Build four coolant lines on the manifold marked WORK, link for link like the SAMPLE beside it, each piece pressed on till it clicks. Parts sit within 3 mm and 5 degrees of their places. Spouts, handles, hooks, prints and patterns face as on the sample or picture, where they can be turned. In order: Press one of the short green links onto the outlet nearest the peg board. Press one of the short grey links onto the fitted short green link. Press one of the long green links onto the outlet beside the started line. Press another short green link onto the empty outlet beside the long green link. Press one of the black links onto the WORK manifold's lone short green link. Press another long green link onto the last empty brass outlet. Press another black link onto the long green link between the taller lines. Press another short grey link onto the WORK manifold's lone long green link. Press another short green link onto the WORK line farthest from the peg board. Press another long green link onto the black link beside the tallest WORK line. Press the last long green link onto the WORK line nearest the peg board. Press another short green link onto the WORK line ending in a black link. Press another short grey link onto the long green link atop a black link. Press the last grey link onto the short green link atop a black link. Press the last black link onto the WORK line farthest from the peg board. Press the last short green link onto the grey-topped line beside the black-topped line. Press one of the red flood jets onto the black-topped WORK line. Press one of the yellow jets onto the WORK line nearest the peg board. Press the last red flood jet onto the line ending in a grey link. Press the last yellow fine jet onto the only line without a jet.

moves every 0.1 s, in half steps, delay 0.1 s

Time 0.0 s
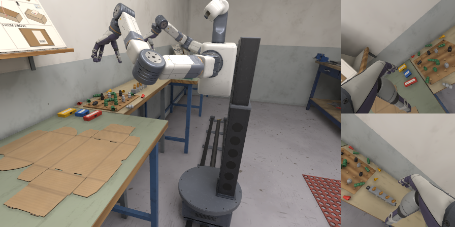C522 R454533616500600500404500528096t515488623i521606624m504606625r487607622l472604602e531520664 L422533494500600500596500472096t515512623i521394624m504394625r487393622l472396602e477529425

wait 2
Ri501500500r500489501l500498501
Ri502500500m501500500r500458494l502476507
Rm502500500r502436467l506446496
Rm502500500r503448447l507439468
Ri501500500r502476456l504462454
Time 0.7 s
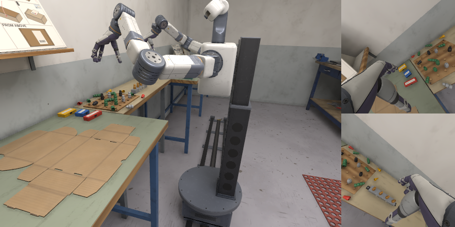C522 R454533616500600500404500528096t515488623i523605624m505606625r488563614l474578609e531520664 L422533494500600500596500472096t515512623i521394624m504394625r487393622l472396602e477529425

Rl502488463
Rl500500483
Rr500501495l501500494
R500502500r500501496
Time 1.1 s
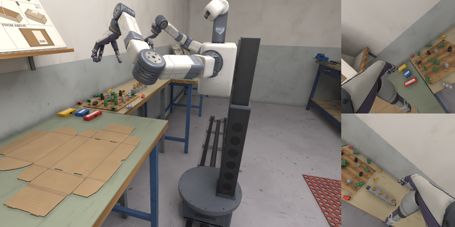C522 R454533616500600500404500528096t515488623i524605624m506606625r490539570l479539562e531520664 L422533494500600500596500472096t515512623i521394624m504394625r487393622l472396602e477529425

R498506498502502500500
R496514496506506498500
R492524492512510497500e487486489
R491534489516514497500e483480485
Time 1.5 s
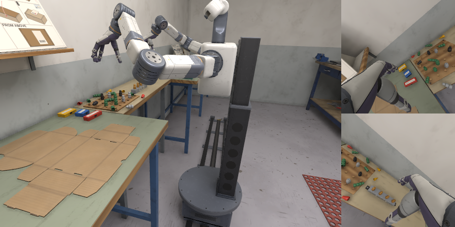C522 R454534616500600502404500529096t515488623i524605624m506606625r490540567l479539559e530520663 L422532494500600500596500472096t515512623i521394624m504394625r487393622l472396602e477529425

R491540489520516499500e481478483
R490546491526518502500e475476479
R492548496530522504500e473472474
R492548500534524508500e472468470
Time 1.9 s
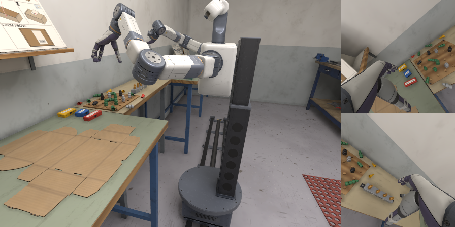C522 R452542615502599516408496540096t515488623i524605624m506606625r490540567l479539559e526516660 L422532494500600500596500472096t515512623i521394624m504394625r487393622l472396602e477529425

R494546506537522512500e472464466
R495542512541520516500e472460462
R497534518541520520500e474458460
R499524524543516525500e476458459
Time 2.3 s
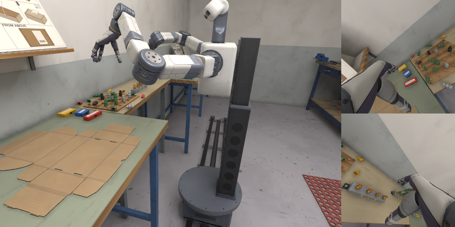C522 R450551617499591540417477550096t515488623i524605624m506606625r490540567l479539559e520508653 L422532494500600500596500472096t515512623i521394624m504394625r487393622l472396602e477529425

R500514528542512529500e480458459
R502506530542508531500e484458459
R504498532540504532500e487458457
R504490532536500532500e490460459
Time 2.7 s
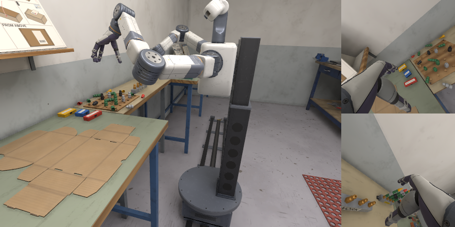C522 R450554623488574566429447546096t515488623i524605624m506606625r490540567l479539559e516500644 L422533494500600500596500472096t515512623i521394624m504394625r487393622l472396602e477529425

R506484530532498530500e492464463
R506480526529496526500e494468466
R507480522525494521500e496472470
R505482518521494517500e497478476
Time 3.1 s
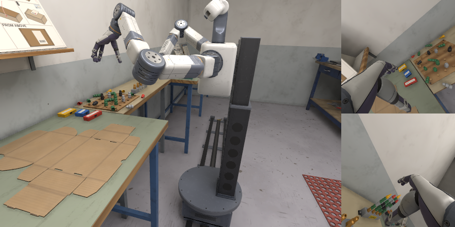C522 R451550630473551581443423529096t515488623i524605624m506606625r490540567l479539559e514492637 L422532494500600500596500472096t515512623i521394624m504394625r487393622l472396602e477529425

R505484514517496515500e497484480
R503488510511496511500e499488486
hold
R502498502
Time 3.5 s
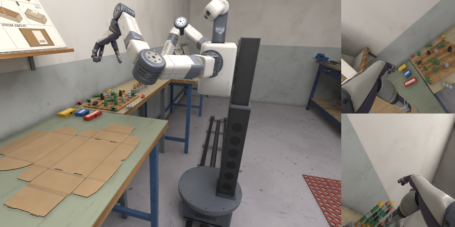C522 R451546634465537586451415517096t515488623i524605624m506606625r490540567l479539559e514488632 L422533494500600500596500472096t515512623i521394624m504394625r487393622l472396602e477529425

hold
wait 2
B500501501
B500504508
R500500500502500500500 B500511521
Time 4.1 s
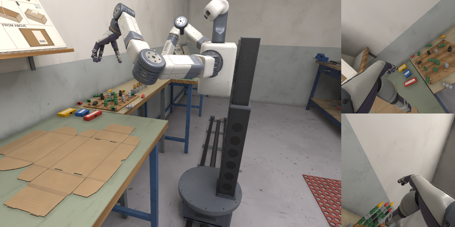C522 R451546634464537586451414517096t515488623i524605624m506606625r490540567l479539559e514488632 L422533494500600500596500473096t515512623i521394624m504394625r487393622l472396602e477529425

B500519537
B501526550
B502532561
R498498494 B503536568
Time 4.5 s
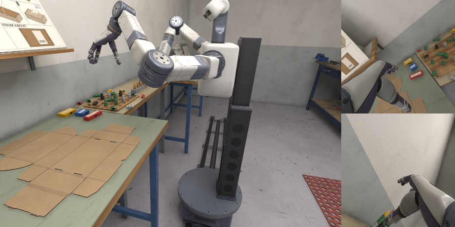C522 R440546616456536582450414511096t515488623i524605624m506606625r490540567l479539559e502488619 L424532474500600500598500482096t515512623i521394624m504394625r487393622l472396602e486529410

B505539574
B508540576
B510539576
B511536571
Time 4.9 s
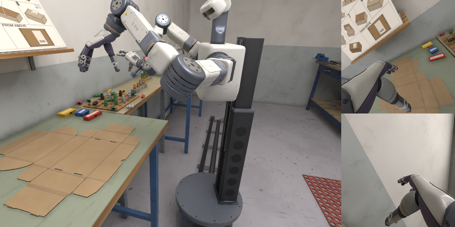C522 R420546570440536571449414500096t515488623i524605624m506606625r490540567l479539559e479488587 L434532428500600500600500503096t515512623i521394624m504394625r487393622l472396602e507529379

B512532565
B511525554
B509519542
B507513529
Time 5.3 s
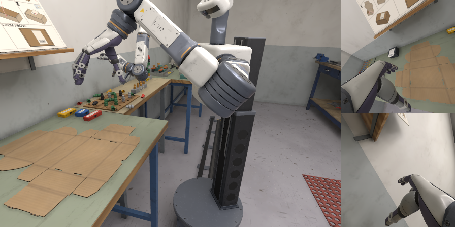C522 R407546526428536559449414490096t515488623i524605624m506606625r490540567l479539559e462488555 L448533389500600501598500522096t515512623i521394624m504394625r487393622l472396602e530529356

B504506515
hold
hold
hold
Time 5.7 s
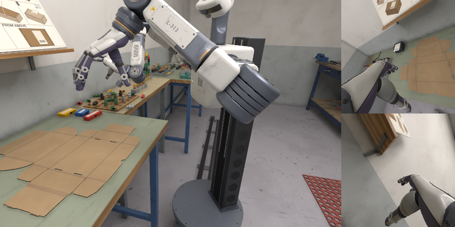C522 R404546514424536555450414488096t515488623i524605624m506606625r490540567l479539559e458488546 L453533380500600500596500527096t515512623i521394624m504394625r487393622l472396602e536529351

hold
hold
hold
hold
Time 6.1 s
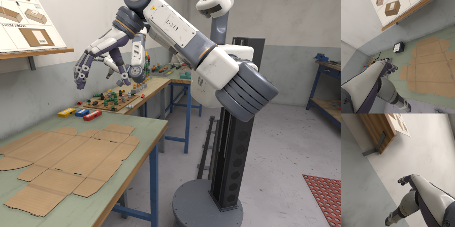C522 R404546515424536555450414488096t515488623i524605624m506606625r490540567l479539559e458488546 L453533381500600500596500527096t515512623i521394624m504394625r487393622l472396602e536529351

hold
R500498500 L500498500
R500490500e500490500 L500490500e500490500
R500474500e500474500 L500474500e500474500
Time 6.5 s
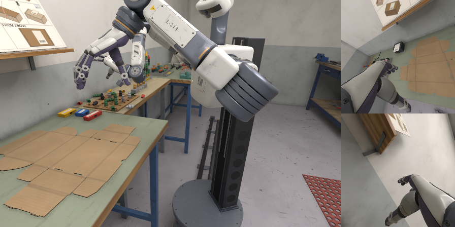C522 R404546515424536555450414488096t515488623i524605624m506606625r490540567l479539559e458488546 L452532381500600500596500527096t515512623i521394624m504394625r487393622l472396602e536529351

R500458500e500460500 L500458500e500460500
R502446500e504450502 L502446500e498452502
R502446500e506450504 L502446500e496452502
R500456500e502456502 L500456500e498458500
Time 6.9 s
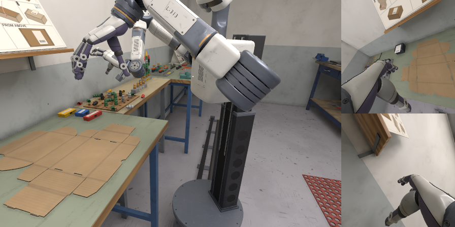C522 R404538515424536555450414488096t515488623i524605624m506606625r490540567l479539559e458480546 L453524381500600500596500527096t515512623i521394624m504394625r487393622l472396602e535522351

R498460500e500458500 L498460500e500458500
R498460500e500458500 L498458500e500458500
R500460500e500460500 L500460500e500460500
R502460500e498460500 L502462500e500462500
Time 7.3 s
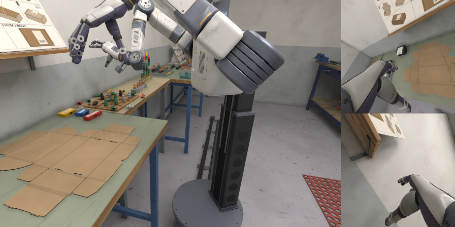C522 R404529515424536555450414488096t515488623i524605624m506606625r490540567l479539559e459471547 L452515380500600500596500527096t515512623i521394624m504394625r487393622l472396602e535513351

R500462500e496460498 L500464500e502460498
R500470500e492466496 L500470500e506460498
R500484500e494480496 L500484500
hold
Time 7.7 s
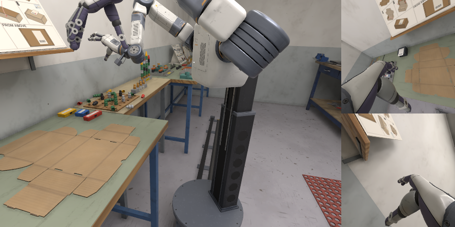C522 R404521515424536555450414488096t515488623i524605624m506606625r490540567l479539559e458463546 L453508381500600500596500527096t515512623i521394624m504394625r487393622l472396602e536505351

hold
hold
hold
hold
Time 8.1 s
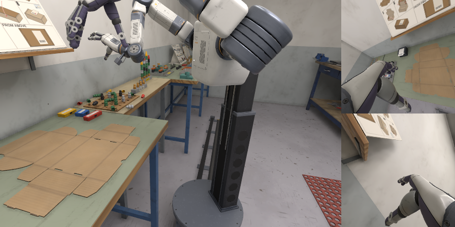C522 R404521515424536555450414488096t515488623i524605624m506606625r490540567l479539559e458463546 L452507381500600500596500527096t515512623i521394624m504394625r487393622l472396602e536504351

R500502504492500492500t500509501i500488501m500491500
R500506506487500483500t500512501i500485501m500488500
R502504506489500485500t500513501i500487500m500488500
R502504504494500492500t500512500i500489500m500488500
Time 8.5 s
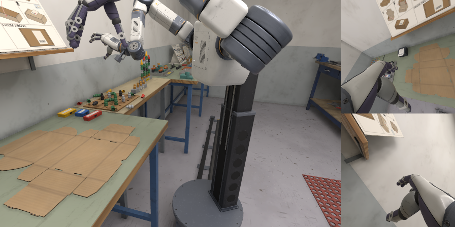C522 R404522515427544552444417493082t515497624i524592626m506597625r490540567l479539559e459462549 L453507381500600500596500527096t515512623i521394624m504394625r487393622l472396602e536504351

R504520508491502487500t500513500i500488500m500488500
R505542516483502479500t500512500i500488500m500488500
R509562525478502471500t500512500i500488500m500488500
R510572529478502471500t500511500i500493500m500488500
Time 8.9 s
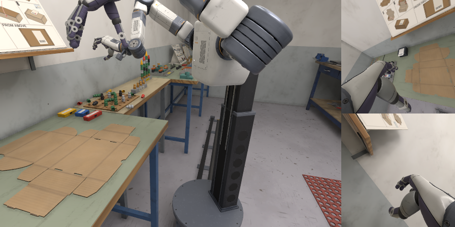C522 R405528518434557549435424500053t515512624i524579625m506582625r490540567l479539559e459463554 L453507380500600500596500527096t515512623i521394624m504394625r487393622l472396602e536504351

R510576531478502471500t500510500i500495500m500490500
R508576529478500471500t500502500i500496500m500495500
R510578529478500469500t500503500m500497500e500544568
R510578529478502469500t500503499i500497499m500497499r500500499e501562580
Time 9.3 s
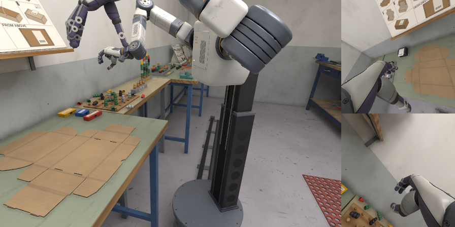C522 R408544523448576538421440512035t515521624i524571625m506571625r490540567l479539559e458470565 L453507381500600500596500527096t515512623i521394624m504394625r487393622l472396602e536504351

R510578531476502469500t501514497i499493499m500492498r500500497l500501498e507578589
R508572531478502473500t500504499i500498499m500498499r500500499l500501500e511578583
R505544518487500483500t500498501i500502501m500502501l500500501e509550551
R502522508492500492500r500500501e507524524
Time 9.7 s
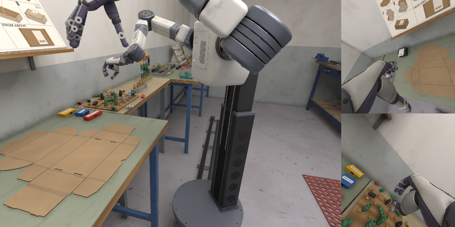C522 R411560529466590526411460521022t516529623i523566624m506567624r490540565l479540559e459484582 L452507381500600500596500527096t515512623i521394624m504394625r487393622l472396602e536504351

R504532508489500487500e512536535
R507560520483502477500e521562555
R508576531480502471500t500499500e528574562
R506576532478500471500e533558556
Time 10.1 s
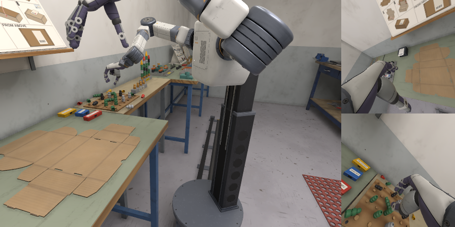C522 R412569531477596518407474525031t515524624i523570626m506570625r490540566l479539560e461493590 L453507380500600500596500527096t515512623i521394624m504394625r487393622l472396602e536504351

R505566524478500473500
R503554514479502475500
R500538504485502481500
R498524502491500487500
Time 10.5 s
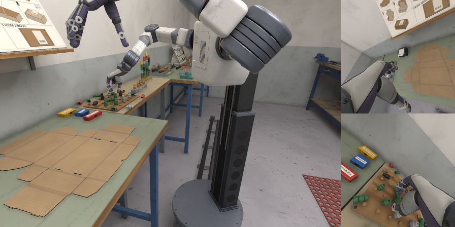C522 R414583535496600503404496528031t515523624i523570626m506570625r490540566l479539560e467502598 L453507381500600500596500527096t515512623i521394624m504394625r487393622l472396602e536504351

R498512502
R500504502
hold
hold
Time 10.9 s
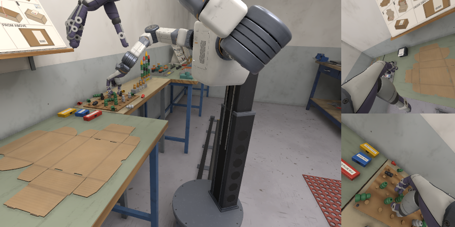C522 R414585535500600500404500528031t515523624i523570626m506570625r490540566l479539560e467503599 L452507381500600500596500527096t515512623i521394624m504394625r487393622l472396602e536504351

hold
hold
hold
R502520498
R504540496
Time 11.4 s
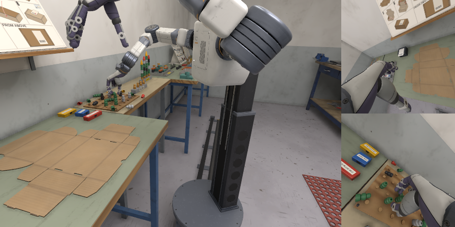C522 R414585535500600500404500528031t515523624i523570626m506570625r490540566l479539560e467503599 L453507381500600500596500527096t515512623i521394624m504394625r487393622l472396602e536504351

R504548496
R500538498498500500500
R500526500
R500518500
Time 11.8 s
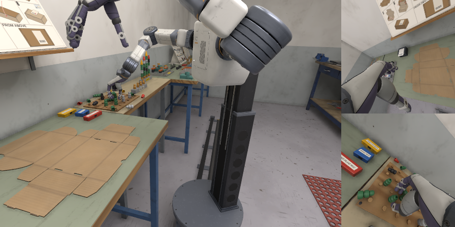C522 R414593534500600500404500528031t515523624i523570626m506570625r490540566l479539560e465506597 L452507381500600500596500527096t515512623i521394624m504394625r487393622l472396602e536504351

hold
R500502500
hold
hold
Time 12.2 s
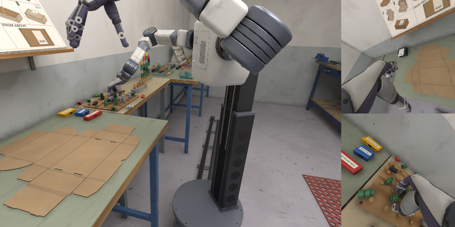C522 R414595535500600499404500528031t515523624i523570626m506570625r490540566l479539560e465507596 L453507381500600500596500527096t515512623i521394624m504394625r487393622l472396602e536504351

Rt500512500i500487500m500488500
hold
Rt500509500i500493500m500492500
Rt500505499i500496499m500497499r500500499l500500499
Rt500507498i500497499m500497498r500500497l500500497
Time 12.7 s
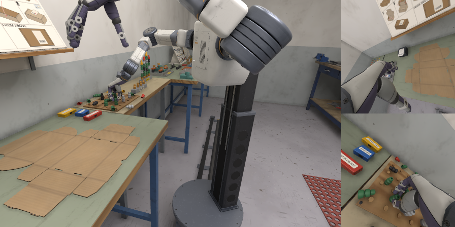C522 R414595535500600499404500528012t515533625i524559626m506560626r490540566l479539560e465507597 L453507381500600500596500527096t515512623i521394624m504394625r487393622l472396602e536504351

hold
R500492500500504500500t500508498i499496499m500494498r500500497
R500478502502510500500t500508498r500500497l501501498
R503462510502516500500t501509497i499496498m500493497l501501498
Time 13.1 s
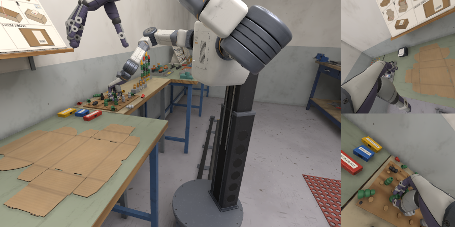C522 R414595535500600500404500529010t515534624i524557625m506561626r490540563l478539557e465507597 L453507381500600500596500527096t515512623i521394624m504394625r487393622l472396602e536504351

R506452526502518500500t501511496i499495498m500492496r500500497l501501498
R511448553504522500500e532478534
R515448577504524500500r500501497l500500498e551482551
R521450593504524500500e565492558
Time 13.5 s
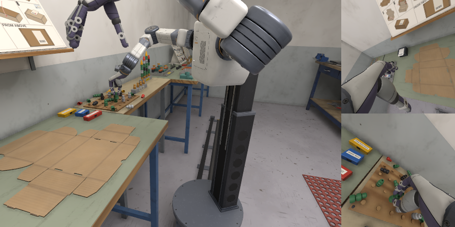C522 R416586540500600501408499540009t515535624i523556625m507560626r490540560l479540555e468504600 L452507380500600500596500527096t515512623i521394624m504394625r487393622l472396602e536504351

R522450599504524500500r500501498l500501498e578510567
R522454601504524502500e584522563
R522458605504524502500r500501498l500501498
R522466607504524500500
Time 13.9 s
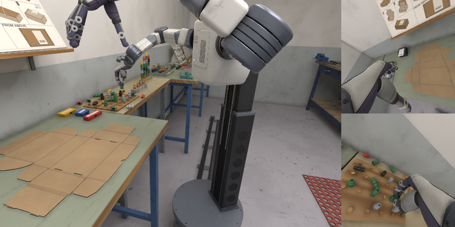C522 R420575560499600504417497556009t515535624i523556625m507560626r490541558l478541552e484505613 L453507381500600500596500527096t515512623i521394624m504394625r487393622l472396602e536503351

R522478609504524500500
R523492612504524500500m499491497r499502499
R525502614504524500500
R524508610504526500500e571528518
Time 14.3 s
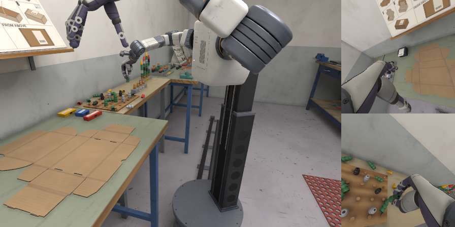C522 R425570583500600506428496569009t515535624i523556625m507560626r490542556l478541551e502510621 L453507381500600500596500527096t515512623i521394624m504394625r487393622l472396602e536504351

R522512603504526502500
R517518585504526502500
R512526561504524500500
R506528534504522500500
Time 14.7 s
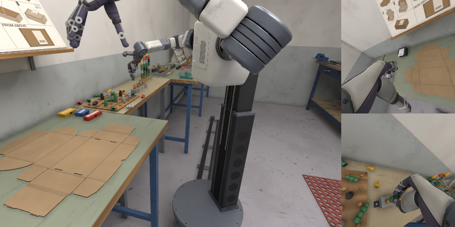C522 R430573604500600508441493581008t515535624i523556625m506560626r489543556l478542551e514514624 L453507381500600500596500527096t515512623i521394624m504394625r487393622l472396602e536504351

R503524514504516500500
R500516502504510500500
hold
R500502500500502500500 L500500500
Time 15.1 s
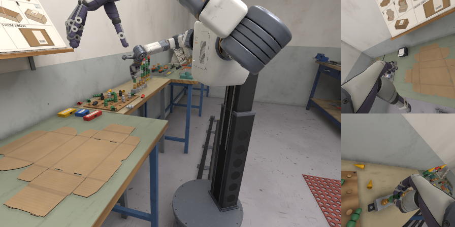C522 R431578608501599510451491587008t515535624i523556625m506560626r489543556l478542551e512514624 L452507381500600500596500527096t515512623i521394624m504394625r487393622l472396602e536504351

hold
hold
R498510500502500500500
R496518498
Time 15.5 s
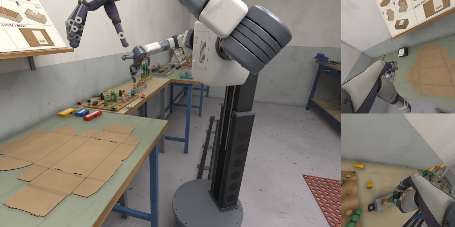C522 R431578608501599510452491587008t515535624i523556625m506560626r489543556l478542551e512513624 L452507381500600500596500527096t515512623i521394624m504394625r487393622l472396602e536504351

R496520498502500500500
R498518500
R500518500
R502516500
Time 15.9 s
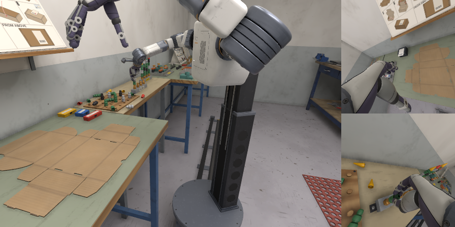C522 R430582608501599512452490587008t515535624i523556625m506560626r489543556l478542551e510513624 L452507381500600500596500527096t515512623i521394624m504394625r487393622l472396602e536504351

R500516502
R498514502t499510497i500497499m500491495
hold
hold
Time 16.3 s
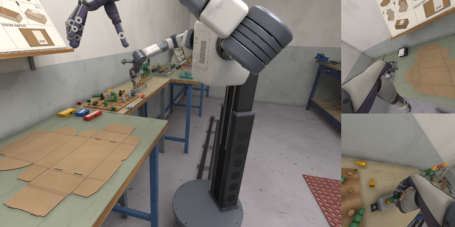C522 R430584608501599512452490587008t515534624i524556625m506559626r489543556l478542551e509512623 L453507380500600500596500527096t515512623i521394624m504394625r487393622l472396602e536504351

hold
R502512506500500496500t500513496i499497499m499490495
R504516508498500496500t501521493i498493498m499487493r500500501
R504522508498500494500t502522492m499486493
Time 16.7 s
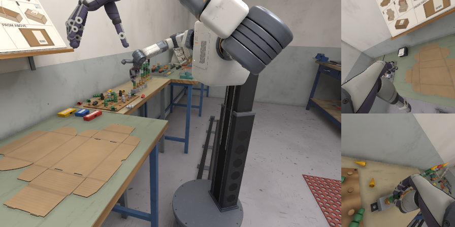C522 R430584608502599512452490587008t515535624i524556625m506560625r489543556l478542551e508512623 L453507380500600500596500527096t515512623i521394624m504394625r487393622l472396602e536504351

R505526510498502494500
R505530512t503522492i498491496m500488495r500500499
R507532512498502494500
R507534512
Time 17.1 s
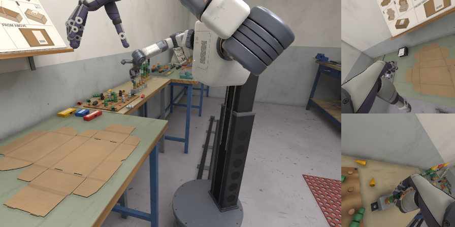C522 R430584608503599511452491587007t515535624i523555625m506560625r490543556l478542551e508512623 L453507380500600500596500527096t515512623i521394624m504394625r487393622l472396602e536504351

hold
hold
R505522510500500498500
R504510508500500500500
R502504506500500502500
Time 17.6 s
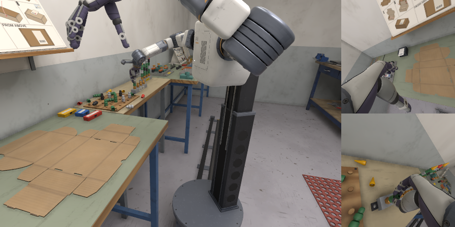C522 R430584608503599511452491587007t515535624i523555625m506560626r490543556l478541551e508512623 L453508380500600500596500527096t515512623i521394624m504394625r487393622l472396602e536504351

R500498504502500504500
R500494504
R500494504
hold
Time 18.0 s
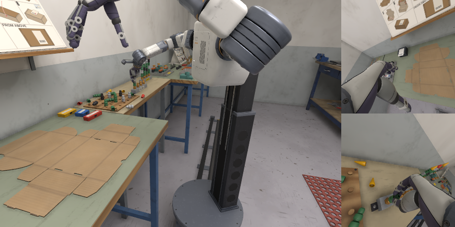C522 R430584608501599512452490587007t516535624i523555625m506560626r490543556l478541551e509512623 L452507381500600500596500527096t515512623i521394624m504394625r487393622l472396602e536504351

Rt502521492i498492497
hold
Rt501519493m499489494
Ri499493497
R500496502t501510497i499496499m500495498
R500498500t501500500i500501500m501500500
R500500500500500500500t500498500i500503500m500502500
R500500500t500496500i500504500m500505500
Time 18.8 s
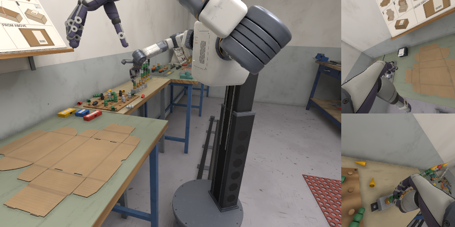C522 R430584608501599512452490587009t516534624i524556625m507560626r490543556l478541551e509512623 L452507381500600500596500527096t515512623i521394624m504394625r487393622l472396602e536504351

R500492500t500490500i500512500m500511499r500499502l500499501
R500478500t500488500i500514500r501497503l501497503
R498468494t500492500i500510500m500506499r500499505l501498505
R499468480498500500500t499498500r500499503
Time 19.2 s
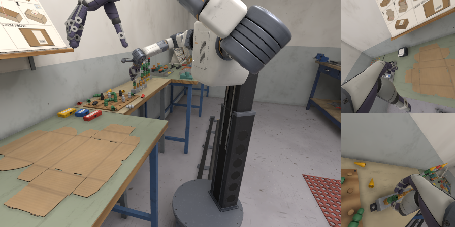C522 R430581608501599512452490587031t516524624i524569625m507570625r490541558l478539553e509512623 L452507381500600500596500527096t515512623i521394624m504394625r487393622l472396602e536504351

R498476458496500500500r499501505
R496488434496500502500r500499505l500501503
R495500414494500502500r500499505
R494510401492500500500l500500502
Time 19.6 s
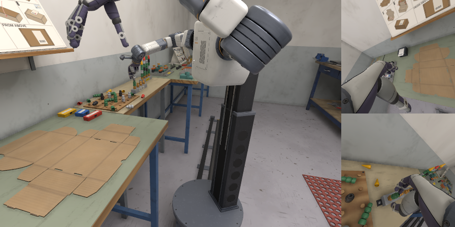C522 R430577597500600509452492587032t515523624i524571625m506571625r490541564l478540557e506511623 L453507381500600500596500527096t515512623i521394624m504394625r487393622l472396602e536504351

R494514397492500500500l500500501
R496516402492498500500
R497520420492498502500l501500501
R497524442492500502500e456492471
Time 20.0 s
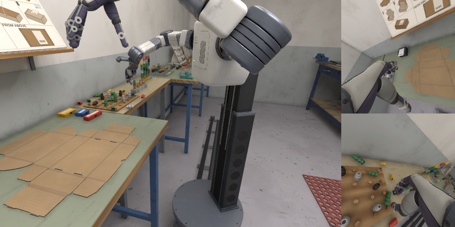C522 R428580577500600504451497587032t515523624i524571625m506571625r490540566l478540559e491509617 L452507380500600500596500527096t515512623i521394624m504394625r487393622l472396602e536504351

R498526466494500500500
R499520486494500500500
R500514498
R500506500
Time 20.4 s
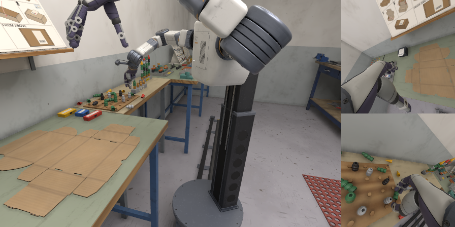C522 R428584570500600500452500588032t515523624i524571625m506571625r490540566l479540559e484508613 L452507381500600500596500527096t515512623i521394624m504394625r487393622l472396602e536504351

hold
R500500500
hold
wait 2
R502522500
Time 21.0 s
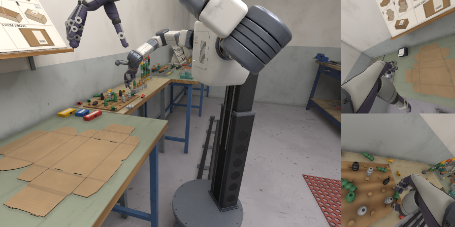C522 R428585571500600500452500588032t515523624i524571625m506571625r490540566l479540559e484508613 L452507381500600500596500527096t515512623i521394624m504394625r487393622l472396602e536504351

R502542500
R502550500
R500540500
R502528500
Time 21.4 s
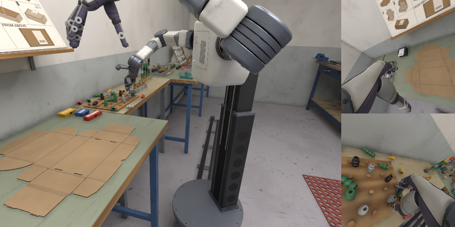C522 R428592571500600500452500588032t515523624i524571625m506571625r490540566l479540559e482509612 L452507381500600500596500527096t515512623i521394624m504394625r487393622l472396602e536504351

R502516500
hold
hold
hold
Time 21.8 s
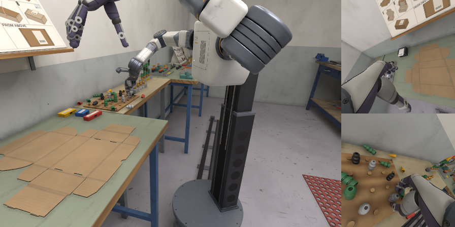C522 R428595571500600500452500588032t515523624i524571625m506571625r490540566l479540559e481510611 L452507381500600500596500527096t515512623i521394624m504394625r487393622l472396602e536504351

Rt500512500i500490500m500489500
hold
Rt500511500i500489500m500488500
Rt501503499i500499500m500499499
Rt501506498i499498499m500499499r500500498l500500499
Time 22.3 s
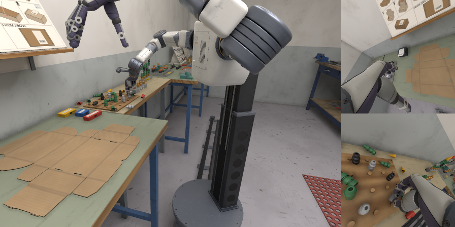C522 R428595571500600500452500588012t515533625i524561625m507560625r490540566l479540559e481510611 L452507381500600500596500527096t515512623i521394624m504394625r487393622l472396602e536504351

Rr500500497l500500497
R500494500502500500500t501507498i499495499m500496499
R500480500t501507498r500500497
R500464506504500498500t501508498i499494499m499495499r500500497l501501498
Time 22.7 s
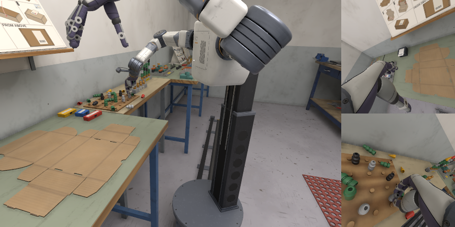C522 R428595571500600500452500588011t515535624i523561625m507560625r490540563l479540557e481510611 L452507381500600500596500527096t515512623i521394624m504394625r487393622l472396602e536504351

R501456520t501509497m499495498l501501498
R502450538504500500500t501510497r500500497l501501498
R503448558504500500500i499494498m500495498l500500498
R504446574504500500500t500509497r500501497l500500498
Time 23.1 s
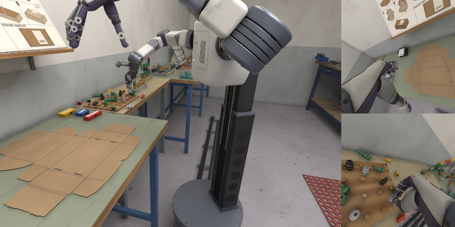C522 R429585576500600503452498587009t515536624i523561626m506559625r490540560l479541554e486509614 L452507380500600500596500527096t515512623i521394624m504394625r487393622l472396602e536504351

R505446584504500500500
R505444586504500500500r500501498l500501498
R505444590506500498500
R505450584506500500500r500501498
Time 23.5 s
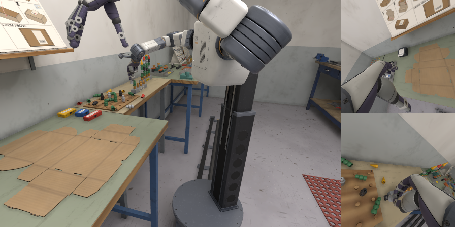C522 R430574593500600505452496587009t515536624i523561625m506559625r490541558l478541552e502510621 L453507381500600500596500527096t515512623i521394624m504394625r487393622l472396602e536504351

R504462576506502500500e553518511
R503480558
R502500538504500500500r499502499
R501512520506500500500
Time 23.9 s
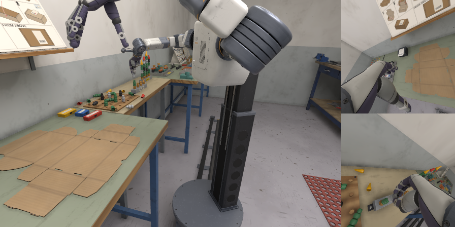C522 R431567607501600508452493588009t514536624i523561625m506559625r490542556l478542551e513513624 L453507381500600500596500527096t515512623i521394624m504394625r487393622l472396602e536504351

R500516506
R500514500
hold
hold
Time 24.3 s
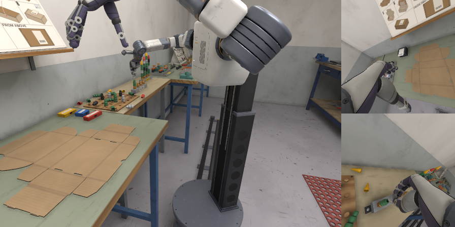C522 R431570609500599511452491587009t514536624i523561625m506559625r490543556l478542551e514513624 L452507381500600500596500527096t515512623i521394624m504394625r487393622l472396602e536504351

hold
R500504496502500496500
R502510492504500496500
R502514492
R500512496
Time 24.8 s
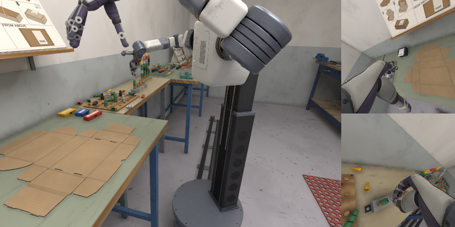C522 R431571608502599512452490587009t514536624i523561625m506559625r490543556l478542551e513513624 L453507381500600500596500527096t515512623i521394624m504394625r487393622l472396602e536504351

R500512500500500498500
R500514502
R500518500
R500518500
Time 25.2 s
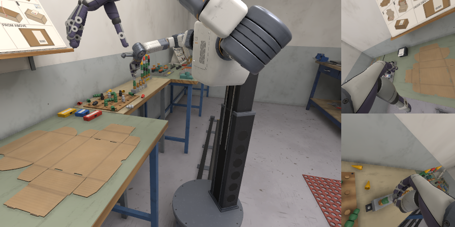C522 R431574608503599513452490587009t514536624i523561625m506559625r490543556l478542551e512513624 L453507381500600500596500527096t515512623i521394624m504394625r487393622l472396602e536504351

R500516500
R500512500
Rt501508498m500494497
hold
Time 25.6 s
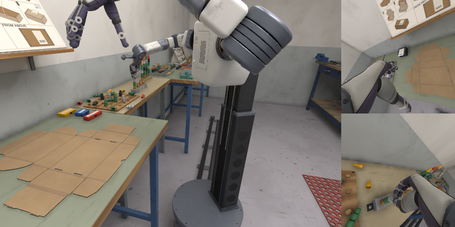C522 R431576608503599513452490587009t514536623i523560625m506559625r490543556l478542551e511512624 L453507380500600500596500527096t515512623i521394624m504394625r487393622l472396602e536504351

hold
R502512504t502511497i499493498m500493496
R504516506498500496500t503518494i499490497m499490495
R504520508498500494500t503519493i499489496m499489494
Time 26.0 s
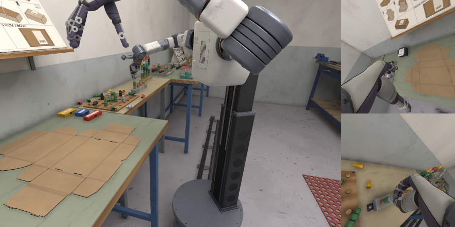C522 R431576608502599513452490587009t514536624i523560625m506559625r490543556l478542551e511512624 L453507380500600500596500527096t515512623i521394624m504394625r487393622l472396602e536504351

R504526508498500494500
R504530508498500494500
R503532510t503520493i497490497m500492497
R503532510498502494500
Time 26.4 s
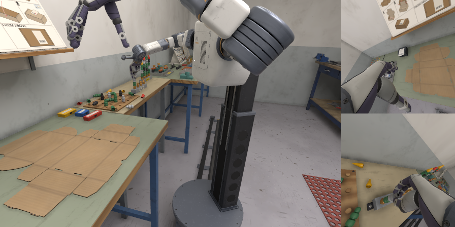C522 R431577608504599512451491587007t514537623i525560625m505558624r490543556l478542551e510512624 L453507380500600500596500527096t515512623i521394624m504394625r487393622l472396602e536504351

R505534510
hold
hold
hold
R504522508500500498500
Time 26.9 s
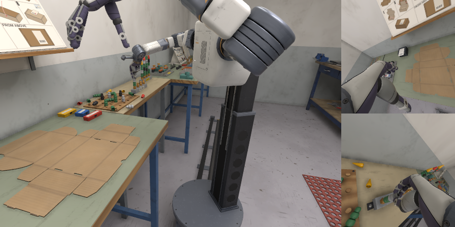C522 R431577608504599512452491587007t514537623i524561625m505558624r490543556l478542551e510512624 L453507379500600500596500527096t515512623i521394624m504394625r487393622l472396602e536504351

R502510506500500500500
R500502504500500502500
R498498504500500502500
R500496502
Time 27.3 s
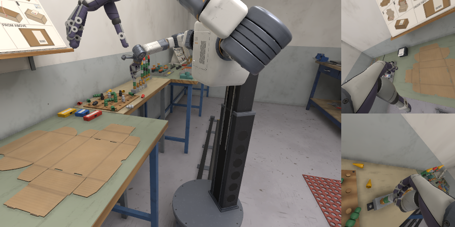C522 R431576608503599512452491587007t514537623i524561625m505558625r490543556l478542551e511512624 L452507381500600500596500527096t515512623i521394624m504394625r487393622l472396602e536504351

R500494502
hold
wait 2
R500498502t502515494i499492497m500494497
R500500500t501505498i499497499m500498499
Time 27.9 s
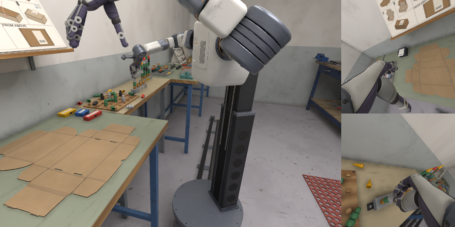C522 R431576608503599512452491587007t514537624i524561625m505558625r490543556l478542551e511512624 L452507381500600500596500527096t515512623i521394624m504394625r487393622l472396602e536504351

Rt500499500i500501500m500501500
R500496500t500497500i500503500m500503500
R500484500t500495500i500505500m500506500
R498472498t501487500i500511499m500512500r500498504l500499502
R495466486t501489501i499507500m501510501r500499503l501498505
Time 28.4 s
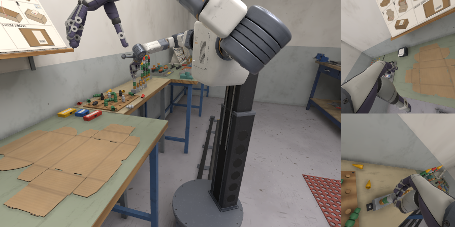C522 R431574608503599513452490587016t514533624i524565626m505562625r490543556l478542551e511512624 L452507381500600500596500527096t515512623i521394624m504394625r487393622l472396602e536504351

R490470469498498500500m501506500r500498507l500499504
R479484443498494500500m501502500r500500504
R473500420496492500500i500499500r500500502l501498503
R468510402496490500500r500500502l501498503
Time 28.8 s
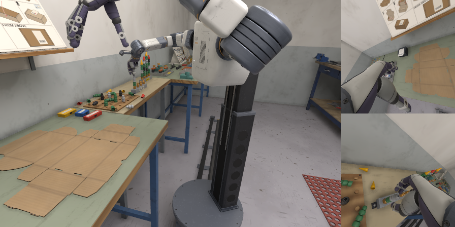C522 R428569600502599511449491586033t514523625i523571626m506570625r490541562l478540556e507511623 L453507381500600500596500527096t515512623i521394624m504394625r487393622l472396602e536504351

R466512396494488500500l501499503e418480467
R466514392494488500500r500500502e412476457
R466514392494490502500r500500502e411478451
R466514394494490502500e413480443
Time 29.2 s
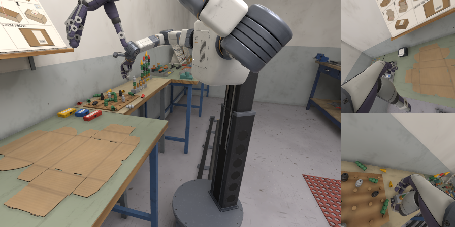C522 R421572578502600508443494582032t514523625i524570625m506570625r490541564l479539559e490507617 L452507381500600500596500527096t515512623i521394624m504394625r487393622l472396602e536503351

R464516394494488500500r500499501l500500501
R466516398494488500500r500499501
R469518406494488500500
R476524426494488500500
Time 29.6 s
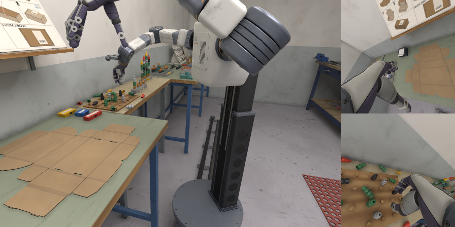C522 R414575556501600504437497577032t514523625i524570625m506570625r490540566l478539560e473504605 L452507381500600500596500527096t515512623i521394624m504394625r487393622l472396602e536504351

R485526451494488502500
R493524476494490502500
R496518492
R498512500498496500500
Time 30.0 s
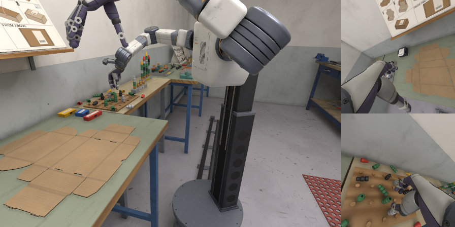C522 R411580547500600501431500572032t514523625i524570625m506570625r490540566l478539560e466505598 L452507381500600500596500527096t515512623i521394624m504394625r487393622l472396602e536504351

hold
hold
hold
R502522500
R502542500498502500500
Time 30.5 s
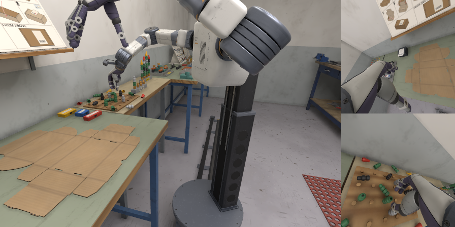C522 R411581547500600500430500572032t514523625i524570625m506570625r490540566l478539560e466505598 L452507381500600500596500527096t515512623i521394624m504394625r487393622l472396602e536504351

R500548500
R498538500
R500528500
R502518500
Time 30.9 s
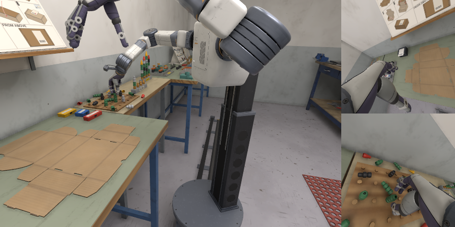C522 R411589547500600499431501572032t514523625i524570625m506570625r490540566l478539560e465509597 L452507381500600500596500527096t515512623i521394624m504394625r487393622l472396602e536504351

R500508500
hold
hold
hold
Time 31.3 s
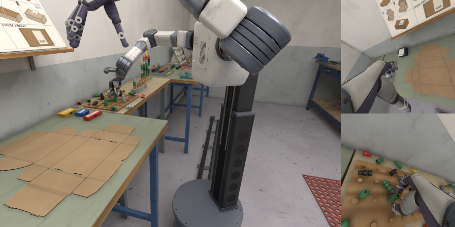C522 R411592547500600499431501572032t514523625i524570625m506570625r490540566l478539560e465510596 L452507381500600500596500527096t515512623i521394624m504394625r487393622l472396602e536504351

Rt501513500i500488500m500488500
hold
Rt500510500i500491500m500491500
Rt500505498i500497499m500499499r500500499l501501499
Rt501508497i499497498m500499498r500500497l501501498
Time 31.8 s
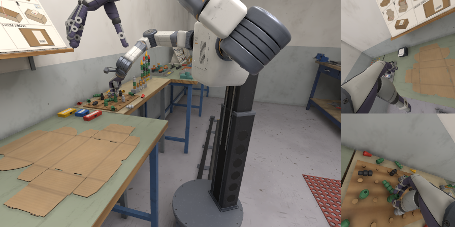C522 R411592547500600499431501572014t515532625i524561626m506560626r490540566l478539560e465509596 L453507381500600500596500527096t515512623i521394624m504394625r487393622l472396602e536504351

Rt501507497l501500497
R500492500502502500500t501507498i499495499m500496499r500500497l500500497
R502478500502504500500t501507499m500495499r500500497
R508462506500506502500t501508498i499494498m500494498r500500497l500500498
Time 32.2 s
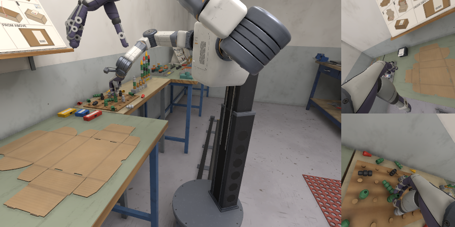C522 R411591547500600500431500572011t515535624i524561625m506561625r490540563l479539557e464509596 L452507381500600500596500527096t515512623i521394624m504394625r487393622l472396602e536504351

R521456521496508502500t501510497i499494498r500500497l501501498
R537454544490508503500t501509497m500495498r500501497l501501498
R552456563484508505500i499495499l501501498
R564456578478506505500t501507498i499496499r500501498l500500498
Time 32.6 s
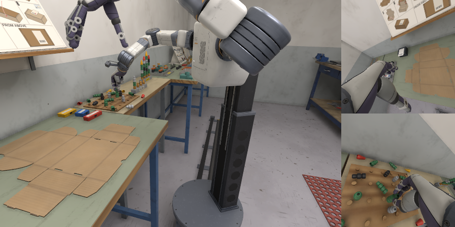C522 R415583551499600497435501576010t515535624i524559625m506560625r490540560l479540554e471507602 L452507380500600500596500527096t515512623i521394624m504394625r487393622l472396602e536504351

R571458584476506505500r500501498l500501498
R573458584476506507500
R575458585476506507500l500501499
R573460584474506506500r500501499
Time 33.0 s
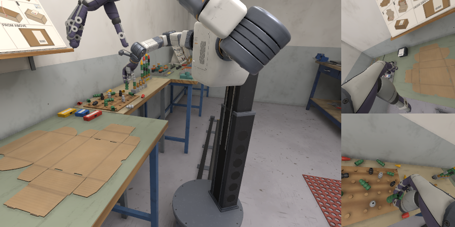C522 R429574567494598481438511578010t515535624i524560625m506560625r490541557l479541552e499510621 L452507381500600500596500527096t515512623i521394624m504394625r487393622l472396602e536504351

R573460586474506504500e681546519
R569462588478504505500e666548498
R559468584482504505500e637540484
R541478581492506502500e593524483
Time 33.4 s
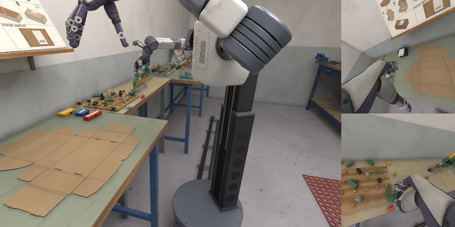C522 R443565584489593464440522577010t515535624i524560625m506560625r490542557l478542551e535519625 L453507381500600500596500527096t515512623i521394624m504394625r487393622l472396602e536504351

R514488575506506496500e537506492
R486500569520504493500e488488503
R468512566531504490500e461476512
R460516564537504488500e441474513
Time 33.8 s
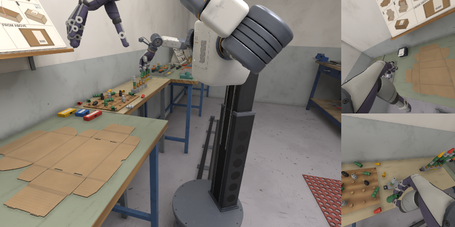C522 R448562599488594467443521579010t515535624i524560625m506560625r490542557l478542551e546521623 L453507381500600500596500527096t515512623i521394624m504394625r487393622l472396602e536504351

R456516564539504488500t501509498i499495499r499501499e433476510
R458518562539504490500t501510497i499494498m500494497
R463522556537506490500
R469528546531506492500
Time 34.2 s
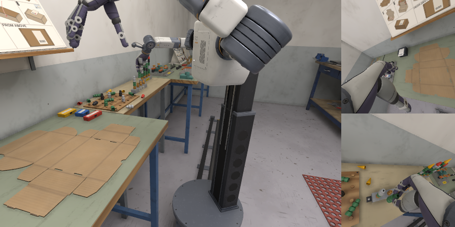C522 R440566614496600492446504584010t515535624i524559626m506560625r490543556l478542551e534516625 L452507381500600500596500527096t515512623i521394624m504394625r487393622l472396602e536503351

R476532533522508495500
R487530519514508499500t501509498i499496499
R496526508508506498500t501507498m500495498
R500516502504504500500
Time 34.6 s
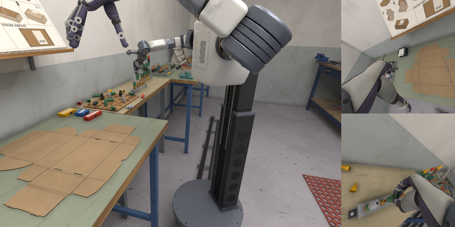C522 R435572622500600509450492586010t515535624i524559625m506560625r490543556l478542551e525513626 L452507381500600500596500527096t515512623i521394624m504394625r487393622l472396602e536504351

hold
hold
R500500498
hold
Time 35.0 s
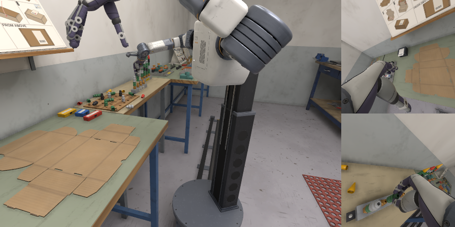C522 R435574622501599511452491587010t515534624i524559626m506560625r490543556l478542551e523512626 L452507381500600500596500527096t515512623i521394624m504394625r487393622l472396602e536504351

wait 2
R500508498496500500500
R500516496494500500500
R500518496
R498516496498500500500
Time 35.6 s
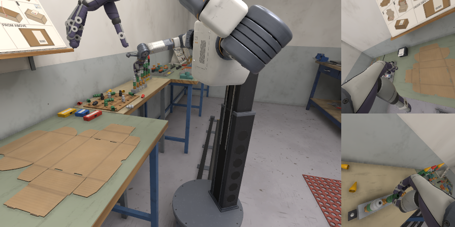C522 R435576622501600509452493587010t515534624i524559626m506560625r490543556l478542551e523512626 L452507381500600500596500527096t515512623i521394624m504394625r487393622l472396602e536504351

R500516498
R500516500
R500516500
R500512500
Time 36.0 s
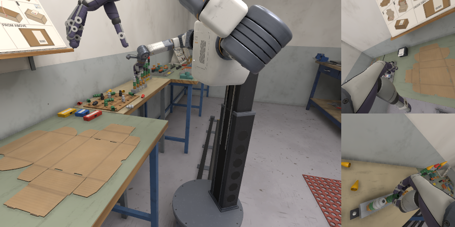C522 R435579621501600508452494588010t515534624i524559626m506560625r490543556l478542551e522512626 L452507381500600500596500527096t515512623i521394624m504394625r487393622l472396602e536504351

R500510500
Rt502509498i499495498m499494497e502508500
Rt502510497m499493497
Rt503510497
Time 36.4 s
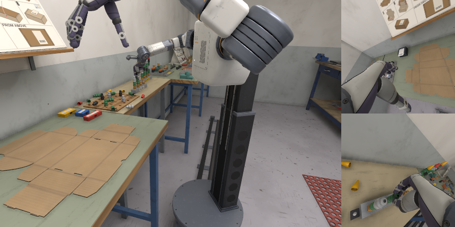C522 R435580621500600508452493587010t515535624i524559625m506560625r490543556l478542551e522512625 L453507380500600500596500527096t515512623i521394624m504394625r487393622l472396602e536504351

hold
R502510502t503516495i499491497m500491496
R502514504498500496500t504520493i498489496m500489495
R504518506m500488494
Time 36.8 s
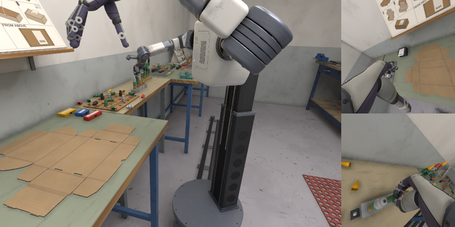C522 R435580621500600508452493587009t515535624i524559625m506560625r490543556l478542551e522513625 L453507380500600500596500527096t515512623i521394624m504394625r487393622l472396602e536504351

R504524506498502494500
R506530506498502494500i498489496
R506532506t502521491m500489495
R506534506496500494500
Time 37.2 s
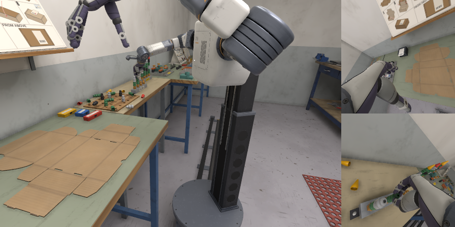C522 R435580621502600508452494588008t515536624i524559625m506560625r490543556l478542551e521513625 L453507380500600500596500527096t515512623i521394624m504394625r487393622l472396602e536504351

R506534508
hold
R506534506
hold
hold
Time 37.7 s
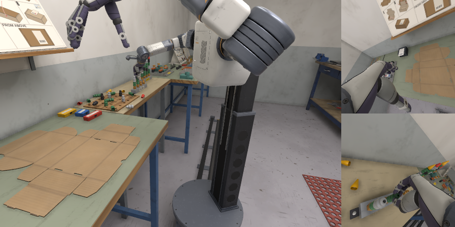C522 R435580621502600507452495588008t515536623i524558625m506560625r490543556l478542551e521513625 L453507380500600500596500527096t515512623i521394624m504394625r487393622l472396602e536504351

R504522504498500498500
R502512502500500500500
R500504500500500502500
R500498498
R500496498
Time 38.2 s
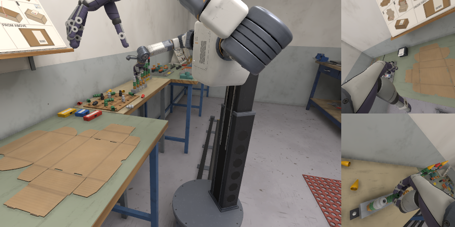C522 R435580621501600507452494588008t515536623i525559625m507560625r490543556l478542551e522513626 L453507380500600500596500527096t515512623i521394624m504394625r487393622l472396602e536504351

R498494498
Rt501514496i498492498m499492497l500500499
Rt501516495m499491496
Rt502519493i497490496m499490495
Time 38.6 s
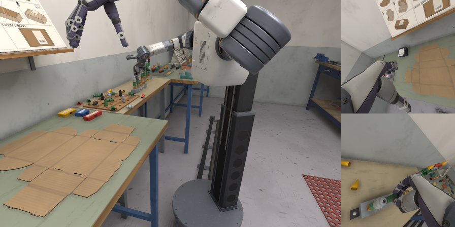C522 R435580621501600507452494588009t515536624i525559625m506560626r490543556l478542551e522513626 L452507381500600500596500527096t515512623i521394624m504394625r487393622l472396602e536504351

Rt503521492i497489496
R500496500
Rt501511496i499495498m500495497
R502500500t501500500i501500500m501500500
Rt500498500i500502500m500502500
R500500500502500500500t500496500i500504500m500505500
R500492500t500489500i500510500m500511500r500499502l500499501
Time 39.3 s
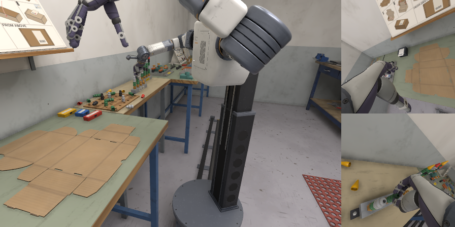C522 R435580621501600507452494588011t515534624i525560626m506561626r490543556l478542550e522512626 L452507381500600500596500527096t515512623i521394624m504394625r487393622l472396602e536504351

R500480500500500500500t500489500i500510500m500509500r501497503l500499503
R498466492498498500500t500492500i500507500r500499505l501497504
R493462478500492500500r500499504l501499506
R485466453500486500500r500501505l501499503
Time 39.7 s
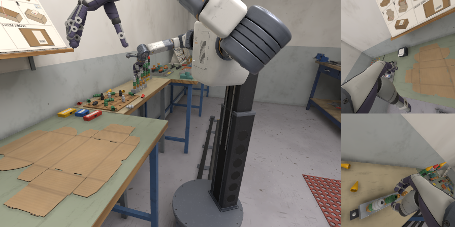C522 R435576621501600507452494587031t515524624i524570625m506571626r490541559l478540553e523512626 L452507381500600500596500527096t515512623i521394624m504394625r487393622l472396602e536504351

R474474428498478500500m501500500r500499505l501500502
R467482408498472498500r500499504l500500502
R464484396498468498500l500500502
R462486394498466498500
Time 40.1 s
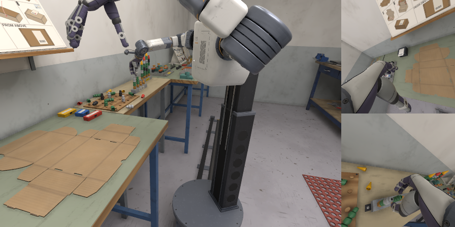C522 R430570608500600507440494580033t515523624i524571625m506571626r490540565l479539557e518511625 L453507381500600500596500527096t515512623i521394624m504394625r487393622l472396602e536504351

R462486394496466498500l501500502
R462490392496466500500
R464494392496468500500
R464502392496468500500
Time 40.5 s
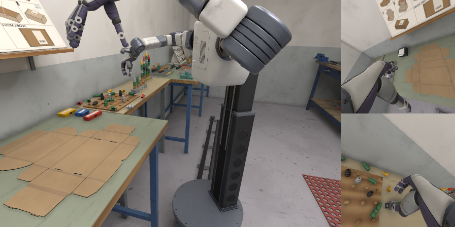C522 R422567585499600505422496563033t515523624i524571625m507571626r490540566l479539559e504510622 L453507381500600500596500527096t515512623i521394624m504394625r487393622l472396602e536504351

R462510396498470498500e424486465 Le500500502
R462520396498472498500e420484459
R462526394498472500500
R466532396498472500500
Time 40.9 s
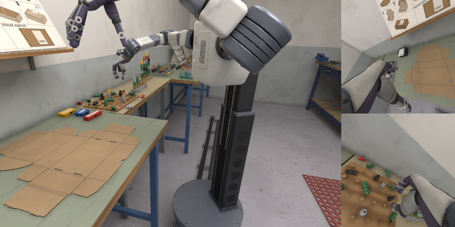C522 R414569563500600504411498545033t515523624i524571625m507571626r490540566l479539560e488508615 L453507381500600500596500527096t515512623i521394624m504394625r487393622l472396602e536504351

R466532396496472500500
R464532398496474500500
R466532404498474500500
R471534416498472500500e449506451
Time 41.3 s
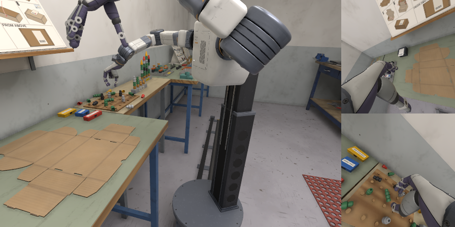C522 R407576542500600502404499526033t515523624i524571625m507571626r490540566l479539560e473508604 L452507381500600500596500527096t515512623i521394624m504394625r487393622l472396602e536504351

R478536437498472500500e466506464
R488532463498474500500e483506481
R495526484498480500500
R498514498498488500500
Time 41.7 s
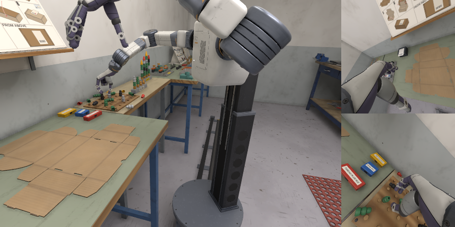C522 R402583528500600501400500507033t515523624i524571625m507571626r490540566l479539560e465509596 L452507380500600500596500527096t515512623i521394624m504394625r487393622l472396602e536504351

hold
hold
R500500500
hold
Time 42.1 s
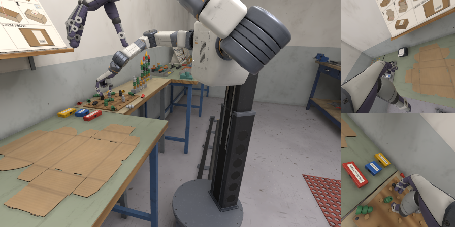C522 R401585527500600500400500502033t515523624i524571625m507571626r490540566l479539560e465510597 L452507381500600500596500527096t515512623i521394624m504394625r487393622l472396602e536504351

hold
R500522500
R502542498
R502550498
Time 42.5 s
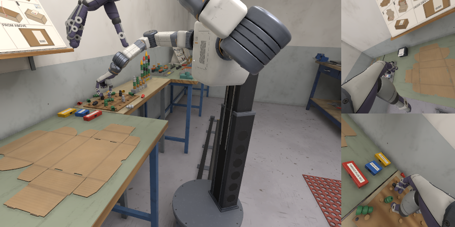C522 R402587527500600500400500502033t515523624i524571625m507571626r490540566l479539560e465510596 L453507381500600500596500527096t515512623i521394624m504394625r487393622l472396602e536504351

R500538498
R500528500
R500516500
hold
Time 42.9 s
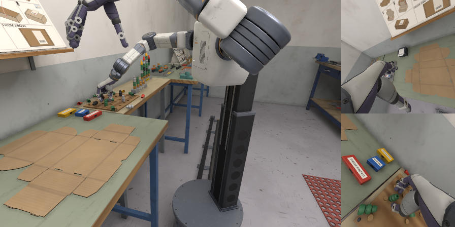C522 R402595527500600500400500502033t515523624i524571625m507571626r490540566l479539560e463514595 L452507381500600500596500527096t515512623i521394624m504394625r487393622l472396602e536504351

hold
R500500500
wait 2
Rt500511500i500488500m500487500
hold
Rt500511500i499488499m500491499
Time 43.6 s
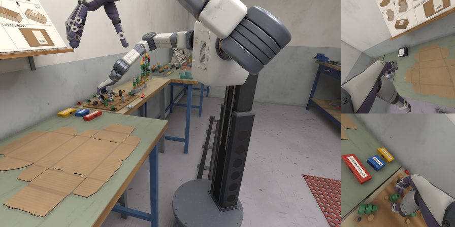C522 R402595527500600500400500502029t515525624i524569626m507568626r490540566l479539560e463514595 L452507381500600500596500527096t515512623i521394624m504394625r487393622l472396602e536504351

Rt500503500m500496499
Ri499499500
Rt501505498i499498499m499496498r500500499l500500499
Rt501510497i499496499m499494498r500500497l500500497
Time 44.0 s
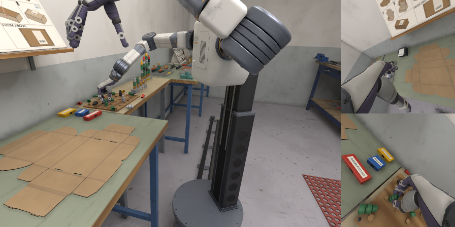C522 R402595527500600500400500502012t515532625i524559625m507559626r490540566l479539560e463514595 L453507381500600500596500527096t515512623i521394624m504394625r487393622l472396602e536504351

Rt501510497l501500497
R500492500500504500500t501510497i500495499m500493498r500500497
R500478502500508502500t501510497i500494498r500500497l501501497
R504464508500512502500i499494498m500493497
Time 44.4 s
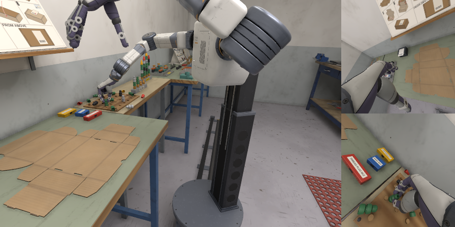C522 R402595527500600500400500503010t515533624i523558625m506558626r490540563l479539557e463514595 L452507381500600500596500527096t515512623i521394624m504394625r487393622l472396602e536504351

R511456523502514502500r500500497
R521454543502514500500r500501497l500500498
R530456564502512500500
R537456580502510500500t500510497r500501497l500500498
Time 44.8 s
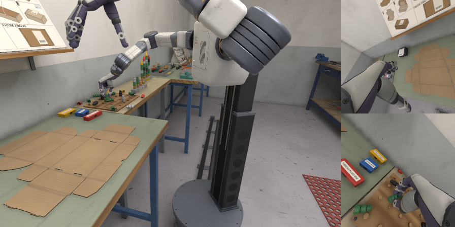C522 R404586532499600501401499512009t515533624i524558625m507558626r490540560l479540554e467511599 L452507380500600500596500527096t515512623i521394624m504394625r487393622l472396602e536504351

R541456589502508502500
R543458593502506502500
R543458593502508500500r499501499l500501499
R543456593502508500500
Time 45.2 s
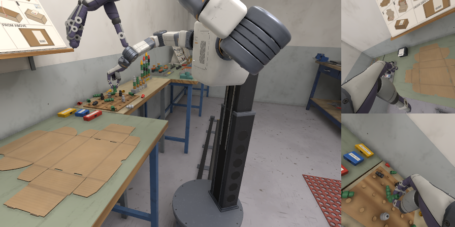C522 R412578549498600502402497518009t514533624i524557625m507558626r490541557l479540552e482509612 L452507381500600500596500527096t515512623i521394624m504394625r487393622l472396602e536504351

R545456593502508500500
R543458593502508500500r500502499l500501499
R543458593502508500500
R542458595502508500500
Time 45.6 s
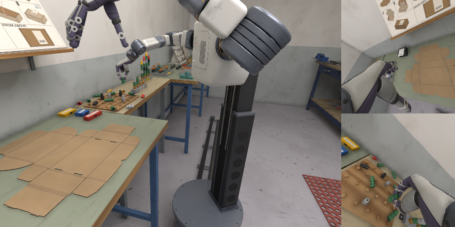C522 R421569568497600503403497524009t514533624i524557625m507558626r490542556l478541551e503510622 L452507381500600500596500527096t515512623i521394624m504394625r487393622l472396602e536504351

R543456593502508500500e603522518
R543456593502508500500e599524512
R543458593502508500500e594524506
R541464595502508500500e584522499
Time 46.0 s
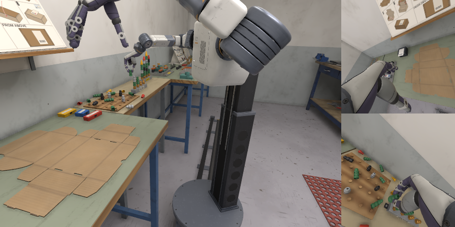C522 R430560587497600505404496529009t514533624i524557625m507558626r490543556l478542551e524514626 L453507381500600500596500527096t515512623i521394624m504394625r487393622l472396602e536504351

R537476594502508500500
R527498592502508502500
R515522589502508502500
R507542591502508500500e532510494
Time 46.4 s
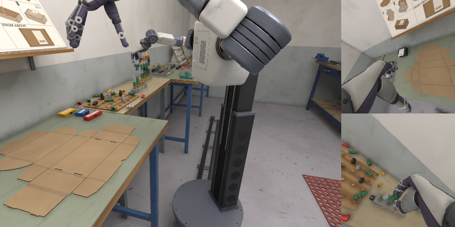C522 R438555607496600506406495534009t514533624i524557625m507558626r490543556l478542551e540517625 L453507381500600500596500527096t515512623i521394624m504394625r487393622l472396602e536504351

R501556590502508500500e522510495
R497564586502508502500e514508497
R497566580502510502500e506506498
R500560564502512502500
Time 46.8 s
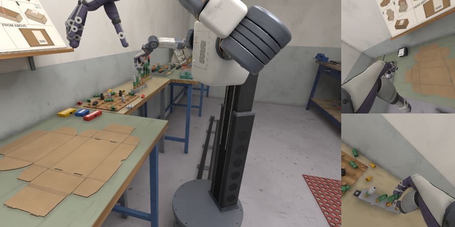C522 R438565625496600507408494540009t514533624i524557625m507558626r490543556l478542551e545519624 L452507381500600500596500527096t515512623i521394624m504394625r487393622l472396602e536504351

R500552542502516502500
R499542522504514502500
R500528508504512502500
R500516502502508502500
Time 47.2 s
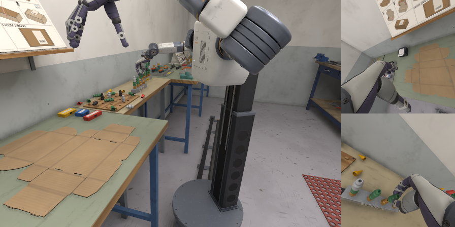C522 R438576635496600509413492548009t514533624i524557625m507558626r490543556l478542551e545519624 L452507381500600500596500527096t515512623i521394624m504394625r487393622l472396602e536504351

hold
hold
hold
R498504498502500500500
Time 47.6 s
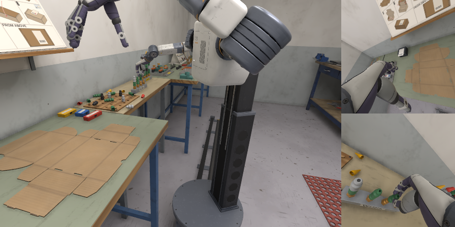C522 R438578636495599510414491551009t514533624i524557625m507558626r490543556l478542551e544520624 L453507381500600500596500527096t515512623i521394624m504394625r487393622l472396602e536504351

R498510496
R498514496502500500500
R500516500
R500516500i499496499m499492496e496506500
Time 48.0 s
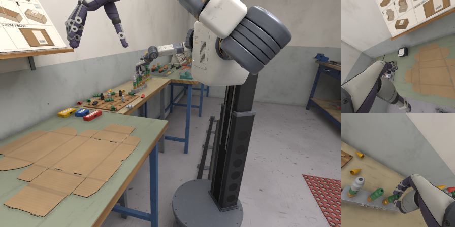C522 R438581635495599511414490551009t514533624i524557625m507558626r490543556l478542551e543520624 L452507381500600500596500527096t515512623i521394624m504394625r487393622l472396602e536504351

R500516500e496506500
R500516500e496504500
R500514500e498502500
Re498502500
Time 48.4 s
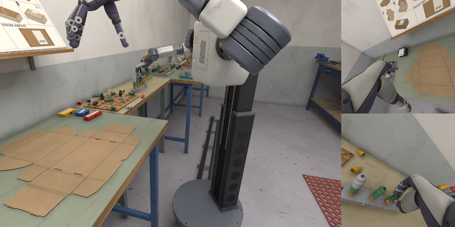C522 R438584635495599511414490551009t514533624i523557625m506558626r490543556l478542551e543520624 L452507381500600500596500527096t515512623i521394624m504394625r487393622l472396602e536504351

hold
hold
R502510504498500498500t502512496i499494498m500491496
R504516506498502496500t503520493i499491496m500488494r500500501l500500501
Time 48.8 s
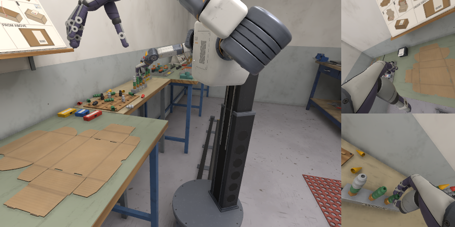C522 R438584635495599511414490551009t514533624i523557625m506558626r490543556l478542551e543521624 L453507380500600500596500527096t515512623i521394624m504394625r487393622l472396602e536504351

R506520506498502494500t503521492i499490496
R506526506m499487494
R506530506498500494500i498491497r500500499l501500500
R508532506
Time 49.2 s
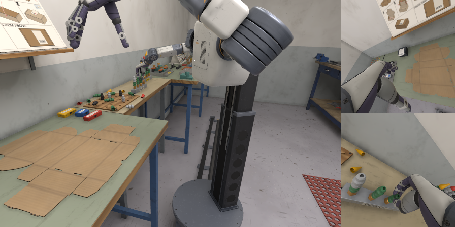C522 R438584635496599511415491551008t514535623i525556625m506559626r490543557l478542551e542520624 L453507380500600500596500527096t515512623i521394624m504394625r487393622l472396602e536504351

R508534506498502494500
Ri497490496
hold
hold
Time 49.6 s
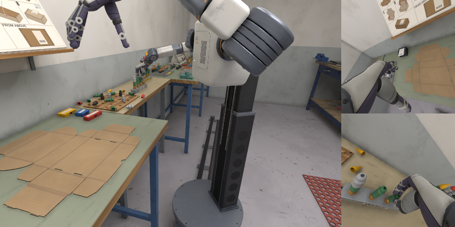C522 R438584635497599511415492551008t514535623i524556625m506558626r490543556l478542551e541520624 L453507380500600500596500527096t515512623i521394624m504394625r487393622l472396602e536504351

R506522506498500498500
R504510502500500500500e506506498
R502502502500500500500e506506498
R500498500500500500500e504506498
R500496500
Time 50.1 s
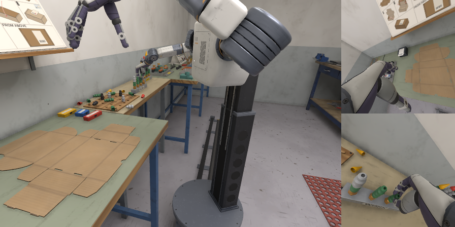C522 R438584635496599511415491551008t514535623i524557625m506558626r490543556l478542551e543521624 L452507380500600500596500527096t515512623i521394624m504394625r487393622l472396602e535504351

R500494500
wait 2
R500496500t501511497i499495498m500494497
R500500500500500502500t500501500i500501500m500501500
Rt500498500i500502500m500503500
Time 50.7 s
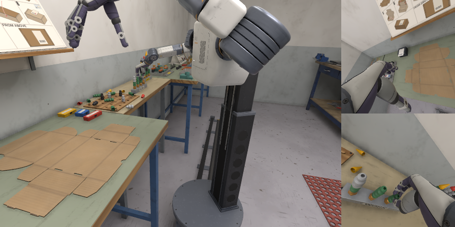C522 R438584635496599511415491551008t514534623i524557625m506558626r490543556l478542551e543521624 L452507381500600500596500527096t515512623i521394624m504394625r487393622l472396602e536504351

R502498500t500497500i500505500m500505500
R500486500t501490500i500512500m500513500r500499502l500499501
R500472498t501489500i500512500m500511499r500497503l500500503
R495456488500498498500t501494500i500508500m500507499r500498506l500499504
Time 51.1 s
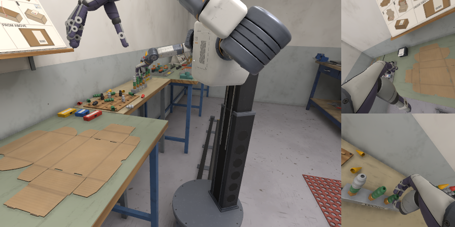C522 R438583635495599511415490551018t514529624i524562625m506564626r490543556l478542551e543521624 L452507381500600500596500527096t515512623i521394624m504394625r487393622l472396602e536504351

R490448473498496498500r500499504e494496502
R477444453496494498500l501498505e480500503
R468440434496492498500r500500502l501498503
R461440422496490498500r500500502l501499503
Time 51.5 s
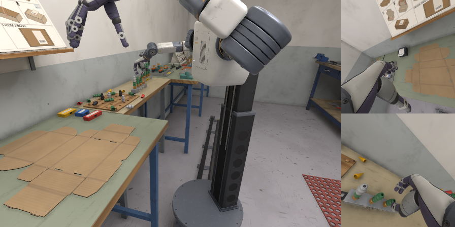C522 R436572630496599510413492549032t515523624i524570625m506571625r490541561l478540556e542520624 L453507381500600500596500527096t515512623i521394624m504394625r487393622l472396602e536504351

R459442415496490498500r500500502l500500502
R459452413496490498500r500500502
R459468415496490498500r500500502l500500501e432490500
R459500417496490498500r500500502
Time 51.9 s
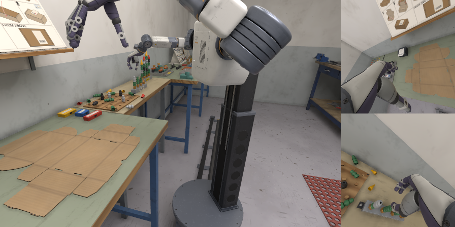C522 R428561613497600507410494543032t515523624i524570625m506571625r490541564l478539559e531516626 L452507381500600500596500527096t515512623i521394624m504394625r487393622l472396602e536504351

R459528419496492498500
R461554420496492498500
R461566418496492498500
R464570424498492498500
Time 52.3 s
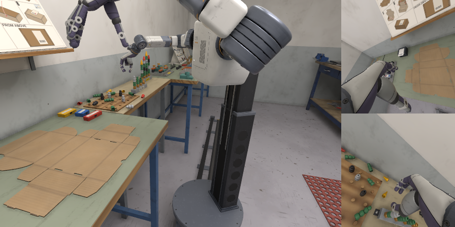C522 R419565596498600504407497538032t515523624i524570625m506571625r490540566l479539560e517513625 L453507381500600500596500527096t515512623i521394624m504394625r487393622l472396602e536504351

R466570428496492500500
R473562444496492500500
R482554461496492498500
R491538481496492498500
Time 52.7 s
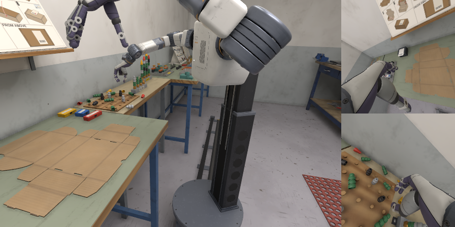C522 R412579581499600502405499532032t515523624i524570625m506571625r490540566l479539560e501510621 L452507380500600500596500527096t515512623i521394624m504394625r487393622l472396602e536504351

R496524494498494500500
R500510500498496500500
hold
R500500502
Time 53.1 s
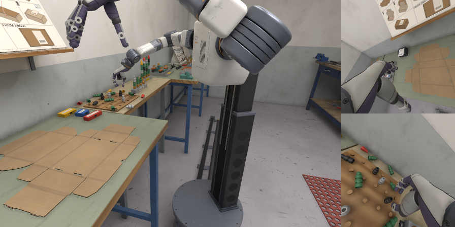C522 R411585579500600500404500528032t515523624i524570625m506571625r490540566l479539560e498510620 L452507381500600500596500527096t515512623i521394624m504394625r487393622l472396602e536504351

hold
hold
hold
R500522500
R500542498
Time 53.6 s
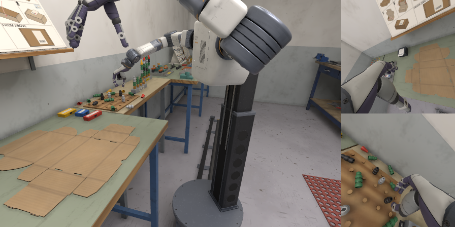C522 R411585579500600500404500528032t515523624i524570625m506571625r490540566l479539560e498510620 L452507381500600500596500527096t515512623i521394624m504394625r487393622l472396602e536504351

R500548498
R500538500
R500526502
R502516500500500502500
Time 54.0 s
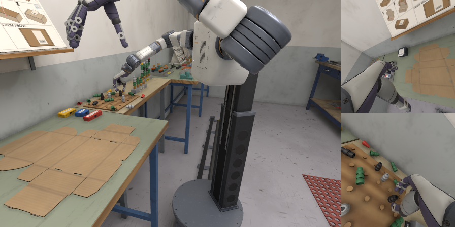C522 R411594579500600500404500528032t515523624i524570625m506571625r490540566l479539560e495511619 L452507381500600500596500527096t515512623i521394624m504394625r487393622l472396602e536504351

R500506498
hold
hold
hold
Rt500510500i500489500m501489500
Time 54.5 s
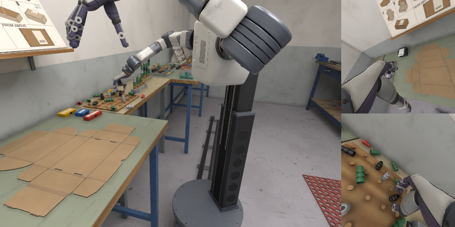C522 R411595579499600500404500528032t515523624i524570625m506571625r490540566l479539560e494511618 L452507381500600500596500527096t515512623i521394624m504394625r487393622l472396602e536504351

hold
Rt500510500i500489500m500488500
Rt500502500m500495500
Rt500497500i500499500m500499500
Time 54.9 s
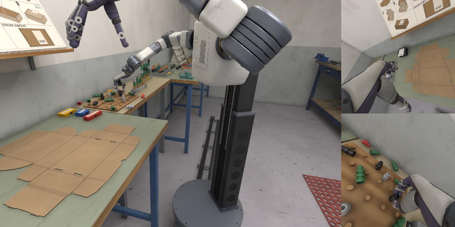C522 R411595579499600500404499528012t515532624i524559625m507560626r490540566l479539560e494511618 L452507381500600500596500527096t515512623i521394624m504394625r487393622l472396602e536504351

Rt500502499i499500500m500499499
Rt501508498i499498499m499497498r500500497l500500497
Rt501510498i499496499m499495498l501500497
R500492500502502500500t501508498r500500497
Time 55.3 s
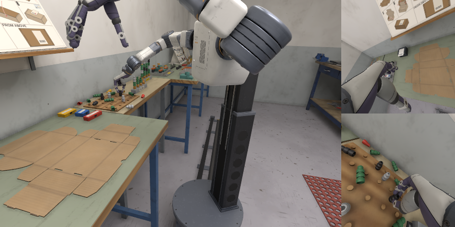C522 R411595579499600500404500528011t515533624i524558625m506559625r490540564l478539558e494511618 L452507381500600500596500527096t515512623i521394624m504394625r487393622l472396602e536504351

R500476502502504500500t500505499r500500497l501501498
R504458508502508502500l501500498
R511444519502508502500r500500497l500500498
R518432535504508502500r500500497l500500498
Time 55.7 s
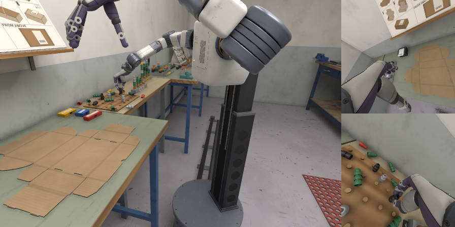C522 R411589580499600501405498532010t515533624i524557625m506559625r490540561l479540555e496511619 L452507381500600500596500527096t515512623i521394624m504394625r487393622l472396602e536504351

R525422552504508500500
R530416564502508500500r500501498l500501498e579512521
R534414570502506502500e583520519
R534416570502506502500t500507498r499501498l500501498e579524515
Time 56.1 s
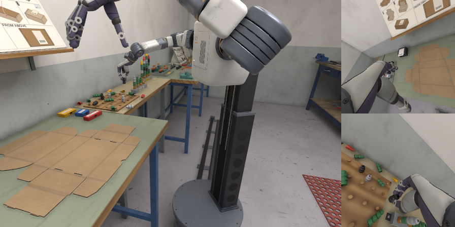C522 R417573591498600503407497537010t515533624i524557625m506559625r490541558l479540553e509511623 L452507381500600500596500527096t515512623i521394624m504394625r487393622l472396602e536504351

R534418572502506500500t500506498
R536432576502508500500t500507498r499501499l500501499
R537456582504508500500t500508498i499496499m500494498
R541486589504506502500t500505499i499498499m500495498r500502499
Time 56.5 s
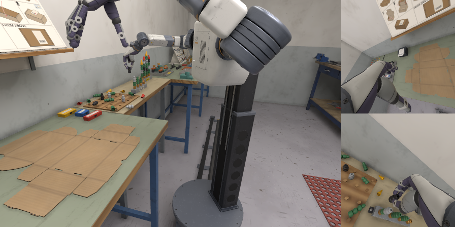C522 R424558606497600505409495541010t515533624i524557625m506559625r490542557l478541551e524515625 L452507381500600500596500527096t515512623i521394624m504394625r487393622l472396602e536504351

R544512595504506502500e568522496
R544530595502508502500
R543538593502508500500t500506498
R536542576504508500500
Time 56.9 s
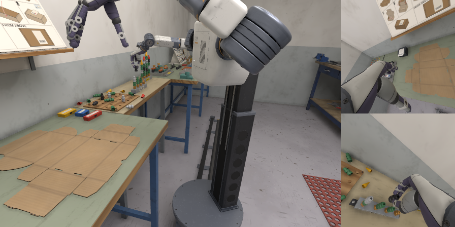C522 R433561625496600507411493545010t515533624i523557625m506558626r490543556l478542551e538519625 L453507381500600500596500527096t515512623i521394624m504394625r487393622l472396602e536504351

R525542552504508502500t500508498i500497499e530512494
R514538529504508502500t500506498
R505528512502508502500
R500516502t499505499
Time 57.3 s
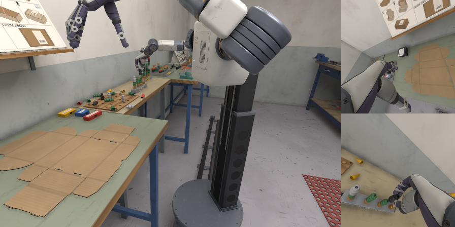C522 R438569635496599509414491550010t515533624i524557625m506559626r490543556l478542551e545521624 L453507381500600500596500527096t515512623i521394624m504394625r487393622l472396602e536504351

R500508500502502500500
hold
hold
hold
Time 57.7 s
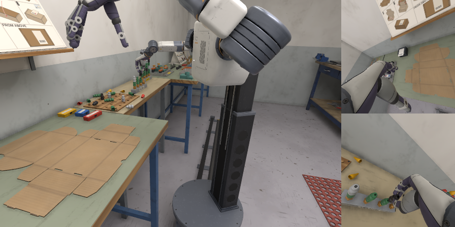C522 R438570635496599510415491551010t514533624i523557625m506559626r490543556l478542551e545521624 L452507381500600500596500527096t515512623i521394624m504394625r487393622l472396602e536504351

R498506498498500502500
R498514496
R500516496
R500516498
R500516500t501506498i500499499
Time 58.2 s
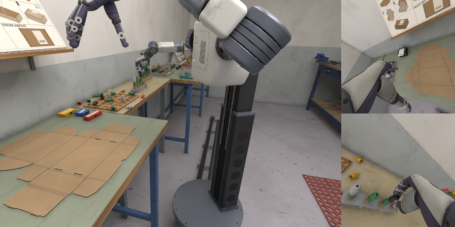C522 R438572635495599509415491551010t514533624i523557625m506559626r490543556l478542551e545521624 L452507381500600500596500527096t515512623i521394624m504394625r487393622l472396602e536504351

R500518500
R500516500
R500512500e498510498
R500506500e500510498
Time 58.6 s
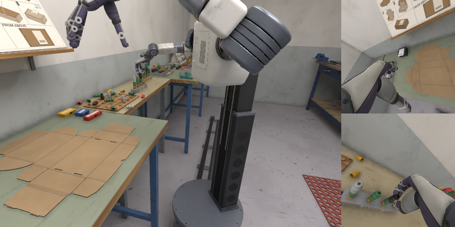C522 R438576635495599509415491551010t514533624i524557624m506559626r490543556l478542551e544521624 L452507381500600500596500527096t515512623i521394624m504394625r487393622l472396602e536504351

Re500502500
Rt501508498i499497500m500494497
Rt501509498m500493497
hold
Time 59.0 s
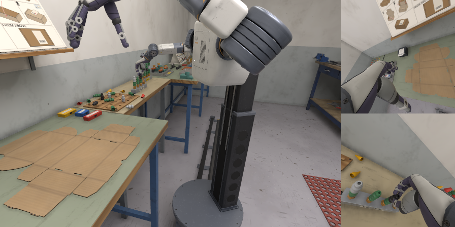C522 R438576635495599510415490551010t514533623i524557624m506559625r490543556l478542551e544522624 L453507380500600500596500527096t515512623i521394624m504394625r487393622l472396602e536504351

R500508500498500498500t501514496i499494498m500490495
R502512502498500496500t502519493i498491496m500488493
R502518504498500496500t502519493
R504524504498500496500i498492497m499487494
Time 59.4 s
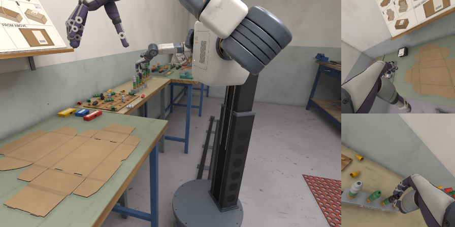C522 R438576635495599509415491551009t514534624i523556625m506559625r490543556l478542551e544521624 L453507380500600500596500527096t515512623i521394624m504394625r487393622l472396602e536504351

R504528506498502494500
R504530506496502494500
R506532508t503519493i499491497m499488495
R506534508
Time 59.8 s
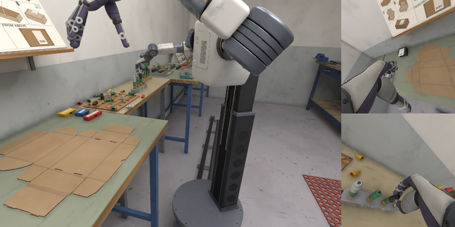C522 R438576635497600509415492552008t514535623i523556624m506559625r490543556l478542551e543521624 L453507380500600500596500527096t515512623i521394624m504394625r487393622l472396602e536504351

hold
hold
R504522506500500498500
R502510502500500500500e504506498
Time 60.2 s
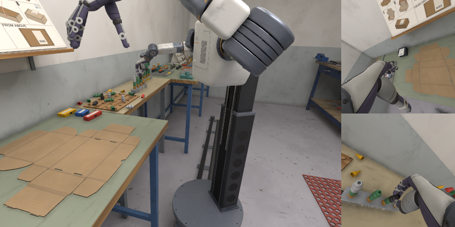C522 R438577635496600509415492551008t514535623i524556624m506560625r490543556l478542551e543521624 L453507380500600500596500527096t515512623i521394624m504394625r487393622l472396602e536504351

R500504502500500500500e504506498
R498498500500500502500e504506498
R498496500
R498494500
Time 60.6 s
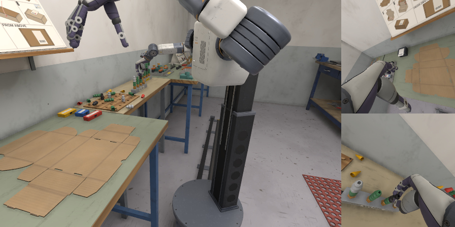C522 R438576635495599509415491551008t514535623i524556625m506559626r490543556l478542551e544522624 L452507381500600500596500527096t515512623i521394624m504394625r487393622l472396602e536504351

Rt503517494i498493497m500490495
Rt503519493i498492497m500489495
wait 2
R498498498t501510497i499496498m500494497
R498500498t499500500i499500500m500500499
Rt500498500i500502500m500502500
R500498500t500496500i500504500m500505500
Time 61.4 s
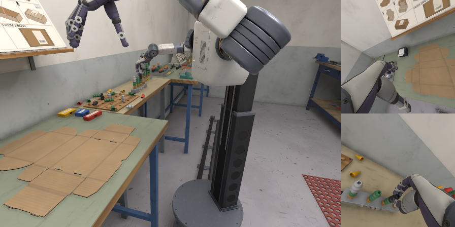C522 R438576635495599509415491551009t514534623i524556625m506559626r490543556l478542551e545522624 L453507381500600500596500527096t515512623i521394624m504394625r487393622l472396602e536504351

R500486500t501490500i501513500m500512500r500499502l500499501
R500472498t501489500i500512500r500500504l500498504
R495462488502502498500t501494501m500506500r500499505l500499503
R488458471502506498500r500497505l501499505e478500503
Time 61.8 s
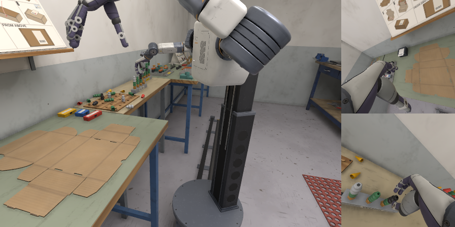C522 R438573635495599509415491551028t514525624i524567625m506569626r490542558l478541553e545521624 L452507381500600500596500527096t515512623i521394624m504394625r487393622l472396602e536504351

R473460444504510496500i500501501r500497504l501499504
R462464426506514496500r500498503l501499504
R455468409508516494500r500500502
R452470401508518494500r500500502
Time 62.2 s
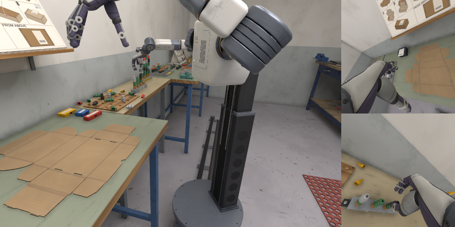C522 R433565625497599512418491556032t515523625i524570626m506570626r490540564l479539558e536519625 L453507381500600500596500527096t515512623i521394624m504394625r487393622l472396602e536504351

R452470399508518494500l500500501
R452470399508518494500r500500501
R452474399508518494500
R452482401508518494500
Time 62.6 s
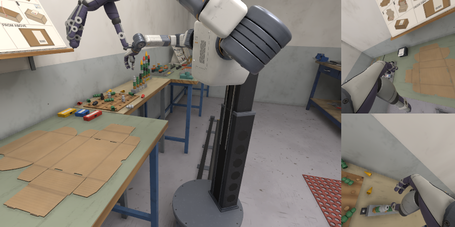C522 R424559605503598518426490566032t515523625i524570626m506570626r490540565l479539559e512512624 L452507381500600500596500527096t515512623i521394624m504394625r487393622l472396602e536504351

R454498403508516494500
R454518405508516494500
R455538407506514494500e386478427
R455552411506514496500e395484420
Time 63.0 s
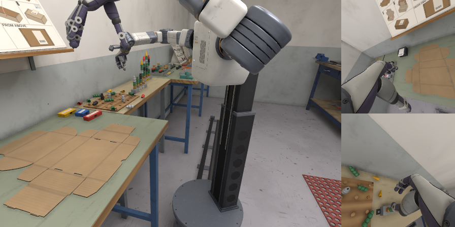C522 R414558585509597523434488574032t515523625i524570626m506570626r490540566l478539560e486505614 L452507381500600500596500527096t515512623i521394624m504394625r487393622l472396602e536504351

R457556413506512496500
R457560411506512496500
R457560411506512496500
R457560413506512496500
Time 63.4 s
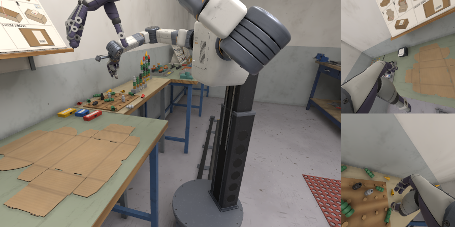C522 R405569567514595527441487579032t515523625i524570626m506570626r490540566l478539560e465504596 L452507381500600500596500527096t515512623i521394624m504394625r487393622l472396602e536504351

R459558415506514496500
R463558420506514496500
R470554438506516496500
R479550457508518496500
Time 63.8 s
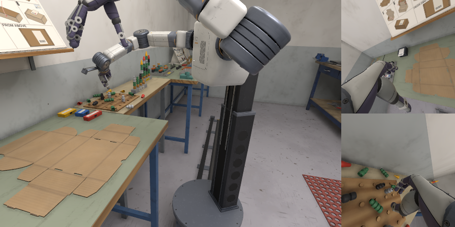C522 R397581550520593530448484584032t515523625i524570626m506570626r490540566l478539560e451511574 L452507381500600500596500527096t515512623i521394624m504394625r487393622l472396602e536504351

R489536479508516496500
R496524492506512498500
hold
hold
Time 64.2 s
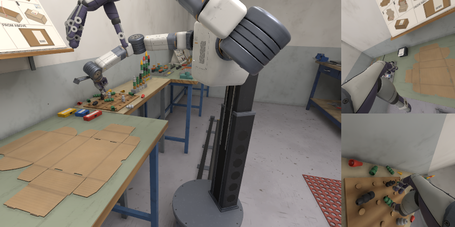C522 R394589544526591532458481589032t515523625i524570626m506570626r490540566l478539560e447518560 L452507380500600500596500527096t515512623i521394624m504394625r487393622l472396602e536504351

R500500502500500500500
hold
hold
hold
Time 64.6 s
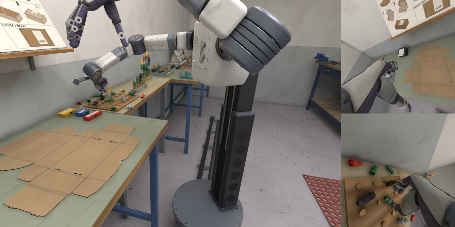C522 R394590544526591532458481589032t515523625i524570626m506570626r490540566l478539560e447518560 L452507381500600500596500527096t515512623i521394624m504394625r487393622l472396602e536504351

R502522506
R505542510
R505548510
R504538506
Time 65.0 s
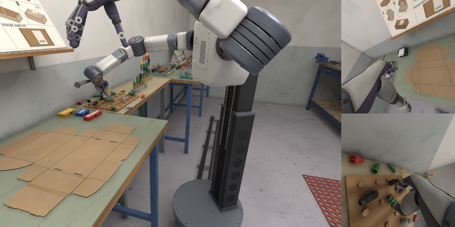C522 R395595545526591532458481589032t515523625i524570626m506570626r490540566l478539560e447520560 L453507381500600500596500527096t515512623i521394624m504394625r487393622l472396602e536504351

R504526502
R504516502
hold
R500502500
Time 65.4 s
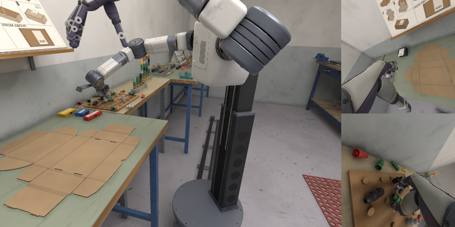C522 R395600546526591532458481589032t514523625i524570626m506570626r490540566l478539560e447523559 L452507381500600500596500527096t515512623i521394624m504394625r487393622l472396602e536504351

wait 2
Rt501512500i500487500m500487500
hold
Rt501507499i499495499m500494499
Rt500505498i499498498m500499498l500500499
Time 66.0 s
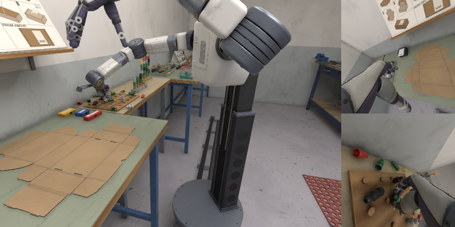C522 R395600546526591532458481589016t515530625i524561626m506562626r490540566l478539560e447523559 L453507381500600500596500527096t515512623i521394624m504394625r487393622l472396602e536504351

Rt500509497i499498498m500497497r500501498l501500497
Rt500510497i499495499m500495498r500500497
R500492500498500502500m500495498
R498476498494498506500t500506499i500497500m500496499r500500497l501501497
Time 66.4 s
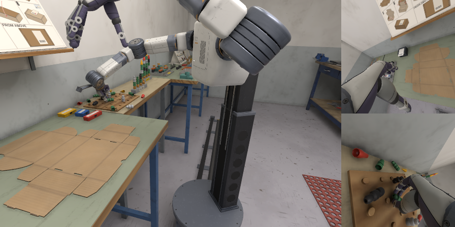C522 R395600546526591532458481589014t515533624i523560625m506562625r490540564l479539557e447523559 L452507381500600500596500527096t515512623i521394624m504394625r487393622l472396602e536504351

R504464504489496511500i500498499r500500497
R515458517487494515500
R534458540483494519500t500506498r500500497l500500498
R550460561481494521500
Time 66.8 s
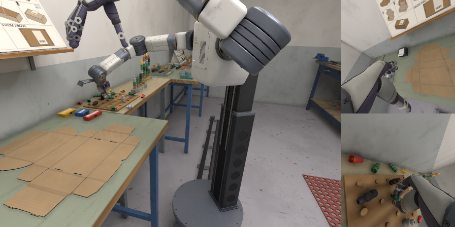C522 R396594546519595527457483589014t515532624i524560625m506562625r490540561l479540554e449518568 L452507380500600500596500527096t515512623i521394624m504394625r487393622l472396602e536504351

R564464576481492523500t500508497i499497499m500496498r500501497l500500498
R571464582479492525500t500509497i499496499m500495498l500501498
R577466585479492525500
R577468585479492523500t501510498r500501499
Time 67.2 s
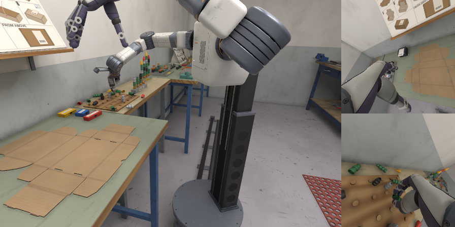C522 R407586560501599514455488588013t515533624i523560625m506562625r490541558l479540552e463512595 L452507381500600500596500527096t515512623i521394624m504394625r487393622l472396602e536504351

R575468585479492523500i500496499m499494498l500501499
R573468586479492525500r499501499
R575468587479492525500
R577468587479492525500t500508498m500496499r499502499
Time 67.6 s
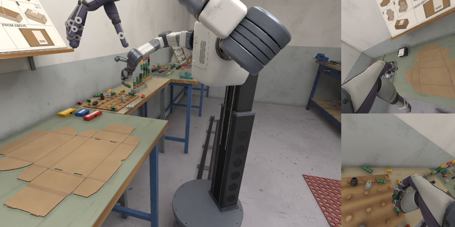C522 R422579577483599498451493587013t515533624i524559625m506562625r490541557l478541551e493511618 L452507381500600500596500527096t515512623i521394624m504394625r487393622l472396602e536504351

R575468587479492525500t499506498i499497499m500497499e712504537
R575468587479492525500r500501500e714506509
R575470589479492525500t500507498m500496498e705502482
R575470589479492525500e687492461
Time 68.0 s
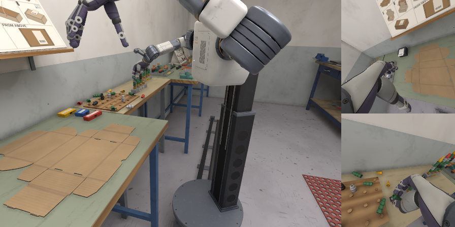C522 R437573594466592482447497585013t515532624i523559625m506562626r490543556l478542551e535511626 L453507381500600500596500527096t515512623i521394624m504394625r487393622l472396602e536504351

R565474588479492525500t500507498m500497499e657480453
R553480591479490525500
R532490598476490527500
R508504603476492527500
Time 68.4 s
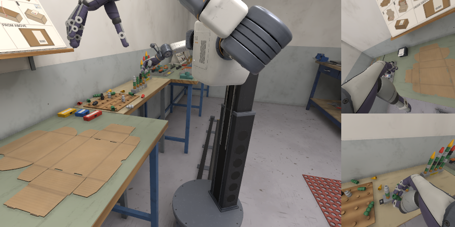C522 R450567611453581466442500581013t515532624i523559625m506562625r490543556l478542551e567507617 L453507380500600500596500527096t515512623i521394624m504394625r487393622l472396602e536504351

R492510604479494525500
R480512593483494523500t500508498m500496498e384398523
R479514587485494521500
R479518583483494521500
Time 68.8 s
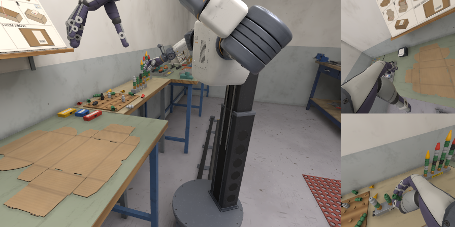C522 R450568631442566452437501578013t515532624i523559625m506562625r490543556l478542551e556487619 L453507381500600500596500527096t515512623i521394624m504394625r487393622l472396602e536504351

R481520587481492523500
R482526575479492525500t500506498m500497499
R481530553481494523500t500507498m500496499
R482528525485496519500
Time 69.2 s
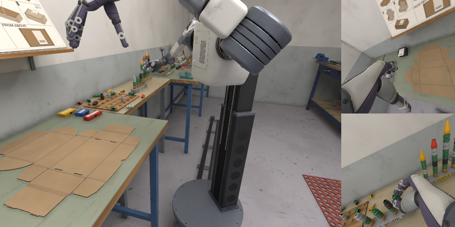C522 R446572648436550441433501574013t515532624i523559625m506562625r490543556l478542551e536490624 L453507381500600500596500527096t515512623i521394624m504394625r487393622l472396602e536504351

R488520505489496513500
R494510496494498508500
R500502498m500497499
hold
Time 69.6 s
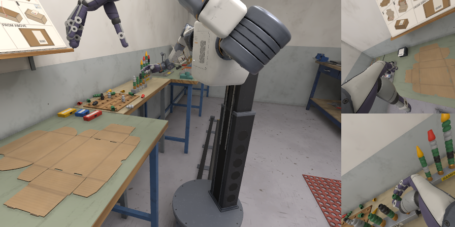C522 R443576651434537435430501572013t515532624i523559625m506562626r490543556l478542551e528499625 L452507381500600500596500527096t515512623i521394624m504394625r487393622l472396602e536504351

Rl500500501
hold
hold
R500506498500500494500
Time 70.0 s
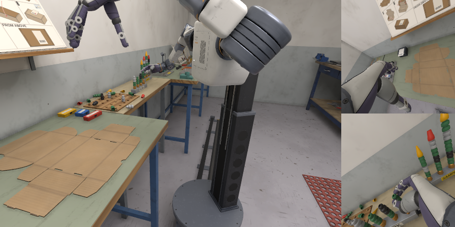C522 R443576651433537435431501572013t515532624i523559625m506562626r490543556l478542551e528499625 L452507381500600500596500527096t515512623i521394624m504394625r487393622l472396602e536504351

R500510496501500490500
R500514498499500490500
R500516498
R500518500
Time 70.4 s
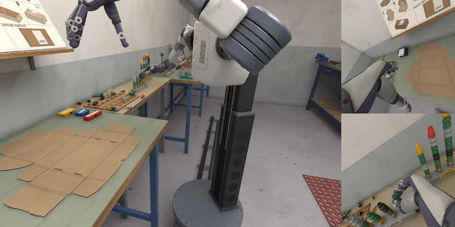C522 R443578650435541435431505572013t515532624i523559625m506562626r490543556l478542551e527498625 L453507381500600500596500527096t515512623i521394624m504394625r487393622l472396602e536504351

R500516500
R500514500
R500512500
R500508500
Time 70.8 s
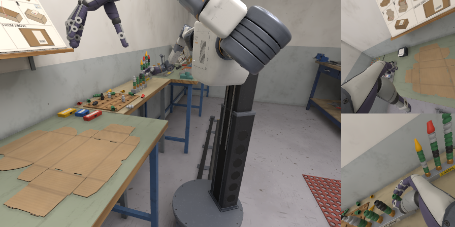C522 R443581650436540435431505572013t515532624i523559625m506562626r490543556l478542551e525500625 L452507381500600500596500527096t515512623i521394624m504394625r487393622l472396602e536504351

hold
Rt500508498i500496499m499496499
Rt500509497m499495498
Rt500510497i499495498
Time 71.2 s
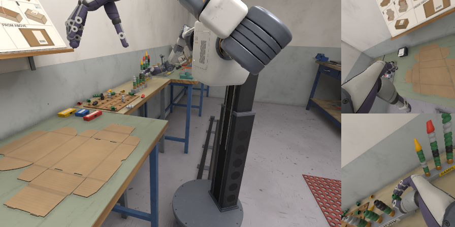C522 R443581650435540435431505572013t516533624i524560625m506562626r490543556l478542551e524501625 L453507380500600500596500527096t515512623i521394624m504394625r487393622l472396602e536504351

Rt500515495i498492497m500492497
R500506500502500500500t500520493i498490496m500490496
R500510500
R500514500t500521493i499489497
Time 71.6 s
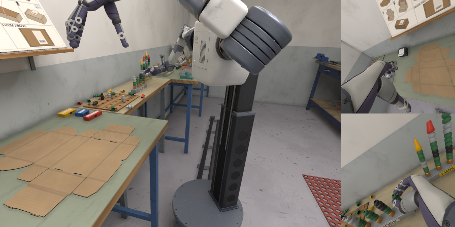C522 R443581650435540436431504572012t516533624i523559625m506561625r490543556l478542551e524501625 L453507380500600500596500527096t515512623i521394624m504394625r487393622l472396602e536504351

R500518500502498498500m499490496l500500499
R498526500504498498500i498489496e494514500
R498532500506498498500e492516500
R498532498t498521492i497490496m500490495l501500500e482516501
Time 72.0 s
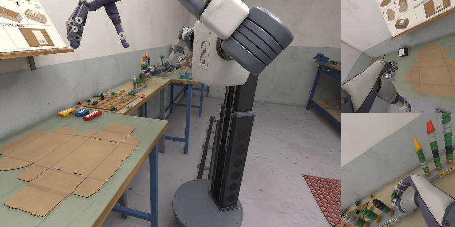C522 R444583651435541436430502572011t521534624i525559625m506560625r490543556l478542551e523502625 L453507380500600500596500527096t515512623i521394624m504394625r487393622l472396602e536504351

R494530498e476508499
R494530498e478504497
hold
hold
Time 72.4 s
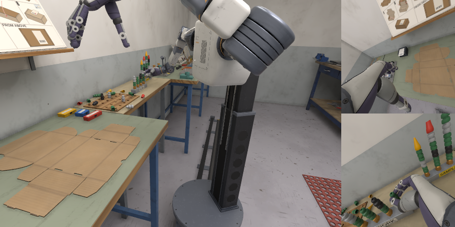C522 R444583651435541436430500572011t525534624i524560625m507560625r490543556l478542551e521503625 L453507380500600500596500527096t515512623i521394624m504394625r487393622l472396602e536504351

hold
R494516498498500494500
R494504496496500494500
R494498498494500494500
R494496498494500496500
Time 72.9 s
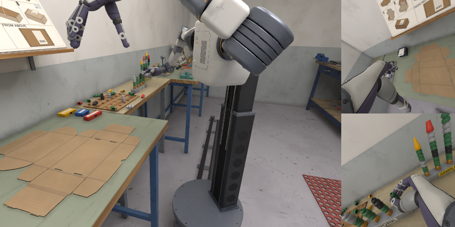C522 R444583651435541436430502572011t524534624i524560625m507560625r490543556l478542551e522502625 L453507380500600500596500527096t515512623i521394624m504394625r487393622l472396602e536504351

R496494496
R496494496t497522492m499490496
hold
hold
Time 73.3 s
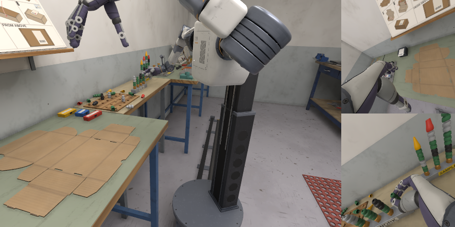C522 R444583651436541435431505572011t521534624i523559625m506561625r490543556l478542551e523501625 L453507381500600500596500527096t515512623i521394624m504394625r487393622l472396602e536504351

Rt500522491
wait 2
R498500498t500511496i499495498m500495498
R498502500t500500501i500499500m500499500
Rt500498500i500502500m500502500
R500500500t499496500i500504500m500505500
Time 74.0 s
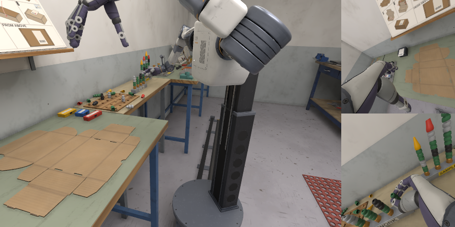C522 R444583651436541435431505572012t521533624i523559625m506560625r490543556l478542551e523501625 L453507381500600500596500527096t515512623i521394624m504394625r487393622l472396602e536504351

R508494508t498491499i500510500m500511500r500499502l500499501
R517484515t495490499i500510500r500498504l501497503
R515476511502502498500t495494500i500507501m500505501r500499503l501498505
R504470494506500494500i500502500r500499506
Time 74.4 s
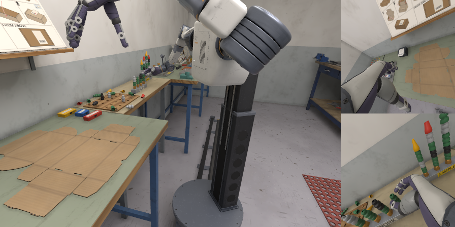C522 R445581652436541435430505572029t519525624i523568625m506570625r490542558l478540552e524500625 L452507381500600500596500527096t515512623i521394624m504394625r487393622l472396602e536504351

R484464465513500489500t498501500l500500502
R464460438517500485500t499501500m501500500r500499505l500501503
R449456417519498481500r500500502
R443456410521498479500r500500502l500500503
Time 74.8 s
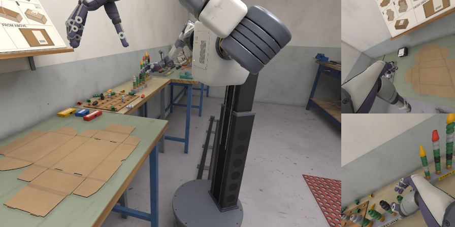C522 R443574646438550439431504573032t515523624i523570625m506571626r490541564l478539556e531491624 L453507381500600500596500527096t515512623i521394624m504394625r487393622l472396602e536504351

R439456406521498479500
R439458408521500479500
R441458408521500479500
R441460408523500479500e498520506
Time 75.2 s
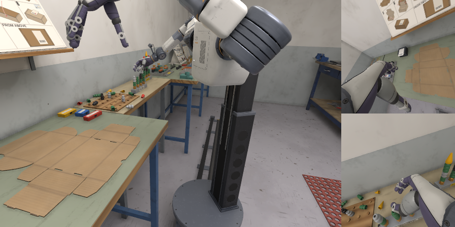C522 R431566628448567447431503572032t515523624i523570625m507571625r490540566l478539559e535484622 L453507380500600500596500527096t515512623i521394624m504394625r487393622l472396602e536504351

R441466406523498479500e475526509
R441476408521500479500e449530509
R441496408519500481500
R439514408519500481500
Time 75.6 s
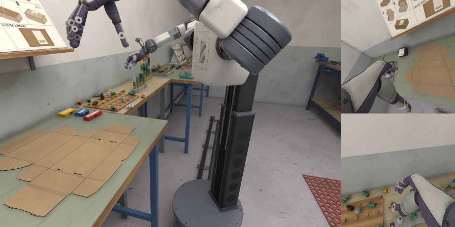C522 R419559609459581458431502572032t515523624i523570625m507571625r490541566l478539559e531489623 L453507381500600500596500527096t515512623i521394624m504394625r487393622l472396602e536504351

R439530408519500481500
R439540410519500483500
R441544410519500483500
R441544408519500483500
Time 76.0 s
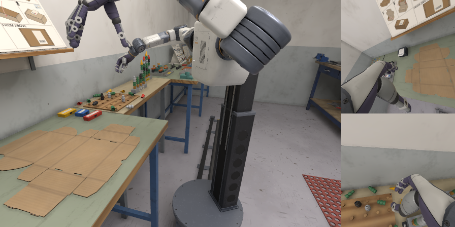C522 R407564591470591470431502572032t515523624i523570625m507571625r490541566l478539559e511502624 L452507381500600500596500527096t515512623i521394624m504394625r487393622l472396602e536504351

R441542406519500483500
R441544408519500483500
R443544410519500483500
R447546417519500481500e401556416
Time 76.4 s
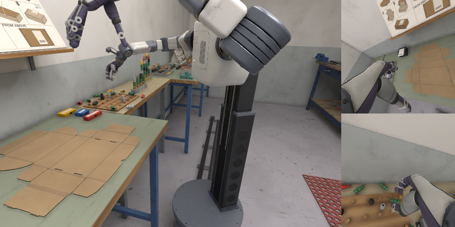C522 R395573573482597482431501572032t515523624i523570625m507571625r490541566l478539559e488521614 L452507381500600500596500527096t515512623i521394624m504394625r487393622l472396602e536504351

R458544433519500481500e419538421
R471540454519498483500e438528432
R485532475515498487500
R495522490511500491500
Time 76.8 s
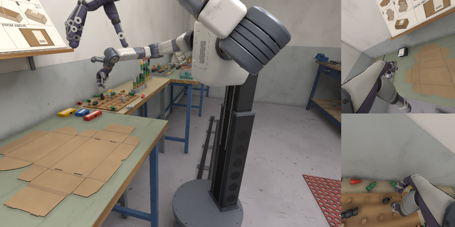C522 R386582559495600495431500572032t515523624i523570625m507571625r490541566l478539559e470531598 L452507380500600500596500527096t515512623i521394624m504394625r487393622l472396602e536504351

R498510500506500496500
R500504500
hold
hold
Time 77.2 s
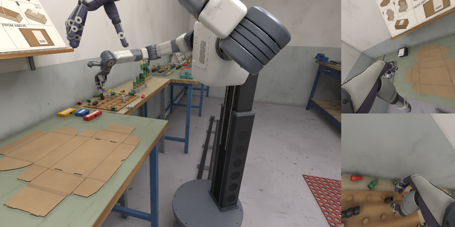C522 R386585558500600500430499572032t515523624i523570625m507571625r490541566l478539559e467532594 L452507381500600500596500527096t515512623i521394624m504394625r487393622l472396602e536504351

R500520502
R502540502498502500500
R502546502
R500538500
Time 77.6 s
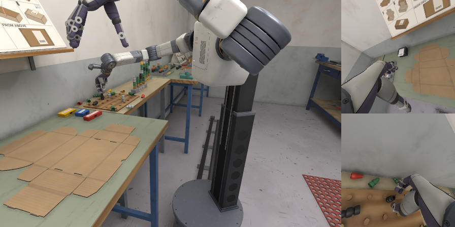C522 R386590558500600500431500572032t515523624i523570625m507571625r490541566l478539559e467533594 L453507381500600500596500527096t515512623i521394624m504394625r487393622l472396602e536504351

R500528500
R500516498
R500508500
hold
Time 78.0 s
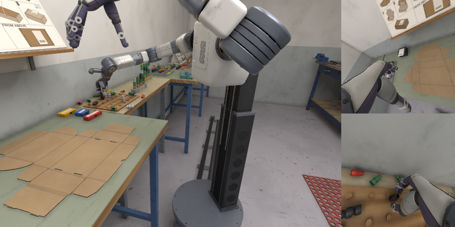C522 R386595558500600500431500572032t515523624i523570625m507571625r490541566l478539559e468535593 L452507381500600500596500527096t515512623i521394624m504394625r487393622l472396602e536504351

hold
hold
Rt500505500i500495500m500494500
Rt500511500i500489500m500488500
Rt500511500i500489500m500488500
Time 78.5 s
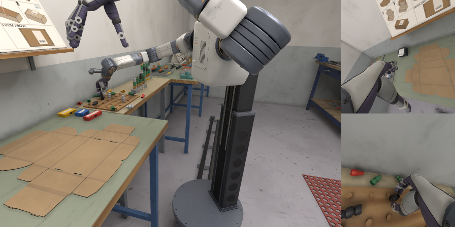C522 R386596558500600500431500572027t515525624i523567625m507568626r490541566l478539559e468536593 L452507381500600500596500527096t515512623i521394624m504394625r487393622l472396602e536504351

Rt500509500i500496500m500494500
Rt500499500
Rt500503498i500498499m499498498l501500500
R500498500t501505498i500496499m499496498r500500497l501500498
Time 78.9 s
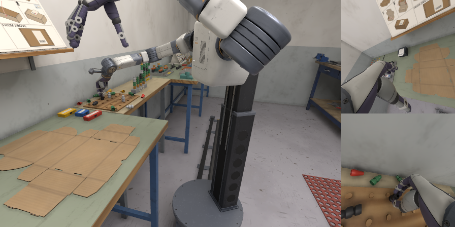C522 R386595558500600500431500572014t515532625i523561625m507560626r490541566l478539559e468536593 L453507381500600500596500527096t515512623i521394624m504394625r487393622l472396602e536504351

R500486500502494500500t501506498
R502468502502488500500r500500497l500500497
R511456513502486500500t500506498i499497499m500497499r500500497
R522448527502484502500l501501498
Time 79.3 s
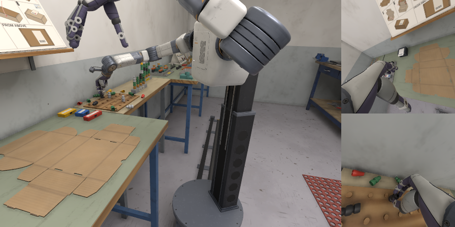C522 R386592559500600501427499568011t515533624i524560625m506559625r490540563l479540556e468534594 L452507381500600500596500527096t515512623i521394624m504394625r487393622l472396602e536504351

R535444546504484502500i499496499r500500497l501501498
R544442563502486502500r500500497l501501498
R554444571502488500500t501506499l500500498
R558444576502488500500r500501497l500500498
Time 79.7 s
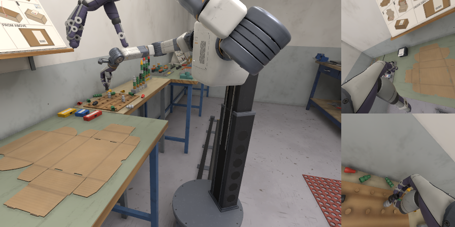C522 R394580569498600503420497561010t515534623i523559625m506558625r490540560l479541554e477527605 L452507381500600500596500527096t515512623i521394624m504394625r487393622l472396602e536504351

R558444576502488500500t501507499m500496499l500500498
R560442578502488500500i499495499l500501498
R559450580502488500500t501508498r500501499
R563458584502488500500t501509497i499494498m500495498
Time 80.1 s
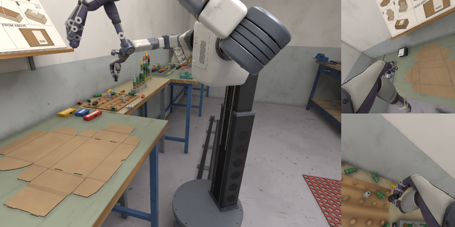C522 R406568585497600504416495553010t515534624i523559625m506558626r490541557l478541551e493515618 L452507381500600500596500527096t515512623i521394624m504394625r487393622l472396602e536504351

R565470586502488500500m500494498r499501499
R565480586502488500500i499494498r499501499
R567486588502488500500t501510497
R567490588502488500500
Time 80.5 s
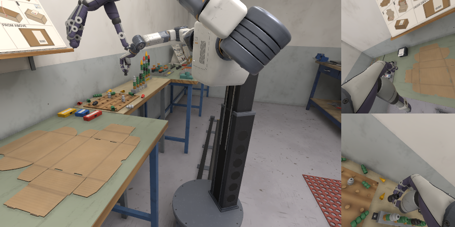C522 R420563602496600506411494546009t515534624i523559625m506558626r490542556l478541551e515501624 L453507381500600500596500527096t515512623i521394624m504394625r487393622l472396602e536504351

R563494582502486502500
R554500571502486502500e575460492
R541512555504484502500
R526522536504484500500
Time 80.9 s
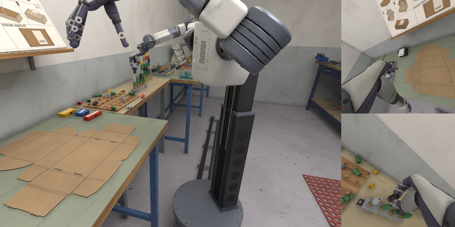C522 R432562618494600507407492537009t515534624i523559625m506558626r490543556l478541551e533489623 L453507381500600500596500527096t515512623i521394624m504394625r487393622l472396602e536504351

R511524517502486500500
R502520506502490500500
R500512500
R500504498500498500500
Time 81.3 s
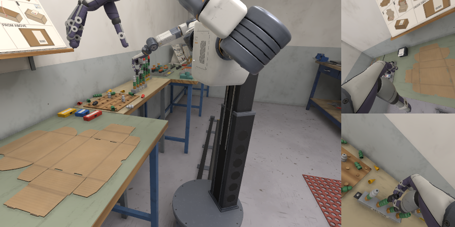C522 R434566622493599508404491528009t515534624i523559625m506558626r490543556l478541551e537487623 L452507381500600500596500527096t515512623i521394624m504394625r487393622l472396602e536504351

hold
hold
R500500500
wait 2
R502506500506500500500
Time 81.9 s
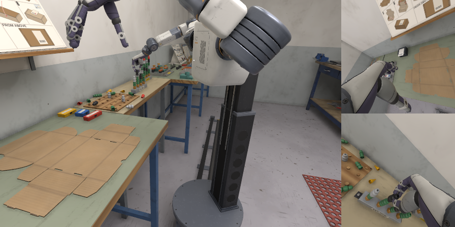C522 R434567622493599508404491527009t515534624i523559625m506558626r490543556l478541551e536487623 L452507381500600500596500527096t515512623i521394624m504394625r487393622l472396602e536504351

R502512500510500501500
R500516500508500500500
R500516502
R500516502
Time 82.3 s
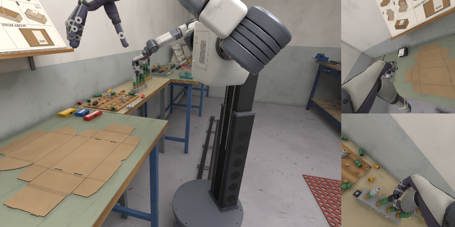C522 R435569622493599513404490527009t515534624i523559625m506558626r490543556l478541551e536488623 L452507381500600500596500527096t515512623i521394624m504394625r487393622l472396602e536504351

R500516500
R500514500
R500512500
R500508500
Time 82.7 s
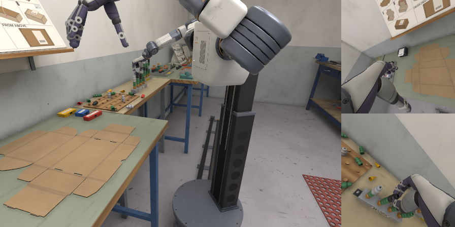C522 R435572622493599513404490527009t515534624i523559625m506557626r490543556l478541551e535490623 L453507381500600500596500527096t515512623i521394624m504394625r487393622l472396602e536504351

hold
hold
hold
R500510500498500496500t501516495i498490497m500492496
R500516502t502521493i498488496m500489495
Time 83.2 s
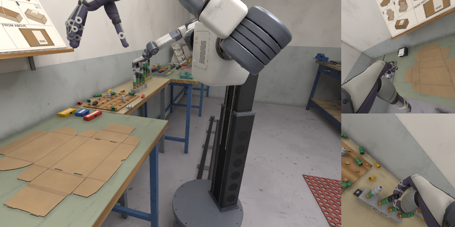C522 R435572622493599513404489527009t515534624i523558625m506557626r490543556l478541551e535490624 L453507380500600500596500527096t515512623i521394624m504394625r487393622l472396602e536504351

R502522502498500496500m499489494
R502526502498500496500
R502530502498500494500
R502532504t504521492i498490496
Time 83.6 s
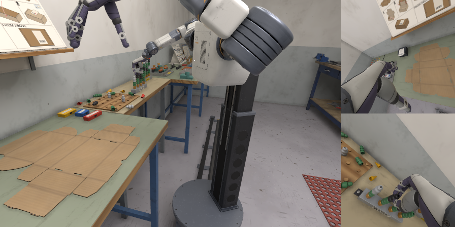C522 R435573622494599512404491527008t513535624i524557625m506558626r490543556l478541551e533490624 L453507380500600500596500527096t515512623i521394624m504394625r487393622l472396602e536504351

R502532504
R502534504498500494500
hold
hold
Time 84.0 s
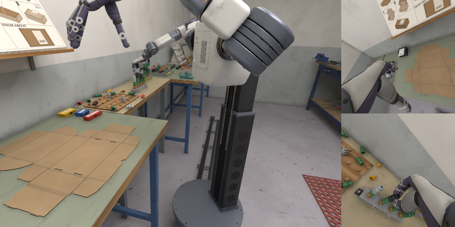C522 R435573622494599512404491527008t513535623i523558625m505558625r490543556l478541551e533490624 L453507380500600500596500527096t515512623i521394624m504394625r487393622l472396602e536504351

R500522504500500498500
R500510504500500500500
R500504504500500502500
R500498502
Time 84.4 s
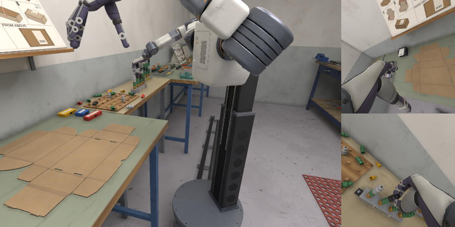C522 R435573622494599513404491527008t513535623i523558625m505558625r490543556l478541551e533490624 L453507380500600500596500527096t515512623i521394624m504394625r487393622l472396602e536504351

R500496502
R498494502
hold
hold
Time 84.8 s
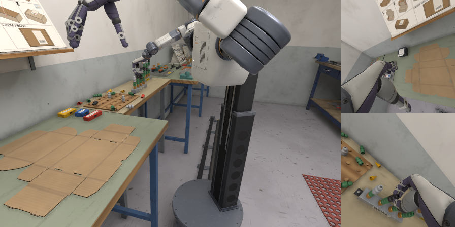C522 R435572622494599512404491527008t514535624i524558625m505557625r490543556l478541551e534489623 L452507381500600500596500527096t515512623i521394624m504394625r487393622l472396602e536504351

R500498500t502516494i499492497m500492496
R500500500t501506499i499497499m500497499
Rt500499500i500501500m500501500
R500498500t500497500i500503500m500503500
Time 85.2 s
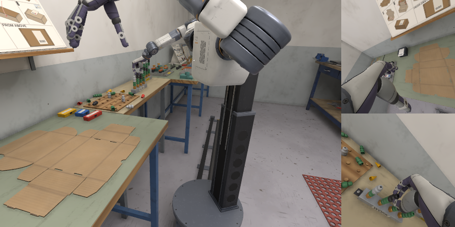C522 R435572622493599513404490527009t514534624i524558625m505557626r490543556l478541551e534489623 L452507381500600500596500527096t515512623i521394624m504394625r487393622l472396602e536504351

R500486500t500495500i500505500m500506500e510504501
R500472498t501489500i500512500m500513500r500500503l500500503e512498499
R501468484500504500500t501491500i500510500m501510500r500499504l500499503e510496499
R500474466502508500500t501494500i500506500r500498507l501498506e498500500
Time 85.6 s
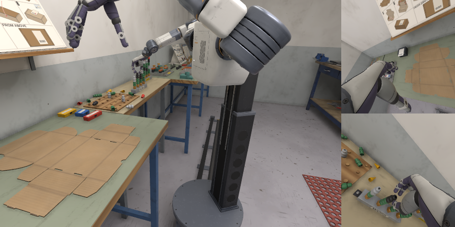C522 R435568622493599513404490527025t514526624i524567625m505567626r490542558l478541552e536489623 L452507381500600500596500527096t515512623i521394624m504394625r487393622l472396602e536504351

R498492438500514498500r500499504l500499504
R497508418500520496500r500501503l500500503
R498520400500524496500r500500502l500500502
R498526392500528496500r500500502
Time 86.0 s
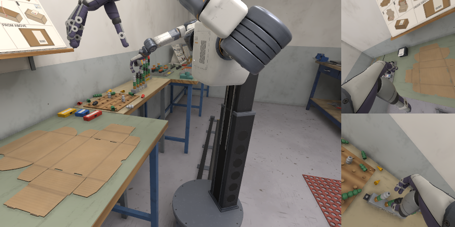C522 R435567608496599514408491538032t514523624i524570625m506570625r490542563l478540557e532491624 L453507381500600500596500527096t515512623i521394624m504394625r487393622l472396602e536504351

R499528388500528494500
R499528388500528494500r500500501l501500501
R498526390500528494500r500499501
R498526390500528494500
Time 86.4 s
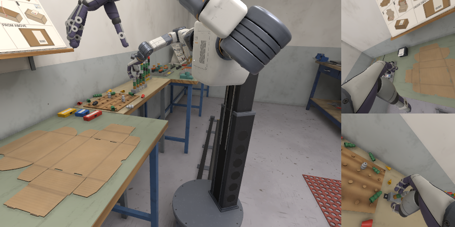C522 R434573585502599514417494555032t514523624i524570625m506570625r490541565l478540559e513503624 L452507381500600500596500527096t515512623i521394624m504394625r487393622l472396602e536504351

R501528388502528494500r500499501l500499501
R500528390502528494500e378580433
R498528390500526494500
R498526390500526496500e391554409
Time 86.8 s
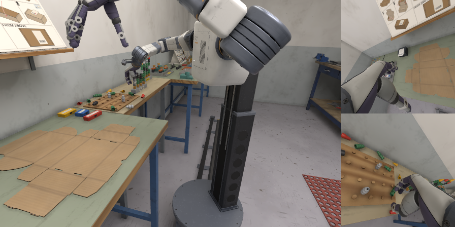C522 R434578562508599513429497571032t514523624i524570625m506570625r490540566l478539560e488520614 L452507381500600500596500527096t515512623i521394624m504394625r487393622l472396602e536504351

R500526396500524496500e395512406
R500522406500522496500e405480408
R497520410500524496500e414470403
R500526406500526494500e424480399
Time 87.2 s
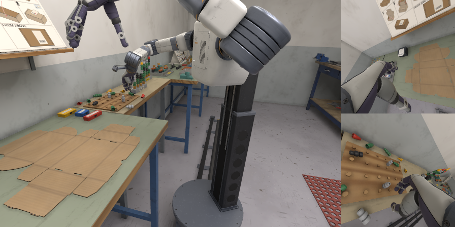C522 R434583541513598511442498582032t514523624i524570625m506570625r490540566l478539560e466524596 L452507381500600500596500527096t515512623i521394624m504394625r487393622l472396602e536504351

R499530414500528494500e438490400
R500534434500528494500e459502421
R500530460500526496500e475502446
R501524484500520498500e488498473
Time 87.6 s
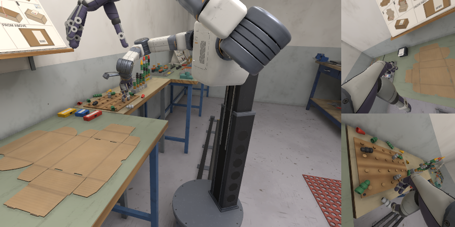C522 R434590525519598509459499591032t515523624i524570625m506570625r490540566l478539560e453522577 L452507380500600500596500527096t515512623i521394624m504394625r487393622l472396602e536504351

R500516498498512498500e495496488
hold
R498502500500500500500
hold
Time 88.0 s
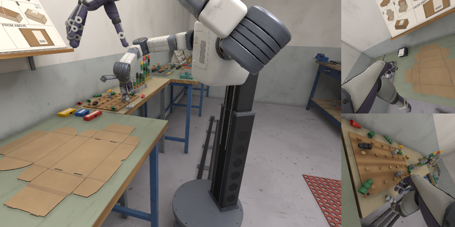C522 R434592524520598507466500594032t514523624i524570625m506570626r490540566l478539560e451521573 L452507381500600500596500527096t515512623i521394624m504394625r487393622l472396602e536504351

hold
hold
hold
R502520502498500500500e498498496
R502538502e496494494
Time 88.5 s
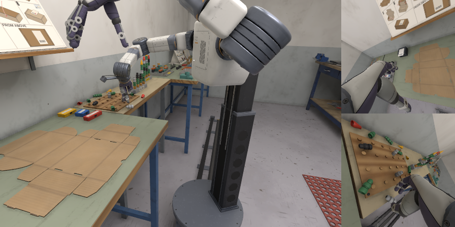C522 R434592524520598508466500594032t514523624i524570625m506570625r490540566l478539560e451521572 L452507381500600500596500527096t515512623i521394624m504394625r487393622l472396602e536504351

R502544502e493492484
R502538502e493492484
R504528500e495494488
R502516500e496492494
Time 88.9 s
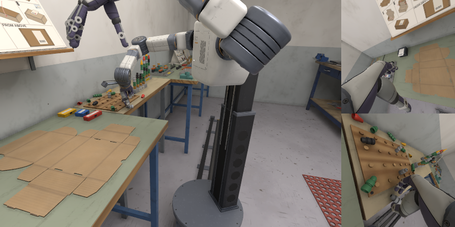C522 R434600524520598507466500594032t515523624i524570625m506570625r490540566l478539560e450520570 L452507381500600500596500527096t515512623i521394624m504394625r487393622l472396602e536504351

Re496492492
hold
hold
hold
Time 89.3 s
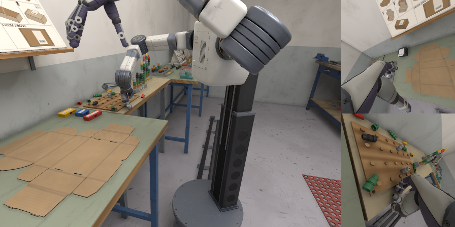C522 R435602524520598507466500594032t514523624i524570625m506570626r490540566l478539560e449519569 L452507381500600500596500527096t515512623i521394624m504394625r487393622l472396602e536504351

Rt500511500i500489500m500488500
Ri500488500
Rt500511501i500489500m500489500
Rt500498500m500499499
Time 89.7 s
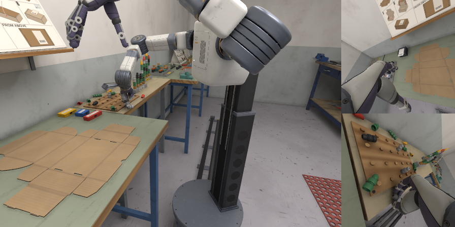C522 R435602524520598507466500594017t515530625i524561626m506562626r490540566l478539560e449519569 L452507381500600500596500527096t515512623i521394624m504394625r487393622l472396602e536504351

Rt501503499i499500500m500497498l501500499
Rt501509497i499499499m500495497r500500498l501501498
Rt501513496i499497498m500494498r500500497l501500497
Rt500507498i500498499m500496499l501500497
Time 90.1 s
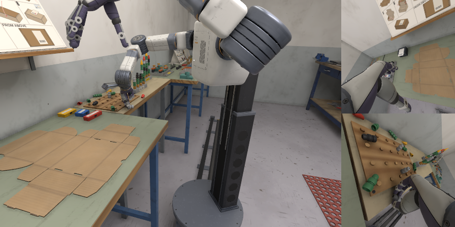C522 R435602524520598507466500594015t515530624i524559625m506561626r490540565l479539559e449519569 L452507381500600500596500527096t515512623i521394624m504394625r487393622l472396602e536504351

R500492500498500502500t500507498i500497499m500494498r500500497l501500497
R500476502494498508500r500500497
R499464510489496513500t500508498i499497499l500500498
R503458524485494517500m499493498r500500497l500500498
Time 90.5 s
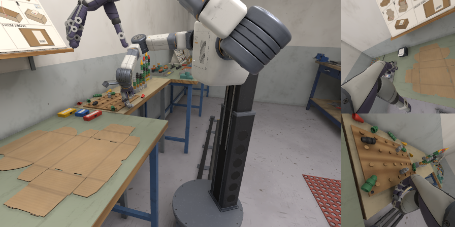C522 R434599525517598504465502594014t515531624i524558625m507561626r490540561l479539555e450518570 L452507380500600500596500527096t515512623i521394624m504394625r487393622l472396602e536504351

R509460545479494519500l500500498
R516466563473494522500t500509498r500501497l500501498
R521470577471496524500l500501498
R521472583470496526500t500510497i500497499r500501498
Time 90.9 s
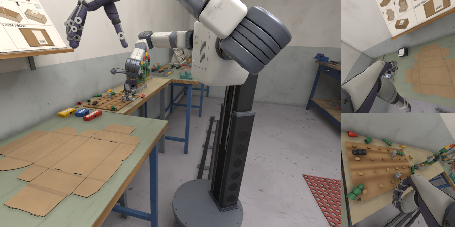C522 R436592534502599489460511591014t515531624i523558625m506560626r490540558l479540553e458512588 L452507380500600500596500527096t515512623i521394624m504394625r487393622l472396602e536504351

R521474583470496526500t500511497m500493497r500501499l500501499
R523476586470496526500
R523476584471496524500i499496499r500501499l500501499
R523474586468496526500r500501499
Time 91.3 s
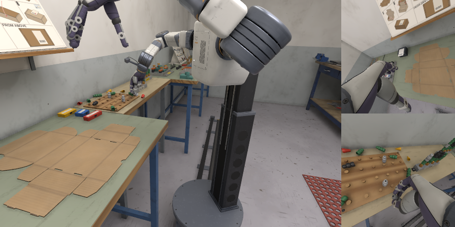C522 R440586550485594468455522586013t515531624i524558625m506560626r490541557l478541551e485511613 L452507381500600500596500527096t515512623i521394624m504394625r487393622l472396602e536504351

R521474585468496526500t500509497i499497499m500494497
R521476585470496526500t500510497r499502499e701506530
R521476585470496526500t499507498i500498499m500495498e690502507
R521476583468496526500t499508498e673494490
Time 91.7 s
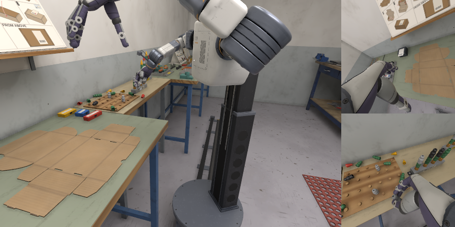C522 R444581567470580448447531579013t515531624i523558625m507560626r490543556l478541551e525511626 L453507381500600500596500527096t515512623i521394624m504394625r487393622l472396602e536504351

R521478583468496526500t500509497i500497499m499494497e639476480
R521478583468496526500t500508498m499494498e602454476
R517478577470496526500t500507498i500498500m499495498e551430481
R514480569475498523500e505406488
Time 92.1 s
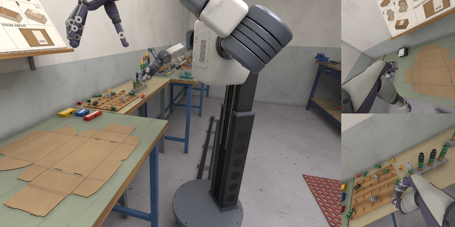C522 R448575583459560432438537570013t515531624i524558625m506560626r490543556l478541551e554506622 L453507381500600500596500527096t515512623i521394624m504394625r487393622l472396602e536503351

R510482561479498521500e460390494
R508482565479498521500e434398494
R512482573475496523500e434432496
R511482583477494525500t500508498i499497499m500494498e452468499
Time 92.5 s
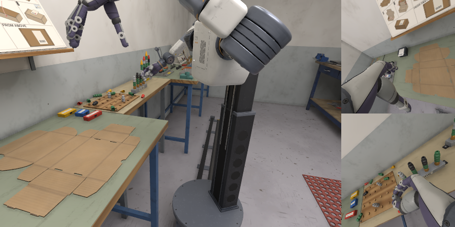C522 R450571596452542423432537563013t515531624i524558625m506560626r490543556l478541551e548485620 L452507380500600500596500527096t515512623i521394624m504394625r487393622l472396602e536504351

R507482593484494525500t500509497m500494497
R494486602497494522500
R484490609507494520500
R479492613513494521500t500507499m500495498
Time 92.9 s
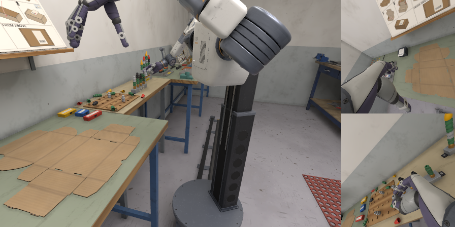C522 R451567616450529418423530557013t515531624i524558625m506560626r490543556l478541551e540483621 L453507381500600500596500527096t515512623i521394624m504394625r487393622l472396602e536504351

R477492615513494521500t500508498
R477492615513496519500t500509498m500494498
R477496611513496519500t500511497i499496498e451562513
R481502589509496521500i499496499
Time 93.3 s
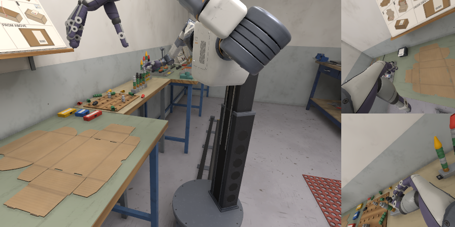C522 R446566640450529419418514556013t515531624i524558625m507560626r490543556l478541551e530491624 L452507381500600500596500527096t515512623i521394624m504394625r487393622l472396602e536504351

R482512563501494522500m499493497
R484516533495494518500
R485516509493496514500
R494512498495498510500
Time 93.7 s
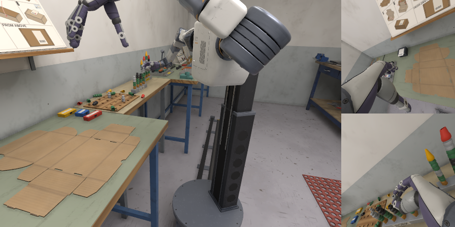C522 R443568651450523416414502552013t515531624i523558625m506560626r490543556l478541551e518505625 L452507381500600500596500527096t515512623i521394624m504394625r487393622l472396602e536504351

Rt500507498i500498499m500495498
hold
R500500500
hold
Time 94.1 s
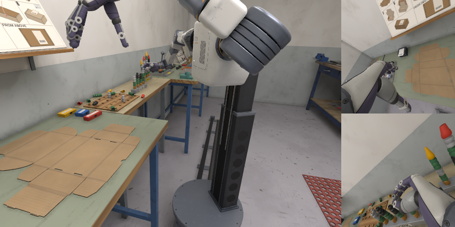C522 R443568650450520416414500551013t515531624i524558625m506560626r490543556l478541551e514509624 L453507381500600500596500527096t515512623i521394624m504394625r487393622l472396602e536504351

hold
hold
R500502500508500492500
R500504502515500485500
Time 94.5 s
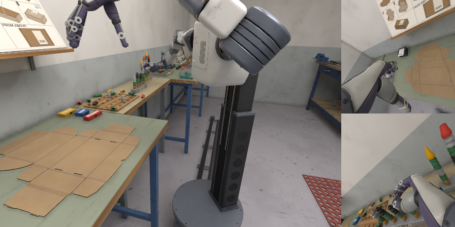C522 R443569650450521416414500551013t515531624i524558625m506560626r490543556l478541551e514509624 L452507381500600500596500527096t515512623i521394624m504394625r487393622l472396602e536504351

R502506504513500489500
R502512502506500494500
R498516502
R498516502r500500501
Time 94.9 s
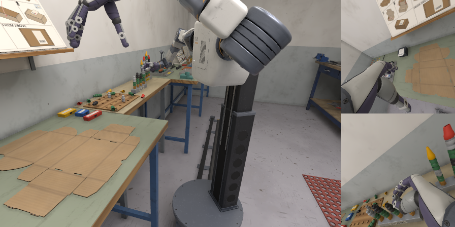C522 R443571651452530418414502551013t515531624i524558625m506560626r490543556l478541551e516506625 L453507380500600500596500527096t515512623i521394624m504394625r487393622l472396602e536504351

R500516500e478510495
R502512498e480508497
R500508500
Rt499508498m500494497
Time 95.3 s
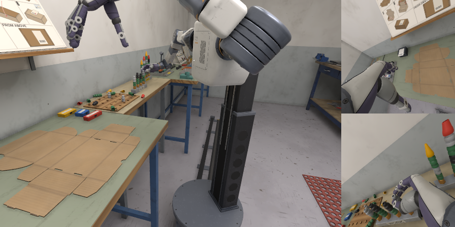C522 R443573651452530418414502551013t515531624i524558625m506560626r490543557l478541551e513508624 L453507380500600500596500527096t515512623i521394624m504394625r487393622l472396602e536504351

R500504500500500500500t499509498i499496499r500500499
Rt499510497m500493497
hold
R500506500t499516495i499493498m499490496
Rt500521493i499491497m499488495
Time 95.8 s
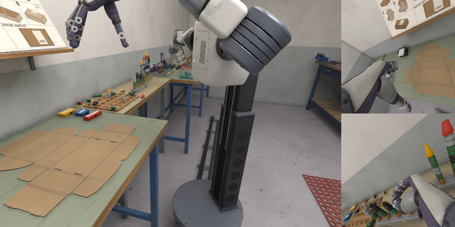C522 R443573651451530418414502551013t516531624i523558625m507560626r490543556l478541551e513508624 L453507380500600500596500527096t515512623i521394624m504394625r487393622l472396602e536504351

R498508500
R498512500502500500500t499522492i498490496m499487494
R498518500502498500500
R496526498504498500500
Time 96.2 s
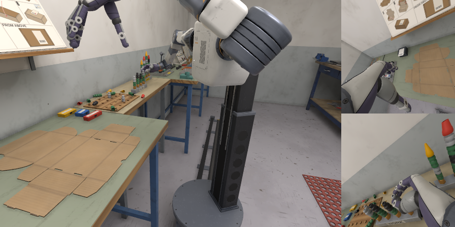C522 R443574651451530418414501552011t517532624i524558625m507559626r490543556l478541551e512508624 L453507380500600500596500527096t515512623i521394624m504394625r487393622l472396602e536504351

R494530498
R496532498502498498500t499522492
R494532498502498498500
R494530498
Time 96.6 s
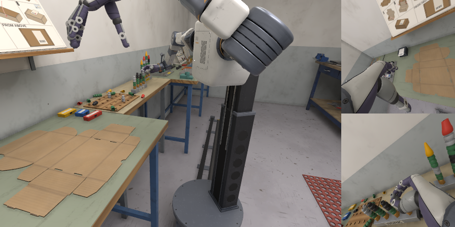C522 R443575651451530418414499551011t523532624i524558625m507559625r490543556l478541551e509511623 L453507380500600500596500527096t515512623i521394624m504394625r487393622l472396602e536504351

hold
hold
hold
R494514496498500494500
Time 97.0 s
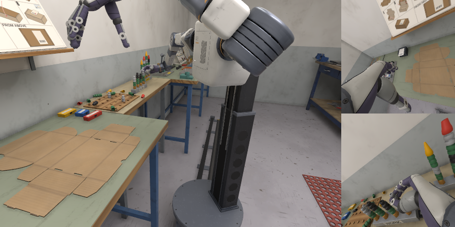C522 R443576651451530418414497551011t525532624i524558625m507558625r490543556l478541551e508512623 L453507380500600500596500527096t515512623i521394624m504394625r487393622l472396602e536504351

R496502496496500492500
R496498496494502494500
R498496496
R498494496e500490500 Le500500502
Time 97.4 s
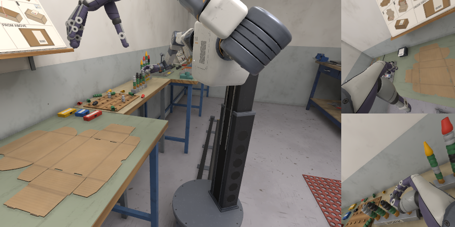C522 R443575651451530418414501551011t523532624i524557625m507558625r490543556l478541551e511510624 L453507381500600500596500527096t515512623i521394624m504394625r487393622l472396602e536504351

R498492498t497522492e496494500
Re498498500
hold
hold
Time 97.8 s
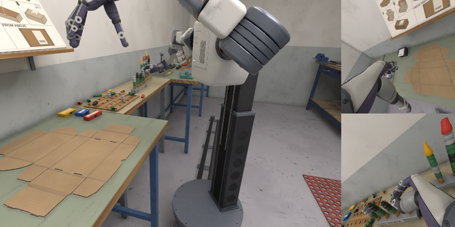C522 R443575651451530418414502552011t521532624i523557625m507558625r490543556l478541551e511508624 L452507381500600500596500527096t515512623i521394624m504394625r487393622l472396602e535504351

Rt500522492
hold
R498498498t500512497i499496499m499494498
R500500498t499500500i500500501m500499500
Rt500498500i500502500m500502500
Rt500497500i500504500m501504500
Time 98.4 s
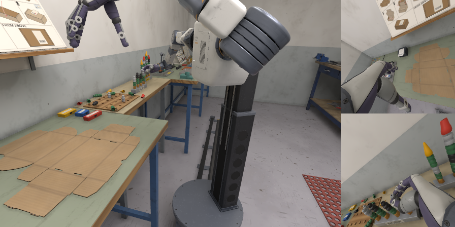C522 R443575651451530418414502552013t521530625i523558626m507559626r490543556l478541551e511509624 L453507381500600500596500527096t515512623i521394624m504394625r487393622l472396602e535504351

R504498504t499491499i500512499m500512499r500499502l500499501
R511492517t496491500i500512500m500513500r500500504l501498505
R515482521500500498500t496495500i501508500m499508500r500499504l500499504
R511472511t496500500m499502500r500498506e512478501
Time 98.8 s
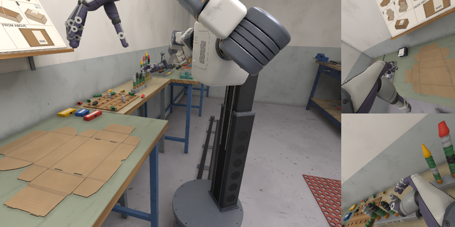C522 R444574653451530418414502552033t518522624i523569625m507571625r490542559l478540553e510509624 L452507380500600500596500527096t515512623i521394624m504394625r487393622l472396602e535504351

R503462484498502498500m500499500r500498505l501499505e532448504
R493452451498504494500m500499500r500499504l501499504e550420505
R484440425498504494500l501499504e566404498
R479434411500502494500r500500502e565406490
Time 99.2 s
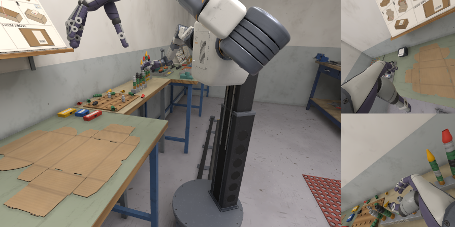C522 R444565648451530418415505553032t516523624i524570625m506571625r490540564l479539558e516499624 L452507381500600500596500527096t515512623i521394624m504394625r487393622l472396602e535504351

R475436406500502494500
R474436404498502492500
R475442406500502492500
R473448410502502492500
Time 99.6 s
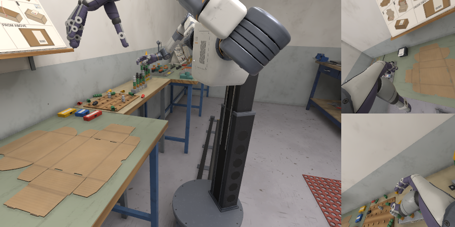C522 R439552629451532419417509555032t515523624i524570625m506571625r490540566l479539560e528481621 L452507381500600500596500527096t515512623i521394624m504394625r487393622l472396602e535504351

R471464418508504492500
R466488430517504489500
R459512444525502487500
R453532453531502486500
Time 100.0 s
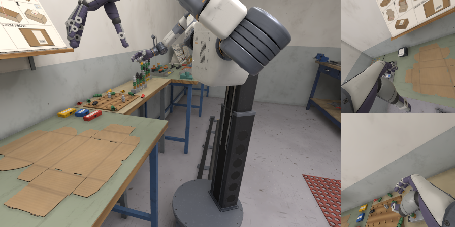C522 R432547613451543424419510558032t515523624i524570625m506571625r490540566l479539560e533472617 L453507380500600500596500527096t515512623i521394624m504394625r487393622l472396602e535504351

R450544457535502486500
R451546455537502486500
R453546455537502486500
R453546455537502484500e490600531
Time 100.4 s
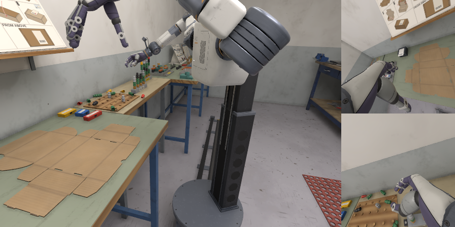C522 R422556604456564437420504560032t515523624i524570625m506571625r490540566l479539560e531477620 L452507381500600500596500527096t515512623i521394624m504394625r487393622l472396602e535504351

R453546455537502484500e471596524
R448546457537504486500e443574513
R449546455537504486500e426560504
R449548455539504484500
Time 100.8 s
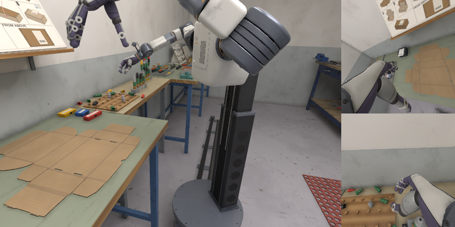C522 R412566596463582457421497561032t515523624i524570625m506571625r490540566l479539560e525496625 L453507381500600500596500527096t515512623i521394624m504394625r487393622l472396602e535504351

R451546453539504484500
R453548453537502486500
R453550455537502486500
R452550459537504486500
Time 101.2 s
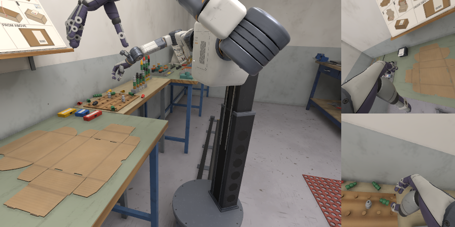C522 R403576587472594481421489560032t515523624i524570625m506571625r490540566l479539560e507507623 L452507381500600500596500527096t515512623i521394624m504394625r487393622l472396602e535504351

R460548462535504486500
R470546470533504486500
R481540481529504488500
R493530490521502491500
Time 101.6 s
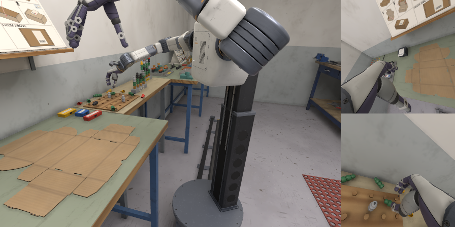C522 R395586581482598505421483559032t515523624i524570625m506571625r490540566l479539560e489520615 L452507381500600500596500527096t515512623i521394624m504394625r487393622l472396602e535504351

R498516496510500495500
R500508500504500498500
R500502500
hold
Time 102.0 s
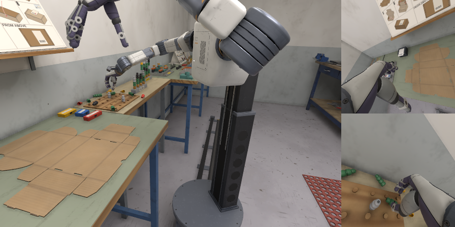C522 R395590580485598512421481558032t515523624i524570625m506571625r490540566l479539560e484524611 L452507381500600500596500527096t515512623i521394624m504394625r487393622l472396602e535504351

hold
R500522502
R500544504500502500500e490508491
R500552504
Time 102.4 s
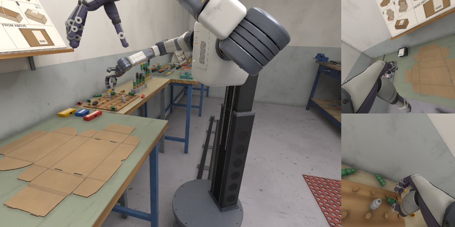C522 R395592580485598512421481558032t515523624i524570625m506571625r490540566l479539560e484525611 L453507381500600500596500527096t515512623i521394624m504394625r487393622l472396602e535504351

R498538504500500500500
R500528502
R498516500
hold
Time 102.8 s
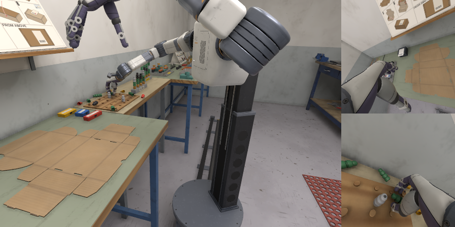C522 R394600581485598512421481559032t515523624i524570625m506571625r490540566l479539560e482527610 L452507381500600500596500527096t515512623i521394624m504394625r487393622l472396602e535504351

hold
hold
Rt500505500i500495500m500494500
Rt500511500i500489500m500488500
Rt500511500i500489500m500488500
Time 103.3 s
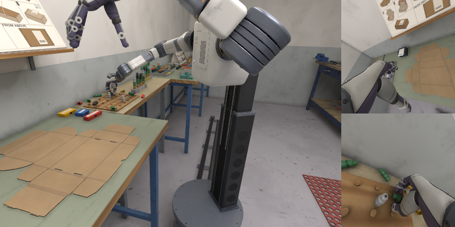C522 R394600581485598512421481559027t515525624i524567625m506568625r490540566l479539560e482527609 L453507381500600500596500527096t515512623i521394624m504394625r487393622l472396602e535504351

Rt500509500i500495500m500495500
Rt500499500i499496500
Rt500504498i499499499m500496498r500500499
Rt500508497i499497499m499493497r500500497l500501498
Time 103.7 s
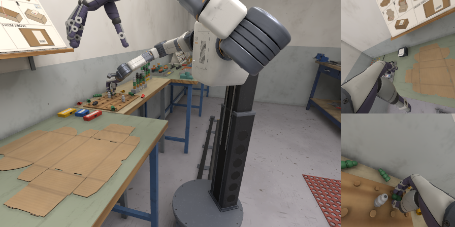C522 R394600581485598512421481559017t515530625i524561626m507562626r490540566l479539560e482527609 L453507380500600500596500527096t515512623i521394624m504394625r487393622l472396602e535504351

Rt501512496i499496498l501500497
R502500500r500500497l501500497
R504486502496500502500t500510497i499495499m500493497r500500497l501501497
R506468504490500507500m500492497l501500497
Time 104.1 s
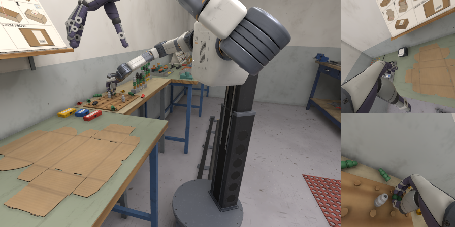C522 R395600581485598512421481559013t516533623i523560625m506562626r490540563l479539557e482527609 L452507381500600500596500527096t515512623i521394624m504394625r487393622l472396602e535504351

R511452513483500513500i500497499r500500497l500500498
R521442523479500515500t499509498r500500497l500500498
R532436542475500519500
R539434554471498520500r500501497l500501498
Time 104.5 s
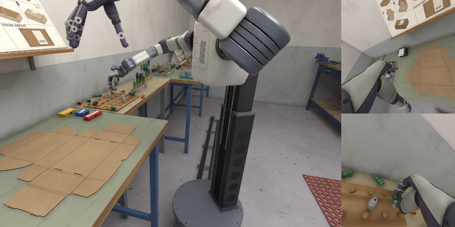C522 R397590584476597500423481561013t516532624i524559625m506561626r490540559l479539554e489521615 L452507381500600500596500527096t515512623i521394624m504394625r487393622l472396602e535504351

R544432565469498522500
R546432567467500522500
R548432567467500522500i499498500r500501499l500501499
R546432565467498522500
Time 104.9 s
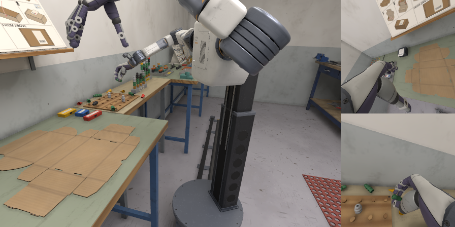C522 R406576596461590479426483565013t516532624i524559625m506561626r490541557l479540552e509506623 L453507381500600500596500527096t515512623i521394624m504394625r487393622l472396602e535504351

R544432565469498522500e604458508
R546434567469500522500i500498499r499501499l500501499e606488504
R546440567467500522500e602506500
R548448571467498522500e590510495
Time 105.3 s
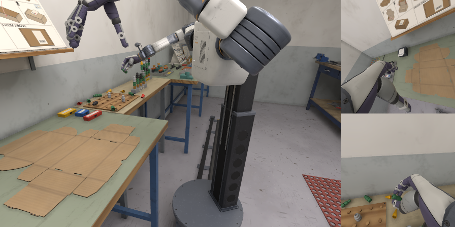C522 R415561609448575460428486568013t516532624i523559625m506561626r490542556l478542551e530496625 L452507381500600500596500527096t515512623i521394624m504394625r487393622l472396602e536504351

R550462575467498524500
R552478577469500524500
R555498581469500524500
R559508586467500522500e524506495
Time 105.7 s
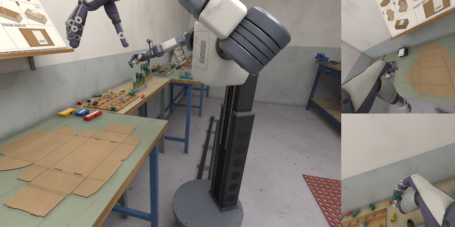C522 R425554624437554445430490570013t516532624i524559625m506561626r490542556l478542551e546498624 L453507381500600500596500527096t515512623i521394624m504394625r487393622l472396602e535504351

R561516588467498522500
R559516588467498522500
R553518579469498524500
R550520573469500524500t498510497i500499500r500501500
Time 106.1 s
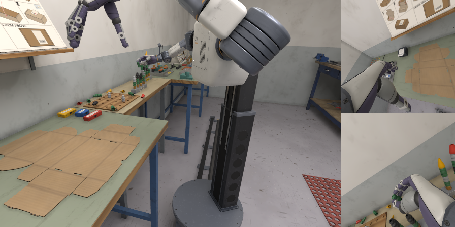C522 R437556641431529434430495572013t516532624i524559625m506561626r490542556l478542551e549500623 L453507381500600500596500527096t515512623i521394624m504394625r487393622l472396602e535504351

R535522552471500522500e482550507
R520524533473500518500e480552505 Le500500500
R505520512479498515500
R496514500485500509500
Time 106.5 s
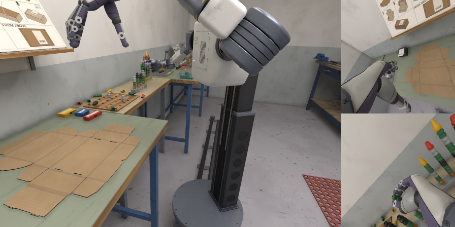C522 R444559651428505431431499572013t515532624i524559625m506561626r490543556l478542551e545510624 L453507381500600500596500527096t515512623i521394624m504394625r487393622l472396602e535504351

R494508494
R498504496498500502500
hold
hold
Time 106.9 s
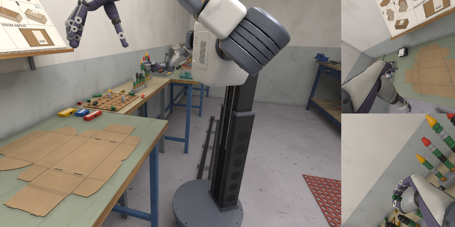C522 R443561650428499431431500572013t515532624i524559625m506561626r490543556l478542551e543513625 L452507381500600500596500527096t515512623i521394624m504394625r487393622l472396602e535504351

hold
R500506500
R502510498498500498500
R502514498
R500516498
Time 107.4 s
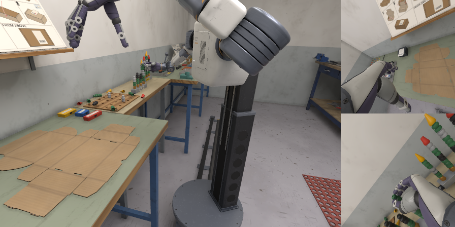C522 R443562650428499430430501572013t515532624i524559625m506561626r490543556l478542551e542514625 L452507381500600500596500527096t515512623i521394624m504394625r487393622l472396602e535504351

R500516500
R500518500
R500516502
R500512500
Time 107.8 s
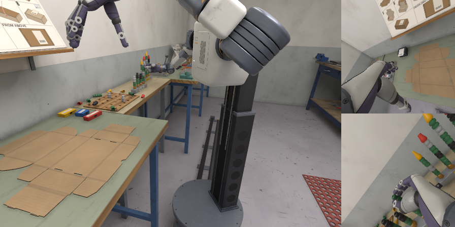C522 R444566650428499430430501572013t515532624i524559625m506562626r490543556l478542551e541516625 L452507381500600500596500527096t515512623i521394624m504394625r487393622l472396602e535504351

R500506500
Rt498508498
Rt498509497m500491496
hold
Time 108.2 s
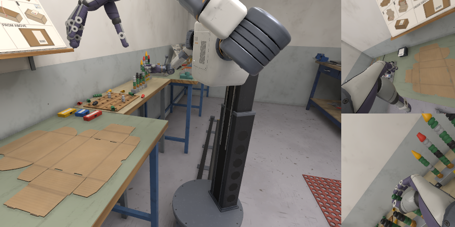C522 R444566650428499431431501572013t516532624i524559625m506562626r490543556l478542551e540516625 L453507380500600500596500527096t515512623i521394624m504394625r487393622l472396602e535504351

hold
R500506500502500500500t498515495i499496499m499489495l500500501
R500508502t499519493i499493498m499487494
R500510502504500498500t499520493m499486493
R502514502t498520493i499492498m499485493l501500500
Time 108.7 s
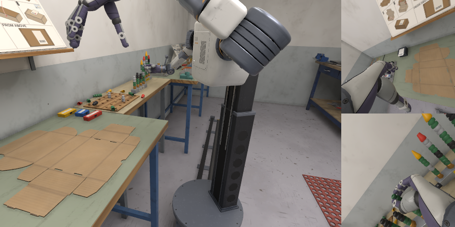C522 R443566650428499431431500572012t516533624i524559625m507561626r490543556l478542551e540517625 L453507380500600500596500527096t515512623i521394624m504394625r487393622l472396602e535504351

R502522504504500498500e500516498
R502528506504500498500m498485493e500528498
R502530506504500498500e508534494
R502532506504500496500t492520492e519538491
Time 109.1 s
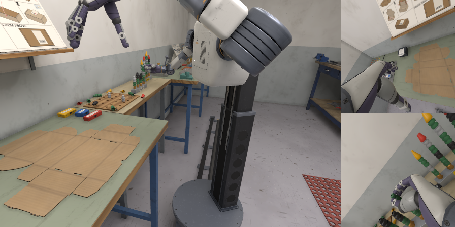C522 R444568651428500430430498572011t521533624i525559626m508561625r490543556l478542551e540519625 L453507380500600500596500527096t515512623i521394624m504394625r487393622l472396602e535504351

R500530504t496520493i497490496m498488495e514530493
R500528504
R500526504502500494500
hold
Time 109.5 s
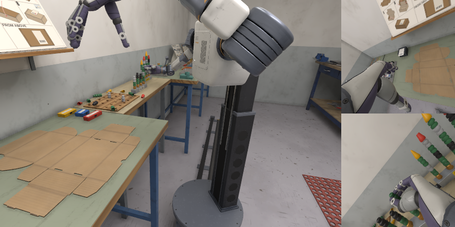C522 R444569651428500430430496572011t525534624i524559626m507560625r490543556l478542551e542525623 L453507380500600500596500527096t515512623i521394624m504394625r487393622l472396602e536504351

hold
R500514502498500494500
R500504498494500494500
R498498498492500494500
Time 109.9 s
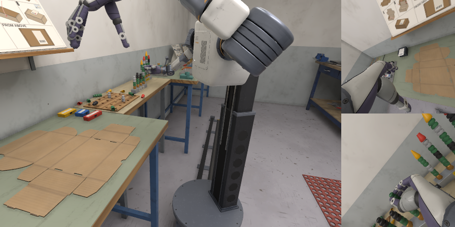C522 R444569651428501430430496572011t525534624i524559626m507560625r490543556l478542551e542524623 L453507380500600500596500527096t515512623i521394624m504394625r487393622l472396602e536504351

R498496496494500496500
R500496496
R498494496t497521492
hold
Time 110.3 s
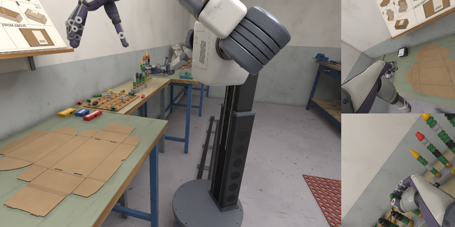C522 R444568651428500431431501572011t522534624i523558625m506561625r490543556l478542551e544522624 L453507381500600500596500527096t515512623i521394624m504394625r487393622l472396602e535504351

hold
hold
R498498498t499516494i499493497m500491496
R498500500t499505498i500498499m500497499
Rt500499500i500501500m500501500
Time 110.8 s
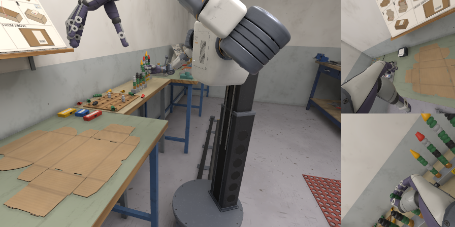C522 R444568651428500431431501572011t522533624i523558625m506561625r490543556l478542551e544521624 L452507381500600500596500527096t515512623i521394624m504394625r487393622l472396602e535504351

R502500500t500497500i500504500m500503500
R511498511t500496500i500506500m500505500
R521498519t496490500i500512500m500510499r500498503l501498502
R527496518498502496500t495493500i500509501m500508500r500499503l500499503
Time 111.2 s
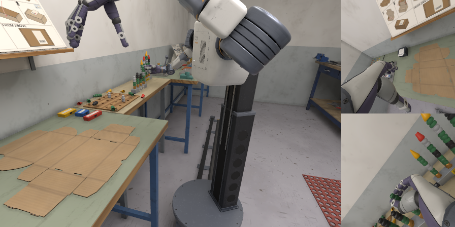C522 R444568651428500430430501572017t522530624i523561625m506564626r490543556l478542551e543521624 L452507381500600500596500527096t515512623i521394624m504394625r487393622l472396602e536504351

R528496506497506490500t495496500m500504500r500498506l501498505
R523496483497512482500t496499500i501501500r500499503l500499503
R518496463497514476500r500500502l501498503
R513494447496516470500r500500502l501499503
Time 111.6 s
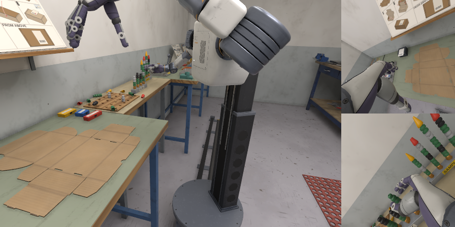C522 R449567653425504434434507575032t517523624i523570626m506571625r490541561l479540556e549516623 L452507381500600500596500527096t515512623i521394624m504394625r487393622l472396602e536504351

R512494441496518466500e563446480 Le500500500
R510496438496518466500r500500502l500500502
R510496438496518466500r500500502
R508496438494518466500l500500501
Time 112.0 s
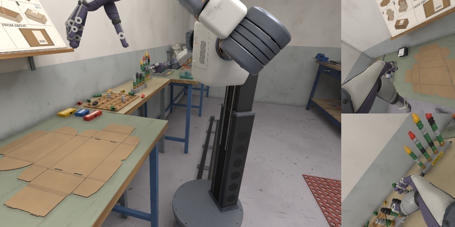C522 R452567641420520443447523582032t515523624i524570625m506570625r490541564l479539558e562505619 L453507381500600500596500527096t515512623i521394624m504394625r487393622l472396602e536504351

R508498438494518466500
R508498438494518466500r500499501
R510498440494518466500
R510498440496518466500e517508491
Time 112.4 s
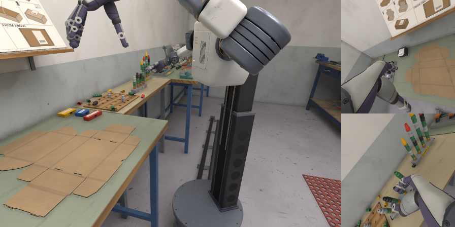C522 R453567629420537452466537586032t515523624i524570625m506570625r490541565l479539559e571502615 L452507381500600500596500527096t515512623i521394624m504394625r487393622l472396602e536504351

R508498440496518466500e498502500
R506498440496518466500e481492509
R506498440494518466500e469492514
R505498442494518466500e457482521
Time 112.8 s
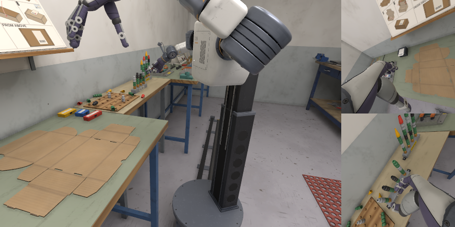C522 R455567617425554461488546588032t515523624i524570625m506570625r490540566l479539559e572503614 L453507381500600500596500527096t515512623i521394624m504394625r487393622l472396602e536504351

R503500444494518466500e440482527
R493504448496518464500e422490535
R481512455496518464500
R464518464494518466500
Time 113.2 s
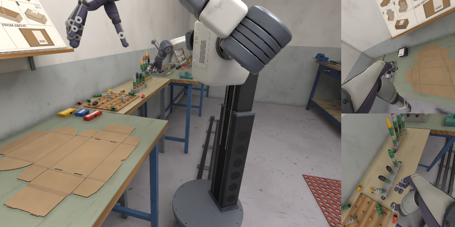C522 R456567606436570468511550586032t515523624i524570625m506570625r490540566l479539559e561501619 L453507381500600500596500527096t515512623i521394624m504394625r487393622l472396602e536504351

R452526473494518466500
R445528477494518466500
R443528477494518466500
R443528477496518466500
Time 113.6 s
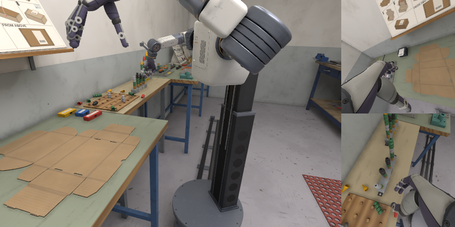C522 R448572599451582472534548581032t515523624i524570625m506570625r490540566l479539559e536503625 L452507381500600500596500527096t515512623i521394624m504394625r487393622l472396602e536504351

R443528477496518466500
R443528477496518466500
R443530477494518466500
R445532479494518466500
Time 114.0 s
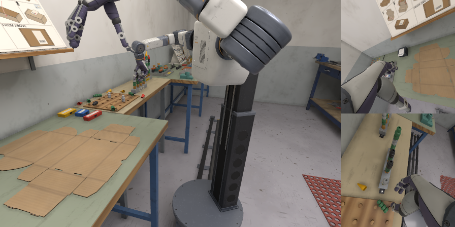C522 R437578595469592474555539573032t515523624i524570625m506570625r490540566l479539559e509508624 L452507381500600500596500527096t515512623i521394624m504394625r487393622l472396602e536504351

R449532481496518468500
R459534484496518470500
R471534488498516472500
R484530495497512478500
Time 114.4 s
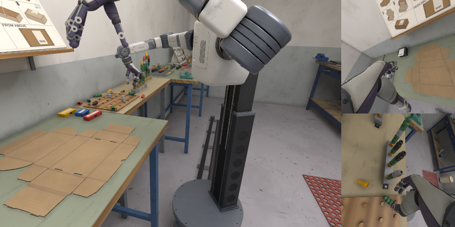C522 R427585591488596473572527564032t515523624i524570625m506570625r490540566l479539559e489513616 L452507381500600500596500527096t515512623i521394624m504394625r487393622l472396602e536504351

R494520500499508486500
R500512502
hold
R502500500500500500500
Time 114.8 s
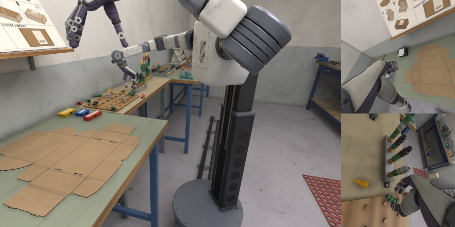C522 R425590590498596472579519558032t515523624i524570625m506570625r490540566l479539559e481516611 L452507381500600500596500527096t515512623i521394624m504394625r487393622l472396602e536504351

hold
hold
hold
R500522498
R500542494500498502500
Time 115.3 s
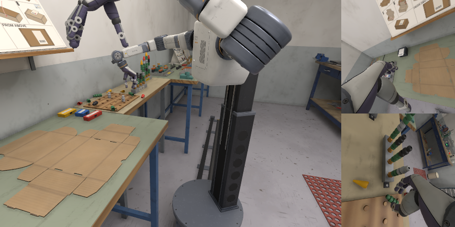C522 R426590590498596472579519558032t515523624i524570625m506570625r490540566l479539559e482516611 L452507381500600500596500527096t515512623i521394624m504394625r487393622l472396602e536504351

R500548492
R498538494
R500526498
R500516498
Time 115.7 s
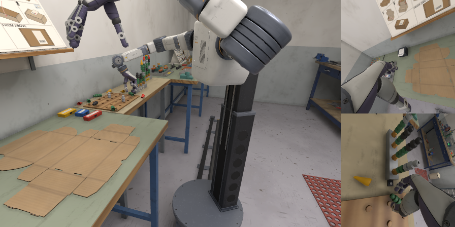C522 R425598589497596472578519559032t515523624i524570625m506570625r490540566l479539559e480519609 L452507381500600500596500527096t515512623i521394624m504394625r487393622l472396602e536504351

R500508498
hold
hold
hold
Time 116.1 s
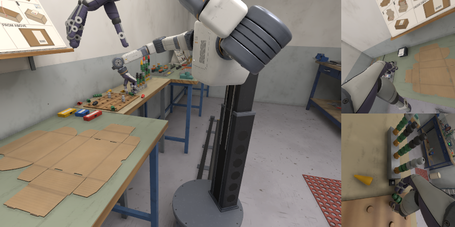C522 R426600588497596472578519559032t515523624i524570625m506570625r490540566l479539559e480520609 L452507381500600500596500527096t515512623i521394624m504394625r487393622l472396602e536504351

Rt500512500i500489500m500488500
hold
Rt500512500i500489500m500489500
Rt500503499i499500500m500499499
Rt501508497i499500499m500498497r500500498l500501498
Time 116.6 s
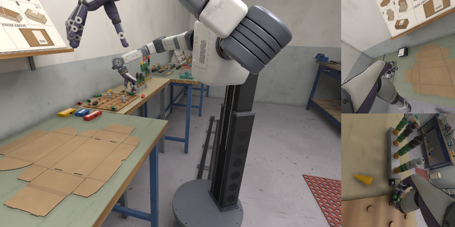C522 R426600588497596472578520559017t515529625i524560626m506562626r490540566l479539559e480520609 L453507381500600500596500527096t515512623i521394624m504394625r487393622l472396602e536504351

Rt501510496i499499498m500497497r500500497l501500497
R500492502502500500500t501507498i500499499m500497498l501501497
R502476502508500504500t500508498i500497499m500494498r500500497l501501497
R506462504514502509500r500500497
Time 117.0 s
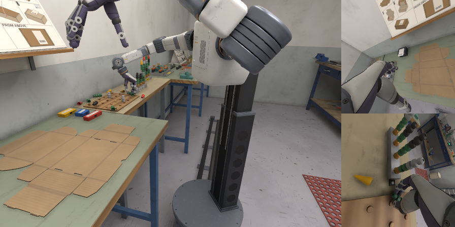C522 R426600589497596473578519559016t515531624i524562625m507563625r490540563l479539557e480520609 L452507381500600500596500527096t515512623i521394624m504394625r487393622l472396602e536504351

R514454509519502513500l500500498
R523452513523502515500r500500497l500500498
R531452516527502520500
R537454518531502520500
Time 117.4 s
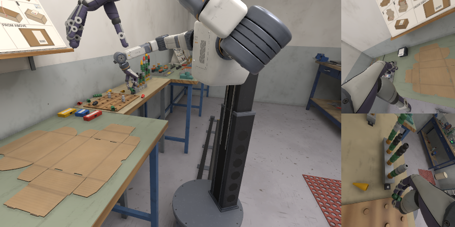C522 R428591591489598485577518561016t515531624i524561625m507563625r490540560l479540554e485516613 L452507381500600500596500527096t515512623i521394624m504394625r487393622l472396602e536504351

R541456520533502522500r500501498l500501498
R541456520531502522500
R543456521531502522500
R541458522533502522500r500501499l500501499
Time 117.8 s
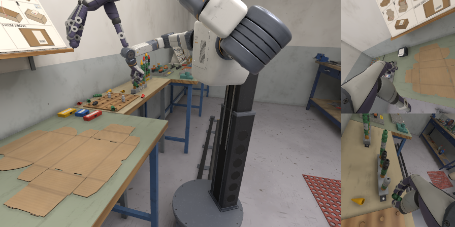C522 R435582595473596507575516564016t515531624i524561625m507563625r490541557l478541552e494512618 L452507381500600500596500527096t515512623i521394624m504394625r487393622l472396602e536504351

R537460526533502522500
R528464532531502520500
R518468539531502520500
R509472545533502522500
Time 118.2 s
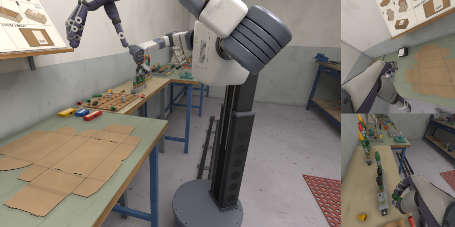C522 R442573602459587529574513566016t515531624i524561625m507563625r490542557l478542551e502510621 L453507381500600500596500527096t515512623i521394624m504394625r487393622l472396602e536504351

R503472550533502522500
R499474552533502522500
R499474554533504522500
R499474554533504522500e518500505
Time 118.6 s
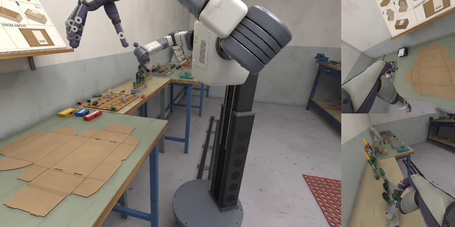C522 R443566612448571547573509568016t515531624i524561625m507563625r490542557l478542551e506509623 L452507381500600500596500527096t515512623i521394624m504394625r487393622l472396602e536504351

R499474554531502522500e518500505
R499478554533502522500e514500505
R497480552533502522500e508498502
R495490546531502522500e498500500
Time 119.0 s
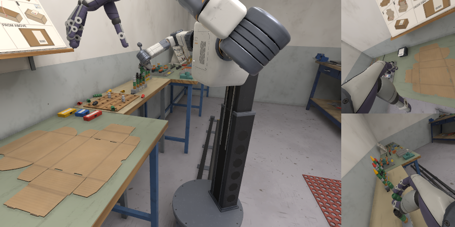C522 R442560624439549563573505568016t515531624i524561625m507563625r490542557l478542551e510508624 L452507381500600500596500527096t515512623i521394624m504394625r487393622l472396602e535504351

R494502540529502520500e488504497
R490508529525500518500
R491510516517500511500
R494512506510502507500e480504495
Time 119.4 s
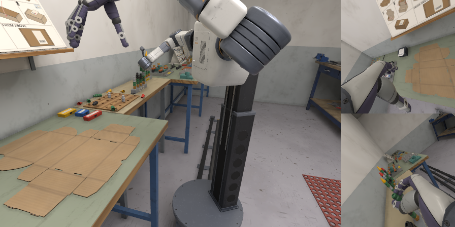C522 R441559633435526571574501568016t515531624i524561625m507563625r490542557l478542551e508509623 L452507381500600500596500527096t515512623i521394624m504394625r487393622l472396602e536504351

R498510502e486502497
R500504500502500502500e494500500
Re500500500
R500500500
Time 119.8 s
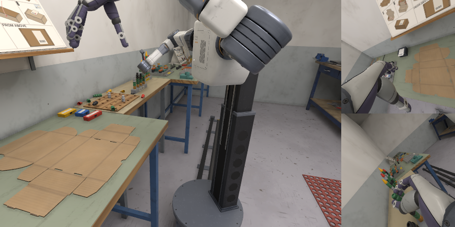C522 R440560634434521573574500567016t515531624i524561625m507563625r490542557l478542551e505510622 L452507381500600500596500527096t515512623i521394624m504394625r487393622l472396602e536504351

hold
hold
hold
Re498496500
hold
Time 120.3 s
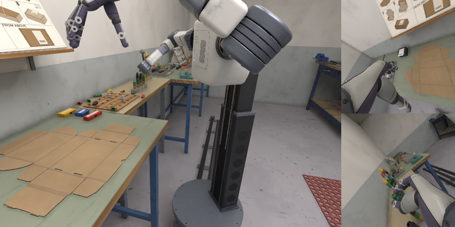C522 R440560634434520572574500567016t515531624i524561625m507563625r490542557l478542551e505510622 L452507381500600500596500527096t515512623i521394624m504394625r487393622l472396602e536504351

Re500498500
Re500500502
hold
Re500498502
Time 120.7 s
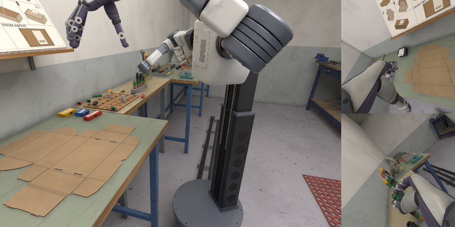C522 R440560634434520572574500567016t515531624i524561625m507563625r490542557l478542551e505509622 L452507381500600500596500527096t515512623i521394624m504394625r487393622l472396602e536503351

Re500500500
Re500500502
Re500500502
Re500498502
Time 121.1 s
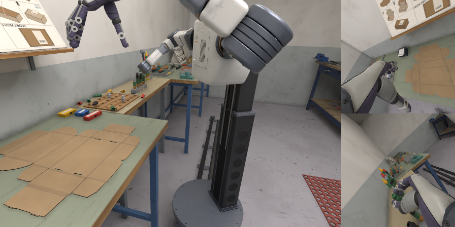C522 R440560634434520572574500567016t515531624i524561625m507563625r490542557l478542551e505509622 L452507381500600500596500527096t515512623i521394624m504394625r487393622l472396602e536503351

hold
Re500500500
Re500500502
Re500500502
hold
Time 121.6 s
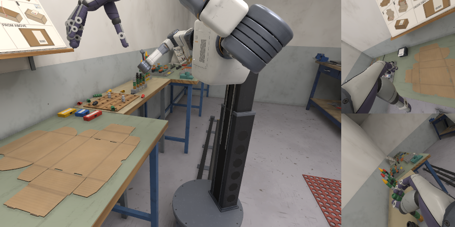C522 R440560634434520572574500567016t515531624i524561625m507563625r490542557l478542551e505509622 L452507381500600500596500527096t515512623i521394624m504394625r487393622l472396602e536503351

hold
hold
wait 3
Re475464490
Re410386457 Le498500498
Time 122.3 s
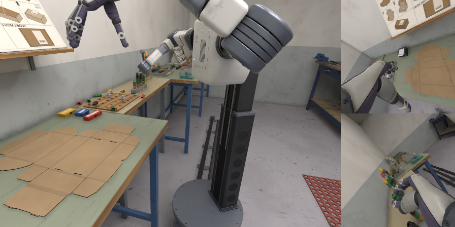C522 R440560634434520572574500567016t515531624i524561625m507563625r490542557l478542551e505509622 L452507381500600500596500527096t515512623i521394624m504394625r487393622l472396602e536503351

Re357344415
Ri500498500m499494498r499501500e338342398
Re309328375
Re282346353
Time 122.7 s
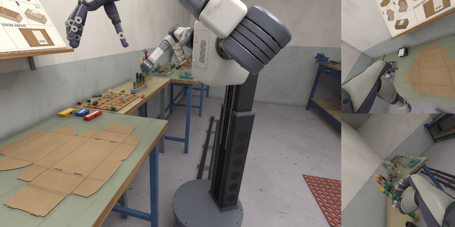C522 R448558643440518578579500561016t515531624i524561625m506562625r490542557l478542551e507501623 L452507381500600500596500527096t515512623i521394624m504394625r487393622l472396602e536504351

Re267368334
R426546401e270404330
R430570398t499508498e293452346
R445584409t500509498r500501499e333492376
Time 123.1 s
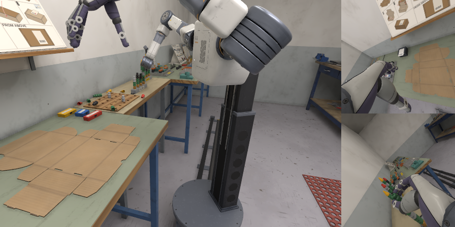C522 R446552644438515577578500563016t515531624i524561625m506562625r490542557l478542551e493481613 L453507381500600500596500527096t515512623i521394624m504394625r487393622l472396602e536504351

R470580436t501510498i499497499m500493498
R490554473t501511497i499497499m499492497
R502522502
R506514506t500509497
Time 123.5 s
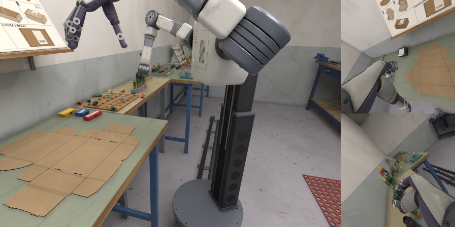C522 R439565633434520573574500567013t515533624i523559625m506562625r490543556l478542551e471482597 L452508380500600500596500527096t515512623i521394624m504394625r487393622l472396602e536504351

R504512502t500507498i500499500m500494498
R500510498
R498506498498500498500t499507498
hold
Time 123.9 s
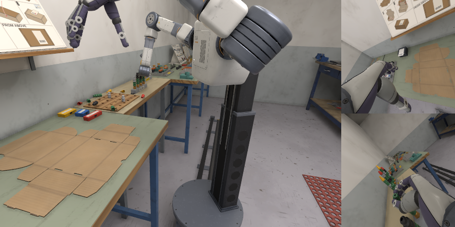C522 R440567633434520573574500567013t515533624i524559625m506562626r490543556l478542551e471485598 L452507380500600500596500527096t515512623i521394624m504394625r487393622l472396602e536504351

hold
hold
R500504502
R500508502502500498500t499511497i499496499m500492497r500500501l501500501
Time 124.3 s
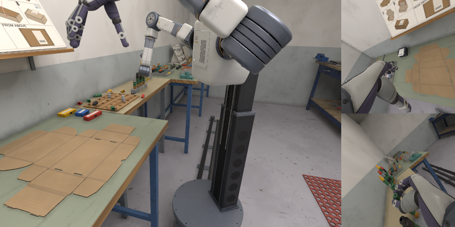C522 R440567634434521572574500567013t515533624i524559625m506562626r490543556l478542551e471484598 L453507381500600500596500527096t515512623i521394624m504394625r487393622l472396602e536504351

R500510502502500496500t499514496i499494498m500490496
R500510502500500496500r500500499
R502514502500500494500i499494498m500489495r500500499
R504518504500502494500l500500499
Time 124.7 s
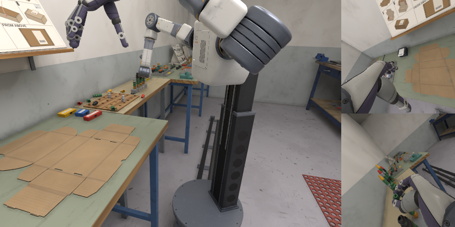C522 R440569634435522573574498567012t515533624i523558625m506562626r490543556l479542552e470486598 L452507381500600500596500527096t515512623i521394624m504394625r487393622l472396602e536504351

R502518504500502494500t500514495
R500516504500500494500
R500512502t500515495i499493497
Rt500516495i498491497
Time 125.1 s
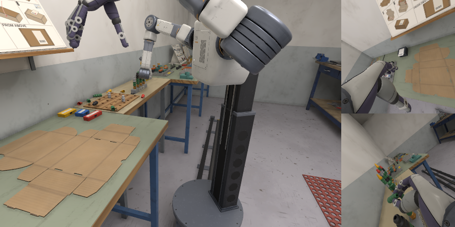C522 R441572635436524573574494567009t515535623i524560625m506558624r490543556l478542551e469489598 L453507380500600500596500527096t515512623i521394624m504394625r487393622l472396602e536504351

Rt500517494i498488496m499492497
Rt500518493i497487495
hold
Rt501518494i497485495m500493497
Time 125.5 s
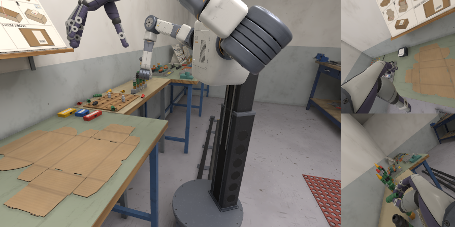C522 R441573635436524573574494567007t515536623i524560625m505555624r490543556l478542551e469489597 L453507380500600500596500527096t515512623i521394624m504394625r487393622l472396602e536504351

hold
R498502500498500502500
R496498496498500506500t500519493i496483493
R496496494497498510500
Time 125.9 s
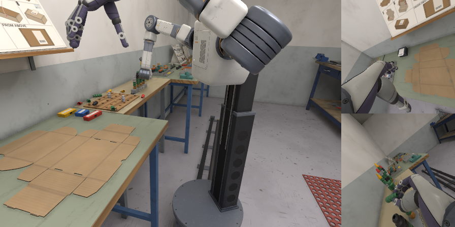C522 R441573635436524573574495567005t515537624i525560626m505554623r490543556l478542551e469489598 L453507380500600500596500527096t515512623i521394624m504394625r487393622l472396602e536504351

R496498494499498510500
R496500494
R496498496500500504500t504517494i496484494
R496496498500500502500i496485495
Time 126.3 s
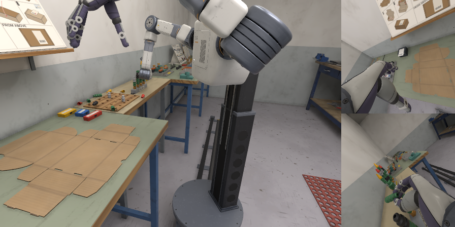C522 R440573634435521573574500567005t512538623i525560625m505555624r490543556l478542551e469489598 L453507381500600500596500527096t515512623i521394624m504394625r487393622l472396602e536504351

hold
Rt505515494i497485494
Rt506514495m500495498
Rt506513496i498486495m500496499
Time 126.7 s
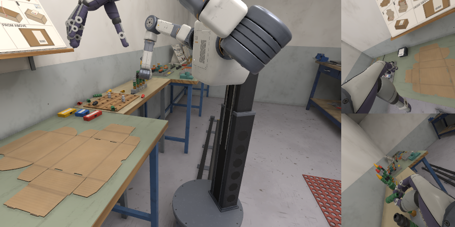C522 R440572634435521573574500567005t511538623i524560626m505555624r490543556l478542551e469489598 L453507381500600500596500527096t515512623i521394624m504394625r487393622l472396602e536504351

Ri497484494
Ri496483493
R496496498t506512496i496486494m501497499
R496494498t507511496i497488495m501498499
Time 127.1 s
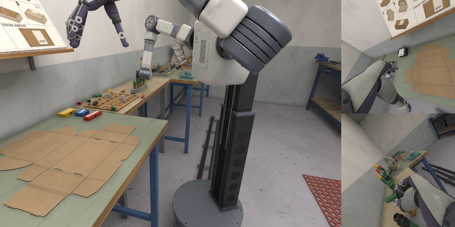C522 R440572634435521573574500567005t512537624i524560626m505555624r490543556l478542551e469489598 L453507381500600500596500527096t515512623i521394624m504394625r487393622l472396602e536504351

Rt507511497i498488496m500498500
Rt506512496i498487495
Rt505515495i497484494
Rt504514495i497485494m500498499
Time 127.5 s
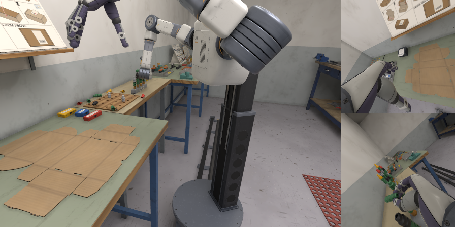C522 R440571634434521573574500567007t514536624i524560626m506555625r490543556l478542551e469489598 L453507381500600500596500527096t515512623i521394624m504394625r487393622l472396602e536504351

Rt504510497i497489496m500499500
R498504500t504508498i497491497m501500500
R500508500t504507498i498492497m500501500
R500510500t504508498i498491497
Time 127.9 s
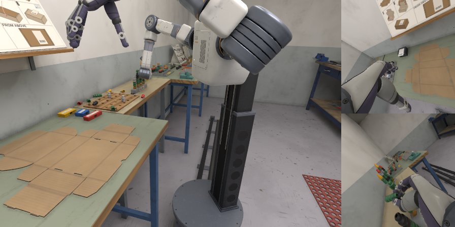C522 R440572633434521573574500567008t515535624i524560626m506556625r490543556l478542551e469489598 L453507381500600500596500527096t515512623i521394624m504394625r487393622l472396602e536504351

Rt504510497i498488496m500498499
hold
Rt504513496i498487495m500496499
Rt504515495i497486494m499496498
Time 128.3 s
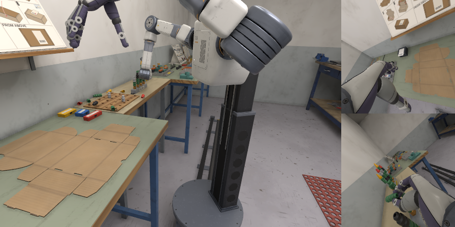C522 R440573633434521573574500567008t515535624i524560626m507557625r490543556l478542551e469490598 L453507381500600500596500527096t515512623i521394624m504394625r487393622l472396602e536504351

Rt503511497i498490497m499497499
Rt501504499i499497499m500499500
R500500500t500499500i500501500m501502500
Rt500496500i500503500m501504500
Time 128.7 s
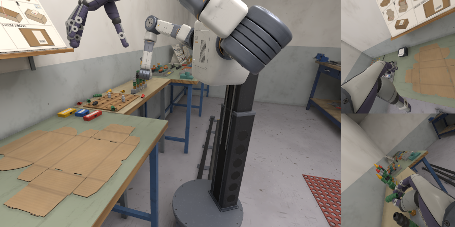C522 R440573633434521573574500567009t515535624i524560626m506557625r490543556l478542551e469490598 L453507381500600500596500527096t515512623i521394624m504394625r487393622l472396602e536504351

Rt500495500i500505500m500506500
Rt501488500i500511500m500513500r500498503l500498504
R502498500t501491500i500508500m499510500r500498506l500499503
R506488492r500500505l501498506
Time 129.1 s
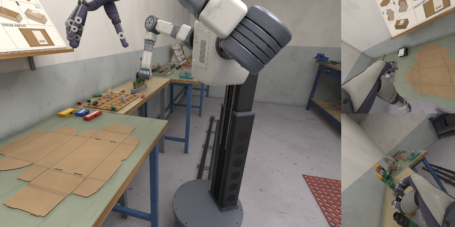C522 R440573633434521572574500567026t515527625i524569626m507567625r490542558l478541553e469490598 L452507381500600500596500527096t515512623i521394624m504394625r487393622l472396602e536504351

R511478487t500498500r500500503
R511472485494504502500i500499500r500500502l500500503
R511474487488510501500r500500502l500500502
R504480492480516503500r500500502l500500502
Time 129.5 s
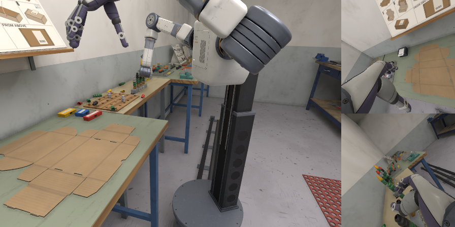C522 R442568631436522573575502566033t515523624i524571626m506570625r490541562l478540557e471486599 L452507381500600500596500527096t515512623i521394624m504394625r487393622l472396602e536504351

R500486496474520504500r500500502
R496490500472522506500
R496492502470522504500r500499501l501500501
R496492504468524504500r500499501
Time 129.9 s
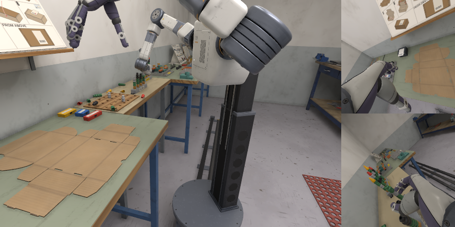C522 R443566630445534576583516553032t515523624i524570626m506570625r490541565l478539559e478480603 L452507381500600500596500527096t515512623i521394624m504394625r487393622l472396602e536504351

R496492502468524504500
R496492502470524506500r500500501
R496494504470522506500r500500501
R496492504470524504500
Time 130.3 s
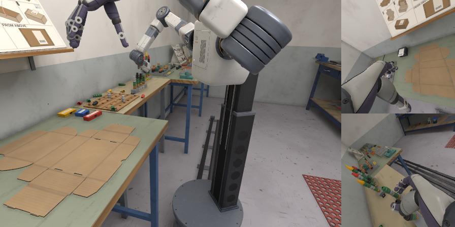C522 R442565631457550575590529533032t515523624i524570626m506570625r490540566l479539560e486476607 L453507381500600500596500527096t515512623i521394624m504394625r487393622l472396602e536504351

R496492504470524504500
R496492504468524504500
R496492504468524506500
R496492504468524506500
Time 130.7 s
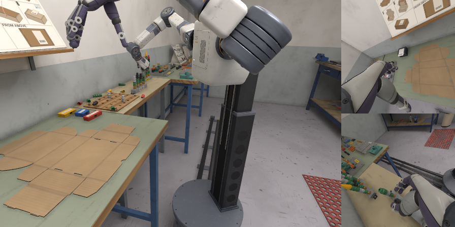C522 R442564631467565568592537510032t515523624i524570626m506570625r490540566l479539560e493476611 L452507381500600500596500527096t515512623i521394624m504394625r487393622l472396602e536504351

R498494506470524504500
R496492506470522504500
R496492506470522504500
R498492506470524506500
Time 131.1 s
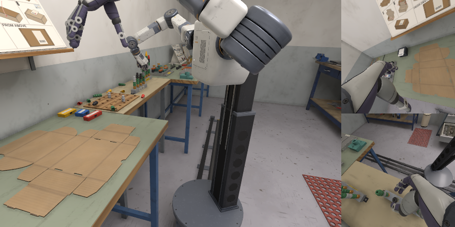C522 R441563632474578557590540486032t515523624i524570626m506570625r490540566l479539560e499478614 L452507381500600500596500527096t515512623i521394624m504394625r487393622l472396602e536504351

R498494506468524506500
R498494504468524506500
R498494506468524504500
R498494506470524504500
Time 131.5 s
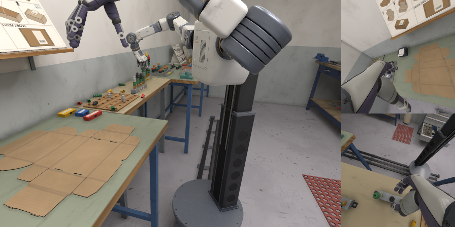C522 R441562632480588542584538461032t515523624i524570626m506570625r490540566l479539560e502482617 L453507381500600500596500527096t515512623i521394624m504394625r487393622l472396602e536504351

R498494506472524504500
R496492506476528503500
R496492506482532501500
R496492504486536499500
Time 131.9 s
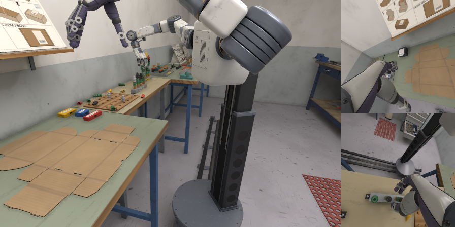C522 R441560633484595528573530439032t515523624i524570626m506570625r490540566l479539560e503486619 L453507381500600500596500527096t515512623i521394624m504394625r487393622l472396602e536504351

R496492504488536497500
R494492504488536497500
R494492506488538497500
R496490506488538497500
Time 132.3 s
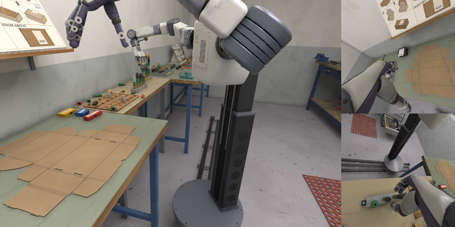C522 R440559633492597522555523420032t515523624i524570626m506570625r490540566l479539560e502491620 L452507381500600500596500527096t515512623i521394624m504394625r487393622l472396602e536504351

R496492506488538497500
R496492506490536497500
R496492506490538497500
R496492504488538497500
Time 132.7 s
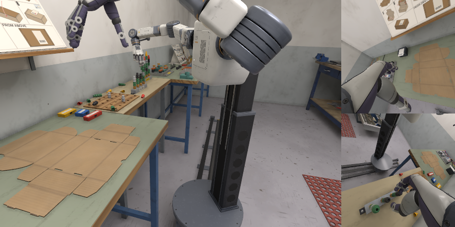C522 R439557634499599515532515406032t515523624i524570626m506570625r490540566l479539560e502494620 L452507381500600500596500527096t515512623i521394624m504394625r487393622l472396602e536504351

R496496504486536499500
R496502506486534501500
R498510506486528503500
R500520504488522503500
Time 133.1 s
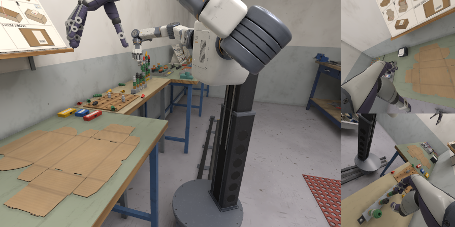C522 R439557635502600505507505400032t515523624i524570626m506570625r490540566l479539560e502497621 L452507381500600500596500527096t515512623i521394624m504394625r487393622l472396602e536504351

R500526502492514504500
R500526500496506502500
R500526500
R500522500
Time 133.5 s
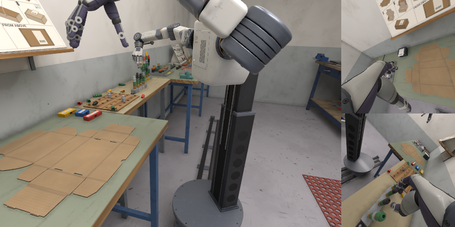C522 R439562635500600500498500400032t515523624i524570626m506570625r490540566l479539560e503498621 L453507381500600500596500527096t515512623i521394624m504394625r487393622l472396602e536504351

R500516500
hold
hold
hold
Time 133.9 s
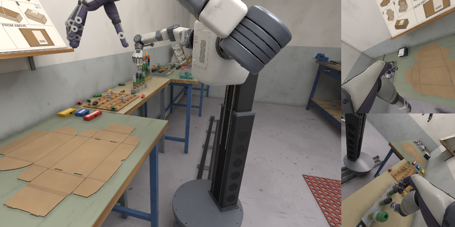C522 R439564635500600500499500400032t515523624i524570626m506570625r490540566l479539560e503500621 L452507381500600500596500527096t515512623i521394624m504394625r487393622l472396602e536504351

R498496500504490502500
R496494502508478502500
R492496504512470505500
R488498505516468507500
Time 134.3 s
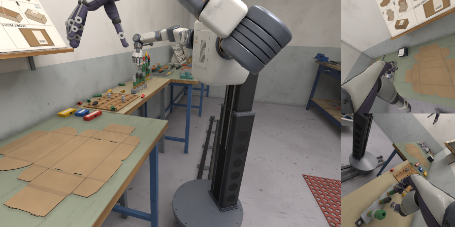C522 R438563635499600503509503400032t515523624i524570626m506570625r490540566l479539560e502501621 L453507381500600500596500527096t515512623i521394624m504394625r487393622l472396602e536504351

R484500507519466509500
R484502507521466511500
R483502509519468511500e498512498
R483500509519468511500e500504500
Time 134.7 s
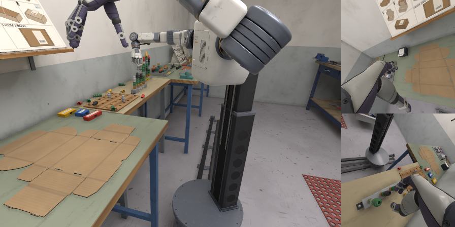C522 R434564637490598516531518407032t515523624i524570626m506570625r490540566l479539560e501507621 L452507381500600500596500527096t515512623i521394624m504394625r487393622l472396602e536504351

R481504509519468511500e502498500
R481502509521468513500e504478500 Le500500498
R483504509521468513500e506468502
R483502509519468511500e508466498
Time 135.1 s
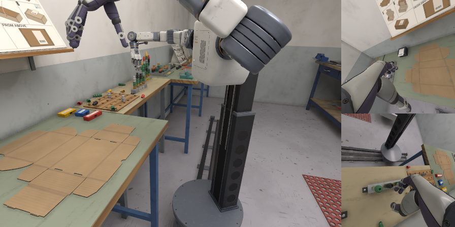C522 R430564639477594526549534420032t515523624i524570626m506570625r490540566l479539560e502506621 L452507381500600500596500527096t515512623i521394624m504394625r487393622l472396602e536504351

R483502511519468511500e504464498
R483504511519468511500e508468498
R481502511519468513500
R483504509519468511500
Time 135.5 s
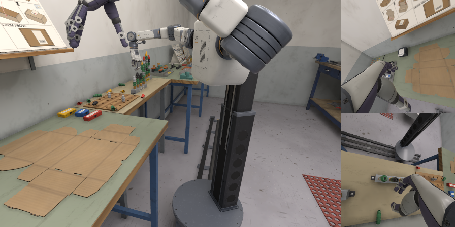C522 R426564642462587532562549439032t515523624i524570626m506570625r490540566l479539560e503499621 L452507381500600500596500527096t515512623i521394624m504394625r487393622l472396602e536503351

R483504511519468511500
R483504511519468511500
R483506511519468509500
R483508511518468503500
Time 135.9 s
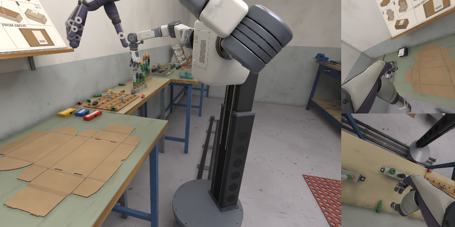C522 R422565644448579533569561462032t515523624i524570626m506570625r490540566l479539560e504494621 L452507381500600500596500527096t515512623i521394624m504394625r487393622l472396602e536503351

R485512511516466497500
R485516509515466491500
R483518509515466489500
R483518511515466489500
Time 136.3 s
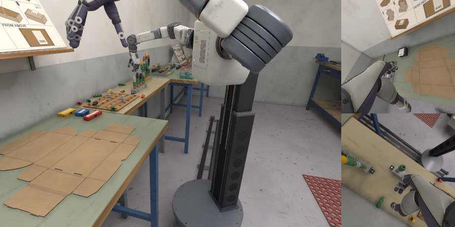C522 R419567646443577529577562487032t515523624i524570626m506570625r490540566l479539560e503496621 L453507381500600500596500527096t515512623i521394624m504394625r487393622l472396602e536503351

R485518511515466487500
R485518511515466487500e490592497
R485520511515466487500e484574493
R481516509515464487500e487554489
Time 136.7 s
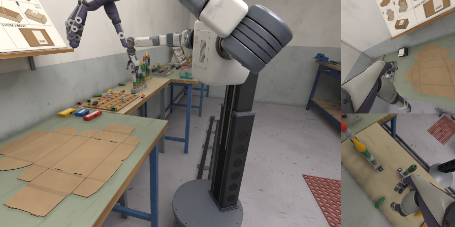C522 R416571648444580522583555513032t515523624i524570626m506570625r490540566l479539560e501512621 L452507381500600500596500527096t515512623i521394624m504394625r487393622l472396602e536503351

R484518507515466487500e485542489
R485518509515468487500
R483518509515466487500
R483518509515466487500
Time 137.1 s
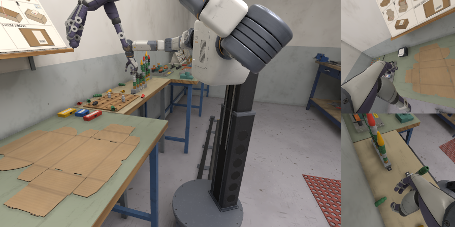C522 R413575650447583517581544538032t515523624i524570626m506570625r490540566l479539560e498521619 L452507381500600500596500527096t515512623i521394624m504394625r487393622l472396602e536503351

R483518509515466489500
R483518509515466489500
R485516509515464487500
R483516509515466487500
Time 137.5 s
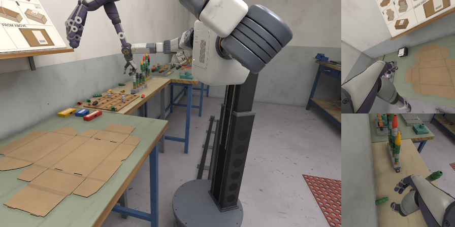C522 R409579652451586513572532561032t515523624i524570626m506570625r490540566l479539560e496524617 L452507381500600500596500527096t515512623i521394624m504394625r487393622l472396602e536503351

R483518509515466487500
R483518509515466487500
R485518509515466487500
R483518509515466489500
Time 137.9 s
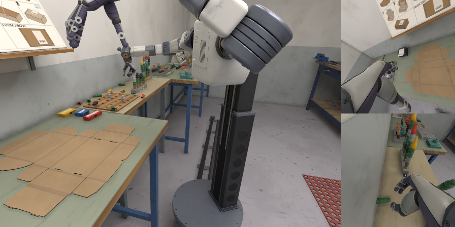C522 R406583654457590510557518580032t515523624i524570626m506570625r490540566l479539560e494527616 L452507381500600500596500527096t515512623i521394624m504394625r487393622l472396602e536503351

R483518509515464489500
R486520507515466489500
R490526505513466491500
R492530504510468493500
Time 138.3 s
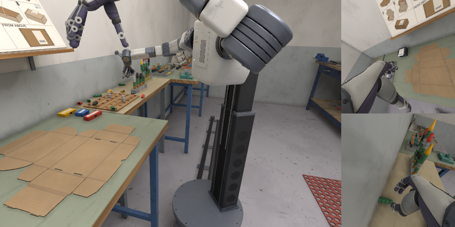C522 R403587655462592510536505593032t515523624i524570626m506570625r490540566l479539560e494528616 L452507381500600500596500527096t515512623i521394624m504394625r487393622l472396602e536503351

R496526504506476496500
R500520502504484498500
R502510500
hold
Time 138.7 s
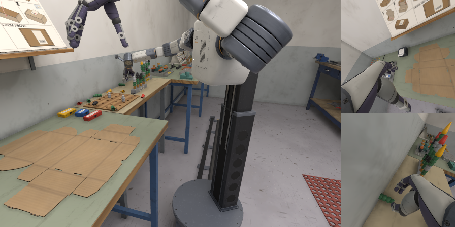C522 R403592656463593508521500598032t515523624i524570626m506570625r490540566l479539560e495528616 L452507381500600500596500527096t515512623i521394624m504394625r487393622l472396602e536503351

hold
hold
R494522502500498502500
R490544501500496502500
R488552499
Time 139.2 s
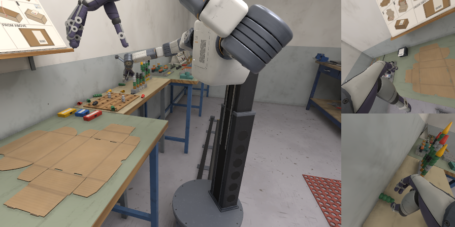C522 R402593656463593508520500598032t515523624i524570626m506570625r490540566l479539560e495529616 L453507381500600500596500527096t515512623i521394624m504394625r487393622l472396602e536503351

R490540501
R494526502
R498516500
R500506500
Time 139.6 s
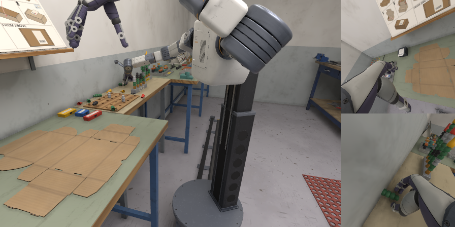C522 R400602656462592507519500598032t515523624i524570626m506570625r490540566l479539560e493535613 L452507381500600500596500527096t515512623i521394624m504394625r487393622l472396602e536503351

hold
hold
hold
Rt500512500i500487500m500489501
Rt500513500
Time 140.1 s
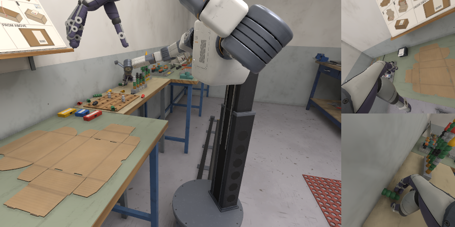C522 R400602656462592507519500598032t515523624i524570626m506570625r490540566l479539560e492535613 L452507381500600500596500527096t515512623i521394624m504394625r487393622l472396602e536503351

Rt500512500i500492499m500488500
Rt500500499i499497499
Rt501505498i499494498m500500499r500500499
Rt501510496i498492498m500499498r500500497l500500498
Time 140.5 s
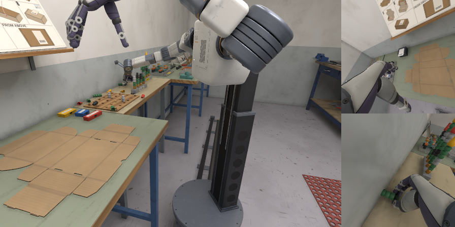C522 R400602656462592507519500598014t515531625i524561626m506559626r490540566l479539560e492535613 L453507380500600500596500527096t515512623i521394624m504394625r487393622l472396602e536503351

Rt502514496i499492498m500498498
Rr500500497l501500497
R502494500502498496500i498491497r500500497
R504478498504494492500t501508498i498492497m500498499r500500497l501500497
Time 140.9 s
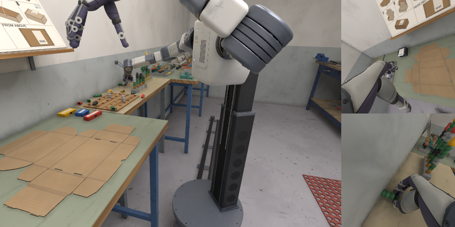C522 R400602656462592507519500598013t515532624i525561626m506560625r490540563l479539558e492535613 L453507380500600500596500527096t515512623i521394624m504394625r487393622l472396602e536503351

R506462496507492486500r500500497
R510454495507488482500i499493498r500500497l500500498
R515456489509486477500l500500498
R521460485514482473500
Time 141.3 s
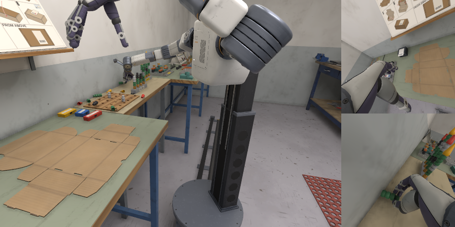C522 R402596655470595509513495599013t514532624i524560626m507560625r490540560l479539555e493531614 L452507381500600500596500527096t515512623i521394624m504394625r487393622l472396602e536503351

R521466481514482469500r500501498l500501498
R523466481514480469500
R523466479514480469500
R525468479514480469500t502508498r499501499l500501499
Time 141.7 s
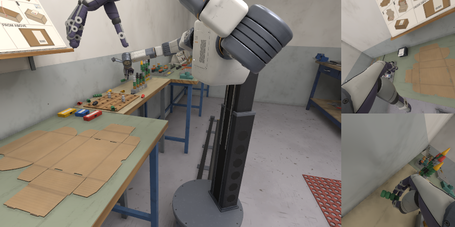C522 R407589652489598516498484599013t514532624i524560626m507560625r490541558l479540552e494526616 L452507381500600500596500527096t515512623i521394624m504394625r487393622l472396602e536503351

R523468477514480467500
R523468477514480467500
R523468477514482469500
R525468479514482469500
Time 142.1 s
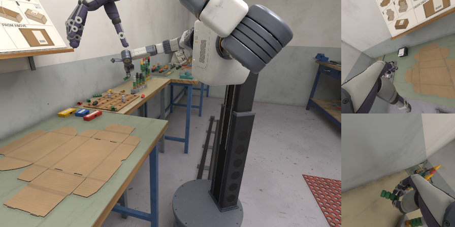C522 R413582648509596525479477595013t514532624i524560626m507560625r490542557l478541552e496522618 L453507381500600500596500527096t515512623i521394624m504394625r487393622l472396602e536503351

R525470479514480469500
R525470477516480469500
R523470477516480469500
R523470477514480467500
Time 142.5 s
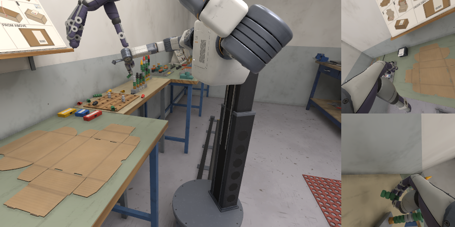C522 R419575644525589538461474588013t514532624i524560626m507560625r490542557l478541552e497519619 L452507381500600500596500527096t515512623i521394624m504394625r487393622l472396602e536503351

R525470479514482467500t503509498m500499500r500501500
R527470480514482469500
R527470478514480469500
R527470478514480467500
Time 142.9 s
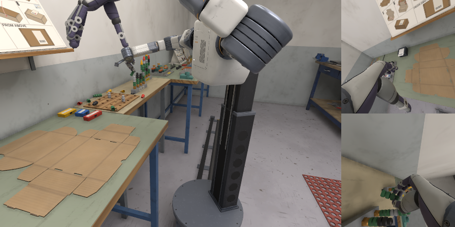C522 R424568640538577551444476579013t515532624i524560626m507560625r490542557l478541551e498516619 L452507381500600500596500527096t515512623i521394624m504394625r487393622l472396602e536503351

R525472477514480467500
R525472479514482469500
R527472480514482469500
R527474482514480469500
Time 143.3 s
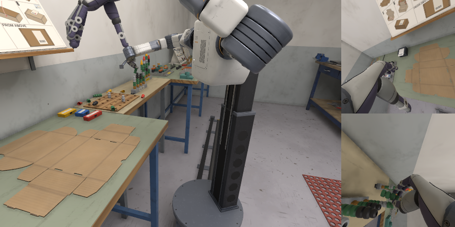C522 R430562636546562564428484568013t515532624i524560626m507560625r490542557l478541551e499513620 L452507381500600500596500527096t515512623i521394624m504394625r487393622l472396602e536503351

R527486486514480469500
R522500493514482471500
R516512501511486477500
R510516505507490482500
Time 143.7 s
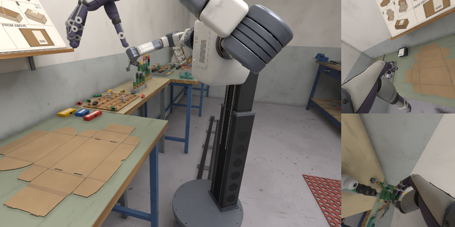C522 R436558633548545576417494556013t515532624i524560626m507560625r490542557l478541551e501510621 L453507381500600500596500527096t515512623i521394624m504394625r487393622l472396602e536503351

R506514506505494488500
hold
hold
hold
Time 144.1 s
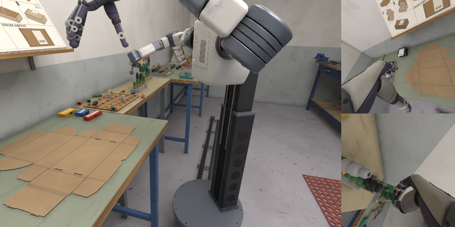C522 R437560634548537580414500551013t515532624i524560626m507560625r490542557l478541551e502510621 L452507381500600500596500527096t515512623i521394624m504394625r487393622l472396602e536503351

R498506496500500506500
R498512492502500508500
R498516494502500506500
R500516498
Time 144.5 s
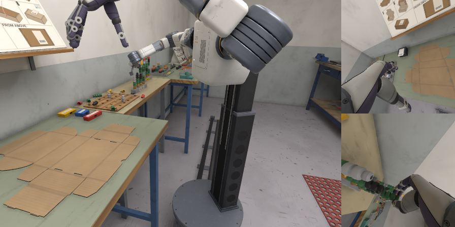C522 R437562633546538580414497551013t515532624i524560626m507560625r490542557l478541551e501511621 L452507381500600500596500527096t515512623i521394624m504394625r487393622l472396602e536503351

R500516500
R500516500
R500514500
R500512500
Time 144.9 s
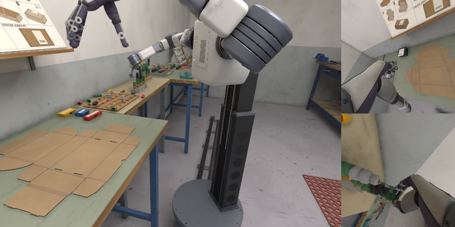C522 R437565633546538580414496551013t515532624i525560626m507560625r490542557l478541551e501513621 L452507381500600500596500527096t515512623i521394624m504394625r487393622l472396602e536503351

R500508500
Rt504509497i498491497m499498499r500501499
Rt505511497
Rt505512497i498490497m499497499
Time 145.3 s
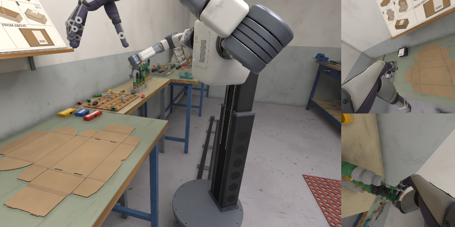C522 R437565633546538580414496551013t514532624i524560626m506560625r490543556l478541551e500513621 L453507380500600500596500527096t515512623i521394624m504394625r487393622l472396602e536503351

hold
R500506500t506518494i498488496m500495498
R498508500500500502500t506522492i498486495m500493497
R498510498t506523492m500492497
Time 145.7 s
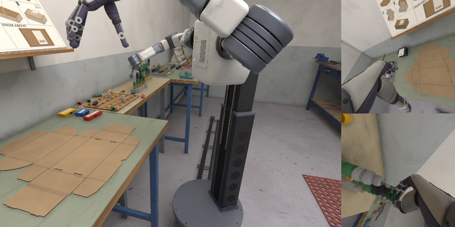C522 R437566633546538580414496551012t514533624i524560626m506560625r490543556l478541551e500513621 L453507380500600500596500527096t515512623i521394624m504394625r487393622l472396602e536503351

R500514498t507523491i497484494
R500520500m500491496
R498526500498498500500
R498532500498498502500e492504498
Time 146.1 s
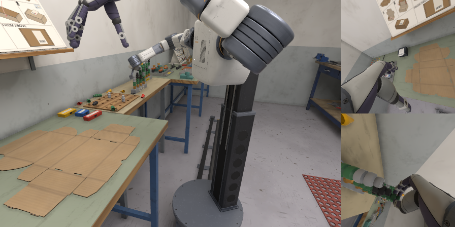C522 R437566633546538580415494552011t512533624i524559626m506560625r490543556l478541551e500514621 L453507380500600500596500527096t515512623i521394624m504394625r487393622l472396602e536503351

R498532500e488502497
R498530500t509522492i498487495m499490495e492502498
R498528502
hold
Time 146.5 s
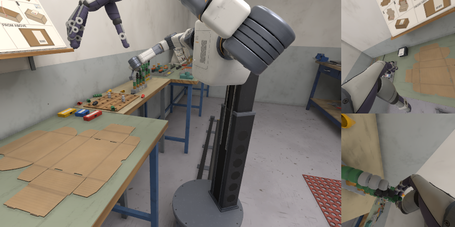C522 R436568632544539581414492551009t504534623i524558625m506559625r490543556l478541551e499514620 L453507380500600500596500527096t515512623i521394624m504394625r487393622l472396602e536504351

R500524502
hold
hold
R502512504496500496500
R502502504496500494500
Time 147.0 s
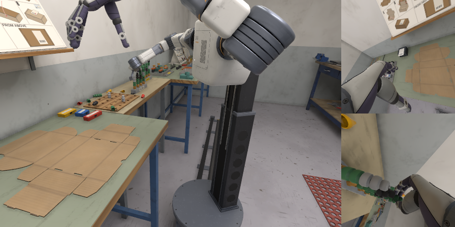C522 R436568632544539581414492551009t503534622i525557625m505560625r490543556l478541551e499514620 L453507380500600500596500527096t515512623i521394624m504394625r487393622l472396602e536503351

R502498506
R502496506498502496500
R504496502
R502496502
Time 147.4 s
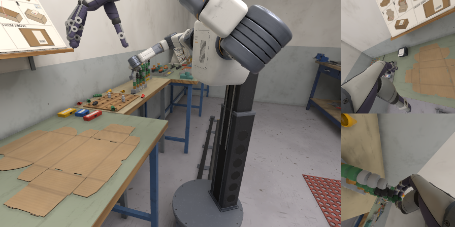C522 R436568633546539580414495551009t506533623i525557625m506559624r490543556l478541551e500514620 L452507381500600500596500527096t515512623i521394624m504394625r487393622l472396602e536504351

R502496502t508516496i497492497m500494498l500501499
Rt508518495i497491497m500493497
Rt508520494i497490497m500492497
Rt508522492i497488496m500491496
Rt507522492
R502498502t506521493i497489496
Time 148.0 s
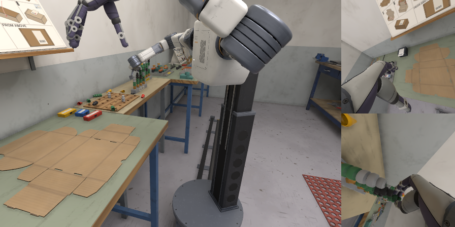C522 R436567633546539580414495552009t507534623i525557626m507559625r490543556l478542550e500513620 L452507381500600500596500527096t515512623i521394624m504394625r487393622l472396602e536503351

R502496502t506520493
R502494502
Rt505519493i497490496m499492496
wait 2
R500498500t502510497i498495498m500496498
R498502500t500500501i501500500m501500500
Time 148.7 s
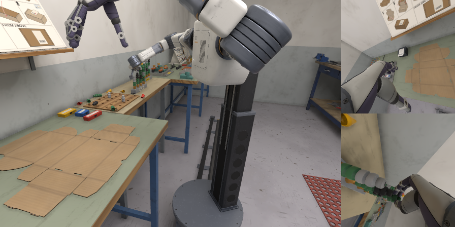C522 R436567633546539580414496552009t508534623i525557626m506559625r490543556l478542550e500513620 L452507381500600500596500527096t515512623i521394624m504394625r487393622l472396602e536503351

Rt500498500i500502500m500502500
R498500498t500496500i500504500m500505500
R495494488t503491500i501513500m500511500r500499502l500499501
R487488477t506487500i499516499m500512500r500497504l501497503
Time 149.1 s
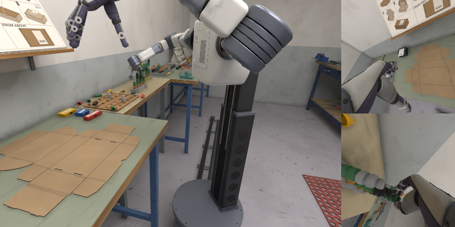C522 R436567633546539580415495552016t507530624i525560626m507562625r490543556l478542550e499514620 L453507381500600500596500527096t515512623i521394624m504394625r487393622l472396602e536503351

R480484469498500504500t506492500i499511499r500499505l500498504
R476486467497502510500t504497500i498504500r500499503l501498506
R474492466497502520500t502500500r500500502
R472502468494504528500r500500502l501500504e477510489
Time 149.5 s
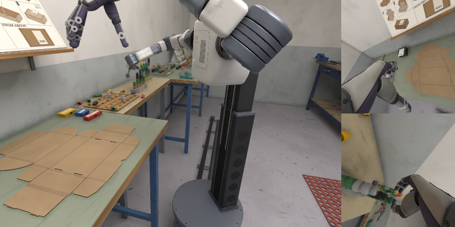C522 R432564626545542579415492552038t513520624i524573625m507573625r490541561l478539556e496516619 L452507381500600500596500527096t515512623i521394624m504394625r487393622l472396602e536503351

R470506472492506534500t501500500r500500502l500500502e477504489
R469508474492506536500r500500502l500500502e481502491
R472510472492504538500r500500502e479502489
R472510472492504538500r500500502e479500489
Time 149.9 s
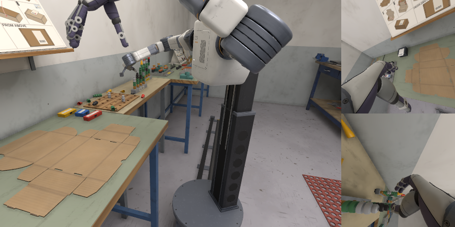C522 R425566620536555575421475556037t514520624i524573625m507573625r490541563l478539559e492518617 L452507381500600500596500527096t515512623i521394624m504394625r487393622l472396602e536503351

R472510472492506538500r500500502e479500489
R471512474492506536500e481504489
R472512472492506536500r500499501e475504484
R472512472492506538500e479504487
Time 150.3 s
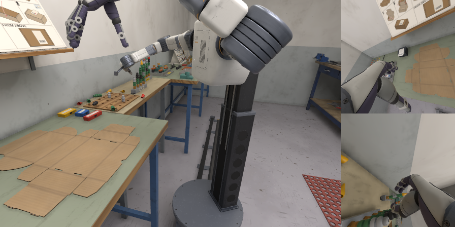C522 R419569615522567571432458561037t514520624i524573625m507573625r490541565l478539559e487518614 L452507381500600500596500527096t515512623i521394624m504394625r487393622l472396602e536503351

R470512472492506538500e475498484
R472512472492504538500e477500485
R472510472492504538500e477500485
R473514474492506538500e479504485
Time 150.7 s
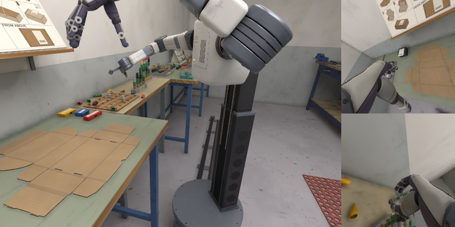C522 R412571609505575566448446566037t514520624i524573625m507573625r490540566l478539559e482518611 L452507381500600500596500527096t515512623i521394624m504394625r487393622l472396602e536503351

R470512472492506538500e471504478
R470514470490506535500e473504478
R462516466486506531500e466500472
R454520459480508525500e458498463
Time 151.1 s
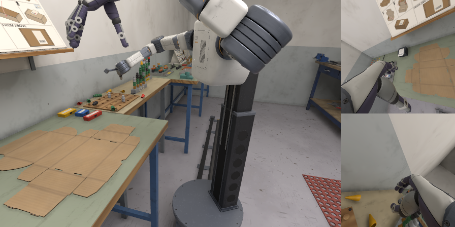C522 R405574603488578561466439572037t514520624i524573625m507573625r490540566l478539559e477519607 L452507381500600500596500527096t515512623i521394624m504394625r487393622l472396602e536503351

R441522450475510517500e449490453
R431526442469510510500e439482440
R426526438465512508500e440484434
R424526437464512506500
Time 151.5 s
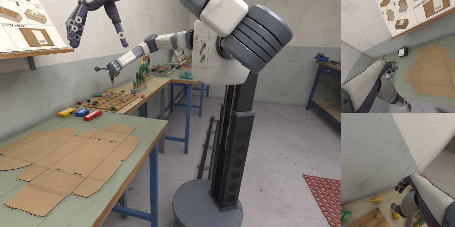C522 R392580592483587547478450584037t514520624i524573625m507573625r490540566l478539559e466517598 L452507381500600500596500527096t515512623i521394624m504394625r487393622l472396602e536503351

R424530437464510506500
R433532444465510508500
R448534457471510510500
R466534472477510515500
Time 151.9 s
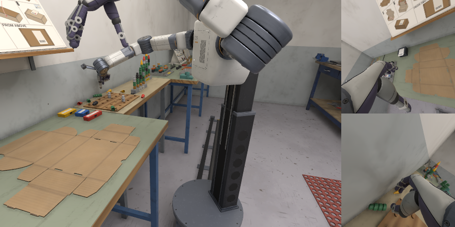C522 R377586579481595525488472595037t514520624i524573625m507573625r490540566l478539559e457519585 L452507381500600500596500527096t515512623i521394624m504394625r487393622l472396602e536503351

R483530485483508513500
R494520496491506512500
R500510500
hold
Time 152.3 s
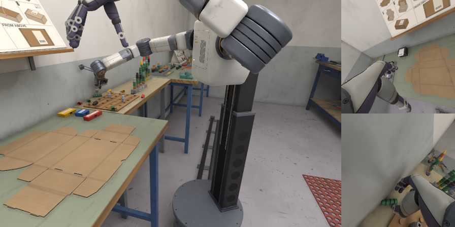C522 R374592576474595518495481598037t514520624i524573625m507573625r490540566l478539559e455523581 L452507381500600500596500527096t515512623i521394624m504394625r487393622l472396602e536503351

R500500500
hold
hold
R498522502498498500500
R498542502
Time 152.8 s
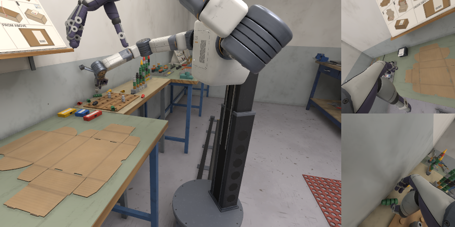C522 R374592576474595517495481598037t514520624i524573625m507573625r490540566l478539559e455523581 L452507381500600500596500527096t515512623i521394624m504394625r487393622l472396602e536503351

R496550502
R496540502
R496526502
R498516502
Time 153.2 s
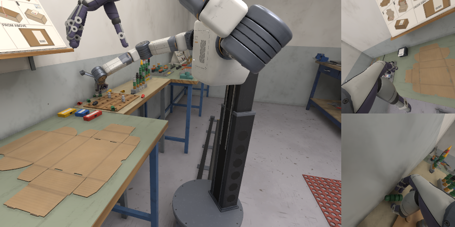C522 R373601576474595516494481598037t514520624i524573625m507573625r490540566l478539559e455527578 L452507381500600500596500527096t515512623i521394624m504394625r487393622l472396602e536503351

hold
hold
Rt501500501
hold
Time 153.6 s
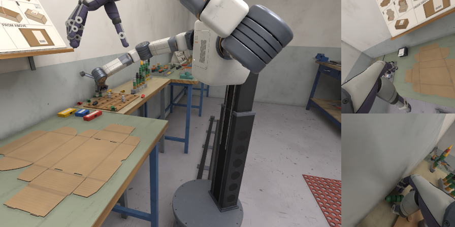C522 R373602576473595516494481598037t515521624i524573625m507573625r490540566l478539559e455528577 L453507381500600500596500527096t515512623i521394624m504394625r487393622l472396602e536503351

hold
R500504502
hold
Rt500512500i500488500m500489500
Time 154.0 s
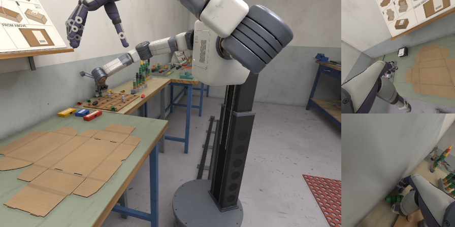C522 R373602576473595516494482598037t515521625i524573625m507573625r490540566l478539559e455528577 L453507380500600500596500527096t515512623i521394624m504394625r487393622l472396602e536503351

R498502502t500513500
Rt500513500i500487500m500488501
Rt500502499i500500499m500501500
Rt501505497i500500499m499499498r500500499l501500499
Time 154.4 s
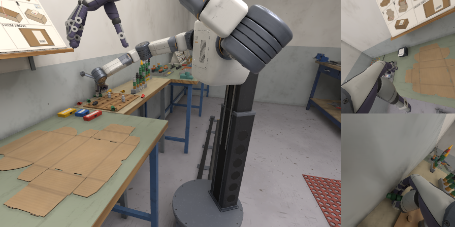C522 R373602576474595516494482598018t515530626i524561626m507564627r490540566l478539559e455528577 L453507381500600500596500527096t515512623i521394624m504394625r487393622l472396602e536503351

Rt502510496i499499498m499497497r500500497l501500497
R500500500i499497499
Rt501509498i499496499m500494498r500500497
Rr500500497l501501497
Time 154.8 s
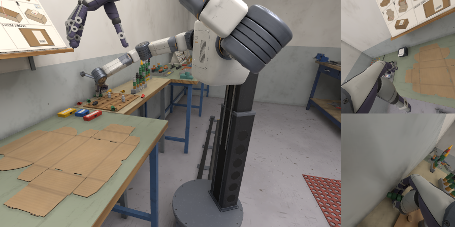C522 R373602576474595516494481598018t515531624i523563625m506565625r490540563l479539557e455528577 L452507381500600500596500527096t515512623i521394624m504394625r487393622l472396602e536503351

Ri500495499
Rt501509498r500500497
Rt501510497r500501497l500500498
hold
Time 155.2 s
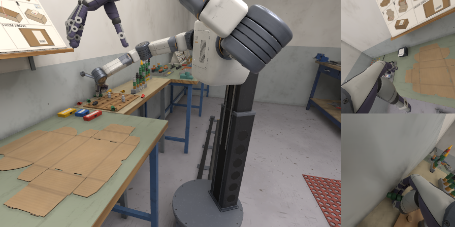C522 R373602576474595517494481598017t515531624i524562625m506564625r490540560l479540554e455528577 L452507381500600500596500527096t515512623i521394624m504394625r487393622l472396602e536503351

hold
R500492500500498500500r500501498l500501498
R504478498498496498500
R514466503494494496500
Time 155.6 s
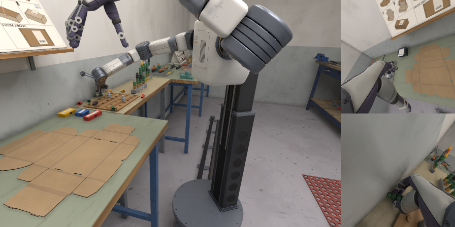C522 R373601576473595516493481598017t515531624i524562625m506565625r490541557l479540552e455528578 L452507381500600500596500527096t515512623i521394624m504394625r487393622l472396602e536503351

R528462508492494494500r499501499l500501499
R549462519490492493500
R571466526488490493500
R584474533488488491500
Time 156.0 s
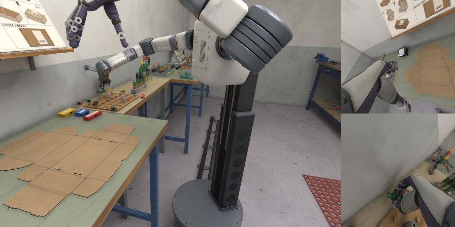C522 R380593578477597509488488598017t515531624i524562625m506565625r490542556l478542551e459522587 L452507380500600500596500527096t515512623i521394624m504394625r487393622l472396602e536503351

R586480533488488491500
R572494528488488491500
R549510519490490491500
R525520512492492494500
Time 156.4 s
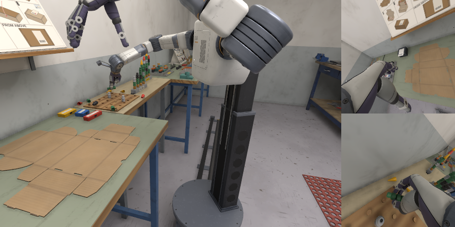C522 R396590584481598500479496598017t515531624i524562625m506565625r490542556l478542551e473517604 L453507381500600500596500527096t515512623i521394624m504394625r487393622l472396602e536503351

R508522504494494496500
R500514502
R500506500
hold
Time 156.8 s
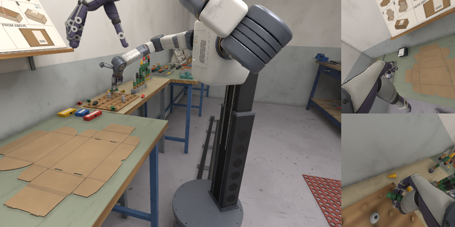C522 R398594585484599496476500597017t515531624i524562625m506565625r490542556l478542551e476517607 L452507381500600500596500527096t515512623i521394624m504394625r487393622l472396602e536503351

hold
Rt500509498i499495499r500501500
hold
hold
R500512500500500498500
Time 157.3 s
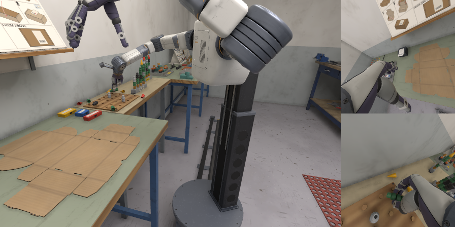C522 R399594585484599496476500597017t515531624i524561625m506564625r490543556l478542551e476517607 L452507381500600500596500527096t515512623i521394624m504394625r487393622l472396602e536503351

R500524500
R500528500
R500522500
R500516500
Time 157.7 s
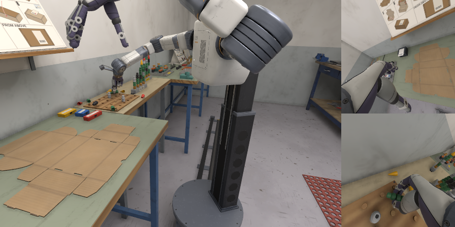C522 R399598585485599496476500597017t515531624i524561625m506564625r490543556l478542551e475519606 L452507381500600500596500527096t515512623i521394624m504394625r487393622l472396602e536503351

R500510500
hold
R500502500
hold
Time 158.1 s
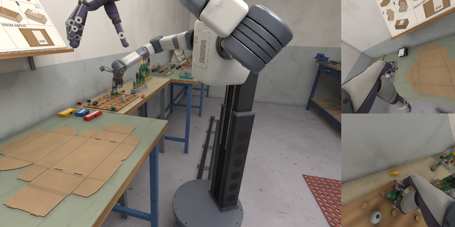C522 R399600585485599496476500597017t515531624i524561625m506564625r490543556l478542551e475519605 L453507381500600500596500527096t515512623i521394624m504394625r487393622l472396602e536503351

hold
Rt500507498i499496499m500496499
Rt500502500i500499500m500499500
Rt500499500i500501500m500501500
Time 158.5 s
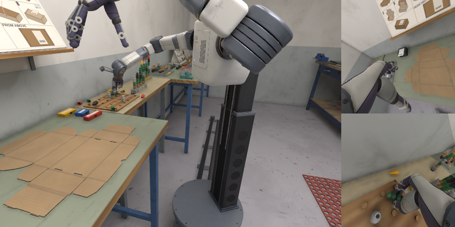C522 R399600585485599496476500597017t515531624i523561625m506564625r490543556l478542551e475519605 L453507381500600500596500527096t515512623i521394624m504394625r487393622l472396602e536503351

Rt500497500i500503500m500503500
Rt500495500i500505500m500505500
Rt500491500i500511500m500508500r500499502l500499504
Rt500493500i500508500m500505500r500498506l500499503
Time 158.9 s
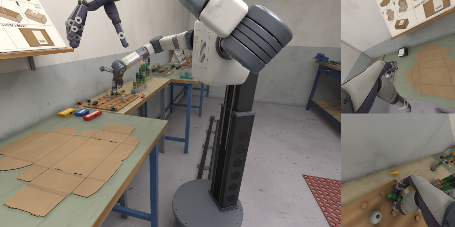C522 R399600585485599496476500597026t515526624i524565625m506569625r490543556l478542551e475519605 L452507381500600500596500527096t515512623i521394624m504394625r487393622l472396602e536503351

R500500500r500499504l501498506
Rl500500503
Rr500500502l500500503
Rl500500502
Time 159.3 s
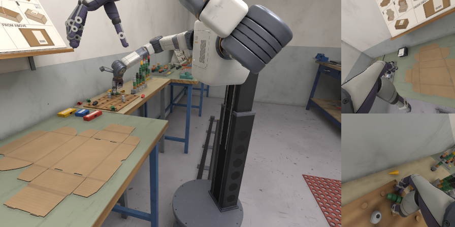C522 R399600585485599496476500597037t514521624i524572625m506572625r490541561l478540556e475519605 L452507381500600500596500527096t515512623i521394624m504394625r487393622l472396602e536503351

R500492500r500500502
R502482500r500500502
R502470500r500500502l501500501
R504462500r500500502
R502460502
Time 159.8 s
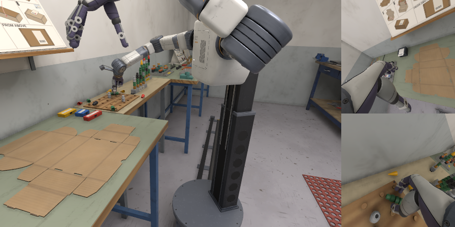C522 R399597585485599496476500597037t514521624i524572625m506572625r490541564l478540558e476518606 L452507381500600500596500527096t515512623i521394624m504394625r487393622l472396602e536503351

R502464502r500499501l500499501
R502478500r500499501
hold
hold
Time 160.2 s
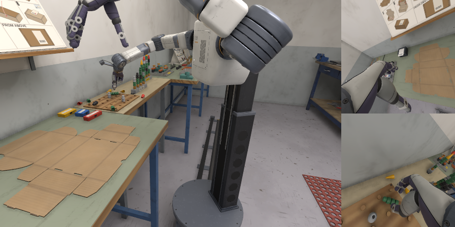C522 R399590585485599496476500597037t514521624i524572625m506572625r490540565l479539559e477516608 L453507381500600500596500527096t515512623i521394624m504394625r487393622l472396602e536503351

hold
R494494498503498488500t501503500i500499500m500499500
R488490495507496476500t501508499i500497499m500497499r500500498l501501498
R477486489510492469500t501503500i500499500m500499500r500500501l501500500
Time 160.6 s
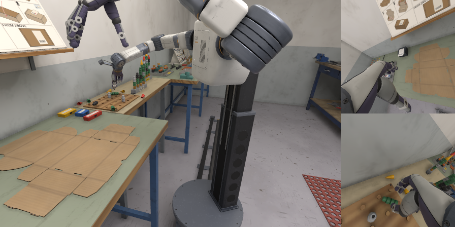C522 R399589585490599497475500597035t515522624i524572625m506572625r490540566l478539560e477516607 L453507381500600500596500527096t515512623i521394624m504394625r487393622l472396602e536503351

R471488486512492465500t500506499i500497500m500497500r500500499l500500499e443494447
R465488484512490463500t500498501i500500501m500500501r500500501l500500501
R465494484512490465500
R471504486512492467500i500501500r500500501
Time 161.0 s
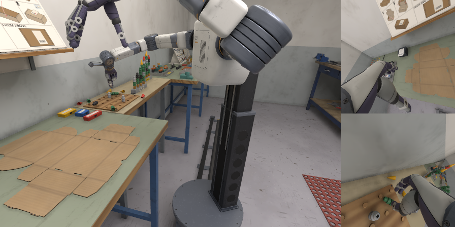C522 R394587582515599505469500595029t515526624i524570626m506570625r490540565l479539559e466515597 L452507381500600500596500527096t515512623i521394624m504394625r487393622l472396602e536504351

R479516491512494471500t500498500
R488520495509494477500
R496518498505496484500
R500510500502498492500
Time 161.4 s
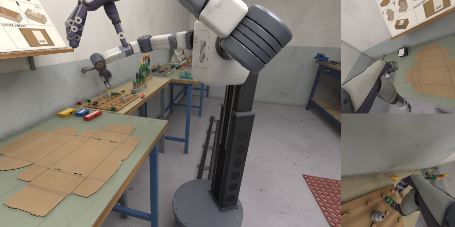C522 R391589581534593513464500593032t515523625i524570625m506570626r490540566l479539559e457518584 L452507380500600500596500527096t515512623i521394624m504394625r487393622l472396602e536503351

hold
hold
hold
R504524498500496502500
R506544498500494502500
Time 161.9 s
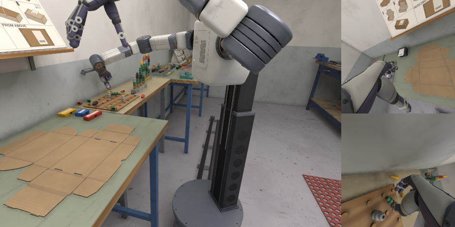C522 R391590581536592514464500593032t515523625i524570625m506570626r490540566l479539559e456518582 L453507381500600500596500527096t515512623i521394624m504394625r487393622l472396602e536504351

R508548500
R506538500
R504526502
R504516502
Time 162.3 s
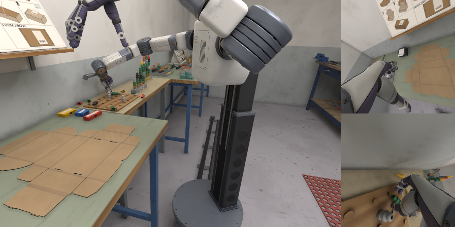C522 R392598581535593514461500592032t515523625i524570625m506570626r490540566l479539559e456522582 L452507381500600500596500527096t515512623i521394624m504394625r487393622l472396602e536504351

R502508500
hold
hold
hold
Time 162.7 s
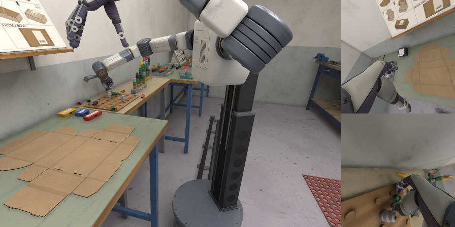C522 R392600581534593515461500592033t515523625i523571625m506570626r490540566l479539559e456523582 L453507381500600500596500527096t515512623i521394624m504394625r487393622l472396602e536503351

Rt500513500i500488500m500487500
hold
Ri500487500m500492500
Rm500496499
Rt500503498i500500499m500496498
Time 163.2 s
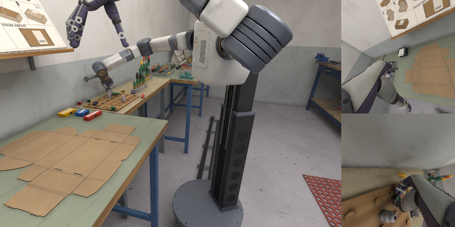C522 R392600581534593515462499592012t515533625i524560626m507560626r490540566l479539559e456523582 L453507381500600500596500527096t515512623i521394624m504394625r487393622l472396602e536504351

Rt500507497i500499499m499493497r500500498l500500498
Rt501511496i499498498m499492496r500500497
Rm499493497l501500497
R500494498500500502500t500509497i500497499m500492497r500500497
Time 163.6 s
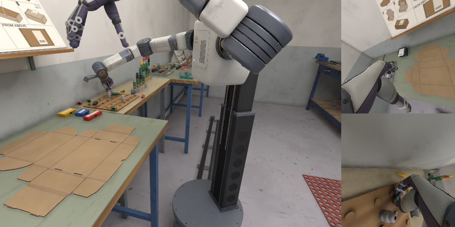C522 R392600581534593515462500592009t516535624i523559625m506560626r490540564l479539558e456523582 L453507381500600500596500527096t515512623i521394624m504394625r487393622l472396602e536504351

R498478498500502508500t499507498i500499500m500493497r500500497l501501498
R500464500499504514500t498506498l500500498
R506458504499502520500t497505499i500501500r500500497l500500498
R517456511496498526500l500500498
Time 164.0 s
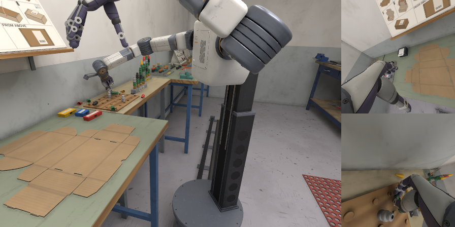C522 R392597581530594514463498593008t517536624i523558624m506560626r490540561l479540555e457521585 L452507381500600500596500527096t515512623i521394624m504394625r487393622l472396602e536504351

R529460518494494530500m500494497r500501497l500501498
R537464522492492532500t498504499m500495498l500501498
R541466524490490533500t498503499m500496498
R545466527490488535500t498504498i500499500r499502500
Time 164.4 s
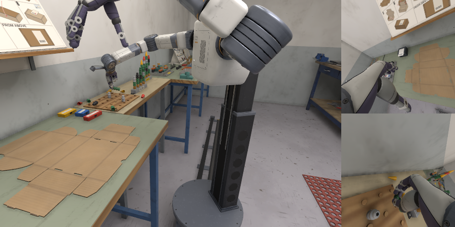C522 R396589584510599512461493592009t516535624i523558624m506559625r490541558l479540553e468516599 L452507381500600500596500527096t515512623i521394624m504394625r487393622l472396602e536504351

R545466525490488533500t498506498m500495498
R545468525492488534500t499507498i500498500r500501499l500501500
R543468525492488534500t499508498m500494498r500501499l500501499
R543470525490490533500t499507498r500501498
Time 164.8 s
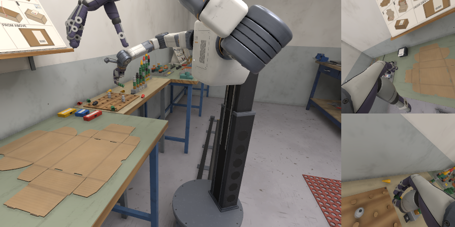C522 R405582589484599505455488589009t515534624i523558624m507560626r490542558l478541552e486513614 L453507381500600500596500527096t515512623i521394624m504394625r487393622l472396602e536504351

R543470525490492533500t499506498
R541472522492498532500
R539474520494506530500
R533476518494516528500
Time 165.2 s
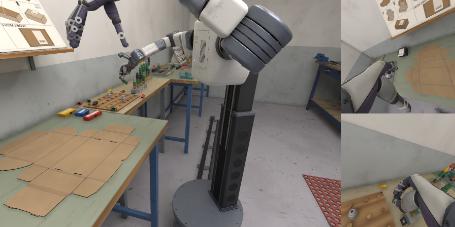C522 R412575593461592498454482587009t515535624i523557625m507560626r490543556l478542551e504510622 L453507381500600500596500527096t515512623i521394624m504394625r487393622l472396602e536504351

R529478516492524526500
R523482513495522522500
R516490509497516514500
R512494507498512508500e498490500 Le500500502
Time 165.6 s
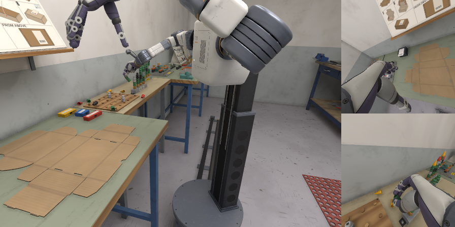C522 R418570597445583501470479593009t515534624i523557625m507560626r490543556l478542551e511508624 L452507381500600500596500527096t515512623i521394624m504394625r487393622l472396602e536504351

R508496504498508506500e494484498 Le500500502
R508496504498508506500e494478498 Le500500502
R510494507500508508500e494478496
R508494504500508508500e490474495
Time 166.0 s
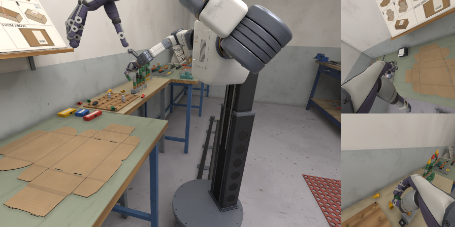C522 R420569598440580504478479595009t515534624i523557625m507560626r490543556l478542551e511506624 L452507381500600500596500527096t515512623i521394624m504394625r487393622l472396602e536504351

R510494503498510508500e484470493
R512490505497514510500e482468493
R516488507497516514500e481464491
R518488507495516516500e484470491
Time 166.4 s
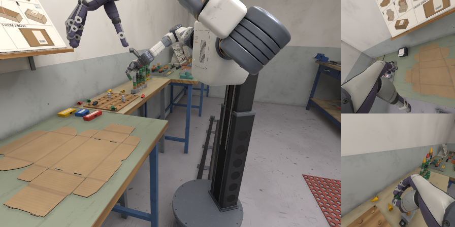C522 R422567599436576508486479597009t515534624i523557625m507560626r490543556l478542551e508500623 L452507381500600500596500527096t515512623i521394624m504394625r487393622l472396602e535504351

R521486509495520518500e488480493
R525482512495526522500e492490498
R527482514495528524500
R527480514495530524500
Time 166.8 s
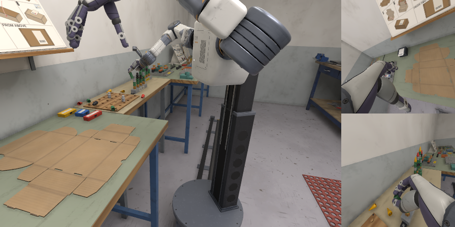C522 R426564601428567515503482598009t515534624i523557625m507560626r490543556l478542551e505495621 L453507381500600500596500527096t515512623i521394624m504394625r487393622l472396602e536504351

R527480514493528524500
R527482514492528526500
R523484513494528526500
R519490511495526524500
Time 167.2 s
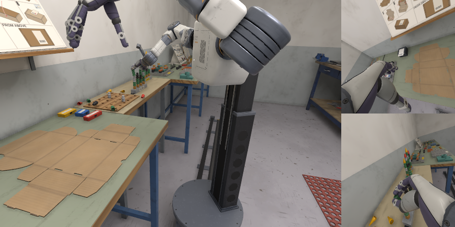C522 R431559605421555528526489596009t515534624i523557625m507560626r490543556l478542551e505496622 L452507381500600500596500527096t515512623i521394624m504394625r487393622l472396602e536504351

R510500509497520522500
R502508508499514518500e484518497
R498512508499512516500e476510493
R496514508499508514500e475498490
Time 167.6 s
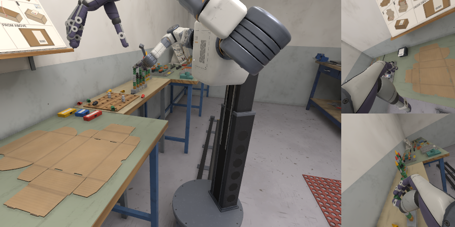C522 R434558607418543538541497591009t515534624i523557625m507560626r490543556l478542551e503501622 L453507381500600500596500527096t515512623i521394624m504394625r487393622l472396602e536504351

R496514504499506512500e475496490
R496510500e480496493
Re492500498
hold
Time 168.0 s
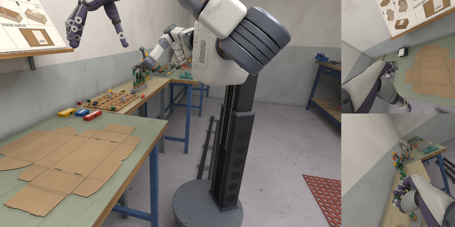C522 R433560608417537542545500589009t515534624i523557625m507560626r490543556l478542551e498501620 L452507381500600500596500527096t515512623i521394624m504394625r487393622l472396602e535504351

hold
R500506500506500496500e490502497
R498514498510500493500e477506491
R498520498e477504491
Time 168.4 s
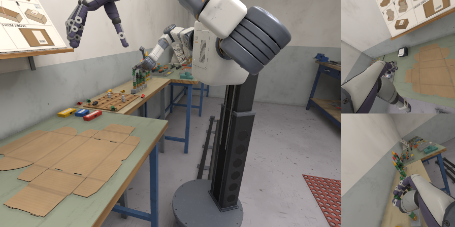C522 R433560608417537543545499589009t515534624i523557625m507560626r490543556l478542551e498501620 L453507381500600500596500527096t515512623i521394624m504394625r487393622l472396602e536504351

R498520498e477496489
R500524502i499497499m499493497e479492489
R500530504t497507498i499496498m499492496e475488486
R498526506t497510497i498494498m499493497e477488487
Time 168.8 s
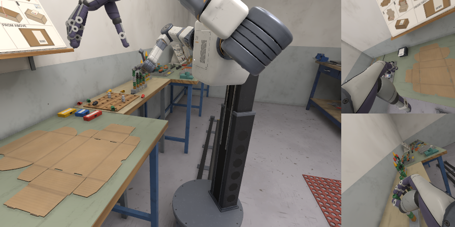C522 R433563607418536544545494589011t517533624i524560625m507559626r490543556l478542551e493501617 L453507380500600500596500527096t515512623i521394624m504394625r487393622l472396602e536504351

R498522504t493510497m499496498e481492489
R500518506t490510497i499497499m499497499e488496493
Re492494496
Rt498505499i501502501m500497499r500499501l501500501
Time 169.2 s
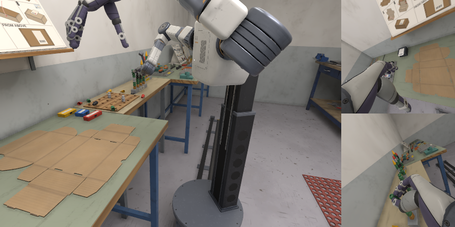C522 R433566607418537544545495589006t518536624i522555624m506558625r490543556l478542551e489499615 L453507380500600500596500527096t515512623i521394624m504394625r487393622l472396602e536504351

Rr500499502l501499502
hold
R498506504500500498500r500499502l500499502
R498506506500500496500r500499502l500499502e494492496
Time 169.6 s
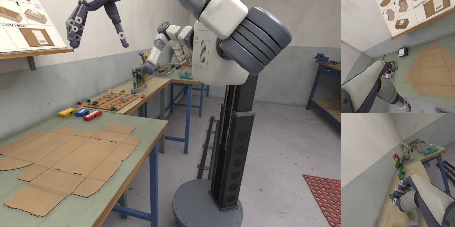C522 R433566607418537544545495589006t519537624i523557625m506558625r490542558l479541553e488499615 L453507380500600500596500527096t515512623i521394624m504394625r487393622l472396602e536504351

R498508506r500499503e488488491
R498512506502500494500l501500502e481486487
R498518508502500494500e479490485
R499524510502502492500e475492482
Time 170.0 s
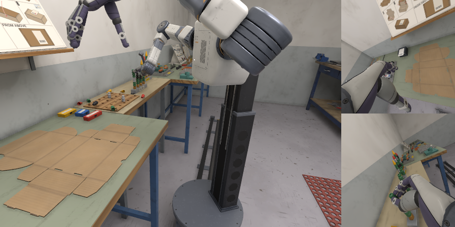C522 R433566607419538544545493589006t520537624i523557625m506558625r490541561l479540555e486497613 L453507380500600500596500527096t515512623i521394624m504394625r487393622l472396602e536504351

R499528510502502492500e473490482
R497530512501502490500e473492480
R493522514e479490483
R493514512500500496500t497503499e483490485
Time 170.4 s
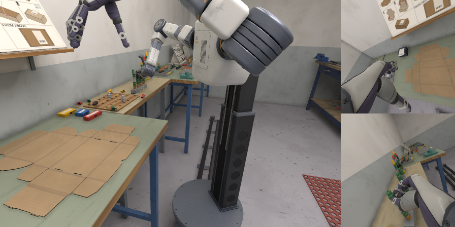C522 R434570608420540545545489589005t520537623i524559625m506555624r490541561l479540556e481495610 L453507380500600500596500527096t515512623i521394624m504394625r487393622l472396602e536504351

Re487492487
R493512514
hold
hold
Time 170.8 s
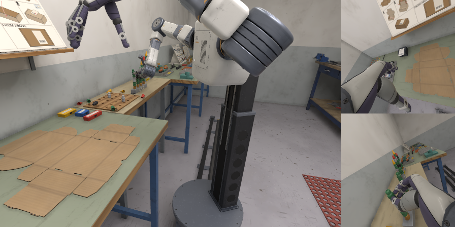C522 R434570608420540545545489589005t522537623i524559625m506555624r490541561l479540556e479493608 L453507380500600500596500527096t515512623i521394624m504394625r487393622l472396602e536504351

hold
R495512510508502504500e471504478
R500516506515502513500e439510448
R500518504517502515500e398490394
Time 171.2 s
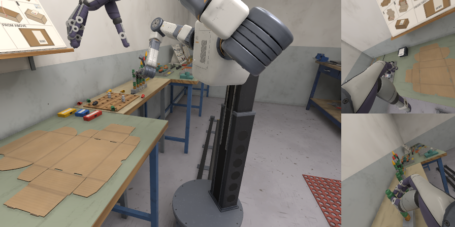C522 R435571608419537547545487588005t522537623i524559625m506555624r490541561l479540556e477493606 L453507380500600500596500527096t515512623i521394624m504394625r487393622l472396602e535504351

R498508504513502513500e406478388
Rt496505499e446482427
R498500508t495504499
Rt496504499i499498499
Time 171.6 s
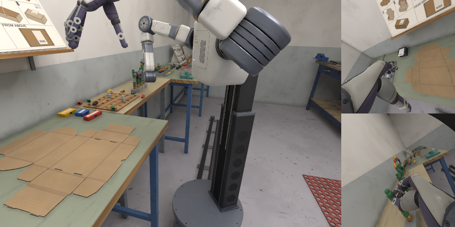C522 R435571607417527549546484587005t520537623i524559625m506555624r490541561l479540556e461491589 L452508380500600500596500527096t515512623i521394624m504394625r487393622l472396602e535504351

hold
hold
hold
Rt496503499i501500500m500501500r500500501l500500501
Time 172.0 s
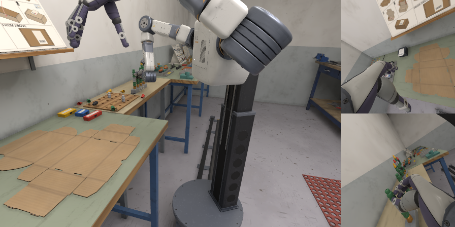C522 R435571607417527549547484587005t519536624i523558625m506555624r490541561l479540556e461491588 L453507380500600500596500527096t515512623i521394624m504394625r487393622l472396602e536504351

Rt496496500i501506500m500508501r500500502l500500502
Rt496488501i501512501m500515502
Rt496485501i500513501m500516502r500500502l500500502
Rt497486501m500510501r500500502
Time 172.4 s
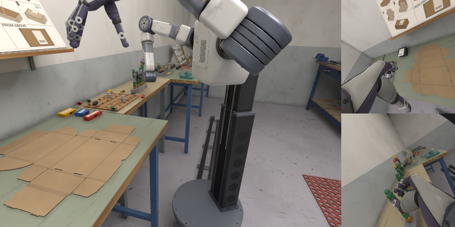C522 R435572608417527549547484587021t517530624i524566625m506565625r490541563l479540557e461491588 L453507380500600500596500527096t515512623i521394624m504394625r487393622l472396602e536504351

Rt498490500m500504500
Rt499497500r500500502l500499501
R502498500t500501500r500499501
hold
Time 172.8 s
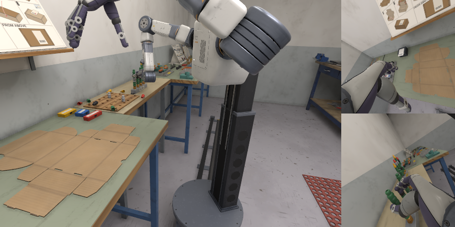C522 R434572608418527550547484587038t515519625i524572626m506572626r490541566l478540559e461491588 L452507381500600500596500527096t515512623i521394624m504394625r487393622l472396602e536504351

hold
hold
hold
hold
R510488495t500505499i500497499m500498499
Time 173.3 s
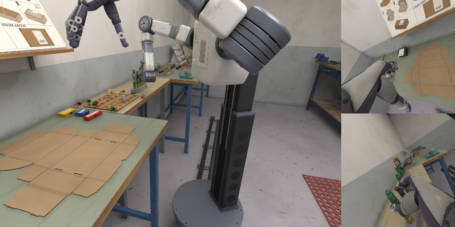C522 R434572608418527550547484587036t515521625i524572626m506572626r490540566l478539559e461491588 L452507381500600500596500527096t515512623i521394624m504394625r487393622l472396602e536504351

R519476489t501510498i500495499m500495499r500500498l501500499
R525466485500502500500t500505499i500498499m500498499r500501500l501500500
R527464484498502500500t500498500i500501500m500500501r500500501
R521468485494506502500i500502501m500502501l500500501e512466501
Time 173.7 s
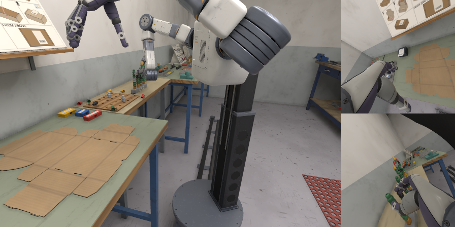C522 R438568607418527550547484587025t516528623i524568625m506569625r490540565l479539559e462488589 L452507381500600500596500527096t515512623i521394624m504394625r487393622l472396602e536504351

R515474489488510501500e512462497
R504482494480514503500e518456499
R496488498474520502500e529458514
R492492502470522502500e539466524
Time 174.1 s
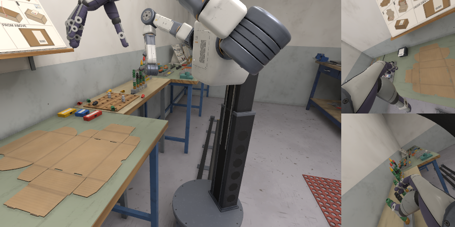C522 R441562604421531552553492585032t515523624i524570626m506570626r490540566l479539560e465480589 L452507381500600500596500527096t515512623i521394624m504394625r487393622l472396602e536504351

R492494502468524502500
R492494504468524502500
R490494503468524502500
R490494501470522502500
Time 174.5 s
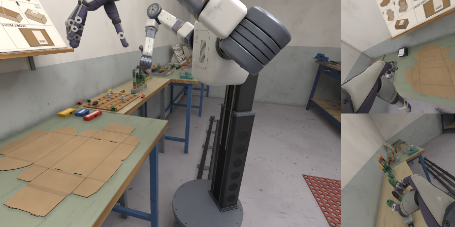C522 R440561605429542557566511574032t515523624i524570626m506570626r490540566l479539560e474473595 L453507381500600500596500527096t515512623i521394624m504394625r487393622l472396602e536504351

R490492501468522504500
R492492504468522504500
R492492504468524502500
R492494504470524502500
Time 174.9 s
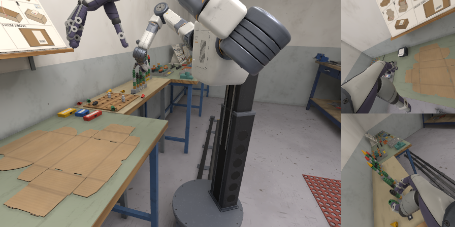C522 R438560605437553557577528558032t515523624i524570626m506570626r490540566l479539560e484472603 L452507381500600500596500527096t515512623i521394624m504394625r487393622l472396602e536504351

R490494503470524502500
R492494504470524502500
R492494504472526502500
R492494502476530503500
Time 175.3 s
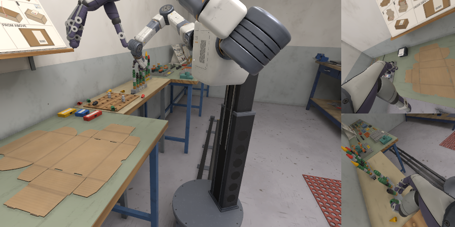C522 R437559606446565554584540536032t515523624i524570626m506570626r490540566l479539560e492474609 L452507381500600500596500527096t515512623i521394624m504394625r487393622l472396602e536504351

R492496502480532503500
R494496502482532503500
R494496502480534503500
R494496502480536501500
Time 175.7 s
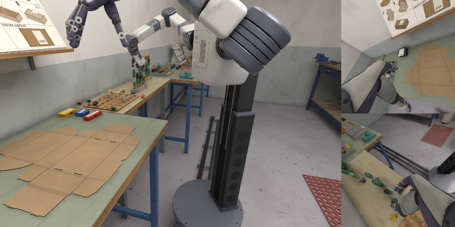C522 R436558606457572554588545510032t515523624i524570626m506570626r490540566l479539560e494477612 L452507381500600500596500527096t515512623i521394624m504394625r487393622l472396602e536504351

R494496504482534501500
R492498504482534501500
R492496502482534503500
R494496502482534501500
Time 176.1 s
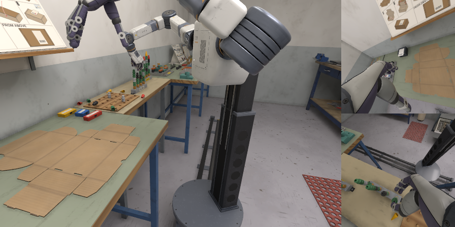C522 R435558606469579552587546482032t515523624i524570626m506570626r490540566l479539560e494480613 L453507381500600500596500527096t515512623i521394624m504394625r487393622l472396602e536504351

R494496502482534501500
R494498504482534501500
R494496504482534503500
R494496504482534503500
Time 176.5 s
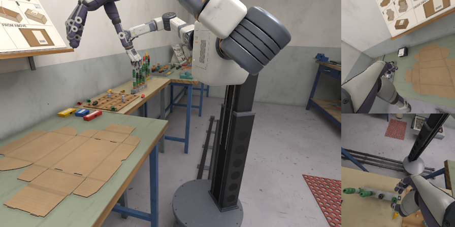C522 R434557607481586548579542455032t515523624i524570626m506570626r490540566l479539560e494483614 L452507381500600500596500527096t515512623i521394624m504394625r487393622l472396602e536504351

R494496504482534503500
R494498504480536501500
R494498504480536501500
R496498504482534501500
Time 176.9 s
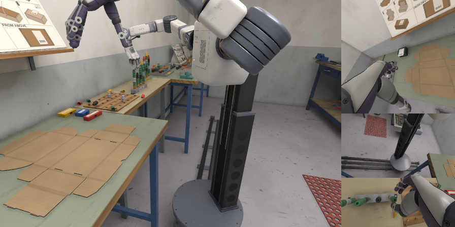C522 R433557607490592539564536432032t515523624i524570626m506570626r490540566l479539560e496487616 L453507381500600500596500527096t515512623i521394624m504394625r487393622l472396602e536504351

R496496504482534503500
R496496504482534503500
R496498506482534501500
R494498506482534501500
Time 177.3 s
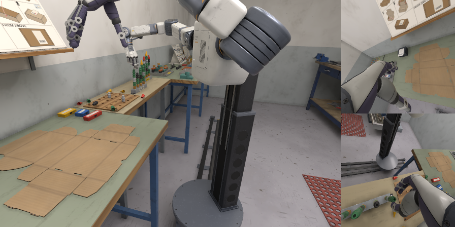C522 R432556607497596528544526414032t515523624i524570626m506570626r490540566l479539560e498492618 L452507381500600500596500527096t515512623i521394624m504394625r487393622l472396602e536504351

R494498504480534503500
R496498504480534503500e519522511
R496500504482534503500
R498506504484532503500
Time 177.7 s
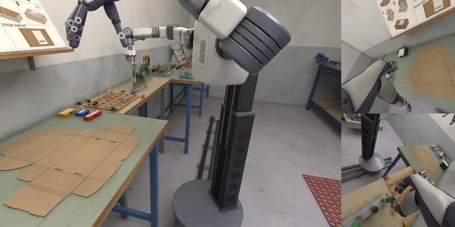C522 R431556607501599514521513403032t515523624i524570626m506570626r490540566l479539560e501499621 L452507381500600500596500527096t515512623i521394624m504394625r487393622l472396602e536504351

R498514504482528503500
R500520504486522503500
R500526502492514504500
R500528502496506502500
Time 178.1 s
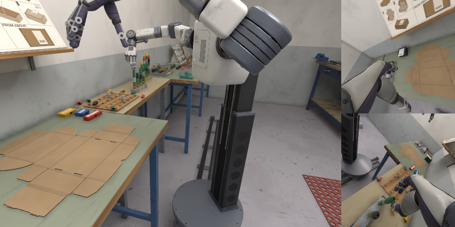C522 R431558608501600502501502400032t515523624i524570626m506570626r490540566l479539560e504495621 L453507380500600500596500527096t515512623i521394624m504394625r487393622l472396602e536504351

R500526500498502502500
R500520500
R500514500
hold
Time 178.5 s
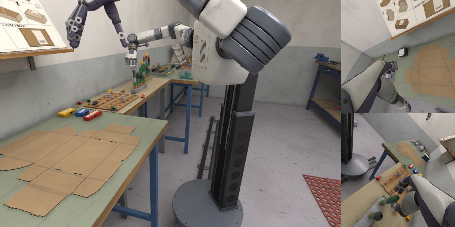C522 R431563608500600500498500400032t515523624i524570626m506570626r490540566l479539560e505496621 L452507381500600500596500527096t515512623i521394624m504394625r487393622l472396602e536504351

hold
hold
R500502500t500511501i500487500m500487500
hold
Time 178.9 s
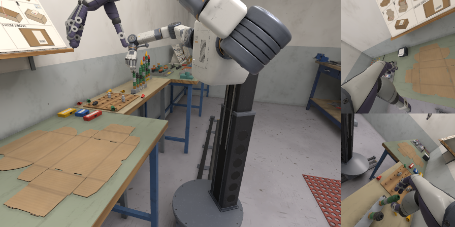C522 R431564608500600500498500400032t515523624i524570626m506570626r490540566l479539560e505496621 L452507381500600500596500527096t515512623i521394624m504394625r487393622l472396602e536504351

Rt500512500i500493499m500492499
Rt500501499i500497499m500498499
Rt500508497i499496498m500495497r500500499l500500499
Ri499495499r500500497l500500498
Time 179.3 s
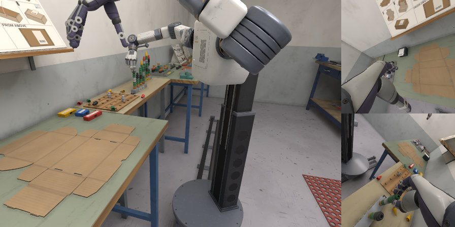C522 R431564608500600500498500400014t515531625i524560625m506561626r490540566l479539560e505496621 L453507381500600500596500527096t515512623i521394624m504394625r487393622l472396602e536504351

hold
Rm500496499r500500497l500501498
Rr500501498l500501498
Rr500501498
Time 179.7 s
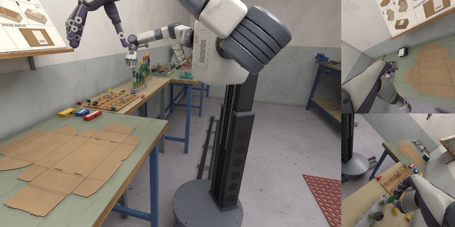C522 R431564608500600500498500400011t515532624i523557625m507560625r490540563l478540557e505496621 L453507381500600500596500527096t515512623i521394624m504394625r487393622l472396602e536504351

hold
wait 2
R500504500500500498500
R500510502
R500518502500500498500
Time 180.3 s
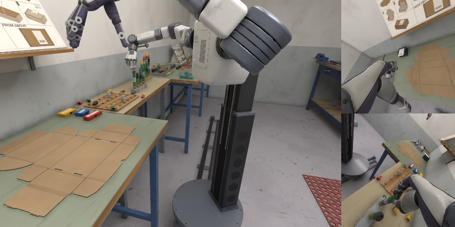C522 R431564608500600500498500400011t515532624i523557625m507560625r490541562l478540556e504496621 L453507380500600500596500527096t515512623i521394624m504394625r487393622l472396602e536504351

R500524504500500496500
R500528504
R500532506
R498534506500498496500
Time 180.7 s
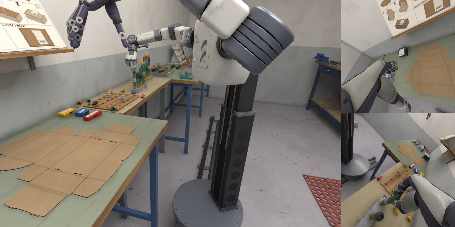C522 R431565608501600500498500400012t515532624i523557625m507560625r490541562l478540556e504499621 L453507380500600500596500527096t515512623i521394624m504394625r487393622l472396602e536504351

R498534506
R500534504
hold
hold
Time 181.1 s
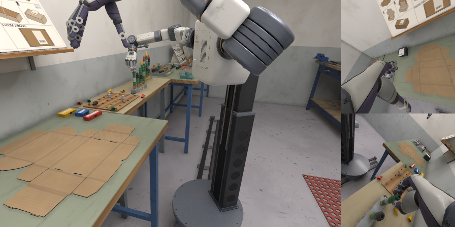C522 R431567608502600500498500400014t514530624i524558625m507561625r490541562l478540556e503500622 L453507380500600500596500527096t515512623i521394624m504394625r487393622l472396602e536504351

Rt502510498m499494498
Rt501511497i499495498l501500499
Rt501512497i499494498m500493497r500500499
R500506502t502513497
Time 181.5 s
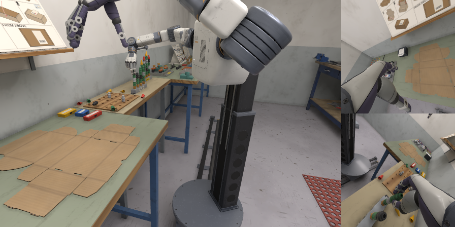C522 R431569608503600500499500400014t514531624i524558625m506561626r490541562l479540556e503502622 L453507380500600500596500527096t515512623i521394624m504394625r487393622l472396602e536504351

R500500502500502502500t502514496i499494498m500492497r500501498l500500499
R500498500500502504500t502515496i499493498
Rt502516495m499491496l500501498
R500498498500500502500t502517495i498492497m499490496r499501498
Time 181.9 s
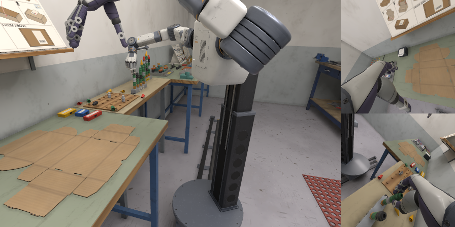C522 R431569608501600500498500400014t515531624i524558625m506561626r490542560l479540554e504499621 L452507381500600500596500527096t515512623i521394624m504394625r487393622l472396602e536504351

Rr499501498l500501498
R498496498r500501498l500501498
Rm500491496r500501498
hold
R500496500
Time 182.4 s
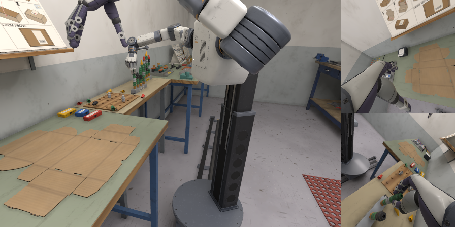C522 R431569608501600500498500400014t514531624i523558625m506560626r490543557l478542552e504499621 L452507381500600500596500527096t515512623i521394624m504394625r487393622l472396602e536504351

hold
Rt502513496i499494498m500493497
R500498498t500504499i500498499m500498499
R500500498t500499500i500501500m500501500
Rt500497500i500503500m500503500
R500498500t500495500i500505500m500505500
R500486500t500492500i500511500m500510500r500498504l500498503
R500470500t501494499i500509500m500507499r500499504l500499503
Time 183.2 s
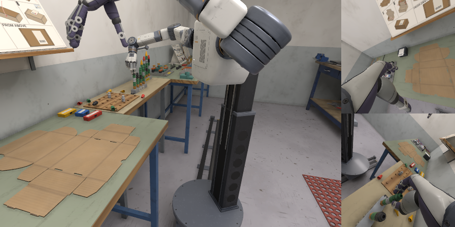C522 R431568608500600500498500400020t514527625i524561625m506563626r490543557l478542551e504499621 L453507381500600500596500527096t515512623i521394624m504394625r487393622l472396602e536504351

R500452500t501498499r500498506l500498505
R502442500t500501500m500501500r500500504l500500503
R502434500l500500503
R500432500r500500502
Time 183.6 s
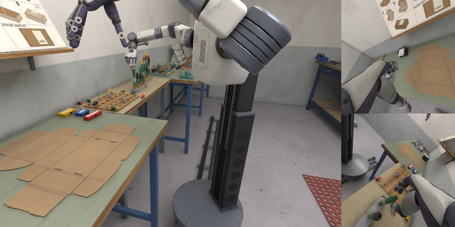C522 R431560608500600500498500400033t515522624i524570625m506570625r490541563l478540556e505494621 L452507381500600500596500527096t515512623i521394624m504394625r487393622l472396602e536504351

R498446500r500500502
R500464500l501500501
R500482500500500500500r500499501
Rr500499501
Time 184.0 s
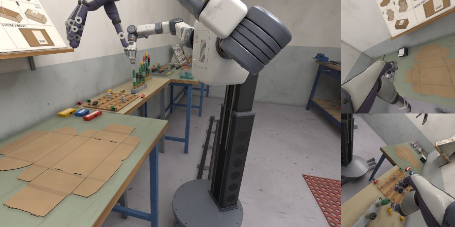C522 R431548608501600500498500400032t515523624i524570625m506571626r490541565l478540558e506490621 L453507381500600500596500527096t515512623i521394624m504394625r487393622l472396602e536504351

Rl500499501
hold
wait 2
R496504496498500502500
R489508487496502506500
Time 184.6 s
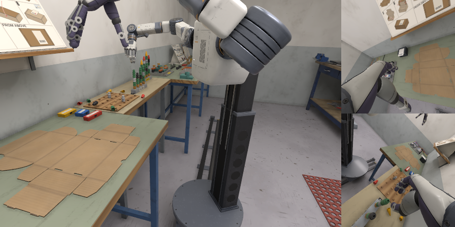C522 R431547608500600500498500400032t515523624i524570625m506571626r490540566l478539559e506490621 L452507381500600500596500527096t515512623i521394624m504394625r487393622l472396602e536504351

R477512475491502512500
R470516464487504515500
R461520454483506519500
R453522447481508523500
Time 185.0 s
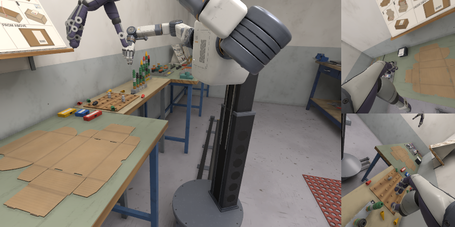C522 R426550602492599493496493400032t515523624i524570625m506571626r490540566l478539559e506492621 L452507381500600500596500527096t515512623i521394624m504394625r487393622l472396602e536504351

R446522437479510525500
R440518428474514527500
R434514422472518528500
R433512420470522528500
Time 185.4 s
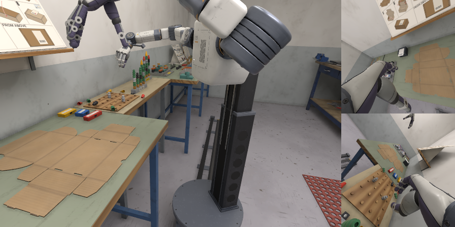C522 R413554588473594479490475404032t515523624i524570625m506571626r490540566l478539559e504500622 L452507381500600500596500527096t515512623i521394624m504394625r487393622l472396602e536504351

R433508418468526528500
R431506418468530526500
R433504420469534522500
R436506422469538516500
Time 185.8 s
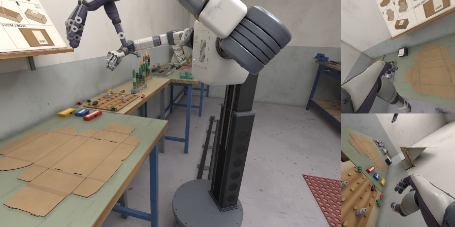C522 R398555571452581467480453414032t515523624i524570625m506571626r490540566l478539559e502508621 L453507381500600500596500527096t515512623i521394624m504394625r487393622l472396602e536504351

R442510426469540510500
R450516429472542502500e479552487
R458522433476542497500e479550485
R468528436481540491500e475550480
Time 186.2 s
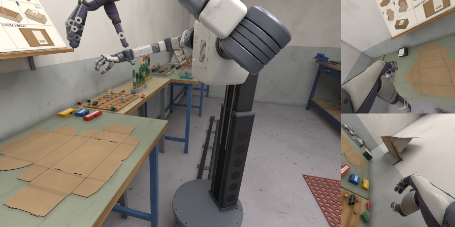C522 R387557556438572467461436434032t515523624i524570625m506571626r490540566l478539559e498519619 L452507381500600500596500527096t515512623i521394624m504394625r487393622l472396602e536504351

R482540435483538483500
R496546436487536477500
R508550436492530473500e475548475
R522556435496526470500e476546473
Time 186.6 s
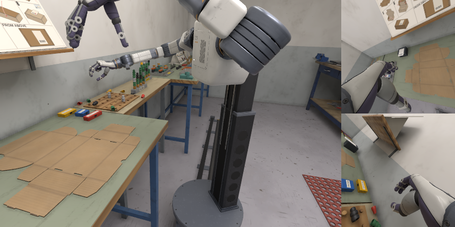C522 R383565543440576475437437455032t515523624i524570625m506571626r490540566l478539559e493528615 L452507381500600500596500527096t515512623i521394624m504394625r487393622l472396602e536504351

R534558436500520466500e476540473
R544554436504516464500e476534473
R552552439508512464500e476532473
R555546443510508467500e478528473
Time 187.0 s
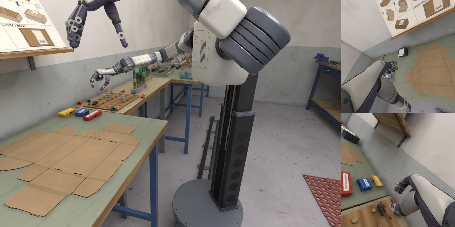C522 R391577530458589483419454464032t515523624i524570625m506571626r490540566l478539559e488537610 L452507381500600500596500527096t515512623i521394624m504394625r487393622l472396602e535504351

R557540449510504469500e481526475
R559534455510500471500
R556530463510498475500
R550522469509498479500
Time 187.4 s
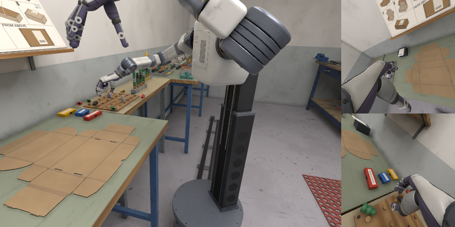C522 R404586520478597490410475464032t515523624i524570625m506571626r490540566l478539559e484542604 L452507381500600500596500527096t515512623i521394624m504394625r487393622l472396602e536504351

R542518474507496482500
R531512484507496486500
R521506489505498490500
hold
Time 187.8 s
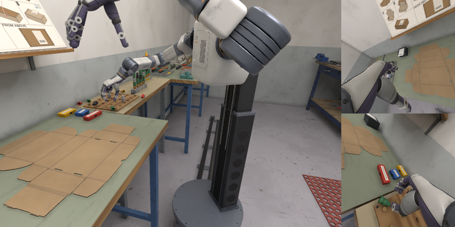C522 R412589516489599495409488461032t515523624i524570625m506571626r490540566l478539559e481544601 L452507381500600500596500527096t515512623i521394624m504394625r487393622l472396602e536504351

hold
R500500500
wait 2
R498494500505500490500
R496486500509500481500
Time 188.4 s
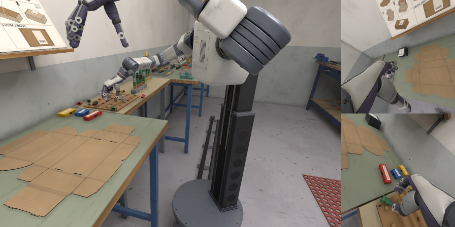C522 R413589515491599495409490461032t515523624i524570625m506571626r490540566l478539559e481545601 L452507381500600500596500527096t515512623i521394624m504394625r487393622l472396602e536504351

R494484498512500475500
R496488498512500473500
R496498498512498475500
R498508500509498481500
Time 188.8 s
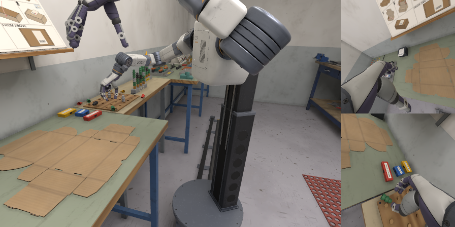C522 R413587515509600503409509461032t515523624i524570625m506571626r490540566l478539559e475543596 L452507381500600500596500527096t515512623i521394624m504394625r487393622l472396602e536504351

R498514500507500488500
R500516500504500492500
hold
hold
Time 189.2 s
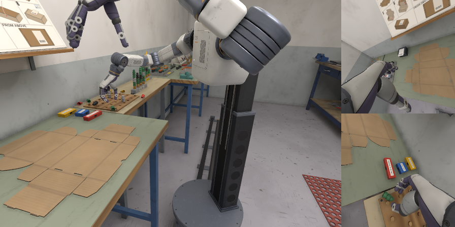C522 R413590516518598507410519461032t515523624i524570625m506571626r490540566l478539559e471544592 L452507381500600500596500527096t515512623i521394624m504394625r487393622l472396602e536504351

hold
R500522500500502500500
R502542500
R504550500
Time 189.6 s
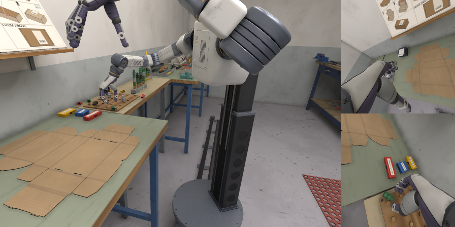C522 R413592516518598507410519461032t515523624i524570625m506571626r490540566l478539559e472545592 L453507381500600500596500527096t515512623i521394624m504394625r487393622l472396602e536504351

R504538500
R504526500
R502516500
R500508502
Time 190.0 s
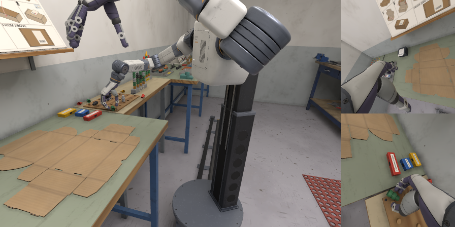C522 R414599516518598507410519461032t515523624i524570625m506571626r490540566l478539559e473548591 L452507381500600500596500527096t515512623i521394624m504394625r487393622l472396602e536504351

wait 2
R500500500
hold
Rt500512500i500489500m500487500
hold
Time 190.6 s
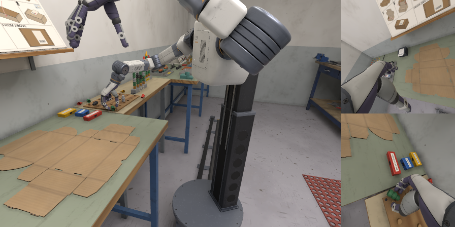C522 R414600516518598507410519461032t515523624i524570625m506570626r490540566l478539559e473548592 L452507381500600500596500527096t515512623i521394624m504394625r487393622l472396602e536504351

Rt500512500i500489500m500489499
Rt501504498i499499499m500500498
Rt502508497i499498498m500500498r500500497l501500498
Rt502510496i499497498m500499498
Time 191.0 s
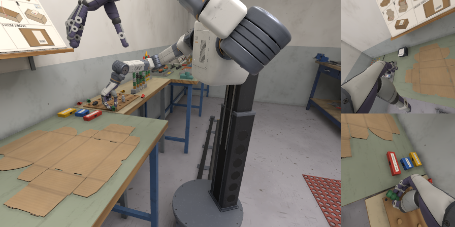C522 R414600516518598507410519461015t514531625i524563626m507560625r490540566l478539559e473548592 L453507381500600500596500527096t515512623i521394624m504394625r487393622l472396602e536504351

R500492500500498502500i499494498m499496499r500500497l501501497
R500478498504496508500i499493498r500500497
R502462506505492512500t501508498r500500497l501500498
R509454521507488512500r500500497l500500498
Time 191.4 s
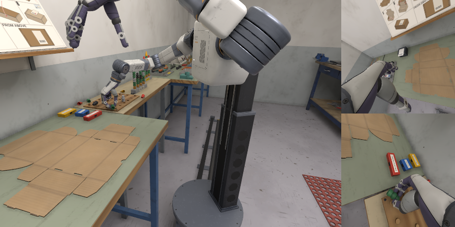C522 R414597516514599509410517460013t515533624i524563625m506560624r490540562l479540556e473547592 L452507381500600500596500527096t515512623i521394624m504394625r487393622l472396602e536504351

R519452543507484514500t501509498r500500497l500500498
R532454566507480514500l500500498
R541456583507476514500t501510497r500501497l500501498
R543454591507474516500
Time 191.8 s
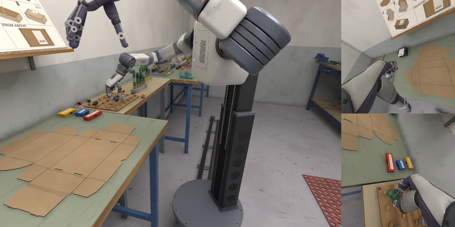C522 R418588526503599515414510450013t515533624i524563625m506559624r490540559l479540553e478540601 L452507380500600500596500527096t515512623i521394624m504394625r487393622l472396602e536504351

R545456593507474516500
R545456593509476515500i499493498m500496498r499501499l500501499
R545456593509476515500
R545454593507476514500
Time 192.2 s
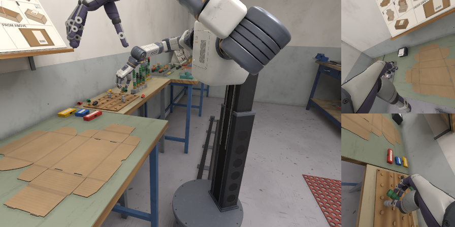C522 R427578545488597520424504435013t514533624i524563625m506559624r490541557l478541552e495520618 L452507381500600500596500527096t515512623i521394624m504394625r487393622l472396602e536504351

R544456595507476514500r500502499l500500499
R544456595507476514500e602356502
R543460591507476514500
R537464580507478514500
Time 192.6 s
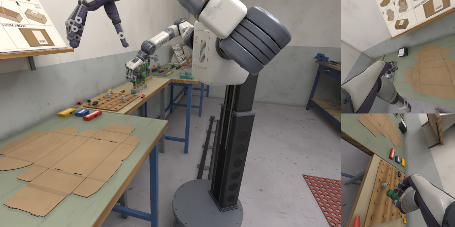C522 R436569565474594522436500423013t514533624i524563625m506559624r490543556l478542551e515490623 L453507381500600500596500527096t515512623i521394624m504394625r487393622l472396602e536504351

R532470572505482512500
R524474570507484516500e498360424
R516476567511484525500e496400436
R509484557510484531500e525472481
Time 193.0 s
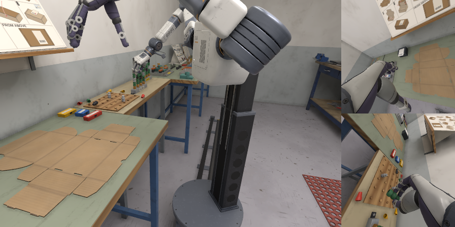C522 R442563580460589523447498415013t514533624i524563625m506559624r490543556l478542551e523461612 L453507381500600500596500527096t515512623i521394624m504394625r487393622l472396602e536504351

R505492554510486533500e545518515
R503498550510488533500
R501500550512488535500
R499498548512488535500
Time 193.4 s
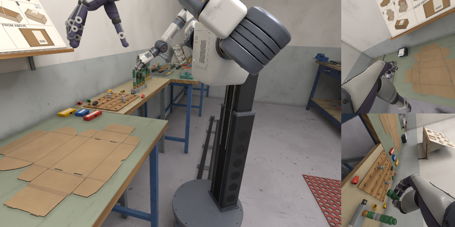C522 R442561591439575524456493410013t514533624i524563625m506559624r490543556l478542551e531461611 L453507381500600500596500527096t515512623i521394624m504394625r487393622l472396602e536504351

R499498548512488535500
R499498548512488535500
R499500548512488535500
R499500550512490533500
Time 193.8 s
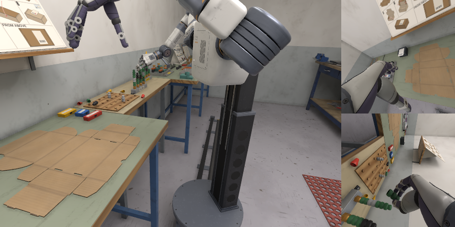C522 R441559601420555524466492406013t514533624i524563625m506559624r490543556l478542551e536467615 L452507380500600500596500527096t515512623i521394624m504394625r487393622l472396602e536504351

R499500550512490533500
R499500550512488535500t500509497
R497500548512488535500
R497502548512488535500
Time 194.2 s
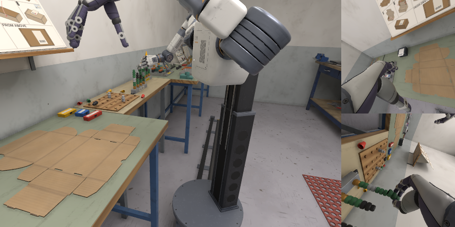C522 R441558611407532520476493403013t514533624i524562625m506559624r490543556l478542551e537474618 L452507381500600500596500527096t515512623i521394624m504394625r487393622l472396602e536504351

R495504546510488533500
R490510537510488531500
R486516527512488527500
R485518515511490521500
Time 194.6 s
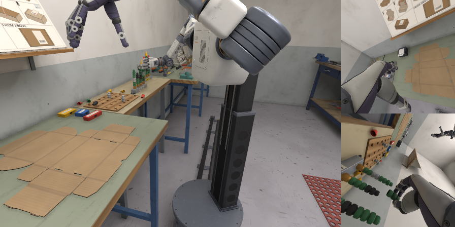C522 R439559619401508513486496401013t514532624i524562625m506559624r490543556l478542551e533484622 L453507381500600500596500527096t515512623i521394624m504394625r487393622l472396602e536504351

R488514505507494514500
hold
R498502500
R500500500500500500500
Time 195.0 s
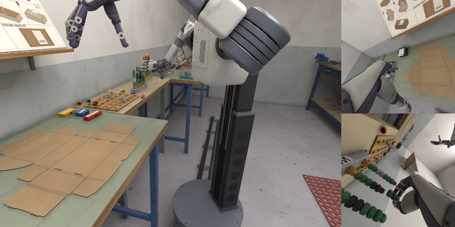C522 R437561620400499509491500400013t514532624i524562625m506559624r490543556l478542551e528490624 L452507381500600500596500527096t515512623i521394624m504394625r487393622l472396602e536504351

hold
hold
hold
R498502506502500494500
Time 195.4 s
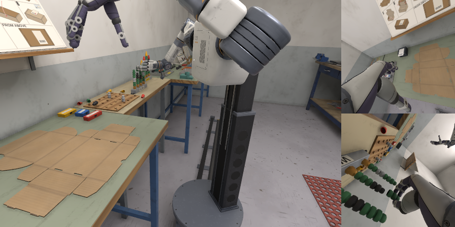C522 R437561620400499509491500400013t514532624i524562625m506559624r490543556l478542551e528490624 L452507381500600500596500527096t515512623i521394624m504394625r487393622l472396602e536504351

R495504510505500490500
R496508508
R498510502t502510498
R500514500
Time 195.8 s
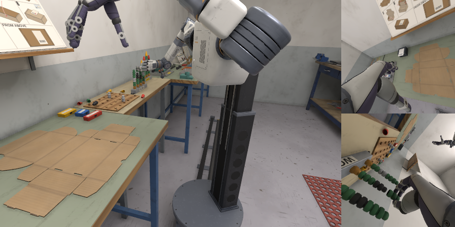C522 R437562622400503509491502400013t514532624i524562625m506559624r490543556l478542551e528490624 L453507381500600500596500527096t515512623i521394624m504394625r487393622l472396602e535504351

R500516500
R500518500
R500516500
R500514500
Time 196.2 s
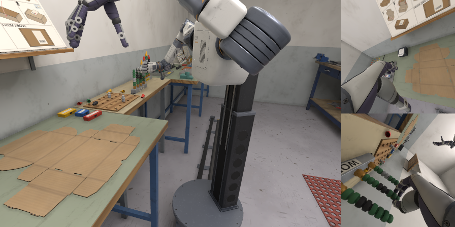C522 R437565622400503509491502400013t514532624i524562625m506559624r490543556l478542551e526492624 L452507381500600500596500527096t515512623i521394624m504394625r487393622l472396602e536504351

R500512500
R500510500500500498500
hold
hold
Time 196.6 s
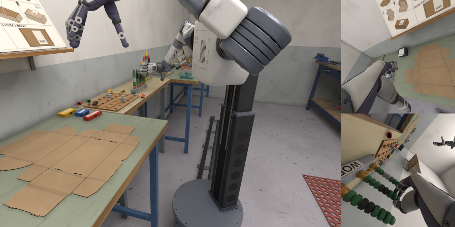C522 R437567621400503509491502400013t512532624i524562625m506559624r490543556l478542551e525493624 L453507380500600500596500527096t515512623i521394624m504394625r487393622l472396602e536504351

hold
R500506502498500498500t506516495i499491498m500493497
R500508502t507521493i498489497m500491496
R500512502496500498500
R500516502496500496500t507522492i498488496m500490496
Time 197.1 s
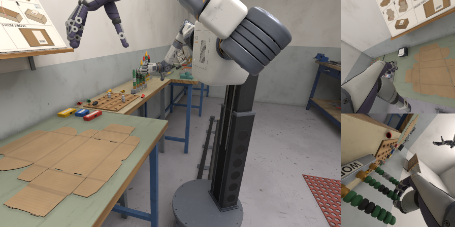C522 R437567621400503509491501400012t512533624i523561625m506558624r490543556l478542551e525493624 L453507380500600500596500527096t515512623i521394624m504394625r487393622l472396602e536504351

R500524502496500494500
R500530502494498494500t509522492
R500534504494498494500
R498534504494500494500t509523492i499490497m499492497
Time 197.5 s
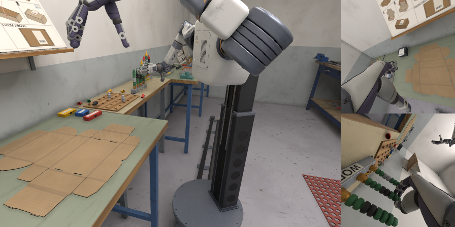C522 R437568621400504508492498400011t507533624i523560625m507558624r490543556l478542551e523494625 L453507380500600500596500527096t515512623i521394624m504394625r487393622l472396602e536504351

hold
R500532506
hold
hold
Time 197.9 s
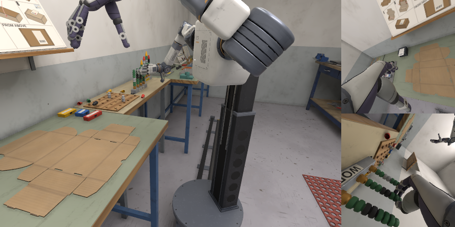C522 R437569621400504508492496400011t505533623i523560625m506558624r490543556l478542551e522496625 L453507380500600500596500527096t515512623i521394624m504394625r487393622l472396602e536504351

hold
R498518504504500494500
R498506504508500496500
R498498504510502499500
R500496502508502500500
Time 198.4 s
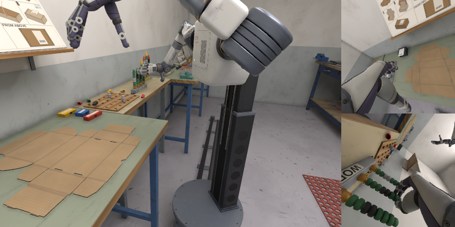C522 R437568621400504508492499400011t507533624i523561625m506558624r490543556l478542551e523495625 L453507380500600500596500527096t515512623i521394624m504394625r487393622l472396602e536504351

R500494502
R498494502502500500500t507522492i499489496m499491496
hold
hold
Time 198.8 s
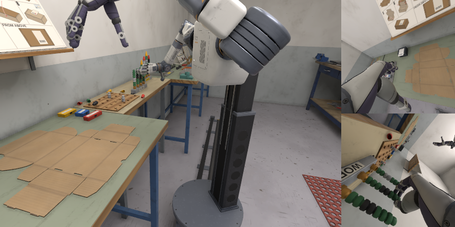C522 R437568621400504509491502400011t509533624i524561626m506558624r490543556l478542551e525493624 L452507381500600500596500527096t515512623i521394624m504394625r487393622l472396602e535504351

R500500502t504517495i498491497m499493497
R500502502t501506499i499497499m500498499
Rt500499500i500501500m500501500
R502500500t500497500i500503500m500503500
R516498499t500495500i500505500m500505500
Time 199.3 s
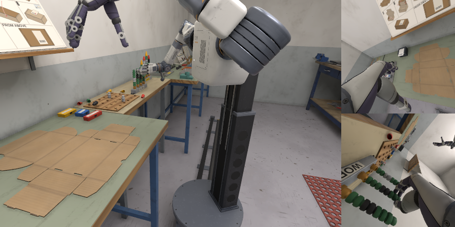C522 R437568621400504509491502400013t509532624i524562626m506560625r490543556l478542551e524493624 L452507380500600500596500527096t515512623i521394624m504394625r487393622l472396602e535504351

R528496498t503490500i499510500m500511500r500498504l501499504
R535494490502502494500t505492500i500506500m500509500r500499503l500499503
R529492480505504490500t505495500r500498507l501498506
R514490467509506481500t503499500r500499504l500500503
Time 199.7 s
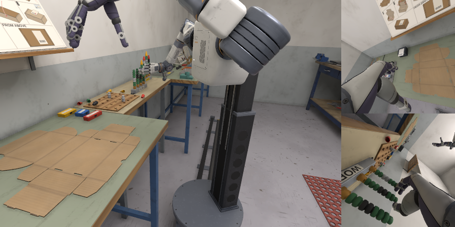C522 R441567621401505510490503400031t511524624i524571626m506569625r490542559l478541553e527490624 L452507381500600500596500527096t515512623i521394624m504394625r487393622l472396602e535504351

R499490456512508473500r500500504l500500503
R489490449514510469500m500500501r500500502l500500502
R485492447516510467500r500500502
R483492447516510465500r500500502
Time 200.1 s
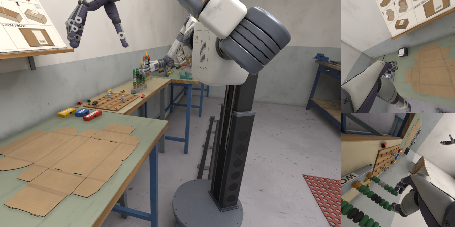C522 R442566613404520517486512402033t514523624i524571626m506571625r490541563l478540557e533481621 L452507381500600500596500527096t515512623i521394624m504394625r487393622l472396602e535504351

R483492447516512465500t501500500r500500502l501500501
R481492445516512465500r500499501
R481492445516512465500r500499501
R483494445516512465500l500499501
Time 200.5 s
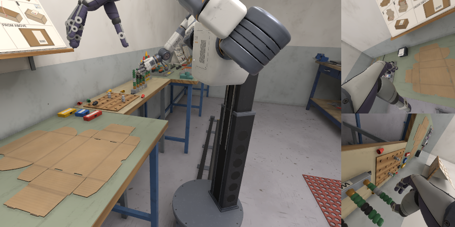C522 R439565602413541528483527405033t515523624i524571626m506571626r490541566l479540559e536473618 L453507381500600500596500527096t515512623i521394624m504394625r487393622l472396602e535504351

R483494445514510465500e507552520
R483494445514510465500e477552521
R481498451512512465500e449540517
R479502447506512468500
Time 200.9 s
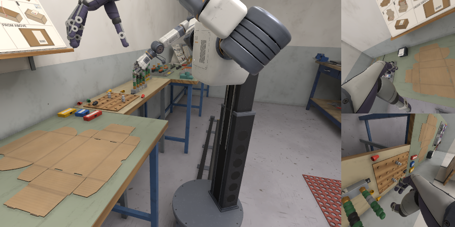C522 R436564591428557539484541410033t515523624i524571626m506571626r490540566l478539560e536481621 L453507381500600500596500527096t515512623i521394624m504394625r487393622l472396602e535504351

R481510447496512470500
R481516447484512473500
R481520445475512475500
R479524445471512476500
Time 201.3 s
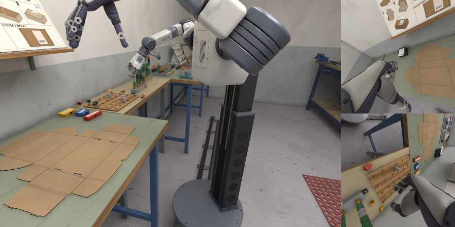C522 R432566580445572542486542410033t515523624i524571626m506571626r490540566l478539560e523490624 L452507380500600500596500527096t515512623i521394624m504394625r487393622l472396602e535504351

R479526447471512476500
R479526447471512476500
R479526445471512476500
R479526445469512476500
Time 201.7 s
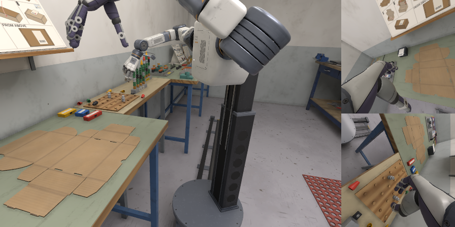C522 R429571569462587530484526405033t515523624i524571626m506571626r490540566l478539560e511500624 L452507381500600500596500527096t515512623i521394624m504394625r487393622l472396602e535504351

R479526449471512478500
R479528451471512478500
R481530453473512476500
R484532463477510475500
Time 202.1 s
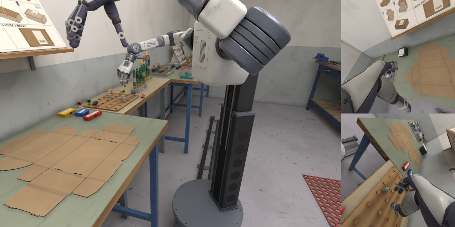C522 R425577557479597513478508403033t515523624i524571626m506571626r490540566l478539560e501510621 L452507381500600500596500527096t515512623i521394624m504394625r487393622l472396602e535504351

R488534473483508475500
R493528486489506479500
R496520494495504486500
R500510500
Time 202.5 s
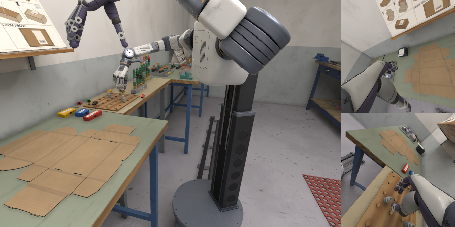C522 R423584550497600501473500404033t515523624i524571626m506571626r490540566l478539560e494518618 L452507381500600500596500527096t515512623i521394624m504394625r487393622l472396602e535504351

R500504502500500498500
hold
hold
hold
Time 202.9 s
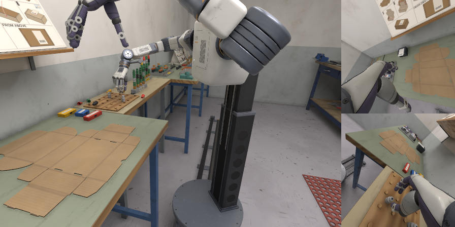C522 R423585550500600500472500404033t515523624i524571626m506571626r490540566l478539560e493519617 L453507381500600500596500527096t515512623i521394624m504394625r487393622l472396602e535504351

R498522500
R498542498
R500548498
R498538500
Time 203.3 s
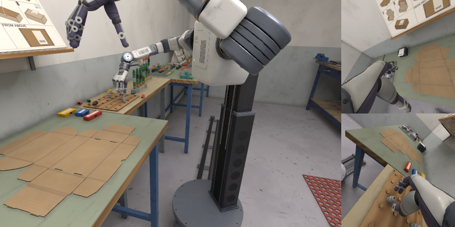C522 R423590550500600500473500404033t515523624i524571626m506571626r490540566l478539560e492520616 L453507381500600500596500527096t515512623i521394624m504394625r487393622l472396602e536504351

R500526500
R502518500
hold
hold
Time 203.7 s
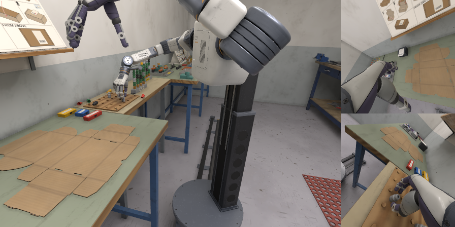C522 R423596550500600500472500404033t515523624i524571626m506571626r490540566l478539560e491522616 L452507381500600500596500527096t515512623i521394624m504394625r487393622l472396602e536504351

hold
Rt500511501i500487500m500487500
hold
Rt500512500i499491500m500491500
Ri499495499m500496499
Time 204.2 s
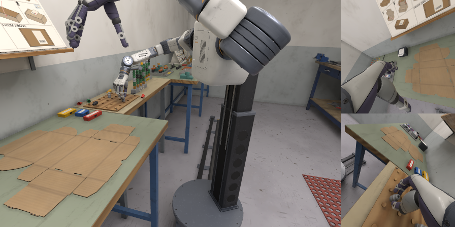C522 R422596550500600500472500404017t515530625i524562626m506561626r490540566l478539560e491523616 L452507381500600500596500527096t515512623i521394624m504394625r487393622l472396602e536504351

Rt500505498m500497498
Rt500507497i499495498m500494497r500500498l501501498
R500494500i499497499r500500497
R500478502498500502500t500508498i499496499m500494498l501500497
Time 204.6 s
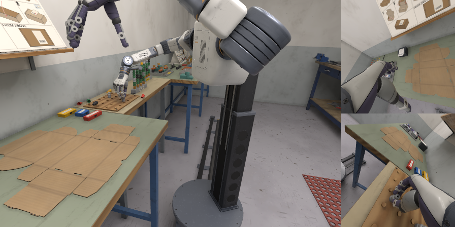C522 R422595550500600500472500404011t515533625i524558625m506560626r490540566l479539559e491522616 L453507381500600500596500527096t515512623i521394624m504394625r487393622l472396602e536504351

R506460508t500509498r500500497l500500498
R515446519498500504500i500496499r500500497l500500498
R526436534r500500497l500500498
R539432550498500502500
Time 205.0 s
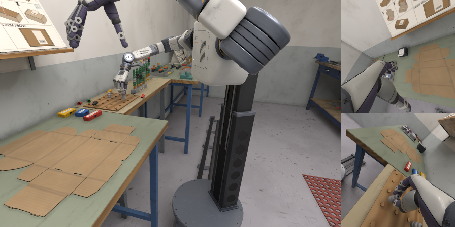C522 R424588552498600499472499404010t515533624i523557625m507559626r490540562l479540556e494518618 L452507381500600500596500527096t515512623i521394624m504394625r487393622l472396602e536504351

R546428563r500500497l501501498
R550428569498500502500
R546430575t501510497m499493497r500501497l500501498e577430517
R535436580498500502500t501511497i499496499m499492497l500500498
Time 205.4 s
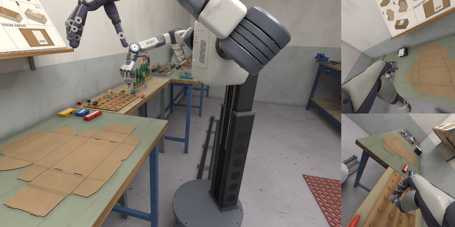C522 R433574564497600498472497404010t515533624i524557625m507559626r490540559l479540554e508503623 L452507381500600500596500527096t515512623i521394624m504394625r487393622l472396602e536504351

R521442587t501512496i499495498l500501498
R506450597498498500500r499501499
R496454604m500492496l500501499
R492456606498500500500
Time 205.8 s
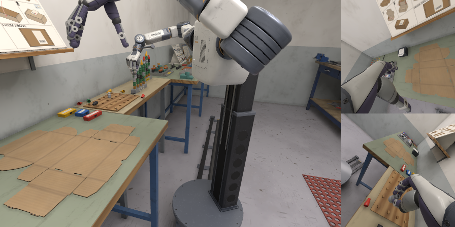C522 R438561582495600497473495404009t515534624i524556625m506559626r490541557l479541552e520494624 L453507380500600500596500527096t515512623i521394624m504394625r487393622l472396602e536504351

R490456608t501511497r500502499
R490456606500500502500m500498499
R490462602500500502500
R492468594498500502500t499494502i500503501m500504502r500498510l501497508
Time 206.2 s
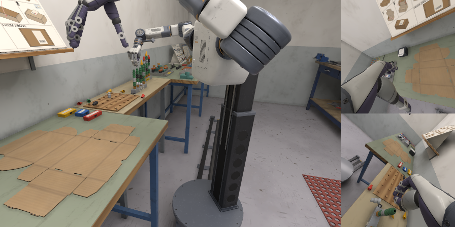C522 R436552603494600495473494404000t516543622i523553624m506552623r490543556l478542551e521494624 L453507381500600500596500527096t515512623i521394624m504394625r487393622l472396602e536504351

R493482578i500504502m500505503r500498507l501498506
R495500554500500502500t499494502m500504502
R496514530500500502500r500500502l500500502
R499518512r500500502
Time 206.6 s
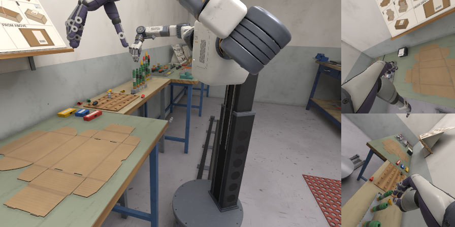C522 R435548620493600494473492404004t515537624i523557626m506557625r490541563l479539557e518496624 L452507381500600500596500527096t515512623i521394624m504394625r487393622l472396602e536504351

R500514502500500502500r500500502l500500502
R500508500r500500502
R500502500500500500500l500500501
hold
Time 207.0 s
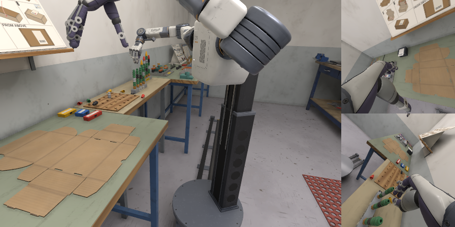C522 R435551621491599493473491404006t515536624i523557626m506557625r490541565l479539559e518497624 L452507381500600500596500527096t515512623i521394624m504394625r487393622l472396602e536504351

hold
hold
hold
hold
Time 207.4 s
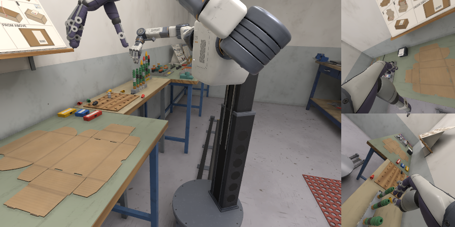C522 R435551621492599493473491404006t515536624i523557626m506557625r490541566l478539560e517497624 L452507381500600500596500527096t515512623i521394624m504394625r487393622l472396602e536504351

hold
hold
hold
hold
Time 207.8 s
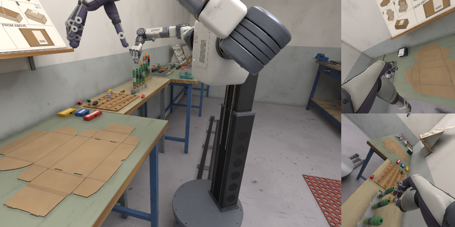C522 R435551621492599493473491404006t515536624i523557626m506557625r490541566l478539560e517497624 L452507381500600500596500527096t515512623i521394624m504394625r487393622l472396602e536504351

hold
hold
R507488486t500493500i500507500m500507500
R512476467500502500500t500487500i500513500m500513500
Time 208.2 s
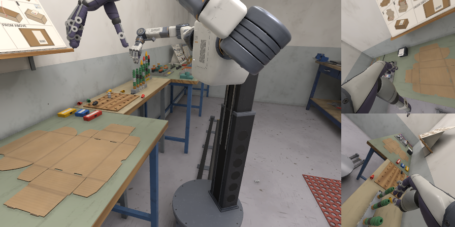C522 R435551621492599493473491404006t515536624i523557626m506557625r490541566l478539560e517497624 L452507381500600500596500527096t515512623i521394624m504394625r487393622l472396602e536504351

R513472443500504500500
R508478424500504498500
R499488408500506498500
R492496395502508498500
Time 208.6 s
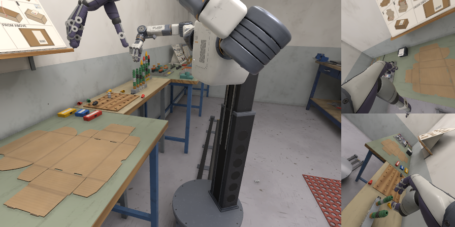C522 R437546611492599494471492405030t515524624i523570626m506570625r490541566l478539560e523493624 L453507381500600500596500527096t515512623i521394624m504394625r487393622l472396602e536504351

R490500391502510498500
R490500391500510498500
R490498391500508498500
R491498389500508498500
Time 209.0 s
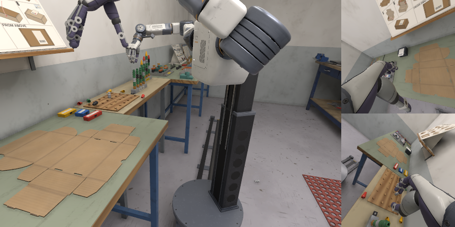C522 R435546589493600496465494407032t515523624i523570626m506570625r490541566l478539560e523492624 L452507381500600500596500527096t515512623i521394624m504394625r487393622l472396602e536504351

R490500391500510498500
R490500391500510498500
R490500391500508498500
R491498389500508498500
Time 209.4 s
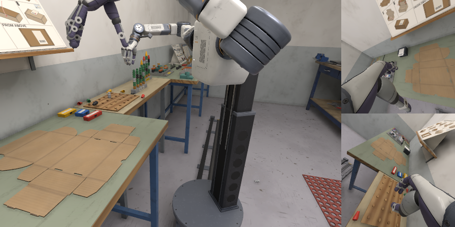C522 R433546567495600497459495409032t515523624i523570626m506570625r490541566l478539560e517495624 L452507381500600500596500527096t515512623i521394624m504394625r487393622l472396602e536504351

R491498389500510496500
R491500389500510496500
R488500391502510498500
R488498391502510498500
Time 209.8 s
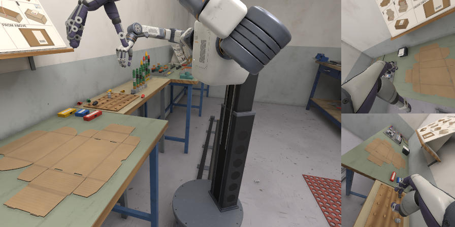C522 R431545544497600498454497411032t515523624i523570626m506570625r490541566l478539560e502507621 L453507381500600500596500527096t515512623i521394624m504394625r487393622l472396602e536504351

R490498391500510498500
R492500391500510498500
R492500397502508498500
R493500407502508498500
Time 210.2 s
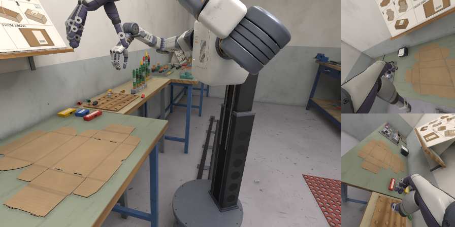C522 R429545522499600499448498415032t515523624i523570626m506570625r490541566l478539560e481524609 L452507381500600500596500527096t515512623i521394624m504394625r487393622l472396602e536504351

R494498430500506498500
R497500454
R499500480500502500500
R500500496
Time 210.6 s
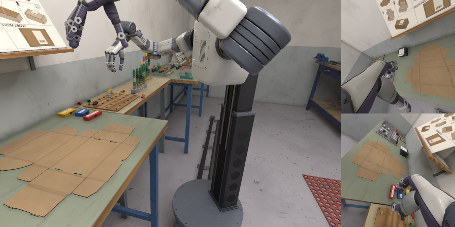C522 R427545506500600500444500417032t515523624i523570626m506570625r490541566l478539560e469530597 L452507380500600500596500527096t515512623i521394624m504394625r487393622l472396602e536504351

hold
hold
hold
B499499498
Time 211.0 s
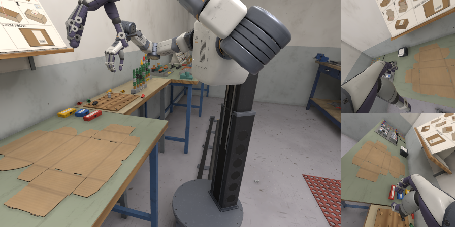C522 R427545506500600500444500417032t515523624i523570626m506570625r490541566l478539560e468530596 L453507381500600500596500527096t515512623i521394624m504394625r487393622l472396602e536504351

B498497490
B496493479
B493488467
B490484457
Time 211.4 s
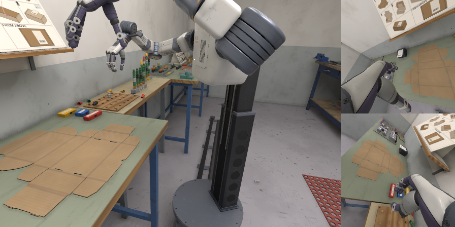C522 R428545510500600500441500419032t515523624i523570626m506570625r490541566l478539560e472530600 L450507384500600500597500524096t515512623i521394624m504394625r487393622l472396602e532504353

R500500506 B489480448
B488476439
B487472432
B488469426
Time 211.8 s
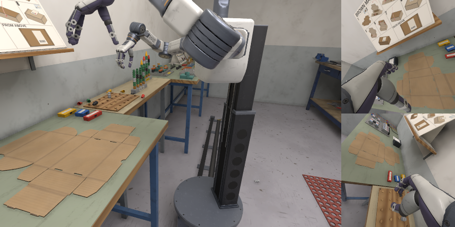C522 R435545539500600500430500428032t515523624i523570626m506570625r490541566l478539560e491530621 L438507411500600500599500510096t515512623i521394624m504394625r487393622l472396602e515504368

B489466422
B490465420
B492463418
B495463419
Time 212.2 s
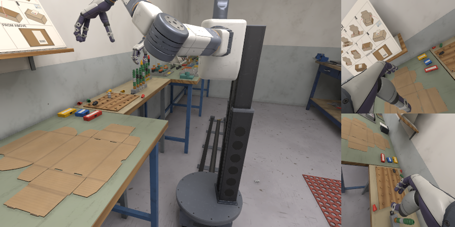C522 R450545581500600500416500446032t515523624i523570626m506570625r490541566l478539560e524530648 L425507456500600500599500487096t515512623i521394624m504394625r487393622l472396602e490504396

B497464421
B499467426
B501469430
B502473437
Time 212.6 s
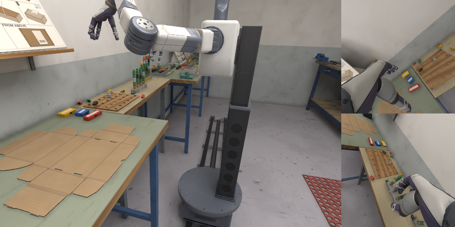C522 R473545622500600500406500467032t515523624i523570626m506570625r490541566l478539560e559530670 L419507506500600500594500465096t515512623i521394624m504394625r487393622l472396602e469504432

B503477446
B503481455
B503485465
B503490475
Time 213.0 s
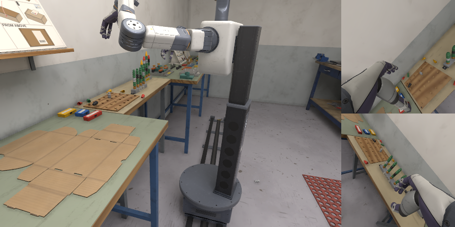C522 R492545647500600500402500483032t515523624i523570626m506570625r490541566l478539560e586530680 L420507541500600500587500450096t515512623i521394624m504394625r487393622l472396602e457504461

B502495486
B500499494
B499500495
B500500489
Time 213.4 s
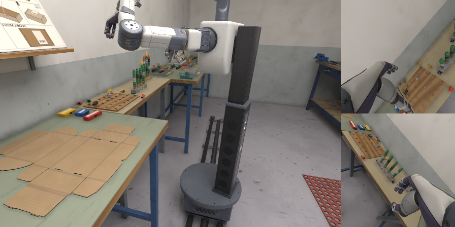C522 R498545654500600500401500488032t515523624i523570626m506570625r490541566l478539560e593530682 L421507552500600500584500446096t515512623i521394624m504394625r487393622l472396602e454504470

B501500482
B500500474
B500500468
B500500462
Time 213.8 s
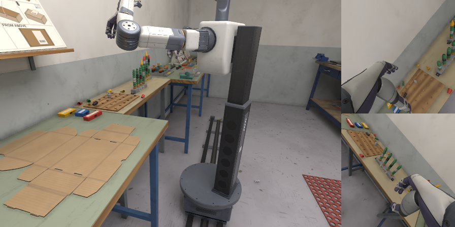C522 R504545657500600500400500492032t515523624i523570626m506570625r490541566l478539560e600530681 L421507559500600500581500442096t515512623i521394624m504394625r487393622l472396602e450504475

B500500457
B500500451
B500500446
B500500440
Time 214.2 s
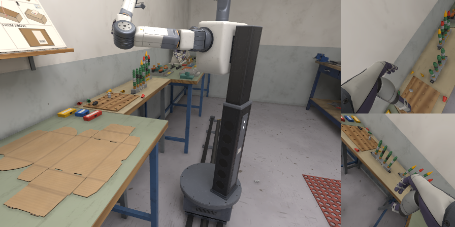C522 R518545664500600500400500505032t515523624i523570626m506570625r490541566l478539560e617530677 L425507577500600500573500432096t515512623i521394624m504394625r487393622l472396602e443504491

B500500435
B500500431
B500500427
B500500424
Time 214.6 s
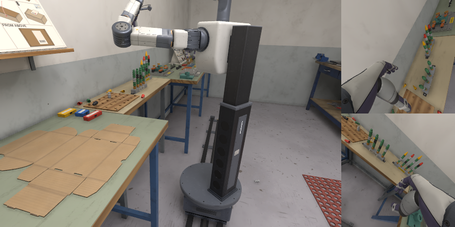C522 R542545673500600500403500523032t515523624i523570626m506570625r490541566l478539560e641530667 L434507605500600500560500420096t515512623i521394624m504394625r487393622l472396602e436504517

B500500421
B500500418
B500500417
B500500415
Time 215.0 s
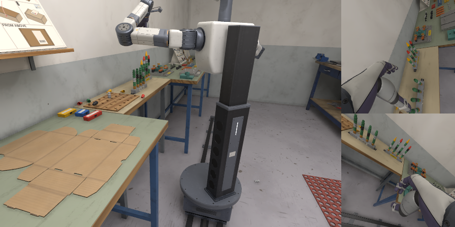C522 R573545678500600500411500545032t515523624i523570626m506570625r490541566l478539560e668530649 L452507636500600500540500408096t515512623i521394624m504394625r487393622l472396602e433504550

B500500412
B500500412
B500500412
B500500413
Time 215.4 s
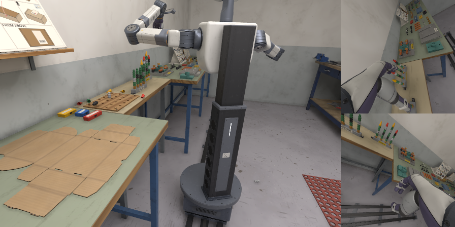C522 R607545674500600500425500566032t515523624i523570626m506570625r490541566l478539560e691530622 L479507665500600500515500401096t515512623i521394624m504394625r487393622l472396602e440504586

B500500412
B500500413
B500500416
B500500418
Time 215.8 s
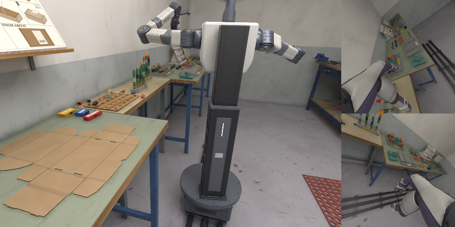C522 R639545662500600500444500583032t515523624i523570626m506570625r490541566l478539560e708530590 L513507685500600500490500401096t515512623i521394624m504394625r487393622l472396602e455504619

B500500421
B500500424
B500500428
B500500431
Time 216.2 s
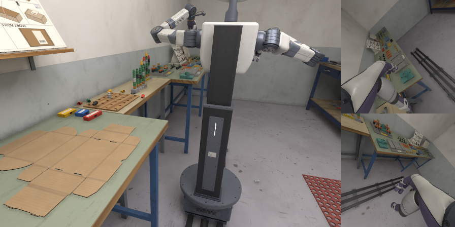C522 R665545644500600500465500594032t515523624i523570626m506570625r490541566l478539560e715530559 L548507696500600500467500406096t515512623i521394624m504394625r487393622l472396602e476504645

B500500436
B500500440
B500500444
B500500451
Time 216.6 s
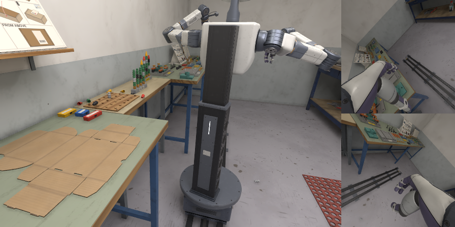C522 R683545625500600500483500599032t515523624i523570626m506570625r490541566l478539560e716530531 L578507698500600500449500414096t515512623i521394624m504394625r487393622l472396602e497504662

B500500457
B500500462
B500500468
B500500474
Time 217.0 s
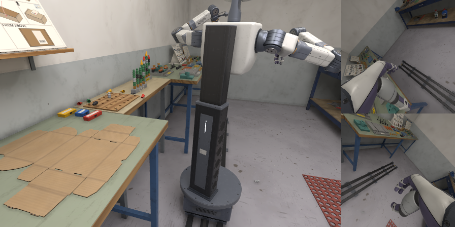C522 R693545610500600500497500600032t515523624i523570626m506570625r490541566l478539560e713530513 L598507697500600500438500421096t515512623i521394624m504394625r487393622l472396602e514504671

B500500481
B500500487
B500500493
hold
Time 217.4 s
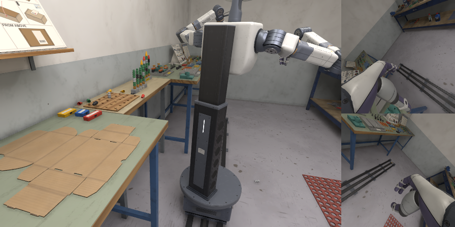C522 R697545603500600500503500600032t515523624i523570626m506570625r490541566l478539560e711530505 L608507695500600500434500425096t515512623i521394624m504394625r487393622l472396602e522504675

hold
hold
R500502500 L500502500
R500508500e500508500 L500508500e500508500
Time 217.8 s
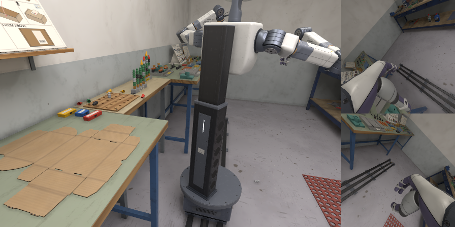C522 R697545603500600500503500600032t515523624i523570626m506570625r490541566l478539560e711530505 L608507695500600500433500425096t515512623i521394624m504394625r487393622l472396602e522504675

R500514500e500516500 L500514500e500514500
R500522500e500522500 L500522500e502522500
R500526500e500528500 L500526500e502528500
R500534500e500534500 L500534500e502534500
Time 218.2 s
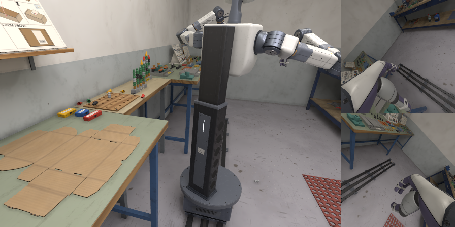C522 R697548603500600500503500600032t515523624i523570626m506570625r490541566l478539560e711533504 L608510695500600500433500425096t515512623i521394624m504394625r487393622l472396602e522507675

R500540500e500540500 L500540500e500538500
R500548500e500544498 L500546500e498544500
R500554500e498548496 L500552500e498548500
R500548500e498544498 L500550500e498544500
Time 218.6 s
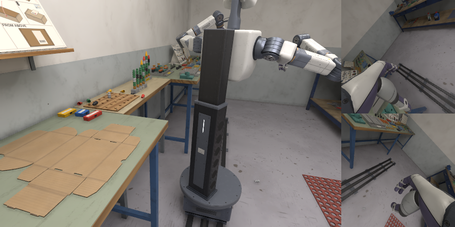C522 R697556603500600500503500600032t515523624i523570626m506570625r490541566l478539560e711541504 L608518695500600500433500425096t515512623i521394624m504394625r487393622l472396602e522515675

R500542500e500540498 L500544500e498540500
R500542500e500542500 L500542500e500542500
R500540500e500540500 L500538500e502540500
R500536500e500538500 L502536500e502538500
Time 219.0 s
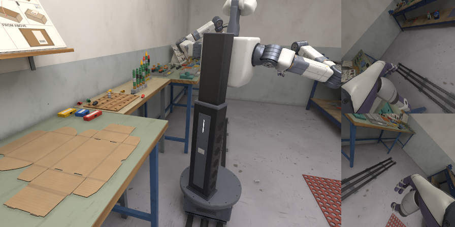C522 R697566603500600500503500600032t515523624i523570626m506570625r490541566l478539560e710550504 L608528695500600500433500425096t515512623i521394624m504394625r487393622l472396602e521524675

R500538500e500538500 L500540500e500538500
R500540500e500538500 L500540500e500538500
R500540500e500540500 L500540500e500540500
R500538500e500538500 L500536500e500538500
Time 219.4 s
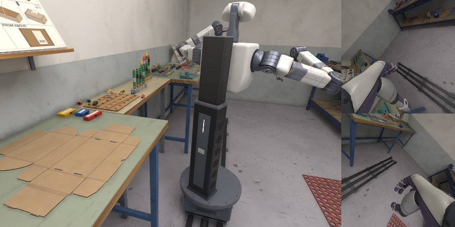C522 R697574603500600500503500600032t515523624i523570626m506570625r490541566l479539560e710558504 L608536695500600500433500425096t515512623i521394624m504394625r487393622l472396602e521532675

R500540500e500540500 L500540500e500538500
R500540500e500540500 L500540500e500540500
R500540500e500540500 L500540500e500540500
R500540500e500540500 L500540500e500540500
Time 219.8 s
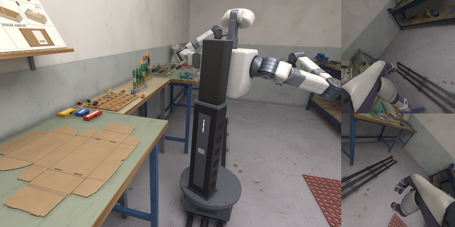C522 R697582603500600500503500600032t515523624i523570626m506570625r490541566l478539560e710566504 L608544695500600500433500425096t515512623i521394624m504394625r487393622l472396602e521540675

R500540500e500540500 L500540500e500540500
R500538500e500540500 L500538500e502540500
R500538500e500538500 L500538500e500540500
R500536500e500538500 L500536500e500538500
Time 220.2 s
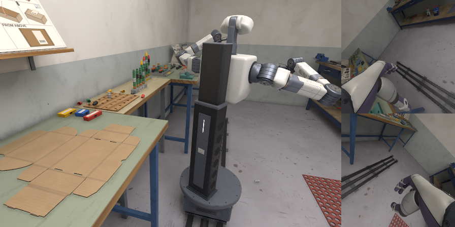C522 R697590603500600500503500600032t515523624i523570626m506570625r490541566l479539560e710574504 L608552695500600500433500425096t515512623i521394624m504394625r487393622l472396602e521548675

R500538500e500538500 L500538500e498536500
R500536500e500538500 L500536500e500536500
R500536500e502536500 L500536500e500536500
R500540500e502540500 L500540500e502542500
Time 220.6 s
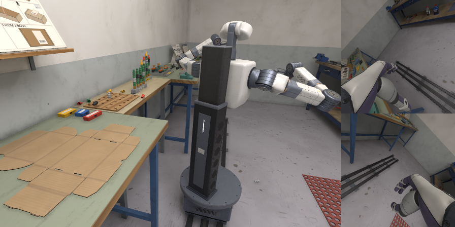C522 R697598603500600500503500600032t515523624i523570626m506570625r490541566l478539560e710582504 L608560695500600500433500425096t515512623i521394624m504394625r487393622l472396602e521556675

R500546500e500546500 L500548500e500548500
R500544500e500544500 L500544500e500544500
R500546500e500544500 L500546500e500544500
R500546500e500546500 L500546500e500546500
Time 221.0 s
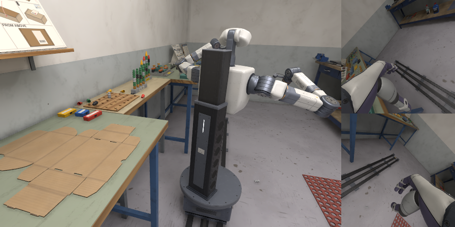C522 R697607603500600500503500600032t515523624i523570626m506570625r490541566l478539560e710591504 L608569695500600500433500425096t515512623i521394624m504394625r487393622l472396602e521565675

R500544500e500546500 L500544500e500544500
R500544500e500546500 L500544500e500544500
R500542500e500544500 L500542500e500544500
R500544500e500544500 L500544500e500544500
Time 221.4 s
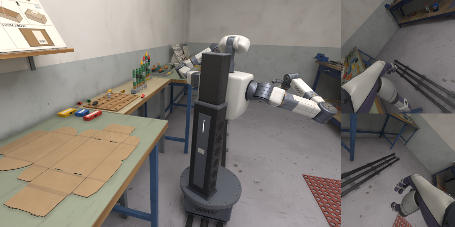C522 R697616603500600500503500600032t515523624i523570626m506570625r490541566l478539560e710600504 L608578695500600500433500425096t515512623i521394624m504394625r487393622l472396602e521574675

R500546500e500544500 L500546500e500544500
R500548500e500546500 L500548500e500546500
R500546500e500546500 L500546500e500548500
R500544500e500544500 L500542500e502544500
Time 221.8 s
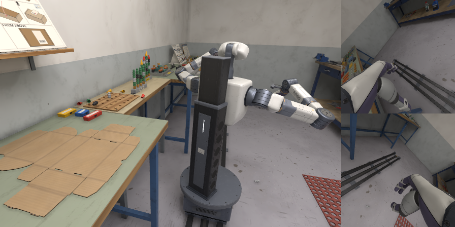C522 R697625603500600500503500600032t515523624i523570626m506570625r490541566l478539560e710609504 L608588695500600500433500425096t515512623i521394624m504394625r487393622l472396602e521583675

R500542500e500544500 L500542500e500544500
R500542500e500544500 L500542500e500544500
R500542500e500544500 L500544500e500544500
R500542500e500542500 L500542500e500542500
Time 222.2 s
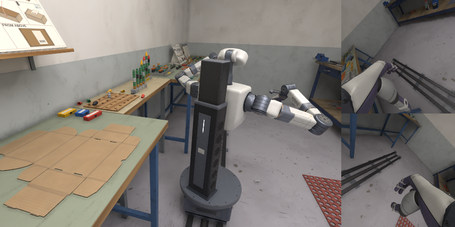C522 R697634603500600500503500600032t515523624i523570626m506570625r490541566l478539560e710618504 L608597695500600500433500425096t515512623i521394624m504394625r487393622l472396602e522593675

R500538500e500540502 L500538500e502540500
R500534500e502538502 L500532500e502536500
R500526500e502532504 L500526500e504532500
R500518500e502522502 L500518500e502524500
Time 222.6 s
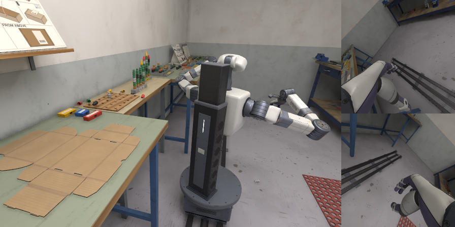C522 R697642603500600500503500600032t515523624i523570626m506570625r490541566l479539560e710627504 L608604695500600500433500425096t515512623i521394624m504394625r487393622l472396602e522601675

R500510500e500512502 L500510500e502512500
R500506500 L500506500
hold
hold
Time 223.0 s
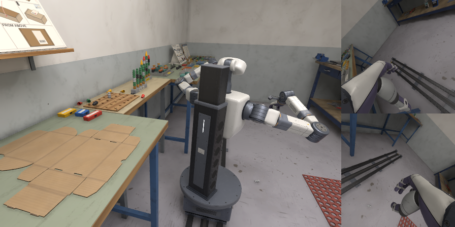C522 R697645603500600500503500600032t515523624i523570626m506570625r490541566l478539560e711630505 L608607695500600500433500425096t515512623i521394624m504394625r487393622l472396602e522604675

hold
R500504500 L500504500
R500510500e500510500 L500510500e500510500
R500520500e500520500 L500520500e500520500
R500530500e500530500 L500530500e500530500
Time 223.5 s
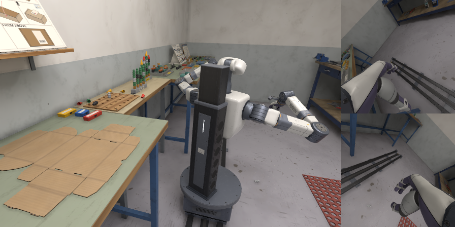C522 R697646603500600500503500600032t515523624i523570626m506570625r490541566l478539560e711631504 L608608695500600500433500425096t515512623i521394624m504394625r487393622l472396602e522605675

R500540500e500538498 L500540500e498538500
R500548500e500544498 L500548500e498546500
R500556500e498550496 L500556500e496550500
R500550500e498546498 L500550500e498546500
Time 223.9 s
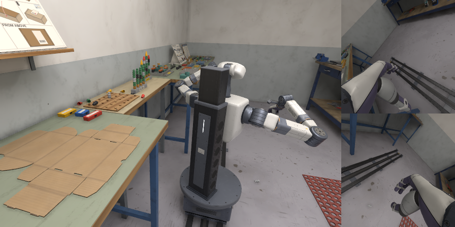C522 R697654603500600500503500600032t515523624i523570626m506570625r490541566l478539560e711638504 L608616695500600500433500425096t515512623i521394624m504394625r487393622l472396602e522612675

R500546500e500542498 L500544500e498542500
R500540500e500542500 L500540500e500542500
R500540500e500542500 L500542500e500542500
R500538500e500540500 L500540500e500540500
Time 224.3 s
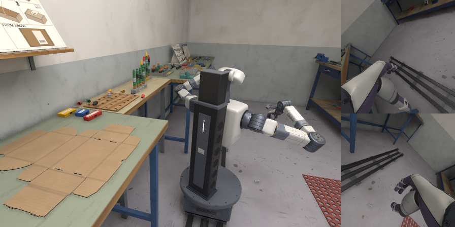C522 R697664603500600500503500600032t515523624i523570626m506570625r490541566l478539560e710647504 L608626695500600500433500425096t515512623i521394624m504394625r487393622l472396602e521621675

R500542500e500540500 L500542500e500540500
R500542500e500542500 L500542500e500540500
R500542500e500540500 L500540500e500540500
R500540500e500540500 L500538500e500540500
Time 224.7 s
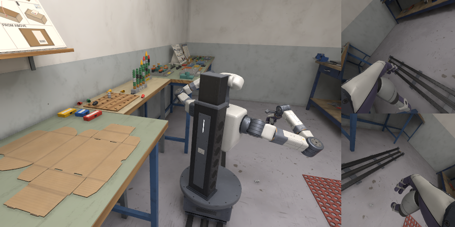C522 R697672603500600500503500600032t515523624i523570626m506570625r490541566l478539560e710656504 L608634695500600500433500425096t515512623i521394624m504394625r487393622l472396602e521630675

R500540500e500540500 L500540500e500540500
R500538500e500540500 L500540500e500540500
R500538500e500538500 L500540500e500540500
R500538500e500538500 L500538500e500538500
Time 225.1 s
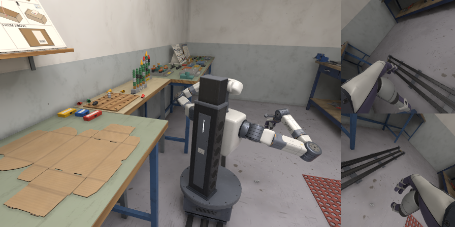C522 R697680603500600500503500600032t515523624i523570626m506570625r490541566l478539560e710664504 L608642695500600500433500425096t515512623i521394624m504394625r487393622l472396602e521638675

R500538500e500538500 L500538500e500538500
R500536500e500538500 L500536500e500538500
R500538500e500538500 L500538500e500538500
R500538500e500538500 L500538500e500538500
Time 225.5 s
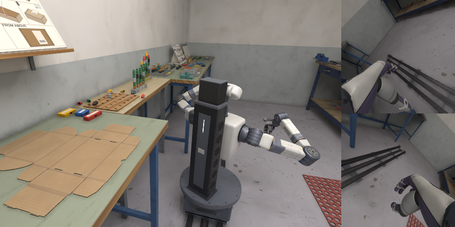C522 R697688603500600500503500600032t515523624i523570626m506570625r490541566l478539560e710672504 L608650695500600500433500425096t515512623i521394624m504394625r487393622l472396602e521646675

R500538500e500538500 L500538500e500538500
R500536500e500536500 L500534500e500536500
R500538500e500538500 L500538500e500538500
R500538500e500538500 L500538500e500538500
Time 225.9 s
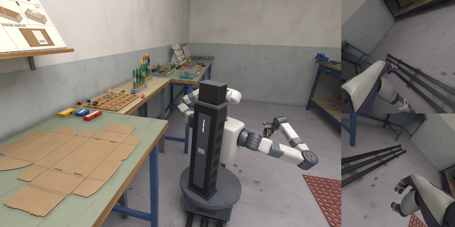C522 R697696603500600500503500600032t515523624i523570626m506570625r490541566l478539560e710680504 L608658695500600500433500425096t515512623i521394624m504394625r487393622l472396602e521654675

R500538500e500538500 L500538500e500538500
R500534500e502536500 L500534500e502536500
R500528500e502538504 L500528500e506536500
R500520500e502528504 L500520500e504526500
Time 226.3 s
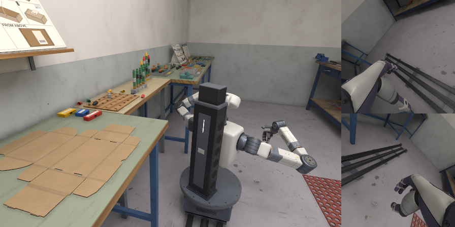C522 R697703603500600500503500600032t515523624i523570626m506570625r490541566l478539560e710687504 L608665695500600500433500425096t515512623i521394624m504394625r487393622l472396602e522661675

hold
hold
hold
hold
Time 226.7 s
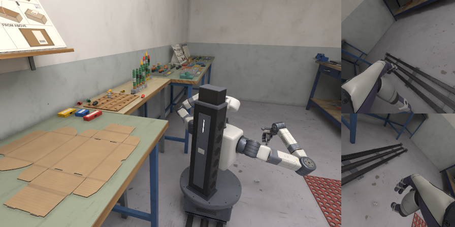C522 R697705603500600500503500600032t515523624i523570626m506570625r490541566l478539560e711691505 L608668695500600500433500425096t515512623i521394624m504394625r487393622l472396602e522665675

hold
hold
R502534504500500498500
R503566510500500496500
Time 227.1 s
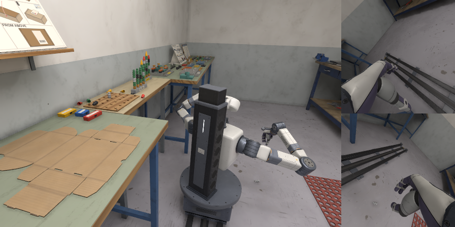C522 R697706603500600500503500600032t515523624i523570626m506570625r490541566l478539560e711691505 L608668695500600500433500425096t515512623i521394624m504394625r487393622l472396602e522665675

R505592514500498494500
R507600518500498492500
R507608518500498492500
R507606516500498492500
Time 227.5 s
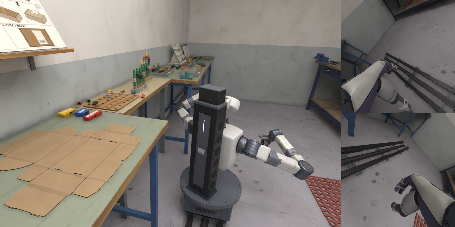C522 R698725606505600500502500600032t515523624i523570626m506570625r490541566l478539560e708697503 L608668695500600500433500425096t515512623i521394624m504394625r487393622l472396602e522665675

R507606516500498492500
R505606516500498492500
R507606516500498492500
R507606518500500492500
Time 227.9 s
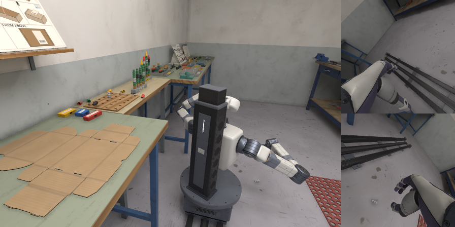C522 R700747609510600500501500600032t515523624i523570626m506570625r490541566l478539560e705705504 L608668695500600500433500425096t515512623i521394624m504394625r487393622l472396602e522665675

R507608518500500492500
R505608518500498492500
R507608516500498492500
R507604516500498492500e479536521
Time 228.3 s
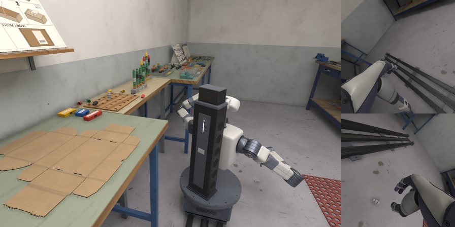C522 R701769613515599500500500600032t515523624i523570626m506570625r490541566l478539560e700715507 L608668695500600500433500425096t515512623i521394624m504394625r487393622l472396602e522665675

R507604516500498492500
R505598514
R503590510500500496500
R502580506500500496500
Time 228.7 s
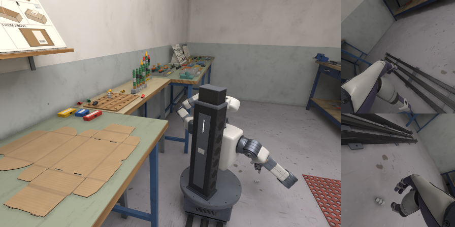C522 R703790616519598500499500600032t515523624i523570626m506570625r490541566l479539560e696722512 L608668695500600500433500425096t515512623i521394624m504394625r487393622l472396602e522665675

R502566504
R500554502
R500538500
R500524500
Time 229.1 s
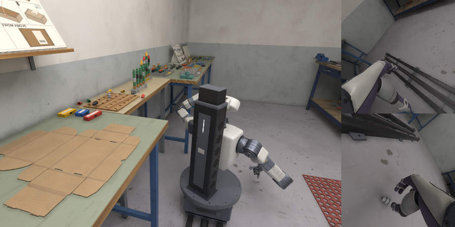C522 R703803617521598500498500600032t515523624i523570626m506570625r490541566l479539560e691728515 L608668695500600500433500425096t515512623i521394624m504394625r487393622l472396602e522665675

hold
R500504500
hold
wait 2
R498524496500488500500
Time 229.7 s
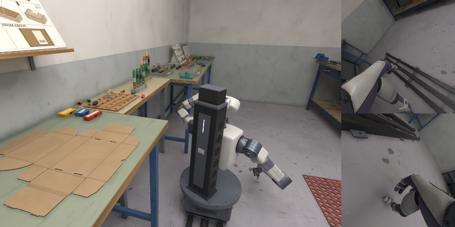C522 R703806617521598500499500600032t515523624i523570626m506570625r490541566l478539560e690729516 L608668695500600500433500425096t515512623i521394624m504394625r487393622l472396602e522665675

R496550492500480500500
R498554494502484500500
R502544498
R502530500
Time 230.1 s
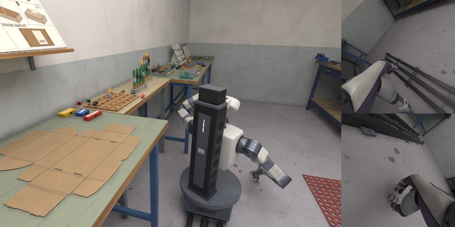C522 R703813616521598502489500599032t515523624i523570626m506570625r490541566l478539560e691728518 L608668695500600500433500425096t515512623i521394624m504394625r487393622l472396602e522665675

R502518500
hold
hold
hold
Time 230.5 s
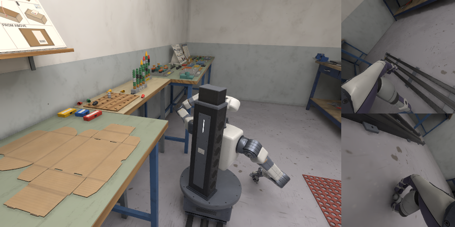C522 R703817616520598503489499599032t515523624i523570626m506570625r490541566l478539560e690729520 L608668695500600500433500425096t515512623i521394624m504394625r487393622l472396602e522665675

Rt500512500i500487500m500488500
hold
Rt500511500i500492499m500489500
Rt501500500i500497499m500499499
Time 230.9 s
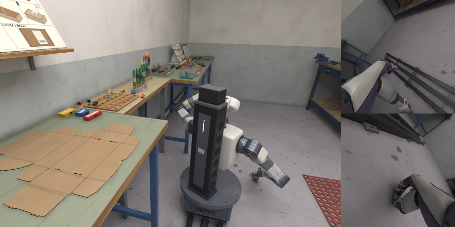C522 R703817616520598503489499599015t515530625i524560626m506562626r490541566l478539560e690729520 L608668695500600500433500425096t515512623i521394624m504394625r487393622l472396602e522665675

Rt501504498i500497499m500498498r500500499l500500499
Rt501509497i499495499m500496497r500500497l501500497
Rt501512496i499495498m500495497
Rr500500497
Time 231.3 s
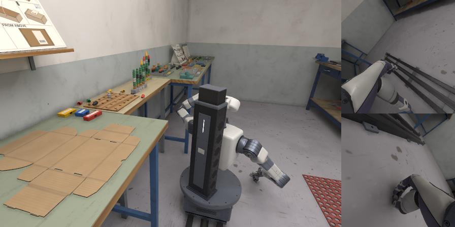C522 R703817616520598503489499599014t515531624i524558626m506561625r490541564l479539558e690729520 L608668695500600500433500425096t515512623i521394624m504394625r487393622l472396602e522665675

R500492500t500510498m500495499r500500497l501500498
R498478500t500507498i500496499l501500498
R496460500r500500497l500500498
R494448500500502500500t500508498m499495498r500500497l500500498
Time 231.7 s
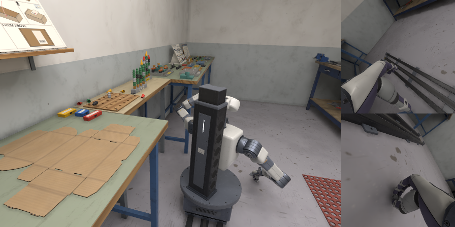C522 R703814616520598503489499599014t515531624i524558625m507561626r490540561l480539555e690729519 L608668695500600500433500425096t515512623i521394624m504394625r487393622l472396602e522665675

R494436496500506502500i499497499l500500498
R494422494500510504500
R497408490500514504500r500501498l500501499e520474465
R497398488500516504500
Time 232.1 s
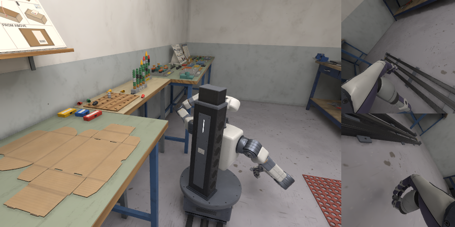C522 R702800615519598502494499600014t515531624i524558625m506561625r490540559l479539553e692726514 L608668695500600500433500425096t515512623i521394624m504394625r487393622l472396602e522665675

R495394486502518506500
R495392486502520508500t500511497r499501499l500501499
R495392486502520508500t500512497i499496499m500495498
R495390488500520506500m500494498r500501499l500501499
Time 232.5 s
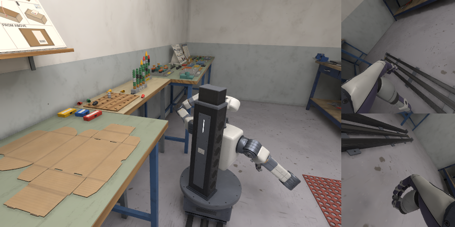C522 R701778612515599501507498600013t515531624i524558625m506561625r490542557l478541552e696721506 L608668695500600500433500425096t515512623i521394624m504394625r487393622l472396602e522665675

R495392486500520506500r500501499l500501499
R495392486502520508500
R495390486502520508500r500501499
R495392486500518506500e522464503
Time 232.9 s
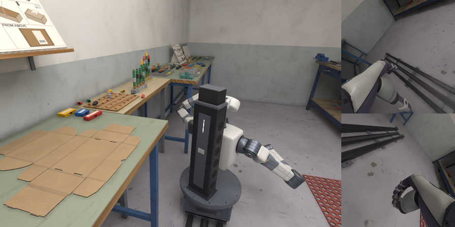C522 R699755609510599500522497598013t515532624i523558625m506561626r490542556l478542551e700715503 L608668695500600500433500425096t515512623i521394624m504394625r487393622l472396602e522665675

R495390486500518506500e524462507
R497392486502520508500
R497392486502520508500
R495390486500520506500
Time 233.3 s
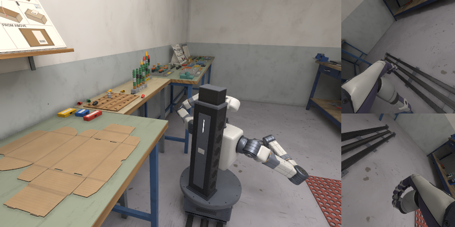C522 R698733606506600500535498594013t515532624i523558625m506561626r490543556l478542551e704708504 L608668695500600500433500425096t515512623i521394624m504394625r487393622l472396602e522665675

R495396488500518506500
R495402488502518506500
R497418490500514506500
R496444492500510504500t500510497i500496499
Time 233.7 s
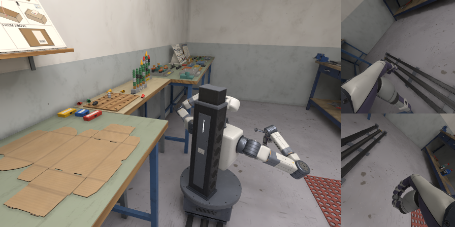C522 R697712603501600501547499588013t515532624i523558625m506561626r490543556l478542551e708701509 L608668695500600500433500425096t515512623i521394624m504394625r487393622l472396602e522665675

R498468496500506502500t500509497i500497499m500494497
Rt500508498m500495498
hold
Ri500498499
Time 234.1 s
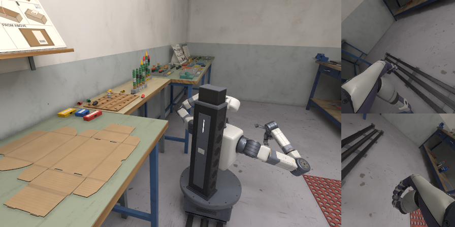C522 R696706602500600501550499586013t515531624i524558625m507561625r490543556l478542551e709698512 L608668695500600500433500425096t515512623i521394624m504394625r487393622l472396602e522665675

hold
hold
R500498500 L500498500
R500494500e500490502 L500494500
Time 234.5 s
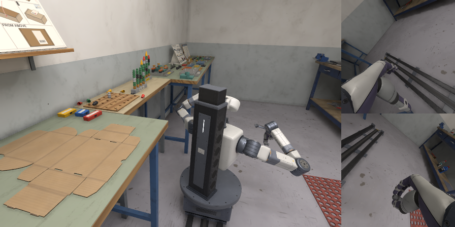C522 R696706602500600500550499586014t515531624i524558625m507561626r490543556l478542551e709698513 L608668695500600500433500425096t515512623i521394624m504394625r487393622l472396602e522665675

R500486500e502482500 L500488500e500488500
R502480500e500476498 L500480500e500480500
R502474500e500472500 L500474500e500474500
R500466500e500466500 L500466500e500466500
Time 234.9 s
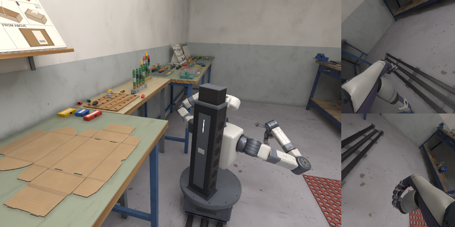C522 R697703602500600500550500586014t515531624i524558625m507561626r490543556l478542551e709695512 L608665695500600500433500425096t515512623i521394624m504394625r487393622l472396602e522662675

R498462500e500462502 L500462500e500462500
R500454500e500458502 L500454500e502458500
R500448500e502454504 L500448500e504454500
R500450500e502456504 L500452500e504456500
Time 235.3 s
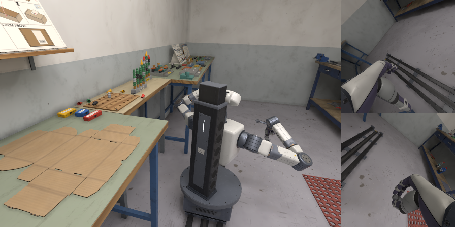C522 R697694602500600501550499586014t515531624i524558625m507561626r490543556l478542551e710688513 L608656695500600500433500425096t515512623i521394624m504394625r487393622l472396602e522655675

R500458500e500460502 L500458500e502460500
R500462500e500460500 L500462500e500460500
R500464500e500462500 L500464500e498462500
R500462500e500462500 L500462500e500462500
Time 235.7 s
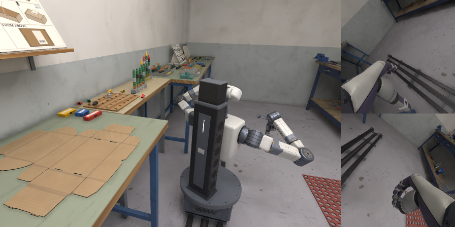C522 R696685602500600500550500586014t515531624i524558625m507561626r490543556l478542551e710679513 L608647695500600500433500425096t515512623i521394624m504394625r487393622l472396602e523646675

R500462500e500462500 L500462500e500462500
R500462500e500462500 L500462500e500462500
R500462500t501509498i499498500e500462500 L500462500e500462500
R500462500e500462500 L500462500e500462500
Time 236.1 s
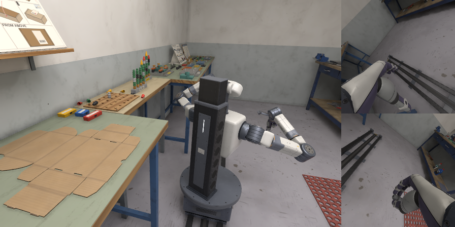C522 R696677602500600500550499586014t515531624i524558625m507561626r490543556l478542551e710671513 L608639695500600500433500425096t515512623i521394624m504394625r487393622l472396602e523638675

R500462500e500462500 L500460500e500462500
R500464500e498464500 L500464500e500464500
R500460500e500460500 L500460500e500460500
R500462500e500460500 L500462500e498462500
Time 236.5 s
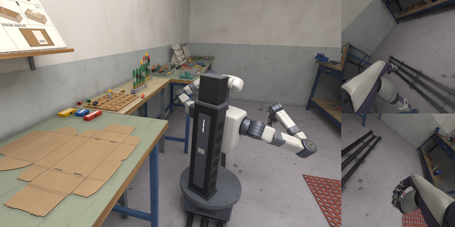C522 R696669602500600500550499586014t515531625i524559626m507561626r490543556l478542551e710663513 L608631695500600500433500425096t515512623i521394624m504394625r487393622l472396602e523630675

R500462500e500460500 L498462500e500462500
R500460500e500460500 L500462500e500460500
R500458500e500460500 L500458500e500458500
R500458500e500460500 L500458500e500458500
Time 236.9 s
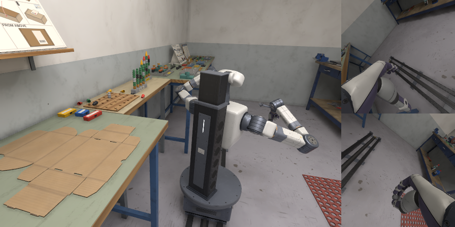C522 R696661602500600500550499586014t515531625i524559626m507561626r490543556l478542551e710655513 L608623695500600500433500425096t515512623i521394624m504394625r487393622l472396602e523622675

R500460500e500458500 L500458500e500458500
R500462500e500460498 L500462500e500460500
R500462500e500460500 L500462500e500462500
R500460500e500462500 L500462500e500462500
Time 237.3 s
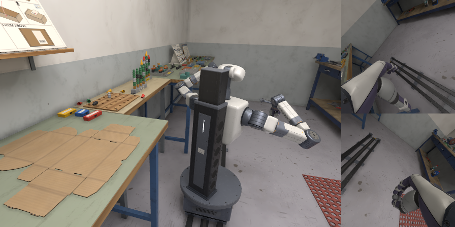C522 R696653602500600500550500586014t515531625i524559626m507561626r490543556l478542551e710647513 L608615695500600500433500425096t515512623i521394624m504394625r487393622l472396602e523614675

R500460500e500460502 L500460500e500460500
R500462500e500462500 L500462500e500462500
R500462500e500462500 L500462500e500462500
R500462500e500462500 L500462500e500462500
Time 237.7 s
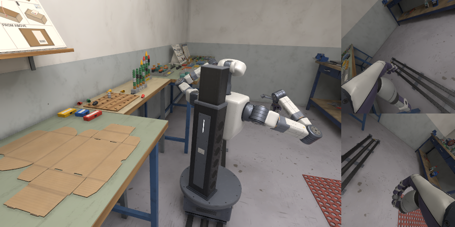C522 R696645602500600500550499586014t515531625i524559626m507561626r490543556l478542551e710639513 L608607695500600500433500425096t515512623i521394624m504394625r487393622l472396602e523606675

R500460500e500460500 L500458500e500460500
R500460500e500460500 L500460500e500460500
R500460500e500460500 L500460500e500460500
R500462500e500462500 L500464500e500462500
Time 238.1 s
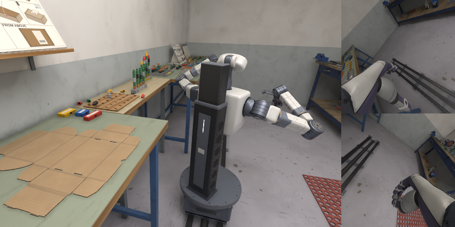C522 R696636602500600500550499586014t515531625i524559626m507561626r490543556l478542551e710631513 L608598695500600500433500425096t515512623i521394624m504394625r487393622l472396602e523597675

R500464500e500462500 L500464500e500464500
R500464500e500464500 L500464500e500464500
R500464500e498464500 L500464500e500464500
R500458500e500458500 L500458500e500458500
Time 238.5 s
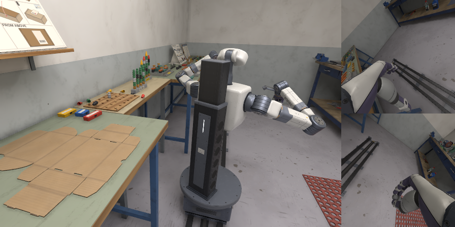C522 R696629602500600500550499586014t515531625i524559626m507561626r490543556l478542551e710623513 L608591695500600500433500425096t515512623i521394624m504394625r487393622l472396602e523590675

R500460500e500458500 L500460500e500458500
R500460500e500460500 L500460500e500460500
R500460500e500460500 L500460500e500460500
R500460500e500460500 L500460500e500460500
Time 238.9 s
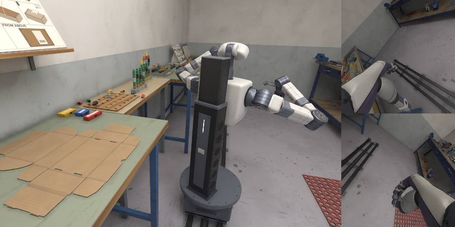C522 R696621602500600500550499586014t515531625i524559626m507561626r490543556l478542551e710615513 L608583695500600500433500425096t515512623i521394624m504394625r487393622l472396602e523581675

R500462500e500462500 L500462500e500460500
R500460500e500462500 L500462500e500460500
R500460500e500460500 L500460500e500460500
R500464500t499509497e498460498 L500462500e498462500
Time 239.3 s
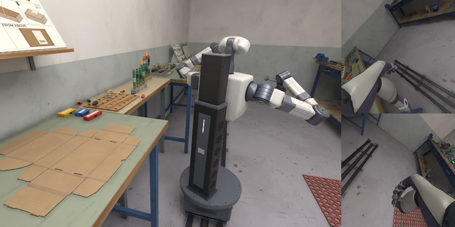C522 R696612602500600501550499586014t515531625i524559626m507561626r490543556l478542551e710606513 L608574695500600500433500425096t515512623i521394624m504394625r487393622l472396602e523573675

R500470500e496462494 L500470500e494462500
R500478500e498470496 L500478500e494470500
R500486500e500482498 L500486500e498482500
R500492500 L500490500
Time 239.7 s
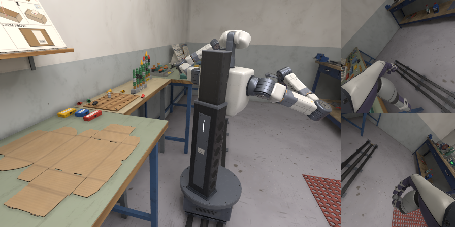C522 R696607602500600500550500586013t515532624i524559626m507562626r490543556l478542551e709599512 L608569695500600500433500425096t515512623i521394624m504394625r487393622l472396602e522566675

hold
L500498500
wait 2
R500498500
R500494500e500494500 L500494500e500494500
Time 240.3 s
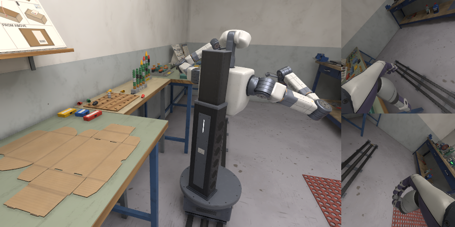C522 R696606602500600500550499586013t515532624i524559626m507562626r490543556l478542551e709598512 L608568695500600500433500425096t515512623i521394624m504394625r487393622l472396602e522565675

R500486500e500486500 L500486500e500486500
R500476500e500476500 L500476500e500476500
R500466500e500466500 L500466500e500466500
R500456500t500508498m499494497e500458502 L500456500e502458500
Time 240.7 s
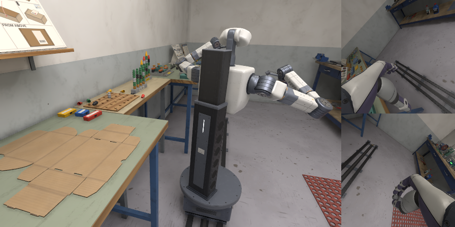C522 R696602602500600500550499586013t515532624i524559626m507562626r490543556l478542551e709595512 L608564695500600500433500425096t515512623i521394624m504394625r487393622l472396602e522562675

R500450500e502454504 L500450500e504454500
R500452500e502456504 L500452500e504458500
R500456500e500460504 L500456500e502460500
R500458500e500460502 L500458500e500460500
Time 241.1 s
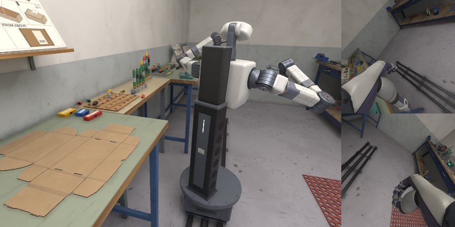C522 R696593602500600500550500586013t515531624i524558626m506561625r490543556l478542551e710586513 L608555695500600500433500425096t515512623i521394624m504394625r487393622l472396602e523553675

R500462500e500460500 L498462500e500460500
R500462500e500460500 L498462500e498462500
R500458500e500460500 L500458500e500460500
R500460500e500460500 L500460500e500460500
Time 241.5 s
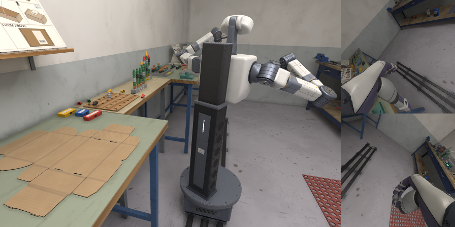C522 R696584602500600500550499586013t515531624i524558626m506561625r490543556l478542551e710578513 L608546695500600500433500425096t515512623i521394624m504394625r487393622l472396602e523545675

R500460500e500460500 L500460500e500460500
R500462500e500460500 L500462500e500460500
R500460500e500460500 L500460500e500460500
R500460500e500460500 L500460500e500460500
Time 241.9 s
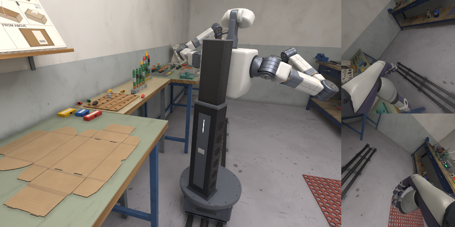C522 R696576602500600500550500586013t515531624i524558626m506561625r490543556l478542551e710570513 L608538695500600500433500425096t515512623i521394624m504394625r487393622l472396602e523537675

R500460500e500460500 L500460500e500460500
R500462500e500462500 L500462500e500462500
R500462500e500462500 L500462500e500462500
R500462500e500462500 L500462500e500462500
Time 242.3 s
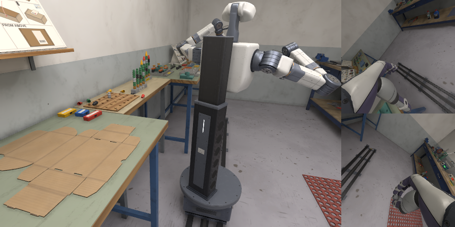C522 R696568602500600500550499586013t515531624i524558626m506561625r490543556l478542551e710562513 L608530695500600500433500425096t515512623i521394624m504394625r487393622l472396602e523529675

R500464500e498464500 L500464500e500462500
R500458500e500458500 L500460500e500458500
R500456500e500456500 L500458500e500458500
R500458500e500456500 L500456500e500456500
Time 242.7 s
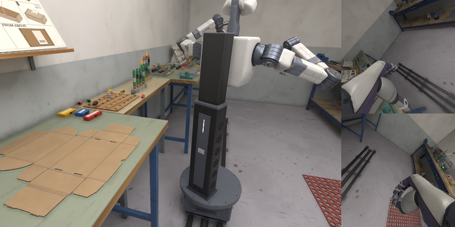C522 R696560603500600501550499586013t515531624i524558626m506561625r490543556l478542551e710554513 L608522695500600500433500425096t515512623i521394624m504394625r487393622l472396602e523521675

R500460500e500458500 L500458500e500458500
R500462500e500460500 L500462500e500460500
R500460500e500462500 L500462500e500462500
R500460500e498460500 L500462500e500460500
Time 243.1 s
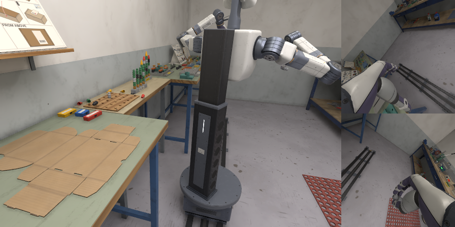C522 R696551602500600500550500586013t515531624i524558626m506561625r490543556l478542551e710545513 L608513695500600500433500425096t515512623i521394624m504394625r487393622l472396602e523512675

R500466500e498460496 L500466500e496460500
R500476500e498468494 L500476500e494468500
R500488500 L500486500e500484500
R500496500 Le498496500
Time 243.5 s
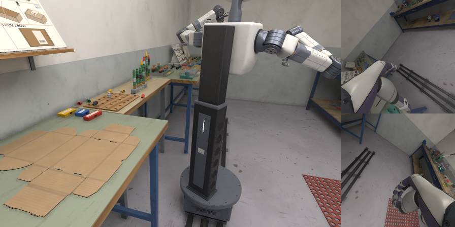C522 R696545602500600500550499586013t515531624i524558626m506561625r490543556l478542551e709537513 L608507695500600500433500425096t515512623i521394624m504394625r487393622l472396602e522504675

hold
hold
hold
hold
B500500502
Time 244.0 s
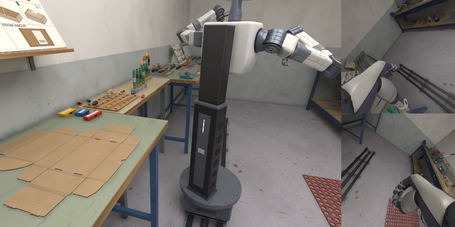C522 R696545602500600500550499586013t515531624i524558626m506561625r490543556l478542551e709537512 L608507695500600500433500425096t515512623i521394624m504394625r487393622l472396602e522504675

B500500507
B500500513
B499499519
Rm500495498 B499499524
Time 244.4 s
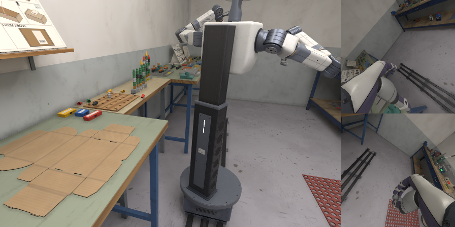C522 R695545605500600501548499588013t515531624i524558626m506561625r490543556l478542551e710537515 L605507695500600500435500424096t515512623i521394624m504394625r487393622l472396602e520504674

B499500529
B499500535
B499499540
B499499546
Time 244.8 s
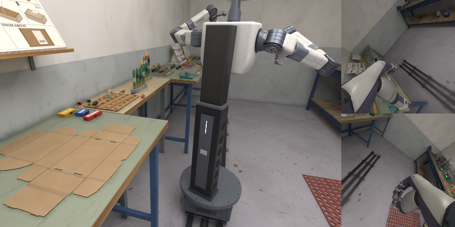C522 R689545616500600500540500592014t515531624i524558626m506561625r490543556l478542551e712537525 L590507697500600500443500418096t515512623i521394624m504394625r487393622l472396602e509504669

B498500550
B498500556
B497499560
B497499564
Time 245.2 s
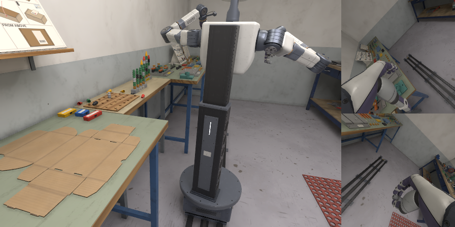C522 R676545631500600500526500597014t515531624i524558626m506561625r490543556l478542551e712537545 L566507697500600500456500410096t515512623i521394624m504394625r487393622l472396602e491504657

B497499567
B497500571
B496500574
B496500577
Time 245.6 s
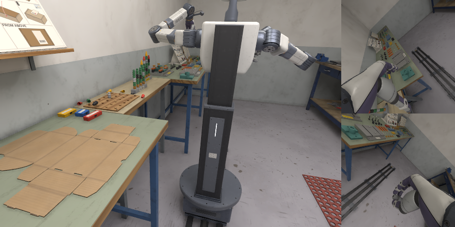C522 R656545648500600500506500600014t515531624i524558626m506561625r490543556l478542551e709537570 L536507690500600500474500403096t515512623i521394624m504394625r487393622l472396602e470504637

B496500580
B496500583
B495501585
B495502587
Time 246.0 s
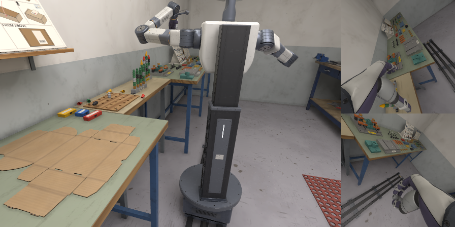C522 R628545662500600500482500598014t515531624i524558626m506561625r490543556l478542551e698537598 L501507675500600500498500400096t515512623i521394624m504394625r487393622l472396602e450504608

B495501588
R498498498 B495501588
B495502589
B495503589
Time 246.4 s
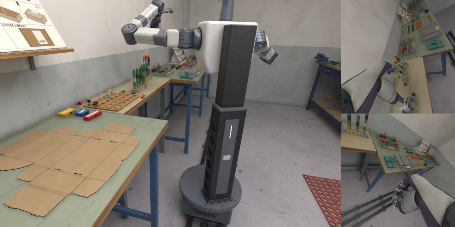C522 R594545670500600500457500590014t515531624i524558626m506561625r490543556l478542551e678537626 L468507649500600500524500403096t515512623i521394624m504394625r487393622l472396602e436504572

B496503588
B496503589
B496503587
B496504587
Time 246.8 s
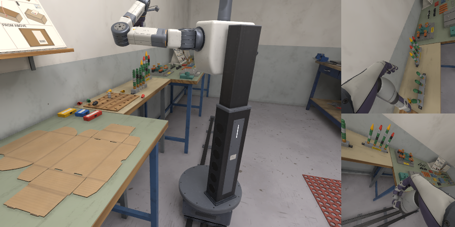C522 R558545668500600500436500576014t515531624i524558626m506561625r490543556l478542551e651537648 L441507616500600500548500412096t515512623i521394624m504394625r487393622l472396602e431504533

B497504585
B497503582
B497503579
B498504578
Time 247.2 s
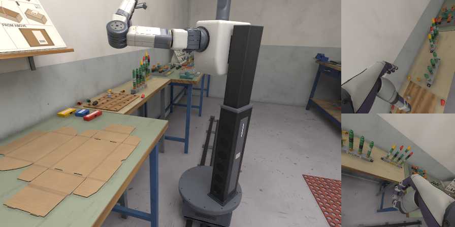C522 R525545658500600500419500558014t515531624i524558626m506561625r490543556l478542551e620537661 L425507579500600500568500427096t515512623i521394624m504394625r487393622l472396602e435504496

B498503575
B498503572
B499503567
B499503563
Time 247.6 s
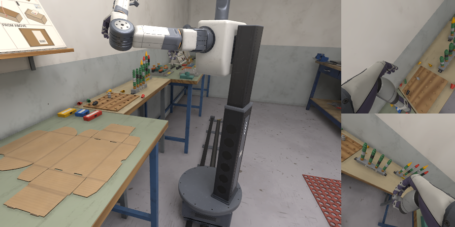C522 R499545643500600500408500539014t515531624i524558626m506561625r490543556l478542551e590537667 L418507544500600500582500443096t515512623i521394624m504394625r487393622l472396602e446504464

B499502560
B500502556
B500502551
B499502546
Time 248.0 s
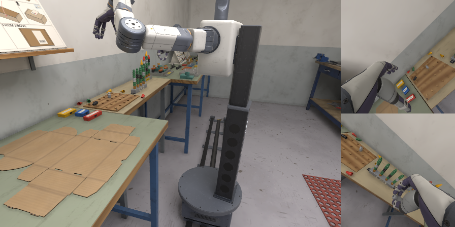C522 R480545628500600500403500523014t515531624i524558626m506561625r490543556l478542551e565537667 L418507517500600500591500458096t515512623i521394624m504394625r487393622l472396602e460504442

B499502541
B500501535
B500501530
B500501524
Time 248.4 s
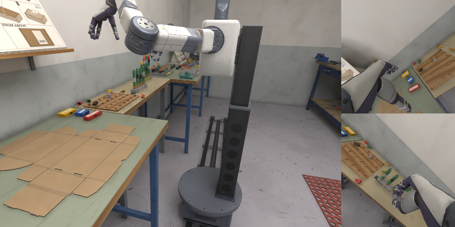C522 R470545616500600500401500512014t515531624i524558626m506561625r490543556l478542551e549537664 L420507498500600500595500469096t515512623i521394624m504394625r487393622l472396602e471504428

B500501519
B500500514
B500500508
hold
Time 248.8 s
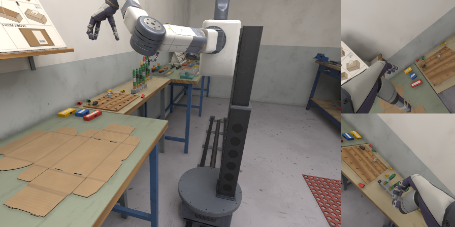C522 R465545610500600500400500507014t515531624i524558626m506561625r490543556l478542551e541537662 L422507490500600500596500474096t515512623i521394624m504394625r487393622l472396602e477504422

Rt501509497m500496499
hold
hold
hold
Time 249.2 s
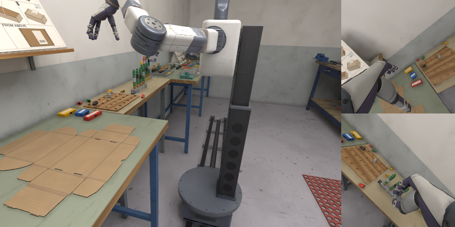C522 R465545610499600500400499506013t515532624i524559626m506562626r490543556l478542551e540537662 L422507490500600500596500474096t515512623i521394624m504394625r487393622l472396602e478504422

R500496502496508508500
R500492506489516515500
R497494512485524519500
R493498516485526521500
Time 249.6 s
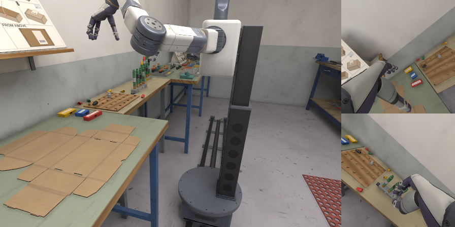C522 R465544611492600495401493514013t515532624i524559626m507562626r490543556l478542551e542537663 L422507490500600500596500474096t515512623i521394624m504394625r487393622l472396602e478504422

R489502517485528523500
R489504517483528523500
R489504517483528523500
R489504519485526523500
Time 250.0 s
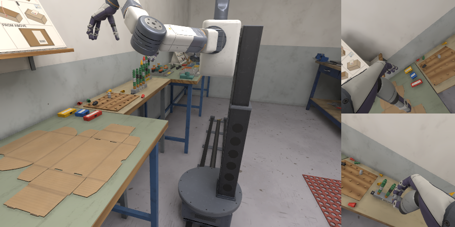C522 R462544614475596487408481535013t515532624i524559626m507562626r490543556l478542551e549540664 L422507490500600500596500474096t515512623i521394624m504394625r487393622l472396602e478504422

R487506519485526523500
R487506517483528523500t500508498m499494498
R487506517483528523500
R487506517485528523500
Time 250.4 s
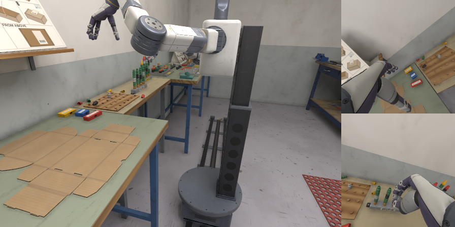C522 R459545618457588483421472554013t515532624i524559626m506562626r490543556l478542551e555545663 L422507490500600500596500474096t515512623i521394624m504394625r487393622l472396602e478504422

R487506517485528523500
R489506517483526523500
R489506517483526523500
R487506517485528523500
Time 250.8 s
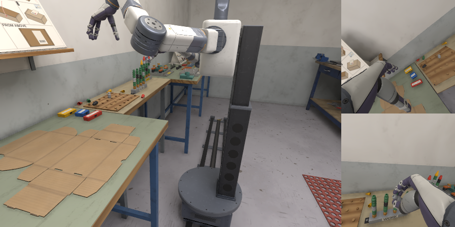C522 R455545621439578483438467572014t515531624i524559626m506561626r490543556l478542551e559552660 L422507490500600500596500474096t515512623i521394624m504394625r487393622l472396602e478504422

R485508515485528523500
R485508515485528523500e498540470
R487508515483528523500
R487506515483528523500
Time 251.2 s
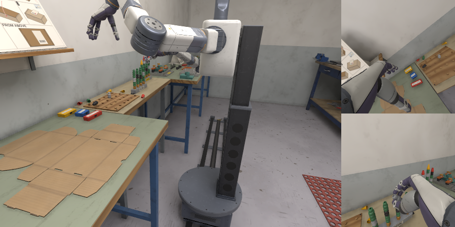C522 R452546625424565488460468586014t515531624i524559626m506561626r490543556l478542551e559560654 L422507490500600500596500474096t515512623i521394624m504394625r487393622l472396602e478504422

R487506515483528523500
R485508515485528523500
R485506515485528523500
R485508515485528523500
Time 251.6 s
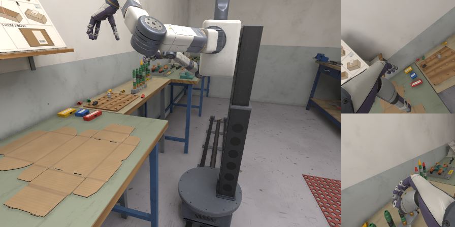C522 R449547629413550498482474595014t515531624i524559626m506561626r490543556l478542551e557569645 L422507490500600500596500474096t515512623i521394624m504394625r487393622l472396602e478504422

R485506515483528523500e481530457
R485508513483528523500
R483508513485528523500
R483512513485526523500
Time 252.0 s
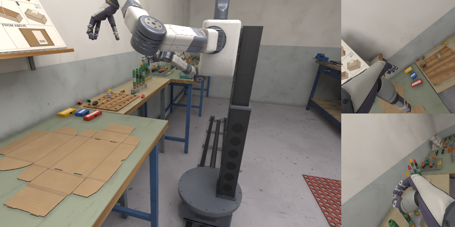C522 R445548632407536510505485599014t515531624i524559626m506561626r490543556l478542551e553576636 L422507490500600500596500474096t515512623i521394624m504394625r487393622l472396602e478504422

R481514511485526521500
R481520509485524519500
R484520505489518515500
R488518503493512510500
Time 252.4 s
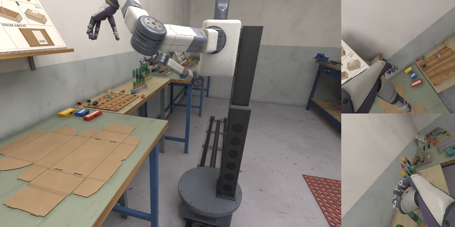C522 R442551635406523524524497597014t515531624i524559626m506561626r490543556l478542551e548581626 L422507490500600500596500474096t515512623i521394624m504394625r487393622l472396602e478504422

R494510500498506506500
hold
R500500500500500500500
hold
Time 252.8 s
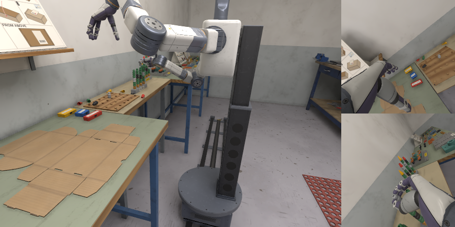C522 R441552635406520527528500596014t515531624i524559626m506561626r490543556l478542551e547582622 L422507490500600500596500474096t515512623i521394624m504394625r487393622l472396602e478504422

hold
hold
R500508498498500500500
R498516498496500502500e504500502
R498518498t499508498
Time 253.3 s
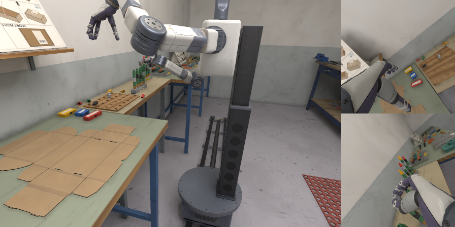C522 R440553635406521527528501596014t515531624i524559626m506561626r490543556l478542551e547582622 L422507490500600500596500474096t515512623i521394624m504394625r487393622l472396602e478504422

R498516500
R500518502
R500518500
R500514500
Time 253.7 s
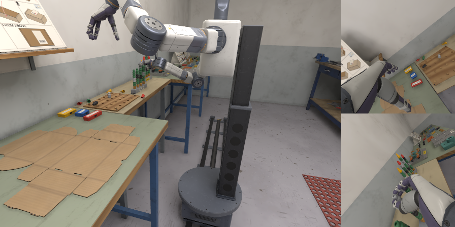C522 R440557635406520527528502596014t514531624i524559626m506561626r490543556l478542551e548583622 L422507490500600500596500474096t515512623i521394624m504394625r487393622l472396602e478504422

R500512500
hold
Rt499509498i499496499m500493497
R500508500t498510497
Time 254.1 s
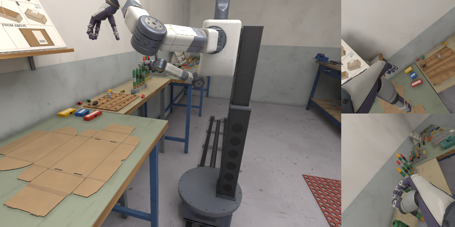C522 R440558635406520527528502596014t516532624i524559626m506561626r490543556l478542551e549583622 L422507490500600500596500474096t515512623i521394624m504394625r487393622l472396602e478504422

Rt498511496i499495498
hold
Rt498516494i499492497m500490495
R498508500500500496500t499521493i499490497m499487494
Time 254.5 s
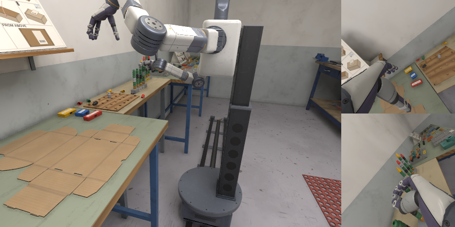C522 R440558635406520527528502596013t516532624i524559626m506561626r490543556l478542551e549583622 L422507490500600500596500474096t515512623i521394624m504394625r487393622l472396602e478504422

hold
R498512500502500496500
R498520502502500496500t498521492
R498528502502500494500
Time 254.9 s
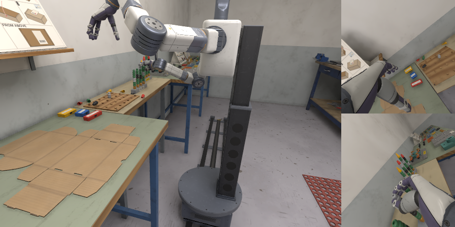C522 R440558635406520527528500596012t517533624i525558626m506561625r490543556l478542551e549583622 L422507490500600500596500474096t515512623i521394624m504394625r487393622l472396602e478504422

R498532502502500492500
R496536502503500490500
R494536502t498521493i496488495m500489495
hold
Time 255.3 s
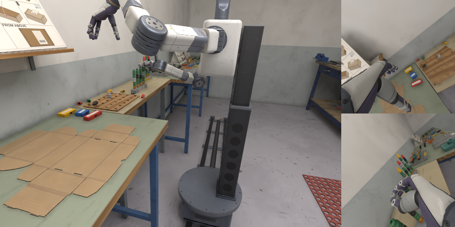C522 R440560635406521527527497596012t522533624i525559626m506561625r490543556l478542551e550583622 L423507490500600500596500474096t515512623i521394624m504394625r487393622l472396602e478504422

R496530502
R496528502498500494500
hold
hold
R496514502494500498500
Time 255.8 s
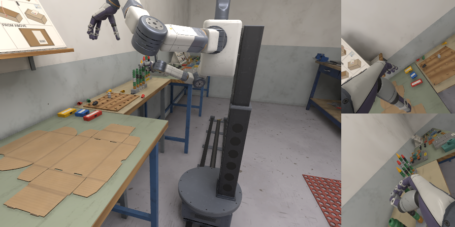C522 R440560635406521527527496596012t525534624i524560626m507561625r490543556l478542551e550583622 L423507490500600500596500474096t515512623i521394624m504394625r487393622l472396602e478504422

R498504502492500502500
R498498502492500504500e498500502
R500496502494500504500
R500494500
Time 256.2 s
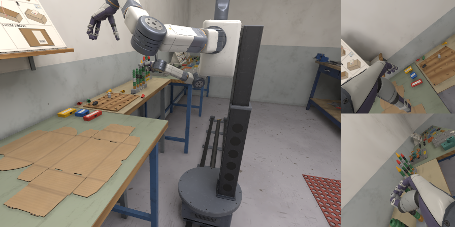C522 R440560635406521526527500596012t522533624i523559626m507561625r490543556l478542551e550583622 L422507490500600500596500474096t515512623i521394624m504394625r487393622l472396602e478504422

R500494500t497520492
hold
hold
Rt500521492i499489496
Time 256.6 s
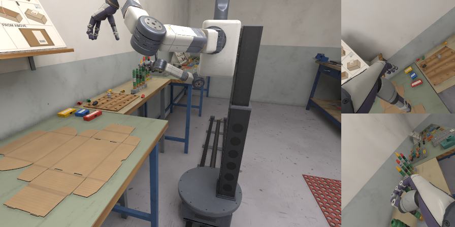C522 R440559635406521526527502596012t521533624i523559626m507561625r490543556l478542551e550583622 L422507490500600500596500474096t515512623i521394624m504394625r487393622l472396602e478504422

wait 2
R500498500t500511497i499494498m499494498
R500500500t499500500i499500500m500499500
Rt500498500i499502500m500502500
R502500498t500496500i500504500m501504500
R514498497t499491500i500512500m500509500r500499502l500499501
R527492492t497491500m500508500r500497503l501497503
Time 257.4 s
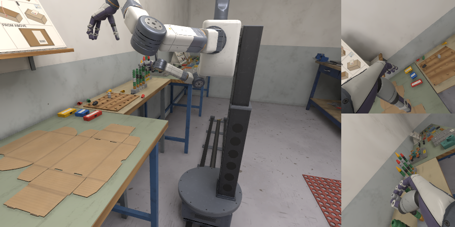C522 R440559635406520526527502596017t520530624i523561626m506563626r490543556l478542551e550583622 L422507490500600500596500474096t515512623i521394624m504394625r487393622l472396602e478504422

R529486486502498496500t496495500i501507500m500505500r500498506l500499504
R521484479504492492500t497499500r500499504l500499503
R502484470509484488500t498501500l500501504e499490518
R482484463513478483500r500501504l501499504
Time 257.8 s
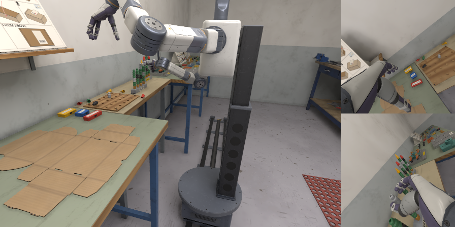C522 R445557632406522524525500597033t516522624i524571626m507571626r490540561l478540555e552584622 L422507490500600500596500474096t515512623i521394624m504394625r487393622l472396602e478504422

R468482460515476481500l501499504
R464482458517474479500t499500500r500500502
R465482456517472479500r500500502
R464482458517472477500r500499501e463474522
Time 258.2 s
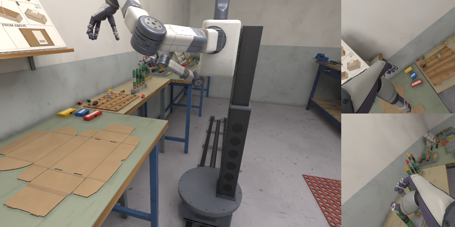C522 R440553624406533512508488599033t516523624i524571626m507571626r490541565l479539559e548581626 L422507490500600500596500474096t515512623i521394624m504394625r487393622l472396602e478504422

R462482458517472477500e459472522
R460482458517472477500e455472517
R461482456517472477500e455472513
R463480456517472479500e453470511
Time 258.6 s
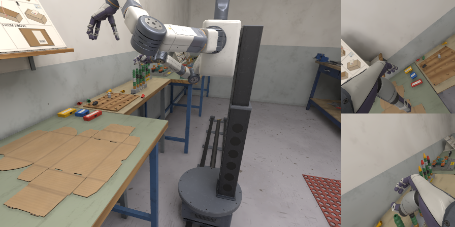C522 R432550614412547498485476596033t515523624i524571626m507571626r490540566l479539559e540575629 L422507490500600500596500474096t515512623i521394624m504394625r487393622l472396602e478504422

R463482454515472479500e451468507
R463484456515472477500e452466505
R463492456517472477500e454466503
R462504458517472479500e460470502
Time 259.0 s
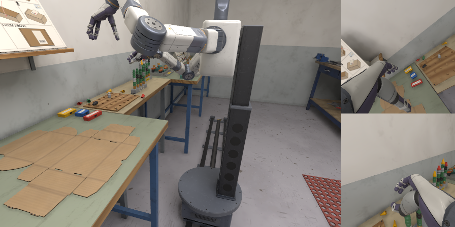C522 R425547605422562488463469587033t515523624i524571626m507571626r490540566l479539559e529569631 L422507490500600500596500474096t515512623i521394624m504394625r487393622l472396602e478504422

R462518458515472479500e466474500
R464528460515472479500
R466536460517472479500
R464540460517472479500
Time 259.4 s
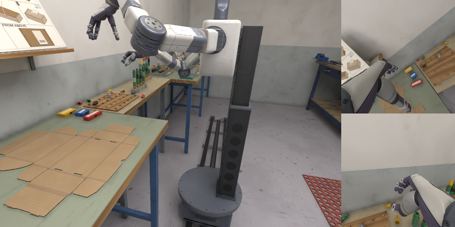C522 R417551596436575482441467574033t515523624i524571626m507571626r490540566l479539559e522563631 L422507490500600500596500474096t515512623i521394624m504394625r487393622l472396602e478504422

R464540458517474477500
R464540458517474477500
R464540458517472479500
R464542458515472479500
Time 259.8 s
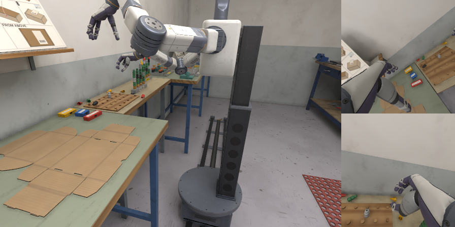C522 R411559587452586482424470557033t515523624i524571626m507571626r490540566l479539559e515559628 L422507490500600500596500474096t515512623i521394624m504394625r487393622l472396602e478504422

R464540458515472477500
R462540458517472477500e458464471
R463542456517472479500
R465542456517472479500
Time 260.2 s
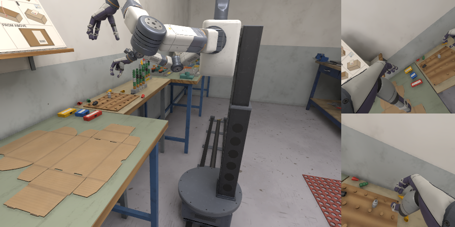C522 R404568579471594484410478537033t515523624i524571626m507571626r490540566l479539559e507553623 L422507490500600500596500474096t515512623i521394624m504394625r487393622l472396602e478504422

R466542458517472479500
R468542462517474479500
R474544468515476479500
R481540477513478481500
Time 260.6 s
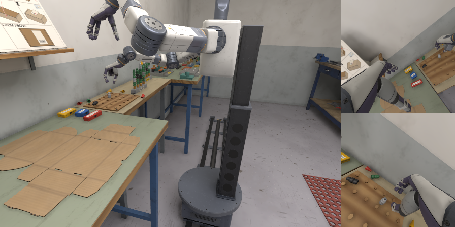C522 R397578570488599492402490516033t515523624i524571626m507571626r490540566l479539559e498546613 L422507490500600500596500474096t515512623i521394624m504394625r487393622l472396602e478504422

R489532487511482487500
R496520496506488492500
R500510500504494496500
hold
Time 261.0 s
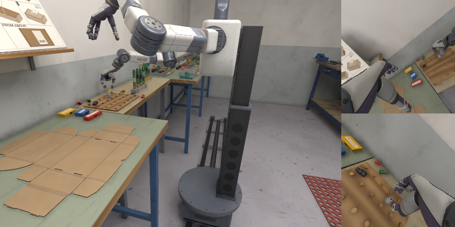C522 R395584567499600499400500503033t515523624i524571626m507571626r490540566l479539559e494542605 L422507490500600500596500474096t515512623i521394624m504394625r487393622l472396602e478504422

R500500500
hold
hold
R500522500
R500544500
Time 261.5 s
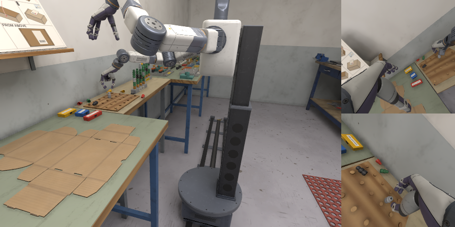C522 R395585568500600500400500502033t515523624i524571626m507571626r490540566l479539559e494541604 L422507490500600500596500474096t515512623i521394624m504394625r487393622l472396602e478504422

R500552498
R500540500
R500528500
R500516500
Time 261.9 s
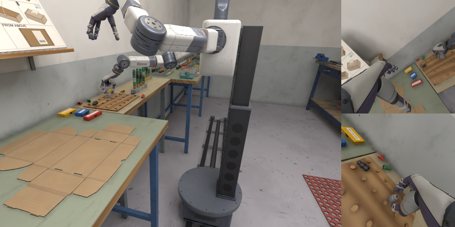C522 R395594567500600500400500502033t515523624i524571626m507571626r490540566l479539559e495545602 L422507490500600500596500474096t515512623i521394624m504394625r487393622l472396602e478504422

R500506500
hold
hold
Rt500506500i500492500m500493500
Rt500512500i500486500m500487500
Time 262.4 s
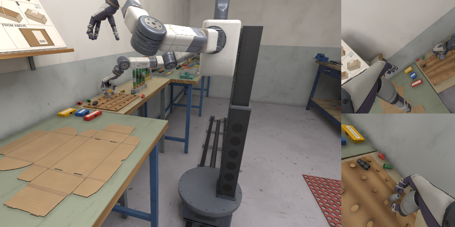C522 R395596567500600500400500502032t515523624i524571626m507571626r490540566l479539559e495545602 L422507490500600500596500474096t515512623i521394624m504394625r487393622l472396602e478504422

Rt500512500m500487499
Rt500504500m500493499
Ri499497499m499499499
Rt501506498i499496499m499498499r500500499l500500499
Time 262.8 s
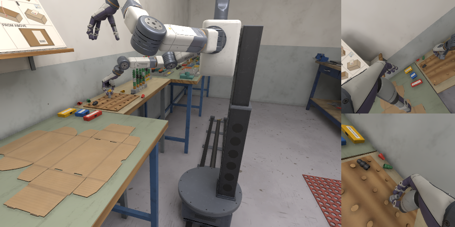C522 R395595567500600500400500502013t515531625i524558626m507559626r490540566l479539559e495545602 L422507490500600500596500474096t515512623i521394624m504394625r487393622l472396602e478504422

R500500500t501508497i499497498r500500497l500500498
R500486500500494502500t501509498i500496499m500496499l501500497
R502468502500488502500m500495498r500500497
R507448512500482502500i499495499r500500497l501501498
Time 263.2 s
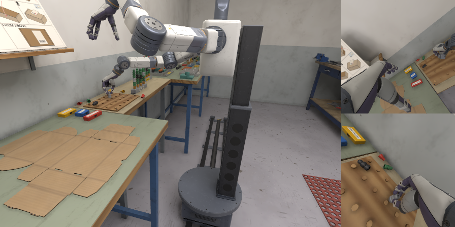C522 R395594567499600500400499499010t515533624i524558626m506559626r490540563l479539557e495545603 L422507490500600500596500474096t515512623i521394624m504394625r487393622l472396602e478504422

R515436521500480502500t501509497i499494498m500493497l500501498e505484552
R524424535502480502500t501511497r500500497l500500498
R533418546500480502500t501512496i499494498m500492497l500500498
R539410554500478502500
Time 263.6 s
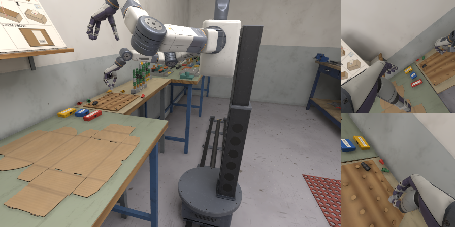C522 R399580573498600501401498486009t515533624i524556626m506559626r491540560l479539554e496543612 L422507490500600500596500474096t515512623i521394624m504394625r487393622l472396602e478504422

R541408556500478502500r500501498l500501498
R541408556500480502500
R541410556500480502500
R541410558500478502500t501511497r499501499l500501499
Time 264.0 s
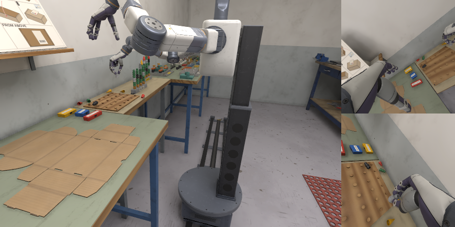C522 R407561584495600500404496471009t515534624i524557626m507559626r491541558l479540552e501539627 L422507490500600500596500474096t515512623i521394624m504394625r487393622l472396602e478504422

R545416561500478502500e527466560
R548438567500478502500e536474562
R554456577500478502500m499491496r500501499l500501499
R559480584500480502500
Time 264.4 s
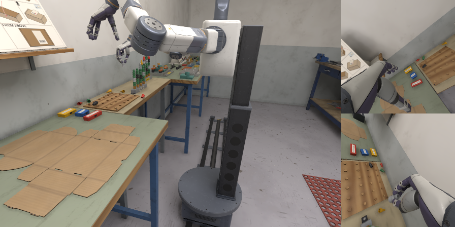C522 R417546597493600500410493456009t515533624i524556626m507559626r490542557l478541552e507533640 L422507490500600500596500474096t515512623i521394624m504394625r487393622l472396602e478504422

R565496590500480502500
R563506588502478502500
R557512580502476502500
R541520556500476502500
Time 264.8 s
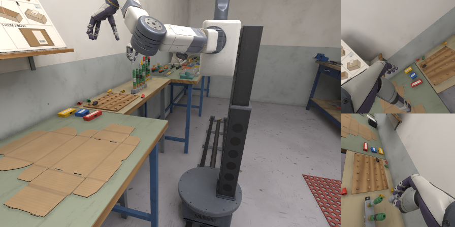C522 R430545615491600499418492443009t515533624i524556626m506558626r490542556l478542551e521534652 L422507490500600500596500474096t515512623i521394624m504394625r487393622l472396602e478504422

R526526538500478502500
R511526517500482502500
R504522506500488500500
R500512500500494500500
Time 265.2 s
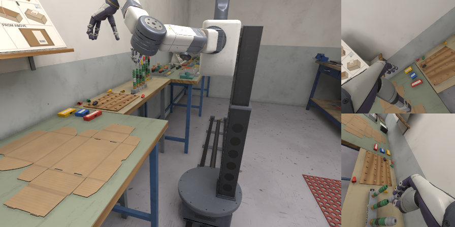C522 R435550621489599498427490432009t515533624i524556626m506558626r490542556l478542551e528536656 L422507490500600500596500474096t515512623i521394624m504394625r487393622l472396602e478504422

R500504500
hold
hold
R500510500
R500518500
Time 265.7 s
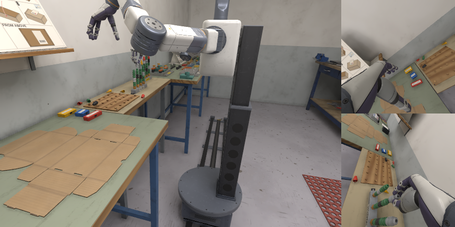C522 R435551621489599498428490431009t515533624i524556626m506558626r490542556l478542551e528537656 L422507490500600500596500474096t515512623i521394624m504394625r487393622l472396602e478504422

R502522500
R500518502
R500516502
R500516500
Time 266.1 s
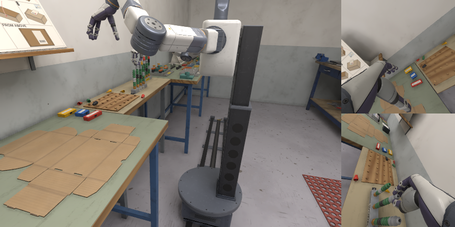C522 R435555622489599498428491431009t515533624i524556626m506558626r490542556l478542551e530538656 L422507490500600500596500474096t515512623i521394624m504394625r487393622l472396602e478504422

R500516498
R500512500
R500512500
Rt503511497i499496499m499491495r500501499
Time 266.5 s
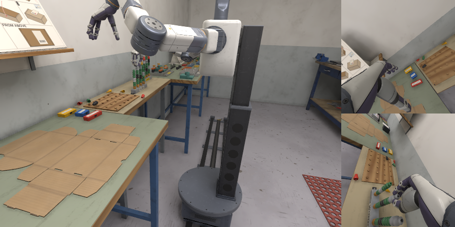C522 R435556621489599498428490431009t515533624i524556626m506558626r490542556l478542551e530539656 L422507490500600500596500474096t515512623i521394624m504394625r487393622l472396602e478504422

hold
hold
R500514502500500496500t503517494i498493497m500489494
R500516504t503519494i498492497m500488494
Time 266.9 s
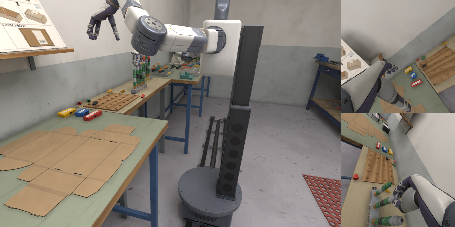C522 R435556621489599498428490431009t515533624i524556626m505558625r490543556l478542551e530539656 L422507490500600500596500474096t515512623i521394624m504394625r487393622l472396602e478504422

R500522504500500496500t503519493
R500528504500500494500t503521493i498491497m500486493
R500532504
R500536504502498494500t502521492i497488495m500488495
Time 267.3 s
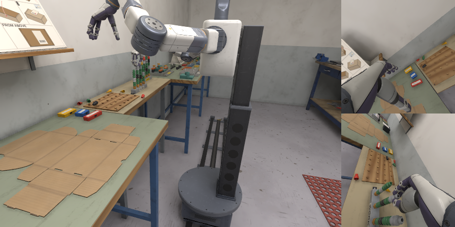C522 R435557622490599498428491431008t516534624i524556626m506558625r490543555l478542551e530539656 L422507490500600500596500474096t515512623i521394624m504394625r487393622l472396602e478504422

hold
R500536504
R500536504500500494500
hold
hold
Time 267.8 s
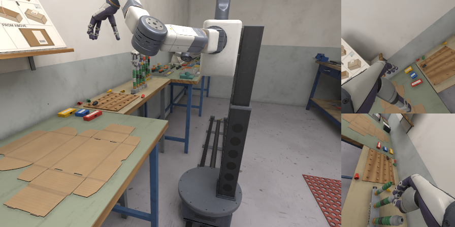C522 R435557622490599498429491431008t516534624i525556625m507559625r490543555l478542551e529539656 L423507490500600500596500474096t515512623i521394624m504394625r487393622l472396602e478504422

R502524502500500496500
R502512500500500498500
R500504500500500500500
R500498500
R502496498500500500500
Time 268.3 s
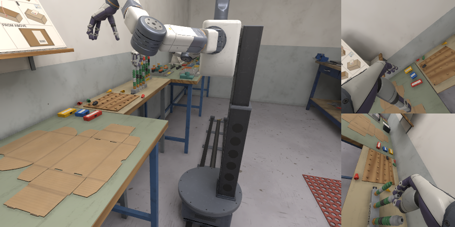C522 R435557622490599498428491431008t516534624i525556625m507559626r490543555l478542551e530539656 L422507490500600500596500474096t515512623i521394624m504394625r487393622l472396602e478504422

R502496498t501519493i497489496m499489494
Rt501518494m499489495
Ri497490496m499490495
Rt501517494
R500496500t501516495i498491497m500491496
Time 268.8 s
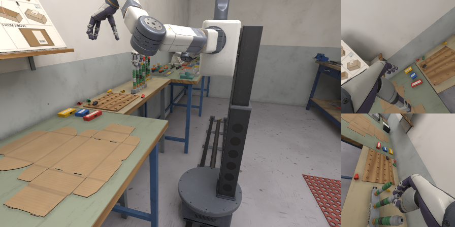C522 R435557622490599498428491431008t515534624i524556626m506558626r490543555l478542551e530539656 L422507490500600500596500474096t515512623i521394624m504394625r487393622l472396602e478504422

Rt502515495i498492497
Rt501507498i499496499m500496498
R502500500t499500500i499500500m499500500
R502502500t500498500i500502500m499502500
Rt500496500i500504500m500504500
R500494500t500490500i500512499m500512499r500499502l500499501
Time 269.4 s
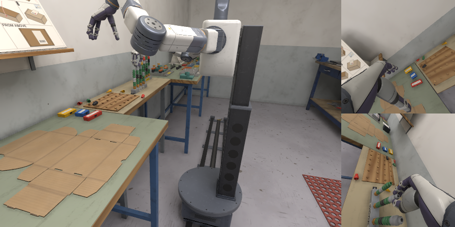C522 R435556622489599498429491431011t515533624i524558626m506559626r490543555l478542551e530539656 L422507490500600500596500474096t515512623i521394624m504394625r487393622l472396602e478504422

R500478500t500488500i500513499r500498506l501497503
R500462500t500494500i500509499r500499504l500498504
R500452498i500503500m500502500r500497504l501499506
R500452498r500499505l500499505
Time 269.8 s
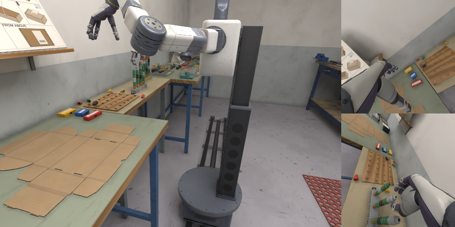C522 R435552622490599498428491431033t515522624i524570625m506571625r490541560l478540554e529538656 L422507490500600500596500474096t515512623i521394624m504394625r487393622l472396602e478504422

R500462500
R500478500l500500502
R500490500r500500502
Rl501500501
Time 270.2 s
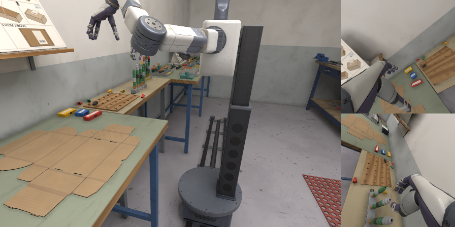C522 R435545622490599498428491431032t515523624i524570625m506571626r490540565l478539559e527534656 L422507490500600500596500474096t515512623i521394624m504394625r487393622l472396602e478504422

hold
hold
B500502503
B500506513
B500513527
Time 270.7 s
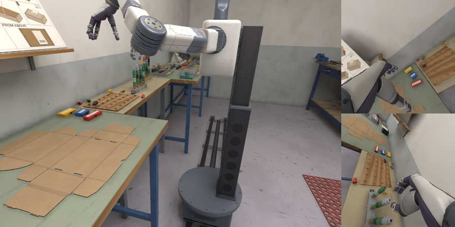C522 R435544621489599498429491431032t515523624i524570625m506571626r490540566l479539560e526534656 L422507490500600500597500474096t515512623i521394624m504394625r487393622l472396602e478504421

B501521542
B502528555
B503533565
B504536571
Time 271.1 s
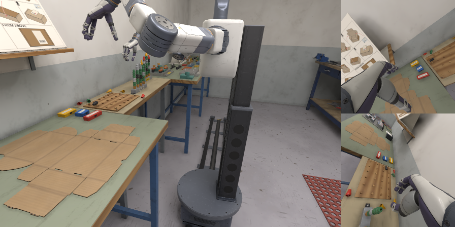C522 R423544598490599496437491423032t515523624i524570625m506571626r490540566l479539560e510534642 L425507466500600500599500485096t515512623i521394624m504394625r487393622l472396602e488504404

B506538574
B509537575
B511536574
B511533568
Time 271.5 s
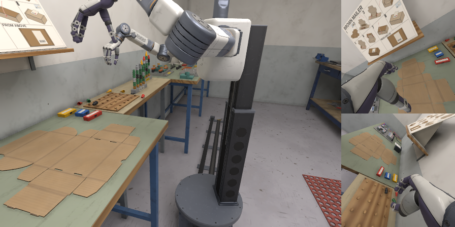C522 R406544550491599495455491411032t515523624i524570625m506571626r490540566l479539560e481534612 L436507421500600500600500506096t515512623i521394624m504394625r487393622l472396602e511504374

B511528558
B510521548
B508515536
B505508520
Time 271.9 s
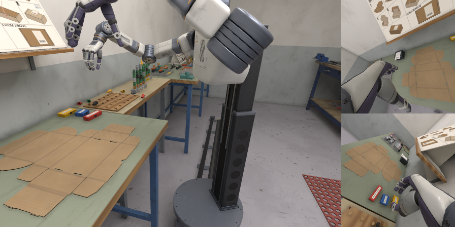C522 R397544507492599494471492405032t515523624i524570625m506571626r490540566l479539560e460534582 L449507385500600501597500524096t515512623i521394624m504394625r487393622l472396602e532504354

hold
hold
hold
hold
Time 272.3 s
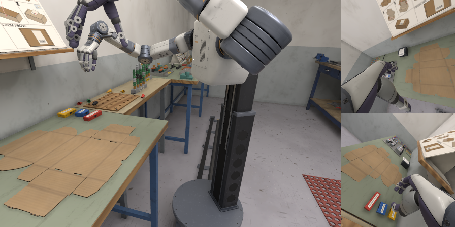C522 R396544500492599493474491404032t515523624i524570625m506571626r490540566l479539560e457534577 L452507380500600500596500527096t515512623i521394624m504394625r487393622l472396602e536504351

hold
hold
hold
hold
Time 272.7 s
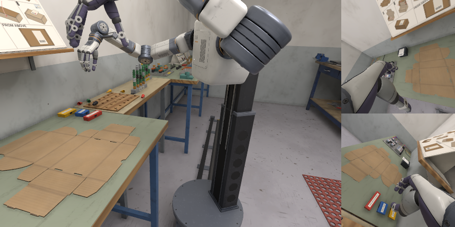C522 R396544500492599493474491404032t515523624i524570625m506571626r490540566l479539560e457534577 L453507380500600500596500527096t515512623i521394624m504394625r487393622l472396602e536504351

hold
hold
R498502502498510500500m501499500
R498506508498522502500t500505499i499498500m500497499
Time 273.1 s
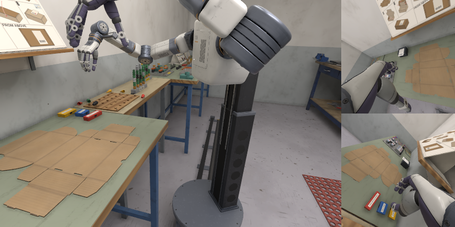C522 R396544500492599493474491404032t515523624i524570625m506571626r490540566l479539560e457534577 L453507381500600500596500527096t515512623i521394624m504394625r487393622l472396602e536504351

R495518520498532502500t500501500i499500500m500499500
R492530528496534502500i500499500
R488546535496536502500
R486554537496536502500
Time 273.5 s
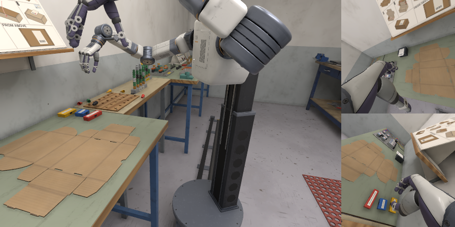C522 R395548503490599493456489411029t515525624i523570625m506569625r490540566l479539560e460536582 L453507380500600500596500527096t515512623i521394624m504394625r487393622l472396602e536504351

R486556539498536502500
R486556539498536502500
R486556539496538502500
R486556539496538502500
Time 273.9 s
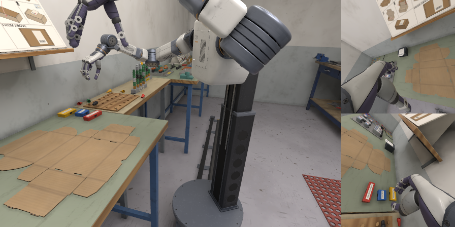C522 R392559511487599493435486425030t515524624i524569625m506569626r490540566l479539560e467541589 L452507380500600500596500527096t515512623i521394624m504394625r487393622l472396602e536504351

R486556537498536502500
R486556539498536502500
R486556539496536502500
R486556539496536502500
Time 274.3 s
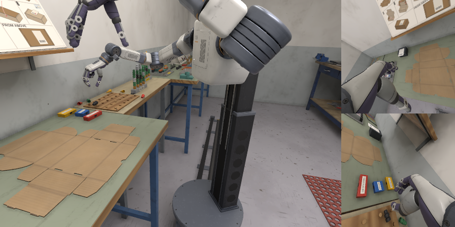C522 R389570519484599495418484445030t515524624i524569625m506569626r490540566l479539560e473545592 L453507381500600500596500527096t515512623i521394624m504394625r487393622l472396602e536504351

R486556535498536502500
R488556531498536500500
R490552525498534500500
R493546518498530502500
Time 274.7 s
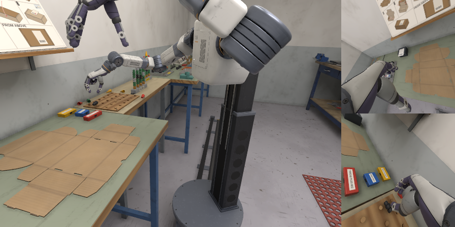C522 R386582527482598496407482469030t515524624i524569625m506569626r490540566l479539560e477551593 L453507381500600500596500527096t515512623i521394624m504394625r487393622l472396602e536504351

R498532508498522502500
R500522502498516502500
R500510500
hold
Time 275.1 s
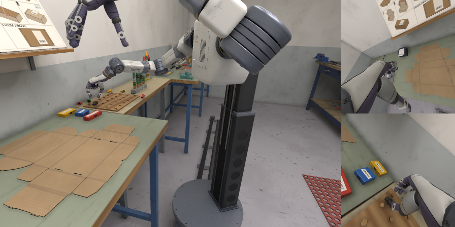C522 R385589529481598498403481485030t515524624i524569625m506569626r490540566l479539560e479555590 L453507380500600500596500527096t515512623i521394624m504394625r487393622l472396602e536504351

hold
R498522500502500498500
R498544500
R498550500
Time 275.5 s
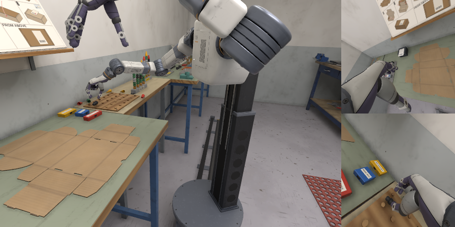C522 R385591529481598498403481486030t515524624i524569625m506569626r490540566l479539560e479556590 L453507381500600500596500527096t515512623i521394624m504394625r487393622l472396602e536504351

R496538500e502508494
R496528500e500504496
R498516500
R500508500
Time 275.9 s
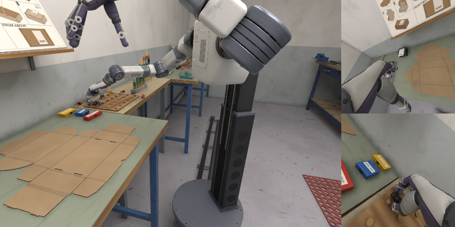C522 R384600529482598499403482486030t515524624i524569625m506569626r490540566l479539560e480558588 L452507381500600500596500527096t515512623i521394624m504394625r487393622l472396602e536504351

hold
hold
hold
Rt500511500i500489500m500488500
R500502500
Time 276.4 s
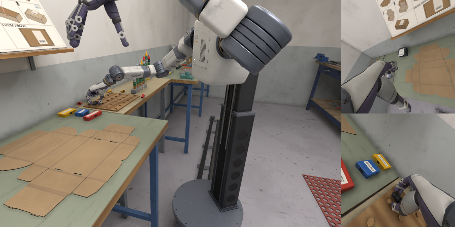C522 R384600529481598499403481486029t515525624i524569625m506569626r490540566l479539560e480559588 L453507380500600500596500527096t515512623i521394624m504394625r487393622l472396602e536504351

Rt500511500i500492500m500494499
Rt501501499i499499499m500498498
Rt501506498i499498499m500496498r500500499l500500499
Rt502510496i499495498m500494497r500500497l500500497
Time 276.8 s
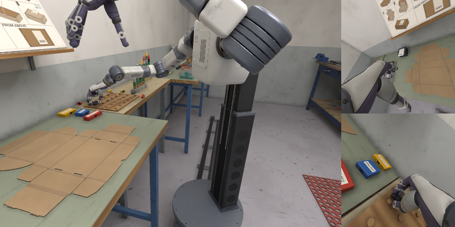C522 R384600529481598499403481486017t514530625i524562626m506563626r490540566l479539560e480559588 L453507380500600500596500527096t515512623i521394624m504394625r487393622l472396602e536504351

Rt501512496i499494498l501500497
Rm500493498r500500497
Rr500500497l501501497
hold
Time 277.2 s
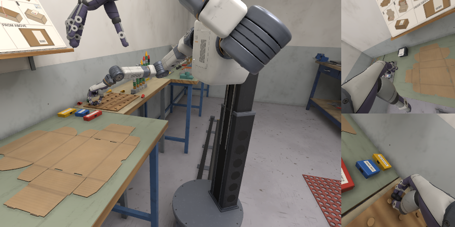C522 R384600529481598499403481486016t515530624i524561625m507562625r490540563l479539557e480559588 L453507380500600500596500527096t515512623i521394624m504394625r487393622l472396602e536504351

Rr500500497
Rr500500497l500500498
R500500500
hold
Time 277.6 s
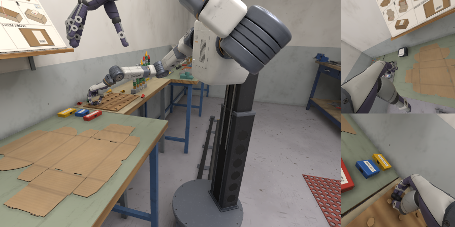C522 R384600529481598499403481486016t515530624i523561625m507562626r491540559l479540554e480559588 L453507380500600500596500527096t515512623i521394624m504394625r487393622l472396602e536504351

Rr499501498l500501498
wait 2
Rm499493497r500502499l500501499
R502490502496502500500
R504476502492504502500
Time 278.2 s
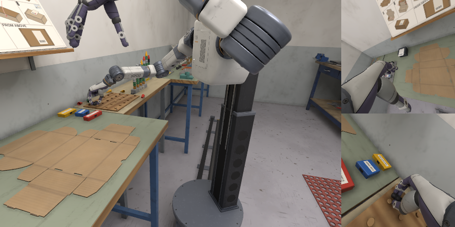C522 R384600529481598499403481486016t515530624i523561625m507562626r490541557l479541551e480559588 L453507380500600500596500527096t515512623i521394624m504394625r487393622l472396602e536504351

R506454506486506503500
R507436510482506505500
R511418521478508507500
R512404527476508507500
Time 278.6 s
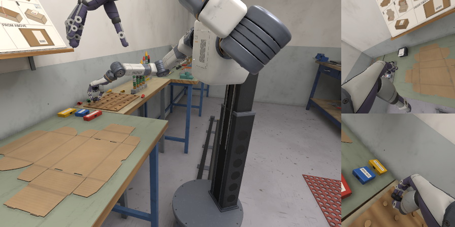C522 R385592530479597491403478492016t515530624i523561625m506561626r490542556l478542551e482557592 L452507380500600500596500527096t515512623i521394624m504394625r487393622l472396602e536504351

R514392533474508506500
R516390533474508504500e519452551
R516388535472510506500e523448551
R518392537474510506500
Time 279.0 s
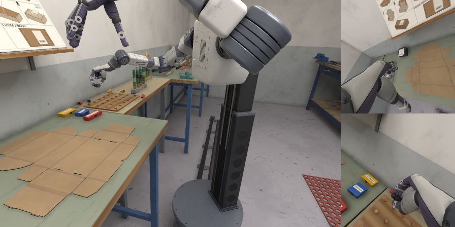C522 R388571536474593475404473502016t515530624i523561625m506561626r490542556l478542551e486549601 L453507381500600500596500527096t515512623i521394624m504394625r487393622l472396602e536504351

R525406548474510506500
R534428562474510506500
R538454564476508505500
R537476554482504503500e567442548
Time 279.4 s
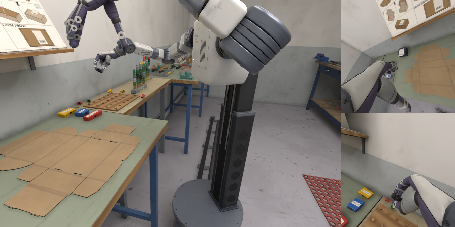C522 R393551545466585460406470515016t515530624i523561625m506561626r490542556l478542551e495537613 L452507380500600500596500527096t515512623i521394624m504394625r487393622l472396602e536504351

R531490544486502503500e559496522
R528498542488504503500e558544503
R531496552486506503500e563578488
R546496573482508503500e583594479
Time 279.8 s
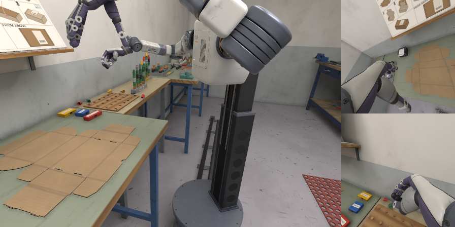C522 R400547554463579451407469521016t515530624i523561625m506561626r490542556l478542551e508534619 L453507380500600500596500527096t515512623i521394624m504394625r487393622l472396602e536504351

R559494594478508505500e602588474
R566494604474510506500e608570472
R568490604474510506500
R568492604474510506500
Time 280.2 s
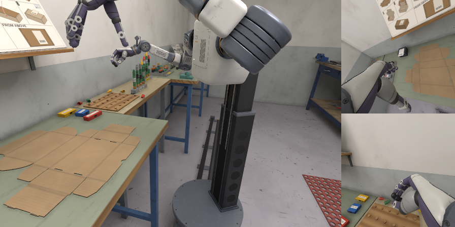C522 R411546571457570442410470531016t515530624i523561625m506561626r490542556l478542551e527551614 L453507381500600500596500527096t515512623i521394624m504394625r487393622l472396602e536504351

R564492602474508506500
R564494602474508506500
R566492600474510506500
R566494600474510506500
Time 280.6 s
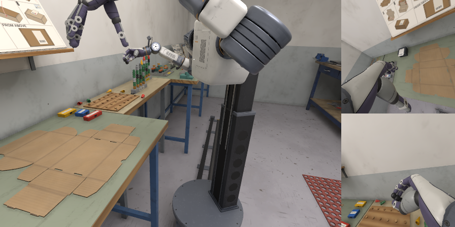C522 R424543592450556433413473542016t515530624i523561625m506561626r490542556l478542551e544560607 L453507380500600500596500527096t515512623i521394624m504394625r487393622l472396602e536504351

R566494600472510506500
R564492598474508506500
R564492598474508506500
R564494600474508506500
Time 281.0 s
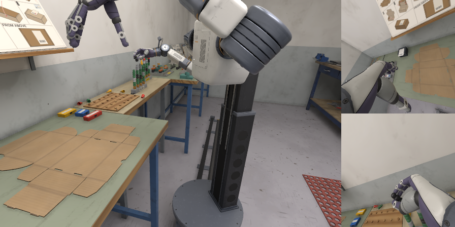C522 R438541612443540428418478553016t515530624i523561625m506561626r490542556l478542551e551565600 L453507380500600500596500527096t515512623i521394624m504394625r487393622l472396602e536504351

R558498600474510506500
R542508599474510506500
R522522595472508506500e481496511
R495538590472508506500
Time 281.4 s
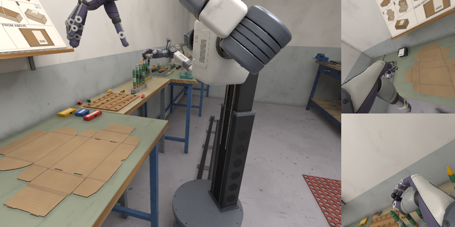C522 R450540633436523426423484562016t515530624i523561625m506561626r490542556l478542551e551566598 L453507380500600500596500527096t515512623i521394624m504394625r487393622l472396602e536504351

R473550579474510504500
R465552558474510504500
R468546532474510504500
R479532511480508505500
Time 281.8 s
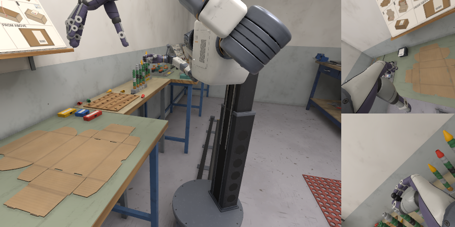C522 R446549649432505427427494568016t515530624i523561625m506561626r490542556l478542551e542566601 L452507381500600500596500527096t515512623i521394624m504394625r487393622l472396602e536504351

R488518499486506503500
R494508496494504502500
hold
R500500500
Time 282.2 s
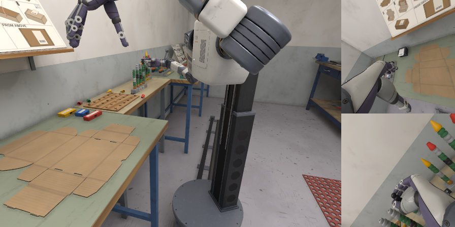C522 R443553650428495430430500572016t515530624i523561625m506561626r490542556l478542551e539570598 L453507380500600500596500527096t515512623i521394624m504394625r487393622l472396602e536504351

hold
hold
hold
R500504500506500506500
R500508500511500511500
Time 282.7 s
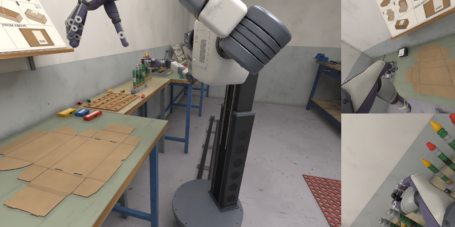C522 R443553650428496430430499572016t515530624i523561625m506561626r490542556l478542551e539570598 L453507380500600500596500527096t515512623i521394624m504394625r487393622l472396602e536504351

R500510500515500513500
R500508500515500513500
R502510500510500509500t500512497i500496499r500501500
R502510500
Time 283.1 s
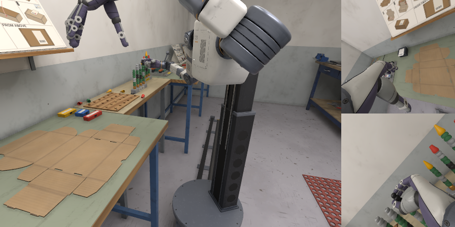C522 R443555650429496430431486571016t515530624i523561625m506561626r490542556l478542551e535572597 L452507380500600500596500527096t515512623i521394624m504394625r487393622l472396602e536504351

R500512500
R500514500
R500516500
R500518500
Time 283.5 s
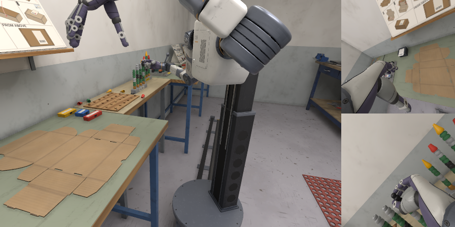C522 R443558650429496430431485571016t514530624i524561625m506561626r490543556l478542551e534572596 L453507380500600500596500527096t515512623i521394624m504394625r487393622l472396602e536504351

R500516500
R500512500
R500508500
R500508500
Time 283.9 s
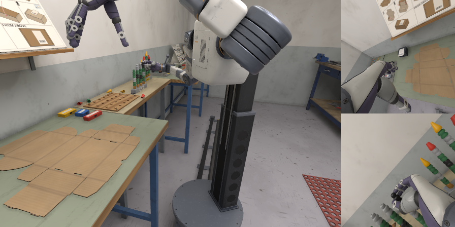C522 R443560650429496430431485571016t515531624i524562625m506562626r490543556l478542551e534573596 L453507380500600500596500527096t515512623i521394624m504394625r487393622l472396602e536504351

hold
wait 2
R500506500500500500500t499517495i499492498m499490496
R500508500502500500500t500521493i498490497m499488495
R498512502t500522492
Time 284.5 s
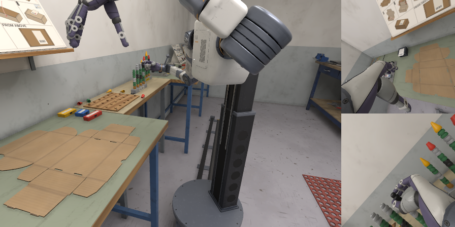C522 R444560650429496430431484571015t516531624i524562626m506562626r490543556l478542551e533573595 L453507380500600500596500527096t515512623i521394624m504394625r487393622l472396602e536504351

R498516502i498489496m500487494
R498522502502500500500i498488496
R498530502
R498532504502500498500t496521492
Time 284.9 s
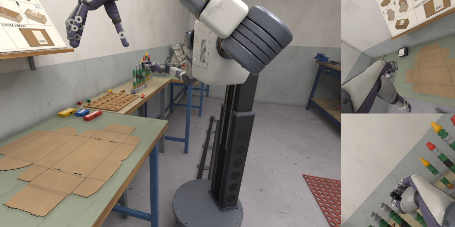C522 R444561650429496430432482571014t519532624i525562626m507561625r490543556l478542551e532573595 L453507380500600500596500527096t515512623i521394624m504394625r487393622l472396602e536504351

R498532504502500498500
Rt498521493i497487496m499488495
R498530502
hold
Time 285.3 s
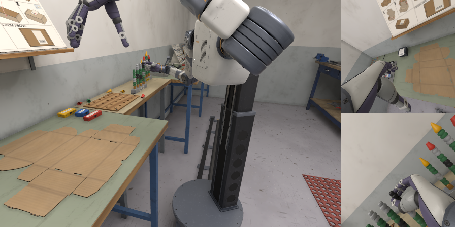C522 R444562650429496430432480570014t521534624i525563626m507562626r490543556l478542551e531573595 L453507380500600500596500527096t515512623i521394624m504394625r487393622l472396602e536504351

hold
R496528502
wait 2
R496514502496500492500
R496502500494500492500
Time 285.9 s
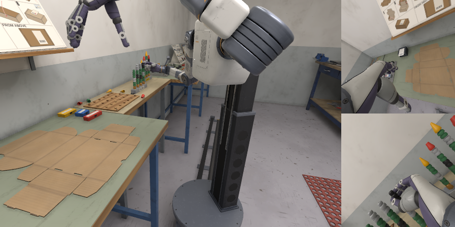C522 R444562650429496430432480571013t522534624i525563626m507562626r490543556l478542551e531573595 L453507380500600500596500527096t515512623i521394624m504394625r487393622l472396602e536504351

R498498500494500494500
R498496500496500496500
R498494498
R498494498
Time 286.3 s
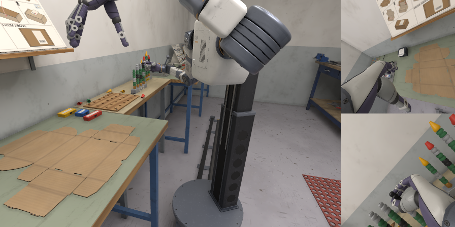C522 R444561650429496430431484571014t519533624i524561626m507561626r490543556l478542551e533573595 L453507381500600500596500527096t515512623i521394624m504394625r487393622l472396602e536504351

Rt501521492i498489496
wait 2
R500498498t500511497i499495499m499494498
R500500500t500501500i500501500m500501500
Rt500498500i500502500m500502500
R502500500t500496500i500504500m501504500
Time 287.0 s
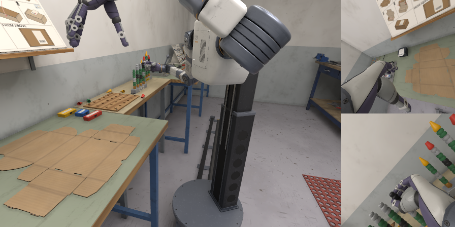C522 R444561650429496430431485571015t518531625i524562626m506561626r490543556l478542551e533573595 L453507381500600500596500527096t515512623i521394624m504394625r487393622l472396602e536504351

R512500509t499492500i500509500m500509500r500499502l500499501
R521496519t498493500i500507500r500498504l500498505
R523484523504498500500t498496500m500505500r500499503l500499504
R517468517512496499500t498500500m500501500r500499506l500499503
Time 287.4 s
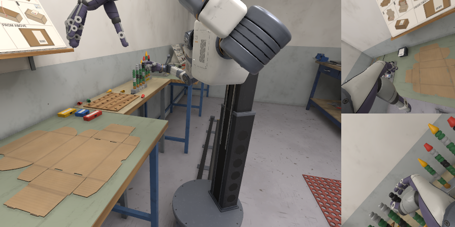C522 R446561652429496430431485571030t517524625i524569626m507569626r490542558l478540552e534572596 L452507380500600500596500527096t515512623i521394624m504394625r487393622l472396602e536504351

R504442502522494499500l501499504e512472529
R493422488528492500500r500499505l501499504
R483406477534490502500i500499500r500500502l501500504
R479402475536490502500r500500502
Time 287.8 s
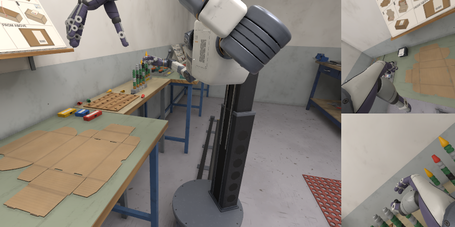C522 R447550653431506427428476566031t515524625i524570626m507570626r490541564l479539558e536567602 L453507381500600500596500527096t515512623i521394624m504394625r487393622l472396602e536504351

R478402473538488500500l500500501
R478408469538488500500
R473432456538490500500
R467460444536490502500e495482514
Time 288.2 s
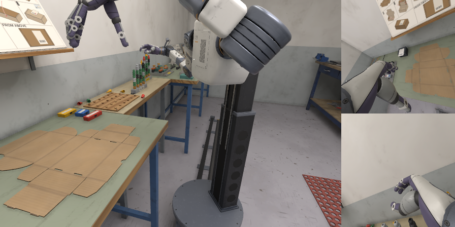C522 R443531647437526426424460551031t515524625i524569626m507570626r490541566l479539560e534559608 L452507381500600500596500527096t515512623i521394624m504394625r487393622l472396602e536504351

R458494427536490502500
R453522415536490502500
R449540409536490500500
R450544405534490500500
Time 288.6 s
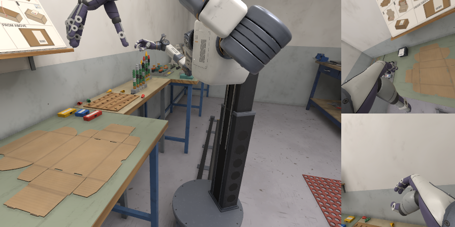C522 R435529634442544432421448533031t515524625i524569626m507570626r490541566l479539560e533559609 L453507380500600500596500527096t515512623i521394624m504394625r487393622l472396602e536504351

R450544403534490502500
R450546403536490502500e496512492
R450544405536490500500e496504498
R452544405534490500500e492500500
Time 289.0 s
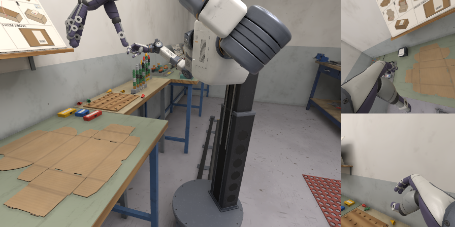C522 R424539614446560441420442513031t515524625i524569626m507570626r490541566l479539560e532562606 L453507380500600500596500527096t515512623i521394624m504394625r487393622l472396602e536504351

R450544403534490502500e486498501
R450546403536490502500
R450546403536490500500
R450546403536490500500
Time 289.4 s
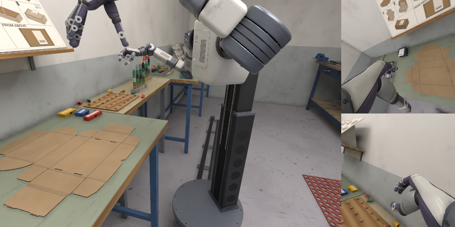C522 R414549595450574454420441492031t515524625i524569626m507570626r490541566l479539560e530562606 L453507381500600500596500527096t515512623i521394624m504394625r487393622l472396602e536504351

R452546403534490500500
R452546403534490502500
R450546403536490502500
R448546405536490502500
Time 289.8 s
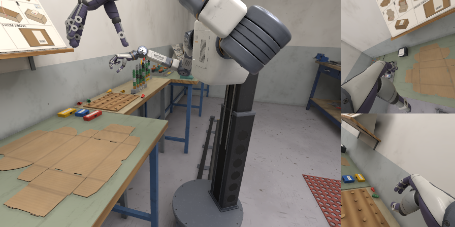C522 R404559575453583471421446472031t515524625i524569626m507570626r490541566l479539560e521558609 L453507381500600500596500527096t515512623i521394624m504394625r487393622l472396602e536504351

R445548411534490500500
R441552418534490500500e416508467
R430558436536490500500e415520451
R423564447536490502500
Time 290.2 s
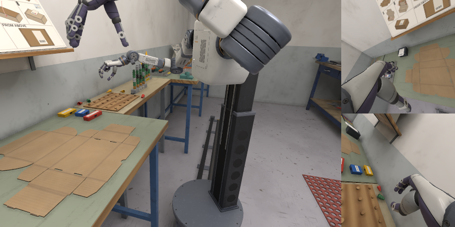C522 R392569558454588489424455453031t515524625i524569626m507570626r490541566l479539560e505556607 L453507380500600500596500527096t515512623i521394624m504394625r487393622l472396602e536504351

R418568461536490502500
R422568469534490500500
R435564478534492500500
R455556483530492502500
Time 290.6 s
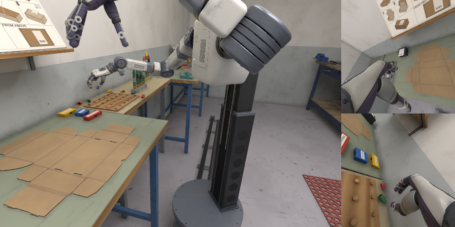C522 R376583549454588508428469438031t515524625i524569626m507570626r490541566l479539560e489559595 L452507380500600500596500527096t515512623i521394624m504394625r487393622l472396602e536504351

R477542491524494501500
R492526498516496501500
R500512500508498500500
hold
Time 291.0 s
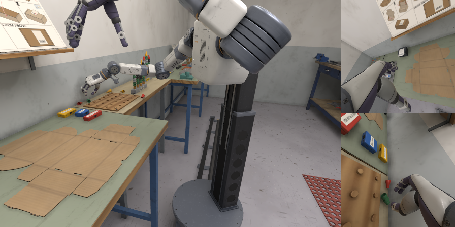C522 R370591548453585522431480430031t515524625i524569626m507570626r490541566l479539560e483560588 L452507380500600500596500527096t515512623i521394624m504394625r487393622l472396602e536504351

hold
hold
R494524504
R490546507
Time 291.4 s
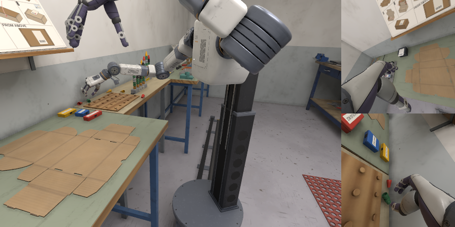C522 R370592548453585522432481429031t515524625i524569626m507570626r490541566l479539560e483561588 L453507380500600500596500527096t515512623i521394624m504394625r487393622l472396602e536504351

R490552507500500498500
R490538505
R494526502
R498516500
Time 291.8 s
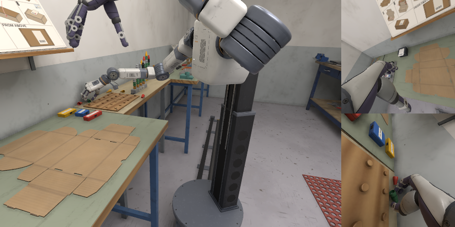C522 R368601549453586522432481430031t515524625i524569626m507570626r490541566l479539560e482562586 L452507381500600500596500527096t515512623i521394624m504394625r487393622l472396602e536504351

R500508502
hold
R498506502t501499500
hold
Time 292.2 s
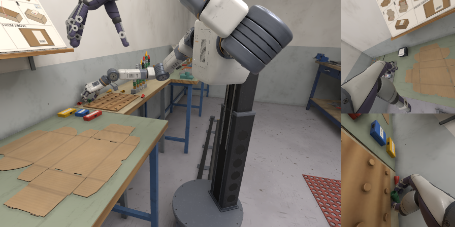C522 R368602549453585523432481430030t514525624i524569626m507570626r490541566l479539560e482562585 L453507380500600500596500527096t515512623i521394624m504394625r487393622l472396602e536504351

hold
Rt502498500m500499499
hold
hold
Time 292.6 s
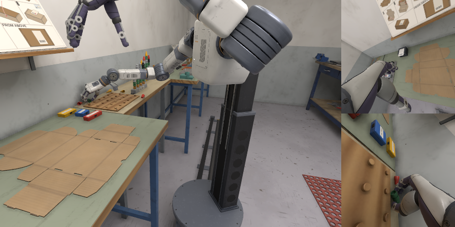C522 R368602549453585523432481429029t514525624i524569626m507570625r490541566l479539560e482562585 L453507380500600500596500527096t515512623i521394624m504394625r487393622l472396602e536504351

Rt502510500i500488499m500488500
R500502502
Rt501511500i500493499
Rt501500500m500500499
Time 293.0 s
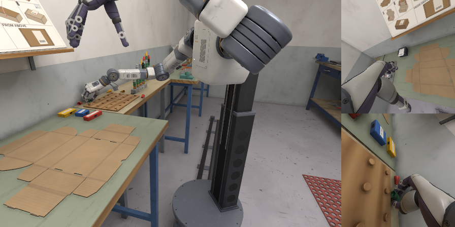C522 R368602549453586523432481429016t514530625i524561626m507561626r490541566l479539560e482562585 L453507380500600500596500527096t515512623i521394624m504394625r487393622l472396602e536504351

R500502500t501505498i499497499m499498498r500500499l500500499
Rt502509497i499494499m499496498r500500497l501500497
Rt502511497i499494498m500495498
Rr500500497
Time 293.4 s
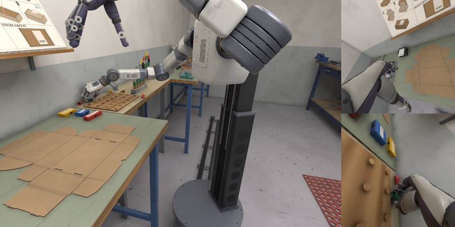C522 R368602549453586523432481430016t514530624i524561626m506561625r490541564l479539558e482562585 L453507380500600500596500527096t515512623i521394624m504394625r487393622l472396602e536504351

Rt502511497i498493498m500494498r500500497l501500497
hold
Rr500500497
Ri499493498m500495498r499500497l500500498
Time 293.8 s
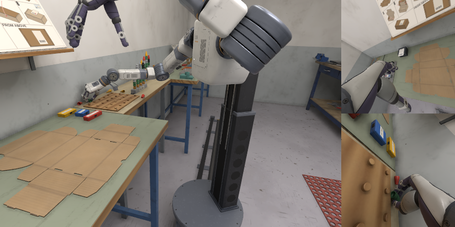C522 R368602549453586523432481430015t514530624i524561626m506560625r491540561l480539555e482562585 L453507380500600500596500527096t515512623i521394624m504394625r487393622l472396602e536504351

hold
R502498500r500501497l500501498
R506484498502500498500
R510470497502502496500
R526458494504502492500t502512497r499501499l500501499
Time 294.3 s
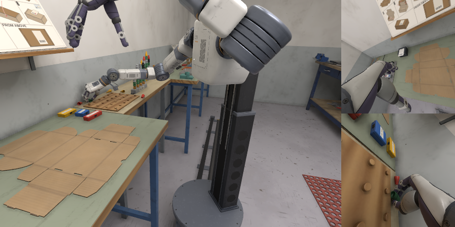C522 R368602549454586523432482429015t514530624i524561626m507560625r490541557l479540552e482562586 L452507380500600500596500527096t515512623i521394624m504394625r487393622l472396602e536504351

R547454493507502488500
R565458492509502486500
R572468494509502486500r500501499l500501499
R562488496507502486500
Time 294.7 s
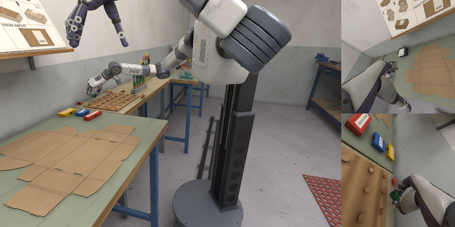C522 R377593548460588527429490430015t514530624i524561626m507560625r490542557l479541551e484560590 L452507380500600500596500527096t515512623i521394624m504394625r487393622l472396602e536504351

R544506497505502486500
R520518497505502490500
R506518496
R500512498502500498500
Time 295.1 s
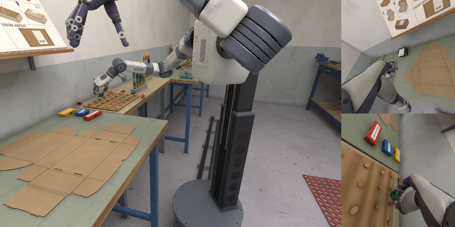C522 R387593547468589532428499431015t514530624i524561626m507560625r490542556l478542551e487559593 L453507381500600500596500527096t515512623i521394624m504394625r487393622l472396602e536504351

R500504500500500498500
hold
hold
hold
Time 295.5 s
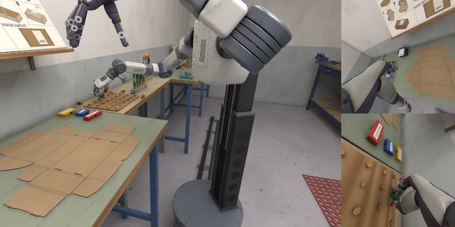C522 R387594547469590532428500431015t514530624i524561626m507560625r490542556l478542551e487560593 L453507381500600500596500527096t515512623i521394624m504394625r487393622l472396602e536504351

R498512502
R498522502
R498528500
R498522500
R500516500
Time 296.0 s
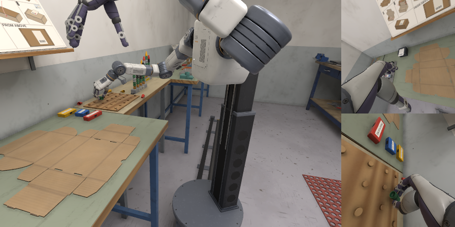C522 R387598547469589532428500431015t514530624i524561626m507560625r490542556l478542551e487561592 L453507380500600500596500527096t515512623i521394624m504394625r487393622l472396602e536504351

R500510500
hold
hold
hold
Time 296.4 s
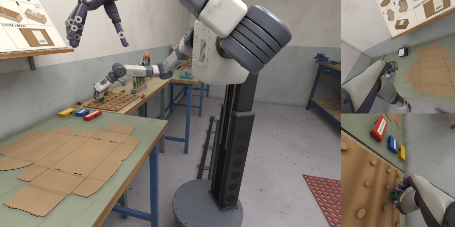C522 R387600547469589532428500431015t514530624i524561626m507560625r490542556l478542551e487561592 L453507380500600500596500527096t515512623i521394624m504394625r487393622l472396602e536504351

Rt501506498i499497499m500498499
Rt500501500i500499500m500499500
Rt500498500i500502500m500502500
Rt500496500i500504500m500504500
R500502500t501493500i500510500m500509500r500499502l500499501
Rt501494500i500508500m500508500r500497503l500498505
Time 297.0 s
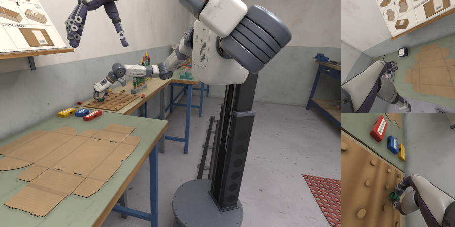C522 R387600547469589532428500431021t514527624i524564626m507563625r490542556l478542551e487561592 L453507380500600500596500527096t515512623i521394624m504394625r487393622l472396602e536504351

Rt501498500r500498506l500499504
Rr500499504l501498504
R502496500r500500503l501499504
R502490498i500501500r500500502l501499504
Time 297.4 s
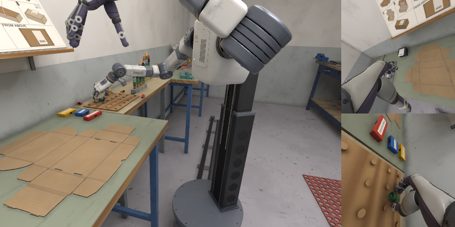C522 R387600547469589532428500431031t515523624i524570626m507570625r490540561l478539556e487561592 L453507380500600500596500527096t515512623i521394624m504394625r487393622l472396602e536504351

R502478496r500500502
R504466494i500499500r500500502
R506460492r500500502l500500501
R506460492r500500502
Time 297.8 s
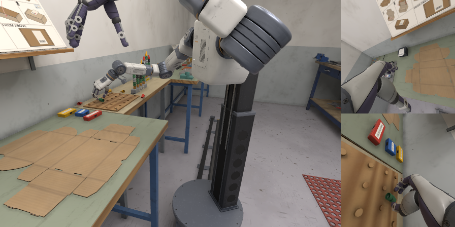C522 R388595546469589532428500431031t515524624i524570626m507570625r490540564l479539559e487560592 L453507380500600500596500527096t515512623i521394624m504394625r487393622l472396602e536504351

R504468494
hold
R500496500
Rr500500501
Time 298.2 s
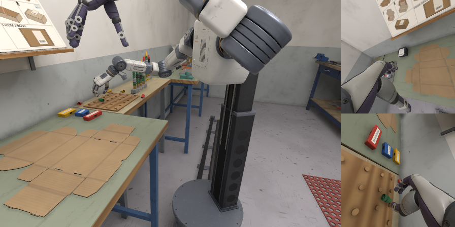C522 R388590545469590532428500431031t515524624i524569626m507570625r490540565l478539559e486559593 L453507380500600500596500527096t515512623i521394624m504394625r487393622l472396602e536504351

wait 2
R498496504494496494500i500501500
R496490508487494485500
R491484512481492477500
R487484515477490475500
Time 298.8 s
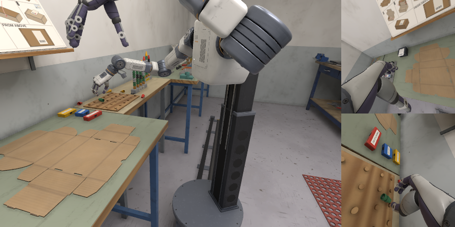C522 R388589546473592528430501429031t515524624i524570626m507570625r490540566l478539559e485557594 L453507380500600500596500527096t515512623i521394624m504394625r487393622l472396602e536504351

R485486519477488475500
R485492519477490475500
R487502515479490477500
R491512510481492479500
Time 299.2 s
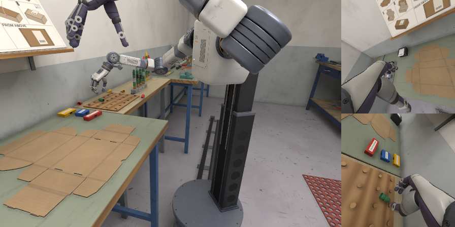C522 R386587549488599511435501424031t515524624i524570626m507570625r490540566l478539559e479553593 L453507381500600500596500527096t515512623i521394624m504394625r487393622l472396602e536504351

R496518504487494485500
R498516502492496492500
R500510502496498496500
hold
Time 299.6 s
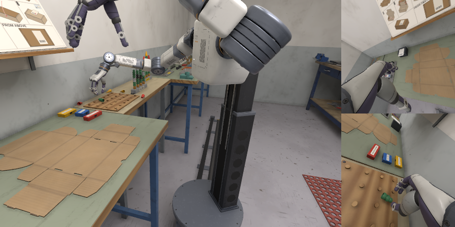C522 R385590549499600501439500421031t515524624i524570626m507570625r490540566l478539559e476553589 L452507380500600500596500527096t515512623i521394624m504394625r487393622l472396602e536504351

hold
hold
R502522498
R502542496500498500500
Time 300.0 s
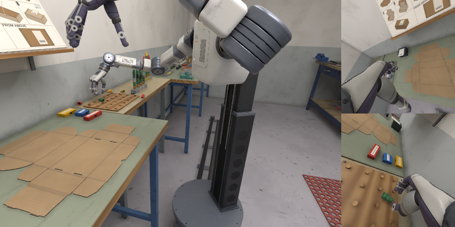C522 R385590550500600500439500421031t515524624i524570626m507570625r490540566l478539559e476553589 L453507380500600500596500527096t515512623i521394624m504394625r487393622l472396602e536504351

R502550498
R500540500
R502528500
R500516500
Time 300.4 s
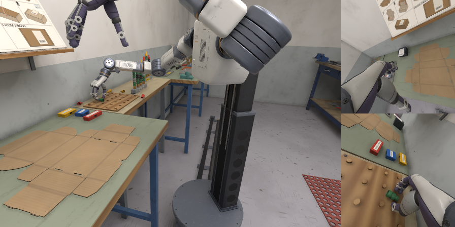C522 R385599549500600500440500420031t515524624i524570626m507570625r490540566l478539559e477556587 L452507380500600500596500527096t515512623i521394624m504394625r487393622l472396602e536504351

R500506500
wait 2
R500500500
hold
Rt500512500i500487500m500488500
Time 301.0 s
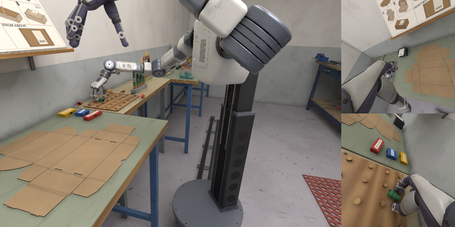C522 R386600549500600500440500420031t515524624i524570626m507570625r490540566l478539559e477556587 L453507380500600500596500527096t515512623i521394624m504394625r487393622l472396602e536504351

hold
Rt500509500i500493500m500492500
Rt501503499i499498499m500501499r500500499
Rt501508497i498496498m499500498r500500497l501501498
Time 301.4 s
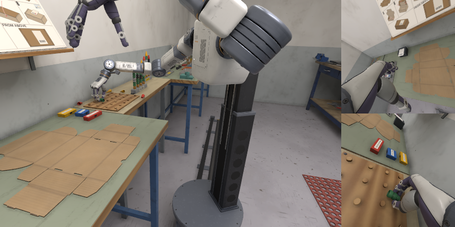C522 R386600549500600500440500420017t515530625i525563627m507561626r490540566l478539559e477556587 L453507380500600500596500527096t515512623i521394624m504394625r487393622l472396602e536504351

Rt502511496i498494497m499497497
R500492500502498502500r500500497l501501497
R502476500504498506500t502511497i499491497m500495498r500500497
R512460507507498514500t501510497m500495499r500500497l500500498
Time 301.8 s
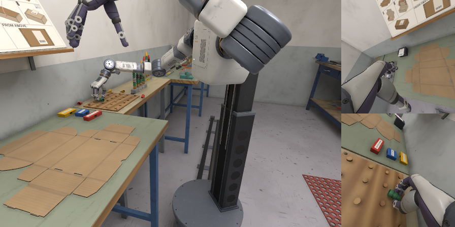C522 R386599549499600501441500420015t515532624i523564626m506562624r490540563l479540557e477556587 L452507381500600500596500527096t515512623i521394624m504394625r487393622l472396602e536504351

R525450518509496521500r500500497l500500498
R542446533513496525500t501509498i499492498m500497500r500500497l500500498
R559444546514494527500t501507499i499494499m500498500l500501498
R571446552512494529500t501508498r500501498l500501498
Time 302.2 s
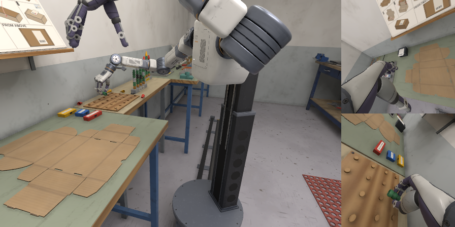C522 R391589554484598508442497418015t515531624i524563626m506561625r490540559l479540554e484554596 L452507380500600500596500527096t515512623i521394624m504394625r487393622l472396602e536504351

R571448552512494529500t501510497i499493498m500497499r500501498l500501498e593450584
R569450548512494527500t501511497i499492498l500501498e593468560
R571450548512492527500t501511497m500496498r499501498e598510530
R573452554514492527500e608542506
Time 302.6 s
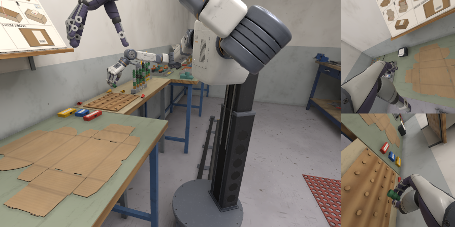C522 R405578565464592516447494415015t515532624i524563626m506561625r490541557l478541552e503546612 L453507381500600500596500527096t515512623i521394624m504394625r487393622l472396602e536504351

R578450563514494529500r500501499e615548495
R578448565516496529500r500502499e617540489
R582448567516496529500
R582448567516494531500
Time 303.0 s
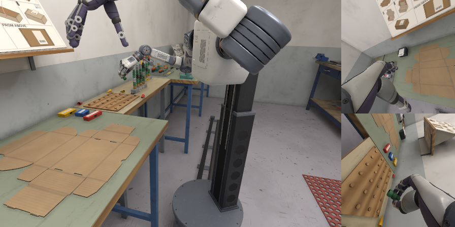C522 R420566577444580523453492412014t514532624i524562626m506560624r490542556l478542551e526554612 L453507381500600500596500527096t515512623i521394624m504394625r487393622l472396602e536504351

R582448565516494531500
R580448565516494531500t502511497i499491497
R578448567516494531500
R576452569514494531500
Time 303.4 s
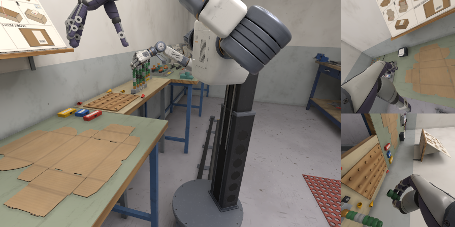C522 R437554590427562528459493409014t514532624i524562626m507560624r490543556l478542551e549560605 L453507380500600500596500527096t515512623i521394624m504394625r487393622l472396602e536504351

R562458576514494531500
R543468585514494531500
R516480597514494531500
R494490608514494533500
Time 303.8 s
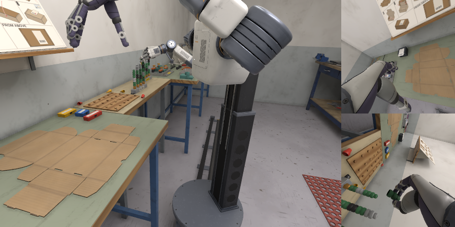C522 R448544605414541530465494407014t514532624i525562626m507560624r490543556l478542551e562564595 L453507380500600500596500527096t515512623i521394624m504394625r487393622l472396602e536504351

R479496611516494533500
R474500605516494533500t504512497m500498500
R475508585516494531500
R476514561514496529500
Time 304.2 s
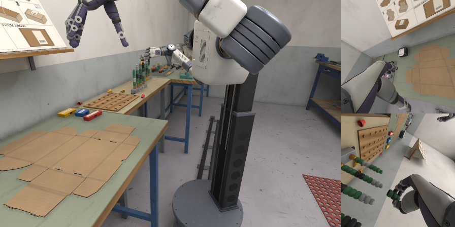C522 R443542627406516529470497405014t514532624i525562626m507560625r490543556l478542551e553570594 L452507381500600500596500527096t515512623i521394624m504394625r487393622l472396602e536504351

R480516535511496523500
R485514515507498514500t502508498i498493498m499499499
R492510506506500508500
hold
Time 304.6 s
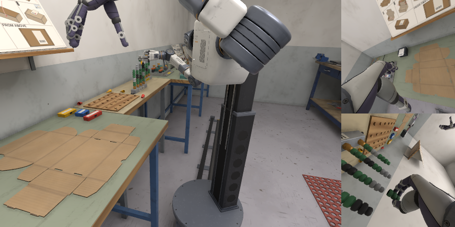C522 R440545634404500527473500404014t515532624i525562626m506560625r490543556l478542551e544574592 L452507381500600500596500527096t515512623i521394624m504394625r487393622l472396602e536504351

Rm500499500
hold
hold
R502504504500500492500
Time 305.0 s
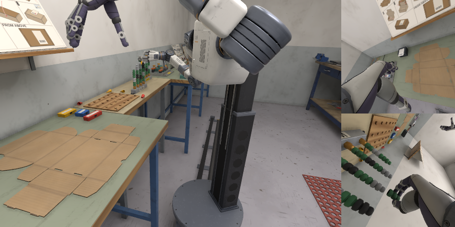C522 R440545634404499527473500404014t515532624i524562626m506560625r490543556l478542551e543574592 L453507380500600500596500527096t515512623i521394624m504394625r487393622l472396602e536504351

R502508508503500486500
R502510506
R500512502
R500514500500500498500
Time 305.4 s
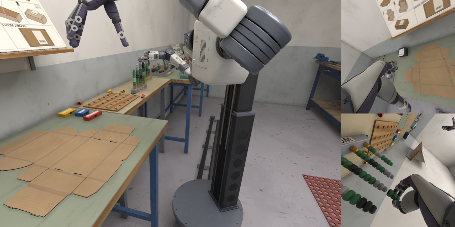C522 R440547635404505527473503404014t515532624i524562626m506560625r490543556l478542551e544572594 L453507381500600500596500527096t515512623i521394624m504394625r487393622l472396602e536504351

R500516500
R500516500
R500516500e504502496
R500516500e504502496
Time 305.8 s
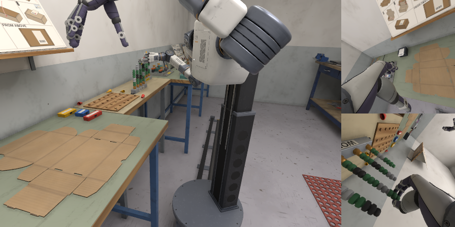C522 R440550635404505527473503404014t515532624i524563626m506560625r490543556l478542551e544573593 L453507380500600500596500527096t515512623i521394624m504394625r487393622l472396602e536504351

R502514500e504502496
hold
Rt505510497i499491497m500498499
Rt505511497
Ri498491497m500497499
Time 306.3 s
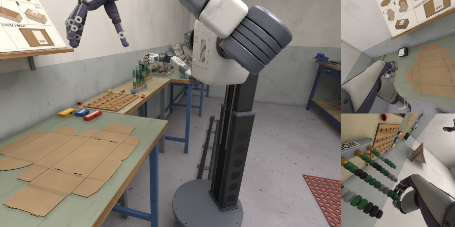C522 R440551635404505527473503404014t513532624i524562626m506560625r490543556l478542551e545573592 L453507380500600500596500527096t515512623i521394624m504394625r487393622l472396602e536504351

Rt506512497
R500508502t506518494i498488496m500495498r500500501
R500508504498500498500t507522492i498486495m500493497
R500510504496500498500t507523492
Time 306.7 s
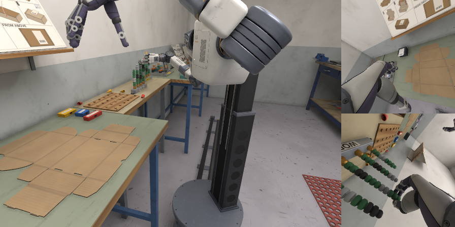C522 R440551635404505527473503404013t513533624i523562626m506560625r490543556l478542551e545573592 L453507380500600500596500527096t515512623i521394624m504394625r487393622l472396602e536504351

R500514504i498485495m499492497r500500499
R500520504494500498500
R500528504492500498500
R500534506492500496500
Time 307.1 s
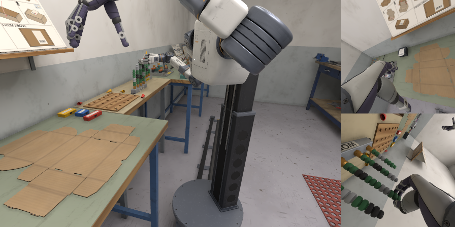C522 R440552635404505527473501404012t511533624i523562626m506559625r490543556l478542551e544574592 L453507380500600500596500527096t515512623i521394624m504394625r487393622l472396602e536504351

R500536506492500496500t511523492
R498534506t509522492i499487495m500490495
R498532506
hold
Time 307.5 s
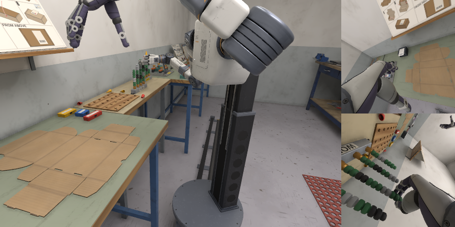C522 R440553635404505526473497404012t505533623i523561626m505560625r490543556l478542551e544574592 L453507380500600500596500527096t515512623i521394624m504394625r487393622l472396602e536504351

R500530508
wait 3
R500516506502502494500
R500504504508500496500
R500500502510500499500
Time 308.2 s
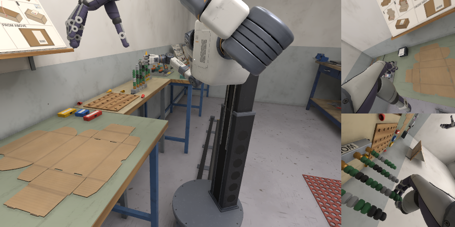C522 R440553635404506527473499404012t506533623i524561625m506559625r490543556l478542551e544574592 L453507380500600500596500527096t515512623i521394624m504394625r487393622l472396602e536504351

R500496502508500498500
R502494500
R502494500t507522493i497486496m500491496
Rt505515496i498489497m500494497
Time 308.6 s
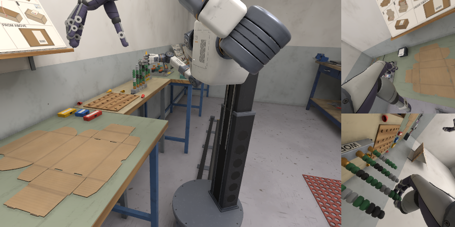C522 R440552635404506527473503404012t510533624i525562626m506559625r490543556l478542551e545574592 L452507380500600500596500527096t515512623i521394624m504394625r487393622l472396602e536504351

Rt504517494i497488496
Rt504520493i497486495m499492496
Rt504522492m499491496
hold
Rt502511497i499493498m500495498
R502500500t501500500i501500500m501500500
R502502500t500498500i500502500m500502500
Rt500496500i499504500m500504500
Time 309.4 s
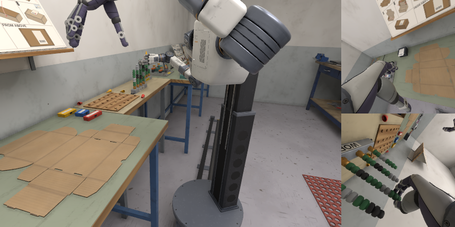C522 R440552635404505527473503404015t510532624i525564626m507561625r490543556l478542551e545574592 L452507381500600500596500527096t515512623i521394624m504394625r487393622l472396602e536504351

R508500496t502490500i499509499m499511499r500499502l500499501
R522498493t504490500r500497503l500500503
R533496488498502498500t504493500i500505499m500507500r500498506l500499503
R535498484496504496500i500501500r500499504l501498506
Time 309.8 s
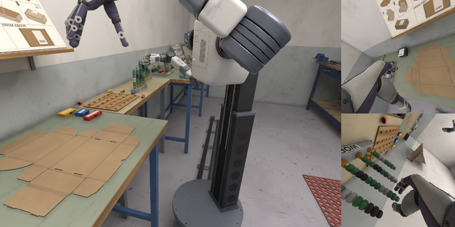C522 R443552634404506527473503404034t512523624i524572625m506571625r490541558l478541553e546574591 L452507381500600500596500527096t515512623i521394624m504394625r487393622l472396602e536504351

R527500480493508490500t502500500r500500503e541496488
R518506475487512483500i500499500r500500502l500500503
R508510470483514477500r500500502l500500502
R502514470481516475500r500500502
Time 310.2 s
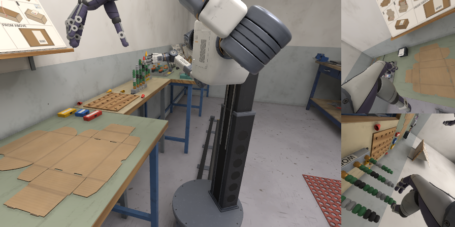C522 R448553630407516533467499406035t515522624i524572625m507572625r490540563l478540558e554574589 L453507380500600500596500527096t515512623i521394624m504394625r487393622l472396602e536504351

R500514470482518473500r500500502
R500516470480520471500r500500502
R500514470482520473500r500500502
R500514470480518473500
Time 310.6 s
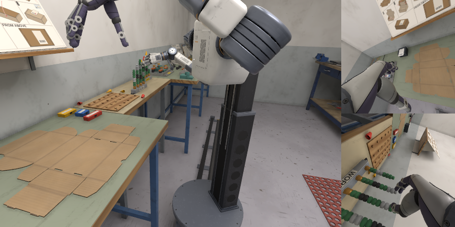C522 R448556624417539541454495412035t515522624i524572625m507572625r490540565l478539559e561570590 L453507380500600500596500527096t515512623i521394624m504394625r487393622l472396602e536504351

R500516470480518473500
R500516470480518473500
R500516472480518473500
R498514472480518471500
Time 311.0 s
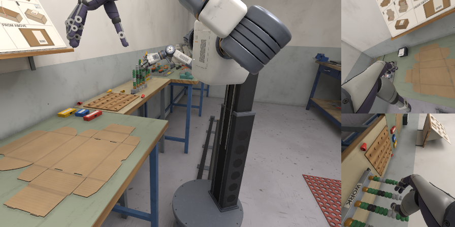C522 R449560618432559544441493419035t515522624i524572625m507572625r490540566l478539559e564565594 L453507380500600500596500527096t515512623i521394624m504394625r487393622l472396602e536504351

R498516472480520471500
R498516470480520471500
R498516470480518473500
R498516472482518473500
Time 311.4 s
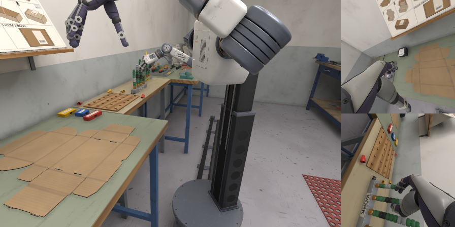C522 R449564612452577542430495429035t515522624i524572625m507572625r490540566l478539559e561560600 L453507380500600500596500527096t515512623i521394624m504394625r487393622l472396602e536504351

R498518472479520475500
R498520468479522479500
R500526460479524485500
R503530454480526495500
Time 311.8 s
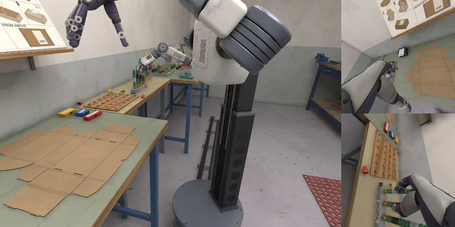C522 R449569605472589535420498440035t515522624i524572625m507572625r490540566l478539559e556557605 L452507381500600500596500527096t515512623i521394624m504394625r487393622l472396602e536504351

R503536448482530503500
R505538444482532507500
R506540440481532509500
R506540440481532511500
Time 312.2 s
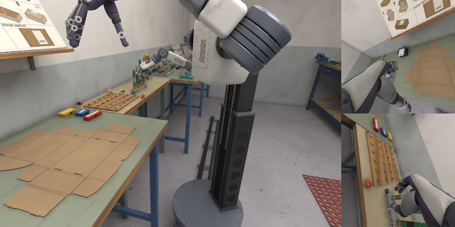C522 R450576594477593528409490460035t515522624i524572625m507572625r490540566l478539559e557563599 L453507381500600500596500527096t515512623i521394624m504394625r487393622l472396602e536504351

R503540442481532509500
R505542444482532507500
R503542452482530505500
R502540466482526501500
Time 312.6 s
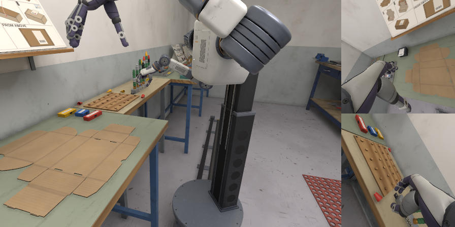C522 R451585582477595521403480484035t515522624i524572625m507572625r490540566l478539559e560575583 L453507380500600500596500527096t515512623i521394624m504394625r487393622l472396602e536504351

R501534480482520497500
R500528492486514495500
R500518500492508496500
hold
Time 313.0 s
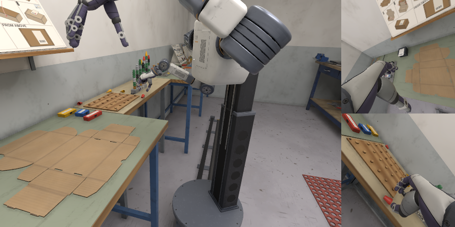C522 R451592578481597513402481499035t515522624i524572625m507572625r490540566l478539559e560581572 L452507380500600500596500527096t515512623i521394624m504394625r487393622l472396602e536504351

hold
hold
R496522502
R494542504500498502500e516492501
R494548502e519486515
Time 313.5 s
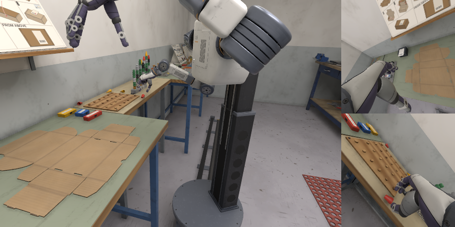C522 R451593578482597513402482499035t515522624i524572625m507572625r490540566l478539559e560581571 L453507380500600500596500527096t515512623i521394624m504394625r487393622l472396602e536504351

R496540502e513488515
R498528502e506496502
R498516502e502498496
hold
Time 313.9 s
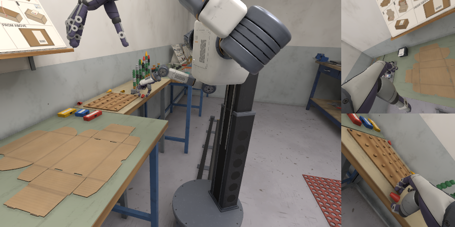C522 R450602579481597513402481499035t515522624i524572625m507572625r490540566l478539559e563579573 L453507381500600500596500527096t515512623i521394624m504394625r487393622l472396602e536504351

R500502500
hold
hold
hold
Rt500511500i500489500m500488500
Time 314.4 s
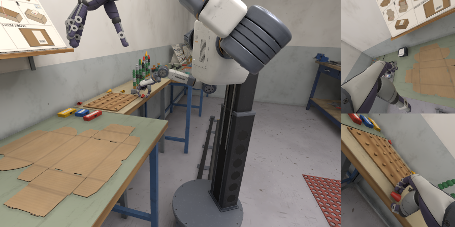C522 R450603579481597513402481499035t515522624i524572625m507572625r490540566l478539559e563579573 L453507381500600500596500527096t515512623i521394624m504394625r487393622l472396602e536504351

hold
Rt500510500i499488500m500488500
Rt500503501i499494500m500499500
Rt501503499i499499499m499498499
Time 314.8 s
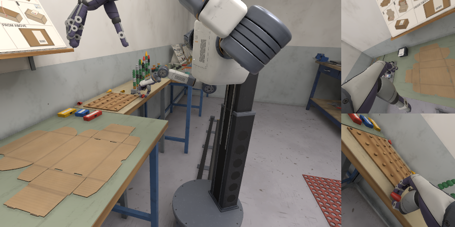C522 R450603579481597513402481499018t515529625i524562626m507562626r490540566l478539559e563579573 L453507380500600500596500527096t515512623i521394624m504394625r487393622l472396602e536504351

Rt501508497i499498498m499497497r500500498l501500498
Rt502512496i499496498m499494497r500500497
Rt501511497m500495498l501500497
R500492500498500500500i499494498m500494498r500500497
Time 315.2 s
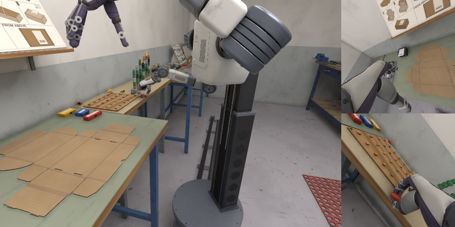C522 R450603579481597513402481499017t515530624i523562625m506562625r490540564l479539558e563579573 L453507380500600500596500527096t515512623i521394624m504394625r487393622l472396602e536504351

R502476500492502502500r500500497l500500498
R506460506484502503500i500495499r500500497l500500498
R509450517478502505500
R516446531472504504500t500511497r500500497l500501498
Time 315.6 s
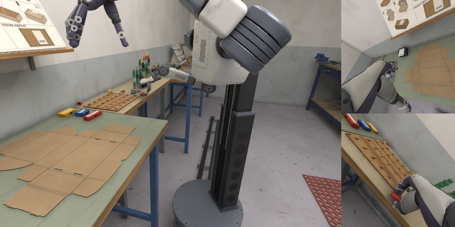C522 R450599579480598507402480501017t515530624i523561625m506562625r490540561l479539555e563578574 L452507380500600500596500527096t515512623i521394624m504394625r487393622l472396602e536504351

R521444547468504504500
R523440557464504506500r500501497l500501498
R522440561463504508500
R524438566461504508500
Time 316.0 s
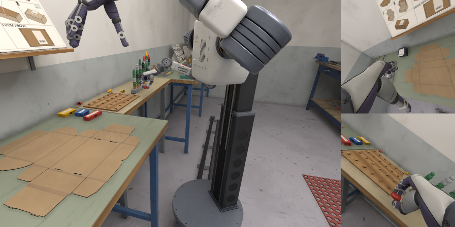C522 R454587587476596487403477508017t514530624i524561625m506562625r491540558l479540553e566572582 L453507380500600500596500527096t515512623i521394624m504394625r487393622l472396602e536504351

R526440566462504506500t501511497r499501499l500501499e505482520
R526440564462506506500
R526442562461506508500
R524440564461504508500r500502499
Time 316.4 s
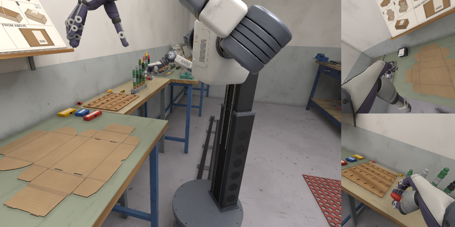C522 R459574599471588463405476518017t514530624i524561625m506562625r490541557l478541551e568568587 L453507380500600500596500527096t515512623i521394624m504394625r487393622l472396602e536504351

R524440564461504508500
R524440564462504506500
R524444562464504506500
R522446563464504506500
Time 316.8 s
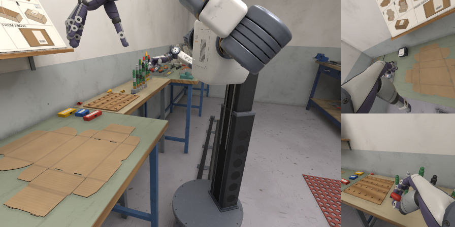C522 R465561611465573442407477527017t514530624i524561625m506562625r490543556l478542551e566565591 L453507381500600500596500527096t515512623i521394624m504394625r487393622l472396602e536504351

R514450563461504508500
R498460564461504508500
R480474565462504506500
R462486566464504506500
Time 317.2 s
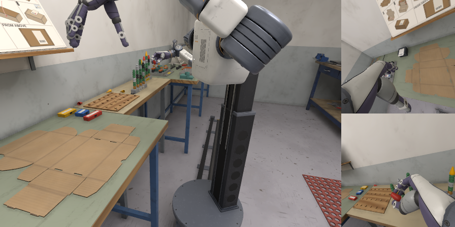C522 R467550624459553425409480536017t514530624i524561625m506562625r490543556l478542551e560563597 L453507380500600500596500527096t515512623i521394624m504394625r487393622l472396602e536504351

R448494567464504506500
R440500565464506506500
R440502565462506506500
R440502565462506506500
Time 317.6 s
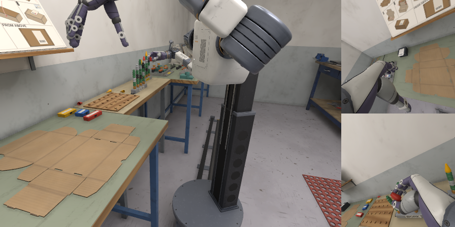C522 R458547637455530416411487543017t514530624i524561625m506562625r490543556l478542551e547560605 L453507381500600500596500527096t515512623i521394624m504394625r487393622l472396602e536504351

R442502561463506508500
R449508545466506506500
R460514530466504506500
R473516512472504504500
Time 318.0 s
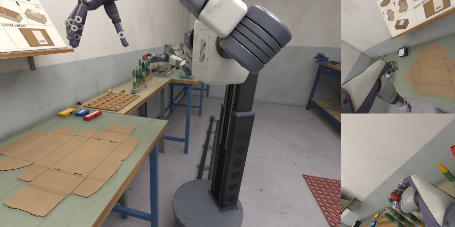C522 R446547649452504413413494548017t514530624i524561625m506562625r490543556l478542551e532557610 L452507381500600500596500527096t515512623i521394624m504394625r487393622l472396602e536504351

R484514499480504503500
R492512494488502501500
hold
hold
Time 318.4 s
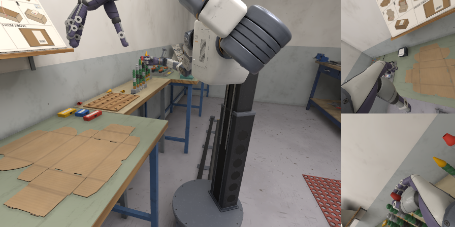C522 R442549650450489414414500550017t514530624i524561625m506562625r490543556l478542551e527559608 L452507380500600500596500527096t515512623i521394624m504394625r487393622l472396602e536504351

hold
R504506498505502514500t502517495i498492498m500493498
R508510496510502527500t502519494i498491497m500491497
R506514498509500523500t502520494i498490497m500490497
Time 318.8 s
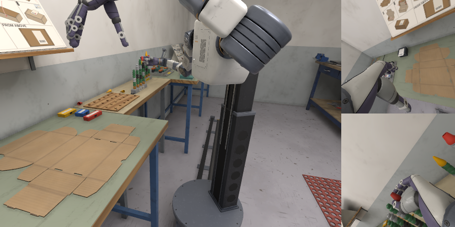C522 R442549650450488414414497551016t514530624i524561625m506562625r490543556l478542551e526560608 L453507381500600500596500527096t515512623i521394624m504394625r487393622l472396602e536504351

R502512500m499489496
R500510500
R500510500
R500508500t501513496i500496499m500491497
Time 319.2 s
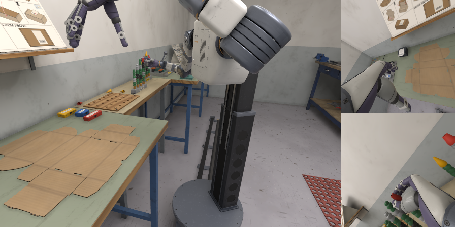C522 R443552650451486414415486550014t515532624i523559625m506562626r490543556l478542551e523561607 L452507381500600500596500527096t515512623i521394624m504394625r487393622l472396602e536504351

R500510500
R500512500t500513496
R500514500i499495498m499491496
Rt499515495m499490495
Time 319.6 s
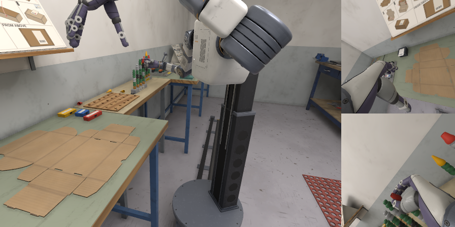C522 R443553650451486414415486550014t516531624i524560625m507562626r490543556l478542551e523561607 L453507380500600500596500527096t515512623i521394624m504394625r487393622l472396602e536504351

Rt498517494i498493497m499489495
Rt498518494i498492497m499488495
hold
hold
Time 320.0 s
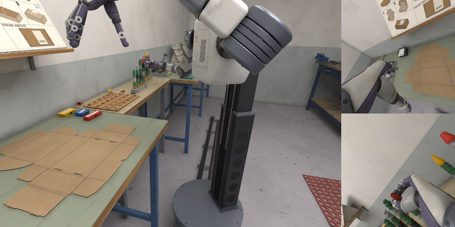C522 R443554650452486414415486550014t517532624i524560625m506562626r490543556l478542551e522561607 L453507380500600500596500527096t515512623i521394624m504394625r487393622l472396602e536504351

R498512500
R498516500
R498520502
R498522502
Rt496517494
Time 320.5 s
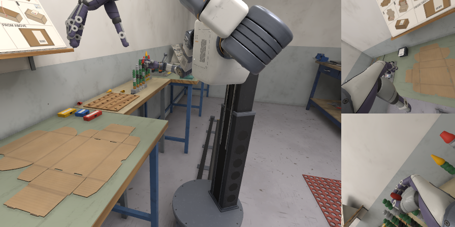C522 R443554650452486414415485550014t517532624i524560625m506562626r490543556l478542551e522561607 L453507380500600500596500527096t515512623i521394624m504394625r487393622l472396602e536504351

hold
R498510502t494517494e510502503
R500504500e514502501
R500504500
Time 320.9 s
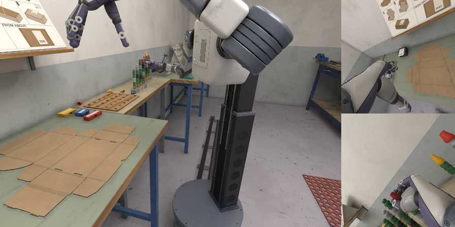C522 R443555650452486414415485550014t518533624i524561625m506562626r490543556l478542551e522561607 L453507380500600500596500527096t515512623i521394624m504394625r487393622l472396602e536504351

Rt494517494m500488494
hold
hold
R500504502t497509498i500496499m499494498
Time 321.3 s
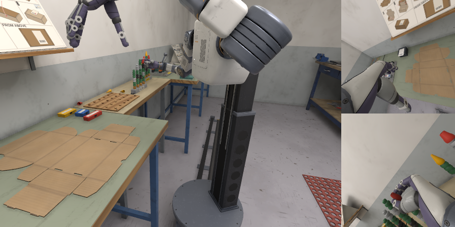C522 R443554650452486414415486550014t516532624i523560625m507562626r490543556l478542551e523561607 L453507380500600500596500527096t515512623i521394624m504394625r487393622l472396602e536504351

R500502502t501500500i500501500m499500500
R500500500t501498500i500503500m499502500
Rt500496500i500505500m500504500
Rt499490500i500511500m500511499r500499502l500499501
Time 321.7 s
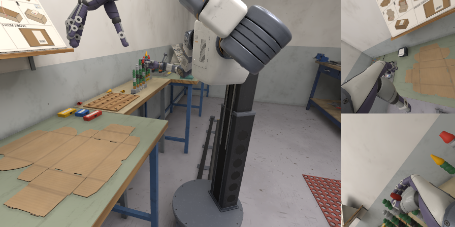C522 R443554650451486414415486550017t517531624i524562625m506564626r490543556l478542551e524561607 L453507380500600500596500527096t515512623i521394624m504394625r487393622l472396602e536504351

Rt499487500i500512500m500513499r500497503l500499504
R500496502510498499500t499491500m500508499r500498506l500499503
R498494502522494495500t499496500r500499504l501499505
R498490502532492494500l501499504
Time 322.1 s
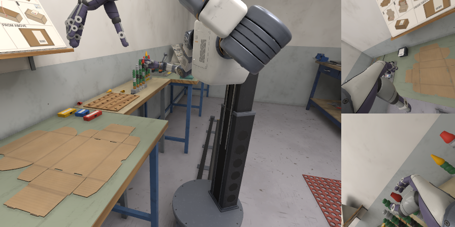C522 R443554650452488413414485550041t516519624i524574625m506576625r490540559l478540554e524560607 L453507380500600500596500527096t515512623i521394624m504394625r487393622l472396602e536504351

R498492500536492494500r500500502l501499504
R498492500538492494500r500500502
R498494498538490494500r500500502
R498494498537490492500r500500502l500500501
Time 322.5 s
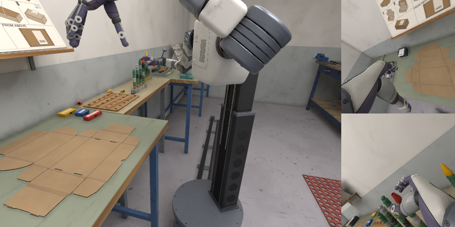C522 R443553650457512411411478540042t515518624i524575625m506576625r490540563l479539559e523553612 L453507381500600500596500527096t515512623i521394624m504394625r487393622l472396602e536504351

R498492498539492492500r500500502
R498492498539492492500r500500502
R498494498538490494500
R498494498536490494500
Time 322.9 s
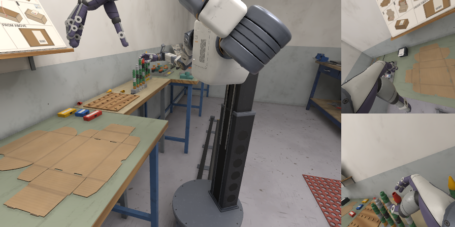C522 R443553650464538415407474528042t515518624i524575625m506576625r490540565l479539560e524548616 L452507381500600500596500527096t515512623i521394624m504394625r487393622l472396602e536504351

R498494498536492494500
R498492496538492494500
R498492496539492492500e517478511
R498494496537492492500
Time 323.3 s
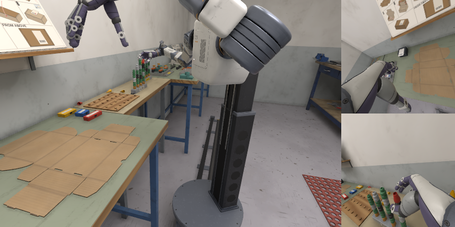C522 R443553649471561426405473514042t515518624i524575625m506576625r490540566l479539560e525544618 L452507381500600500596500527096t515512623i521394624m504394625r487393622l472396602e536504351

R498496496537490492500
R498496496538490494500
R498494494538490494500
R498496494538492494500
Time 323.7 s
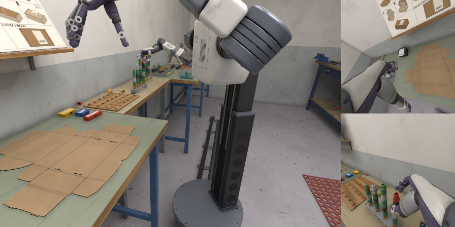C522 R443552649479580444403476501042t515518624i524575625m506576625r490540566l479539560e528540619 L453507380500600500596500527096t515512623i521394624m504394625r487393622l472396602e536504351

R498496494536492494500
R498496494537492492500
R498496494539490492500
R498496494538492494500
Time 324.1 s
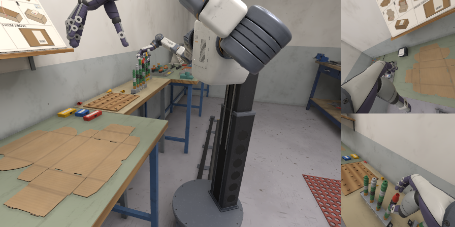C522 R443552649487593466402482489042t515518624i524575625m506576625r490540566l479539560e530538620 L453507380500600500596500527096t515512623i521394624m504394625r487393622l472396602e536504351

R498498494536492494500e516488505
R498498494534492494500
R498498494532492494500
R498498496524494495500
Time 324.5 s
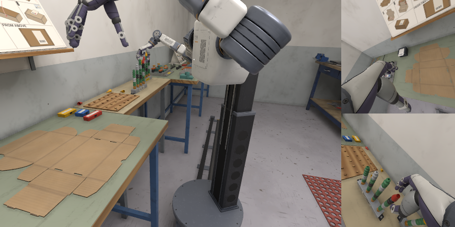C522 R443552649493599491402491480042t515518624i524575625m506576625r490540566l479539560e533536621 L453507380500600500596500527096t515512623i521394624m504394625r487393622l472396602e536504351

R500500498514496497500
R500500498508498498500
hold
R500500500
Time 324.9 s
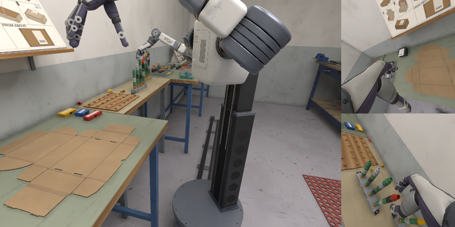C522 R443551649495600504403497476042t515518624i524575625m506576625r490540566l479539560e534535621 L452507380500600500596500527096t515512623i521394624m504394625r487393622l472396602e536504351

hold
hold
R500500500498500502500t500506500i500495500m500494500
Rt500512500i500489500m500488500
R500502500498500500500t500512500i500489500m500488500
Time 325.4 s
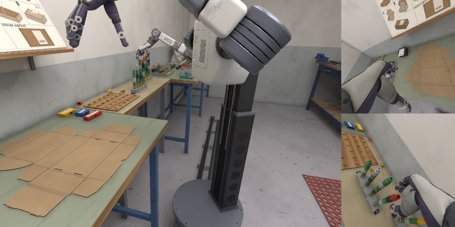C522 R443551649495600504403496476040t515519624i524574625m506575625r490540566l479539560e534535621 L452507380500600500596500527096t515512623i521394624m504394625r487393622l472396602e536504351

Rt500511500i500488500m500488500
R500500500t500502499i500499499m500499499
Rt500508497i499497499m500497498r500500498l500500498
Rt501515495i499495498m500495497r500500497
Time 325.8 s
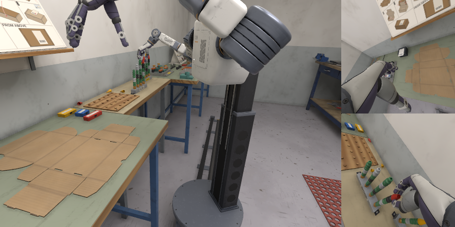C522 R443552649495600503403496476015t515531625i524561625m506561625r490540566l479539560e534535621 L453507381500600500596500527096t515512623i521394624m504394625r487393622l472396602e536504351

Rt502519494i499491498m499492497l501500497
Rm499492497r500500497
Rt501517494i499492497m499490496r500500497l501501497
Ri498491497m500490496
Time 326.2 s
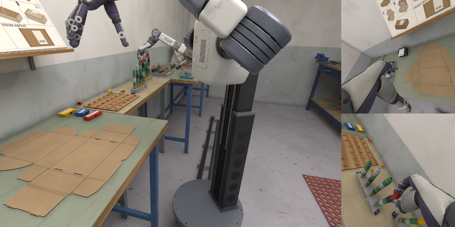C522 R443551649495600503403496476011t516535623i524561625m506562624r490540563l479539557e534535621 L453507380500600500596500527096t515512623i521394624m504394625r487393622l472396602e536504351

Rr500500497l500500498
Rm500490496l500500498
Rr500501497l500500498
R498504500
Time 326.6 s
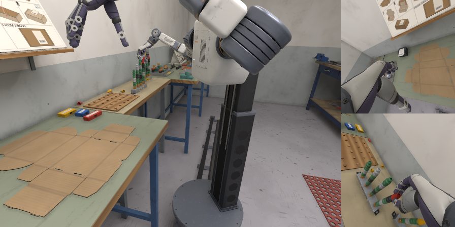C522 R443551649495600503403496476011t515535623i523560625m506561625r490540559l479540554e534535621 L453507380500600500596500527096t515512623i521394624m504394625r487393622l472396602e536504351

R496506500l500501498
R498512502r499501499
R500518504498500498500
R502528508498500496500
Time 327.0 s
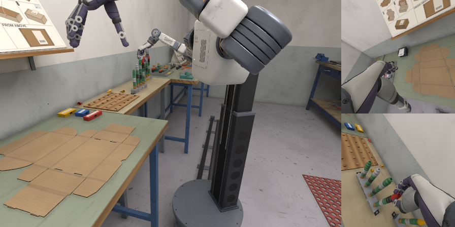C522 R442552648495600504403496476011t515535623i523560625m505561625r490541557l479541552e534535621 L453507380500600500596500527096t515512623i521394624m504394625r487393622l472396602e536504351

R501538510498502494500r500501499l500501499
R501544510498502494500
R501542512498502494500
R503544512
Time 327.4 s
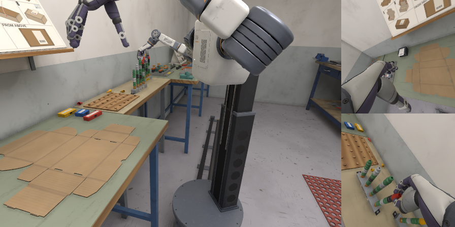C522 R442553649495600503403496476010t514535623i523560624m505561625r490542556l478542551e533535621 L453507380500600500596500527096t515512623i521394624m504394625r487393622l472396602e536504351

R501542512498500494500
hold
R503542512
hold
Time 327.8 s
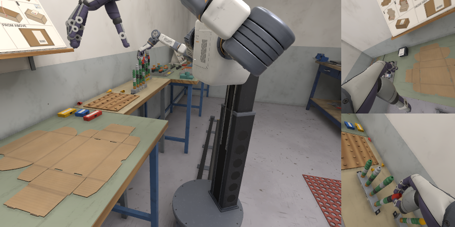C522 R443554649496600503403497476011t514535623i523560624m505562624r490542556l478542551e533535621 L453507379500600500596500527096t515512623i521394624m504394625r487393622l472396602e536504351

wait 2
R500528506498500496500
R500516502500500498500
R498508502500500500500
R498502500500500502500
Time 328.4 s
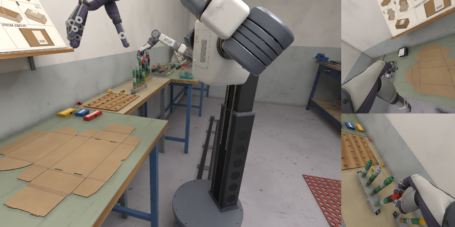C522 R443553649496600503403496476011t514535623i523560624m505562625r490542556l478542551e533536621 L453507380500600500596500527096t515512623i521394624m504394625r487393622l472396602e536504351

R498498498e506496500
R498498500
hold
hold
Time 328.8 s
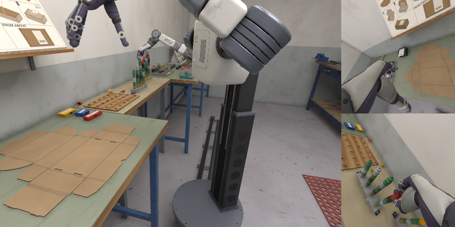C522 R442553649495600503403496476011t515535623i523560625m505561625r490542556l478542551e534535621 L453507381500600500596500527096t515512623i521394624m504394625r487393622l472396602e535504351

hold
Rt501509497i499496499m500495498
R500500500t500501500i500501500m500501500
Rt500498500i500502500m500502500
R498500500t500496500i500504500m500505500
R498486500t500489500i500511500m500511500r500499502l500499501
R500472500t500483500i500514500m500513500r500497503l501498505
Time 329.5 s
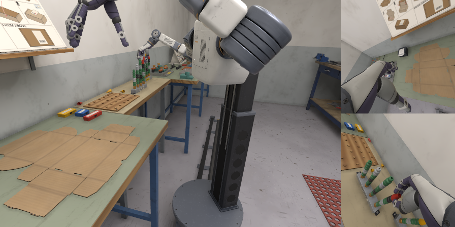C522 R442553648495600503403496476016t515532623i523563625m505563625r490542556l478542551e534535621 L453507380500600500596500527096t515512623i521394624m504394625r487393622l472396602e536504351

R502458498502500502500t500486501r500498506l500499504
R506456496502502506500t501493501m501505500r500499504l501498504
R512458493501506512500r500500503l500499504
R521466489503508520500r500500502l501499504
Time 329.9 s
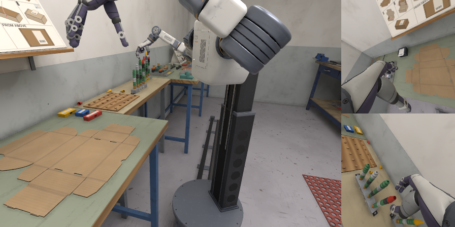C522 R443545648493600504403494476045t515516624i523576625m506576625r490540561l478540555e533534621 L452507380500600500596500527096t515512623i521394624m504394625r487393622l472396602e536504351

R525472485504512528500r500500502
R529476482504514534500i500500501r500500502
R531478480504514534500r500500502l500500501e552558465
R531478480504514534500r500500502e548558461
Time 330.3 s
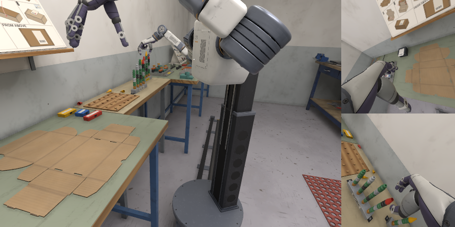C522 R447539645475596508404476484045t515517624i523577625m506577625r490540564l479539559e541543617 L453507381500600500596500527096t515512623i521394624m504394625r487393622l472396602e536504351

R525480477504514534500e541560456
R518484475504514532500
R494492466500516526500
R468502458495516520500
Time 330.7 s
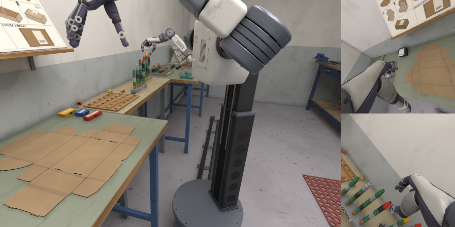C522 R451534641454587515411454492045t515517624i523577626m506577625r490540566l479539559e549555609 L453507380500600500596500527096t515512623i521394624m504394625r487393622l472396602e536504351

R439512446491518514500
R419520439490520507500
R410522435488520503500
R406522434486518503500
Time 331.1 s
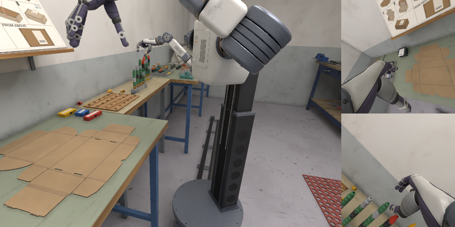C522 R440536631447583517417445506045t515517624i523577626m506577625r490540566l479539559e546561605 L453507380500600500596500527096t515512623i521394624m504394625r487393622l472396602e536504351

R408522434486518503500
R410524437488520501500
R419532443488520497500
R433544452486520493500
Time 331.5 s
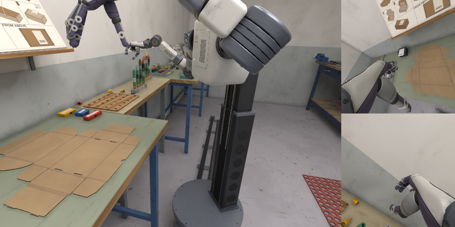C522 R421541618448584516419445522045t515517624i523577626m506577625r490540566l479539559e533562606 L453507381500600500596500527096t515512623i521394624m504394625r487393622l472396602e536504351

R454562467485520485500
R471576478485520477500
R483586487486520471500
R486590491486518469500
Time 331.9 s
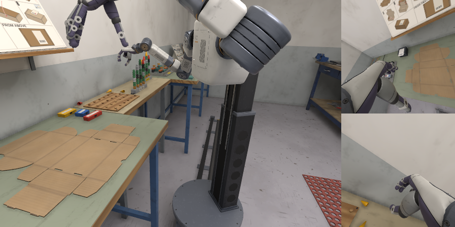C522 R411553610459590514419457539045t515517624i523577626m506577625r490540566l479539559e521563605 L452507380500600500596500527096t515512623i521394624m504394625r487393622l472396602e536504351

R486594493486518469500
R486592493484518469500e464498494
R488590493486520471500e463498490
R490588493486520473500
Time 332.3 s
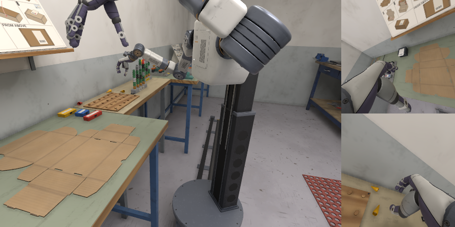C522 R409572608481598508418479553045t515517624i523577626m506577625r490540566l479539559e514563603 L453507380500600500596500527096t515512623i521394624m504394625r487393622l472396602e536504351

R492580494487522477500
R494566496491522483500
R496546498496520492500
R498528498498514498500
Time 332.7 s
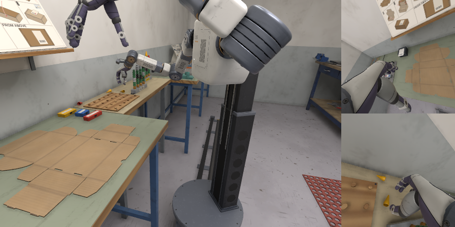C522 R408588607498600501425498567045t515517624i523577626m506577625r490540566l479539559e507565599 L452507380500600500596500527096t515512623i521394624m504394625r487393622l472396602e536504351

R500510500500508500500
hold
R500500500
hold
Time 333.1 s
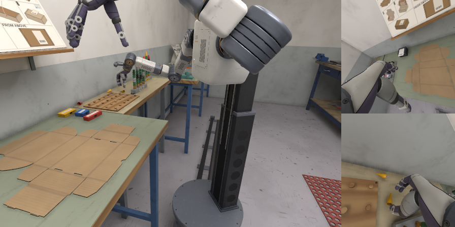C522 R408592606499600500430499572045t515517624i523577626m506577625r490540566l479539559e506566597 L453507381500600500596500527096t515512623i521394624m504394625r487393622l472396602e536504351

hold
R502522502
R502544504
R502552502
R500540500
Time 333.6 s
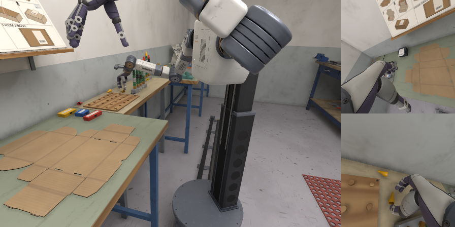C522 R408598607499600500430499571045t515517624i523577626m506577625r490540566l479539559e507568597 L453507380500600500596500527096t515512623i521394624m504394625r487393622l472396602e536504351

R500528500
R500518500
hold
hold
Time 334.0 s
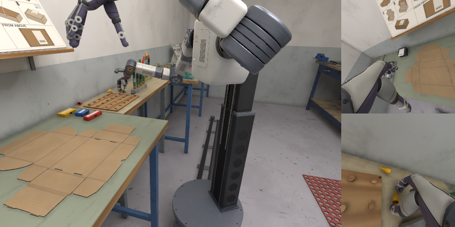C522 R408603607499600500430499571045t515517624i523577626m506577625r490540566l479539559e508569595 L453507380500600500596500527096t515512623i521394624m504394625r487393622l472396602e536504351

hold
hold
Rt500505500i500499500m500495500
hold
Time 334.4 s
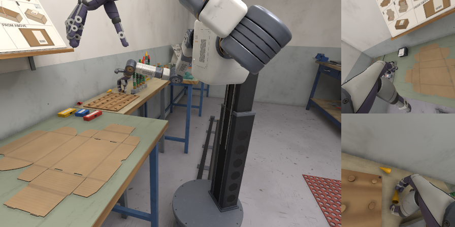C522 R408603607499600500430499571045t515517624i523577626m506576625r490540566l479539559e508570595 L453507380500600500596500527096t515512623i521394624m504394625r487393622l472396602e536504351

Rt500505500m500495500
Rt500505500m500495500
Rm500495500
Rt500504500m500495500
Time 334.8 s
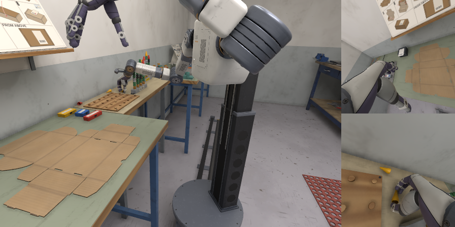C522 R408603607499600500430499571035t515523625i523576626m506570625r490540566l479539559e508569595 L453507380500600500596500527096t515512623i521394624m504394625r487393622l472396602e536504351

Rt500499500m500495500
Rm500495500
Rm500495500
Rm500495500
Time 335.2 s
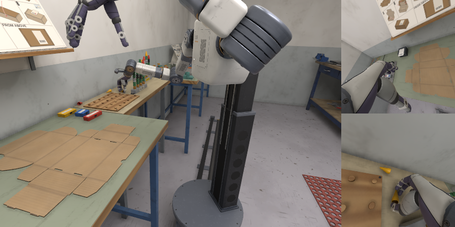C522 R408603607499600500430499571032t515523625i523576626m506563625r490540566l479539559e508569595 L453507380500600500596500527096t515512623i521394624m504394625r487393622l472396602e536504351

Rm500495500
Rm500495500
Rm500495500
Rm500495500
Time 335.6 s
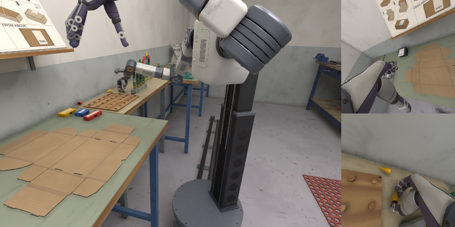C522 R408603607499600500430499571030t515522625i523576626m506558626r490540566l479539559e508569595 L453507380500600500596500527096t515512623i521394624m504394625r487393622l472396602e536504351

Rm500494500
Rt500502500i500498500m500499500
Rt500507499i500496499m500499498l500500499
Rr500500497l501500497
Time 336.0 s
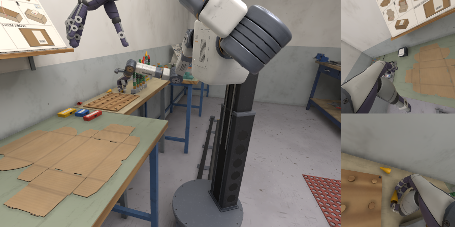C522 R408603607499600500430499571027t516522625i523575626m506554626r490540566l479539559e508569595 L453507380500600500596500527096t515512623i521394624m504394625r487393622l472396602e536504351

R500492500500504500500m500499499
R500478500500510500500t500505499m500499500r500500497
R501466488500516500500t500506499i500497500m500497500r500500497l500500498
R502462472500522500500t500506499i500496500m500496499r500500497l500500498
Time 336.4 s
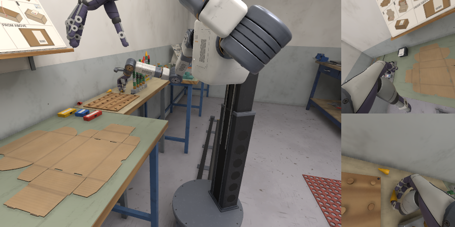C522 R408600607499600500433499575019t516529624i523572625m506553624r490540563l479539557e507569595 L453507381500600500596500527096t515512623i521394624m504394625r487393622l472396602e536504351

R503466444500526500500t499501501i500497501m500498501r500500504l500500503e467508476
R505472420500532500500t499501501i500497500e458514461
R506478400500534498500t499501501i500496500l500500504
R502484424500524498500t500504500i500495500
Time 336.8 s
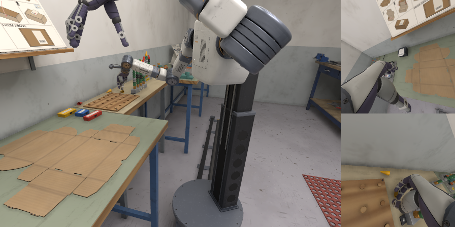C522 R409593594499600501450499586012t515532624i523568625m506551625r490540565l479539559e501571590 L453507381500600500596500527096t515512623i521394624m504394625r487393622l472396602e536504351

R500492464t500505500i500496500
R500500496500502500500t500505500i500495500
Rt500504500i500495500
Rt500504500i500495500
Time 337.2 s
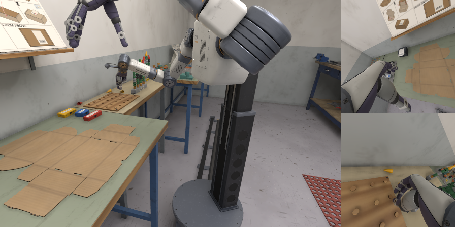C522 R409592587499600501456499590004t515537624i523562625m506551625r490540566l479539560e496573584 L453507380500600500596500527096t515512623i521394624m504394625r487393622l472396602e536504351

Rt500504500i500495500
Rt500504500i500495500
R500494500i500495500
R500482500t500503500i500495500
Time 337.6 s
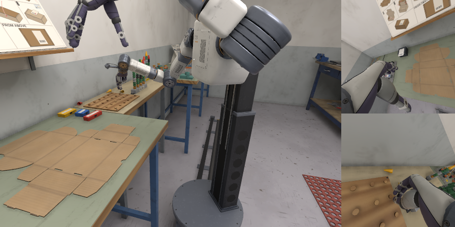C522 R409592587499600501456499590000t515541625i523556626m507551626r490540566l479539560e496573584 L452507380500600500596500527096t515512623i521394624m504394625r487393622l472396602e536504351

R500470500t500501500i500497500
R500462500t500506498i500498499m500497498r500500499l500500499
R500460500t501511496i499496498m499495497r500500497l500500498
R500468500t501509497i499497499m499495498l501500497
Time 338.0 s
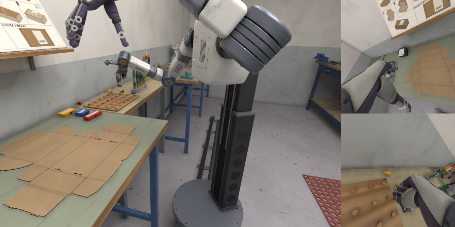C522 R409586587499600501456499590000t515542624i524553625m507551625r490540566l479539559e494572584 L453507381500600500596500527096t515512623i521394624m504394625r487393622l472396602e536504351

R500480500t500504499i500499500m500497499r500500497
R500490500r500500497l501501497
Ri500499499r500501498
Rr500501498l500501499
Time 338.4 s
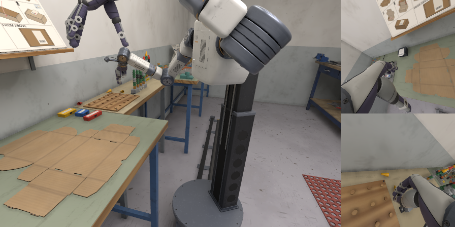C522 R409582587499600501456499590000t515543625i524553625m507551626r490540562l479539556e492571585 L453507380500600500596500527096t515512623i521394624m504394625r487393622l472396602e536504351

hold
hold
R500498502500512502500t500502499i500501500m499499499
R500496506500526502500t500494500i500506501m500507500r500500502l500500502
R499498512500534504500t499486500i501513501m500515500l500499503
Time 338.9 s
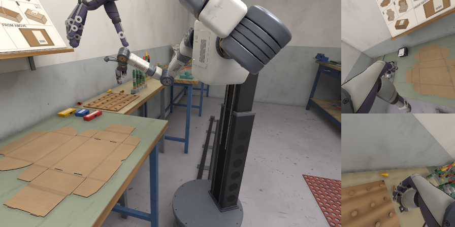C522 R409582587498600501461499592000t516543624i524554625m507551625r490541561l479540555e492571584 L453507381500600500596500527096t515512623i521394624m504394625r487393622l472396602e536504351

R499502520500538504500t499483500i500514500m500516500l500498503
R499506524500540504500r500500502l500499503e477516449
R498508526500540504500e472524424
R499512524500540502500m500502500r500500502e473520422
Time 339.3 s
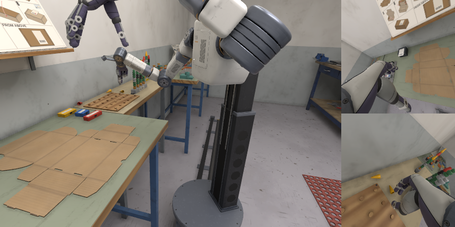C522 R409582591496600501487499599026t515526624i524568625m507567625r490541563l479539559e488572578 L453507381500600500596500527096t515512623i521394624m504394625r487393622l472396602e536504351

R498512526502540502500r500500502e472508438
R498510526502540502500e471500450
R498510526502540504500e470494458
R498510526502542504500e470490464
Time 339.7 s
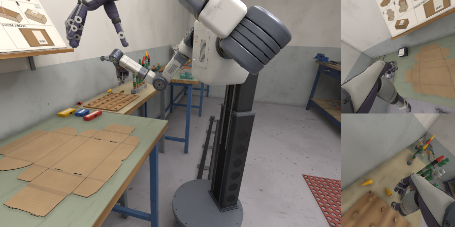C522 R408584597494600503516498599028t515525624i524569625m507569625r490540566l479539560e482574565 L452507380500600500596500527096t515512623i521394624m504394625r487393622l472396602e536504351

R498510526500540504500e470486470
R498510526500540504500e469482476
R499514524502540504500e470480472
R499520520502538502500e470480466
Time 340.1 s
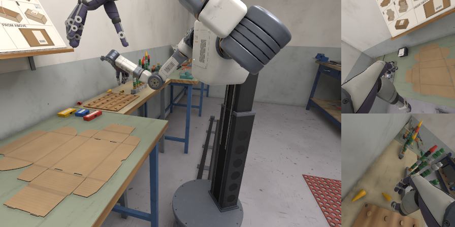C522 R408586602492600504544499590028t515525624i524569625m507569625r490540566l479539560e476572559 L452507380500600500596500527096t515512623i521394624m504394625r487393622l472396602e536504351

R499526512500534502500e472482466
R500524506500526502500e480488473
R500520502502518502500e487492479
hold
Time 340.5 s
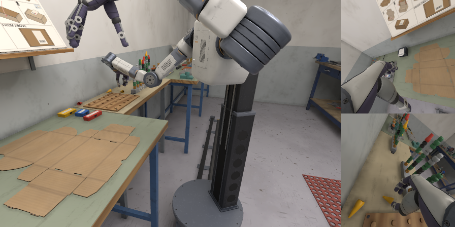C522 R408591605492599506563500578029t515525624i524569625m507569625r490540566l479539560e470568552 L452507380500600500596500527096t515512623i521394624m504394625r487393622l472396602e536504351

R500504500500502500500
hold
hold
hold
R500520500e501502488
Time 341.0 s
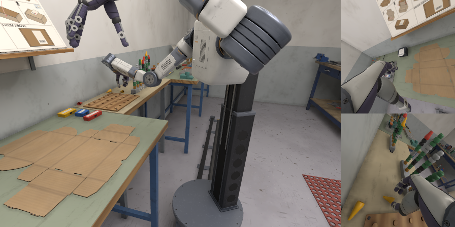C522 R408592605492599507564500577029t515525624i524569625m507569625r490540566l479539560e469567551 L453507381500600500596500527096t515512623i521394624m504394625r487393622l472396602e536504351

R500542502e501504478
R500548500e500502474
R498540502e497500476
R498528500
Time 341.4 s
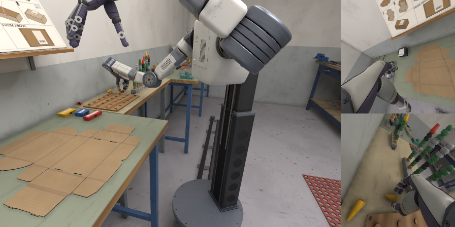C522 R408600605492599506564500577029t515525624i524569625m507569625r490540566l479539560e469568548 L453507380500600500596500527096t515512623i521394624m504394625r487393622l472396602e536504351

R500516500
R500506500
hold
hold
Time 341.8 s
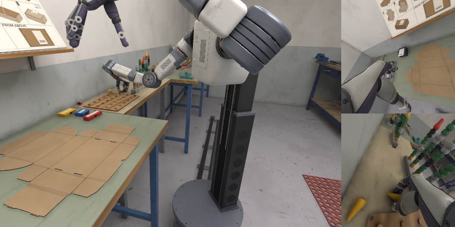C522 R408603605492599507564500577029t515525624i524569625m507569625r490540566l479539560e469568546 L453507380500600500596500527096t515512623i521394624m504394625r487393622l472396602e536504351

hold
Rt500511500i500489500m500488500
hold
Rt500502500i500499500m500499500
Rt501505498i499502499m499500498r500500499l500500499
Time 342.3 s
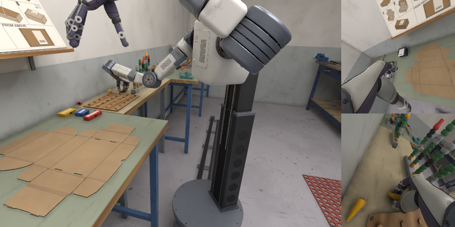C522 R408603605492599507564500577017t515529625i524561626m507562627r490540566l479539560e469568546 L453507380500600500596500527096t515512623i521394624m504394625r487393622l472396602e536504351

Rt501511496i499500499m499498497r500500497l501500497
Ri499497499m500495498
R500492500500498500500i499495499m500493498r500500497l501501497
R502478498500492500500r499500497l501501497
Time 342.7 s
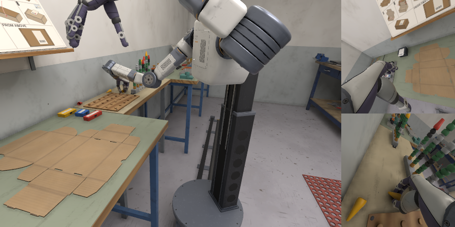C522 R407603605492599507564500577016t516533624i523564625m506565625r491540563l479539557e469568546 L452507380500600500596500527096t515512623i521394624m504394625r487393622l472396602e536504351

R502468498500484500500t500506499
R500466494500478500500t499505499i500498499m500495498r500500497l500500498
R498472492500474500500m500496498r500501497l500500498
R495478488500470500500t500507498l500500498
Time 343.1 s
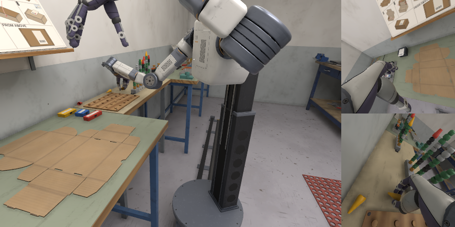C522 R408597604491599506554500584017t515531624i523562625m506563625r490540560l479540554e471569545 L453507380500600500596500527096t515512623i521394624m504394625r487393622l472396602e536504351

R493486486500466500500i500499500m500497499r500501498l500501498
R493490484500464500500
R491492481500462500500
R491494481500462500500i500498499m500495498r499501499l500501499
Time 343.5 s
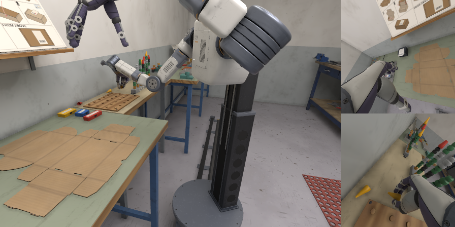C522 R406594601490599503533500595017t515532624i524563625m507564625r490541557l479541552e474573544 L453507380500600500596500527096t515512623i521394624m504394625r487393622l472396602e536504351

R491494481500462500500
R493494484500462500500
R493492484500464500500
R493492482500464500500
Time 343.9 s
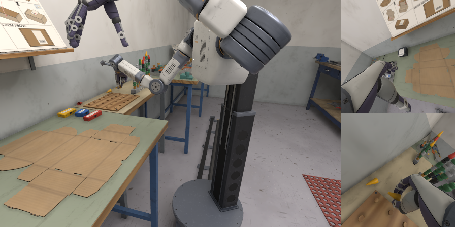C522 R404592597490599501506500600017t515532624i524563624m507564625r490542556l478541551e479577544 L452507380500600500596500527096t515512623i521394624m504394625r487393622l472396602e536504351

R491492481500464502500
R491494481500462502500e523514517
R491494483500462500500e524512533
R493494484500464500500e522510537
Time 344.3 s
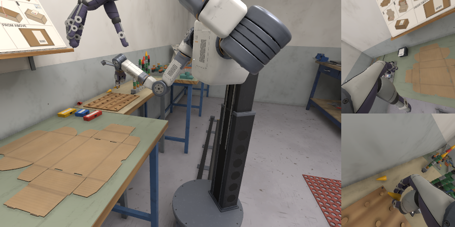C522 R403591593490599498479500598017t515531624i524563624m507564625r490542556l478541551e483579545 L452507380500600500596500527096t515512623i521394624m504394625r487393622l472396602e536504351

R493492484500464500500t499507498i499497500r500501499
R491492483500462500500
R491494483500462500500
R493500484498464500500t500507498i500498499
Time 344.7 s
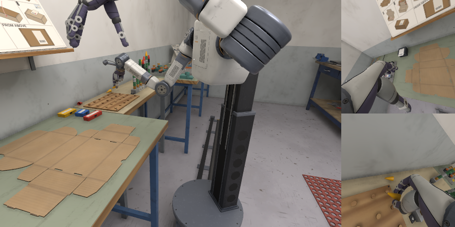C522 R401589590491599496454499589016t514531624i523562625m507564625r490543556l478542551e487581551 L453507381500600500596500527096t515512623i521394624m504394625r487393622l472396602e536504351

R495510488498466500500t500506498
R496520494500470500500
R498524498500476502500t500506499i500499500
R500522498500484502500
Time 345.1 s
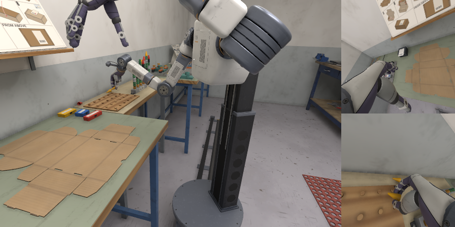C522 R400592587492600494435500576017t514531624i524562624m507564625r490543556l478542551e490582554 L453507381500600500596500527096t515512623i521394624m504394625r487393622l472396602e536504351

R500514500500490500500
hold
hold
hold
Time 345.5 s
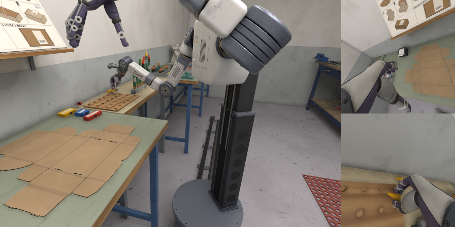C522 R400594587493599493430500572017t514531624i524562625m507564625r490543556l478542551e493583555 L453507380500600500596500527096t515512623i521394624m504394625r487393622l472396602e536504351

R498512498
R498524498498502500500
R500528498
R500524500
R500516500
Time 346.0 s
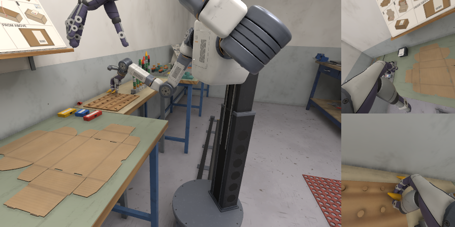C522 R400598587493599492431500572017t514531624i524562625m507564625r490543556l478542551e494584554 L453507380500600500596500527096t515512623i521394624m504394625r487393622l472396602e536504351

R500510500
Rt501507498m499496499
hold
hold
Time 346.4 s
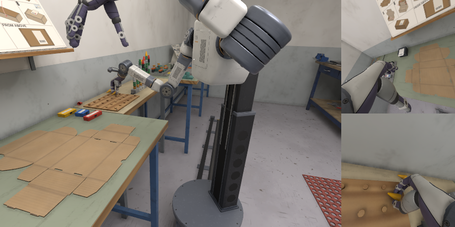C522 R400600587493599492431500572017t514531624i524562625m507564625r490543556l478542551e495584554 L453507380500600500596500527096t515512623i521394624m504394625r487393622l472396602e536504351

Rt500503499m500498499
Rt500499500i500499500m501500500
Rt500497500i500502500m501502500
Rt500496500i500504500m500504500
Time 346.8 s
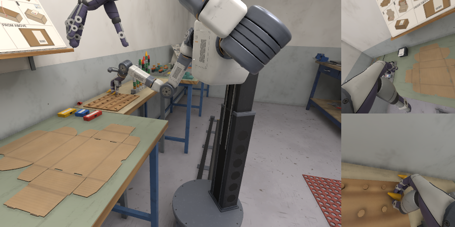C522 R400600587493599492431500572018t515531624i524563625m506564625r490543556l478542551e495584554 L453507380500600500596500527096t515512623i521394624m504394625r487393622l472396602e536504351

Rt500496500i500505500
Ri500503500r500499502l500499501
Rt500498500i500502500r501497503l501497503
Rr500498506l501498505
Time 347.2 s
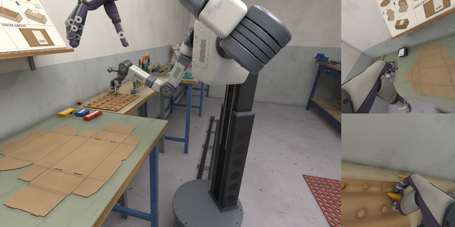C522 R400600587493599492431500572026t514526624i524567625m506568626r490543556l478541551e495584554 L453507380500600500596500527096t515512623i521394624m504394625r487393622l472396602e536504351

R500496500r500499504
R500490500
R500478500r500500502l500500502
R502466502r500500502
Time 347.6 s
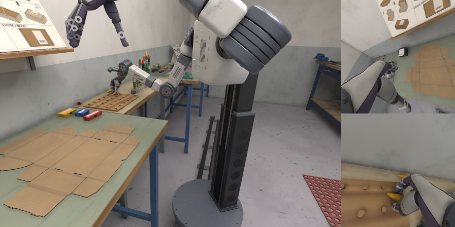C522 R400600587493599492431500572027t514526624i524568625m506568626r490541561l479539556e494584554 L453507380500600500596500527096t515512623i521394624m504394625r487393622l472396602e536504351

R502458502r500500502l500500502
R502458502r500500502
R500468500r500500502l501500502
Rr500500502
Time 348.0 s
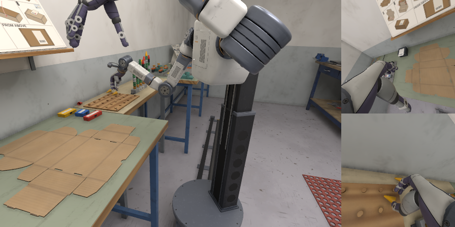C522 R400592587492599492431500573027t514526624i524568625m506568626r490541564l478539558e492583555 L453507380500600500596500527096t515512623i521394624m504394625r487393622l472396602e536504351

hold
hold
R498494498512500495500
R496490494523500489500
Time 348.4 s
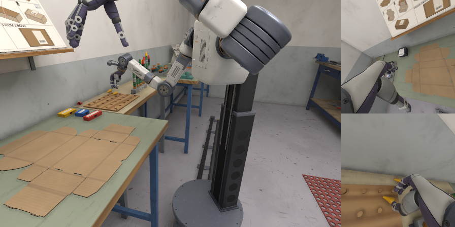C522 R400590587493599492431500572027t514526624i524568625m506568626r490541566l479539559e491582555 L453507380500600500596500527096t515512623i521394624m504394625r487393622l472396602e536504351

R495486490531502486500
R493488488533502484500
R493488488537502482500
R493494488537502482500
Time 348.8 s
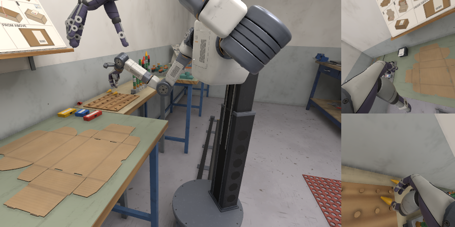C522 R399588586502599512431493572027t514526624i524568625m506568626r490541566l479539559e488581556 L453507380500600500596500527096t515512623i521394624m504394625r487393622l472396602e536504351

R493504488533502484500
R495516490529500486500
R496520494523500489500
R498518498514500493500
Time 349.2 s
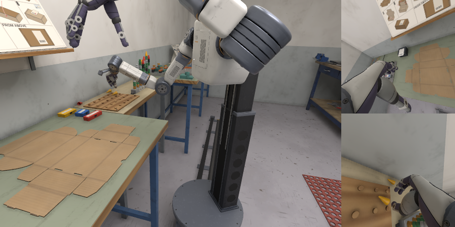C522 R398588585514593535431484570027t514526624i524568625m506568626r490541566l479539559e485579556 L453507380500600500596500527096t515512623i521394624m504394625r487393622l472396602e536504351

R498510500508500496500
R500504500
hold
hold
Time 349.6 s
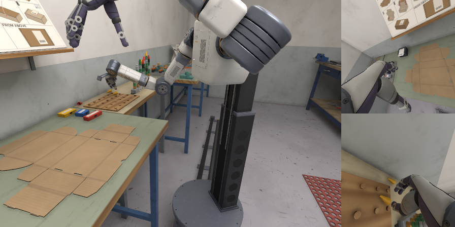C522 R398590585517589542430481569027t514526624i524568625m506568626r490541566l479539559e485579556 L452507381500600500596500527096t515512623i521394624m504394625r487393622l472396602e536504351

hold
R502522500498500500500
R506542502
R508548504498500500500
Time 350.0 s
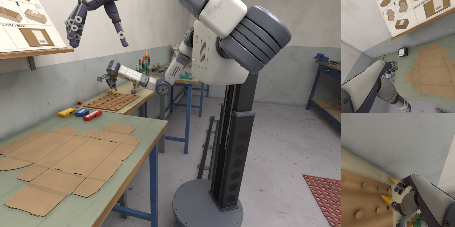C522 R399593585517590541430481569027t514526624i524568625m506568626r490541566l479539559e486580556 L453507380500600500596500527096t515512623i521394624m504394625r487393622l472396602e536504351

R504536506e516506509
R502526506
R502516504
R502508502
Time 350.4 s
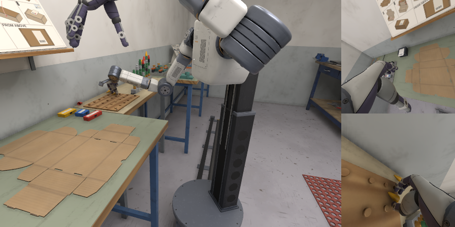C522 R399600586517590541430482569027t514526624i524568625m506568626r490541566l479539559e489581557 L453507381500600500596500527096t515512623i521394624m504394625r487393622l472396602e536504351

Rt501499500
R500502500
Rt501498501
hold
Rt501510501i500489501m500489500
Rt501502500i500499500m500497499
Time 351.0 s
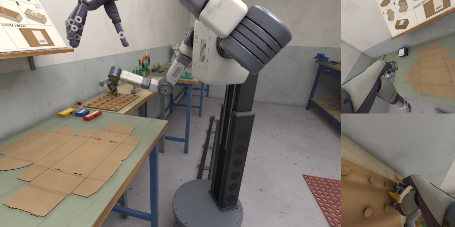C522 R399600586517590541430482569027t514526624i524568625m506568626r490541566l479539559e489581557 L453507380500600500596500527096t515512623i521394624m504394625r487393622l472396602e536504351

Rt501509498i499496499m500495498r500500498l500500498
Rt502513496i499495498m500494497r500500497
R498494500500502504500t501510498i499495499l501500497
R498478496500504508500t501506499i500496499m500494499r500500497
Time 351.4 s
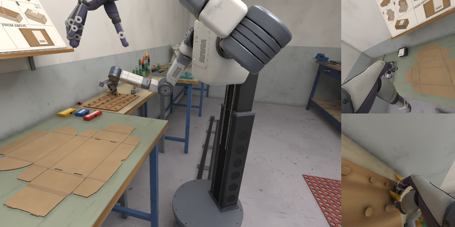C522 R400600586517590541430482569016t515532624i523562625m507563625r490541563l479539558e489581557 L453507380500600500596500527096t515512623i521394624m504394625r487393622l472396602e536504351

R500462494499508516500r500500497l501501497
R504454496499510522500t500507498
R510454501498512526500i500498500r500500497l500500498
R516454505498516530500t500508498l500500498
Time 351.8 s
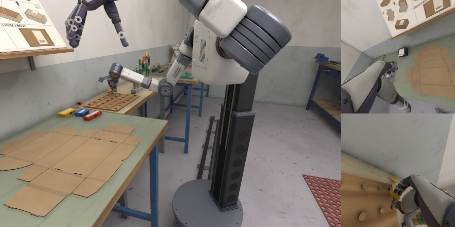C522 R400593585508592539437474573016t515531624i524562625m507563625r490540560l479540555e490582556 L452507380500600500596500527096t515512623i521394624m504394625r487393622l472396602e536504351

R519456509498518532500
R521458511498518534500i499497499m499496498r500501498l500501498
R521456511500518534500
R523458511500518534500
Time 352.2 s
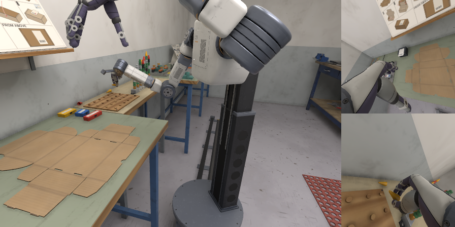C522 R403584587491592538454462580016t515531624i524562625m506563625r490541558l479540552e494584555 L452507380500600500596500527096t515512623i521394624m504394625r487393622l472396602e536504351

R521458509498516536500m500496499r499501499l500501499
R521458509498516536500e518508497
R521458511498518534500e516508497
R521460511498518534500e512506495
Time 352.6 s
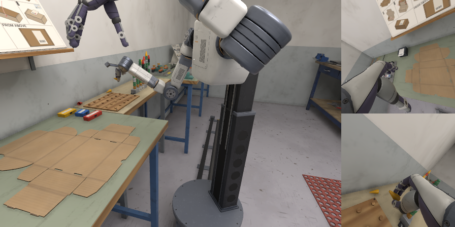C522 R407575589472588539475454585016t515531624i523562625m506563626r490542557l478541551e498586553 L453507380500600500596500527096t515512623i521394624m504394625r487393622l472396602e536504351

R521460509498518534500e512506493
R521460509498518534500e512504505
R521458511498518536500e509500517
R519460511498518536500e507500516
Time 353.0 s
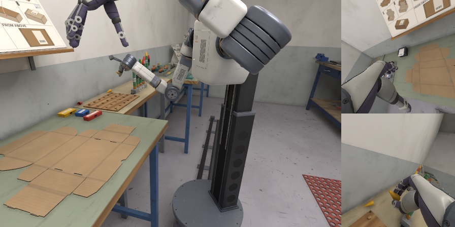C522 R411566591457579543498452588016t515531624i523562625m506563626r490542557l478541551e501587553 L453507380500600500596500527096t515512623i521394624m504394625r487393622l472396602e536504351

R519460509498518536500
R519460509498518534500
R521462509498518534500
R521464509500518534500t499507498r500501500
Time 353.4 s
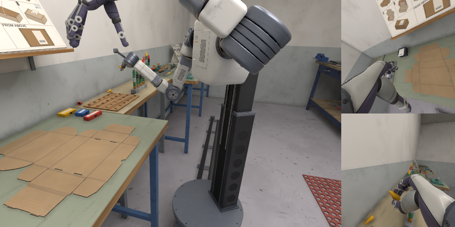C522 R414557593444567548521456587016t515531624i523562625m506563626r490542557l478541551e502587554 L453507381500600500596500527096t515512623i521394624m504394625r487393622l472396602e536504351

R525472512500518534500e510502507
R529482516498518536500e518500529
R535494520498518536500e529504524
R539502522498518536500e536510506
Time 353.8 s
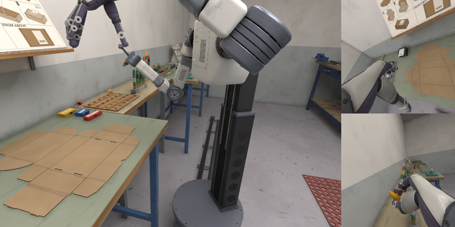C522 R420551596435552555543465583016t514531624i523562625m506563626r490543557l478541551e504588555 L452507380500600500596500527096t515512623i521394624m504394625r487393622l472396602e536504351

R541508522498518534500e538512496
R543510523498518534500e538508506
R541510522498518534500e535504520
R537510522498518536500e531502518
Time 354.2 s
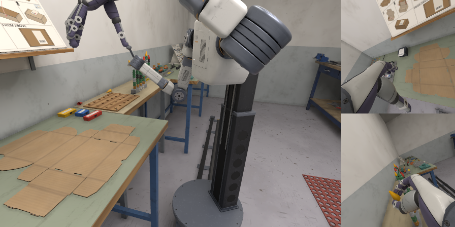C522 R428552601432536563560478577016t514531624i523562625m506563626r490543557l478541551e512590556 L453507380500600500596500527096t515512623i521394624m504394625r487393622l472396602e536504351

R529514522498516534500
R517520521498516532500
R507522516498514526500
R497520510499510518500
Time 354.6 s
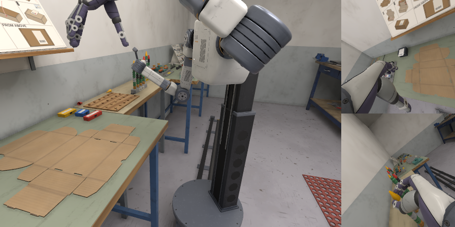C522 R433555606433521571572495569016t514531624i523562625m506563626r490543557l478541551e517590557 L453507381500600500596500527096t515512623i521394624m504394625r487393622l472396602e536504351

R496514506499506512500
hold
R500502502
hold
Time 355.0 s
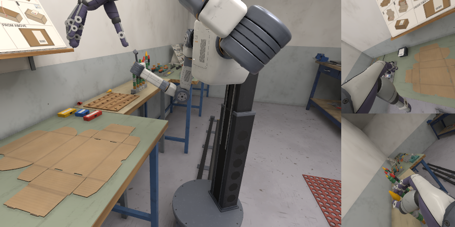C522 R433557607434516573574501567016t514531624i523562625m506563626r490543557l478541551e517591555 L453507381500600500596500527096t515512623i521394624m504394625r487393622l472396602e536504351

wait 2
R496502498498500494500t501511497i500495498m500494497
R492504496499500490500t502513496i499494498m500493497r500500499
R494508496i499494498m500492497e495498512
R498510498500500496500t502514496e503498520
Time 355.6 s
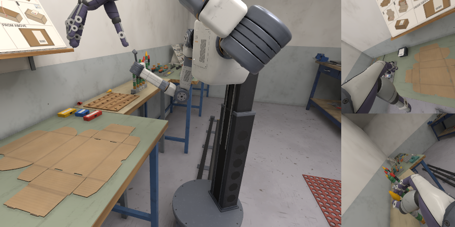C522 R432558607435519573574498567016t514531624i524561625m507563625r490543557l478541551e516590555 L453507381500600500596500527096t515512623i521394624m504394625r487393622l472396602e536504351

R500510500t501513496e505498514
R500510500
R500510500
R500510498
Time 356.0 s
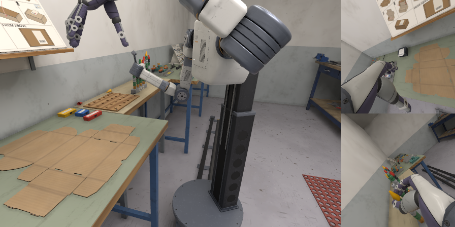C522 R432560607435520573574497567015t514531624i523561625m507562625r490542556l478541551e516590558 L453507381500600500596500527096t515512623i521394624m504394625r487393622l472396602e536504351

R500510500
R500510500
R500508500t501514496i499494498m499492497
Rt501516495i499492497m499491496
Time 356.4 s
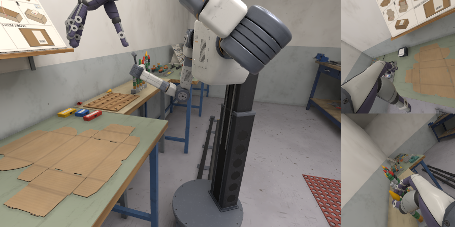C522 R432561606435520573574497567015t515531624i523561625m507562625r490542556l478541551e517590557 L453507380500600500596500527096t515512623i521394624m504394625r487393622l472396602e536504351

Rt501518494m499490496
R498506502t501519494i499491497
Rm499490496
R498508502
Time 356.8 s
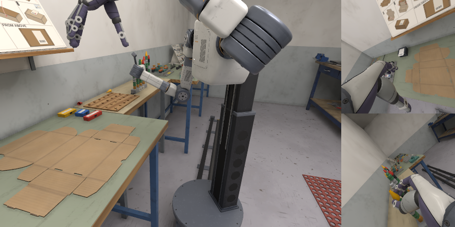C522 R432561606435519573574497567015t515532624i524561625m507562625r490542556l478541551e517590557 L453507380500600500596500527096t515512623i521394624m504394625r487393622l472396602e536504351

R496512502
R496514502
R496516502
R496516502
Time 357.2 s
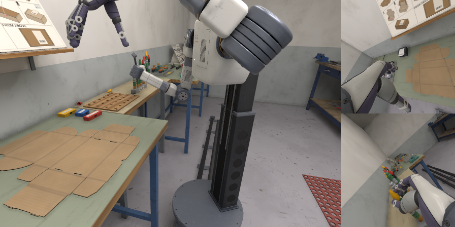C522 R432562606435519573574497567015t516532624i524562625m506562625r490542556l478541551e518590557 L453507380500600500596500527096t515512623i521394624m504394625r487393622l472396602e536504351

Rt498518494
R496508502
R496500502
R498498502
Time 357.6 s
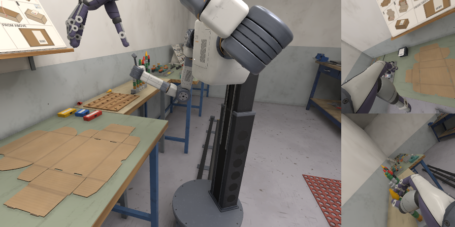C522 R432563606435519573574497567015t517532624i525562625m506562625r490542556l478541551e518590557 L453507380500600500596500527096t515512623i521394624m504394625r487393622l472396602e536504351

R498498502
R498500502
hold
Rt498517494i498490497
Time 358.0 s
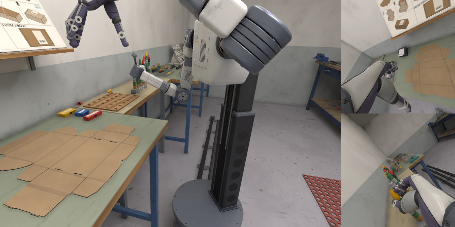C522 R432562606435520573574497567014t516532624i524562625m506562625r490542556l478541551e518590557 L453507380500600500596500527096t515512623i521394624m504394625r487393622l472396602e536504351

Rt498513496i498492498m500493497
R498500500t499505499i499497499m500497499
R500500500t500499500i500501500m500501500
R500500500t500497500i501504500m500503500
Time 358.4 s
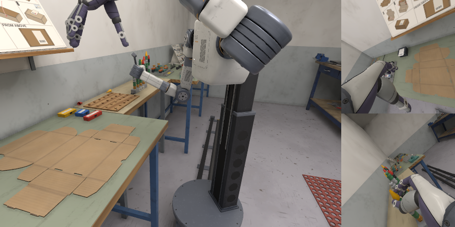C522 R432562606435520573574497567015t515531624i524562625m506562625r490542556l478541551e517590557 L453507380500600500596500527096t515512623i521394624m504394625r487393622l472396602e536504351

Rt500495500i501505500m500505500
Rt500492500i500508500m500508500r500500503l500500503
R500498500500498500500t500494500i499505500m500506500r500499504l500499503
R500494502500492492500t500497500m500503500r500498507l501498506
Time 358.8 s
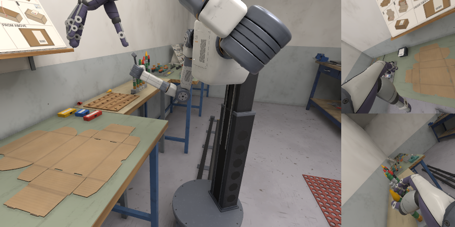C522 R432562606435520573574497567026t515526625i525567625m506567625r490542557l478541552e518590557 L452507380500600500596500527096t515512623i521394624m504394625r487393622l472396602e536504351

R500492502503484484500
R502492504503478476500r500501503l500500503e528496534
R502496504504476474500r500500502l500500502e532494540
R502496504504476472500r500500502l500500502
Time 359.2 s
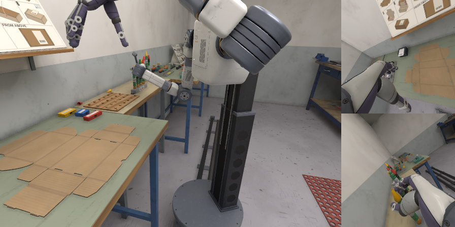C522 R432561607430526567567489574032t515523624i524570625m506571625r490541563l479539557e521590560 L452507380500600500596500527096t515512623i521394624m504394625r487393622l472396602e536504351

R500496504504474472500r500499502
R500496504502474472500
R500496504502474472500
R500496504504474472500
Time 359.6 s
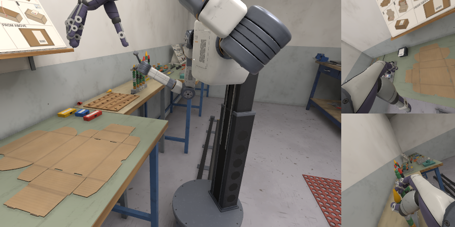C522 R432561607426539555549476584032t515523624i524570625m506571625r490541565l478539559e527588568 L453507380500600500596500527096t515512623i521394624m504394625r487393622l472396602e536504351

R500496504504474472500e523480547
R500496504504474472500
R500496504504476472500
R500496504504476472500
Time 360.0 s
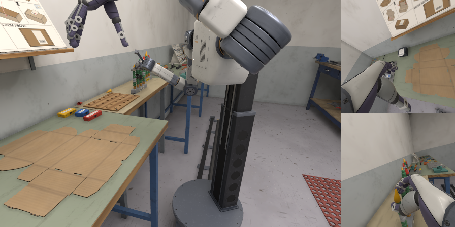C522 R432560607426553542527466590032t515523625i524570625m506571625r490540566l478539559e532585577 L453507380500600500596500527096t515512623i521394624m504394625r487393622l472396602e536504351

R498496502502474472500e513472549
R498496504502474472500
R498496504504474472500
R498496504504474472500
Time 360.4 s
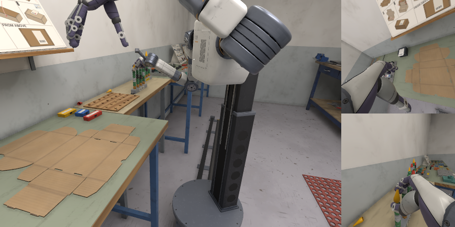C522 R432560607432567530503462592032t515523625i524570625m506571625r490540566l478539559e535579587 L453507380500600500596500527096t515512623i521394624m504394625r487393622l472396602e536504351

R498496502504474472500
R498496504504474472500
R496496504502474472500e499462546
R496496504502474472500
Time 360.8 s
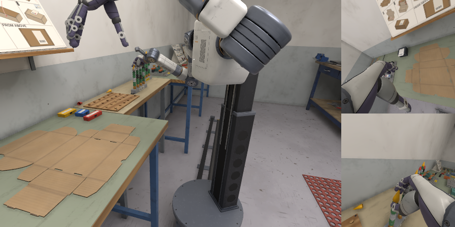C522 R431560608442579520478461590032t515523625i524570625m506571625r490540566l478539559e536573595 L453507380500600500596500527096t515512623i521394624m504394625r487393622l472396602e536504351

R496496502504474472500
R498498502504476472500
R496496502504476472500
R496496502504474472500
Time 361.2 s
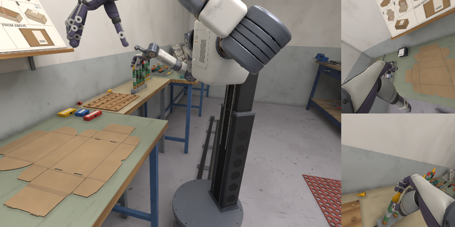C522 R431560608456589512455466583032t515523625i524570625m506571625r490540566l478539559e535565603 L453507381500600500596500527096t515512623i521394624m504394625r487393622l472396602e536504351

R496498502502474474500e488458533
R496498502502474472500
R496498502504474472500
R494496502504474472500
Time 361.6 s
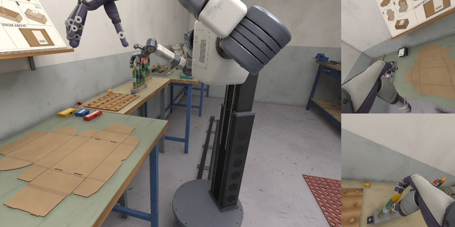C522 R431560608472596507435476572032t515523625i524570625m506571625r490540566l478539559e532557610 L453507380500600500596500527096t515512623i521394624m504394625r487393622l472396602e536504351

R494498502504476472500
R496498502504478474500
R496498502501478476500
R496498500501484484500
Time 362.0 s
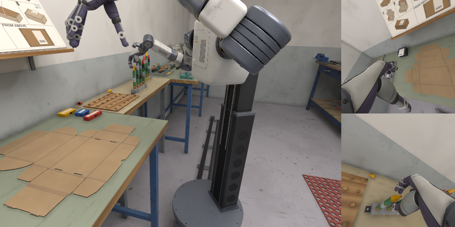C522 R431559608491599506420489558032t515523625i524570625m506571625r490540566l478539559e527549615 L452507380500600500596500527096t515512623i521394624m504394625r487393622l472396602e536504351

R498498500501490490500
R500502500500494494500
R500500500
hold
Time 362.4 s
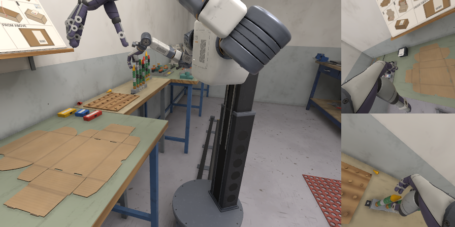C522 R431559608499600506414496551032t515523625i524570625m506571625r490540566l478539559e525546617 L453507380500600500596500527096t515512623i521394624m504394625r487393622l472396602e536504351

hold
R502500500t500512500i500489500m500488500
R504502498502500500500
R504502498t500506500i500495501m500495500
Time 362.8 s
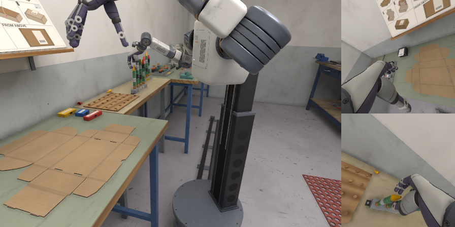C522 R431559608499600506414496551022t515528625i524565625m506565626r490540566l478539559e525546617 L452507380500600500596500527096t515512623i521394624m504394625r487393622l472396602e536504351

Rt500506498i500498499m500498498
Rt501513495i499495498m500495497r500500497l501500498
Rt502520492i498491496m500491495
Rt501516495i499493498m500492497r500500497l501500497
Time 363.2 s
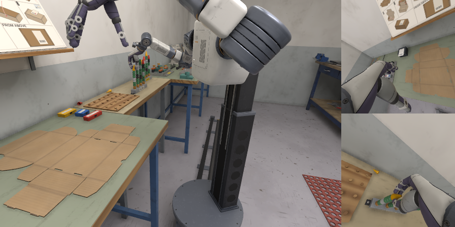C522 R431559608499600507414496551012t515534624i524561625m506561625r490540564l479539558e525546617 L453507380500600500596500527096t515512623i521394624m504394625r487393622l472396602e536504351

Rm499491496r500500497
Ri499493498l501500498
R500500500m499490496r500500497l500500498
Rt502515495i498492498l500500498
Rt502516494i498491497m500489495r500501497l500500498
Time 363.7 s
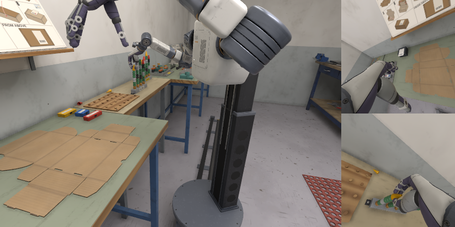C522 R431559608499600507414496551011t515535624i524561625m506562625r490540560l479539555e525546617 L453507380500600500596500527096t515512623i521394624m504394625r487393622l472396602e536504351

Rt502517494l500501498
Rm500489495r500501498l500501498
R498508502t502518494m500488495r500501498
R498518504498502498500l500501499
R500528504496502496500
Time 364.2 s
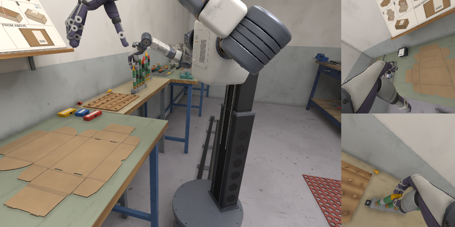C522 R431559608499600507414496551010t515535624i523560625m506561625r490542557l478541552e525546617 L453507380500600500596500527096t515512623i521394624m504394625r487393622l472396602e536504351

R500538504496500494500r499501499l500501499
R500544506496500492500
R500544506t503519493m500490495
R502544506
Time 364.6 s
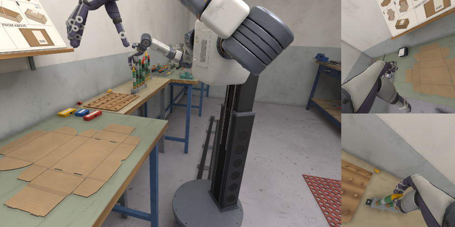C522 R431561608501600506414498551010t514535623i524561625m506561625r490542556l478542551e525546616 L453507380500600500596500527096t515512623i521394624m504394625r487393622l472396602e536504351

R502544506
hold
hold
R500530504498500496500
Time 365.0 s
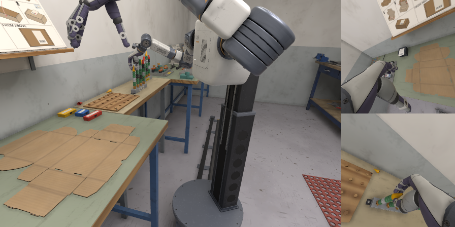C522 R431561608500600506414497551011t514536623i524561625m506562625r490542556l478542551e525547616 L454507380500600500596500527096t515512623i521394624m504394625r487393622l472396602e536504351

R500516502500500498500e508498500
R498508502500500500500
R498500502500500502500
R500498500
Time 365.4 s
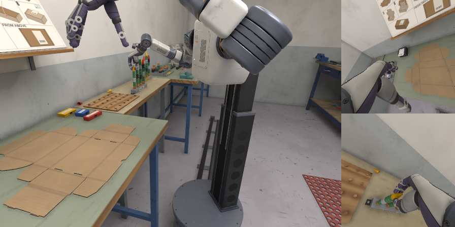C522 R431561608500600507414496551011t514536623i524562625m506562625r490542556l478542551e525546617 L453507380500600500596500527096t515512623i521394624m504394625r487393622l472396602e536504351

R498496500
hold
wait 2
R500500500t502514495i499493498m499492497
Rt501505499i500498499m500497499
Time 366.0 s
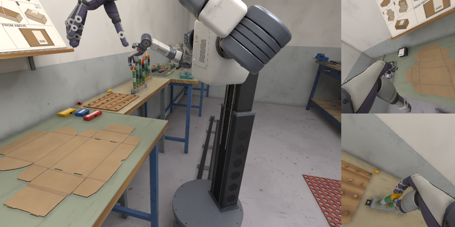C522 R431561608499600506414496551011t514536623i524561625m506562625r490542556l478542551e525546616 L453507381500600500596500527096t515512623i521394624m504394625r487393622l472396602e536504351

Rt500499500i500501500m500501500
R500498500t500497500i500503500m500504500
R500486500t500495500i500505500m500506500
R500472500t501484500i500514500m500513500r500500503l501498502
R500458500t501486501i500511501r500499504l501497503
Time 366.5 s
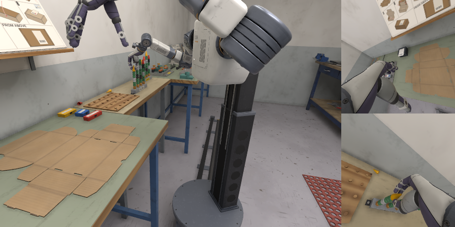C522 R431560608499600506414496551017t514532624i524564625m506565625r490542556l478542551e525546617 L453507381500600500596500527096t515512623i521394624m504394625r487393622l472396602e536504351

R498454496502498500500i500507500r500498507l500499504
R491464489502492502500m500502500r500500504l500499503
R481480479504486502500r500500504
R470500466508478504500r500500502l501500502
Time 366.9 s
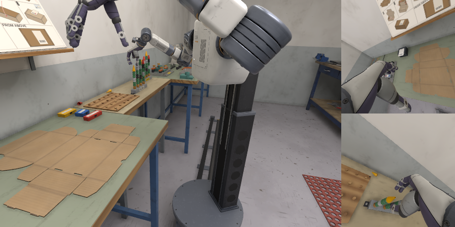C522 R430551607498600507413495549041t515519625i524575625m506576625r490541562l478540555e522543618 L453507380500600500596500527096t515512623i521394624m504394625r487393622l472396602e536504351

R463516456510470507500r500500502l501500502
R457524451510466509500r500500502e494486506
R455528449510464509500l500500502
R455528449512464509500r500499501
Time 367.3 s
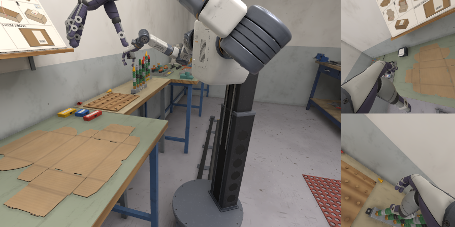C522 R423553599492599513406489531042t515518625i524575625m506576625r490541565l479539557e519540619 L452507380500600500596500527096t515512623i521394624m504394625r487393622l472396602e536504351

R455530447512462509500r500499501l500500502
R453528447512462509500
R455528449510464509500
R455528449510464509500
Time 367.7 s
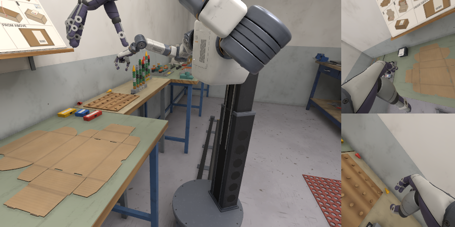C522 R413559589483597518402482504042t515518625i524575625m506576625r490540566l478539559e515535620 L453507380500600500596500527096t515512623i521394624m504394625r487393622l472396602e536504351

R453528449510464509500e466452506
R453528447512462509500e456432505
R455528451512464509500e452430501
R462524462508470508500e471504490
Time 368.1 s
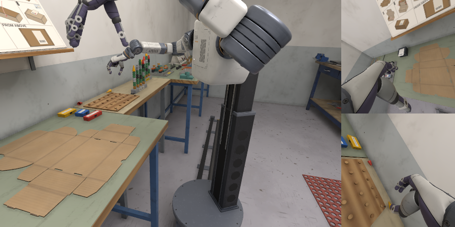C522 R403565578473594520405478477042t515518625i524575625m506576625r490540566l478539560e508525621 L453507381500600500596500527096t515512623i521394624m504394625r487393622l472396602e536504351

R468520466506474508500e481550483
R472520466506476506500e481556481
R466520464508474506500
R459526455510468507500
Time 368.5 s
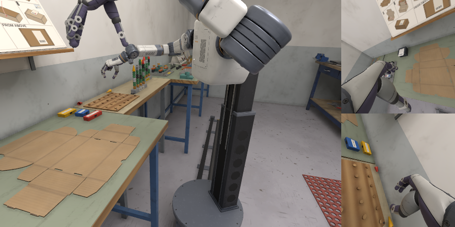C522 R396569571465592519413475458042t515518625i524575625m506576625r490540566l478539560e502528619 L453507381500600500596500527096t515512623i521394624m504394625r487393622l472396602e536504351

R455528449510464509500
R455528449512464509500
R455528451512464509500
R455528451512464509500
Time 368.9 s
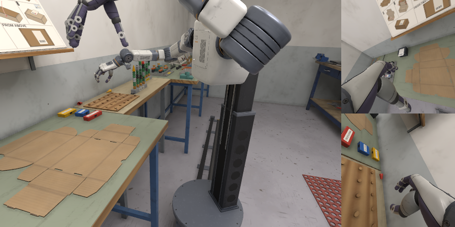C522 R387574561456588516427475437042t515518625i524575625m506576625r490540566l478539560e495538613 L452507380500600500596500527096t515512623i521394624m504394625r487393622l472396602e536504351

R455528453512464509500
R453530451512462509500
R453528451512462509500
R455528451512464509500
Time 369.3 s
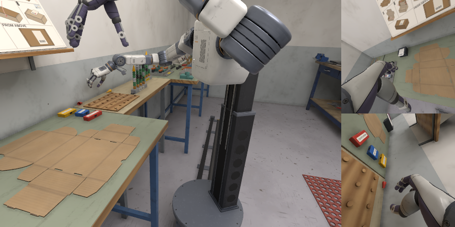C522 R376580551448585510447477418042t515518625i524575625m506576625r490540566l478539560e485543604 L453507381500600500596500527096t515512623i521394624m504394625r487393622l472396602e536504351

R457530453512464509500
R457530455512464509500
R464532464512464509500
R474534472510466509500
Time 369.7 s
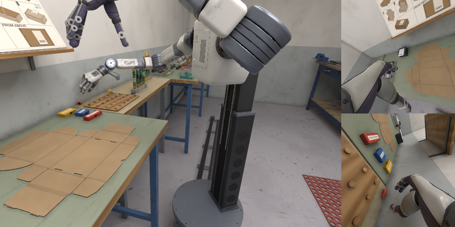C522 R367586541441581502471482406042t515518625i524575625m506576625r490540566l478539560e475548593 L453507380500600500596500527096t515512623i521394624m504394625r487393622l472396602e536504351

R487532487508474506500
R496522496506482504500
R500514500504490502500
R500506500502496502500
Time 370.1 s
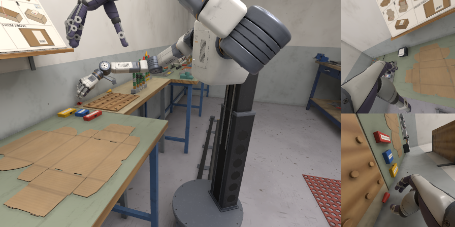C522 R363592537438578495491486401042t515518625i524575625m506576625r490540566l478539560e471551585 L452507380500600500596500527096t515512623i521394624m504394625r487393622l472396602e536504351

hold
hold
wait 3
R500500502
hold
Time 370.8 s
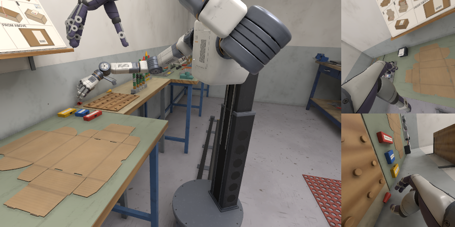C522 R363593537437578495492487401042t515518625i524575625m506576625r490540566l478539560e470551584 L453507380500600500596500527096t515512623i521394624m504394625r487393622l472396602e536504351

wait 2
R496520498
R490538495500500498500
R486546493
R486536495
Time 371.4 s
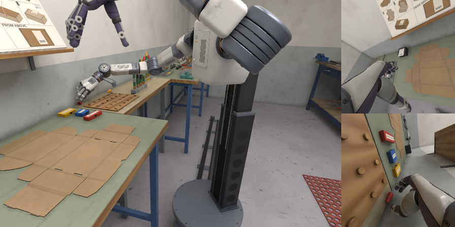C522 R362597537438578495492487401042t515518625i524575625m506576625r490540566l478539560e470553582 L453507381500600500596500527096t515512623i521394624m504394625r487393622l472396602e536504351

R492526500
R496514502
R498506500
hold
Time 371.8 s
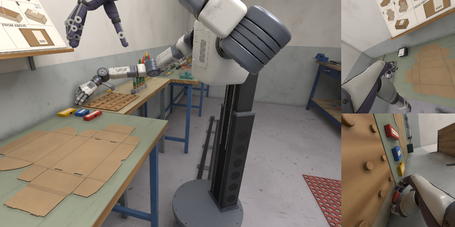C522 R360602536438578495492487401042t515518625i524575625m506576625r490540566l478539560e468554577 L452507380500600500596500527096t515512623i521394624m504394625r487393622l472396602e536504351

hold
Rt501505500i500495500m500495500
hold
Rt501506500m500495500
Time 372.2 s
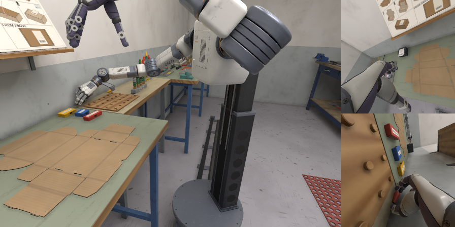C522 R360602536438578495492487401038t514520625i524573625m506573625r490540566l478539560e468554577 L453507380500600500596500527096t515512623i521394624m504394625r487393622l472396602e536504351

Rt501505500i500496500m500495500
Rt501505500i500496500m500495500
Rt501502500i499495500m500495500
Rt501503499i499499500m500499499
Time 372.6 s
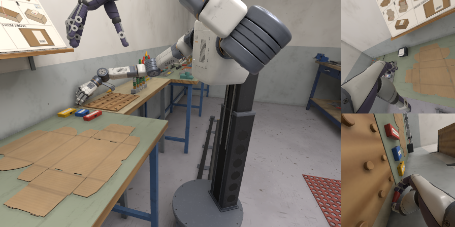C522 R360603536438578495492487401030t514524625i524569625m506568626r490540566l478539560e468554577 L453507380500600500596500527096t515512623i521394624m504394625r487393622l472396602e536504351

Rt501508498i499498499m500498498r500500499l501500499
Rt502510498i500498499m500498499r500500497l501500497
Ri500497499m500497499
R500498500i500496499m500496499r500500497l501500497
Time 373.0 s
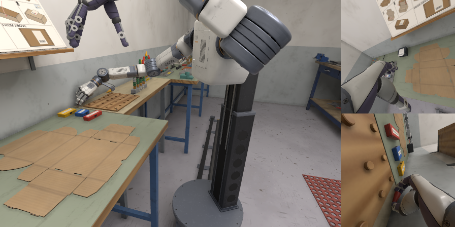C522 R360603536438578495492487401028t514525624i524569625m506568625r490540564l479539558e468554577 L453507381500600500596500527096t515512623i521394624m504394625r487393622l472396602e536504351

R504486500498498494500t501507499i499495499r500500497l501501497
R512470503499496488500
R528460506499496482500r500500497l500500498
R548462509499496476500t500508498i500495499r500501497l500500498
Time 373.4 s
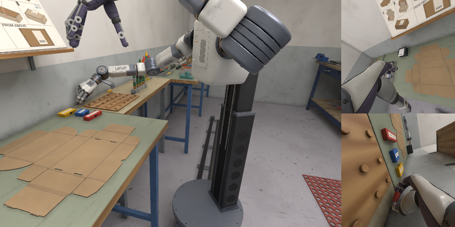C522 R362599536443582493493487401028t515525624i523569625m507567625r490540561l479540555e467553578 L452507380500600500596500527096t515512623i521394624m504394625r487393622l472396602e536504351

R569466512498496472500
R587470517496496468500
R601476518496494466500t501508498i499496499m500497499r500501498l500501499e538474566
R603478518496494466500t501506499i499497500m500497500l500501499
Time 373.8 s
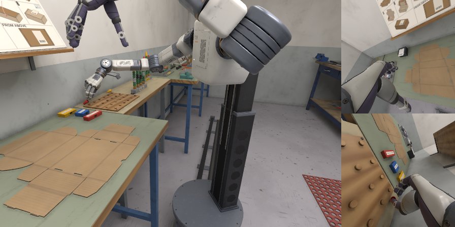C522 R378593539460591490493487401017t515532623i524565624m506564624r490541558l479540553e472549588 L452507380500600500596500527096t515512623i521394624m504394625r487393622l472396602e536504351

R599484518496494464500t500498502i500499501m500498501r500499508l500499507
R587490517496494464500t500497502i501499501m500498501
R563504512496494468500t500498502i501498501m500497501
R540514506498494472500t500503500i500496500m500496500
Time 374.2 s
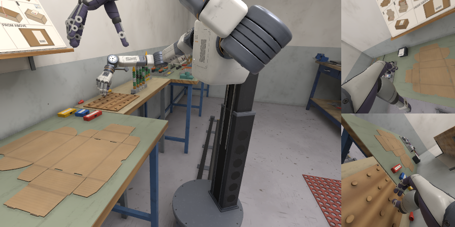C522 R398590542484598487494486401015t515532624i524563625m506561625r490540565l479539559e479544599 L453507381500600500596500527096t515512623i521394624m504394625r487393622l472396602e536504351

R516514503t500504500i500495500m500496500
Rt500504500i500495500m500495500
R500500500t500503500i500495500m500496500
Rt500503500i500495500m500495500
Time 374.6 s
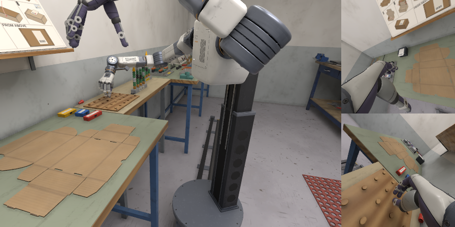C522 R402592543494599486495486401005t515536624i524557625m507556625r490540566l479539560e479544599 L452507380500600500596500527096t515512623i521394624m504394625r487393622l472396602e536504351

Rt500504500i500495500m500495500
Ri500495500
R500496500t500504500
R500484500t500501499
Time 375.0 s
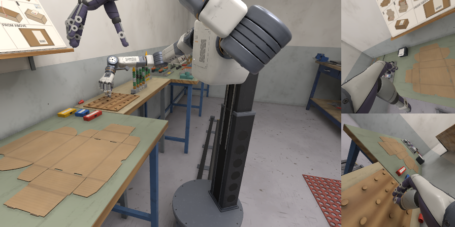C522 R402592542494599486495486401000t516540624i524552626m507551625r490540566l479539560e479544599 L453507381500600500596500527096t515512623i521394624m504394625r487393622l472396602e536504351

R502472502t500506498i499496498m499496498r500500499l500500499
R502462502t501510496i498494497m499494497r500500497l501500497
R502460502t500509497i499495498m499496498
R500466504t500503500i500498500m500499500r500500497l501501497
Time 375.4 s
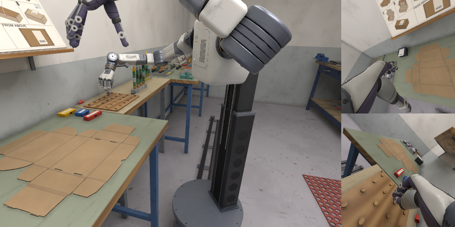C522 R402586543493599486495486401000t515542624i523550625m506549625r490540564l479539558e479542600 L453507381500600500596500527096t515512623i521394624m504394625r487393622l472396602e536504351

R500480502t500503500r500500497l500500498
R500490500t500503499l500501498
Ri499498499r500501498
Rt500503499i499499499r500501500l500501500
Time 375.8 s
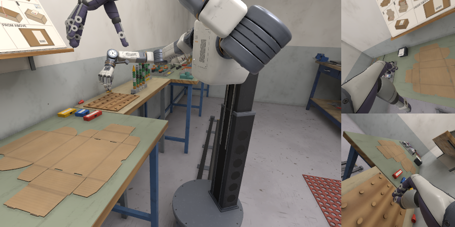C522 R402582543494599486495486401000t515541624i524550626m506550625r490540561l479540555e479540601 L453507380500600500596500527096t515512623i521394624m504394625r487393622l472396602e536504351

Rt500504499i499498499
Ri499498499
hold
Rr499500499
hold
hold
R500500498
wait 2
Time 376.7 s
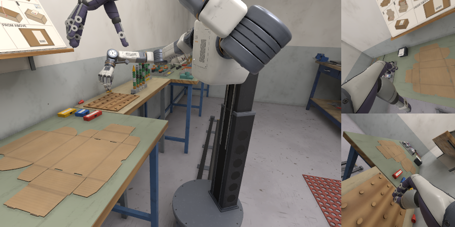C522 R402582543494599486495486401000t515541624i524550625m506550625r490541561l478540555e479540601 L453507380500600500596500527096t515512623i521394624m504394625r487393622l472396602e536504351

hold
Rt500503499i500501500m500498499
Rt500492502i502513503m499493493
Rt500475504i499533504m499487476r500500501
Rt498455500i496542501m499490460r500500502l500500501
Rt501463499i492539496m501501459r500500505l501498503
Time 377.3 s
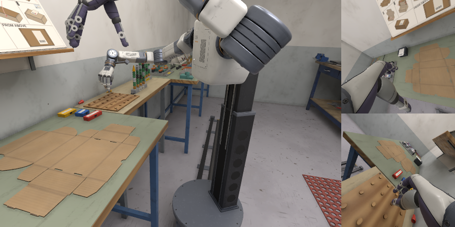C522 R402582543494599486495486401014t515526628i525573629m505539609r490541561l478540555e479540601 L453507380500600500596500527096t515512623i521394624m504394625r487393622l472396602e536504351

Rt500469495i493523495
Rt501484496i495515495r500500502l501499503
Rm500502497r500500501
hold
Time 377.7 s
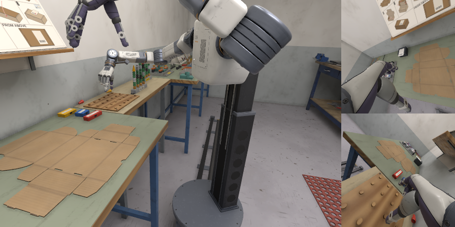C522 R402582543494599486495486401067t515490624i516600626m506543576r490540565l479539559e479540601 L453507380500600500596500527096t515512623i521394624m504394625r487393622l472396602e536504351

Rm500500499l500500501
hold
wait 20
R494498498506504508500t500515502i500492500
R490496497509508517500t500518502i500489500
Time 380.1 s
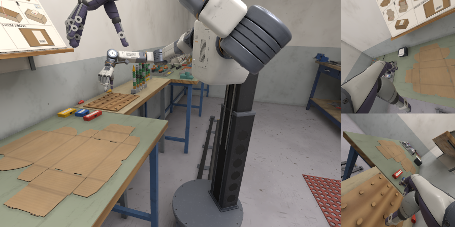C522 R402582543493599486495486401069t515488623i516601625m506544574r490540566l479539560e479540601 L453507380500600500596500527096t515512623i521394624m504394625r487393622l472396602e536504351

R492496498507508514500t500516501
R494498500504504508500t500512500i500490500
R480504495505506512500t500512500i500488500
R458508492513512521500t500513500i500488500
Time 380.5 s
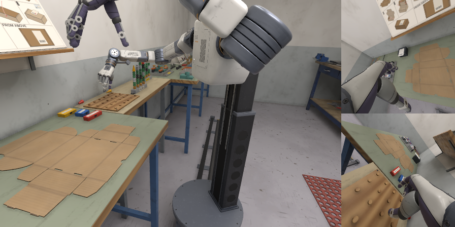C522 R400581543484598492491490401042t515508625i516587626m506544574r490540566l479539560e481539603 L453507380500600500596500527096t515512623i521394624m504394625r487393622l472396602e536504351

R443512487516516529500t500504500i500490500
R435514486516516531500t500502500
R431514488514516531500t500502500
R429516488516516531500
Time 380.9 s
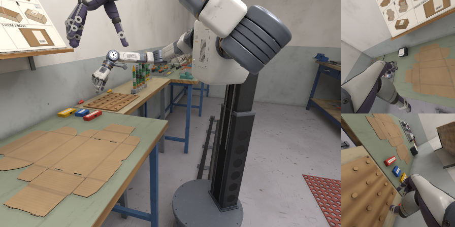C522 R387584541465594505482498402028t515516625i516575626m506544574r490540566l479539560e478541600 L453507380500600500596500527096t515512623i521394624m504394625r487393622l472396602e536504351

R429516488516516531500t500501499i500497499
R431516486516516531500t500501500i499500500
R433520488516516531500t500501500
R439524488516516531500
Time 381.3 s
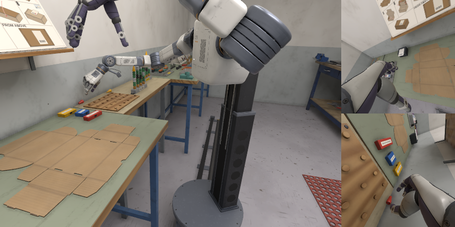C522 R372587539448583520471504405025t515518624i515574625m506543574r490540566l479539560e474545594 L452507381500600500596500527096t515512623i521394624m504394625r487393622l472396602e536504351

R452528491516516529500
R468530492515514525500
R484528495511510519500
R496520498505506512500
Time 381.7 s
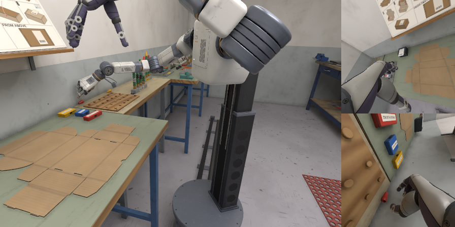C522 R363592538436569534460508409025t515519624i515575626m506543574r490540566l479539560e471551586 L452507380500600500596500527096t515512623i521394624m504394625r487393622l472396602e536504351

R500512500504504508500
R500504500
hold
hold
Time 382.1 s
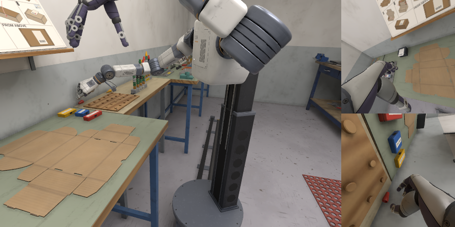C522 R362594538434565537457508410025t515519624i515575626m506543574r490540566l479539560e473554584 L453507381500600500596500527096t515512623i521394624m504394625r487393622l472396602e536504351

R496520506502496498500
R489540509504492498500
R485546509504494498500
R488538507
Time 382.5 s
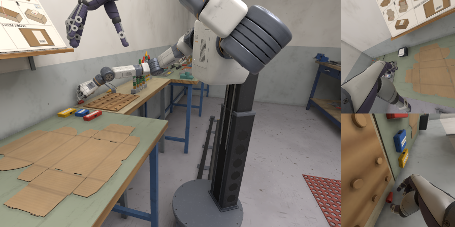C522 R361599539433565536460510409025t515519624i515575626m506543574r490540566l479539560e472554584 L453507380500600500596500527096t515512623i521394624m504394625r487393622l472396602e536504351

R492526506
R494514504
R498506502
hold
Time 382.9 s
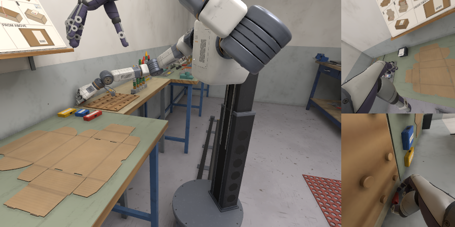C522 R359603540433565536461510409025t515519624i515575626m506543574r490540566l479539560e471554582 L453507380500600500596500527096t515512623i521394624m504394625r487393622l472396602e536504351

hold
Ri501499500
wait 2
Rt500512500i501487500
hold
Rt500512500i501487500
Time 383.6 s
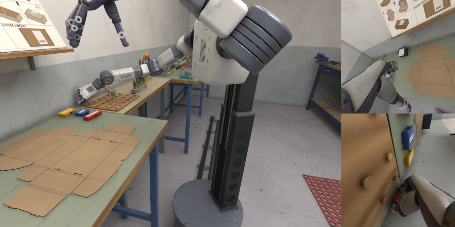C522 R359603540433565536461510409017t515524625i515570626m506543574r490540566l479539560e471555582 L453507380500600500596500527096t515512623i521394624m504394625r487393622l472396602e536504351

R498502500t500500499i500496499
Rt500503499i501492498l500500499
Rt501508497i502488496m500500497r500500497l500500498
Ri502491497l501500497
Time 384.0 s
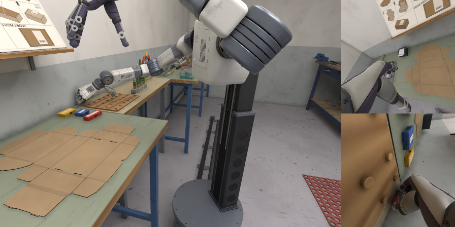C522 R359603540433565536461510409012t515527624i515565626m506543574r490540566l478539559e471555581 L453507380500600500596500527096t515512623i521394624m504394625r487393622l472396602e536504351

Rt501510497i501491497m500500497r500500497l501501497
R506498500t501512497i501490497m500500497r500500497
R514494497t501510498i501491498m500500497l501501498
R522484493498504500500t501506499i501494499m500500497r500500497l500500498
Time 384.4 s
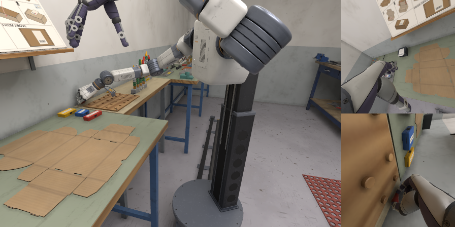C522 R360603540434565536461510409012t515527624i515564625m506544570r490540562l479540556e471555582 L452507380500600500596500527096t515512623i521394624m504394625r487393622l472396602e536504351

R529478492496508498500i501495499m500500497l500500498
R534472494492514498500r500501498l500501498
R534470496488520495500l500501499
R532474498484526495500e516510509
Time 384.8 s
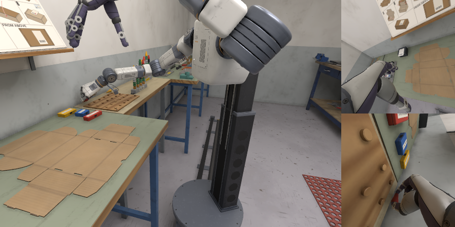C522 R366599538437568538454507411012t515527624i515564626m506544567r490541559l479540553e475556585 L453507380500600500596500527096t515512623i521394624m504394625r487393622l472396602e536504351

R530482498482530493500
R528490502482532493500
R524494501482534493500
R524496503482534493500
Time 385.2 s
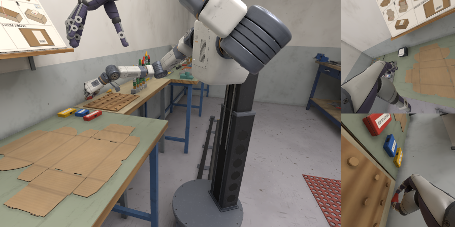C522 R373595538449575541437499423012t515527624i515565626m506544567r490541559l478541553e478559586 L453507380500600500596500527096t515512623i521394624m504394625r487393622l472396602e536504351

R524496503480534493500
R524498503481534491500
R524498503483534491500
R524496503482532493500
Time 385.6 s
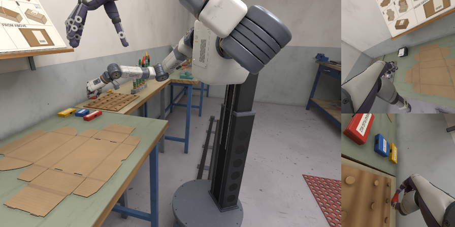C522 R378595539464584541419494441012t515527624i515565626m506544567r490541559l478541553e481563583 L453507381500600500596500527096t515512623i521394624m504394625r487393622l472396602e536504351

R524496505482532493500
R524496505480534493500
R524498505480534493500
R524496505482532493500
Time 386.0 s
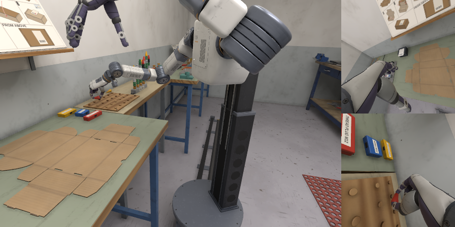C522 R384594540477591536408491463012t515527624i515565626m506544567r490541559l478541553e483567580 L453507380500600500596500527096t515512623i521394624m504394625r487393622l472396602e536504351

R524498505483532491500
R524498505483534491500
R524498503482534493500
R524496505482534493500
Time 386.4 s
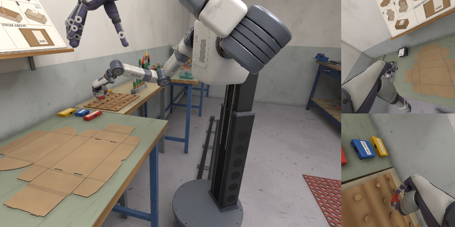C522 R390594541490596527401493487012t515527624i515565626m506544567r490541559l478541553e484570577 L453507380500600500596500527096t515512623i521394624m504394625r487393622l472396602e536504351

R526496506480532493500
R526498508481532491500
R526498508483532491500
R524498505482534493500
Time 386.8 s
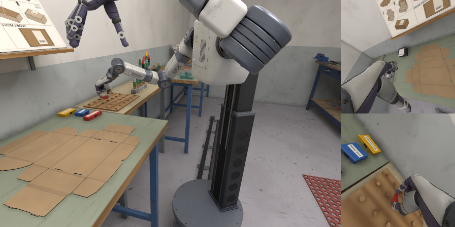C522 R395594542500599515401498511012t515527624i515565626m506544567r490541559l478541553e486573574 L453507380500600500596500527096t515512623i521394624m504394625r487393622l472396602e536504351

R526498508482534493500
R524500507482530493500
R520504505484526493500
R514508503490518495500
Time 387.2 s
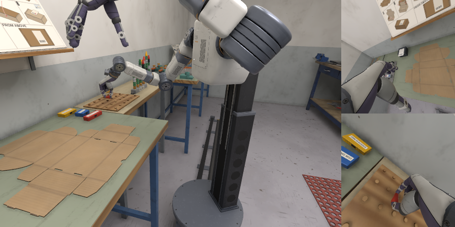C522 R400594542506600501406506533012t515527624i515565626m506544567r490541559l478541553e488576571 L453507380500600500596500527096t515512623i521394624m504394625r487393622l472396602e536504351

R508510502494512496500
R504508502
hold
hold
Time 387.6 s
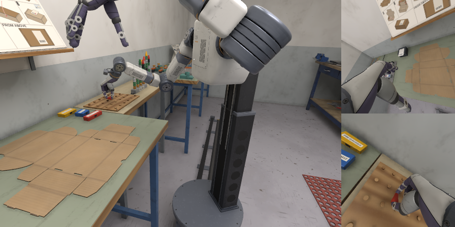C522 R402595543509600497409509539012t515527624i515565626m506544567r490541559l478541553e489577569 L452507380500600500596500527096t515512623i521394624m504394625r487393622l472396602e536504351

hold
R500508498
R500516498500500502500
R500522498
R500520500
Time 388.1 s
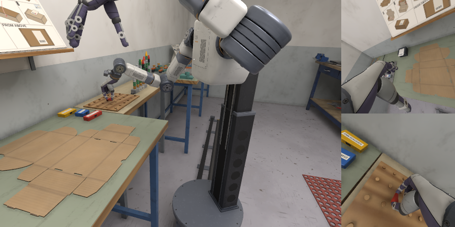C522 R402597542508600497408509539012t515527624i515565626m506544567r490541559l478541553e490578569 L452507380500600500596500527096t515512623i521394624m504394625r487393622l472396602e536504351

R498516500e504500506
R500510500
Rt502506499i500495499r500500501
R500502500
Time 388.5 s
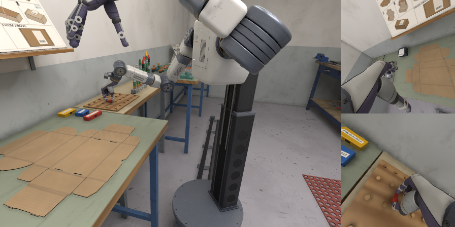C522 R402600542508600497408509539012t515527624i515565626m506544567r490541559l478541553e491578570 L453507380500600500596500527096t515512623i521394624m504394625r487393622l472396602e536504351

hold
R500500500
hold
Rt500503499i500497499
Rt500499500i500499500
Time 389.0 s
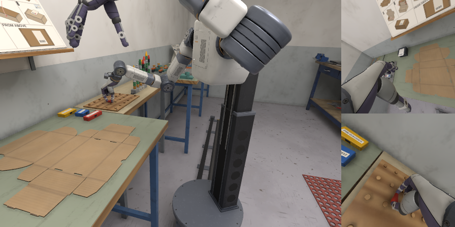C522 R402600542508600497408509539012t516527624i515565626m506544567r490541560l478541553e491578570 L453507380500600500596500527096t515512623i521394624m504394625r487393622l472396602e536504351

Rt500498500i500502500
Rt500496500i500504500
Rt500490500i500512500m500500502r500500502l500500501
Rt499488500i500513500m500499503r500499503l501498503
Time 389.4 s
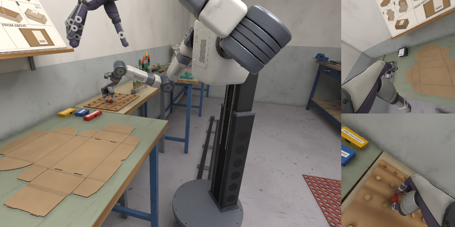C522 R402600542508600497408509539015t516525624i515567626m506544567r490541560l478541553e491578570 L453507380500600500596500527096t515512623i521394624m504394625r487393622l472396602e536504351

Rt499492500i500509500m500498504r500499505
Rt499497500m500500505r500499503l501499503
Rm500501504r500500502l500500502
Ri500499500m500501503r500500502l500500502
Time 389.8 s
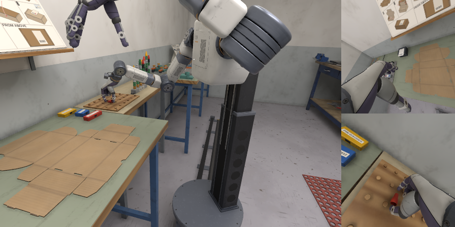C522 R402600542508600497408509539031t515515624i515579626m506542571r490540564l479539557e491578570 L453507380500600500596500527096t515512623i521394624m504394625r487393622l472396602e536504351

R500496500l500500502
R500488500
R498476500l500500501
R498466500
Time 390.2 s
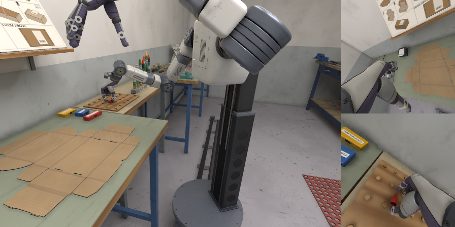C522 R402599542508600497408509539031t515515624i515578626m506543574r490540566l479539559e491578570 L453507380500600500596500527096t515512623i521394624m504394625r487393622l472396602e536504351

R498460502
R498458502
R498468500
R500484500
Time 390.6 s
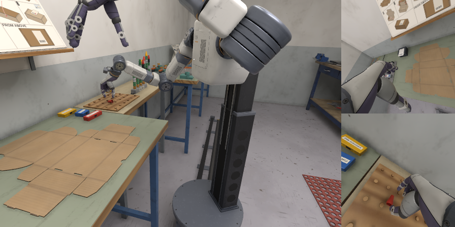C522 R402592542508600497408509539031t515515624i515578626m506543574r490540566l479539559e488576570 L453507380500600500596500527096t515512623i521394624m504394625r487393622l472396602e536504351

hold
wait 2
Ri500502500m500500501
Rt500494501i502508501m499501512
Rt500484501i505518501m499511533
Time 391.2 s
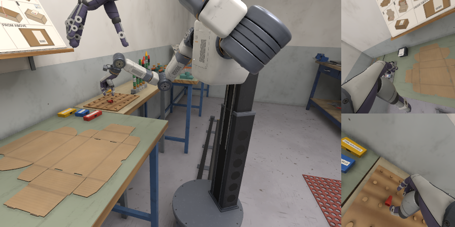C522 R402590542508600497408509539031t515515624i515578626m506543574r490540566l479539559e487575570 L453507380500600500596500527096t515512623i521394624m504394625r487393622l472396602e536504351

Rt500477499i507520499m499540547
Rt500479497i504518497m500560537
Rt500487498i504511498m501548518
Rm501529503
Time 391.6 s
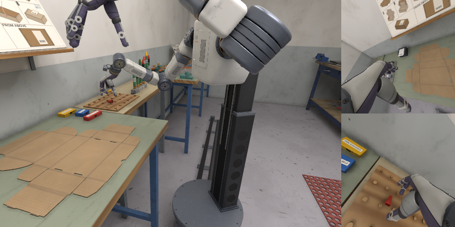C522 R402590542508600497408509539080t515493624i521600626m505578623r490540566l479539559e487575570 L453507380500600500596500527096t515512623i521394624m504394625r487393622l472396602e536504351

hold
hold
R500496500498488500500t500511502i501489501m500489500
R500492500494476500500t500517502i500488501
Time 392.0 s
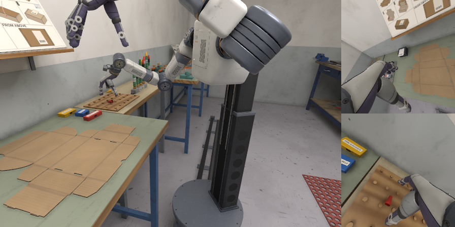C522 R402590542508600497408509539096t515488623i523604625m506606626r490540566l479539559e487575570 L453507380500600500596500527096t515512623i521394624m504394625r487393622l472396602e536504351

R500492502492468500500i500489500m500490499
R500494502490466499500t500510499i500491499m500489499
R498494502490464499500t500509500i500490500m500489500
R498496500490462499500t500512500i500489500m500488500
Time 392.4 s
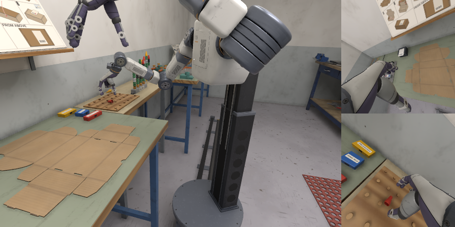C522 R402588543509599494403510520072t515505625i523590626m506593625r490540566l479539559e488574574 L453507381500600500596500527096t515512623i521394624m504394625r487393622l472396602e536504351

R500496502490462499500t500513500i500488500m500488500
R500496502490464497500i500489500m500488500
R500496502490464497500t500508500i500495500m500490500
R498496500490464499500t500502500i500495500m500495500
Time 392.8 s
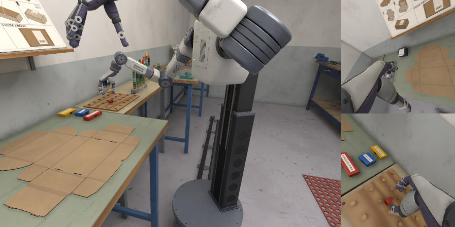C522 R402587543513599490401512492043t515518625i524576626m506577625r490540566l479539559e489572579 L453507380500600500596500527096t515512623i521394624m504394625r487393622l472396602e536504351

R500498502490464499500t500503500m500497500
R500496502490462499500
R500496500490462499500t500506499i500496499m500496499r500500498l500500499
R498496500490464499500t500502500i500498500m500499500r500501500l501500500
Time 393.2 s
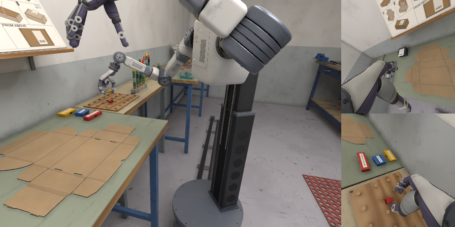C522 R402587543516598487407511466034t515522625i524571626m506571625r490540566l479539559e487570582 L453507380500600500596500527096t515512623i521394624m504394625r487393622l472396602e536504351

R498498502490464499500i501500500r500500501
R498498502490464497500t500498500i500502500r500500501l500500501
R500496500490462497500i500501500m500501500
R500496500490462499500
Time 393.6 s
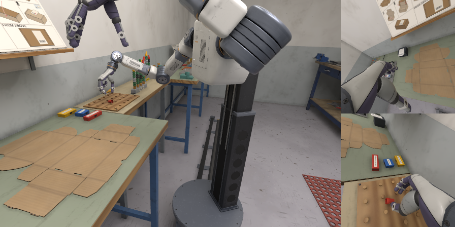C522 R402586543521597485419508442031t515524624i524570625m506570625r490540566l479539559e484567582 L453507380500600500596500527096t515512623i521394624m504394625r487393622l472396602e536504351

R500498500490462499500
R498502500490464499500
R498512500490466497500
R500520500492468498500
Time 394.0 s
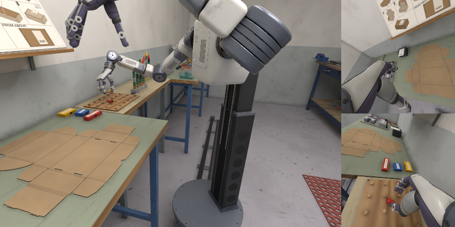C522 R402586543525595484438504422032t515523624i524570625m506570625r490540566l479539560e479563581 L453507380500600500596500527096t515512623i521394624m504394625r487393622l472396602e536504351

R500522500494476500500
R500518500496484500500
hold
hold
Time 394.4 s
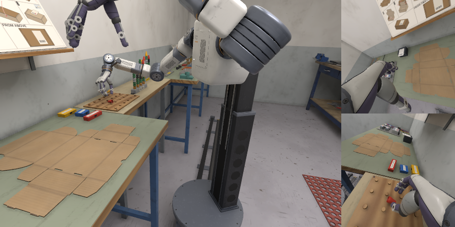C522 R402590543529594485453500412032t515523624i524570625m506570625r490540566l479539560e475561579 L452507380500600500596500527096t515512623i521394624m504394625r487393622l472396602e536504351

hold
R504522498500496500500
R510542499500492500500
R512548497500492500500
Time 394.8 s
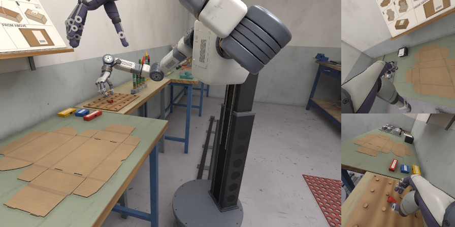C522 R402591543530594485454500411032t515523624i524570625m506570625r490540566l479539560e475562578 L453507380500600500596500527096t515512623i521394624m504394625r487393622l472396602e536504351

R508538498
R504528498
R502518498
hold
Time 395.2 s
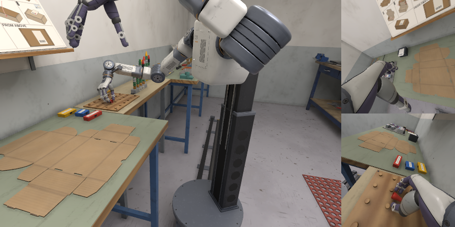C522 R404599542530594486458500409032t515523624i524570625m506570625r490540566l479539560e477564577 L452507381500600500596500527096t515512623i521394624m504394625r487393622l472396602e536504351

hold
hold
Rt500511500i500488500m500489500
hold
Rt500511500i500489500m500489500
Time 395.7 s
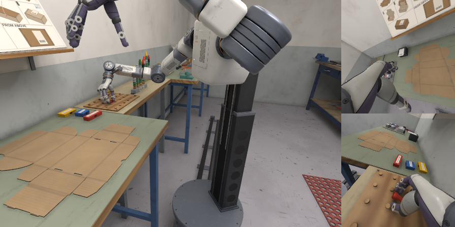C522 R404600542530594486458500409028t515525624i524568626m506568625r490540566l479539560e477564577 L453507380500600500596500527096t515512623i521394624m504394625r487393622l472396602e536504351

Rt500498500i500499499m500498500
Rt501504498i499496498m500499499r500500499l500500499
Rt501510497i499495498m500498498r500500497l501501498
Rt502514496i499494498m500496498l501500497
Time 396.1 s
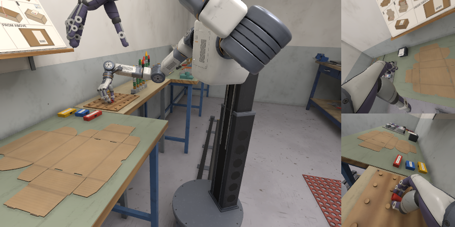C522 R404600542530594486458500409018t515528625i524562625m506561626r490540566l478539560e477564577 L453507380500600500596500527096t515512623i521394624m504394625r487393622l472396602e536504351

Rr500500497l501501497
R500492500500500504500i498493498r500500497
R498478502502500508500t501511497m500495498r500500497l500500498
R504462508505500514500r500500497l500500498
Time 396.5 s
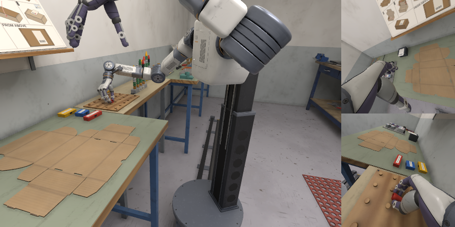C522 R404600542529595486458500409016t515530624i524562625m506561625r490540562l479540556e477564578 L453507380500600500596500527096t515512623i521394624m504394625r487393622l472396602e536504351

R513454517509500521500
R526448528510498527500r500500497l500501498
R542446539510498531500
R553446545510498533500
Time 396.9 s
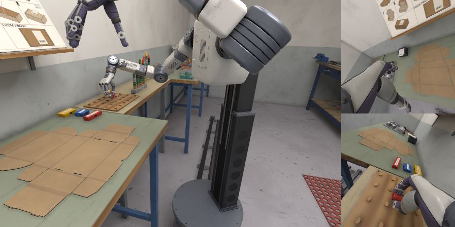C522 R406591545516598492458499409016t515530624i524562626m507561625r490540559l479540554e483565584 L452507380500600500596500527096t515512623i521394624m504394625r487393622l472396602e536504351

R561446550512496533500r500501498l500501498
R563446552512496533500e583500553
R563446554514498535500e588502543
R563448554514498535500r499502499e588504533
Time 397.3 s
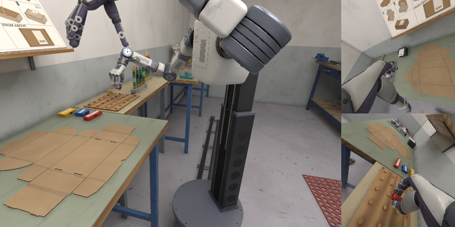C522 R417580556492600500460497408016t515530624i524562626m507561625r491541557l478541552e499565596 L453507381500600500596500527096t515512623i521394624m504394625r487393622l472396602e536504351

R563448554514496535500e587508523
R563448554512496535500e584514509
R563448554512498533500e582518497
R561450554512498533500
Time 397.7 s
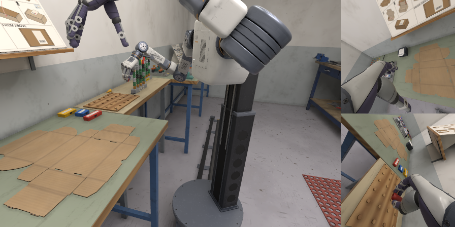C522 R429569567466594509463496407016t515530624i524562626m507561625r490542556l478542551e518567601 L453507380500600500596500527096t515512623i521394624m504394625r487393622l472396602e536504351

R561452554514498533500
R561450554514498535500
R561450554514498535500
R555454557512496535500
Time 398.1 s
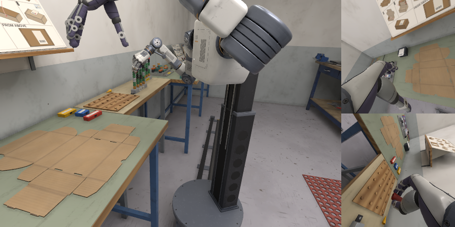C522 R441558578445581517465496406016t515530624i524562626m507561625r490542556l478542551e533571597 L453507380500600500596500527096t515512623i521394624m504394625r487393622l472396602e536504351

R545460561512496535500
R526468566512498535500
R504480572512498535500
R483490579514498535500e489520475
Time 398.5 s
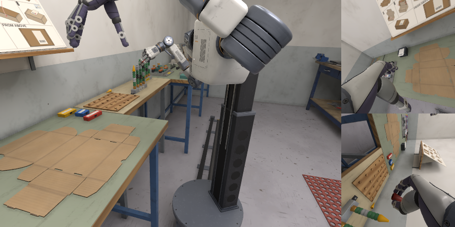C522 R450548591426563523468496405016t515530624i524562626m507561625r490542556l478542551e543575590 L453507380500600500596500527096t515512623i521394624m504394625r487393622l472396602e536504351

R469496584514498535500e475518480
R463500584514498535500
R463504582512498535500
R466510570512498533500
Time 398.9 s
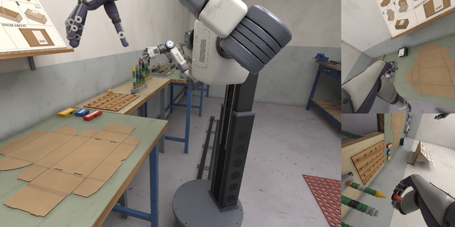C522 R445546608412540526471498404016t515530624i524562626m507561625r490542556l478542551e540579586 L452507380500600500596500527096t515512623i521394624m504394625r487393622l472396602e536504351

R469516552512500533500
R474520533510500527500
R483518515509500519500
R490512505505500510500
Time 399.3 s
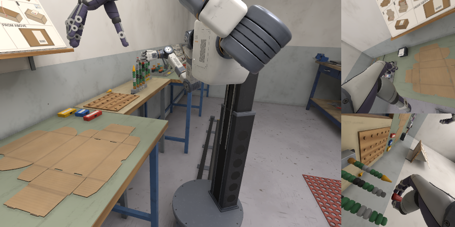C522 R438548620405518527472499404016t515530624i524562626m507561625r490542556l478542551e534582582 L453507381500600500596500527096t515512623i521394624m504394625r487393622l472396602e536504351

hold
hold
hold
hold
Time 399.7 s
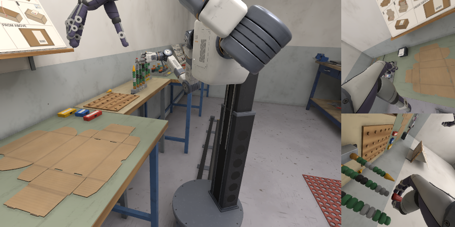C522 R437549620405512528472500404016t515530624i524562626m507561625r490542556l478542551e533583580 L453507381500600500596500527096t515512623i521394624m504394625r487393622l472396602e536504351

R500508504490500501500t501513497i499492498m499494498
R498516506482500503500t502518494i499489497m499491496
R498518504486500503500t502519494
R500514502494500500500t502520493m500491496
R500510500i498489496
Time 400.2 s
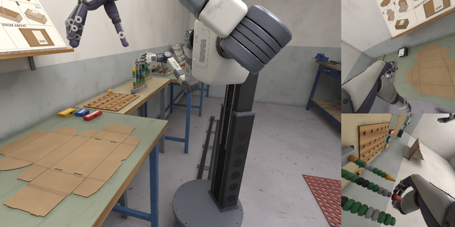C522 R436552621404513526472491404015t515530624i524561626m506561625r490542556l478542551e532584578 L453507380500600500596500527096t515512623i521394624m504394625r487393622l472396602e536504351

R500510500
R500512500
R500512500
hold
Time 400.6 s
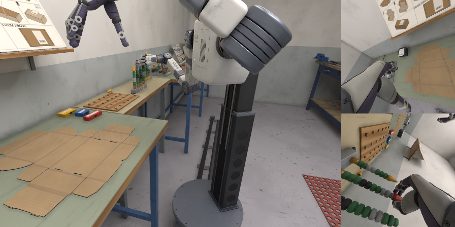C522 R437553621404514526472491404015t514531624i524561626m507561625r490542556l478542551e532584578 L453507380500600500596500527096t515512623i521394624m504394625r487393622l472396602e536504351

hold
Rt505520494i498490497m499490496
hold
R500508502
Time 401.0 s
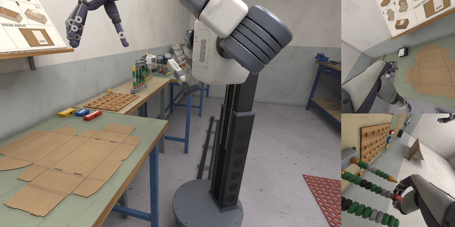C522 R437554621404513526472491404015t513531624i524561626m506561625r490542556l478542551e532584577 L453507380500600500596500527096t515512623i521394624m504394625r487393622l472396602e536504351

R498510502
R498514504t506520494
R496518504
R498520504
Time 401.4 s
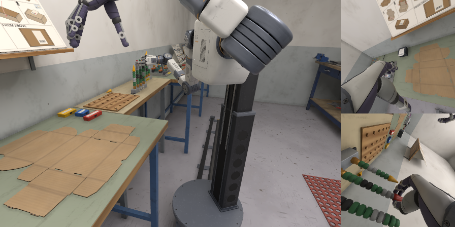C522 R436554621404513526472491404015t513531624i524561626m506561625r490542556l478542551e532584577 L453507380500600500596500527096t515512623i521394624m504394625r487393622l472396602e536504351

R498518504
R498516504t508520494
R496512504498500498500
R498504504
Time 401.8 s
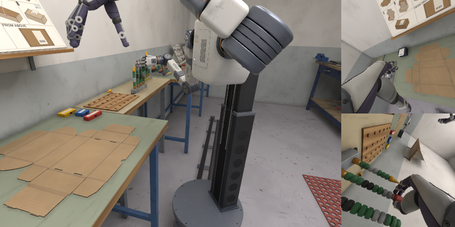C522 R436555621404513526473491404015t512531624i524560626m506561625r490542556l478542551e532585577 L453507380500600500596500527096t515512623i521394624m504394625r487393622l472396602e536504351

R498500502
Rt509521493
hold
hold
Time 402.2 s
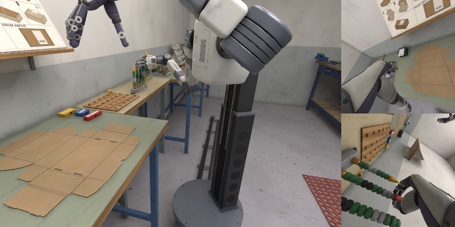C522 R436555621404513526473491404015t514530624i524561626m506561625r490542556l478542551e532585577 L453507380500600500596500527096t515512623i521394624m504394625r487393622l472396602e536504351

R500502502t506516495i499492497m500493497
R500500502t501505499i500497499m500498499
Rt499499500i500501500m500501500
Rt499497500i499503500m500503500
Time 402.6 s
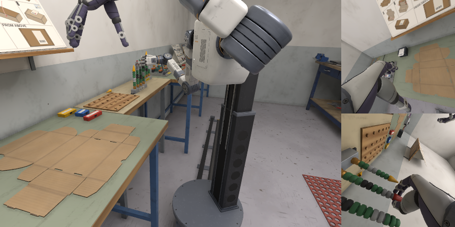C522 R437554621404513526472491404017t514530624i525561626m506561625r490542556l478542551e532584577 L453507380500600500596500527096t515512623i521394624m504394625r487393622l472396602e536504351

Rt500495500i499505500m500505500
R498500500t501486500i500516499m500515500r500500503l500499501
R498496500494504492500t501490500i500513499m500512500r500499504l500498505
R498490500487508483500t501494500i500508500m500508500r500498507l500499504
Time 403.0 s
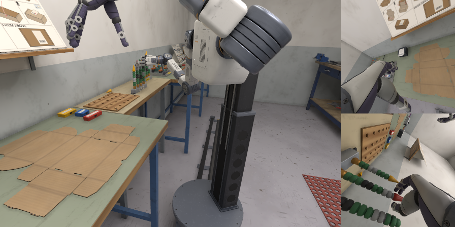C522 R436555621405514526472490404036t514521625i524572626m506571625r490542557l478541552e532584577 L453507380500600500596500527096t515512623i521394624m504394625r487393622l472396602e536504351

R500490500481512475500r500499504l500499503
R498492498480514473500i500499500r500500504l501500502
R496494498480514473500r500500502
R496494500480514471500r500500502l501500502
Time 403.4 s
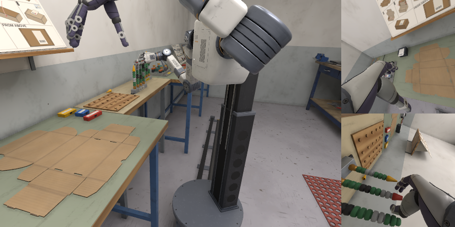C522 R436553621411534531462484409043t515518624i524576626m506576625r490541563l478540556e534582581 L453507380500600500596500527096t515512623i521394624m504394625r487393622l472396602e536504351

R496492500480514471500r500500502l500500502
R496492500480514471500
R496494500480514471500r500499501l500500502
R496494500478514471500r500499501
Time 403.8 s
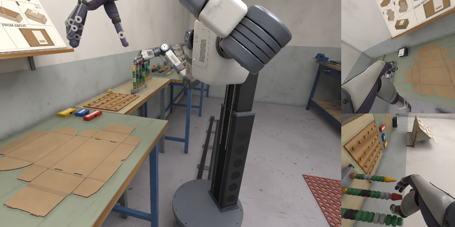C522 R436553621424556533449480416043t515518624i524575625m506576625r490541565l478540558e534578588 L453507380500600500596500527096t515512623i521394624m504394625r487393622l472396602e536504351

R496494502478514473500
R496494502480516471500
R496494502480516471500
R494494502480514471500
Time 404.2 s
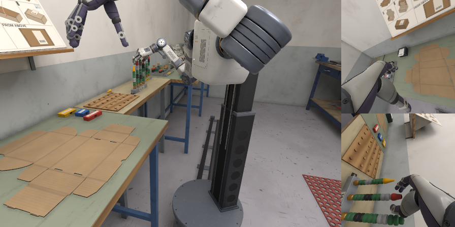C522 R436553621441575530437480425043t515518624i524575625m506576625r490540566l478540560e532572596 L453507381500600500596500527096t515512623i521394624m504394625r487393622l472396602e536504351

R494494502478514471500
R494496502478514471500
R494496502480514471500
R494494502480514473500
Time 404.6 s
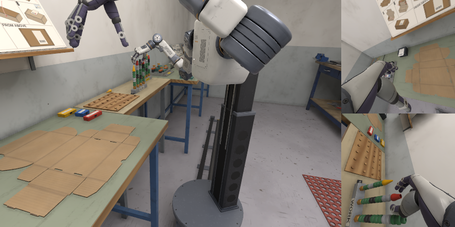C522 R435552621461589522426483435043t515518624i524575625m506576625r490540566l478540560e527564604 L453507380500600500596500527096t515512623i521394624m504394625r487393622l472396602e536504351

R494494502480514473500
R496496504480514473500
R496498504480514473500
R496498504481512475500
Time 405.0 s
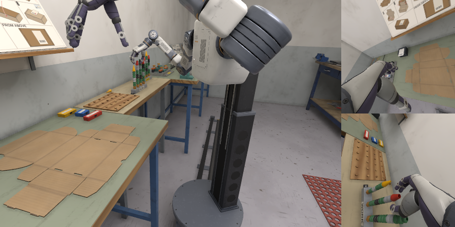C522 R435552621481598511417490445043t515518624i524575625m506576625r490540566l478540560e522557610 L453507380500600500596500527096t515512623i521394624m504394625r487393622l472396602e536504351

R496498502487510481500
R496498500493506488500
hold
hold
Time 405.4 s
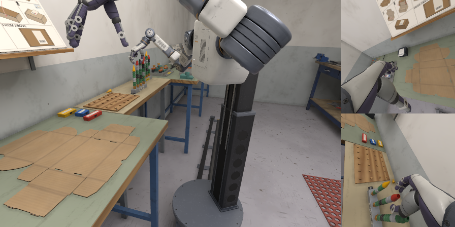C522 R435551621494600503413496451043t515518624i524575625m506576625r490540566l478540560e519552613 L453507380500600500596500527096t515512623i521394624m504394625r487393622l472396602e536504351

hold
R502500500498500500500t500506500i500494500m500494500
Rt500512500i500488500m500488500
Rt500512500i500488500m500488500
Rt500512500i500488500m500488500
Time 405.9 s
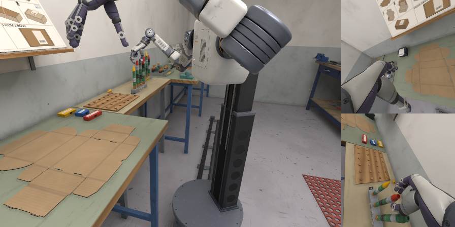C522 R435551621494600502413496451027t515525625i524567625m506568625r490540566l478540560e519551613 L453507381500600500596500527096t515512623i521394624m504394625r487393622l472396602e536504351

Rt501503499i499498499m500499499
Rt501509497i499495498m500496498r500501498l501500498
Rt502516494i498493497m500493496r500500497
Rt502517494i499492498l501500497
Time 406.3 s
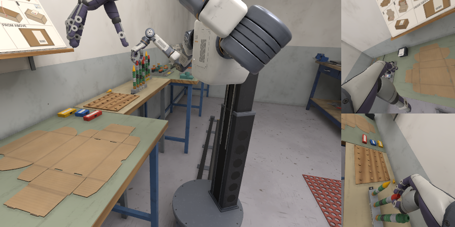C522 R435551621494600502413496451013t515533624i523561624m506562624r490540565l479540559e519551613 L453507381500600500596500527096t515512623i521394624m504394625r487393622l472396602e536504351

Rt501515495m499492497r500500497
Ri499493498r500500497l500500498
Rm499491497r500500497l500500498
Rt502516495i499493498r500500497l500500498
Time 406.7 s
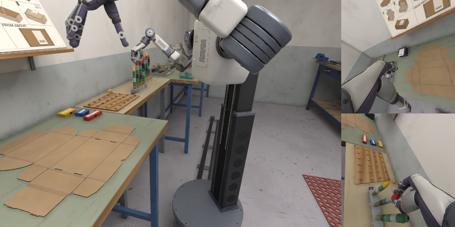C522 R435551621494600502413496451011t515534623i523559624m506561625r490540562l479540556e519551613 L453507380500600500596500527096t515512623i521394624m504394625r487393622l472396602e536504351

hold
Rt502517495i499493498m500490496r500501497l500501498
R500508500t502517494i498492497m500489495l500501498
R498518502498500498500i498491497r500501498l500501498
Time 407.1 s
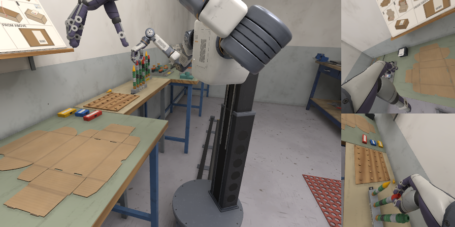C522 R435551621494600502413496451010t515535623i524559625m506561625r490540559l478540553e519551613 L453507380500600500596500527096t515512623i521394624m504394625r487393622l472396602e536504351

R498528504498500496500t502518494m500488495r500501498l500501498
R500538506498500494500
R500546506496500492500
R498550508m500489496r499502499
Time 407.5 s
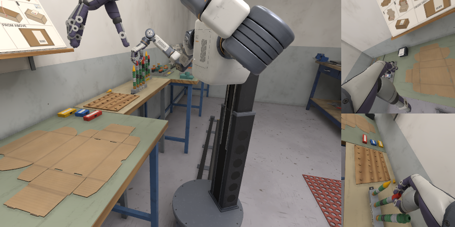C522 R435553621495600502413496451010t515535623i523559625m506562625r490541556l478541551e519551613 L453507380500600500596500527096t515512623i521394624m504394625r487393622l472396602e536504351

R498542508
hold
R498542508
hold
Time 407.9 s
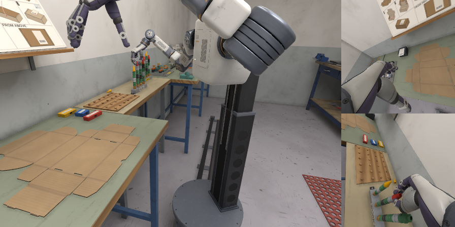C522 R435554621495600501413496451010t515535623i523558624m506562625r490543556l478542551e519552613 L454507379500600500596500527096t515512623i521394624m504394625r487393622l472396602e536504351

hold
hold
R500530504500502496500
R500518502500500498500
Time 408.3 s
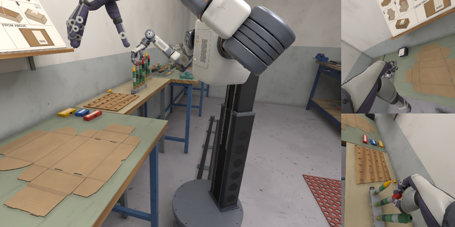C522 R435554621495600501413496451010t515535623i523558624m506562625r490543556l478542551e519552613 L454507379500600500596500527096t515512623i521394624m504394625r487393622l472396602e536504351

R498508502502500500500
R498502500
R500500498500500500500
R500498500
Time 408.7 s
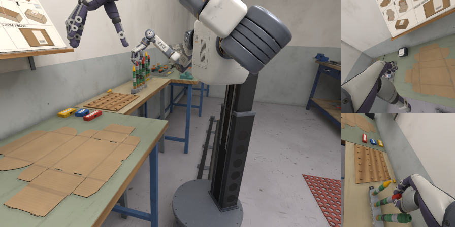C522 R435553621494600502413496451010t515535624i523558625m506562626r490543556l478542551e519552612 L453507381500600500596500527096t515512623i521394624m504394625r487393622l472396602e536504351

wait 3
R500500500t502514495i499494498m500492496
R500502500t500505499i500498500m500497499
Rt500499500i500501500m500501500
R500498500t500497500i500503500m500503500
R500486502t500495500i500505500m500505500
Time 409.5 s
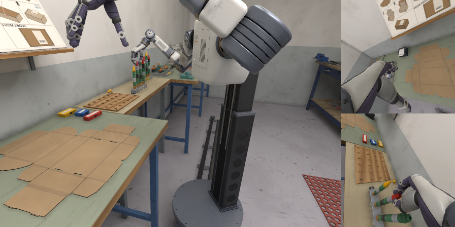C522 R435553621494600502413496451012t515534624i524559625m506562626r490543556l478542551e519552612 L453507380500600500596500527096t515512623i521394624m504394625r487393622l472396602e536504351

R500470502t500493500i500508500m500506499r500498504l501498502
R500458500m500504499r500499504l501498505
R498452496500502500500r500498507l500499504
R495450490500508502500m500499500l500499503
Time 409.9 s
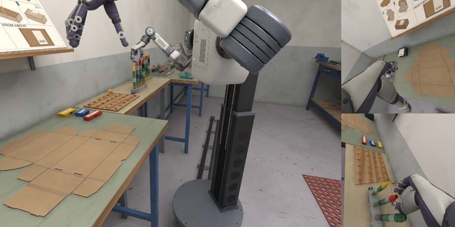C522 R435548622494600502413496451025t515527624i524566625m506568625r490541559l479540553e517550614 L452507381500600500596500527096t515512623i521394624m504394625r487393622l472396602e536504351

R489454483498516504500m500499500r500500503l500500502
R482462473496524504500r500500502
R474470464496530506500r500500502l501500502
R466488460496536506500r500500502
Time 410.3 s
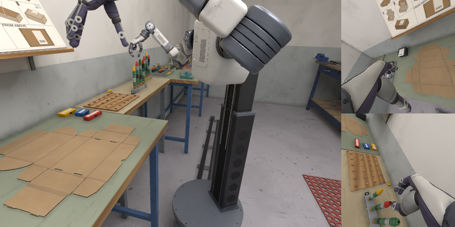C522 R433538618492600501408493460027t514526624i524568625m506568625r490541563l478539557e515546615 L453507380500600500596500527096t515512623i521394624m504394625r487393622l472396602e536504351

R462504458494538506500r500500502l500500502
R459518455494538508500l500500502
R457526455494538508500
R457530455494538508500
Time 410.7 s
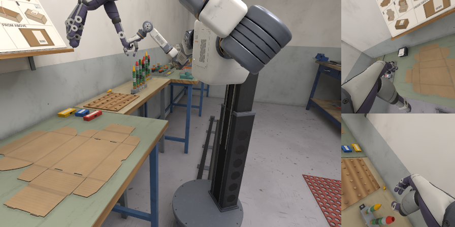C522 R425538610488599500402488486027t514526624i524568625m506568625r490541566l478539559e514548614 L453507380500600500596500527096t515512623i521394624m504394625r487393622l472396602e536504351

R457528455496538508500
R457528455496538508500
R457528455494538508500
R459528455494538508500
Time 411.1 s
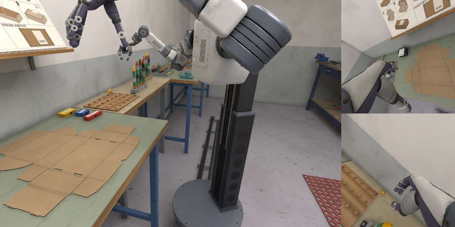C522 R416544601483599500402484513027t514526624i524568625m506568625r490541566l478539560e512549613 L453507380500600500596500527096t515512623i521394624m504394625r487393622l472396602e536504351

R457530455494538506500
R456530457494538506500
R456534463494538508500
R457546479496534508500
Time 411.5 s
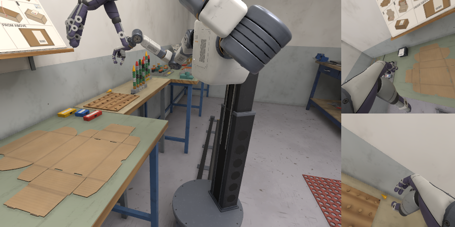C522 R407550592479598501410481540027t514526624i524568625m506568625r490541566l478539560e505547612 L453507381500600500596500527096t515512623i521394624m504394625r487393622l472396602e536504351

R458560498496532506500
R457574521496528504500
R458586540496526504500
R457592548496524504500e495532476
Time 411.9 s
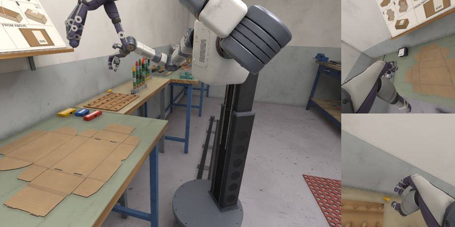C522 R397561591476597503423479560027t514526624i524568625m506568625r490541566l478539560e499551607 L453507380500600500596500527096t515512623i521394624m504394625r487393622l472396602e536504351

R459590548498522506500
R463584544498518504500
R472576538498514502500
R478562531500508502500
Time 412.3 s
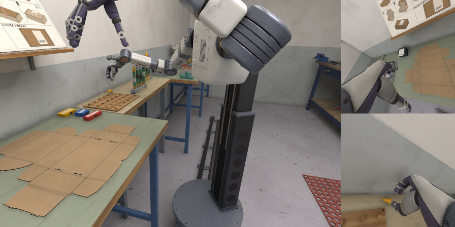C522 R389580600474596505434478572027t514526624i524568625m506568625r490541566l478539560e497558602 L453507381500600500596500527096t515512623i521394624m504394625r487393622l472396602e536504351

R487550523500504502500
R493534516
R495524510
hold
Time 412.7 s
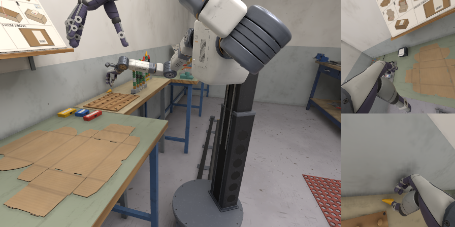C522 R386590605473596505437478574027t514526624i524568625m506568625r490541566l478539560e496561598 L452507381500600500596500527096t515512623i521394624m504394625r487393622l472396602e536504351

hold
hold
hold
R498522502502500500500
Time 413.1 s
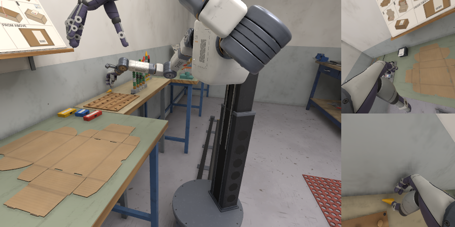C522 R385592606473596505437478574027t514526624i524568625m506568625r490541566l478539560e496561598 L453507380500600500596500527096t515512623i521394624m504394625r487393622l472396602e536504351

R496542502
R494548502
R494538502
R496526502
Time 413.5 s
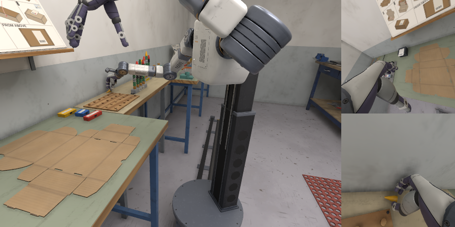C522 R384599607473596506437478574027t514526624i524568625m506568625r490541566l478539560e496563596 L452507380500600500596500527096t515512623i521394624m504394625r487393622l472396602e536504351

R498518500
hold
hold
hold
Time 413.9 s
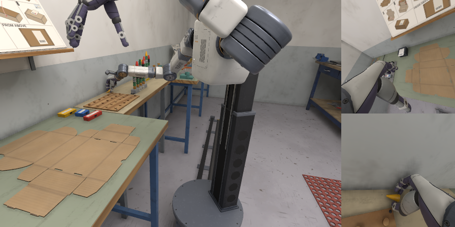C522 R384602607473596506437478574027t514526624i524568625m506568625r490541566l478539560e496564595 L453507380500600500596500527096t515512623i521394624m504394625r487393622l472396602e536504351

hold
Rt501500501
Rt501504500i500495500m500494500
Rt501502500i500498500m500499500
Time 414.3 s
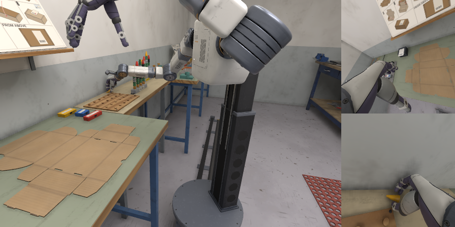C522 R384602606473596506437478574026t515526624i524568625m506568625r490541566l478539560e496564595 L453507380500600500596500527096t515512623i521394624m504394625r487393622l472396602e536504351

Rt501506499i500498500m500497499r500500499l501500499
Rt501509498i499497499m500496498r500500497l501500497
R500498500t500505499i500498500m500497499
R502486498498500498500t500502500i500499500r500500497l501500497e497490510
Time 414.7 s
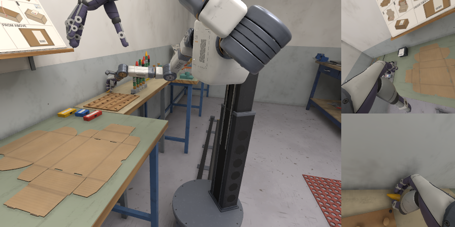C522 R384602607473596506437478574018t516531624i523564625m506565625r490541564l479539558e496564595 L452507380500600500596500527096t515512623i521394624m504394625r487393622l472396602e536504351

R504472496496500496500r500500497l500500498
R509462484496498494500t499502499i500499500m500496499l500500498
R516462471494498492500t499504499r500500497l500501498
R523466447492496492500r500501498
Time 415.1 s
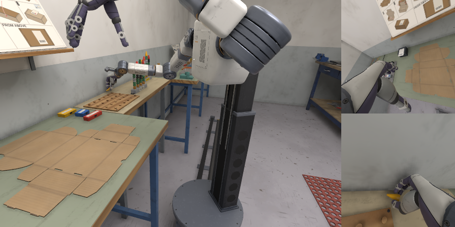C522 R385597604476597504436481574018t516530624i524563625m506565625r490540561l479539555e496562597 L453507381500600500596500527096t515512623i521394624m504394625r487393622l472396602e536504351

R528474428492496492500t500505499r500501498
R533480412492498492500i500499500m500496499l500501499
R534480406493498490500t500506499r500501498e493512484
R531486412493496490500t500507498i500498499m500495498l500501498e491510483
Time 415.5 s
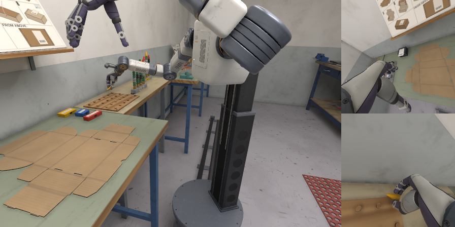C522 R392591589482598498433489574017t516531624i524562625m506565625r490541559l478541554e496563596 L453507381500600500596500527096t515512623i521394624m504394625r487393622l472396602e536504351

R526496425492496492500t500508498m500494498r500501498e491510481
R519510445492498492500t500508498i499498499m500493498r500501498
R512518467494498492500l500500499
R505520484494498494500t499509498
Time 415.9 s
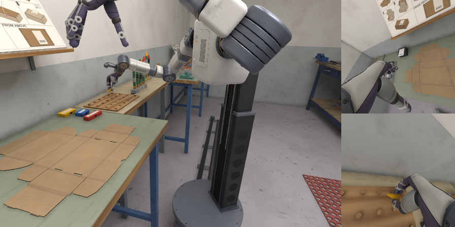C522 R397591575488599493431497573016t516532624i523561624m507565625r490543557l478541552e494566592 L453507380500600500596500527096t515512623i521394624m504394625r487393622l472396602e536504351

R502518496496498496500i500498500m499493498
hold
Rt500509497i500497500m499492497
hold
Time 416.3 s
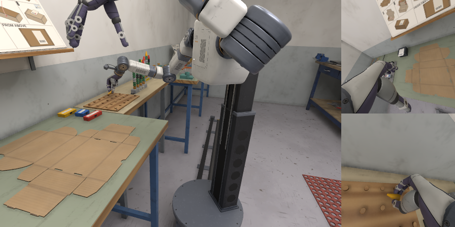C522 R397594573491599491431500572016t516532624i523561625m506565626r490543556l478541551e494567591 L452507381500600500596500527096t515512623i521394624m504394625r487393622l472396602e536504351

hold
R498512500
R498524500
R500528500
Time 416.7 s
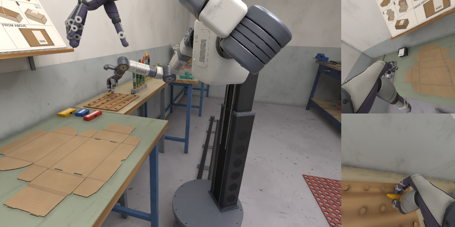C522 R397595573491599491431500572015t516532624i523560625m506564625r490543556l478541551e494567591 L453507380500600500596500527096t515512623i521394624m504394625r487393622l472396602e536504351

R500522500
R500516500t499510497m500491497
R500510500
hold
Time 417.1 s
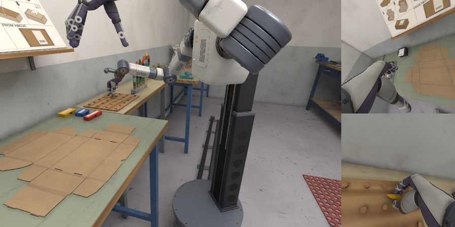C522 R397600573491599491431500572015t516532624i523560625m506564625r490543556l478541551e496568590 L453507380500600500596500527096t515512623i521394624m504394625r487393622l472396602e536504351

hold
hold
Rt499505499i500499500m500496499
Rt500501500i500499500m500499500
Rt500498500i500502500m500502500
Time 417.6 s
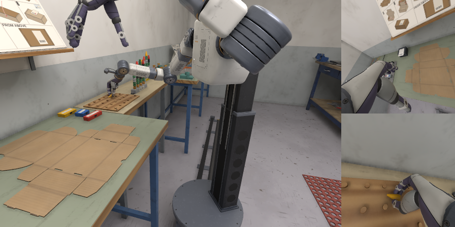C522 R397600573491599491431500572016t516531624i523560625m506564626r490543556l478541551e496568590 L453507380500600500596500527096t515512623i521394624m504394625r487393622l472396602e536504351

Rt500496500i500505500m500504500
hold
Ri500503500
Ri500503500r500499502l500499501
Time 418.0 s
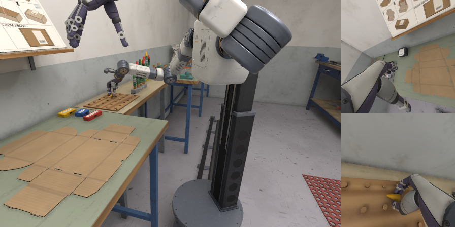C522 R397600573491599491431500572024t515528624i523565625m506568626r490543556l478541551e496568590 L453507380500600500596500527096t515512623i521394624m504394625r487393622l472396602e536504351

Rt500499500m500500499r500498506l501498505
R500496500r500499504l501499504
R500490500t500499500i500501500r500499503
R500478502r500500502l500500502
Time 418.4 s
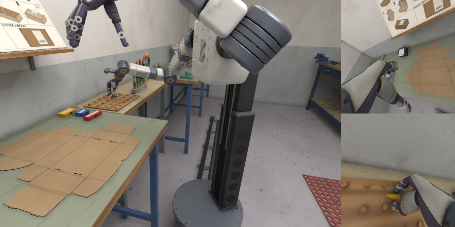C522 R397600573491599491431500572026t515527624i523567625m506568625r490541561l479540555e496568590 L453507380500600500596500527096t515512623i521394624m504394625r487393622l472396602e536504351

R502466502
R502458502r500500502
R502458500r500500502l500500502
R500470500
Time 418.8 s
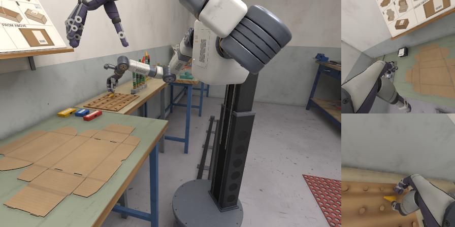C522 R397593574490599491431500572026t515526624i523567625m506568625r490541563l478540557e495567591 L453507380500600500596500527096t515512623i521394624m504394625r487393622l472396602e536504351

R500484500r500500502
Rl501500501
hold
Rr500499501
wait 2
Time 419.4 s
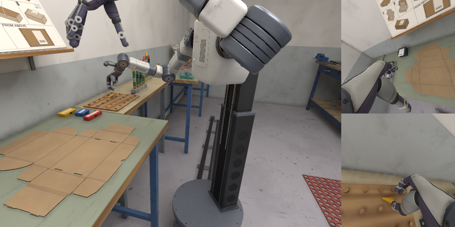C522 R398589574491599491431500572026t515526624i523567625m506568625r490540566l479540559e494566592 L453507380500600500596500527096t515512623i521394624m504394625r487393622l472396602e536504351

R498496498508498492500t500497500i500503500m500502500
R496490496517494485500
R490486491523490479500
R489486487525488477500
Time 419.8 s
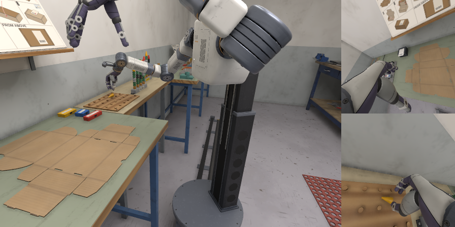C522 R397588574497600498429499570031t515524624i523570625m506570625r490540566l479540559e491564591 L453507381500600500596500527096t515512623i521394624m504394625r487393622l472396602e536504351

R489490487527488476500
R491494487527488476500
R493504490525488477500
R492514492521490481500
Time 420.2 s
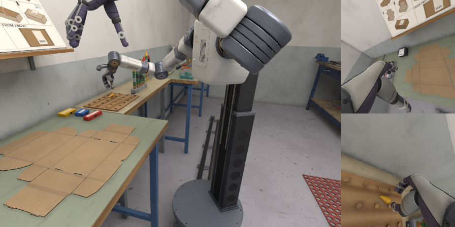C522 R396586572514597518423499563032t515524624i523570625m506570625r490540566l479540559e481560587 L453507380500600500596500527096t515512623i521394624m504394625r487393622l472396602e536504351

R496520494515492487500
R498518496511494491500
hold
R500504500
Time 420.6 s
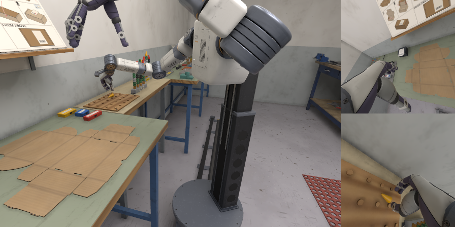C522 R395590571522593529419500559032t515524624i523570625m506570625r490540566l479540559e477559583 L452507380500600500596500527096t515512623i521394624m504394625r487393622l472396602e536504351

hold
hold
R504522502
R506542504500502500500e512508505
R508548504
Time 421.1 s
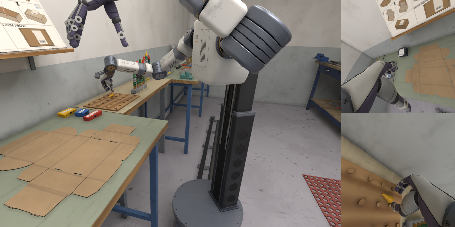C522 R396593571522593529419500559032t515524624i523570625m506570625r490540566l479540559e477560583 L453507380500600500596500527096t515512623i521394624m504394625r487393622l472396602e536504351

R504538506
R504528504
R502516502
R500506500
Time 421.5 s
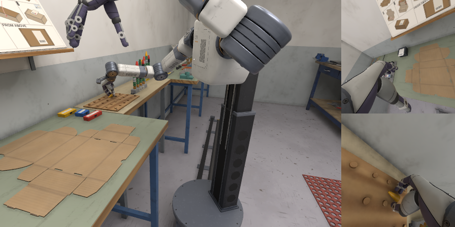C522 R397600572522593529420500560032t515524624i523570625m506570625r490540566l479540559e479562584 L453507380500600500596500527096t515512623i521394624m504394625r487393622l472396602e536504351

hold
hold
Rt500512500i500490500m500488500
hold
Rt500511500i500489500m500489500
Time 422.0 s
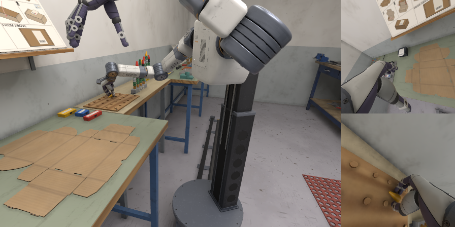C522 R397600573522593529420500560022t515529624i523566625m506565626r490540566l479540559e479562584 L453507380500600500596500527096t515512623i521394624m504394625r487393622l472396602e536504351

Rt500498500i500495500m500500499
Rt500503499i500500499m500497498
Rt501509497i500499499m500495497r500501498l500500499
Rt501514496i500498499m500493498r500500497l500500497
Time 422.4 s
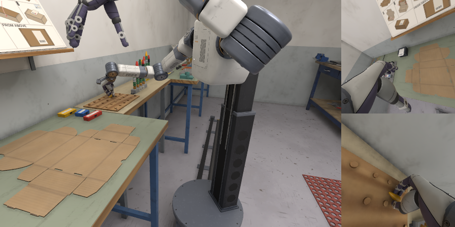C522 R397600572522593529420500560018t515529625i524561625m506562625r490540566l479540559e479562584 L453507380500600500596500527096t515512623i521394624m504394625r487393622l472396602e536504351

Rt501514496i499497499
R500492498500500504500i499496499r500500497
R500478498500504508500t500511497m499492497r500500497l501501498
R502460500497508514500t500507498i500498499m499493497l501501498
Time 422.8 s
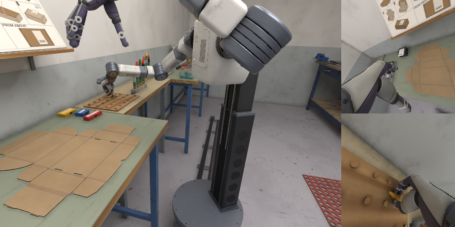C522 R397599572520594528420499560015t516532624i523561625m507563626r491540562l479540556e480562584 L452507380500600500596500527096t515512623i521394624m504394625r487393622l472396602e536504351

R510448505495510520500r500500497l500501498
R521440513494512526500l500500498
R533438520492516530500i500498500m500494498r500500497l500500498
R539434526492518534500
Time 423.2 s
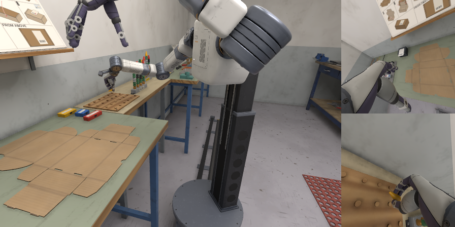C522 R399589573508597524426489566015t516531624i524561625m506562626r491540559l479541553e483561588 L452507380500600500596500527096t515512623i521394624m504394625r487393622l472396602e536504351

R542434529492518534500t500509498r499501498l500501498e547490549
R542436531492518534500t500511497i499497499m500493497
R544436529492518534500t500512497m500492497
R544436529492518534500r500502499
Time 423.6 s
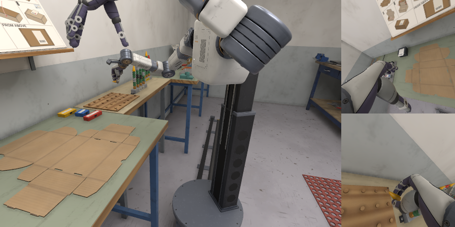C522 R407575579486597519439477576015t516531624i523560625m506562626r490541557l478541551e492560597 L453507381500600500596500527096t515512623i521394624m504394625r487393622l472396602e536504351

R542436529492518534500t500511497
R542438531492518534500i500497499
R544438529492518534500
R544438529492518534500e545500519
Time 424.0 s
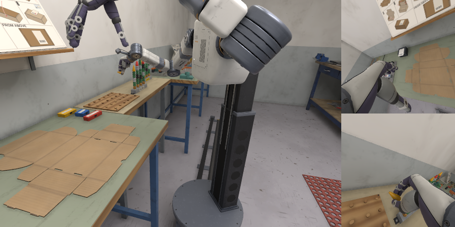C522 R415562585465592516457468584015t516532624i523560625m507562626r490542556l478542551e502559603 L453507380500600500596500527096t515512623i521394624m504394625r487393622l472396602e536504351

R542438529492516534500
R542438529492518534500t500509497i499498499m499493497
R543440527492518534500t500508498
R543438527492518534500t500509497
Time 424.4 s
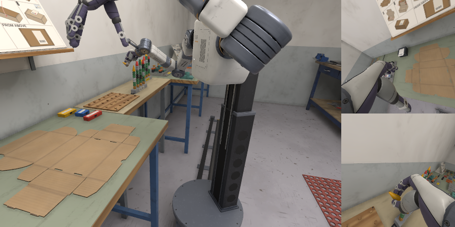C522 R424548591445582517476465591015t516531624i523560625m506562626r490542556l478542551e511560605 L453507381500600500596500527096t515512623i521394624m504394625r487393622l472396602e536504351

R542438529492518534500t500511497e526516494
R540442530492518534500i500497499m500492497e525518491
R538450536492518536500t500509498i500498500m500493498e531522488
R533468544492518536500t500511497i500497499m500493497e543530479
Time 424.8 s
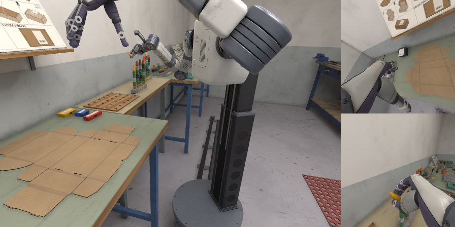C522 R432535597429568520495467594015t516531624i523560625m506562626r490542556l478542551e517564603 L453507380500600500596500527096t515512623i521394624m504394625r487393622l472396602e536504351

R529488556492518536500t500510497i500498499e558536469
R524502566492518534500t499508498i500498500e566542460
R524512574492518534500i500499500m500494498e569542454
R522518575492518536500t500510498i500498500m500493498e563538452
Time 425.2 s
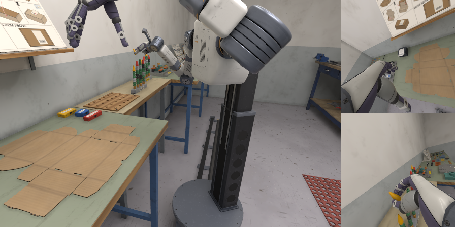C522 R437532609417550526515474595015t516531624i524560625m506562626r490542556l478542551e528571597 L453507380500600500596500527096t515512623i521394624m504394625r487393622l472396602e536504351

R522522575492518536500t500511497i499497499m499493497e555534451
R520522573492518536500t500512497m499492497e541530448
R518522571492518534500t500509497i500498499e527528450
R510524563494518534500t500511497e509528450
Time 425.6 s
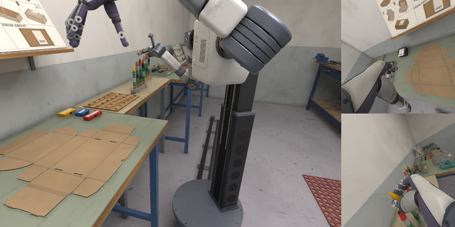C522 R441536625411530535532486594015t515532625i523560625m506562626r490542556l478542551e539578587 L453507381500600500596500527096t515512623i521394624m504394625r487393622l472396602e536504351

R503526550494518532500t500509497m500493497e493528451
R494526532494514526500t500511497m500492497e483524457
R491522517495510520500t500509497m500493497e482518465
R492514506497506512500t500508498i499499500
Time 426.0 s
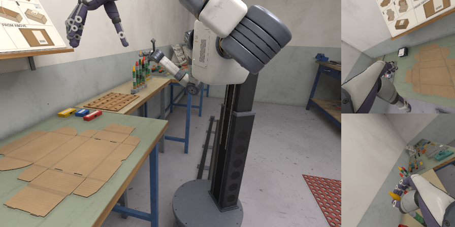C522 R442540634411513544544498590015t515532624i524560625m506562626r490542556l478542551e539584578 L453507380500600500596500527096t515512623i521394624m504394625r487393622l472396602e536504351

hold
R500500500
Rm500494498
hold
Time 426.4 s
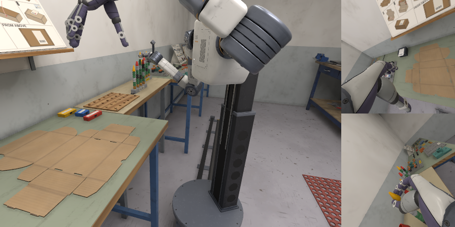C522 R441541635411510545545500589015t515531624i523560625m507562626r490542556l478542551e537585575 L453507380500600500596500527096t515512623i521394624m504394625r487393622l472396602e536504351

hold
R498506498498500498500t500512497i500497499m499492497
R496512496498500496500t500514496i500496499m499491496
R496514496t500514496i500495499m499490496
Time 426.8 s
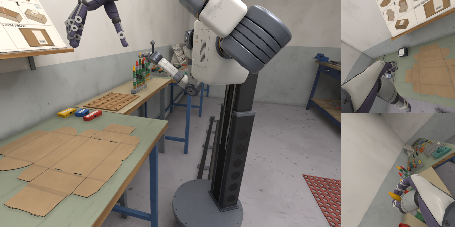C522 R441542635411512545545500589015t515532624i523560625m507563626r490542556l478542551e537585575 L453507380500600500596500527096t515512623i521394624m504394625r487393622l472396602e536504351

R498512498
R500510498
R500510500
R500510500
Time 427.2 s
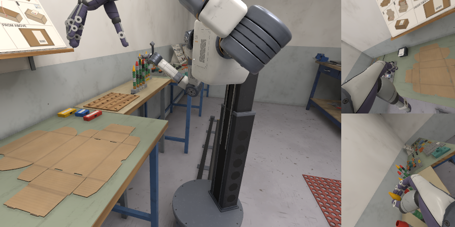C522 R440545634412512545545500589014t515532624i524559625m506562626r490542556l478542551e538586573 L453507380500600500596500527096t515512623i521394624m504394625r487393622l472396602e536504351

R500512500
Rt500515495i499496498m499490496
Rt500517494i499495498m499489495
R498508502t500519494i498494498m499488495
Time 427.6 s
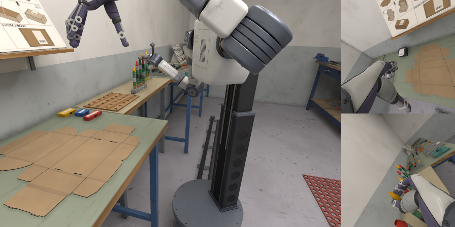C522 R441545634411512545545499589014t516532624i524560625m506562626r490542556l478542551e538586572 L453507380500600500596500527096t515512623i521394624m504394625r487393622l472396602e536504351

Rt500520493i498493497
Rt499519493
R498510502i499492497m500487494
R496514504
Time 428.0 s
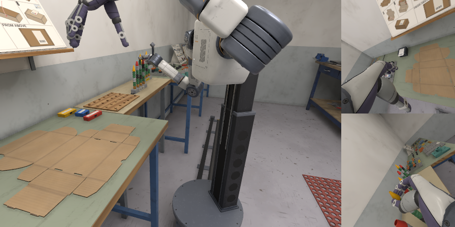C522 R441545634411512545545499589013t517533624i523560624m506562626r490542556l478542551e538586572 L453507380500600500596500527096t515512623i521394624m504394625r487393622l472396602e536504351

R496516504
R496520504
R496520504e506500500
Rt496519494m499488495
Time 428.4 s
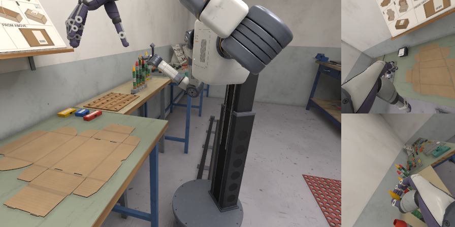C522 R440547634411511545545499589013t519533624i524560625m507562626r490542556l478542551e538586571 L453507380500600500596500527096t515512623i521394624m504394625r487393622l472396602e536504351

R498512504
R498504502
R498500502
Rt495519493
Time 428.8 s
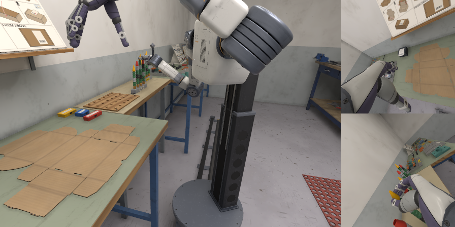C522 R441546634411512545545499589013t518533625i524560625m507561626r490542556l478542551e539586572 L453507380500600500596500527096t515512623i521394624m504394625r487393622l472396602e536504351

hold
R498502500
hold
Rt497514495i499495498m499491496
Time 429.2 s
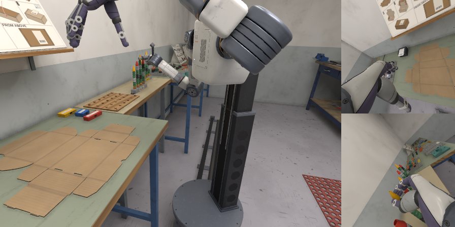C522 R441546634412512545545500589013t517533625i524560625m506562626r490542556l478542551e538586572 L453507380500600500596500527096t515512623i521394624m504394625r487393622l472396602e536504351

R498502502t499505499i500498500m500497499
R500500500t500499500i500501500m500501500
Rt500497500i500503500m500503500
Rt500496500i500505500m500505500
Rt499488499i500514500m500512499r500500503l500499501
R500498500500500498500t499490499i500510500m500509499r500499504l500498505
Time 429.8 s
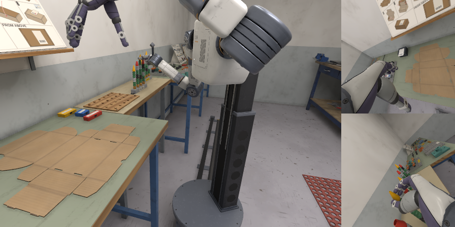C522 R441546634412512545545500589020t517529625i524563625m506565626r490542556l478542551e538586572 L453507381500600500596500527096t515512623i521394624m504394625r487393622l472396602e536504351

R500494502501494490500t499494500r500500505l500499504
R500492502501490478500t499499500i500501500m500501500r500499504l500499503
R500492502502486470500m500499500r500500503l500500502e520468561
R500492504502484466500i500500501e522460567
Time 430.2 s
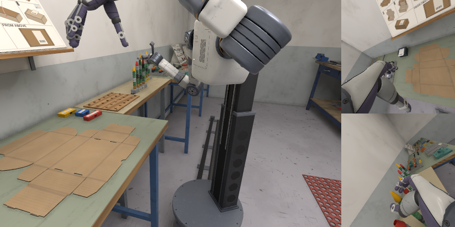C522 R440546634411519542542496591038t516520624i524573625m506574625r490542561l478540555e539584576 L452507380500600500596500527096t515512623i521394624m504394625r487393622l472396602e536504351

R498494504502482464500r500500502l500500502e518456567
R498494504500482464500r500500502
R496494502500482464500l501500502
R496494502502482464500r500499501
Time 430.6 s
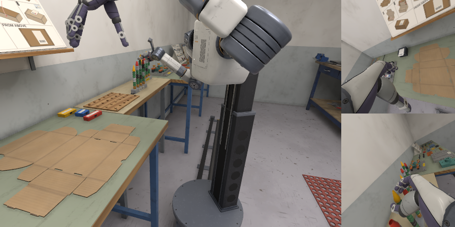C522 R440545635414540532529487595037t515521624i524573626m506573625r490541564l478540558e543576590 L453507381500600500596500527096t515512623i521394624m504394625r487393622l472396602e536504351

R496494502502482464500r500499501e503450556
R498494504502482464500l500499501
R496494504502482464500r500499501
R496496504502482464500
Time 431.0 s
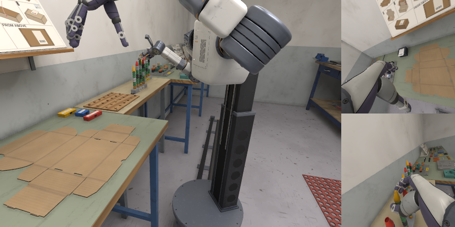C522 R440545635424561522512480597037t515521624i524573626m506573625r490541565l479539559e544566601 L453507380500600500596500527096t515512623i521394624m504394625r487393622l472396602e536504351

R494494502502484464500
R496494502500484464500e484450541
R496496502500482464500
R494496502502482464500
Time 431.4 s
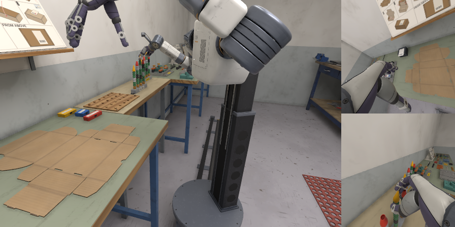C522 R439544635440579514494479598037t515521624i524573626m506573625r490540566l478539560e541557609 L452507380500600500596500527096t515512623i521394624m504394625r487393622l472396602e536504351

R494496502502482464500
R494496502502484464500
R494496502502484464500
R494496502502482464500
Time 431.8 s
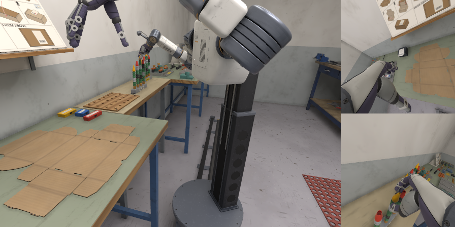C522 R439544635460592508477482595037t515521624i524573626m506573625r490540566l478539560e536547616 L453507381500600500596500527096t515512623i521394624m504394625r487393622l472396602e536504351

R494496502502482464500e471450522
R494498502502482464500
R494498502502484466500
R494500502500486470500
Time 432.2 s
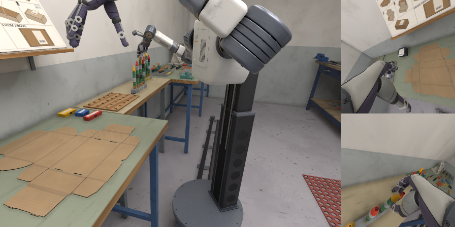C522 R439544635484599506461488591037t515521624i524573626m506573625r490540566l478539560e530538620 L453507381500600500596500527096t515512623i521394624m504394625r487393622l472396602e536503351

R494500500501490476500
R496500500501492484500
R500498500500496492500
hold
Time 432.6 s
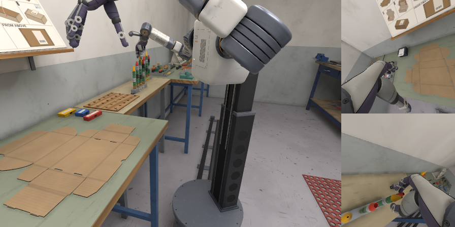C522 R438544635502600506452496588037t515521624i524573626m506573625r490540566l478539560e525532622 L452507380500600500596500527096t515512623i521394624m504394625r487393622l472396602e536504351

R500500500
hold
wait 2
R502500498t500511500i500487500m500489500
R504500498
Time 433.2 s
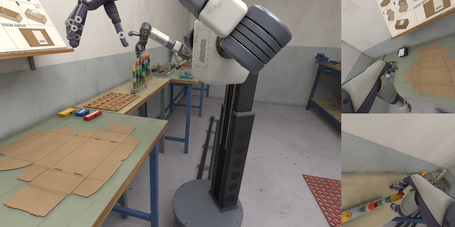C522 R438544635503600506451496587037t515521624i524573626m506573625r490540566l478539560e524531622 L452507380500600500596500527096t515512623i521394624m504394625r487393622l472396602e536504351

Rt500511500i500488499m500488500
Rt500504500m500495500
Rt499500500i500498500m500496500
R500500500t500504498i499496499m500499499r500500499
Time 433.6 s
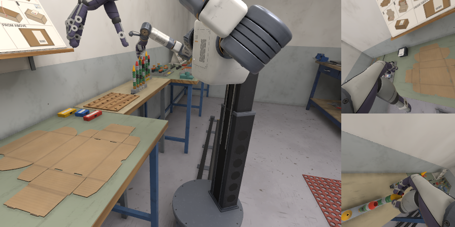C522 R439544635502600506451496587014t515531625i524560625m506560625r490540566l478539560e525532622 L453507380500600500596500527096t515512623i521394624m504394625r487393622l472396602e536504351

Rt501508497i499495498m500497498r500500497l501500497
Rt501509497i499495498
Rt501510497i499494498m500496498r500500497
Rt501512496i498493498m500495497r500500497l501501497
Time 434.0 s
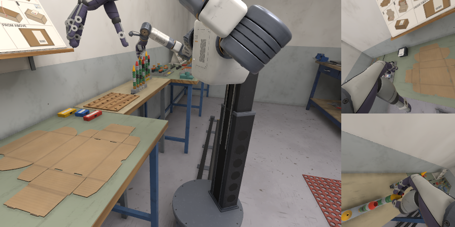C522 R439544635503600506451496587012t515532623i524559625m506560625r490540563l479539557e525532622 L452507381500600500596500527096t515512623i521394624m504394625r487393622l472396602e536504351

Rr500500497
Rm499494498r500500497
R500498500i499492498r500500497l500500498
Rm499493497l500500498
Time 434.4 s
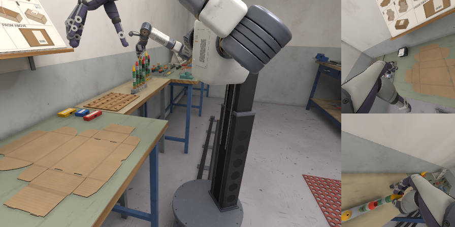C522 R439544635502600506451496587011t515533623i523559625m506560625r491540560l479540554e525532622 L452507380500600500596500527096t515512623i521394624m504394625r487393622l472396602e536504351

R498502500t501512497m500493497r500501498l500500498
R496504500
R498510502
R498518504498500498500t502514496i498491497m500493497r499501499l500501499
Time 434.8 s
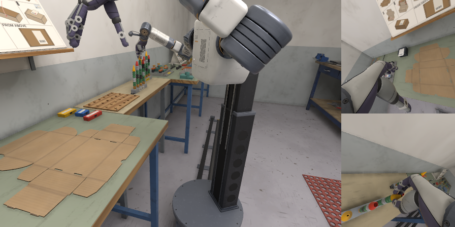C522 R439544635502600506451496587010t515533624i524559626m506559625r491541558l479540552e524531622 L453507380500600500596500527096t515512623i521394624m504394625r487393622l472396602e536504351

R500528506498500496500t502516495i498490496m500492496
R500538506496500494500t502518494i498489496m500491496r499501499
R502546508t503518494r500501499l500501499
R501550510494502494500
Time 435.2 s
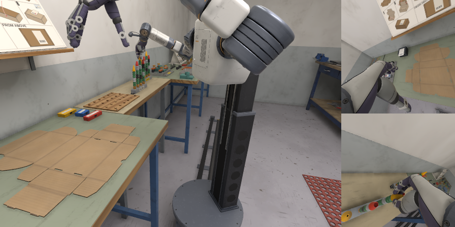C522 R439545635503600505451497587010t514534623i525558625m506559625r490541557l479541551e524531622 L453507380500600500596500527096t515512623i521394624m504394625r487393622l472396602e536503351

R501544510r500501499
R502544508
hold
hold
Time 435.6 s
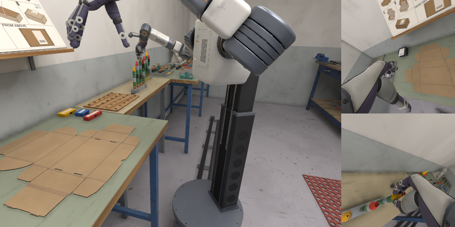C522 R439546635503600505452497588010t514534623i525558625m506560625r490542556l478541551e524532622 L453507379500600500596500527096t515512623i521394624m504394625r487393622l472396602e536504351

R500530506498500496500e508502500
R500516502500500498500e508502500
R498508500502500500500e506502500
R500500500502500502500e506500500
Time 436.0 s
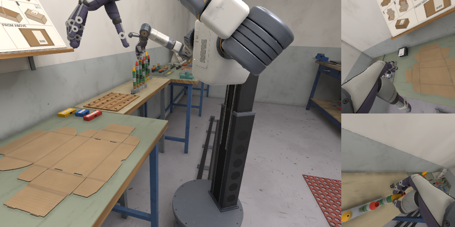C522 R438546635503600506452497588010t514534623i525558625m506560625r490542556l478541551e524531622 L453507380500600500596500527096t515512623i521394624m504394625r487393622l472396602e536504351

R500498500
R502498500
R500498500
Rt502514495i497491497m499491496r500501500
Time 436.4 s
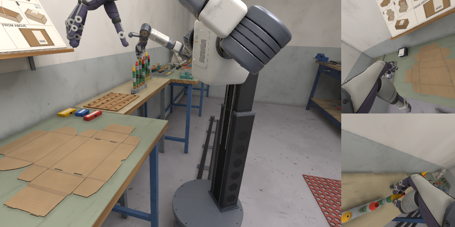C522 R438545635503600506452496588010t514534623i525558625m506561626r490542556l478541551e525531622 L453507380500600500596500527096t515512623i521394624m504394625r487393622l472396602e536504351

Rt502511496i497493497m499492496
hold
hold
Rm500494497
hold
R502496500
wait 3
R500498500t501506499i499496499m500497499
R500500500t499500500i500500501m500500501
Rt500498500i500502500m500502500
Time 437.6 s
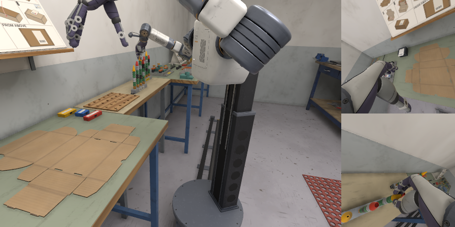C522 R438545635503600506452496587011t513533623i524558625m505560625r490543556l478541551e525531622 L452507381500600500596500527096t515512623i521394624m504394625r487393622l472396602e536504351

R502498500t500496500i500504500m500505500
R502486500t501491500i500511499m500510499r500499502l500499501
R500470500t501491501i500511500r500500504l500498505
R500458500t501495501i500507500m501505500r500499505
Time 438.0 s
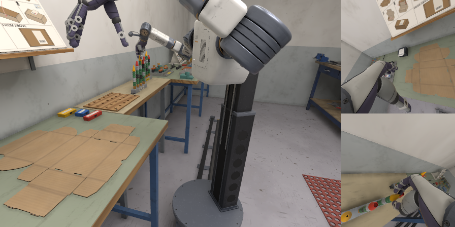C522 R439543635502600506452496587025t513527624i524566625m505567625r490543557l478541551e524531622 L453507381500600500596500527096t515512623i521394624m504394625r487393622l472396602e536504351

R504454500r500499503
R518458505500506500500t501500500r500497504
R535468514500514500500l501500502
R559478523500524500500r500498503
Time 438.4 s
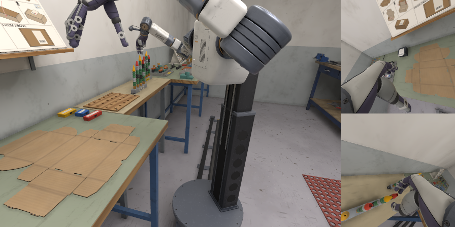C522 R441534636503600506454496589032t514523624i524570625m506570625r490540562l478539556e522529623 L452507380500600500596500527096t515512623i521394624m504394625r487393622l472396602e536504351

R576488529500532500500r500500502e540502502
R573496526500534500500l500500502e558476509
R561500522500532500500r500501501e559454512
R537502514500524500500r500501501l500500502e542458508
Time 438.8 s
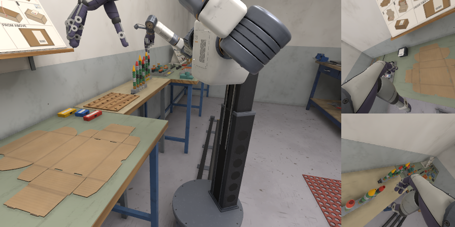C522 R455532641503600505474496597032t515523624i524570625m506570625r490540565l479539558e529529623 L453507381500600500596500527096t515512623i521394624m504394625r487393622l472396602e536504351

R518504507500516498500e520470505
Rr500500501
hold
R500500500
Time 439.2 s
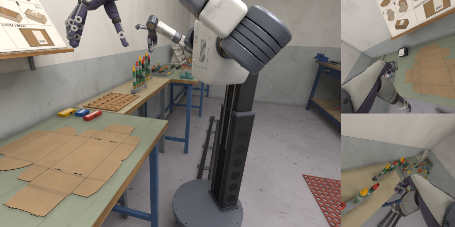C522 R459533642504600505484496599032t515523624i524570625m506570625r490540566l479539560e535523624 L452507380500600500596500527096t515512623i521394624m504394625r487393622l472396602e536504351

hold
hold
hold
hold
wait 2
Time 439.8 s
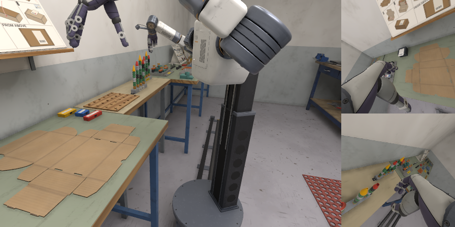C522 R459533642504600505484496599032t515523624i524570625m506570625r490540566l479539560e535523624 L452507380500600500596500527096t515512623i521394624m504394625r487393622l472396602e536504351

R500502500
hold
hold
hold
hold
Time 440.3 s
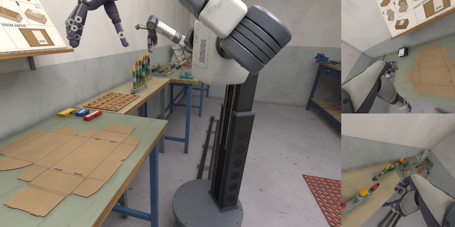C522 R459533642504600505484496599032t515523624i524570625m506570625r490540566l479539560e535523624 L453507380500600500596500527096t515512623i521394624m504394625r487393622l472396602e536504351

hold
hold
hold
hold
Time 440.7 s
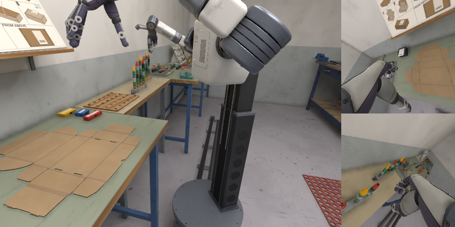C522 R459533642504600505484496599032t515523624i524570625m506570625r490540566l479539560e535523624 L453507380500600500596500527096t515512623i521394624m504394625r487393622l472396602e536504351

hold
hold
hold
hold
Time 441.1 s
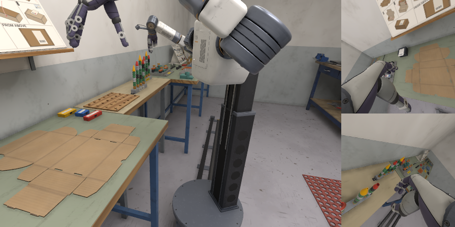C522 R459533642504600505484496599032t515523624i524570625m506570625r490540566l479539560e535523624 L453507380500600500596500527096t515512623i521394624m504394625r487393622l472396602e536504351

done
